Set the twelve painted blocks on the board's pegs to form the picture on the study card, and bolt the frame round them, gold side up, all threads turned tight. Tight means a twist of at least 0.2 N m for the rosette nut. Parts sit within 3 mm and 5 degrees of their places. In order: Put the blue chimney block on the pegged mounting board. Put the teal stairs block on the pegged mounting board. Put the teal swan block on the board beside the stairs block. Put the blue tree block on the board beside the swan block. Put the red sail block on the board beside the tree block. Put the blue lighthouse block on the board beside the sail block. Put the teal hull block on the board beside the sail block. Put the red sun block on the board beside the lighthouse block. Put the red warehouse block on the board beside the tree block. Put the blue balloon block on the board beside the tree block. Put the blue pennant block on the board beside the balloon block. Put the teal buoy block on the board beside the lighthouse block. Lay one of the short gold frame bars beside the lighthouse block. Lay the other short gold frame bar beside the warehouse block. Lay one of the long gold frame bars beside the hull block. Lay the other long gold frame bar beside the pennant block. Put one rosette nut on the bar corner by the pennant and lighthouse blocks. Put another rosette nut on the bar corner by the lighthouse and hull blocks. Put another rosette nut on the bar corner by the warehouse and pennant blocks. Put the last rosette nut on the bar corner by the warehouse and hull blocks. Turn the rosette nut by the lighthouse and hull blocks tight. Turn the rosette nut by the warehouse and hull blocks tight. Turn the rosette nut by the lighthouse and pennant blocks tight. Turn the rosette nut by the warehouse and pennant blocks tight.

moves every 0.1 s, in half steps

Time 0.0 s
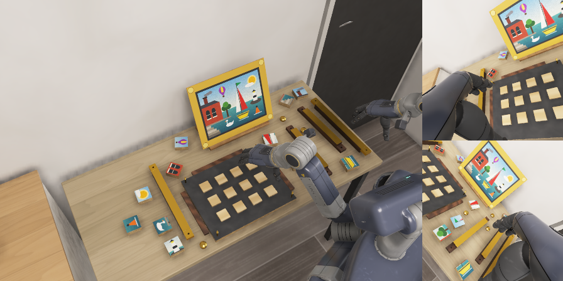C553 R629755456501600501426500567096t515488623i521606624m504606625r487607622l472604602e695766418 L538760421502600502574500433096t515512623i521394624m504394625r487393622l472396602e602763364

R501500494 L501502494
R502496496 L502496496
R503484497e482472532 L502484496e470476520
R503468497e483454530 L502468496e472458519
R502456494e485442530 L501456494e472448519
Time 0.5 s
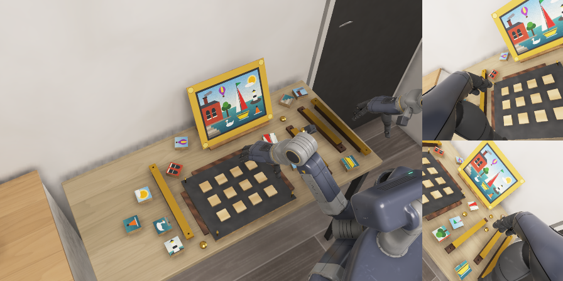C553 R629750456501600501425500567096t515488623i521606624m504606625r487607622l472604602e695762418 L538755421502600502575500433096t515512623i521394624m504394625r487393622l472396602e602759364

R502450494e482438536 L501452494e469446522
R502456496e481446535 L502458496e467452521
R502460496e482446532 L502460496e470452520
R502462496e483448530 L502462496e470452520
R502460494e482446532 L502462496e470452520
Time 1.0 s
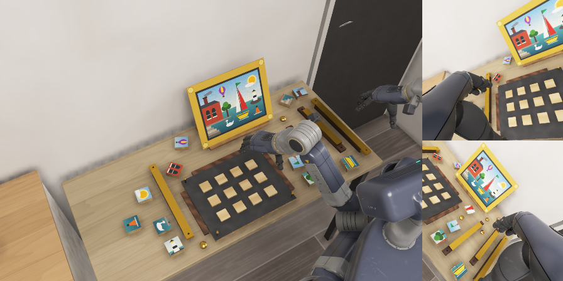C553 R629738456501600501426500567096t515488623i521606624m504606625r487607622l472604602e695750418 L538743421502600502574500433096t515512623i521394624m504394625r487393622l472396602e602747364

R502460494e482446532 L502460494e470452520
R504462495e482450532 L501464494e470452520
R503474497e483460530 L500474496e473460517
R502488496 L502490496
hold
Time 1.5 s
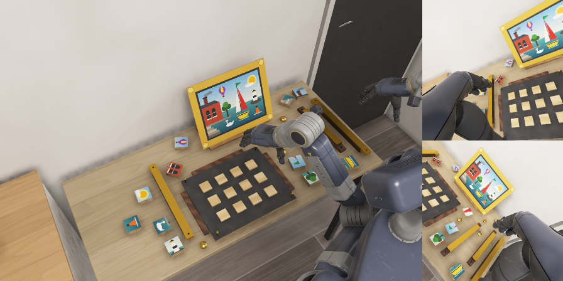C553 R629731456501600501426500567096t515488623i521606624m504606625r487607622l472604602e695742417 L538736421502600502574500433096t515512623i521394624m504394625r487393622l472396602e603738364

hold
hold
hold
R494520499503500503500
R482544506504500506500
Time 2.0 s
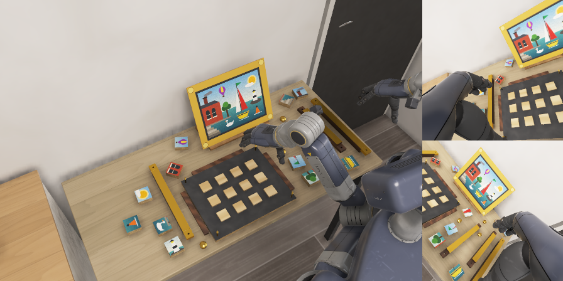C553 R628734457500600502426499567096t515488623i521606624m504606625r487607622l472604602e695744417 L538736421502600502574500433096t515512623i521394624m504394625r487393622l472396602e603739364

R473566512507500509500
R464584517509500510500e463572510
R459594519511498511500e441598510
R457598519512498514500e424608505
R455602518510500513500
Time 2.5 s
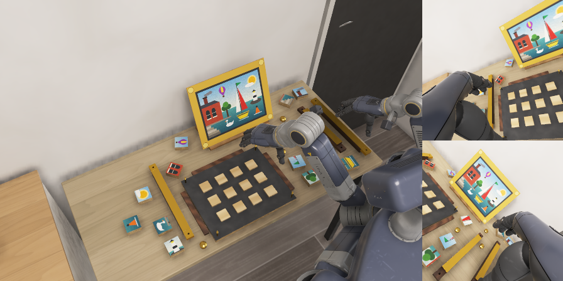C553 R616759463489599510426485566096t515488623i521606624m504606625r487607622l472604602e684770412 L538736421502600502574500433096t515512623i521394624m504394625r487393622l472396602e603738363

R457602519510500513500
R459600519512500514500
R461600520512500514500
R462598518511500511500e394570453
R464594517509500510500e384558457
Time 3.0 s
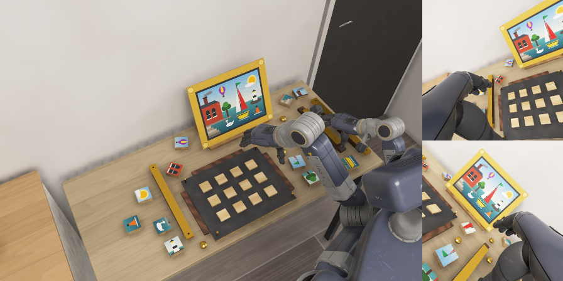C553 R603785470478595520428470563096t515488623i521606624m504606625r487607622l472604602e660796392 L538736421502600502574500433096t515512623i521394624m504394625r487393622l472396602e603738363

R474576511508500508500e407536469
R482556506505500504500e445516487
R496530500
R502512494499500502500
hold
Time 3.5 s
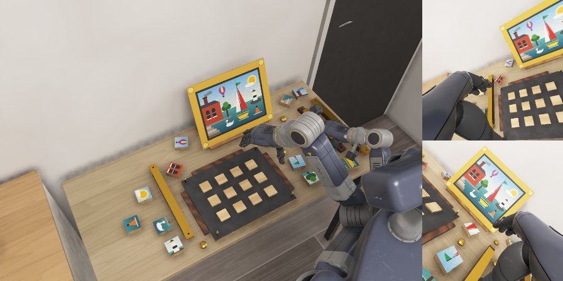C553 R599795472474594523429466562096t515488623i521606624m504606625r487607622l472604602e642802383 L538736421502600502574500433096t515512623i521394624m504394625r487393622l472396602e603738363

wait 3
R505502493
R506502492
hold
hold
R505504493
hold
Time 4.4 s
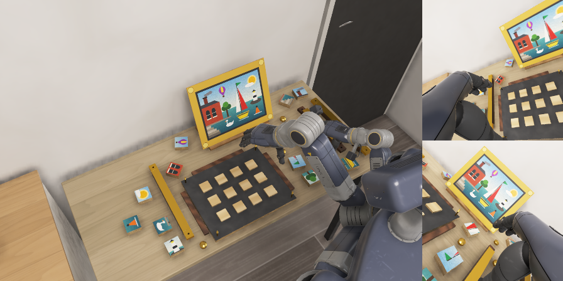C553 R599795472474594523429466562096t515488623i521606624m504606625r487607622l472604602e641802382 L538736421502600502574500433096t515512623i521394624m504394625r487393622l472396602e603738363

hold
L497500497
L491500496502502501500e456498527
L484500497503502503500e451502529
L477498499503502503500e445502531
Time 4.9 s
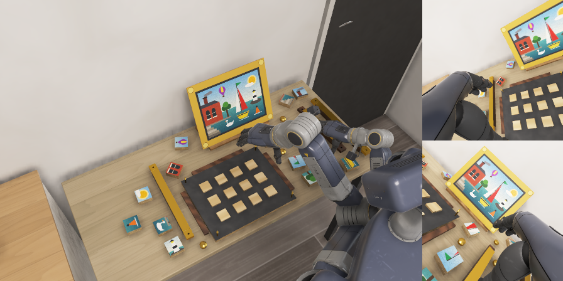C553 R599795472474594523430466562096t515488623i521606624m504606625r487607622l472604602e641802382 L535736422501600503574502432096t515512623i521394624m504394625r487393622l472396602e601740365

L470496500502504505500e438502534
L463496500502506505500e433502534
L458496497502506505500e427504534
L451496497503506508500e419508533
L445498496502508510500e413510530
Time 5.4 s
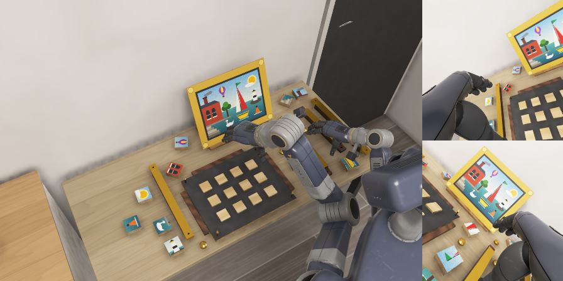C553 R599795472474594523429466562096t515488623i521606624m504606625r487607622l472604602e641802382 L523734423495600505569507428096t515512623i521394624m504394625r487393622l472396602e590743370

L440498494502510512500e406514527
L435498490501510513500e401516523
L429500487501510513500e397516517
L426500484499512513500e391518510
L424504479496516515500e386520503
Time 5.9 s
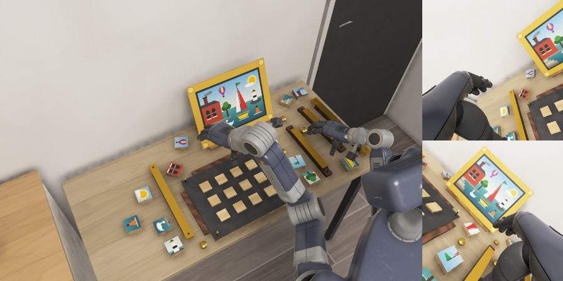C553 R599795472474594523430466562096t515488623i521606624m504606625r487607622l472604602e641802382 L503734421484598506559515421096t515512623i521394624m504394625r487393622l472396602e569749373

L422508473496516515500e385522494
L420512468496516515500e385524484
L420514464493518517500e385526473
L420520457489520515500e389524465
L424526450487522514500e393524456
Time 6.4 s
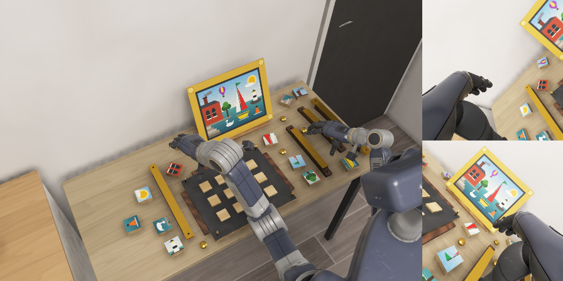C553 R599795472474594523430466562096t515488623i521606624m504606625r487607622l472604602e641802382 L480738412470595502541515410096t515512623i521394624m504394625r487393622l472396602e542758368

L426532444487522514500e397526445
L428536439486524512500e404526435
L433540432487524510500e411524429
L439546428486526507500e420524422
L446552423487526505500e429522417
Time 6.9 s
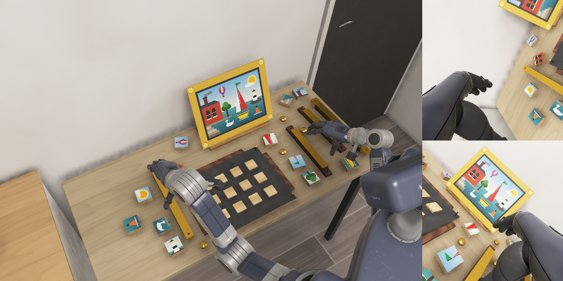C553 R599795472474594523430466562096t515488623i521606624m504606625r487607622l472604602e641802382 L461750395460592498517505402096t515512623i521394624m504394625r487393622l472396602e519767349

L452554419488526503500e439520413
L460556415489528500500e449518411
L470558413491526496500e460516411
L479560411493524495500e470516413
L486560411499522493500e480516415
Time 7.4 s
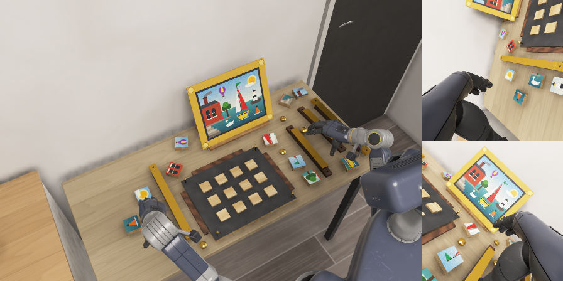C553 R599795472474594523430466562096t515488623i521606624m504606625r487607622l472604602e641802382 L452766371461592499492496400096t515512623i521394624m504394625r487393622l472396602e508776323

L493558410502518490500e489514419
L499558410506512487500e498514423
L504556415509504484500e506514431
L507552418512498483500e511512437
L512548420514496482500e515510444
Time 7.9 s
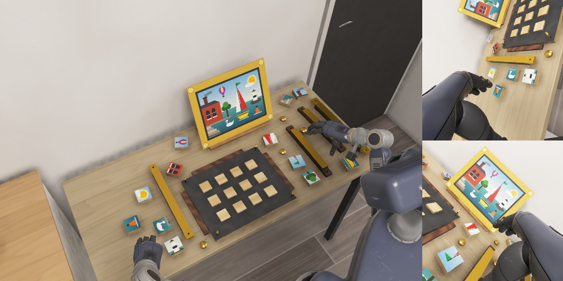C553 R599795472474594523429466562096t515488623i521606624m504606625r487607622l472604602e641802382 L453781349473596509486505401096t515512623i521394624m504394625r487393622l472396602e513785299

L518546427515492480500e519510451
L519542434517490481500e520510458
L521536440518490484500e521508466
L523530447517490486500e522506470
L524524454519490486500e517506475
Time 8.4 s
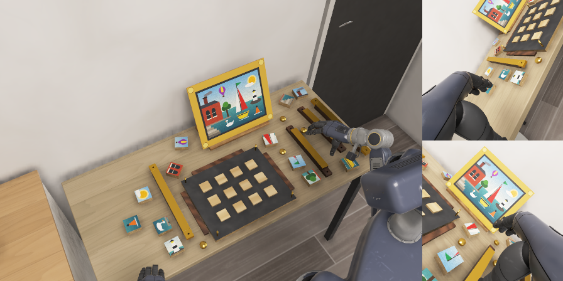C553 R599795472474594523429466562096t515488623i521606624m504606625r487607622l472604602e641802382 L459791333486596523498523403096t515512623i521394624m504394625r487393622l472396602e525791285

L524520458519490486500e515504480
L522516464515490489500e513502486
L520512469515490491500e509500489
L519510476517492492500e507500490
L516506478514494493500e501498492
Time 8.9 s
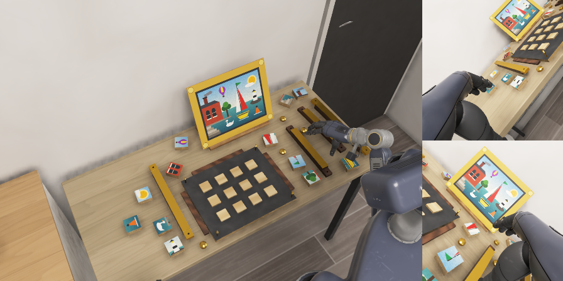C553 R599795472474594523429466562096t515488623i521606624m504606625r487607622l472604602e641802382 L464794325492592537509538408096t515512623i521394624m504394625r487393622l472396602e535794281

L514504482511494496500e496496494
L513504486508496497500e493496495
L509504489508496497500e489496495
L507502490
L505500493503500499500
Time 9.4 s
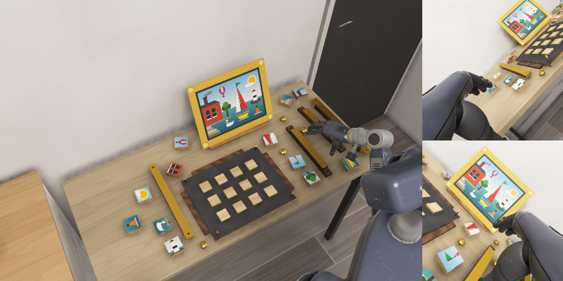C553 R599795472474594523430466562096t515488623i521606624m504606625r487607622l472604602e641802382 L466795323493590543513543411096t515512623i521394624m504394625r487393622l472396602e539796280

hold
hold
B501499499
B507495493
B518489483
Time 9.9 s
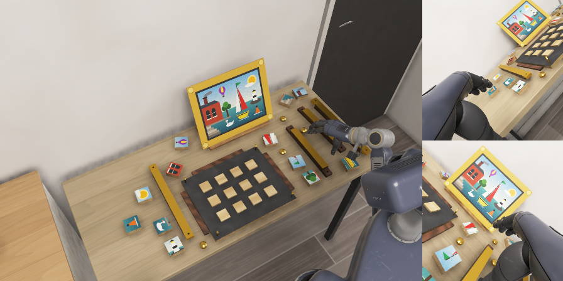C553 R601794473475594524431465563096t515488623i521606624m504606625r487607622l472604602e642802384 L465795326494590544512544411096t515512623i521394624m504394625r487393622l472396602e538796282

L502502505 B529482472
B537475464
B544469458
R482500496501500498500 B549466454
R481498494 B551466451
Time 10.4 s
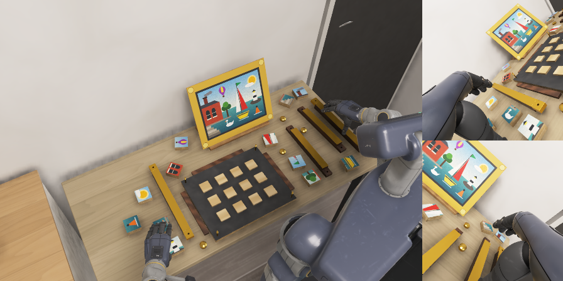C553 R618795501479594527441466573096t515488623i521606624m504606625r487607622l472604602e645802405 L461795377501590544498544410096t515512623i521394624m504394625r487393622l472396602e525795317

B549467451
B547469454
B542471458
B535475465
B526482475
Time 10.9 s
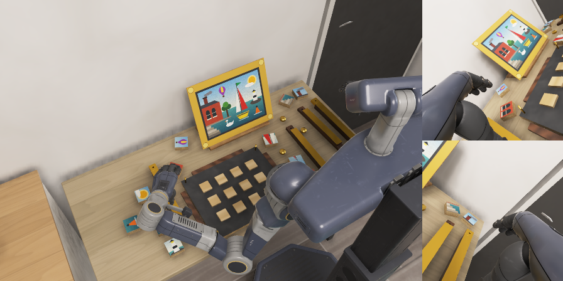C553 R639796527483594529453467582096t515488623i521606624m504606625r487607622l472604602e654801428 L465795429508590542483543411096t515512623i521394624m504394625r487393622l472396602e518795361

B516490485
hold
hold
hold
hold
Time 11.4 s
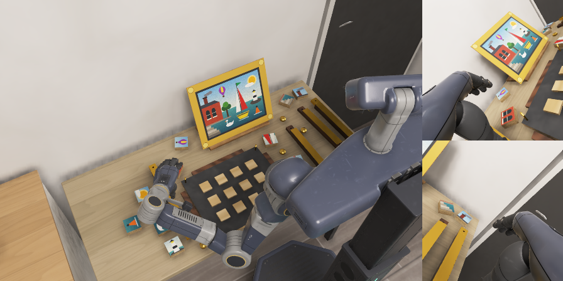C553 R641795527484594530455466582096t515488623i521606624m504606625r487607622l472604602e655801432 L466795432509590543482544412096t515512623i521394624m504394625r487393622l472396602e517795368

hold
hold
hold
hold
E504502
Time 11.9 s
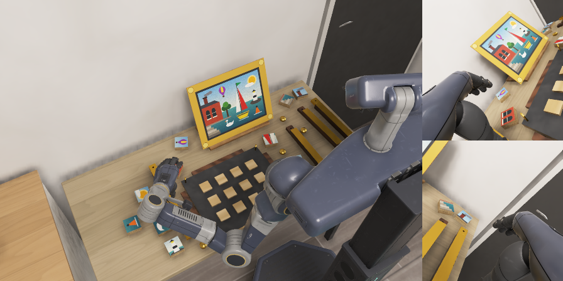C553 R641795528484594530455466582096t515488623i521606624m504606625r487607622l472604602e655801432 L466795433509590543482544412096t515512623i521394624m504394625r487393622l472396602e517795368

E524510
E554523
E580534
E588538
E573531
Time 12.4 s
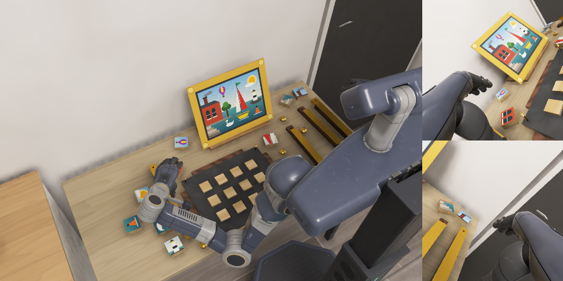C553 R641795528484594530455466582096t515488623i521606624m504606625r487607622l472604602e655801432 L466795433509590543482544412096t515512623i521394624m504394625r487393622l472396602e517795368

hold
hold
hold
hold
hold
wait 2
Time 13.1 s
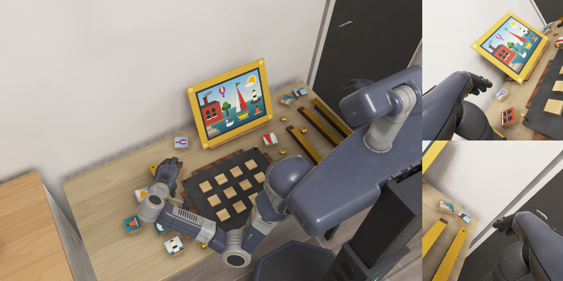C553 R641795528484594530455466582096t515488623i521606624m504606625r487607622l472604602e655801432 L466795433509590543482544412096t515512623i521394624m504394625r487393622l472396602e517795368

R485510515496502498500t500506501i500494501m500493500r500493500l500495503
R467520535493504496500t500512501i500488501m500488500r500488500l500491505e515496526
R453528552491504495500t500508501i500493501m500489500r500489500
R442534564489506496500t500505500i500496500m500495500r500495500
R437536570487508495500t500505501i500498500r500498500
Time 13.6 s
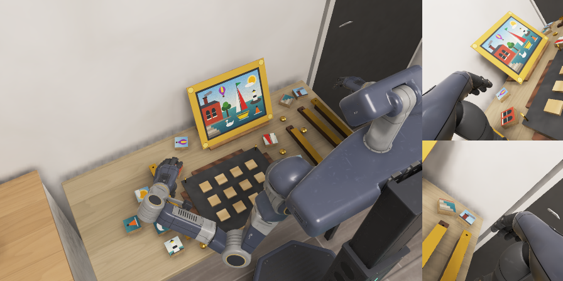C553 R631801538488597523457474586082t515498624i521596626m504594625r488594622l472596607e662799441 L466795433509590543482544412096t515512623i521394624m504394625r487393622l472396602e517795368

R437538570488508493500t500517501i500491501m500497500
R437538570489506494500t500504500i500499500m500499500
R436538572489506494500t500511500i500495500m500495500
R436538572489508494500t500491499i500503499m500501500
R435538569489508496500e480456591
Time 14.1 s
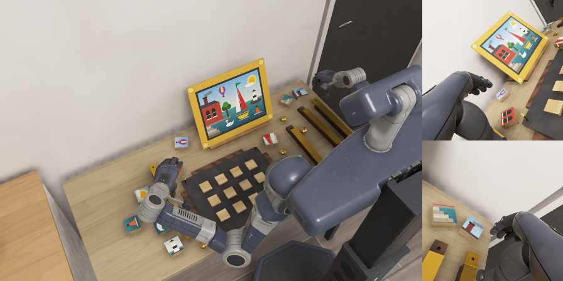C553 R614813558495599511461488591066t515509625i521590626m504591625r488594622l472595607e664790466 L466795433508590543482544412096t515512623i521394624m504394625r487393622l472396602e517795368

R436538568489508496500t500491499
R441536566489506494500
R453528554491506495500
R466520538495504497500
R483510518498502499500
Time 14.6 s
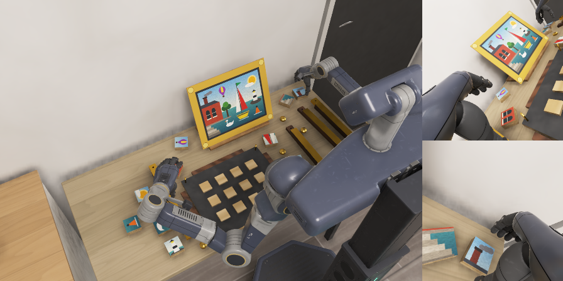C553 R599822574500600500466500594078t515500624i521593625m504593625r488594622l472595607e653778485 L466795433509590543482544412096t515512623i521394624m504394625r487393622l472396602e517795368

hold
R503498499 L503498499
hold
R503502499t500505500i500495500m500496500r500496500l501498501
R504520497500502500500t500506500m500495500r500495500l501497501
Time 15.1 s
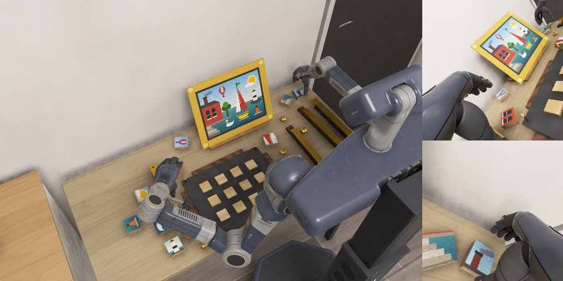C553 R598822575500600500466500594076t515501624i521592625m504593625r488593622l472595607e652778486 L466795433509590543482544412096t515512623i521394624m504394625r487393622l472396602e517795368

R505538496t500506500i500494500m500495500r500495500l500496501
R502544496t500505500i500494500m500495500r500495500l500497501
R501540498t500505500i500495500m500495500r500495500l500492501
R501524498t500505500i500495500m500495500r500495500l500492501
Rt500505500i500495500m500495500r500495500l500494500
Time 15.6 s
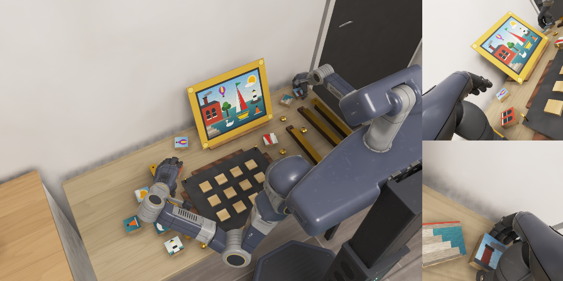C553 R599832574500600500467500594058t515510624i521582625m504584625r488584622l473584609e651780484 L466795433509590543482544412096t515512623i521394624m504394625r487393622l472396602e517795368

Rt500504500i500495500m500495500r500495500l500495500
Rt500504500i500495500m500495500r500495500l500495500
Rt500499500i500501500m500495500r500495500l500495500
Rt500501500i500499500m500500499r500495500
R501500498499500502500t500509500i500496500m500500499r500499500l500498500
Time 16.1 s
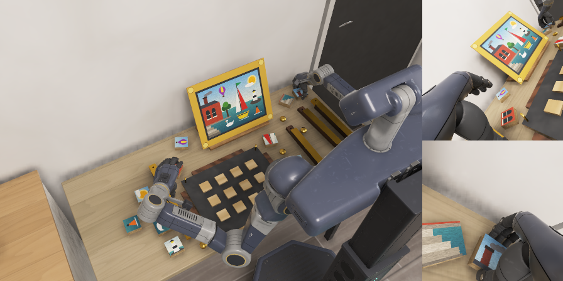C553 R599832574500600500467500594054t515510624i521579625m504578625r488577622l472577609e651780484 L466795433509590543482544412096t515512623i521394624m504394625r487393622l472396602e517795368

Rt500518498i500492499m500498499r500499500
Rt501521497i500491499m500495500r500497499
R501494498t501519497i500490498
R501474498t501519497i500488498m500493499l500498500
R499452493t500519497m500494499
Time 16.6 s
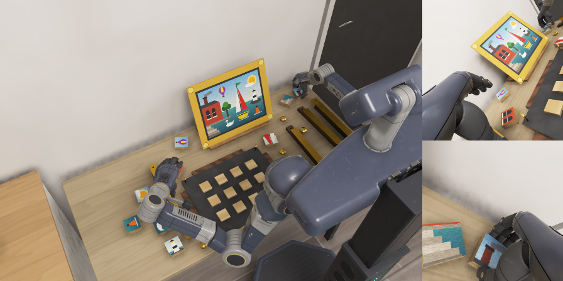C553 R599830574500600500467500594050t516513624i521578625m504578625r487578621l472576609e651780484 L466795433509590543482544412096t515512623i521394624m504394625r487393622l472396602e517795368

R486444467501498498500e515500497
R471450436501496498500
R461462417500494500500
R455474407
R454480404498494499500
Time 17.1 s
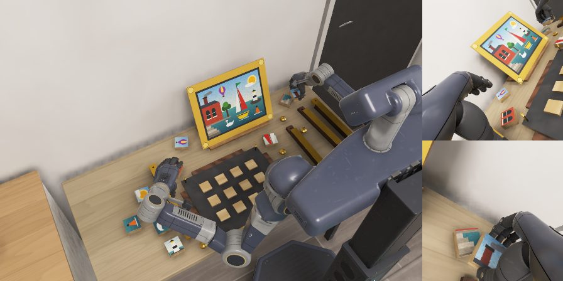C553 R590818557500600501464499593050t516513624i521578625m504578625r487578621l472574609e654785478 L466795433509590543482544412096t515512623i521394624m504394625r487393622l472396602e517795368

R454480404498492499500
R454480404498494499500e493518476
R452480403500494500500e491516479
R452480403500494500500e486516479
R455480403497494501500e482512483
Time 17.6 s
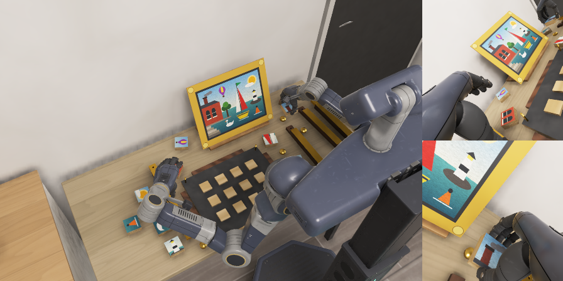C553 R577813531500600501458499591050t516513624i521578625m504578625r487578621l472574609e651791470 L466795433509590543482544412096t515512623i521394624m504394625r487393622l472396602e517795368

R456480405497494501500e481510489
R454480404498494499500e476508494
R455480407498494499500t499519497e473504499
R457480411500494500500e472500501
R467484427500494500500e475500505
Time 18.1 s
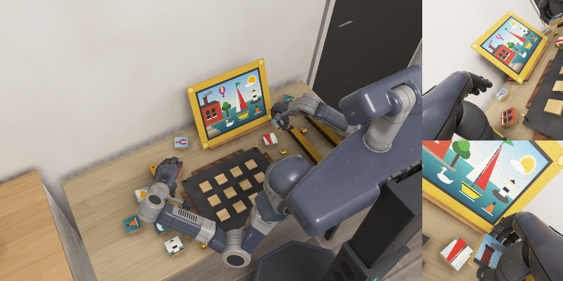C553 R564807506500600500454499589050t516513624i521578625m504578625r487578621l472574609e645793468 L466795433509590543482544412096t515512623i521394624m504394625r487393622l472396602e517795368

R477488446
R488494471
L503498499
hold
hold
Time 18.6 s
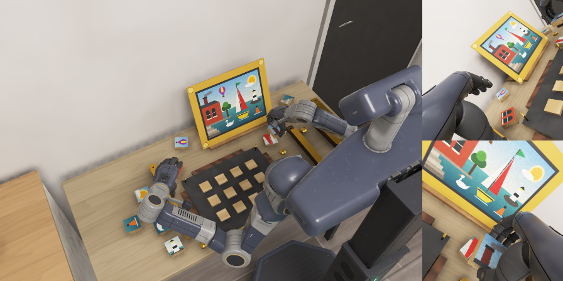C553 R561806498500600500452500588050t516513624i521578625m504578625r487578621l472574609e642793469 L465795433509590543482544412096t515512623i521394624m504394625r487393622l472396602e517795368

hold
hold
R504498502
R504496502
hold
R503498499
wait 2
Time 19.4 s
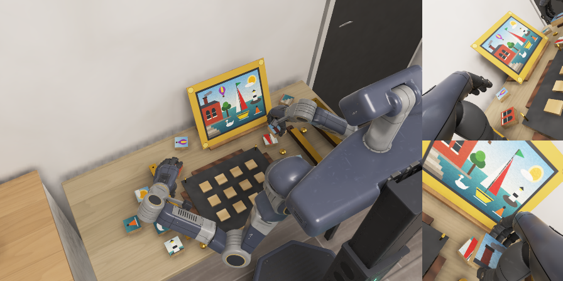C553 R561806499500600500452500588050t516513624i521578625m504578625r487578621l472574609e642793469 L466795433509590543482544412096t515512623i521394624m504394625r487393622l472396602e517795368

B500502500
B499509500
B497520500
B495532500
B494542501
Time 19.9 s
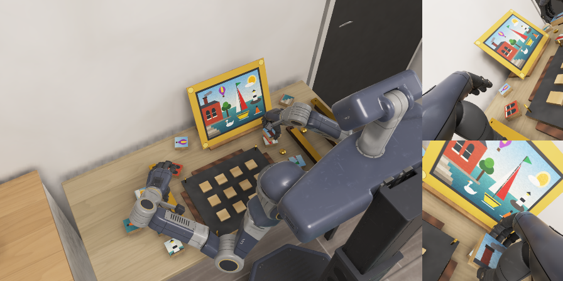C553 R553806493499600500452500588050t516513624i521578625m504578625r487578621l472574609e636793464 L458795427508590543482543412096t515512623i521394624m504394625r487393622l472396602e511795363

B494549501
B493554501
Rt498519497i499489499m501494498r501497500 B492558501
B492560501
B493559501
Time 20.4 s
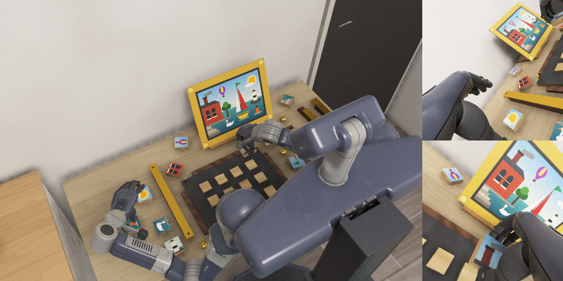C553 R527806473500600500452500588050t514513624i521578625m505578625r488578622l472574609e610793446 L431795407508590543482544412096t515512623i521394624m504394625r487393622l472396602e486795345

B493555501
B493550501
B494543501
Rt501520497m500494499 B495534500
B497523500
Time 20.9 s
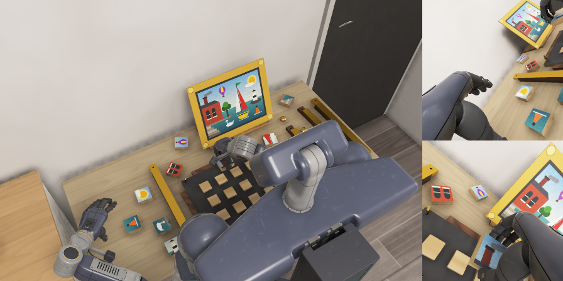C553 R507806459500600500452500588050t514513624i521578625m505578625r488578622l472574609e589793430 L411795392509590543483544412096t515512623i521394624m504394625r487393622l472396602e465795329

B499512500
hold
hold
hold
hold
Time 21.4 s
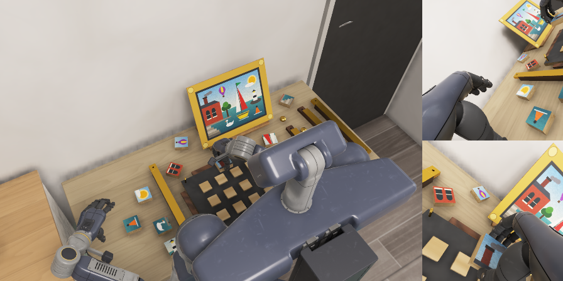C553 R506806458500600500452500588050t515513624i521578625m504578625r488578622l472574609e587793429 L411795392508590543482544412096t515512623i521394624m504394625r487393622l472396602e463795327

hold
hold
hold
hold
R488506489
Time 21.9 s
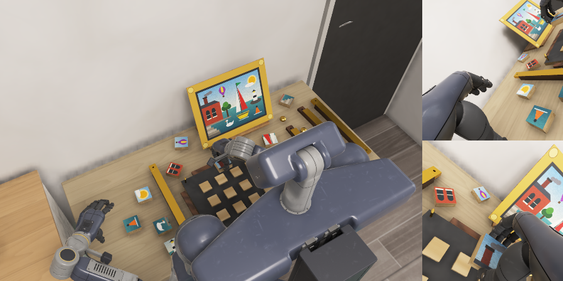C553 R505806458500600500452500588050t515513624i521578625m504578625r488578622l472574609e587793429 L410795391508590543483544412096t515512623i521394624m504394625r487393622l472396602e463795327

R471512475t502520497
R454518463
R445524456
R446536457
R458546465
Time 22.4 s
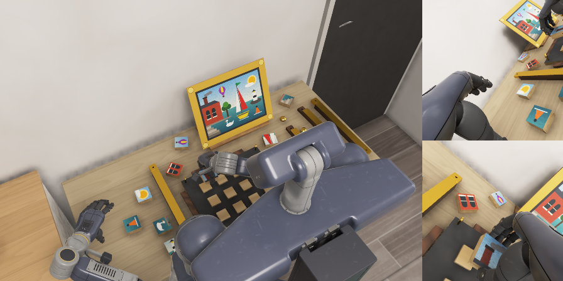C553 R491814448500600500452500588050t516513624i521578625m504578625r488578622l472574609e578792429 L410795391508590543483544412096t515512623i521394624m504394625r487393622l472396602e463795327

R477546480e492504493
R495538493e507504492
R503522499
hold
R503500499
hold
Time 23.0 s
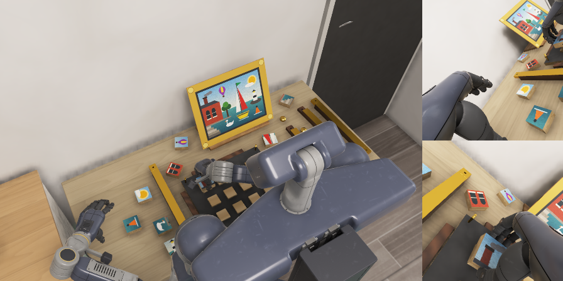C553 R489821446500600500452500588050t516513624i521578625m504578625r488578622l472574609e578793427 L410795391508590543483544412096t515512623i521394624m504394625r487393622l472396602e463795327

R503500499
R502508501500496500500
R501518503500492500500
R502522501
R502522501
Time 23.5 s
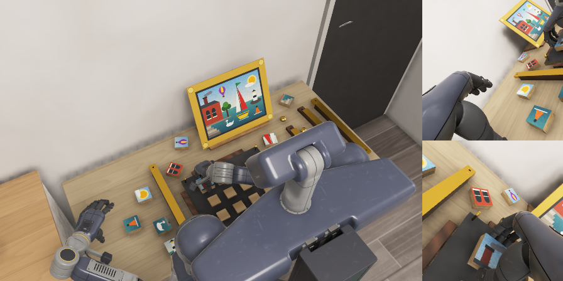C553 R489825446500600500448500586050t516513624i521578625m504578625r488578622l472574609e579794426 L410795391508590543483544412096t515512623i521394624m504394625r487393622l472396602e463795327

R502522501
R503520499
R503510499
R503502499
hold
Rt499520497i500489499r500497500
Rt499515498i500492499m500496499r500498500
Rt500505500i500497500m500498500r500499500
R504498500t500499500i500501500m500501500r500501500l500501500
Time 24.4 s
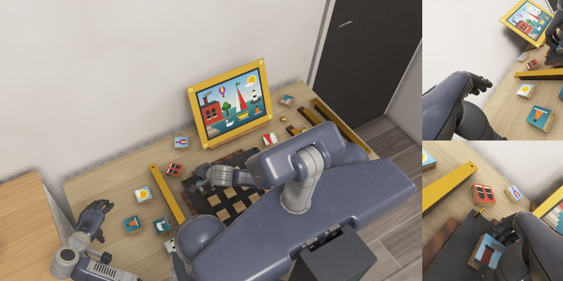C553 R489828447500600500449500586051t516512625i521578626m504578625r488578622l472574609e580795424 L410795391508590543483544412096t515512623i521394624m504394625r487393622l472396602e463795327

R504492500t500498500i500502500m500502500r500502500l500503500
R503484499t500497500i500503500m500504500r500504500l500504500
R501466498t500496500i500504500m500504500r500505500l500505500
R504450500t500490500i500512500m500511500r500513500l500514499
R520438509500494500500i500512500m500511500r500512500l500514499e504490523
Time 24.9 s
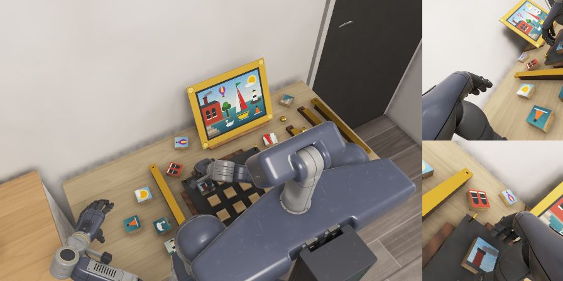C553 R490820447500600500448500585070t516504625i521589626m504588625r488589622l472587609e579794426 L410795391508590543483544412096t515512623i521394624m504394625r487393622l472396602e463795327

R539434521500486500500t499494500e522492522
R562454537500480500500l501503499e550502500
R580476546500474500500l500502499e572510478
R588486548500470500500l500502499e573512467
R589486549500470500500e565508470
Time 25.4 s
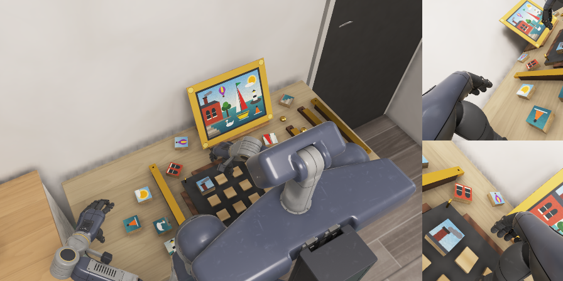C553 R506811457500600500432500573078t515500625i521594626m504593625r488594622l473592608e593795424 L411795391508590543483544412096t515512623i521394624m504394625r487393622l472396602e463795327

R588486551500470500500
R586486552498472499500
R585486549498472499500
R581486547501472498500
R567488537501478498500e539482508
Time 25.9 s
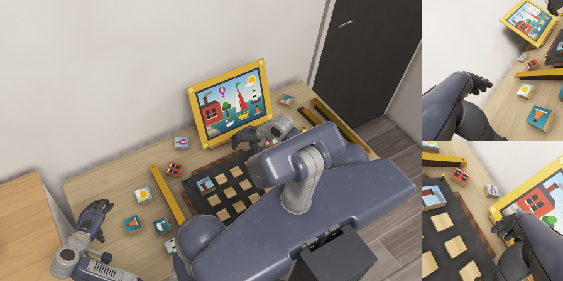C553 R531806472500600500414500551078t515500625i521594626m504593625r488594622l473592608e607794420 L410795392508590543483544412096t515512623i521394624m504394625r487393622l472396602e463795327

R549492527500484500500e529484509
R525496514
R508498502500498500500
hold
hold
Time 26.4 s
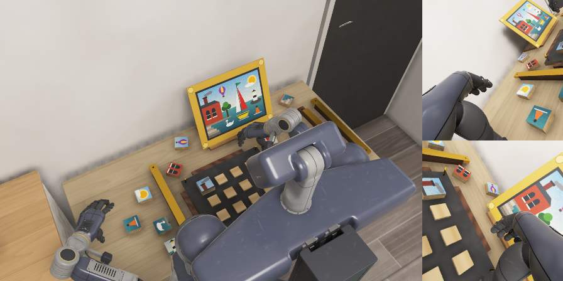C553 R536806475500600500411500546078t515500625i521594626m504593625r488594622l473592608e611792421 L410795391508590543483544412096t515512623i521394624m504394625r487393622l472396602e463795327

hold
hold
B501497500
B503489500
B506478500
B508466500
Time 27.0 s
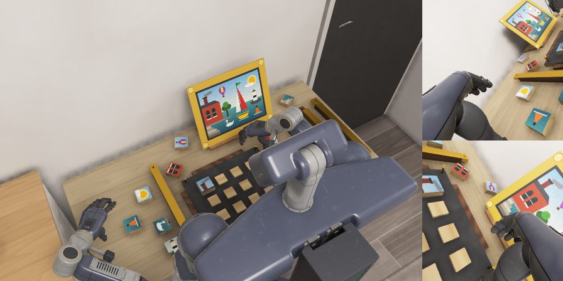C553 R538805477500600500411500546078t515500625i521594626m504593625r488594622l473592608e615792424 L413796394509590543483544412096t515512623i521394624m504394625r487393622l472396602e466795331

B511456499
B513448499
B515443499
B515440500
B516439500
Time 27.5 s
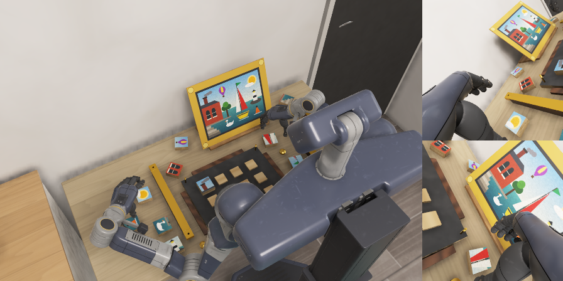C553 R561806499500600500411500546078t515500625i521594626m504593625r488594622l473592608e637792445 L436795416508590543482544412096t515512623i521394624m504394625r487393622l472396602e488795351

B515441499
B514444499
R501500498 B513450499
B511458500
B508468500
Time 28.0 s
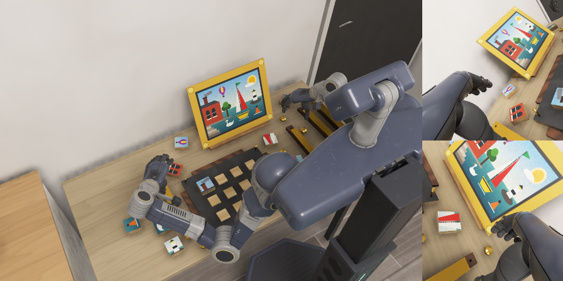C553 R584806520499600500411500546078t515500625i521594626m504593625r488594622l473592608e659792465 L459795437508590543482543412096t515512623i521394624m504394625r487393622l472396602e510795372

B505479500
B503491500
hold
hold
hold
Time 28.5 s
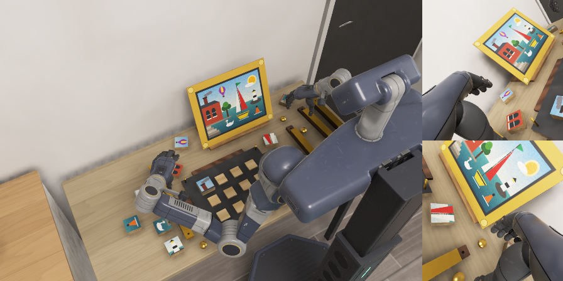C553 R587806523500600500411500546078t515500625i521594626m504593625r488594622l473592608e663792469 L462795440508590543482544412096t515512623i521394624m504394625r487393622l472396602e514795376

hold
hold
hold
R501498498
hold
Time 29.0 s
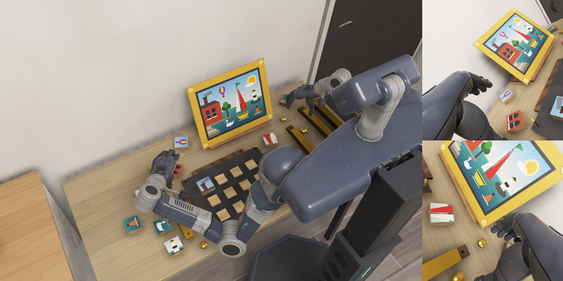C553 R588806524500600500411500546078t515500625i521594626m504593625r488594622l473592608e663792469 L462795441508590543482544412096t515512623i521394624m504394625r487393622l472396602e514795376

hold
R499508518
R496518541
R493526562
R490532577
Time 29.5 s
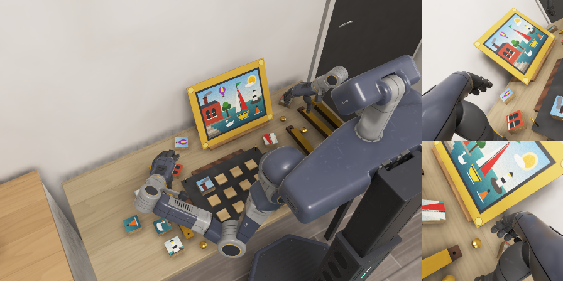C553 R586810532500600500411500546078t515500625i521594626m504593625r488594622l473592608e662790474 L462795441508590543482544412096t515512623i521394624m504394625r487393622l472396602e514795376

R488534585
R489534587
R490534586
R489534578e478468549
R491526563
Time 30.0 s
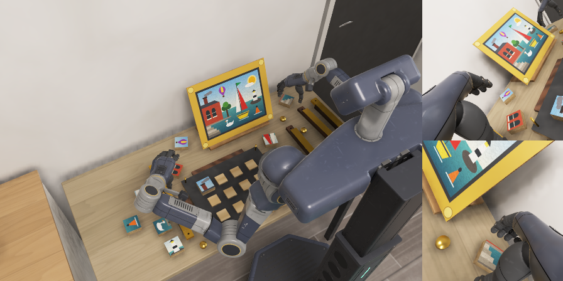C553 R583819555500600499411500546078t515500625i521594626m504593625r488594622l473592608e657781488 L462795441508590543482544412096t515512623i521394624m504394625r487393622l472396602e514795376

R496518545
R498508524
hold
hold
hold
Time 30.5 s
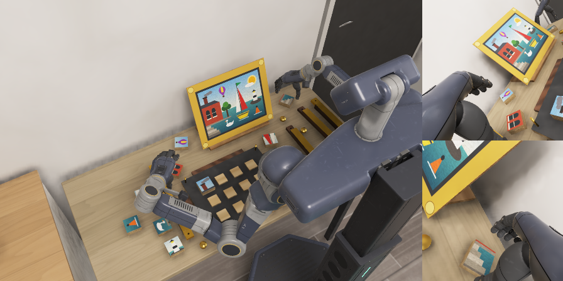C553 R582822562500600500411500546078t515500625i521594626m504593625r488594622l473592608e654779492 L462795441508590543482544412096t515512623i521394624m504394625r487393622l472396602e514795376

R504522497500502500500t500503500i500497500m500495501r500497500l500495501
R504542497500504500500t500504500r500496500l500494501
R502548496i500497500m500495500r500496500l499496500
R501540498t500504500i500497500m500495500r500496500l499501499
R501524498t500504500i500497500m500495500r500496500l499503498
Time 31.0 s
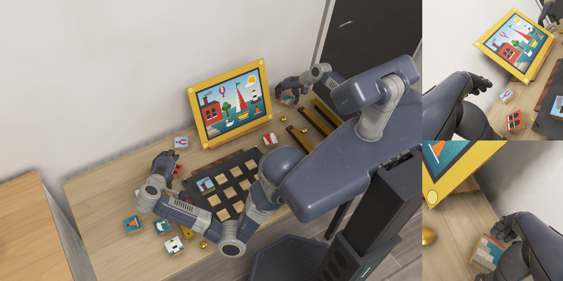C553 R582831562500600500412500548069t515504625i521590626m504587626r488589622l473582611e652782490 L462795441508590543482544412096t515512623i521394624m504394625r487393622l472396602e514795376

Ri500497500m500495500r500496500l499503498
Rt500504500i500496500m500495500r500496500l499508498
Rt500504500m500495500r500495500
Rt500504500i500496500m500495500r500495500
Rt500504500i500496500m500494500r500495500
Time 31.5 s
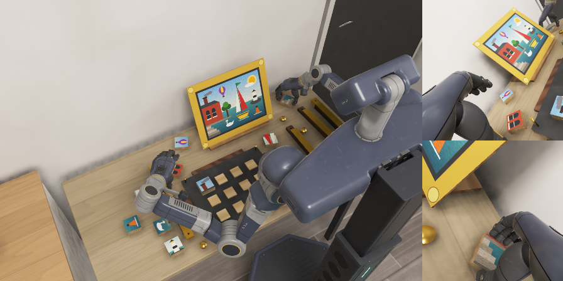C553 R582832562500600500412500548057t515510625i521584626m504579626r488582622l472590609e652782489 L462795441508590543482544412096t515512623i521394624m504394625r487393622l472396602e514795376

Rt500504500i500496500m500498500r500495500
Rt500499500i500496500m500500499r500495500
Ri500495500r500495500
Ri500495500r500499500
Ri500494500
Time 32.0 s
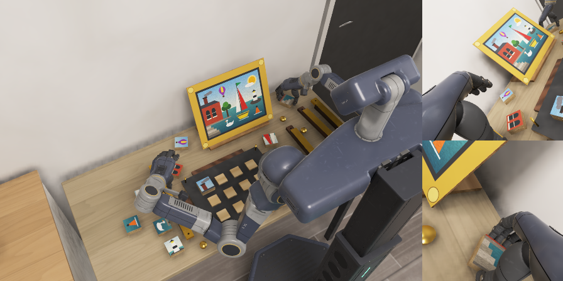C553 R582832562500600500412500548054t515509625i521578626m504578625r488576622l472590609e652782489 L462795441508590543482544412096t515512623i521394624m504394625r487393622l472396602e514795376

R501496498i500498500
R501478498t500508500i500497499m500499500r500498499
R503458495t501516499i500494499m500497500
R504444477t501521497i500490498m500495499r500497499l500499500
R507438454t501519498e527502488
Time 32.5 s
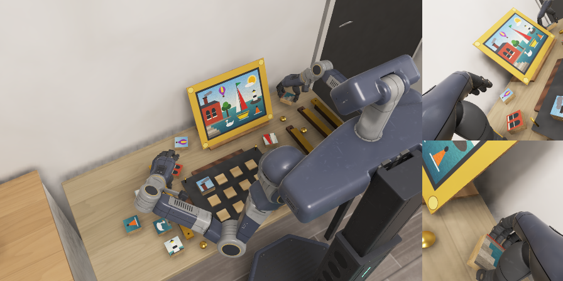C553 R582825560500600500412500548050t516511625i521577626m504577625r488576621l472590609e654782489 L462795441508590543482544412096t515512623i521394624m504394625r487393622l472396602e514795376

R510446432t500519497i500487498m500494499
R513456418l500498500
R512462411498498499500
R512464411
R510466414
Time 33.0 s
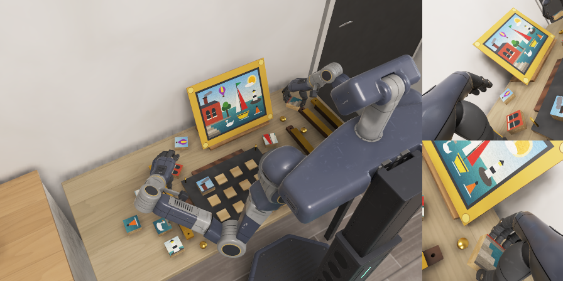C553 R585812538500600501412500547050t515511624i521576625m504576625r488575621l473587609e661788478 L462795441509590543482544412096t515512623i521394624m504394625r487393622l472396602e514795376

R510468419r500498500l500499500e510518460
R509474434500498500500e509512471
R508482452
R504490475t501520498l500499500
R502496492
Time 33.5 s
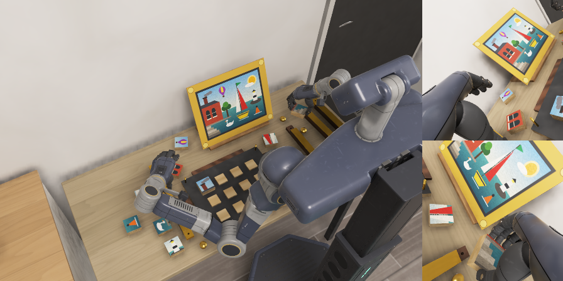C553 R587806523500600501412499547050t515511624i521576625m504576625r488575621l473586609e663792469 L462795441509590543482544412096t515512623i521394624m504394625r487393622l472396602e514795376

hold
hold
Rr500497500l500499500
B498506500
B494516500
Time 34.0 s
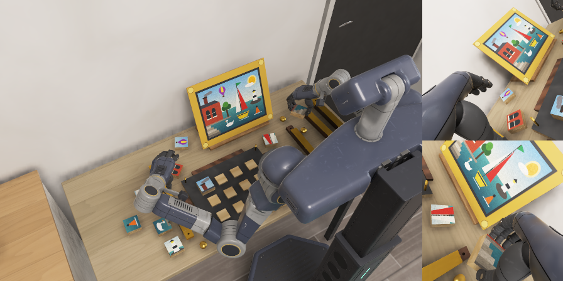C553 R586806522500600500411500546050t516511624i521576625m504576625r488575622l473584609e662792469 L461795440508590543482543412096t515512623i521394624m504394625r487393622l472396602e513795376

B489527500
Rl500499500 B485536501
B481545501
B479551501
B477556501
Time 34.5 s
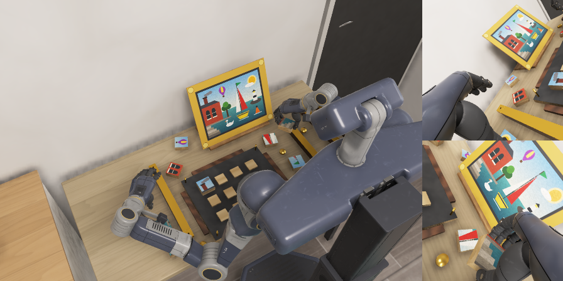C553 R572806504500600500411500546050t516511624i521576625m504576625r488575622l473583609e647792451 L447795422508590543482544412096t515512623i521394624m504394625r487393622l472396602e499795357

B477558501
B477559500
B477557501
B478553501
B481547501
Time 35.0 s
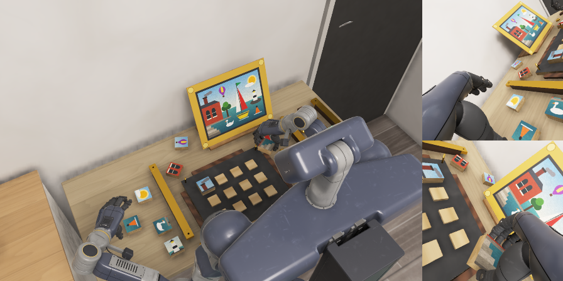C553 R547806475500600501411500546050t516511624i521576625m504576625r488575622l473583609e626792425 L423795392508590543483544412096t515512623i521394624m504394625r487393622l472396602e478795331

B484539500
B488530500
B492520500
B496509500
hold
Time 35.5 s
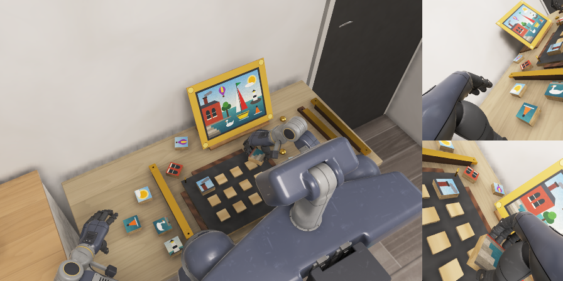C553 R539806465500600501411500546050t516511624i521576625m504576625r488575622l473583609e616792413 L415795382508590543483544412096t515512623i521394624m504394625r487393622l472396602e468795318

hold
hold
hold
hold
hold
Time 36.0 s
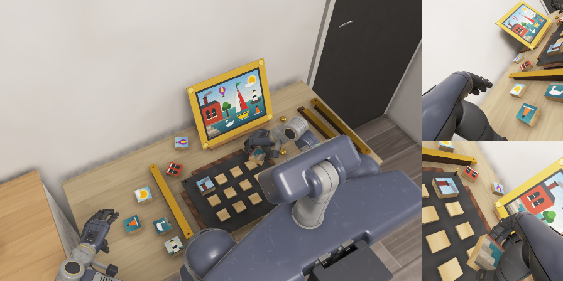C553 R540806466500600501411500546050t516511624i521576625m504576625r488575622l473583609e616792413 L416795383508590543483544412096t515512623i521394624m504394625r487393622l472396602e468795319

hold
hold
R488502480500506500500
R474504456500514500500
R459506434500520500500
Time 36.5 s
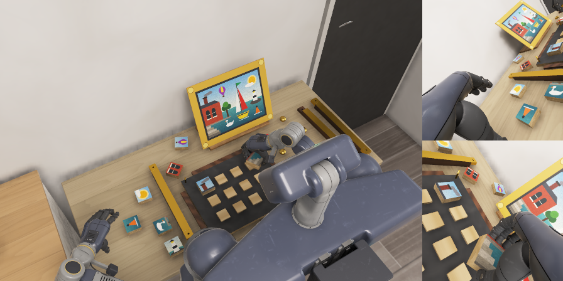C553 R536807460500600500415500552050t516511624i521576625m504576625r487575622l473583609e614794410 L416795383508590543483544412096t515512623i521394624m504394625r487393622l472396602e468795319

R450508422500526500500
R445510417500528500500
R445510417500528500500
R446510415500528500500e463514475
R445510414500528500500
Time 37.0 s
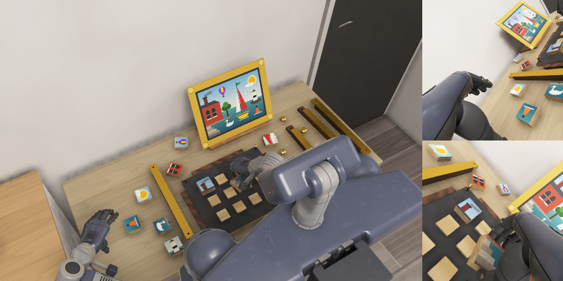C553 R520809436500600500432500573050t516511624i521576625m504576625r487575622l473583609e602800398 L416795383508590543483544412096t515512623i521394624m504394625r487393622l472396602e468795319

R445510417500528500500
R448512421500528500500
R452520425500526500500
R455528432499522502500
R472538455499514502500
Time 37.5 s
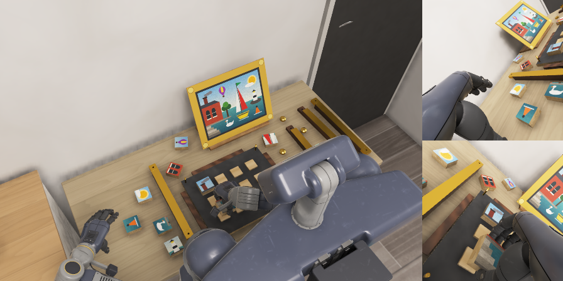C553 R507815416500600500450500587050t516511624i521576625m504576625r487575622l473583609e590800405 L415795383508590543483544412096t515512623i521394624m504394625r487393622l472396602e468795319

R492542482t500520497i499488498r501497499l500499500e504504484
R500528496
R503510499
hold
hold
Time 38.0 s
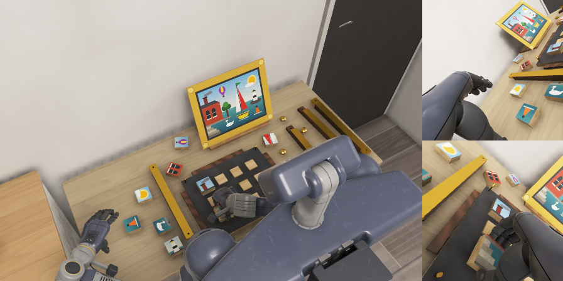C553 R506821415500600500451500587050t516511624i520576625m504576625r488575621l473582609e591800402 L416795383508590543483544412096t515512623i521394624m504394625r487393622l472396602e468795319

R503508504500496500500
R502518508500494500500
R503522506
R503522502
R503522499
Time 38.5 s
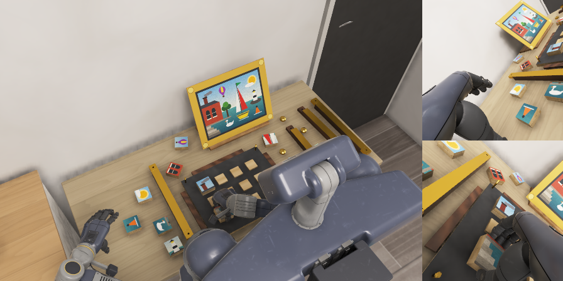C553 R506826417500600500449500586050t516511624i520576625m504576625r488575621l473582609e594801397 L416795383508590543483544412096t515512623i521394624m504394625r487393622l472396602e468795319

R503520499
R503512499
R503506499500500500500
hold
hold
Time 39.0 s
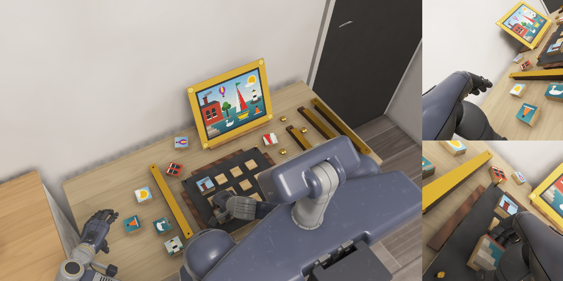C553 R506828417500600500449500586050t516511624i521576625m504575625r488575621l473582609e595802394 L416795383508590543483544412096t515512623i521394624m504394625r487393622l472396602e468795319

L521510512495512504500t500496501i500504501m500504500r500504500l500503502
Rt499520497r500498500l500499500 L541524525488526509500t500489501i500512501m500512500r500512500l500509505
L556532535484536512500t500489501i500513501m500512500r500512500
L565536540482542513500t500487500i500511500m500512500r500512500l501509504
L568540542481544514500t500496500i500501500m500501500r500506500
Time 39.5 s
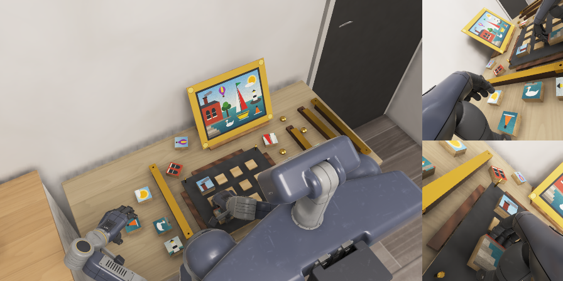C553 R506828416500600500449500586050t515511624i521576625m504576625r488575621l472581609e595802394 L428804391510596528453529417073t515497624i521410626m504409625r488409622l472407608e467795321

L570540543481546514500t500482500i500508500m500505500r500506500l500506502
L571540542481546514500t500498500i500500499m500501500
L571540542481544514500t501484499i500508500m500506500e479490521
L570540543481544514500t500504500i500501500e476488523
L567540540483542514500m500503500
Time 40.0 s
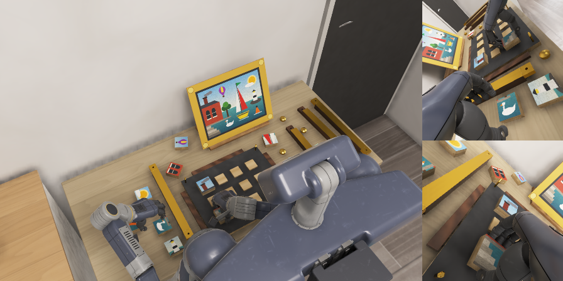C553 R506828416500600500449500586050t515511624i521576625m504576625r488575621l472581609e595802394 L447816402504600506419506442058t515487625i521415626m504413625r488413622l472411609e462793327

L551540528488532509500i500498500
L531536517493520505500
L516520509496508503500
hold
hold
hold
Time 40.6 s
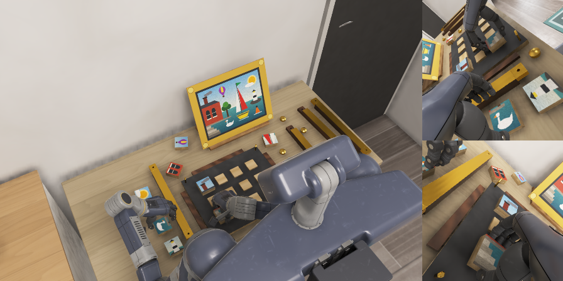C553 R506828416500600500449500586050t515511624i521576625m504576625r488575621l472581609e595802394 L452822405500600500412500452064t515492625i521414626m504414625r488413622l472411609e460792331

hold
L503498499
L504496500
hold
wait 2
L501520498501504503500
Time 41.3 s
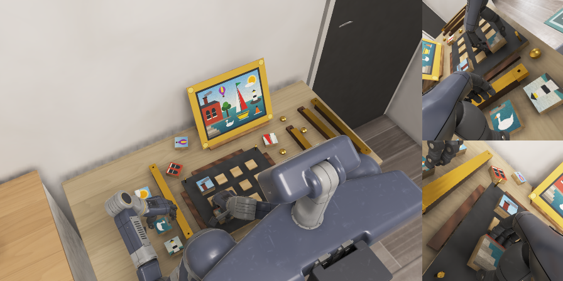C553 R506828416500600500449500586050t515511624i521576625m504576625r488575621l472581609e595802394 L453822405500600500412500452064t515492625i521414626m504414625r488413622l472411609e460792331

L498540499
L500546500500504500500
L503540499
L503522499
L501510498
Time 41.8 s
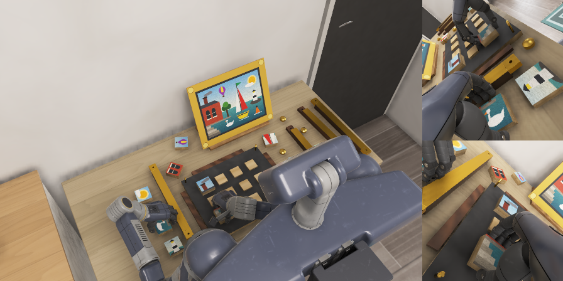C553 R506828416500600500449500586050t515511624i521576625m504576625r488575621l472581609e595802394 L452831405501600501411501455064t515492625i521414626m504413625r488413622l472411609e462793331

R503502502t500520498m500494498r499498500l500499500
hold
Rt500515499i500491499m500496499 Lt500497500i500504500m500504501r500504500l500504500
R503500502t500505500i500497500m500499500r501499500 Lm500505501r500505500l500505500
R502498501t500499500i500501500m500501501r501501500l500502500 Lt500497500i500505500r500505500l500505500
R503492499t500498500i500502500m500502501r501502500l500503500 Lt500497500i500505500m500505500r500505500l500504500
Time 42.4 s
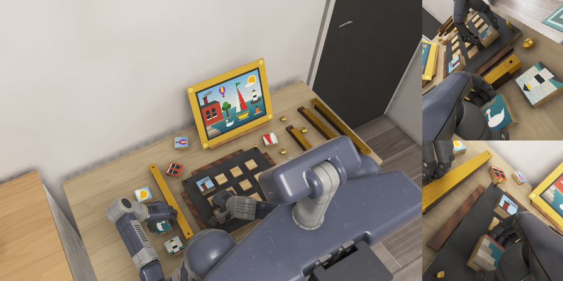C553 R506828417500600500449500586052t516509624i521576626m504576625r488576622l472581609e595802395 L452831405501600502411502455059t515490625i521418626m504414625r488417622l472417609e462793331

R503484499t500497500i500503500m500503500r500504500l500504500 Lt500497500i500505500r500505500l500505500
R501464498t500496500i500504500m500504500r500505500l500505500 Lt500496500i500505500m500505500r500505500l500505500
R502450501500496500500t500493500i500511500m500511500r500512500l500508499 Lt500497499i500502499m500501500r500502500l500501500
R517452507500484500500t499497500m500510500r499510500e508498511 Lt500490499i500504499m500503500
R532464513500472500500e531504474 Lt501483498i500508499m500505500r500502500
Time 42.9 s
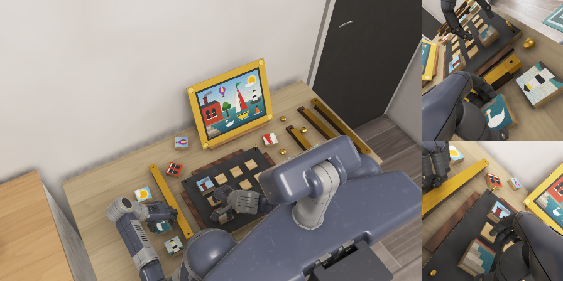C553 R507819417500600500444500583070t515503624i521587626m504587625r488588622l472591608e593801400 L452831405502600502411502455055t515488624i521421625m505415625r488422622l472421609e462793331

R533480514500470500500e537506461 Lt501482498i500510499
R527490513500474500500t500501500r500501500e537498486 Lt501482498i500512499m500508500r500503499l500502500
R524496511500476500500e543490522 Lt501482497i500514498m500503500r500504499l500503500
R525500512500474500500e552482542 L501504498t501481497
R537502516500466500500 L501488498
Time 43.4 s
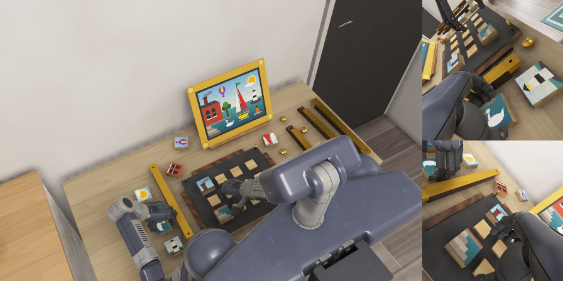C553 R515816421500600500424500565070t515504624i521589626m504589625r488590622l472591608e605799400 L452831405500600501411501455050t515486624i521421625m505420625r487422621l472423609e462793331

R548500520500456500500 L503464499
R555500521498452499500 L512442502499494502500
R556500522498450499500 L527434506500486500500
R555498521500450500500 L547452510500472500500e520512493
R554498523499450502500 L563478514500460500500
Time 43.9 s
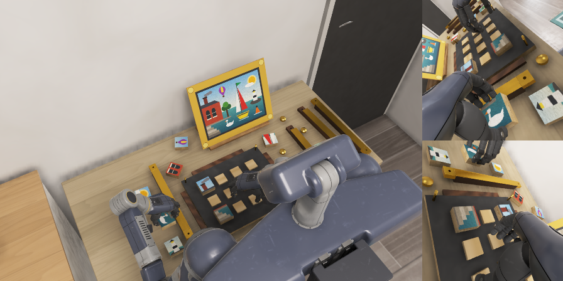C553 R529816427501600500403500525070t515504624i521589626m504589625r488590622l472591608e630783416 L458819407500600500417500445050t515486624i522421625m505420625r488424621l472424609e463794331

R554498523499450502500 L570494518500454500500
R553500525500450500500 L573498520500452500500
R551500524498448499500 L576500519500452500500
R552498522498448499500 L576500519500452500500
R550498521500450500500 L576500519500452500500
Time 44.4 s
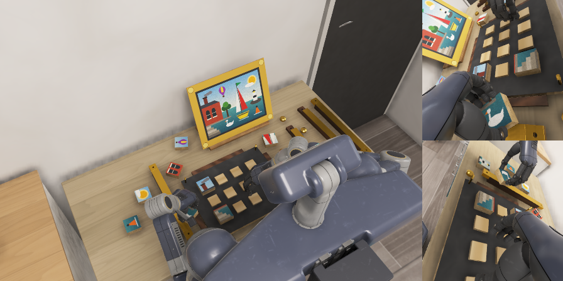C553 R544816434501600500403501477070t515504624i521589626m504589625r488590622l472591608e643763424 L478818412500600499450499414050t515486624i522421625m505420625r488424621l472424609e486802328

R550500521499450502500 L574498518502452501500
R552500522499448502500 L574498518502454501500
R552498522500448500500 L573500520500454500500
R550498521500448500500 L573500520500452500500
R548500520500448500500 L572498519500452500500
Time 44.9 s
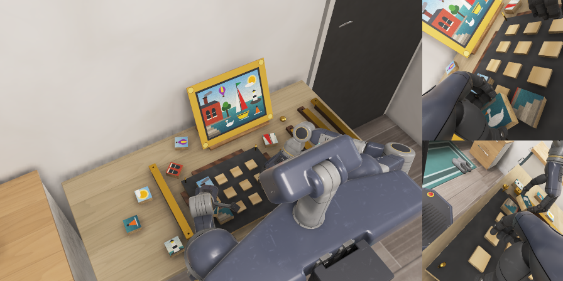C553 R558816440499600500425499434070t515504624i521589626m504589625r488590622l472591608e643758427 L499818418500600499493499400050t515486624i522421625m505420625r488424621l472424609e503803325

R548500520501452498500 L569500515500454500500
R545498518501454498500 L565502515500456500500
R542498519501456498500e488476525 L562500516503458499500
R542500519501458498500e488474525 L561498518503460499500
R545500518500458500500 L559500517501462498500
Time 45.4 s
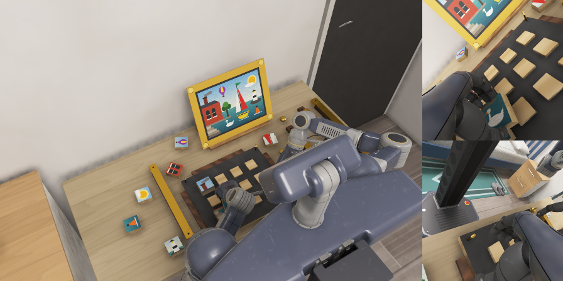C553 R571816446500600500460500408070t515504624i521589626m504589625r488590622l472591608e641753433 L517818424499600500533500406050t515486624i522421625m505420625r488424621l472424609e482800342

R548500520500454500500 L549508511501470498500
R550500521501450498500 L532516504501480498500
R551498519501450498500e487472523 L513512501t503481497i498514498m500503499r500501501
R548498520501450498500
R548498520501450498500e488466521
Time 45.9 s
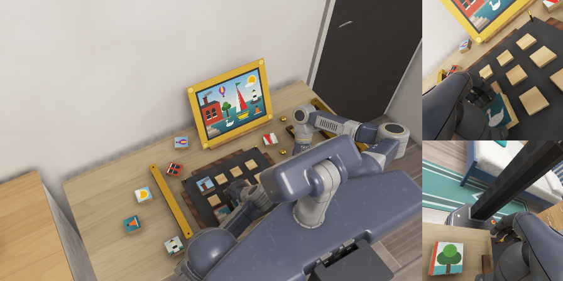C553 R585816453500600500506500400070t515504624i521589626m504589625r488590622l472591608e638746437 L525821426500600500548500412050t516485624i520421625m504420625r487425622l472424609e483798353

R548500520500450500500e491454520 Lr500502500
R548502520500448500500e494460515 L499500497500500500500
R543508517501454498500e495478509
R526526510501474498500e492500507
R511536504500492500500 Lt500481497
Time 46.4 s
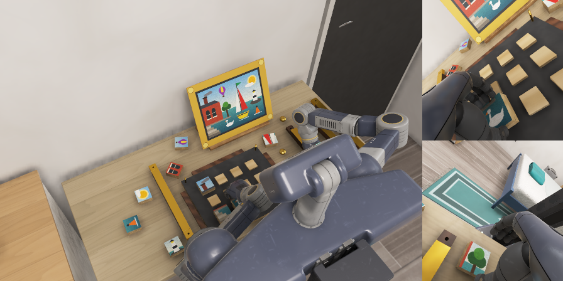C553 R597819458500600500545500411070t515504624i521589626m504589625r488590622l472591608e637739441 L525821426500600500548500412050t517486624i520421625m504420625r487426622l472424609e483798353

R503524499 L499498497
hold
R499500497
hold
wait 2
R497498496 L497500496
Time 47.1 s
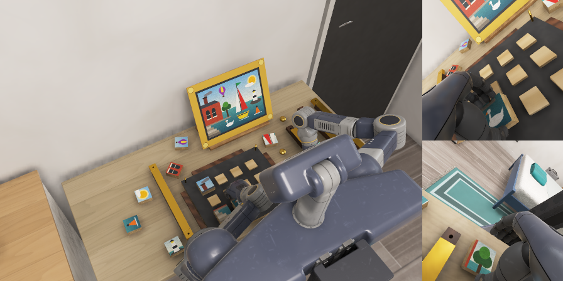C553 R597822458500600499546500411070t515504624i521589626m504589625r488590622l472591608e636741441 L524821426500600500548500412050t516486624i520421625m504420625r487426622l472424609e483798353

R496496495 Lt499481497i500514498r501502500
hold
L499500497
hold
hold
L497506496
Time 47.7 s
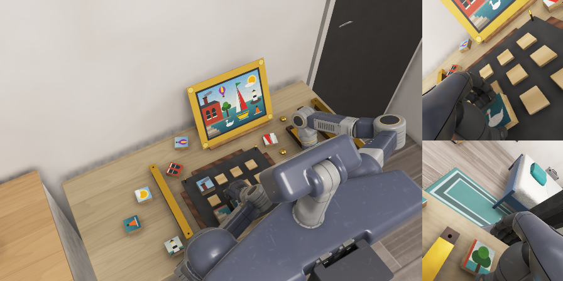C553 R597822458500600500546500411070t515504624i521589626m504589625r488590622l472591608e636741441 L524821426500600500548500412050t515485624i520421625m504420625r488425622l472424609e483798352

L497514496
L497518496
L497520498
L497522496
R498500499 L497530496
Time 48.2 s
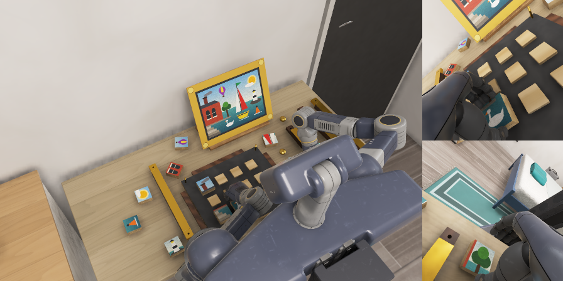C553 R597822458500600500546500411070t515504624i521589626m504589625r488590622l472591608e636741441 L524824426499600501548501412050t516486624i521421625m504420624r488426621l472424609e483799349

L497532496t501481497i500512499m500503500r499501500
hold
hold
Li500512498r500499503
hold
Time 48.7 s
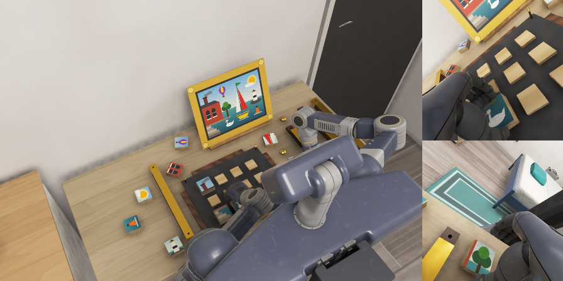C553 R597822458500600500546500411070t515504624i521589626m504589625r488590622l472591608e636741441 L524825426498600502548503412050t518487624i521422626m504422625r488427618l472424609e484799349

L497510494497500496500
L498488495498502499500
L497488496500504500500e493498505
L495504497501508498500t501481497r500502500
L495518493501508498500
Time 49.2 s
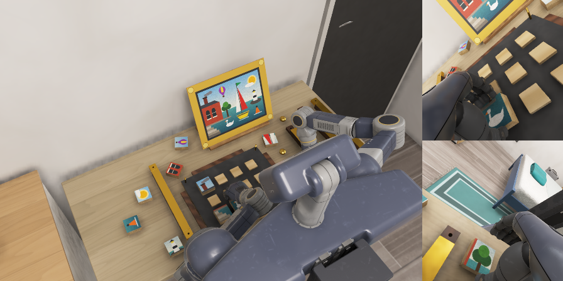C553 R596822458500600499546500411070t515504624i521589626m504589625r488590622l472591608e636741441 L523824426497600502544503410050t516486624i521421626m504420625r488425621l472424609e483799349

L499524493501504498500
L501526494
hold
hold
hold
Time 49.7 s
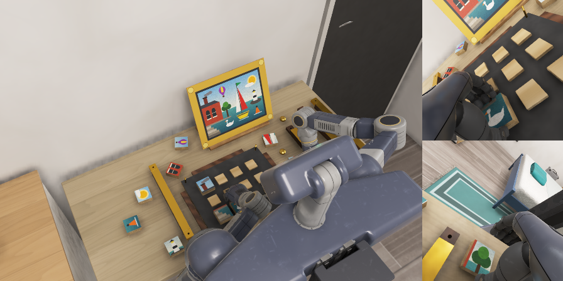C553 R597822458500600500546500411070t515504624i521589626m504589625r488590622l472591608e636741441 L523827425497600503543504410050t517486624i521421626m504421625r488426620l472424609e484800345

L497508498
L497496496
L499484497500500500500
L499488497502498501500
L499500497501496498500
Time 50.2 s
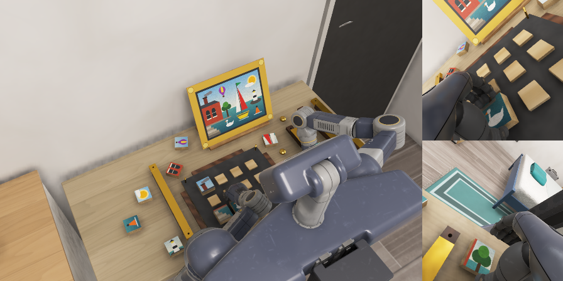C553 R596822458500600499546500411070t515504624i521589626m504589625r488590622l472591608e636741441 L523825425497600503543504410050t517486624i521421626m504421625r488426621l472424609e483800346

L499514497t502481497i499513498r500503499
L499518497
L499514497
Lr500501500
hold
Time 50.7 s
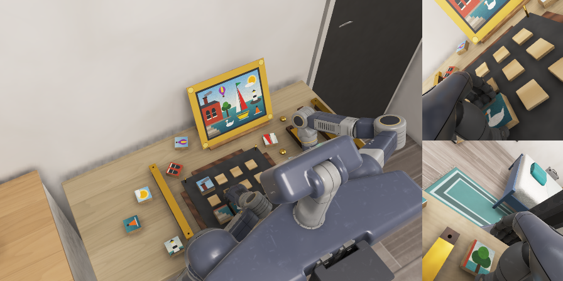C553 R597822458500600500546500411070t515504624i521589626m504589625r488590622l472591608e636741441 L523827425497600504544505410050t517486624i521421625m504421625r488426620l472424609e484800345

hold
R500518500501498498500t500504500i500497500m500496500r500496500l500493501 L499504497500500500500t501486498i500510499m500502500r500500501
R499538502t500505500m500495500r500495500l500492501 L501498498t500495500i500503500m500501500
R499544502t500505500i500496500m500495500r500495500l500493500 L501492498t500501500i500499500m500499500r500499500l500499500
R500538500t500504500i500496500m500495500r500495500l500495500 L499484497t500502500i500498500m500498500r500498500l500497500
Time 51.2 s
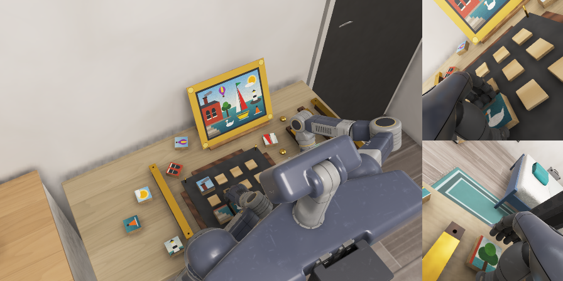C553 R597829459501600500546499411062t515508624i521586626m504584625r488585622l472583609e634745441 L523826425496600503544504410052t517487624i521420626m504420625r488426620l472424609e484800346

R502522497502500501500t500504500i500496500m500495500r500495500l500495500 L497468496t500503500i500497500m500496500r500496500l500496500
Rt500504500i500496500m500495500r500495500l500494500 L486456492500504500500t500504500i500496500m500496500r500495500l500495500
Rt500504500i500496500m500495500r500495500l500495500 L452462483498516499500t499511500i500489500m500489500r500485501l501489499e519512442
Rt500499500i500495500m500499500r500495500l500494500 L415474471497526498500i500490500m500490500r500485501l501489499e571524377
Ri500495500r500499500l500494500 L394480464498530499500t498507500r500489501l501492499
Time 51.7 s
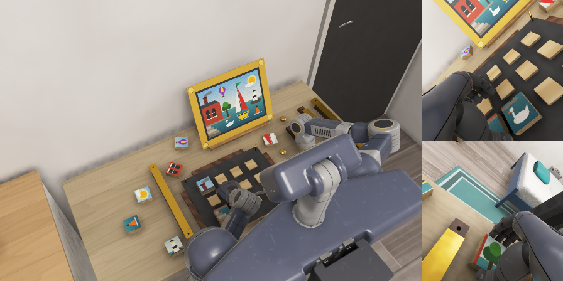C553 R597832459500600500546500411053t515511625i521579626m504579626r488578622l472575609e634747441 L513818422498600502534503406074t516497625i521409626m504409625r488411621l473410609e490802334

Ri500495500m500501500r500501500l500495500 L388482463500534500500r500495500l500497499
Rt500505500i500498500m500499500r500499500l500502500 L387482465500534500500l500497499
R498496499t501513499i500496499m500497499 L389484466497534501500
R498476499t501520498i500492499m500495499r500497499 L393484466497534501500
R497450498t501520497i500490498m500495499e507470504 L401484468497530501500
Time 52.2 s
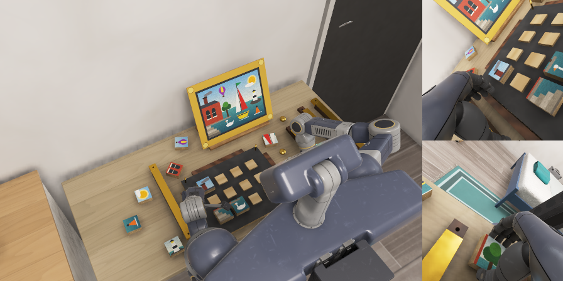C553 R597830459500600500546500411051t516512624i521578626m504578625r488578622l472574609e634746441 L483813413500600501503501400078t515500624i521407626m504407625r488406621l473406607e504802325

R490428494500504500500t501520497i500488498m500493499r500497499l500499500e510460503 L423488473497524501500
R480422491500510500500e508464502 L447490480498518499500
R473444492500526500500t500520497 L473494487500510500500
R468474491500542500500 L491498495
R462490490500550500500
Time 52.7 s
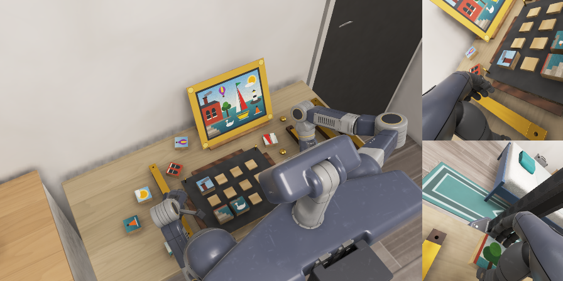C553 R591815457500600500529500404050t516513624i521577625m504577625r487577621l472573609e637740441 L470811409500600500489500401078t515500625i521407626m504407625r488406621l473405607e496803329

R458496488500550500500e504516493
R455498486499550502500e504516493
R452498487499550502500e505518491
R453500485500550500500e506518490
R453500485500550500500e510516487
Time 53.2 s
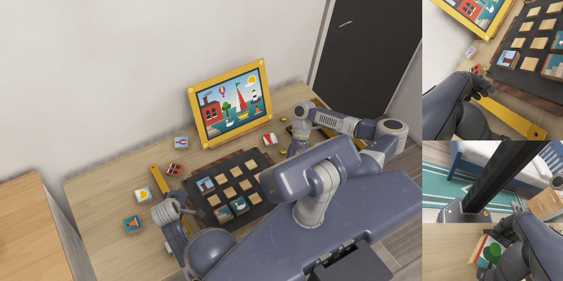C553 R578814454501600500480500402050t516513624i521577625m504577625r487577621l472573609e638744438 L470811409500600500489500401078t515500625i521407626m504407625r488406621l473405607e496803329

R454498488502550501500
R454498488502550501500
R453498485500548500500
R453498485499548502500e511514483
R452498487501550503500e514508483
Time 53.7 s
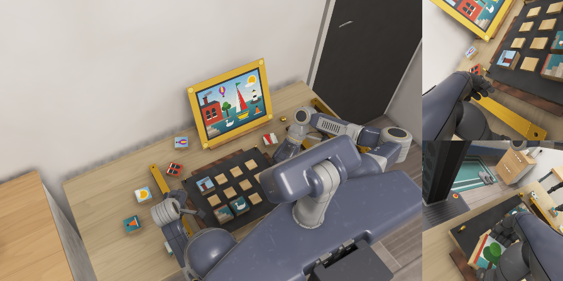C553 R565814451500600500437500422050t516513624i521577625m504577625r487577621l472573609e641749434 L471811409500600500489500401078t515500625i521407626m504407625r488406621l473405607e496803329

R455500486502550501500
R455500486500550500500
R455498486500550500500t499520497
R454498488500550500500
R452500487502550501500e504498497
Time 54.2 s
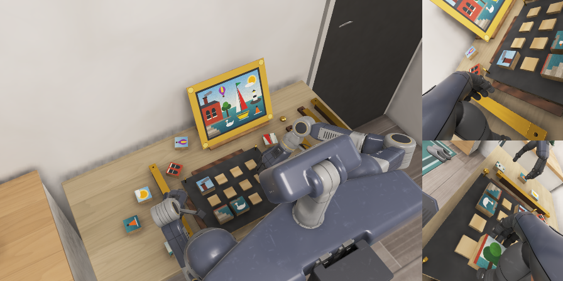C553 R552814449501600499408500460050t516513624i521577625m504577625r487577621l472573609e643752430 L471811409500600500489500401078t515500625i521407626m504407625r488406621l473405607e496803329

R453500485502550501500
R455498486500550500500
R455498486500550500500
R453498485502550501500
R453498485502550501500
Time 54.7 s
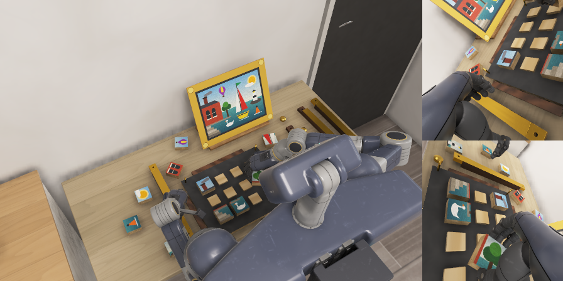C553 R540815445501600500400501507050t515513624i521577625m504577625r487577621l472573609e641752433 L470811409500600500489500401078t515500625i521407626m504407625r488406621l473405607e496803329

R452498487499550502500
R452498487500552500500
R454498488502552501500
R453498490502552501500
R454498488502552501500
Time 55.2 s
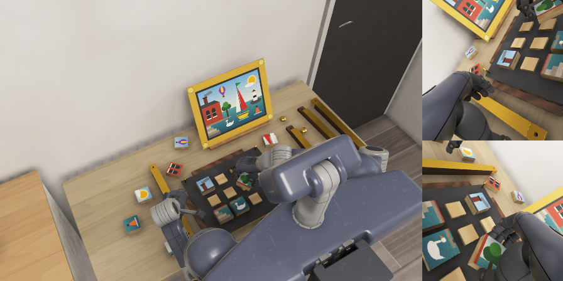C553 R526814442500600499415500553050t515513624i521577625m504577625r487577621l472573609e627771432 L470811409500600500489500401078t515500625i521407626m504407625r488406621l473405607e496803329

R454498488501550498500
R454500488501550498500
R456504489501550498500
R463510489502546501500e418530496
R477526492502528501500
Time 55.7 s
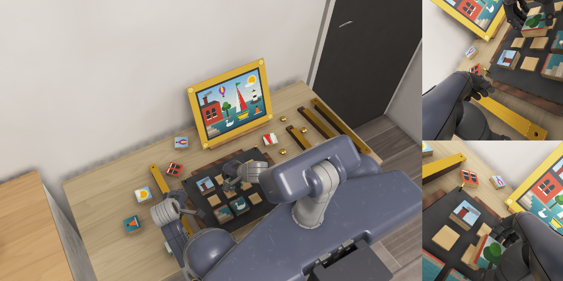C553 R515815440500600499445501583050t515513624i521577625m504577625r487577621l472573609e603784430 L470811409500600500489500401078t515500625i521407626m504407625r488406621l473405607e496803329

R491538495
R499526497
R501508498
hold
hold
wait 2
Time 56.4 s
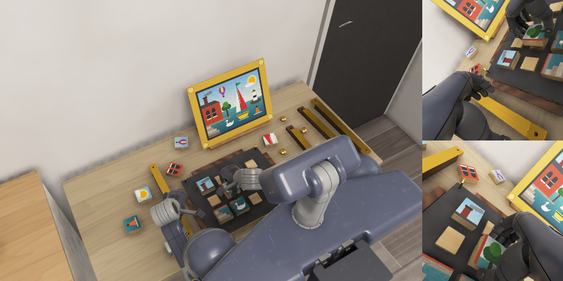C553 R513821439500600500451500587050t515513624i521577625m504577625r487577621l472573609e602786429 L470811409500600500489500401078t515500625i521407626m504407625r488406621l473405607e496803329

R503500499
hold
hold
hold
R500510500500498500500
R498524499500496500500
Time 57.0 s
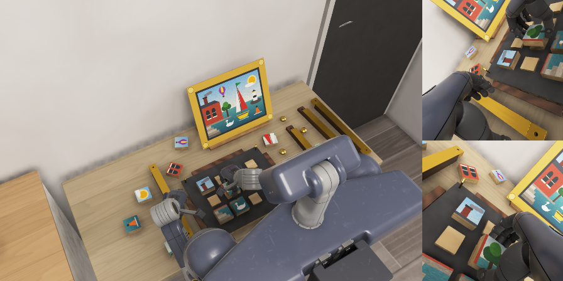C553 R513822439500600500451500587050t515513624i521577625m504577625r487577621l472573609e603786428 L470811409500600500489500401078t515500625i521407626m504407625r488406621l473405607e496803329

R498528499
R501526498
R501516498
hold
hold
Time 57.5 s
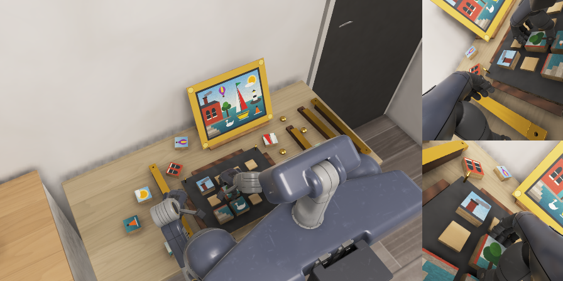C553 R512827440500600500450500587050t515513624i521577625m504578625r487577621l472573609e604787427 L470811409500600500489500401078t515500625i521407626m504407625r488406621l473405607e496803329

hold
Rt499510499i500494499m500497499r500499500 L495500484500522500500
Rt501500500i500499500m500499500r500499500 L491502467500542500500
R500496500t500499500i500502500m500501500r500502500l500502500 L487504461500550500500
R501492498t500498500i500503500m500503500r500503500l500503500 L489504462500550500500
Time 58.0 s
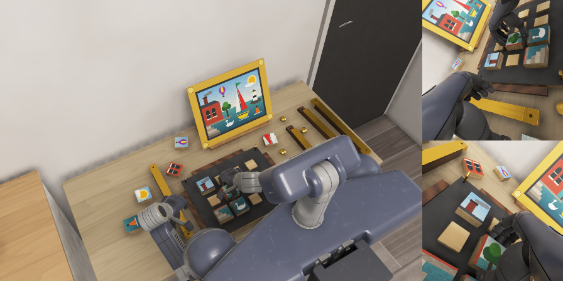C553 R512827440500600500450500587053t516510624i521579625m504579625r487579621l472574609e604787427 L468812403500600500459500409078t515500625i521407626m504407625r488406621l473405607e494803330

R501484498t500497500i500504500m500504500r500504500l500505500 L489502462500550500500
R501476498t500493500i500508500m500508500r500509500l500512500e496490511 L489502462500550500500
R503464499t500489500i500513500m500513500r500513500l501517499e494488515 L489504462500552500500
R505456503t500492500i500510500e494490515 L488504464500550500500e457492499
R522464522500506500500t500496500e511490509 L490502469500546500500e442488481
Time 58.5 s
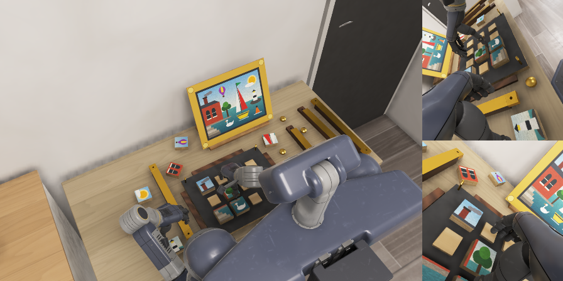C553 R513819440500600500450500587077t515501625i521592626m504592625r487592622l473592608e603785429 L465813394500600501424501435078t515500625i521407626m504407625r488406621l473405607e485802331

R540476538500510500500l500503499e531492501 L491502470497540501500e433482465
R555484553500514500500r500501500e544492495 L491502467497540501500e427476458
R570492568500518500500e554490489 L490504465500546500500e426468457
R579498576500520500500t500501500e559488485 L491504463500550500500e425460458
R580500579500522500500e555488483 L489504462498550499500e427456462
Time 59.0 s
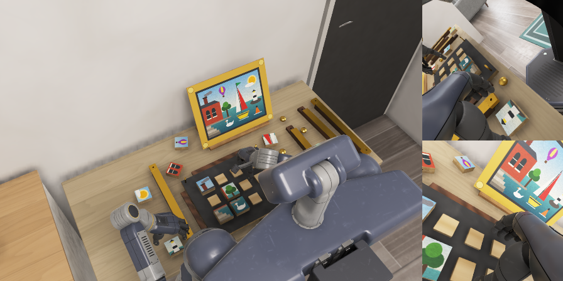C553 R531816459500600500465500594078t515500624i521593626m504593625r487594621l472595607e616783427 L462814383499600501403500478078t515500625i521407626m504407625r488406621l473405607e466794319

R578500578500520500500e547488485 L489504462498550499500e432452469
R572500572500518500500e539488487 L489504462500550500500e437450474
R562500562501516498500e528490490 L489502462500550500500e441450479
R545504543501512498500e517494494 L488502464498550499500e444448485
R528504524500508500500 L488502464500550500500e448442487
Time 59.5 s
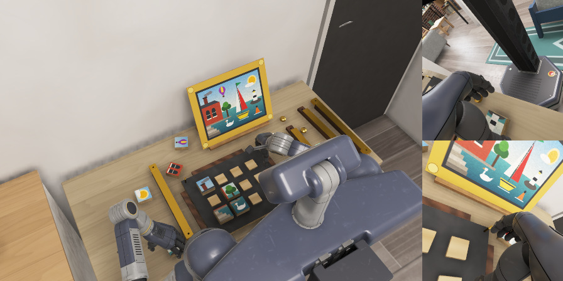C553 R547817475500600500479500598078t515500624i521593626m504594625r487594621l472595607e626780424 L459815373500600500403500526078t515500625i521407626m504407625r488406621l473405607e449780312

R511502509 L488504464500550500500e449438488
L489504462500550500500e451436493
L489502462500550500500e452432496
L491502463500550500500e456430501
L491502463498550499500e460428505
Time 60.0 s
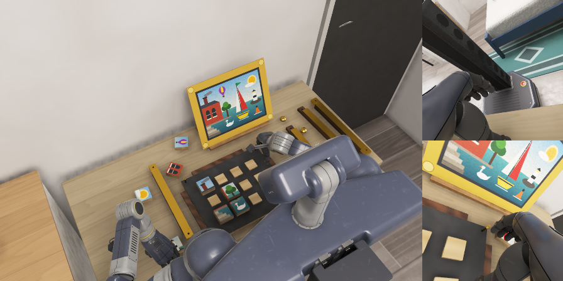C553 R547817476500600500480500598078t515500624i521593626m504594625r487594621l472595607e626780423 L455816363500600500427500568078t515500625i521407626m504407625r488406621l473405607e436762309

L488502464498550499500e464426507
L490504465500548500500e469426510
L493502471500538500500e478442511
L497500485500520500500e490472506
Le496492503
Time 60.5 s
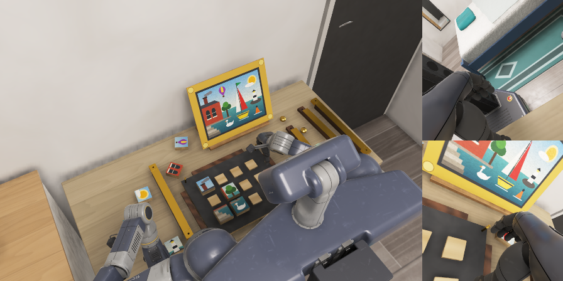C553 R548817476500600500480500598078t515500624i521593626m504594625r487594621l472595607e626780423 L453817356500600500453500588078t515500625i521407626m504407625r488406621l473405607e429746311

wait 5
L503498499
hold
hold
hold
B502497500
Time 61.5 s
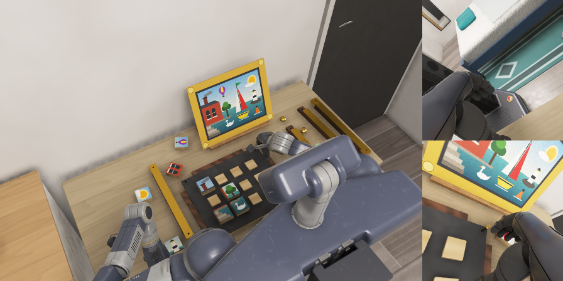C553 R547817476500600500480500598078t515500624i521593626m504594625r487594621l472595607e626780423 L453817357500600500453500588078t515500625i521407626m504407625r488406621l473405607e429746312

B510489500
B520478499
B529468499
B533463498
B533463498
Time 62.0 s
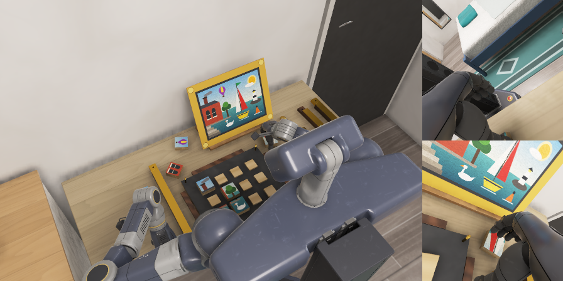C553 R554817492500600500480500598078t515500624i521593626m504594625r487594621l472595607e632780440 L459817374500600500453500588078t515500625i521407626m504407625r488406621l473405607e434746329

B528468499
B520478500
B509491500
hold
hold
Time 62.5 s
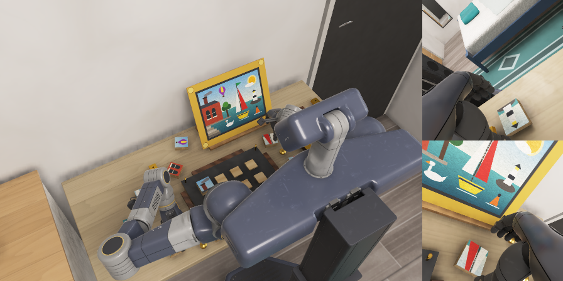C553 R559817505500600499481501598078t515500624i521593626m504594625r487594621l472595607e637780452 L464817387500600500453500588078t515500625i521407626m504407625r488406621l473405607e439746341

hold
hold
hold
hold
hold
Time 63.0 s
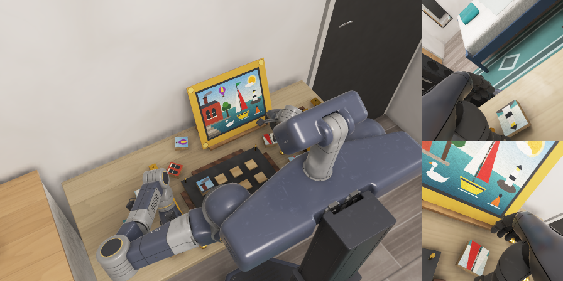C553 R558817505500600499481501598078t515500624i521593626m504594625r487594621l472595607e637780452 L463817387500600500453500588078t515500625i521407626m504407625r488406621l473405607e438746342

L500500496
hold
R501502498t500503500i500497500m500497500r500496500l500497501
R499516502t500505500i500496500m500495500r500495500l500496502
R497532501i500496500m500495500r500495500
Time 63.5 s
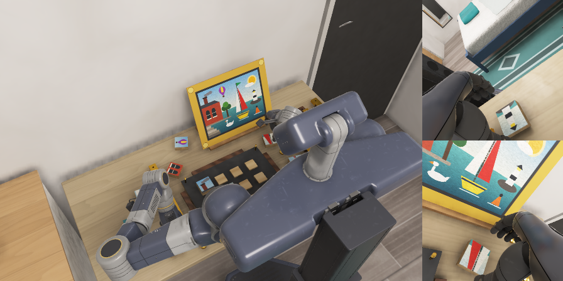C553 R558817505500600500481500598075t515502624i521591626m504592625r487592621l473593608e636780452 L463817386500600500453500588078t515500625i521407626m504407625r488406621l473405607e439746341

R496546500t499504500i500496500m500495500r500495500l500492501
R496554500502498501500t499504500i500496500m500495500r500495500l500495501
R498550499t500504500i500496500m500495500r500495500l500496500e498510487
R501538498t500504500i500496500m500495500r500495500l500496500
R501522498t500504500i500495500m500495500r500495500
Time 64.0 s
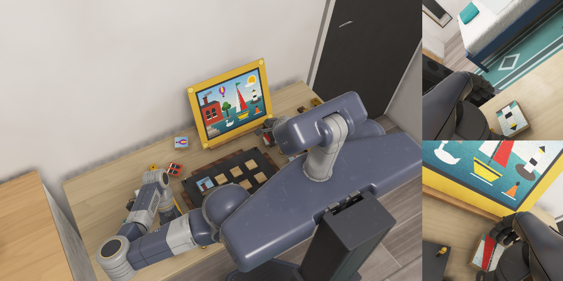C553 R557831505500600500480500598060t515509624i521584626m504583625r487583621l473584609e635784448 L463817386500600500453500588078t515500625i521407626m504407625r488406621l473405607e439746341

Rt500504500i500495500m500495500r500495500l500496500
Rt500504500i500495500m500495500r500495500l500497500
Rt500499500i500495500m500495500r500495500l500496500
Ri500495500m500501500r501500500l500496500
Rt500504500i500499500m500499500r501500500l500496500
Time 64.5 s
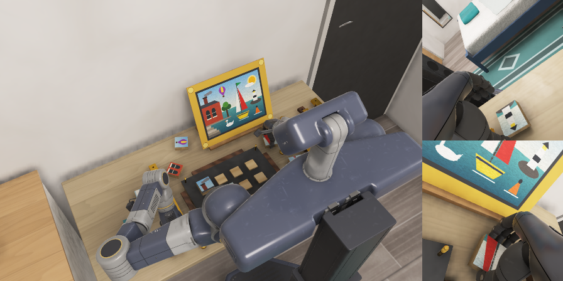C553 R557832505500600500480500598053t515509625i521577626m504578626r488577622l473577609e635784447 L463817386500600500453500588078t515500625i521407626m504407625r488406621l473405607e439746341

Rt501513499i500498499m500498499r500499500
R503496499t501520498i500494499m500495499
R503478499t501520498i500491499m500495499r500497500
R501454498t500520497i500489499m500493499l500498500
R496432491500498500500i500488498m500492498
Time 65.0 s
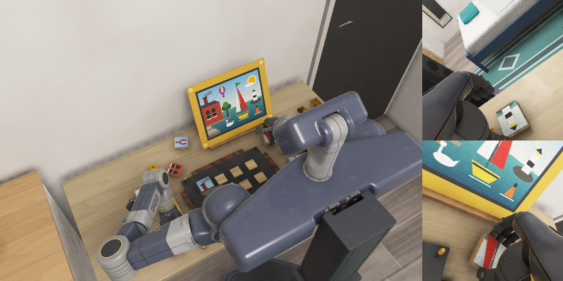C553 R557829505500600500480500598050t516513625i521578625m504578625r488578622l473575609e636783449 L463817386500600500453500588078t515500625i521407626m504407625r488406621l473405607e439746341

R493422483500492500500r500496499e504476530
R493442480500476500500
R493472480498460499500
R494488478498452499500
R492492477500450500500
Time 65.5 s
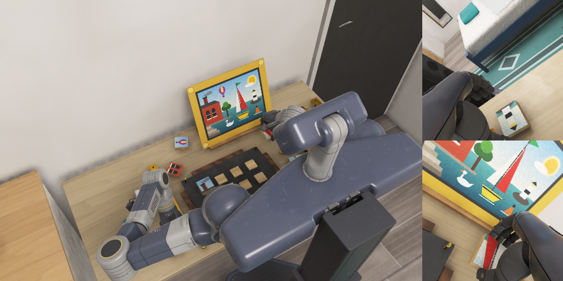C553 R555815500501600500454501589050t516512625i521577625m504577625r488577621l473573610e641777453 L463817386500600500453500588078t515500625i521407626m504407625r488406621l473405607e439746341

R491494475502452501500e531466506
R490498472500452500500
R488498473499450502500
R488498473499450502500
R489500471500452500500
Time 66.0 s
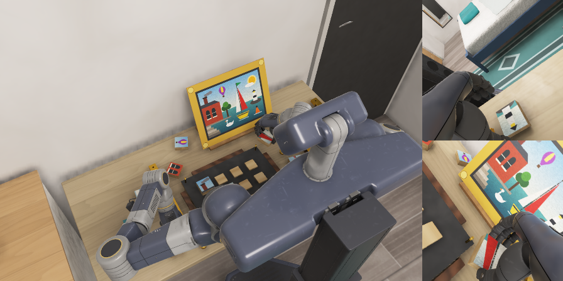C553 R551814493500600500418500558050t516512625i521577625m504577625r488577621l473573610e648767455 L463817386500600500453500588078t515500625i521407626m504407625r488406621l473405607e439746341

R489500471500452500500
R489498471499450502500
R489498471499450502500
R489500471500450500500t499521497i499490499m501494499
R489500471500450500500e486480526
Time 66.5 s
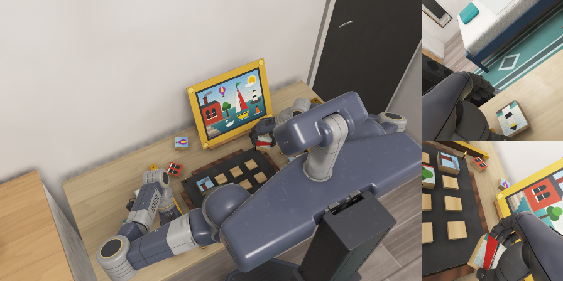C553 R548814485500600500401500514050t516512625i521577625m504577625r488577621l473573610e648760461 L463817386500600500453500588078t515500625i521407626m504407625r488406621l473405607e439746341

R487498470500450500500
R487498470500452500500
R489498471500452500500
R489498471500450500500
R489500471500450500500
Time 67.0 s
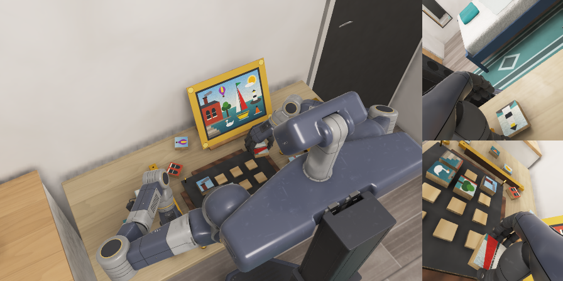C553 R544814478500600500406500467050t515512625i520577625m504577625r488577621l473573610e641758467 L463817386500600500453500588078t515500625i521407626m504407625r488406621l473405607e438746341

R489500471500450500500e462496527
R489498471500452500500e460492528
R489498471500452500500e456494526
R489500471500450500500e453498524
R489500471500450500500e450496525
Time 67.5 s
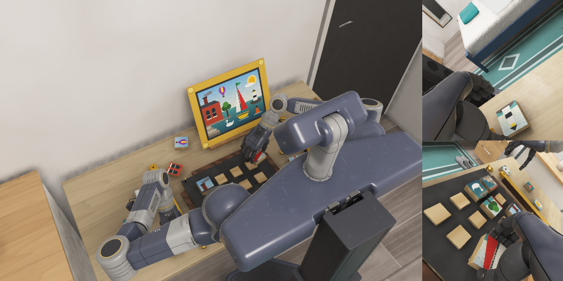C553 R540814470500600500431500427050t515512625i520577625m504577625r488577621l473573610e630757474 L463817386500600500453500588078t515500625i521407626m504407625r488406621l473405607e439746341

R489500471498452499500e448494524
R489498471498452499500e446492523
R489498471500452500500
R489498471500452500500
R489500471500452500500
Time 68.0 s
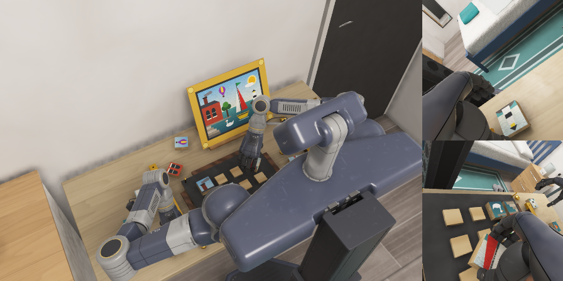C553 R537814462500600500472500404050t515512625i520577625m504577625r488577621l473573610e615755480 L463817386500600500453500588078t515500625i521407626m504407625r488406621l473405607e439746341

R489500471500450500500e438490514
R489498471500450500500e437488511
R489498471500452500500e439488508
R489500471502452501500e438490505
R489500471500452500500e438492500
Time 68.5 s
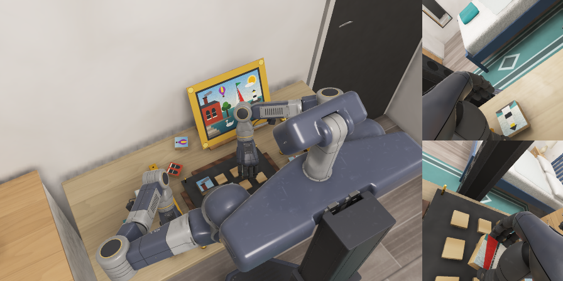C553 R533814454500600500519500402050t515512625i520577625m504577625r488577621l473573610e599753482 L463817386500600500453500588078t515500625i521407626m504407625r488406621l473405607e439746341

R489504474500452500500e440494497
R492510477500456500500e444496494
R497526485500472500500e461506492
R499538493e484514491
R502528496
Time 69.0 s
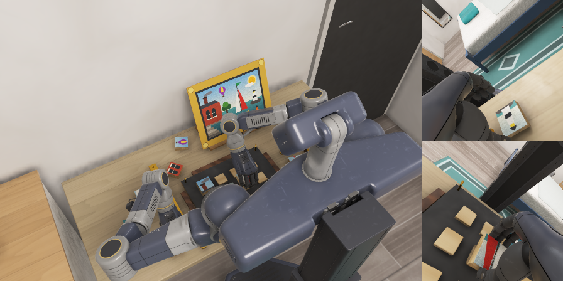C553 R531820449500600500549500413050t515512625i520577625m504577625r488577621l473573610e587753481 L463817386500600500453500588078t515500625i521407626m504407625r488406621l473405607e439746341

hold
R503500499t498520497m500494499r501497500
hold
R501500498
R504512497500496500500 L503498499
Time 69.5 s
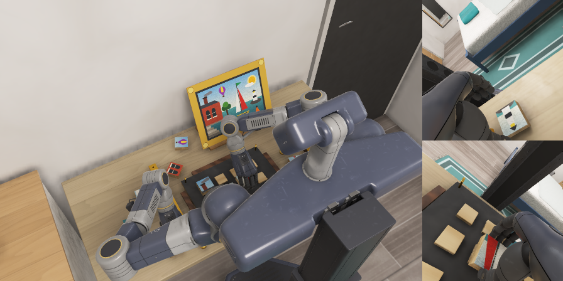C553 R531821449500600500548500412050t514513624i520577625m504578625r488578622l473573610e587754480 L463817386500600500453500588078t515500625i521407626m504407625r488406621l473405607e439746341

R506524497500492500500
R505530498t501520497
R503530499
R503518499
R503506499
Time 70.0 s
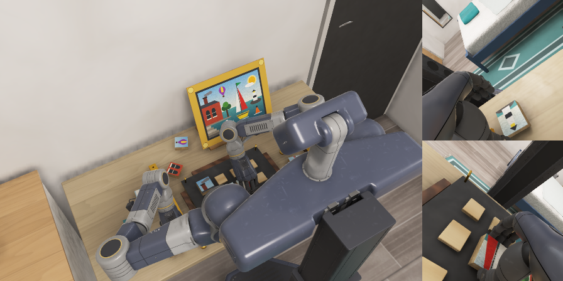C553 R531828449500600500551499414050t514513624i520577625m504578626r488577622l473573610e586757479 L463817386500600500453500588078t515500625i521407626m504407625r488406621l473405607e439746341

hold
hold
Rt500511499i500494499m500496499r500498500 L501516498t500496500i500503500m500505500r500506500l500504502e495492509
R501498498t500501500i500499500m500499500r500499500 L497536496500498500500e494490515
R501492498t500499500i500501500m500501500r500501500l500502500 L496548498t500496500i500504500m500505500r500506500l500504501e498506512
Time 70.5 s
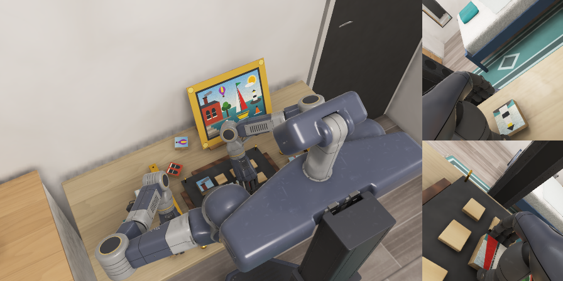C553 R531828449500600500551500414051t515512624i521578625m504578625r488577622l473573610e586757479 L463819386500600500453500588074t515498625i521409626m504410625r488410621l473408608e438744343

R502484501t500498500i500503500m500503500r500503500l500503500 L496552498500498500500t500496500i500504500m500505500r500505500l500507501e502522508
R504466500t499497500i500504500m500504500r500505500l500505500e502482508 L499548497t500496500m500505500r500505500e505524507
R515454501t500494500i500508500m500508500r500509500l500510500e514476512 L503538499t500496500i500504500m500505500r500505500l500506500e503518506
R553464511500502500500t500490500i500513500m500513500r500514500l500516498e553482515 L503520499t500496500i500504500m500505500r500505500l500504500
R593482521500504500500e594492512 Lt500496500i500504500m500505500r500505500l500504500
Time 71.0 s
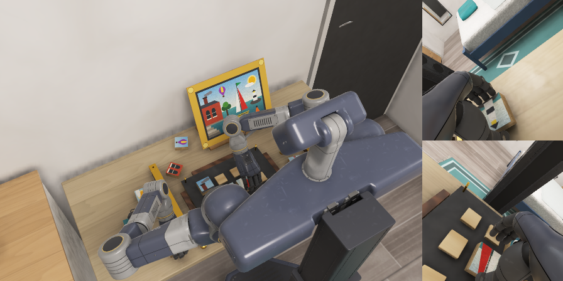C553 R533821449500600500551500414064t515506625i521585626m504585626r488585622l472583610e592753481 L462832386500600500452500588062t515492624i521415626m504417625r488418621l473417609e439749345

R613492527500506500500t500496500e613494505 Lt500496500i500504500m500505500r500505500l500505500
R619498529500506500500e617492495 Lt500496500i500505500m500505500r500505500
R620500527498504499500e617486486 L503498499t499500500m500501500r500505500l500504500
R620500527499504497500r499500500e614484476 Li500505500m500499500r500499500l500505500
R620500527501506498500e610478466 Li500505500
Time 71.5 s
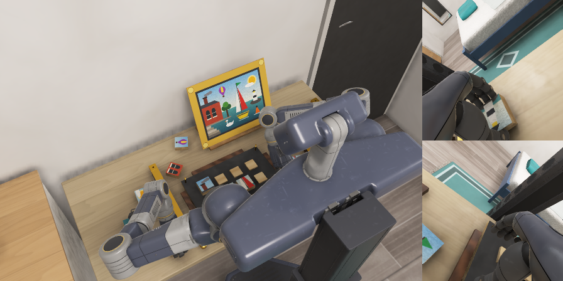C553 R568819458500600500547500412078t515500625i521593626m504593626r488594622l472592608e625750479 L462832386500600500452500588054t515491625i521422626m504422625r488424621l473425609e439749345

R620500527501506498500e604472459 L501496498t500499500i500506500r500499500l500505500
R620500527500504500500e597470453 L503476499t501492500i500503500m500502500l500499500
R621500530500504500500e588466448 L504450500t502484499i500505499m500504500r500501500
R619498529499506497500e578466445 L512426507t502478497i500509498m500506499r500502500
R619498529499506497500e567466443 L525418521i500511498e485452519
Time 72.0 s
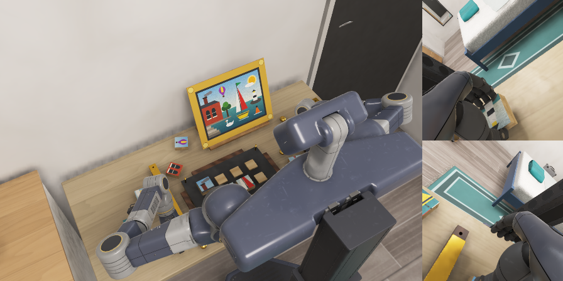C553 R601819466500600500542500409078t515500625i521593626m504593626r487594622l472592608e652741465 L463822387500600500452500588050t516488625i521423626m504422625r488423622l473426609e438745344

R619500529501504498500e559468443 L553444545t501480497i500514497m500508498r500503500l500502500e481464560
R617500528500504500500e550468445 L577474567e489500592
R614500526500506500500e539472450 L588492576t500480497i499513498e498526604
R603500524501506498500e529478459 L590498577e509532608
R574510515e515492476 L591500575e518530608
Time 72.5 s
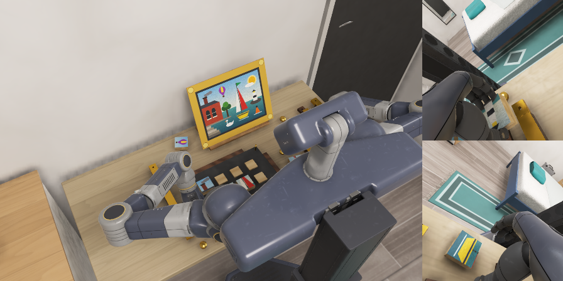C553 R632820474499600500537500407078t515500625i521593626m504593626r487594622l472592608e665734450 L483814404500600499452501588050t516488624i521423625m504423625r488424622l473428609e436745368

R544518508 L591500575e529528609
R517514502 L588500576503500499500e537522607
R504502500 L588500576e546518603
L588500576e556514601
R499498497 L589500574e564510596
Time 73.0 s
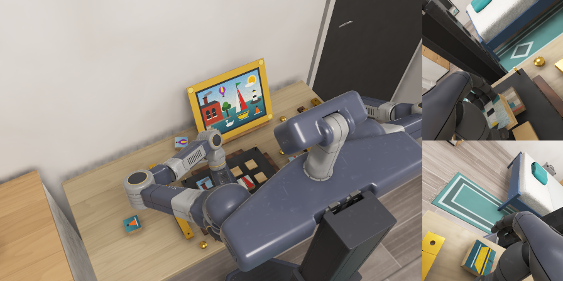C553 R638822475500600500537500407078t515500625i521593626m504593626r487594622l472592608e666734449 L508814426500600499452500588050t516488624i521423625m504423625r488424622l473428609e448750398

L589500574e571504591
L588498576e577502583
L587498575e586502577
L587500575e591496571
L581504572e594494561
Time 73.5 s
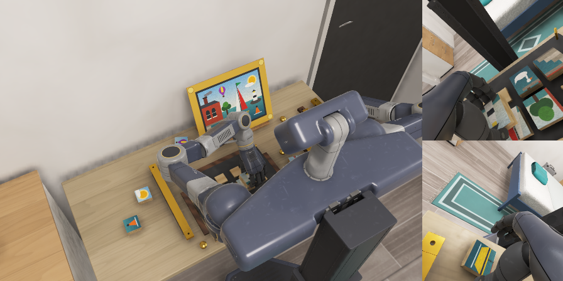C553 R638822475500600500537500407078t515500625i521593626m504593626r487594622l472592608e666734449 L534814447500600499452501588050t516488624i521423625m504423625r488424622l473428609e471751421

L570512563e590496547
L543528537
L514538512
L497526501
L494508499t499479497m500506499r500503499
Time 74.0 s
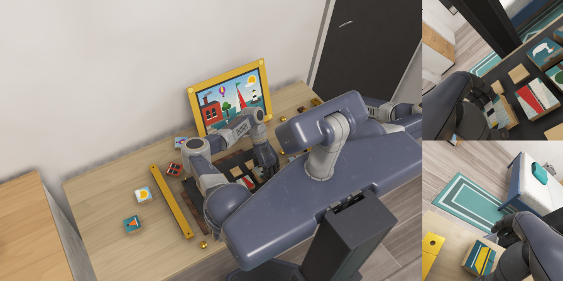C553 R638822475500600500537500407078t515500625i521593626m504593626r487594622l472592608e666734449 L544821456500600499452500588050t516488624i521423625m504423625r488424622l473428609e485753427

hold
hold
hold
hold
R497498496
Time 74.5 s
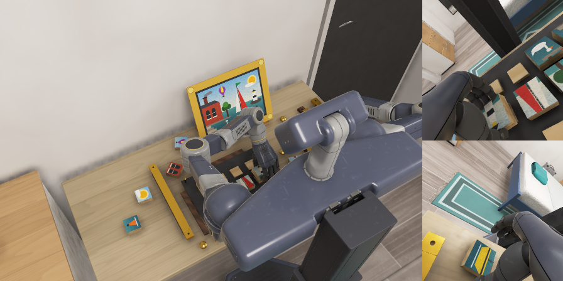C553 R638822475500600500537500407078t515500625i521593626m504593626r487594622l472592608e666734449 L544821456500600500452500588050t515488624i520423625m504423625r488424621l473428609e485753427

L496498498
hold
hold
hold
L499508493500504500500
L501516489500506500500
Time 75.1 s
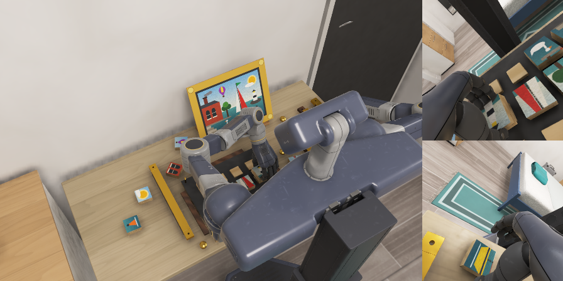C553 R638822475500600500537500407078t515500625i521593626m504593626r487594622l472592608e666734449 L544822456500600500453500588050t515488624i520423625m504423625r488424621l473428609e485753427

L502520492500504500500
L500520496
L499522497
L499520497
L499510497
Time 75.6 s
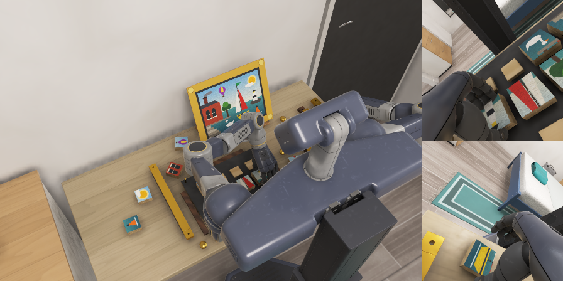C553 R638822475500600500537500407078t515500625i521593626m504593626r487594622l472592608e666734449 L544828455500600500454500589050t515488624i520423625m504423625r488424621l473428609e487756427

hold
hold
R499518497500502500500t500504500i500496500m500495500r500496500l500490502 Lt500489499i500506499m500503499r500501500
R498538499 L499496497t500501500i500501500m500501500r500501500
R498544499500502500500t500504500i500496500m500495500r500496500l500492501 L499490497t500501500i500498500m500498500r500498500l500498500
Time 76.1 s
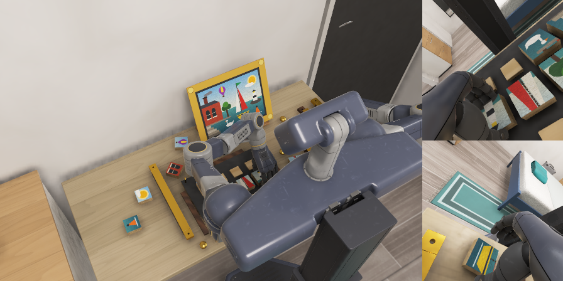C553 R638826475500600500536500407072t515503625i521590626m504590626r487591622l472584609e665737449 L544828455500600500454500589052t515490624i521423626m504423625r487424621l473428609e487756427

R498538499t500504500i500496500m500495500r500496500l500496500 L498482499t500502500i500497500m500497500r500497500l500497500
R499522497t500504500i500496500m500495500r500496500l500496500 L499466497t500503500i500496500m500496500r500496500l500495500e494480506
Rt500504500i500496500m500495500r500496500l500496500 L494452494500498500500t500506500i500491500m500491500r500491500l500488500e482474504
Rt500504500i500496500m500495500r500495500l500496500 L464452491500486500500t500510500i500486500m500486500r500486500l500483499e449480488
Rt500504500i500495500m500495500r500495500l500496500 L428460486500472500500t500507500i500489500m500489500r500488500e416490466
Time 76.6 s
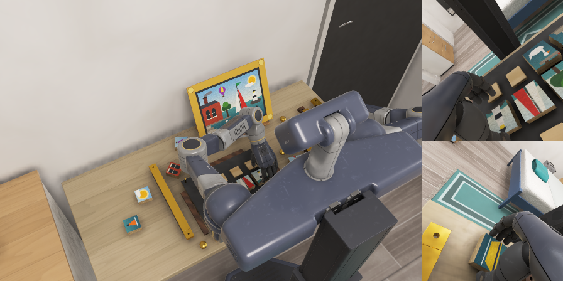C553 R638832475500600500536500407060t515509625i521584625m504582626r487585622l472577609e664741450 L541818455500600500450500587070t515497625i521412626m504412625r487413621l472413609e480752426

Rt500504500i500495500m500495500r500495500l500496500 L400476482500462500500t500503500e399500443
Rt500504500i500495500m500494500r500495500l500496500 L386492479500456500500l500497499e397506425
Rt500499500i500495500m500499500r500495500l500496500 L382500479498454499500l500497499e406508417
Rt500499500i500495500r500495500l500495500 L384500480498454499500e420506413
Rt500502500i501500500m500498499r500494500l500502500 L384500478500454500500e431504410
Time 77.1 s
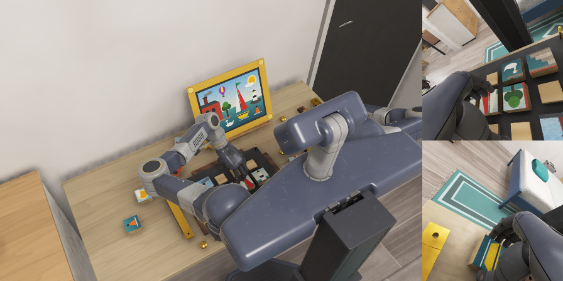C553 R638832475500600500536500407054t515509625i521577626m504578626r487577622l472570609e664740450 L510815450500600500420500560078t515500624i521407626m504407625r487406621l472405607e453753405

Rt501511499i500498499m500496499 L384500478500454500500e441502408
Rt501519498i500495499m500495499r500498499 L382500479500454500500e453502411
R499494497t501521498i500491499m500495499r501496499 L382500479499454502500e464500416
R499474497t500519498i500490499m500494499 L384500480499456502500e472498421
R497450496t499520497i500488498m500492498r501496499l500499500 L384498480500456500500e479496429
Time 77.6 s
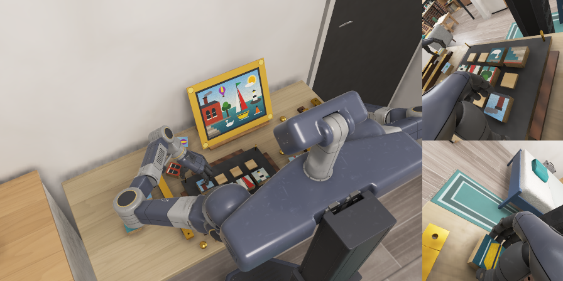C553 R638830475500600500536500407050t516512625i521577625m504577625r487575622l472574609e665739449 L478816445500600500402500519078t515500625i521407626m504407625r487406621l472405607e441753380

R488428493500504500500 L382498479500454500500e484496437
R469420485500510500500 L382500479500454500500e490496444
R438444471500526500500i500490499e503484499 L384500480500454500500e494498453
R409476457500540500500e497512505 L385500481501454503500e495496463
R394494451500544500500e493530508 L390502481501456503500e496494470
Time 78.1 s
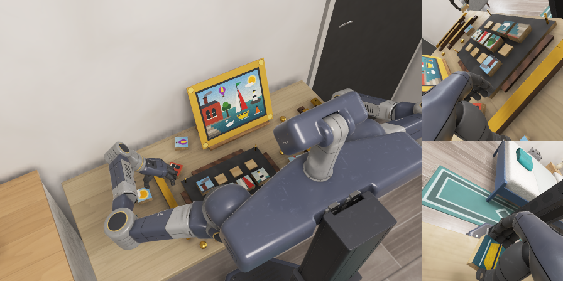C553 R625814469500600500518500402050t516511625i521577625m504576625r488575621l472573609e666734448 L445816439501600500403501475078t515500625i521407626m504407625r487406621l472405607e438752364

R390498451499546502500e491536509 L402508483499460502500
R390500451499546502500e487540511 L440524488500476500500
R390500451500546500500e487538511 L478536495
R391500449499546502500e484538512 L496526498
R391500449501546503500e482540513
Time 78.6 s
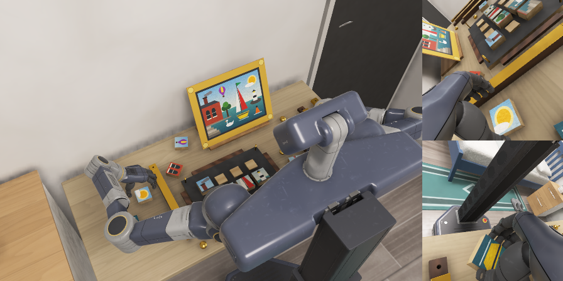C553 R594814456501600500475500403050t516511625i521577625m504576625r488575621l472573609e663743451 L431822437501600500410501457078t515500625i521407626m504407625r487406621l472405607e438754363

R390502451501548503500e475542516 L503500499
R390500451501548503500t498521497m501493499e471540520
R391500449501546503500
R389500448499546502500
R388500450499546502500
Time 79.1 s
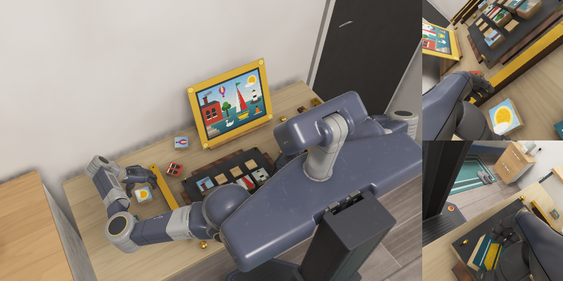C553 R564814443501600500436500423050t515512624i521576625m504576625r488576622l472573609e653755458 L431822437500600500410500457078t515500625i521407626m504407625r487406621l472405607e438754363

R390502451502546501500
R396504452501544503500
R407508458501540503500
R442524473501526503500
R477538488
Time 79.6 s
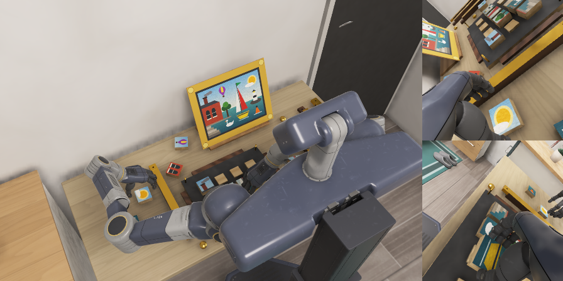C553 R540816432501600499413501450050t515512624i521577625m504576625r488576622l472573609e635768464 L431822437500600500410500457078t515500625i521407626m504407625r487406621l472405607e438754363

R497528496
R503510499
hold
hold
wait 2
R503500499t500521497r500497500
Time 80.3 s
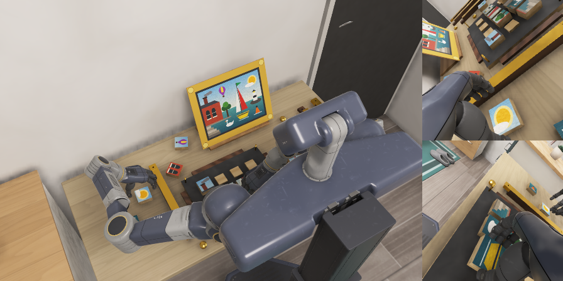C553 R539821432500600500413500452050t515512624i521576625m504576625r488576622l472573609e635770463 L431822437500600500410500457078t515500625i521407626m504407625r487406621l472405607e438754363

R504500502 L504498500
hold
hold
hold
R497512496500496500500
R496524495500492500500
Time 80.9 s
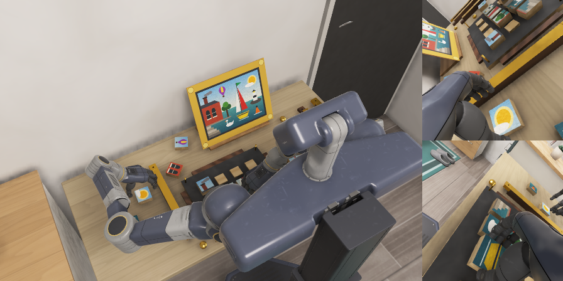C553 R538822432500600500413500451050t515512624i521577626m504576626r487576622l472573609e635770463 L431822437500600500410500457078t515500625i521407626m504407625r487406621l472405607e438754363

R497528496
R499526497
R501516498
hold
R503504499
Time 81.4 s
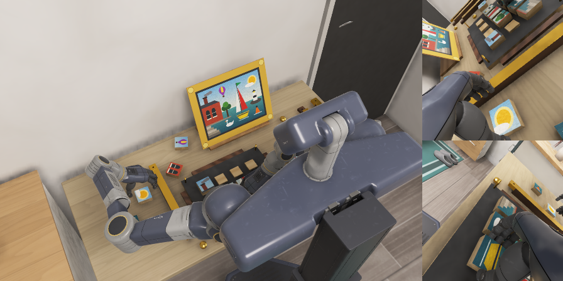C553 R538827432500600499414499449050t515511624i521576626m504575625r487575622l472573609e634771463 L431822437500600500410500457078t515500625i521407626m504407625r487406621l472405607e438754363

hold
Rt500516498i500493499m500495499 L501502498t500496500i500503500m500504500r500505500l500504501
R501500498t500505500i500498500m500498500r500499500 L501518498499502502500i500504500m500505500r500506500l500504502
R501498498500500500500t500499500i500501500m500501500r500501500l500501500 L501536498499504502500t500496500m500505500r500506500l500503501
R501496498t500498500i500502500m500503500r500503500l500503500 L502542501t500496500i500504500m500505500r500506500l500508501
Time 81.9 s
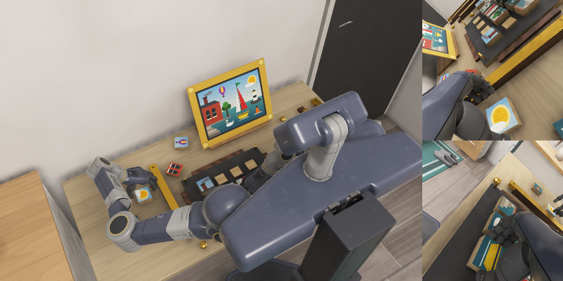C553 R538827431499600499414499449052t515509625i521577626m504575625r487576622l472573609e634771463 L431826437500600500409500458071t515496624i521410626m504411625r487412621l472409608e439756365

R503494499t500498500i500504500m500504500r500504500l500504500 L502538501t500496500i500504500m500505500r500505500
R503486499t500497500i500505500m500505500r500505500l500505500 L501522498t500496500m500505500r500505500l500506500
R501476498t500491500i500513500m500514500r500514500l501514500 Lt500496500i500504500m500505500r500505500l500505500
R503462499i500513500m500514500r500514500l501515499 Lt500496500i500504500m500505500r500505500l500505500
R509454505500496500500t500495500 Lt500496500i501504500m500505500r500505500l500505500
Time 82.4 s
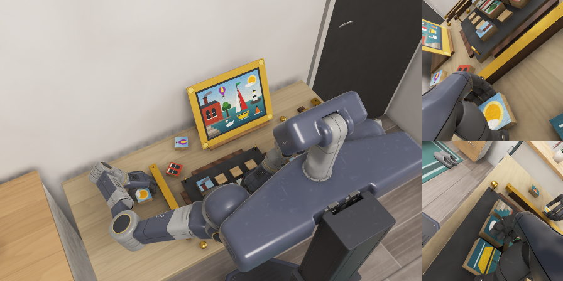C553 R538821432500600499414499449074t515501625i522590626m504590625r487590622l473589609e634770464 L431832437500600500409500459057t515490624i520416626m504419625r487420621l472420609e441758367

R528464524500480500500t500499500l500506498 Lt500496500i501504500m500505500r500505500l500505500
R548480542500462500500 Lt500501500i500505500m500505500r500505500l500505500
R558492552500454500500 Li500505500m500499500r500499500l500505500
R561496556500452500500 Li500505500m500499500l500505500
R562498557500450500500 Lt500499500i500506500l500505500
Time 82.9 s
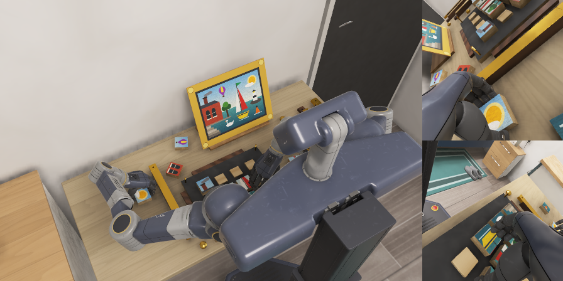C553 R548816441500600499432499426078t515500625i522593626m504593625r487593622l472595607e641758467 L431832437500600500409500459054t515491625i521422626m504422626r487423621l472427609e440758367

R562500557500448500500 Lt500495500i500502500m500502500r500501500l500498500
R562500557501450498500 Lt501487499i500504499m500504499r500501500
R562500557501450498500e495470518 L503494499t501479498i499508499m500505499r500502500
R561502559501450498500e491468520 L503476499t501480498i499510498m500505499r500502500
R562502557501450498500e490472518 L503454499t501479497i499513497m500508498l500502500
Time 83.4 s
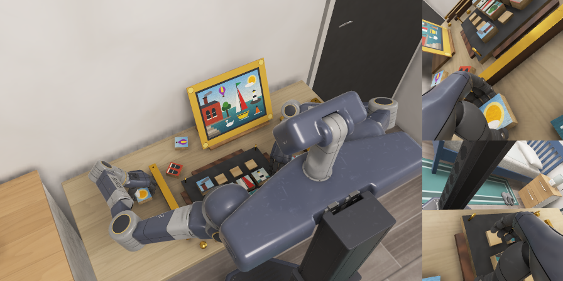C553 R567816459499600499479499402078t515500625i522593626m504593625r487593622l472595607e642751470 L431830437500600500409500459050t515488624i521423626m504423625r487423622l472427609e440757366

R562500557501450498500e489474517 L511430501t501480497r500503500
R562500557501450498500e489474517 L527420505500494500500i500513498
R562504554501450498500e490476515 L555442516500476500500m501507499
R555510549501452498500e488480514 L582472525500460500500e502502455
R536526531503470499500 L600488530501454498500e506510460
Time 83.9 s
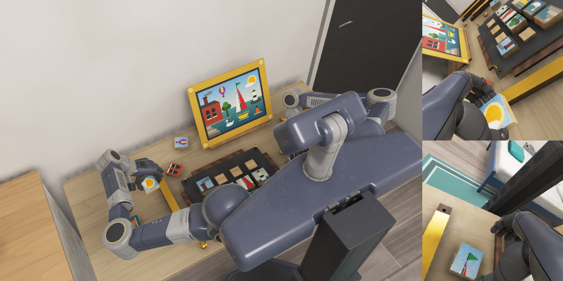C553 R583817475500600499526499403078t515500625i522593626m504593625r487593622l472595607e640744474 L442815441499600499417499444050t516488624i521424625m504424626r487424622l472429609e438753357

R516538513 L607496534501452498500e505508473
R505528503 L609498534501452498500e501502489
L607498534502452501500e497494505
L607500534502452501500e496496523
L607500534501454498500e514542533
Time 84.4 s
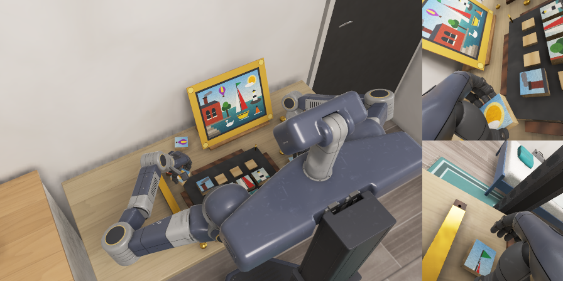C553 R585822476500600500530500405078t515500625i522593626m504593625r487593622l472595607e639746474 L471814451499600499450499413050t516488624i521424625m504424626r487424622l472429609e438753355

L607498534501454498500e533582543
L606496535502452501500e541580559
L606498535502450501500e548570579
L606500535500450500500e558566593
L606500535500450500500t499479497r501503499e568556605
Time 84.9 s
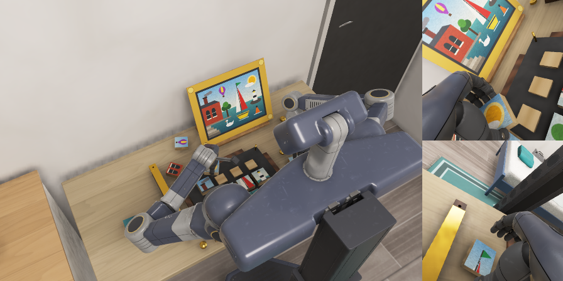C553 R585822477500600500530500404078t515500625i522593626m504593625r487593622l472595607e639746474 L501814461500600499493499400050t516488624i521424625m504424626r487424622l472429609e450773373

L607500534502450501500e580542612
L607500534502452501500e590528615
L607500534500452500500e600514614
L601504532500454500500e604502602
L590510527502460501500e598494583
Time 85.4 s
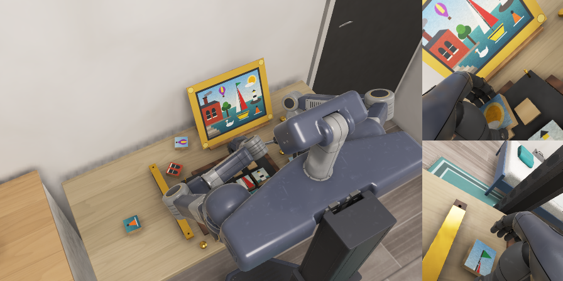C553 R585822477500600500530500404078t515500625i522593626m504593625r487593622l472595607e639746474 L530815471500600499538499408050t515489624i521424625m504424626r488424621l472429609e475779404

L558522516502474501500
L523534504
L502526496
L497510496
L499500497
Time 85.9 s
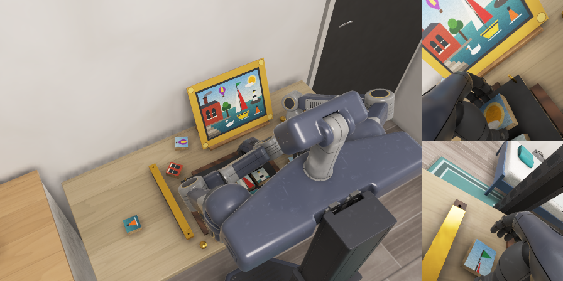C553 R585822476500600500530500404078t515500625i522593626m504593625r487593622l472595607e639746474 L538821473500600500549500413050t515489624i521424625m504424626r488424621l472429609e484780409

Lt501479497i500512498r500502500
L501500498
L500510500500504500500
L497522501500508500500
L497526501
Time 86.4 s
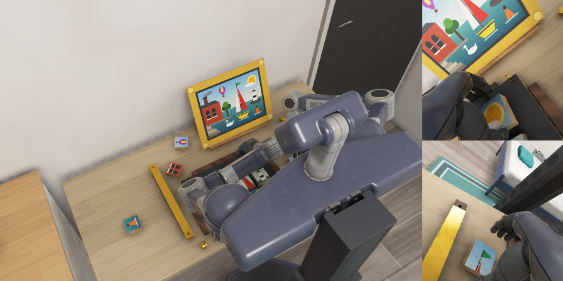C553 R585822477500600500530500404078t515500625i522593626m504593625r487593622l472595607e639746474 L538823474500600500546500411050t515489624i521424625m504424626r488424622l472429609e484781408

L498526499
L500516496
L500506496
hold
hold
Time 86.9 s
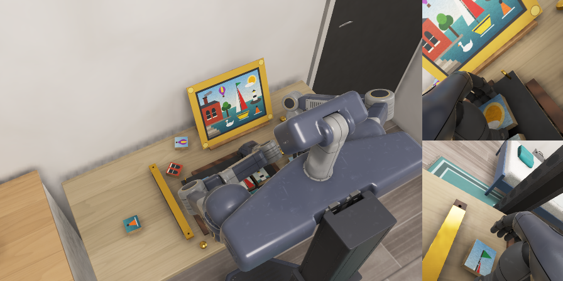C553 R585822477500600500530500404078t515500625i522593626m504593625r487593622l472595607e639746474 L538827474500600500545500411050t515488624i521424625m504424626r488424622l472429609e484782407

L501498498t501483498i500510499m500506499
L503494499t500494500i500504500m500502500r500501500
L503492499t500501500i500499500m500499500r500499500l500499500
L503492499t500502500i500498500m500498500r500498500l500498500
L501484498t500503500i500497500m500497500r500496500l500496500
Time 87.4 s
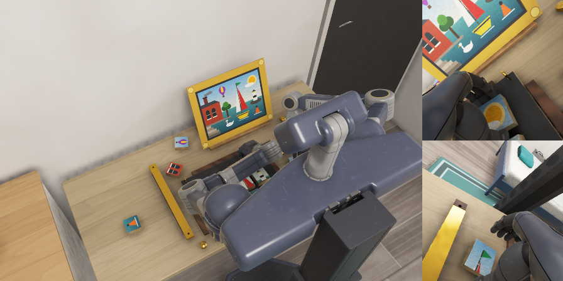C553 R585822477500600500530500404078t515500625i522593626m504593625r487593622l472595607e639746474 L538826474500600500545500411054t515491625i522422626m504422626r488423622l472428609e484782407

L499474497t500504500i500496500m500496500r500496500l500495500
L495460497t500505500i500493500m500492500r500492500l500487500e493484512
L486452497500498500500t500501500r500493500l500487500e488480514
L450462495500486500500
L411480492500474500500t500498500
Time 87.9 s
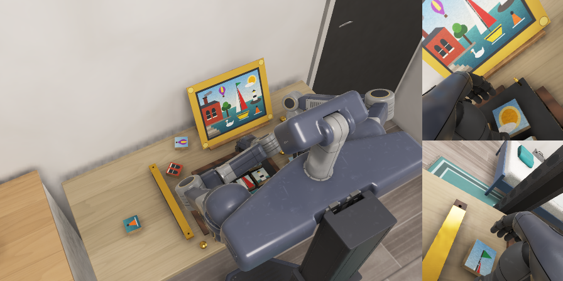C553 R585822477500600500530500404078t515500625i522593626m504593625r487593622l472595607e639746474 L533816474500600500549500413065t515494625i522414626m504414626r488414622l472412609e481779408

L388492491500466500500
L380498489500464500500e457506458
L378498490500464500500e458502461
L380498491500466500500e465504460
L381500492499466502500e470502463
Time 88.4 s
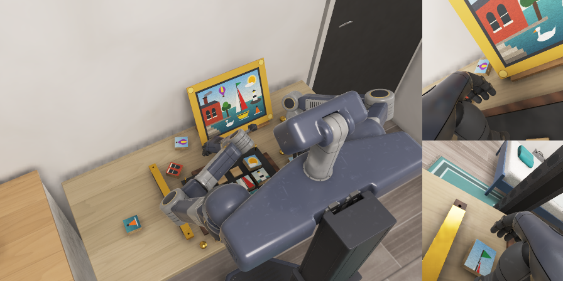C553 R585822477500600500530500404078t515500625i522593626m504593625r487593622l472595607e639746474 L501815472501600500575500434064t515493625i522414626m504414626r488413622l472412609e470781396

L380500491499464502500e473498467
L380498491500464500500e474498472
L380500489500466500500e477496476
L387502490502466501500e480492482
L399506493501468503500
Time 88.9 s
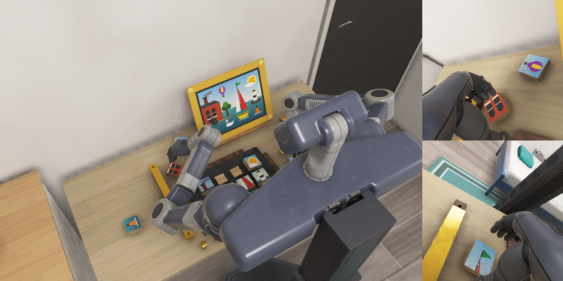C553 R585822477500600500530500404078t515500625i522593626m504593625r487593622l472595607e639746474 L468816470501600500593499462064t515493625i522414626m504414626r488413622l472412609e463781388

L437524495499482502500
L477538496500494500500
L495526497
hold
L502500496
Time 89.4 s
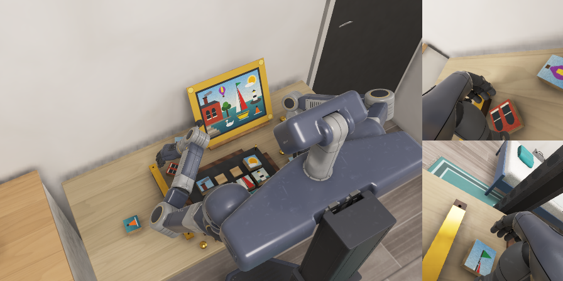C553 R585822477500600500530500404078t515500625i522593626m504593625r487593622l472595607e639746474 L459822469500600500596500471064t515493625i522414626m504413626r488413622l472412609e463782386

hold
L501500498
hold
L501510498
L499528497502502501500
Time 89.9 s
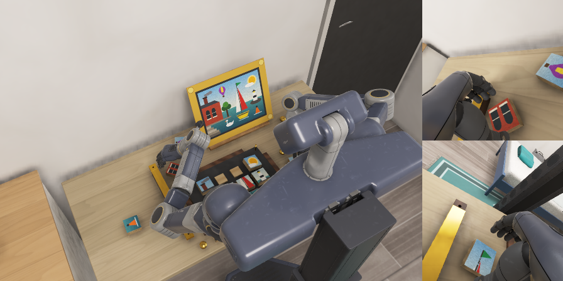C553 R585822477500600500530500404078t515500625i522593626m504593625r487593622l472595607e639746474 L460824469500600500595500470064t515493625i522414626m504413626r488413622l472412609e464782386

L499540497500504500500
L499542497e505506496
L501532498e501504498
L499514497502500501500
hold
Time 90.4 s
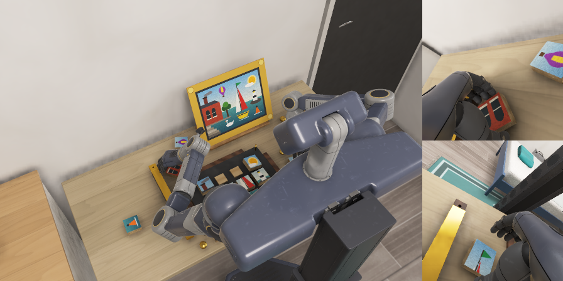C553 R585822477500600500530500404078t515500625i522593626m504593625r487593622l472595607e639746474 L459832469500600500595500469064t515493625i522414626m504413626r488413622l472412609e465784384

hold
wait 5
L499498497t500496500i499503500m500505500r500505500l501505500
hold
Lt500496500i500503500m500505500r500505500l500504500
Lt500496500i500504500m500506500r500505500l500504500
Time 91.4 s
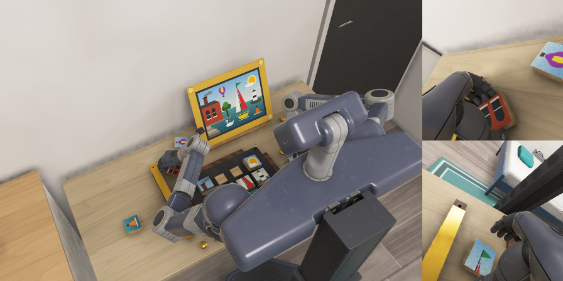C553 R585822477500600500530500404078t515500625i522593626m504593625r487593622l472595607e639746474 L459832469500600500595500469057t515489625i521417626m504418626r488418622l473417609e465784384

Lt500496500i500504500m500506500r500505500l500504500
Lt500501500i500504500m500501500r500505500l500504500
Li500506500r500505500l500504500
Lr500499500l500504500
Lt500496499i500502499m500502499r500501500l500504500
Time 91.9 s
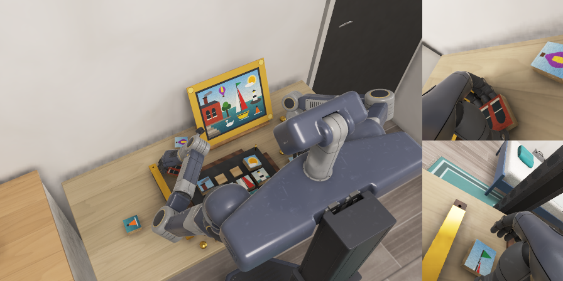C553 R585822477500600500530500404078t515500625i522593626m504593625r487593622l472595607e639746474 L459832469500600500595500469054t515491625i521423626m504421626r488423622l473423609e465784384

Lt500487499i500503499m500504499r500502500
Lt501481498i500507499m500506499
Lt501480498i500510499r500503499
Lt501480497i500512498m500507498l500501500
Ll500502500
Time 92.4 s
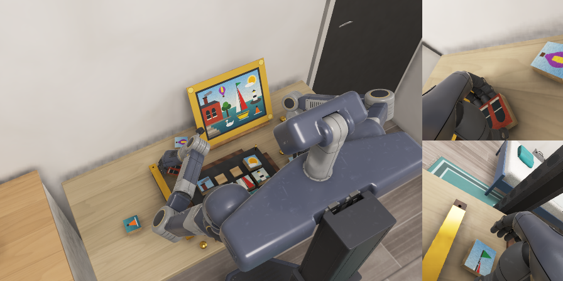C553 R585822477500600500530500404078t515500625i522593626m504593625r487593622l472595607e639746474 L459832469500600500595500469050t516488624i521423626m504423625r487423622l473426609e465784384

Lt500480497
Lm500506499
hold
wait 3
L499486497
L499464497
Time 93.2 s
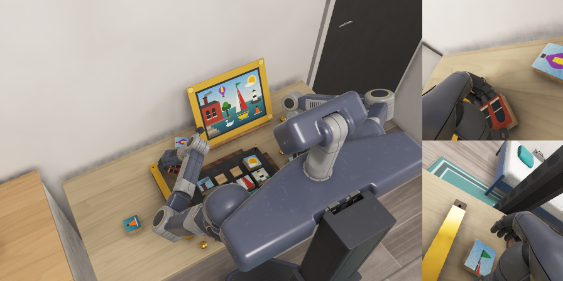C553 R585822477500600500530500404078t515500625i522593626m504593625r487593622l472595607e639746474 L459831469500600500595500469050t516488624i521423625m504423625r487424621l473428609e465784384

L503440495500502500500
L511424488500506500500
L513432484500518500500e479484493
L512462486500534500500e478488474
L510486485500546500500e482498458
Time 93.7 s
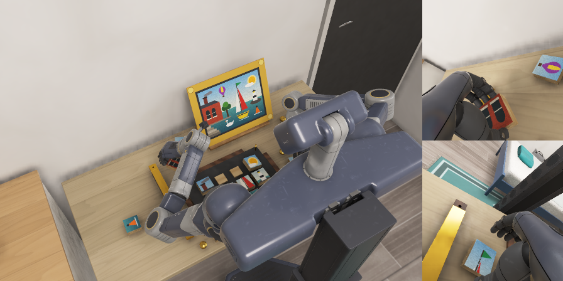C553 R585822477500600500530500404078t515500625i522593626m504593625r487593622l472595607e639746474 L462815466500600501587500451050t516488624i521423625m504423625r487424621l473428609e460781381

L512494486500550500500
L513494484500550500500
L516496484500550500500
L517498482500550500500e484492455
L517498482500550500500t499480497m501506499
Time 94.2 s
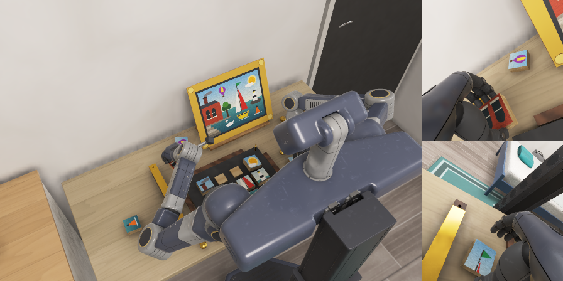C553 R585822477500600500530500404078t515500625i522593626m504593625r487593622l472595607e639746474 L466814462499600500554501416050t516488624i521423625m504423625r487424621l473428609e456781368

L515498481498550499500
L516498479498550499500
L517498482501550498500
L517500482501550498500e478474470
L518498480500550500500e474468477
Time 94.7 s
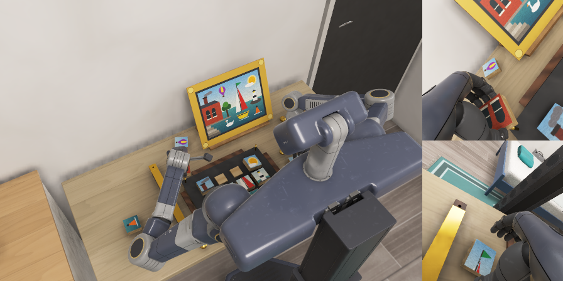C553 R585822477500600500530500404078t515500625i522593626m504593625r487593622l472595607e639746474 L470814458500600500509500400050t515488624i521423625m504423625r487423621l473428609e452776357

L518498480500550500500e478470481
L517500482500550500500e480472487
L517500482500550500500e481472494
L517498482500550500500e483474498
L517498482500550500500e485478503
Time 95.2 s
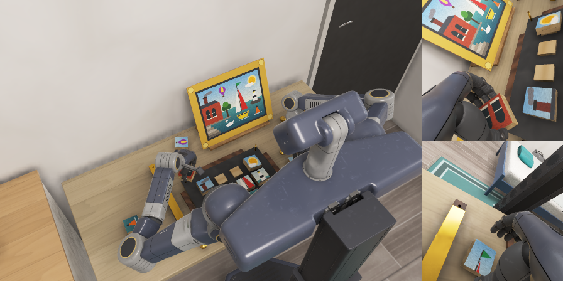C553 R585822477500600500530500404078t515500625i522593626m504593625r487593622l472595607e639746474 L475814453499600500462500408050t515488624i521423625m504423625r487423621l473428609e446768354

L518500480500550500500
L520500481498550499500
L517498482498550499500
L517498482501550498500
L518498480501550498500
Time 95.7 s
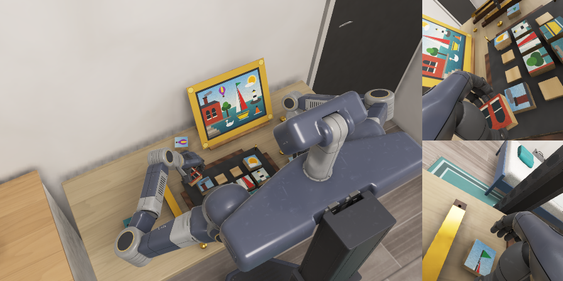C553 R585822477500600500530500404078t515500625i522593626m504593625r487593622l472595607e639746474 L480814448500600500423501436050t515488624i521423625m504423625r487423621l473428609e444765357

L520500481500550500500e494488528
L517500482499550502500e492484532
L517500482500550500500e494488536
L519498483500550500500
L517498482500550500500
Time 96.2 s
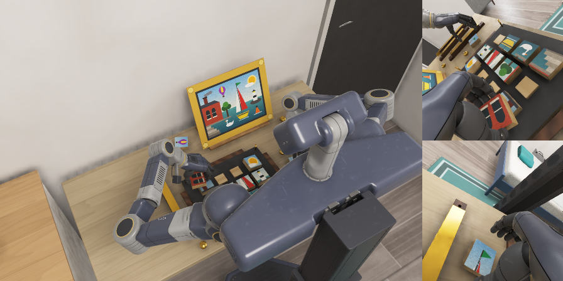C553 R585822477500600500530500404078t515500625i522593626m504593625r487593622l472595607e639746474 L485814444500600500402500479050t515488624i521423625m504423625r487423621l473428609e442763366

L518498480500550500500
L518500480500548500500
L518500480500548500500e500484541
L517500482499550502500
L519498483499550502500
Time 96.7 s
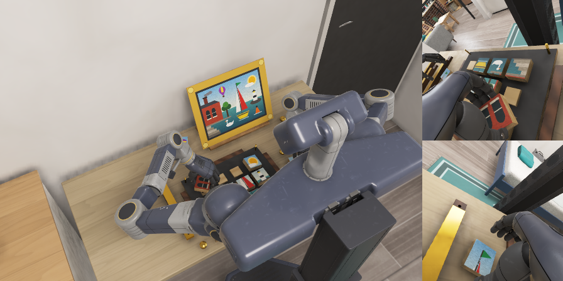C553 R585822477500600500530500404078t515500625i522593626m504593625r487593622l472595607e639746474 L490814439500600500404500527050t515488624i521423625m504423625r487423621l473428609e442759376

L519498483500550500500
L518500480500550500500t501480497m500507498
L518500480500548500500e507486541
L517498482500548500500e507484541
L517498482500550500500e510486540
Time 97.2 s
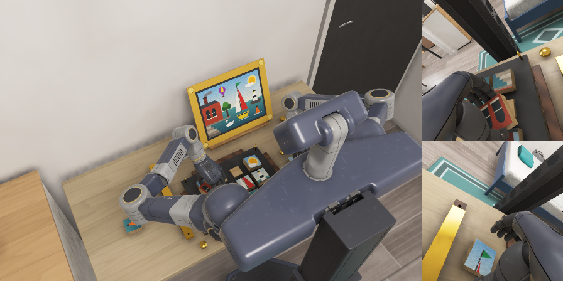C553 R585822477500600500530500404078t515500625i522593626m504593625r487593622l472595607e639746474 L494814434500600500427500568050t515488624i521423625m504423625r487423621l473428609e444756386

L517502482500550500500e513490539
L514506483499548502500e516494538
L511516488499536502500e514500528
L508534490500518500500e511510513
L504534493e508514502
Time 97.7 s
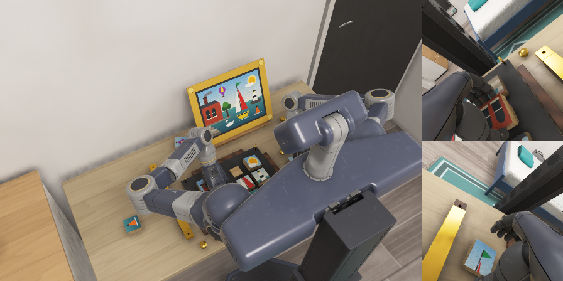C553 R585822477500600500530500404078t515500625i522593626m504593625r487593622l472595607e639746474 L497818431500600500452500588050t515488624i521423625m504423625r487423621l473428609e448756394

L502516496e503506499
hold
hold
hold
L500512496500502500500
L502524492500506500500
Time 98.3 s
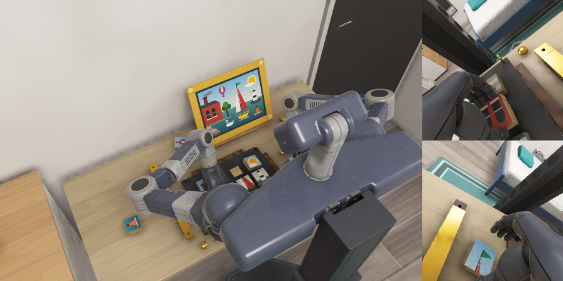C553 R585822477500600500530500404078t515500625i522593626m504593625r487593622l472595607e639746474 L498821431500600500452500588050t515488624i521423625m504423625r487423621l473428609e448757394

L501528494
L500526496
L501516498
L501504498
hold
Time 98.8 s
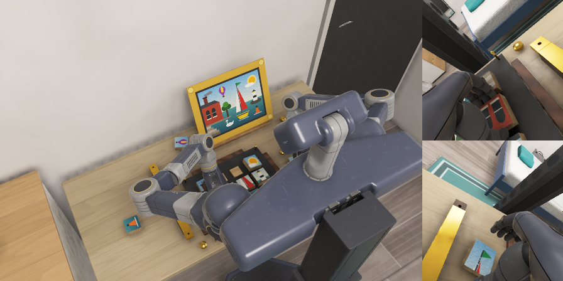C553 R585822477500600500530500404078t515500625i522593626m504593625r487593622l472595607e639746474 L498827430500600500455500589050t516488624i521424625m504424625r487424621l473428609e450760394

hold
L501498498t500489499i499505499m500503499r500501500
L501496498t499500500i500501500m500501500r500500501
L501494498t500501500i500499500m500498500r500498500l500498500
Lt500502500i500497500m500497500r500497500l500497500
L499494497t500503500i500496500m500496500r500496499l500495500
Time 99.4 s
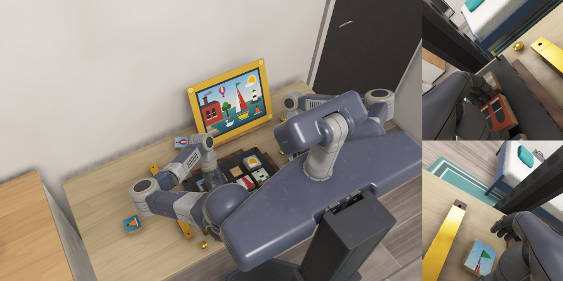C553 R585822477500600500530500404078t515500625i522593626m504593625r487593622l472595607e639746474 L498826430500600500455500589055t515491624i521421625m504421625r487421622l473425609e450760394

L499492497t500507500i500491500m500491500r500490500l500488500
L499486497t500510500i500487500m500487500r500486500l500483498
L500478500i500489500m500489500
L499464502i500492500r500494500
L497452505500496500500t500501500i500498500e492476507
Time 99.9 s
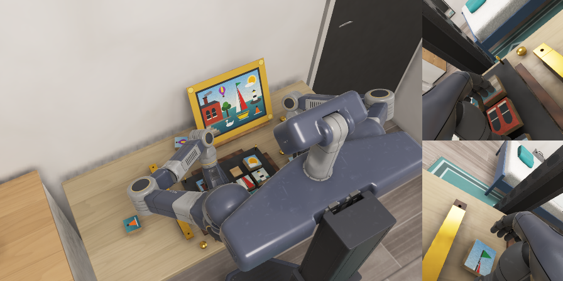C553 R585822477500600500530500404078t515500625i522593626m504593625r487593622l472595607e639746474 L498819431500600500454500589079t515501624i521406625m504407625r487406622l472408608e449758394

L490464518500480500500t500499500e491480500
L484482530500460500500e493496492
L481492540500452500500e495504488
L479498543500450500500e499508490
L479500543500450500500e499506490
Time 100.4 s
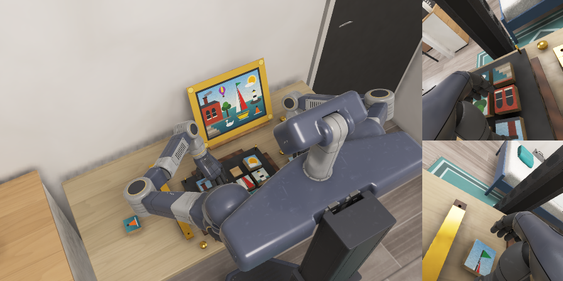C553 R585822477500600500530500404078t515500625i522593626m504593625r487593622l472595607e639746474 L493816441500600499423500564078t515500624i521407625m504407625r487406622l472408607e447756392

L480500544500450500500e499506490
L480498544502450501500e498506492
L479500543502450501500e497504489
L479500543503450499500e498504492
L480498544501450498500
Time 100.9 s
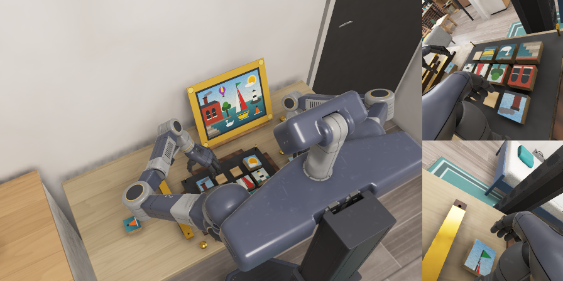C553 R585822477500600500530500404078t515500625i522593626m504593625r487593622l472595607e639746474 L487816454500600500402500521078t515500624i521407625m504407625r487406622l472408607e446757389

L480498544500448500500
L479500543502450501500
L479500543502450501500
L479498543502450501500e498500495
L480498544502450501500e497496496
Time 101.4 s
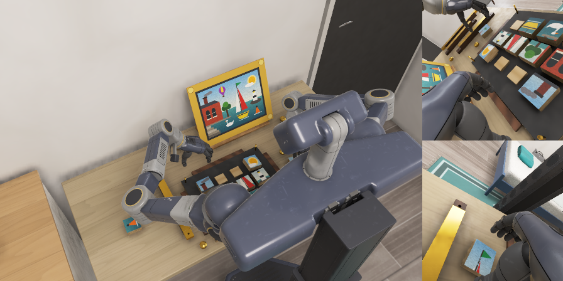C553 R585822477500600500530500404078t515500625i522593626m504593625r487593622l472595607e639746474 L482816465500600499403500477078t515500624i521407625m504407625r487406622l472408607e446759387

L480498544502450501500e499500497
L479498543502450501500e499502497
L479498543500450500500
L480498544500450500500
L480498544502450501500e499492506
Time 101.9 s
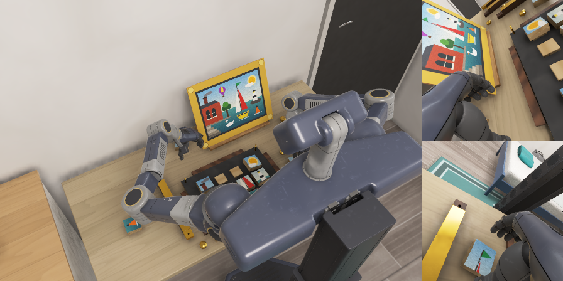C553 R585822477500600500530500404078t515500625i522593626m504593625r487593622l472595607e639746474 L476816480500600499428500430078t515500624i521407625m504407625r487406622l472408607e446759387

L480498544502450501500e499490506
L480500544502450501500e502490513
L480500544502450501500e502486517
L481498542502450501500
L481498542502450501500
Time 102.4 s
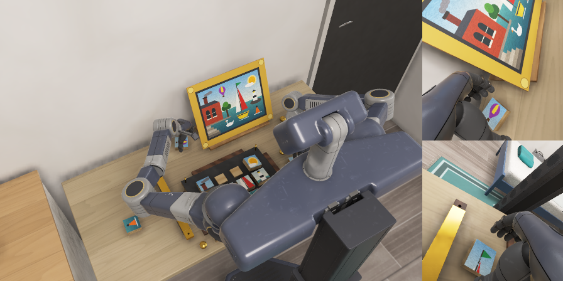C553 R585822477500600500530500404078t515500625i522593626m504593625r487593622l472595607e639746474 L470816491500600500464500407078t515500624i521407625m504407625r487406622l472408607e446755391

L480498544500448500500
L480502541500448500500
L483506536502452501500e517488536
L490524522502472501500e517500527
L497538510500490500500e518514517
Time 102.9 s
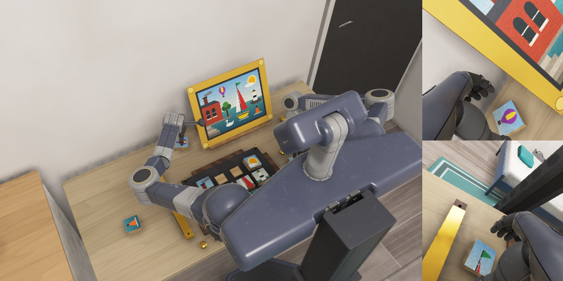C553 R585822477500600500530500404078t515500625i522593626m504593625r487593622l472595607e639746474 L465819502500600500506500400078t515500624i521407625m504407625r487406622l472408607e450753400

L498528499500498500500
L499508497
hold
hold
L502518496t500495500i500505500m500505500r500505500l500510502
L502538496500498500500
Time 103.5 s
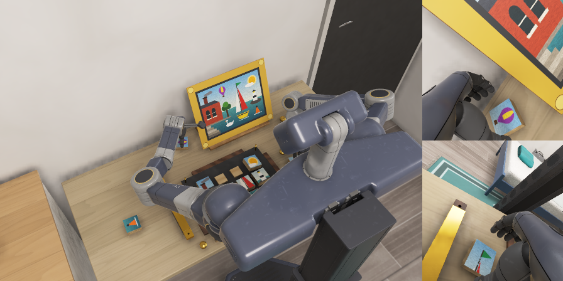C553 R585822477500600500530500404078t515500625i522593626m504593625r487593622l472595607e639746474 L465823502500600500506500400076t515499624i521408625m504408625r487407622l472410608e451755400

L502544496t500495500i500505500m500505500r500505500l500508501
L499538497t500495500i500505500m500505500r500505500l500505500
L499524497t499495500i500505500m500505500r500505500l500504500
Lt499495500i500505500m500505500r500505500l500505500
Lt500495500i500505500m500505500r500505500l500505500
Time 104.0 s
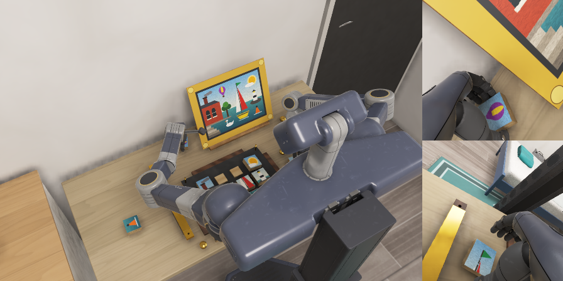C553 R585822477500600500530500404078t515500625i522593626m504593625r487593622l472595607e639746474 L465832502500600500507500400059t515491624i521416625m504417625r487416622l472422609e454759401

Lt500495500i500505500m500505500r500505500l500505500
Lt500496500i500505500m500505500r500505500l500505500
Lt500501500i500505500m500500501r500505500l500505500
Lt500495500i500501500r500504500l500496500
Lt501486499i500504500m500502500r500501500
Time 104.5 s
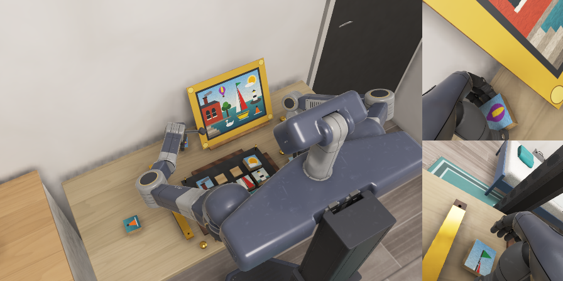C553 R585822477500600500530500404078t515500625i522593626m504593625r487593622l472595607e639746474 L465832502500600500507500400054t515489624i521422626m504420626r487422622l472428609e454759401

Lt501479497i500507499m500505499r500502500
L501494498t501480497i500509499
L501476498t500480496i500512498m500507498r500503499l500502500
L502454496t500480497e486476497
L507440488500492500500e479468493
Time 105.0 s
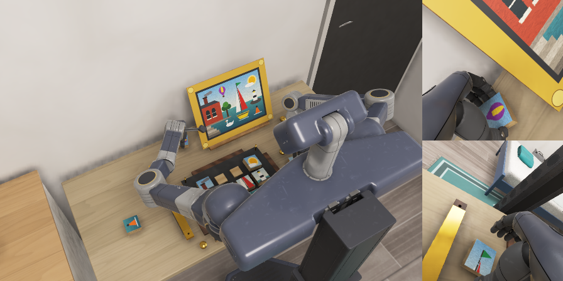C553 R585822477500600500530500404078t515500625i522593626m504593625r487593622l472595607e639746474 L466827502500600500507500400050t516486624i521421625m504421625r487422622l472425609e452757401

L516440479500482500500m500506499e480472491
L524460472500470500500e488482493
L527482467498458499500
L529496463498452499500
L533500461500452500500
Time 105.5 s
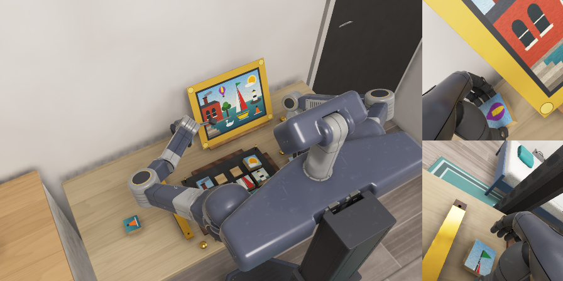C553 R585822477500600500530500404078t515500625i522593626m504593625r487593622l472595607e639746474 L472818495500600500538500407050t516486624i521421625m504421625r487422621l472425609e449754398

L535498462500452500500
L535498462500452500500
L534500459500452500500e522514521
L534502459500452500500e527512526
L535500462498452499500e532516529
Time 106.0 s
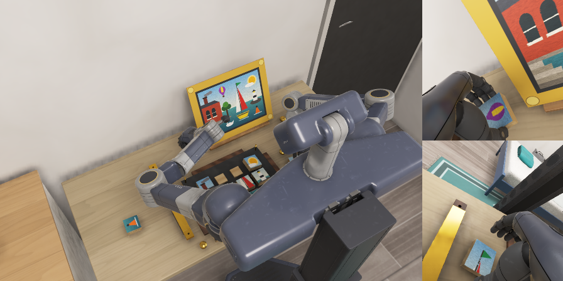C553 R585822477500600500530500404078t515500625i522593626m504593625r487593622l472595607e639746474 L481818484500600501575501434050t516486624i521421625m504421625r487422621l472425609e454759402

L535500460498452499500t499480497e535518528
L534502459498452499500e537520527
L534502459498452499500e537520527
L534500459497452501500e540520527
L534500459497452501500e542520523
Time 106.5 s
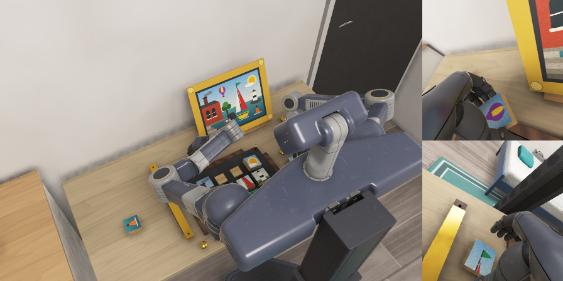C553 R585822477500600500530500404078t515500625i522593626m504593625r487593622l472595607e639746474 L489818475500600501595500470050t515486624i521422625m504421625r487422621l472425609e464764409

L535502460498452499500e542520519
L535502460500452500500e537514520
L534500459500452500500e518476533
L533498461499452497500e507440545
L530498462498452499500e508434543
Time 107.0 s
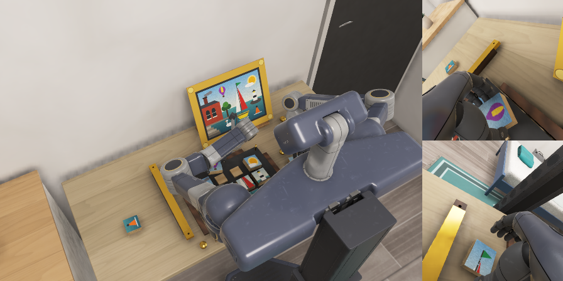C553 R585822477500600500530500404078t515500625i522593626m504593625r487593622l472595607e639746474 L500818463500600501598500520050t515486624i521422625m504421625r487421621l472425609e471761416

L528500461498454499500e512454532
L524508470498462499500e513480518
L516516479500474500500e512502507
L507512488e506506501
L501502494499498497500
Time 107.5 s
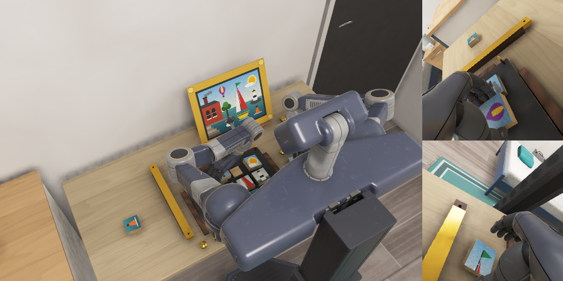C553 R585822477500600500530500404078t515500625i522593626m504593625r487593622l472595607e639746474 L505821457499600500588501548050t515486624i521422625m504421625r487421621l472425609e474757421

hold
hold
L500512496
L498526495500502500500
L498532495
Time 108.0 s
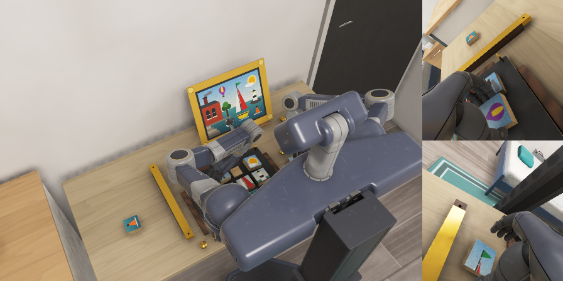C553 R585822477500600500530500404078t515500625i522593626m504593625r487593622l472595607e639746474 L505823456500600500588500548050t515486624i521422625m504421625r487421621l472425609e474758420

L497528496
L499516497
hold
hold
L499500497t500489499i500505500m500502500r501501500
L501496498t500499500i499500500m499500500r500500501
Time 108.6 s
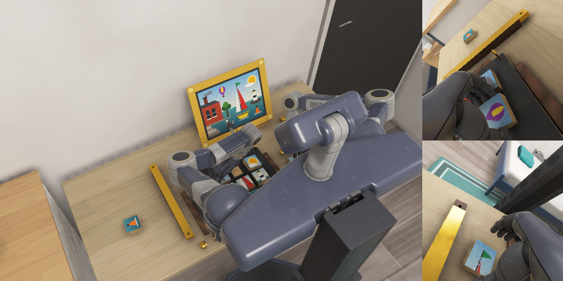C553 R585822477500600500530500404078t515500625i522593626m504593625r487593622l472595607e639746474 L505827456500600500588500547050t515487624i521422625m504422625r487422621l472425609e475759420

L501494498t500501500i500499500m500498500r500498500l500498500
L499492497t500503500i500498500m500497500r500497500l500497500
L499484497t500504500i500497500m500497500r500496499l500495500
L499474497t500507500i500493500m500493500r500493500l500489500
L499462497t500511500i500488500m500489500r500488500l501486499e492476507
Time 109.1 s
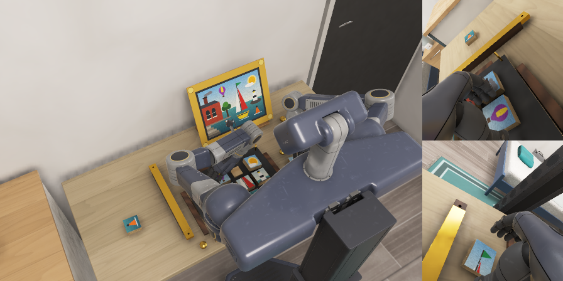C553 R585822477500600500530500404078t515500625i522593626m504593625r487593622l472595607e639746474 L505824456500600500588500547061t515492625i521416626m504416625r487416621l472418610e474758420

L492454493500502500500t500508500e484456509
L468462480500518500500l501495499e458442498
L441478466500534500500m500498500l500497499e435430481
L426490452500542500500l499497499e424432463
L419496449500546500500e422444446
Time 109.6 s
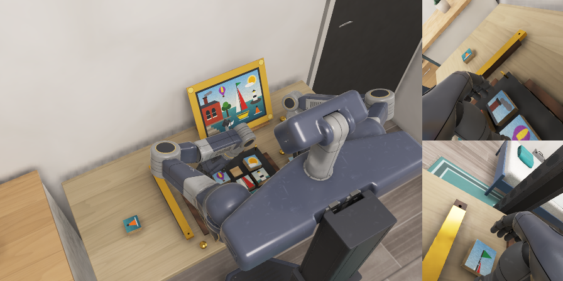C553 R585822477500600500530500404078t515500625i522593626m504593625r487593622l472595607e639746474 L494816450500600500596500527078t515500625i521407626m504407625r487406622l473406608e460742416

L417498448500548500500e424456431
L417498448500548500500
L419500449499546502500
L419500449499546502500
L419498449500548500500
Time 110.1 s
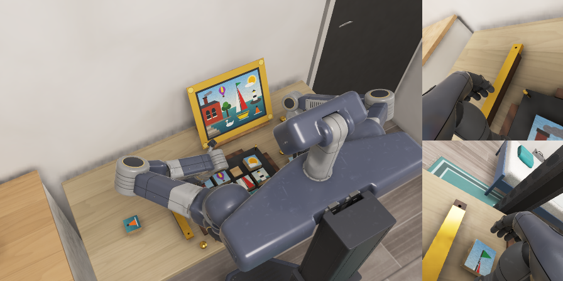C553 R585822477500600500530500404078t515500625i522593626m504593625r487593622l472595607e639746474 L471816436500600500598500481078t515500625i521407626m504407625r487406622l472405607e441730392

L419498449500548500500
L419498449500546500500
L420498450500546500500e486450363
L420500450500546500500e499472347
L420500450500546500500e515486344
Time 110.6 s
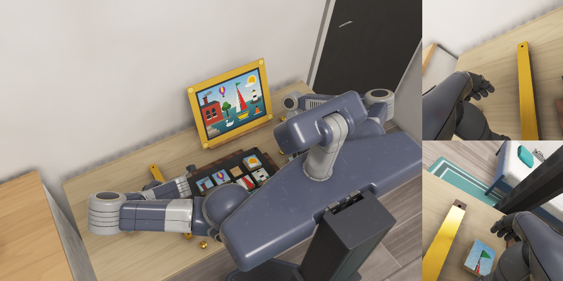C553 R585822477500600500530500404078t515500625i522593626m504593625r487593622l472595607e639746474 L449816422500600499580499440078t515500625i521407626m504407625r487406622l472405607e435716355

L419500449502548501500e528474374
L418498450503548499500
L425502454501544498500
L452502471500528500500
L482500490502510501500
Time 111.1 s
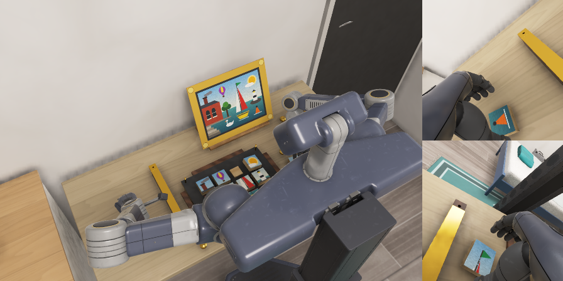C553 R585822476500600500530500404078t515500625i522593626m504593625r487593622l472595607e638746474 L429816410500600499550499413078t515500625i521407626m504407625r487406622l472405607e441706336

hold
hold
L503498499500500500500
hold
R501504498t500503500i499497500m500496500r500497500l500496501
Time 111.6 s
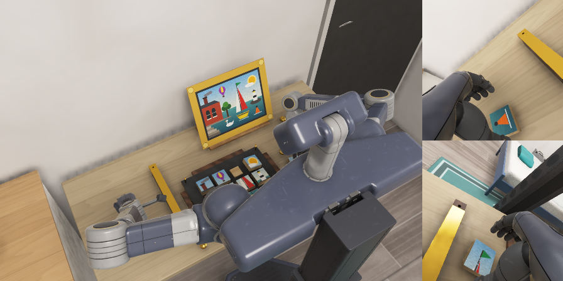C553 R585822476500600500530500404078t515500625i522593626m504593625r487593622l472595607e639746474 L428816410500600500549500413078t515500625i521407626m504407625r487406622l472405607e441707335

R501520498t500504500i499496500m500495500r500496500l500496502
R501536498500502500500t500504500i500496500m500495500r500496500l500497501
R501542498t500504500i500496500m500495500r500496500l500492501
R503538499t500504500i500496500m500495500r500496500l500493501
R503524499t500504500i500496500m500495500r500496500l500495500
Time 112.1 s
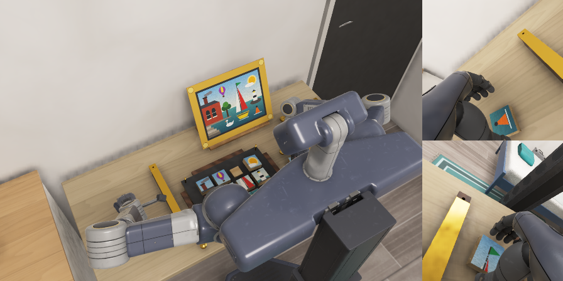C553 R585831476500600500529500404066t515506625i521587626m504585625r487587622l473584609e637751473 L428816410500600500549500413078t515500625i521407626m504407625r487406622l472405607e441707335

Rt500504500i500496500m500495500r500496500l500496500
Rt500504500i500496500m500495500r500495500l500496500
Rt500504500i500496500m500495500r500495500l500495500
Rt500504500i500495500m500495500r500495500l500496500
Rt500504500i500495500m500495500r500495500l500496500
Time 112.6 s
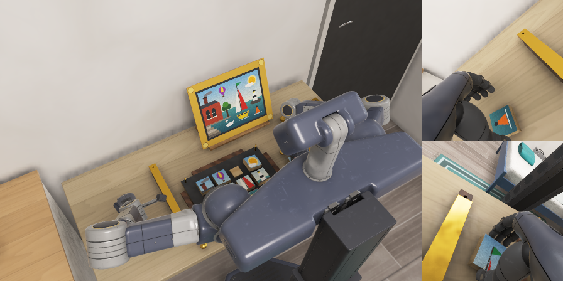C553 R585832476500600500529500404054t515511625i521580626m504579626r488580622l473578609e637752473 L428816410500600500549500413078t515500625i521407626m504407625r487406622l472405607e441707335

Rt500499500i500495500m499500500r500495500l500496500
Ri500495500r500494500l500496500
Rt500506499i500498499m500498499r500499500l500499500
Rt500515499i500496499m500496499r500499499
Rt501523498i500493499m500494499r500498499
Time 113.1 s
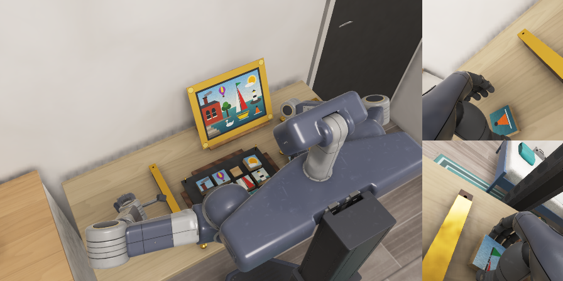C553 R585832476500600500529500404051t516511624i521577625m504577625r487576622l472574609e637752473 L428816410500600500549500413078t515500625i521407626m504407625r487406622l472405607e441707335

R501496498i500491499
R501474498t500520497i500489499m500493499r500497500l500498500
R498452499500502500500i500488498e506474506
R490442497500510500500t499520497m501492498e509472505
R481446494500522500500e508480502
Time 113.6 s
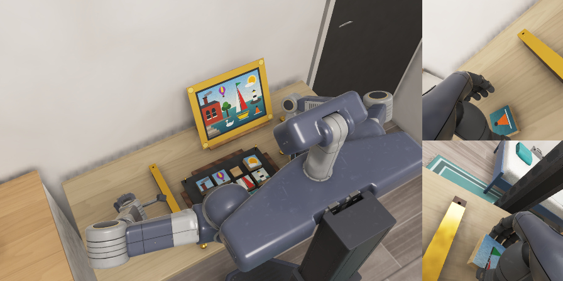C553 R584823476500600500525500403050t516512625i521577625m504577625r487576622l472572609e638748473 L428816410500600500549500413078t515500625i521407626m504407625r487406622l472405607e441707335

R474464493500536500500
R470484493499546502500
R466494491499550502500
R464498491500550500500e508514489
R462500491500550500500e511512488
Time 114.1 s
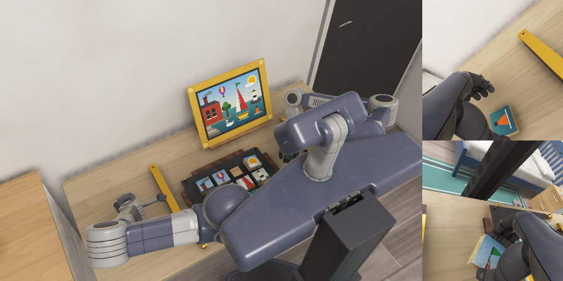C553 R576818475500600500488500401050t516512625i521577625m504577625r487576622l472572609e642749471 L429816410500600500549500413078t515500625i521407626m504407625r487406622l472405607e441707335

R463500489500550500500e513516484
R462500491500550500500e514518483
R464498491502550501500e515516481
R464498491501550503500e518514480
R462498491499550502500
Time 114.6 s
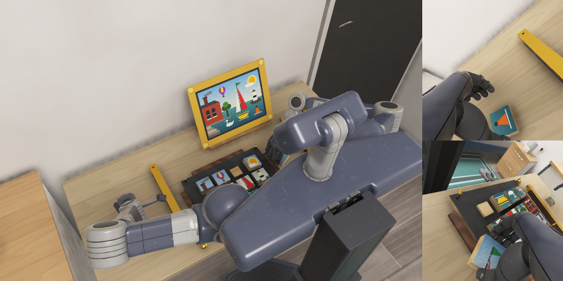C553 R564818472500600500439500421050t516512625i521577625m504577625r487576622l472572609e646754466 L428816410500600500549500413078t515500625i521407626m504407625r487406622l472405607e441707335

R463500489500550500500
R463500489502552501500
R462500491502552501500e511506488
R464498491500550500500e505500496
R464500491500550500500e502502496
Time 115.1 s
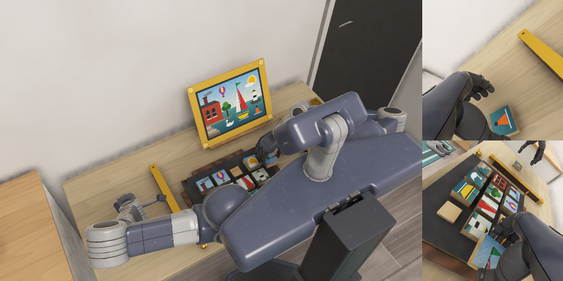C553 R553818470501600500409501458050t516512625i521577625m504577625r487576622l472572609e648756463 L428816410500600500549500413078t515500625i521407626m504407625r487406622l472405607e441707335

R464500491502550501500
R463498489502550501500t498520497i500490499m500493499r501497499
R463498489499552502500
R463500489499552502500
R462500491500550500500
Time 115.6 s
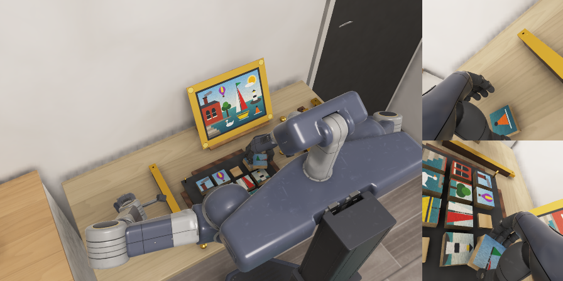C553 R542819467500600500400500506050t515512625i521577626m504577626r488577622l472572609e645761462 L428816410500600500549500413078t515500625i521407626m504407625r487406622l472405607e441707335

R462498491502552501500
R461498492502552501500
R463498493502552501500
R464498491500552500500
R464498491500552500500
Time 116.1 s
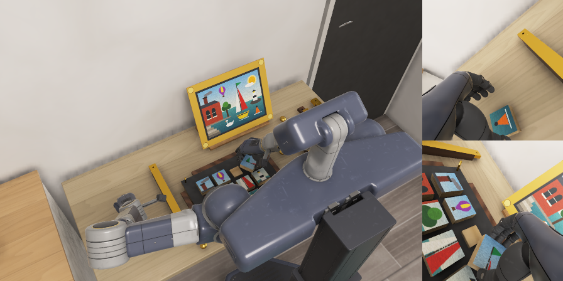C553 R531818465500600499415500552050t515512625i521577626m504577626r488577622l472572609e631781455 L428816410500600500549500413078t515500625i521407626m504407625r487406622l472405607e441707335

R463500493501550498500
R463500493503550499500t500520497r500497500
R465502490502550501500e418532487
R474510490500540500500
R482516495500526500500
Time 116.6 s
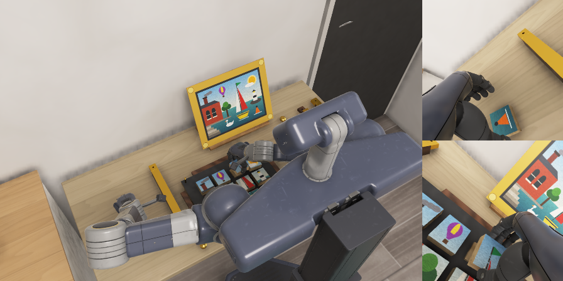C553 R521819463500600500447500585050t515512625i521577626m504577626r488577622l472572609e610792450 L428816410500600500549500413078t515500625i521407626m504407625r487406622l472405607e441707335

R492512498502514501500
hold
hold
hold
R499510502500496500500t501520497m500492498
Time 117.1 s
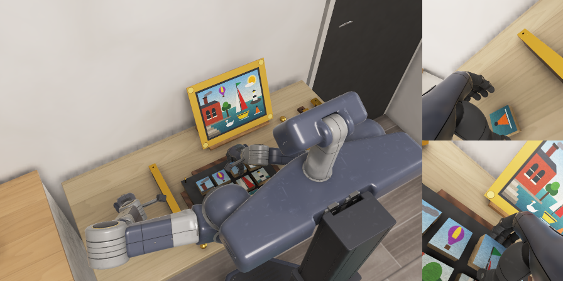C553 R520821463500600500452500588050t515512625i521577626m504577626r488577622l472572609e608792449 L428816410500600500549500413078t515500625i521407626m504407625r487406622l472405607e441707335

R498524504
R501528503500498500500
R503526499500498500500
R503514499
R503504499
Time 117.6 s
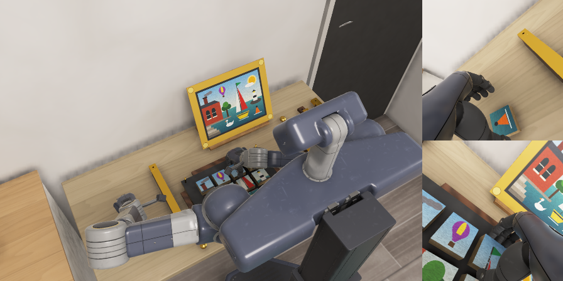C553 R519827464500600500450500586050t516512625i521577626m504577625r488577622l472572609e610793447 L428816410500600500549500413078t515500625i521407626m504407625r487406622l472405607e441707335

hold
hold
L496510495500504500500
L489522492500508500500
L488526489500510500500
L490522490500508500500
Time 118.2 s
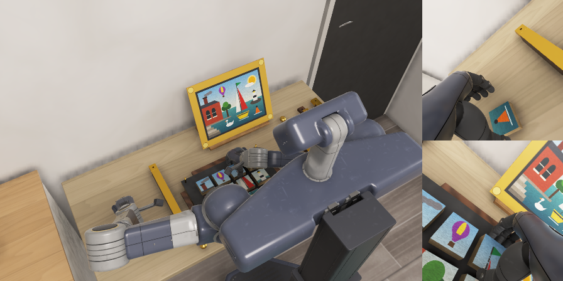C553 R519827464500600500450500587050t516512625i521577626m504577625r488577622l472572609e610793447 L426820409500600500545500411078t515500625i521407626m504407625r487406622l472405607e441710335

L494512494500504500500
hold
hold
hold
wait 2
L504496500
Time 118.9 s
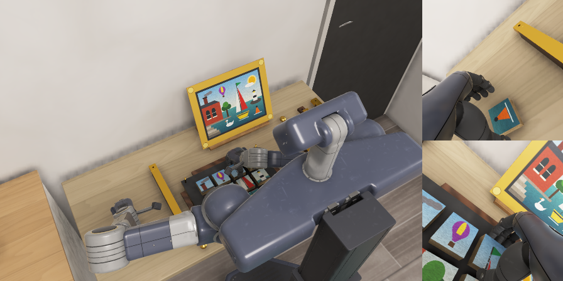C553 R519827464500600500450500587050t516512625i521577626m504577625r488577622l472572609e610793447 L425822408500600500543500410078t515500625i521407626m504407625r487406622l472405607e440711335

hold
hold
hold
hold
Le501510489
hold
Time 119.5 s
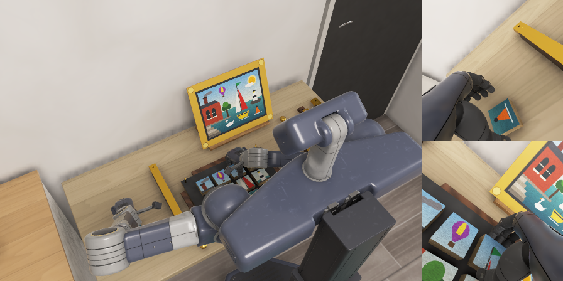C553 R519827464500600500450500586050t516512625i521577626m504577625r488577622l472572609e610793447 L425822408500600500543500410078t515500625i521407626m504407625r487406622l472405607e441712334

Le502516488
Le504520480
Le505524478
Le506524476
Le508530477
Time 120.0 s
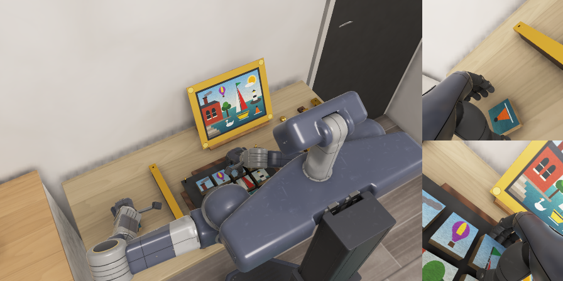C553 R519827464500600500450500587050t516512625i521577626m504577625r488577622l472572609e610793447 L425822408500600500543500410078t515500625i521407626m504407625r487406622l472405607e442717328

L503500499e511542472
Le516550463
Le521562461
Ri499490498m500493498 Lm500501500r500501500l500501500e528570458
Rt500509499i499495499m500496499r500499500 L500510500500502500500t500496500i500504500m500505500r500505500l500504502e518558480
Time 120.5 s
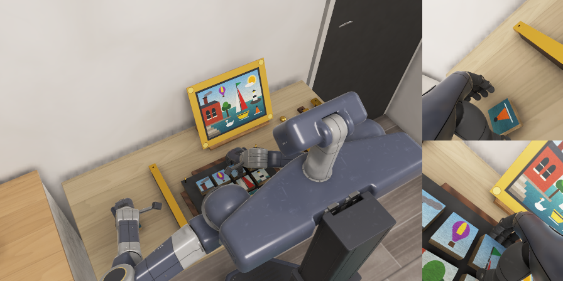C553 R519827464500600500450500587050t516512625i521577626m504577625r488577622l472572609e610793447 L425822408500600500543500410078t515500625i521407626m504407625r487406622l472406607e447732317

Rt500499500i501500500m500501500r500501500 L500528500l500502501e503532499
R500498500t500498500i501502500m500502500r500502500l500502500 L500540500502502501500t500496500i500504500m500505500r500505500l500509502
R501494498t500498500i500503500m500503500r500503500l500504500 L502542501t500496500i500504500m500505500r500505500
R503488499t500497500i500504500m500504500r500504500l500505500 L502528501t500496500i500504500m500505500r500505500
R503480499t500492500i500509500m500509500r500510500l500513500 L503512499t500496500i500504500m500505500r500505500l500503500
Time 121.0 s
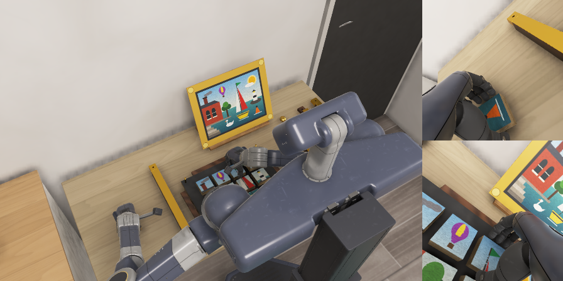C553 R519826464500600500450500587057t516509625i521580625m504580625r488580622l472576609e609793448 L425832409501600500542500409065t515494625i521413625m504415626r487415622l472416610e448740318

R503468499t500489500i500513500m500513500r500514500l500519498 Lt500496500i500505500m500505500r500505500l500503500
R504456500t500493500e488488521 Lt500496500i500505500m500505500r500505500l500503500
R517456519500504500500 Lt500496500i500505500m500505500r500505500l500503500
R535462549500508500500 Lt500496500i500505500m500505500r500505500l500503500
R552470572500512500500 Lt500501500i500505500m500501500r500505500l500503500
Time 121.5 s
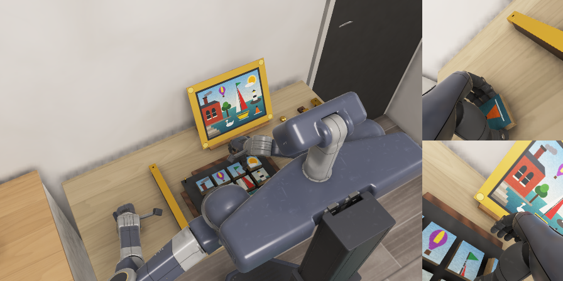C553 R524815471500600500453500589079t516499625i521593626m504593625r488594622l472594607e610791451 L425832409500600501542500409053t515490625i521421626m504422626r487423622l472421610e448741318

R563480585500516500500t500501500e544488503 Li500505500r500501500l500503500
R565484586500516500500e543486505 Lt500495500i500501500m500502500l500504500
R561486581500514500500e537488504 L501498498t501486499i500503499m500504499r500501500
R549490565500512500500e526490503 Lt501479498i500507499m500506499r500502500
R538492548500510500500 Lt501480497i500509498m500506498r500503499
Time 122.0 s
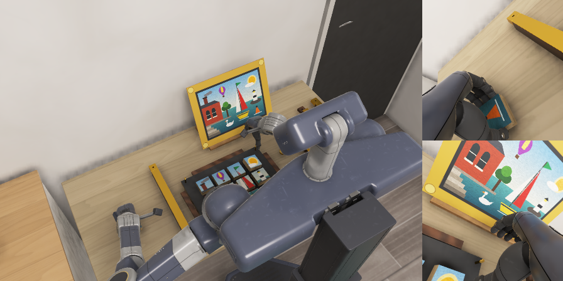C553 R539812492500600499466501594078t516500625i521593626m504593625r488594622l472594607e620788452 L425832409500600500542500409050t516488625i521422625m504423626r487423622l472425610e448741318

R523494529 L503484499t500479497i500511498m500508498l500502500
L503460499t500480497
L511436501500502500500i500511499
R503500499 L525418505500506500500
L555428512500516500500e496442498
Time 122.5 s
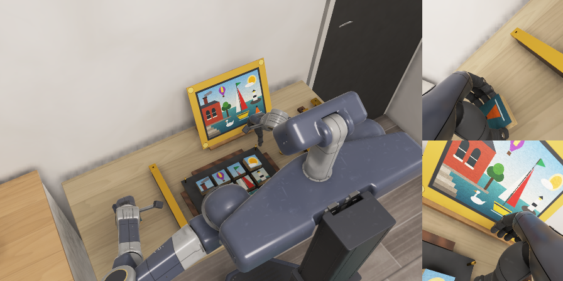C553 R541811495500600500467500594078t516500625i521593626m504593625r488594622l472594607e621788452 L427819409500600501540500408050t516488625i521423625m503423625r487424621l472427610e448731316

L590462522500530500500e493464508
L611488526500538500500
L617496528498540499500
L617498528498538499500
R501498498 L617500528500538500500
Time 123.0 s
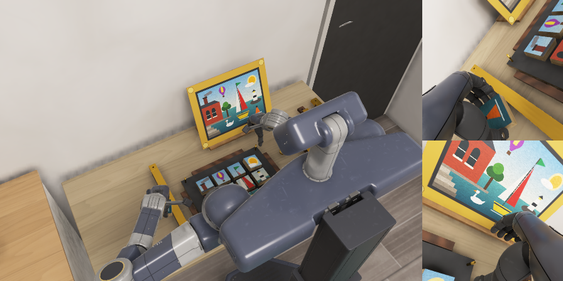C553 R541811495500600500467500594078t516500625i521593626m504593625r488594622l472594607e621788452 L459814417500600500504500400050t516488625i521423626m503423625r487424621l472427610e446730320

L615500527500538500500e482544538
L615498527501538498500
L617498528501538498500
L617500528500538500500
L615498527500538500500t499480497
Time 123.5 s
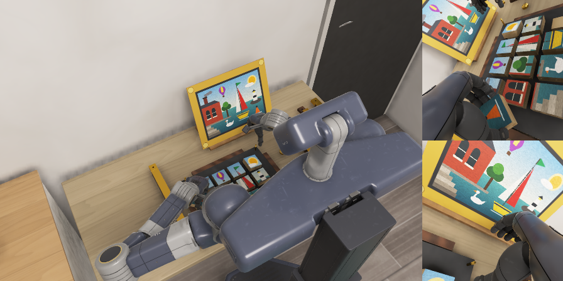C553 R541811495500600500467500594078t516500625i521593626m504593625r488594622l472594607e621788452 L491814425500600500468500405050t516488625i521423626m503423625r487424621l472427610e440742335

L615498527500538500500
L615498527500538500500
L615498527501538498500
L615498527503538499500e514534629
L615498527502538501500e525526634
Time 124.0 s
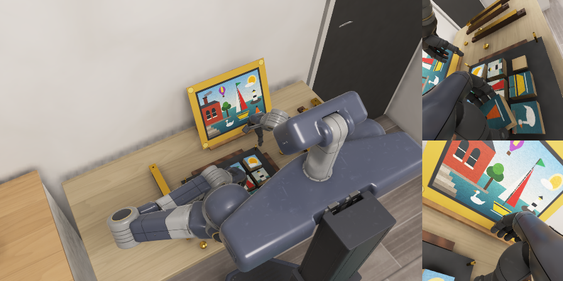C553 R541811495500600500467500594078t516500625i521593626m504593625r488594622l472594607e621788452 L522814433500600500436500424050t515488624i521423626m503423625r487424621l472427610e439754367

L615498527500536500500e538522635
L616498525501536498500e552516629
L612502525501538498500e560506619
L606504524501536498500e566502604
L575516516501524498500e552506567
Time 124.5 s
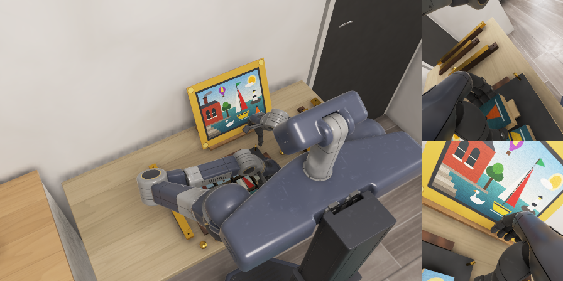C553 R541811495500600500467500594078t516500625i521593626m504593625r488594622l472594607e621788452 L552815440500600499414500449050t515488624i521423626m503423625r487424621l472427610e454758402

L536534506503510499500
L507534499
L499514497501500498500
L496502498
hold
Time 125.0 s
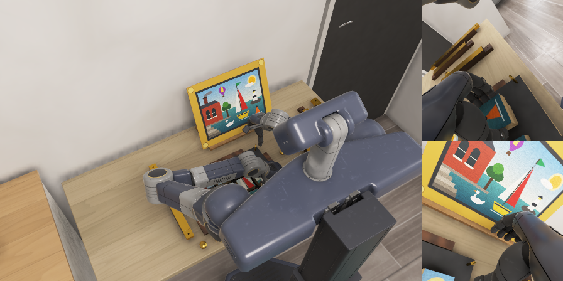C553 R541811495500600500467500594078t516500625i521593626m504593625r488594622l472594607e621788452 L555820441500600500413500451050t515488624i521423626m503423625r487424621l472427610e458761405

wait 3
L499500497
hold
hold
L499498497
L499492497495500497500
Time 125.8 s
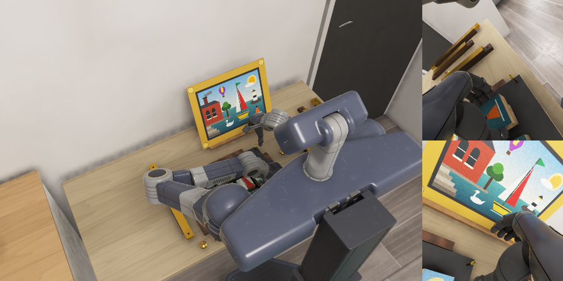C553 R541811495500600500467500594078t516500625i521593626m504593625r488594622l472594607e621788452 L554820440501600499413500451050t515488624i521423626m503423625r487424621l472427610e457761404

L499488497489502494500
L500492500483502489500t498480497m501507499r501502500
L499498502478502486500
L499500502476502485500
L499502502476504485500
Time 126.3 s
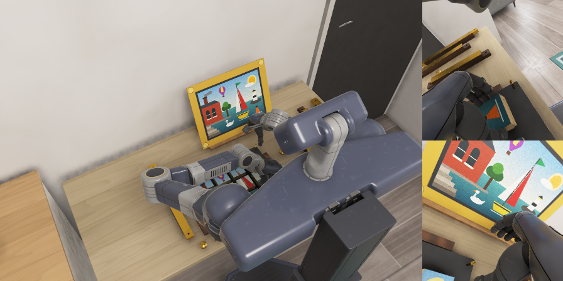C553 R541811495500600500467500594078t516500625i521593626m504593625r488594622l472594607e621788452 L555819440512597481412502453050t513488624i521423626m504423626r488423622l472427610e456759404

L500502500476504485500e506516494
L500502500476502485500t501480497i499510498
L501500498485500490500
hold
hold
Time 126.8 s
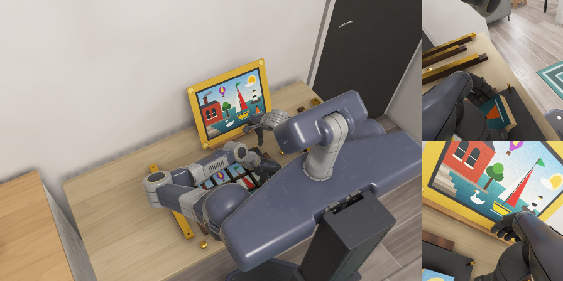C553 R541811495500600500467500594078t516500625i521593626m504593625r488594622l472594607e621787452 L555819440520592468411503454050t514488624i521423625m504423626r488423622l472427610e458763403

L495508504500496500500
L492516510500494500500t502480497r500503500
L493522508
L496524503500498500500
L499526497e504508497
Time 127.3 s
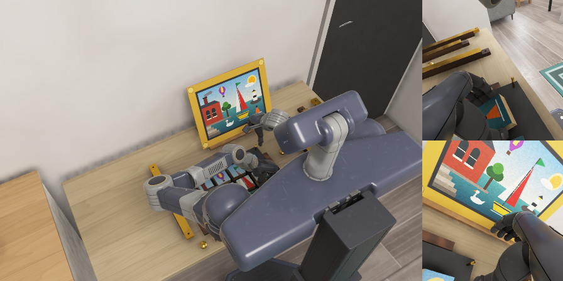C553 R541811495500600500467500594078t516500625i521593626m504593625r488594622l472594607e621787452 L554825442522592468413504451050t515488624i521423625m504423626r488423622l472427610e458766401

L499524497
L500516496
L501514494499500502500
L501512494
Lt499479497r500503500l496500500
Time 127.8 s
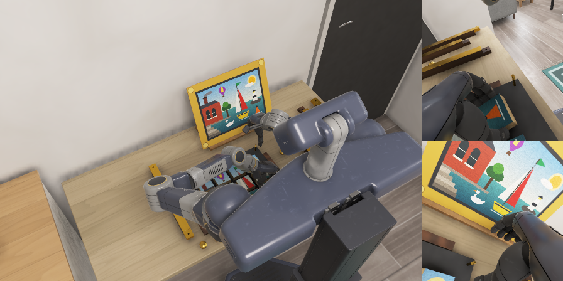C553 R541811495500600500467500594078t516500625i521593626m504593625r488594622l472594607e621787452 L554826443522593470413505451050t516488624i521423625m504424626r488424622l475428609e458766401

L500508496
L500494496497500501500
L500482496500502500500
L502488496501506498500l500501500
L505502496498510499500
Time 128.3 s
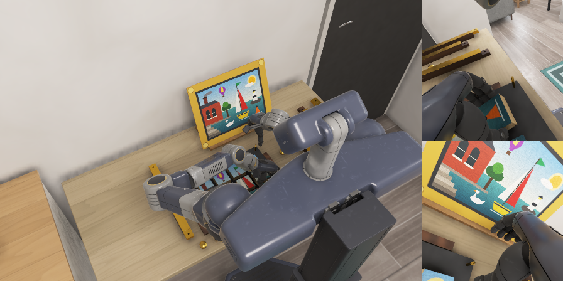C553 R541811495500600500467500594078t516500625i521593626m504593625r488594622l472594607e621788452 L554824442521593470412505454050t515488624i521423625m504423626r488424622l472428609e458765401

L503514495
L502520496500502500500
L502514496
hold
hold
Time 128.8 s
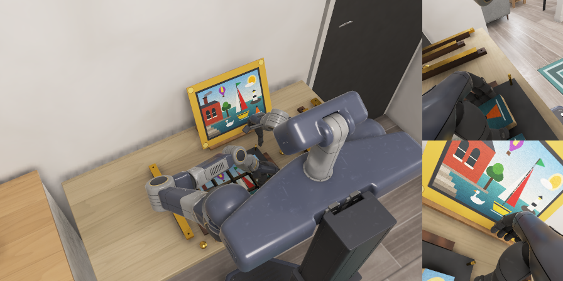C553 R541811495500600500467500594078t516500625i521593626m504593625r488594622l472594607e621787452 L554827442520593469410504456050t516488624i520423625m504424626r488424622l474428609e459767402

hold
L499492497
L499482497500500500500
L502486492
L503498490500502500500t499479497r500504499e498496504
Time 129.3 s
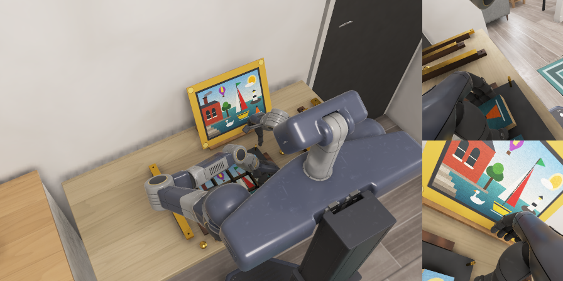C553 R541811495500600500467500594078t516500625i521593626m504593625r488594622l472594607e621787452 L554825441520593469410504456050t515488624i520423625m504424626r488424622l473428609e459766402

L503512490e502502501
L501518494e504508497
L500514496
hold
hold
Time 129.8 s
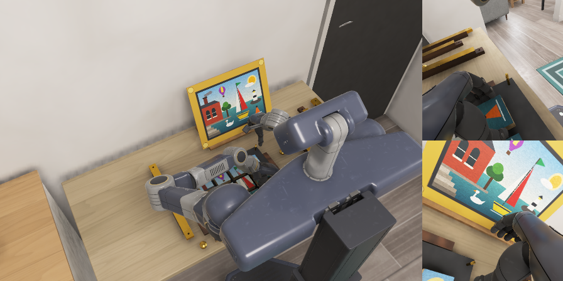C553 R541811495500600500467500594078t516500625i521593626m504593625r488594622l472594607e621788452 L554827441519593469410504456050t515488624i520423625m504424626r487424622l473428609e459766402

R522500505500486500500t499503500i500496500m500496500r500497499l500496502
R547502514500470500500t499511500i500488500m500488500r500490499l500490502 L500500496
R562502520500458500500t500511500r500489500e574482472
R566504520500452500500t500503500i500499500m501500500r500494500l500497500e579470477
R570504522500452500500t500509500i500497500m500498500r500497500l500499500
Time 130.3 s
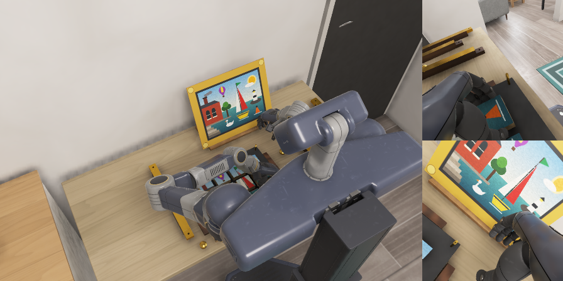C553 R555812500500600500437501578060t515510625i521584626m504585626r488583622l472585609e636784446 L554827441519593469410504456050t515488624i520423625m504424626r487424622l473428609e459766402

R570502522500452500500t500499500i500499500m500499500
R568502521500452500500t500506499i500495499m500496499l500499500
R568502521500452500500t500499500i500499500m500499500
R568502521500450500500
R568502521500450500500t500498500
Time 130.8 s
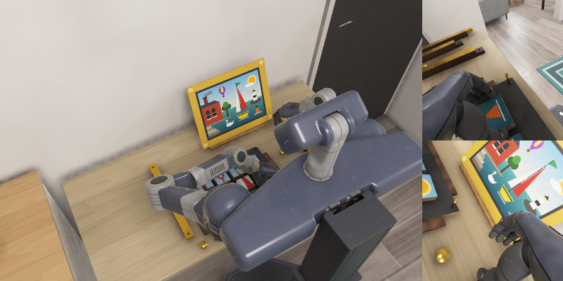C553 R574813507501600500409501541054t515513625i521581626m504582626r488582621l472584609e651774443 L554827441519593469410504456050t515488624i520423625m504424626r487424622l473428609e459766402

R568502521500452500500
R568502521500452500500
R566502520500450500500
R565502522500450500500e498468538
R567502523500450500500e495466543
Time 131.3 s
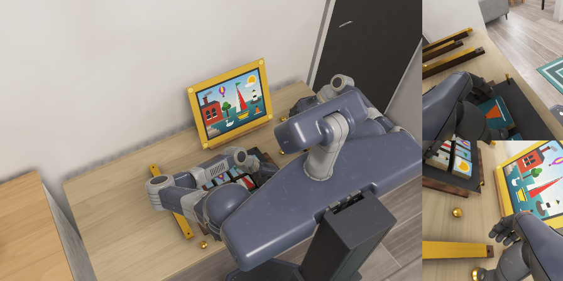C553 R594815514500600500400500496054t515512624i521581626m504582626r488582621l472584609e653766449 L554827441519593469410504456050t515488624i520423625m504424626r487424622l473428609e459766402

R568502521500450500500e488466546
R566502520500452500500e483466548
R565502522501452498500e477464551
R566504520501450498500e470464554
R562506520500454500500e464466553
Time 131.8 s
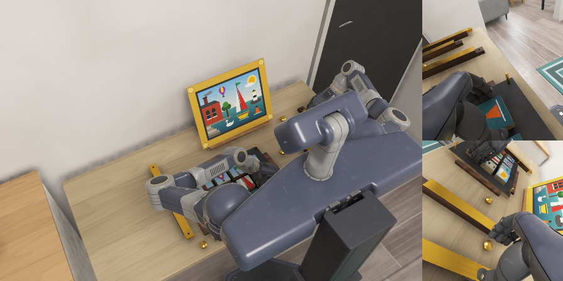C553 R612816520500600500413500451054t515512624i521581626m504582626r488582621l472584609e649757461 L554827441519593469410504456050t515488624i520423625m504424626r487424622l473428609e459766402

R541518513500470500500
R519530503501486498500
R506522497
R502506496
hold
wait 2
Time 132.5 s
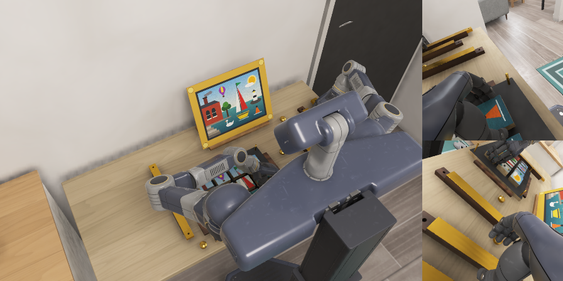C553 R617821522500600500418500443054t515512624i521581626m504582626r488582621l472584609e644756467 L554827441519593469410504456050t515488624i520423625m504424626r487424622l473428609e459766402

hold
Li501510499m500507498r500503499
R498498495
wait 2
R497496496
hold
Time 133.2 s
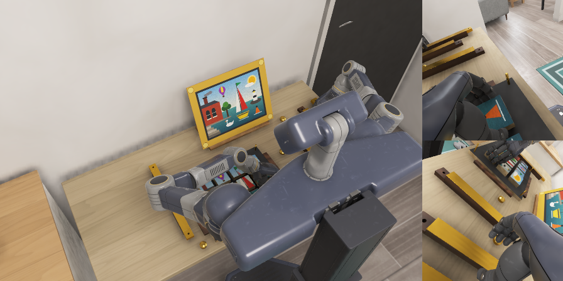C553 R616821521500600500418500443054t515512624i521581626m504582626r488582621l472584609e644756466 L554827441519593469410504456050t515488624i521423625m504424625r487424621l473428609e459766402

R500508496t500502500i500499500m500499500r500495500l500495500
R501526494500498500500t500507500i500497500m500498500
R498538495t500503500i500497500m500496500r500497500l500498500
R498540495t500504500i500497500m500498500r500498500l500499500
R498530495t501511498i500493499m500496499r500499500
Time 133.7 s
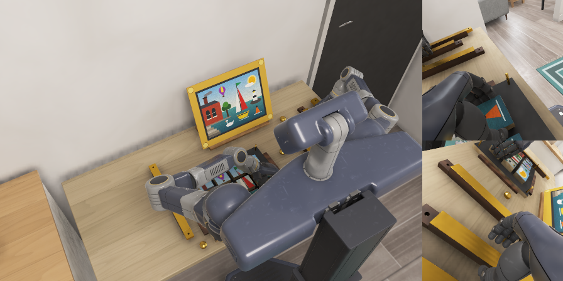C553 R617829521500600499418500442045t515518624i521577626m504579626r488577621l472579609e641759467 L554827441519593469410504456050t515488624i521423625m504424625r487424621l473428609e459767402

Rt500503500i500498500m500499500
R499500497t500497500m500498500
hold
Ri500501500
Rt501509501i501496501m500496501r499496501
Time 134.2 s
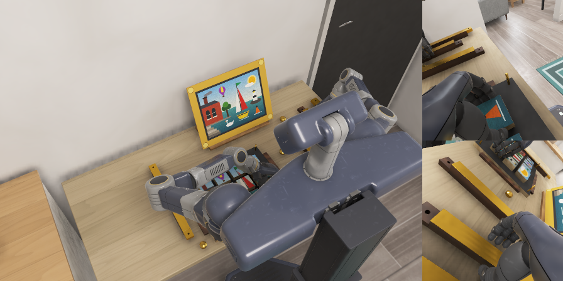C553 R616830521500600500418500442043t515518624i521576626m504576625r488577622l472579609e640759467 L554827441519593469410504456050t515488624i521423625m504424625r487424621l473428609e459767402

Rt500507501m499496501r498496501
Rt500508501m499496501r498496501
Rt500509500i500496500m499496501r499496501
Rt500510500m500496501r500496501
Rt500512499i500496501m500496501r500496501
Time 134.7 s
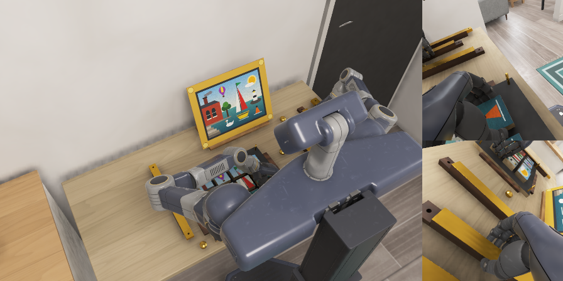C553 R617830521500600500418500442027t515529626i522571627m503570628r486570623l472579609e641759467 L554827441519593469410504456050t515488624i521423625m504424625r487424621l473428609e459767402

Rt500515497m501496501r500495500
Rt500516497r500495500
Rt499516496i501496500r501494499
Rt498516496m500495499
hold
hold
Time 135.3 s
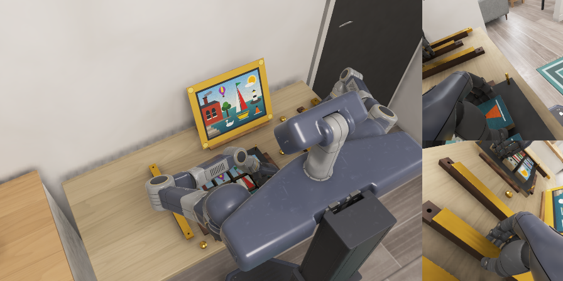C553 R617830521500600500418500442026t515530626i523572628m503570629r486569624l472578609e641759467 L554827441519593469410504456050t515488624i521423625m504424625r487424621l473428609e459767402

R499476497 L501498498t500490499i500505499m500504499r500501500
R498450495 L503496499t501500500i500501500m500501500r500501500
R494426490e528474490 L503492499t500501500i500498500m500498500r500498500l500498500
R484418480e533474486 L502490496t500502500i500497500m500497500r500497500l500497500
R461440458e533496473 L499484497t500502500i500496500m500496500r500495500l500495500
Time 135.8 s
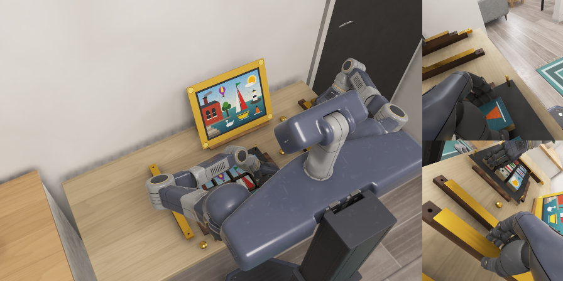C553 R614814518500600500418500442026t515531626i523572628m503570629r486569624l472578609e647755464 L555826441519593468410504457055t515491624i521420625m504421625r487422621l473426609e459766402

R442470439e529518463 L498476499t500506500i500492500m500491500r500490500l500488500
R433488431e521526461 L496462498t500510500i500487500m500486500r500485500l500483499
R430494428499502502500e515530465 L491450495502498501500t500507500
R430498428e508530468 L464454487509484509500
R430498428e503528474 L438466475514468517500l500496499
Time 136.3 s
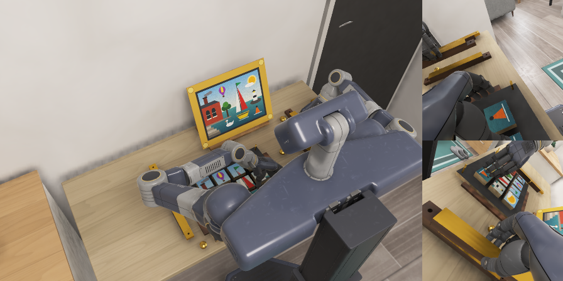C553 R595812499500600500418500443026t515531626i523572628m503570629r486569624l472578609e653762453 L549815440517595474414502449078t515500624i521407625m504407625r487406621l473408608e454759401

R430498428499500502500e499526477 L422476467517460519500
R430498428e497526480 L417482464519458519500
R430498428e494524485 L419484465518458521500e457494408
R432498429499502502500e491524488 L422484467516458520500
R431498430e487524491 L433486472514464517500
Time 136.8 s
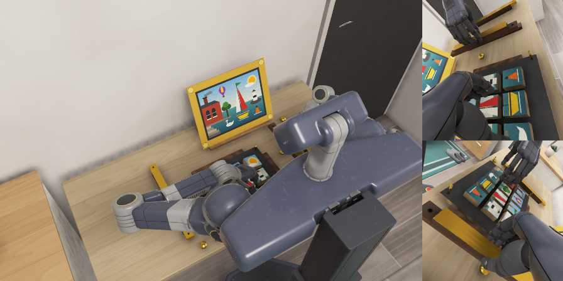C553 R576812480499600499417499444026t515531626i523572628m503570629r486569624l472578609e652769448 L527810431505600496441500420078t515500624i521407625m504407625r487406621l473405607e440753378

R432498429499500502500e484522496 L449490481511474513500
R433498431e484520500 L472496489507486508500
R439500437499500502500e480520503
R455508453e484518500
R473514469e489514496 L500500500499500502500
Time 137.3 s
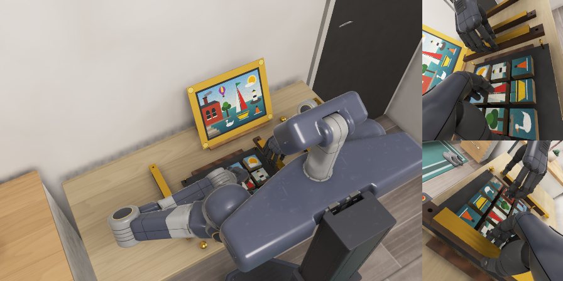C553 R560814464499600499417498444026t515531626i523572628m503570629r486569624l472578609e647774448 L522810430501600500448501415078t515500624i521407625m504407625r487406621l473405607e439755368

R488510484e495508497
hold
hold
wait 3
R500500500
hold
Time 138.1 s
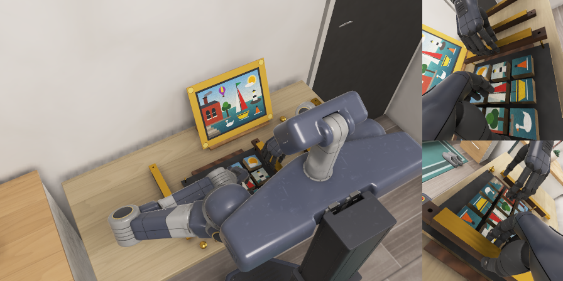C553 R559815463498600499417498444026t515531626i523572628m503570629r486569624l472578609e647775447 L522810430500600500448500415078t515500624i521407625m504407625r487406621l473405607e439754369

hold
R501498498
hold
hold
R501502498500502500500
R498504499498504499500
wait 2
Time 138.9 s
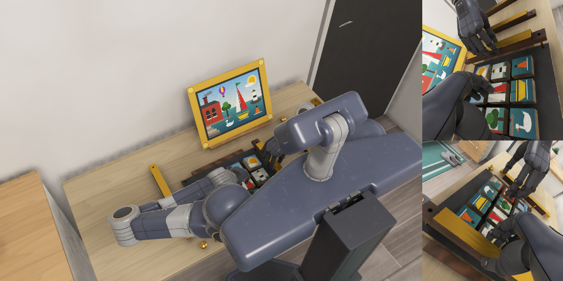C553 R559815463499600498417498445026t515531626i523572628m503570629r486569624l472578609e646776447 L522810430500600500448500415078t515500624i521407625m504407625r487406621l473405607e439754369

hold
R501500498
R501502498
R501506498
R499506497
hold
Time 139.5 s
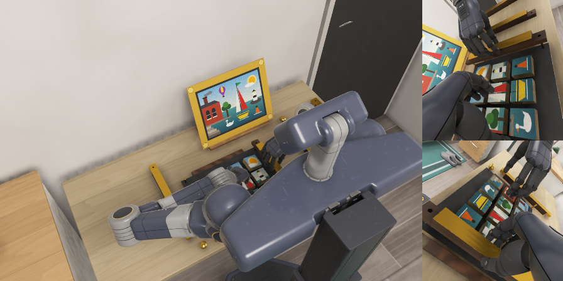C553 R559817463499600498416498445026t515531626i523572628m503570629r486569624l472578609e646776447 L522810430500600500448500415078t515500624i521407625m504407625r487406621l473405607e439754369

R499500497
R501500498
R503500499
R504504500499500502500
R503506499498500504500
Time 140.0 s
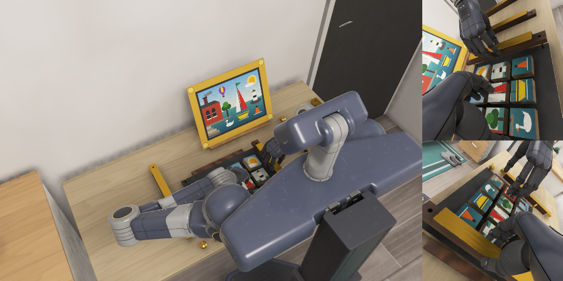C553 R559818464498600497417497445026t515531626i523572628m503570629r486569624l472578609e646776446 L522810430500600500448500415078t515500624i521407625m504407625r487406621l473405607e439754369

hold
hold
hold
R501500498499500502500
R503502499498500504500
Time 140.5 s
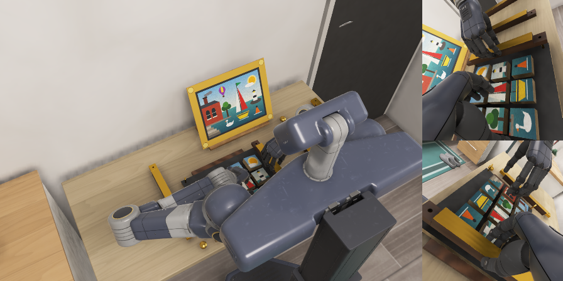C553 R559818464496600496417495445026t515531626i523572628m503570629r486569624l472578609e646777445 L522810430500600500448500415078t515500624i521407625m504407625r487406621l473405607e439754369

R503504499498500504500
R501508498
R501510498
R501510498
R501510498
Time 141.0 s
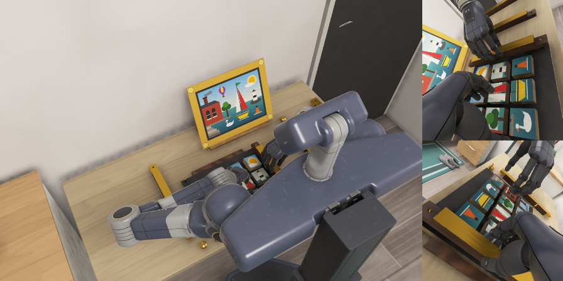C553 R559821464495600496417494445026t515531626i524572628m503570629r486569624l472578609e646778444 L522810430500600500448500415078t515500624i521407625m504407625r487406621l473405607e439754369

R501510498
R501508498
R501508498
R501510498
R501510498
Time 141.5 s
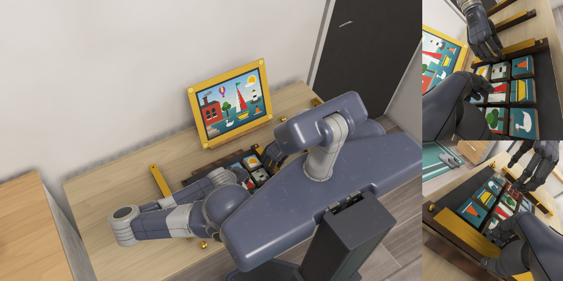C553 R559824464495600496417494445026t515531626i524572628m503570629r486569624l472578609e646779443 L522810430500600500448500415078t515500624i521407625m504407625r487406621l473405607e439754369

R501510498504500497500
R499508497506500494500
R500504500503500495500
R504500502
hold
hold
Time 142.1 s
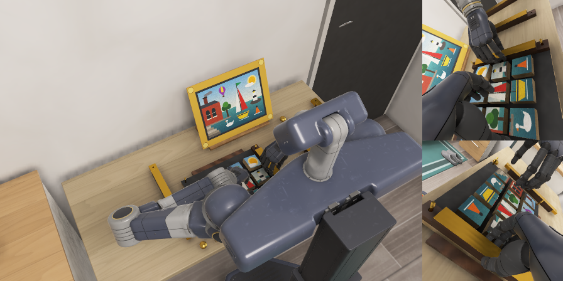C553 R559826464498600498417497445026t515531626i524573628m503571629r486569624l472579609e645779444 L521810430500600500448500414078t515500624i521407625m504407625r487406621l473405607e439754369

R503500499t498507498i500496499m500496499r501495499
R501500498t499502500i500499500m500499500r500498500
Rt500499500i500501500m500501500r500501500l500501500
R501496498t500498500i500502500m500502500r500502500l500503500
R501490498t500497499i500503499m500503499r500504499l500504500
R503482499t500496499i500504499m500504499r500504499l500504500
R505472503t500491499i499505498m501506498r501507498l501507500
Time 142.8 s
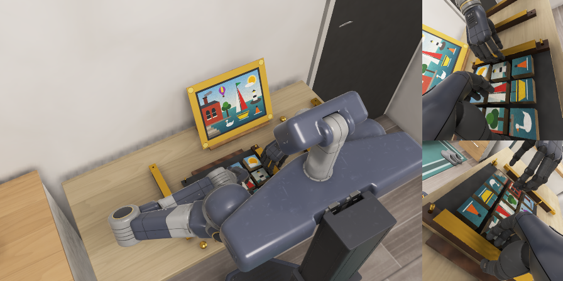C553 R560823464498600498417497445035t515526626i524577627m503576628r486574624l471584610e646778444 L522810430500600500448500415078t515500624i521407625m504407625r487406621l473405607e439754369

R514468508t500485499i498508498m501511497r501510498l501513497
R538478526t500487499m501507497r501509499l501511497e520480502
R563492543501502498500i499502499m500502498r501504499e529476493
R578500554e529478489
R585500558501502498500r500499500l500498501e526480489
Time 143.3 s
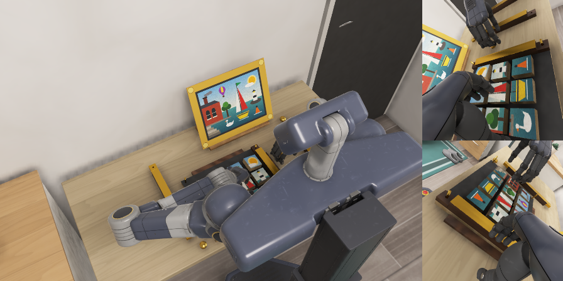C553 R574819475499600498416498446055t515512624i522582625m504582625r488583622l472596607e651773443 L522810430500600500448500415078t515500624i521407625m504407625r487406621l473405607e439754369

R586498559503504499500i499499500m500499500r500499500l500496502e523478495
R584498559l500495502e519478499
R578500554501502498500l500495502e513478505
R568500546501502498500e509480509
R550504534l500496500e505486507
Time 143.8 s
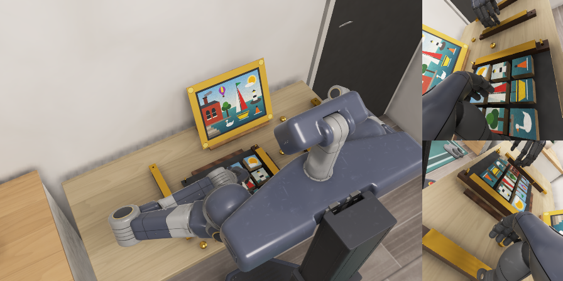C553 R596819490499600499415499448055t515512624i521581625m504581625r488582622l472589609e656768443 L522810430500600500448500415078t515500624i521407625m504407625r487406621l473405607e439754369

R531508522
R516506509501500498500
Rl500497500
hold
Rl500498500
hold
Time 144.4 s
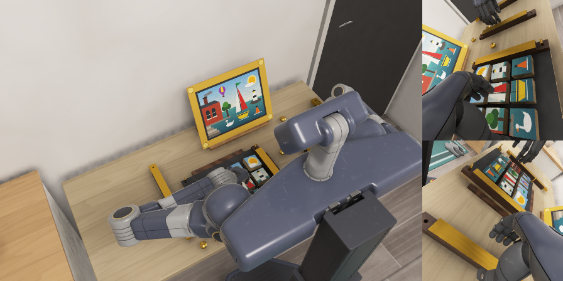C553 R599821492500600500415500448055t515512624i521581625m504581625r488582622l472584609e656767443 L522810430500600500448500415078t515500624i521407625m504407625r487406621l473405607e439754369

hold
R498518499t500505500i500495500m500495500r500495500l500495500
R496536498501500498500
R497542496t499500500i501500500m500499500
R499538497t500505500i500498500m500499500
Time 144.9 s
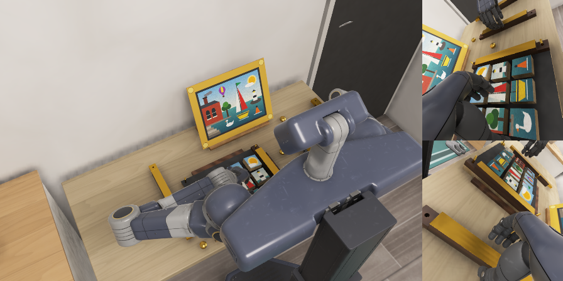C553 R598828492501600500415500448048t515515624i521578625m504578625r488577622l472579609e655769443 L522810430500600500448500415078t515500624i521407625m504407625r487406621l473405607e439754369

R499522497t500502500i500499500
Rt501506499i500496500m500498500
Rt500499500i500499500m500499500
hold
Rt500498500i500501500
hold
Rt501510500i501496500m500496501r499496501
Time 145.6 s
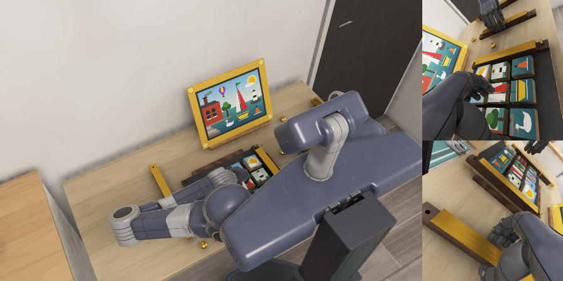C553 R598830492501600500415500448044t515518624i521576625m504576625r488577622l472579609e654771443 L522810430500600500448500415078t515500624i521407625m504407625r487406621l473405607e439754369

Rt500507501i502496501m499496501r498496501
Rt500507501i501496501m499496501r498496501
Rt500508501i500496501m500496501r499496501
Rt501510500m500496501r500496501
Rt500512499i500496501m500496501r500496501
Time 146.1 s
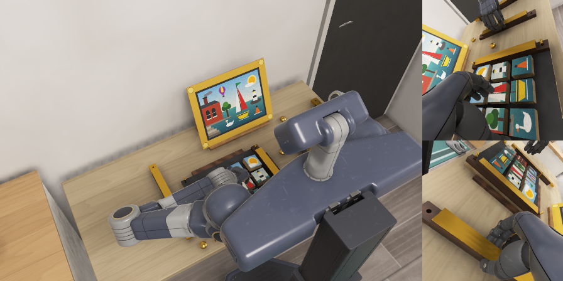C553 R598830492501600500414500448027t516528626i522571627m503570627r486571623l472578609e654771443 L522810430500600500448500415078t515500624i521407625m504407625r487406621l473405607e439754369

Rt500515497m500496501r500495500
Rt499516497r501495500
Ri500496500r501494499
Rt498516496i500496500m500495500
hold
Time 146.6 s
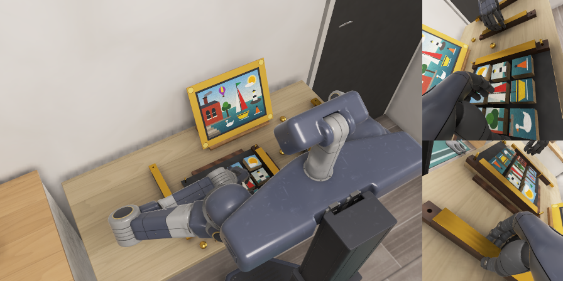C553 R598830492500600500415500448026t515530626i523571628m503570629r486569624l472578609e654771443 L522810430500600500448500415078t515500624i521407625m504407625r487406621l473405607e439754369

Rt498516496i500495499
hold
R500488500 L488496500500502500500
R501464498e511484506 L467492502500508500500
R496440495e515476506 L441488504500514500500
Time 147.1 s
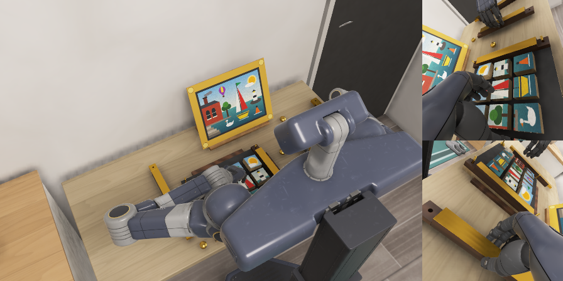C553 R598825492501600500415500448026t515530627i523572628m503570630r486569624l472578609e655769443 L517809431500600500444500417078t515500624i521407625m504407625r487406621l473405607e437750367

R486424488e514476508 L420482504500516500500
R472428480e510482508 L408480506500518500500e484380462
R456456469e499496506 L406480510500518500500e496426450
R441480461499498502500e490508506 L407480511501518498500e503476445
R429492454e485514507 L404482509501520498500e505510446
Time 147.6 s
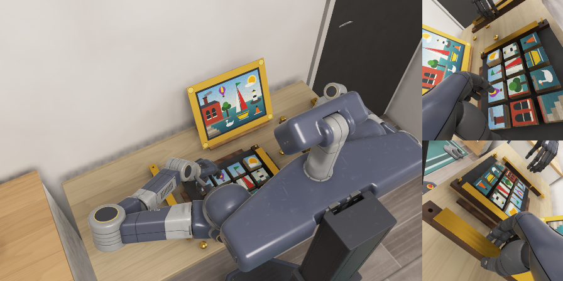C553 R587812485500600500415500447026t515530627i523572628m503570630r486569624l472578609e656766444 L491803434500600500431500427078t515500624i521407625m504407625r487406621l473405607e434727354

R419496449e480518512 L395478509500522500500
R413498446e475518516 L390476508498524499500
R416498445500498500500e472518519 L388476509500526500500
R416498445e467518523 L391478511500524500500
R415500447e464518528 L397478510500522500500
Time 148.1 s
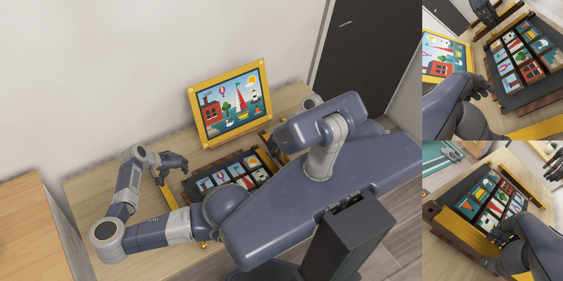C553 R565812471501600500415500447026t515530627i523572628m503570630r486569624l472578609e649771449 L463798436501600500418501442078t515500624i521407625m504407625r487406621l473405607e435733348

R415500447e459518530 L416482509499518502500
R416498445501498503500e452516533 L437486507499514502500
R416498445e447514535 L464492503
R416498445e440514535
R416498445499500502500e433514534
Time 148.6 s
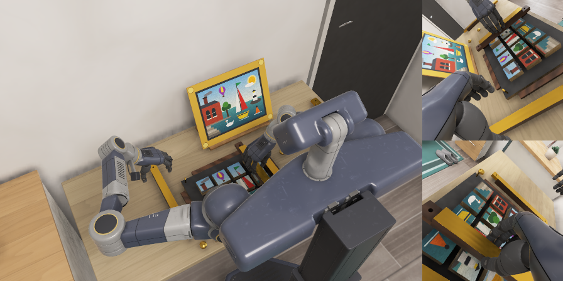C553 R539812455500600500416500446026t515531627i523572628m503570630r486569624l472578609e635775459 L448795438501600500413501451078t515500624i521407625m504407625r487406621l473405607e434733353

R418498446e429512534
R417498448499498502500e424508531 L501498498500502500500
R415498447e418506528
R415498447501500503500e414504524
R415498447e413500518
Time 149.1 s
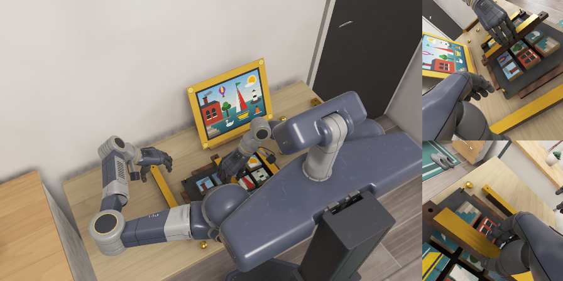C553 R515813440500600499416499445026t515531627i523572628m503570630r486569624l472578609e612777467 L448795438501600500412501452078t515500624i521407625m504407625r487406621l473405607e434733354

R417498448501498503500e411496513 L504498497
R417498448e408492509
R419498449e409490503
R419496451e412488495
R435504460500500504500e432492490
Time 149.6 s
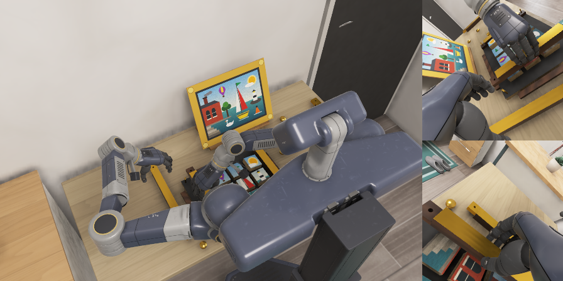C553 R492813426499600499417499444025t515531626i523572628m503570630r486569624l472578609e586775468 L448795438501600500412501452078t515500624i521407625m504407625r487406621l473405607e434733353

R459512475
R481512489
hold
R504500502500500500500
R504498500
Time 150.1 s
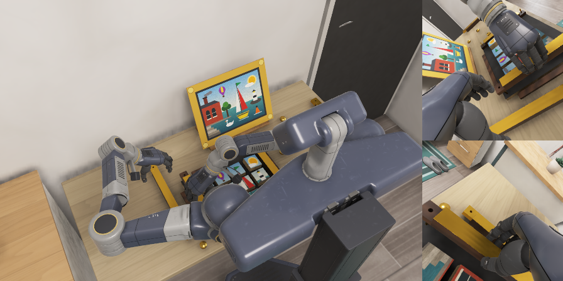C553 R488815424499600499417498444025t515531626i523572628m503570630r486569624l472578609e581774467 L448795438501600500412501452078t515500624i521407625m504407625r487406621l473405607e434733353

hold
R503500499
R503506499
R504508500501500498500
R503508499
R503504499
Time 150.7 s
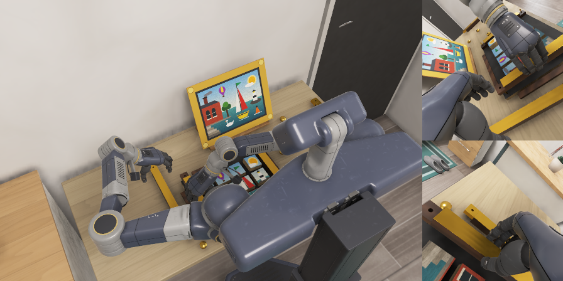C553 R488817424499600499417499444025t515531626i523572628m503570630r486569624l472578609e581775466 L448795438501600500412501452078t515500624i521407625m504407625r487406621l473405607e434733353

R504500500
R503500499
R501500498
R499502497
R499504497501500498500
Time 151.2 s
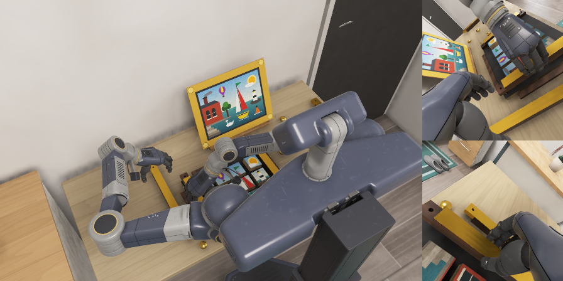C553 R488818424500600499417499444025t515531626i523572628m503570630r486568624l472578609e580775466 L448795438501600500412501452078t515500624i521407625m504407625r487406621l473405607e434733353

hold
hold
R503498499
R503498499500500500500
R503500499501500498500
R500500500500500496500
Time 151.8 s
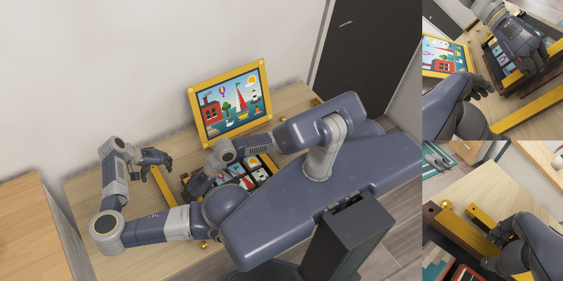C553 R488818423501600500417501444025t515531626i523572628m503570630r486568624l472578609e580775466 L448795438501600500412501452078t515500624i521407625m504407625r487406621l473405607e434733353

R500502500500500496500
R501504498
R504508497
R504510497
R503510499
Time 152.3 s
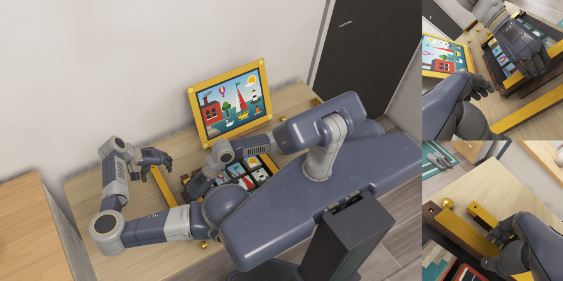C553 R487820423503600500417503444026t515531627i523572628m503570630r486568624l472578609e579775466 L448795438501600500412501452078t515500624i521407625m504407625r487406621l473405607e434733353

R503510499
R503510499
R503510499
R503510499
R503508499
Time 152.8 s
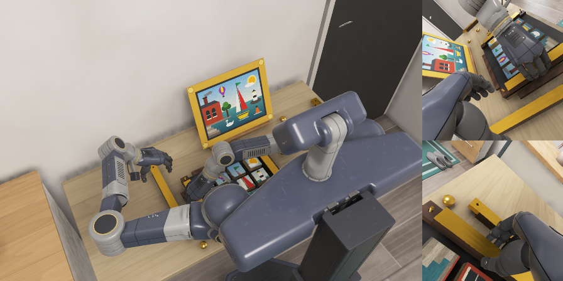C553 R487823424503600500417503444026t515531627i523572628m503570630r486568624l472578609e579776465 L448795438501600500412501452078t515500624i521407625m504407625r487406621l473405607e434733353

R503508499499500502500
R503508499497500505500
R503506499496500507500
R501502498
hold
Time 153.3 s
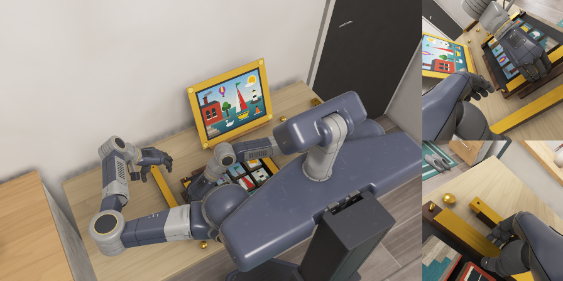C553 R487826424500600498417499444026t515530627i523572628m503570630r486568624l472578609e581778463 L448795438501600500412501452078t515500624i521407625m504407625r487406621l473405607e434733353

hold
Rt497508498i500496499m500496499r501496499 L500514513t500497500i500502500m500502500r500503500l500502501
R501500498t499503500i500498500m500498500r500498500 L495530529500502500500t500489500i500510500m500511500r500512500l500510502
Rt501500500i500501500m500501500r500501500 L492548544500506500500t500498500i500501500m501500500r500506500l500507502
R502498501t500500499i500503500m500503500r500503500l500502500 L490560556t500494500i500503500m500501500r500504500l500504501
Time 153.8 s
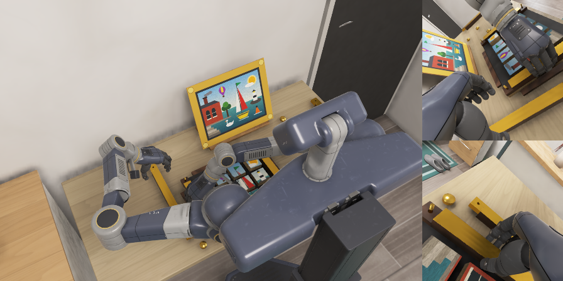C553 R487826423500600498417499444028t515528627i523571628m502569630r486568624l472578609e581778463 L447801444501600500411501454066t515493624i521413626m504413626r487415621l473413609e434737361

R502490501t500499499i500504499m500504499r500504500l500503500 L490564560501506503500t500498500i500503500m500504500r500503500l500503500
R503480499t500497499i500505499m500505499r500505500l501503500 L490560556501506503500t500496500i500504500m500505500e515530581
R504464500t500492498i499505499m501505498r500507498l501510500e495482513 L492548544502504501500t500496500i500504500m500505500e516522566
R511454506500504500500t500487498i499508498m501509497r501512498l500515497e501480519 L495532529502502501500i500501500m500501500
R533462527500520500500t500486498i499509498m501509497r501509499l499514496 L499516515t501490499i500505499m500503499
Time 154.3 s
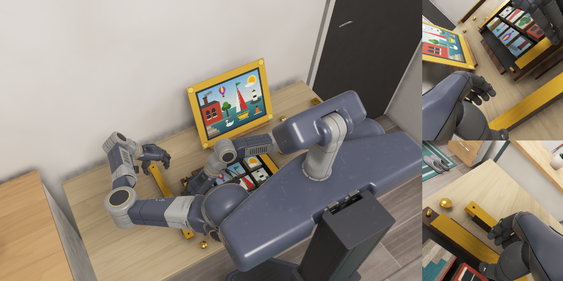C553 R488819424500600498416499445044t515520625i522579626m503578627r486578623l472592608e581775466 L444816457501600500409501458058t515489624i521416626m504416626r487418621l473416609e438745378

R557478550500536500500t500491499i499504499m501505498r501506499l500507497 Lt500498500i500501500m500501500
R571488562500546500500t500497500i499500500r501500499l500502499 Lt500492500i500506500m500504500
R575496566501548498500i499498500m500499500l501498501 L505496498t500504500i500500501m500501500
R576500569501550498500i500498500r500499500l501496502e592526473 Lt500504500i500499500
R575502571501550498500m500499500l501495502e590522465
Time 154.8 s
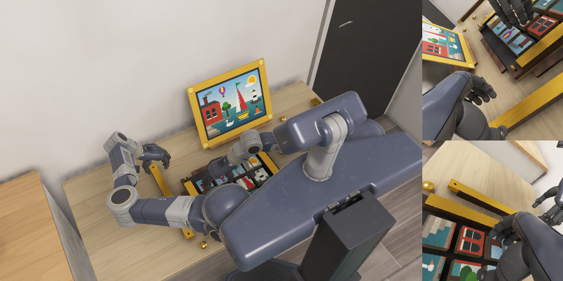C553 R506816441499600498401498484055t515512624i521582625m504582625r488582622l472595607e606783463 L444817458501600500409501458052t515486624i521420626m504419625r487418621l473416609e438746379

R576502569501550498500l500494502e582522458
R578502570501550498500l500495501
R578500570501550498500l500495501
R576500569499550497500l500495500
R576502569499550497500l500497500
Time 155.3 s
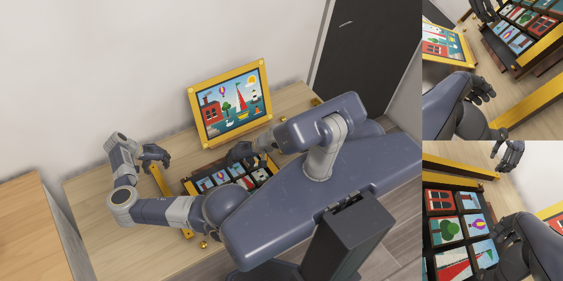C553 R526816461498600498405499532055t515512624i521581625m504582625r487582622l473586609e626788448 L444817458501600500409501458054t515488624i521419625m504419625r487418621l473416609e438746379

R576502569501550498500l500498500
R576500569501548498500e537500461
R576500569501548498500
R576500569501550498500
R574500568501550498500
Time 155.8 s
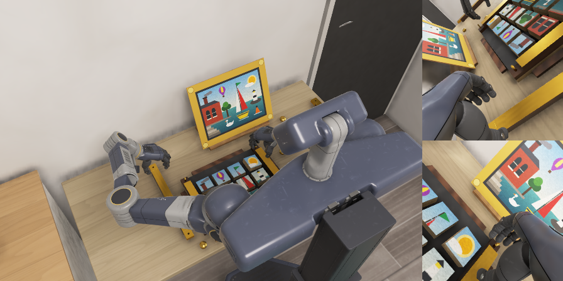C553 R547816481498600499431499572055t515512624i521581625m504582625r487582622l473584609e636790436 L444817458501600500409501458054t515488624i521419625m504419625r487418621l473416609e438746379

R574500568501550498500
R576500569501550498500
R576500569499550497500
R573500570500550500500e494502506
R573500570500550500500e496498511
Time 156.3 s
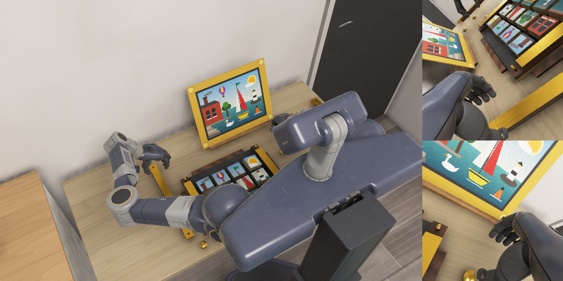C553 R567816500498600500472500596055t515512624i521581625m504582625r487582622l473584609e636791432 L444817458501600500409501458054t515488624i521419625m504419625r487418621l473416609e438746379

R574498568501548498500e494496519
R573498567501548498500e495494527
R574498568501550498500e495490534
R574498568501550498500e497486539
R574498568501550498500e497482544
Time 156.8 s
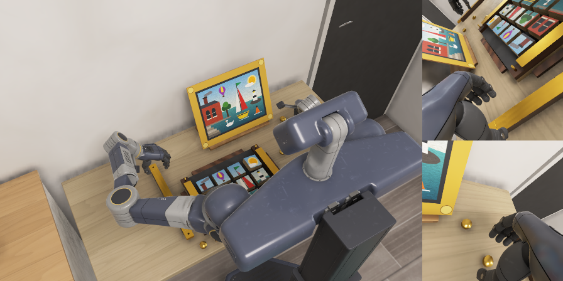C553 R588816520499600500520501598055t515512624i521581625m504582625r487582622l473584609e634789439 L444817458500600500409500458054t515488624i521419625m504419625r487418621l473416609e438746379

R574498568500550500500e496478548
R573498570502550501500e495474550
R572498569503550499500e492470553
R573498567501548498500e489466558
R573498567501548498500e485462560
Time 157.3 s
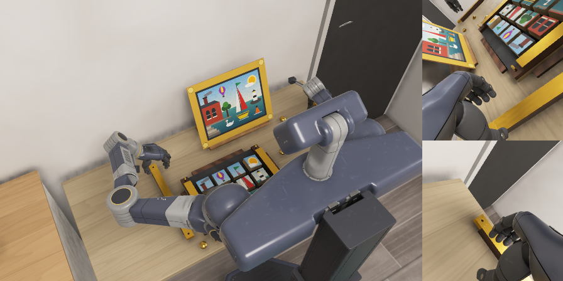C553 R608816540499600500563501578055t515512624i521581625m504582625r487582622l473584609e633782453 L444817458500600500409500458054t515488624i521419625m504419625r487418621l473416609e438746379

R568498563501546498500e482460558
R553500549501536498500
R537504532501524498500
R519504515503512499500
hold
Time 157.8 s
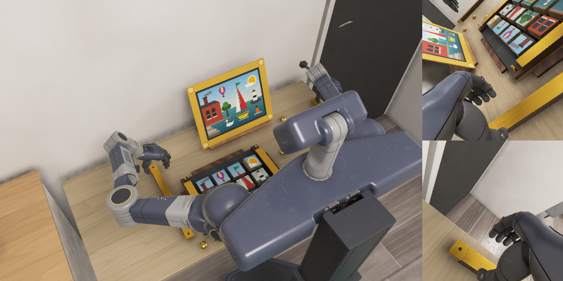C553 R621817552500600500583500556055t515512624i521581625m504582625r487582622l473584609e629774464 L444817458500600500409500458054t515488624i521419625m504419625r487418621l473416609e438746379

R502498496500500500500
hold
B499500500
B491500500
B476501500
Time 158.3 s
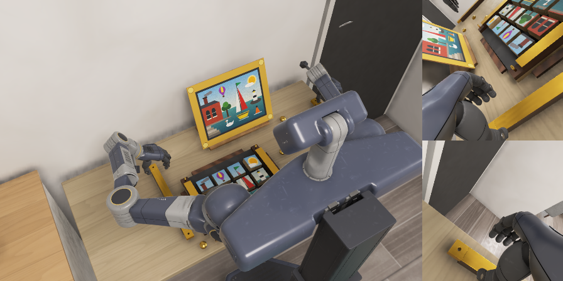C553 R621817551500600500583500556055t515512624i521581625m504582625r487582622l473584609e630774462 L444817457501600500409500458054t515488624i521419625m504419625r487418621l473416609e439746378

B462501500
B453501500
B450501500
B454502499
B465501499
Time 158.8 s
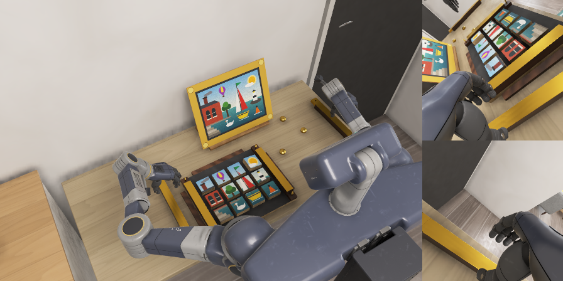C553 R634816528500600500583500556055t515512624i521581625m504582625r487582622l473584609e641774440 L456816434500600501409500458054t515488624i521419625m504419625r487418621l473416609e450746356

B481500500
hold
hold
hold
hold
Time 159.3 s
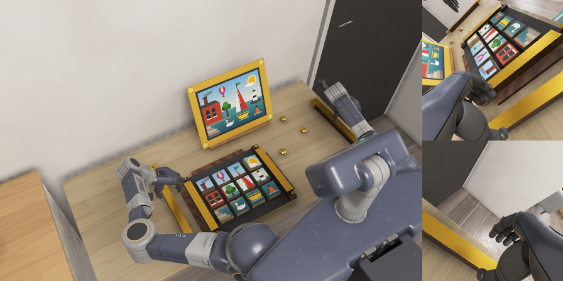C553 R635818526500600499583500556055t515512624i521581625m504582625r487582622l473584609e643774437 L458817432501600500409501458054t515488624i521419625m504419625r487418621l473416609e453746353

hold
hold
hold
hold
hold
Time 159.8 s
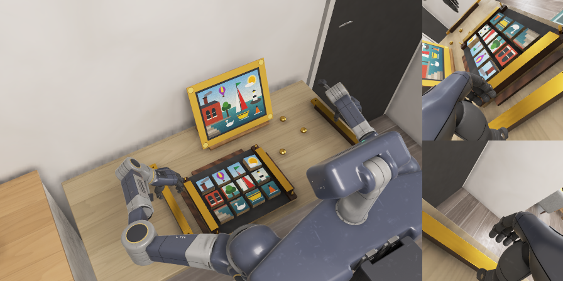C553 R635817525500600500583500556055t515512624i521581625m504582625r487582622l473584609e643774436 L458817431500600500409500458054t515488624i521419625m504419625r487418621l473416609e452746352

hold
L499512497t500495500i500505500m500505500r500505500l500505500
L498530499
L497542501t500498500i500501500m500500501r500504500
L496548503499502502500t500492499i500503500m500501500
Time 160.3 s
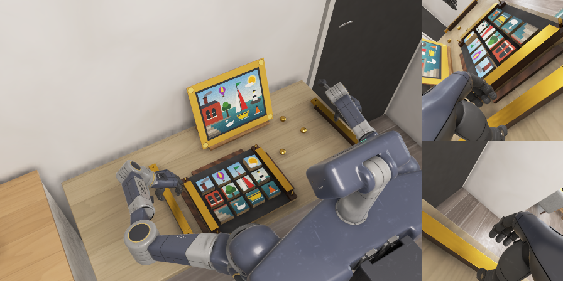C553 R635817524500600500583500556055t515512624i521581625m504582625r487582622l473584609e643774436 L458823432501600500409501458046t515484624i521422625m504422625r487422621l473421609e454749354

L497542501t500497500i500502500
L501532498t500491499i500506499m500504499
L501516498t500503500i501500500m500501500
Li500498500
hold
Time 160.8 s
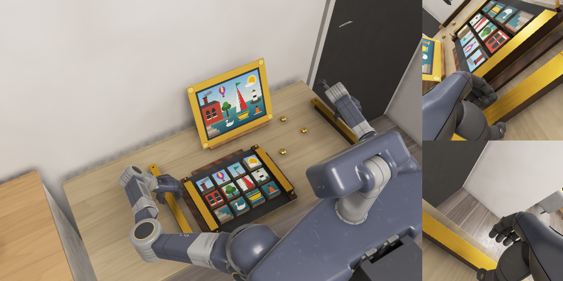C553 R635817525500600500583500556055t515512624i521581625m504582625r487582622l473584609e643774436 L457830432500600500409500458041t515480624i521425625m504424625r487423621l473421609e456753357

hold
Lt501493500i500504500m500505500r500505500
Lt500494501i502504501m499504501r498504501
Lt500494501i502504501m499504501r498504501
Lt500493501i501504501m499504501r499504501
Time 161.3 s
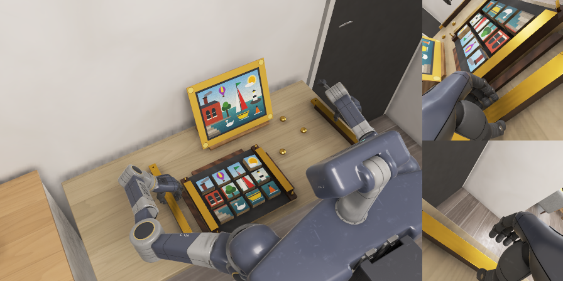C553 R635817525500600500583500556055t515512624i521581625m504582625r487582622l473584609e643774436 L457830432500600500409500458032t515476625i523428626m503429626r485427622l473421609e456753357

Lt501492500m500504501r500504501
Lt501490500i500504501m500504501r500504501
Lt500489499m501504501r500504501
Lt500486498r500505500
Lt499484497i499504500m501504501r501506500
Lt498484496r501506499
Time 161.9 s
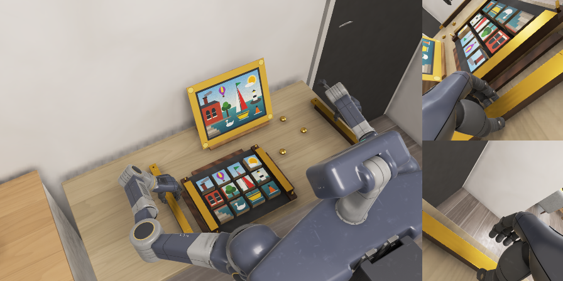C553 R635817525500600500583500556055t515512624i521581625m504582625r487582622l473584609e643774436 L457830432500600500409500458026t515471626i522429628m504431629r486432624l472422609e456753357

Li499504500m500505499
Lt498484496
R497498496500498500500 L501498498
R485494482500482500500 L501476498e494484499
R468492467500466500500 L502450496e486470492
R459488457500456500500 L513426493e481460481
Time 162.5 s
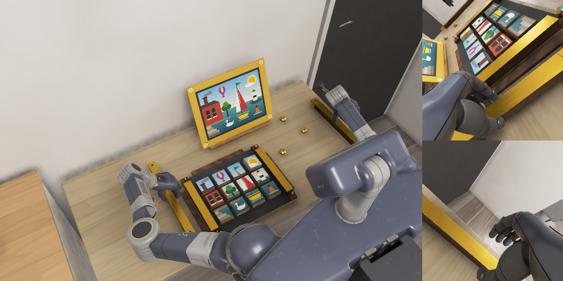C553 R632816521500600500575500566055t515512624i521581625m504582625r487582622l473584609e645777432 L457825432500600499409500459026t515470626i522429628m503431629r486432624l472422609e454750355

R455486453500450500500 L528416490e480460473
R453486452500448500500 L558440486e485472469
R452486454500450500500 L585472482501500498500e490488467
R451488455499450502500 L597490480e494496474
R452488454499450502500 L597496480e496498482
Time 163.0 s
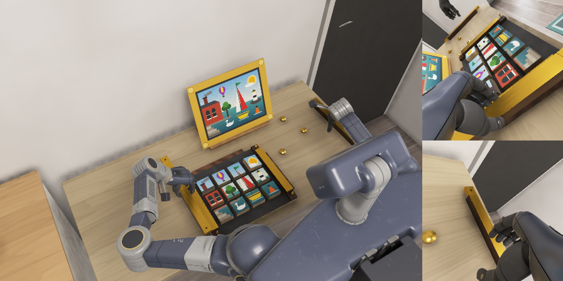C553 R618812509500600500535500594055t515512624i521581625m504582625r487582622l473584609e651783420 L475812428500600500409500458026t515470626i522429628m503431629r486432624l472422609e450743346

R454486454500450500500 L593498480501496498500e497498485
R454486454500450500500 L583498482501490498500e498498487
R452486454499450502500 L562498486501478498500e497494485
R452486454499448502500 L547500489501468498500e494484481
R453488452500448500500 L540498490500466500500e494480485
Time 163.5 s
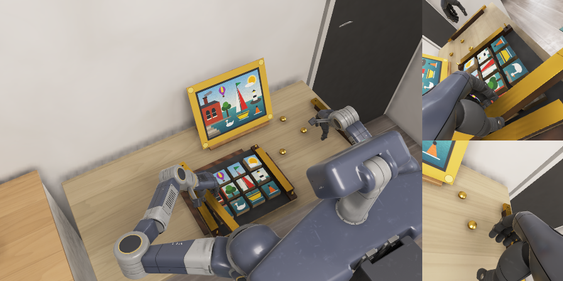C553 R605809496500600500487500599055t515512624i521581625m504582625r487582622l473584609e654785412 L495812425501600500417501445026t515470626i522429628m503431629r486432624l472422609e449741342

R452486454500450500500 L539498492500466500500e495474493
R452486454499450502500 L539498492502464501500e496464503
R454488454499450502500 L540498490502464501500e497450514
R458488456500452500500 L538498489501466498500e498442529
R458486456498452499500e505494507 L537498491501466498500e503468524
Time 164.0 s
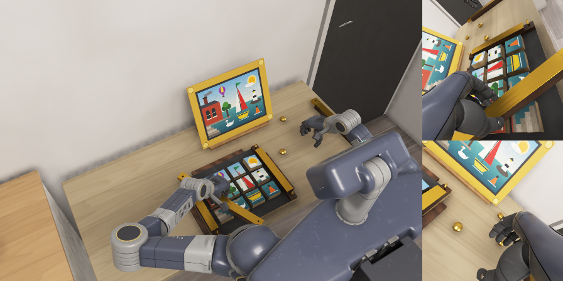C553 R592806484500600501442500582055t515512624i521581625m504582625r487582622l473584609e658784411 L505813422500600501439501421026t515470626i522429628m503431629r486432624l472422609e448729344

R455486457498452499500e508482518 L540498490501466498500e502520505
R452488455499452502500e510480524 L542498489499466497500
R452486454499450502500 L539498492500464500500
R453486452500450500500 L536498492502462501500
R452486454500450500500 L538496493502462501500
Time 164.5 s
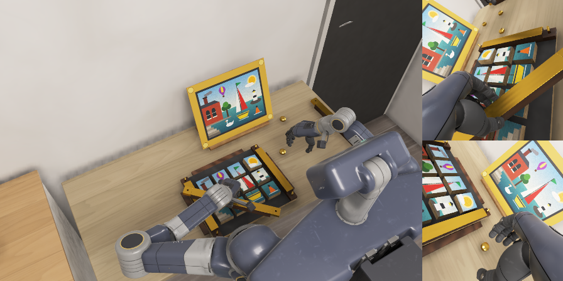C553 R579802472500600500411500546055t515512624i521581625m504582625r487582622l473584609e659779417 L516813420501600501469501405026t515470626i522429628m503431629r486432624l472422609e450745343

R452486454499450502500 L539496492502464501500
R454486454499450502500 L539498492502464501500
R452486454500450500500 L541498493500464500500
R452486454500450500500e478476549 L541500493500464500500
R452488454500450500500 L540500490502466501500
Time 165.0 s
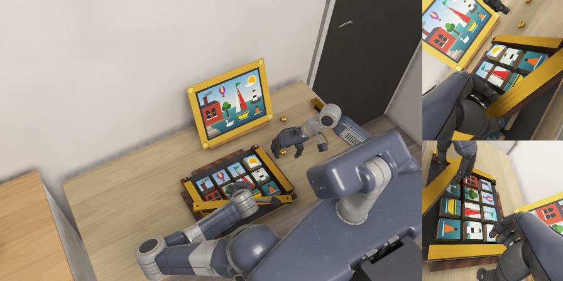C553 R565798459500600501400500499055t515512624i521581625m504582625r487582622l473584609e654774428 L527812419500600502503502400026t515470626i522429628m503431629r486432624l472422609e460766350

R452488454500450500500 L540498490502466501500e550550550
R452486454499450502500 L540498490499464502500e557546554
R457486458499454502500 L537500491499464502500e563546548
R463488464500460500500 L534504491500466500500e563542539
R477492476500474500500 L525518491500476500500e543530521
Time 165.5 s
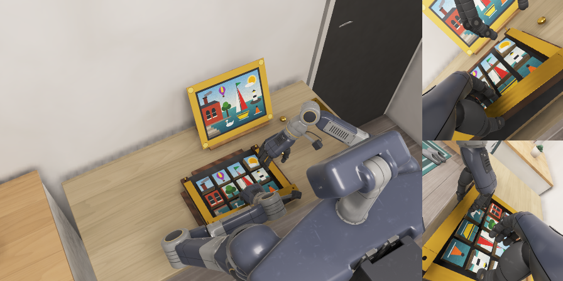C553 R553795448500600500411500455055t515512624i521581625m504582625r487582622l473584609e644769440 L537813417499600502537502407026t515470626i522429628m503431629r486432624l472422609e476779362

R491498488 L515534494e520516502
L506528497e505506496
hold
R501498498
hold
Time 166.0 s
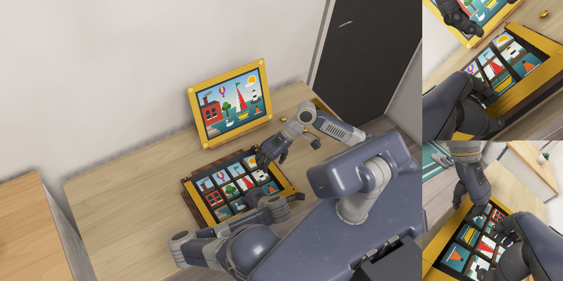C553 R552795447500600500413500451055t515512624i521581625m504582625r487582622l473584609e642769441 L539818416499600502540502409026t515470626i522429628m503431629r486433624l472422609e478781362

hold
L499502497501500498500
L499506497
L499504497501500498500
hold
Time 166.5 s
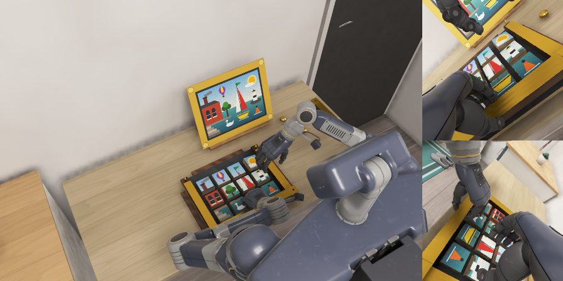C553 R552795447500600500413500452055t515512624i521581625m504582625r487582622l473584609e642769441 L539819416500600502540502409026t515470626i522429628m503431629r486433624l472422609e478781361

hold
L499500497
L499502497500502500500
L499502497
L500504500
hold
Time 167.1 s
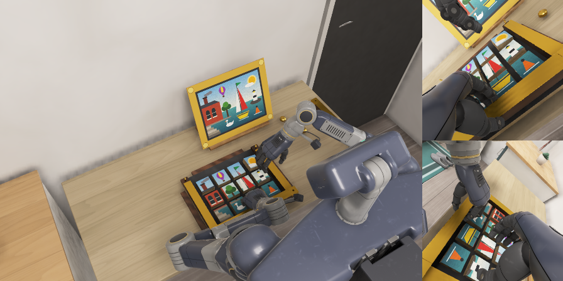C553 R552795447500600500413500452055t515512624i521581625m504582625r487582622l473584609e642769441 L539820416500600502540502408026t515470626i522429628m503431629r486433624l472422609e477781361

L500500500
L500500496
L501500494
L503502495502500501500
L502504496504500502500
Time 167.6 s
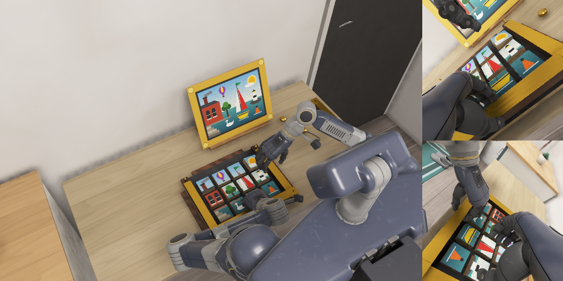C553 R552795447500600500413500452055t515512624i521581625m504582625r487582622l473584609e642769441 L539821416500600503540503408026t515470626i522429628m503431629r486432624l472422609e477781360

L502504496
hold
hold
hold
L500500496503500499500
L501502494505498498500
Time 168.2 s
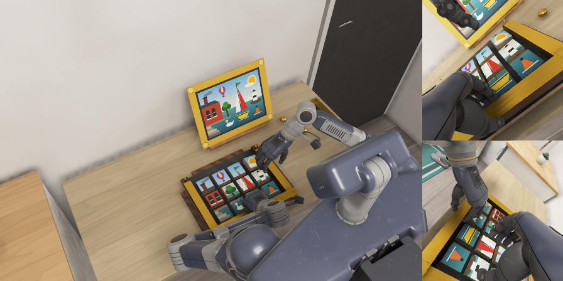C553 R552795447500600500413500452055t515512624i521581625m504582625r487582622l473584609e642769441 L539821416500600505540504408026t515470626i522428628m503430629r486432624l472422609e477781360

L501504494505498498500
L500508496
L502510496
L501510498
L498514499496500498500
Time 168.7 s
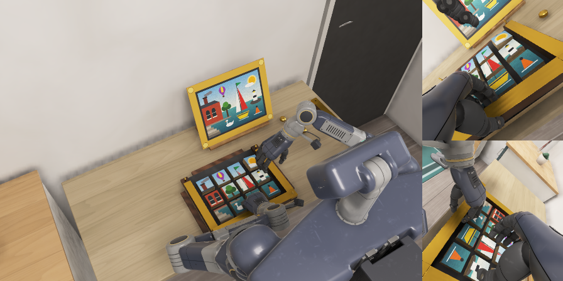C553 R552795447500600500413500452055t515512624i521581625m504582625r487582622l473584609e642769441 L539823416500600507540507409025t515469626i522428628m503430629r486432624l472422609e477782359

L498516499493500496500
L498514499493500496500
hold
hold
L498504499
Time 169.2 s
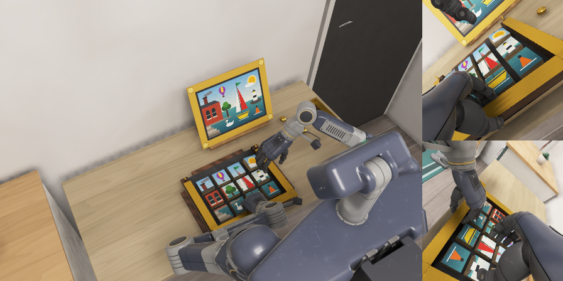C553 R552795447500600500413500452055t515512624i521581625m504582625r487582622l473584609e642769441 L539824416503600504540502408025t514469626i522428628m503430629r486432624l472422609e477782358

L500502500498500499500
L500502500499500497500
hold
L498504499
L497504501500502500500
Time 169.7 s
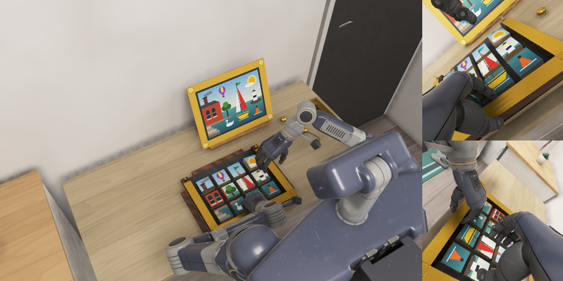C553 R552795447500600500413500452055t515512624i521581625m504582625r487582622l473584609e642769441 L539824416504600503540502408026t514470626i522428628m503430629r486432624l472422609e476782358

hold
hold
L497506501
L498506499
hold
L499506497500498500500
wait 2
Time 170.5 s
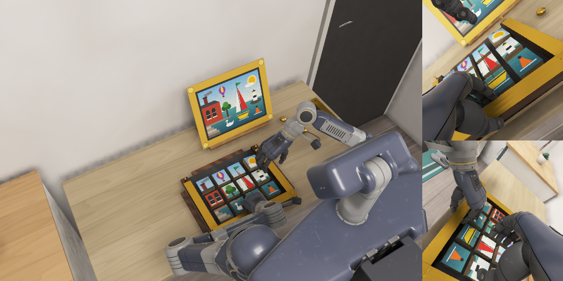C553 R552795447500600500413500452055t515512624i521581625m504582625r487582622l473584609e642769441 L539824416504600504540502408026t514470626i522428628m503431629r486433624l472422609e476782358

L501508498
L500508496500498500500
hold
L499508497498500499500
hold
L498508499
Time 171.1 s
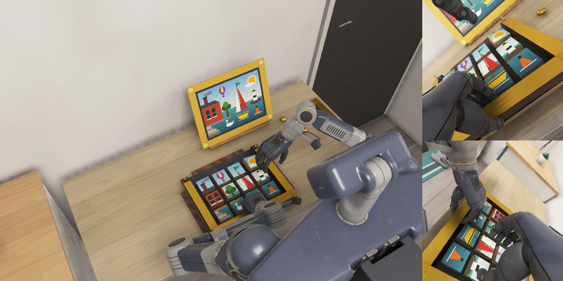C553 R552795447500600500413500452055t515512624i521581625m504582625r487582622l473584609e642769441 L539824416504600504540502408026t514470626i522428628m503430629r486433624l472422609e476782357

hold
hold
L500504500500500500500
L500502500
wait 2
L500504500501502498500
Le493492501
L499504502
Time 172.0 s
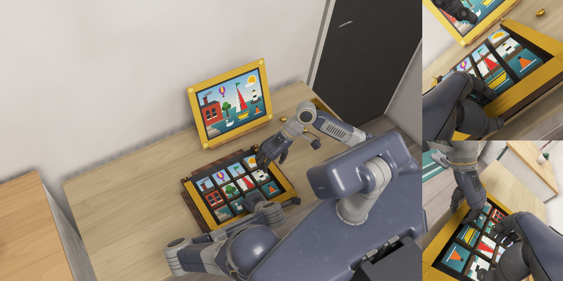C553 R552795447500600500413500452055t515512624i521581625m504582625r487582622l473584609e642769441 L539824416505600504539502408026t514470626i522428628m503430629r486433624l472422609e475781357

hold
L499506502
L500506500
hold
L501506498500498500500
L501508498
hold
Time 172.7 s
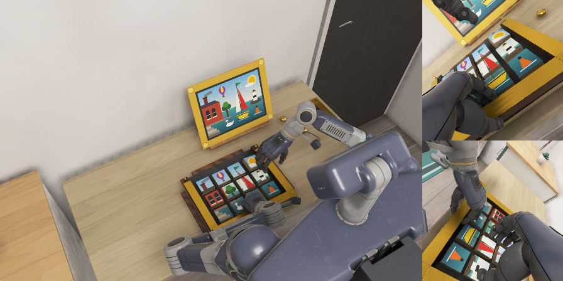C553 R552795447500600500413500452055t515512624i521581625m504582625r487582622l473584609e642769441 L539824416505600505540502408026t514470626i522429628m503431629r486433624l472422609e475781357

hold
L502508496498498499500
hold
L501508498500500500500
L501508498500502500500
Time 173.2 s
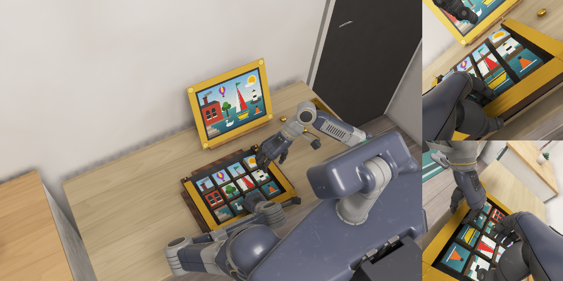C553 R552795447500600500413500452055t515512624i521581625m504582625r487582622l473584609e642769441 L539824416505600505540502408026t513470626i522429628m503431629r486433624l472422609e476781357

L500508500
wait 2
L498504499
L498502499
L498502499501502498500
hold
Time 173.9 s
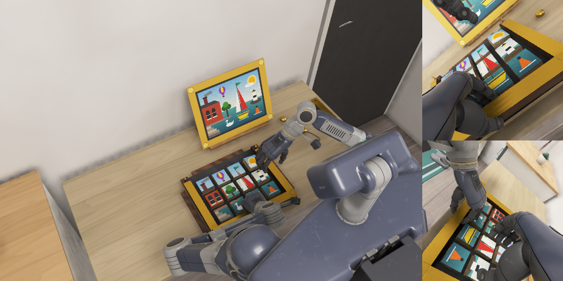C553 R552795447500600500413500452055t515512624i521581625m504582625r487582622l473584609e642769441 L539824416506600505539502408026t514470626i522429628m503431629r486433624l472422609e475781357

L497504501
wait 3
L498506499
hold
L499506497500498500500
hold
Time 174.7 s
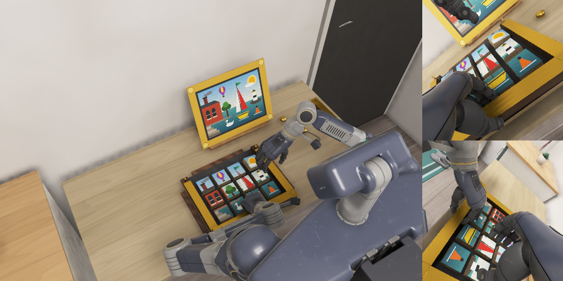C553 R552795447500600500413500452055t515512624i521581625m504582625r487582622l473584609e642769441 L539824416506600505539502408026t514470626i522429628m503431629r486433624l472422609e475781356

L500508496
L500508496500498500500
hold
L499508497498500499500
L498508499
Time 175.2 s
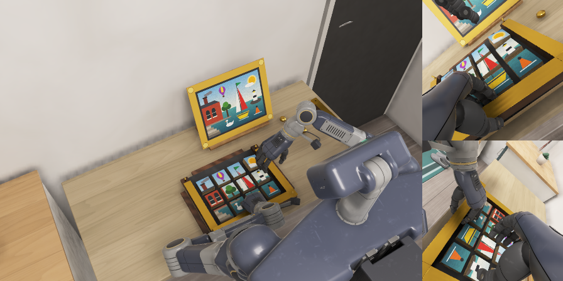C553 R552795447500600500413500452055t515512624i521581625m504582625r487582622l473584609e642769441 L539824416507600505540502408026t514470626i522429628m503431629r486433624l472422609e475781356

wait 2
L498504499500500500500
L498502499
L500502500501502498500
L499504502
hold
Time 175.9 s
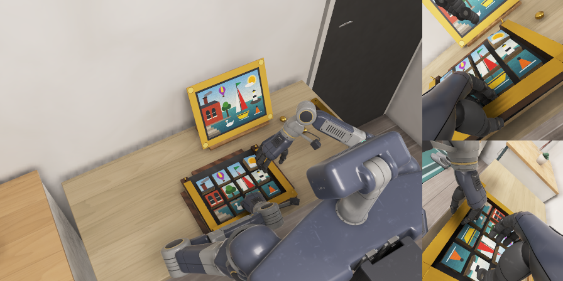C553 R552795447500600500413500452055t515512624i521581625m504582625r487582622l473584609e642769441 L539824416508600506538502408026t514470626i522429628m503431629r486433624l472422609e474781356

L497504501
hold
hold
L498506499
L499506497500498500500
L501506498
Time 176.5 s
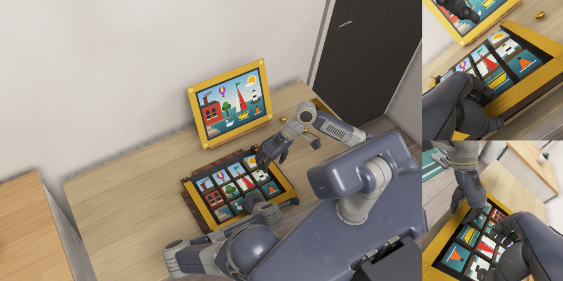C553 R552795447500600500413500452055t515512624i521581625m504582625r487582622l473584609e642769441 L539824416508600506539502408026t514470626i522429628m503431629r486433624l472422609e474781355

hold
L500508496500498500500
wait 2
L501508498
hold
L498508499498502499500
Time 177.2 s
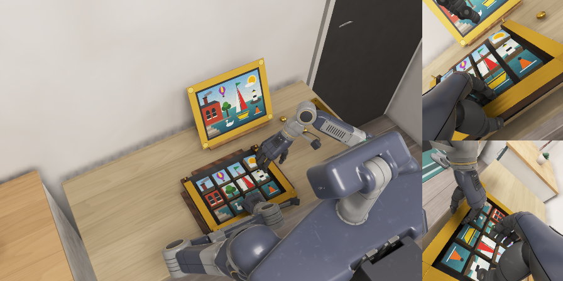C553 R552795447500600500413500452055t515512624i521581625m504582625r487582622l473584609e642769441 L539824416508600506540503408026t513470626i522429628m503431629r486433624l472422609e475781356

hold
hold
L499508497501500498500
L500508496506500497500
L499510493510500494500
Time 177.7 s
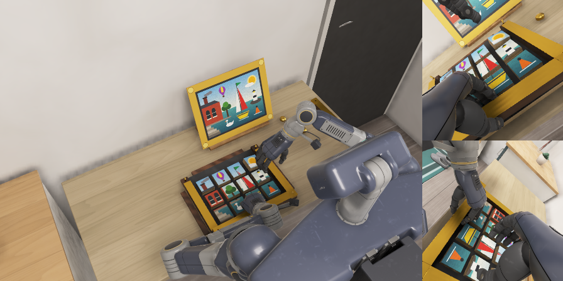C553 R552795447500600500413500452055t515512624i521581625m504582625r487582622l473584609e642769441 L539825416509599508539504408026t513470626i522428628m503431629r486433624l472422609e473780354

L498514495506502494500
L499516497497502494500
L500516500
hold
hold
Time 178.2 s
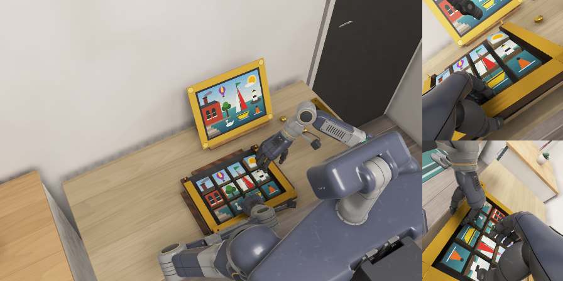C553 R552795447500600500413500452055t515512624i521581625m504582625r487582622l473584609e642769441 L539826416513599509538504408026t513470626i522428628m503431629r486433624l472422609e472780352

L499508497t499491498m500505499
Lt500496500i500502500m500502500r500502500
Lt500501500i500499500m500499500r500499500
Lt500501500i500498500m500498500r500498500l500498500
Lt500502499i500497499m500497499r500497500l500497500
Lt500503499i500496499m500496499r500495500
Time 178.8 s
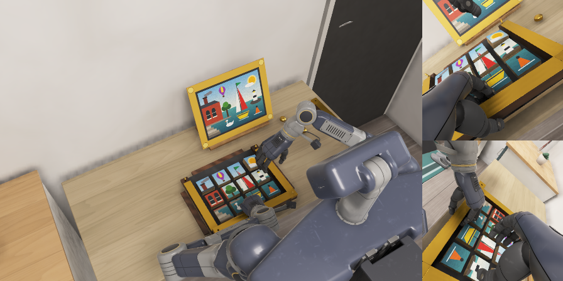C553 R552795447500600500413500452055t515512624i521581625m504582625r487582622l473584609e642769441 L539827416513599509538503408031t514472626i522426628m503428629r486431624l472419609e472780352

Lt501507499i499496498m501494498r500492499l499489499
Lt501511499i499495498m501489497r501491498l501488498
Lt501508499i500498498m501493497r501492498l501493499
Lt501504499i500501499m500500498r501488498l501500500
Li500502500m500505500r501487499
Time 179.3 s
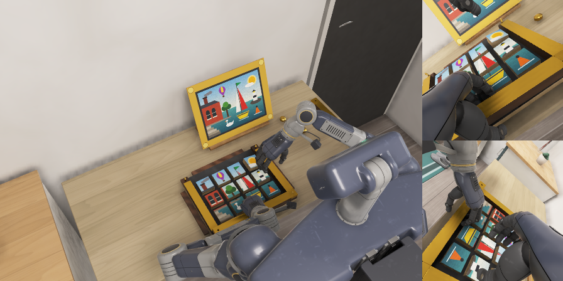C553 R552795447500600500413500452055t515512624i521581625m504582625r487582622l473584609e642769441 L539827415513599509538503408046t515483625i521423625m504421625r488426620l472409608e472780352

L500496504496496507500t500499500i500502500m500505500r501487500l500503501e511504522
L501488510489494519500r500489500l500504501
L503482511487492525500i500501500r499490501l500505500
L503480511486492526500r499491501
L503486504489496519500r499496502l500504500
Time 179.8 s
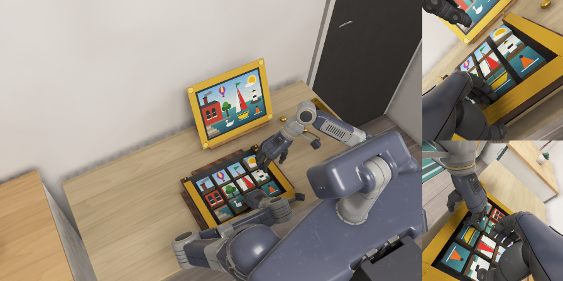C553 R552795447500600500413500452055t515512624i521581625m504582625r487582622l473584609e642769441 L539824417497600500543501410043t515482625i521424626m504424625r488415620l472416609e481783363

Lr500507501l500506500
Lr500509501l500506500
hold
hold
Lr500501500
Lt501490500i500504501m500504501r499505500
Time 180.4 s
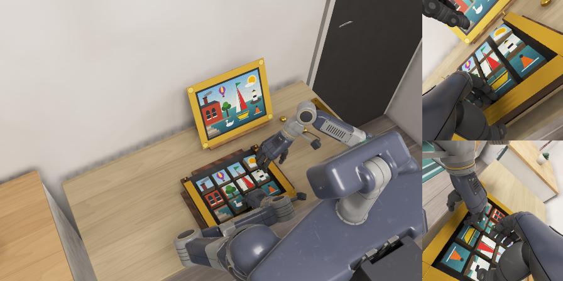C553 R552795447500600500413500452055t515512624i521581625m504582625r487582622l473584609e642769441 L539823417493600498544501410042t515482625i521425626m504424625r488424622l472422609e482783364

Lt500491501i501504501m499504501r498504501
Lt500491501i501504501m499504501r498504501
Lt501490500i501504501m499504501r499504501
Lt501486498i500504500m500504501
Lt501485497i500504500m500504501r500504501
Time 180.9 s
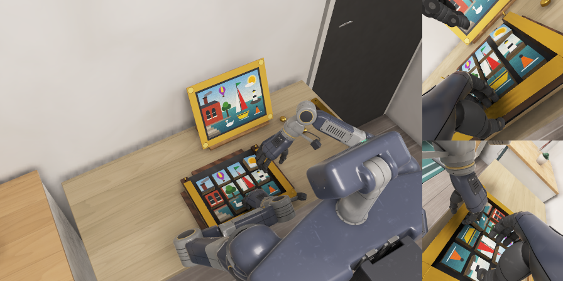C553 R552795447500600500413500452055t515512624i521581625m504582625r487582622l473584609e642769441 L540823417494600498544501410027t515471626i522429627m503430627r486430623l472422609e482783364

Lt500484497i500504500m500504501r500504501
Lt499484496r501505500
Lr501506499
Lt498484496m500505500r501506499
hold
Lr500504499
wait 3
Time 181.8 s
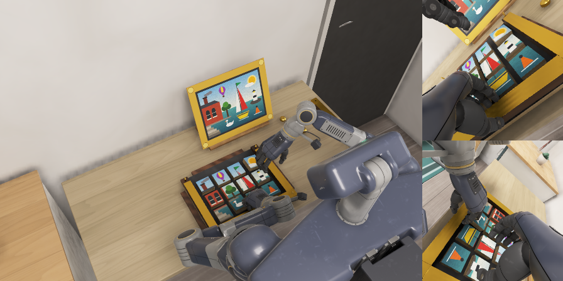C553 R552795447500600500413500452055t515512624i521581625m504582625r487582622l473584609e642769441 L540823417493600498543501410026t514470626i522429628m503430630r486435624l472422609e482783365

L498504499503498499500
L499506493509500496500
L500508491508502493500t498489497
L498512495499500493500t498486497
L499516497495500493500t497484496
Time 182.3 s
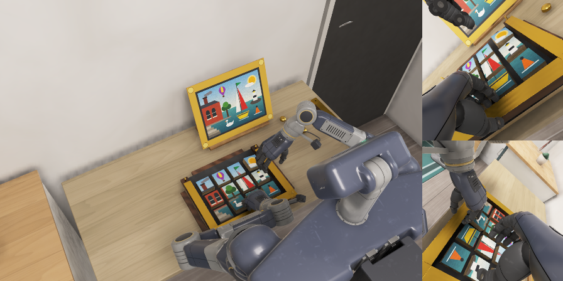C553 R552795447500600500413500452055t515512624i521581625m504582625r487582622l473584609e642769441 L540823417497600502543503410026t514470627i522429628m503430630r486435623l472422609e481783362

hold
L499498497502500501500t496484496r500502500
Lt495483496
hold
Lt495490497
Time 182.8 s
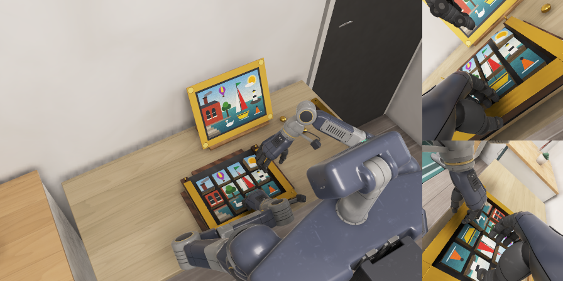C553 R552795447500600500413500452055t515512624i521581625m504582625r487582622l473584609e642769441 L540823417496600503543504410025t512469627i522429628m502430630r486435623l472422609e481783362

L498502499t494491497
Lt493490497
Lt494486497e507510488
Lt495483496e520530463
Le531542447
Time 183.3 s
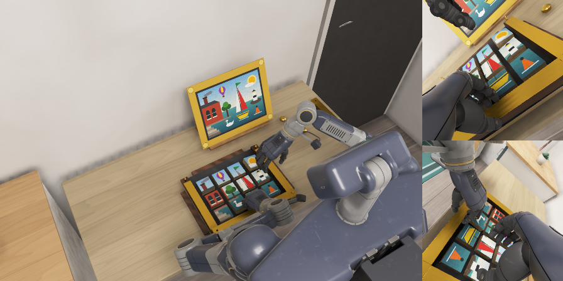C553 R552795447500600500413500452055t515512624i521581625m504582625r487582622l473584609e642769441 L540822417497600502543504410025t509470627i522429628m502430630r486435623l472422609e483786359

Le539544441
Le545540443
Le549536444
Le552532446
Le555528446
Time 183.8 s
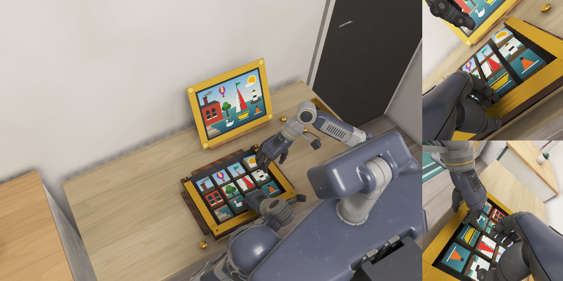C553 R552795447500600500413500452055t515512624i521581625m504582625r487582622l473584609e642769441 L540822417497600502543504410025t509469627i523429628m502429630r486435623l472422609e495797343

Le557524449
Lt497497499i500503500m500503499r500501500e549516461
Lt499500500i500501500m500501500
Lt500501500i500499500m500499500r500499500l500499500
Lt500501500i500497500m500497500r500496500l500497500
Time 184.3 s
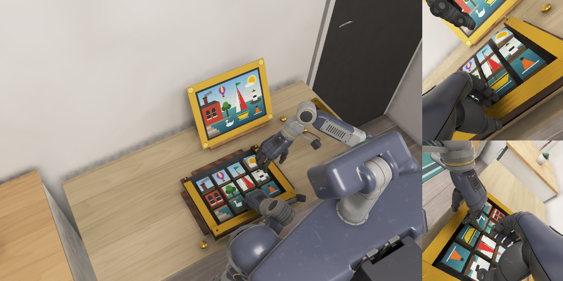C553 R552795447500600500413500452055t515512624i521581625m504582625r487582622l473584609e642769441 L540823417496600503543504410029t509472627i523428628m502429630r486435623l471422609e505801335

L499498497500500500500t500502499i500496499m500496499r500494500l500495500
L499490497t501506499i500496499m501496499r500493500l501495500
L498478499500502500500t504512498i499493498m501494497r500489499l501490500
L494468499500506500500t505511498m501495496r501492499l500491499
L483468498500516500500t504505499i499500499m501499497l501496499
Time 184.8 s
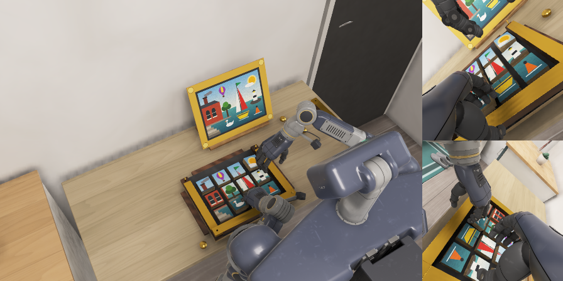C553 R552795447500600500413500452055t515512624i521581625m504582625r487582622l473584609e642769441 L539817417497600502540504408048t513483625i522420626m503422626r486422622l472410609e507801335

L465482497500532500500i499503499m501502498r501501500l501499500
L451494498498544499500t501499500i499504500r501502500l500498499
L446500495498548499500t501499500i500502500l499499499
L447500494498548499500m500501500l500502500
L449500493498548499500l500504500
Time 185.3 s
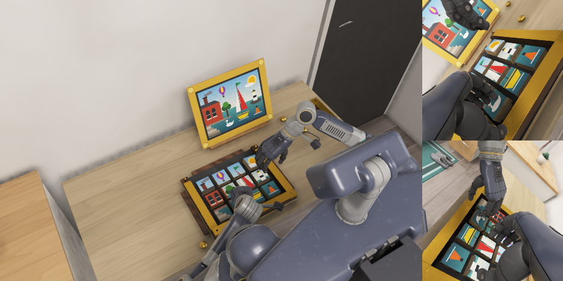C553 R552795447500600500413500452055t515512624i521581625m504582625r487582622l473584609e642769441 L526816417497600502503502400044t515483625i521424626m504424625r488424622l472411609e481790331

L450500496498548499500t500499500l500506501
L449500497498548499500l500508500
L449498497498548499500l500508500
L447498496498548499500
L447500496498548499500
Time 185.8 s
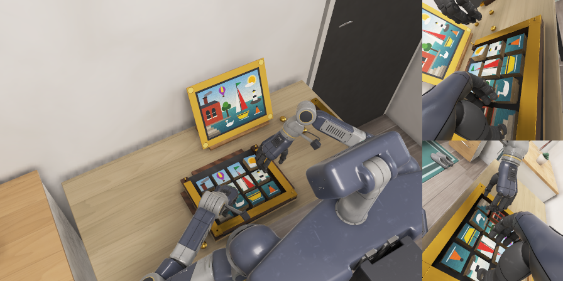C553 R552795447500600500413500452055t515512624i521581625m504582625r487582622l473584609e642769441 L512816416498600501458500409043t515482625i521424626m504424625r488424622l472422609e461769325

L448500499498548499500
L449498497498548499500
L449498497499550497500
L451498498499550497500
L454500497498550499500
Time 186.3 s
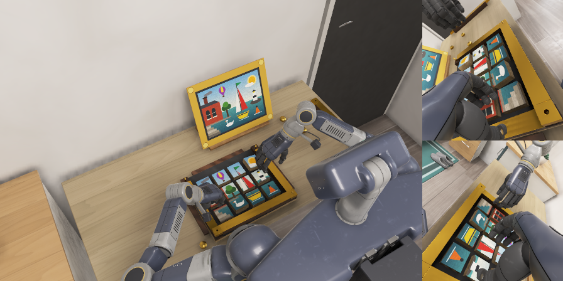C553 R552795447500600500413500452055t515512624i521581625m504582625r487582622l473584609e642769441 L496816416500600501419500441043t515482625i521424626m504424625r488424622l472422609e454757328

L460506499498542499500
L476520498500526500500
L490528497500514500500
L496516498
hold
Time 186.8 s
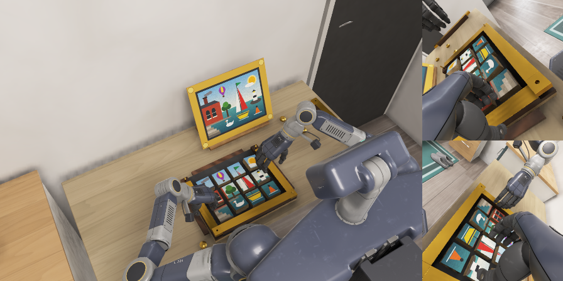C553 R552795447500600500413500452055t515512624i521581625m504582625r487582622l473584609e642769441 L491821416500600500410500457043t515482625i521424626m504424625r488424622l472422609e455759332

hold
L502510496t500497500i500504500m500502500r500503500l501503500e498496504
L502520496t500495500i500506500m500505500r500505500l501506500e501502503
L503522499t500495500i500506500r500505500
L503520499t500495499i500506499m500505500r500506500l500505500
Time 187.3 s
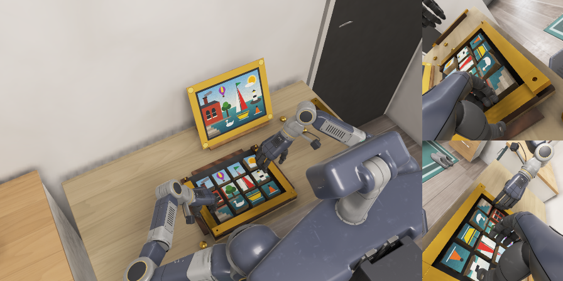C553 R552795447500600500413500452055t515512624i521581625m504582625r487582622l473584609e642769441 L491825415500600500410500457033t515477625i521430626m504429625r488429622l473428609e455760332

L502512496t500495499i500506499m500505500r500506500l500505500
Lt500495500i500501500m500505500r500506500l500505500
Lt500501500m500505500r500506500l500505500
L501500498499500502500t500497499i500502499m500500499r500501500
L499500497t501488497i499507498m500502499r500503499
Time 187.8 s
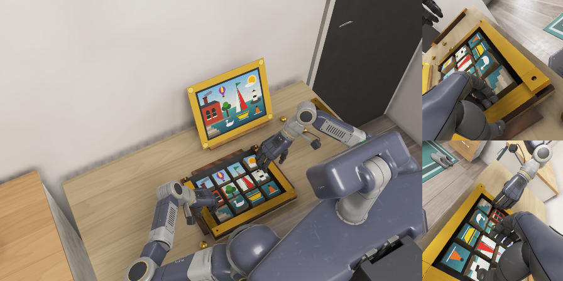C553 R552795447500600500413500452055t515512624i521581625m504582625r487582622l473584609e642769441 L491826415500600500410500457028t515475624i521432625m504433625r487435622l473435609e455760333

L496500498t502479494i499511497m500504498r500504499
L496498495t502478493i499512497m500506498r500504499
L496498495t502479494i500513497m500507498l500501500
Lt502480494r501506498
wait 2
L496500498t501490498i500507499m500504499r500503499
L498502499500500500500t499500500i499500500m500501500r499500500
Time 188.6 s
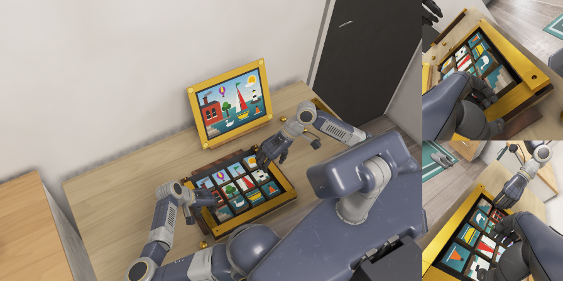C553 R552795447500600500413500452055t515512624i521581625m504582625r487582622l473584609e642769441 L491826415500600500409500457026t515473624i521432626m504433625r487434622l473436609e455760332

Lt500501500i500498500m500498500r500498500l500498500
L498500499t500502500i500497500m500497500r500497500l500496500
L498492499t500503500i500497500m500496500r500496500l500495500
L501482498t500507500i500494500m500494500r500491500l500489500
L504466497l500490500
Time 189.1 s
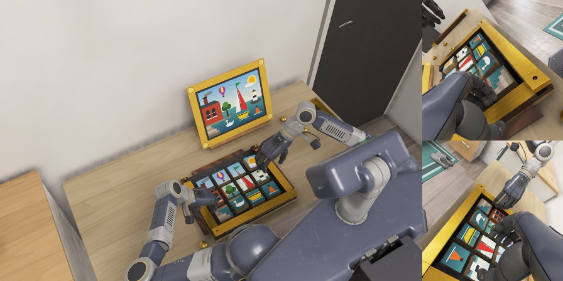C553 R552795447500600500413500452055t515512624i521581625m504582625r487582622l473584609e642769441 L491823415500600500410500457038t515478624i521425626m504426626r487426622l472427609e455760332

L508454498500498500500i500498500r500496499l500493500
L521462500500482500500e492482489
L534476500500466500500e495488479
L544490499502458501500e499494477
L551496498502454501500
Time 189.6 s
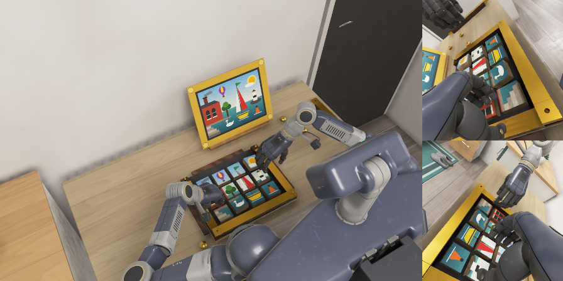C553 R552795447500600500413500452055t515512624i521581625m504582625r487582622l473584609e642769441 L499816415499600500424499435042t515481624i521425626m504424626r487424621l472423609e453756328

L553498499502452501500
L553498499503454499500
L553498499503454499500
L553500499503452499500
L552500501502452501500
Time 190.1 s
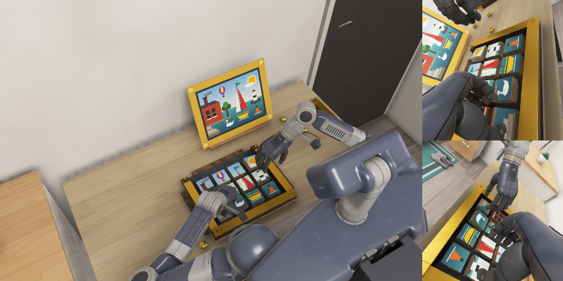C553 R552795447500600500413500452055t515512624i521581625m504582625r487582622l473584609e642769441 L513816416499600501459501409042t515481624i521425626m504424626r487424621l472423609e457763327

L549498502502452501500
L552498501502452501500
L552498501502452501500
L549498502502452501500
L549498502502454501500
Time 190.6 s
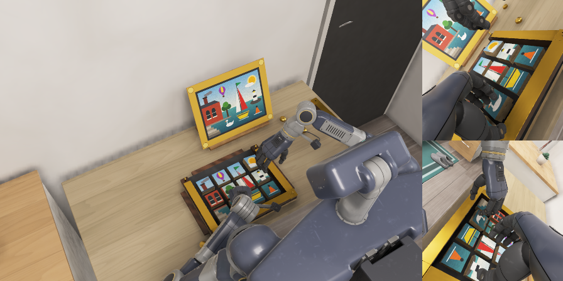C553 R552795447500600500413500452055t515512624i521581625m504582625r487582622l473584609e642769441 L527816416498600502504502400042t515481624i521425626m504424626r487424621l472423609e474785333

L552500501504454502500
L550500500503454504500
L547498501502456501500
L541500500500462500500e589534526
L524502497499478502500
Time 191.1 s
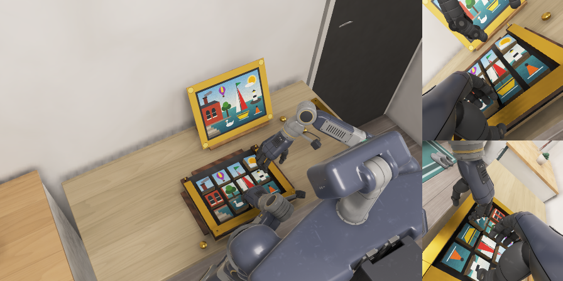C553 R552795447500600500413500452055t515512624i521581625m504582625r487582622l473584609e642769441 L539816417497600502541503409042t515481624i521425626m504424626r487424621l472423609e500799342

hold
L499500497502500501500
hold
L499498497
L497498496
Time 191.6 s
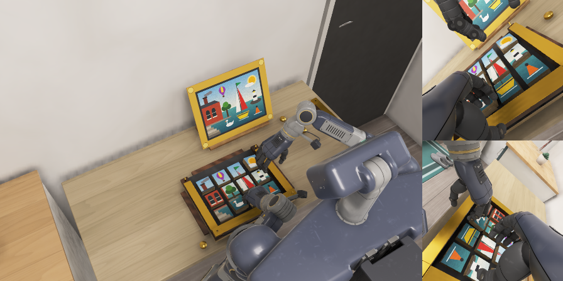C553 R552795447500600500413500452055t515512624i521581625m504582625r487582622l473584609e642769441 L539816417496600502543504410042t515481624i521425626m504424626r487424621l472423609e501799342

L479500488
L458500477
L442502468
L433504464
L432504463
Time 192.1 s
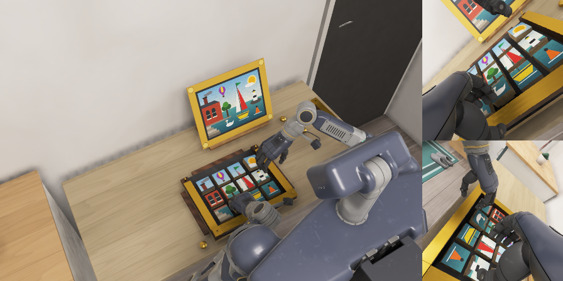C553 R552795447500600500413500452055t515512624i521581625m504582625r487582622l473584609e642769441 L526817410496600503543504410042t515481624i521425626m504424626r487424621l472423609e487794334

L438504464497500501500
L451508469
L465512476
L482516488
L496520495
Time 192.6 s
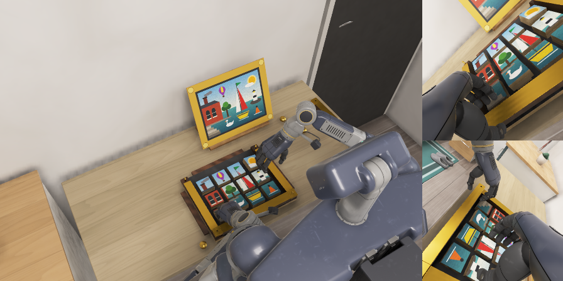C553 R552795447500600500413500452055t515512624i521581625m504582625r487582622l473584609e642769441 L516819404496600502543504410042t515481624i521425626m504424626r487424621l472423609e474784324

L501522498
L501520498
L501512498
hold
L501500498
hold
Lt501492501i500507500m500507500r500507500
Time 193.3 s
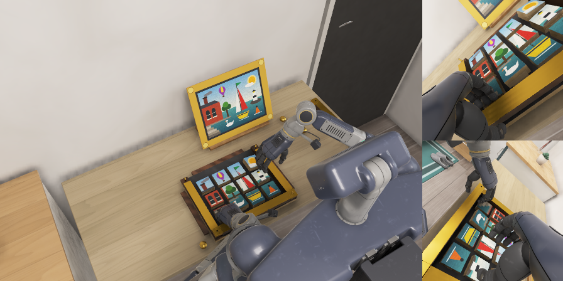C553 R552795447500600500413500452055t515512624i521581625m504582625r487582622l473584609e642769441 L516824404496600502543503410042t515481624i521425626m504424626r487424621l472423609e473783324

Lt502483501i501508501m499508502r499508502
Lt502482500i501508501m500508502r499508502
Lt501484499i501508501m500509501r500509501
Lt502474494m501510499r501511499
Lt502468491m500511499r501512498
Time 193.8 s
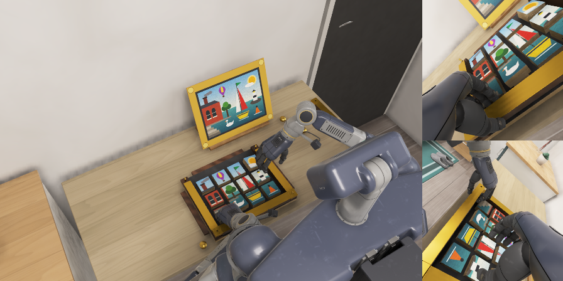C553 R552795447500600500413500452055t515512624i521581625m504582625r487582622l473584609e642769441 L516823404496600502543504410025t516472627i522431628m503432629r486434624l472423609e473783324

Lt501467490i500510499m500512498r501513497
L501502498500500500500t500467490
Lt499467489
Lt498467489i499510498m501512496
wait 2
L500502500498500499500
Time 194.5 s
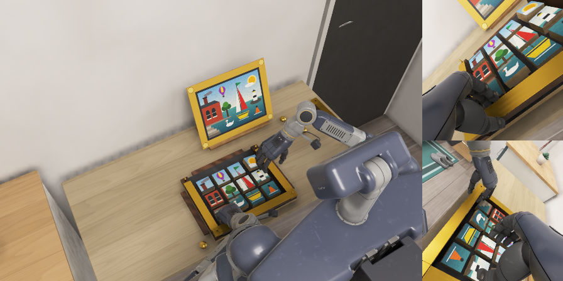C553 R552795447500600500413500452055t515512624i521581625m504582625r487582622l473584609e642769441 L516823404496600502542504409025t515472627i522432629m503433630r486435625l472423609e473783324

L500500500493500496500
L500498500491500495500
L501500498493498496500
L502502496495498497500
L500504496
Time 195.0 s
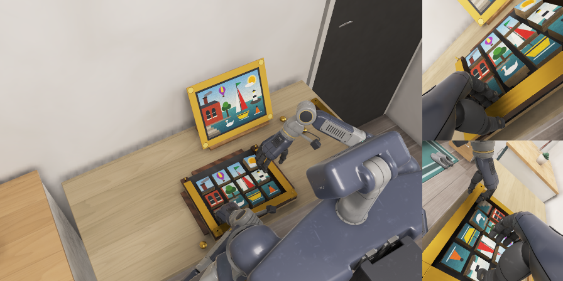C553 R552795447500600500413500452055t515512624i521581625m504582625r487582622l473584609e642769441 L516823404499600496542497409025t515472627i522431629m503433630r486435625l472423609e474784324

L500506496501500498500
L499506497
L499506497501500498500
L499506497502498496500
L499506497500498496500
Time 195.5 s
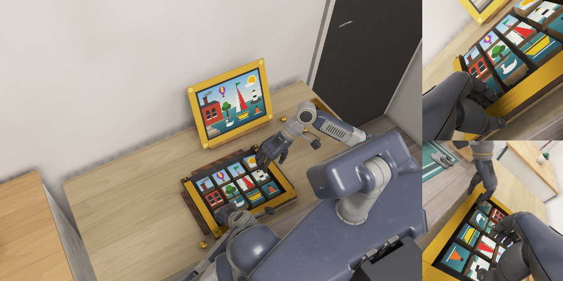C553 R552795447500600500413500452055t515512624i521581625m504582625r487582622l473584609e642769441 L516825404502600497542497409025t515472627i522431629m503433630r486435625l472423609e473783323

L500508500
L500506500499500497500
hold
Lt495483494
Lt494482494
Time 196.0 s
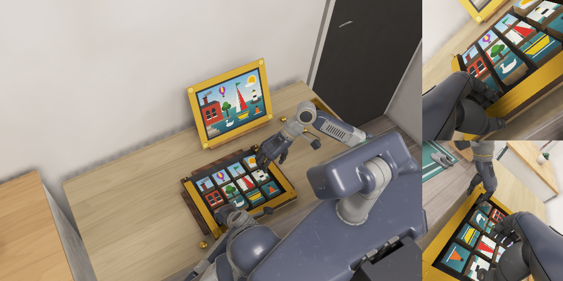C553 R552795447500600500413500452055t515512624i521581625m504582625r487582622l473584609e642769441 L515826404503600497542496409025t515473627i522433629m503434630r486436625l472423609e473783322

Lt494480493
R498504508501502498500 Lt497488498i500504500m500505499r501505499
R495514527503506495500 L500500496t501498500i500498500m500498500r500499500
R488526546505508491500 Lt501500500i500497500m500497500r500497500l500498500
R484534562507510488500 Lt500501500i500496500m500496500r500497500l500497500
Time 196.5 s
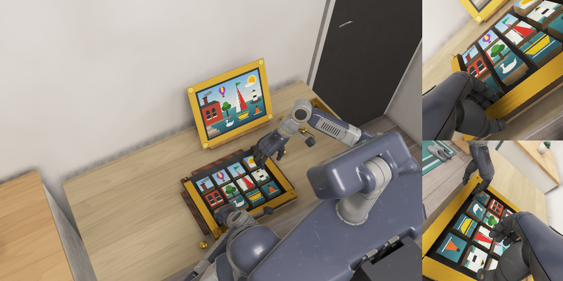C553 R551798453504600502411504455055t515512624i521581625m504582625r487582622l473584609e640768443 L515826404503600497542496409028t515475627i522431629m503433629r486434625l472422609e473783322

R482538570506514485500 L498496499t500503500i500496500m500495500r500496499l500497500
R481538572506514485500e463478526 L498488499t500505499i499497499m500494499r501495499l500493500
R481540567507512488500e462480523 L500476500t500507498i499494497m501489498r501494499l500489499
R484546562508512489500e462490516 L504460502t500504498i499497498m501493497r501495498l502492499
R489548544507510492500e468498508 L507462513497508501500t500500498i500500498m501500497r501498498l502498500
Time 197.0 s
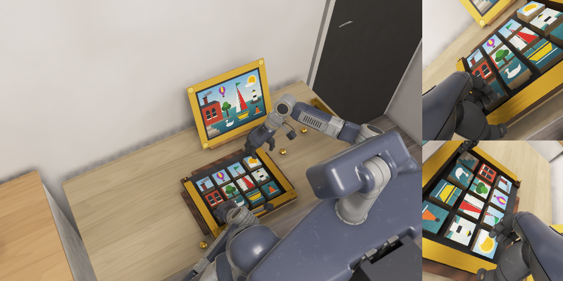C553 R546812474519598506407520468055t515512624i521581625m504582625r487582622l473584609e629763449 L515819405503600496542495409042t515481625i521425626m504423626r487426623l472409608e474784323

R496548520 L512478527494522499500t500498499i500503499m500504498r501500499l501501501
R501538503 L517492536491532500500l500503501
R501518498 L516496541491534500500t500499500m500502500r500501500l500504500
L517498544491532500500l500506500
L517498544491532500500i500501500l500508500
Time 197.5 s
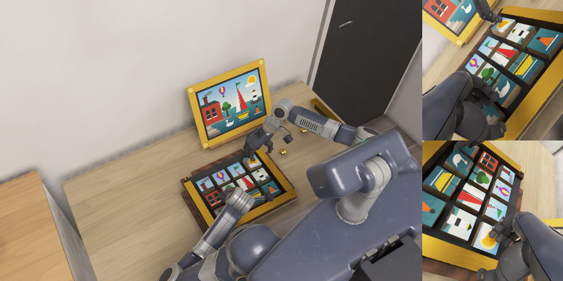C553 R545818475519598507407520469055t515512624i521581625m504582625r487582622l473584609e627765448 L520818416501599486513486402036t515479624i521427625m504428625r488427622l473418611e473784337

L516502538492530498500l500508499
L513510530495524497500l499503499
L509512516498514499500l499502499
R502498496 Ll500502499
L501500498l500502500
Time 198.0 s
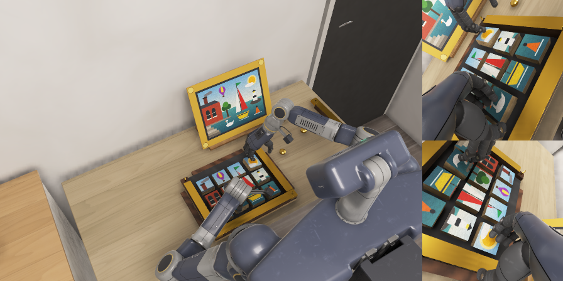C553 R546818475519598507407520469055t515512624i521581625m504582625r487582622l473584609e627765448 L522819421500598482498482402036t515479624i521428625m504428625r488427622l472425609e472781345

hold
hold
R500508500 L501506498
R500516500 L501514498
R501518498 L501514498
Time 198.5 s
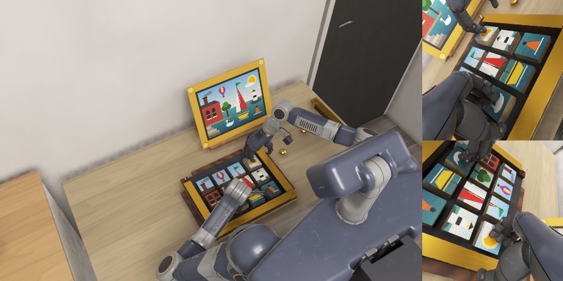C553 R546820475519598507407520469055t515512624i521581625m504582625r487582622l473584609e627766448 L522821421500598483498483402036t515479624i521428625m504428625r488427622l472426609e472782345

R501514498 L501510498
R501508498 L499506497
R499504497
L501502494
R497502496 L504502493
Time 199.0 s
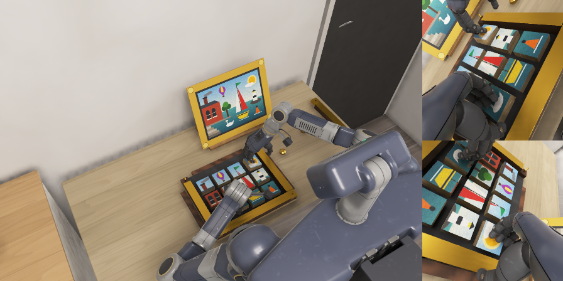C553 R545822475519598507407520469054t515512624i521580625m504582625r487582622l473584609e627767447 L522823421500599483498483401036t515479624i521429625m504428625r488427622l472426609e473782344

R497502496 L505502491i499499500
R496502495 L505502491
R496504495501500498500i500503500 L504502493
R497504496 L503504495
R497504496 L503506495
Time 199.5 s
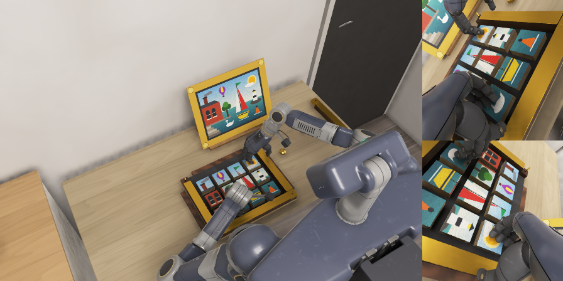C553 R544823475519598507407521469055t515512624i521582625m504582625r487582622l473584609e626767447 L523824419500599483499483402036t515479624i520428625m504428625r488427622l472426609e473783343

R496504495 L504504493i501500500
Ri500500501 L504504493
L502502496i501501500
R501492498 L501494498
R501484498i500502500 L499484497e492492511
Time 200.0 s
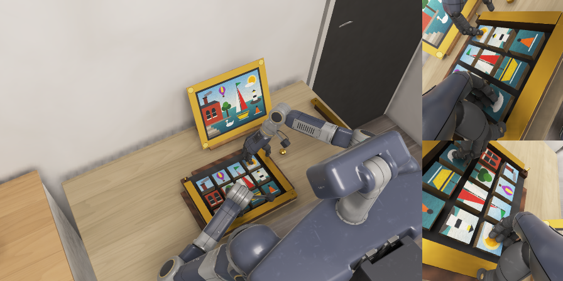C553 R544822474519598507407520469054t515512624i521581626m504581625r487582622l473584609e625767447 L523823419500599483499483402036t515479624i521428625m504428625r488427622l472426609e473783342

R501468498 L501470498
R502460496 L501464498
R502472496 L501476498
R501490498
L501498498
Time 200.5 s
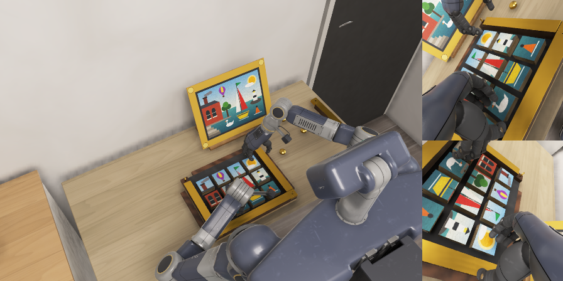C553 R544816474519598507407521469055t515512624i521581626m504581625r487582622l473584609e626765449 L523817419500599483499483402036t515479624i521429625m504428625r488427622l472426609e472782345

hold
R504498500500502500500e504494502
R519496508501516503500e523498496
R536496517503532504500
R550498525501542503500
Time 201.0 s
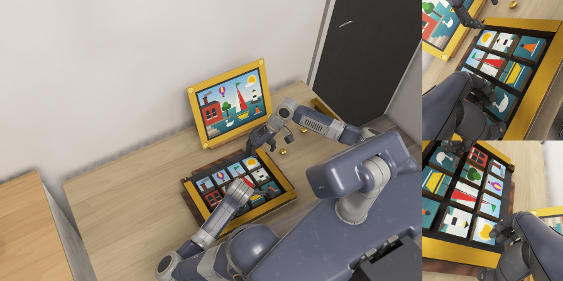C553 R549816477519598505403519485055t515512624i521581626m504581625r487582622l473584609e631765447 L523817419500598483498483402036t515479624i521429625m504428625r488427622l472426609e472782345

R555498528501548503500
R554498530503550504500
R554498530502550505500
R556498531501550503500e542510473
R555500528501550503500e537508474
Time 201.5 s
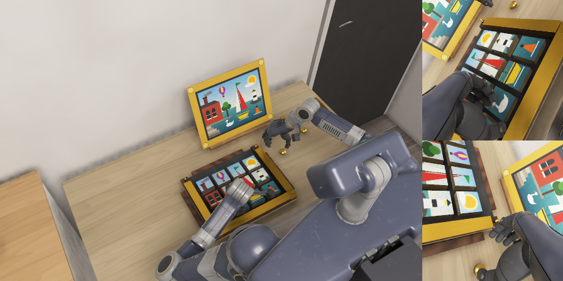C553 R564816486516599497407516532055t515512624i521581626m504581625r487582622l473584609e644770439 L523817419500598483499483402036t515479624i521429625m504428625r488427622l472426609e472782345

R555500528503550504500
R557500529503548504500
R557498529501548503500
R554498530501550503500
R554500530503550504500
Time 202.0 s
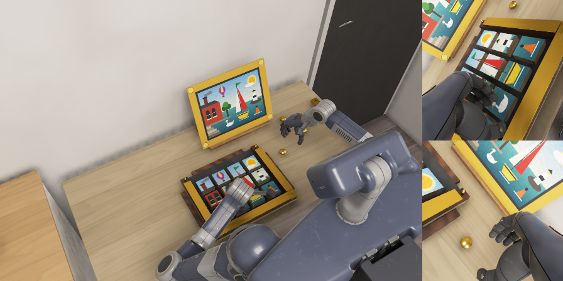C553 R580816494509599492431512572055t515512624i521581626m504581625r487582622l473584609e651774431 L523817419500598483498483402036t515479624i521429625m504428625r488427622l472426609e472782345

R555498528503550504500e515508481
R555498528501548503500
R555498528502548501500
R555500528503550499500
R555498528505550498500
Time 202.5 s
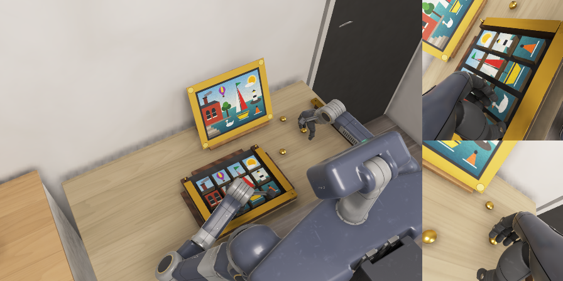C553 R595816503503600491472509596055t515512624i521581626m504581625r487582622l473584609e654777426 L523817419500598483498483402036t515479624i521429625m504428625r488427622l472426609e472782345

R554498527505550498500
R554498527503550499500e496500503
R555498528503550499500e496496507
R555498528504548497500e492496510
R554498527504548497500e491496513
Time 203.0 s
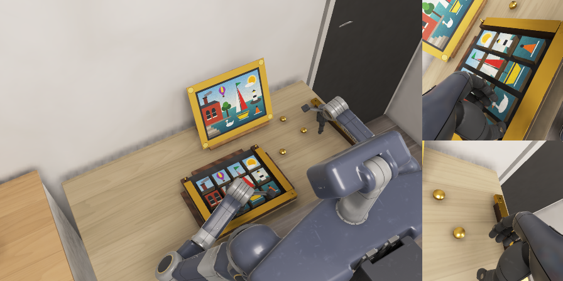C553 R609816510500600493515506599055t515512624i521581626m504581625r487582622l473584609e652778426 L523817419500598483498483402036t515479624i521429625m504428625r488427622l472426609e472782345

R554498527505550498500e489494517
R554498527505550498500
R554498527504550497500
R554498527504550497500
R554498527505550498500
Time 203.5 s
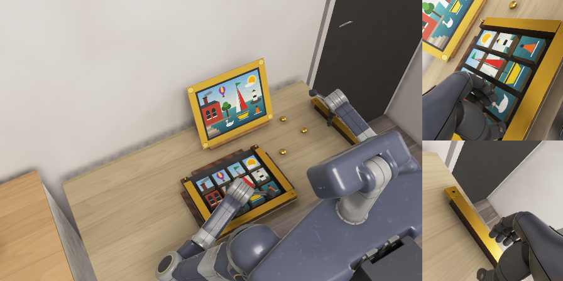C553 R626816520499600498563502577055t515512624i521581626m504581625r487582622l473584609e649776431 L523817419500598483499483402036t515479624i521429625m504428625r488427622l472426609e472782345

R554500527504548500500
R548502524503546499500e482476533
R533516515503532499500
R517530507503514499500
R507522499501504498500
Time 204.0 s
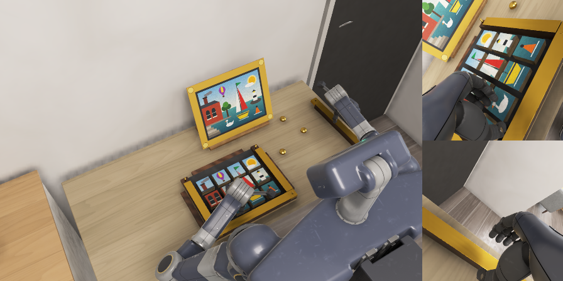C553 R635821525499600500583501555055t515512624i521581626m504581625r487582622l473584609e645773437 L523817419500598483499483402036t515479624i521429625m504428625r488427622l472426609e472782345

hold
hold
hold
hold
R496498498
hold
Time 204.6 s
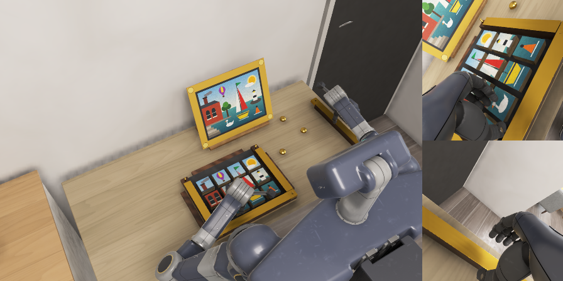C553 R635821525500600500583500556055t515512624i521581626m504581625r487582622l473584609e644773437 L523817419500598483498483402036t515479624i521429625m504428625r488427622l472426609e472782345

hold
R500496496
hold
hold
R501518498t500505500i500495500m500495500r500495500l500495500
R500536500
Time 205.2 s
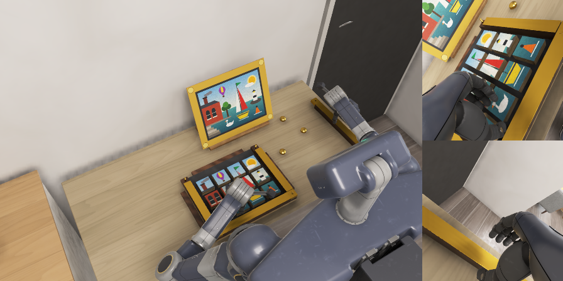C553 R635822525500600500583500556052t515513624i521580626m504580625r487581622l472582609e644773437 L523817419500598483498483402036t515479624i521429625m504428625r488427622l472426609e472782345

R499540497t500502500i500499500m500499500
R499534497t500508499i500496499m500498499
R499520497t500503500i500497500m500499500
Rt500509499i500494499m500496500
Rt500497500i500501500m500500501
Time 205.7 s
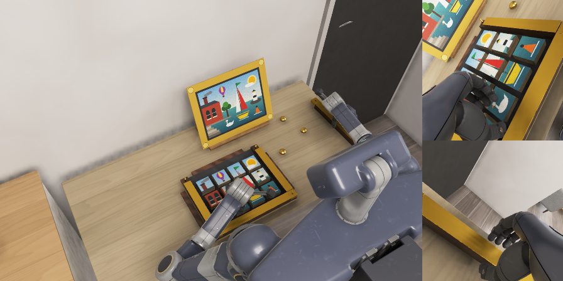C553 R635830525500600500583500556039t515521624i521574625m504576625r488577622l472579609e642775436 L523817419500598483499483402036t515479624i521429625m504428625r488427622l472426609e472782345

Rm500501500
Rt501506501i500496501m500495501r500494500
Rt500506501i502496501m499496501r498496501
Rt500507501m499496501r498496501
Rt500508500i501496500m499496501r499496501
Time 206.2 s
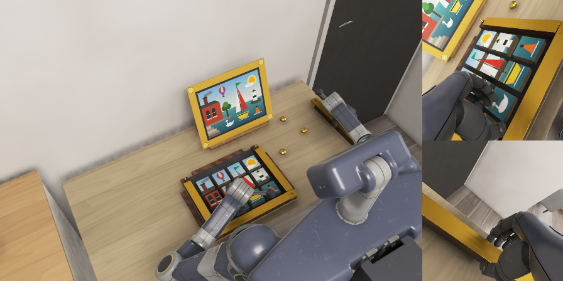C553 R635830525500600500583500556031t516525625i522571626m503572626r486573623l472579609e642775436 L523817419500598483498483402036t515479624i521429625m504428625r488427622l472426609e472782345

Rt501509500m500496501
Rt500511499i499496500m500496501r500496501
Rt500513498m501496501r500496501
Rt500516497r500495500
R501500498t499516496i500496500m501495500r500494499
Rt498516496m500494499r501493499
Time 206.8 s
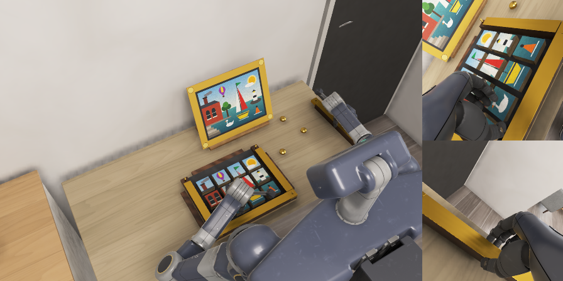C553 R635830525500600500583500556026t515530626i522571627m504569629r486568624l472579609e642775436 L523817419500598483499483402036t515479624i521429625m504428625r488427622l472426609e472782345

hold
hold
R500476496 L508492490504500500500
R498448495e513486505 L517484482512500500500
R489424492502498501500e516482509 L525476475516500500500
R475416484502494501500e512484507 L528472470519500499500
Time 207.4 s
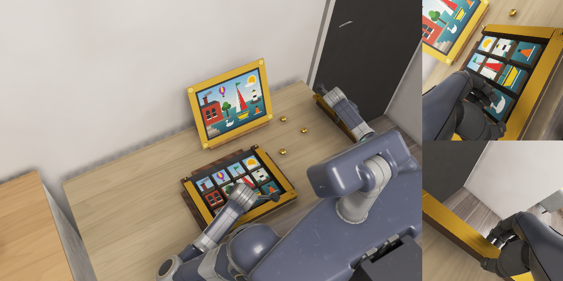C553 R634820524499600501583500556026t515530626i522571627m503569630r486567625l472579609e645773436 L527814416500599490498490401036t515479624i521429625m504428625r488427622l472426609e472783341

R445440475500482500500e504496500 L524474472516500500500
R422470467500470500500e499510493 L519480478513500500500
R409490462500466500500e492518489 L509490487
R406496460500468500500e489516492
R405498457500468500500e487514495
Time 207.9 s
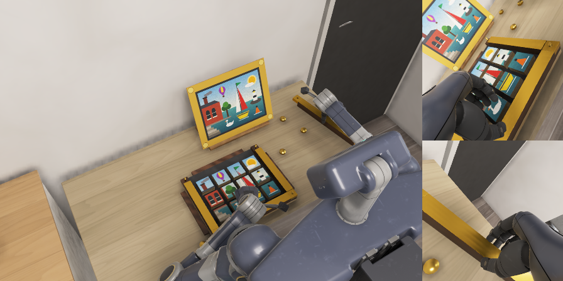C553 R613812516499600501566500575026t515530626i522571627m503569630r486567625l472579609e644776434 L531810412500600500499500400036t515479624i521429625m504428625r488427622l472426609e473784338

R405498457500466500500e484512496
R405496457500466500500e481510501
R405498457500466500500e479508505
R406498460500468500500e477504508
R406496460500468500500e474502511
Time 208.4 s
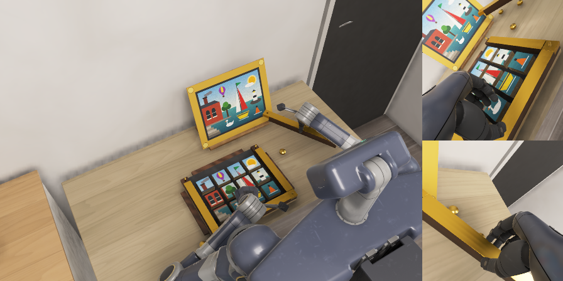C553 R587812505500600501539499592026t515530626i522571627m503569630r486567625l472579609e639779434 L531810412500600500498500400036t515479624i521429625m504428625r488427622l472426609e473784338

R407498458500466500500e474500511
R407498458502466501500e470498513
R407498458502468501500e466496516
R407496458500468500500e463496518
R406496460500466500500e460492519
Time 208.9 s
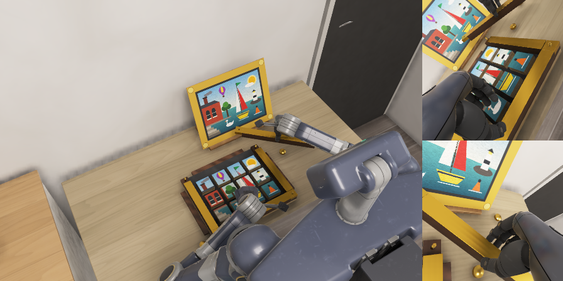C553 R561812493499600501508499600026t515530626i522571627m503569630r486567625l472579609e631778438 L531810412500600500498500400036t515479624i521429625m504428625r488427622l472426609e473784338

R406498460502466501500e458490518
R407498458502468501500e455488519
R407496458500468500500e451488519
R407496458500466500500e447486517
R406496460502466501500e447484514
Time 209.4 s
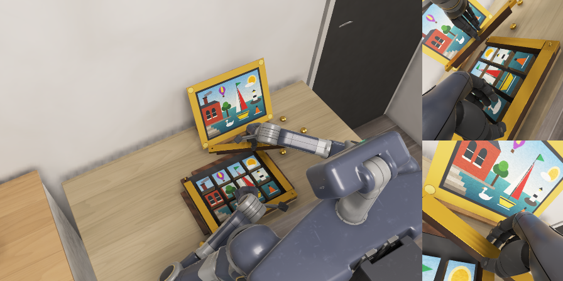C553 R534812482499600502476498597026t515530626i522571627m503569630r486567625l472579609e618775443 L531810412500600500498500400036t515479624i521429625m504428625r488427622l472426609e473784338

R407498458502468501500e445482513
R408496459502468501500
R410498460500466500500
R417502464500468500500
R445520475501480503500
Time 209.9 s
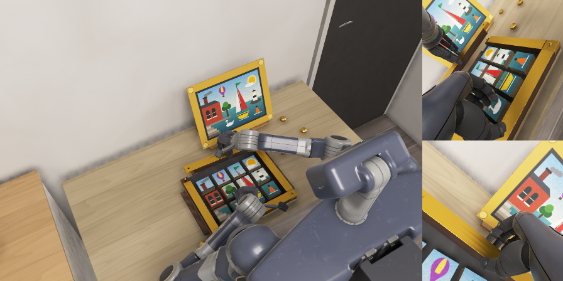C553 R509813472500600502447498585026t515530626i522571627m503569630r486567625l472579609e602770445 L531810412500600500498500400036t515479624i521429625m504428625r488427622l472426609e473784338

R476532489
R497524496e497504496
R504508497500500500500
R504498500
hold
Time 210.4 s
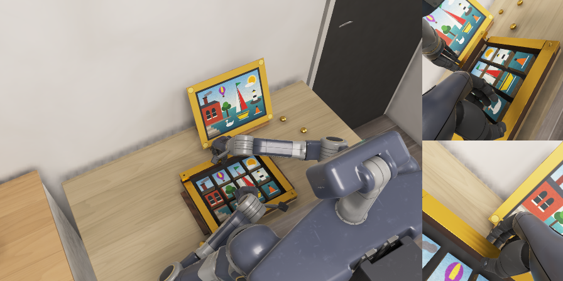C553 R505818470499600502444498583026t515530626i522571627m503569630r486567625l472579609e600771444 L531810412500600500498500400036t515479624i521429625m504428625r488427622l472426609e473784338

hold
hold
R503498499
R504498500
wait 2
R501498498
hold
R501500498
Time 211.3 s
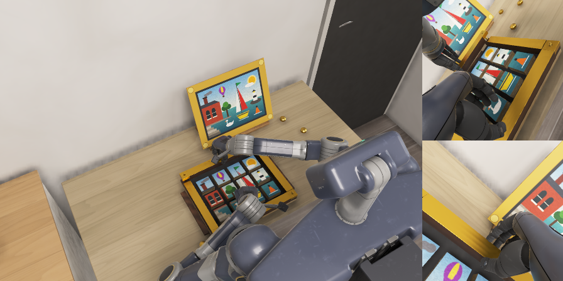C553 R506818471499600502444498583026t515530626i522571627m503569630r486567625l472579609e600771444 L531810412500600500498500400036t515479624i521429625m504428625r488427622l472426609e473784338

R502504501499498502500
R502506501
hold
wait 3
R503498499
R503500499
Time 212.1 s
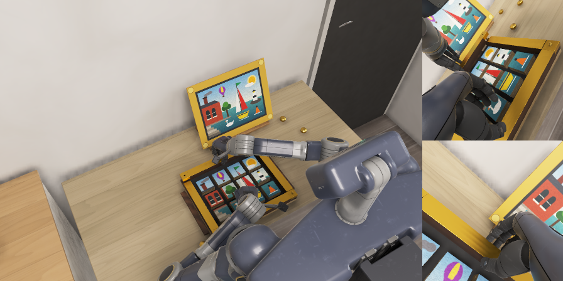C553 R506819471498600502443498582026t515530626i522571627m503569630r486567625l472579609e601772444 L531810412500600500498500400036t515479624i521429625m504428625r488427622l472426609e473784338

R503504499
R501504498
R502502496
hold
R503498499
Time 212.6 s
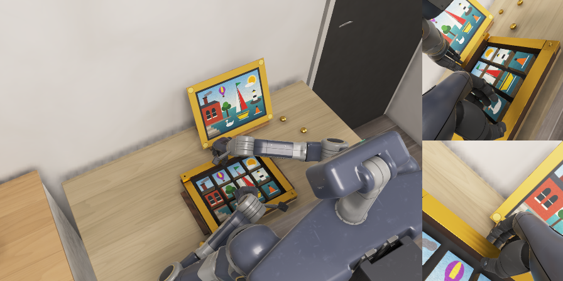C553 R506820471498600501443498582026t515530626i522571627m503569630r486567625l472579609e601772443 L531810412500600500498500400036t515479624i521429625m504428625r488427622l472426609e473784338

R499500502
R499502502498500499500
R500504500496500498500
hold
hold
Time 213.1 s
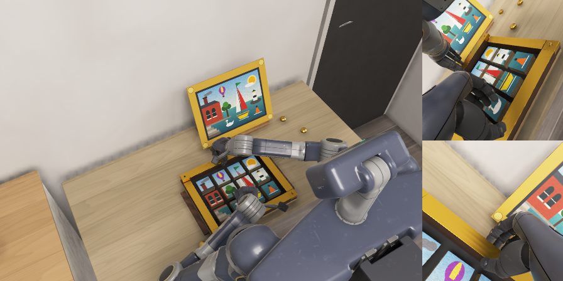C553 R505821471499600500443500582026t515530626i522571627m503569630r486567625l472579609e600772443 L531810412500600500498500400036t515479624i521429625m504428625r488427622l472426609e473784338

hold
R503498499497500501500
R502500501496500500500
R502504501496500498500
R500506500
R502508501
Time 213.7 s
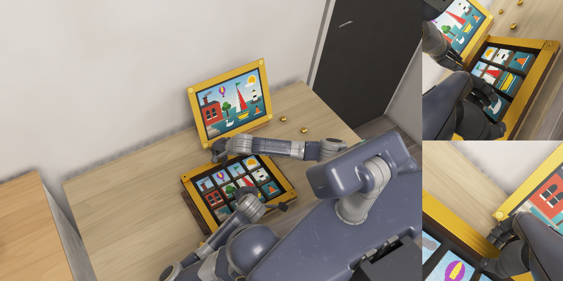C553 R505823472500600497443502582026t515529626i522571627m503569629r486567625l472579609e600772443 L531810412500600500498500400036t515479624i521429625m504428625r488427622l472426609e473784338

R503510499
R503510499504500502500
R502510496505500503500
R502506496505500503500
hold
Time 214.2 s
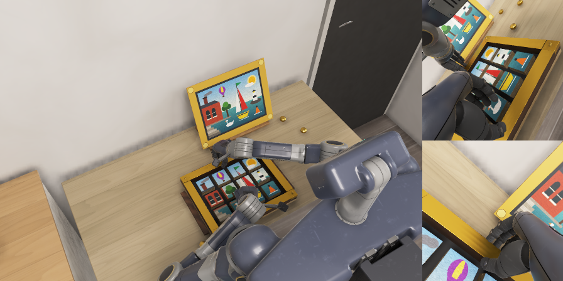C553 R506825471498600500443499582026t515529626i522571627m503569630r486567625l472579609e601774442 L531810412500600500498500400036t515479624i521429625m504428625r488427622l472426609e473784338

hold
Rt498508498i500497499m500496499r501496499
Rt499503500i500499500m500499500r500499500
R500496500t500499500i500501500m500501500r500501500l500501500
R501494498t500499500i500502500m500502500r500502500l500503500
R503490499t500498499i500504499m500504499r500504499l500504500
R503480499t500496499i500505499m500505499r500505499l500504500
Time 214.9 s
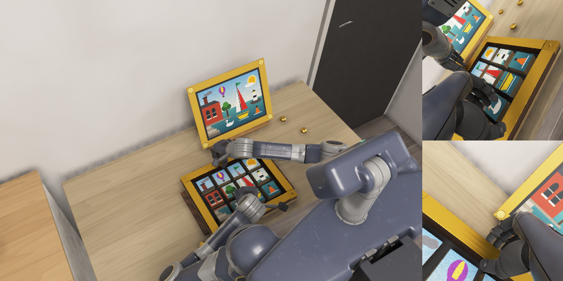C553 R505824471498600500443499582030t515527626i522573627m503571629r486569624l472581609e601774442 L531810412500600500498500400036t515479624i521429625m504428625r488427622l472426609e473784338

R503466499t500491499i499507499m501507498r501508498l501511499
R509458505t500485499i499511499m501510497r501512498l501516496e506482515
R533464527500504500500t500489499i499505499m501507497r501509498l501510497e524486515
R558476552500510500500t500495499i499500499m500503498r500504499l500502499e543494512
R575490566500512500500l500497501e553500508
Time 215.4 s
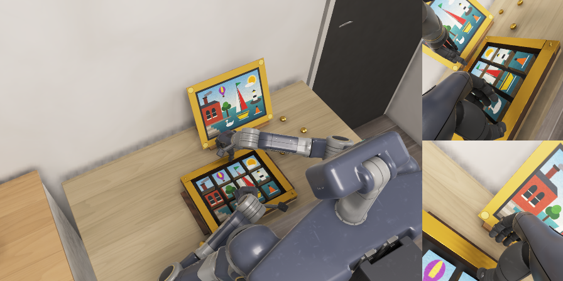C553 R512816478498600501447498585054t515513625i521582625m504582625r487582622l472596607e606771445 L531810412500600500498500400036t515479624i521429625m504428625r488427622l472426609e473784338

R583496573500512500500m500499500r500499500l500496502e555502503
R584500576498512499500l500495502e554500502
R584500576498512499500l500494502e547498501
R584498576500512500500l500496501e544498499
R582498575500512500500l500496500e540492501
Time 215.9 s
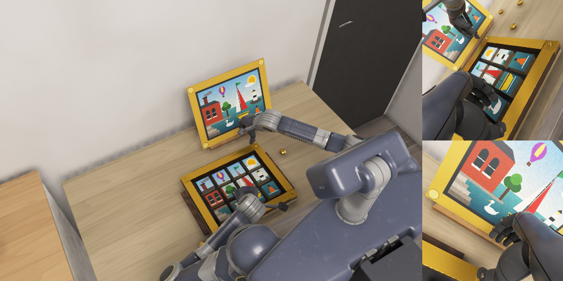C553 R535816499498600500456499590053t515513624i521581625m504581625r487581622l472588609e621771446 L531810412500600500498500400036t515479624i521429625m504428625r488427622l472426609e473784338

R584498576501512498500l500495500e535490503
R584498576501512498500e529490502
R582498575500514500500i500499500e523486504
R582498575500514500500e519484506
R582498575501512498500e516482509
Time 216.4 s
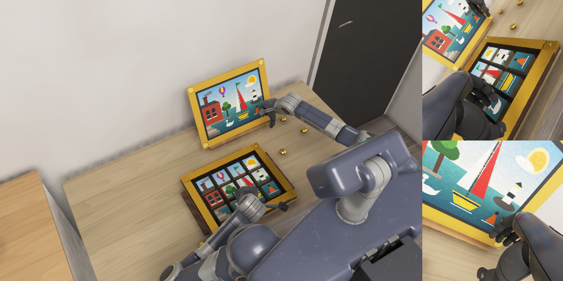C553 R556816518499600500467500594053t515513624i521581625m504581625r487581622l472583609e629768446 L531810412500600500498500400036t515479624i521429625m504428625r488427622l472426609e473784338

R582500572501512498500e509482509
R572512564500510500500e501486507
R558526552500508500500e492492507
R532536529503506499500e487502502
R510538508503502499500
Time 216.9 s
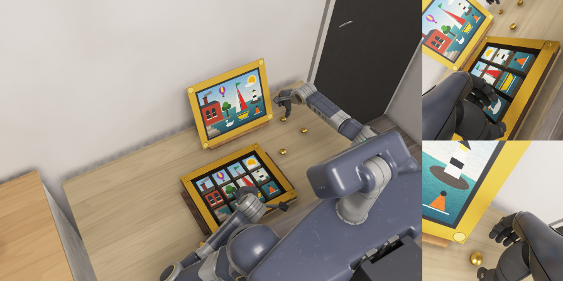C553 R575821537499600500476500597052t515513624i521580625m504581625r487581622l472583609e629765448 L531810412500600500498500400036t515479624i521429625m504428625r488427622l472426609e473784338

R499524497
hold
hold
hold
hold
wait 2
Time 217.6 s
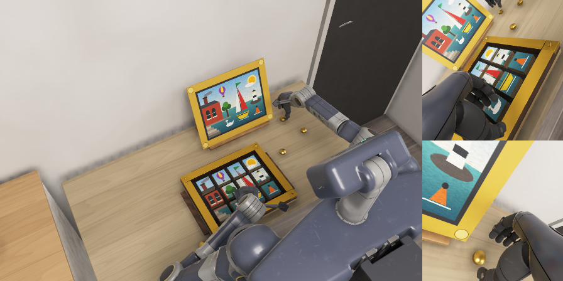C553 R575824537500600500476500597052t515513624i521580625m504581625r487581622l472583609e628766448 L531810412500600500498500400036t515479624i521429625m504428625r488427622l472426609e473784338

R498498495
hold
hold
hold
R501518498t500505500i500495500m500495500r500495500l500495500 L480504487500490500500t500508500i500491500m500492500r500492500l500492500
R503538499 L457508474500476500500
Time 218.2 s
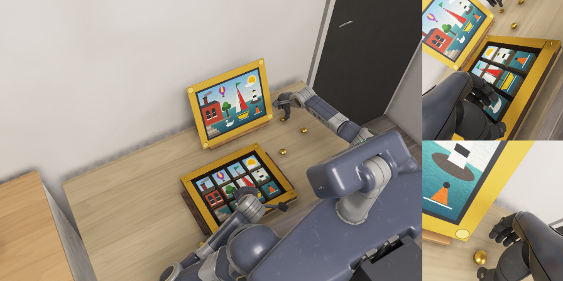C553 R575826536500600500476500597050t515514624i521579625m504580625r487580622l472582609e628767447 L529811411500600499501499400039t515480624i521426625m504426625r487425622l472423610e473784336

R501542498i500495500m500495500r500495500l500496500 L434510462500464500500
R499536497t500504500i500496500m500495500r500495500l500495500 L420510454500458500500
R499520497t500504500i500496500m500495500r500495500 L414510449500454500500
R499504497t500504500i500496500m500495500r500495500l500495500 L412512448500452500500
Rt500504500i500496500m500495500r500495500l501495500 L412512448500452500500
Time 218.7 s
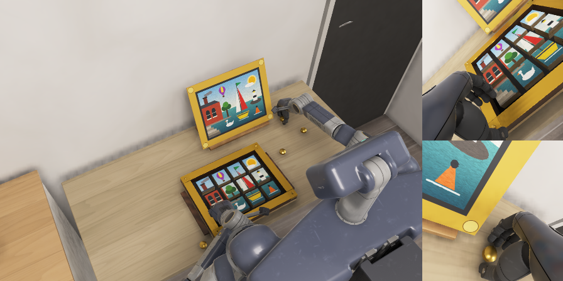C553 R575834536500600500476500597035t516521625i521571625m504571625r487571622l472574609e625769447 L508814399501600500541500409052t515487624i521420625m504420625r487420622l472418609e471778313

Rt499504500i500496500m500495500r500495500l501495500 L414514449499452502500
Rt499505500i500496500m500495500r500495500l500495500 L423524453499458502500e504470443
Rt500505500i500496500m500495500r500495500l500495500 L436534463500466500500e489460462
Rt500505500i500496500m500495500r500495500l500495500 L464542478500480500500e490476485
Rt500502500i500496500m500497500r500495500l500494500 L489542492
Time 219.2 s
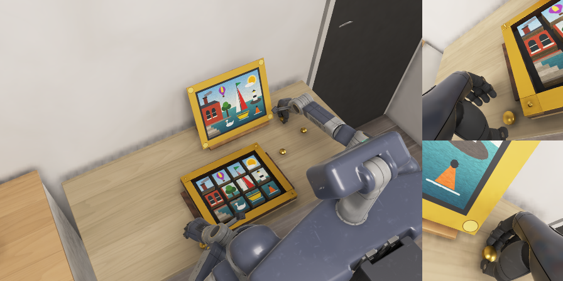C553 R575834536500600500476500597023t515527625i521565625m504564626r487563622l472565609e625769447 L489822389500600500569500428052t515487624i521420625m504420625r487419622l472418609e471770299

Rt500500499i500496500m500500499r500495500l500495500 L501526498
Ri500496500r500495500l500494500 L503508499
Rt501509498i500499499m500497499r500498500l500498500
R501494498t501515497i500497499m500495499
R501476498t501510498i500498499m500496499
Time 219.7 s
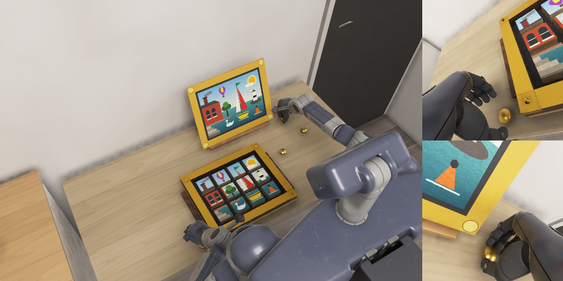C553 R575834536500600500476500597020t515529624i521563625m504564626r487558622l472559609e625769447 L489825389500600500569500428052t515487624i521420625m504420625r487419622l472418609e471770299

R499452497t500509498i500495499m500494498
R494426490t500510498i500494498e523478508
R487414477500496500500t500511497
R465436447500480500500t500512497i500494498m501493498
R443468421498466499500t500514496i500494498m501493497
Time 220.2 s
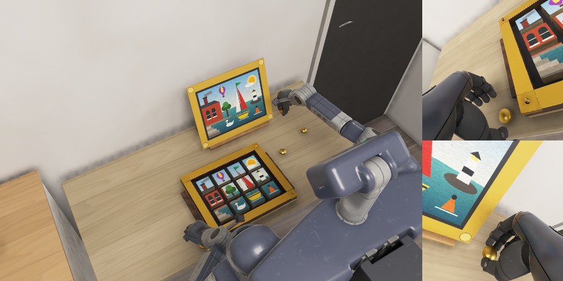C553 R571817531500600501470499595019t516530624i521563625m503564626r487558622l472560609e632766447 L489825389500600500569500428052t515487624i521420625m504420625r487419622l472418609e471770299

R432490408498462499500t500515496i499493498m501492497e513518484
R431496405500464500500t500516495e510516485
R431500405500464500500i499493498e502516488
R432500408498464499500e496514491
R435500410497464501500t500513496i500493498e491512495
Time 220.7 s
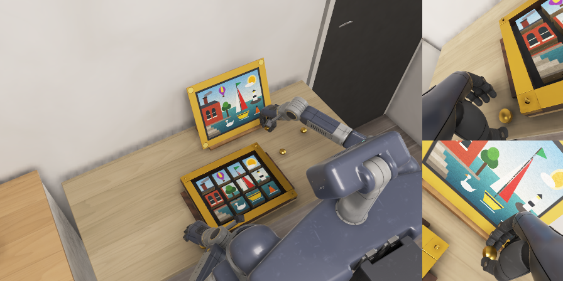C553 R552816506500600501439500579018t516530624i521563625m504564626r487558622l472560609e634771443 L489825389500600500569500428052t515487624i521420625m504420625r487419622l472418609e471770299

R440500417499468502500t499510497i500495498m501493497e490510497
R456504439500478500500
R473508462500486500500i500495499
R487506482499492502500i500496499
hold
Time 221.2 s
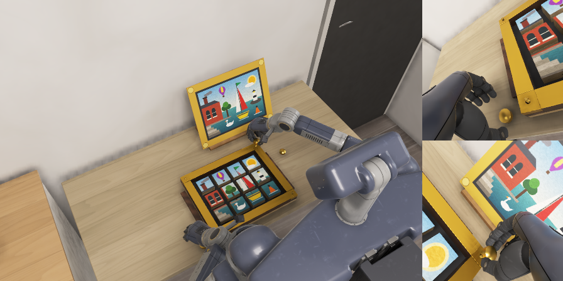C553 R541817491500600500425500566019t515529624i521562625m504564626r487558622l472560609e632773442 L489825389500600500569500428052t515487624i521420625m504420625r487419622l472418609e471770299

hold
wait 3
R503500499
hold
hold
hold
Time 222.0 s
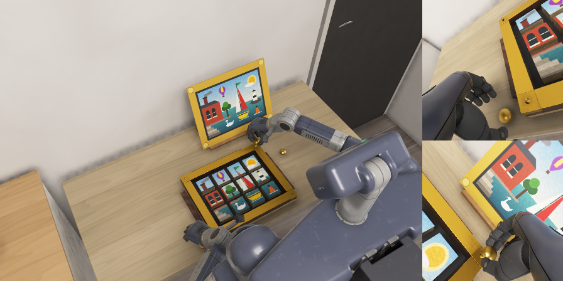C553 R542817492499600500425499566019t515529624i521562625m504564626r487558622l472560609e633774442 L489825389500600500569500428052t515487624i521420625m504420625r487419622l472418609e471770299

R501508498
R499520497
R499522497
R501516498
R503508499
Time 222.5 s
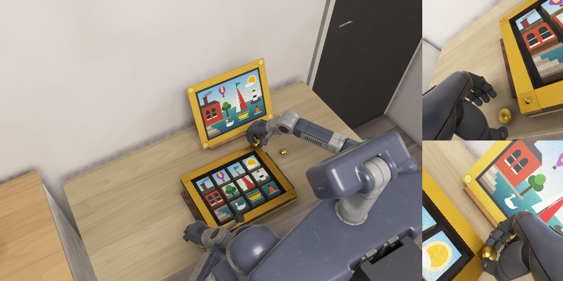C553 R541821491499600500425499566019t515529624i521562625m504563625r487558622l472560609e632775440 L489825389500600500569500428052t515487624i521420625m504420625r487419622l472418609e471770299

Rt500512497m500493497
R503504499t500513497i499495499m500492497
Rt500515496i499494498
R503502499t500516496i499493498
R503492499
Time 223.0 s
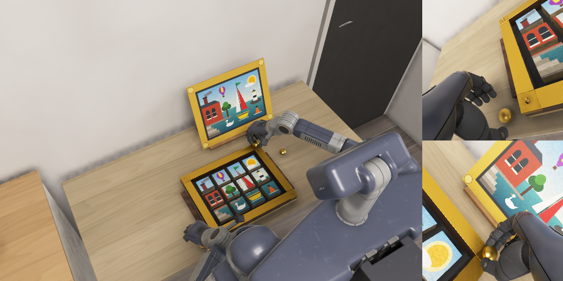C553 R541821491499600500425499566018t515529624i521562625m504563625r487558622l472560609e632775440 L489825389500600500569500428052t515487624i521420625m504420625r487419622l472418609e471770299

R503482499
R503484499t500513497i500495499
Rt499510497i500496499
R501496498
hold
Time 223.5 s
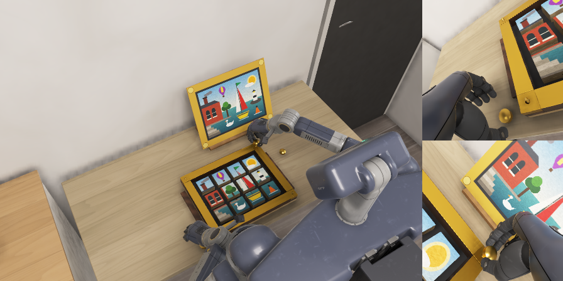C553 R541819492499600500425499566019t515529624i521562625m504563625r487558622l472560609e632775441 L489825389500600500569500428052t515487624i521420625m504420625r487419622l472418609e471770299

R501498498
hold
R501500498
R501506498
R501510498
R501514498
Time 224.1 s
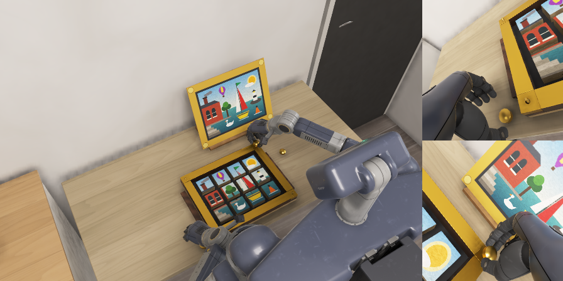C553 R541821492499600500425499566019t515529624i521562625m504563625r487558622l472560609e632775440 L489825389500600500569500428052t515487624i521420625m504420625r487419622l472418609e471770299

R501512498
hold
hold
hold
Rt500505499i500498500m500496499
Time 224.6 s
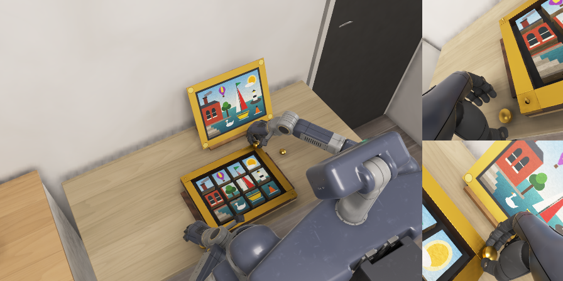C553 R541822492499600500425499566019t515529624i521562625m504563625r487558622l472560609e632776440 L489825389500600500569500428052t515487624i521420625m504420625r487419622l472418609e471770299

Rt500499500i500499500m500499500
Rt500498500i500501500m500501500r500502500l500502500
R501496498t500498500i500503500m500503500r500503500l500503500
R501490498t500497500i500504500m500504500r500505500l500505500
R503480499t500493500i500508500m500508500r500510500l500512500e505488507
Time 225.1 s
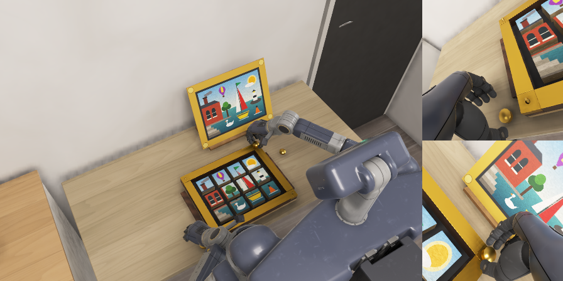C553 R541820491499600500425499566027t515525625i521566625m504567626r487562622l472564609e632776440 L489825389500600500569500428052t515487624i521420625m504420625r487419622l472418609e471770299

R510472499500498500500t500487500i500514500m500514500r500515500l500519500e511484508
R520470497500492500500i500512500l500513500
R548480496500480500500r500511500l501509499
R577492497500468500500t500498500i500503500
R594498494500460500500
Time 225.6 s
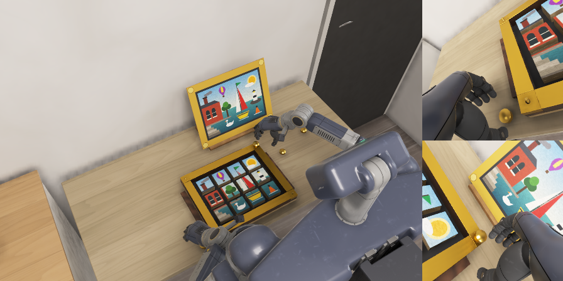C553 R554816491499600501414499551052t515513625i521580625m504580626r487580622l473582609e641773439 L489825389500600500569500428052t515487624i521420625m504420625r487419622l472418609e471770299

R597502494500458500500l500501500
R583516495500464500500
R562532495498472499500e526500482
R533540498498484499500
R512538500
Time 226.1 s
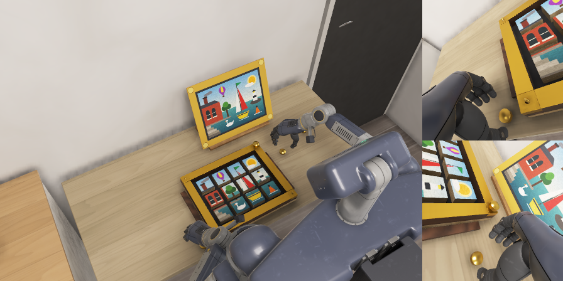C553 R571823490499600500404499528052t515513625i521580625m504580626r487580622l473583609e651774432 L489825389500600500569500428052t515487624i521420625m504420625r487419622l472418609e471770299

R501524498
hold
hold
hold
hold
R501518498t500505500i500496500m500495500r500496500l500495500
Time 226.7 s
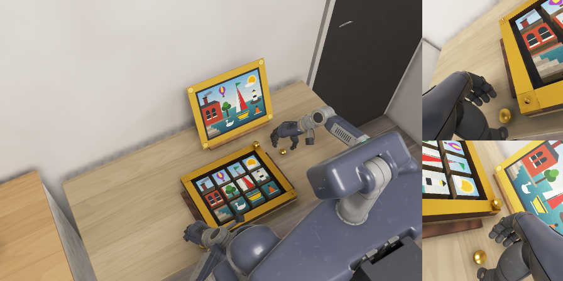C553 R571825491499600500404499528052t515513625i521580625m504580626r487580622l473583609e650775431 L489825389500600500569500428052t515487624i521420625m504420625r487419622l472418609e471770299

R500536500i500495500m500494500r500495500l500494500
R500542500t500505500i500495500m500494500r500495500l500495500
R501536498t500505500i500495500m500494500r500494500l500495500
R501522498t500504500i500495500m500494500r500494500l500494500
Rt500504500i500495500m500494500r500494500l500495500
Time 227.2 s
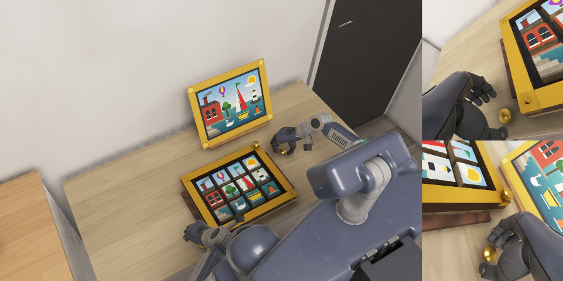C553 R570834491500600500404500528035t515521625i521572625m504570626r487571622l473573609e648778429 L489825389500600500569500428052t515487624i521420625m504420625r487419622l472418609e471770299

Rt500505500i500495500m500494500r500494500l500495500
Rt500505500i500495500m500494500r500494500l500495500
Rt500505500i500495500m500494500r500494500l500495500
Rt500505500i500495500m500494500r500494500l500495500
Rt500506500i500495500r500494500l500495500
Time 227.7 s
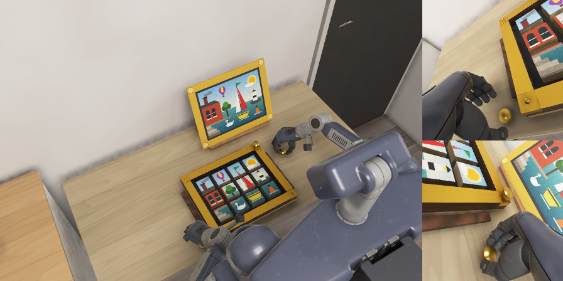C553 R570834491500600500404500528022t515527625i521564626m504562626r487561622l472565609e648778429 L489825389500600500569500428052t515487624i521420625m504420625r487419622l472418609e471770299

Rt500501500i500495500m500499499r500494500l500495500
Rt500506498i500498499m501496498l500494500
Rt500513496i500495498m501495498
Rt501515496i500495498
R501494498i500494498m500494498
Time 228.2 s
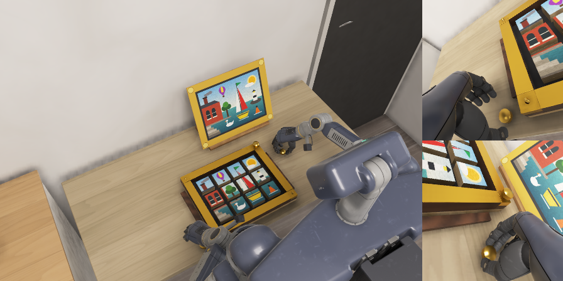C553 R570834491500600500404500528019t516529624i521563625m504562626r487556622l472558609e648778429 L489825389500600500569500428052t515487624i521420625m504420625r487419622l472418609e471770299

R501476498
R502454496i499493498e514480512
R502428488500498500500
R502416471500496500500
R502438437500484500500
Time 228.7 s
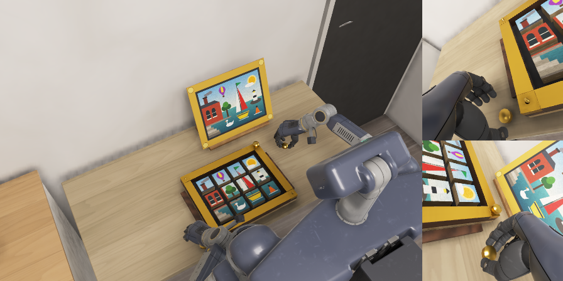C553 R571820488499600500404499527019t516529624i521563625m504562626r487556622l472558609e652774430 L489825389500600500569500428052t515487624i521420625m504420625r487419622l472418609e471770299

R504470404500472500500t501515496i500492498m501493497e530502471
R506488389500468500500t501516495i500491497e531508460
R506496385498468499500t501517495e527514455
R504500384498468499500m500492497e522514455
R504502384498468499500i499491497e520512454
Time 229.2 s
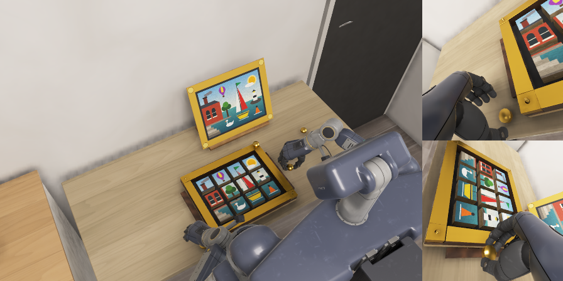C553 R572816456500600501400500496018t516529624i522563625m504562626r487556622l472558609e660777419 L489825389500600500569500428052t515487624i521420625m504420625r487419622l472418609e471770299

R505502391498470499500e520508459
R505502400498474499500e517506464
R503506424497480501500e513504473
R504508452499486502500
R502506476
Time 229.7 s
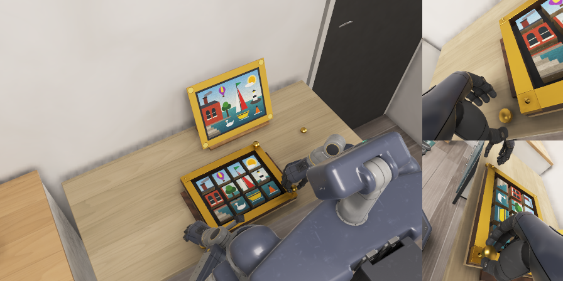C553 R573817435499600501403499477018t516529624i521563625m503562626r487556622l472558609e665778409 L489825389500600500569500428052t515487624i521420625m504420625r487419622l472418609e471770299

Rt500511497i499494498m501494497
R500500500498500499500
hold
hold
R501510498
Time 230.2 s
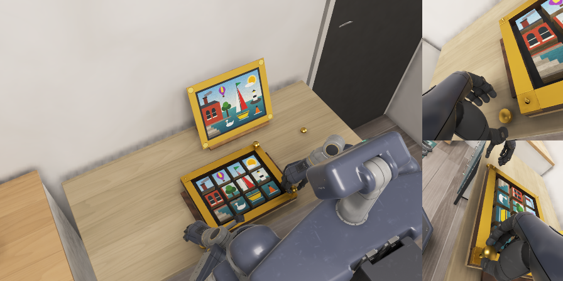C553 R573817435500600500403500477019t516529624i521563625m504562626r487556622l472558609e665778410 L489825389500600500569500428052t515487624i521420625m504420625r487419622l472418609e471770299

R500520500
R500522500
R503518499
R503510499
hold
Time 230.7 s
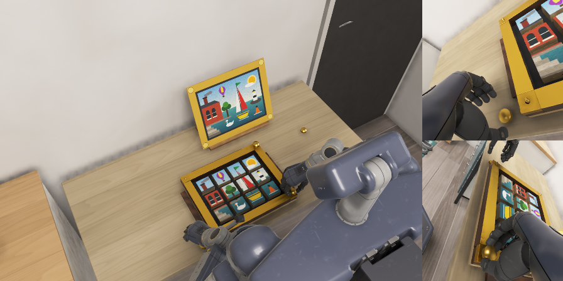C553 R573822436500600500403500477019t516529624i521563625m504562626r487556622l472558609e664779408 L489825389500600500569500428052t515487624i521420625m504420625r487419622l472418609e471770299

R501498498
hold
Rt500509498i500495499m500495499 L501502498t500495500i500504500m500504500r500505500l500503500
Rt500503500i500498500m500498500 L501518498t500494500i500505500m500505500l500504500e490494510
R501500498t500499500i500501500m500501500r500501500l500501500 L502534501499500502500i500505500m500505500r500505500l500504500e480492521
Rt500498500i500502500m500502500r500503500l500503500 L502538501t500496500i500505500m500505500r500506500l500504500e489498517
R501498498t500497499i500503499m500503499r500504500l500504500 L503536499t500496500i500504500m500505500r500506500l500504500e499506506
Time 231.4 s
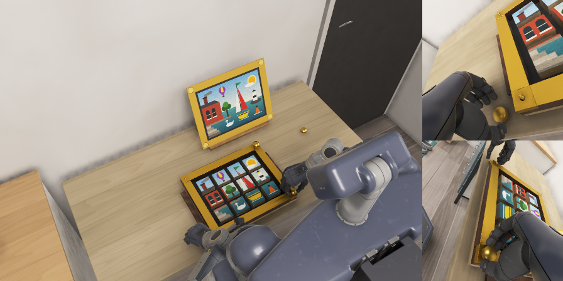C553 R573822436500600500403500477022t516527625i521565625m503563626r487558622l472559609e664779408 L489831389499600500569500428040t515481624i521426625m504426625r488426622l472423609e469769302

R501490498t500496500i500504500m500504500r500505500l500505500 L502522496t500496500i500504500m500505500r500506500l500504500
R501482498t500490500i500512501m500514500r500519500l500516500 L501506498t500496500i500504500m500505500r500506500l500505500
R503474506502504501500t500488500i500513501m501515500l499516501 Lt500496500i500504500m500505500r500506500l500505500
R506468522499510502500l500515500 Lt500495500i500504500m500505500r500506499l501505500
R516478554499520502500t499496500r500507499l501508499 Lt500495500i500504500m500505500r500506499l501506500
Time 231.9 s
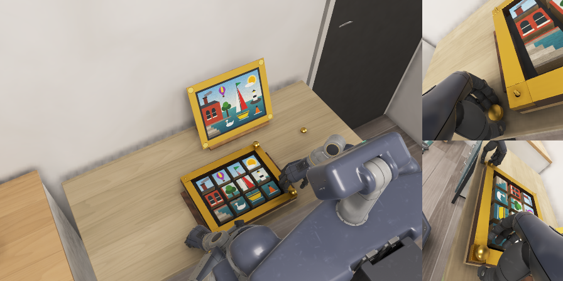C553 R573818437499600500402499479047t516516624i521578626m504578626r487576622l472577610e665778409 L489834389500600500569500428029t515477625i521432625m504434625r488435622l472430609e469770302

R525494584500530500500l501504499 Lt500494500i500504500m500505500r500506500l500505500
R529500600500536500500 Lt500494500i500504500m500505500l500505500
R531498606500538500500 Lt500496500i500504500m500501500r500505500l500505500
R532498609501540498500 Lt500498499i500505500r500505500l500506500
R532498609501540498500e495486529 Lt500492498i500501499m500503499r500501500
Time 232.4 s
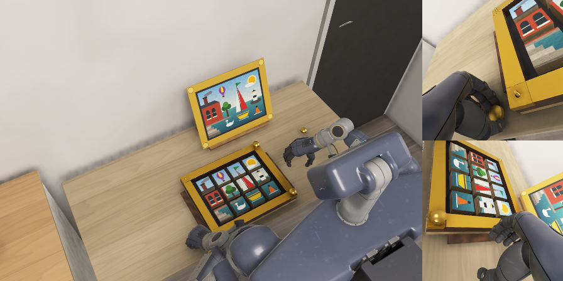C553 R581816465499600499401499514052t515513625i521580626m504580626r487581621l472582609e663777414 L489834389500600500569500428022t515474625i521437626m504438626r487444622l472439609e469770302

R532498609502540501500e493484533 Lt501485496i499504498m501505498
R532498609502540501500e490484535 L501496498t502480495i499507498m501506498
R530500608503540499500e486484538 L501478498t502480494i499509497m501507497
R530498608503540499500e483482543 L500456500t501482495
R533498607501538498500e480480546 L498432508t501483495i499511497
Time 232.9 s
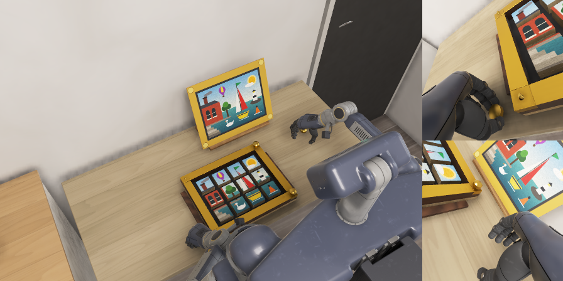C553 R590816496499600500413500550052t515513625i521580626m504580626r487581621l472582609e660772425 L489829389500600500569500428018t516470624i521436625m504437626r487444622l472441609e468769302

R531500606500538500500e475478546 L493418521500504500500m500508497
R528512595502536501500e473484540 L484438555500516500500e485506540
R521526578503530499500e474492531 L475470587500526500500
R513538543503516499500 L471490603500530500500
R504542514 L469496606500530500500
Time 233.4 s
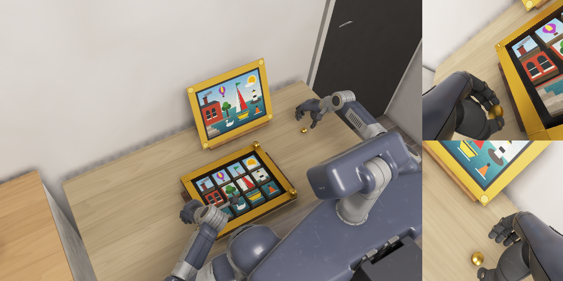C553 R596820518499600499430500572052t515513625i521580626m504580626r487581621l472582609e653769434 L485816404500600499559499419018t516470624i521436626m503438626r487444622l472441609e462769315

R501528498 L469498604503530499500e469476577
L469498604503530499500e471468578
L468498605502530501500e476466582
L469498606502530501500t500483495e483466586
L469498602503528499500e491470579
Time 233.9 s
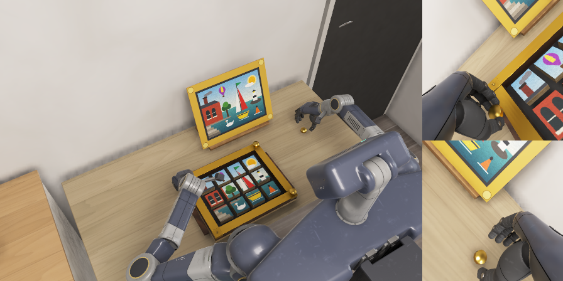C553 R596825519499600500431499572052t515513625i521580626m504580626r487581621l472582609e652771433 L476816437500600498530498405018t516470624i521436626m503438626r487444622l472441609e455760338

L472500589504524500500e497472572
L478504565504518502500
L485508540502512501500
L490506518
hold
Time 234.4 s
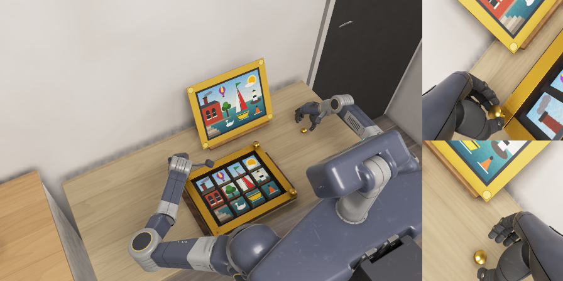C553 R596825519499600500431499572052t515513625i521580626m504580626r487581621l472582609e653771433 L471817453500600499515499401018t515470624i521436626m503438626r487444622l472441609e456756351

hold
L499500497502500501500
hold
L500500496
L500508496t499484495
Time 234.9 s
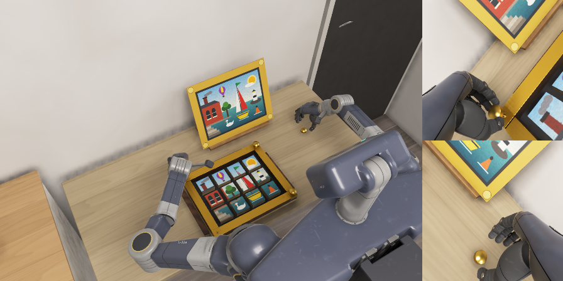C553 R596825519499600500431499572052t515513625i521580626m504580626r487581621l472582609e653771433 L471818453500600500515500401018t515470624i521436626m503438626r487444622l472441609e456756351

L503518495
L503520495
L500516496
L499508497
hold
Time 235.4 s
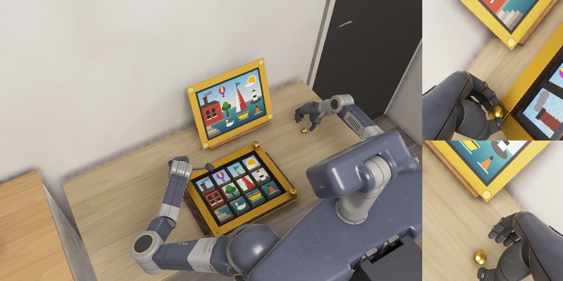C553 R596825519499600500431499572052t515513625i521580626m504580626r487581621l472582609e652771433 L471822453500600500515500401018t514470624i521437626m503438626r487444622l472441609e457759350

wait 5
L497498496
hold
hold
R500516500t500506500i500495500m500495500r500495500l500494500 L499500497t501491498i500505498m501504498
R500536500501502498500 Lt499500500i500501500m500501500
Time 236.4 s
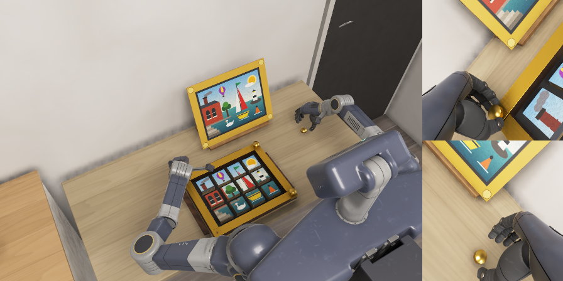C553 R596826519499600500431499572049t515514625i521579626m504579626r487580621l472581609e652771433 L471822453500600501515501401019t515471625i521437625m503438626r487444622l472441609e457759350

R500542500t500505500i500494500m500495500r500495500l500494500 Lt500501500i500498500m500498500r500498500l500498500
R500536500t500504500i500494500m500494500r500495500l500494500 L499500497t500502500i500497500m500497500r500497500l500497500
R501520498500500500500t500504500i500493500m500495500r500495500l500494500 L499492497t500503500i500496500m500496500r500495500l500495500
Rt500504500i500493500m500494500r500495500l500494500 L500482496t500507500i500493500m500492500r500488500l500491500
R499498497t500505500i500493500m500494500r500496500l500495500 L499470486500502500500t500514500i500486500m500485500r500482500l500484500
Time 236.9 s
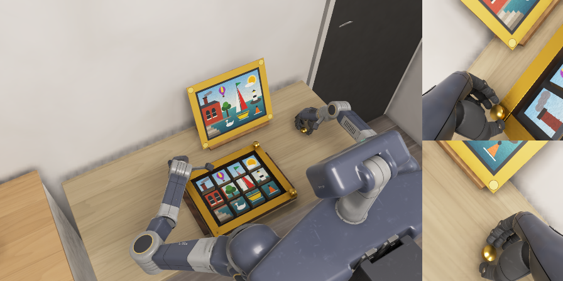C553 R596834520500600500431500572032t515522625i521568626m504570626r487572621l472570609e649774433 L471821452500600500515500401029t514476625i521431626m503432626r487437622l472435610e456758350

Rt500505500i500493500m500494500r500496500l500495500 L496462470500506500500l500485500e484478475
Rt500505500i500493500m500494500r500496500l500495500 L487468436500514500500t500507499r500489500l501488499e479476438
Rt500505500i500493500m500494500r500496500l500495500 L480480403500522500500l500493499e482482404
Rt500501500i500498499m500494500r500496500l500495500 L479484388501526498500e491484390
Rt500504499i499495498m500499499r500494500l500493500 L483484390498524499500m501500499l500499500e499482397
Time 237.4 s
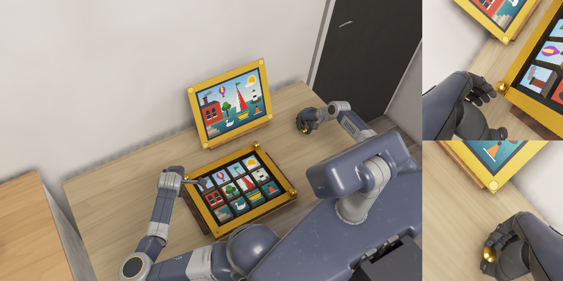C553 R596834520500600500431500572021t515525625i522561627m504561626r487565621l472562609e649774433 L467813433500600501500501400053t514487624i521419626m503420626r487420622l472417609e452753330

Rt501511497i499493497m500499498r500489500l500494500 L486486413498520499500e505484421
Rt502518495i499490497m500498498 L491492438498514499500e507492445
Rt502521494i499488496m500496498 L495496468498508499500e503494474
R500494500m500495498 Le499496497
R501474498t501512497i500491497
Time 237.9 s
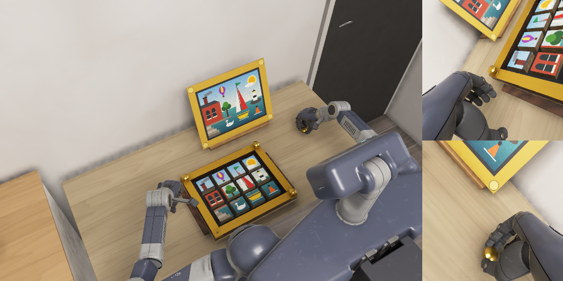C553 R596834520500600500431500572018t515529624i521560626m504562625r487554621l472556609e649774433 L465811419500600500489500401053t514487624i521419626m504420625r487419622l472417609e453751316

R500448496e517480507
R493424485500498500500m500495499e524474506
R481412469500494500500e524476502
R457440440500486500500t502513496e518492492
R437474415500478500500t502515496i499490497m501495498e510510482
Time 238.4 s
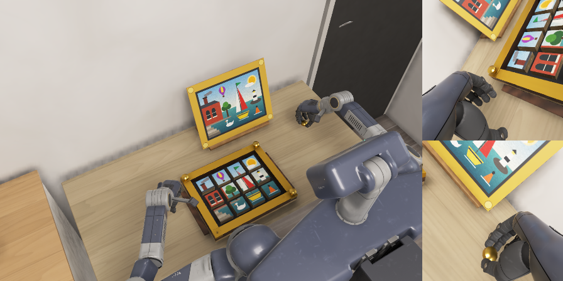C553 R591817513500600501427500569018t515528624i522560626m504562626r487554621l472556609e655769432 L465811419500600500489500401053t514487624i521419626m504420625r487419622l472417609e453751316

R427494403500476500500t502517495i499489496m501494497e502518480
R426498402498476499500e497518485
R426500402497476501500e492518489
R426500402499476502500i499489497e490518492
R427500403500476500500t502515496i499491497m500495498e486516497
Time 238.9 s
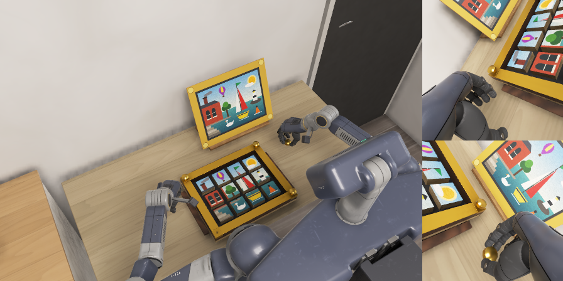C553 R573816489500600500415500552018t515528624i522560626m504562625r487554621l472556609e655774428 L465811419500600500489500401053t514487624i521419626m504420625r487419622l472417609e453751316

R427498403500476500500t502513497e480514503
R427498403499476502500t501512497i499492497e476512507
R428500402499476502500e469512511
R428500402500476500500i499492498
R427498403500478500500
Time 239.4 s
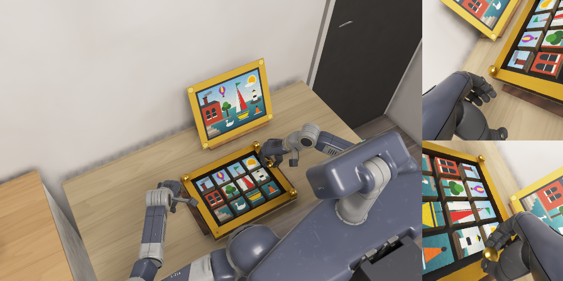C553 R550816459500600501404500529018t515528624i521560626m504562625r487554621l472556609e648778429 L465811419500600500489500401053t514487624i521419626m504420625r487419622l472417609e453751316

R427498403499478502500
R427500403497476501500
R427500403500476500500e436502529
R427498403500476500500
R427498403499476502500
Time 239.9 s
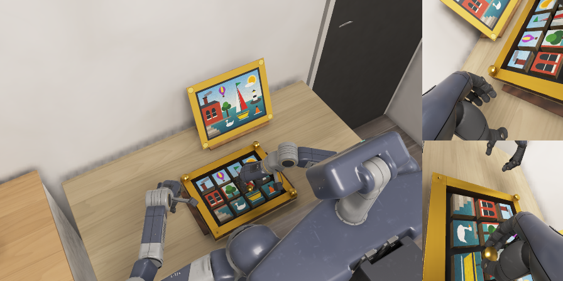C553 R529816433500600500400500507018t515528624i521560626m504562625r487554621l472556609e631781436 L464811419500600500489500401053t514487624i521419626m504420625r487419622l472417609e453751316

R427498403499478502500t502514497i500491497
R427498403502478501500t502514496
R430498403502476501500t502516496i499490497e407490511
R433498406499478502500t502518495i499489496m500494498e409486507
R437498415499480502500e414486499
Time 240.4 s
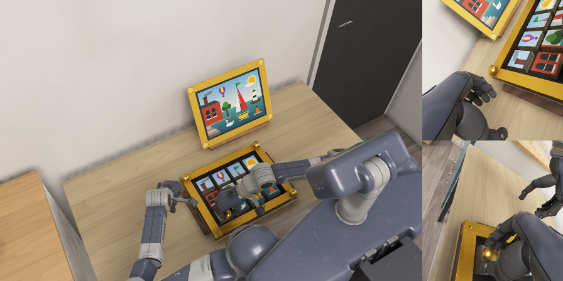C553 R509816406501600500401501485018t515528624i521560626m504562625r487554621l472556609e606779438 L464811419500600500489500401053t514487624i521419626m504420625r487419622l472417609e453751316

R453504436499484502500e436492492
R470506459501490503500e461496492
R487504482
R498500495499498502500t502515496i499490497
Rt502512497i499492497m500495498
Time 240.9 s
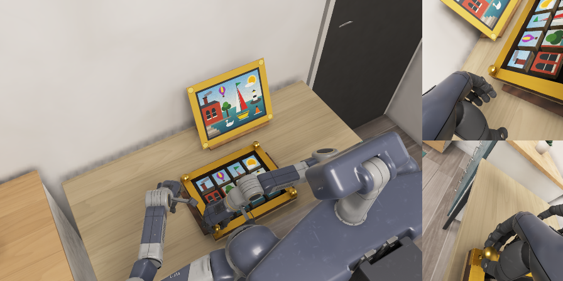C553 R501817396500600500403500476018t515528624i522560626m504562625r487554621l472556609e595778437 L464811419500600500489500401053t514487624i521419626m504420625r487419622l472417609e453751316

hold
hold
hold
hold
L504498500
hold
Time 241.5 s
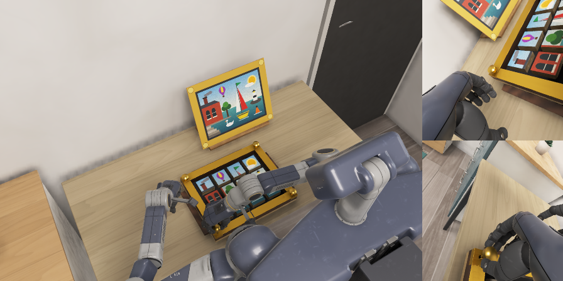C553 R501817396500600500403500476018t515528624i522560626m504562625r487554621l472556609e596778437 L464811419500600500489500401053t514487624i521419626m504420625r487419622l472417609e453751316

hold
hold
R505510498
R505520498
R505522498
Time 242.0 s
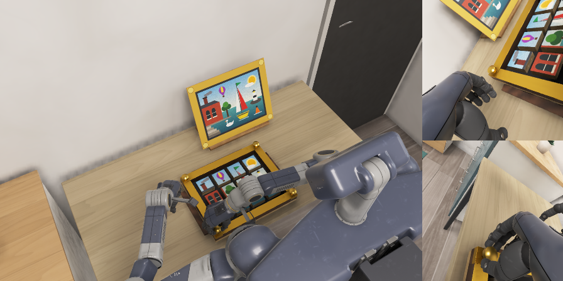C553 R502820396500600500403500476018t515528624i522560626m504562625r487554621l472556609e596779436 L465811419500600500489500401053t514487624i521419626m504420625r487419622l472417609e453751317

R503516499
R503510499
hold
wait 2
Rt500512497m501495498
Rt500509498i499493498m501496498 L503500499t501495501i500504500m500504501r500504500l500505500
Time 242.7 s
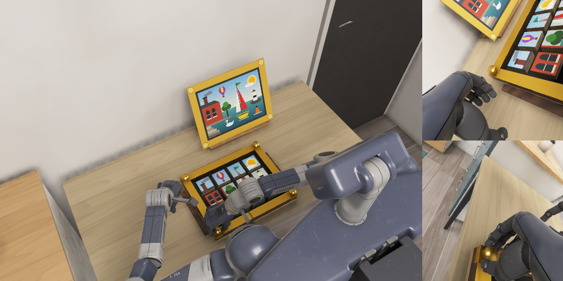C553 R502822396500600500403500476018t515528624i522560626m504562625r487554621l472556609e597780435 L465811419500600500489500401052t514487624i521419626m504420625r487419622l472417609e453751317

R501498498t500503499i500498499m500499499 Li500505500r500505500l500506500
R498498499t500499500i500501500m499501500r500501500l500501500 L500502500t500495500i500505500m500505500r500505500l500506500
Rt500498500i500502500m499502500r500503500l500503500 Lt500495500i500506500m500506500r500505500l500505500
R501496498t500498500i500504500m500504500r500504500l500504500 Lt500496500r500504500l500503500
R503490499t500497500i500505500m500505500r500505500l500505500 Lt500498500i500502500m500501500
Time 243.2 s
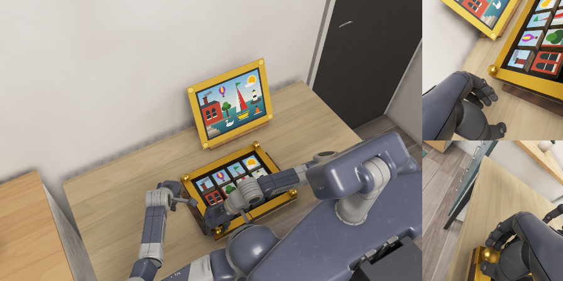C553 R501822396500600500403500476025t515524625i522563626m503565625r487558621l472560609e597780435 L464812419500600500489500401036t515479625i521428626m504428626r487427622l472426609e453751317

R504482500t500494500i500510500m500507500r500515500l498514500 L505498496500502500500t500492498i500505499m500503499
R511472504t500495500i500507500l500510501 L521500486500514500500t500499500i500501500m500501500
R524468511500498500500t501500500m501503500l501509500 L540502476500526500500
R552478526500494500500t500502500e549496518 L554504468500536500500
R581492544500492500500e584500516 L563504464500544500500
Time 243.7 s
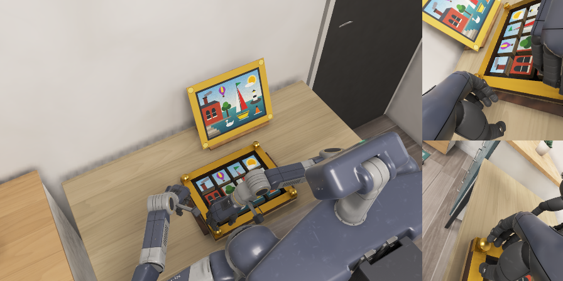C553 R509816400499600500404500473035t515521625i522571626m504571625r487572621l472573609e602779438 L473813414500600500467500405034t515478625i521429626m504429626r487428622l472426609e454752314

R597500553500490500500t500501500e606502510 L566506463500548500500
R602500556500490500500e613498502 L567506461500548500500
R604500557501490498500e613490498 L565506460500546500500
R605500555501488498500e610482491 L563506459500546500500
R605502555499488497500e609476484 L562506461498546499500
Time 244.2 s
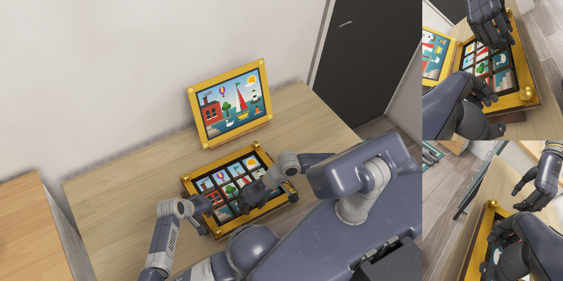C553 R537816416499600501407499464034t515522625i522571626m504571625r487572621l472574609e633778438 L491815403500600500429500429034t515478625i521429626m504429626r487428622l472426609e456753311

R604502557499488497500e603470479 L561506463498546499500
R604500557499488497500e595468472 L554506468500540500500
R602500556500490500500e586466467 L544504474500530500500
R597500553500490500500e576468464 L525502484498516499500
R590500549499490497500
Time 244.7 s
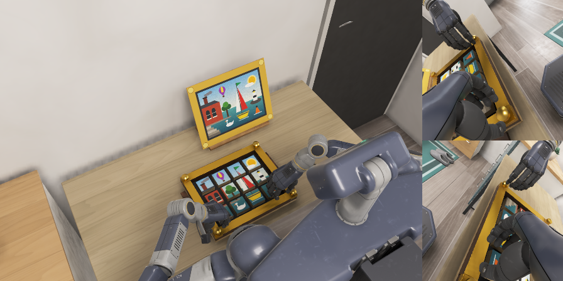C553 R564816431499600500411499455034t515522625i522571626m504571625r487572621l472574609e659769429 L502816397500600500413500452034t515478625i521429626m504429626r487428622l472426609e455754314

R573500538499492497500
R551500528501494498500
R525500513
R508500502
R503500499
hold
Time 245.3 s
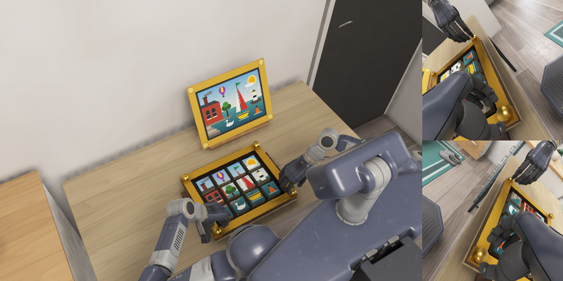C553 R573816436500600501412500452034t515522625i522571626m504571625r487572621l472574609e666766424 L501816397500600499413500451034t515478625i521429626m504429626r487428622l472426609e455754314

R500502500 L501502498
R500512500 L504512497
R500524500498500499500 L504522497502502501500
R500528500 L501526498
R496526500 L504524497
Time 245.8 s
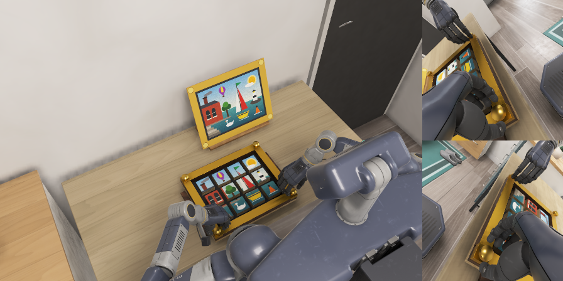C553 R573821436500600500412500452034t515522625i522571626m504571625r487572621l472574609e665768424 L502821397500600500412500452034t515478625i521429626m504429626r487428622l472426609e456756314

R480516503 L524514493
R468504505 L538504489e501502503
R481498497 L520500497e497498505
R505498487 L495498509e497500510
R514500478t501504499 L487498516t499496499e497502514
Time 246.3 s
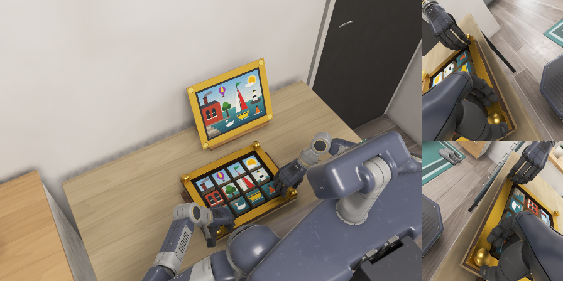C553 R569822436500600500412500452038t512519625i522571626m504571625r487572621l472574609e662770426 L505822397500600500412500452037t519480625i521429626m504429626r487428622l472426609e456757315

R514500474t503505499 L488498521t496496499e496502520
R509498471t504506499 L491498525e496502525
R509498471t505509499 L489498524t494493499e496502520
R531498476t504510499 L469498506t495491499e499498497
R553498486t503509499 L450498484t497492499e504494472
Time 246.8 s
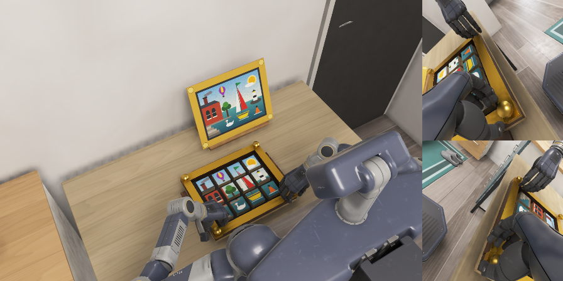C553 R575823430500600500412500452031t516525624i522571626m504571625r487572621l472574609e667769420 L499822400500600500412500452032t513476624i521429626m504429626r487428622l472426609e455757318

R540498501t500501500 L470498475t501499500e506496469
R512500516t499497501 L503500479t502503501e503498481
R496500525t498496501 L514502478e503498486
R490500526r500496500 L514500474t501502500i501506499e505498482
R488500526 L514500474i501508499e504496480
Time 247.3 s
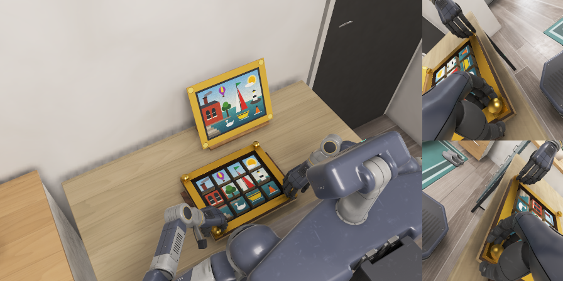C553 R577822434500600499413500451035t515523625i522571626m505575626r487572622l472574609e668768419 L499822395500600501412500452037t514477625i521425626m504427626r487428622l472426609e457756312

R489500524r501497500 L513500473i500508498e504496480
R491500525m499495499r500499500 L513500473i500506499m500503499e504496480
R491498525i499500500m499494499r500501500 L513500473i500501500m500506498e505496482
R494498528r500501500 L516500475i500498501m500507498e505496482
R491500525i498495499m500499500 L519500483m500505498r501504499e503498490
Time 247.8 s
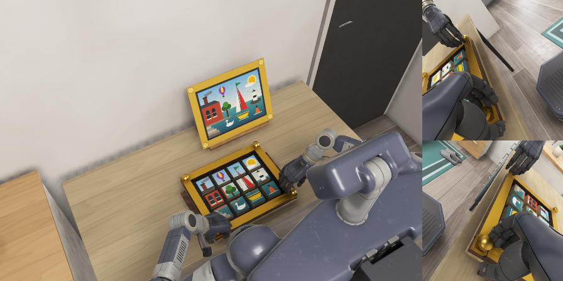C553 R574822441500600499412500452036t515523625i521576626m504570625r488572622l472574609e665768424 L503822389500600500412500452033t515477624i521430625m504430625r487424622l472426609e458756307

R473500499i499493499m500501500 L526502514i500498500m500501499r501506499e494510524
R459500471i500493499 L526500544m500499500e485516556
R475500466i500499500 L509500542m500498501r500501500e488510548
R503500474 L491500525r500499500e495504522
R515498476i500502500 L486498517e497502514
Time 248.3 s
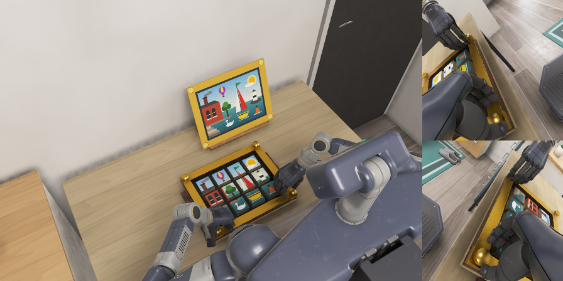C553 R569823436500600500412500452036t512519625i520570625m504571625r488572622l472574609e662769426 L505823397500600499412500452036t519480625i521429625m504429625r488429622l472426609e456758315

R514498474 L489496519e497502519
R509500471t505505499 L493498526t495497499e496504523
R507500470t506507499 L491498525t494494499e497504521
R531500476t505509499 L470498504t495492499e500498496
R553498486t502507499 L451500482e504494472
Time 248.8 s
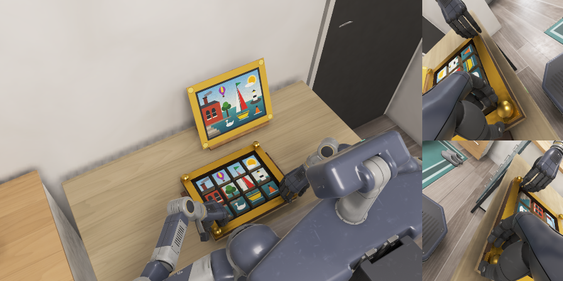C553 R575823430500600500412500452032t517524624i521571625m504571625r488572622l472574609e667769420 L499823400500600500412500452033t513477624i521429625m504429625r488428622l472426609e456758318

R540498501t499500500 L470498475t501500500e505494471
R511498517 L504498477t502501500e503496481
R495500527t498497501 L515500476t502502500
R490500526 L513502475i500506499
R488500526r500495499 L512500474i500507499
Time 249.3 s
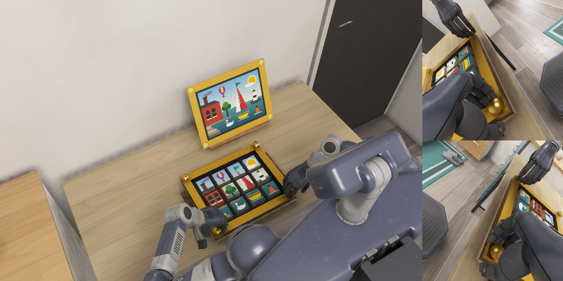C553 R577822434500600499413500451036t515522625i521571625m504575626r488573622l472574609e668767419 L499822395500600501412500452037t515478624i521425626m504427626r488428622l472426609e457757312

R488500526r500496499 L513500473i500508499
R491500525m500495499r500499500 L514500471
R491500525m500495499r500501500 L513500473i500503500m501506499
R494498528i500497500m500496499e489496519 L516500475i500498501m501507499
R492500523i500494500m500499500e489494519 L519500481m501506499
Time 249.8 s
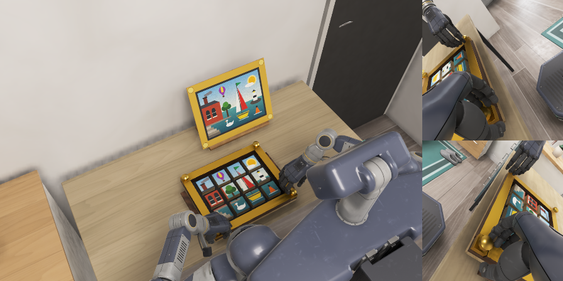C553 R574822440500600499413500452037t515522625i521576626m504570625r488572621l472574609e665767424 L503822389500600501412500452033t515478624i521431625m504429625r487424622l472426609e459757307

R473500499i500493499m500501500e483502518 L526502512m500501499r501505499
R458500473i500493499e477510517 L526502544i500499500m500499500
R475500466i500498499e491508504 L510500544m500498500r500501500
R504500475i500501500e510502490 L490498526r500499500
R515498476i500502500e516500484 L484498516
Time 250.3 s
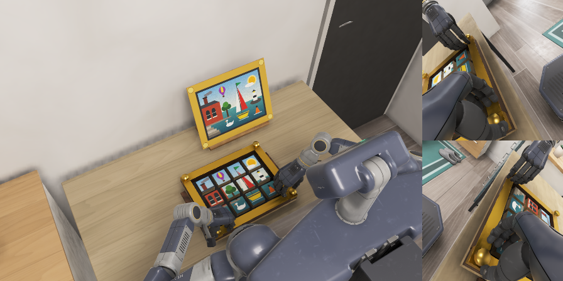C553 R569823436500600500412500452037t512519625i521570625m504571625r488572621l472574609e662768426 L505823397500600499412499452036t520480624i521429626m504429625r488428621l472426609e457759315

R514498474t503503499e514500483 L487498520t495498500
R506498472t505505499e512500486 L493498526t494496500
R506500472t506508499 L492498523t494494500
R530500478t505509499 L469498503t495492499
R553498486t502508499 L449500481e501488473
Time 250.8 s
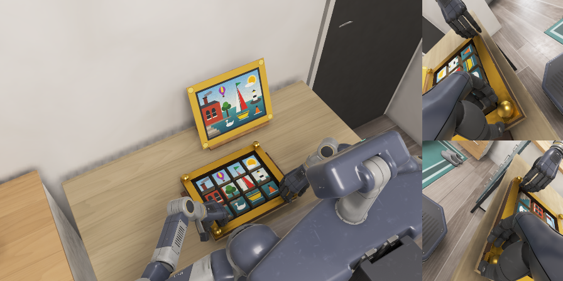C553 R575823430500600500412500452032t517524624i521571625m504571625r488572621l472574609e667768421 L499823400500600500412500452033t512476624i521429626m504429625r488428621l472426609e456759318

R540498501t499500500 L470498475t501500500
R511498517 L505498478t503502500
R496500525t498497500 L517500477
R490500526t499498500 L514502474i501506499
R490500526r500495500 L513500473i501507499
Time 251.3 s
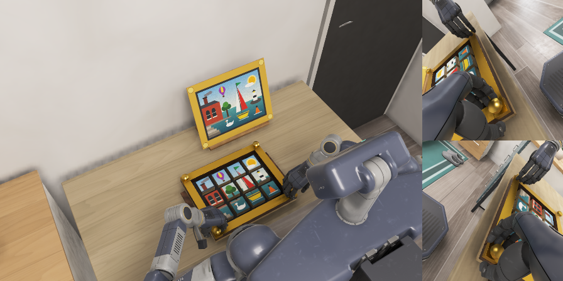C553 R577823434500600499413500451036t516522624i521571625m504575626r488573621l472574609e669767420 L499822395500600501412500452037t515478624i521425626m504427625r488428621l472426609e457758312

R489500524 L513500473i501508498
R489500524m500494499r500499500 L514500471i500507499
R489500524r500501500 L513500473i500502499m500506499
R492500527i499497500m500495499 L516500475i500498501m500507499
R496498528m500498500 L519500478i500497501m500506499r501504500
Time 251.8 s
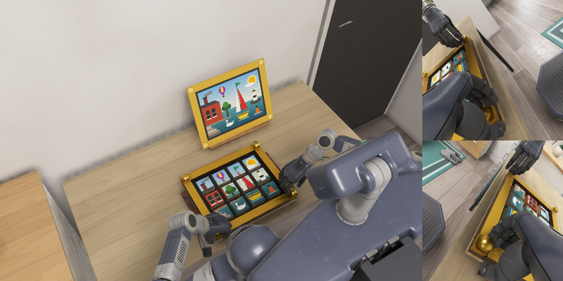C553 R574823441500600499412500452036t516522624i522576626m504570625r488572622l472574609e665767425 L503822389500600500412500452033t515478624i521430625m504430625r487425622l472426609e459757306

R501498519i499493499m500501500 L512500486m500501500r501506500
R502500508i499492499 Lm500498500
Ri499494499 Lr500504499
Ri500494499m500501500
R498500495 L504500502
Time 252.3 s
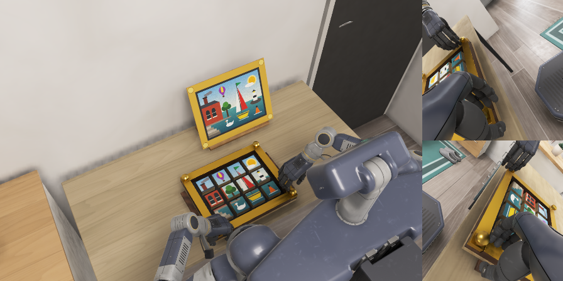C553 R574823443500600500412500452034t516522624i520571625m504571625r488572622l472574609e664767426 L504823388500600500412500452034t515478624i521429625m504429625r488428622l472426609e460757305

R478500479 L513500526
R459500462e482506515 L522500548501498498500e484512558
R476498464i501500500e494502506 L509500542r500499500
R504498477i500503501e510500490 L491500525
R515498476i500504501e517500482 L486498517r500498500
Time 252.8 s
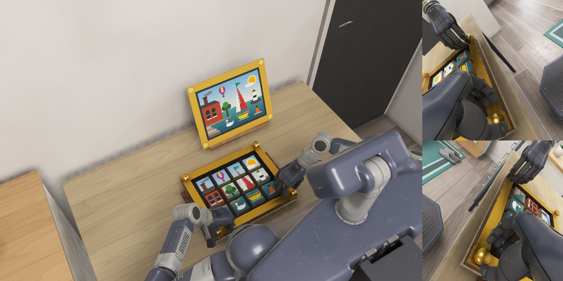C553 R569823436500600500412500452035t513520624i521568625m504571625r488572622l472574609e663768426 L506823396501600500413500452036t519479624i521429625m504429625r488429621l472426609e457759314

R513498473t502503500e514502483 L487496520t496498500
R506500472t503505500e512500486 L491498525t494496500
R508500473499500502500t504507500 L492500523t493494499
R532500479t504508500 L470500504t495492499
R554500489t502506500 L451498482t498493499
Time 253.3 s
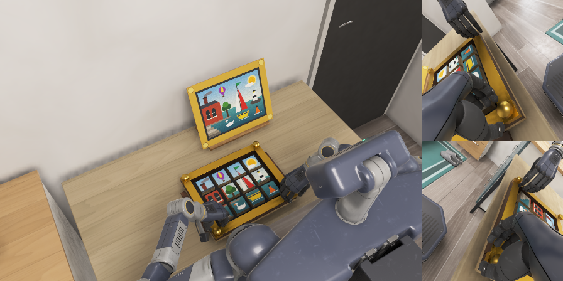C553 R576823430500600500412500452032t516524624i521571626m504571625r488572622l472574609e668767420 L499823400501600500413501451033t513477624i521429625m504429625r488428621l472426609e457759318

R539498503t499500500 L470496475t501499500
R510498515t499498500 L504498477t502502500
R496500525t499497500 L515502476
R489500528r499495499 L513502475i500506499
R488500526r499494499 L513500473i500507499
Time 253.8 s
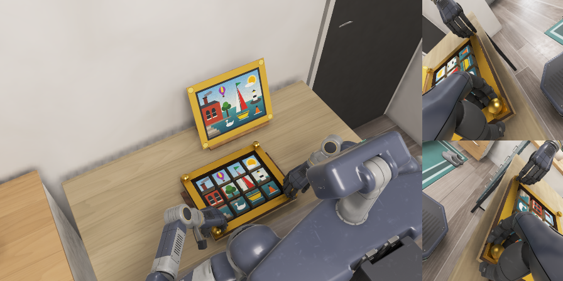C553 R577823434499600499413499451036t516522624i521571626m504574626r488574622l472574609e669766419 L499823395501600501413501451037t514478624i521424626m504428625r488428621l472426609e458759311

R490498526r500495499 L514500471t501500500i500508498
R491500525m499494499r500499500 L514500471
R490500526m500493499r500501500 L513500473i500502500m501506499e501490485
R492500527m500494499 L516500475i500498501m501507499
R493498526i499494499 L520500484m500506499r501504500
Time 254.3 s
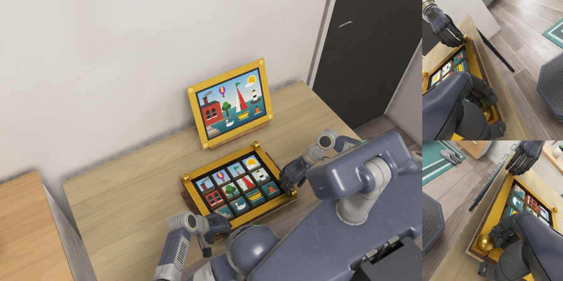C553 R574823441500600499413499452036t516522624i521577626m504569625r487571621l472574609e665767424 L503823389500600501413501451033t515478624i521430625m504430625r487424622l472426609e460757306

R475500500i499492499m500501500e483498523 L525500513i500498500m500501500r501506500
R458500473i499491498 L526502544i500499500m500499500
R474500468i500497499m500502500 L511500542m500498500r500501500
R502500476i500501500 L491498525r500499500
R515498476t500502500i501503501 L484498516
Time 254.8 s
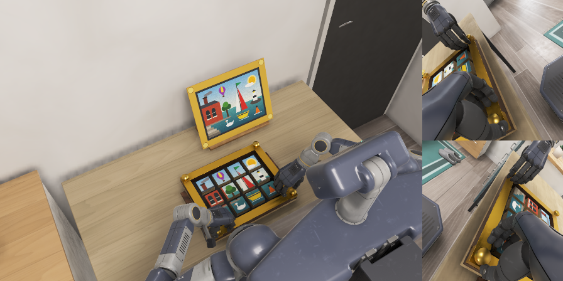C553 R570823436500600500412500452036t513519625i521570625m504571625r487572621l472574609e663768427 L505823397501600500413500451035t520479624i521429625m504429625r488429622l472426609e458760314

R514498474t502503500 L487498520t495499500
R507500470 L491498525t493497500
R506500472t504506499 L491498525t493495499
R530498478t504508499 L470500504t494493499
R554498489 L451500482t498495499
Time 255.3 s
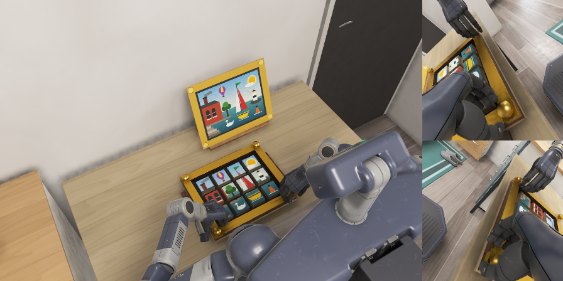C553 R576823430500600500412500452032t516524624i521571625m504571625r487572621l472574609e668767421 L499823400501600500413501451033t512477624i521429625m504429625r488428622l472426609e457760317

R540498501t500501500 L470498475t502499500
R512498516t499498500 L504498477t503501500e500490487
R496500525 L517500477
R489502528 L516500475i501506499
R490502526r501494499 L513500473i501507499
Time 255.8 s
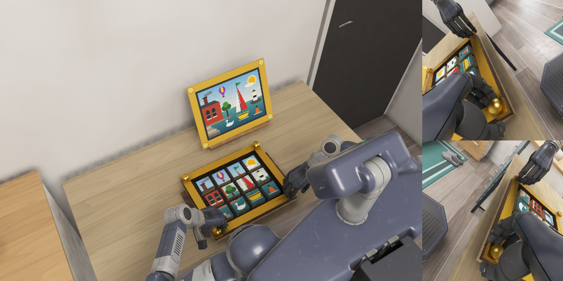C553 R577823434499600499413499451036t516523624i521571625m504575626r487573622l472574609e669766420 L500823395501600501413501451037t515478624i521425626m504427625r488428622l472426609e458759311

R490500526 L513500473i501508499
R490500526m500494499r500499500 L514500471
R490498526m500493499r500501500 L513500473i500502500m501506499
R494498528i499497499m500494499 L516500475i500498501m501507499
R493500526i498494499 L519500481r500504499
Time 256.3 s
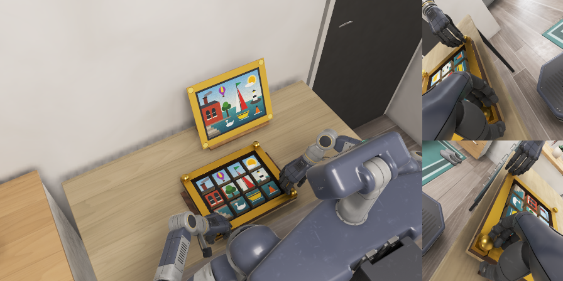C553 R574823441500600499413499452036t516523624i522577626m504569625r488572621l472574609e665767424 L503823389501600501413501451033t515478624i521430626m505430625r487425622l472426609e460758306

R473500499i498491499m500501500e483498523 L525500513i500498500m500501500r500505499
R457500470i499491499 L526500544m499498500r500504499
R474500468i500498500 L511500542r500501500
R504500477i501502500m500501500 L491500525r500499500
R515498476 L484498516
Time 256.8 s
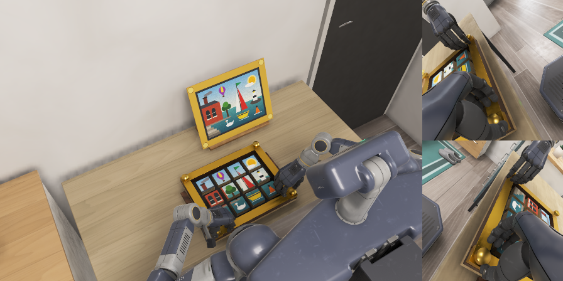C553 R570823436500600500412500452036t513520624i521570625m504571625r488572621l472574609e663767427 L505823396501600500413500451035t520479624i521429625m504429625r487429621l472426609e458761314

R513498473 L487498520t495499500
R507498470t503504500 L491498525t494497500
R508498473t504507500 L491498525t493495500
R530500478 L469498506t495492499e495490502
R554500489 L450500484t498493499
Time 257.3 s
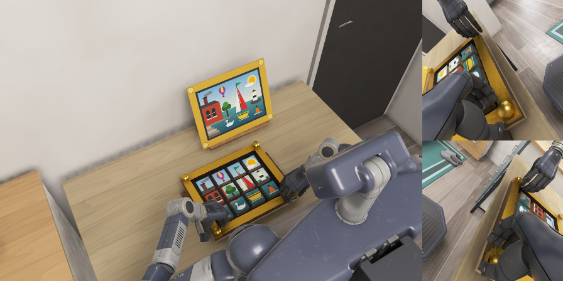C553 R576823430500600500412500452033t516524624i521571625m504571625r488572621l472574609e668767421 L499823400500600500413500451033t512477624i521429625m504429625r487428621l472426609e457760317

R540498501t499500500 L471498473t501499500
R512498516 L504498475t502502500
R496500525t499498500 L515500476t502502500
R490502526r499495500 L515500476t502501500i500506499
R490502526 L514500474i500508499
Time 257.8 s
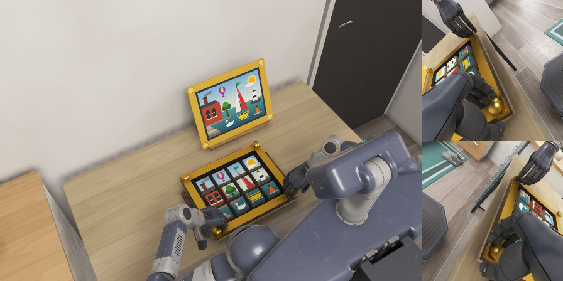C553 R577823433499600499413499451035t515523624i521571625m505574626r488574622l472574609e669766420 L499823395501600501413501451037t514477624i521424626m503428625r487428621l472426609e459760311

R490500526r499495500 L513500473i500508499
R490500526m499495499r500499500 L513500473i500506499m501504499
R490500526m499493499r500501500 L514500474i500502500
R494500528i499497500e488494521 L516500475i500498501m501507499
R493498526i498494500m500498500 L519502483m501506499r501503500
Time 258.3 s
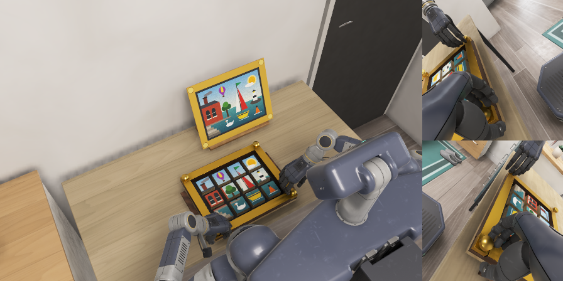C553 R574823441499600499412499452036t515522624i522577626m503570625r487571622l472574609e666766425 L503823389500600501413501451033t515478624i521430625m504430625r487425622l472426609e461759305

R475498500i498492499m500501500 L525502513i500498500m500501500r501505500
R459500471i499492499 L526500544m500498500e482508558
R473500467i500498500 L511498542r500501500e485504553
R502500476i501501500 L491498525r500499500
R515498476i501502500 L484498516t498500500
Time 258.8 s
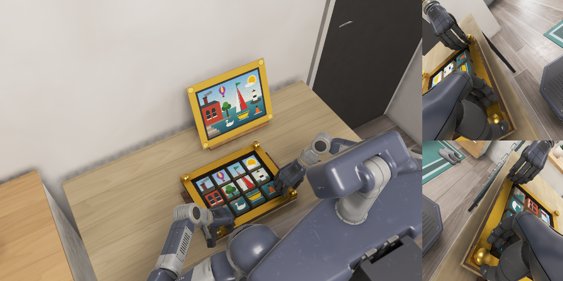C553 R570823436500600500412500452036t512519625i521570625m503571625r487572622l472574609e663767427 L505823397501600500413500451035t520479625i521429625m504429625r488428622l472426609e458761314

R514498474t503503500 L487498520502500501500t494499500
R508498473t504505500 L491498525
R506500472t505507499 L491498525t493495499
R530500478 L470498504t494493498
R555498487t502505499 L451500482t498494499
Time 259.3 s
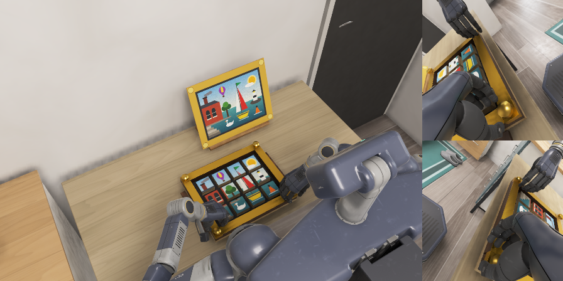C553 R576823430500600500412500452032t516524624i521571625m503571625r487572622l472574609e668766421 L499823400500600500413500452033t512477624i521429625m504429625r488428622l472426609e458761317

R540498501t499500500 L470498475t501499500
R511498517t499498500 L504498477t503501500
R495500527r501498499 L517500477t503502501
R490502526r500495499 L516500475i501506499
R490502526 L513500473i501507499e502492483
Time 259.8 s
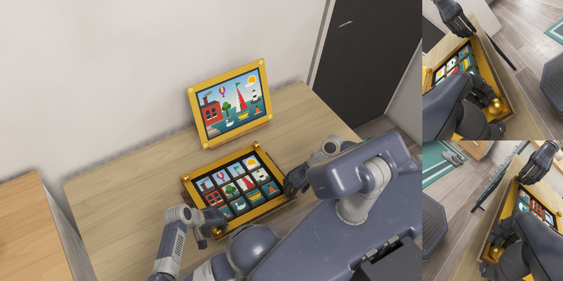C553 R577823434499600499413499451036t516522624i521571625m504575626r487573622l472574609e669766420 L500823395500600501413501451038t515478625i521425626m504426625r488428622l472426609e459761311

R490500526m500497499r500496499 L513500473i501508499m500501500
R490500526t499500501m500495499r500499500e488494523 L513500473
R490500526m500494499r500501500 L514500474i500502500m501506499
R494498528i499497500m500495499 L516500475i500498501m501507499
R496498528 L517500477m500506499r501504499
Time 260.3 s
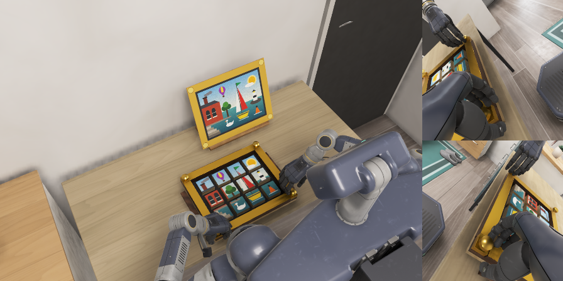C553 R574823441499600499413499452037t515522625i522577626m504570625r487572621l472574609e666765425 L503823389500600500413500452033t515478625i521430626m504430625r487424622l472426609e461759305

R499498518i498492499m500501500 L512500486m500501500
R502500508i499491499 L506500494m500499500r500505499
Ri500491499 Lm500498500r500504499
Ri500493499
R498500495 L503498504
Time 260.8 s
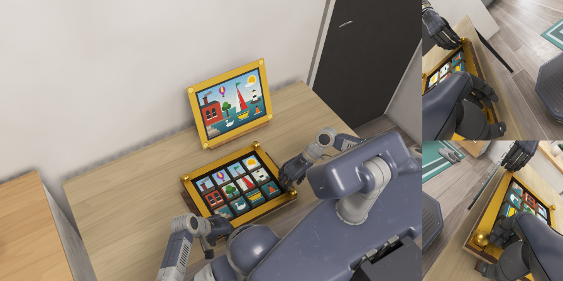C553 R574823443499600500412499452034t515522625i520572626m504571625r487572621l472574609e665765426 L504823388500600500412500452034t515478625i521429626m504429625r488428621l472426609e461759304

R478500479 L512500525
R461500463i501495498 L518500546
R476498464i501499499 L507498542r500499500
R504498475i501504501 L488498526r500498501
R515498476i500505501 L486498517
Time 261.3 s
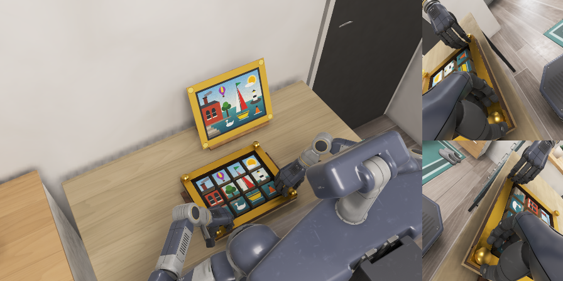C553 R570823436500600500412500452035t513520625i521569625m504571625r487572621l472574609e663767427 L505823397500600500413500451036t518480625i521429626m504429625r488429621l472426609e459762313

R513498475500500500500t502502499i500504501 L490498518t496498499
R508500473t503504499 L493498521t496496499
R506500472t504505499 L492500523
R528500479t502505499e526488478 L474500506t496494499
R549500486 L456500485t499496499
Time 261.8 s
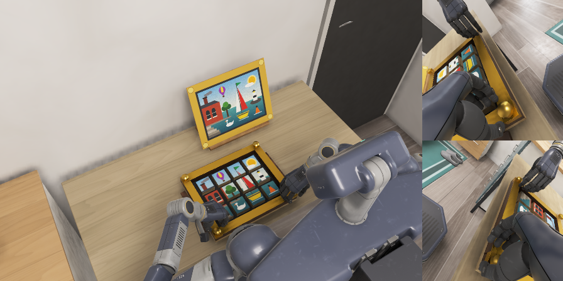C553 R576823430500600500412500452033t516524624i521571625m504571625r487572621l472574609e668766422 L499823400500600500413500452033t513477624i522429626m504429625r488428622l472426609e458762317

R536498501t499500500 L474498477t501500500e501488478
R509498516t499499501 L504498480i499500499
R494500524t499498501 L514500478
R488500526r500497500 L516500475i500504499
R489500524r500496500 L515500472i501505499
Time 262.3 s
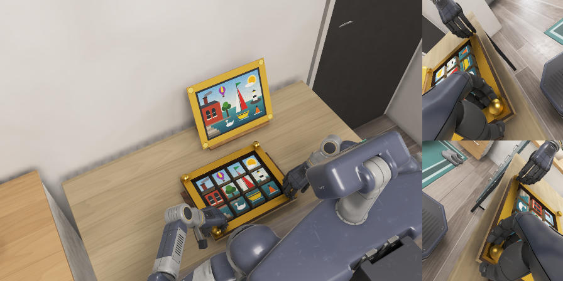C553 R577823434500600500413500452036t515522625i521571625m504574626r487572622l472574609e669764421 L500823395500600501413501451036t515477624i520426625m504428625r488428622l472426609e459761311

R490500522 L515500472i501506499
R489498524m500496499 L513500473i500505499
R489498524m500495499r500501500 L514500474i500501500m500504499
R492500527m500495499r500501500 L515500476i500499501m500505499
R493500526i499496500m500499500 L519500483i500498501
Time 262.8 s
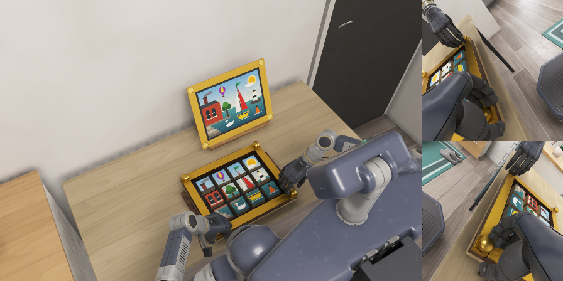C553 R574823440500600500412500452036t515522625i521576626m504570625r487572622l472574609e665765426 L504823389500600500413500452033t515477624i521430625m504429625r487426622l472426609e461760305

R477500501i499494499m500501500 L523500512m500501500
R464500474i500494499 L523498542m500499500r500503499
R479500468i500498500 L506498540r500501500
R504498477i500501500e510496494 L489500524
R515498476 L483498518t499500500r500499500e492496519
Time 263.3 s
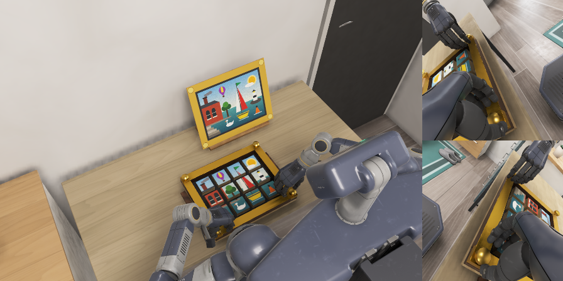C553 R570823436500600500412500452036t512520625i521570625m504571625r487572622l472574609e663766427 L505823396500600499413500452036t518480625i521429625m504429625r488429622l472426609e460763313

R514498474t502503499 L487498520t497499500
R508498473t504504499 L494498524t496497500
R508500473t504506499 L492498523t496496499
R529500477t503506499 L472498505t496494499
R549500486t501503500 L456500485t499496499
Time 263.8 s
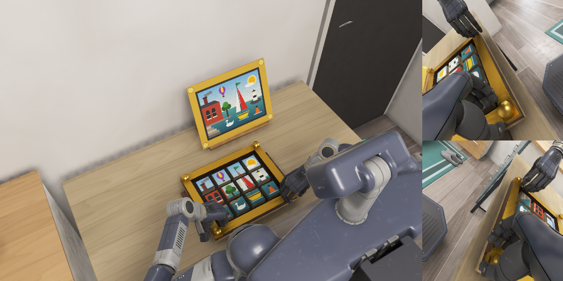C553 R576823430500600500412500452033t516524624i521571625m504571625r487572622l472574609e668765422 L499823400500600500413500452033t513477624i521429625m504429625r488428622l472426609e458762317

R536498501t499500500 L476498478t501500500
R509498516t499498500 L505498478
R494500524 L517500477
R488500526r500497499 L515500476i501504499
R489500524r500496499 L514500474i501505499e502492483
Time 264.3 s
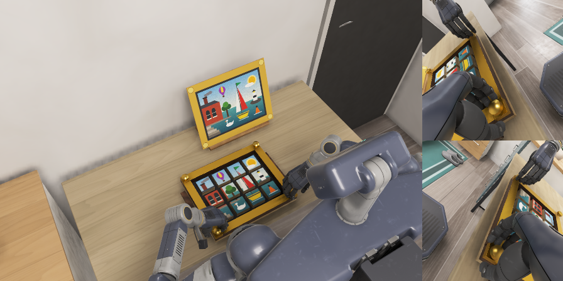C553 R577823434500600500413500451035t515522624i521571625m504574625r487573622l472574609e669765421 L500823396500600500413501451036t515477624i521425626m504428625r488428622l472426609e460762311

R489500524t500500501 L513500473i500506499
R489500524 L512500474
R489500524m500495499r500500501 L513500475i500500501m501505499
R492498527m500496500 L516500475i500498500m501506499
R493498526i500496500m500499500 L519500483
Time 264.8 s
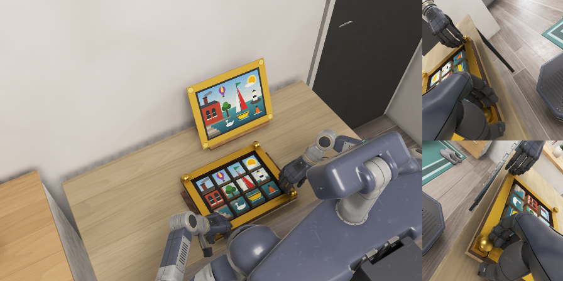C553 R574823440500600500412500452036t515522625i521576626m504570625r487571622l472574609e665765426 L504823389500600500413500452033t515477624i521429625m504430625r487426622l472426609e462761305

R478500499i500494499e485498519 L522500514i500499500m500499500r500503500
R464500474i500494500m500501500 L521500541
R481500469i500499500 L506500540
R504500475i500501500 L489498524
R515498476 L486496517
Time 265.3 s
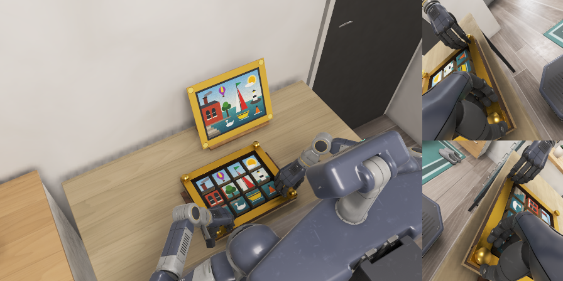C553 R570823436500600500412500452035t513520625i521570625m504571625r487571622l472574609e664766428 L505823396500600499412500452036t518479625i521429625m504428625r487428622l472426609e460763313

R513498475t502502499 L487498520
R508498473t503504499 L491498525t495497500
R508498473t503505499 L492498523t495495499
R528500479t502505499 L472500505t497495499
R549500486t501503500 L456500485t499496499e499488481
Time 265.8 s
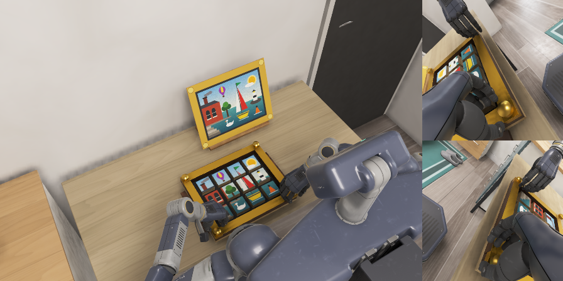C553 R575823430500600500412500452033t516523624i521571625m504571625r487571622l472574609e668765422 L499823401500600500413500451034t513477624i521429626m504428625r487428622l472426609e459763317

R537498500t499500500 L476498478t501500500
R510498515 L505498478
R494500524t499499500r500499499 L517500477
R490500526 L516500475i501504499
R489500524r500496499 L514500474t501501500i501506499
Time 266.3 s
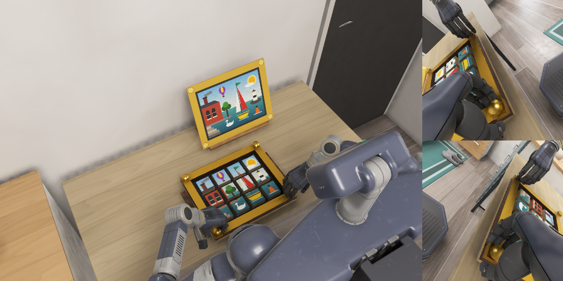C553 R577823434500600500413500451035t515523624i521571625m504575626r487573622l472574609e669764421 L500823395500600500413500451036t514477624i521426626m504427625r487428622l472426609e460762311

R489500524r500497499 L512498474i500505499m500501500
R488500526m499496499r500499500 L513500473i500504499
R489500524m500495498r500501500e486496522 L514500474i500501500m500506499
R493498526m500496499 L517500477i500499501
R496498525m500499500 L517500482i500498501m500504499
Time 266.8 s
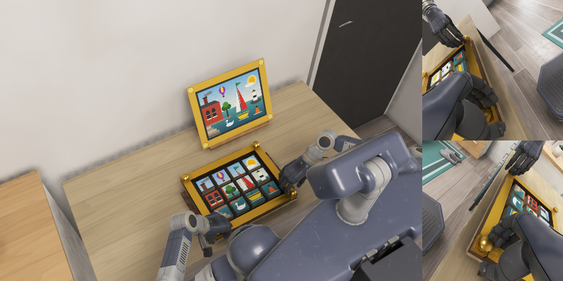C553 R574823441500600500412500452035t515523624i522576626m504570625r487572621l472574609e666764426 L504823389500600500413500452033t515478624i521430625m504430625r487426622l472426609e462761305

R491500504i499494499m500501500 L511500501m501500500r501503499
R485500481i499493499m500502500 L503500524m500499500r501503499
R494498469 L492500536r500501500
R505498473i500500501 L484498537
R507500483i500502500 L489498524r500499500
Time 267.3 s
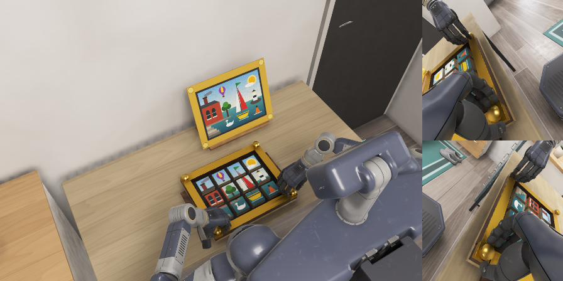C553 R573823436500600500412500452033t515523624i521570625m504572625r487572621l472574609e665765426 L502823396500600500412500452034t515478624i521429626m504429625r487429622l472426609e460763311

Ri500502500
Rm500500501
hold
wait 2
L499500497
hold
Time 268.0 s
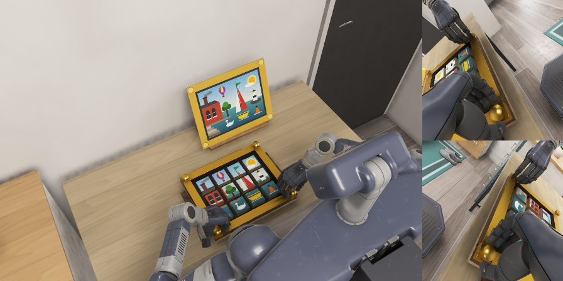C553 R573823436500600500412500452034t515523624i521571625m504572626r487572621l472574609e666765425 L502823397500600500413500452034t515478624i521429626m504429625r488428621l472426609e460763312

hold
hold
R501498498499500502500t500501500m500498499r500498500l500499500 L500500500500474500500t500498500i500502499r500502500l500502500e506498481
R502498496498500504500t500507499i500497500m500497499 L501500498501450498500t500493499i499505499m500502500
Rt500502500i500499500m500499500r500499500 L502498496501442498500t500498500i500502500m500501500l500501500
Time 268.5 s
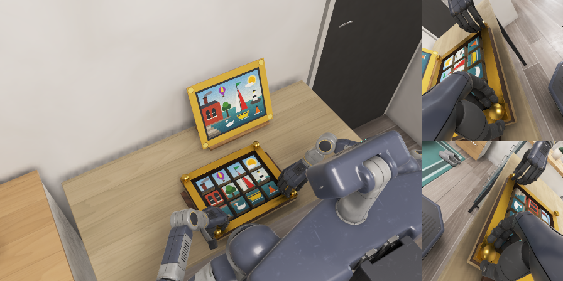C553 R573823436498600499412498452029t515526624i521570625m504570625r487570621l472573609e666765425 L502823396501600500427501432028t515474624i521432625m504430625r488430621l472428609e462763307

Rt500507499i500496500m500498500 L502496496503446499500t500493499i500504500m500502500
Rt500498501i500501500m500500501 L501498498503466499500t500503501i500498501m500500501
Rt500497501i500501500 Lt500503501
Rm500501500 Lt500504501i500497500m500499500
hold
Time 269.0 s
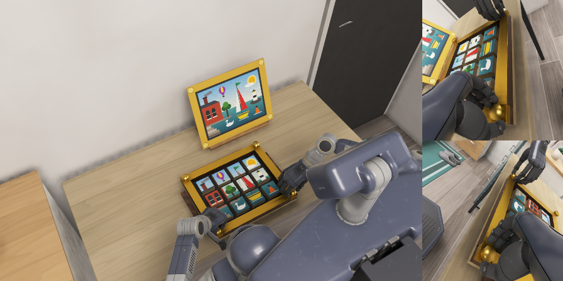C553 R573823436498600499412498452031t515523625i521570625m504570626r487570621l472573609e666765425 L502823397501600502443502418031t515476625i521430625m504430626r488430621l472428609e467766301

Rt500505500i500496500m500495500r500496500l500496500 L501498498t500495500i500506500m500506500r500504500l500504500
Rt500506500m500495500l500495500 Lt500494500i500505500m500505500r500505500l500505500
Rt500506500i500496500m500494500r500496500l500495500 Lt500494500i500506500m500506500r500505500l500505500
R500498500t500501499i500496500m500494499r500496500l500495500 Lt500499500i500501500m500506500r500505500l500505500
Ri500496500m500494500r500496500l500495500 L501500498m500506500r500505500l500505500
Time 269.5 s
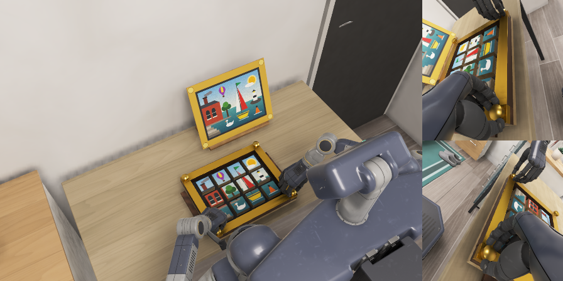C553 R573823436498600499412498452022t515526625i521565625m504563626r487564621l472566609e666765425 L502823397501600502443502418022t515473625i521434626m504438626r488437621l472435609e467766301

Ri500498500m500499500r500496500l500495500 Lt500497499i500503499m500501499r500506500l500506500
Rt502518495i500494498m500497498r500495500l500496500 Lt502481495i499511497m500503498r500505500l500505500
Rt504533488i500486495m501494496 Lt503469489i499517495m501507497
R501498498502504501500t505542481i499480492m501490495 L501498498500502500500t503469488i499517494m501508497
R500498496502518501500m501489495 L501498498500518500500i499518494m501509497r500501500l501501500
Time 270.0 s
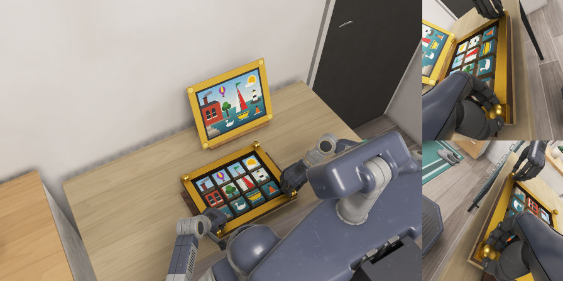C553 R573823436498600500411499455017t514531624i521564625m504562625r487559621l472561609e666765424 L502823396501600501441502420018t515470624i521436626m504439625r488443621l472441609e467765301

R498498495500534500500i499478491m500488495r500499500l501499500 L501498498500534500500t504467486i499520493m500510496
R497496496500542500500i499478491e519504469 L501498498500542500500t504465484i499522492l500501500
R498496495499542502500t507538481 L501498498500544500500t502468487i499520493m501509496
R498498495499542502500 L503498499500542500500t501470487
R497498496500544500500 L504498497499542502500t501466485i500522492
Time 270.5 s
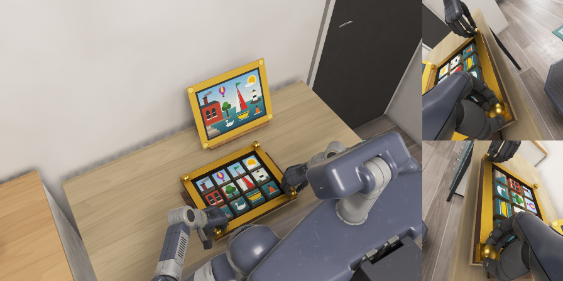C553 R573823436499600500400499491017t513531624i521563625m503562625r487558621l473560609e671767415 L501823397502600501414502448017t518469624i520435626m503439625r488443621l472442609e461763310

R497498496500544500500 L502498496499542502500t499470487i500520493m501508496
R497498496499544502500 L502498496500544500500t499466485i499522492m501509496
R497498496500544500500e499526456 L502498496498544499500t500463482i498524491m501511495e482488549
R497498496500544500500t510538481e498516470 L502498496498542499500t500462481i499525490
R497498496500544500500e500510479 L502498496499542502500
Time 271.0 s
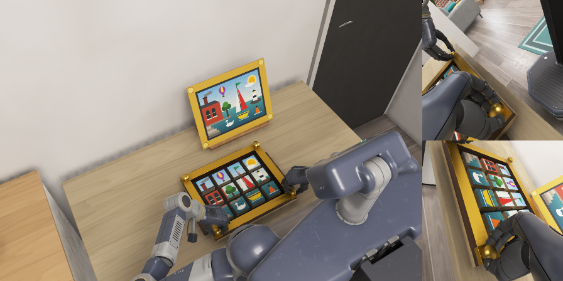C553 R573823436499600500405499532017t511531623i521563625m503562625r487558621l473560609e672772404 L501823397502600500401502486015t518467624i525437626m503439625r488443621l472442609e456760322

R499498497502540501500e497510485 L502498496499540502500
R499498497501526503500 L503498495500526500500t499463481i494523490m502512494
Rt513538481m501486494
hold
R498498499
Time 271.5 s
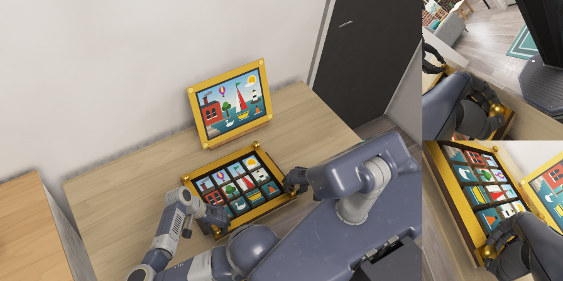C553 R573823436498600501411498545017t510531623i522563625m503563625r487558621l473560609e672774401 L501823396502600501400502501015t518467624i522436626m502439625r488443621l472442609e455760327

Rt511529489i498484494m501489496 Lt498472488i498519493m502510496
Rt504511498i499494499m500496499e500496513 L504496497t499490497i499506498m501503499
R498496499t500499500i500501500m500501500r500501500l500501500 Lt500501500i500499500m500499500r500499500l500499500
Rt500499500i501502500m500502500r500503500l500503500e500494512 Lt500502500i500498500m500498500r500497500l500497500
Rt500498499i500503500m500504500r500504500l500504500 L502498496499500502500t500502500i500497500m500497500r500496500l500496500
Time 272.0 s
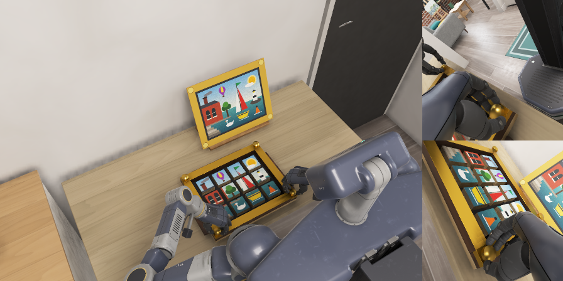C553 R572823436498600501411498546023t510527624i522565625m503565625r487560621l473562609e673773403 L502823396502600500400502502021t519471625i523434626m502437626r488441621l472440609e455760328

Rt500498499i500504500m500505500r500505500l500505500 Lt500502500i500496500m500496500r500495500l500495500
Rt503495500i500506500m500505500r500509500l500509500 Lt498506500i499495500m501493500r500490500l500491500
Rt504496501i500503500r500508500l500508500 Lt497506500i499497500m501495500r500491500l500490500
Rt504498501 Lt497503500m501497500
Rm501500500 Lm501500500
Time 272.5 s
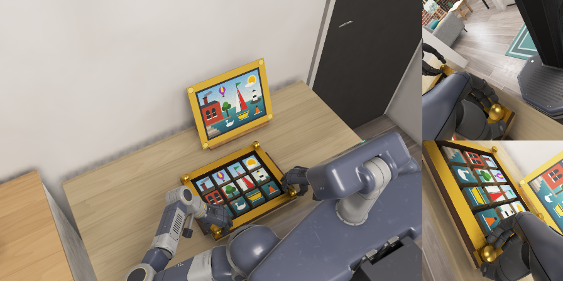C553 R572823436498600501411498546032t514523624i522570625m503570626r487570621l473572609e673772403 L501823396502600500400502502032t516477625i522429626m503430626r488430621l472428609e455759328

R502500496500498500500t501501500 L501500498500496500500i499501500r500499500
R502500496500486500500t501501500e508468536 L501500498500474500500
R501500498501472498500i499500500 L501500498500448500500
R500500500501466498500 L501498498500438500500
R500498500500468500500 L503498499500436500500e519506435
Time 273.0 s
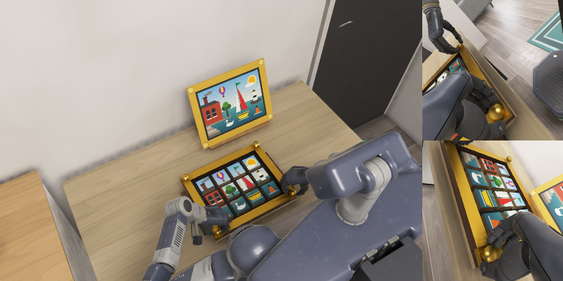C553 R573823436499600501404499526031t515524624i521570625m504570626r487570621l473572609e674763414 L502823396502600500407502464031t515477625i521430626m504430626r488430622l472428609e458762318

R503498499499480502500 L503498499500436500500
L502498496500438500500
R501500498 L502500496502438501500
L503500499502442501500
L503498499500464500500
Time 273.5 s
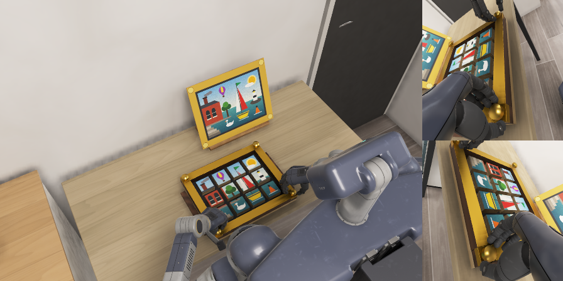C553 R573823435498600500402498521031t515524624i521570625m504570626r487570621l473572609e675758418 L502823396501600501441502420031t515477625i521430626m504430626r488430622l472428609e465764302

hold
L500500500500498500500
hold
Rt500504500i500496500m500495500r500496500l500496500 Lt500495500i500507500m500505500r500504500l500505500
Rt500505500i500495500l500495500 Lt500494500m500506500r500505500
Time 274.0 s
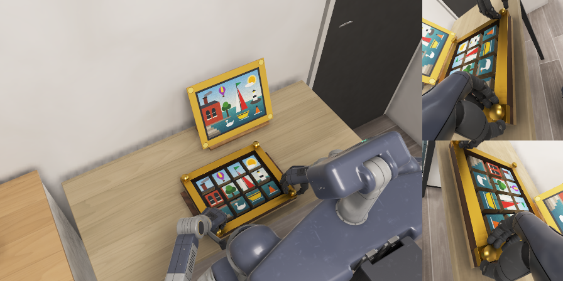C553 R573823436498600500402498521029t515525624i521569625m504569626r487569621l473571609e675758418 L502823397501600501443502418029t515476625i521432626m504432626r488431622l472429609e466765301

Rt500505500i500495500m500494500r500495500l500495500 Li500508500m500506500r500505500l501505500
Rt500499500i500495500m500494500r500495500l500495500 Li500503499m500506500r500505500l501505500
Rt500499500i500495500m500494500l500495500 Lt500500499m500506500r500505500l500505500
Rt501509498i500496499m500498499r500494500l500495500 Lt500491498i500509498m500502499r500509500l500509500
Rt503526492i500490496m500495497 Lt502476492i499517495m501505497
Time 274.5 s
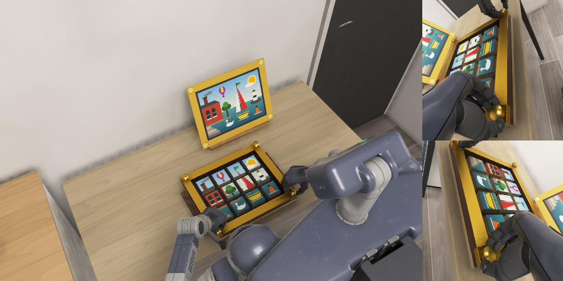C553 R572823436498600500402498521021t515526625i521563626m504562626r487561621l473562609e675758418 L502823397501600501443502418021t515473624i521436626m503438626r488440622l472439609e466765301

Rt505539483i499483493m500492495 Lt504464485i499523491m501508495
R501498498502502501500t505540481i499480492m500489495 L501498498500502500500t503467486i499522492m501509496l500501500
R498498499502512501500t505539481i499477491m501488495r500499500l500498500 L501498498500518500500t503467486i499522491
R498498499500522500500 L501498498500536500500t503469487i498521492
R498498499500526500500 L501498498500542500500t503466485i497523491m501510496
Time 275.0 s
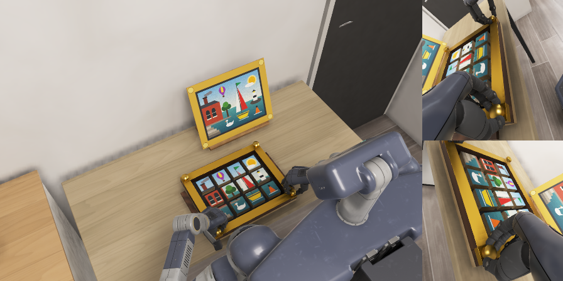C553 R573823436498600500404498529017t513531624i521563625m504563625r487558621l472559609e675762413 L502823397501600501432502427017t517469624i523437626m504438625r488445622l472443609e463763304

R498498499500528500500t507538481m500487494 L502498496500542500500t502463483i497525490m501511495
R498498499500528500500e489536469 L502498496500542500500t501462481i498527489m501512495
R500498500502528501500t511538481e489522483 L501498498500544500500i500528488
R499498502502528501500e491518491 L501498498499544502500t498463482
R499498502500530500500e488520493 L502498496499544502500
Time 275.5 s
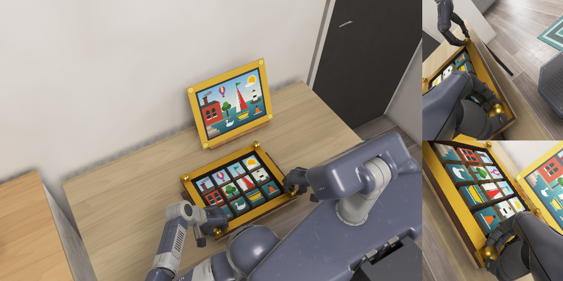C553 R572823435498600500416498555017t510531624i522561625m503564626r487558621l472559609e673770406 L502823397502600501407502463014t523467624i520436626m504440625r488445622l472443609e458761315

R501498503501530498500t514539481i498480492m501486494e487520495 L501498498499544502500t494464482
R501496503503530499500e486518497 L500498496499544502500
R503496504502530501500e487516500 L500498496499542502500t490465482
R503496504500528500500e486514504 L500498496499540502500
R504496505501518498500 L498498495499526502500t488465482i501529487
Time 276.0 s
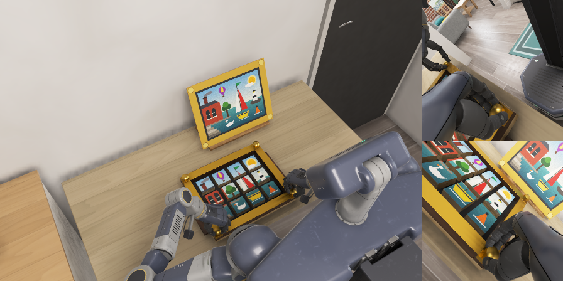C553 R572823435498600501432498573016t514531624i521559625m504564626r487558621l472559609e670775405 L502823397503600500400503499013t526467623i519436626m504441625r488445622l472443609e455759327

hold
Lt486465482i501530487
hold
R501500498500500500500i499483492m501484493 L501498498500500500500t485465482
hold
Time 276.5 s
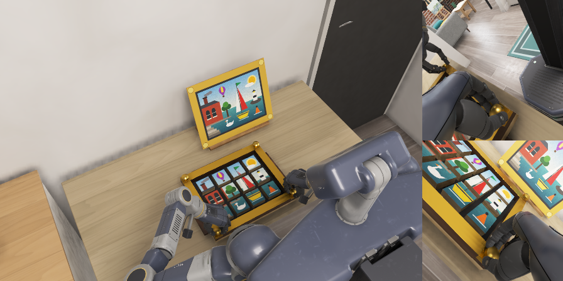C553 R572823435498600501432498573015t514532624i520559624m503564626r487558621l472559609e669775406 L502823397504600500400504500013t525467623i520436626m504441625r488445622l472443609e455759328

R503498499
hold
R501500498500500500500 L501498498500500500500
Li499528488m501511494
L503498504t487466482i498524489m502515492
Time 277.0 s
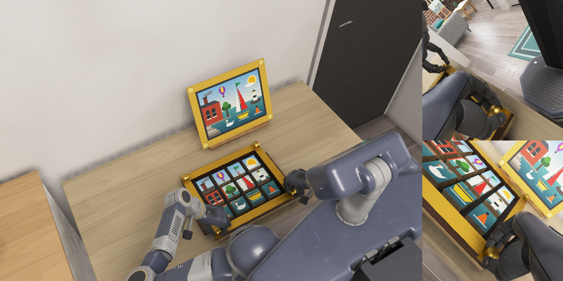C553 R572823435499600501431498573015t514532624i520560624m503565626r487558621l472559609e669775406 L502823396504600500400504499012t522466623i523440626m502438626r488445622l472443609e455760327

hold
Rt508536483i500484494m501485494 Lt490467484i494517493
R504498502500502500500t504518494i500492497m501492497 L504496505502504501500t495485495i494504499m501508497
R506496506500504500500t500499500i500501500m501500500e502494508 L503496504501506503500t500501500i499496501m500502500
R506496506500506500500t500498500i500501500m500501500r500502500l500502500e500494512 L502496505500504504500t504503500i503493501m499501499r500498500l500498500
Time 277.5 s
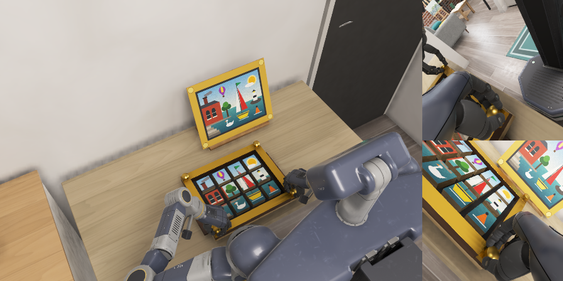C553 R572823435499600501433498574019t514530624i520562625m504566626r487558621l472559609e669774407 L501823396503600500400503502012t521467624i525445624m502435626r488445622l472443609e455759327

Rt500498500i500502500m500502500r500504500l500504500 Lt503504500i502493501m500500499r500496500l500496500
Rt500498500i499503500m500504500r500505500l500505500 Lt501504500i501494501m500498499r500495500l500495500
Rt500494500i500506500m500505500r500510500l500511500 Lt497509500i499489500m501494499r500491500l499488500
Rt500494500i501507500m500502500r500509500 Lt495507501i497491500m501494500r500490500l500489500
Rt500496500i501506500 Lt495504501m501498500r500491500
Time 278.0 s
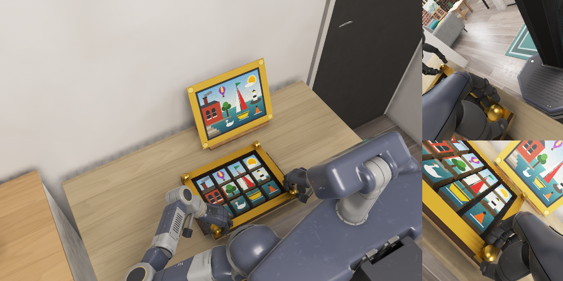C553 R573823436499600501434498575032t515523624i520570625m503570626r487569621l472571609e670774407 L501823396502600500400502502031t519476624i524431625m503429625r488433621l472430609e455759328

Rt500499500i501501500m501499499 Lt496501500i497498500
Rt500501500l500501500 Lt497500500i497500500l500499500
R501500498500490500500e508480518 L501498498500486500500
R501500498500476500500e517456539 L504500497500464500500
R500498496500468500500 L504500497500450500500
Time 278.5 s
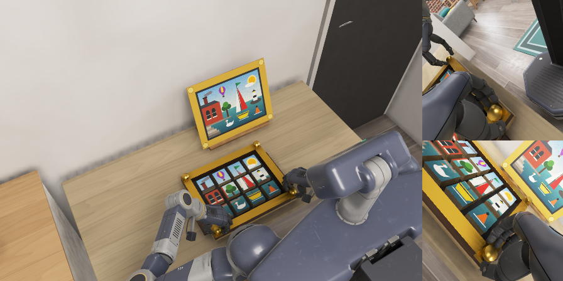C553 R573823436499600501425499566031t515524624i521570625m504570625r487570621l472572609e671769411 L502823396502600500401502484031t515476624i521430625m503430625r488430622l472428609e456759324

R501498498500466500500 L501498498500446500500
R501498498499476502500 L501498498500444500500e517506443
R501498498501490503500 L503500499500446500500
L503498499503462499500
R501500498500500500500 L501498498503482499500
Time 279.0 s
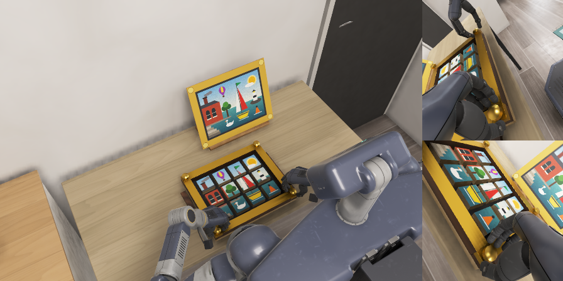C553 R573823435498600501416498555031t515524624i521570625m504570625r487570621l472572609e674761417 L502823396502600502418502443031t515476624i521430625m503430625r488430622l472428609e460762310

L501498498500496500500
hold
Ri500501500l500499500 Lr500501500l500501500
R502498501t500504500i500497500m500496500r500495500l500495500 L500500500t500495500i500504500m501505500r500505500l500505500
R502498501 L501500503500502500500
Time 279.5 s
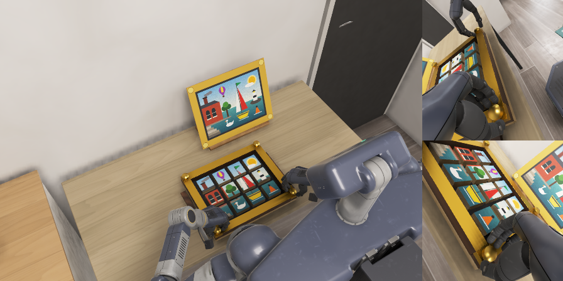C553 R573823436498600501416498555028t515526624i521569625m504567625r487568621l472569609e674761418 L502823397502600501418502443026t515474624i521433625m504432625r488433622l472431609e461762309

R502500501500502500500t500504500i500497500m500496500r500495500l500495500 Li500504500m500505500r500505500l500505500
Rt500504500i500497500m500496500r500495500l500495500 L502500501t500496500i500504500m500505500r500505500l500505500
Rt500499500i500497500m500496500r500495500l500495500 Lt500501500i500505500m500505500r500505500l500505500
Ri500497500m500496500r500495500l500495500 Lt500499500i500501500m500500499r500504500
Ri500496500m500501500r500495500l500495500 Lt501482495i499507498m500503498
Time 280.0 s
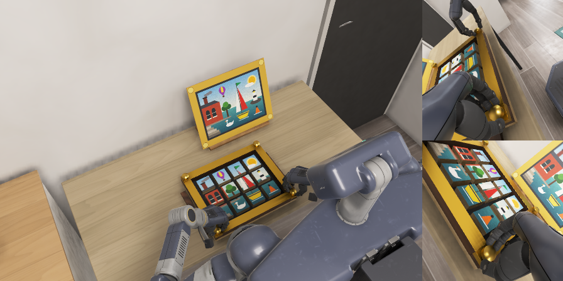C553 R573823436498600501417498556023t515526624i521565625m504563625r487560621l472562609e674761418 L502823397502600501418502443022t515473625i521436626m504437626r488439622l472438609e460762310

Rm500501500r500495500l500495500 Lt503467487i499515495m500507497
R502498496500506500500t501509498i500497499m500497499r500499500l501500500 L501498498500508500500t504460481i499520492m500511496
R504498497500518500500t502524493i500490497m500492498r500501500 L502498501502520501500t504463481i499521491
R503500499500526500500t502523493i499489496m500492497l500502500 L502496501502526501500t504463482i499523491m501513495r500502500l500502500
R500498500500528500500t503525491i499487495m500491496 L502496501500526500500e485490531
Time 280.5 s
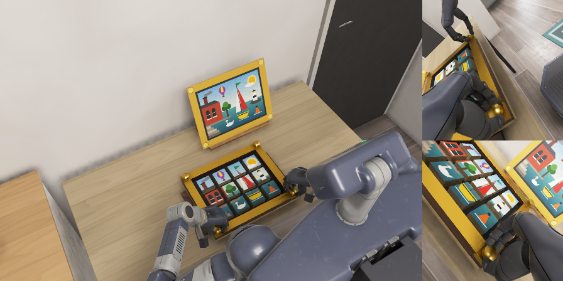C553 R573823436499600501426498567019t514529624i521563625m504563625r487558622l473560609e672767413 L501823397502600501410502456016t518468624i520436625m503437625r488441622l472439609e459762313

R500498500500528500500t504528489i499485494m500490495 L502496501500528500500t501463482
R502498501500528500500t506532486i499484494m501488495e483530486 L503496499499528502500t499467484i500521492m501511496
R502496501502528501500t507535484i499483493m501487495e483520502 L503498499499528502500t499464481i500524490
R502496501502526501500t509537483i499482493 L503498499500528500500t498464481
R503496499500528500500m500486494e478524502 L504496497500528500500t496464482
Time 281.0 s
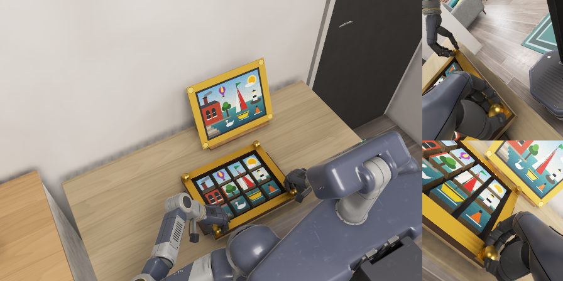C553 R573823436498600501445498584017t511531623i523561624m504564625r487558622l472560609e668775409 L501823397502600500402502481013t521466623i524438625m503438625r488442622l472440609e456760322

R503496499500528500500t511536483m501485494e474518513 L503496499500528500500t495465482m502511495
R500496500500528500500 L502496501500528500500t495466483i496520491m502513494
R502496501500528500500 L502496501500528500500
R503496499500520500500 L503496499499520502500
Rt513535483m500484493 Lt492467483i497521491
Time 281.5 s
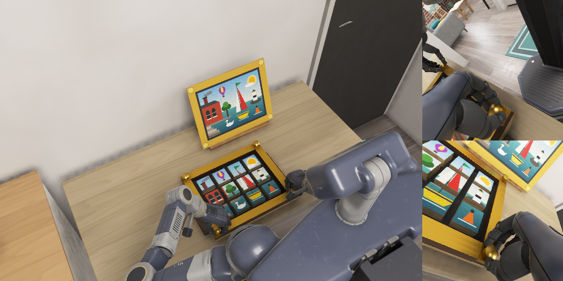C553 R572823436498600502464498593016t509532623i524560624m504565626r487558622l472560609e662781408 L501823397502600500400502502012t523465623i523438625m502438625r488442622l472440609e455759329

hold
Rt515535483 L503496499502502501500t490468483m503514494
L502496501
Rt515534484 Lt492469485i498521492
Rt507517494i498492497m501492497 Lt495485494i499510496m501507497
Rt499500500i500500499m500500501 Lt499500500i501500500m499500500
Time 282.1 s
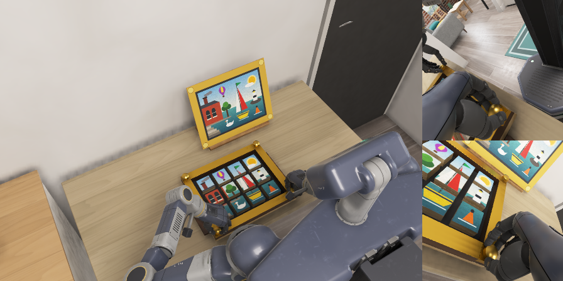C553 R572823436499600502464498593016t510532623i524560624m503564626r487558622l472560609e662781408 L502823397502600500400502503013t523465623i521437625m503437626r488442622l472440609e455759329

Rt499499500i500501500m500502500r500502500l500502500 Lt500501500i500499500m499499500r500498500l500498500
R503496499t500498500i500503500m500503500r500504500l500504500 Lt499502500i500498500m500497500r500496500l500496500
Rt501498499i500503500m500504499r500505500l500505500 Lt499503500i499497500m500496500r500495500l500495500
Rt502494500i499507500m500505499r500510500l500509500 Lt496508500i500494499m501494499r500490500l500491500
Rt504494501i498508501m501503500l500508500 Lt493509501i499493500r500491500l500491500
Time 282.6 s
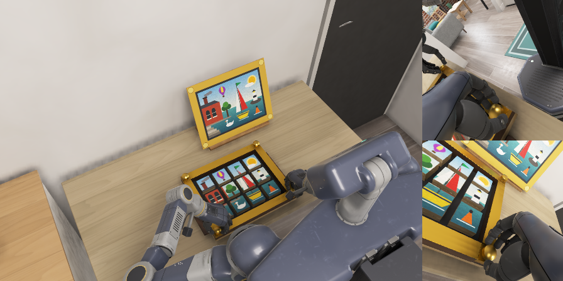C553 R573823436499600502465498594026t510527623i524566624m503569626r487565622l472567609e661782408 L502823397502600500400502503024t523471624i522432625m502432625r488436622l472434609e455759329

R501500498t504497501i498505501m501501500 Lt493506501i499497500m502498500
Ri498500501 Li499501500
Lt498500500i500502500
Ri499499500 L501498498500486500500t499499500l501500500
Rm500499500 L501498498500464500500e505502462
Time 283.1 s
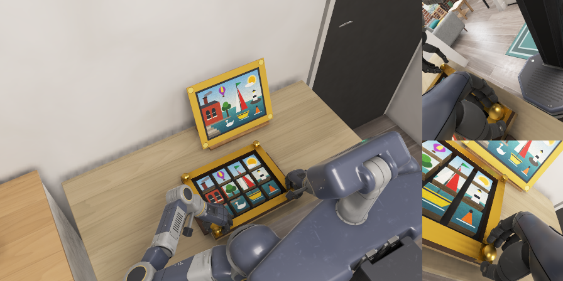C553 R573823436499600502465498594032t514523624i521570626m504571626r487570622l472572609e661782408 L502823397502600500400502502032t516477624i521430625m504430625r488430622l472427609e455759328

L503498499500450500500
L503498499500446500500
L503498499500446500500
L502498501500446500500e514502449
L502498501500460500500
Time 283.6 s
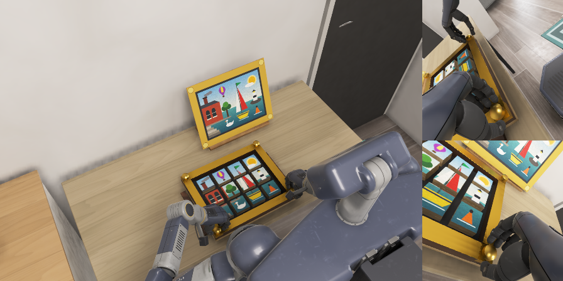C553 R573823436499600502465498594031t514523624i521570626m504570626r487570622l472572609e661782408 L502823398501600500411501455031t515476625i521430625m504430625r488430622l473428609e459761314

hold
L501498498501496498500
L501498498
Lt500499500m500501500r500501500l500501500
Lt500495500i500504500m500505500r500505500l500505500
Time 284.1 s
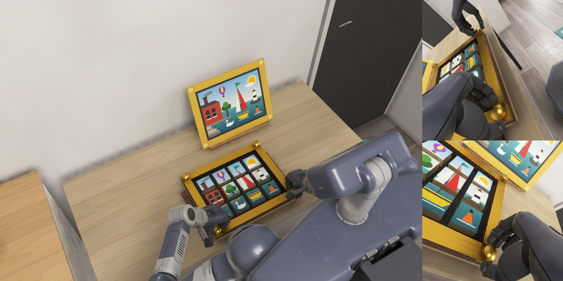C553 R573823436499600502465498594031t514523624i521570626m504570626r487570622l472572609e661782408 L502822398502600501417502444030t516476625i521430625m504431625r488430622l473428609e460761311

L502502496501500503500m500505500
L503502495t499495500i500504500m500505500r500505500l500505500
Lt499500500i500504500m500505500r500505500l500505500
Lt500501500i500505500m500505500r500505500l500505500
Lt500497499i500501500m500501499r500504500l500504500
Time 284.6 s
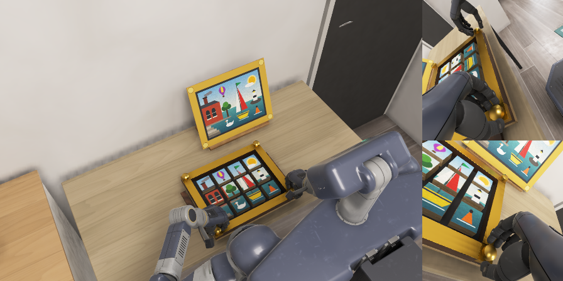C553 R573823436499600502465498594031t514523624i521570626m504570626r487570622l472572609e661782408 L502823397501600501418502443022t515473625i521436626m504437626r488439622l473437609e460761311

Lt502480494i499507498m500504498
Lt504466486i499515494m501508496
L501498498500506500500t505460480i499520492m501512495
L503498499500518500500t505462482
L504496502500524500500t503469487i499517494m500511495r500501500l500501500
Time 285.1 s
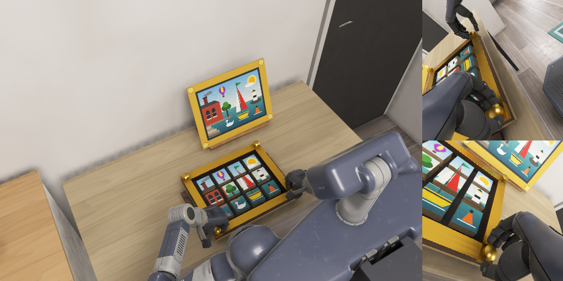C553 R572823436499600502465498594031t514523624i521570626m504570626r487570622l472572609e661782408 L502823397501600501413502451017t517468624i521436625m504437625r488440622l473438609e459761312

R503500499500502500500 L504496500500526500500t502470487
L503498499500528500500t501466484i500520492m501511495
L503498499500528500500t501462481i500522491m501512495
L503496499500528500500
L504496497500528500500t498464482e489490533
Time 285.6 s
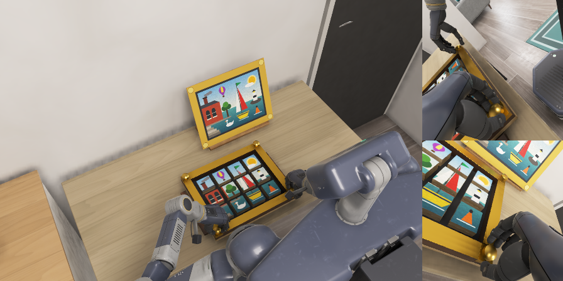C553 R572823436499600502466498594031t514523624i521570626m504570626r487570622l472572609e661782408 L501823397502600501403502474015t521467624i522435625m503438625r488441622l472439609e457761319

L504496497500528500500
L504496497500530500500
L504496497500530500500t495465482i498523491
L504496497500528500500
L505496498500522500500t493466483
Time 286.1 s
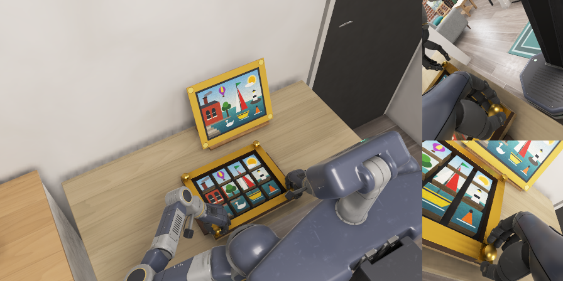C553 R572823436499600502466498594031t514523624i521570626m504570626r487570622l472572609e661782408 L501823397502600500400502500013t522465623i523437625m502438625r488441622l472439609e455759327

L504496500
Lt491467483i498520492m503513494
hold
Ri500501500m500501500r500501500l500501500 Lt493468484i497519492m502513494
Rt501499501m500502500r500502500l500502500 L503498499t495484495i498509497m501506498
R499500497 L498502499t499500500i500499500m499500500
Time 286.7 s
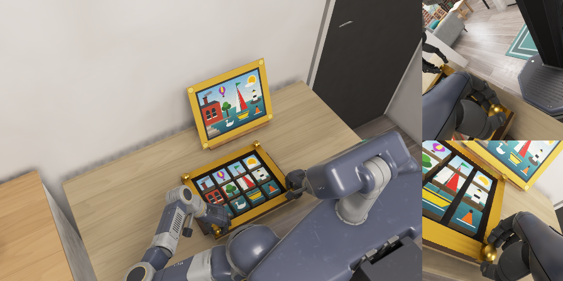C553 R572823436499600502466498594032t514523624i521570626m504570626r487571622l472572609e661782408 L501823397502600500400502502013t522465623i522437625m503437625r488441622l472439609e455759329

Rt501499500 L498502499500500500500t500501500i501499500m500499500r500498500l500498500
R501498498 Lt500502500i500498500m500497500r500496500l500496500
R501492498 Lt499503500i500497500m500496500r500495500l500495500
R501486498 Lt497510500i500492500m500492500r500490500l500490500
R498476504500498500500 L501496498t494510500i499491500m501492500r500491500l500491500
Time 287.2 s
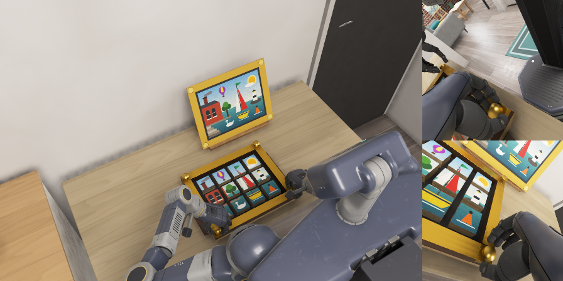C553 R572821436499600502466498594034t515522624i521571626m504572626r487572622l472574609e661782408 L501823397502600500400502502024t522471624i523432625m502433625r488435622l472433609e455759329

R495464509500492500500 L501488498t494507501i498492500m501492500
R487470525500478500500 L499474502t496502501i498499500m502498500e491482504
R477488547500462500500 L496462507500498500500t498500500i499503500m501501500r500499500l500499500
R471498562500452500500e510462553 L485468531500490500500t498499500i500504500
R469498565500450500500e507450566 L469484561499478502500t499500500m500502500
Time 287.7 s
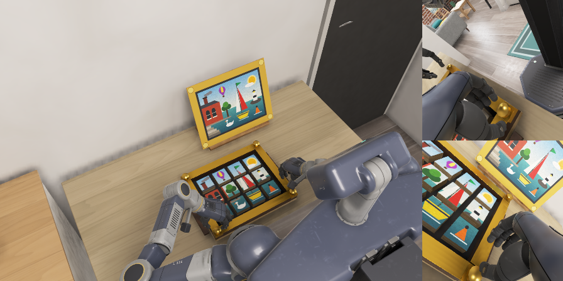C553 R567816446499600501442499582034t515522624i521571626m504572626r487572622l472574609e661778416 L499817400502600500400502498035t516478624i521428625m504428625r488428622l472426609e453756331

R467498564500450500500e503444570 L457494583499470502500
R465498563502450501500e496436573 L449498593500466500500
R467498564502450501500e491430575 L449500593502466501500
R468498562500448500500e481430572 L451500594501466503500
R468498562499450502500e468436567 L450498596501466503500
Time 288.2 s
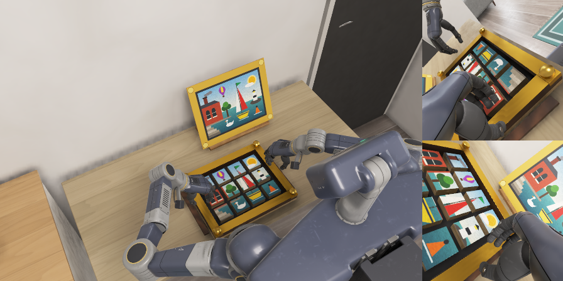C553 R558816463500600500411500545034t515522624i521571626m504572626r487572622l472574609e658761436 L486816426501600499405501468034t515478624i521429625m504429625r488428622l472426609e454755345

R469498565501450503500 L450498596502466501500
R468498567502450501500 L450500591502466501500
R466498566500450500500 L454500584501468503500e517488564
R466498561500450500500 L462498570501474503500e517484557
R466498561502450501500 L471498553501482503500
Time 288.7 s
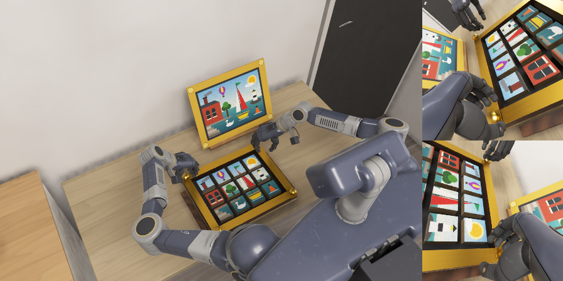C553 R549816480500600500400500504034t515522624i521571626m504572626r487572622l472574609e642754449 L474816448501600499418500443034t515478624i521429625m504429625r488428622l472426609e458752362

R469498556502452501500 L484498530502490501500
R474498547500458500500 L495498509502496501500
R484496530502472501500
R494498511
hold
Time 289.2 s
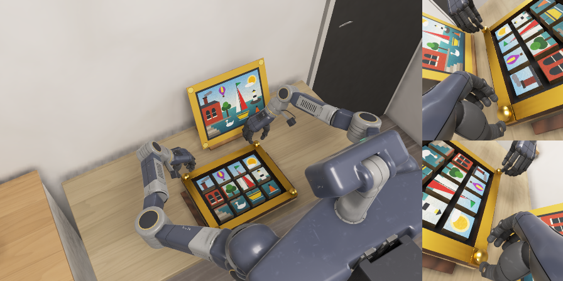C553 R542816493499600500405499468034t515522624i521571626m504572626r487572622l472574609e624754454 L471816454500600500422500438034t515478624i521429625m504429625r488428622l472426609e459752366

hold
hold
hold
hold
R499498497
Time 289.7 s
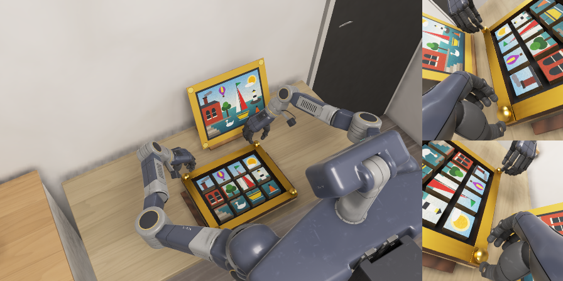C553 R543816493500600500405500469034t515522624i521571626m504572626r487572622l472574609e624754454 L471816454500600500422500438034t515478624i521429625m504429625r488428622l472426609e459752365

hold
hold
R502502496 L501500498
R503512499 L502510496
R503524499498500499500 L503522495502498501500
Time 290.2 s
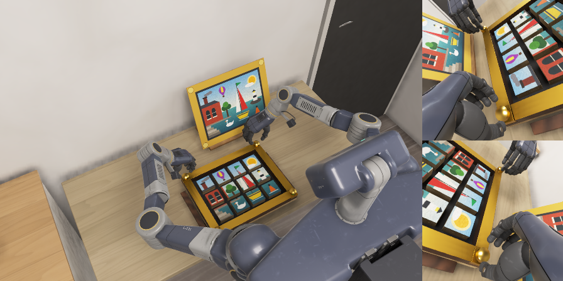C553 R543818493500600500405500469034t515522624i521571626m504572626r487572622l472574609e624754454 L471818454500600500422500438034t515478624i521429625m504429625r488428622l472426609e460753366

R501528498 L502526496
R497524501 L505524496
R480514507 L525512496
R469504511 L540502494
R484498500e477490505 L522500498
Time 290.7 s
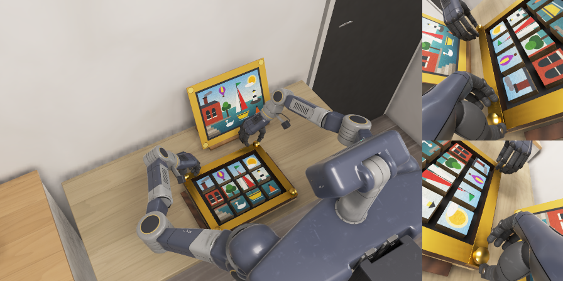C553 R538823495500600499405500469037t515519625i521571626m504572626r487572622l472574609e616756454 L476822453500600500422500437037t516481625i521429625m504429625r488428622l472426609e460756364

R504498484 L496498507
R511498476t501504500 L483498514t499496499e509488530
R510498474t503505500 L483498518e512488532
R503498470t503506500 L488498523t495495499
R502500467t504507500 L488498521t494493499
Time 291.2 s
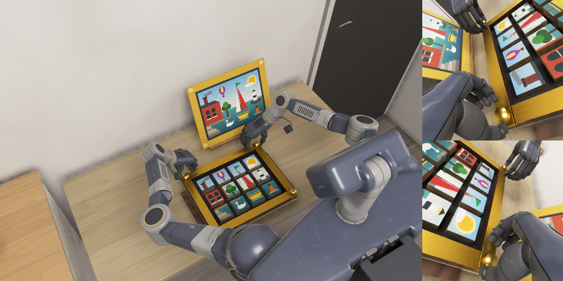C553 R540823489500600500405500469038t514518625i521571626m504572626r487572622l472574609e622756453 L472823458500600500422500437038t516482624i521429625m504429625r488428622l472426609e462754369

R526498469t504509499 L469496499t495492499
R551498478 L453496474t498493499
R543498496t499500500 L473496469t501500500
R516498513t498497500 L508498477t502503501
R501498523 L519500478t502503501
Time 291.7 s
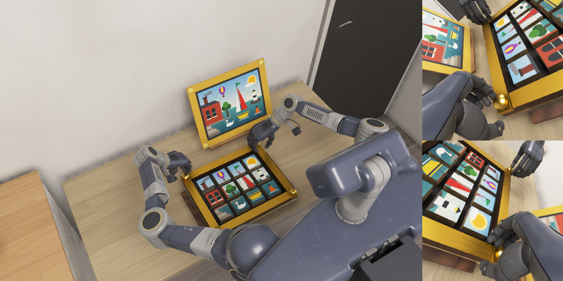C553 R547822488500600499405500468033t515524624i521571626m504572626r487576622l472574609e630758451 L467822454500600501422501437036t514477624i520424626m504429625r488428622l472426609e461755367

R496498528r500495499 L518500476i501506499
R495498527t500499500r500494499 L517500473
R495498527m500497499r500495499 L517500473i500509499e490498481
R495498527m500494498r500499500 L517502473
R496498528m500493498r500501500 L516500475m501506499
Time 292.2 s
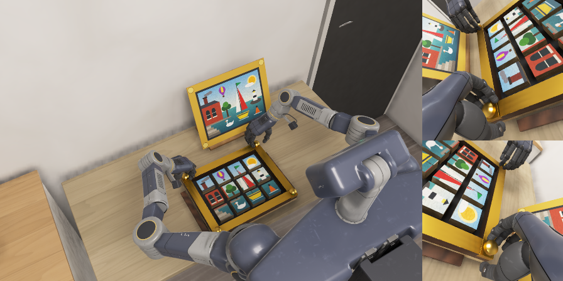C553 R545823494500600499405500468036t515523624i522575626m504573625r487570621l472574609e623757453 L472822448500600501422501437035t515478625i521432625m504424626r487426622l472426609e458755359

R500498530 L520500477i500498501m501508499
R498498524i499495499 L522500485m501507499
R477498501i499493498m500501500 L524502515m500502499r501506499
R455498478i499493499m500502501e473492503 L520500547i500499500m500499500
R470500472i500498500e492496502 L504498543m500498501r500501500
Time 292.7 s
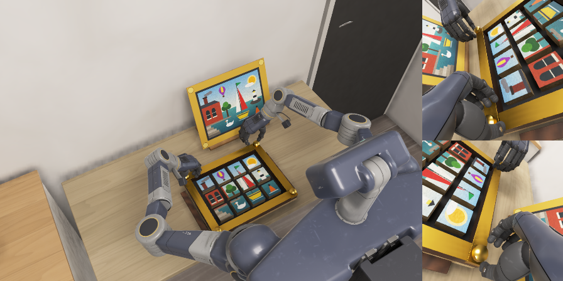C553 R539823495500600500405500468034t514521624i520570625m504571625r487572621l472574609e616755454 L476823453500600500422500437033t515478625i521429626m504430625r488429621l472426609e459756362

R501500478i500501500 L486498522
R510498474 L482498515m500499500r500499500
R509498471t503503500i500501500 L484496516
R503498470 L488496521t495496499
R503498470t505506500 L488498521t495495499
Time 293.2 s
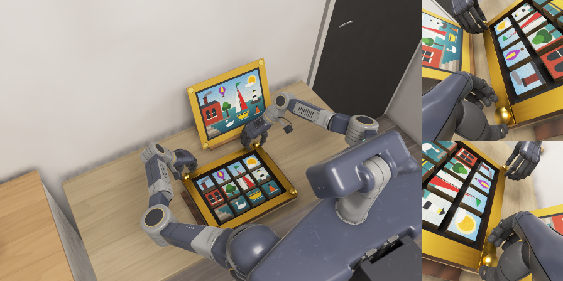C553 R540823489500600500405500469038t514518625i521571625m504571625r487572621l472574609e622756453 L472823458500600500422500437038t516482625i521429626m504429625r488428621l472426609e463755369

R527498471t504508500 L471498498t496493499
R551498478t502505499 L455498473e490490492
R540498494t499500500 L473498470t501500500e486492483
R514498512t498498500 L505498478e493504485
R501500523 L519500478
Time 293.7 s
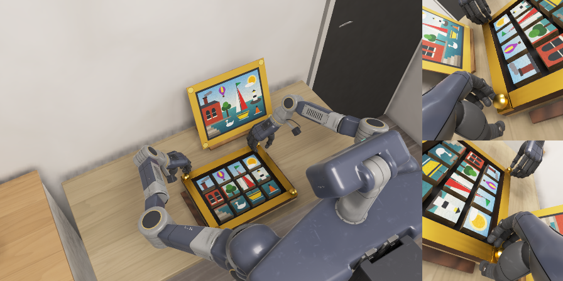C553 R547822488500600500405500468033t515523625i521571625m504571625r487576622l472574609e630758451 L467822454500600501422501437036t514477624i520424626m504429625r488428621l472426609e461754367

R498500529 L521500475t501501500i501505499
R496500528r500495500 L519500474i501507499
R495498527m499497499r500495500 L517500473i501508498
R495498527m499494499r500499500 L517500473i500507498
R496498528m499493498r500501500 L516500475i500504499m500506498
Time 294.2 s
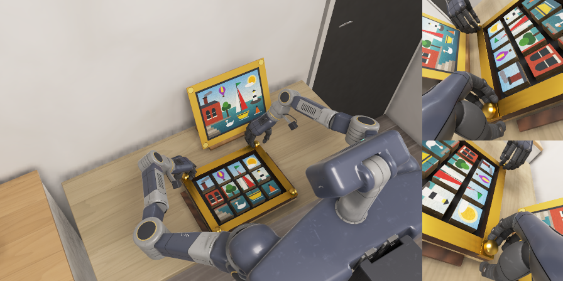C553 R545823494500600499405500468036t515523625i521575626m504573626r487571622l472574609e623757453 L472822448500600501422501437035t515478624i521432624m504424626r487426622l472426609e458756359

R500498530 L520500477i500499501m500508498
R498496524i500494500m500498499 L522502485i500497501
R476498503m500501501 L524502515r501505500
R454498480i500492499m500502501e470494504 L520500547m500499500r501505500e518492558
R470500472i500498500 L504498543r500502500
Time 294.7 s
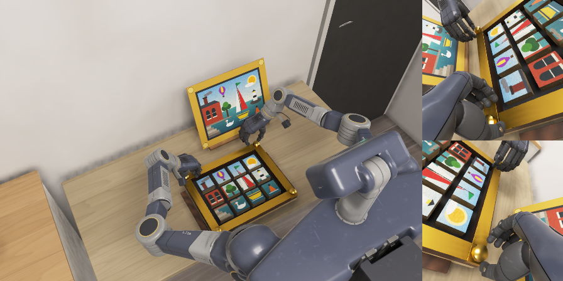C553 R539823495500600500405500468034t514521625i521569625m504571625r487572622l472574609e616755454 L476823453500600500422500437033t515478624i521429625m504430625r488429622l472426609e459756362

R500498475i500501500 L486498522m500498501r500499500
R510498474 L482498515r500499500
R509498471t503503500 L486496517t496498500
R503498470t505504500i500501500 L488496521t494496500
R503500470t506506499 L487498520t494494499
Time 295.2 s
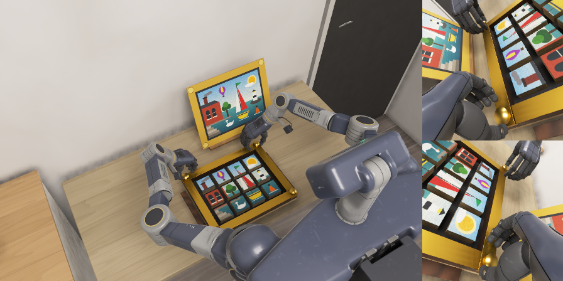C553 R540823489500600500405500469038t514518625i521571625m504571625r487572622l472574609e622757453 L472823458500600500422500437038t515481625i521429625m504429626r488428622l472426609e462755369

R527500471t504508499 L471498498t496493499
R551498478t501504499 L454498472t500497499
R540496494t499500500 L473498470t502500500
R514498512t498498500 L508498477t502501500e491498484
R501500523 L520500479
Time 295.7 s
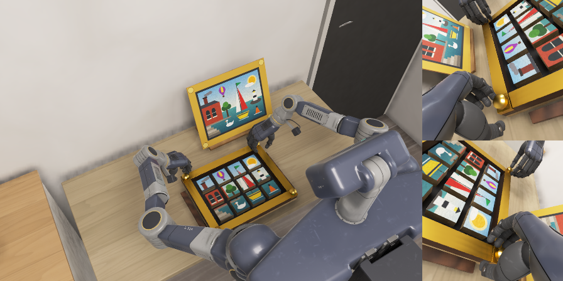C553 R547823488500600500405500468033t516523624i521571626m504571625r487576622l472574609e630758451 L467822454500600501422501437036t515477624i520424626m504429626r488428622l472426609e461755367

R496500528r500495499 L520500477i501505500
R496498528 L518500471i501507500
R496496528m500497499r500496499 L517500473t500501500i500508499
R495498527r500499500 L517502473i500507499m501503499
R495498527m500493498r500501500 L517500473i500504499m501506498
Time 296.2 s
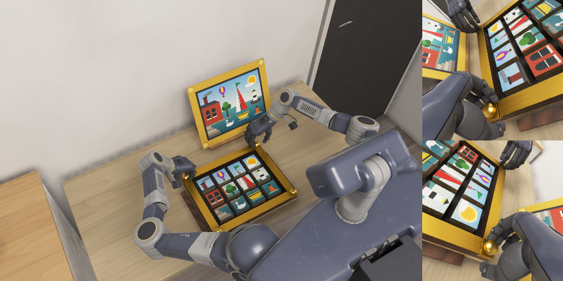C553 R545823494500600499405500468037t515522624i522574626m504574626r487570621l472574609e623757453 L471822449500600501422501437036t515478624i521431625m503423627r488427622l472426609e458756359

R500498530 L520500477i500499500m501507498
R504498527i499494499 L522500480i500497500m500506498
R505498516m500501501 L517500486r501506499
Ri499491499 Lm500499500r500506499
Lm500498501r500505499
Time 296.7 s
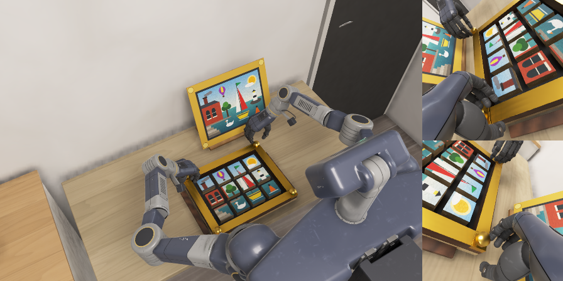C553 R545823499500600500405500469035t515522624i521574626m504571626r487572621l472574609e618756454 L475823445500600501422500437034t515478624i521429625m504430624r487427622l472426609e457757355

Ri499491499m500501500
Lr500505499
Ri500492498
hold
Ri501493498 Lr501504498
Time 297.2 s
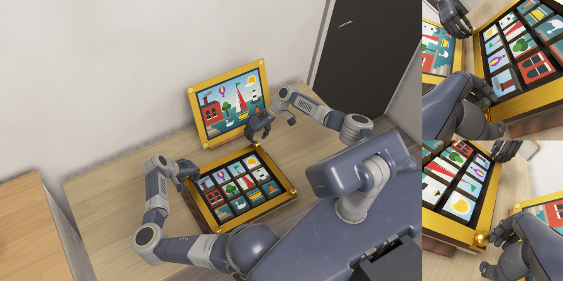C553 R545823499500600500405500469034t515522624i520571625m504572626r487572621l472574609e618756454 L475823445500600500422500437034t515478624i521429625m504429625r487428622l472426609e457757356

R495496493500498500500e491492504 L502498505
R469496478e480494503 L510500533500500500500r501504499e512492545
R455496469e475502500 L511498551
R475498470i501500501e496502498 L500498538r499499501
R504500475i500505502 L485498519500500500500r499497501
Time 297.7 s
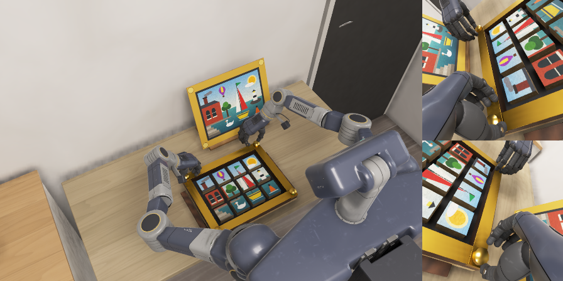C553 R539823494500600500405500468034t512520624i521566625m504572626r487572621l472574609e616755454 L475823454500600499422500437036t518479624i521429625m504429625r488431621l472426609e460756365

R512498474i500505501 L482498515
R506498472t504503500i500504500 L485496519t496497500
R501498469t505505500i500502500 L490496522t495495500r500499500
R506498469 L486498517
R531500472t504508500 L465498492t497493499
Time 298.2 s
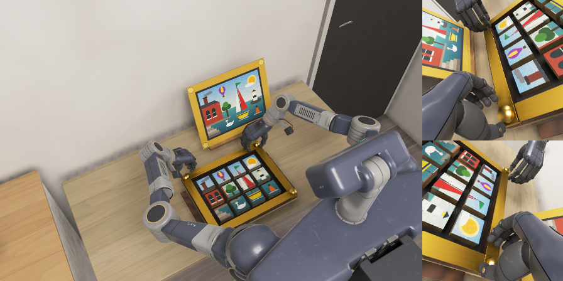C553 R541823488500600500405500468035t516521624i521571625m504572626r487572621l472574609e624757453 L471823458500600500422500437035t514479625i521429625m504429625r487428621l472426609e464755371

R552500480t500503500 L455498471t500497499
R537498500t499499500 L481496469t501500500
R511498517t498498500 L512498477t501502500
R499498527r500497500 L520502479t501502500i500504500e492500482
R496498528r500495500 L518502476i501506500
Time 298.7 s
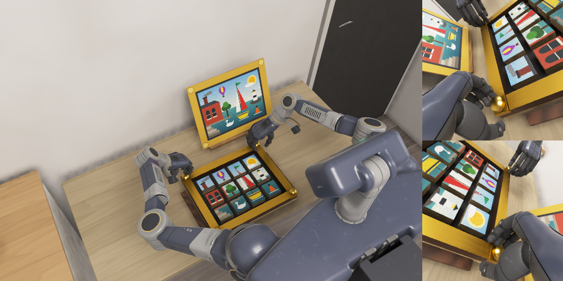C553 R547823489500600499405500467035t515523624i521571625m504574626r487575622l472574609e628758452 L468823453500600500422500437037t515478624i520423626m504429625r487428621l472426609e461755365

R496498525r500494500 L517500473i501508499
R495498527m500496499 L520500472i501509499
R495498527m500494498r500499500 L517500473i500508499
R496498528m500493498r500501500 L516500475i500503500m501506499
R500498530m500494499 L520500477i500498500m501507498
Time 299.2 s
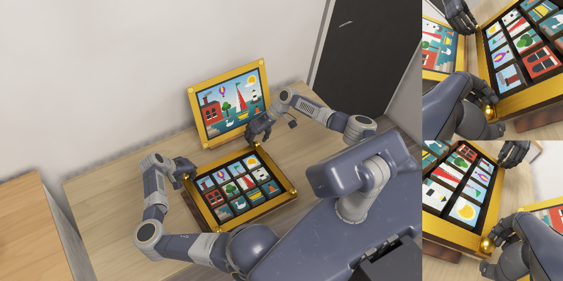C553 R545823496500600499405500467036t515523624i522577626m504570625r487571622l472574609e621756453 L473823447500600501422500437033t515478624i521432625m504427626r486424622l472426609e458757358

R495498522i499494499m500498500 L524500490i500496500m500506498r501504500
R470498497i499492499m500501501e468490505 L524502522m500502499r501506499
R454498475i499492499m500502501 L518500546m500499500r501505499
R477498471i500498500m500502500 L501498539m500498501r500501500
R504498475i500501500 L486498522r500499500e511488534
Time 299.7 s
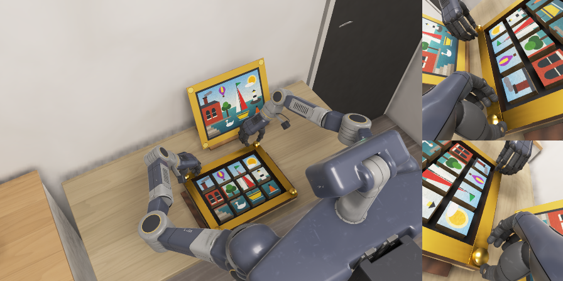C553 R539823494500600500405500468035t512520625i521569625m504571625r487571622l472574609e616755454 L475823454501600499422500438036t518480624i521429625m504429625r488429621l472426609e461757365

R512498474 L481496515
R507498470t504503500i500502500 L483496518t495497500r500499500
R501498469 L490498522t494495500
R506500469t505506499 L487498516
R533500473t504507499 L466498491t497493499
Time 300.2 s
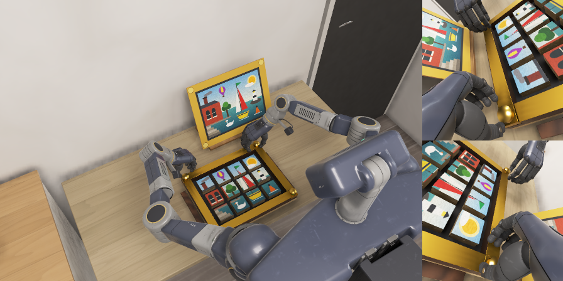C553 R541823488500600500405500468035t516521625i521571625m504571625r487571622l472574609e624757453 L471823458500600500422500437035t513478625i521429625m504429625r488428621l472426609e464755371

R553498483t501503499e551502489 L455498471t500498499
R535496499t499499500 L481496472t502501500
R509498516 L512498479
R499500527 L519500478i500504500
R496498528t499499500r500495499 L519500474i500506500
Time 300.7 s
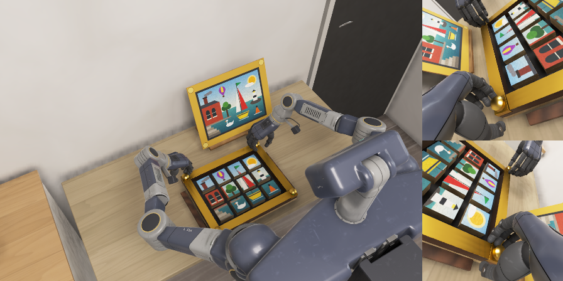C553 R547823489500600499405500467034t516523624i521571625m504572625r487576623l472574609e628757452 L467823453500600500422500437037t515477624i521423626m504429625r488428621l472426609e461756365

R496498525r500494498 L520500472i500508499
R496498528 L517500473i500509499e491500484
R495498527m499494499r501500500 L517500473i500507499
R496498528m499493499r500501501 L516500475i500502500m501506499
R500498530i500496500m499494499r500501501 L520502477i500498500m501508498
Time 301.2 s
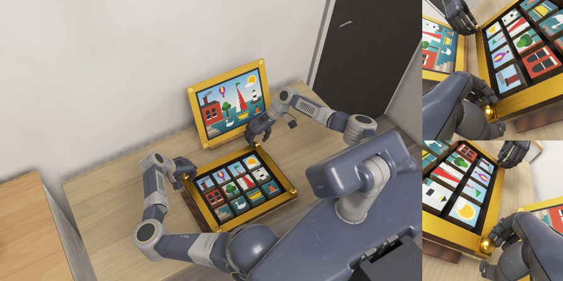C553 R545823496500600499405500468036t515522624i521577626m504570625r488571622l472574609e621756454 L473823447500600501422500437033t515478624i521432625m504427626r487424622l472426609e458757358

R495498522i499494500m500498500r500501500 L524502490i500497500m500506498r501504500
R470498497i499492499m500501500 L524500522m500502499r501506499
R456498476i499492499m501502500 L517498548m500498501r501505499
R477498471i500498499e500498500 L501500539r500501500
R503498474i500502500m500501500 L487500520r500499500
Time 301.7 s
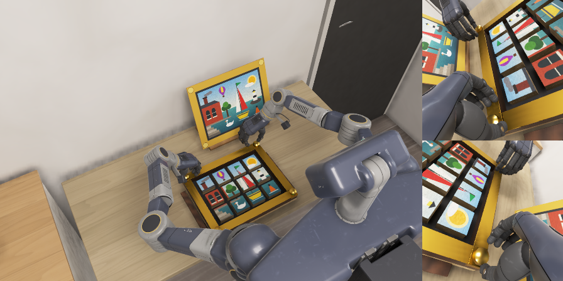C553 R539823494500600500405500468035t513520624i521569625m504571625r488572621l472574609e616755454 L475823454501600499422500438035t519479625i521429625m504429625r488429621l472426609e461757365

R510498474 L481498515
R507498470t504503500 L481498517t494498500
R501498469t505505500 L488498523t493496499
R506500472t504507500 L486498517t494494499m499500500
R532500474t502507500 L467498493t496494499e501490510
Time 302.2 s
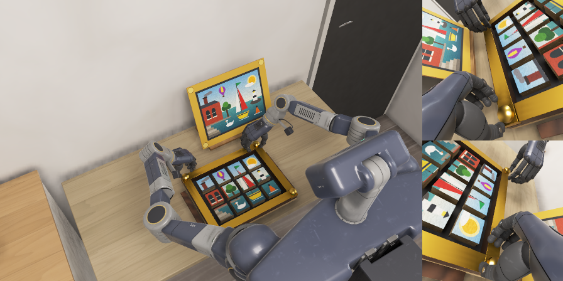C553 R542823487500600500405500468033t516523624i521571625m504571625r488572621l472574609e624757453 L470823458500600500422500438034t513477624i521429625m504429626r488428621l472426609e464755371

R551498482t500502500 L455498471t500498500
R537496500t499499500 L481496469t502501500
R512498516 L512498479
R498500524 L520500479t502501500i501503500
R496500528t499499500r500495500 L519500474i502505500
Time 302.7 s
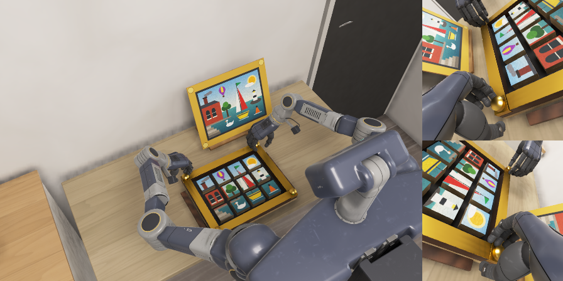C553 R547823489500600499405500467034t516523624i521571625m504573626r488575622l472574609e628758452 L468823453500600500422500437037t515478624i520423626m503429625r488428621l472426609e461756366

R495498527r500494499e469488511 L520500472i502507499
R496498528r500495499 L517500473i501509499m501500500
R496498528m500494499r500499500 L517500473i500507499m502504499
R496498528i500499500m500493499r500501500 L518500476i499502500
R500498530i500496500 L520500477i499498500m501508498e494498485
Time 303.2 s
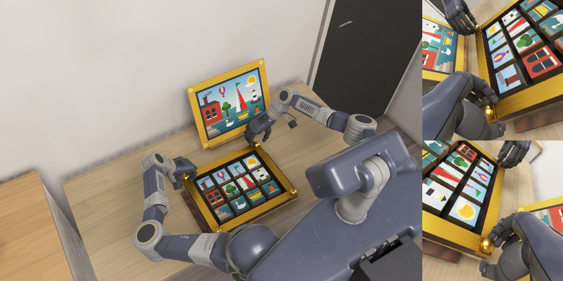C553 R545823495500600499405500467037t515522624i521577626m504571625r488571621l472574609e621756454 L472823448500600501422500437034t515477624i521432625m505426626r487425622l472426609e458757358

R496496520i500493500m500499500r500501500 L522502489
R470498497i500492499m500501500 L523500524i500498500m500501499r501506500
R454498475i499492499m500502500 L519500549m499498500r500505500
R476498473i500498499 L501498539r500501500
R504498477i500501500 L485498519r500499500
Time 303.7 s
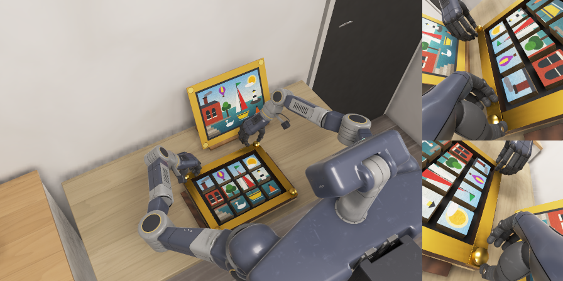C553 R539823494500600500405500468035t513520625i521569625m504571625r488571621l472574609e616756454 L475823454500600499422500438035t519479625i521429625m504429625r488429622l472426609e461756365

R511498472i500503500 L481496515t497499500
R507498470t504503500 L483496518t494498500
R501500469t505505500e519500499 L489498524t493496499
R506498472t504507499 L486498517t494494499
R533498473t502508499 L465498492t496493499
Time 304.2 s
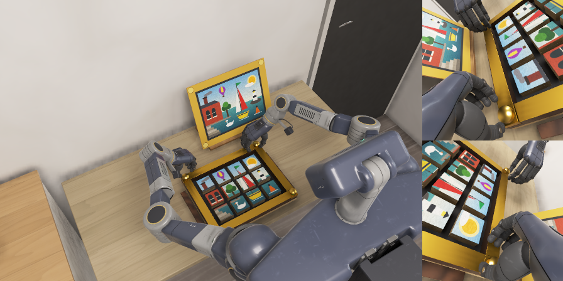C553 R542823487500600500405500468033t516523624i521572625m504571625r488571621l472574609e624757453 L470823458500600500422500438034t513478624i521429625m504429625r488428622l472426609e464756371

R553498481t500502499 L455498471t500498499e490492490
R535498499t499499500 L482496470t502501500
R509498516 L510498478
R497500526 L519500478
R496500528t499499500r499496500 L519500474
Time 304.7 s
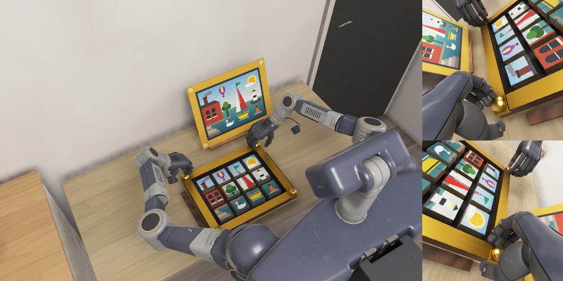C553 R547823489500600499405499467034t516523624i521572625m504573626r488575622l472574609e628757452 L468823453500600500422500437037t514478624i521423626m504429625r488428622l472426609e461755366

R497500526r499495500 L519500474t501500500i501508499
R496498528r500496500 L517500473i501509499
R496498528m499494499r500499500 L517500473i500507499
R496498528i500499500r500501500 L518500476i500502500m501507499
R500496530i499496500m500495499 L520500477i500498500m501508499
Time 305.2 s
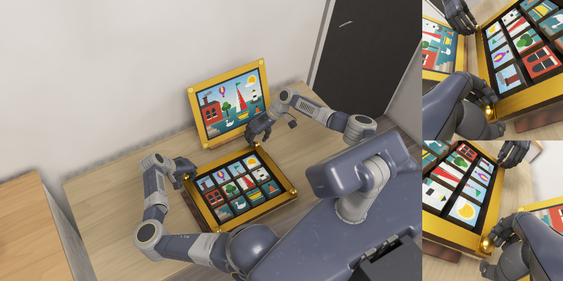C553 R545823496500600499405500467036t515523624i522577626m504571625r487571622l472574609e621756454 L473823447500600500422500437033t515478624i521432625m504427626r487424622l472426609e458757358

R503496524i499493500m500499500 L520500479m501506499
R504498514i499491499m500501500 Li500498500m500502499r501506499
Ri500491498 Lm500499500
Ri500492498 Lm500498500r500505499
Ri500492498 Lr500506499
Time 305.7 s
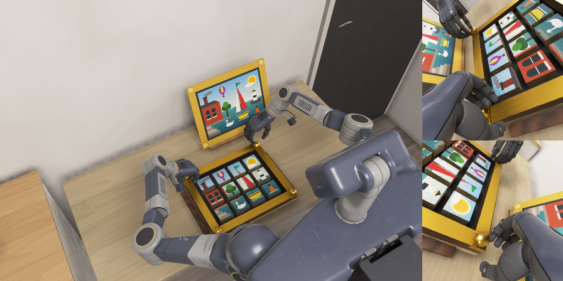C553 R545823499500600500405500468034t515523624i521573625m504571625r487572622l472574609e618755454 L475823445500600500422500438033t515477624i521429625m504430625r487426622l472426609e458758356

Ri500492499 L502498496
Lr501506499
hold
hold
R477498483i501493499 L509498525
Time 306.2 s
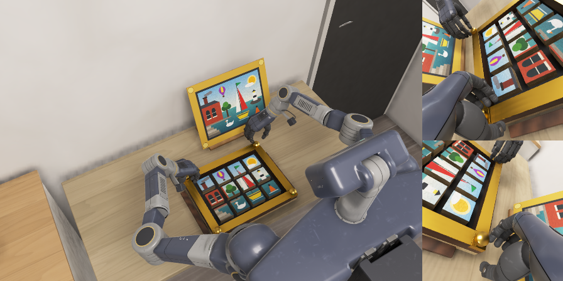C553 R544823499500600500405500469033t515523624i520571625m504571625r487572622l472574609e618755454 L475823446500600500422500438033t515477624i521429625m504429625r488428622l472426609e458758356

R457498470e478496502 L513498551r500506498e521488562
R472498469 L502498542r500501499
R502498476i500504500 L486498522r499497501
R512498474i500506501 L481498515r499496501
R508498473 L484496516t496499500
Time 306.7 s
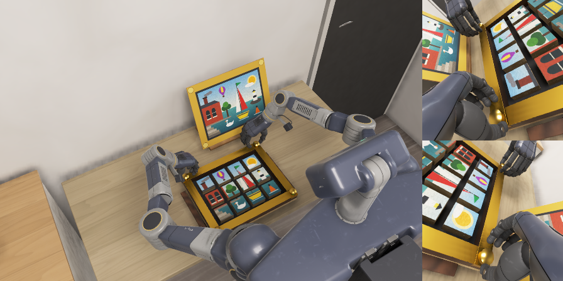C553 R541823492500600500405500468036t513520624i521570625m504571625r487572622l472574609e620756454 L473823455500600499422500437036t518480625i521429625m504429625r487429621l472426609e461756366

R502498471t503503500 L488496521
R502498471t503504500 L489498519t495496500
R524500472t502505500 L473498499
R546500478 L460498478t500498500
R537498495t499500500e528498495 L479498472t501500500
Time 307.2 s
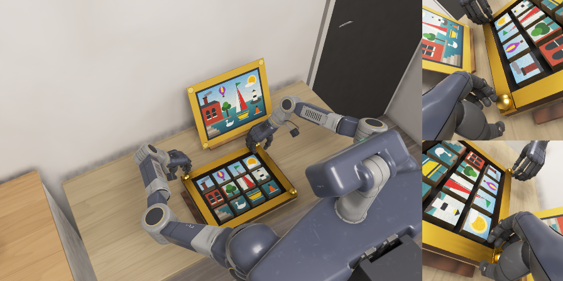C553 R547823486500600500405500468032t516524624i521571626m504571625r487572622l472574609e630758452 L466823455500600500422500437034t513477625i521428625m504429625r487428621l472426609e463755370

R514496512 L510498478
R498498524 L519500478e490500481
R495498527 L520500477t501500500i500504500
R496498525t500499500r501496499 L518498476
R496498528 L517500473i500506500
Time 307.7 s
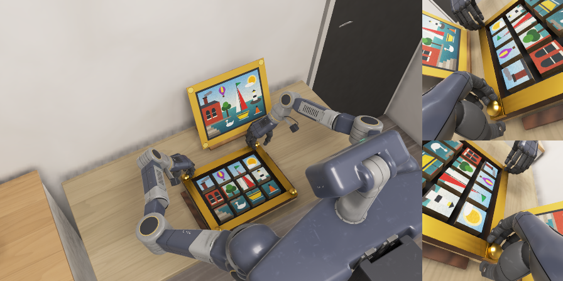C553 R546823492500600499405500467036t515523624i521571626m504575626r488571622l472574609e626757453 L470823451500600500422500437036t515477625i521427626m504426626r487428621l472426609e460756363

R495498527 L517500473i500505500m500502500
R495498527m500495499r500501500 L518500476i500502500
R498498529m500495499 L519500478i500499500m500506499
R498498524i499495499m500498500 L522500485i500498500r501502500
R478498502i498494499m500501500 L522502514m500501500
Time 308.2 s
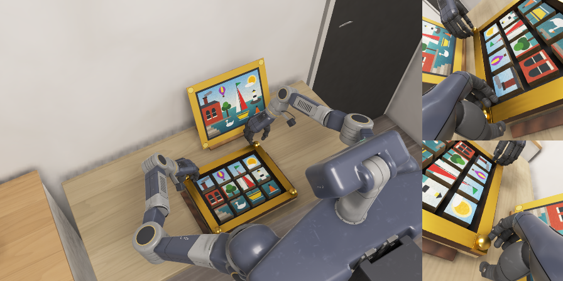C553 R544823498500600500405500468035t515522624i521574626m504570625r488572621l472574609e618755454 L475823447500600500422500437033t515477625i521429626m504430625r487427622l472426609e458758357

R460496481i499493499 L515500543m500499500r501503500
R476498473i500498500 L501498539r500501500e517488553
R502500476i500501500 L484498521r500499500
R512498474e526500498 L481498515r500499500
R508498473i500501500 L484498516t496499499
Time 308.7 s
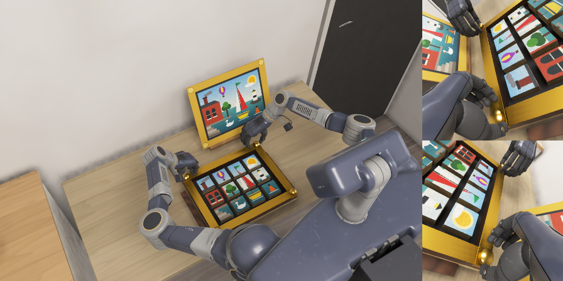C553 R541823492500600500405500468037t514519625i521571625m504571625r488572621l472574609e620756454 L473823455500600499422500437037t518480625i521429626m504429625r488428622l472426609e461756366

R502498471t502504500 L488498521
R502500471t502505500 L488498521t495496499
R524498472 L472498501t497495499
R548498478 L458498477t500497500
R537498495t499500500 L477498471t501500500
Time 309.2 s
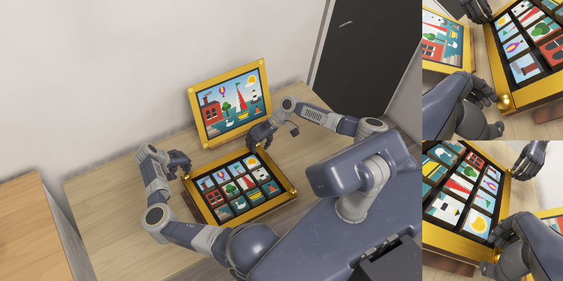C553 R546823486500600500405500468033t516524625i521571625m504571625r488572621l472574609e630758452 L466823456500600500422500438033t513477624i521429626m504429625r488428622l472426609e463755370

R511498513t499499500 L510498478t502501500
R498500524 L520500479
R497500526r499497500 L520500477i501504499
R496498525r499496500 L520500472i502505499e488500480
R496496525 L517498473i501506498
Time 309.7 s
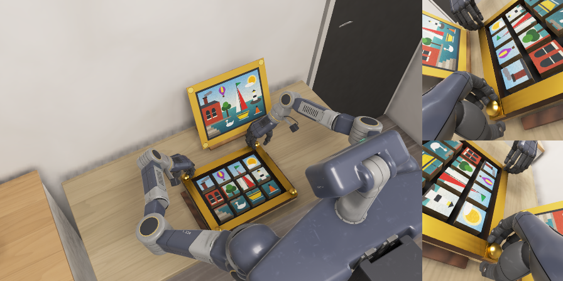C553 R546823492500600499405500467036t515523625i521571625m504575626r487571622l472574609e626757453 L470823450500600500422500437036t515478624i521428625m503425626r488428622l472426609e460756363

R496498525m500495499 L516498475i500505499
R495498527m500494499r501501500 L518500476i500501500m501505499
R498498529m500495499 L520500479i500498501m501506499
R498496524m500499500 L522500485
R478496502i499494499m500501500e472490505 L521500516m500501500r501504500
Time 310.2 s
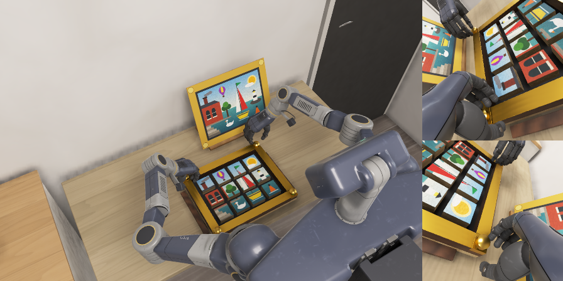C553 R544823498500600499405500468035t515523625i521575626m504570625r488572622l472574609e618756454 L475823446500600500422500437033t515477624i521429625m504430625r487426622l472426609e458757357

R461498479i500494499e476496503 L514498544m500499500
R476498473i500498500m500501500e498500499 L501498539r500501500
R502500476i500501500 L484498521m500499500
R512498474 L481498515r500499500
R509498471t503501499 L484496516t496498500
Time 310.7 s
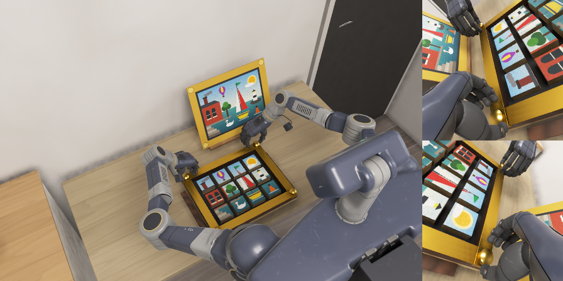C553 R540823493500600500405500468036t512520625i521571625m504571625r488572622l472574609e620756454 L473823454500600499422500437037t518480624i521429625m504429625r488429622l472426609e462756366

R503498470t504503499 L488496521
R502500471 L489498519t496495500
R524500472t501504499 L473498499
R546498478t500502500 L458498477t500497500
R537496495 L479498472t501500500e488496484
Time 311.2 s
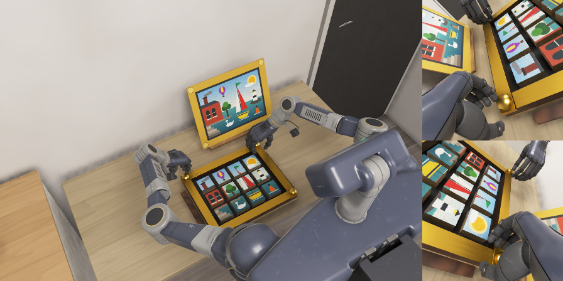C553 R547823486500600500405500468033t516523624i521571625m504571625r488572622l472574609e630758452 L466823455500600500422500437033t513476624i521428626m504429625r488428622l472426609e463756370

R513498514t499499500 L510498478
R498500524t499499500e475490509 L519500478t501501500i500502500
R495500527r499497499 L518500476t501501500i500504499
R496500525r499496499 L518500476i500506499
R496496525 L518500476i500506499
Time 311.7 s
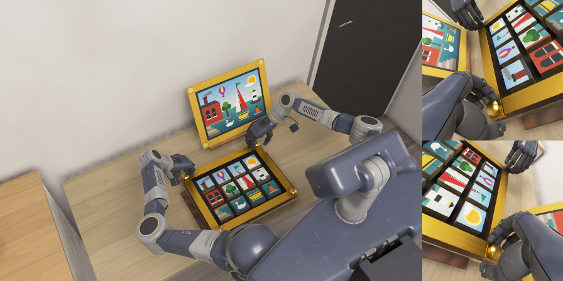C553 R546823491500600499405500467036t515522624i521571625m504575626r487572621l472574609e626757453 L470823451500600500422500437036t515478625i521427625m504426626r488428622l472426609e460756363

R495496527 L516500475i500505500
R495498527m500495499r500501500 L519500474i500502500m501505499
R499498527m500495499 L519498478i500499500m500505499
R501498523i500495500m500499500 L520500484i500498500m500504499r500503499
R493498505i500494500 L512500502m500501500
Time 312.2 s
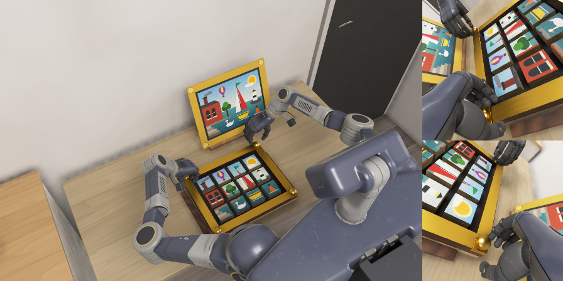C553 R544823498500600499405500468036t515522624i521576626m504570625r487572621l472574609e618755454 L474823446500600500422500438033t515478625i521430625m504430625r487426622l472426609e458758357

R485498485i500493499 L499498522m500499500r500504499
R490498472i500494499m500501500 L485498535r500502500
R503498474i500499500 L479498534r500500501
R507498483i500502500 L487498520r500499500
Re502494501 Lr500499500
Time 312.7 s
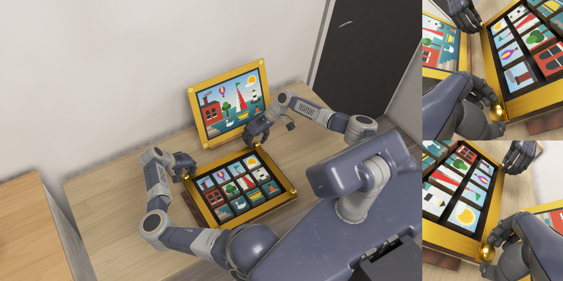C553 R543823493500600500405500468034t515522624i521570625m504571625r487572621l472574609e622757453 L471823454500600500422500438034t515478624i521429625m504429625r487429622l472426609e461757366

L499498497
R499498497
hold
hold
hold
L504496497
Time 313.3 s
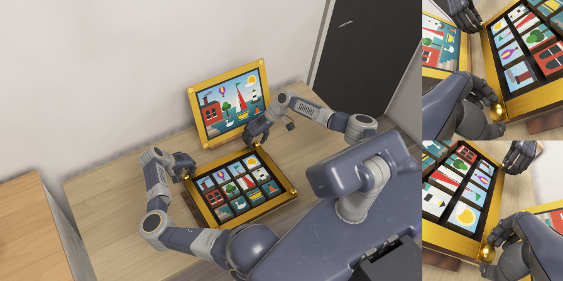C553 R543823493500600500405500468034t515522624i521571625m504571625r487572621l472574609e622756454 L471823454500600500422500438034t515478624i521429625m504429625r487428622l472426609e461757366

hold
hold
hold
R502498496501500503500t500502500r500498500l500499500 L501498498500474500500t500496499i500501500r500501500l500501500e488496480
Rt501513498i500494499m500497499 L501498498500448500500t501490498i500504499m500502499
Rt500504500i500499500m500499500 L500498496502440501500t500496500i500501500m500501500
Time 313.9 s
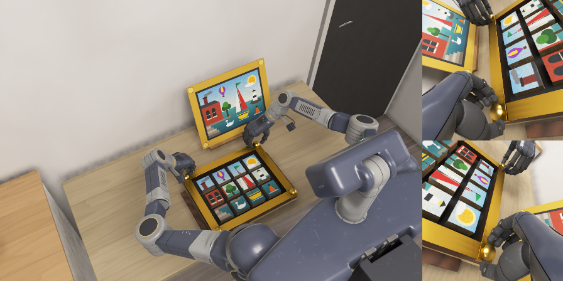C553 R543823493499600500405499468029t516526624i521569625m504570625r487571621l472573609e622756454 L471823454500600500436500424029t515474624i521431625m504429625r487429622l472427609e459756360

R500496496499500502500t501513497i499493499m500495499 L502498496503440499500t501492499i500504500m500502500r500505500l500505500
Rt499495501i500502501m500500501 L503498499503440499500t500505501i500498501m500500501r500501500l500501500e484480475
Rt499494501 L502498501500440500500t500506501r500499500l500499500
Rt500493502i500504501 L504500500501442498500t500506501i500498500e491480495
Rt500497501i500501500m500501500 L504500497501440498500t500502500e500506496
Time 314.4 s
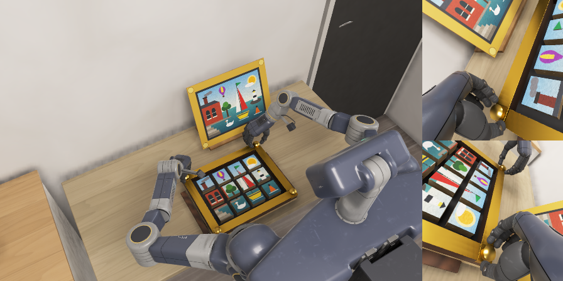C553 R543823493498600499405498468031t515523625i521570626m504569626r487570621l472573609e622756453 L471823454500600501487501401032t515477625i521430626m504430626r487430622l472428609e454751353

Rt501500500 L504498497500438500500t500499500
Rt500502499 L501498498502442501500
L500498500502464501500
L500498500
hold
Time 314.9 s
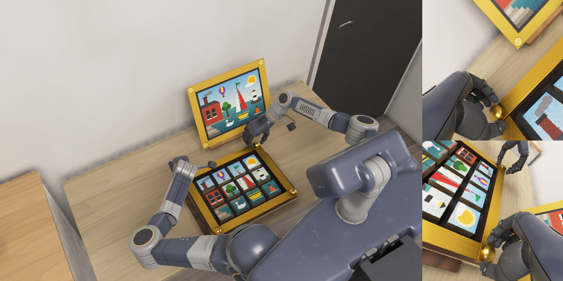C553 R543823493498600499405498468031t515524624i521569625m504570625r487570621l472573609e622756453 L471823454500600501526501403031t515476625i521431625m504430626r487429622l472428609e456755353

hold
hold
Rt500503500i500496500m500496500r500497500l500496500 Lt500495500i500504500m500505500r500504500l500504500
Rt500504500i500495500m500495500r500496500l500495500 Lt500494500r500505500l500505500
Rt500504500i500495500m500495500r500496500l501495500 Lt500494500i500505500m500506500r500505500l500505500
Rt500504500i500495500m500495500r500496500l501494500 Lt500499500i500505500m500506500r500505500l500505500
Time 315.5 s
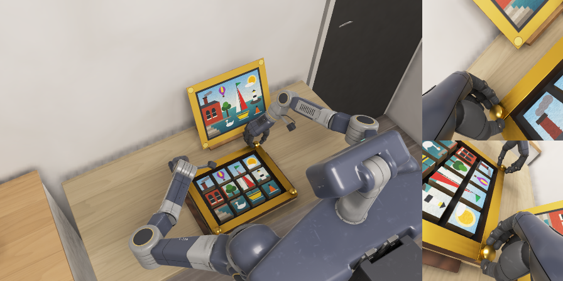C553 R543823493498600499405498468024t515527624i521565625m504565625r487567621l472568609e622756453 L471823454500600501525501403023t515473625i521434625m504435626r487434622l472432609e456755353

Rt500499500i500499500m500495500r500496500l500494500 Lt500500499i500502500m500506500r500505500l500505500
Rt501507499i500496499m500498499r500493500l500495500 Lt501490498i500504499m500502499r500506500l501506500
Rt502523492i499488496m500495497l500497500 Lt502473491i499511496m500504497
R504500497500502500500t504537484i499481493m500491496 L501498498500504500500t503466487i499515495m500506496
R502498496500518500500t505539481i499479491m501489495 L501498498500518500500t504467486i499516494m500508496
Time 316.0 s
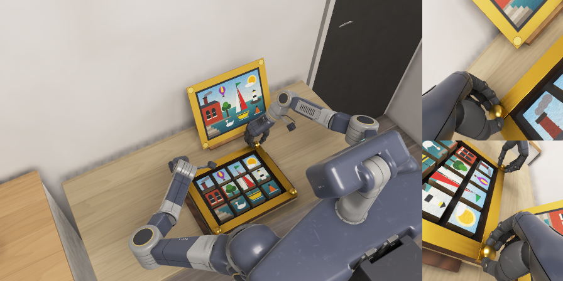C553 R543823493498600499405498469019t515530624i521564625m503564625r487559621l473561609e623756453 L471823454500600501524501403018t515470624i521436625m504438625r487441622l473440609e456755353

R499498497500534500500i499477491m501487495r500499500l500498500 L500498500500534500500t504465484i499518493m501509496
R499498497500540500500i499476491 L500496500501542498500t504462482i499520492m501510496
R499496497500542500500 L502496501501542498500t503461481i499522492m501511496
R497496496500544500500e531490497 L502496501502542501500i499522491
R497496496502544501500 L502496501502544501500t502462481
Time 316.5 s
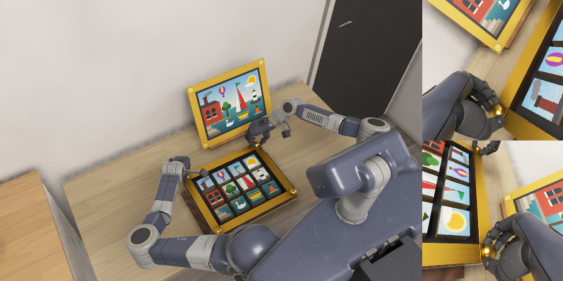C553 R543823493499600500400499505015t513532623i526561625m504564625r487558621l472559609e632757451 L471823453500600501489501401016t518468624i522436625m503438625r487442622l473440609e454752352

R497496496502542501500t508536482i494480491m501486494 L502496501501544498500
R498494499501542503500e512476507 L504496502501544498500
R498494499499542502500 L504496500501544498500
R499494502500544500500 L504496500501544498500t498463481
R500496500501544498500 L504496500500544500500e514504533
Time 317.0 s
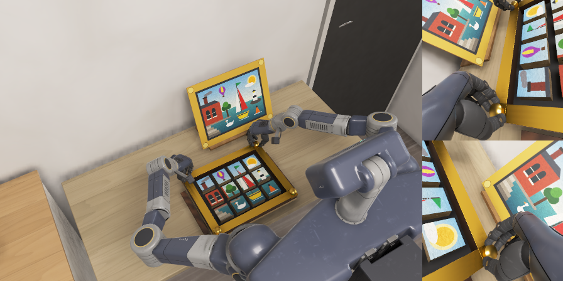C553 R543823492498600500410498544016t514532623i523561625m503563625r487558621l472559609e637751453 L471823453501600501450501413015t521467624i522436625m503439625r487442622l473440609e457757355

R500494500501540498500 L504494500500542500500
R500494500502524501500t508534484i497480491m501487494 L504494500500526500500t495464482i498523491m502511495
Rt507527490i497484494m501490496
R502494501500502500500t507530487i497483493m502490496
Rt505529488 L503494499500502500500t493464482
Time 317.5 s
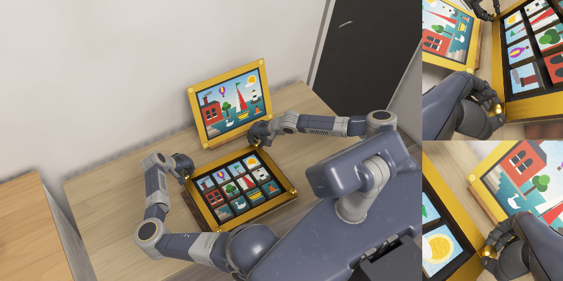C553 R543823492498600501420498560016t517531624i522562625m503562625r487558621l472559609e637750453 L471823453501600501435501424015t521467624i523436625m504438625r487442622l473440609e459757360

Rt504528488
Rt503532486i497480492
Rt503526490i498484494m501492497 Lt495472488i497517493m501508496
Rt501509498i500494499m500497499 Lt497490497i499506498m500503499
Rt500499500i501501500m500501500r500501500l500501500 Lt500501500i501499500m500499500r500499500l500499500
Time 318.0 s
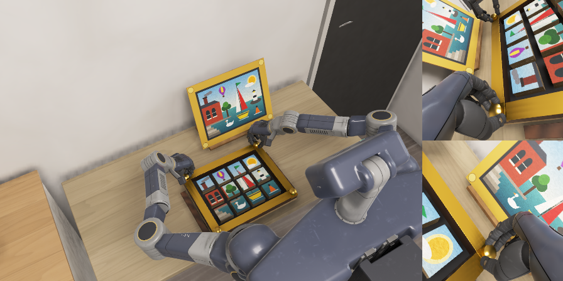C553 R543823493498600501420498560017t517531624i522563625m504562625r487558621l472559609e636750453 L471823453501600501434501425016t521467624i522436625m504438625r487442622l473440609e459757360

Rt500498500i500502500m500502500r500503500l500503500 Lt500502500i501498500m500498500r500497500l500497500
Rt500498500i500503500m500504500r500504500l500504500 L503496499t500502500i501497500m500497500r500496500l500496500
Rt500497500i500504500m500504500r500505500l500505500 Lt499502499i500496500m500496500r500495500l500495500
Rt499493500i499507500m500507500r500511500l500510500 Lt496508500i499494500m500493500r500490500l500490500
Rt498495500i499505500l500510500 Lt494508500i498496500r500491500l500491500
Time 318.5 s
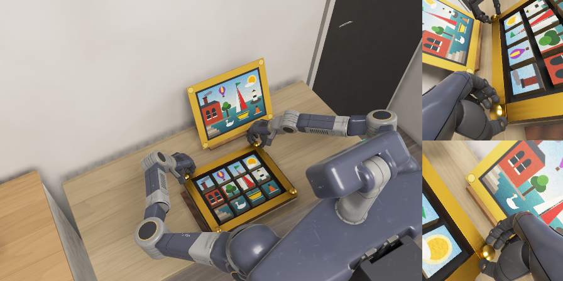C553 R543822493498600501420498560029t517525624i523569626m503568626r487565621l472567609e636750453 L471823453501600501434501425028t520474624i523431625m503432625r487434622l473432609e459757360

Ri499502500 Lt495505500
Lt497501500i499500500m501499500
Rt499500500 Lt499499500i499500500
Ri499500500
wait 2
R500500496500478500500
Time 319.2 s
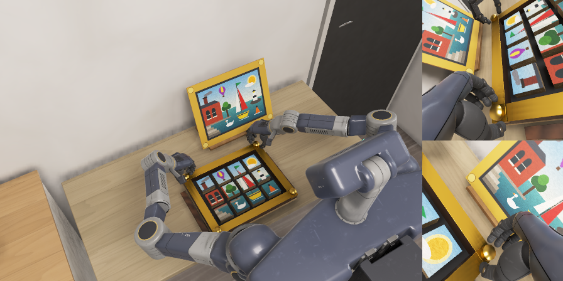C553 R543823492498600501419498558035t515522624i521571626m503572625r487571621l472573609e636750453 L471823453501600501434501425034t515478624i521429625m504429625r487428622l473427609e459757360

R502500496499456497500e491480509
R502498501501446498500
R499496502500444500500
R499498497500440500500
R499496497500438500500
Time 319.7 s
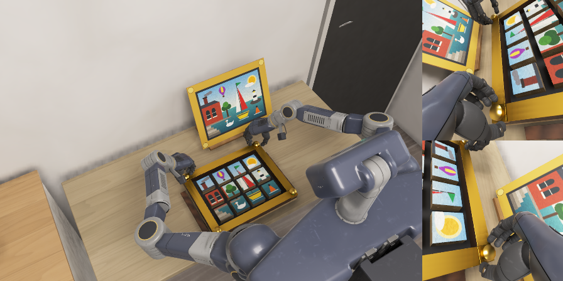C553 R543823493499600500400499510035t515522624i521571626m503572625r487571621l472573609e634752453 L471823453501600501434501425034t515478624i521429625m504429625r487428622l473427609e459757360

R501498498500436500500
R501498498501436498500e440502510
R492498502501448498500
R475496512502474501500
R475498509
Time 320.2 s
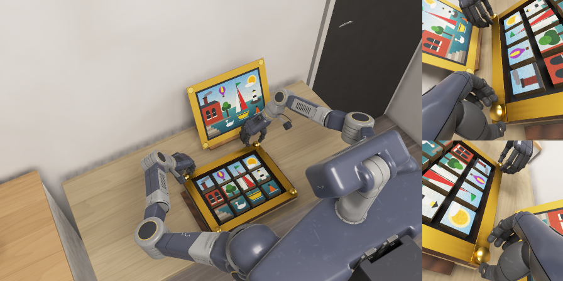C553 R539823495499600500405499468037t515520625i521571626m503572625r487571621l472573609e619754455 L471823453501600501434501425034t515478624i521429625m504429625r487428622l473427609e459757360

R494498494t500502500
R511498481501500498500
R513500475t502505500
R508500473
R501500469t504506500
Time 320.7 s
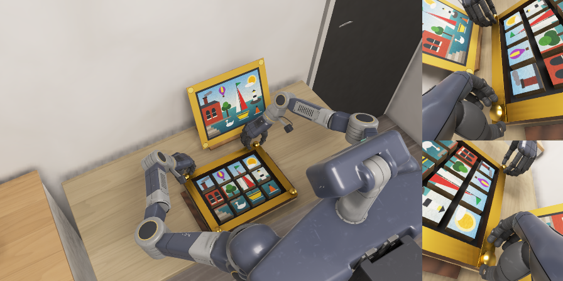C553 R541823490500600500405500468037t514519625i521571626m503572625r487571621l472573609e622755454 L471823453501600501434501425034t515478624i521429625m504429625r487428622l473427609e459757360

R508498468t503507499e524498497
R534498471e545498493
R545498484t500501500e543502492
R528500504t499498500e511504497
R507500520t499497500e485500503
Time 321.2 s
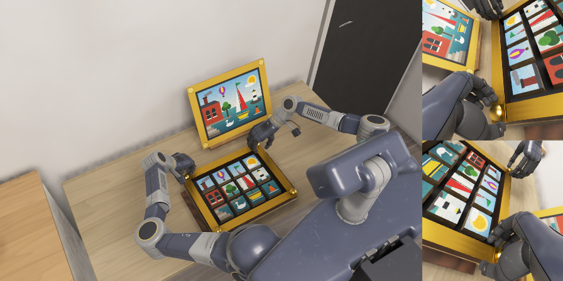C553 R547822487500600500405500468033t516524624i521571626m503572625r487573621l472573609e631755453 L471822453501600501434501425034t515478624i521429625m504429625r487428622l473427609e459757360

R496500525e471498507
R493500526e469496506
R493500526r500499501
R496498525m500497499
R496496523m501496499
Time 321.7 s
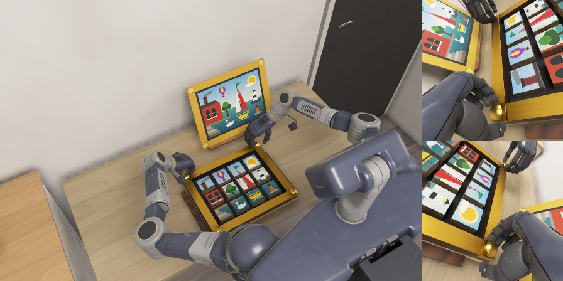C553 R545823494500600500405500468036t515522624i521573626m504573626r487572622l472573609e624754454 L471823453501600501434501425034t515478624i521429625m504429625r487428622l473427609e459757360

R496496525i500499499m501496499
R499498527i500496499r500500499
R499498515m500501500
R488498493i500494499
R486498476
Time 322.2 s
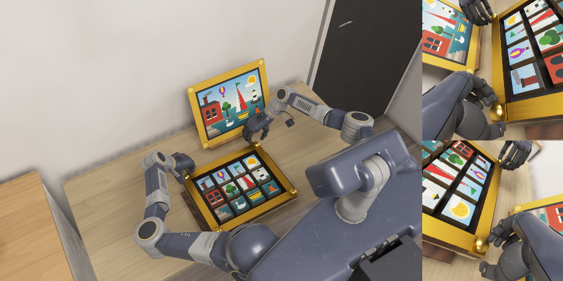C553 R542823497500600500405500468034t515522624i521570625m504571625r487572621l472573609e618754455 L471823454501600501434501425034t515478624i521429625m504429625r487428622l473427609e459757360

R497498469
R504498475i500501500
hold
R502500496
hold
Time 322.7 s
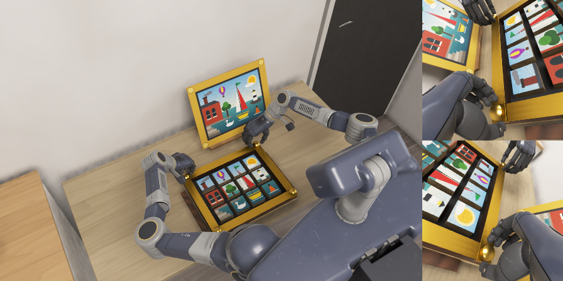C553 R543823493500600500405500468034t515522624i521571625m504572625r487572621l472573609e622755454 L471823453501600501434501425034t515478624i521429625m504429625r487428622l473427609e459757360

hold
hold
R502496496
R502496496
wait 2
R502498496499500502500t500503500r500499500l500499500 L501500498500476500500t500498500i500501500m500501500r500501500l500501500
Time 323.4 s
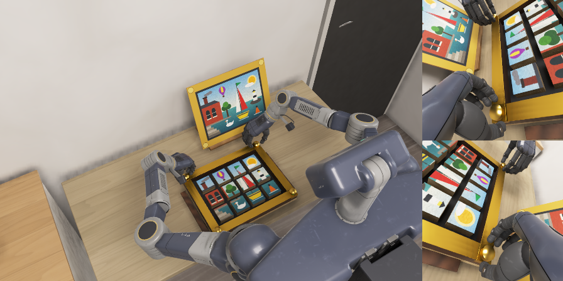C553 R543823493500600500405500468034t515522624i521571625m504572625r487572621l472573609e622755454 L471823453501600501434501425034t515478624i521429625m504429625r487428622l473427609e459757360

R503498495498500504500t500512497i499495499m500497499 L501500498500454500500t501489498i500506499m500503499e486494467
R503498495500500504500t500505499i500498500m500499500 L500498496502446501500t500496500i500502500m500501500
Rt501513497i500493499m500496499r500496500l500496500 L501498498502446501500t501488497i500507499m500504499
Rt500495502i500502501m500500501r500499500l500499500 L503498499500446500500t499505501i500498500m500500501e486468492
Rt499494502l500501500 L503498499501448498500
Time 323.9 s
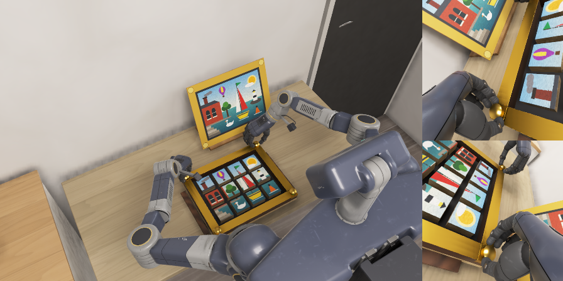C553 R543822493498600500405498468024t515529623i521566625m504569625r487569621l472570609e623755454 L471823453500600501477501403024t515472623i521433625m504432625r487429622l473427609e455752353

Rt499493502i500504501 L502498501503468499500t500507502i500496501
Rt500497500 Lt500503501i500499501m500499500
Rt500500499 Lt501500500
hold
Rt500506500i500495500m500495500r500497500l500496500 Lt500493500i500505500m500505500r500504500l500504500
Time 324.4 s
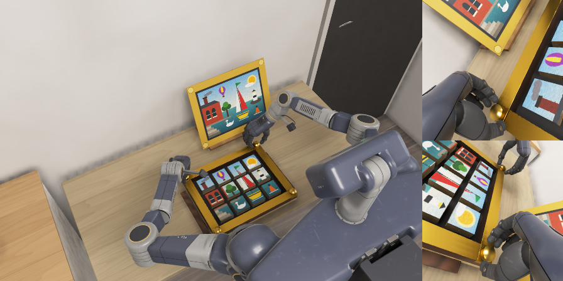C553 R543822493498600500405498468031t515524624i521570626m504570626r487570621l472572609e623755454 L471823454500600502490502400031t515476625i521431626m504430626r487430622l473428609e454750353

Rt500505500i500494500r500496500l500495500 Lt500494500i500507500r500505500
Rt500504500i500494500m500494500r500496500l500495500 L504498497t500494500i500507500m500506500r500505500l500505500
Rt500499500i500494500m500494500r500496500l500494500 Lt500499500i500507500m500506500r500505500l500505500
Rt500501500i500498500m500499500r500495500l500494500 Li500502499m500506499r500505500l500505500
Rt501516496i500492497m500497498r500493500l500494500 L501500498498500499500t500496499i500505499m500501499r500507500l500507500
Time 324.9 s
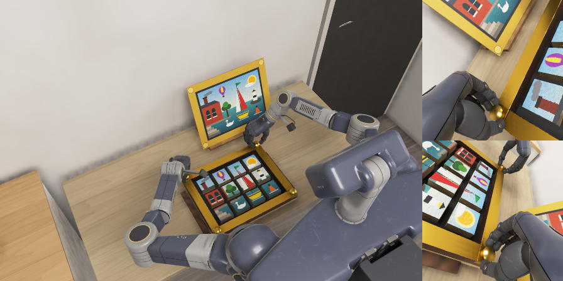C553 R542822493498600500405498468022t515526625i521563626m504563626r487562621l472563609e623755454 L471823454500600502490502400021t515473625i521436626m504438626r487438622l473436609e454750353

R503500499t503532488i499485494m500493496 L502500496t502480494i499512496m500503498r500507500l500507500
Rt505541481i499479491m500489495 Lt504466486i499520493m500507496
R499498497500502500500t504535484i499480492 L502498496502502501500t505458479i499526489m500511495
R499498497500518500500t504536482i498478491m501488495e513494500 L503496499502512501500
R499498497500534500500 L500496500500522500500t506460481
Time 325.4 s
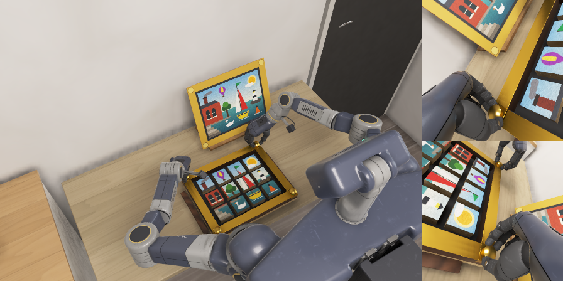C553 R543823492498600500403499477017t515531623i521563625m504564625r487558621l472560609e625755454 L472823453500600502484502401017t515469624i515436626m503438625r487444622l473442609e454750353

R498498499500542500500 L500496500500526500500i504527489
R498500499499544502500t504535483 L500496500500526500500t504461481
R500508500500542500500t503529487i500481493m501487495r500498500l501498500e527492496 L503496499500528500500
R500508500500542500500e522484501 L502496501500528500500t501463481i495524490m502512495
R500508500500542500500e517480502 L504496502500528500500
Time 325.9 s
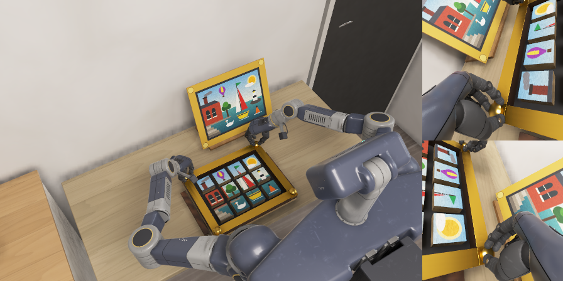C553 R542821492498600501402498517009t515535622i523557624m505561625r487556621l473558609e634752453 L471823453501600502460502408010t519466624i531445624m503438625r487444622l473442609e456755353

R501508498500544500500t503525489i498487494m500489495e511474506 L504496502500528500500
R502510501500544500500t504523491i498489495e499468511 L504494502500528500500i489516492m502514494
R502510501498542499500 L505494503498528499500t501464481i489515493m502511495
R502510501498542499500t505522492i498490496 L503496504498528499500i491518491
R504510502500540500500t505520492m500489495 L494496506499526502500
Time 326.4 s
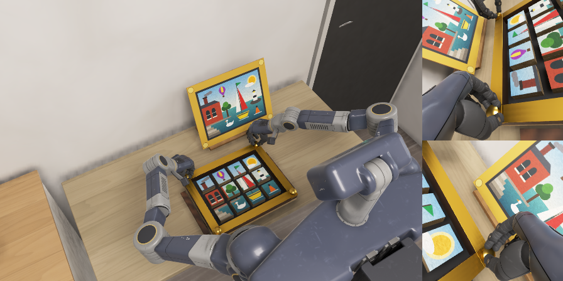C553 R542821492498600501414498551009t513536622i522557624m505562625r487556621l473558609e635743455 L472823452502600501439502421012t518465623i522442625m503435626r487444622l473442609e458757358

R504510502500526500500 L494496506501516503500
L494494506
hold
Rt507519493
R502500501500500500500 L502500501500500500500
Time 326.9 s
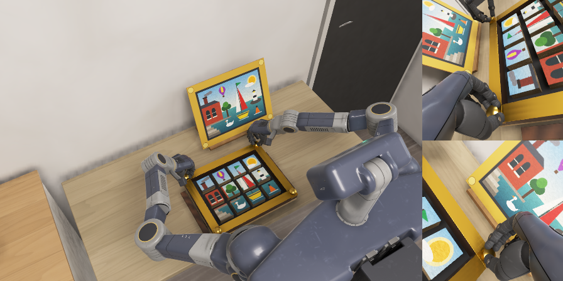C553 R542821492497600501420497560009t513536622i521557624m504562625r487556621l473558609e635743455 L472823452502600501433502426012t519465623i521442625m503435625r487444622l473442609e459757360

hold
Rt504521492m500492497
Rt505523491i499489496m500492497
R501500498t505524490i499488495 L501498498500500500500
Rt505524489m500491496
Rt505525488i499487494m500490496
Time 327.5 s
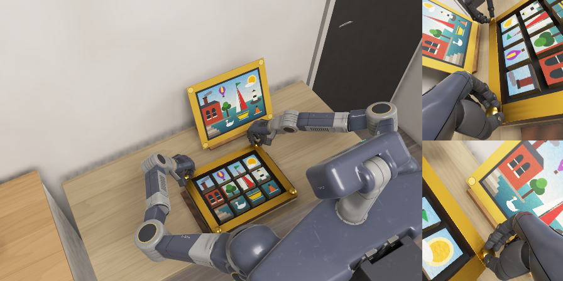C553 R542821492497600501420497560009t513536623i521557625m504562626r487556621l473558609e635743455 L472823452502600502432503426011t519465623i521442624m503435625r487444622l473442609e459758359

Rt505526488 Lt500465482i499517493m501514495
R501498498t506527487i499486494 L501498498500500500500
hold
Rt506529486i498485493m501489495
Lt499466482
Rt506530485m501488495
Rt507531484i499484493
Ri499483492 Lt499468483i499516493m502514495
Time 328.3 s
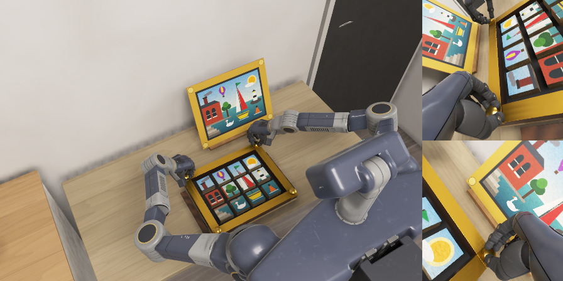C553 R542821492497600501420497560008t513537622i522556624m504563626r487556621l473558609e635743455 L472823452503600502432503427010t519464623i521442625m502435626r487444622l473442609e459758359

Rt506527487i498487494m500490496r500501501l499502500 Lt498484494i500508497m501507498
Rt504510496i498498498m500498498r500508501l499508500 Lt500501500i500499500m500500501
Rt503491501i500511501m500506499r500513500l500510500 Lt500501500i500498500m500498500r500498500l500498500
Rt503485502i500515501m500509500r501509499l501509500 Lt500502500i499497500m500497500r500496500l500496500
Rt502483503i499515502m500509501r500508500l500509500 L501500498t500502500i500497500m500496500r500495500l500495500
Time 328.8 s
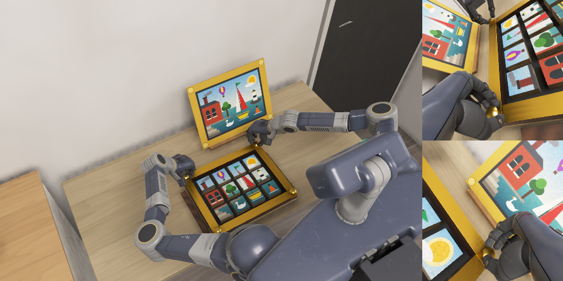C553 R542821492497600501420497560021t515530623i522565625m504568625r487567621l473568610e635743455 L472823452503600502432503426016t519467624i521440625m502433626r487442622l472440609e459758359

Rt500491501i499507500m500504500 Lt499509500i500490500m500491500r500491500l500489500
Rt500498500i499501500 Lt497512500i500488500m501490499r500490500
Rr500501500 Lt495512500i500492500m502493499r500490500l500491500
Lt496505501m502501500
Lt498500500i500501500m501505500
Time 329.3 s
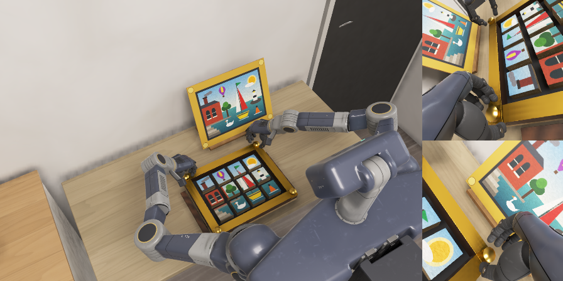C553 R542821492497600501420497560035t515522624i521571625m504572625r487572622l472574610e635743455 L472823452502600502432503426039t516480624i521428625m503423625r487430622l472428609e459758359

Lt500498500
Lt500498500
hold
hold
R501500498500496500500
R503506499499482497500
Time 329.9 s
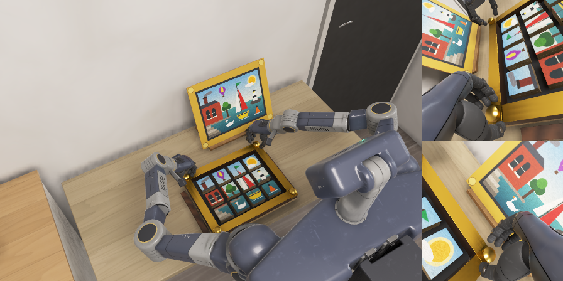C553 R542821492497600501420497559035t515522624i521571625m504572625r487572622l472574610e635743455 L472823452502600502432503426034t515478624i521429625m504428625r487428622l472426609e459758359

R505510503500464496500
R504508505501454498500
R503506504500450500500
R504504502501446498500
R503502499501442498500
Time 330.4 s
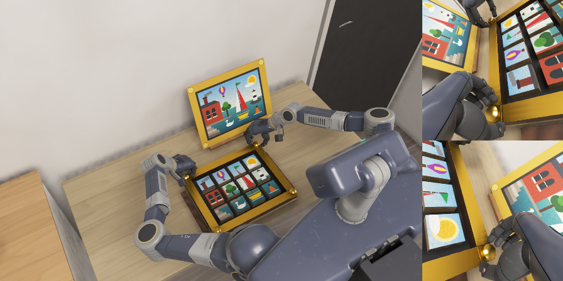C553 R543823493500600500404500527035t515522624i521571625m504572625r487572622l472574610e634749454 L472823452502600502433503426034t515478624i521429625m504428625r487428622l472426609e459758359

R501502498498438499500
R501504498499436497500e442514507
R500506500501438498500
R487506507501460498500
R474506513i501501500
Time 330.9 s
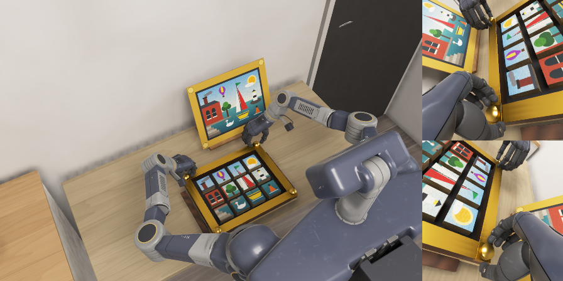C553 R541824494500600499405500470033t515522624i521568625m504572625r487572622l472574610e620754455 L472823452502600502432503426034t515478624i521429625m504428625r487428622l472426609e459758359

R485504506
R504504489
R511504479i500505501
R512504474
R507504470t501502500i501504501
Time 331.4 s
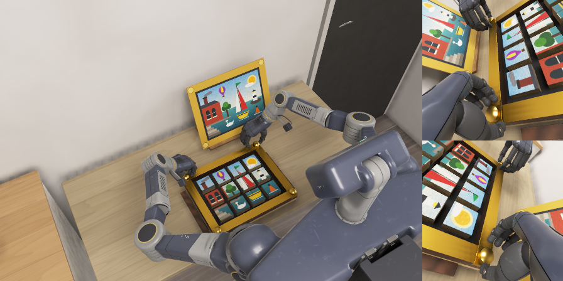C553 R541824493500600500405500469037t514520624i521571625m504572625r487572622l472574610e620754455 L472823452502600502432503426034t515478624i521429625m504428625r487428622l472426609e459758359

R504506468i501503501e517498498
R523504470t501504500e530496498
R545504472t501504500
R541504493t500501500
R520504513t500499500i499498500m500500501
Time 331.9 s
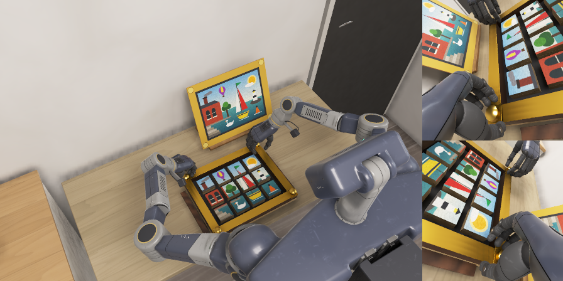C553 R547824486500600500405500469034t515524624i522574626m504572625r487573622l472574610e630754453 L472823452502600502433503426034t515478624i521429625m504428625r487428622l472426609e459758359

R504504525
R498504529
R497504530r500496499
R498504533r500497499
R498504538m499499502r500499500
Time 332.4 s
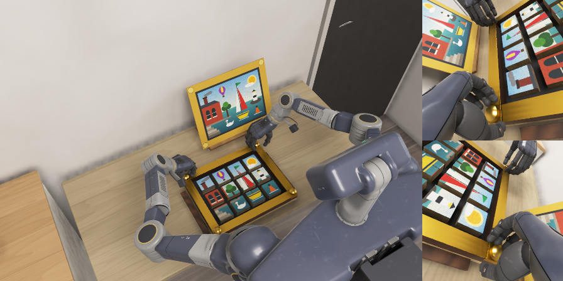C553 R546824490500600498406500467035t515522624i522572626m505573625r487571621l472574610e624754454 L472823451502600502432503426034t515478624i521429625m504428625r487428622l472426609e459758359

R496504545505504498500r500501500
R496504553i498500499m498497501
R499504556i495500499
R490506543
R480506528i490497499m498494501
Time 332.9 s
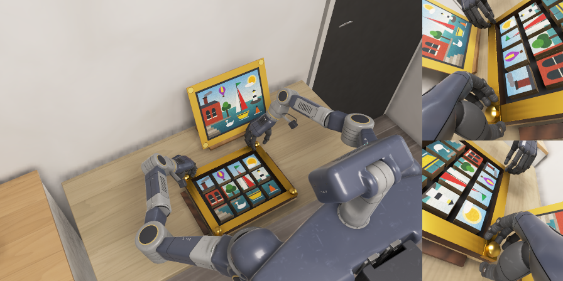C553 R545824493501600497407500463036t515522624i528572626m505574625r487572621l472574610e617754454 L473823451502600502432503426034t515478624i521429625m504428625r487428622l472426609e459758359

R483504518m498494502e510492503
R491504513i490500499
R492504514i490502499
Ri499501500m500501501
Rm499506502
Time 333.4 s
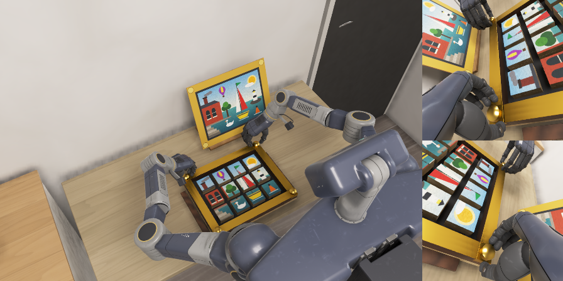C553 R542824494500600499405500467030t515522624i517570624m504564625r487572621l472574610e620753455 L472823453503600502433503426034t515478624i521429625m504428625r487428622l472426609e459758359

Ri502502501m500507502
Rt500501500i502500501r500498500l500498500 L501498498499496502500t500498500i500501500m500502500r500502500l500501500
R504506497500502500500i502499501 L495496504498474504500t501493499i500503500m500501500
R504506497499500502500m500505501 L490494510499452502500t500499500i500501500m500501500r500501500
Rt500501500i502499500m500505501 L492494510502446501500t501491498i500504499m500502499e485482481
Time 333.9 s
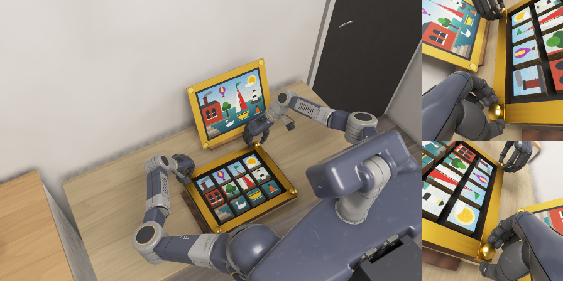C553 R543823494498600499405498469032t515523624i520570626m504569626r487570621l472572610e621754455 L471823453501600501448501415029t515474624i521431625m504430625r487430622l472427609e457757356

Ri502499500 L494496506501444503500t500502501i500499501m500501501
L498496504499444502500m500500501
R504504497 L500496504500446500500t499504501
L501496503502464501500
hold
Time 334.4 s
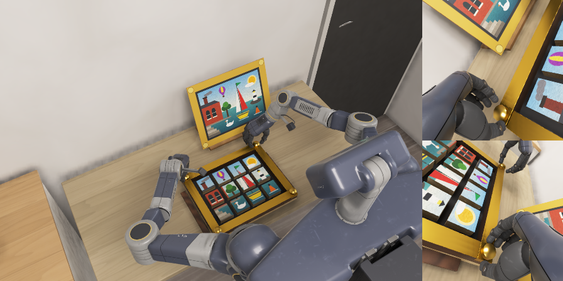C553 R543824494498600499405498468031t515524624i522570626m504570626r487570621l472572610e621754454 L470822455499600501491501400032t515477625i521430626m504430626r487430622l472427609e454749354

hold
hold
Rt500505500i499494500m500495500r500495500l500495500 L507502492499502497500t500498500i500507500m500506500r500505500l500505500
L510506490498502495500
Rt500505500i499493500m500494500r500495500l501494500 L507504492499502497500i500508500m500506500r500505500l500505500
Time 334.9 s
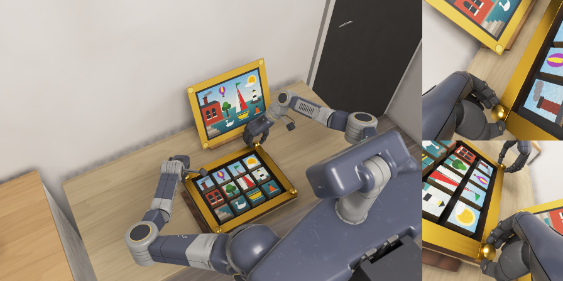C553 R543823493498600499405498468026t515527625i521567626m504567626r487566621l472568610e621754454 L471823454500600501491501400026t515476625i521435626m504435626r487433622l472431609e454750353

Rt499500500i500492499m500494500r500495500l501494500 Li500508500m500506500r500505500l500506500
Rt500500499i500491499m500494500r500495500l500494500 Li500503499m500506500r500505500l500506500
Ri500496499m500494500r500495500l500494500 Lt500498499i500506498m500501499r500507500l500507500
Rt501510498i500493498m501498499r500494500l500495500 Lt501487497i499510497m500502498r500508500l500507500
R506506501502504496500t502526492i499486495m501495497 L503500495500502500500t503474492i499518494m500506497
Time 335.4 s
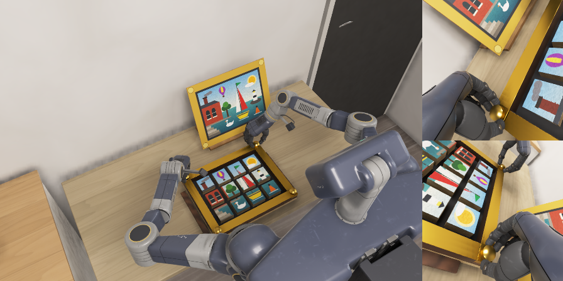C553 R542823493498600499405498468021t515526624i521563626m504561626r487559622l472559610e621754454 L471823454501600501491501400020t515473624i521437626m504439625r487443622l472441610e454750353

R506506501502518496500t504539483i499479491m501491495 L502498496500512500500t504463484i498525490m500511495
R506506501504534497500t505541481i498477490m500489495 L502498496500522500500t505462483i498528488m501512495
R504504500504542497500i498476490m500488495r500499500 L501498498500526500500t505462482i500529488m501512495r500501500l501502500
R504504502504544497500m501487494e536490497 L501498498500528500500i502530487
R503504504503544499500 L505498498500528500500t501463482r500501500
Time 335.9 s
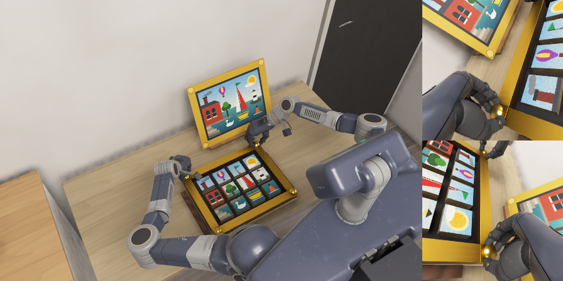C553 R543824493499600499400499497016t512531624i524562625m503561625r487555621l473558610e630754453 L471823453501600502473502404016t518470624i523438627m503440625r487446622l473445610e455754353

R504504502501544498500t509538481 L503498499500528500500i496528487e507506517
R504504502501544498500 L501498498497528501500
R503504504503544499500t513538481e508458511 L503498499497528501500
R503504504504546497500 L504498497500528500500
R504504505502546496500t516538481 L504498497500530500500t497464483i497529487
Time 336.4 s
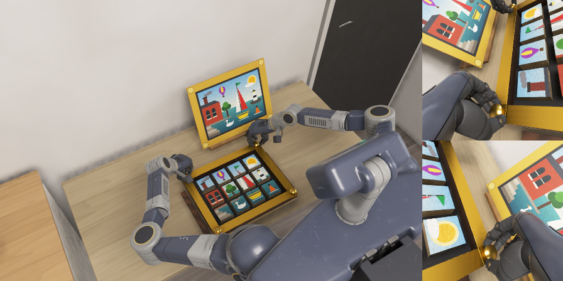C553 R542824493499600500407499537014t508531623i525559625m504562625r487555621l473558610e634744455 L471823453502600502449503414014t521469623i522438627m503442625r487447622l473445610e457756356

R504504505502544496500 L504498497497530501500
R504504505503542499500t518539481 L504498497497528501500t494464482
R504504505503528499500 L505498496499518502500
Rt520539480i494479491 Lt493465483
hold
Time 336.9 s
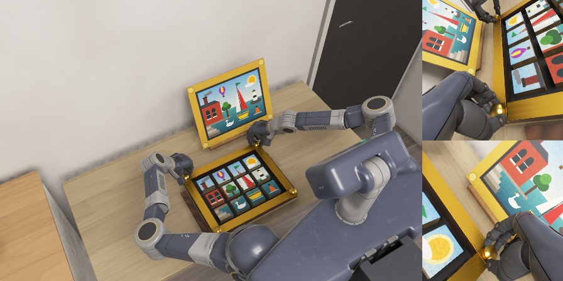C553 R542824493499600501420499560014t507531623i525559625m504562625r487555621l473558610e632738457 L471823454502600502435503424014t522469623i521437627m503443625r487447622l473445610e459757360

Rt521540479 Lt491465483
R503500499500500500500i500478491 L503498499500500500500
Rm500492497
Lt490464483
Rt511540479i497474488m500496498
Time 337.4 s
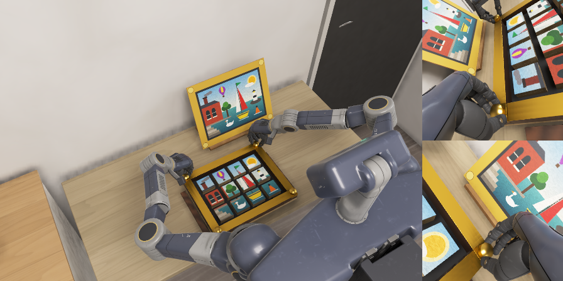C553 R544823494498600501420498561013t517531624i524564626m504554623r487555621l473558610e633738457 L471823454503600503436504424014t521469624i521437627m503443625r487447622l473445610e459758359

Ri496473488m500499499 L503498499t489464482i498531486
hold
Ri501474490m501499500
Ri503472489
R492500489t508526490i503480494 L503498499499502502500t495475491i498520493m501505498
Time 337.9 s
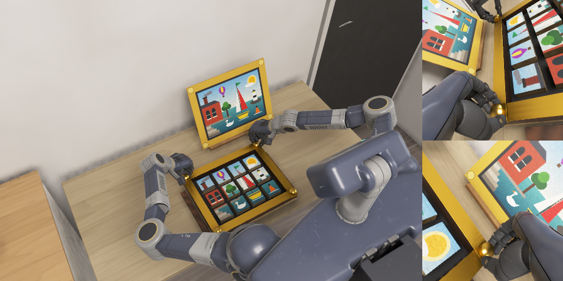C553 R543824494499600501420499560013t516532624i517565626m504555623r487555621l473558610e632738457 L471823454503600503436504424014t521469624i522438627m503443625r487447622l473445610e459758359

R493502492500502500500t501506499i498495499m500499500 L504498497496504503500t497494499i499505499m500501500
R491504491t497499500i495500499m499502500r500501500l500501500 L505496496t500501500i500499500m500499500r500499500l500499500
Rt499498500i498502500m499503500r500503500l500503500 Lt499502500i500498500m500498500r500497500l500497500
Rt500497500i499504500m499505500r500504500l500504500 Lt499503499i500498499m500497499r500496500l500496500
Rt500495500i498505500m500507501r500507500l500507500 Lt499505499i500495499m500494499r500493500l500493500
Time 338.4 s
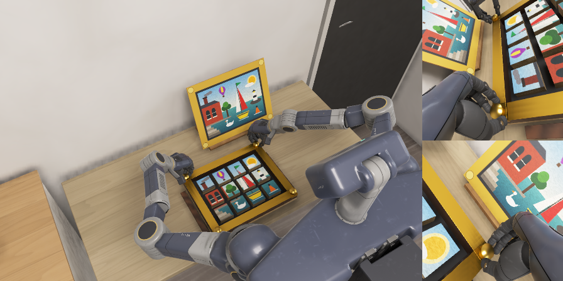C553 R543823494500600501421499561019t515528624i517568626m503558623r487558621l473560610e632738457 L471823453502600501434502425020t521472624i522434627m502440625r487444622l473443609e459757360

Rt501493500i501504499m500512501r500510500l500511500 Lt497507500i499492498m500489499r500486500l500490500
Ri503501499m501510501r500510500 L501498498t496503501i499495499m501489500
Rt501494501m501506501r500507500l500506500 Lt496501501i499500500m502495501r500492500l500492500
Rt501494501i502499500 Li500502500l500494500
R503504495501496498500t502495502m500501501 Lt498499500m501502500
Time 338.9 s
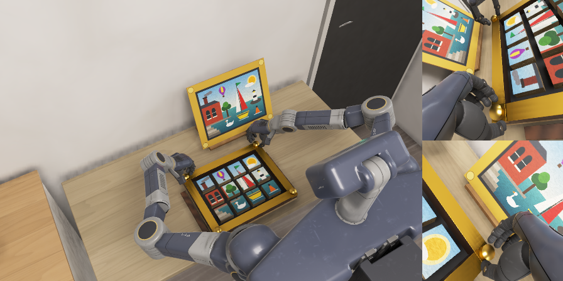C553 R543824494499600501421499561030t514525623i520570625m504569625r487570621l473572610e631738457 L471823453502600501434502425033t516477624i521429626m504429625r487430622l473430610e459757360

R503504495501482498500t502495502
R503506495500470500500i501500500
R505506496500466500500t501494501
R505506496502470501500
R504506497501482503500t498494501e502520496
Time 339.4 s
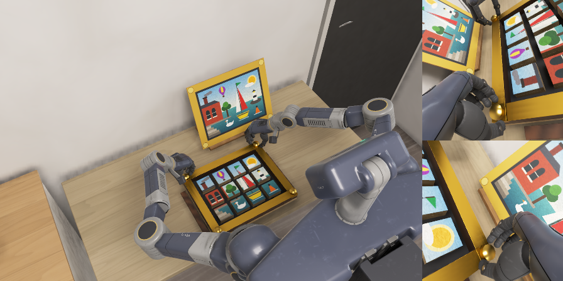C553 R542823494500600501409500541031t518524624i521570625m504570625r487570621l473572610e633741456 L471823453502600501434502425032t515476624i521430625m504430625r487430622l473428610e459757360

hold
R505506498t496494501
hold
Rt497502500i500495500m500495500r500495500l500495500
Rt498504500
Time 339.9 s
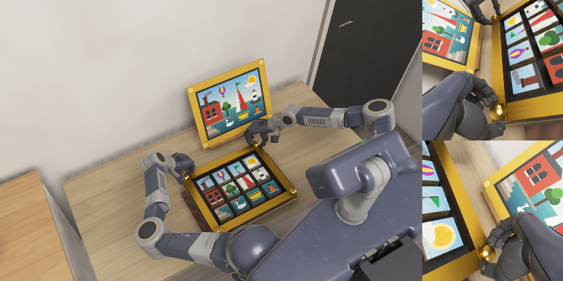C553 R542823493499600500408499539028t517525625i521567625m504567625r487568621l472569610e633741456 L471823453502600501434502425032t515476624i521430625m504430625r487430622l473428610e459757360

Rt498505500i500495500m500495500r500495500l500495499
Rt498505500i500495500m500495500r500495500l500494499
Rt498505500i500499500m500495500r500495500l500495500
Rt497506499m500495500r500495500l500496500
Rt498508499m500500499r500495500l500495500
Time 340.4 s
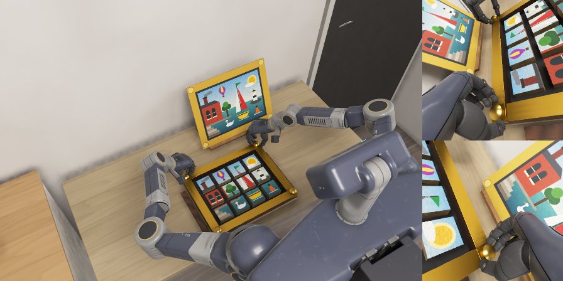C553 R543823493499600500408500539022t517527625i521566626m504561626r487560622l472562609e633741456 L471823453502600501434502425032t515476624i521430625m504430625r487430622l473428610e459757360

Rm500501499r500495500l500495500
Rt499512497i499493498m500496499r500498500l500498500
Rt500526490i499484495m501490497
Rt503539481i499477491m501487495
Rt503540480i499476491m501488495
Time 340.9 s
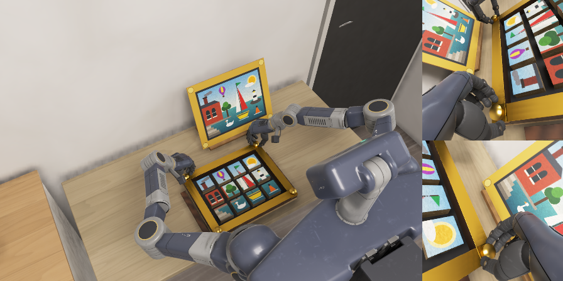C553 R543823493499600500408500539017t517531624i522565625m504560625r487557622l472559609e633741456 L471823453502600501434502425032t515476624i521430625m504430625r487430622l473428610e459757360

Ri498476491m501488495r500499500
hold
hold
hold
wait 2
R500506500501502498500
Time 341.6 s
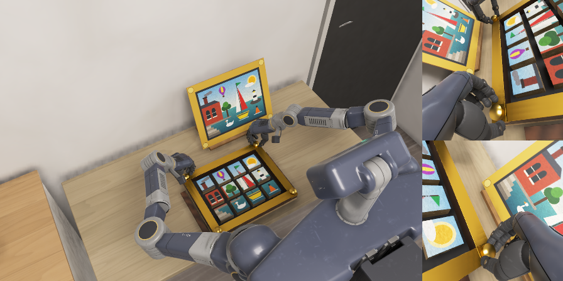C553 R543823493499600500408499539016t517531624i519565625m504560625r487556622l472559609e633741456 L471823453502600501434502425032t515476624i521430625m504430625r487430622l473428610e459757360

R500506500501514498500
R500506500503524499500
R500506500503528499500
R500506500501528498500
R500506500500528500500
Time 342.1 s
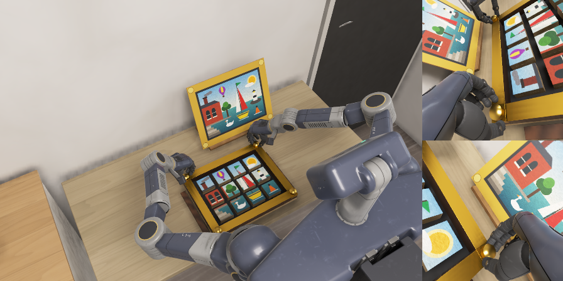C553 R543823493500600501417499556016t513531624i519564625m505561626r487556622l472559609e630734458 L471823453502600501434502425032t515476624i521430625m504430625r487430622l473428610e459757360

R502506501500528500500t508539480m500487494
R502506501501528498500
R502506501503528499500t512540480
R504506502502528501500e491518500
R504504502500530500500
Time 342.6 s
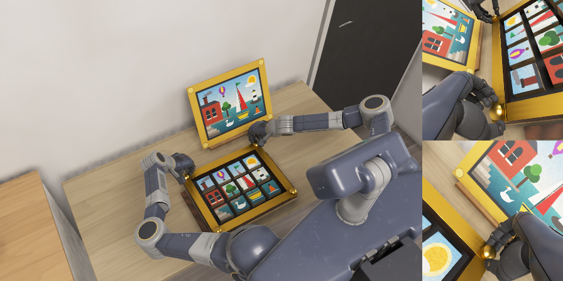C553 R542824493499600501434499575016t509531624i520563625m504560625r487556622l472559609e629737457 L471823453502600501434502425032t515476624i521430625m504430625r487430622l473428610e459757360

R501504503501530498500t515540480i500479492
R502504501503526499500
R504504502502516501500t517541479i500480492
R502504501500506500500
Rt518540479
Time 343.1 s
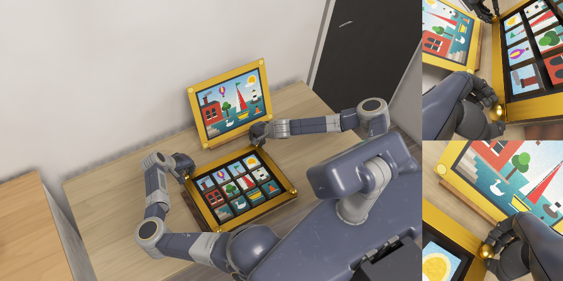C553 R543824493500600502448499585014t510532623i523563625m504558625r487556622l472559609e628740457 L471823453502600501434502425032t515476624i521430625m504430625r487430622l473428610e459757360

R497504501i496478491m500492496
R500500500
hold
Rt517539480i497476490m501493497
hold
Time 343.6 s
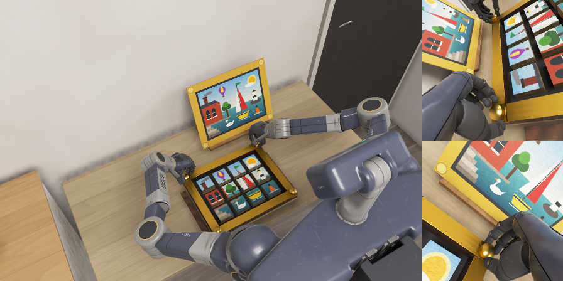C553 R543824493500600501448499585013t512533623i524564626m503556624r487556622l472559609e628740457 L471823453502600501434502425032t515476624i521430625m504430625r487430622l473428610e459757360

Rt514530488i497481493m501496498
R494502499t504511497i497493498m499500500
R492504498t498499500i498500500m499503501r500501500l500501500
R492504498t499498500i499502500m499504501r500503500l500503500
Rt500497499i499504500m500505500r500504500l500504500
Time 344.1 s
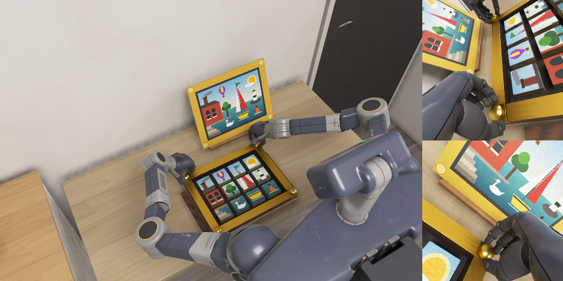C553 R543823494500600501448499585017t511530624i524565626m503557624r487557621l472560609e628740457 L471823453502600501434502425032t515476624i521430625m504430625r487430622l473428610e459757360

Rt501497500i499505500m500505500r500505500l500505500
Rt503493501i498506500m501510501r500510500l500509500
Rt505493501i498502500m501509501r500510500l500509500
Rt506493501
Rt507494501
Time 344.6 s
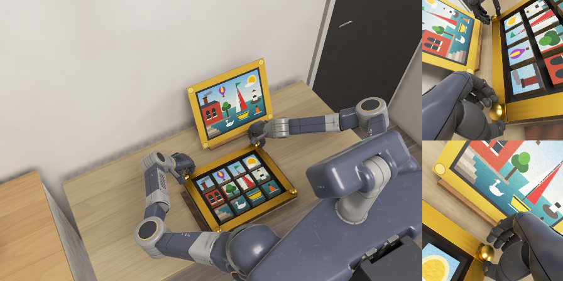C553 R543824494501600501448499586030t512525623i522570626m504569625r487569622l472571609e627740457 L471823453502600501434502425032t515476624i521430625m504430625r487430622l473428610e459757360

R498504495499496502500t507495502i499499500m500501500
R499504493499484502500
R501506494502472501500
R501506494502466501500
R501506494500468500500
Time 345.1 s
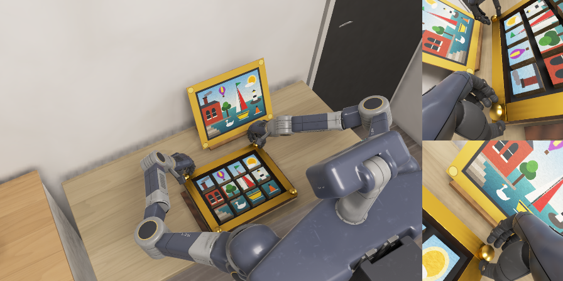C553 R543823494500600501434499575031t518524624i521570626m504570625r487570622l472572609e629738457 L471823453502600501434502425032t515476624i521430625m504430625r487430622l473428610e459757360

R502506496500480500500
Rt499496501
hold
Rt497496501
Rt497497500i500494500m500496500r500496500l500496500
R502506496502498501500t496499500m500495500r500495500l500495500
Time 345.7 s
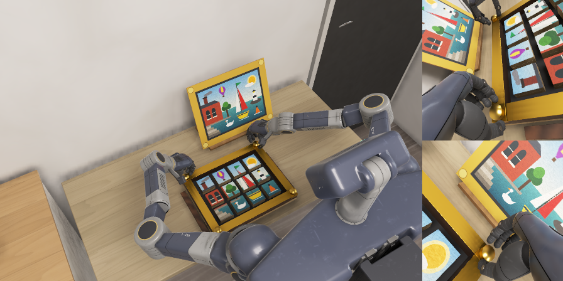C553 R542823494500600501428500569029t519524625i521568626m504569625r487569622l472571609e629736458 L471823453502600501434502425032t515476624i521430625m504430625r487430622l473428610e459757360

R504506497i500493500m500495500r500495500l500495500
Ri500493500m500495500r500495500l500495500
Ri500493500m500495500r500495500l500495500
Ri500498499m500495500r500495500l500495500
Rt497500500m500495500r500495500l500495500
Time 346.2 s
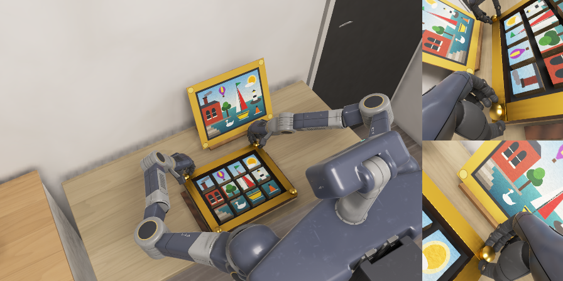C553 R542823494500600501428499569022t518524625i521562627m504560625r487561622l472562609e629736458 L471823453502600501434502425032t515476624i521430625m504430625r487430622l473428610e459757360

Rm500495500r500495500l500495500
Rt497502500i500496499m500500499r500495500l501495500
Rt499517496i499488497m500496498
Rt501532488i499481493m501492496
Rt503541481i499475489m501489494
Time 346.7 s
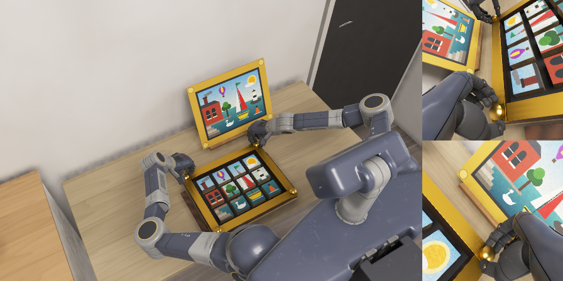C553 R542823494500600501427499569019t517526624i521562626m504558625r487554622l473556609e630736458 L471823453502600501434502425032t515476624i521430625m504430625r487430622l473428610e459757360

Rm501490495
Rt504540482i500473489m501488495r500498500l500498500
Rt505539482m501487494
hold
Rt501539482i497472487m500490495
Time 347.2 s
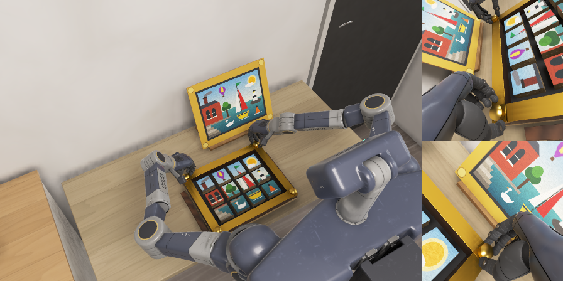C553 R543823494500600502428499569014t520529624i524563627m505553623r487552622l473554609e630736457 L471823454502600501434502425032t515476624i521430625m504430625r487430622l473428610e459757360

Ri496471487m500496498
R498506492498500499500
R498506495498510499500e490502501
R497504496500520500500
R497504496500526500500
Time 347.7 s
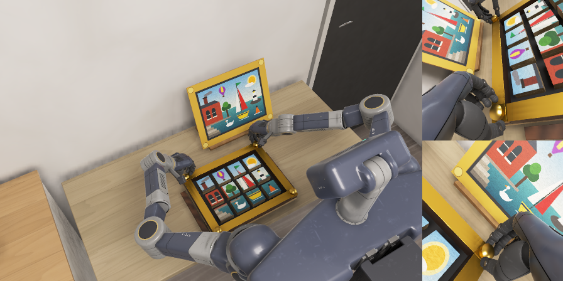C553 R543824494500600501432499573014t517529624i520563627m504554624r487552622l473554609e629737457 L471823453502600501434502425032t515476624i521430625m504430625r487430622l473428610e459756360

R497504496500528500500
R497504496502528501500
R498504499502528501500t507537483i499470487m501492497
R498504499500528500500e478512502
R498504499500528500500
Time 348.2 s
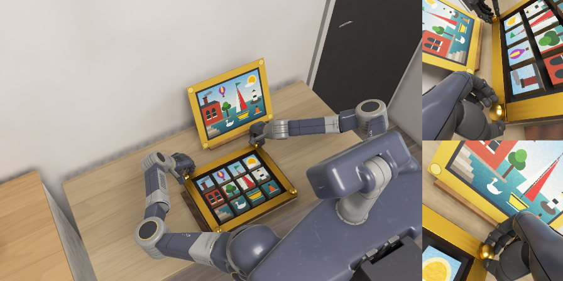C553 R543824494500600501455499589014t512530623i523561627m504556625r487552622l473554609e627742457 L471823453502600501434502425032t515476624i521430625m504430625r487430622l473428610e459757360

R498504499502528501500t511538482i496472487
R498504499502528501500
R498504499500528500500t514538482m500490495
R498504499500526500500e472506501
R500504500500516500500t518538482
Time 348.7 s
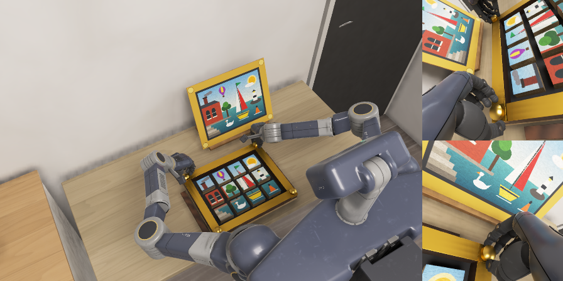C553 R543824494501600502477499597013t507530623i523560626m503557625r487552622l473554609e622745457 L471823453502600501434502425032t515476624i521430625m504430625r487430622l473428610e459756360

Rt520538482i496473487
Rt521538481
Rt522538481m501490496
R501500498500500500500
R495500497t519539480i497471486m501495498
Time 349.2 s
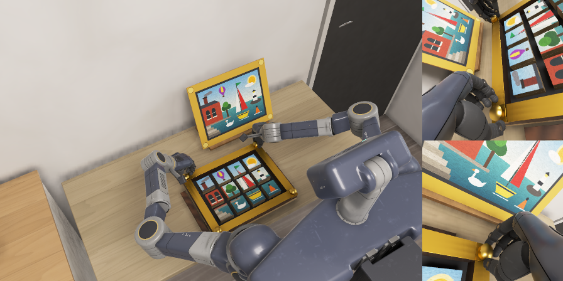C553 R544824494502600501481499598010t512531623i522561626m504550622r487552622l473554609e621745457 L471823453502600501434502425032t515476624i521430625m504430625r487430622l473428610e459756360

Rm501502501
hold
Rt514534485i497474489m500501501
Rt507515496i498489496m500499500
Rt500499500i500501500
Rt500498500i500502500m500501500r500502500l500502500
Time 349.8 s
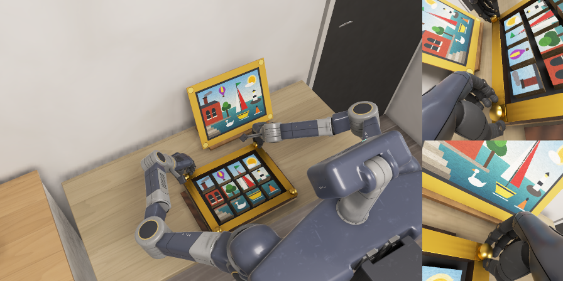C553 R544824494502600501481499598012t512529623i522562626m504550623r487552622l473554609e621744457 L471823453502600501434502425032t515476624i521430625m504430625r487430622l473428610e459756360

Rt501498500i500503500m500503500r500504500l500504500
Rt501497500i500504500m500505500r500505500l500505500
Rt503491500i500508499m500514501r500513500l500512500
Rt504485501i499511499m500520501r500518500l499516501
Rt506486501m500520501l500512501
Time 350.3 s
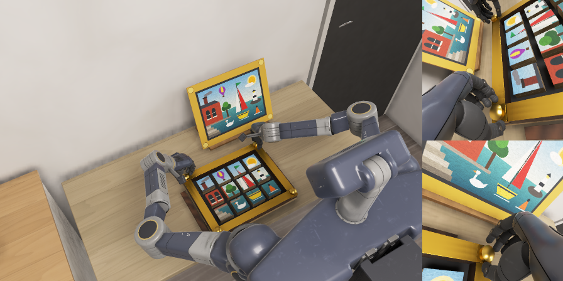C553 R543824494502600501481499598032t513521623i522571626m504565624r487566622l473567610e621744457 L471823453502600501434502425032t515476624i521430625m504430625r487430622l473428610e459756360

Rt505489501i499504500m500511502r500510500l500511500
Rr500504500l500506499
hold
hold
R500494496t501499501
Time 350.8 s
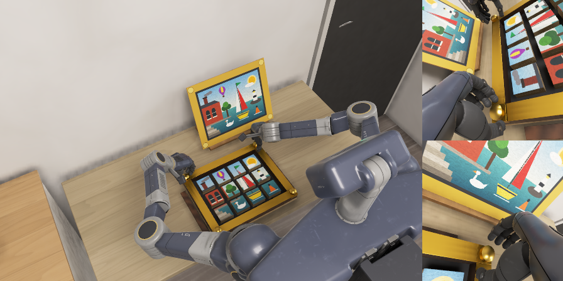C553 R543824494501600501481499598049t517512624i521575626m504576626r487576622l472578609e621744457 L471823453502600501434502425032t515476624i521430625m504430625r487430622l473428610e459756360

R500484496502502501500t500500501
R499476497t499504501
R499474497t498506500
R501482498t498506500
hold
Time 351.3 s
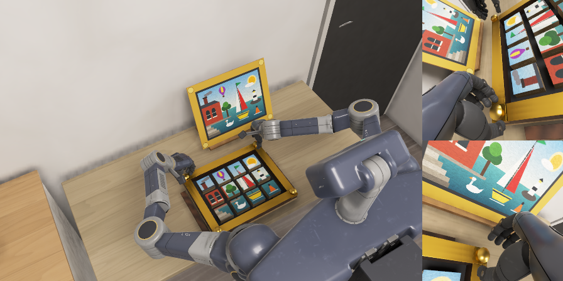C553 R543819494501600502482499598044t516516625i521575626m504576626r487576622l472578609e622742458 L471823453502600501434502425032t515476624i521430625m504430625r487430622l473428610e459756360

hold
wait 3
R500500500
hold
hold
R502498496502484501500t500503500i500497500m500497500r500497500l500497500
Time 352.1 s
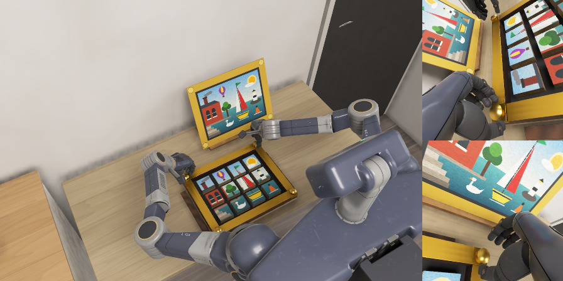C553 R542819494501600502482499598042t515518625i521575626m504576626r487576622l472578609e622743458 L471823453502600501434502425032t515476624i521430625m504430625r487430622l473428610e459756360

R502498496501470503500t500506499m500498500
R504496497499466502500t501517496i499491498m500495498e525484500
R502496496500466500500t500501500i500499500m500498500
R501496498502466501500
R500498496500466500500
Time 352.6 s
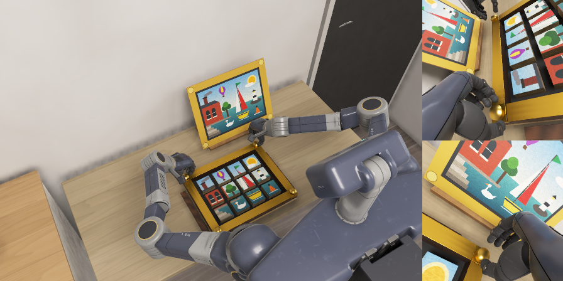C553 R542819493500600502456498590029t515527624i521570625m504571625r487573622l472575609e629740457 L471823453502600501434502425032t515476624i521430625m504430625r487430622l473428610e459757360

R502498496499466502500
R502498496499466502500t500499500e509482500
R502502496500468500500
R500506496500472500500
R501516498499484502500
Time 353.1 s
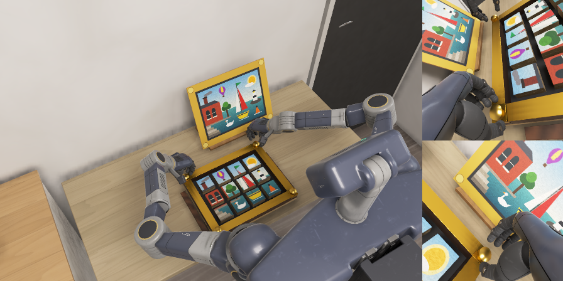C553 R542819493499600501428498569035t515522625i521572626m504572626r487573622l472575609e632735457 L471823453502600501434502425032t515476624i521430625m504430625r487430622l473428610e459756360

R500522500
R502516496
R502506496
hold
hold
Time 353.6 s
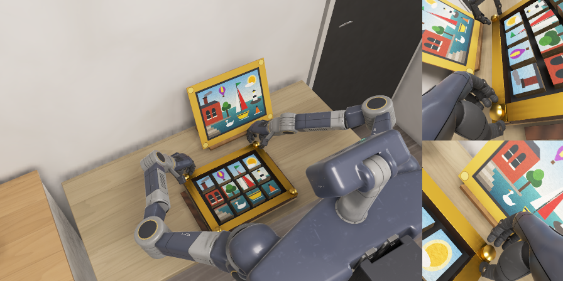C553 R542823493498600501427498568035t515522625i521572626m504572626r487573622l472575609e632738457 L471823453502600501434502425032t515476624i521430625m504430625r487430622l473428610e459756360

R501498498501486498500t500502500i500499500m500499500r500498500l500498500e491482504
R502498496501470498500t500506499i500496499m500498499
R501498498500466500500t500501500i500499500m500499500l500498500
R501498498500470500500i500499500m500499500
R499498497502480501500t500498500e497506501
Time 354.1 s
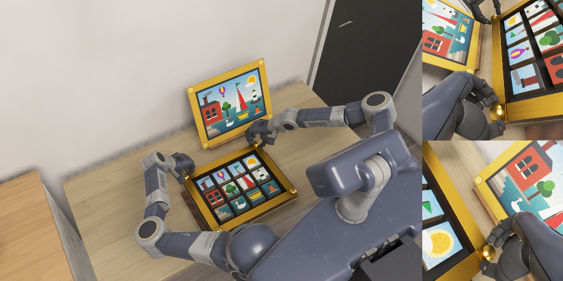C553 R542823493499600501413499550031t515524624i521570625m504570625r487571622l472573609e631734457 L471823453502600501434502425032t515476624i521430625m504430625r487430622l473428610e459756360

hold
hold
hold
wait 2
Rt500505500i500495500m500495500r500495500l500495500
hold
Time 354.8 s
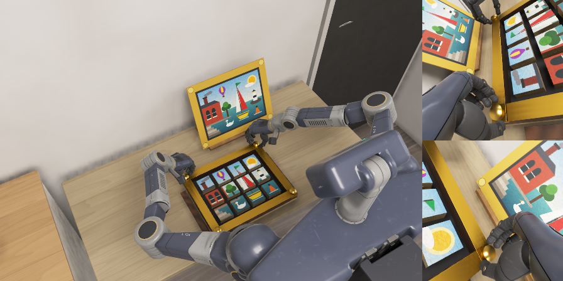C553 R542823493498600501412498547029t515525624i521568625m504569625r487569622l472571609e631734457 L471823453502600501434502425032t515476624i521430625m504430625r487430622l473428610e459757360

Ri500495500m500495500r500495500l500495500
Rt500499500i500495500m500495500r500495500l500495500
Ri500499500m500495500r500495500l500495500
Rt501507498i500496498m500499499r500494500l500494500
Rt502524493i499488496m500496498
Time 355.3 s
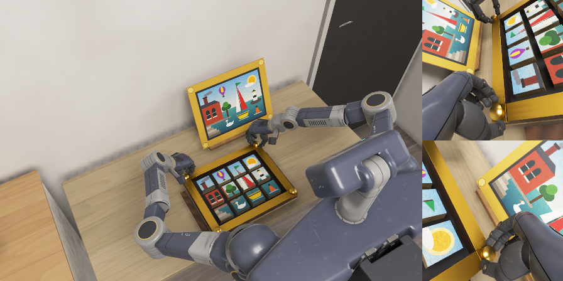C553 R542823493498600501412498547021t515527624i521564625m504563625r487560622l472561609e631734457 L471823453502600501434502425032t515476624i521430625m504430625r487430622l473428610e459757360

R502498496500502500500t503531489i499484495m500494497
R501498498500512500500m500493497
R500498500500522500500i499483494m501491496r500499500
R500496500500528500500t503529488i499482493m501490496
R500496500500528500500t505533486i498480493m501489496
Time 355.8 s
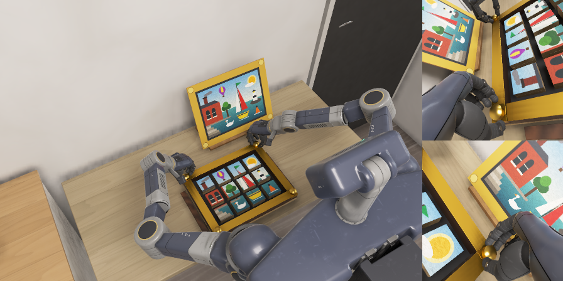C553 R542823492499600501420498561018t513530624i523562625m504564625r487558622l472560609e629731458 L471823453502600501434502425032t515476624i521430625m504430625r487430622l473428610e459757360

R500496500500528500500t507536483i498479492m500488495e496512500
R502496501500528500500t508538481m500487494
R501498503502528501500
R501496503502528501500t510537482i496480491m501486494
R501494503500530500500e488516500
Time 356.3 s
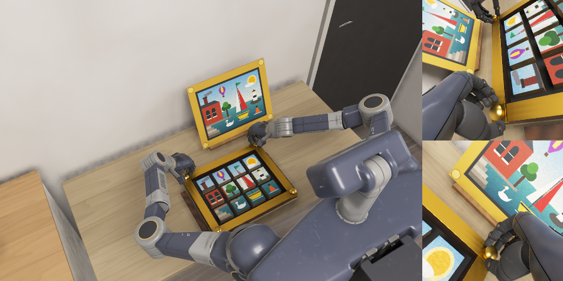C553 R542823492498600501438498579017t509531623i521562625m503564626r487558622l472560609e629737458 L471823453502600501434502425032t515476624i521430625m504430625r487430622l473428610e459756360

R502496505501530498500t514537482
R503494504501528498500
R504494505500528500500
R504494505502518501500t518538482
R505494503503508499500
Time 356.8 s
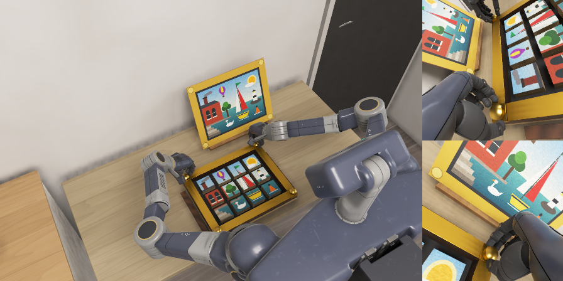C553 R542823492498600501455498589017t506531623i519562625m503564625r487558622l472560609e626740457 L471823453502600501434502425032t515476624i521430625m504430625r487430622l473428610e459756360

hold
Rt520538481
Rt516529489i501484494m501489496 Lt500504500i500496500m500496500r500495500l500495500
R504496502500500500500t506511498i500494499m500496499 Lt500513500i500488500m500487500r500487500l500488500
R501498498t499499500i499501500m500501500r500501500l500501500 L501500498498500499500t500519500i500482500m500481500r500482500l500484499
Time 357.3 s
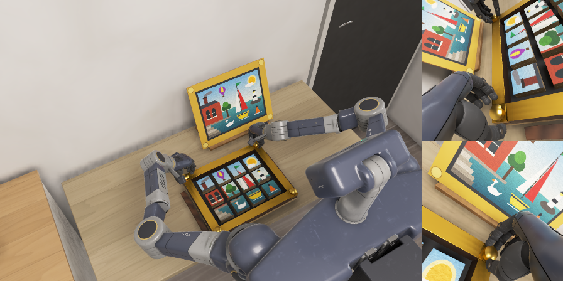C553 R542823492498600502455498589018t507530623i521562626m503564626r487558622l472560609e626740457 L471823453502600501434502425048t515485625i521421626m504421625r487421622l473419610e459756360

Rt499498500i499502500m500502500r500503500l500503500 L501500498m500486500
Rt500497499i499503499m500503499r500504500l500504500 L501496498
Rt501497500i499504500m500504500r500505500l500505500 L501490498
R500496496t505488501i500513500m500511500r500513500l499514500 L502480496r500499500
R500490496t507482501i501520500m500517500r500518500l500520500 L500468496
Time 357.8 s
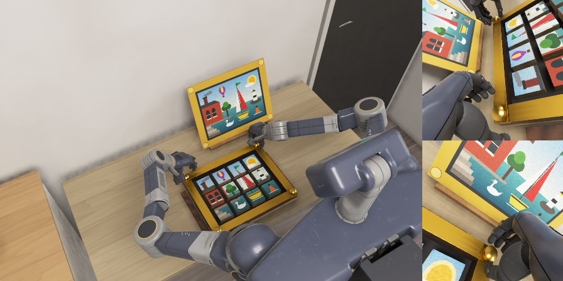C553 R542823492499600502455498589038t509521624i520574625m503574626r487569622l471572610e626740458 L471820453502600500434502425070t515496624i521411625m504411625r487410622l473411609e459756360

R502482496t506480501i501520500m501518500r500523500l500520500e501482503 L495460488500498500500
R504470497t504487500i501512500m501512500r500517500l502512500 L484458466500494500500
R511460497500496500500 L471456441500490500500
R539454496500486500500l501503499 L463454425499488502500e472478421
R569454494500478500500t501499500 L462454420499486502500e476472419
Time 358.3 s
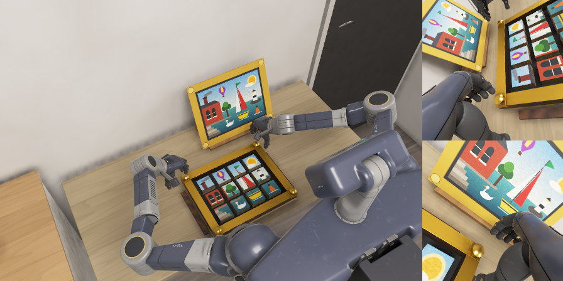C553 R547813492499600502449498586070t514504624i521589625m504589626r487589622l473590609e632733457 L464808440501600500441501420070t515496624i521411625m504411625r487410622l473411609e453751346

R588454493498472499500 L464456424499486502500e484476425
R594454494498468499500 L468460433497488501500e492482436
R590458494498470499500 L474472447497492501500e496488452
R578462495498474499500 L481480464500494500500e498492470
R559470496498480499500 L490488481e499492486
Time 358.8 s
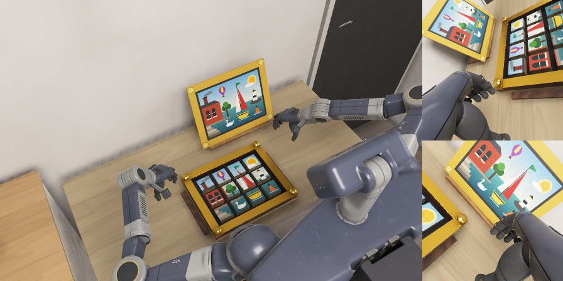C553 R570802491499600501428499570071t515504624i521589625m504589626r487589622l473591608e653715448 L456800426500600500448500414070t515496624i521411625m504411625r487410622l473411609e450746329

R543480496498484499500 Le499496497
R523490496e521502486
R507496499
hold
hold
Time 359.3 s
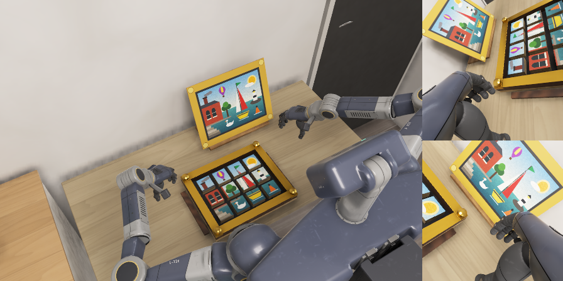C553 R575800491499600500425500566071t515504624i521589625m504589626r487589622l473591608e658713444 L456800425501600500448500414070t515496624i521411625m504411625r487410622l473411609e450745328

hold
hold
hold
hold
hold
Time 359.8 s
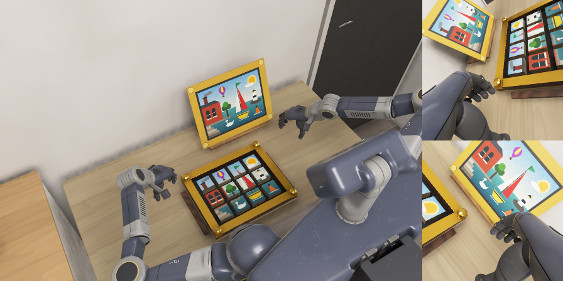C553 R574800490499600500425500566071t515504624i521589625m504589626r487589622l473591608e658713444 L456800425501600500448500414070t515496624i521411625m504411625r487410622l473411609e450745328

hold
hold
hold
hold
hold
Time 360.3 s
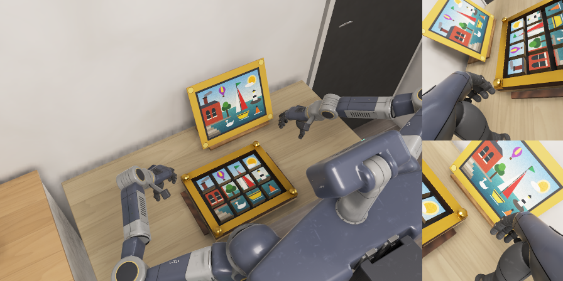C553 R574800491499600500425500566071t515504624i521589625m504589626r487589622l473591608e658713444 L456800425501600500448500414070t515496624i521411625m504411625r487410622l473411609e450745328

done
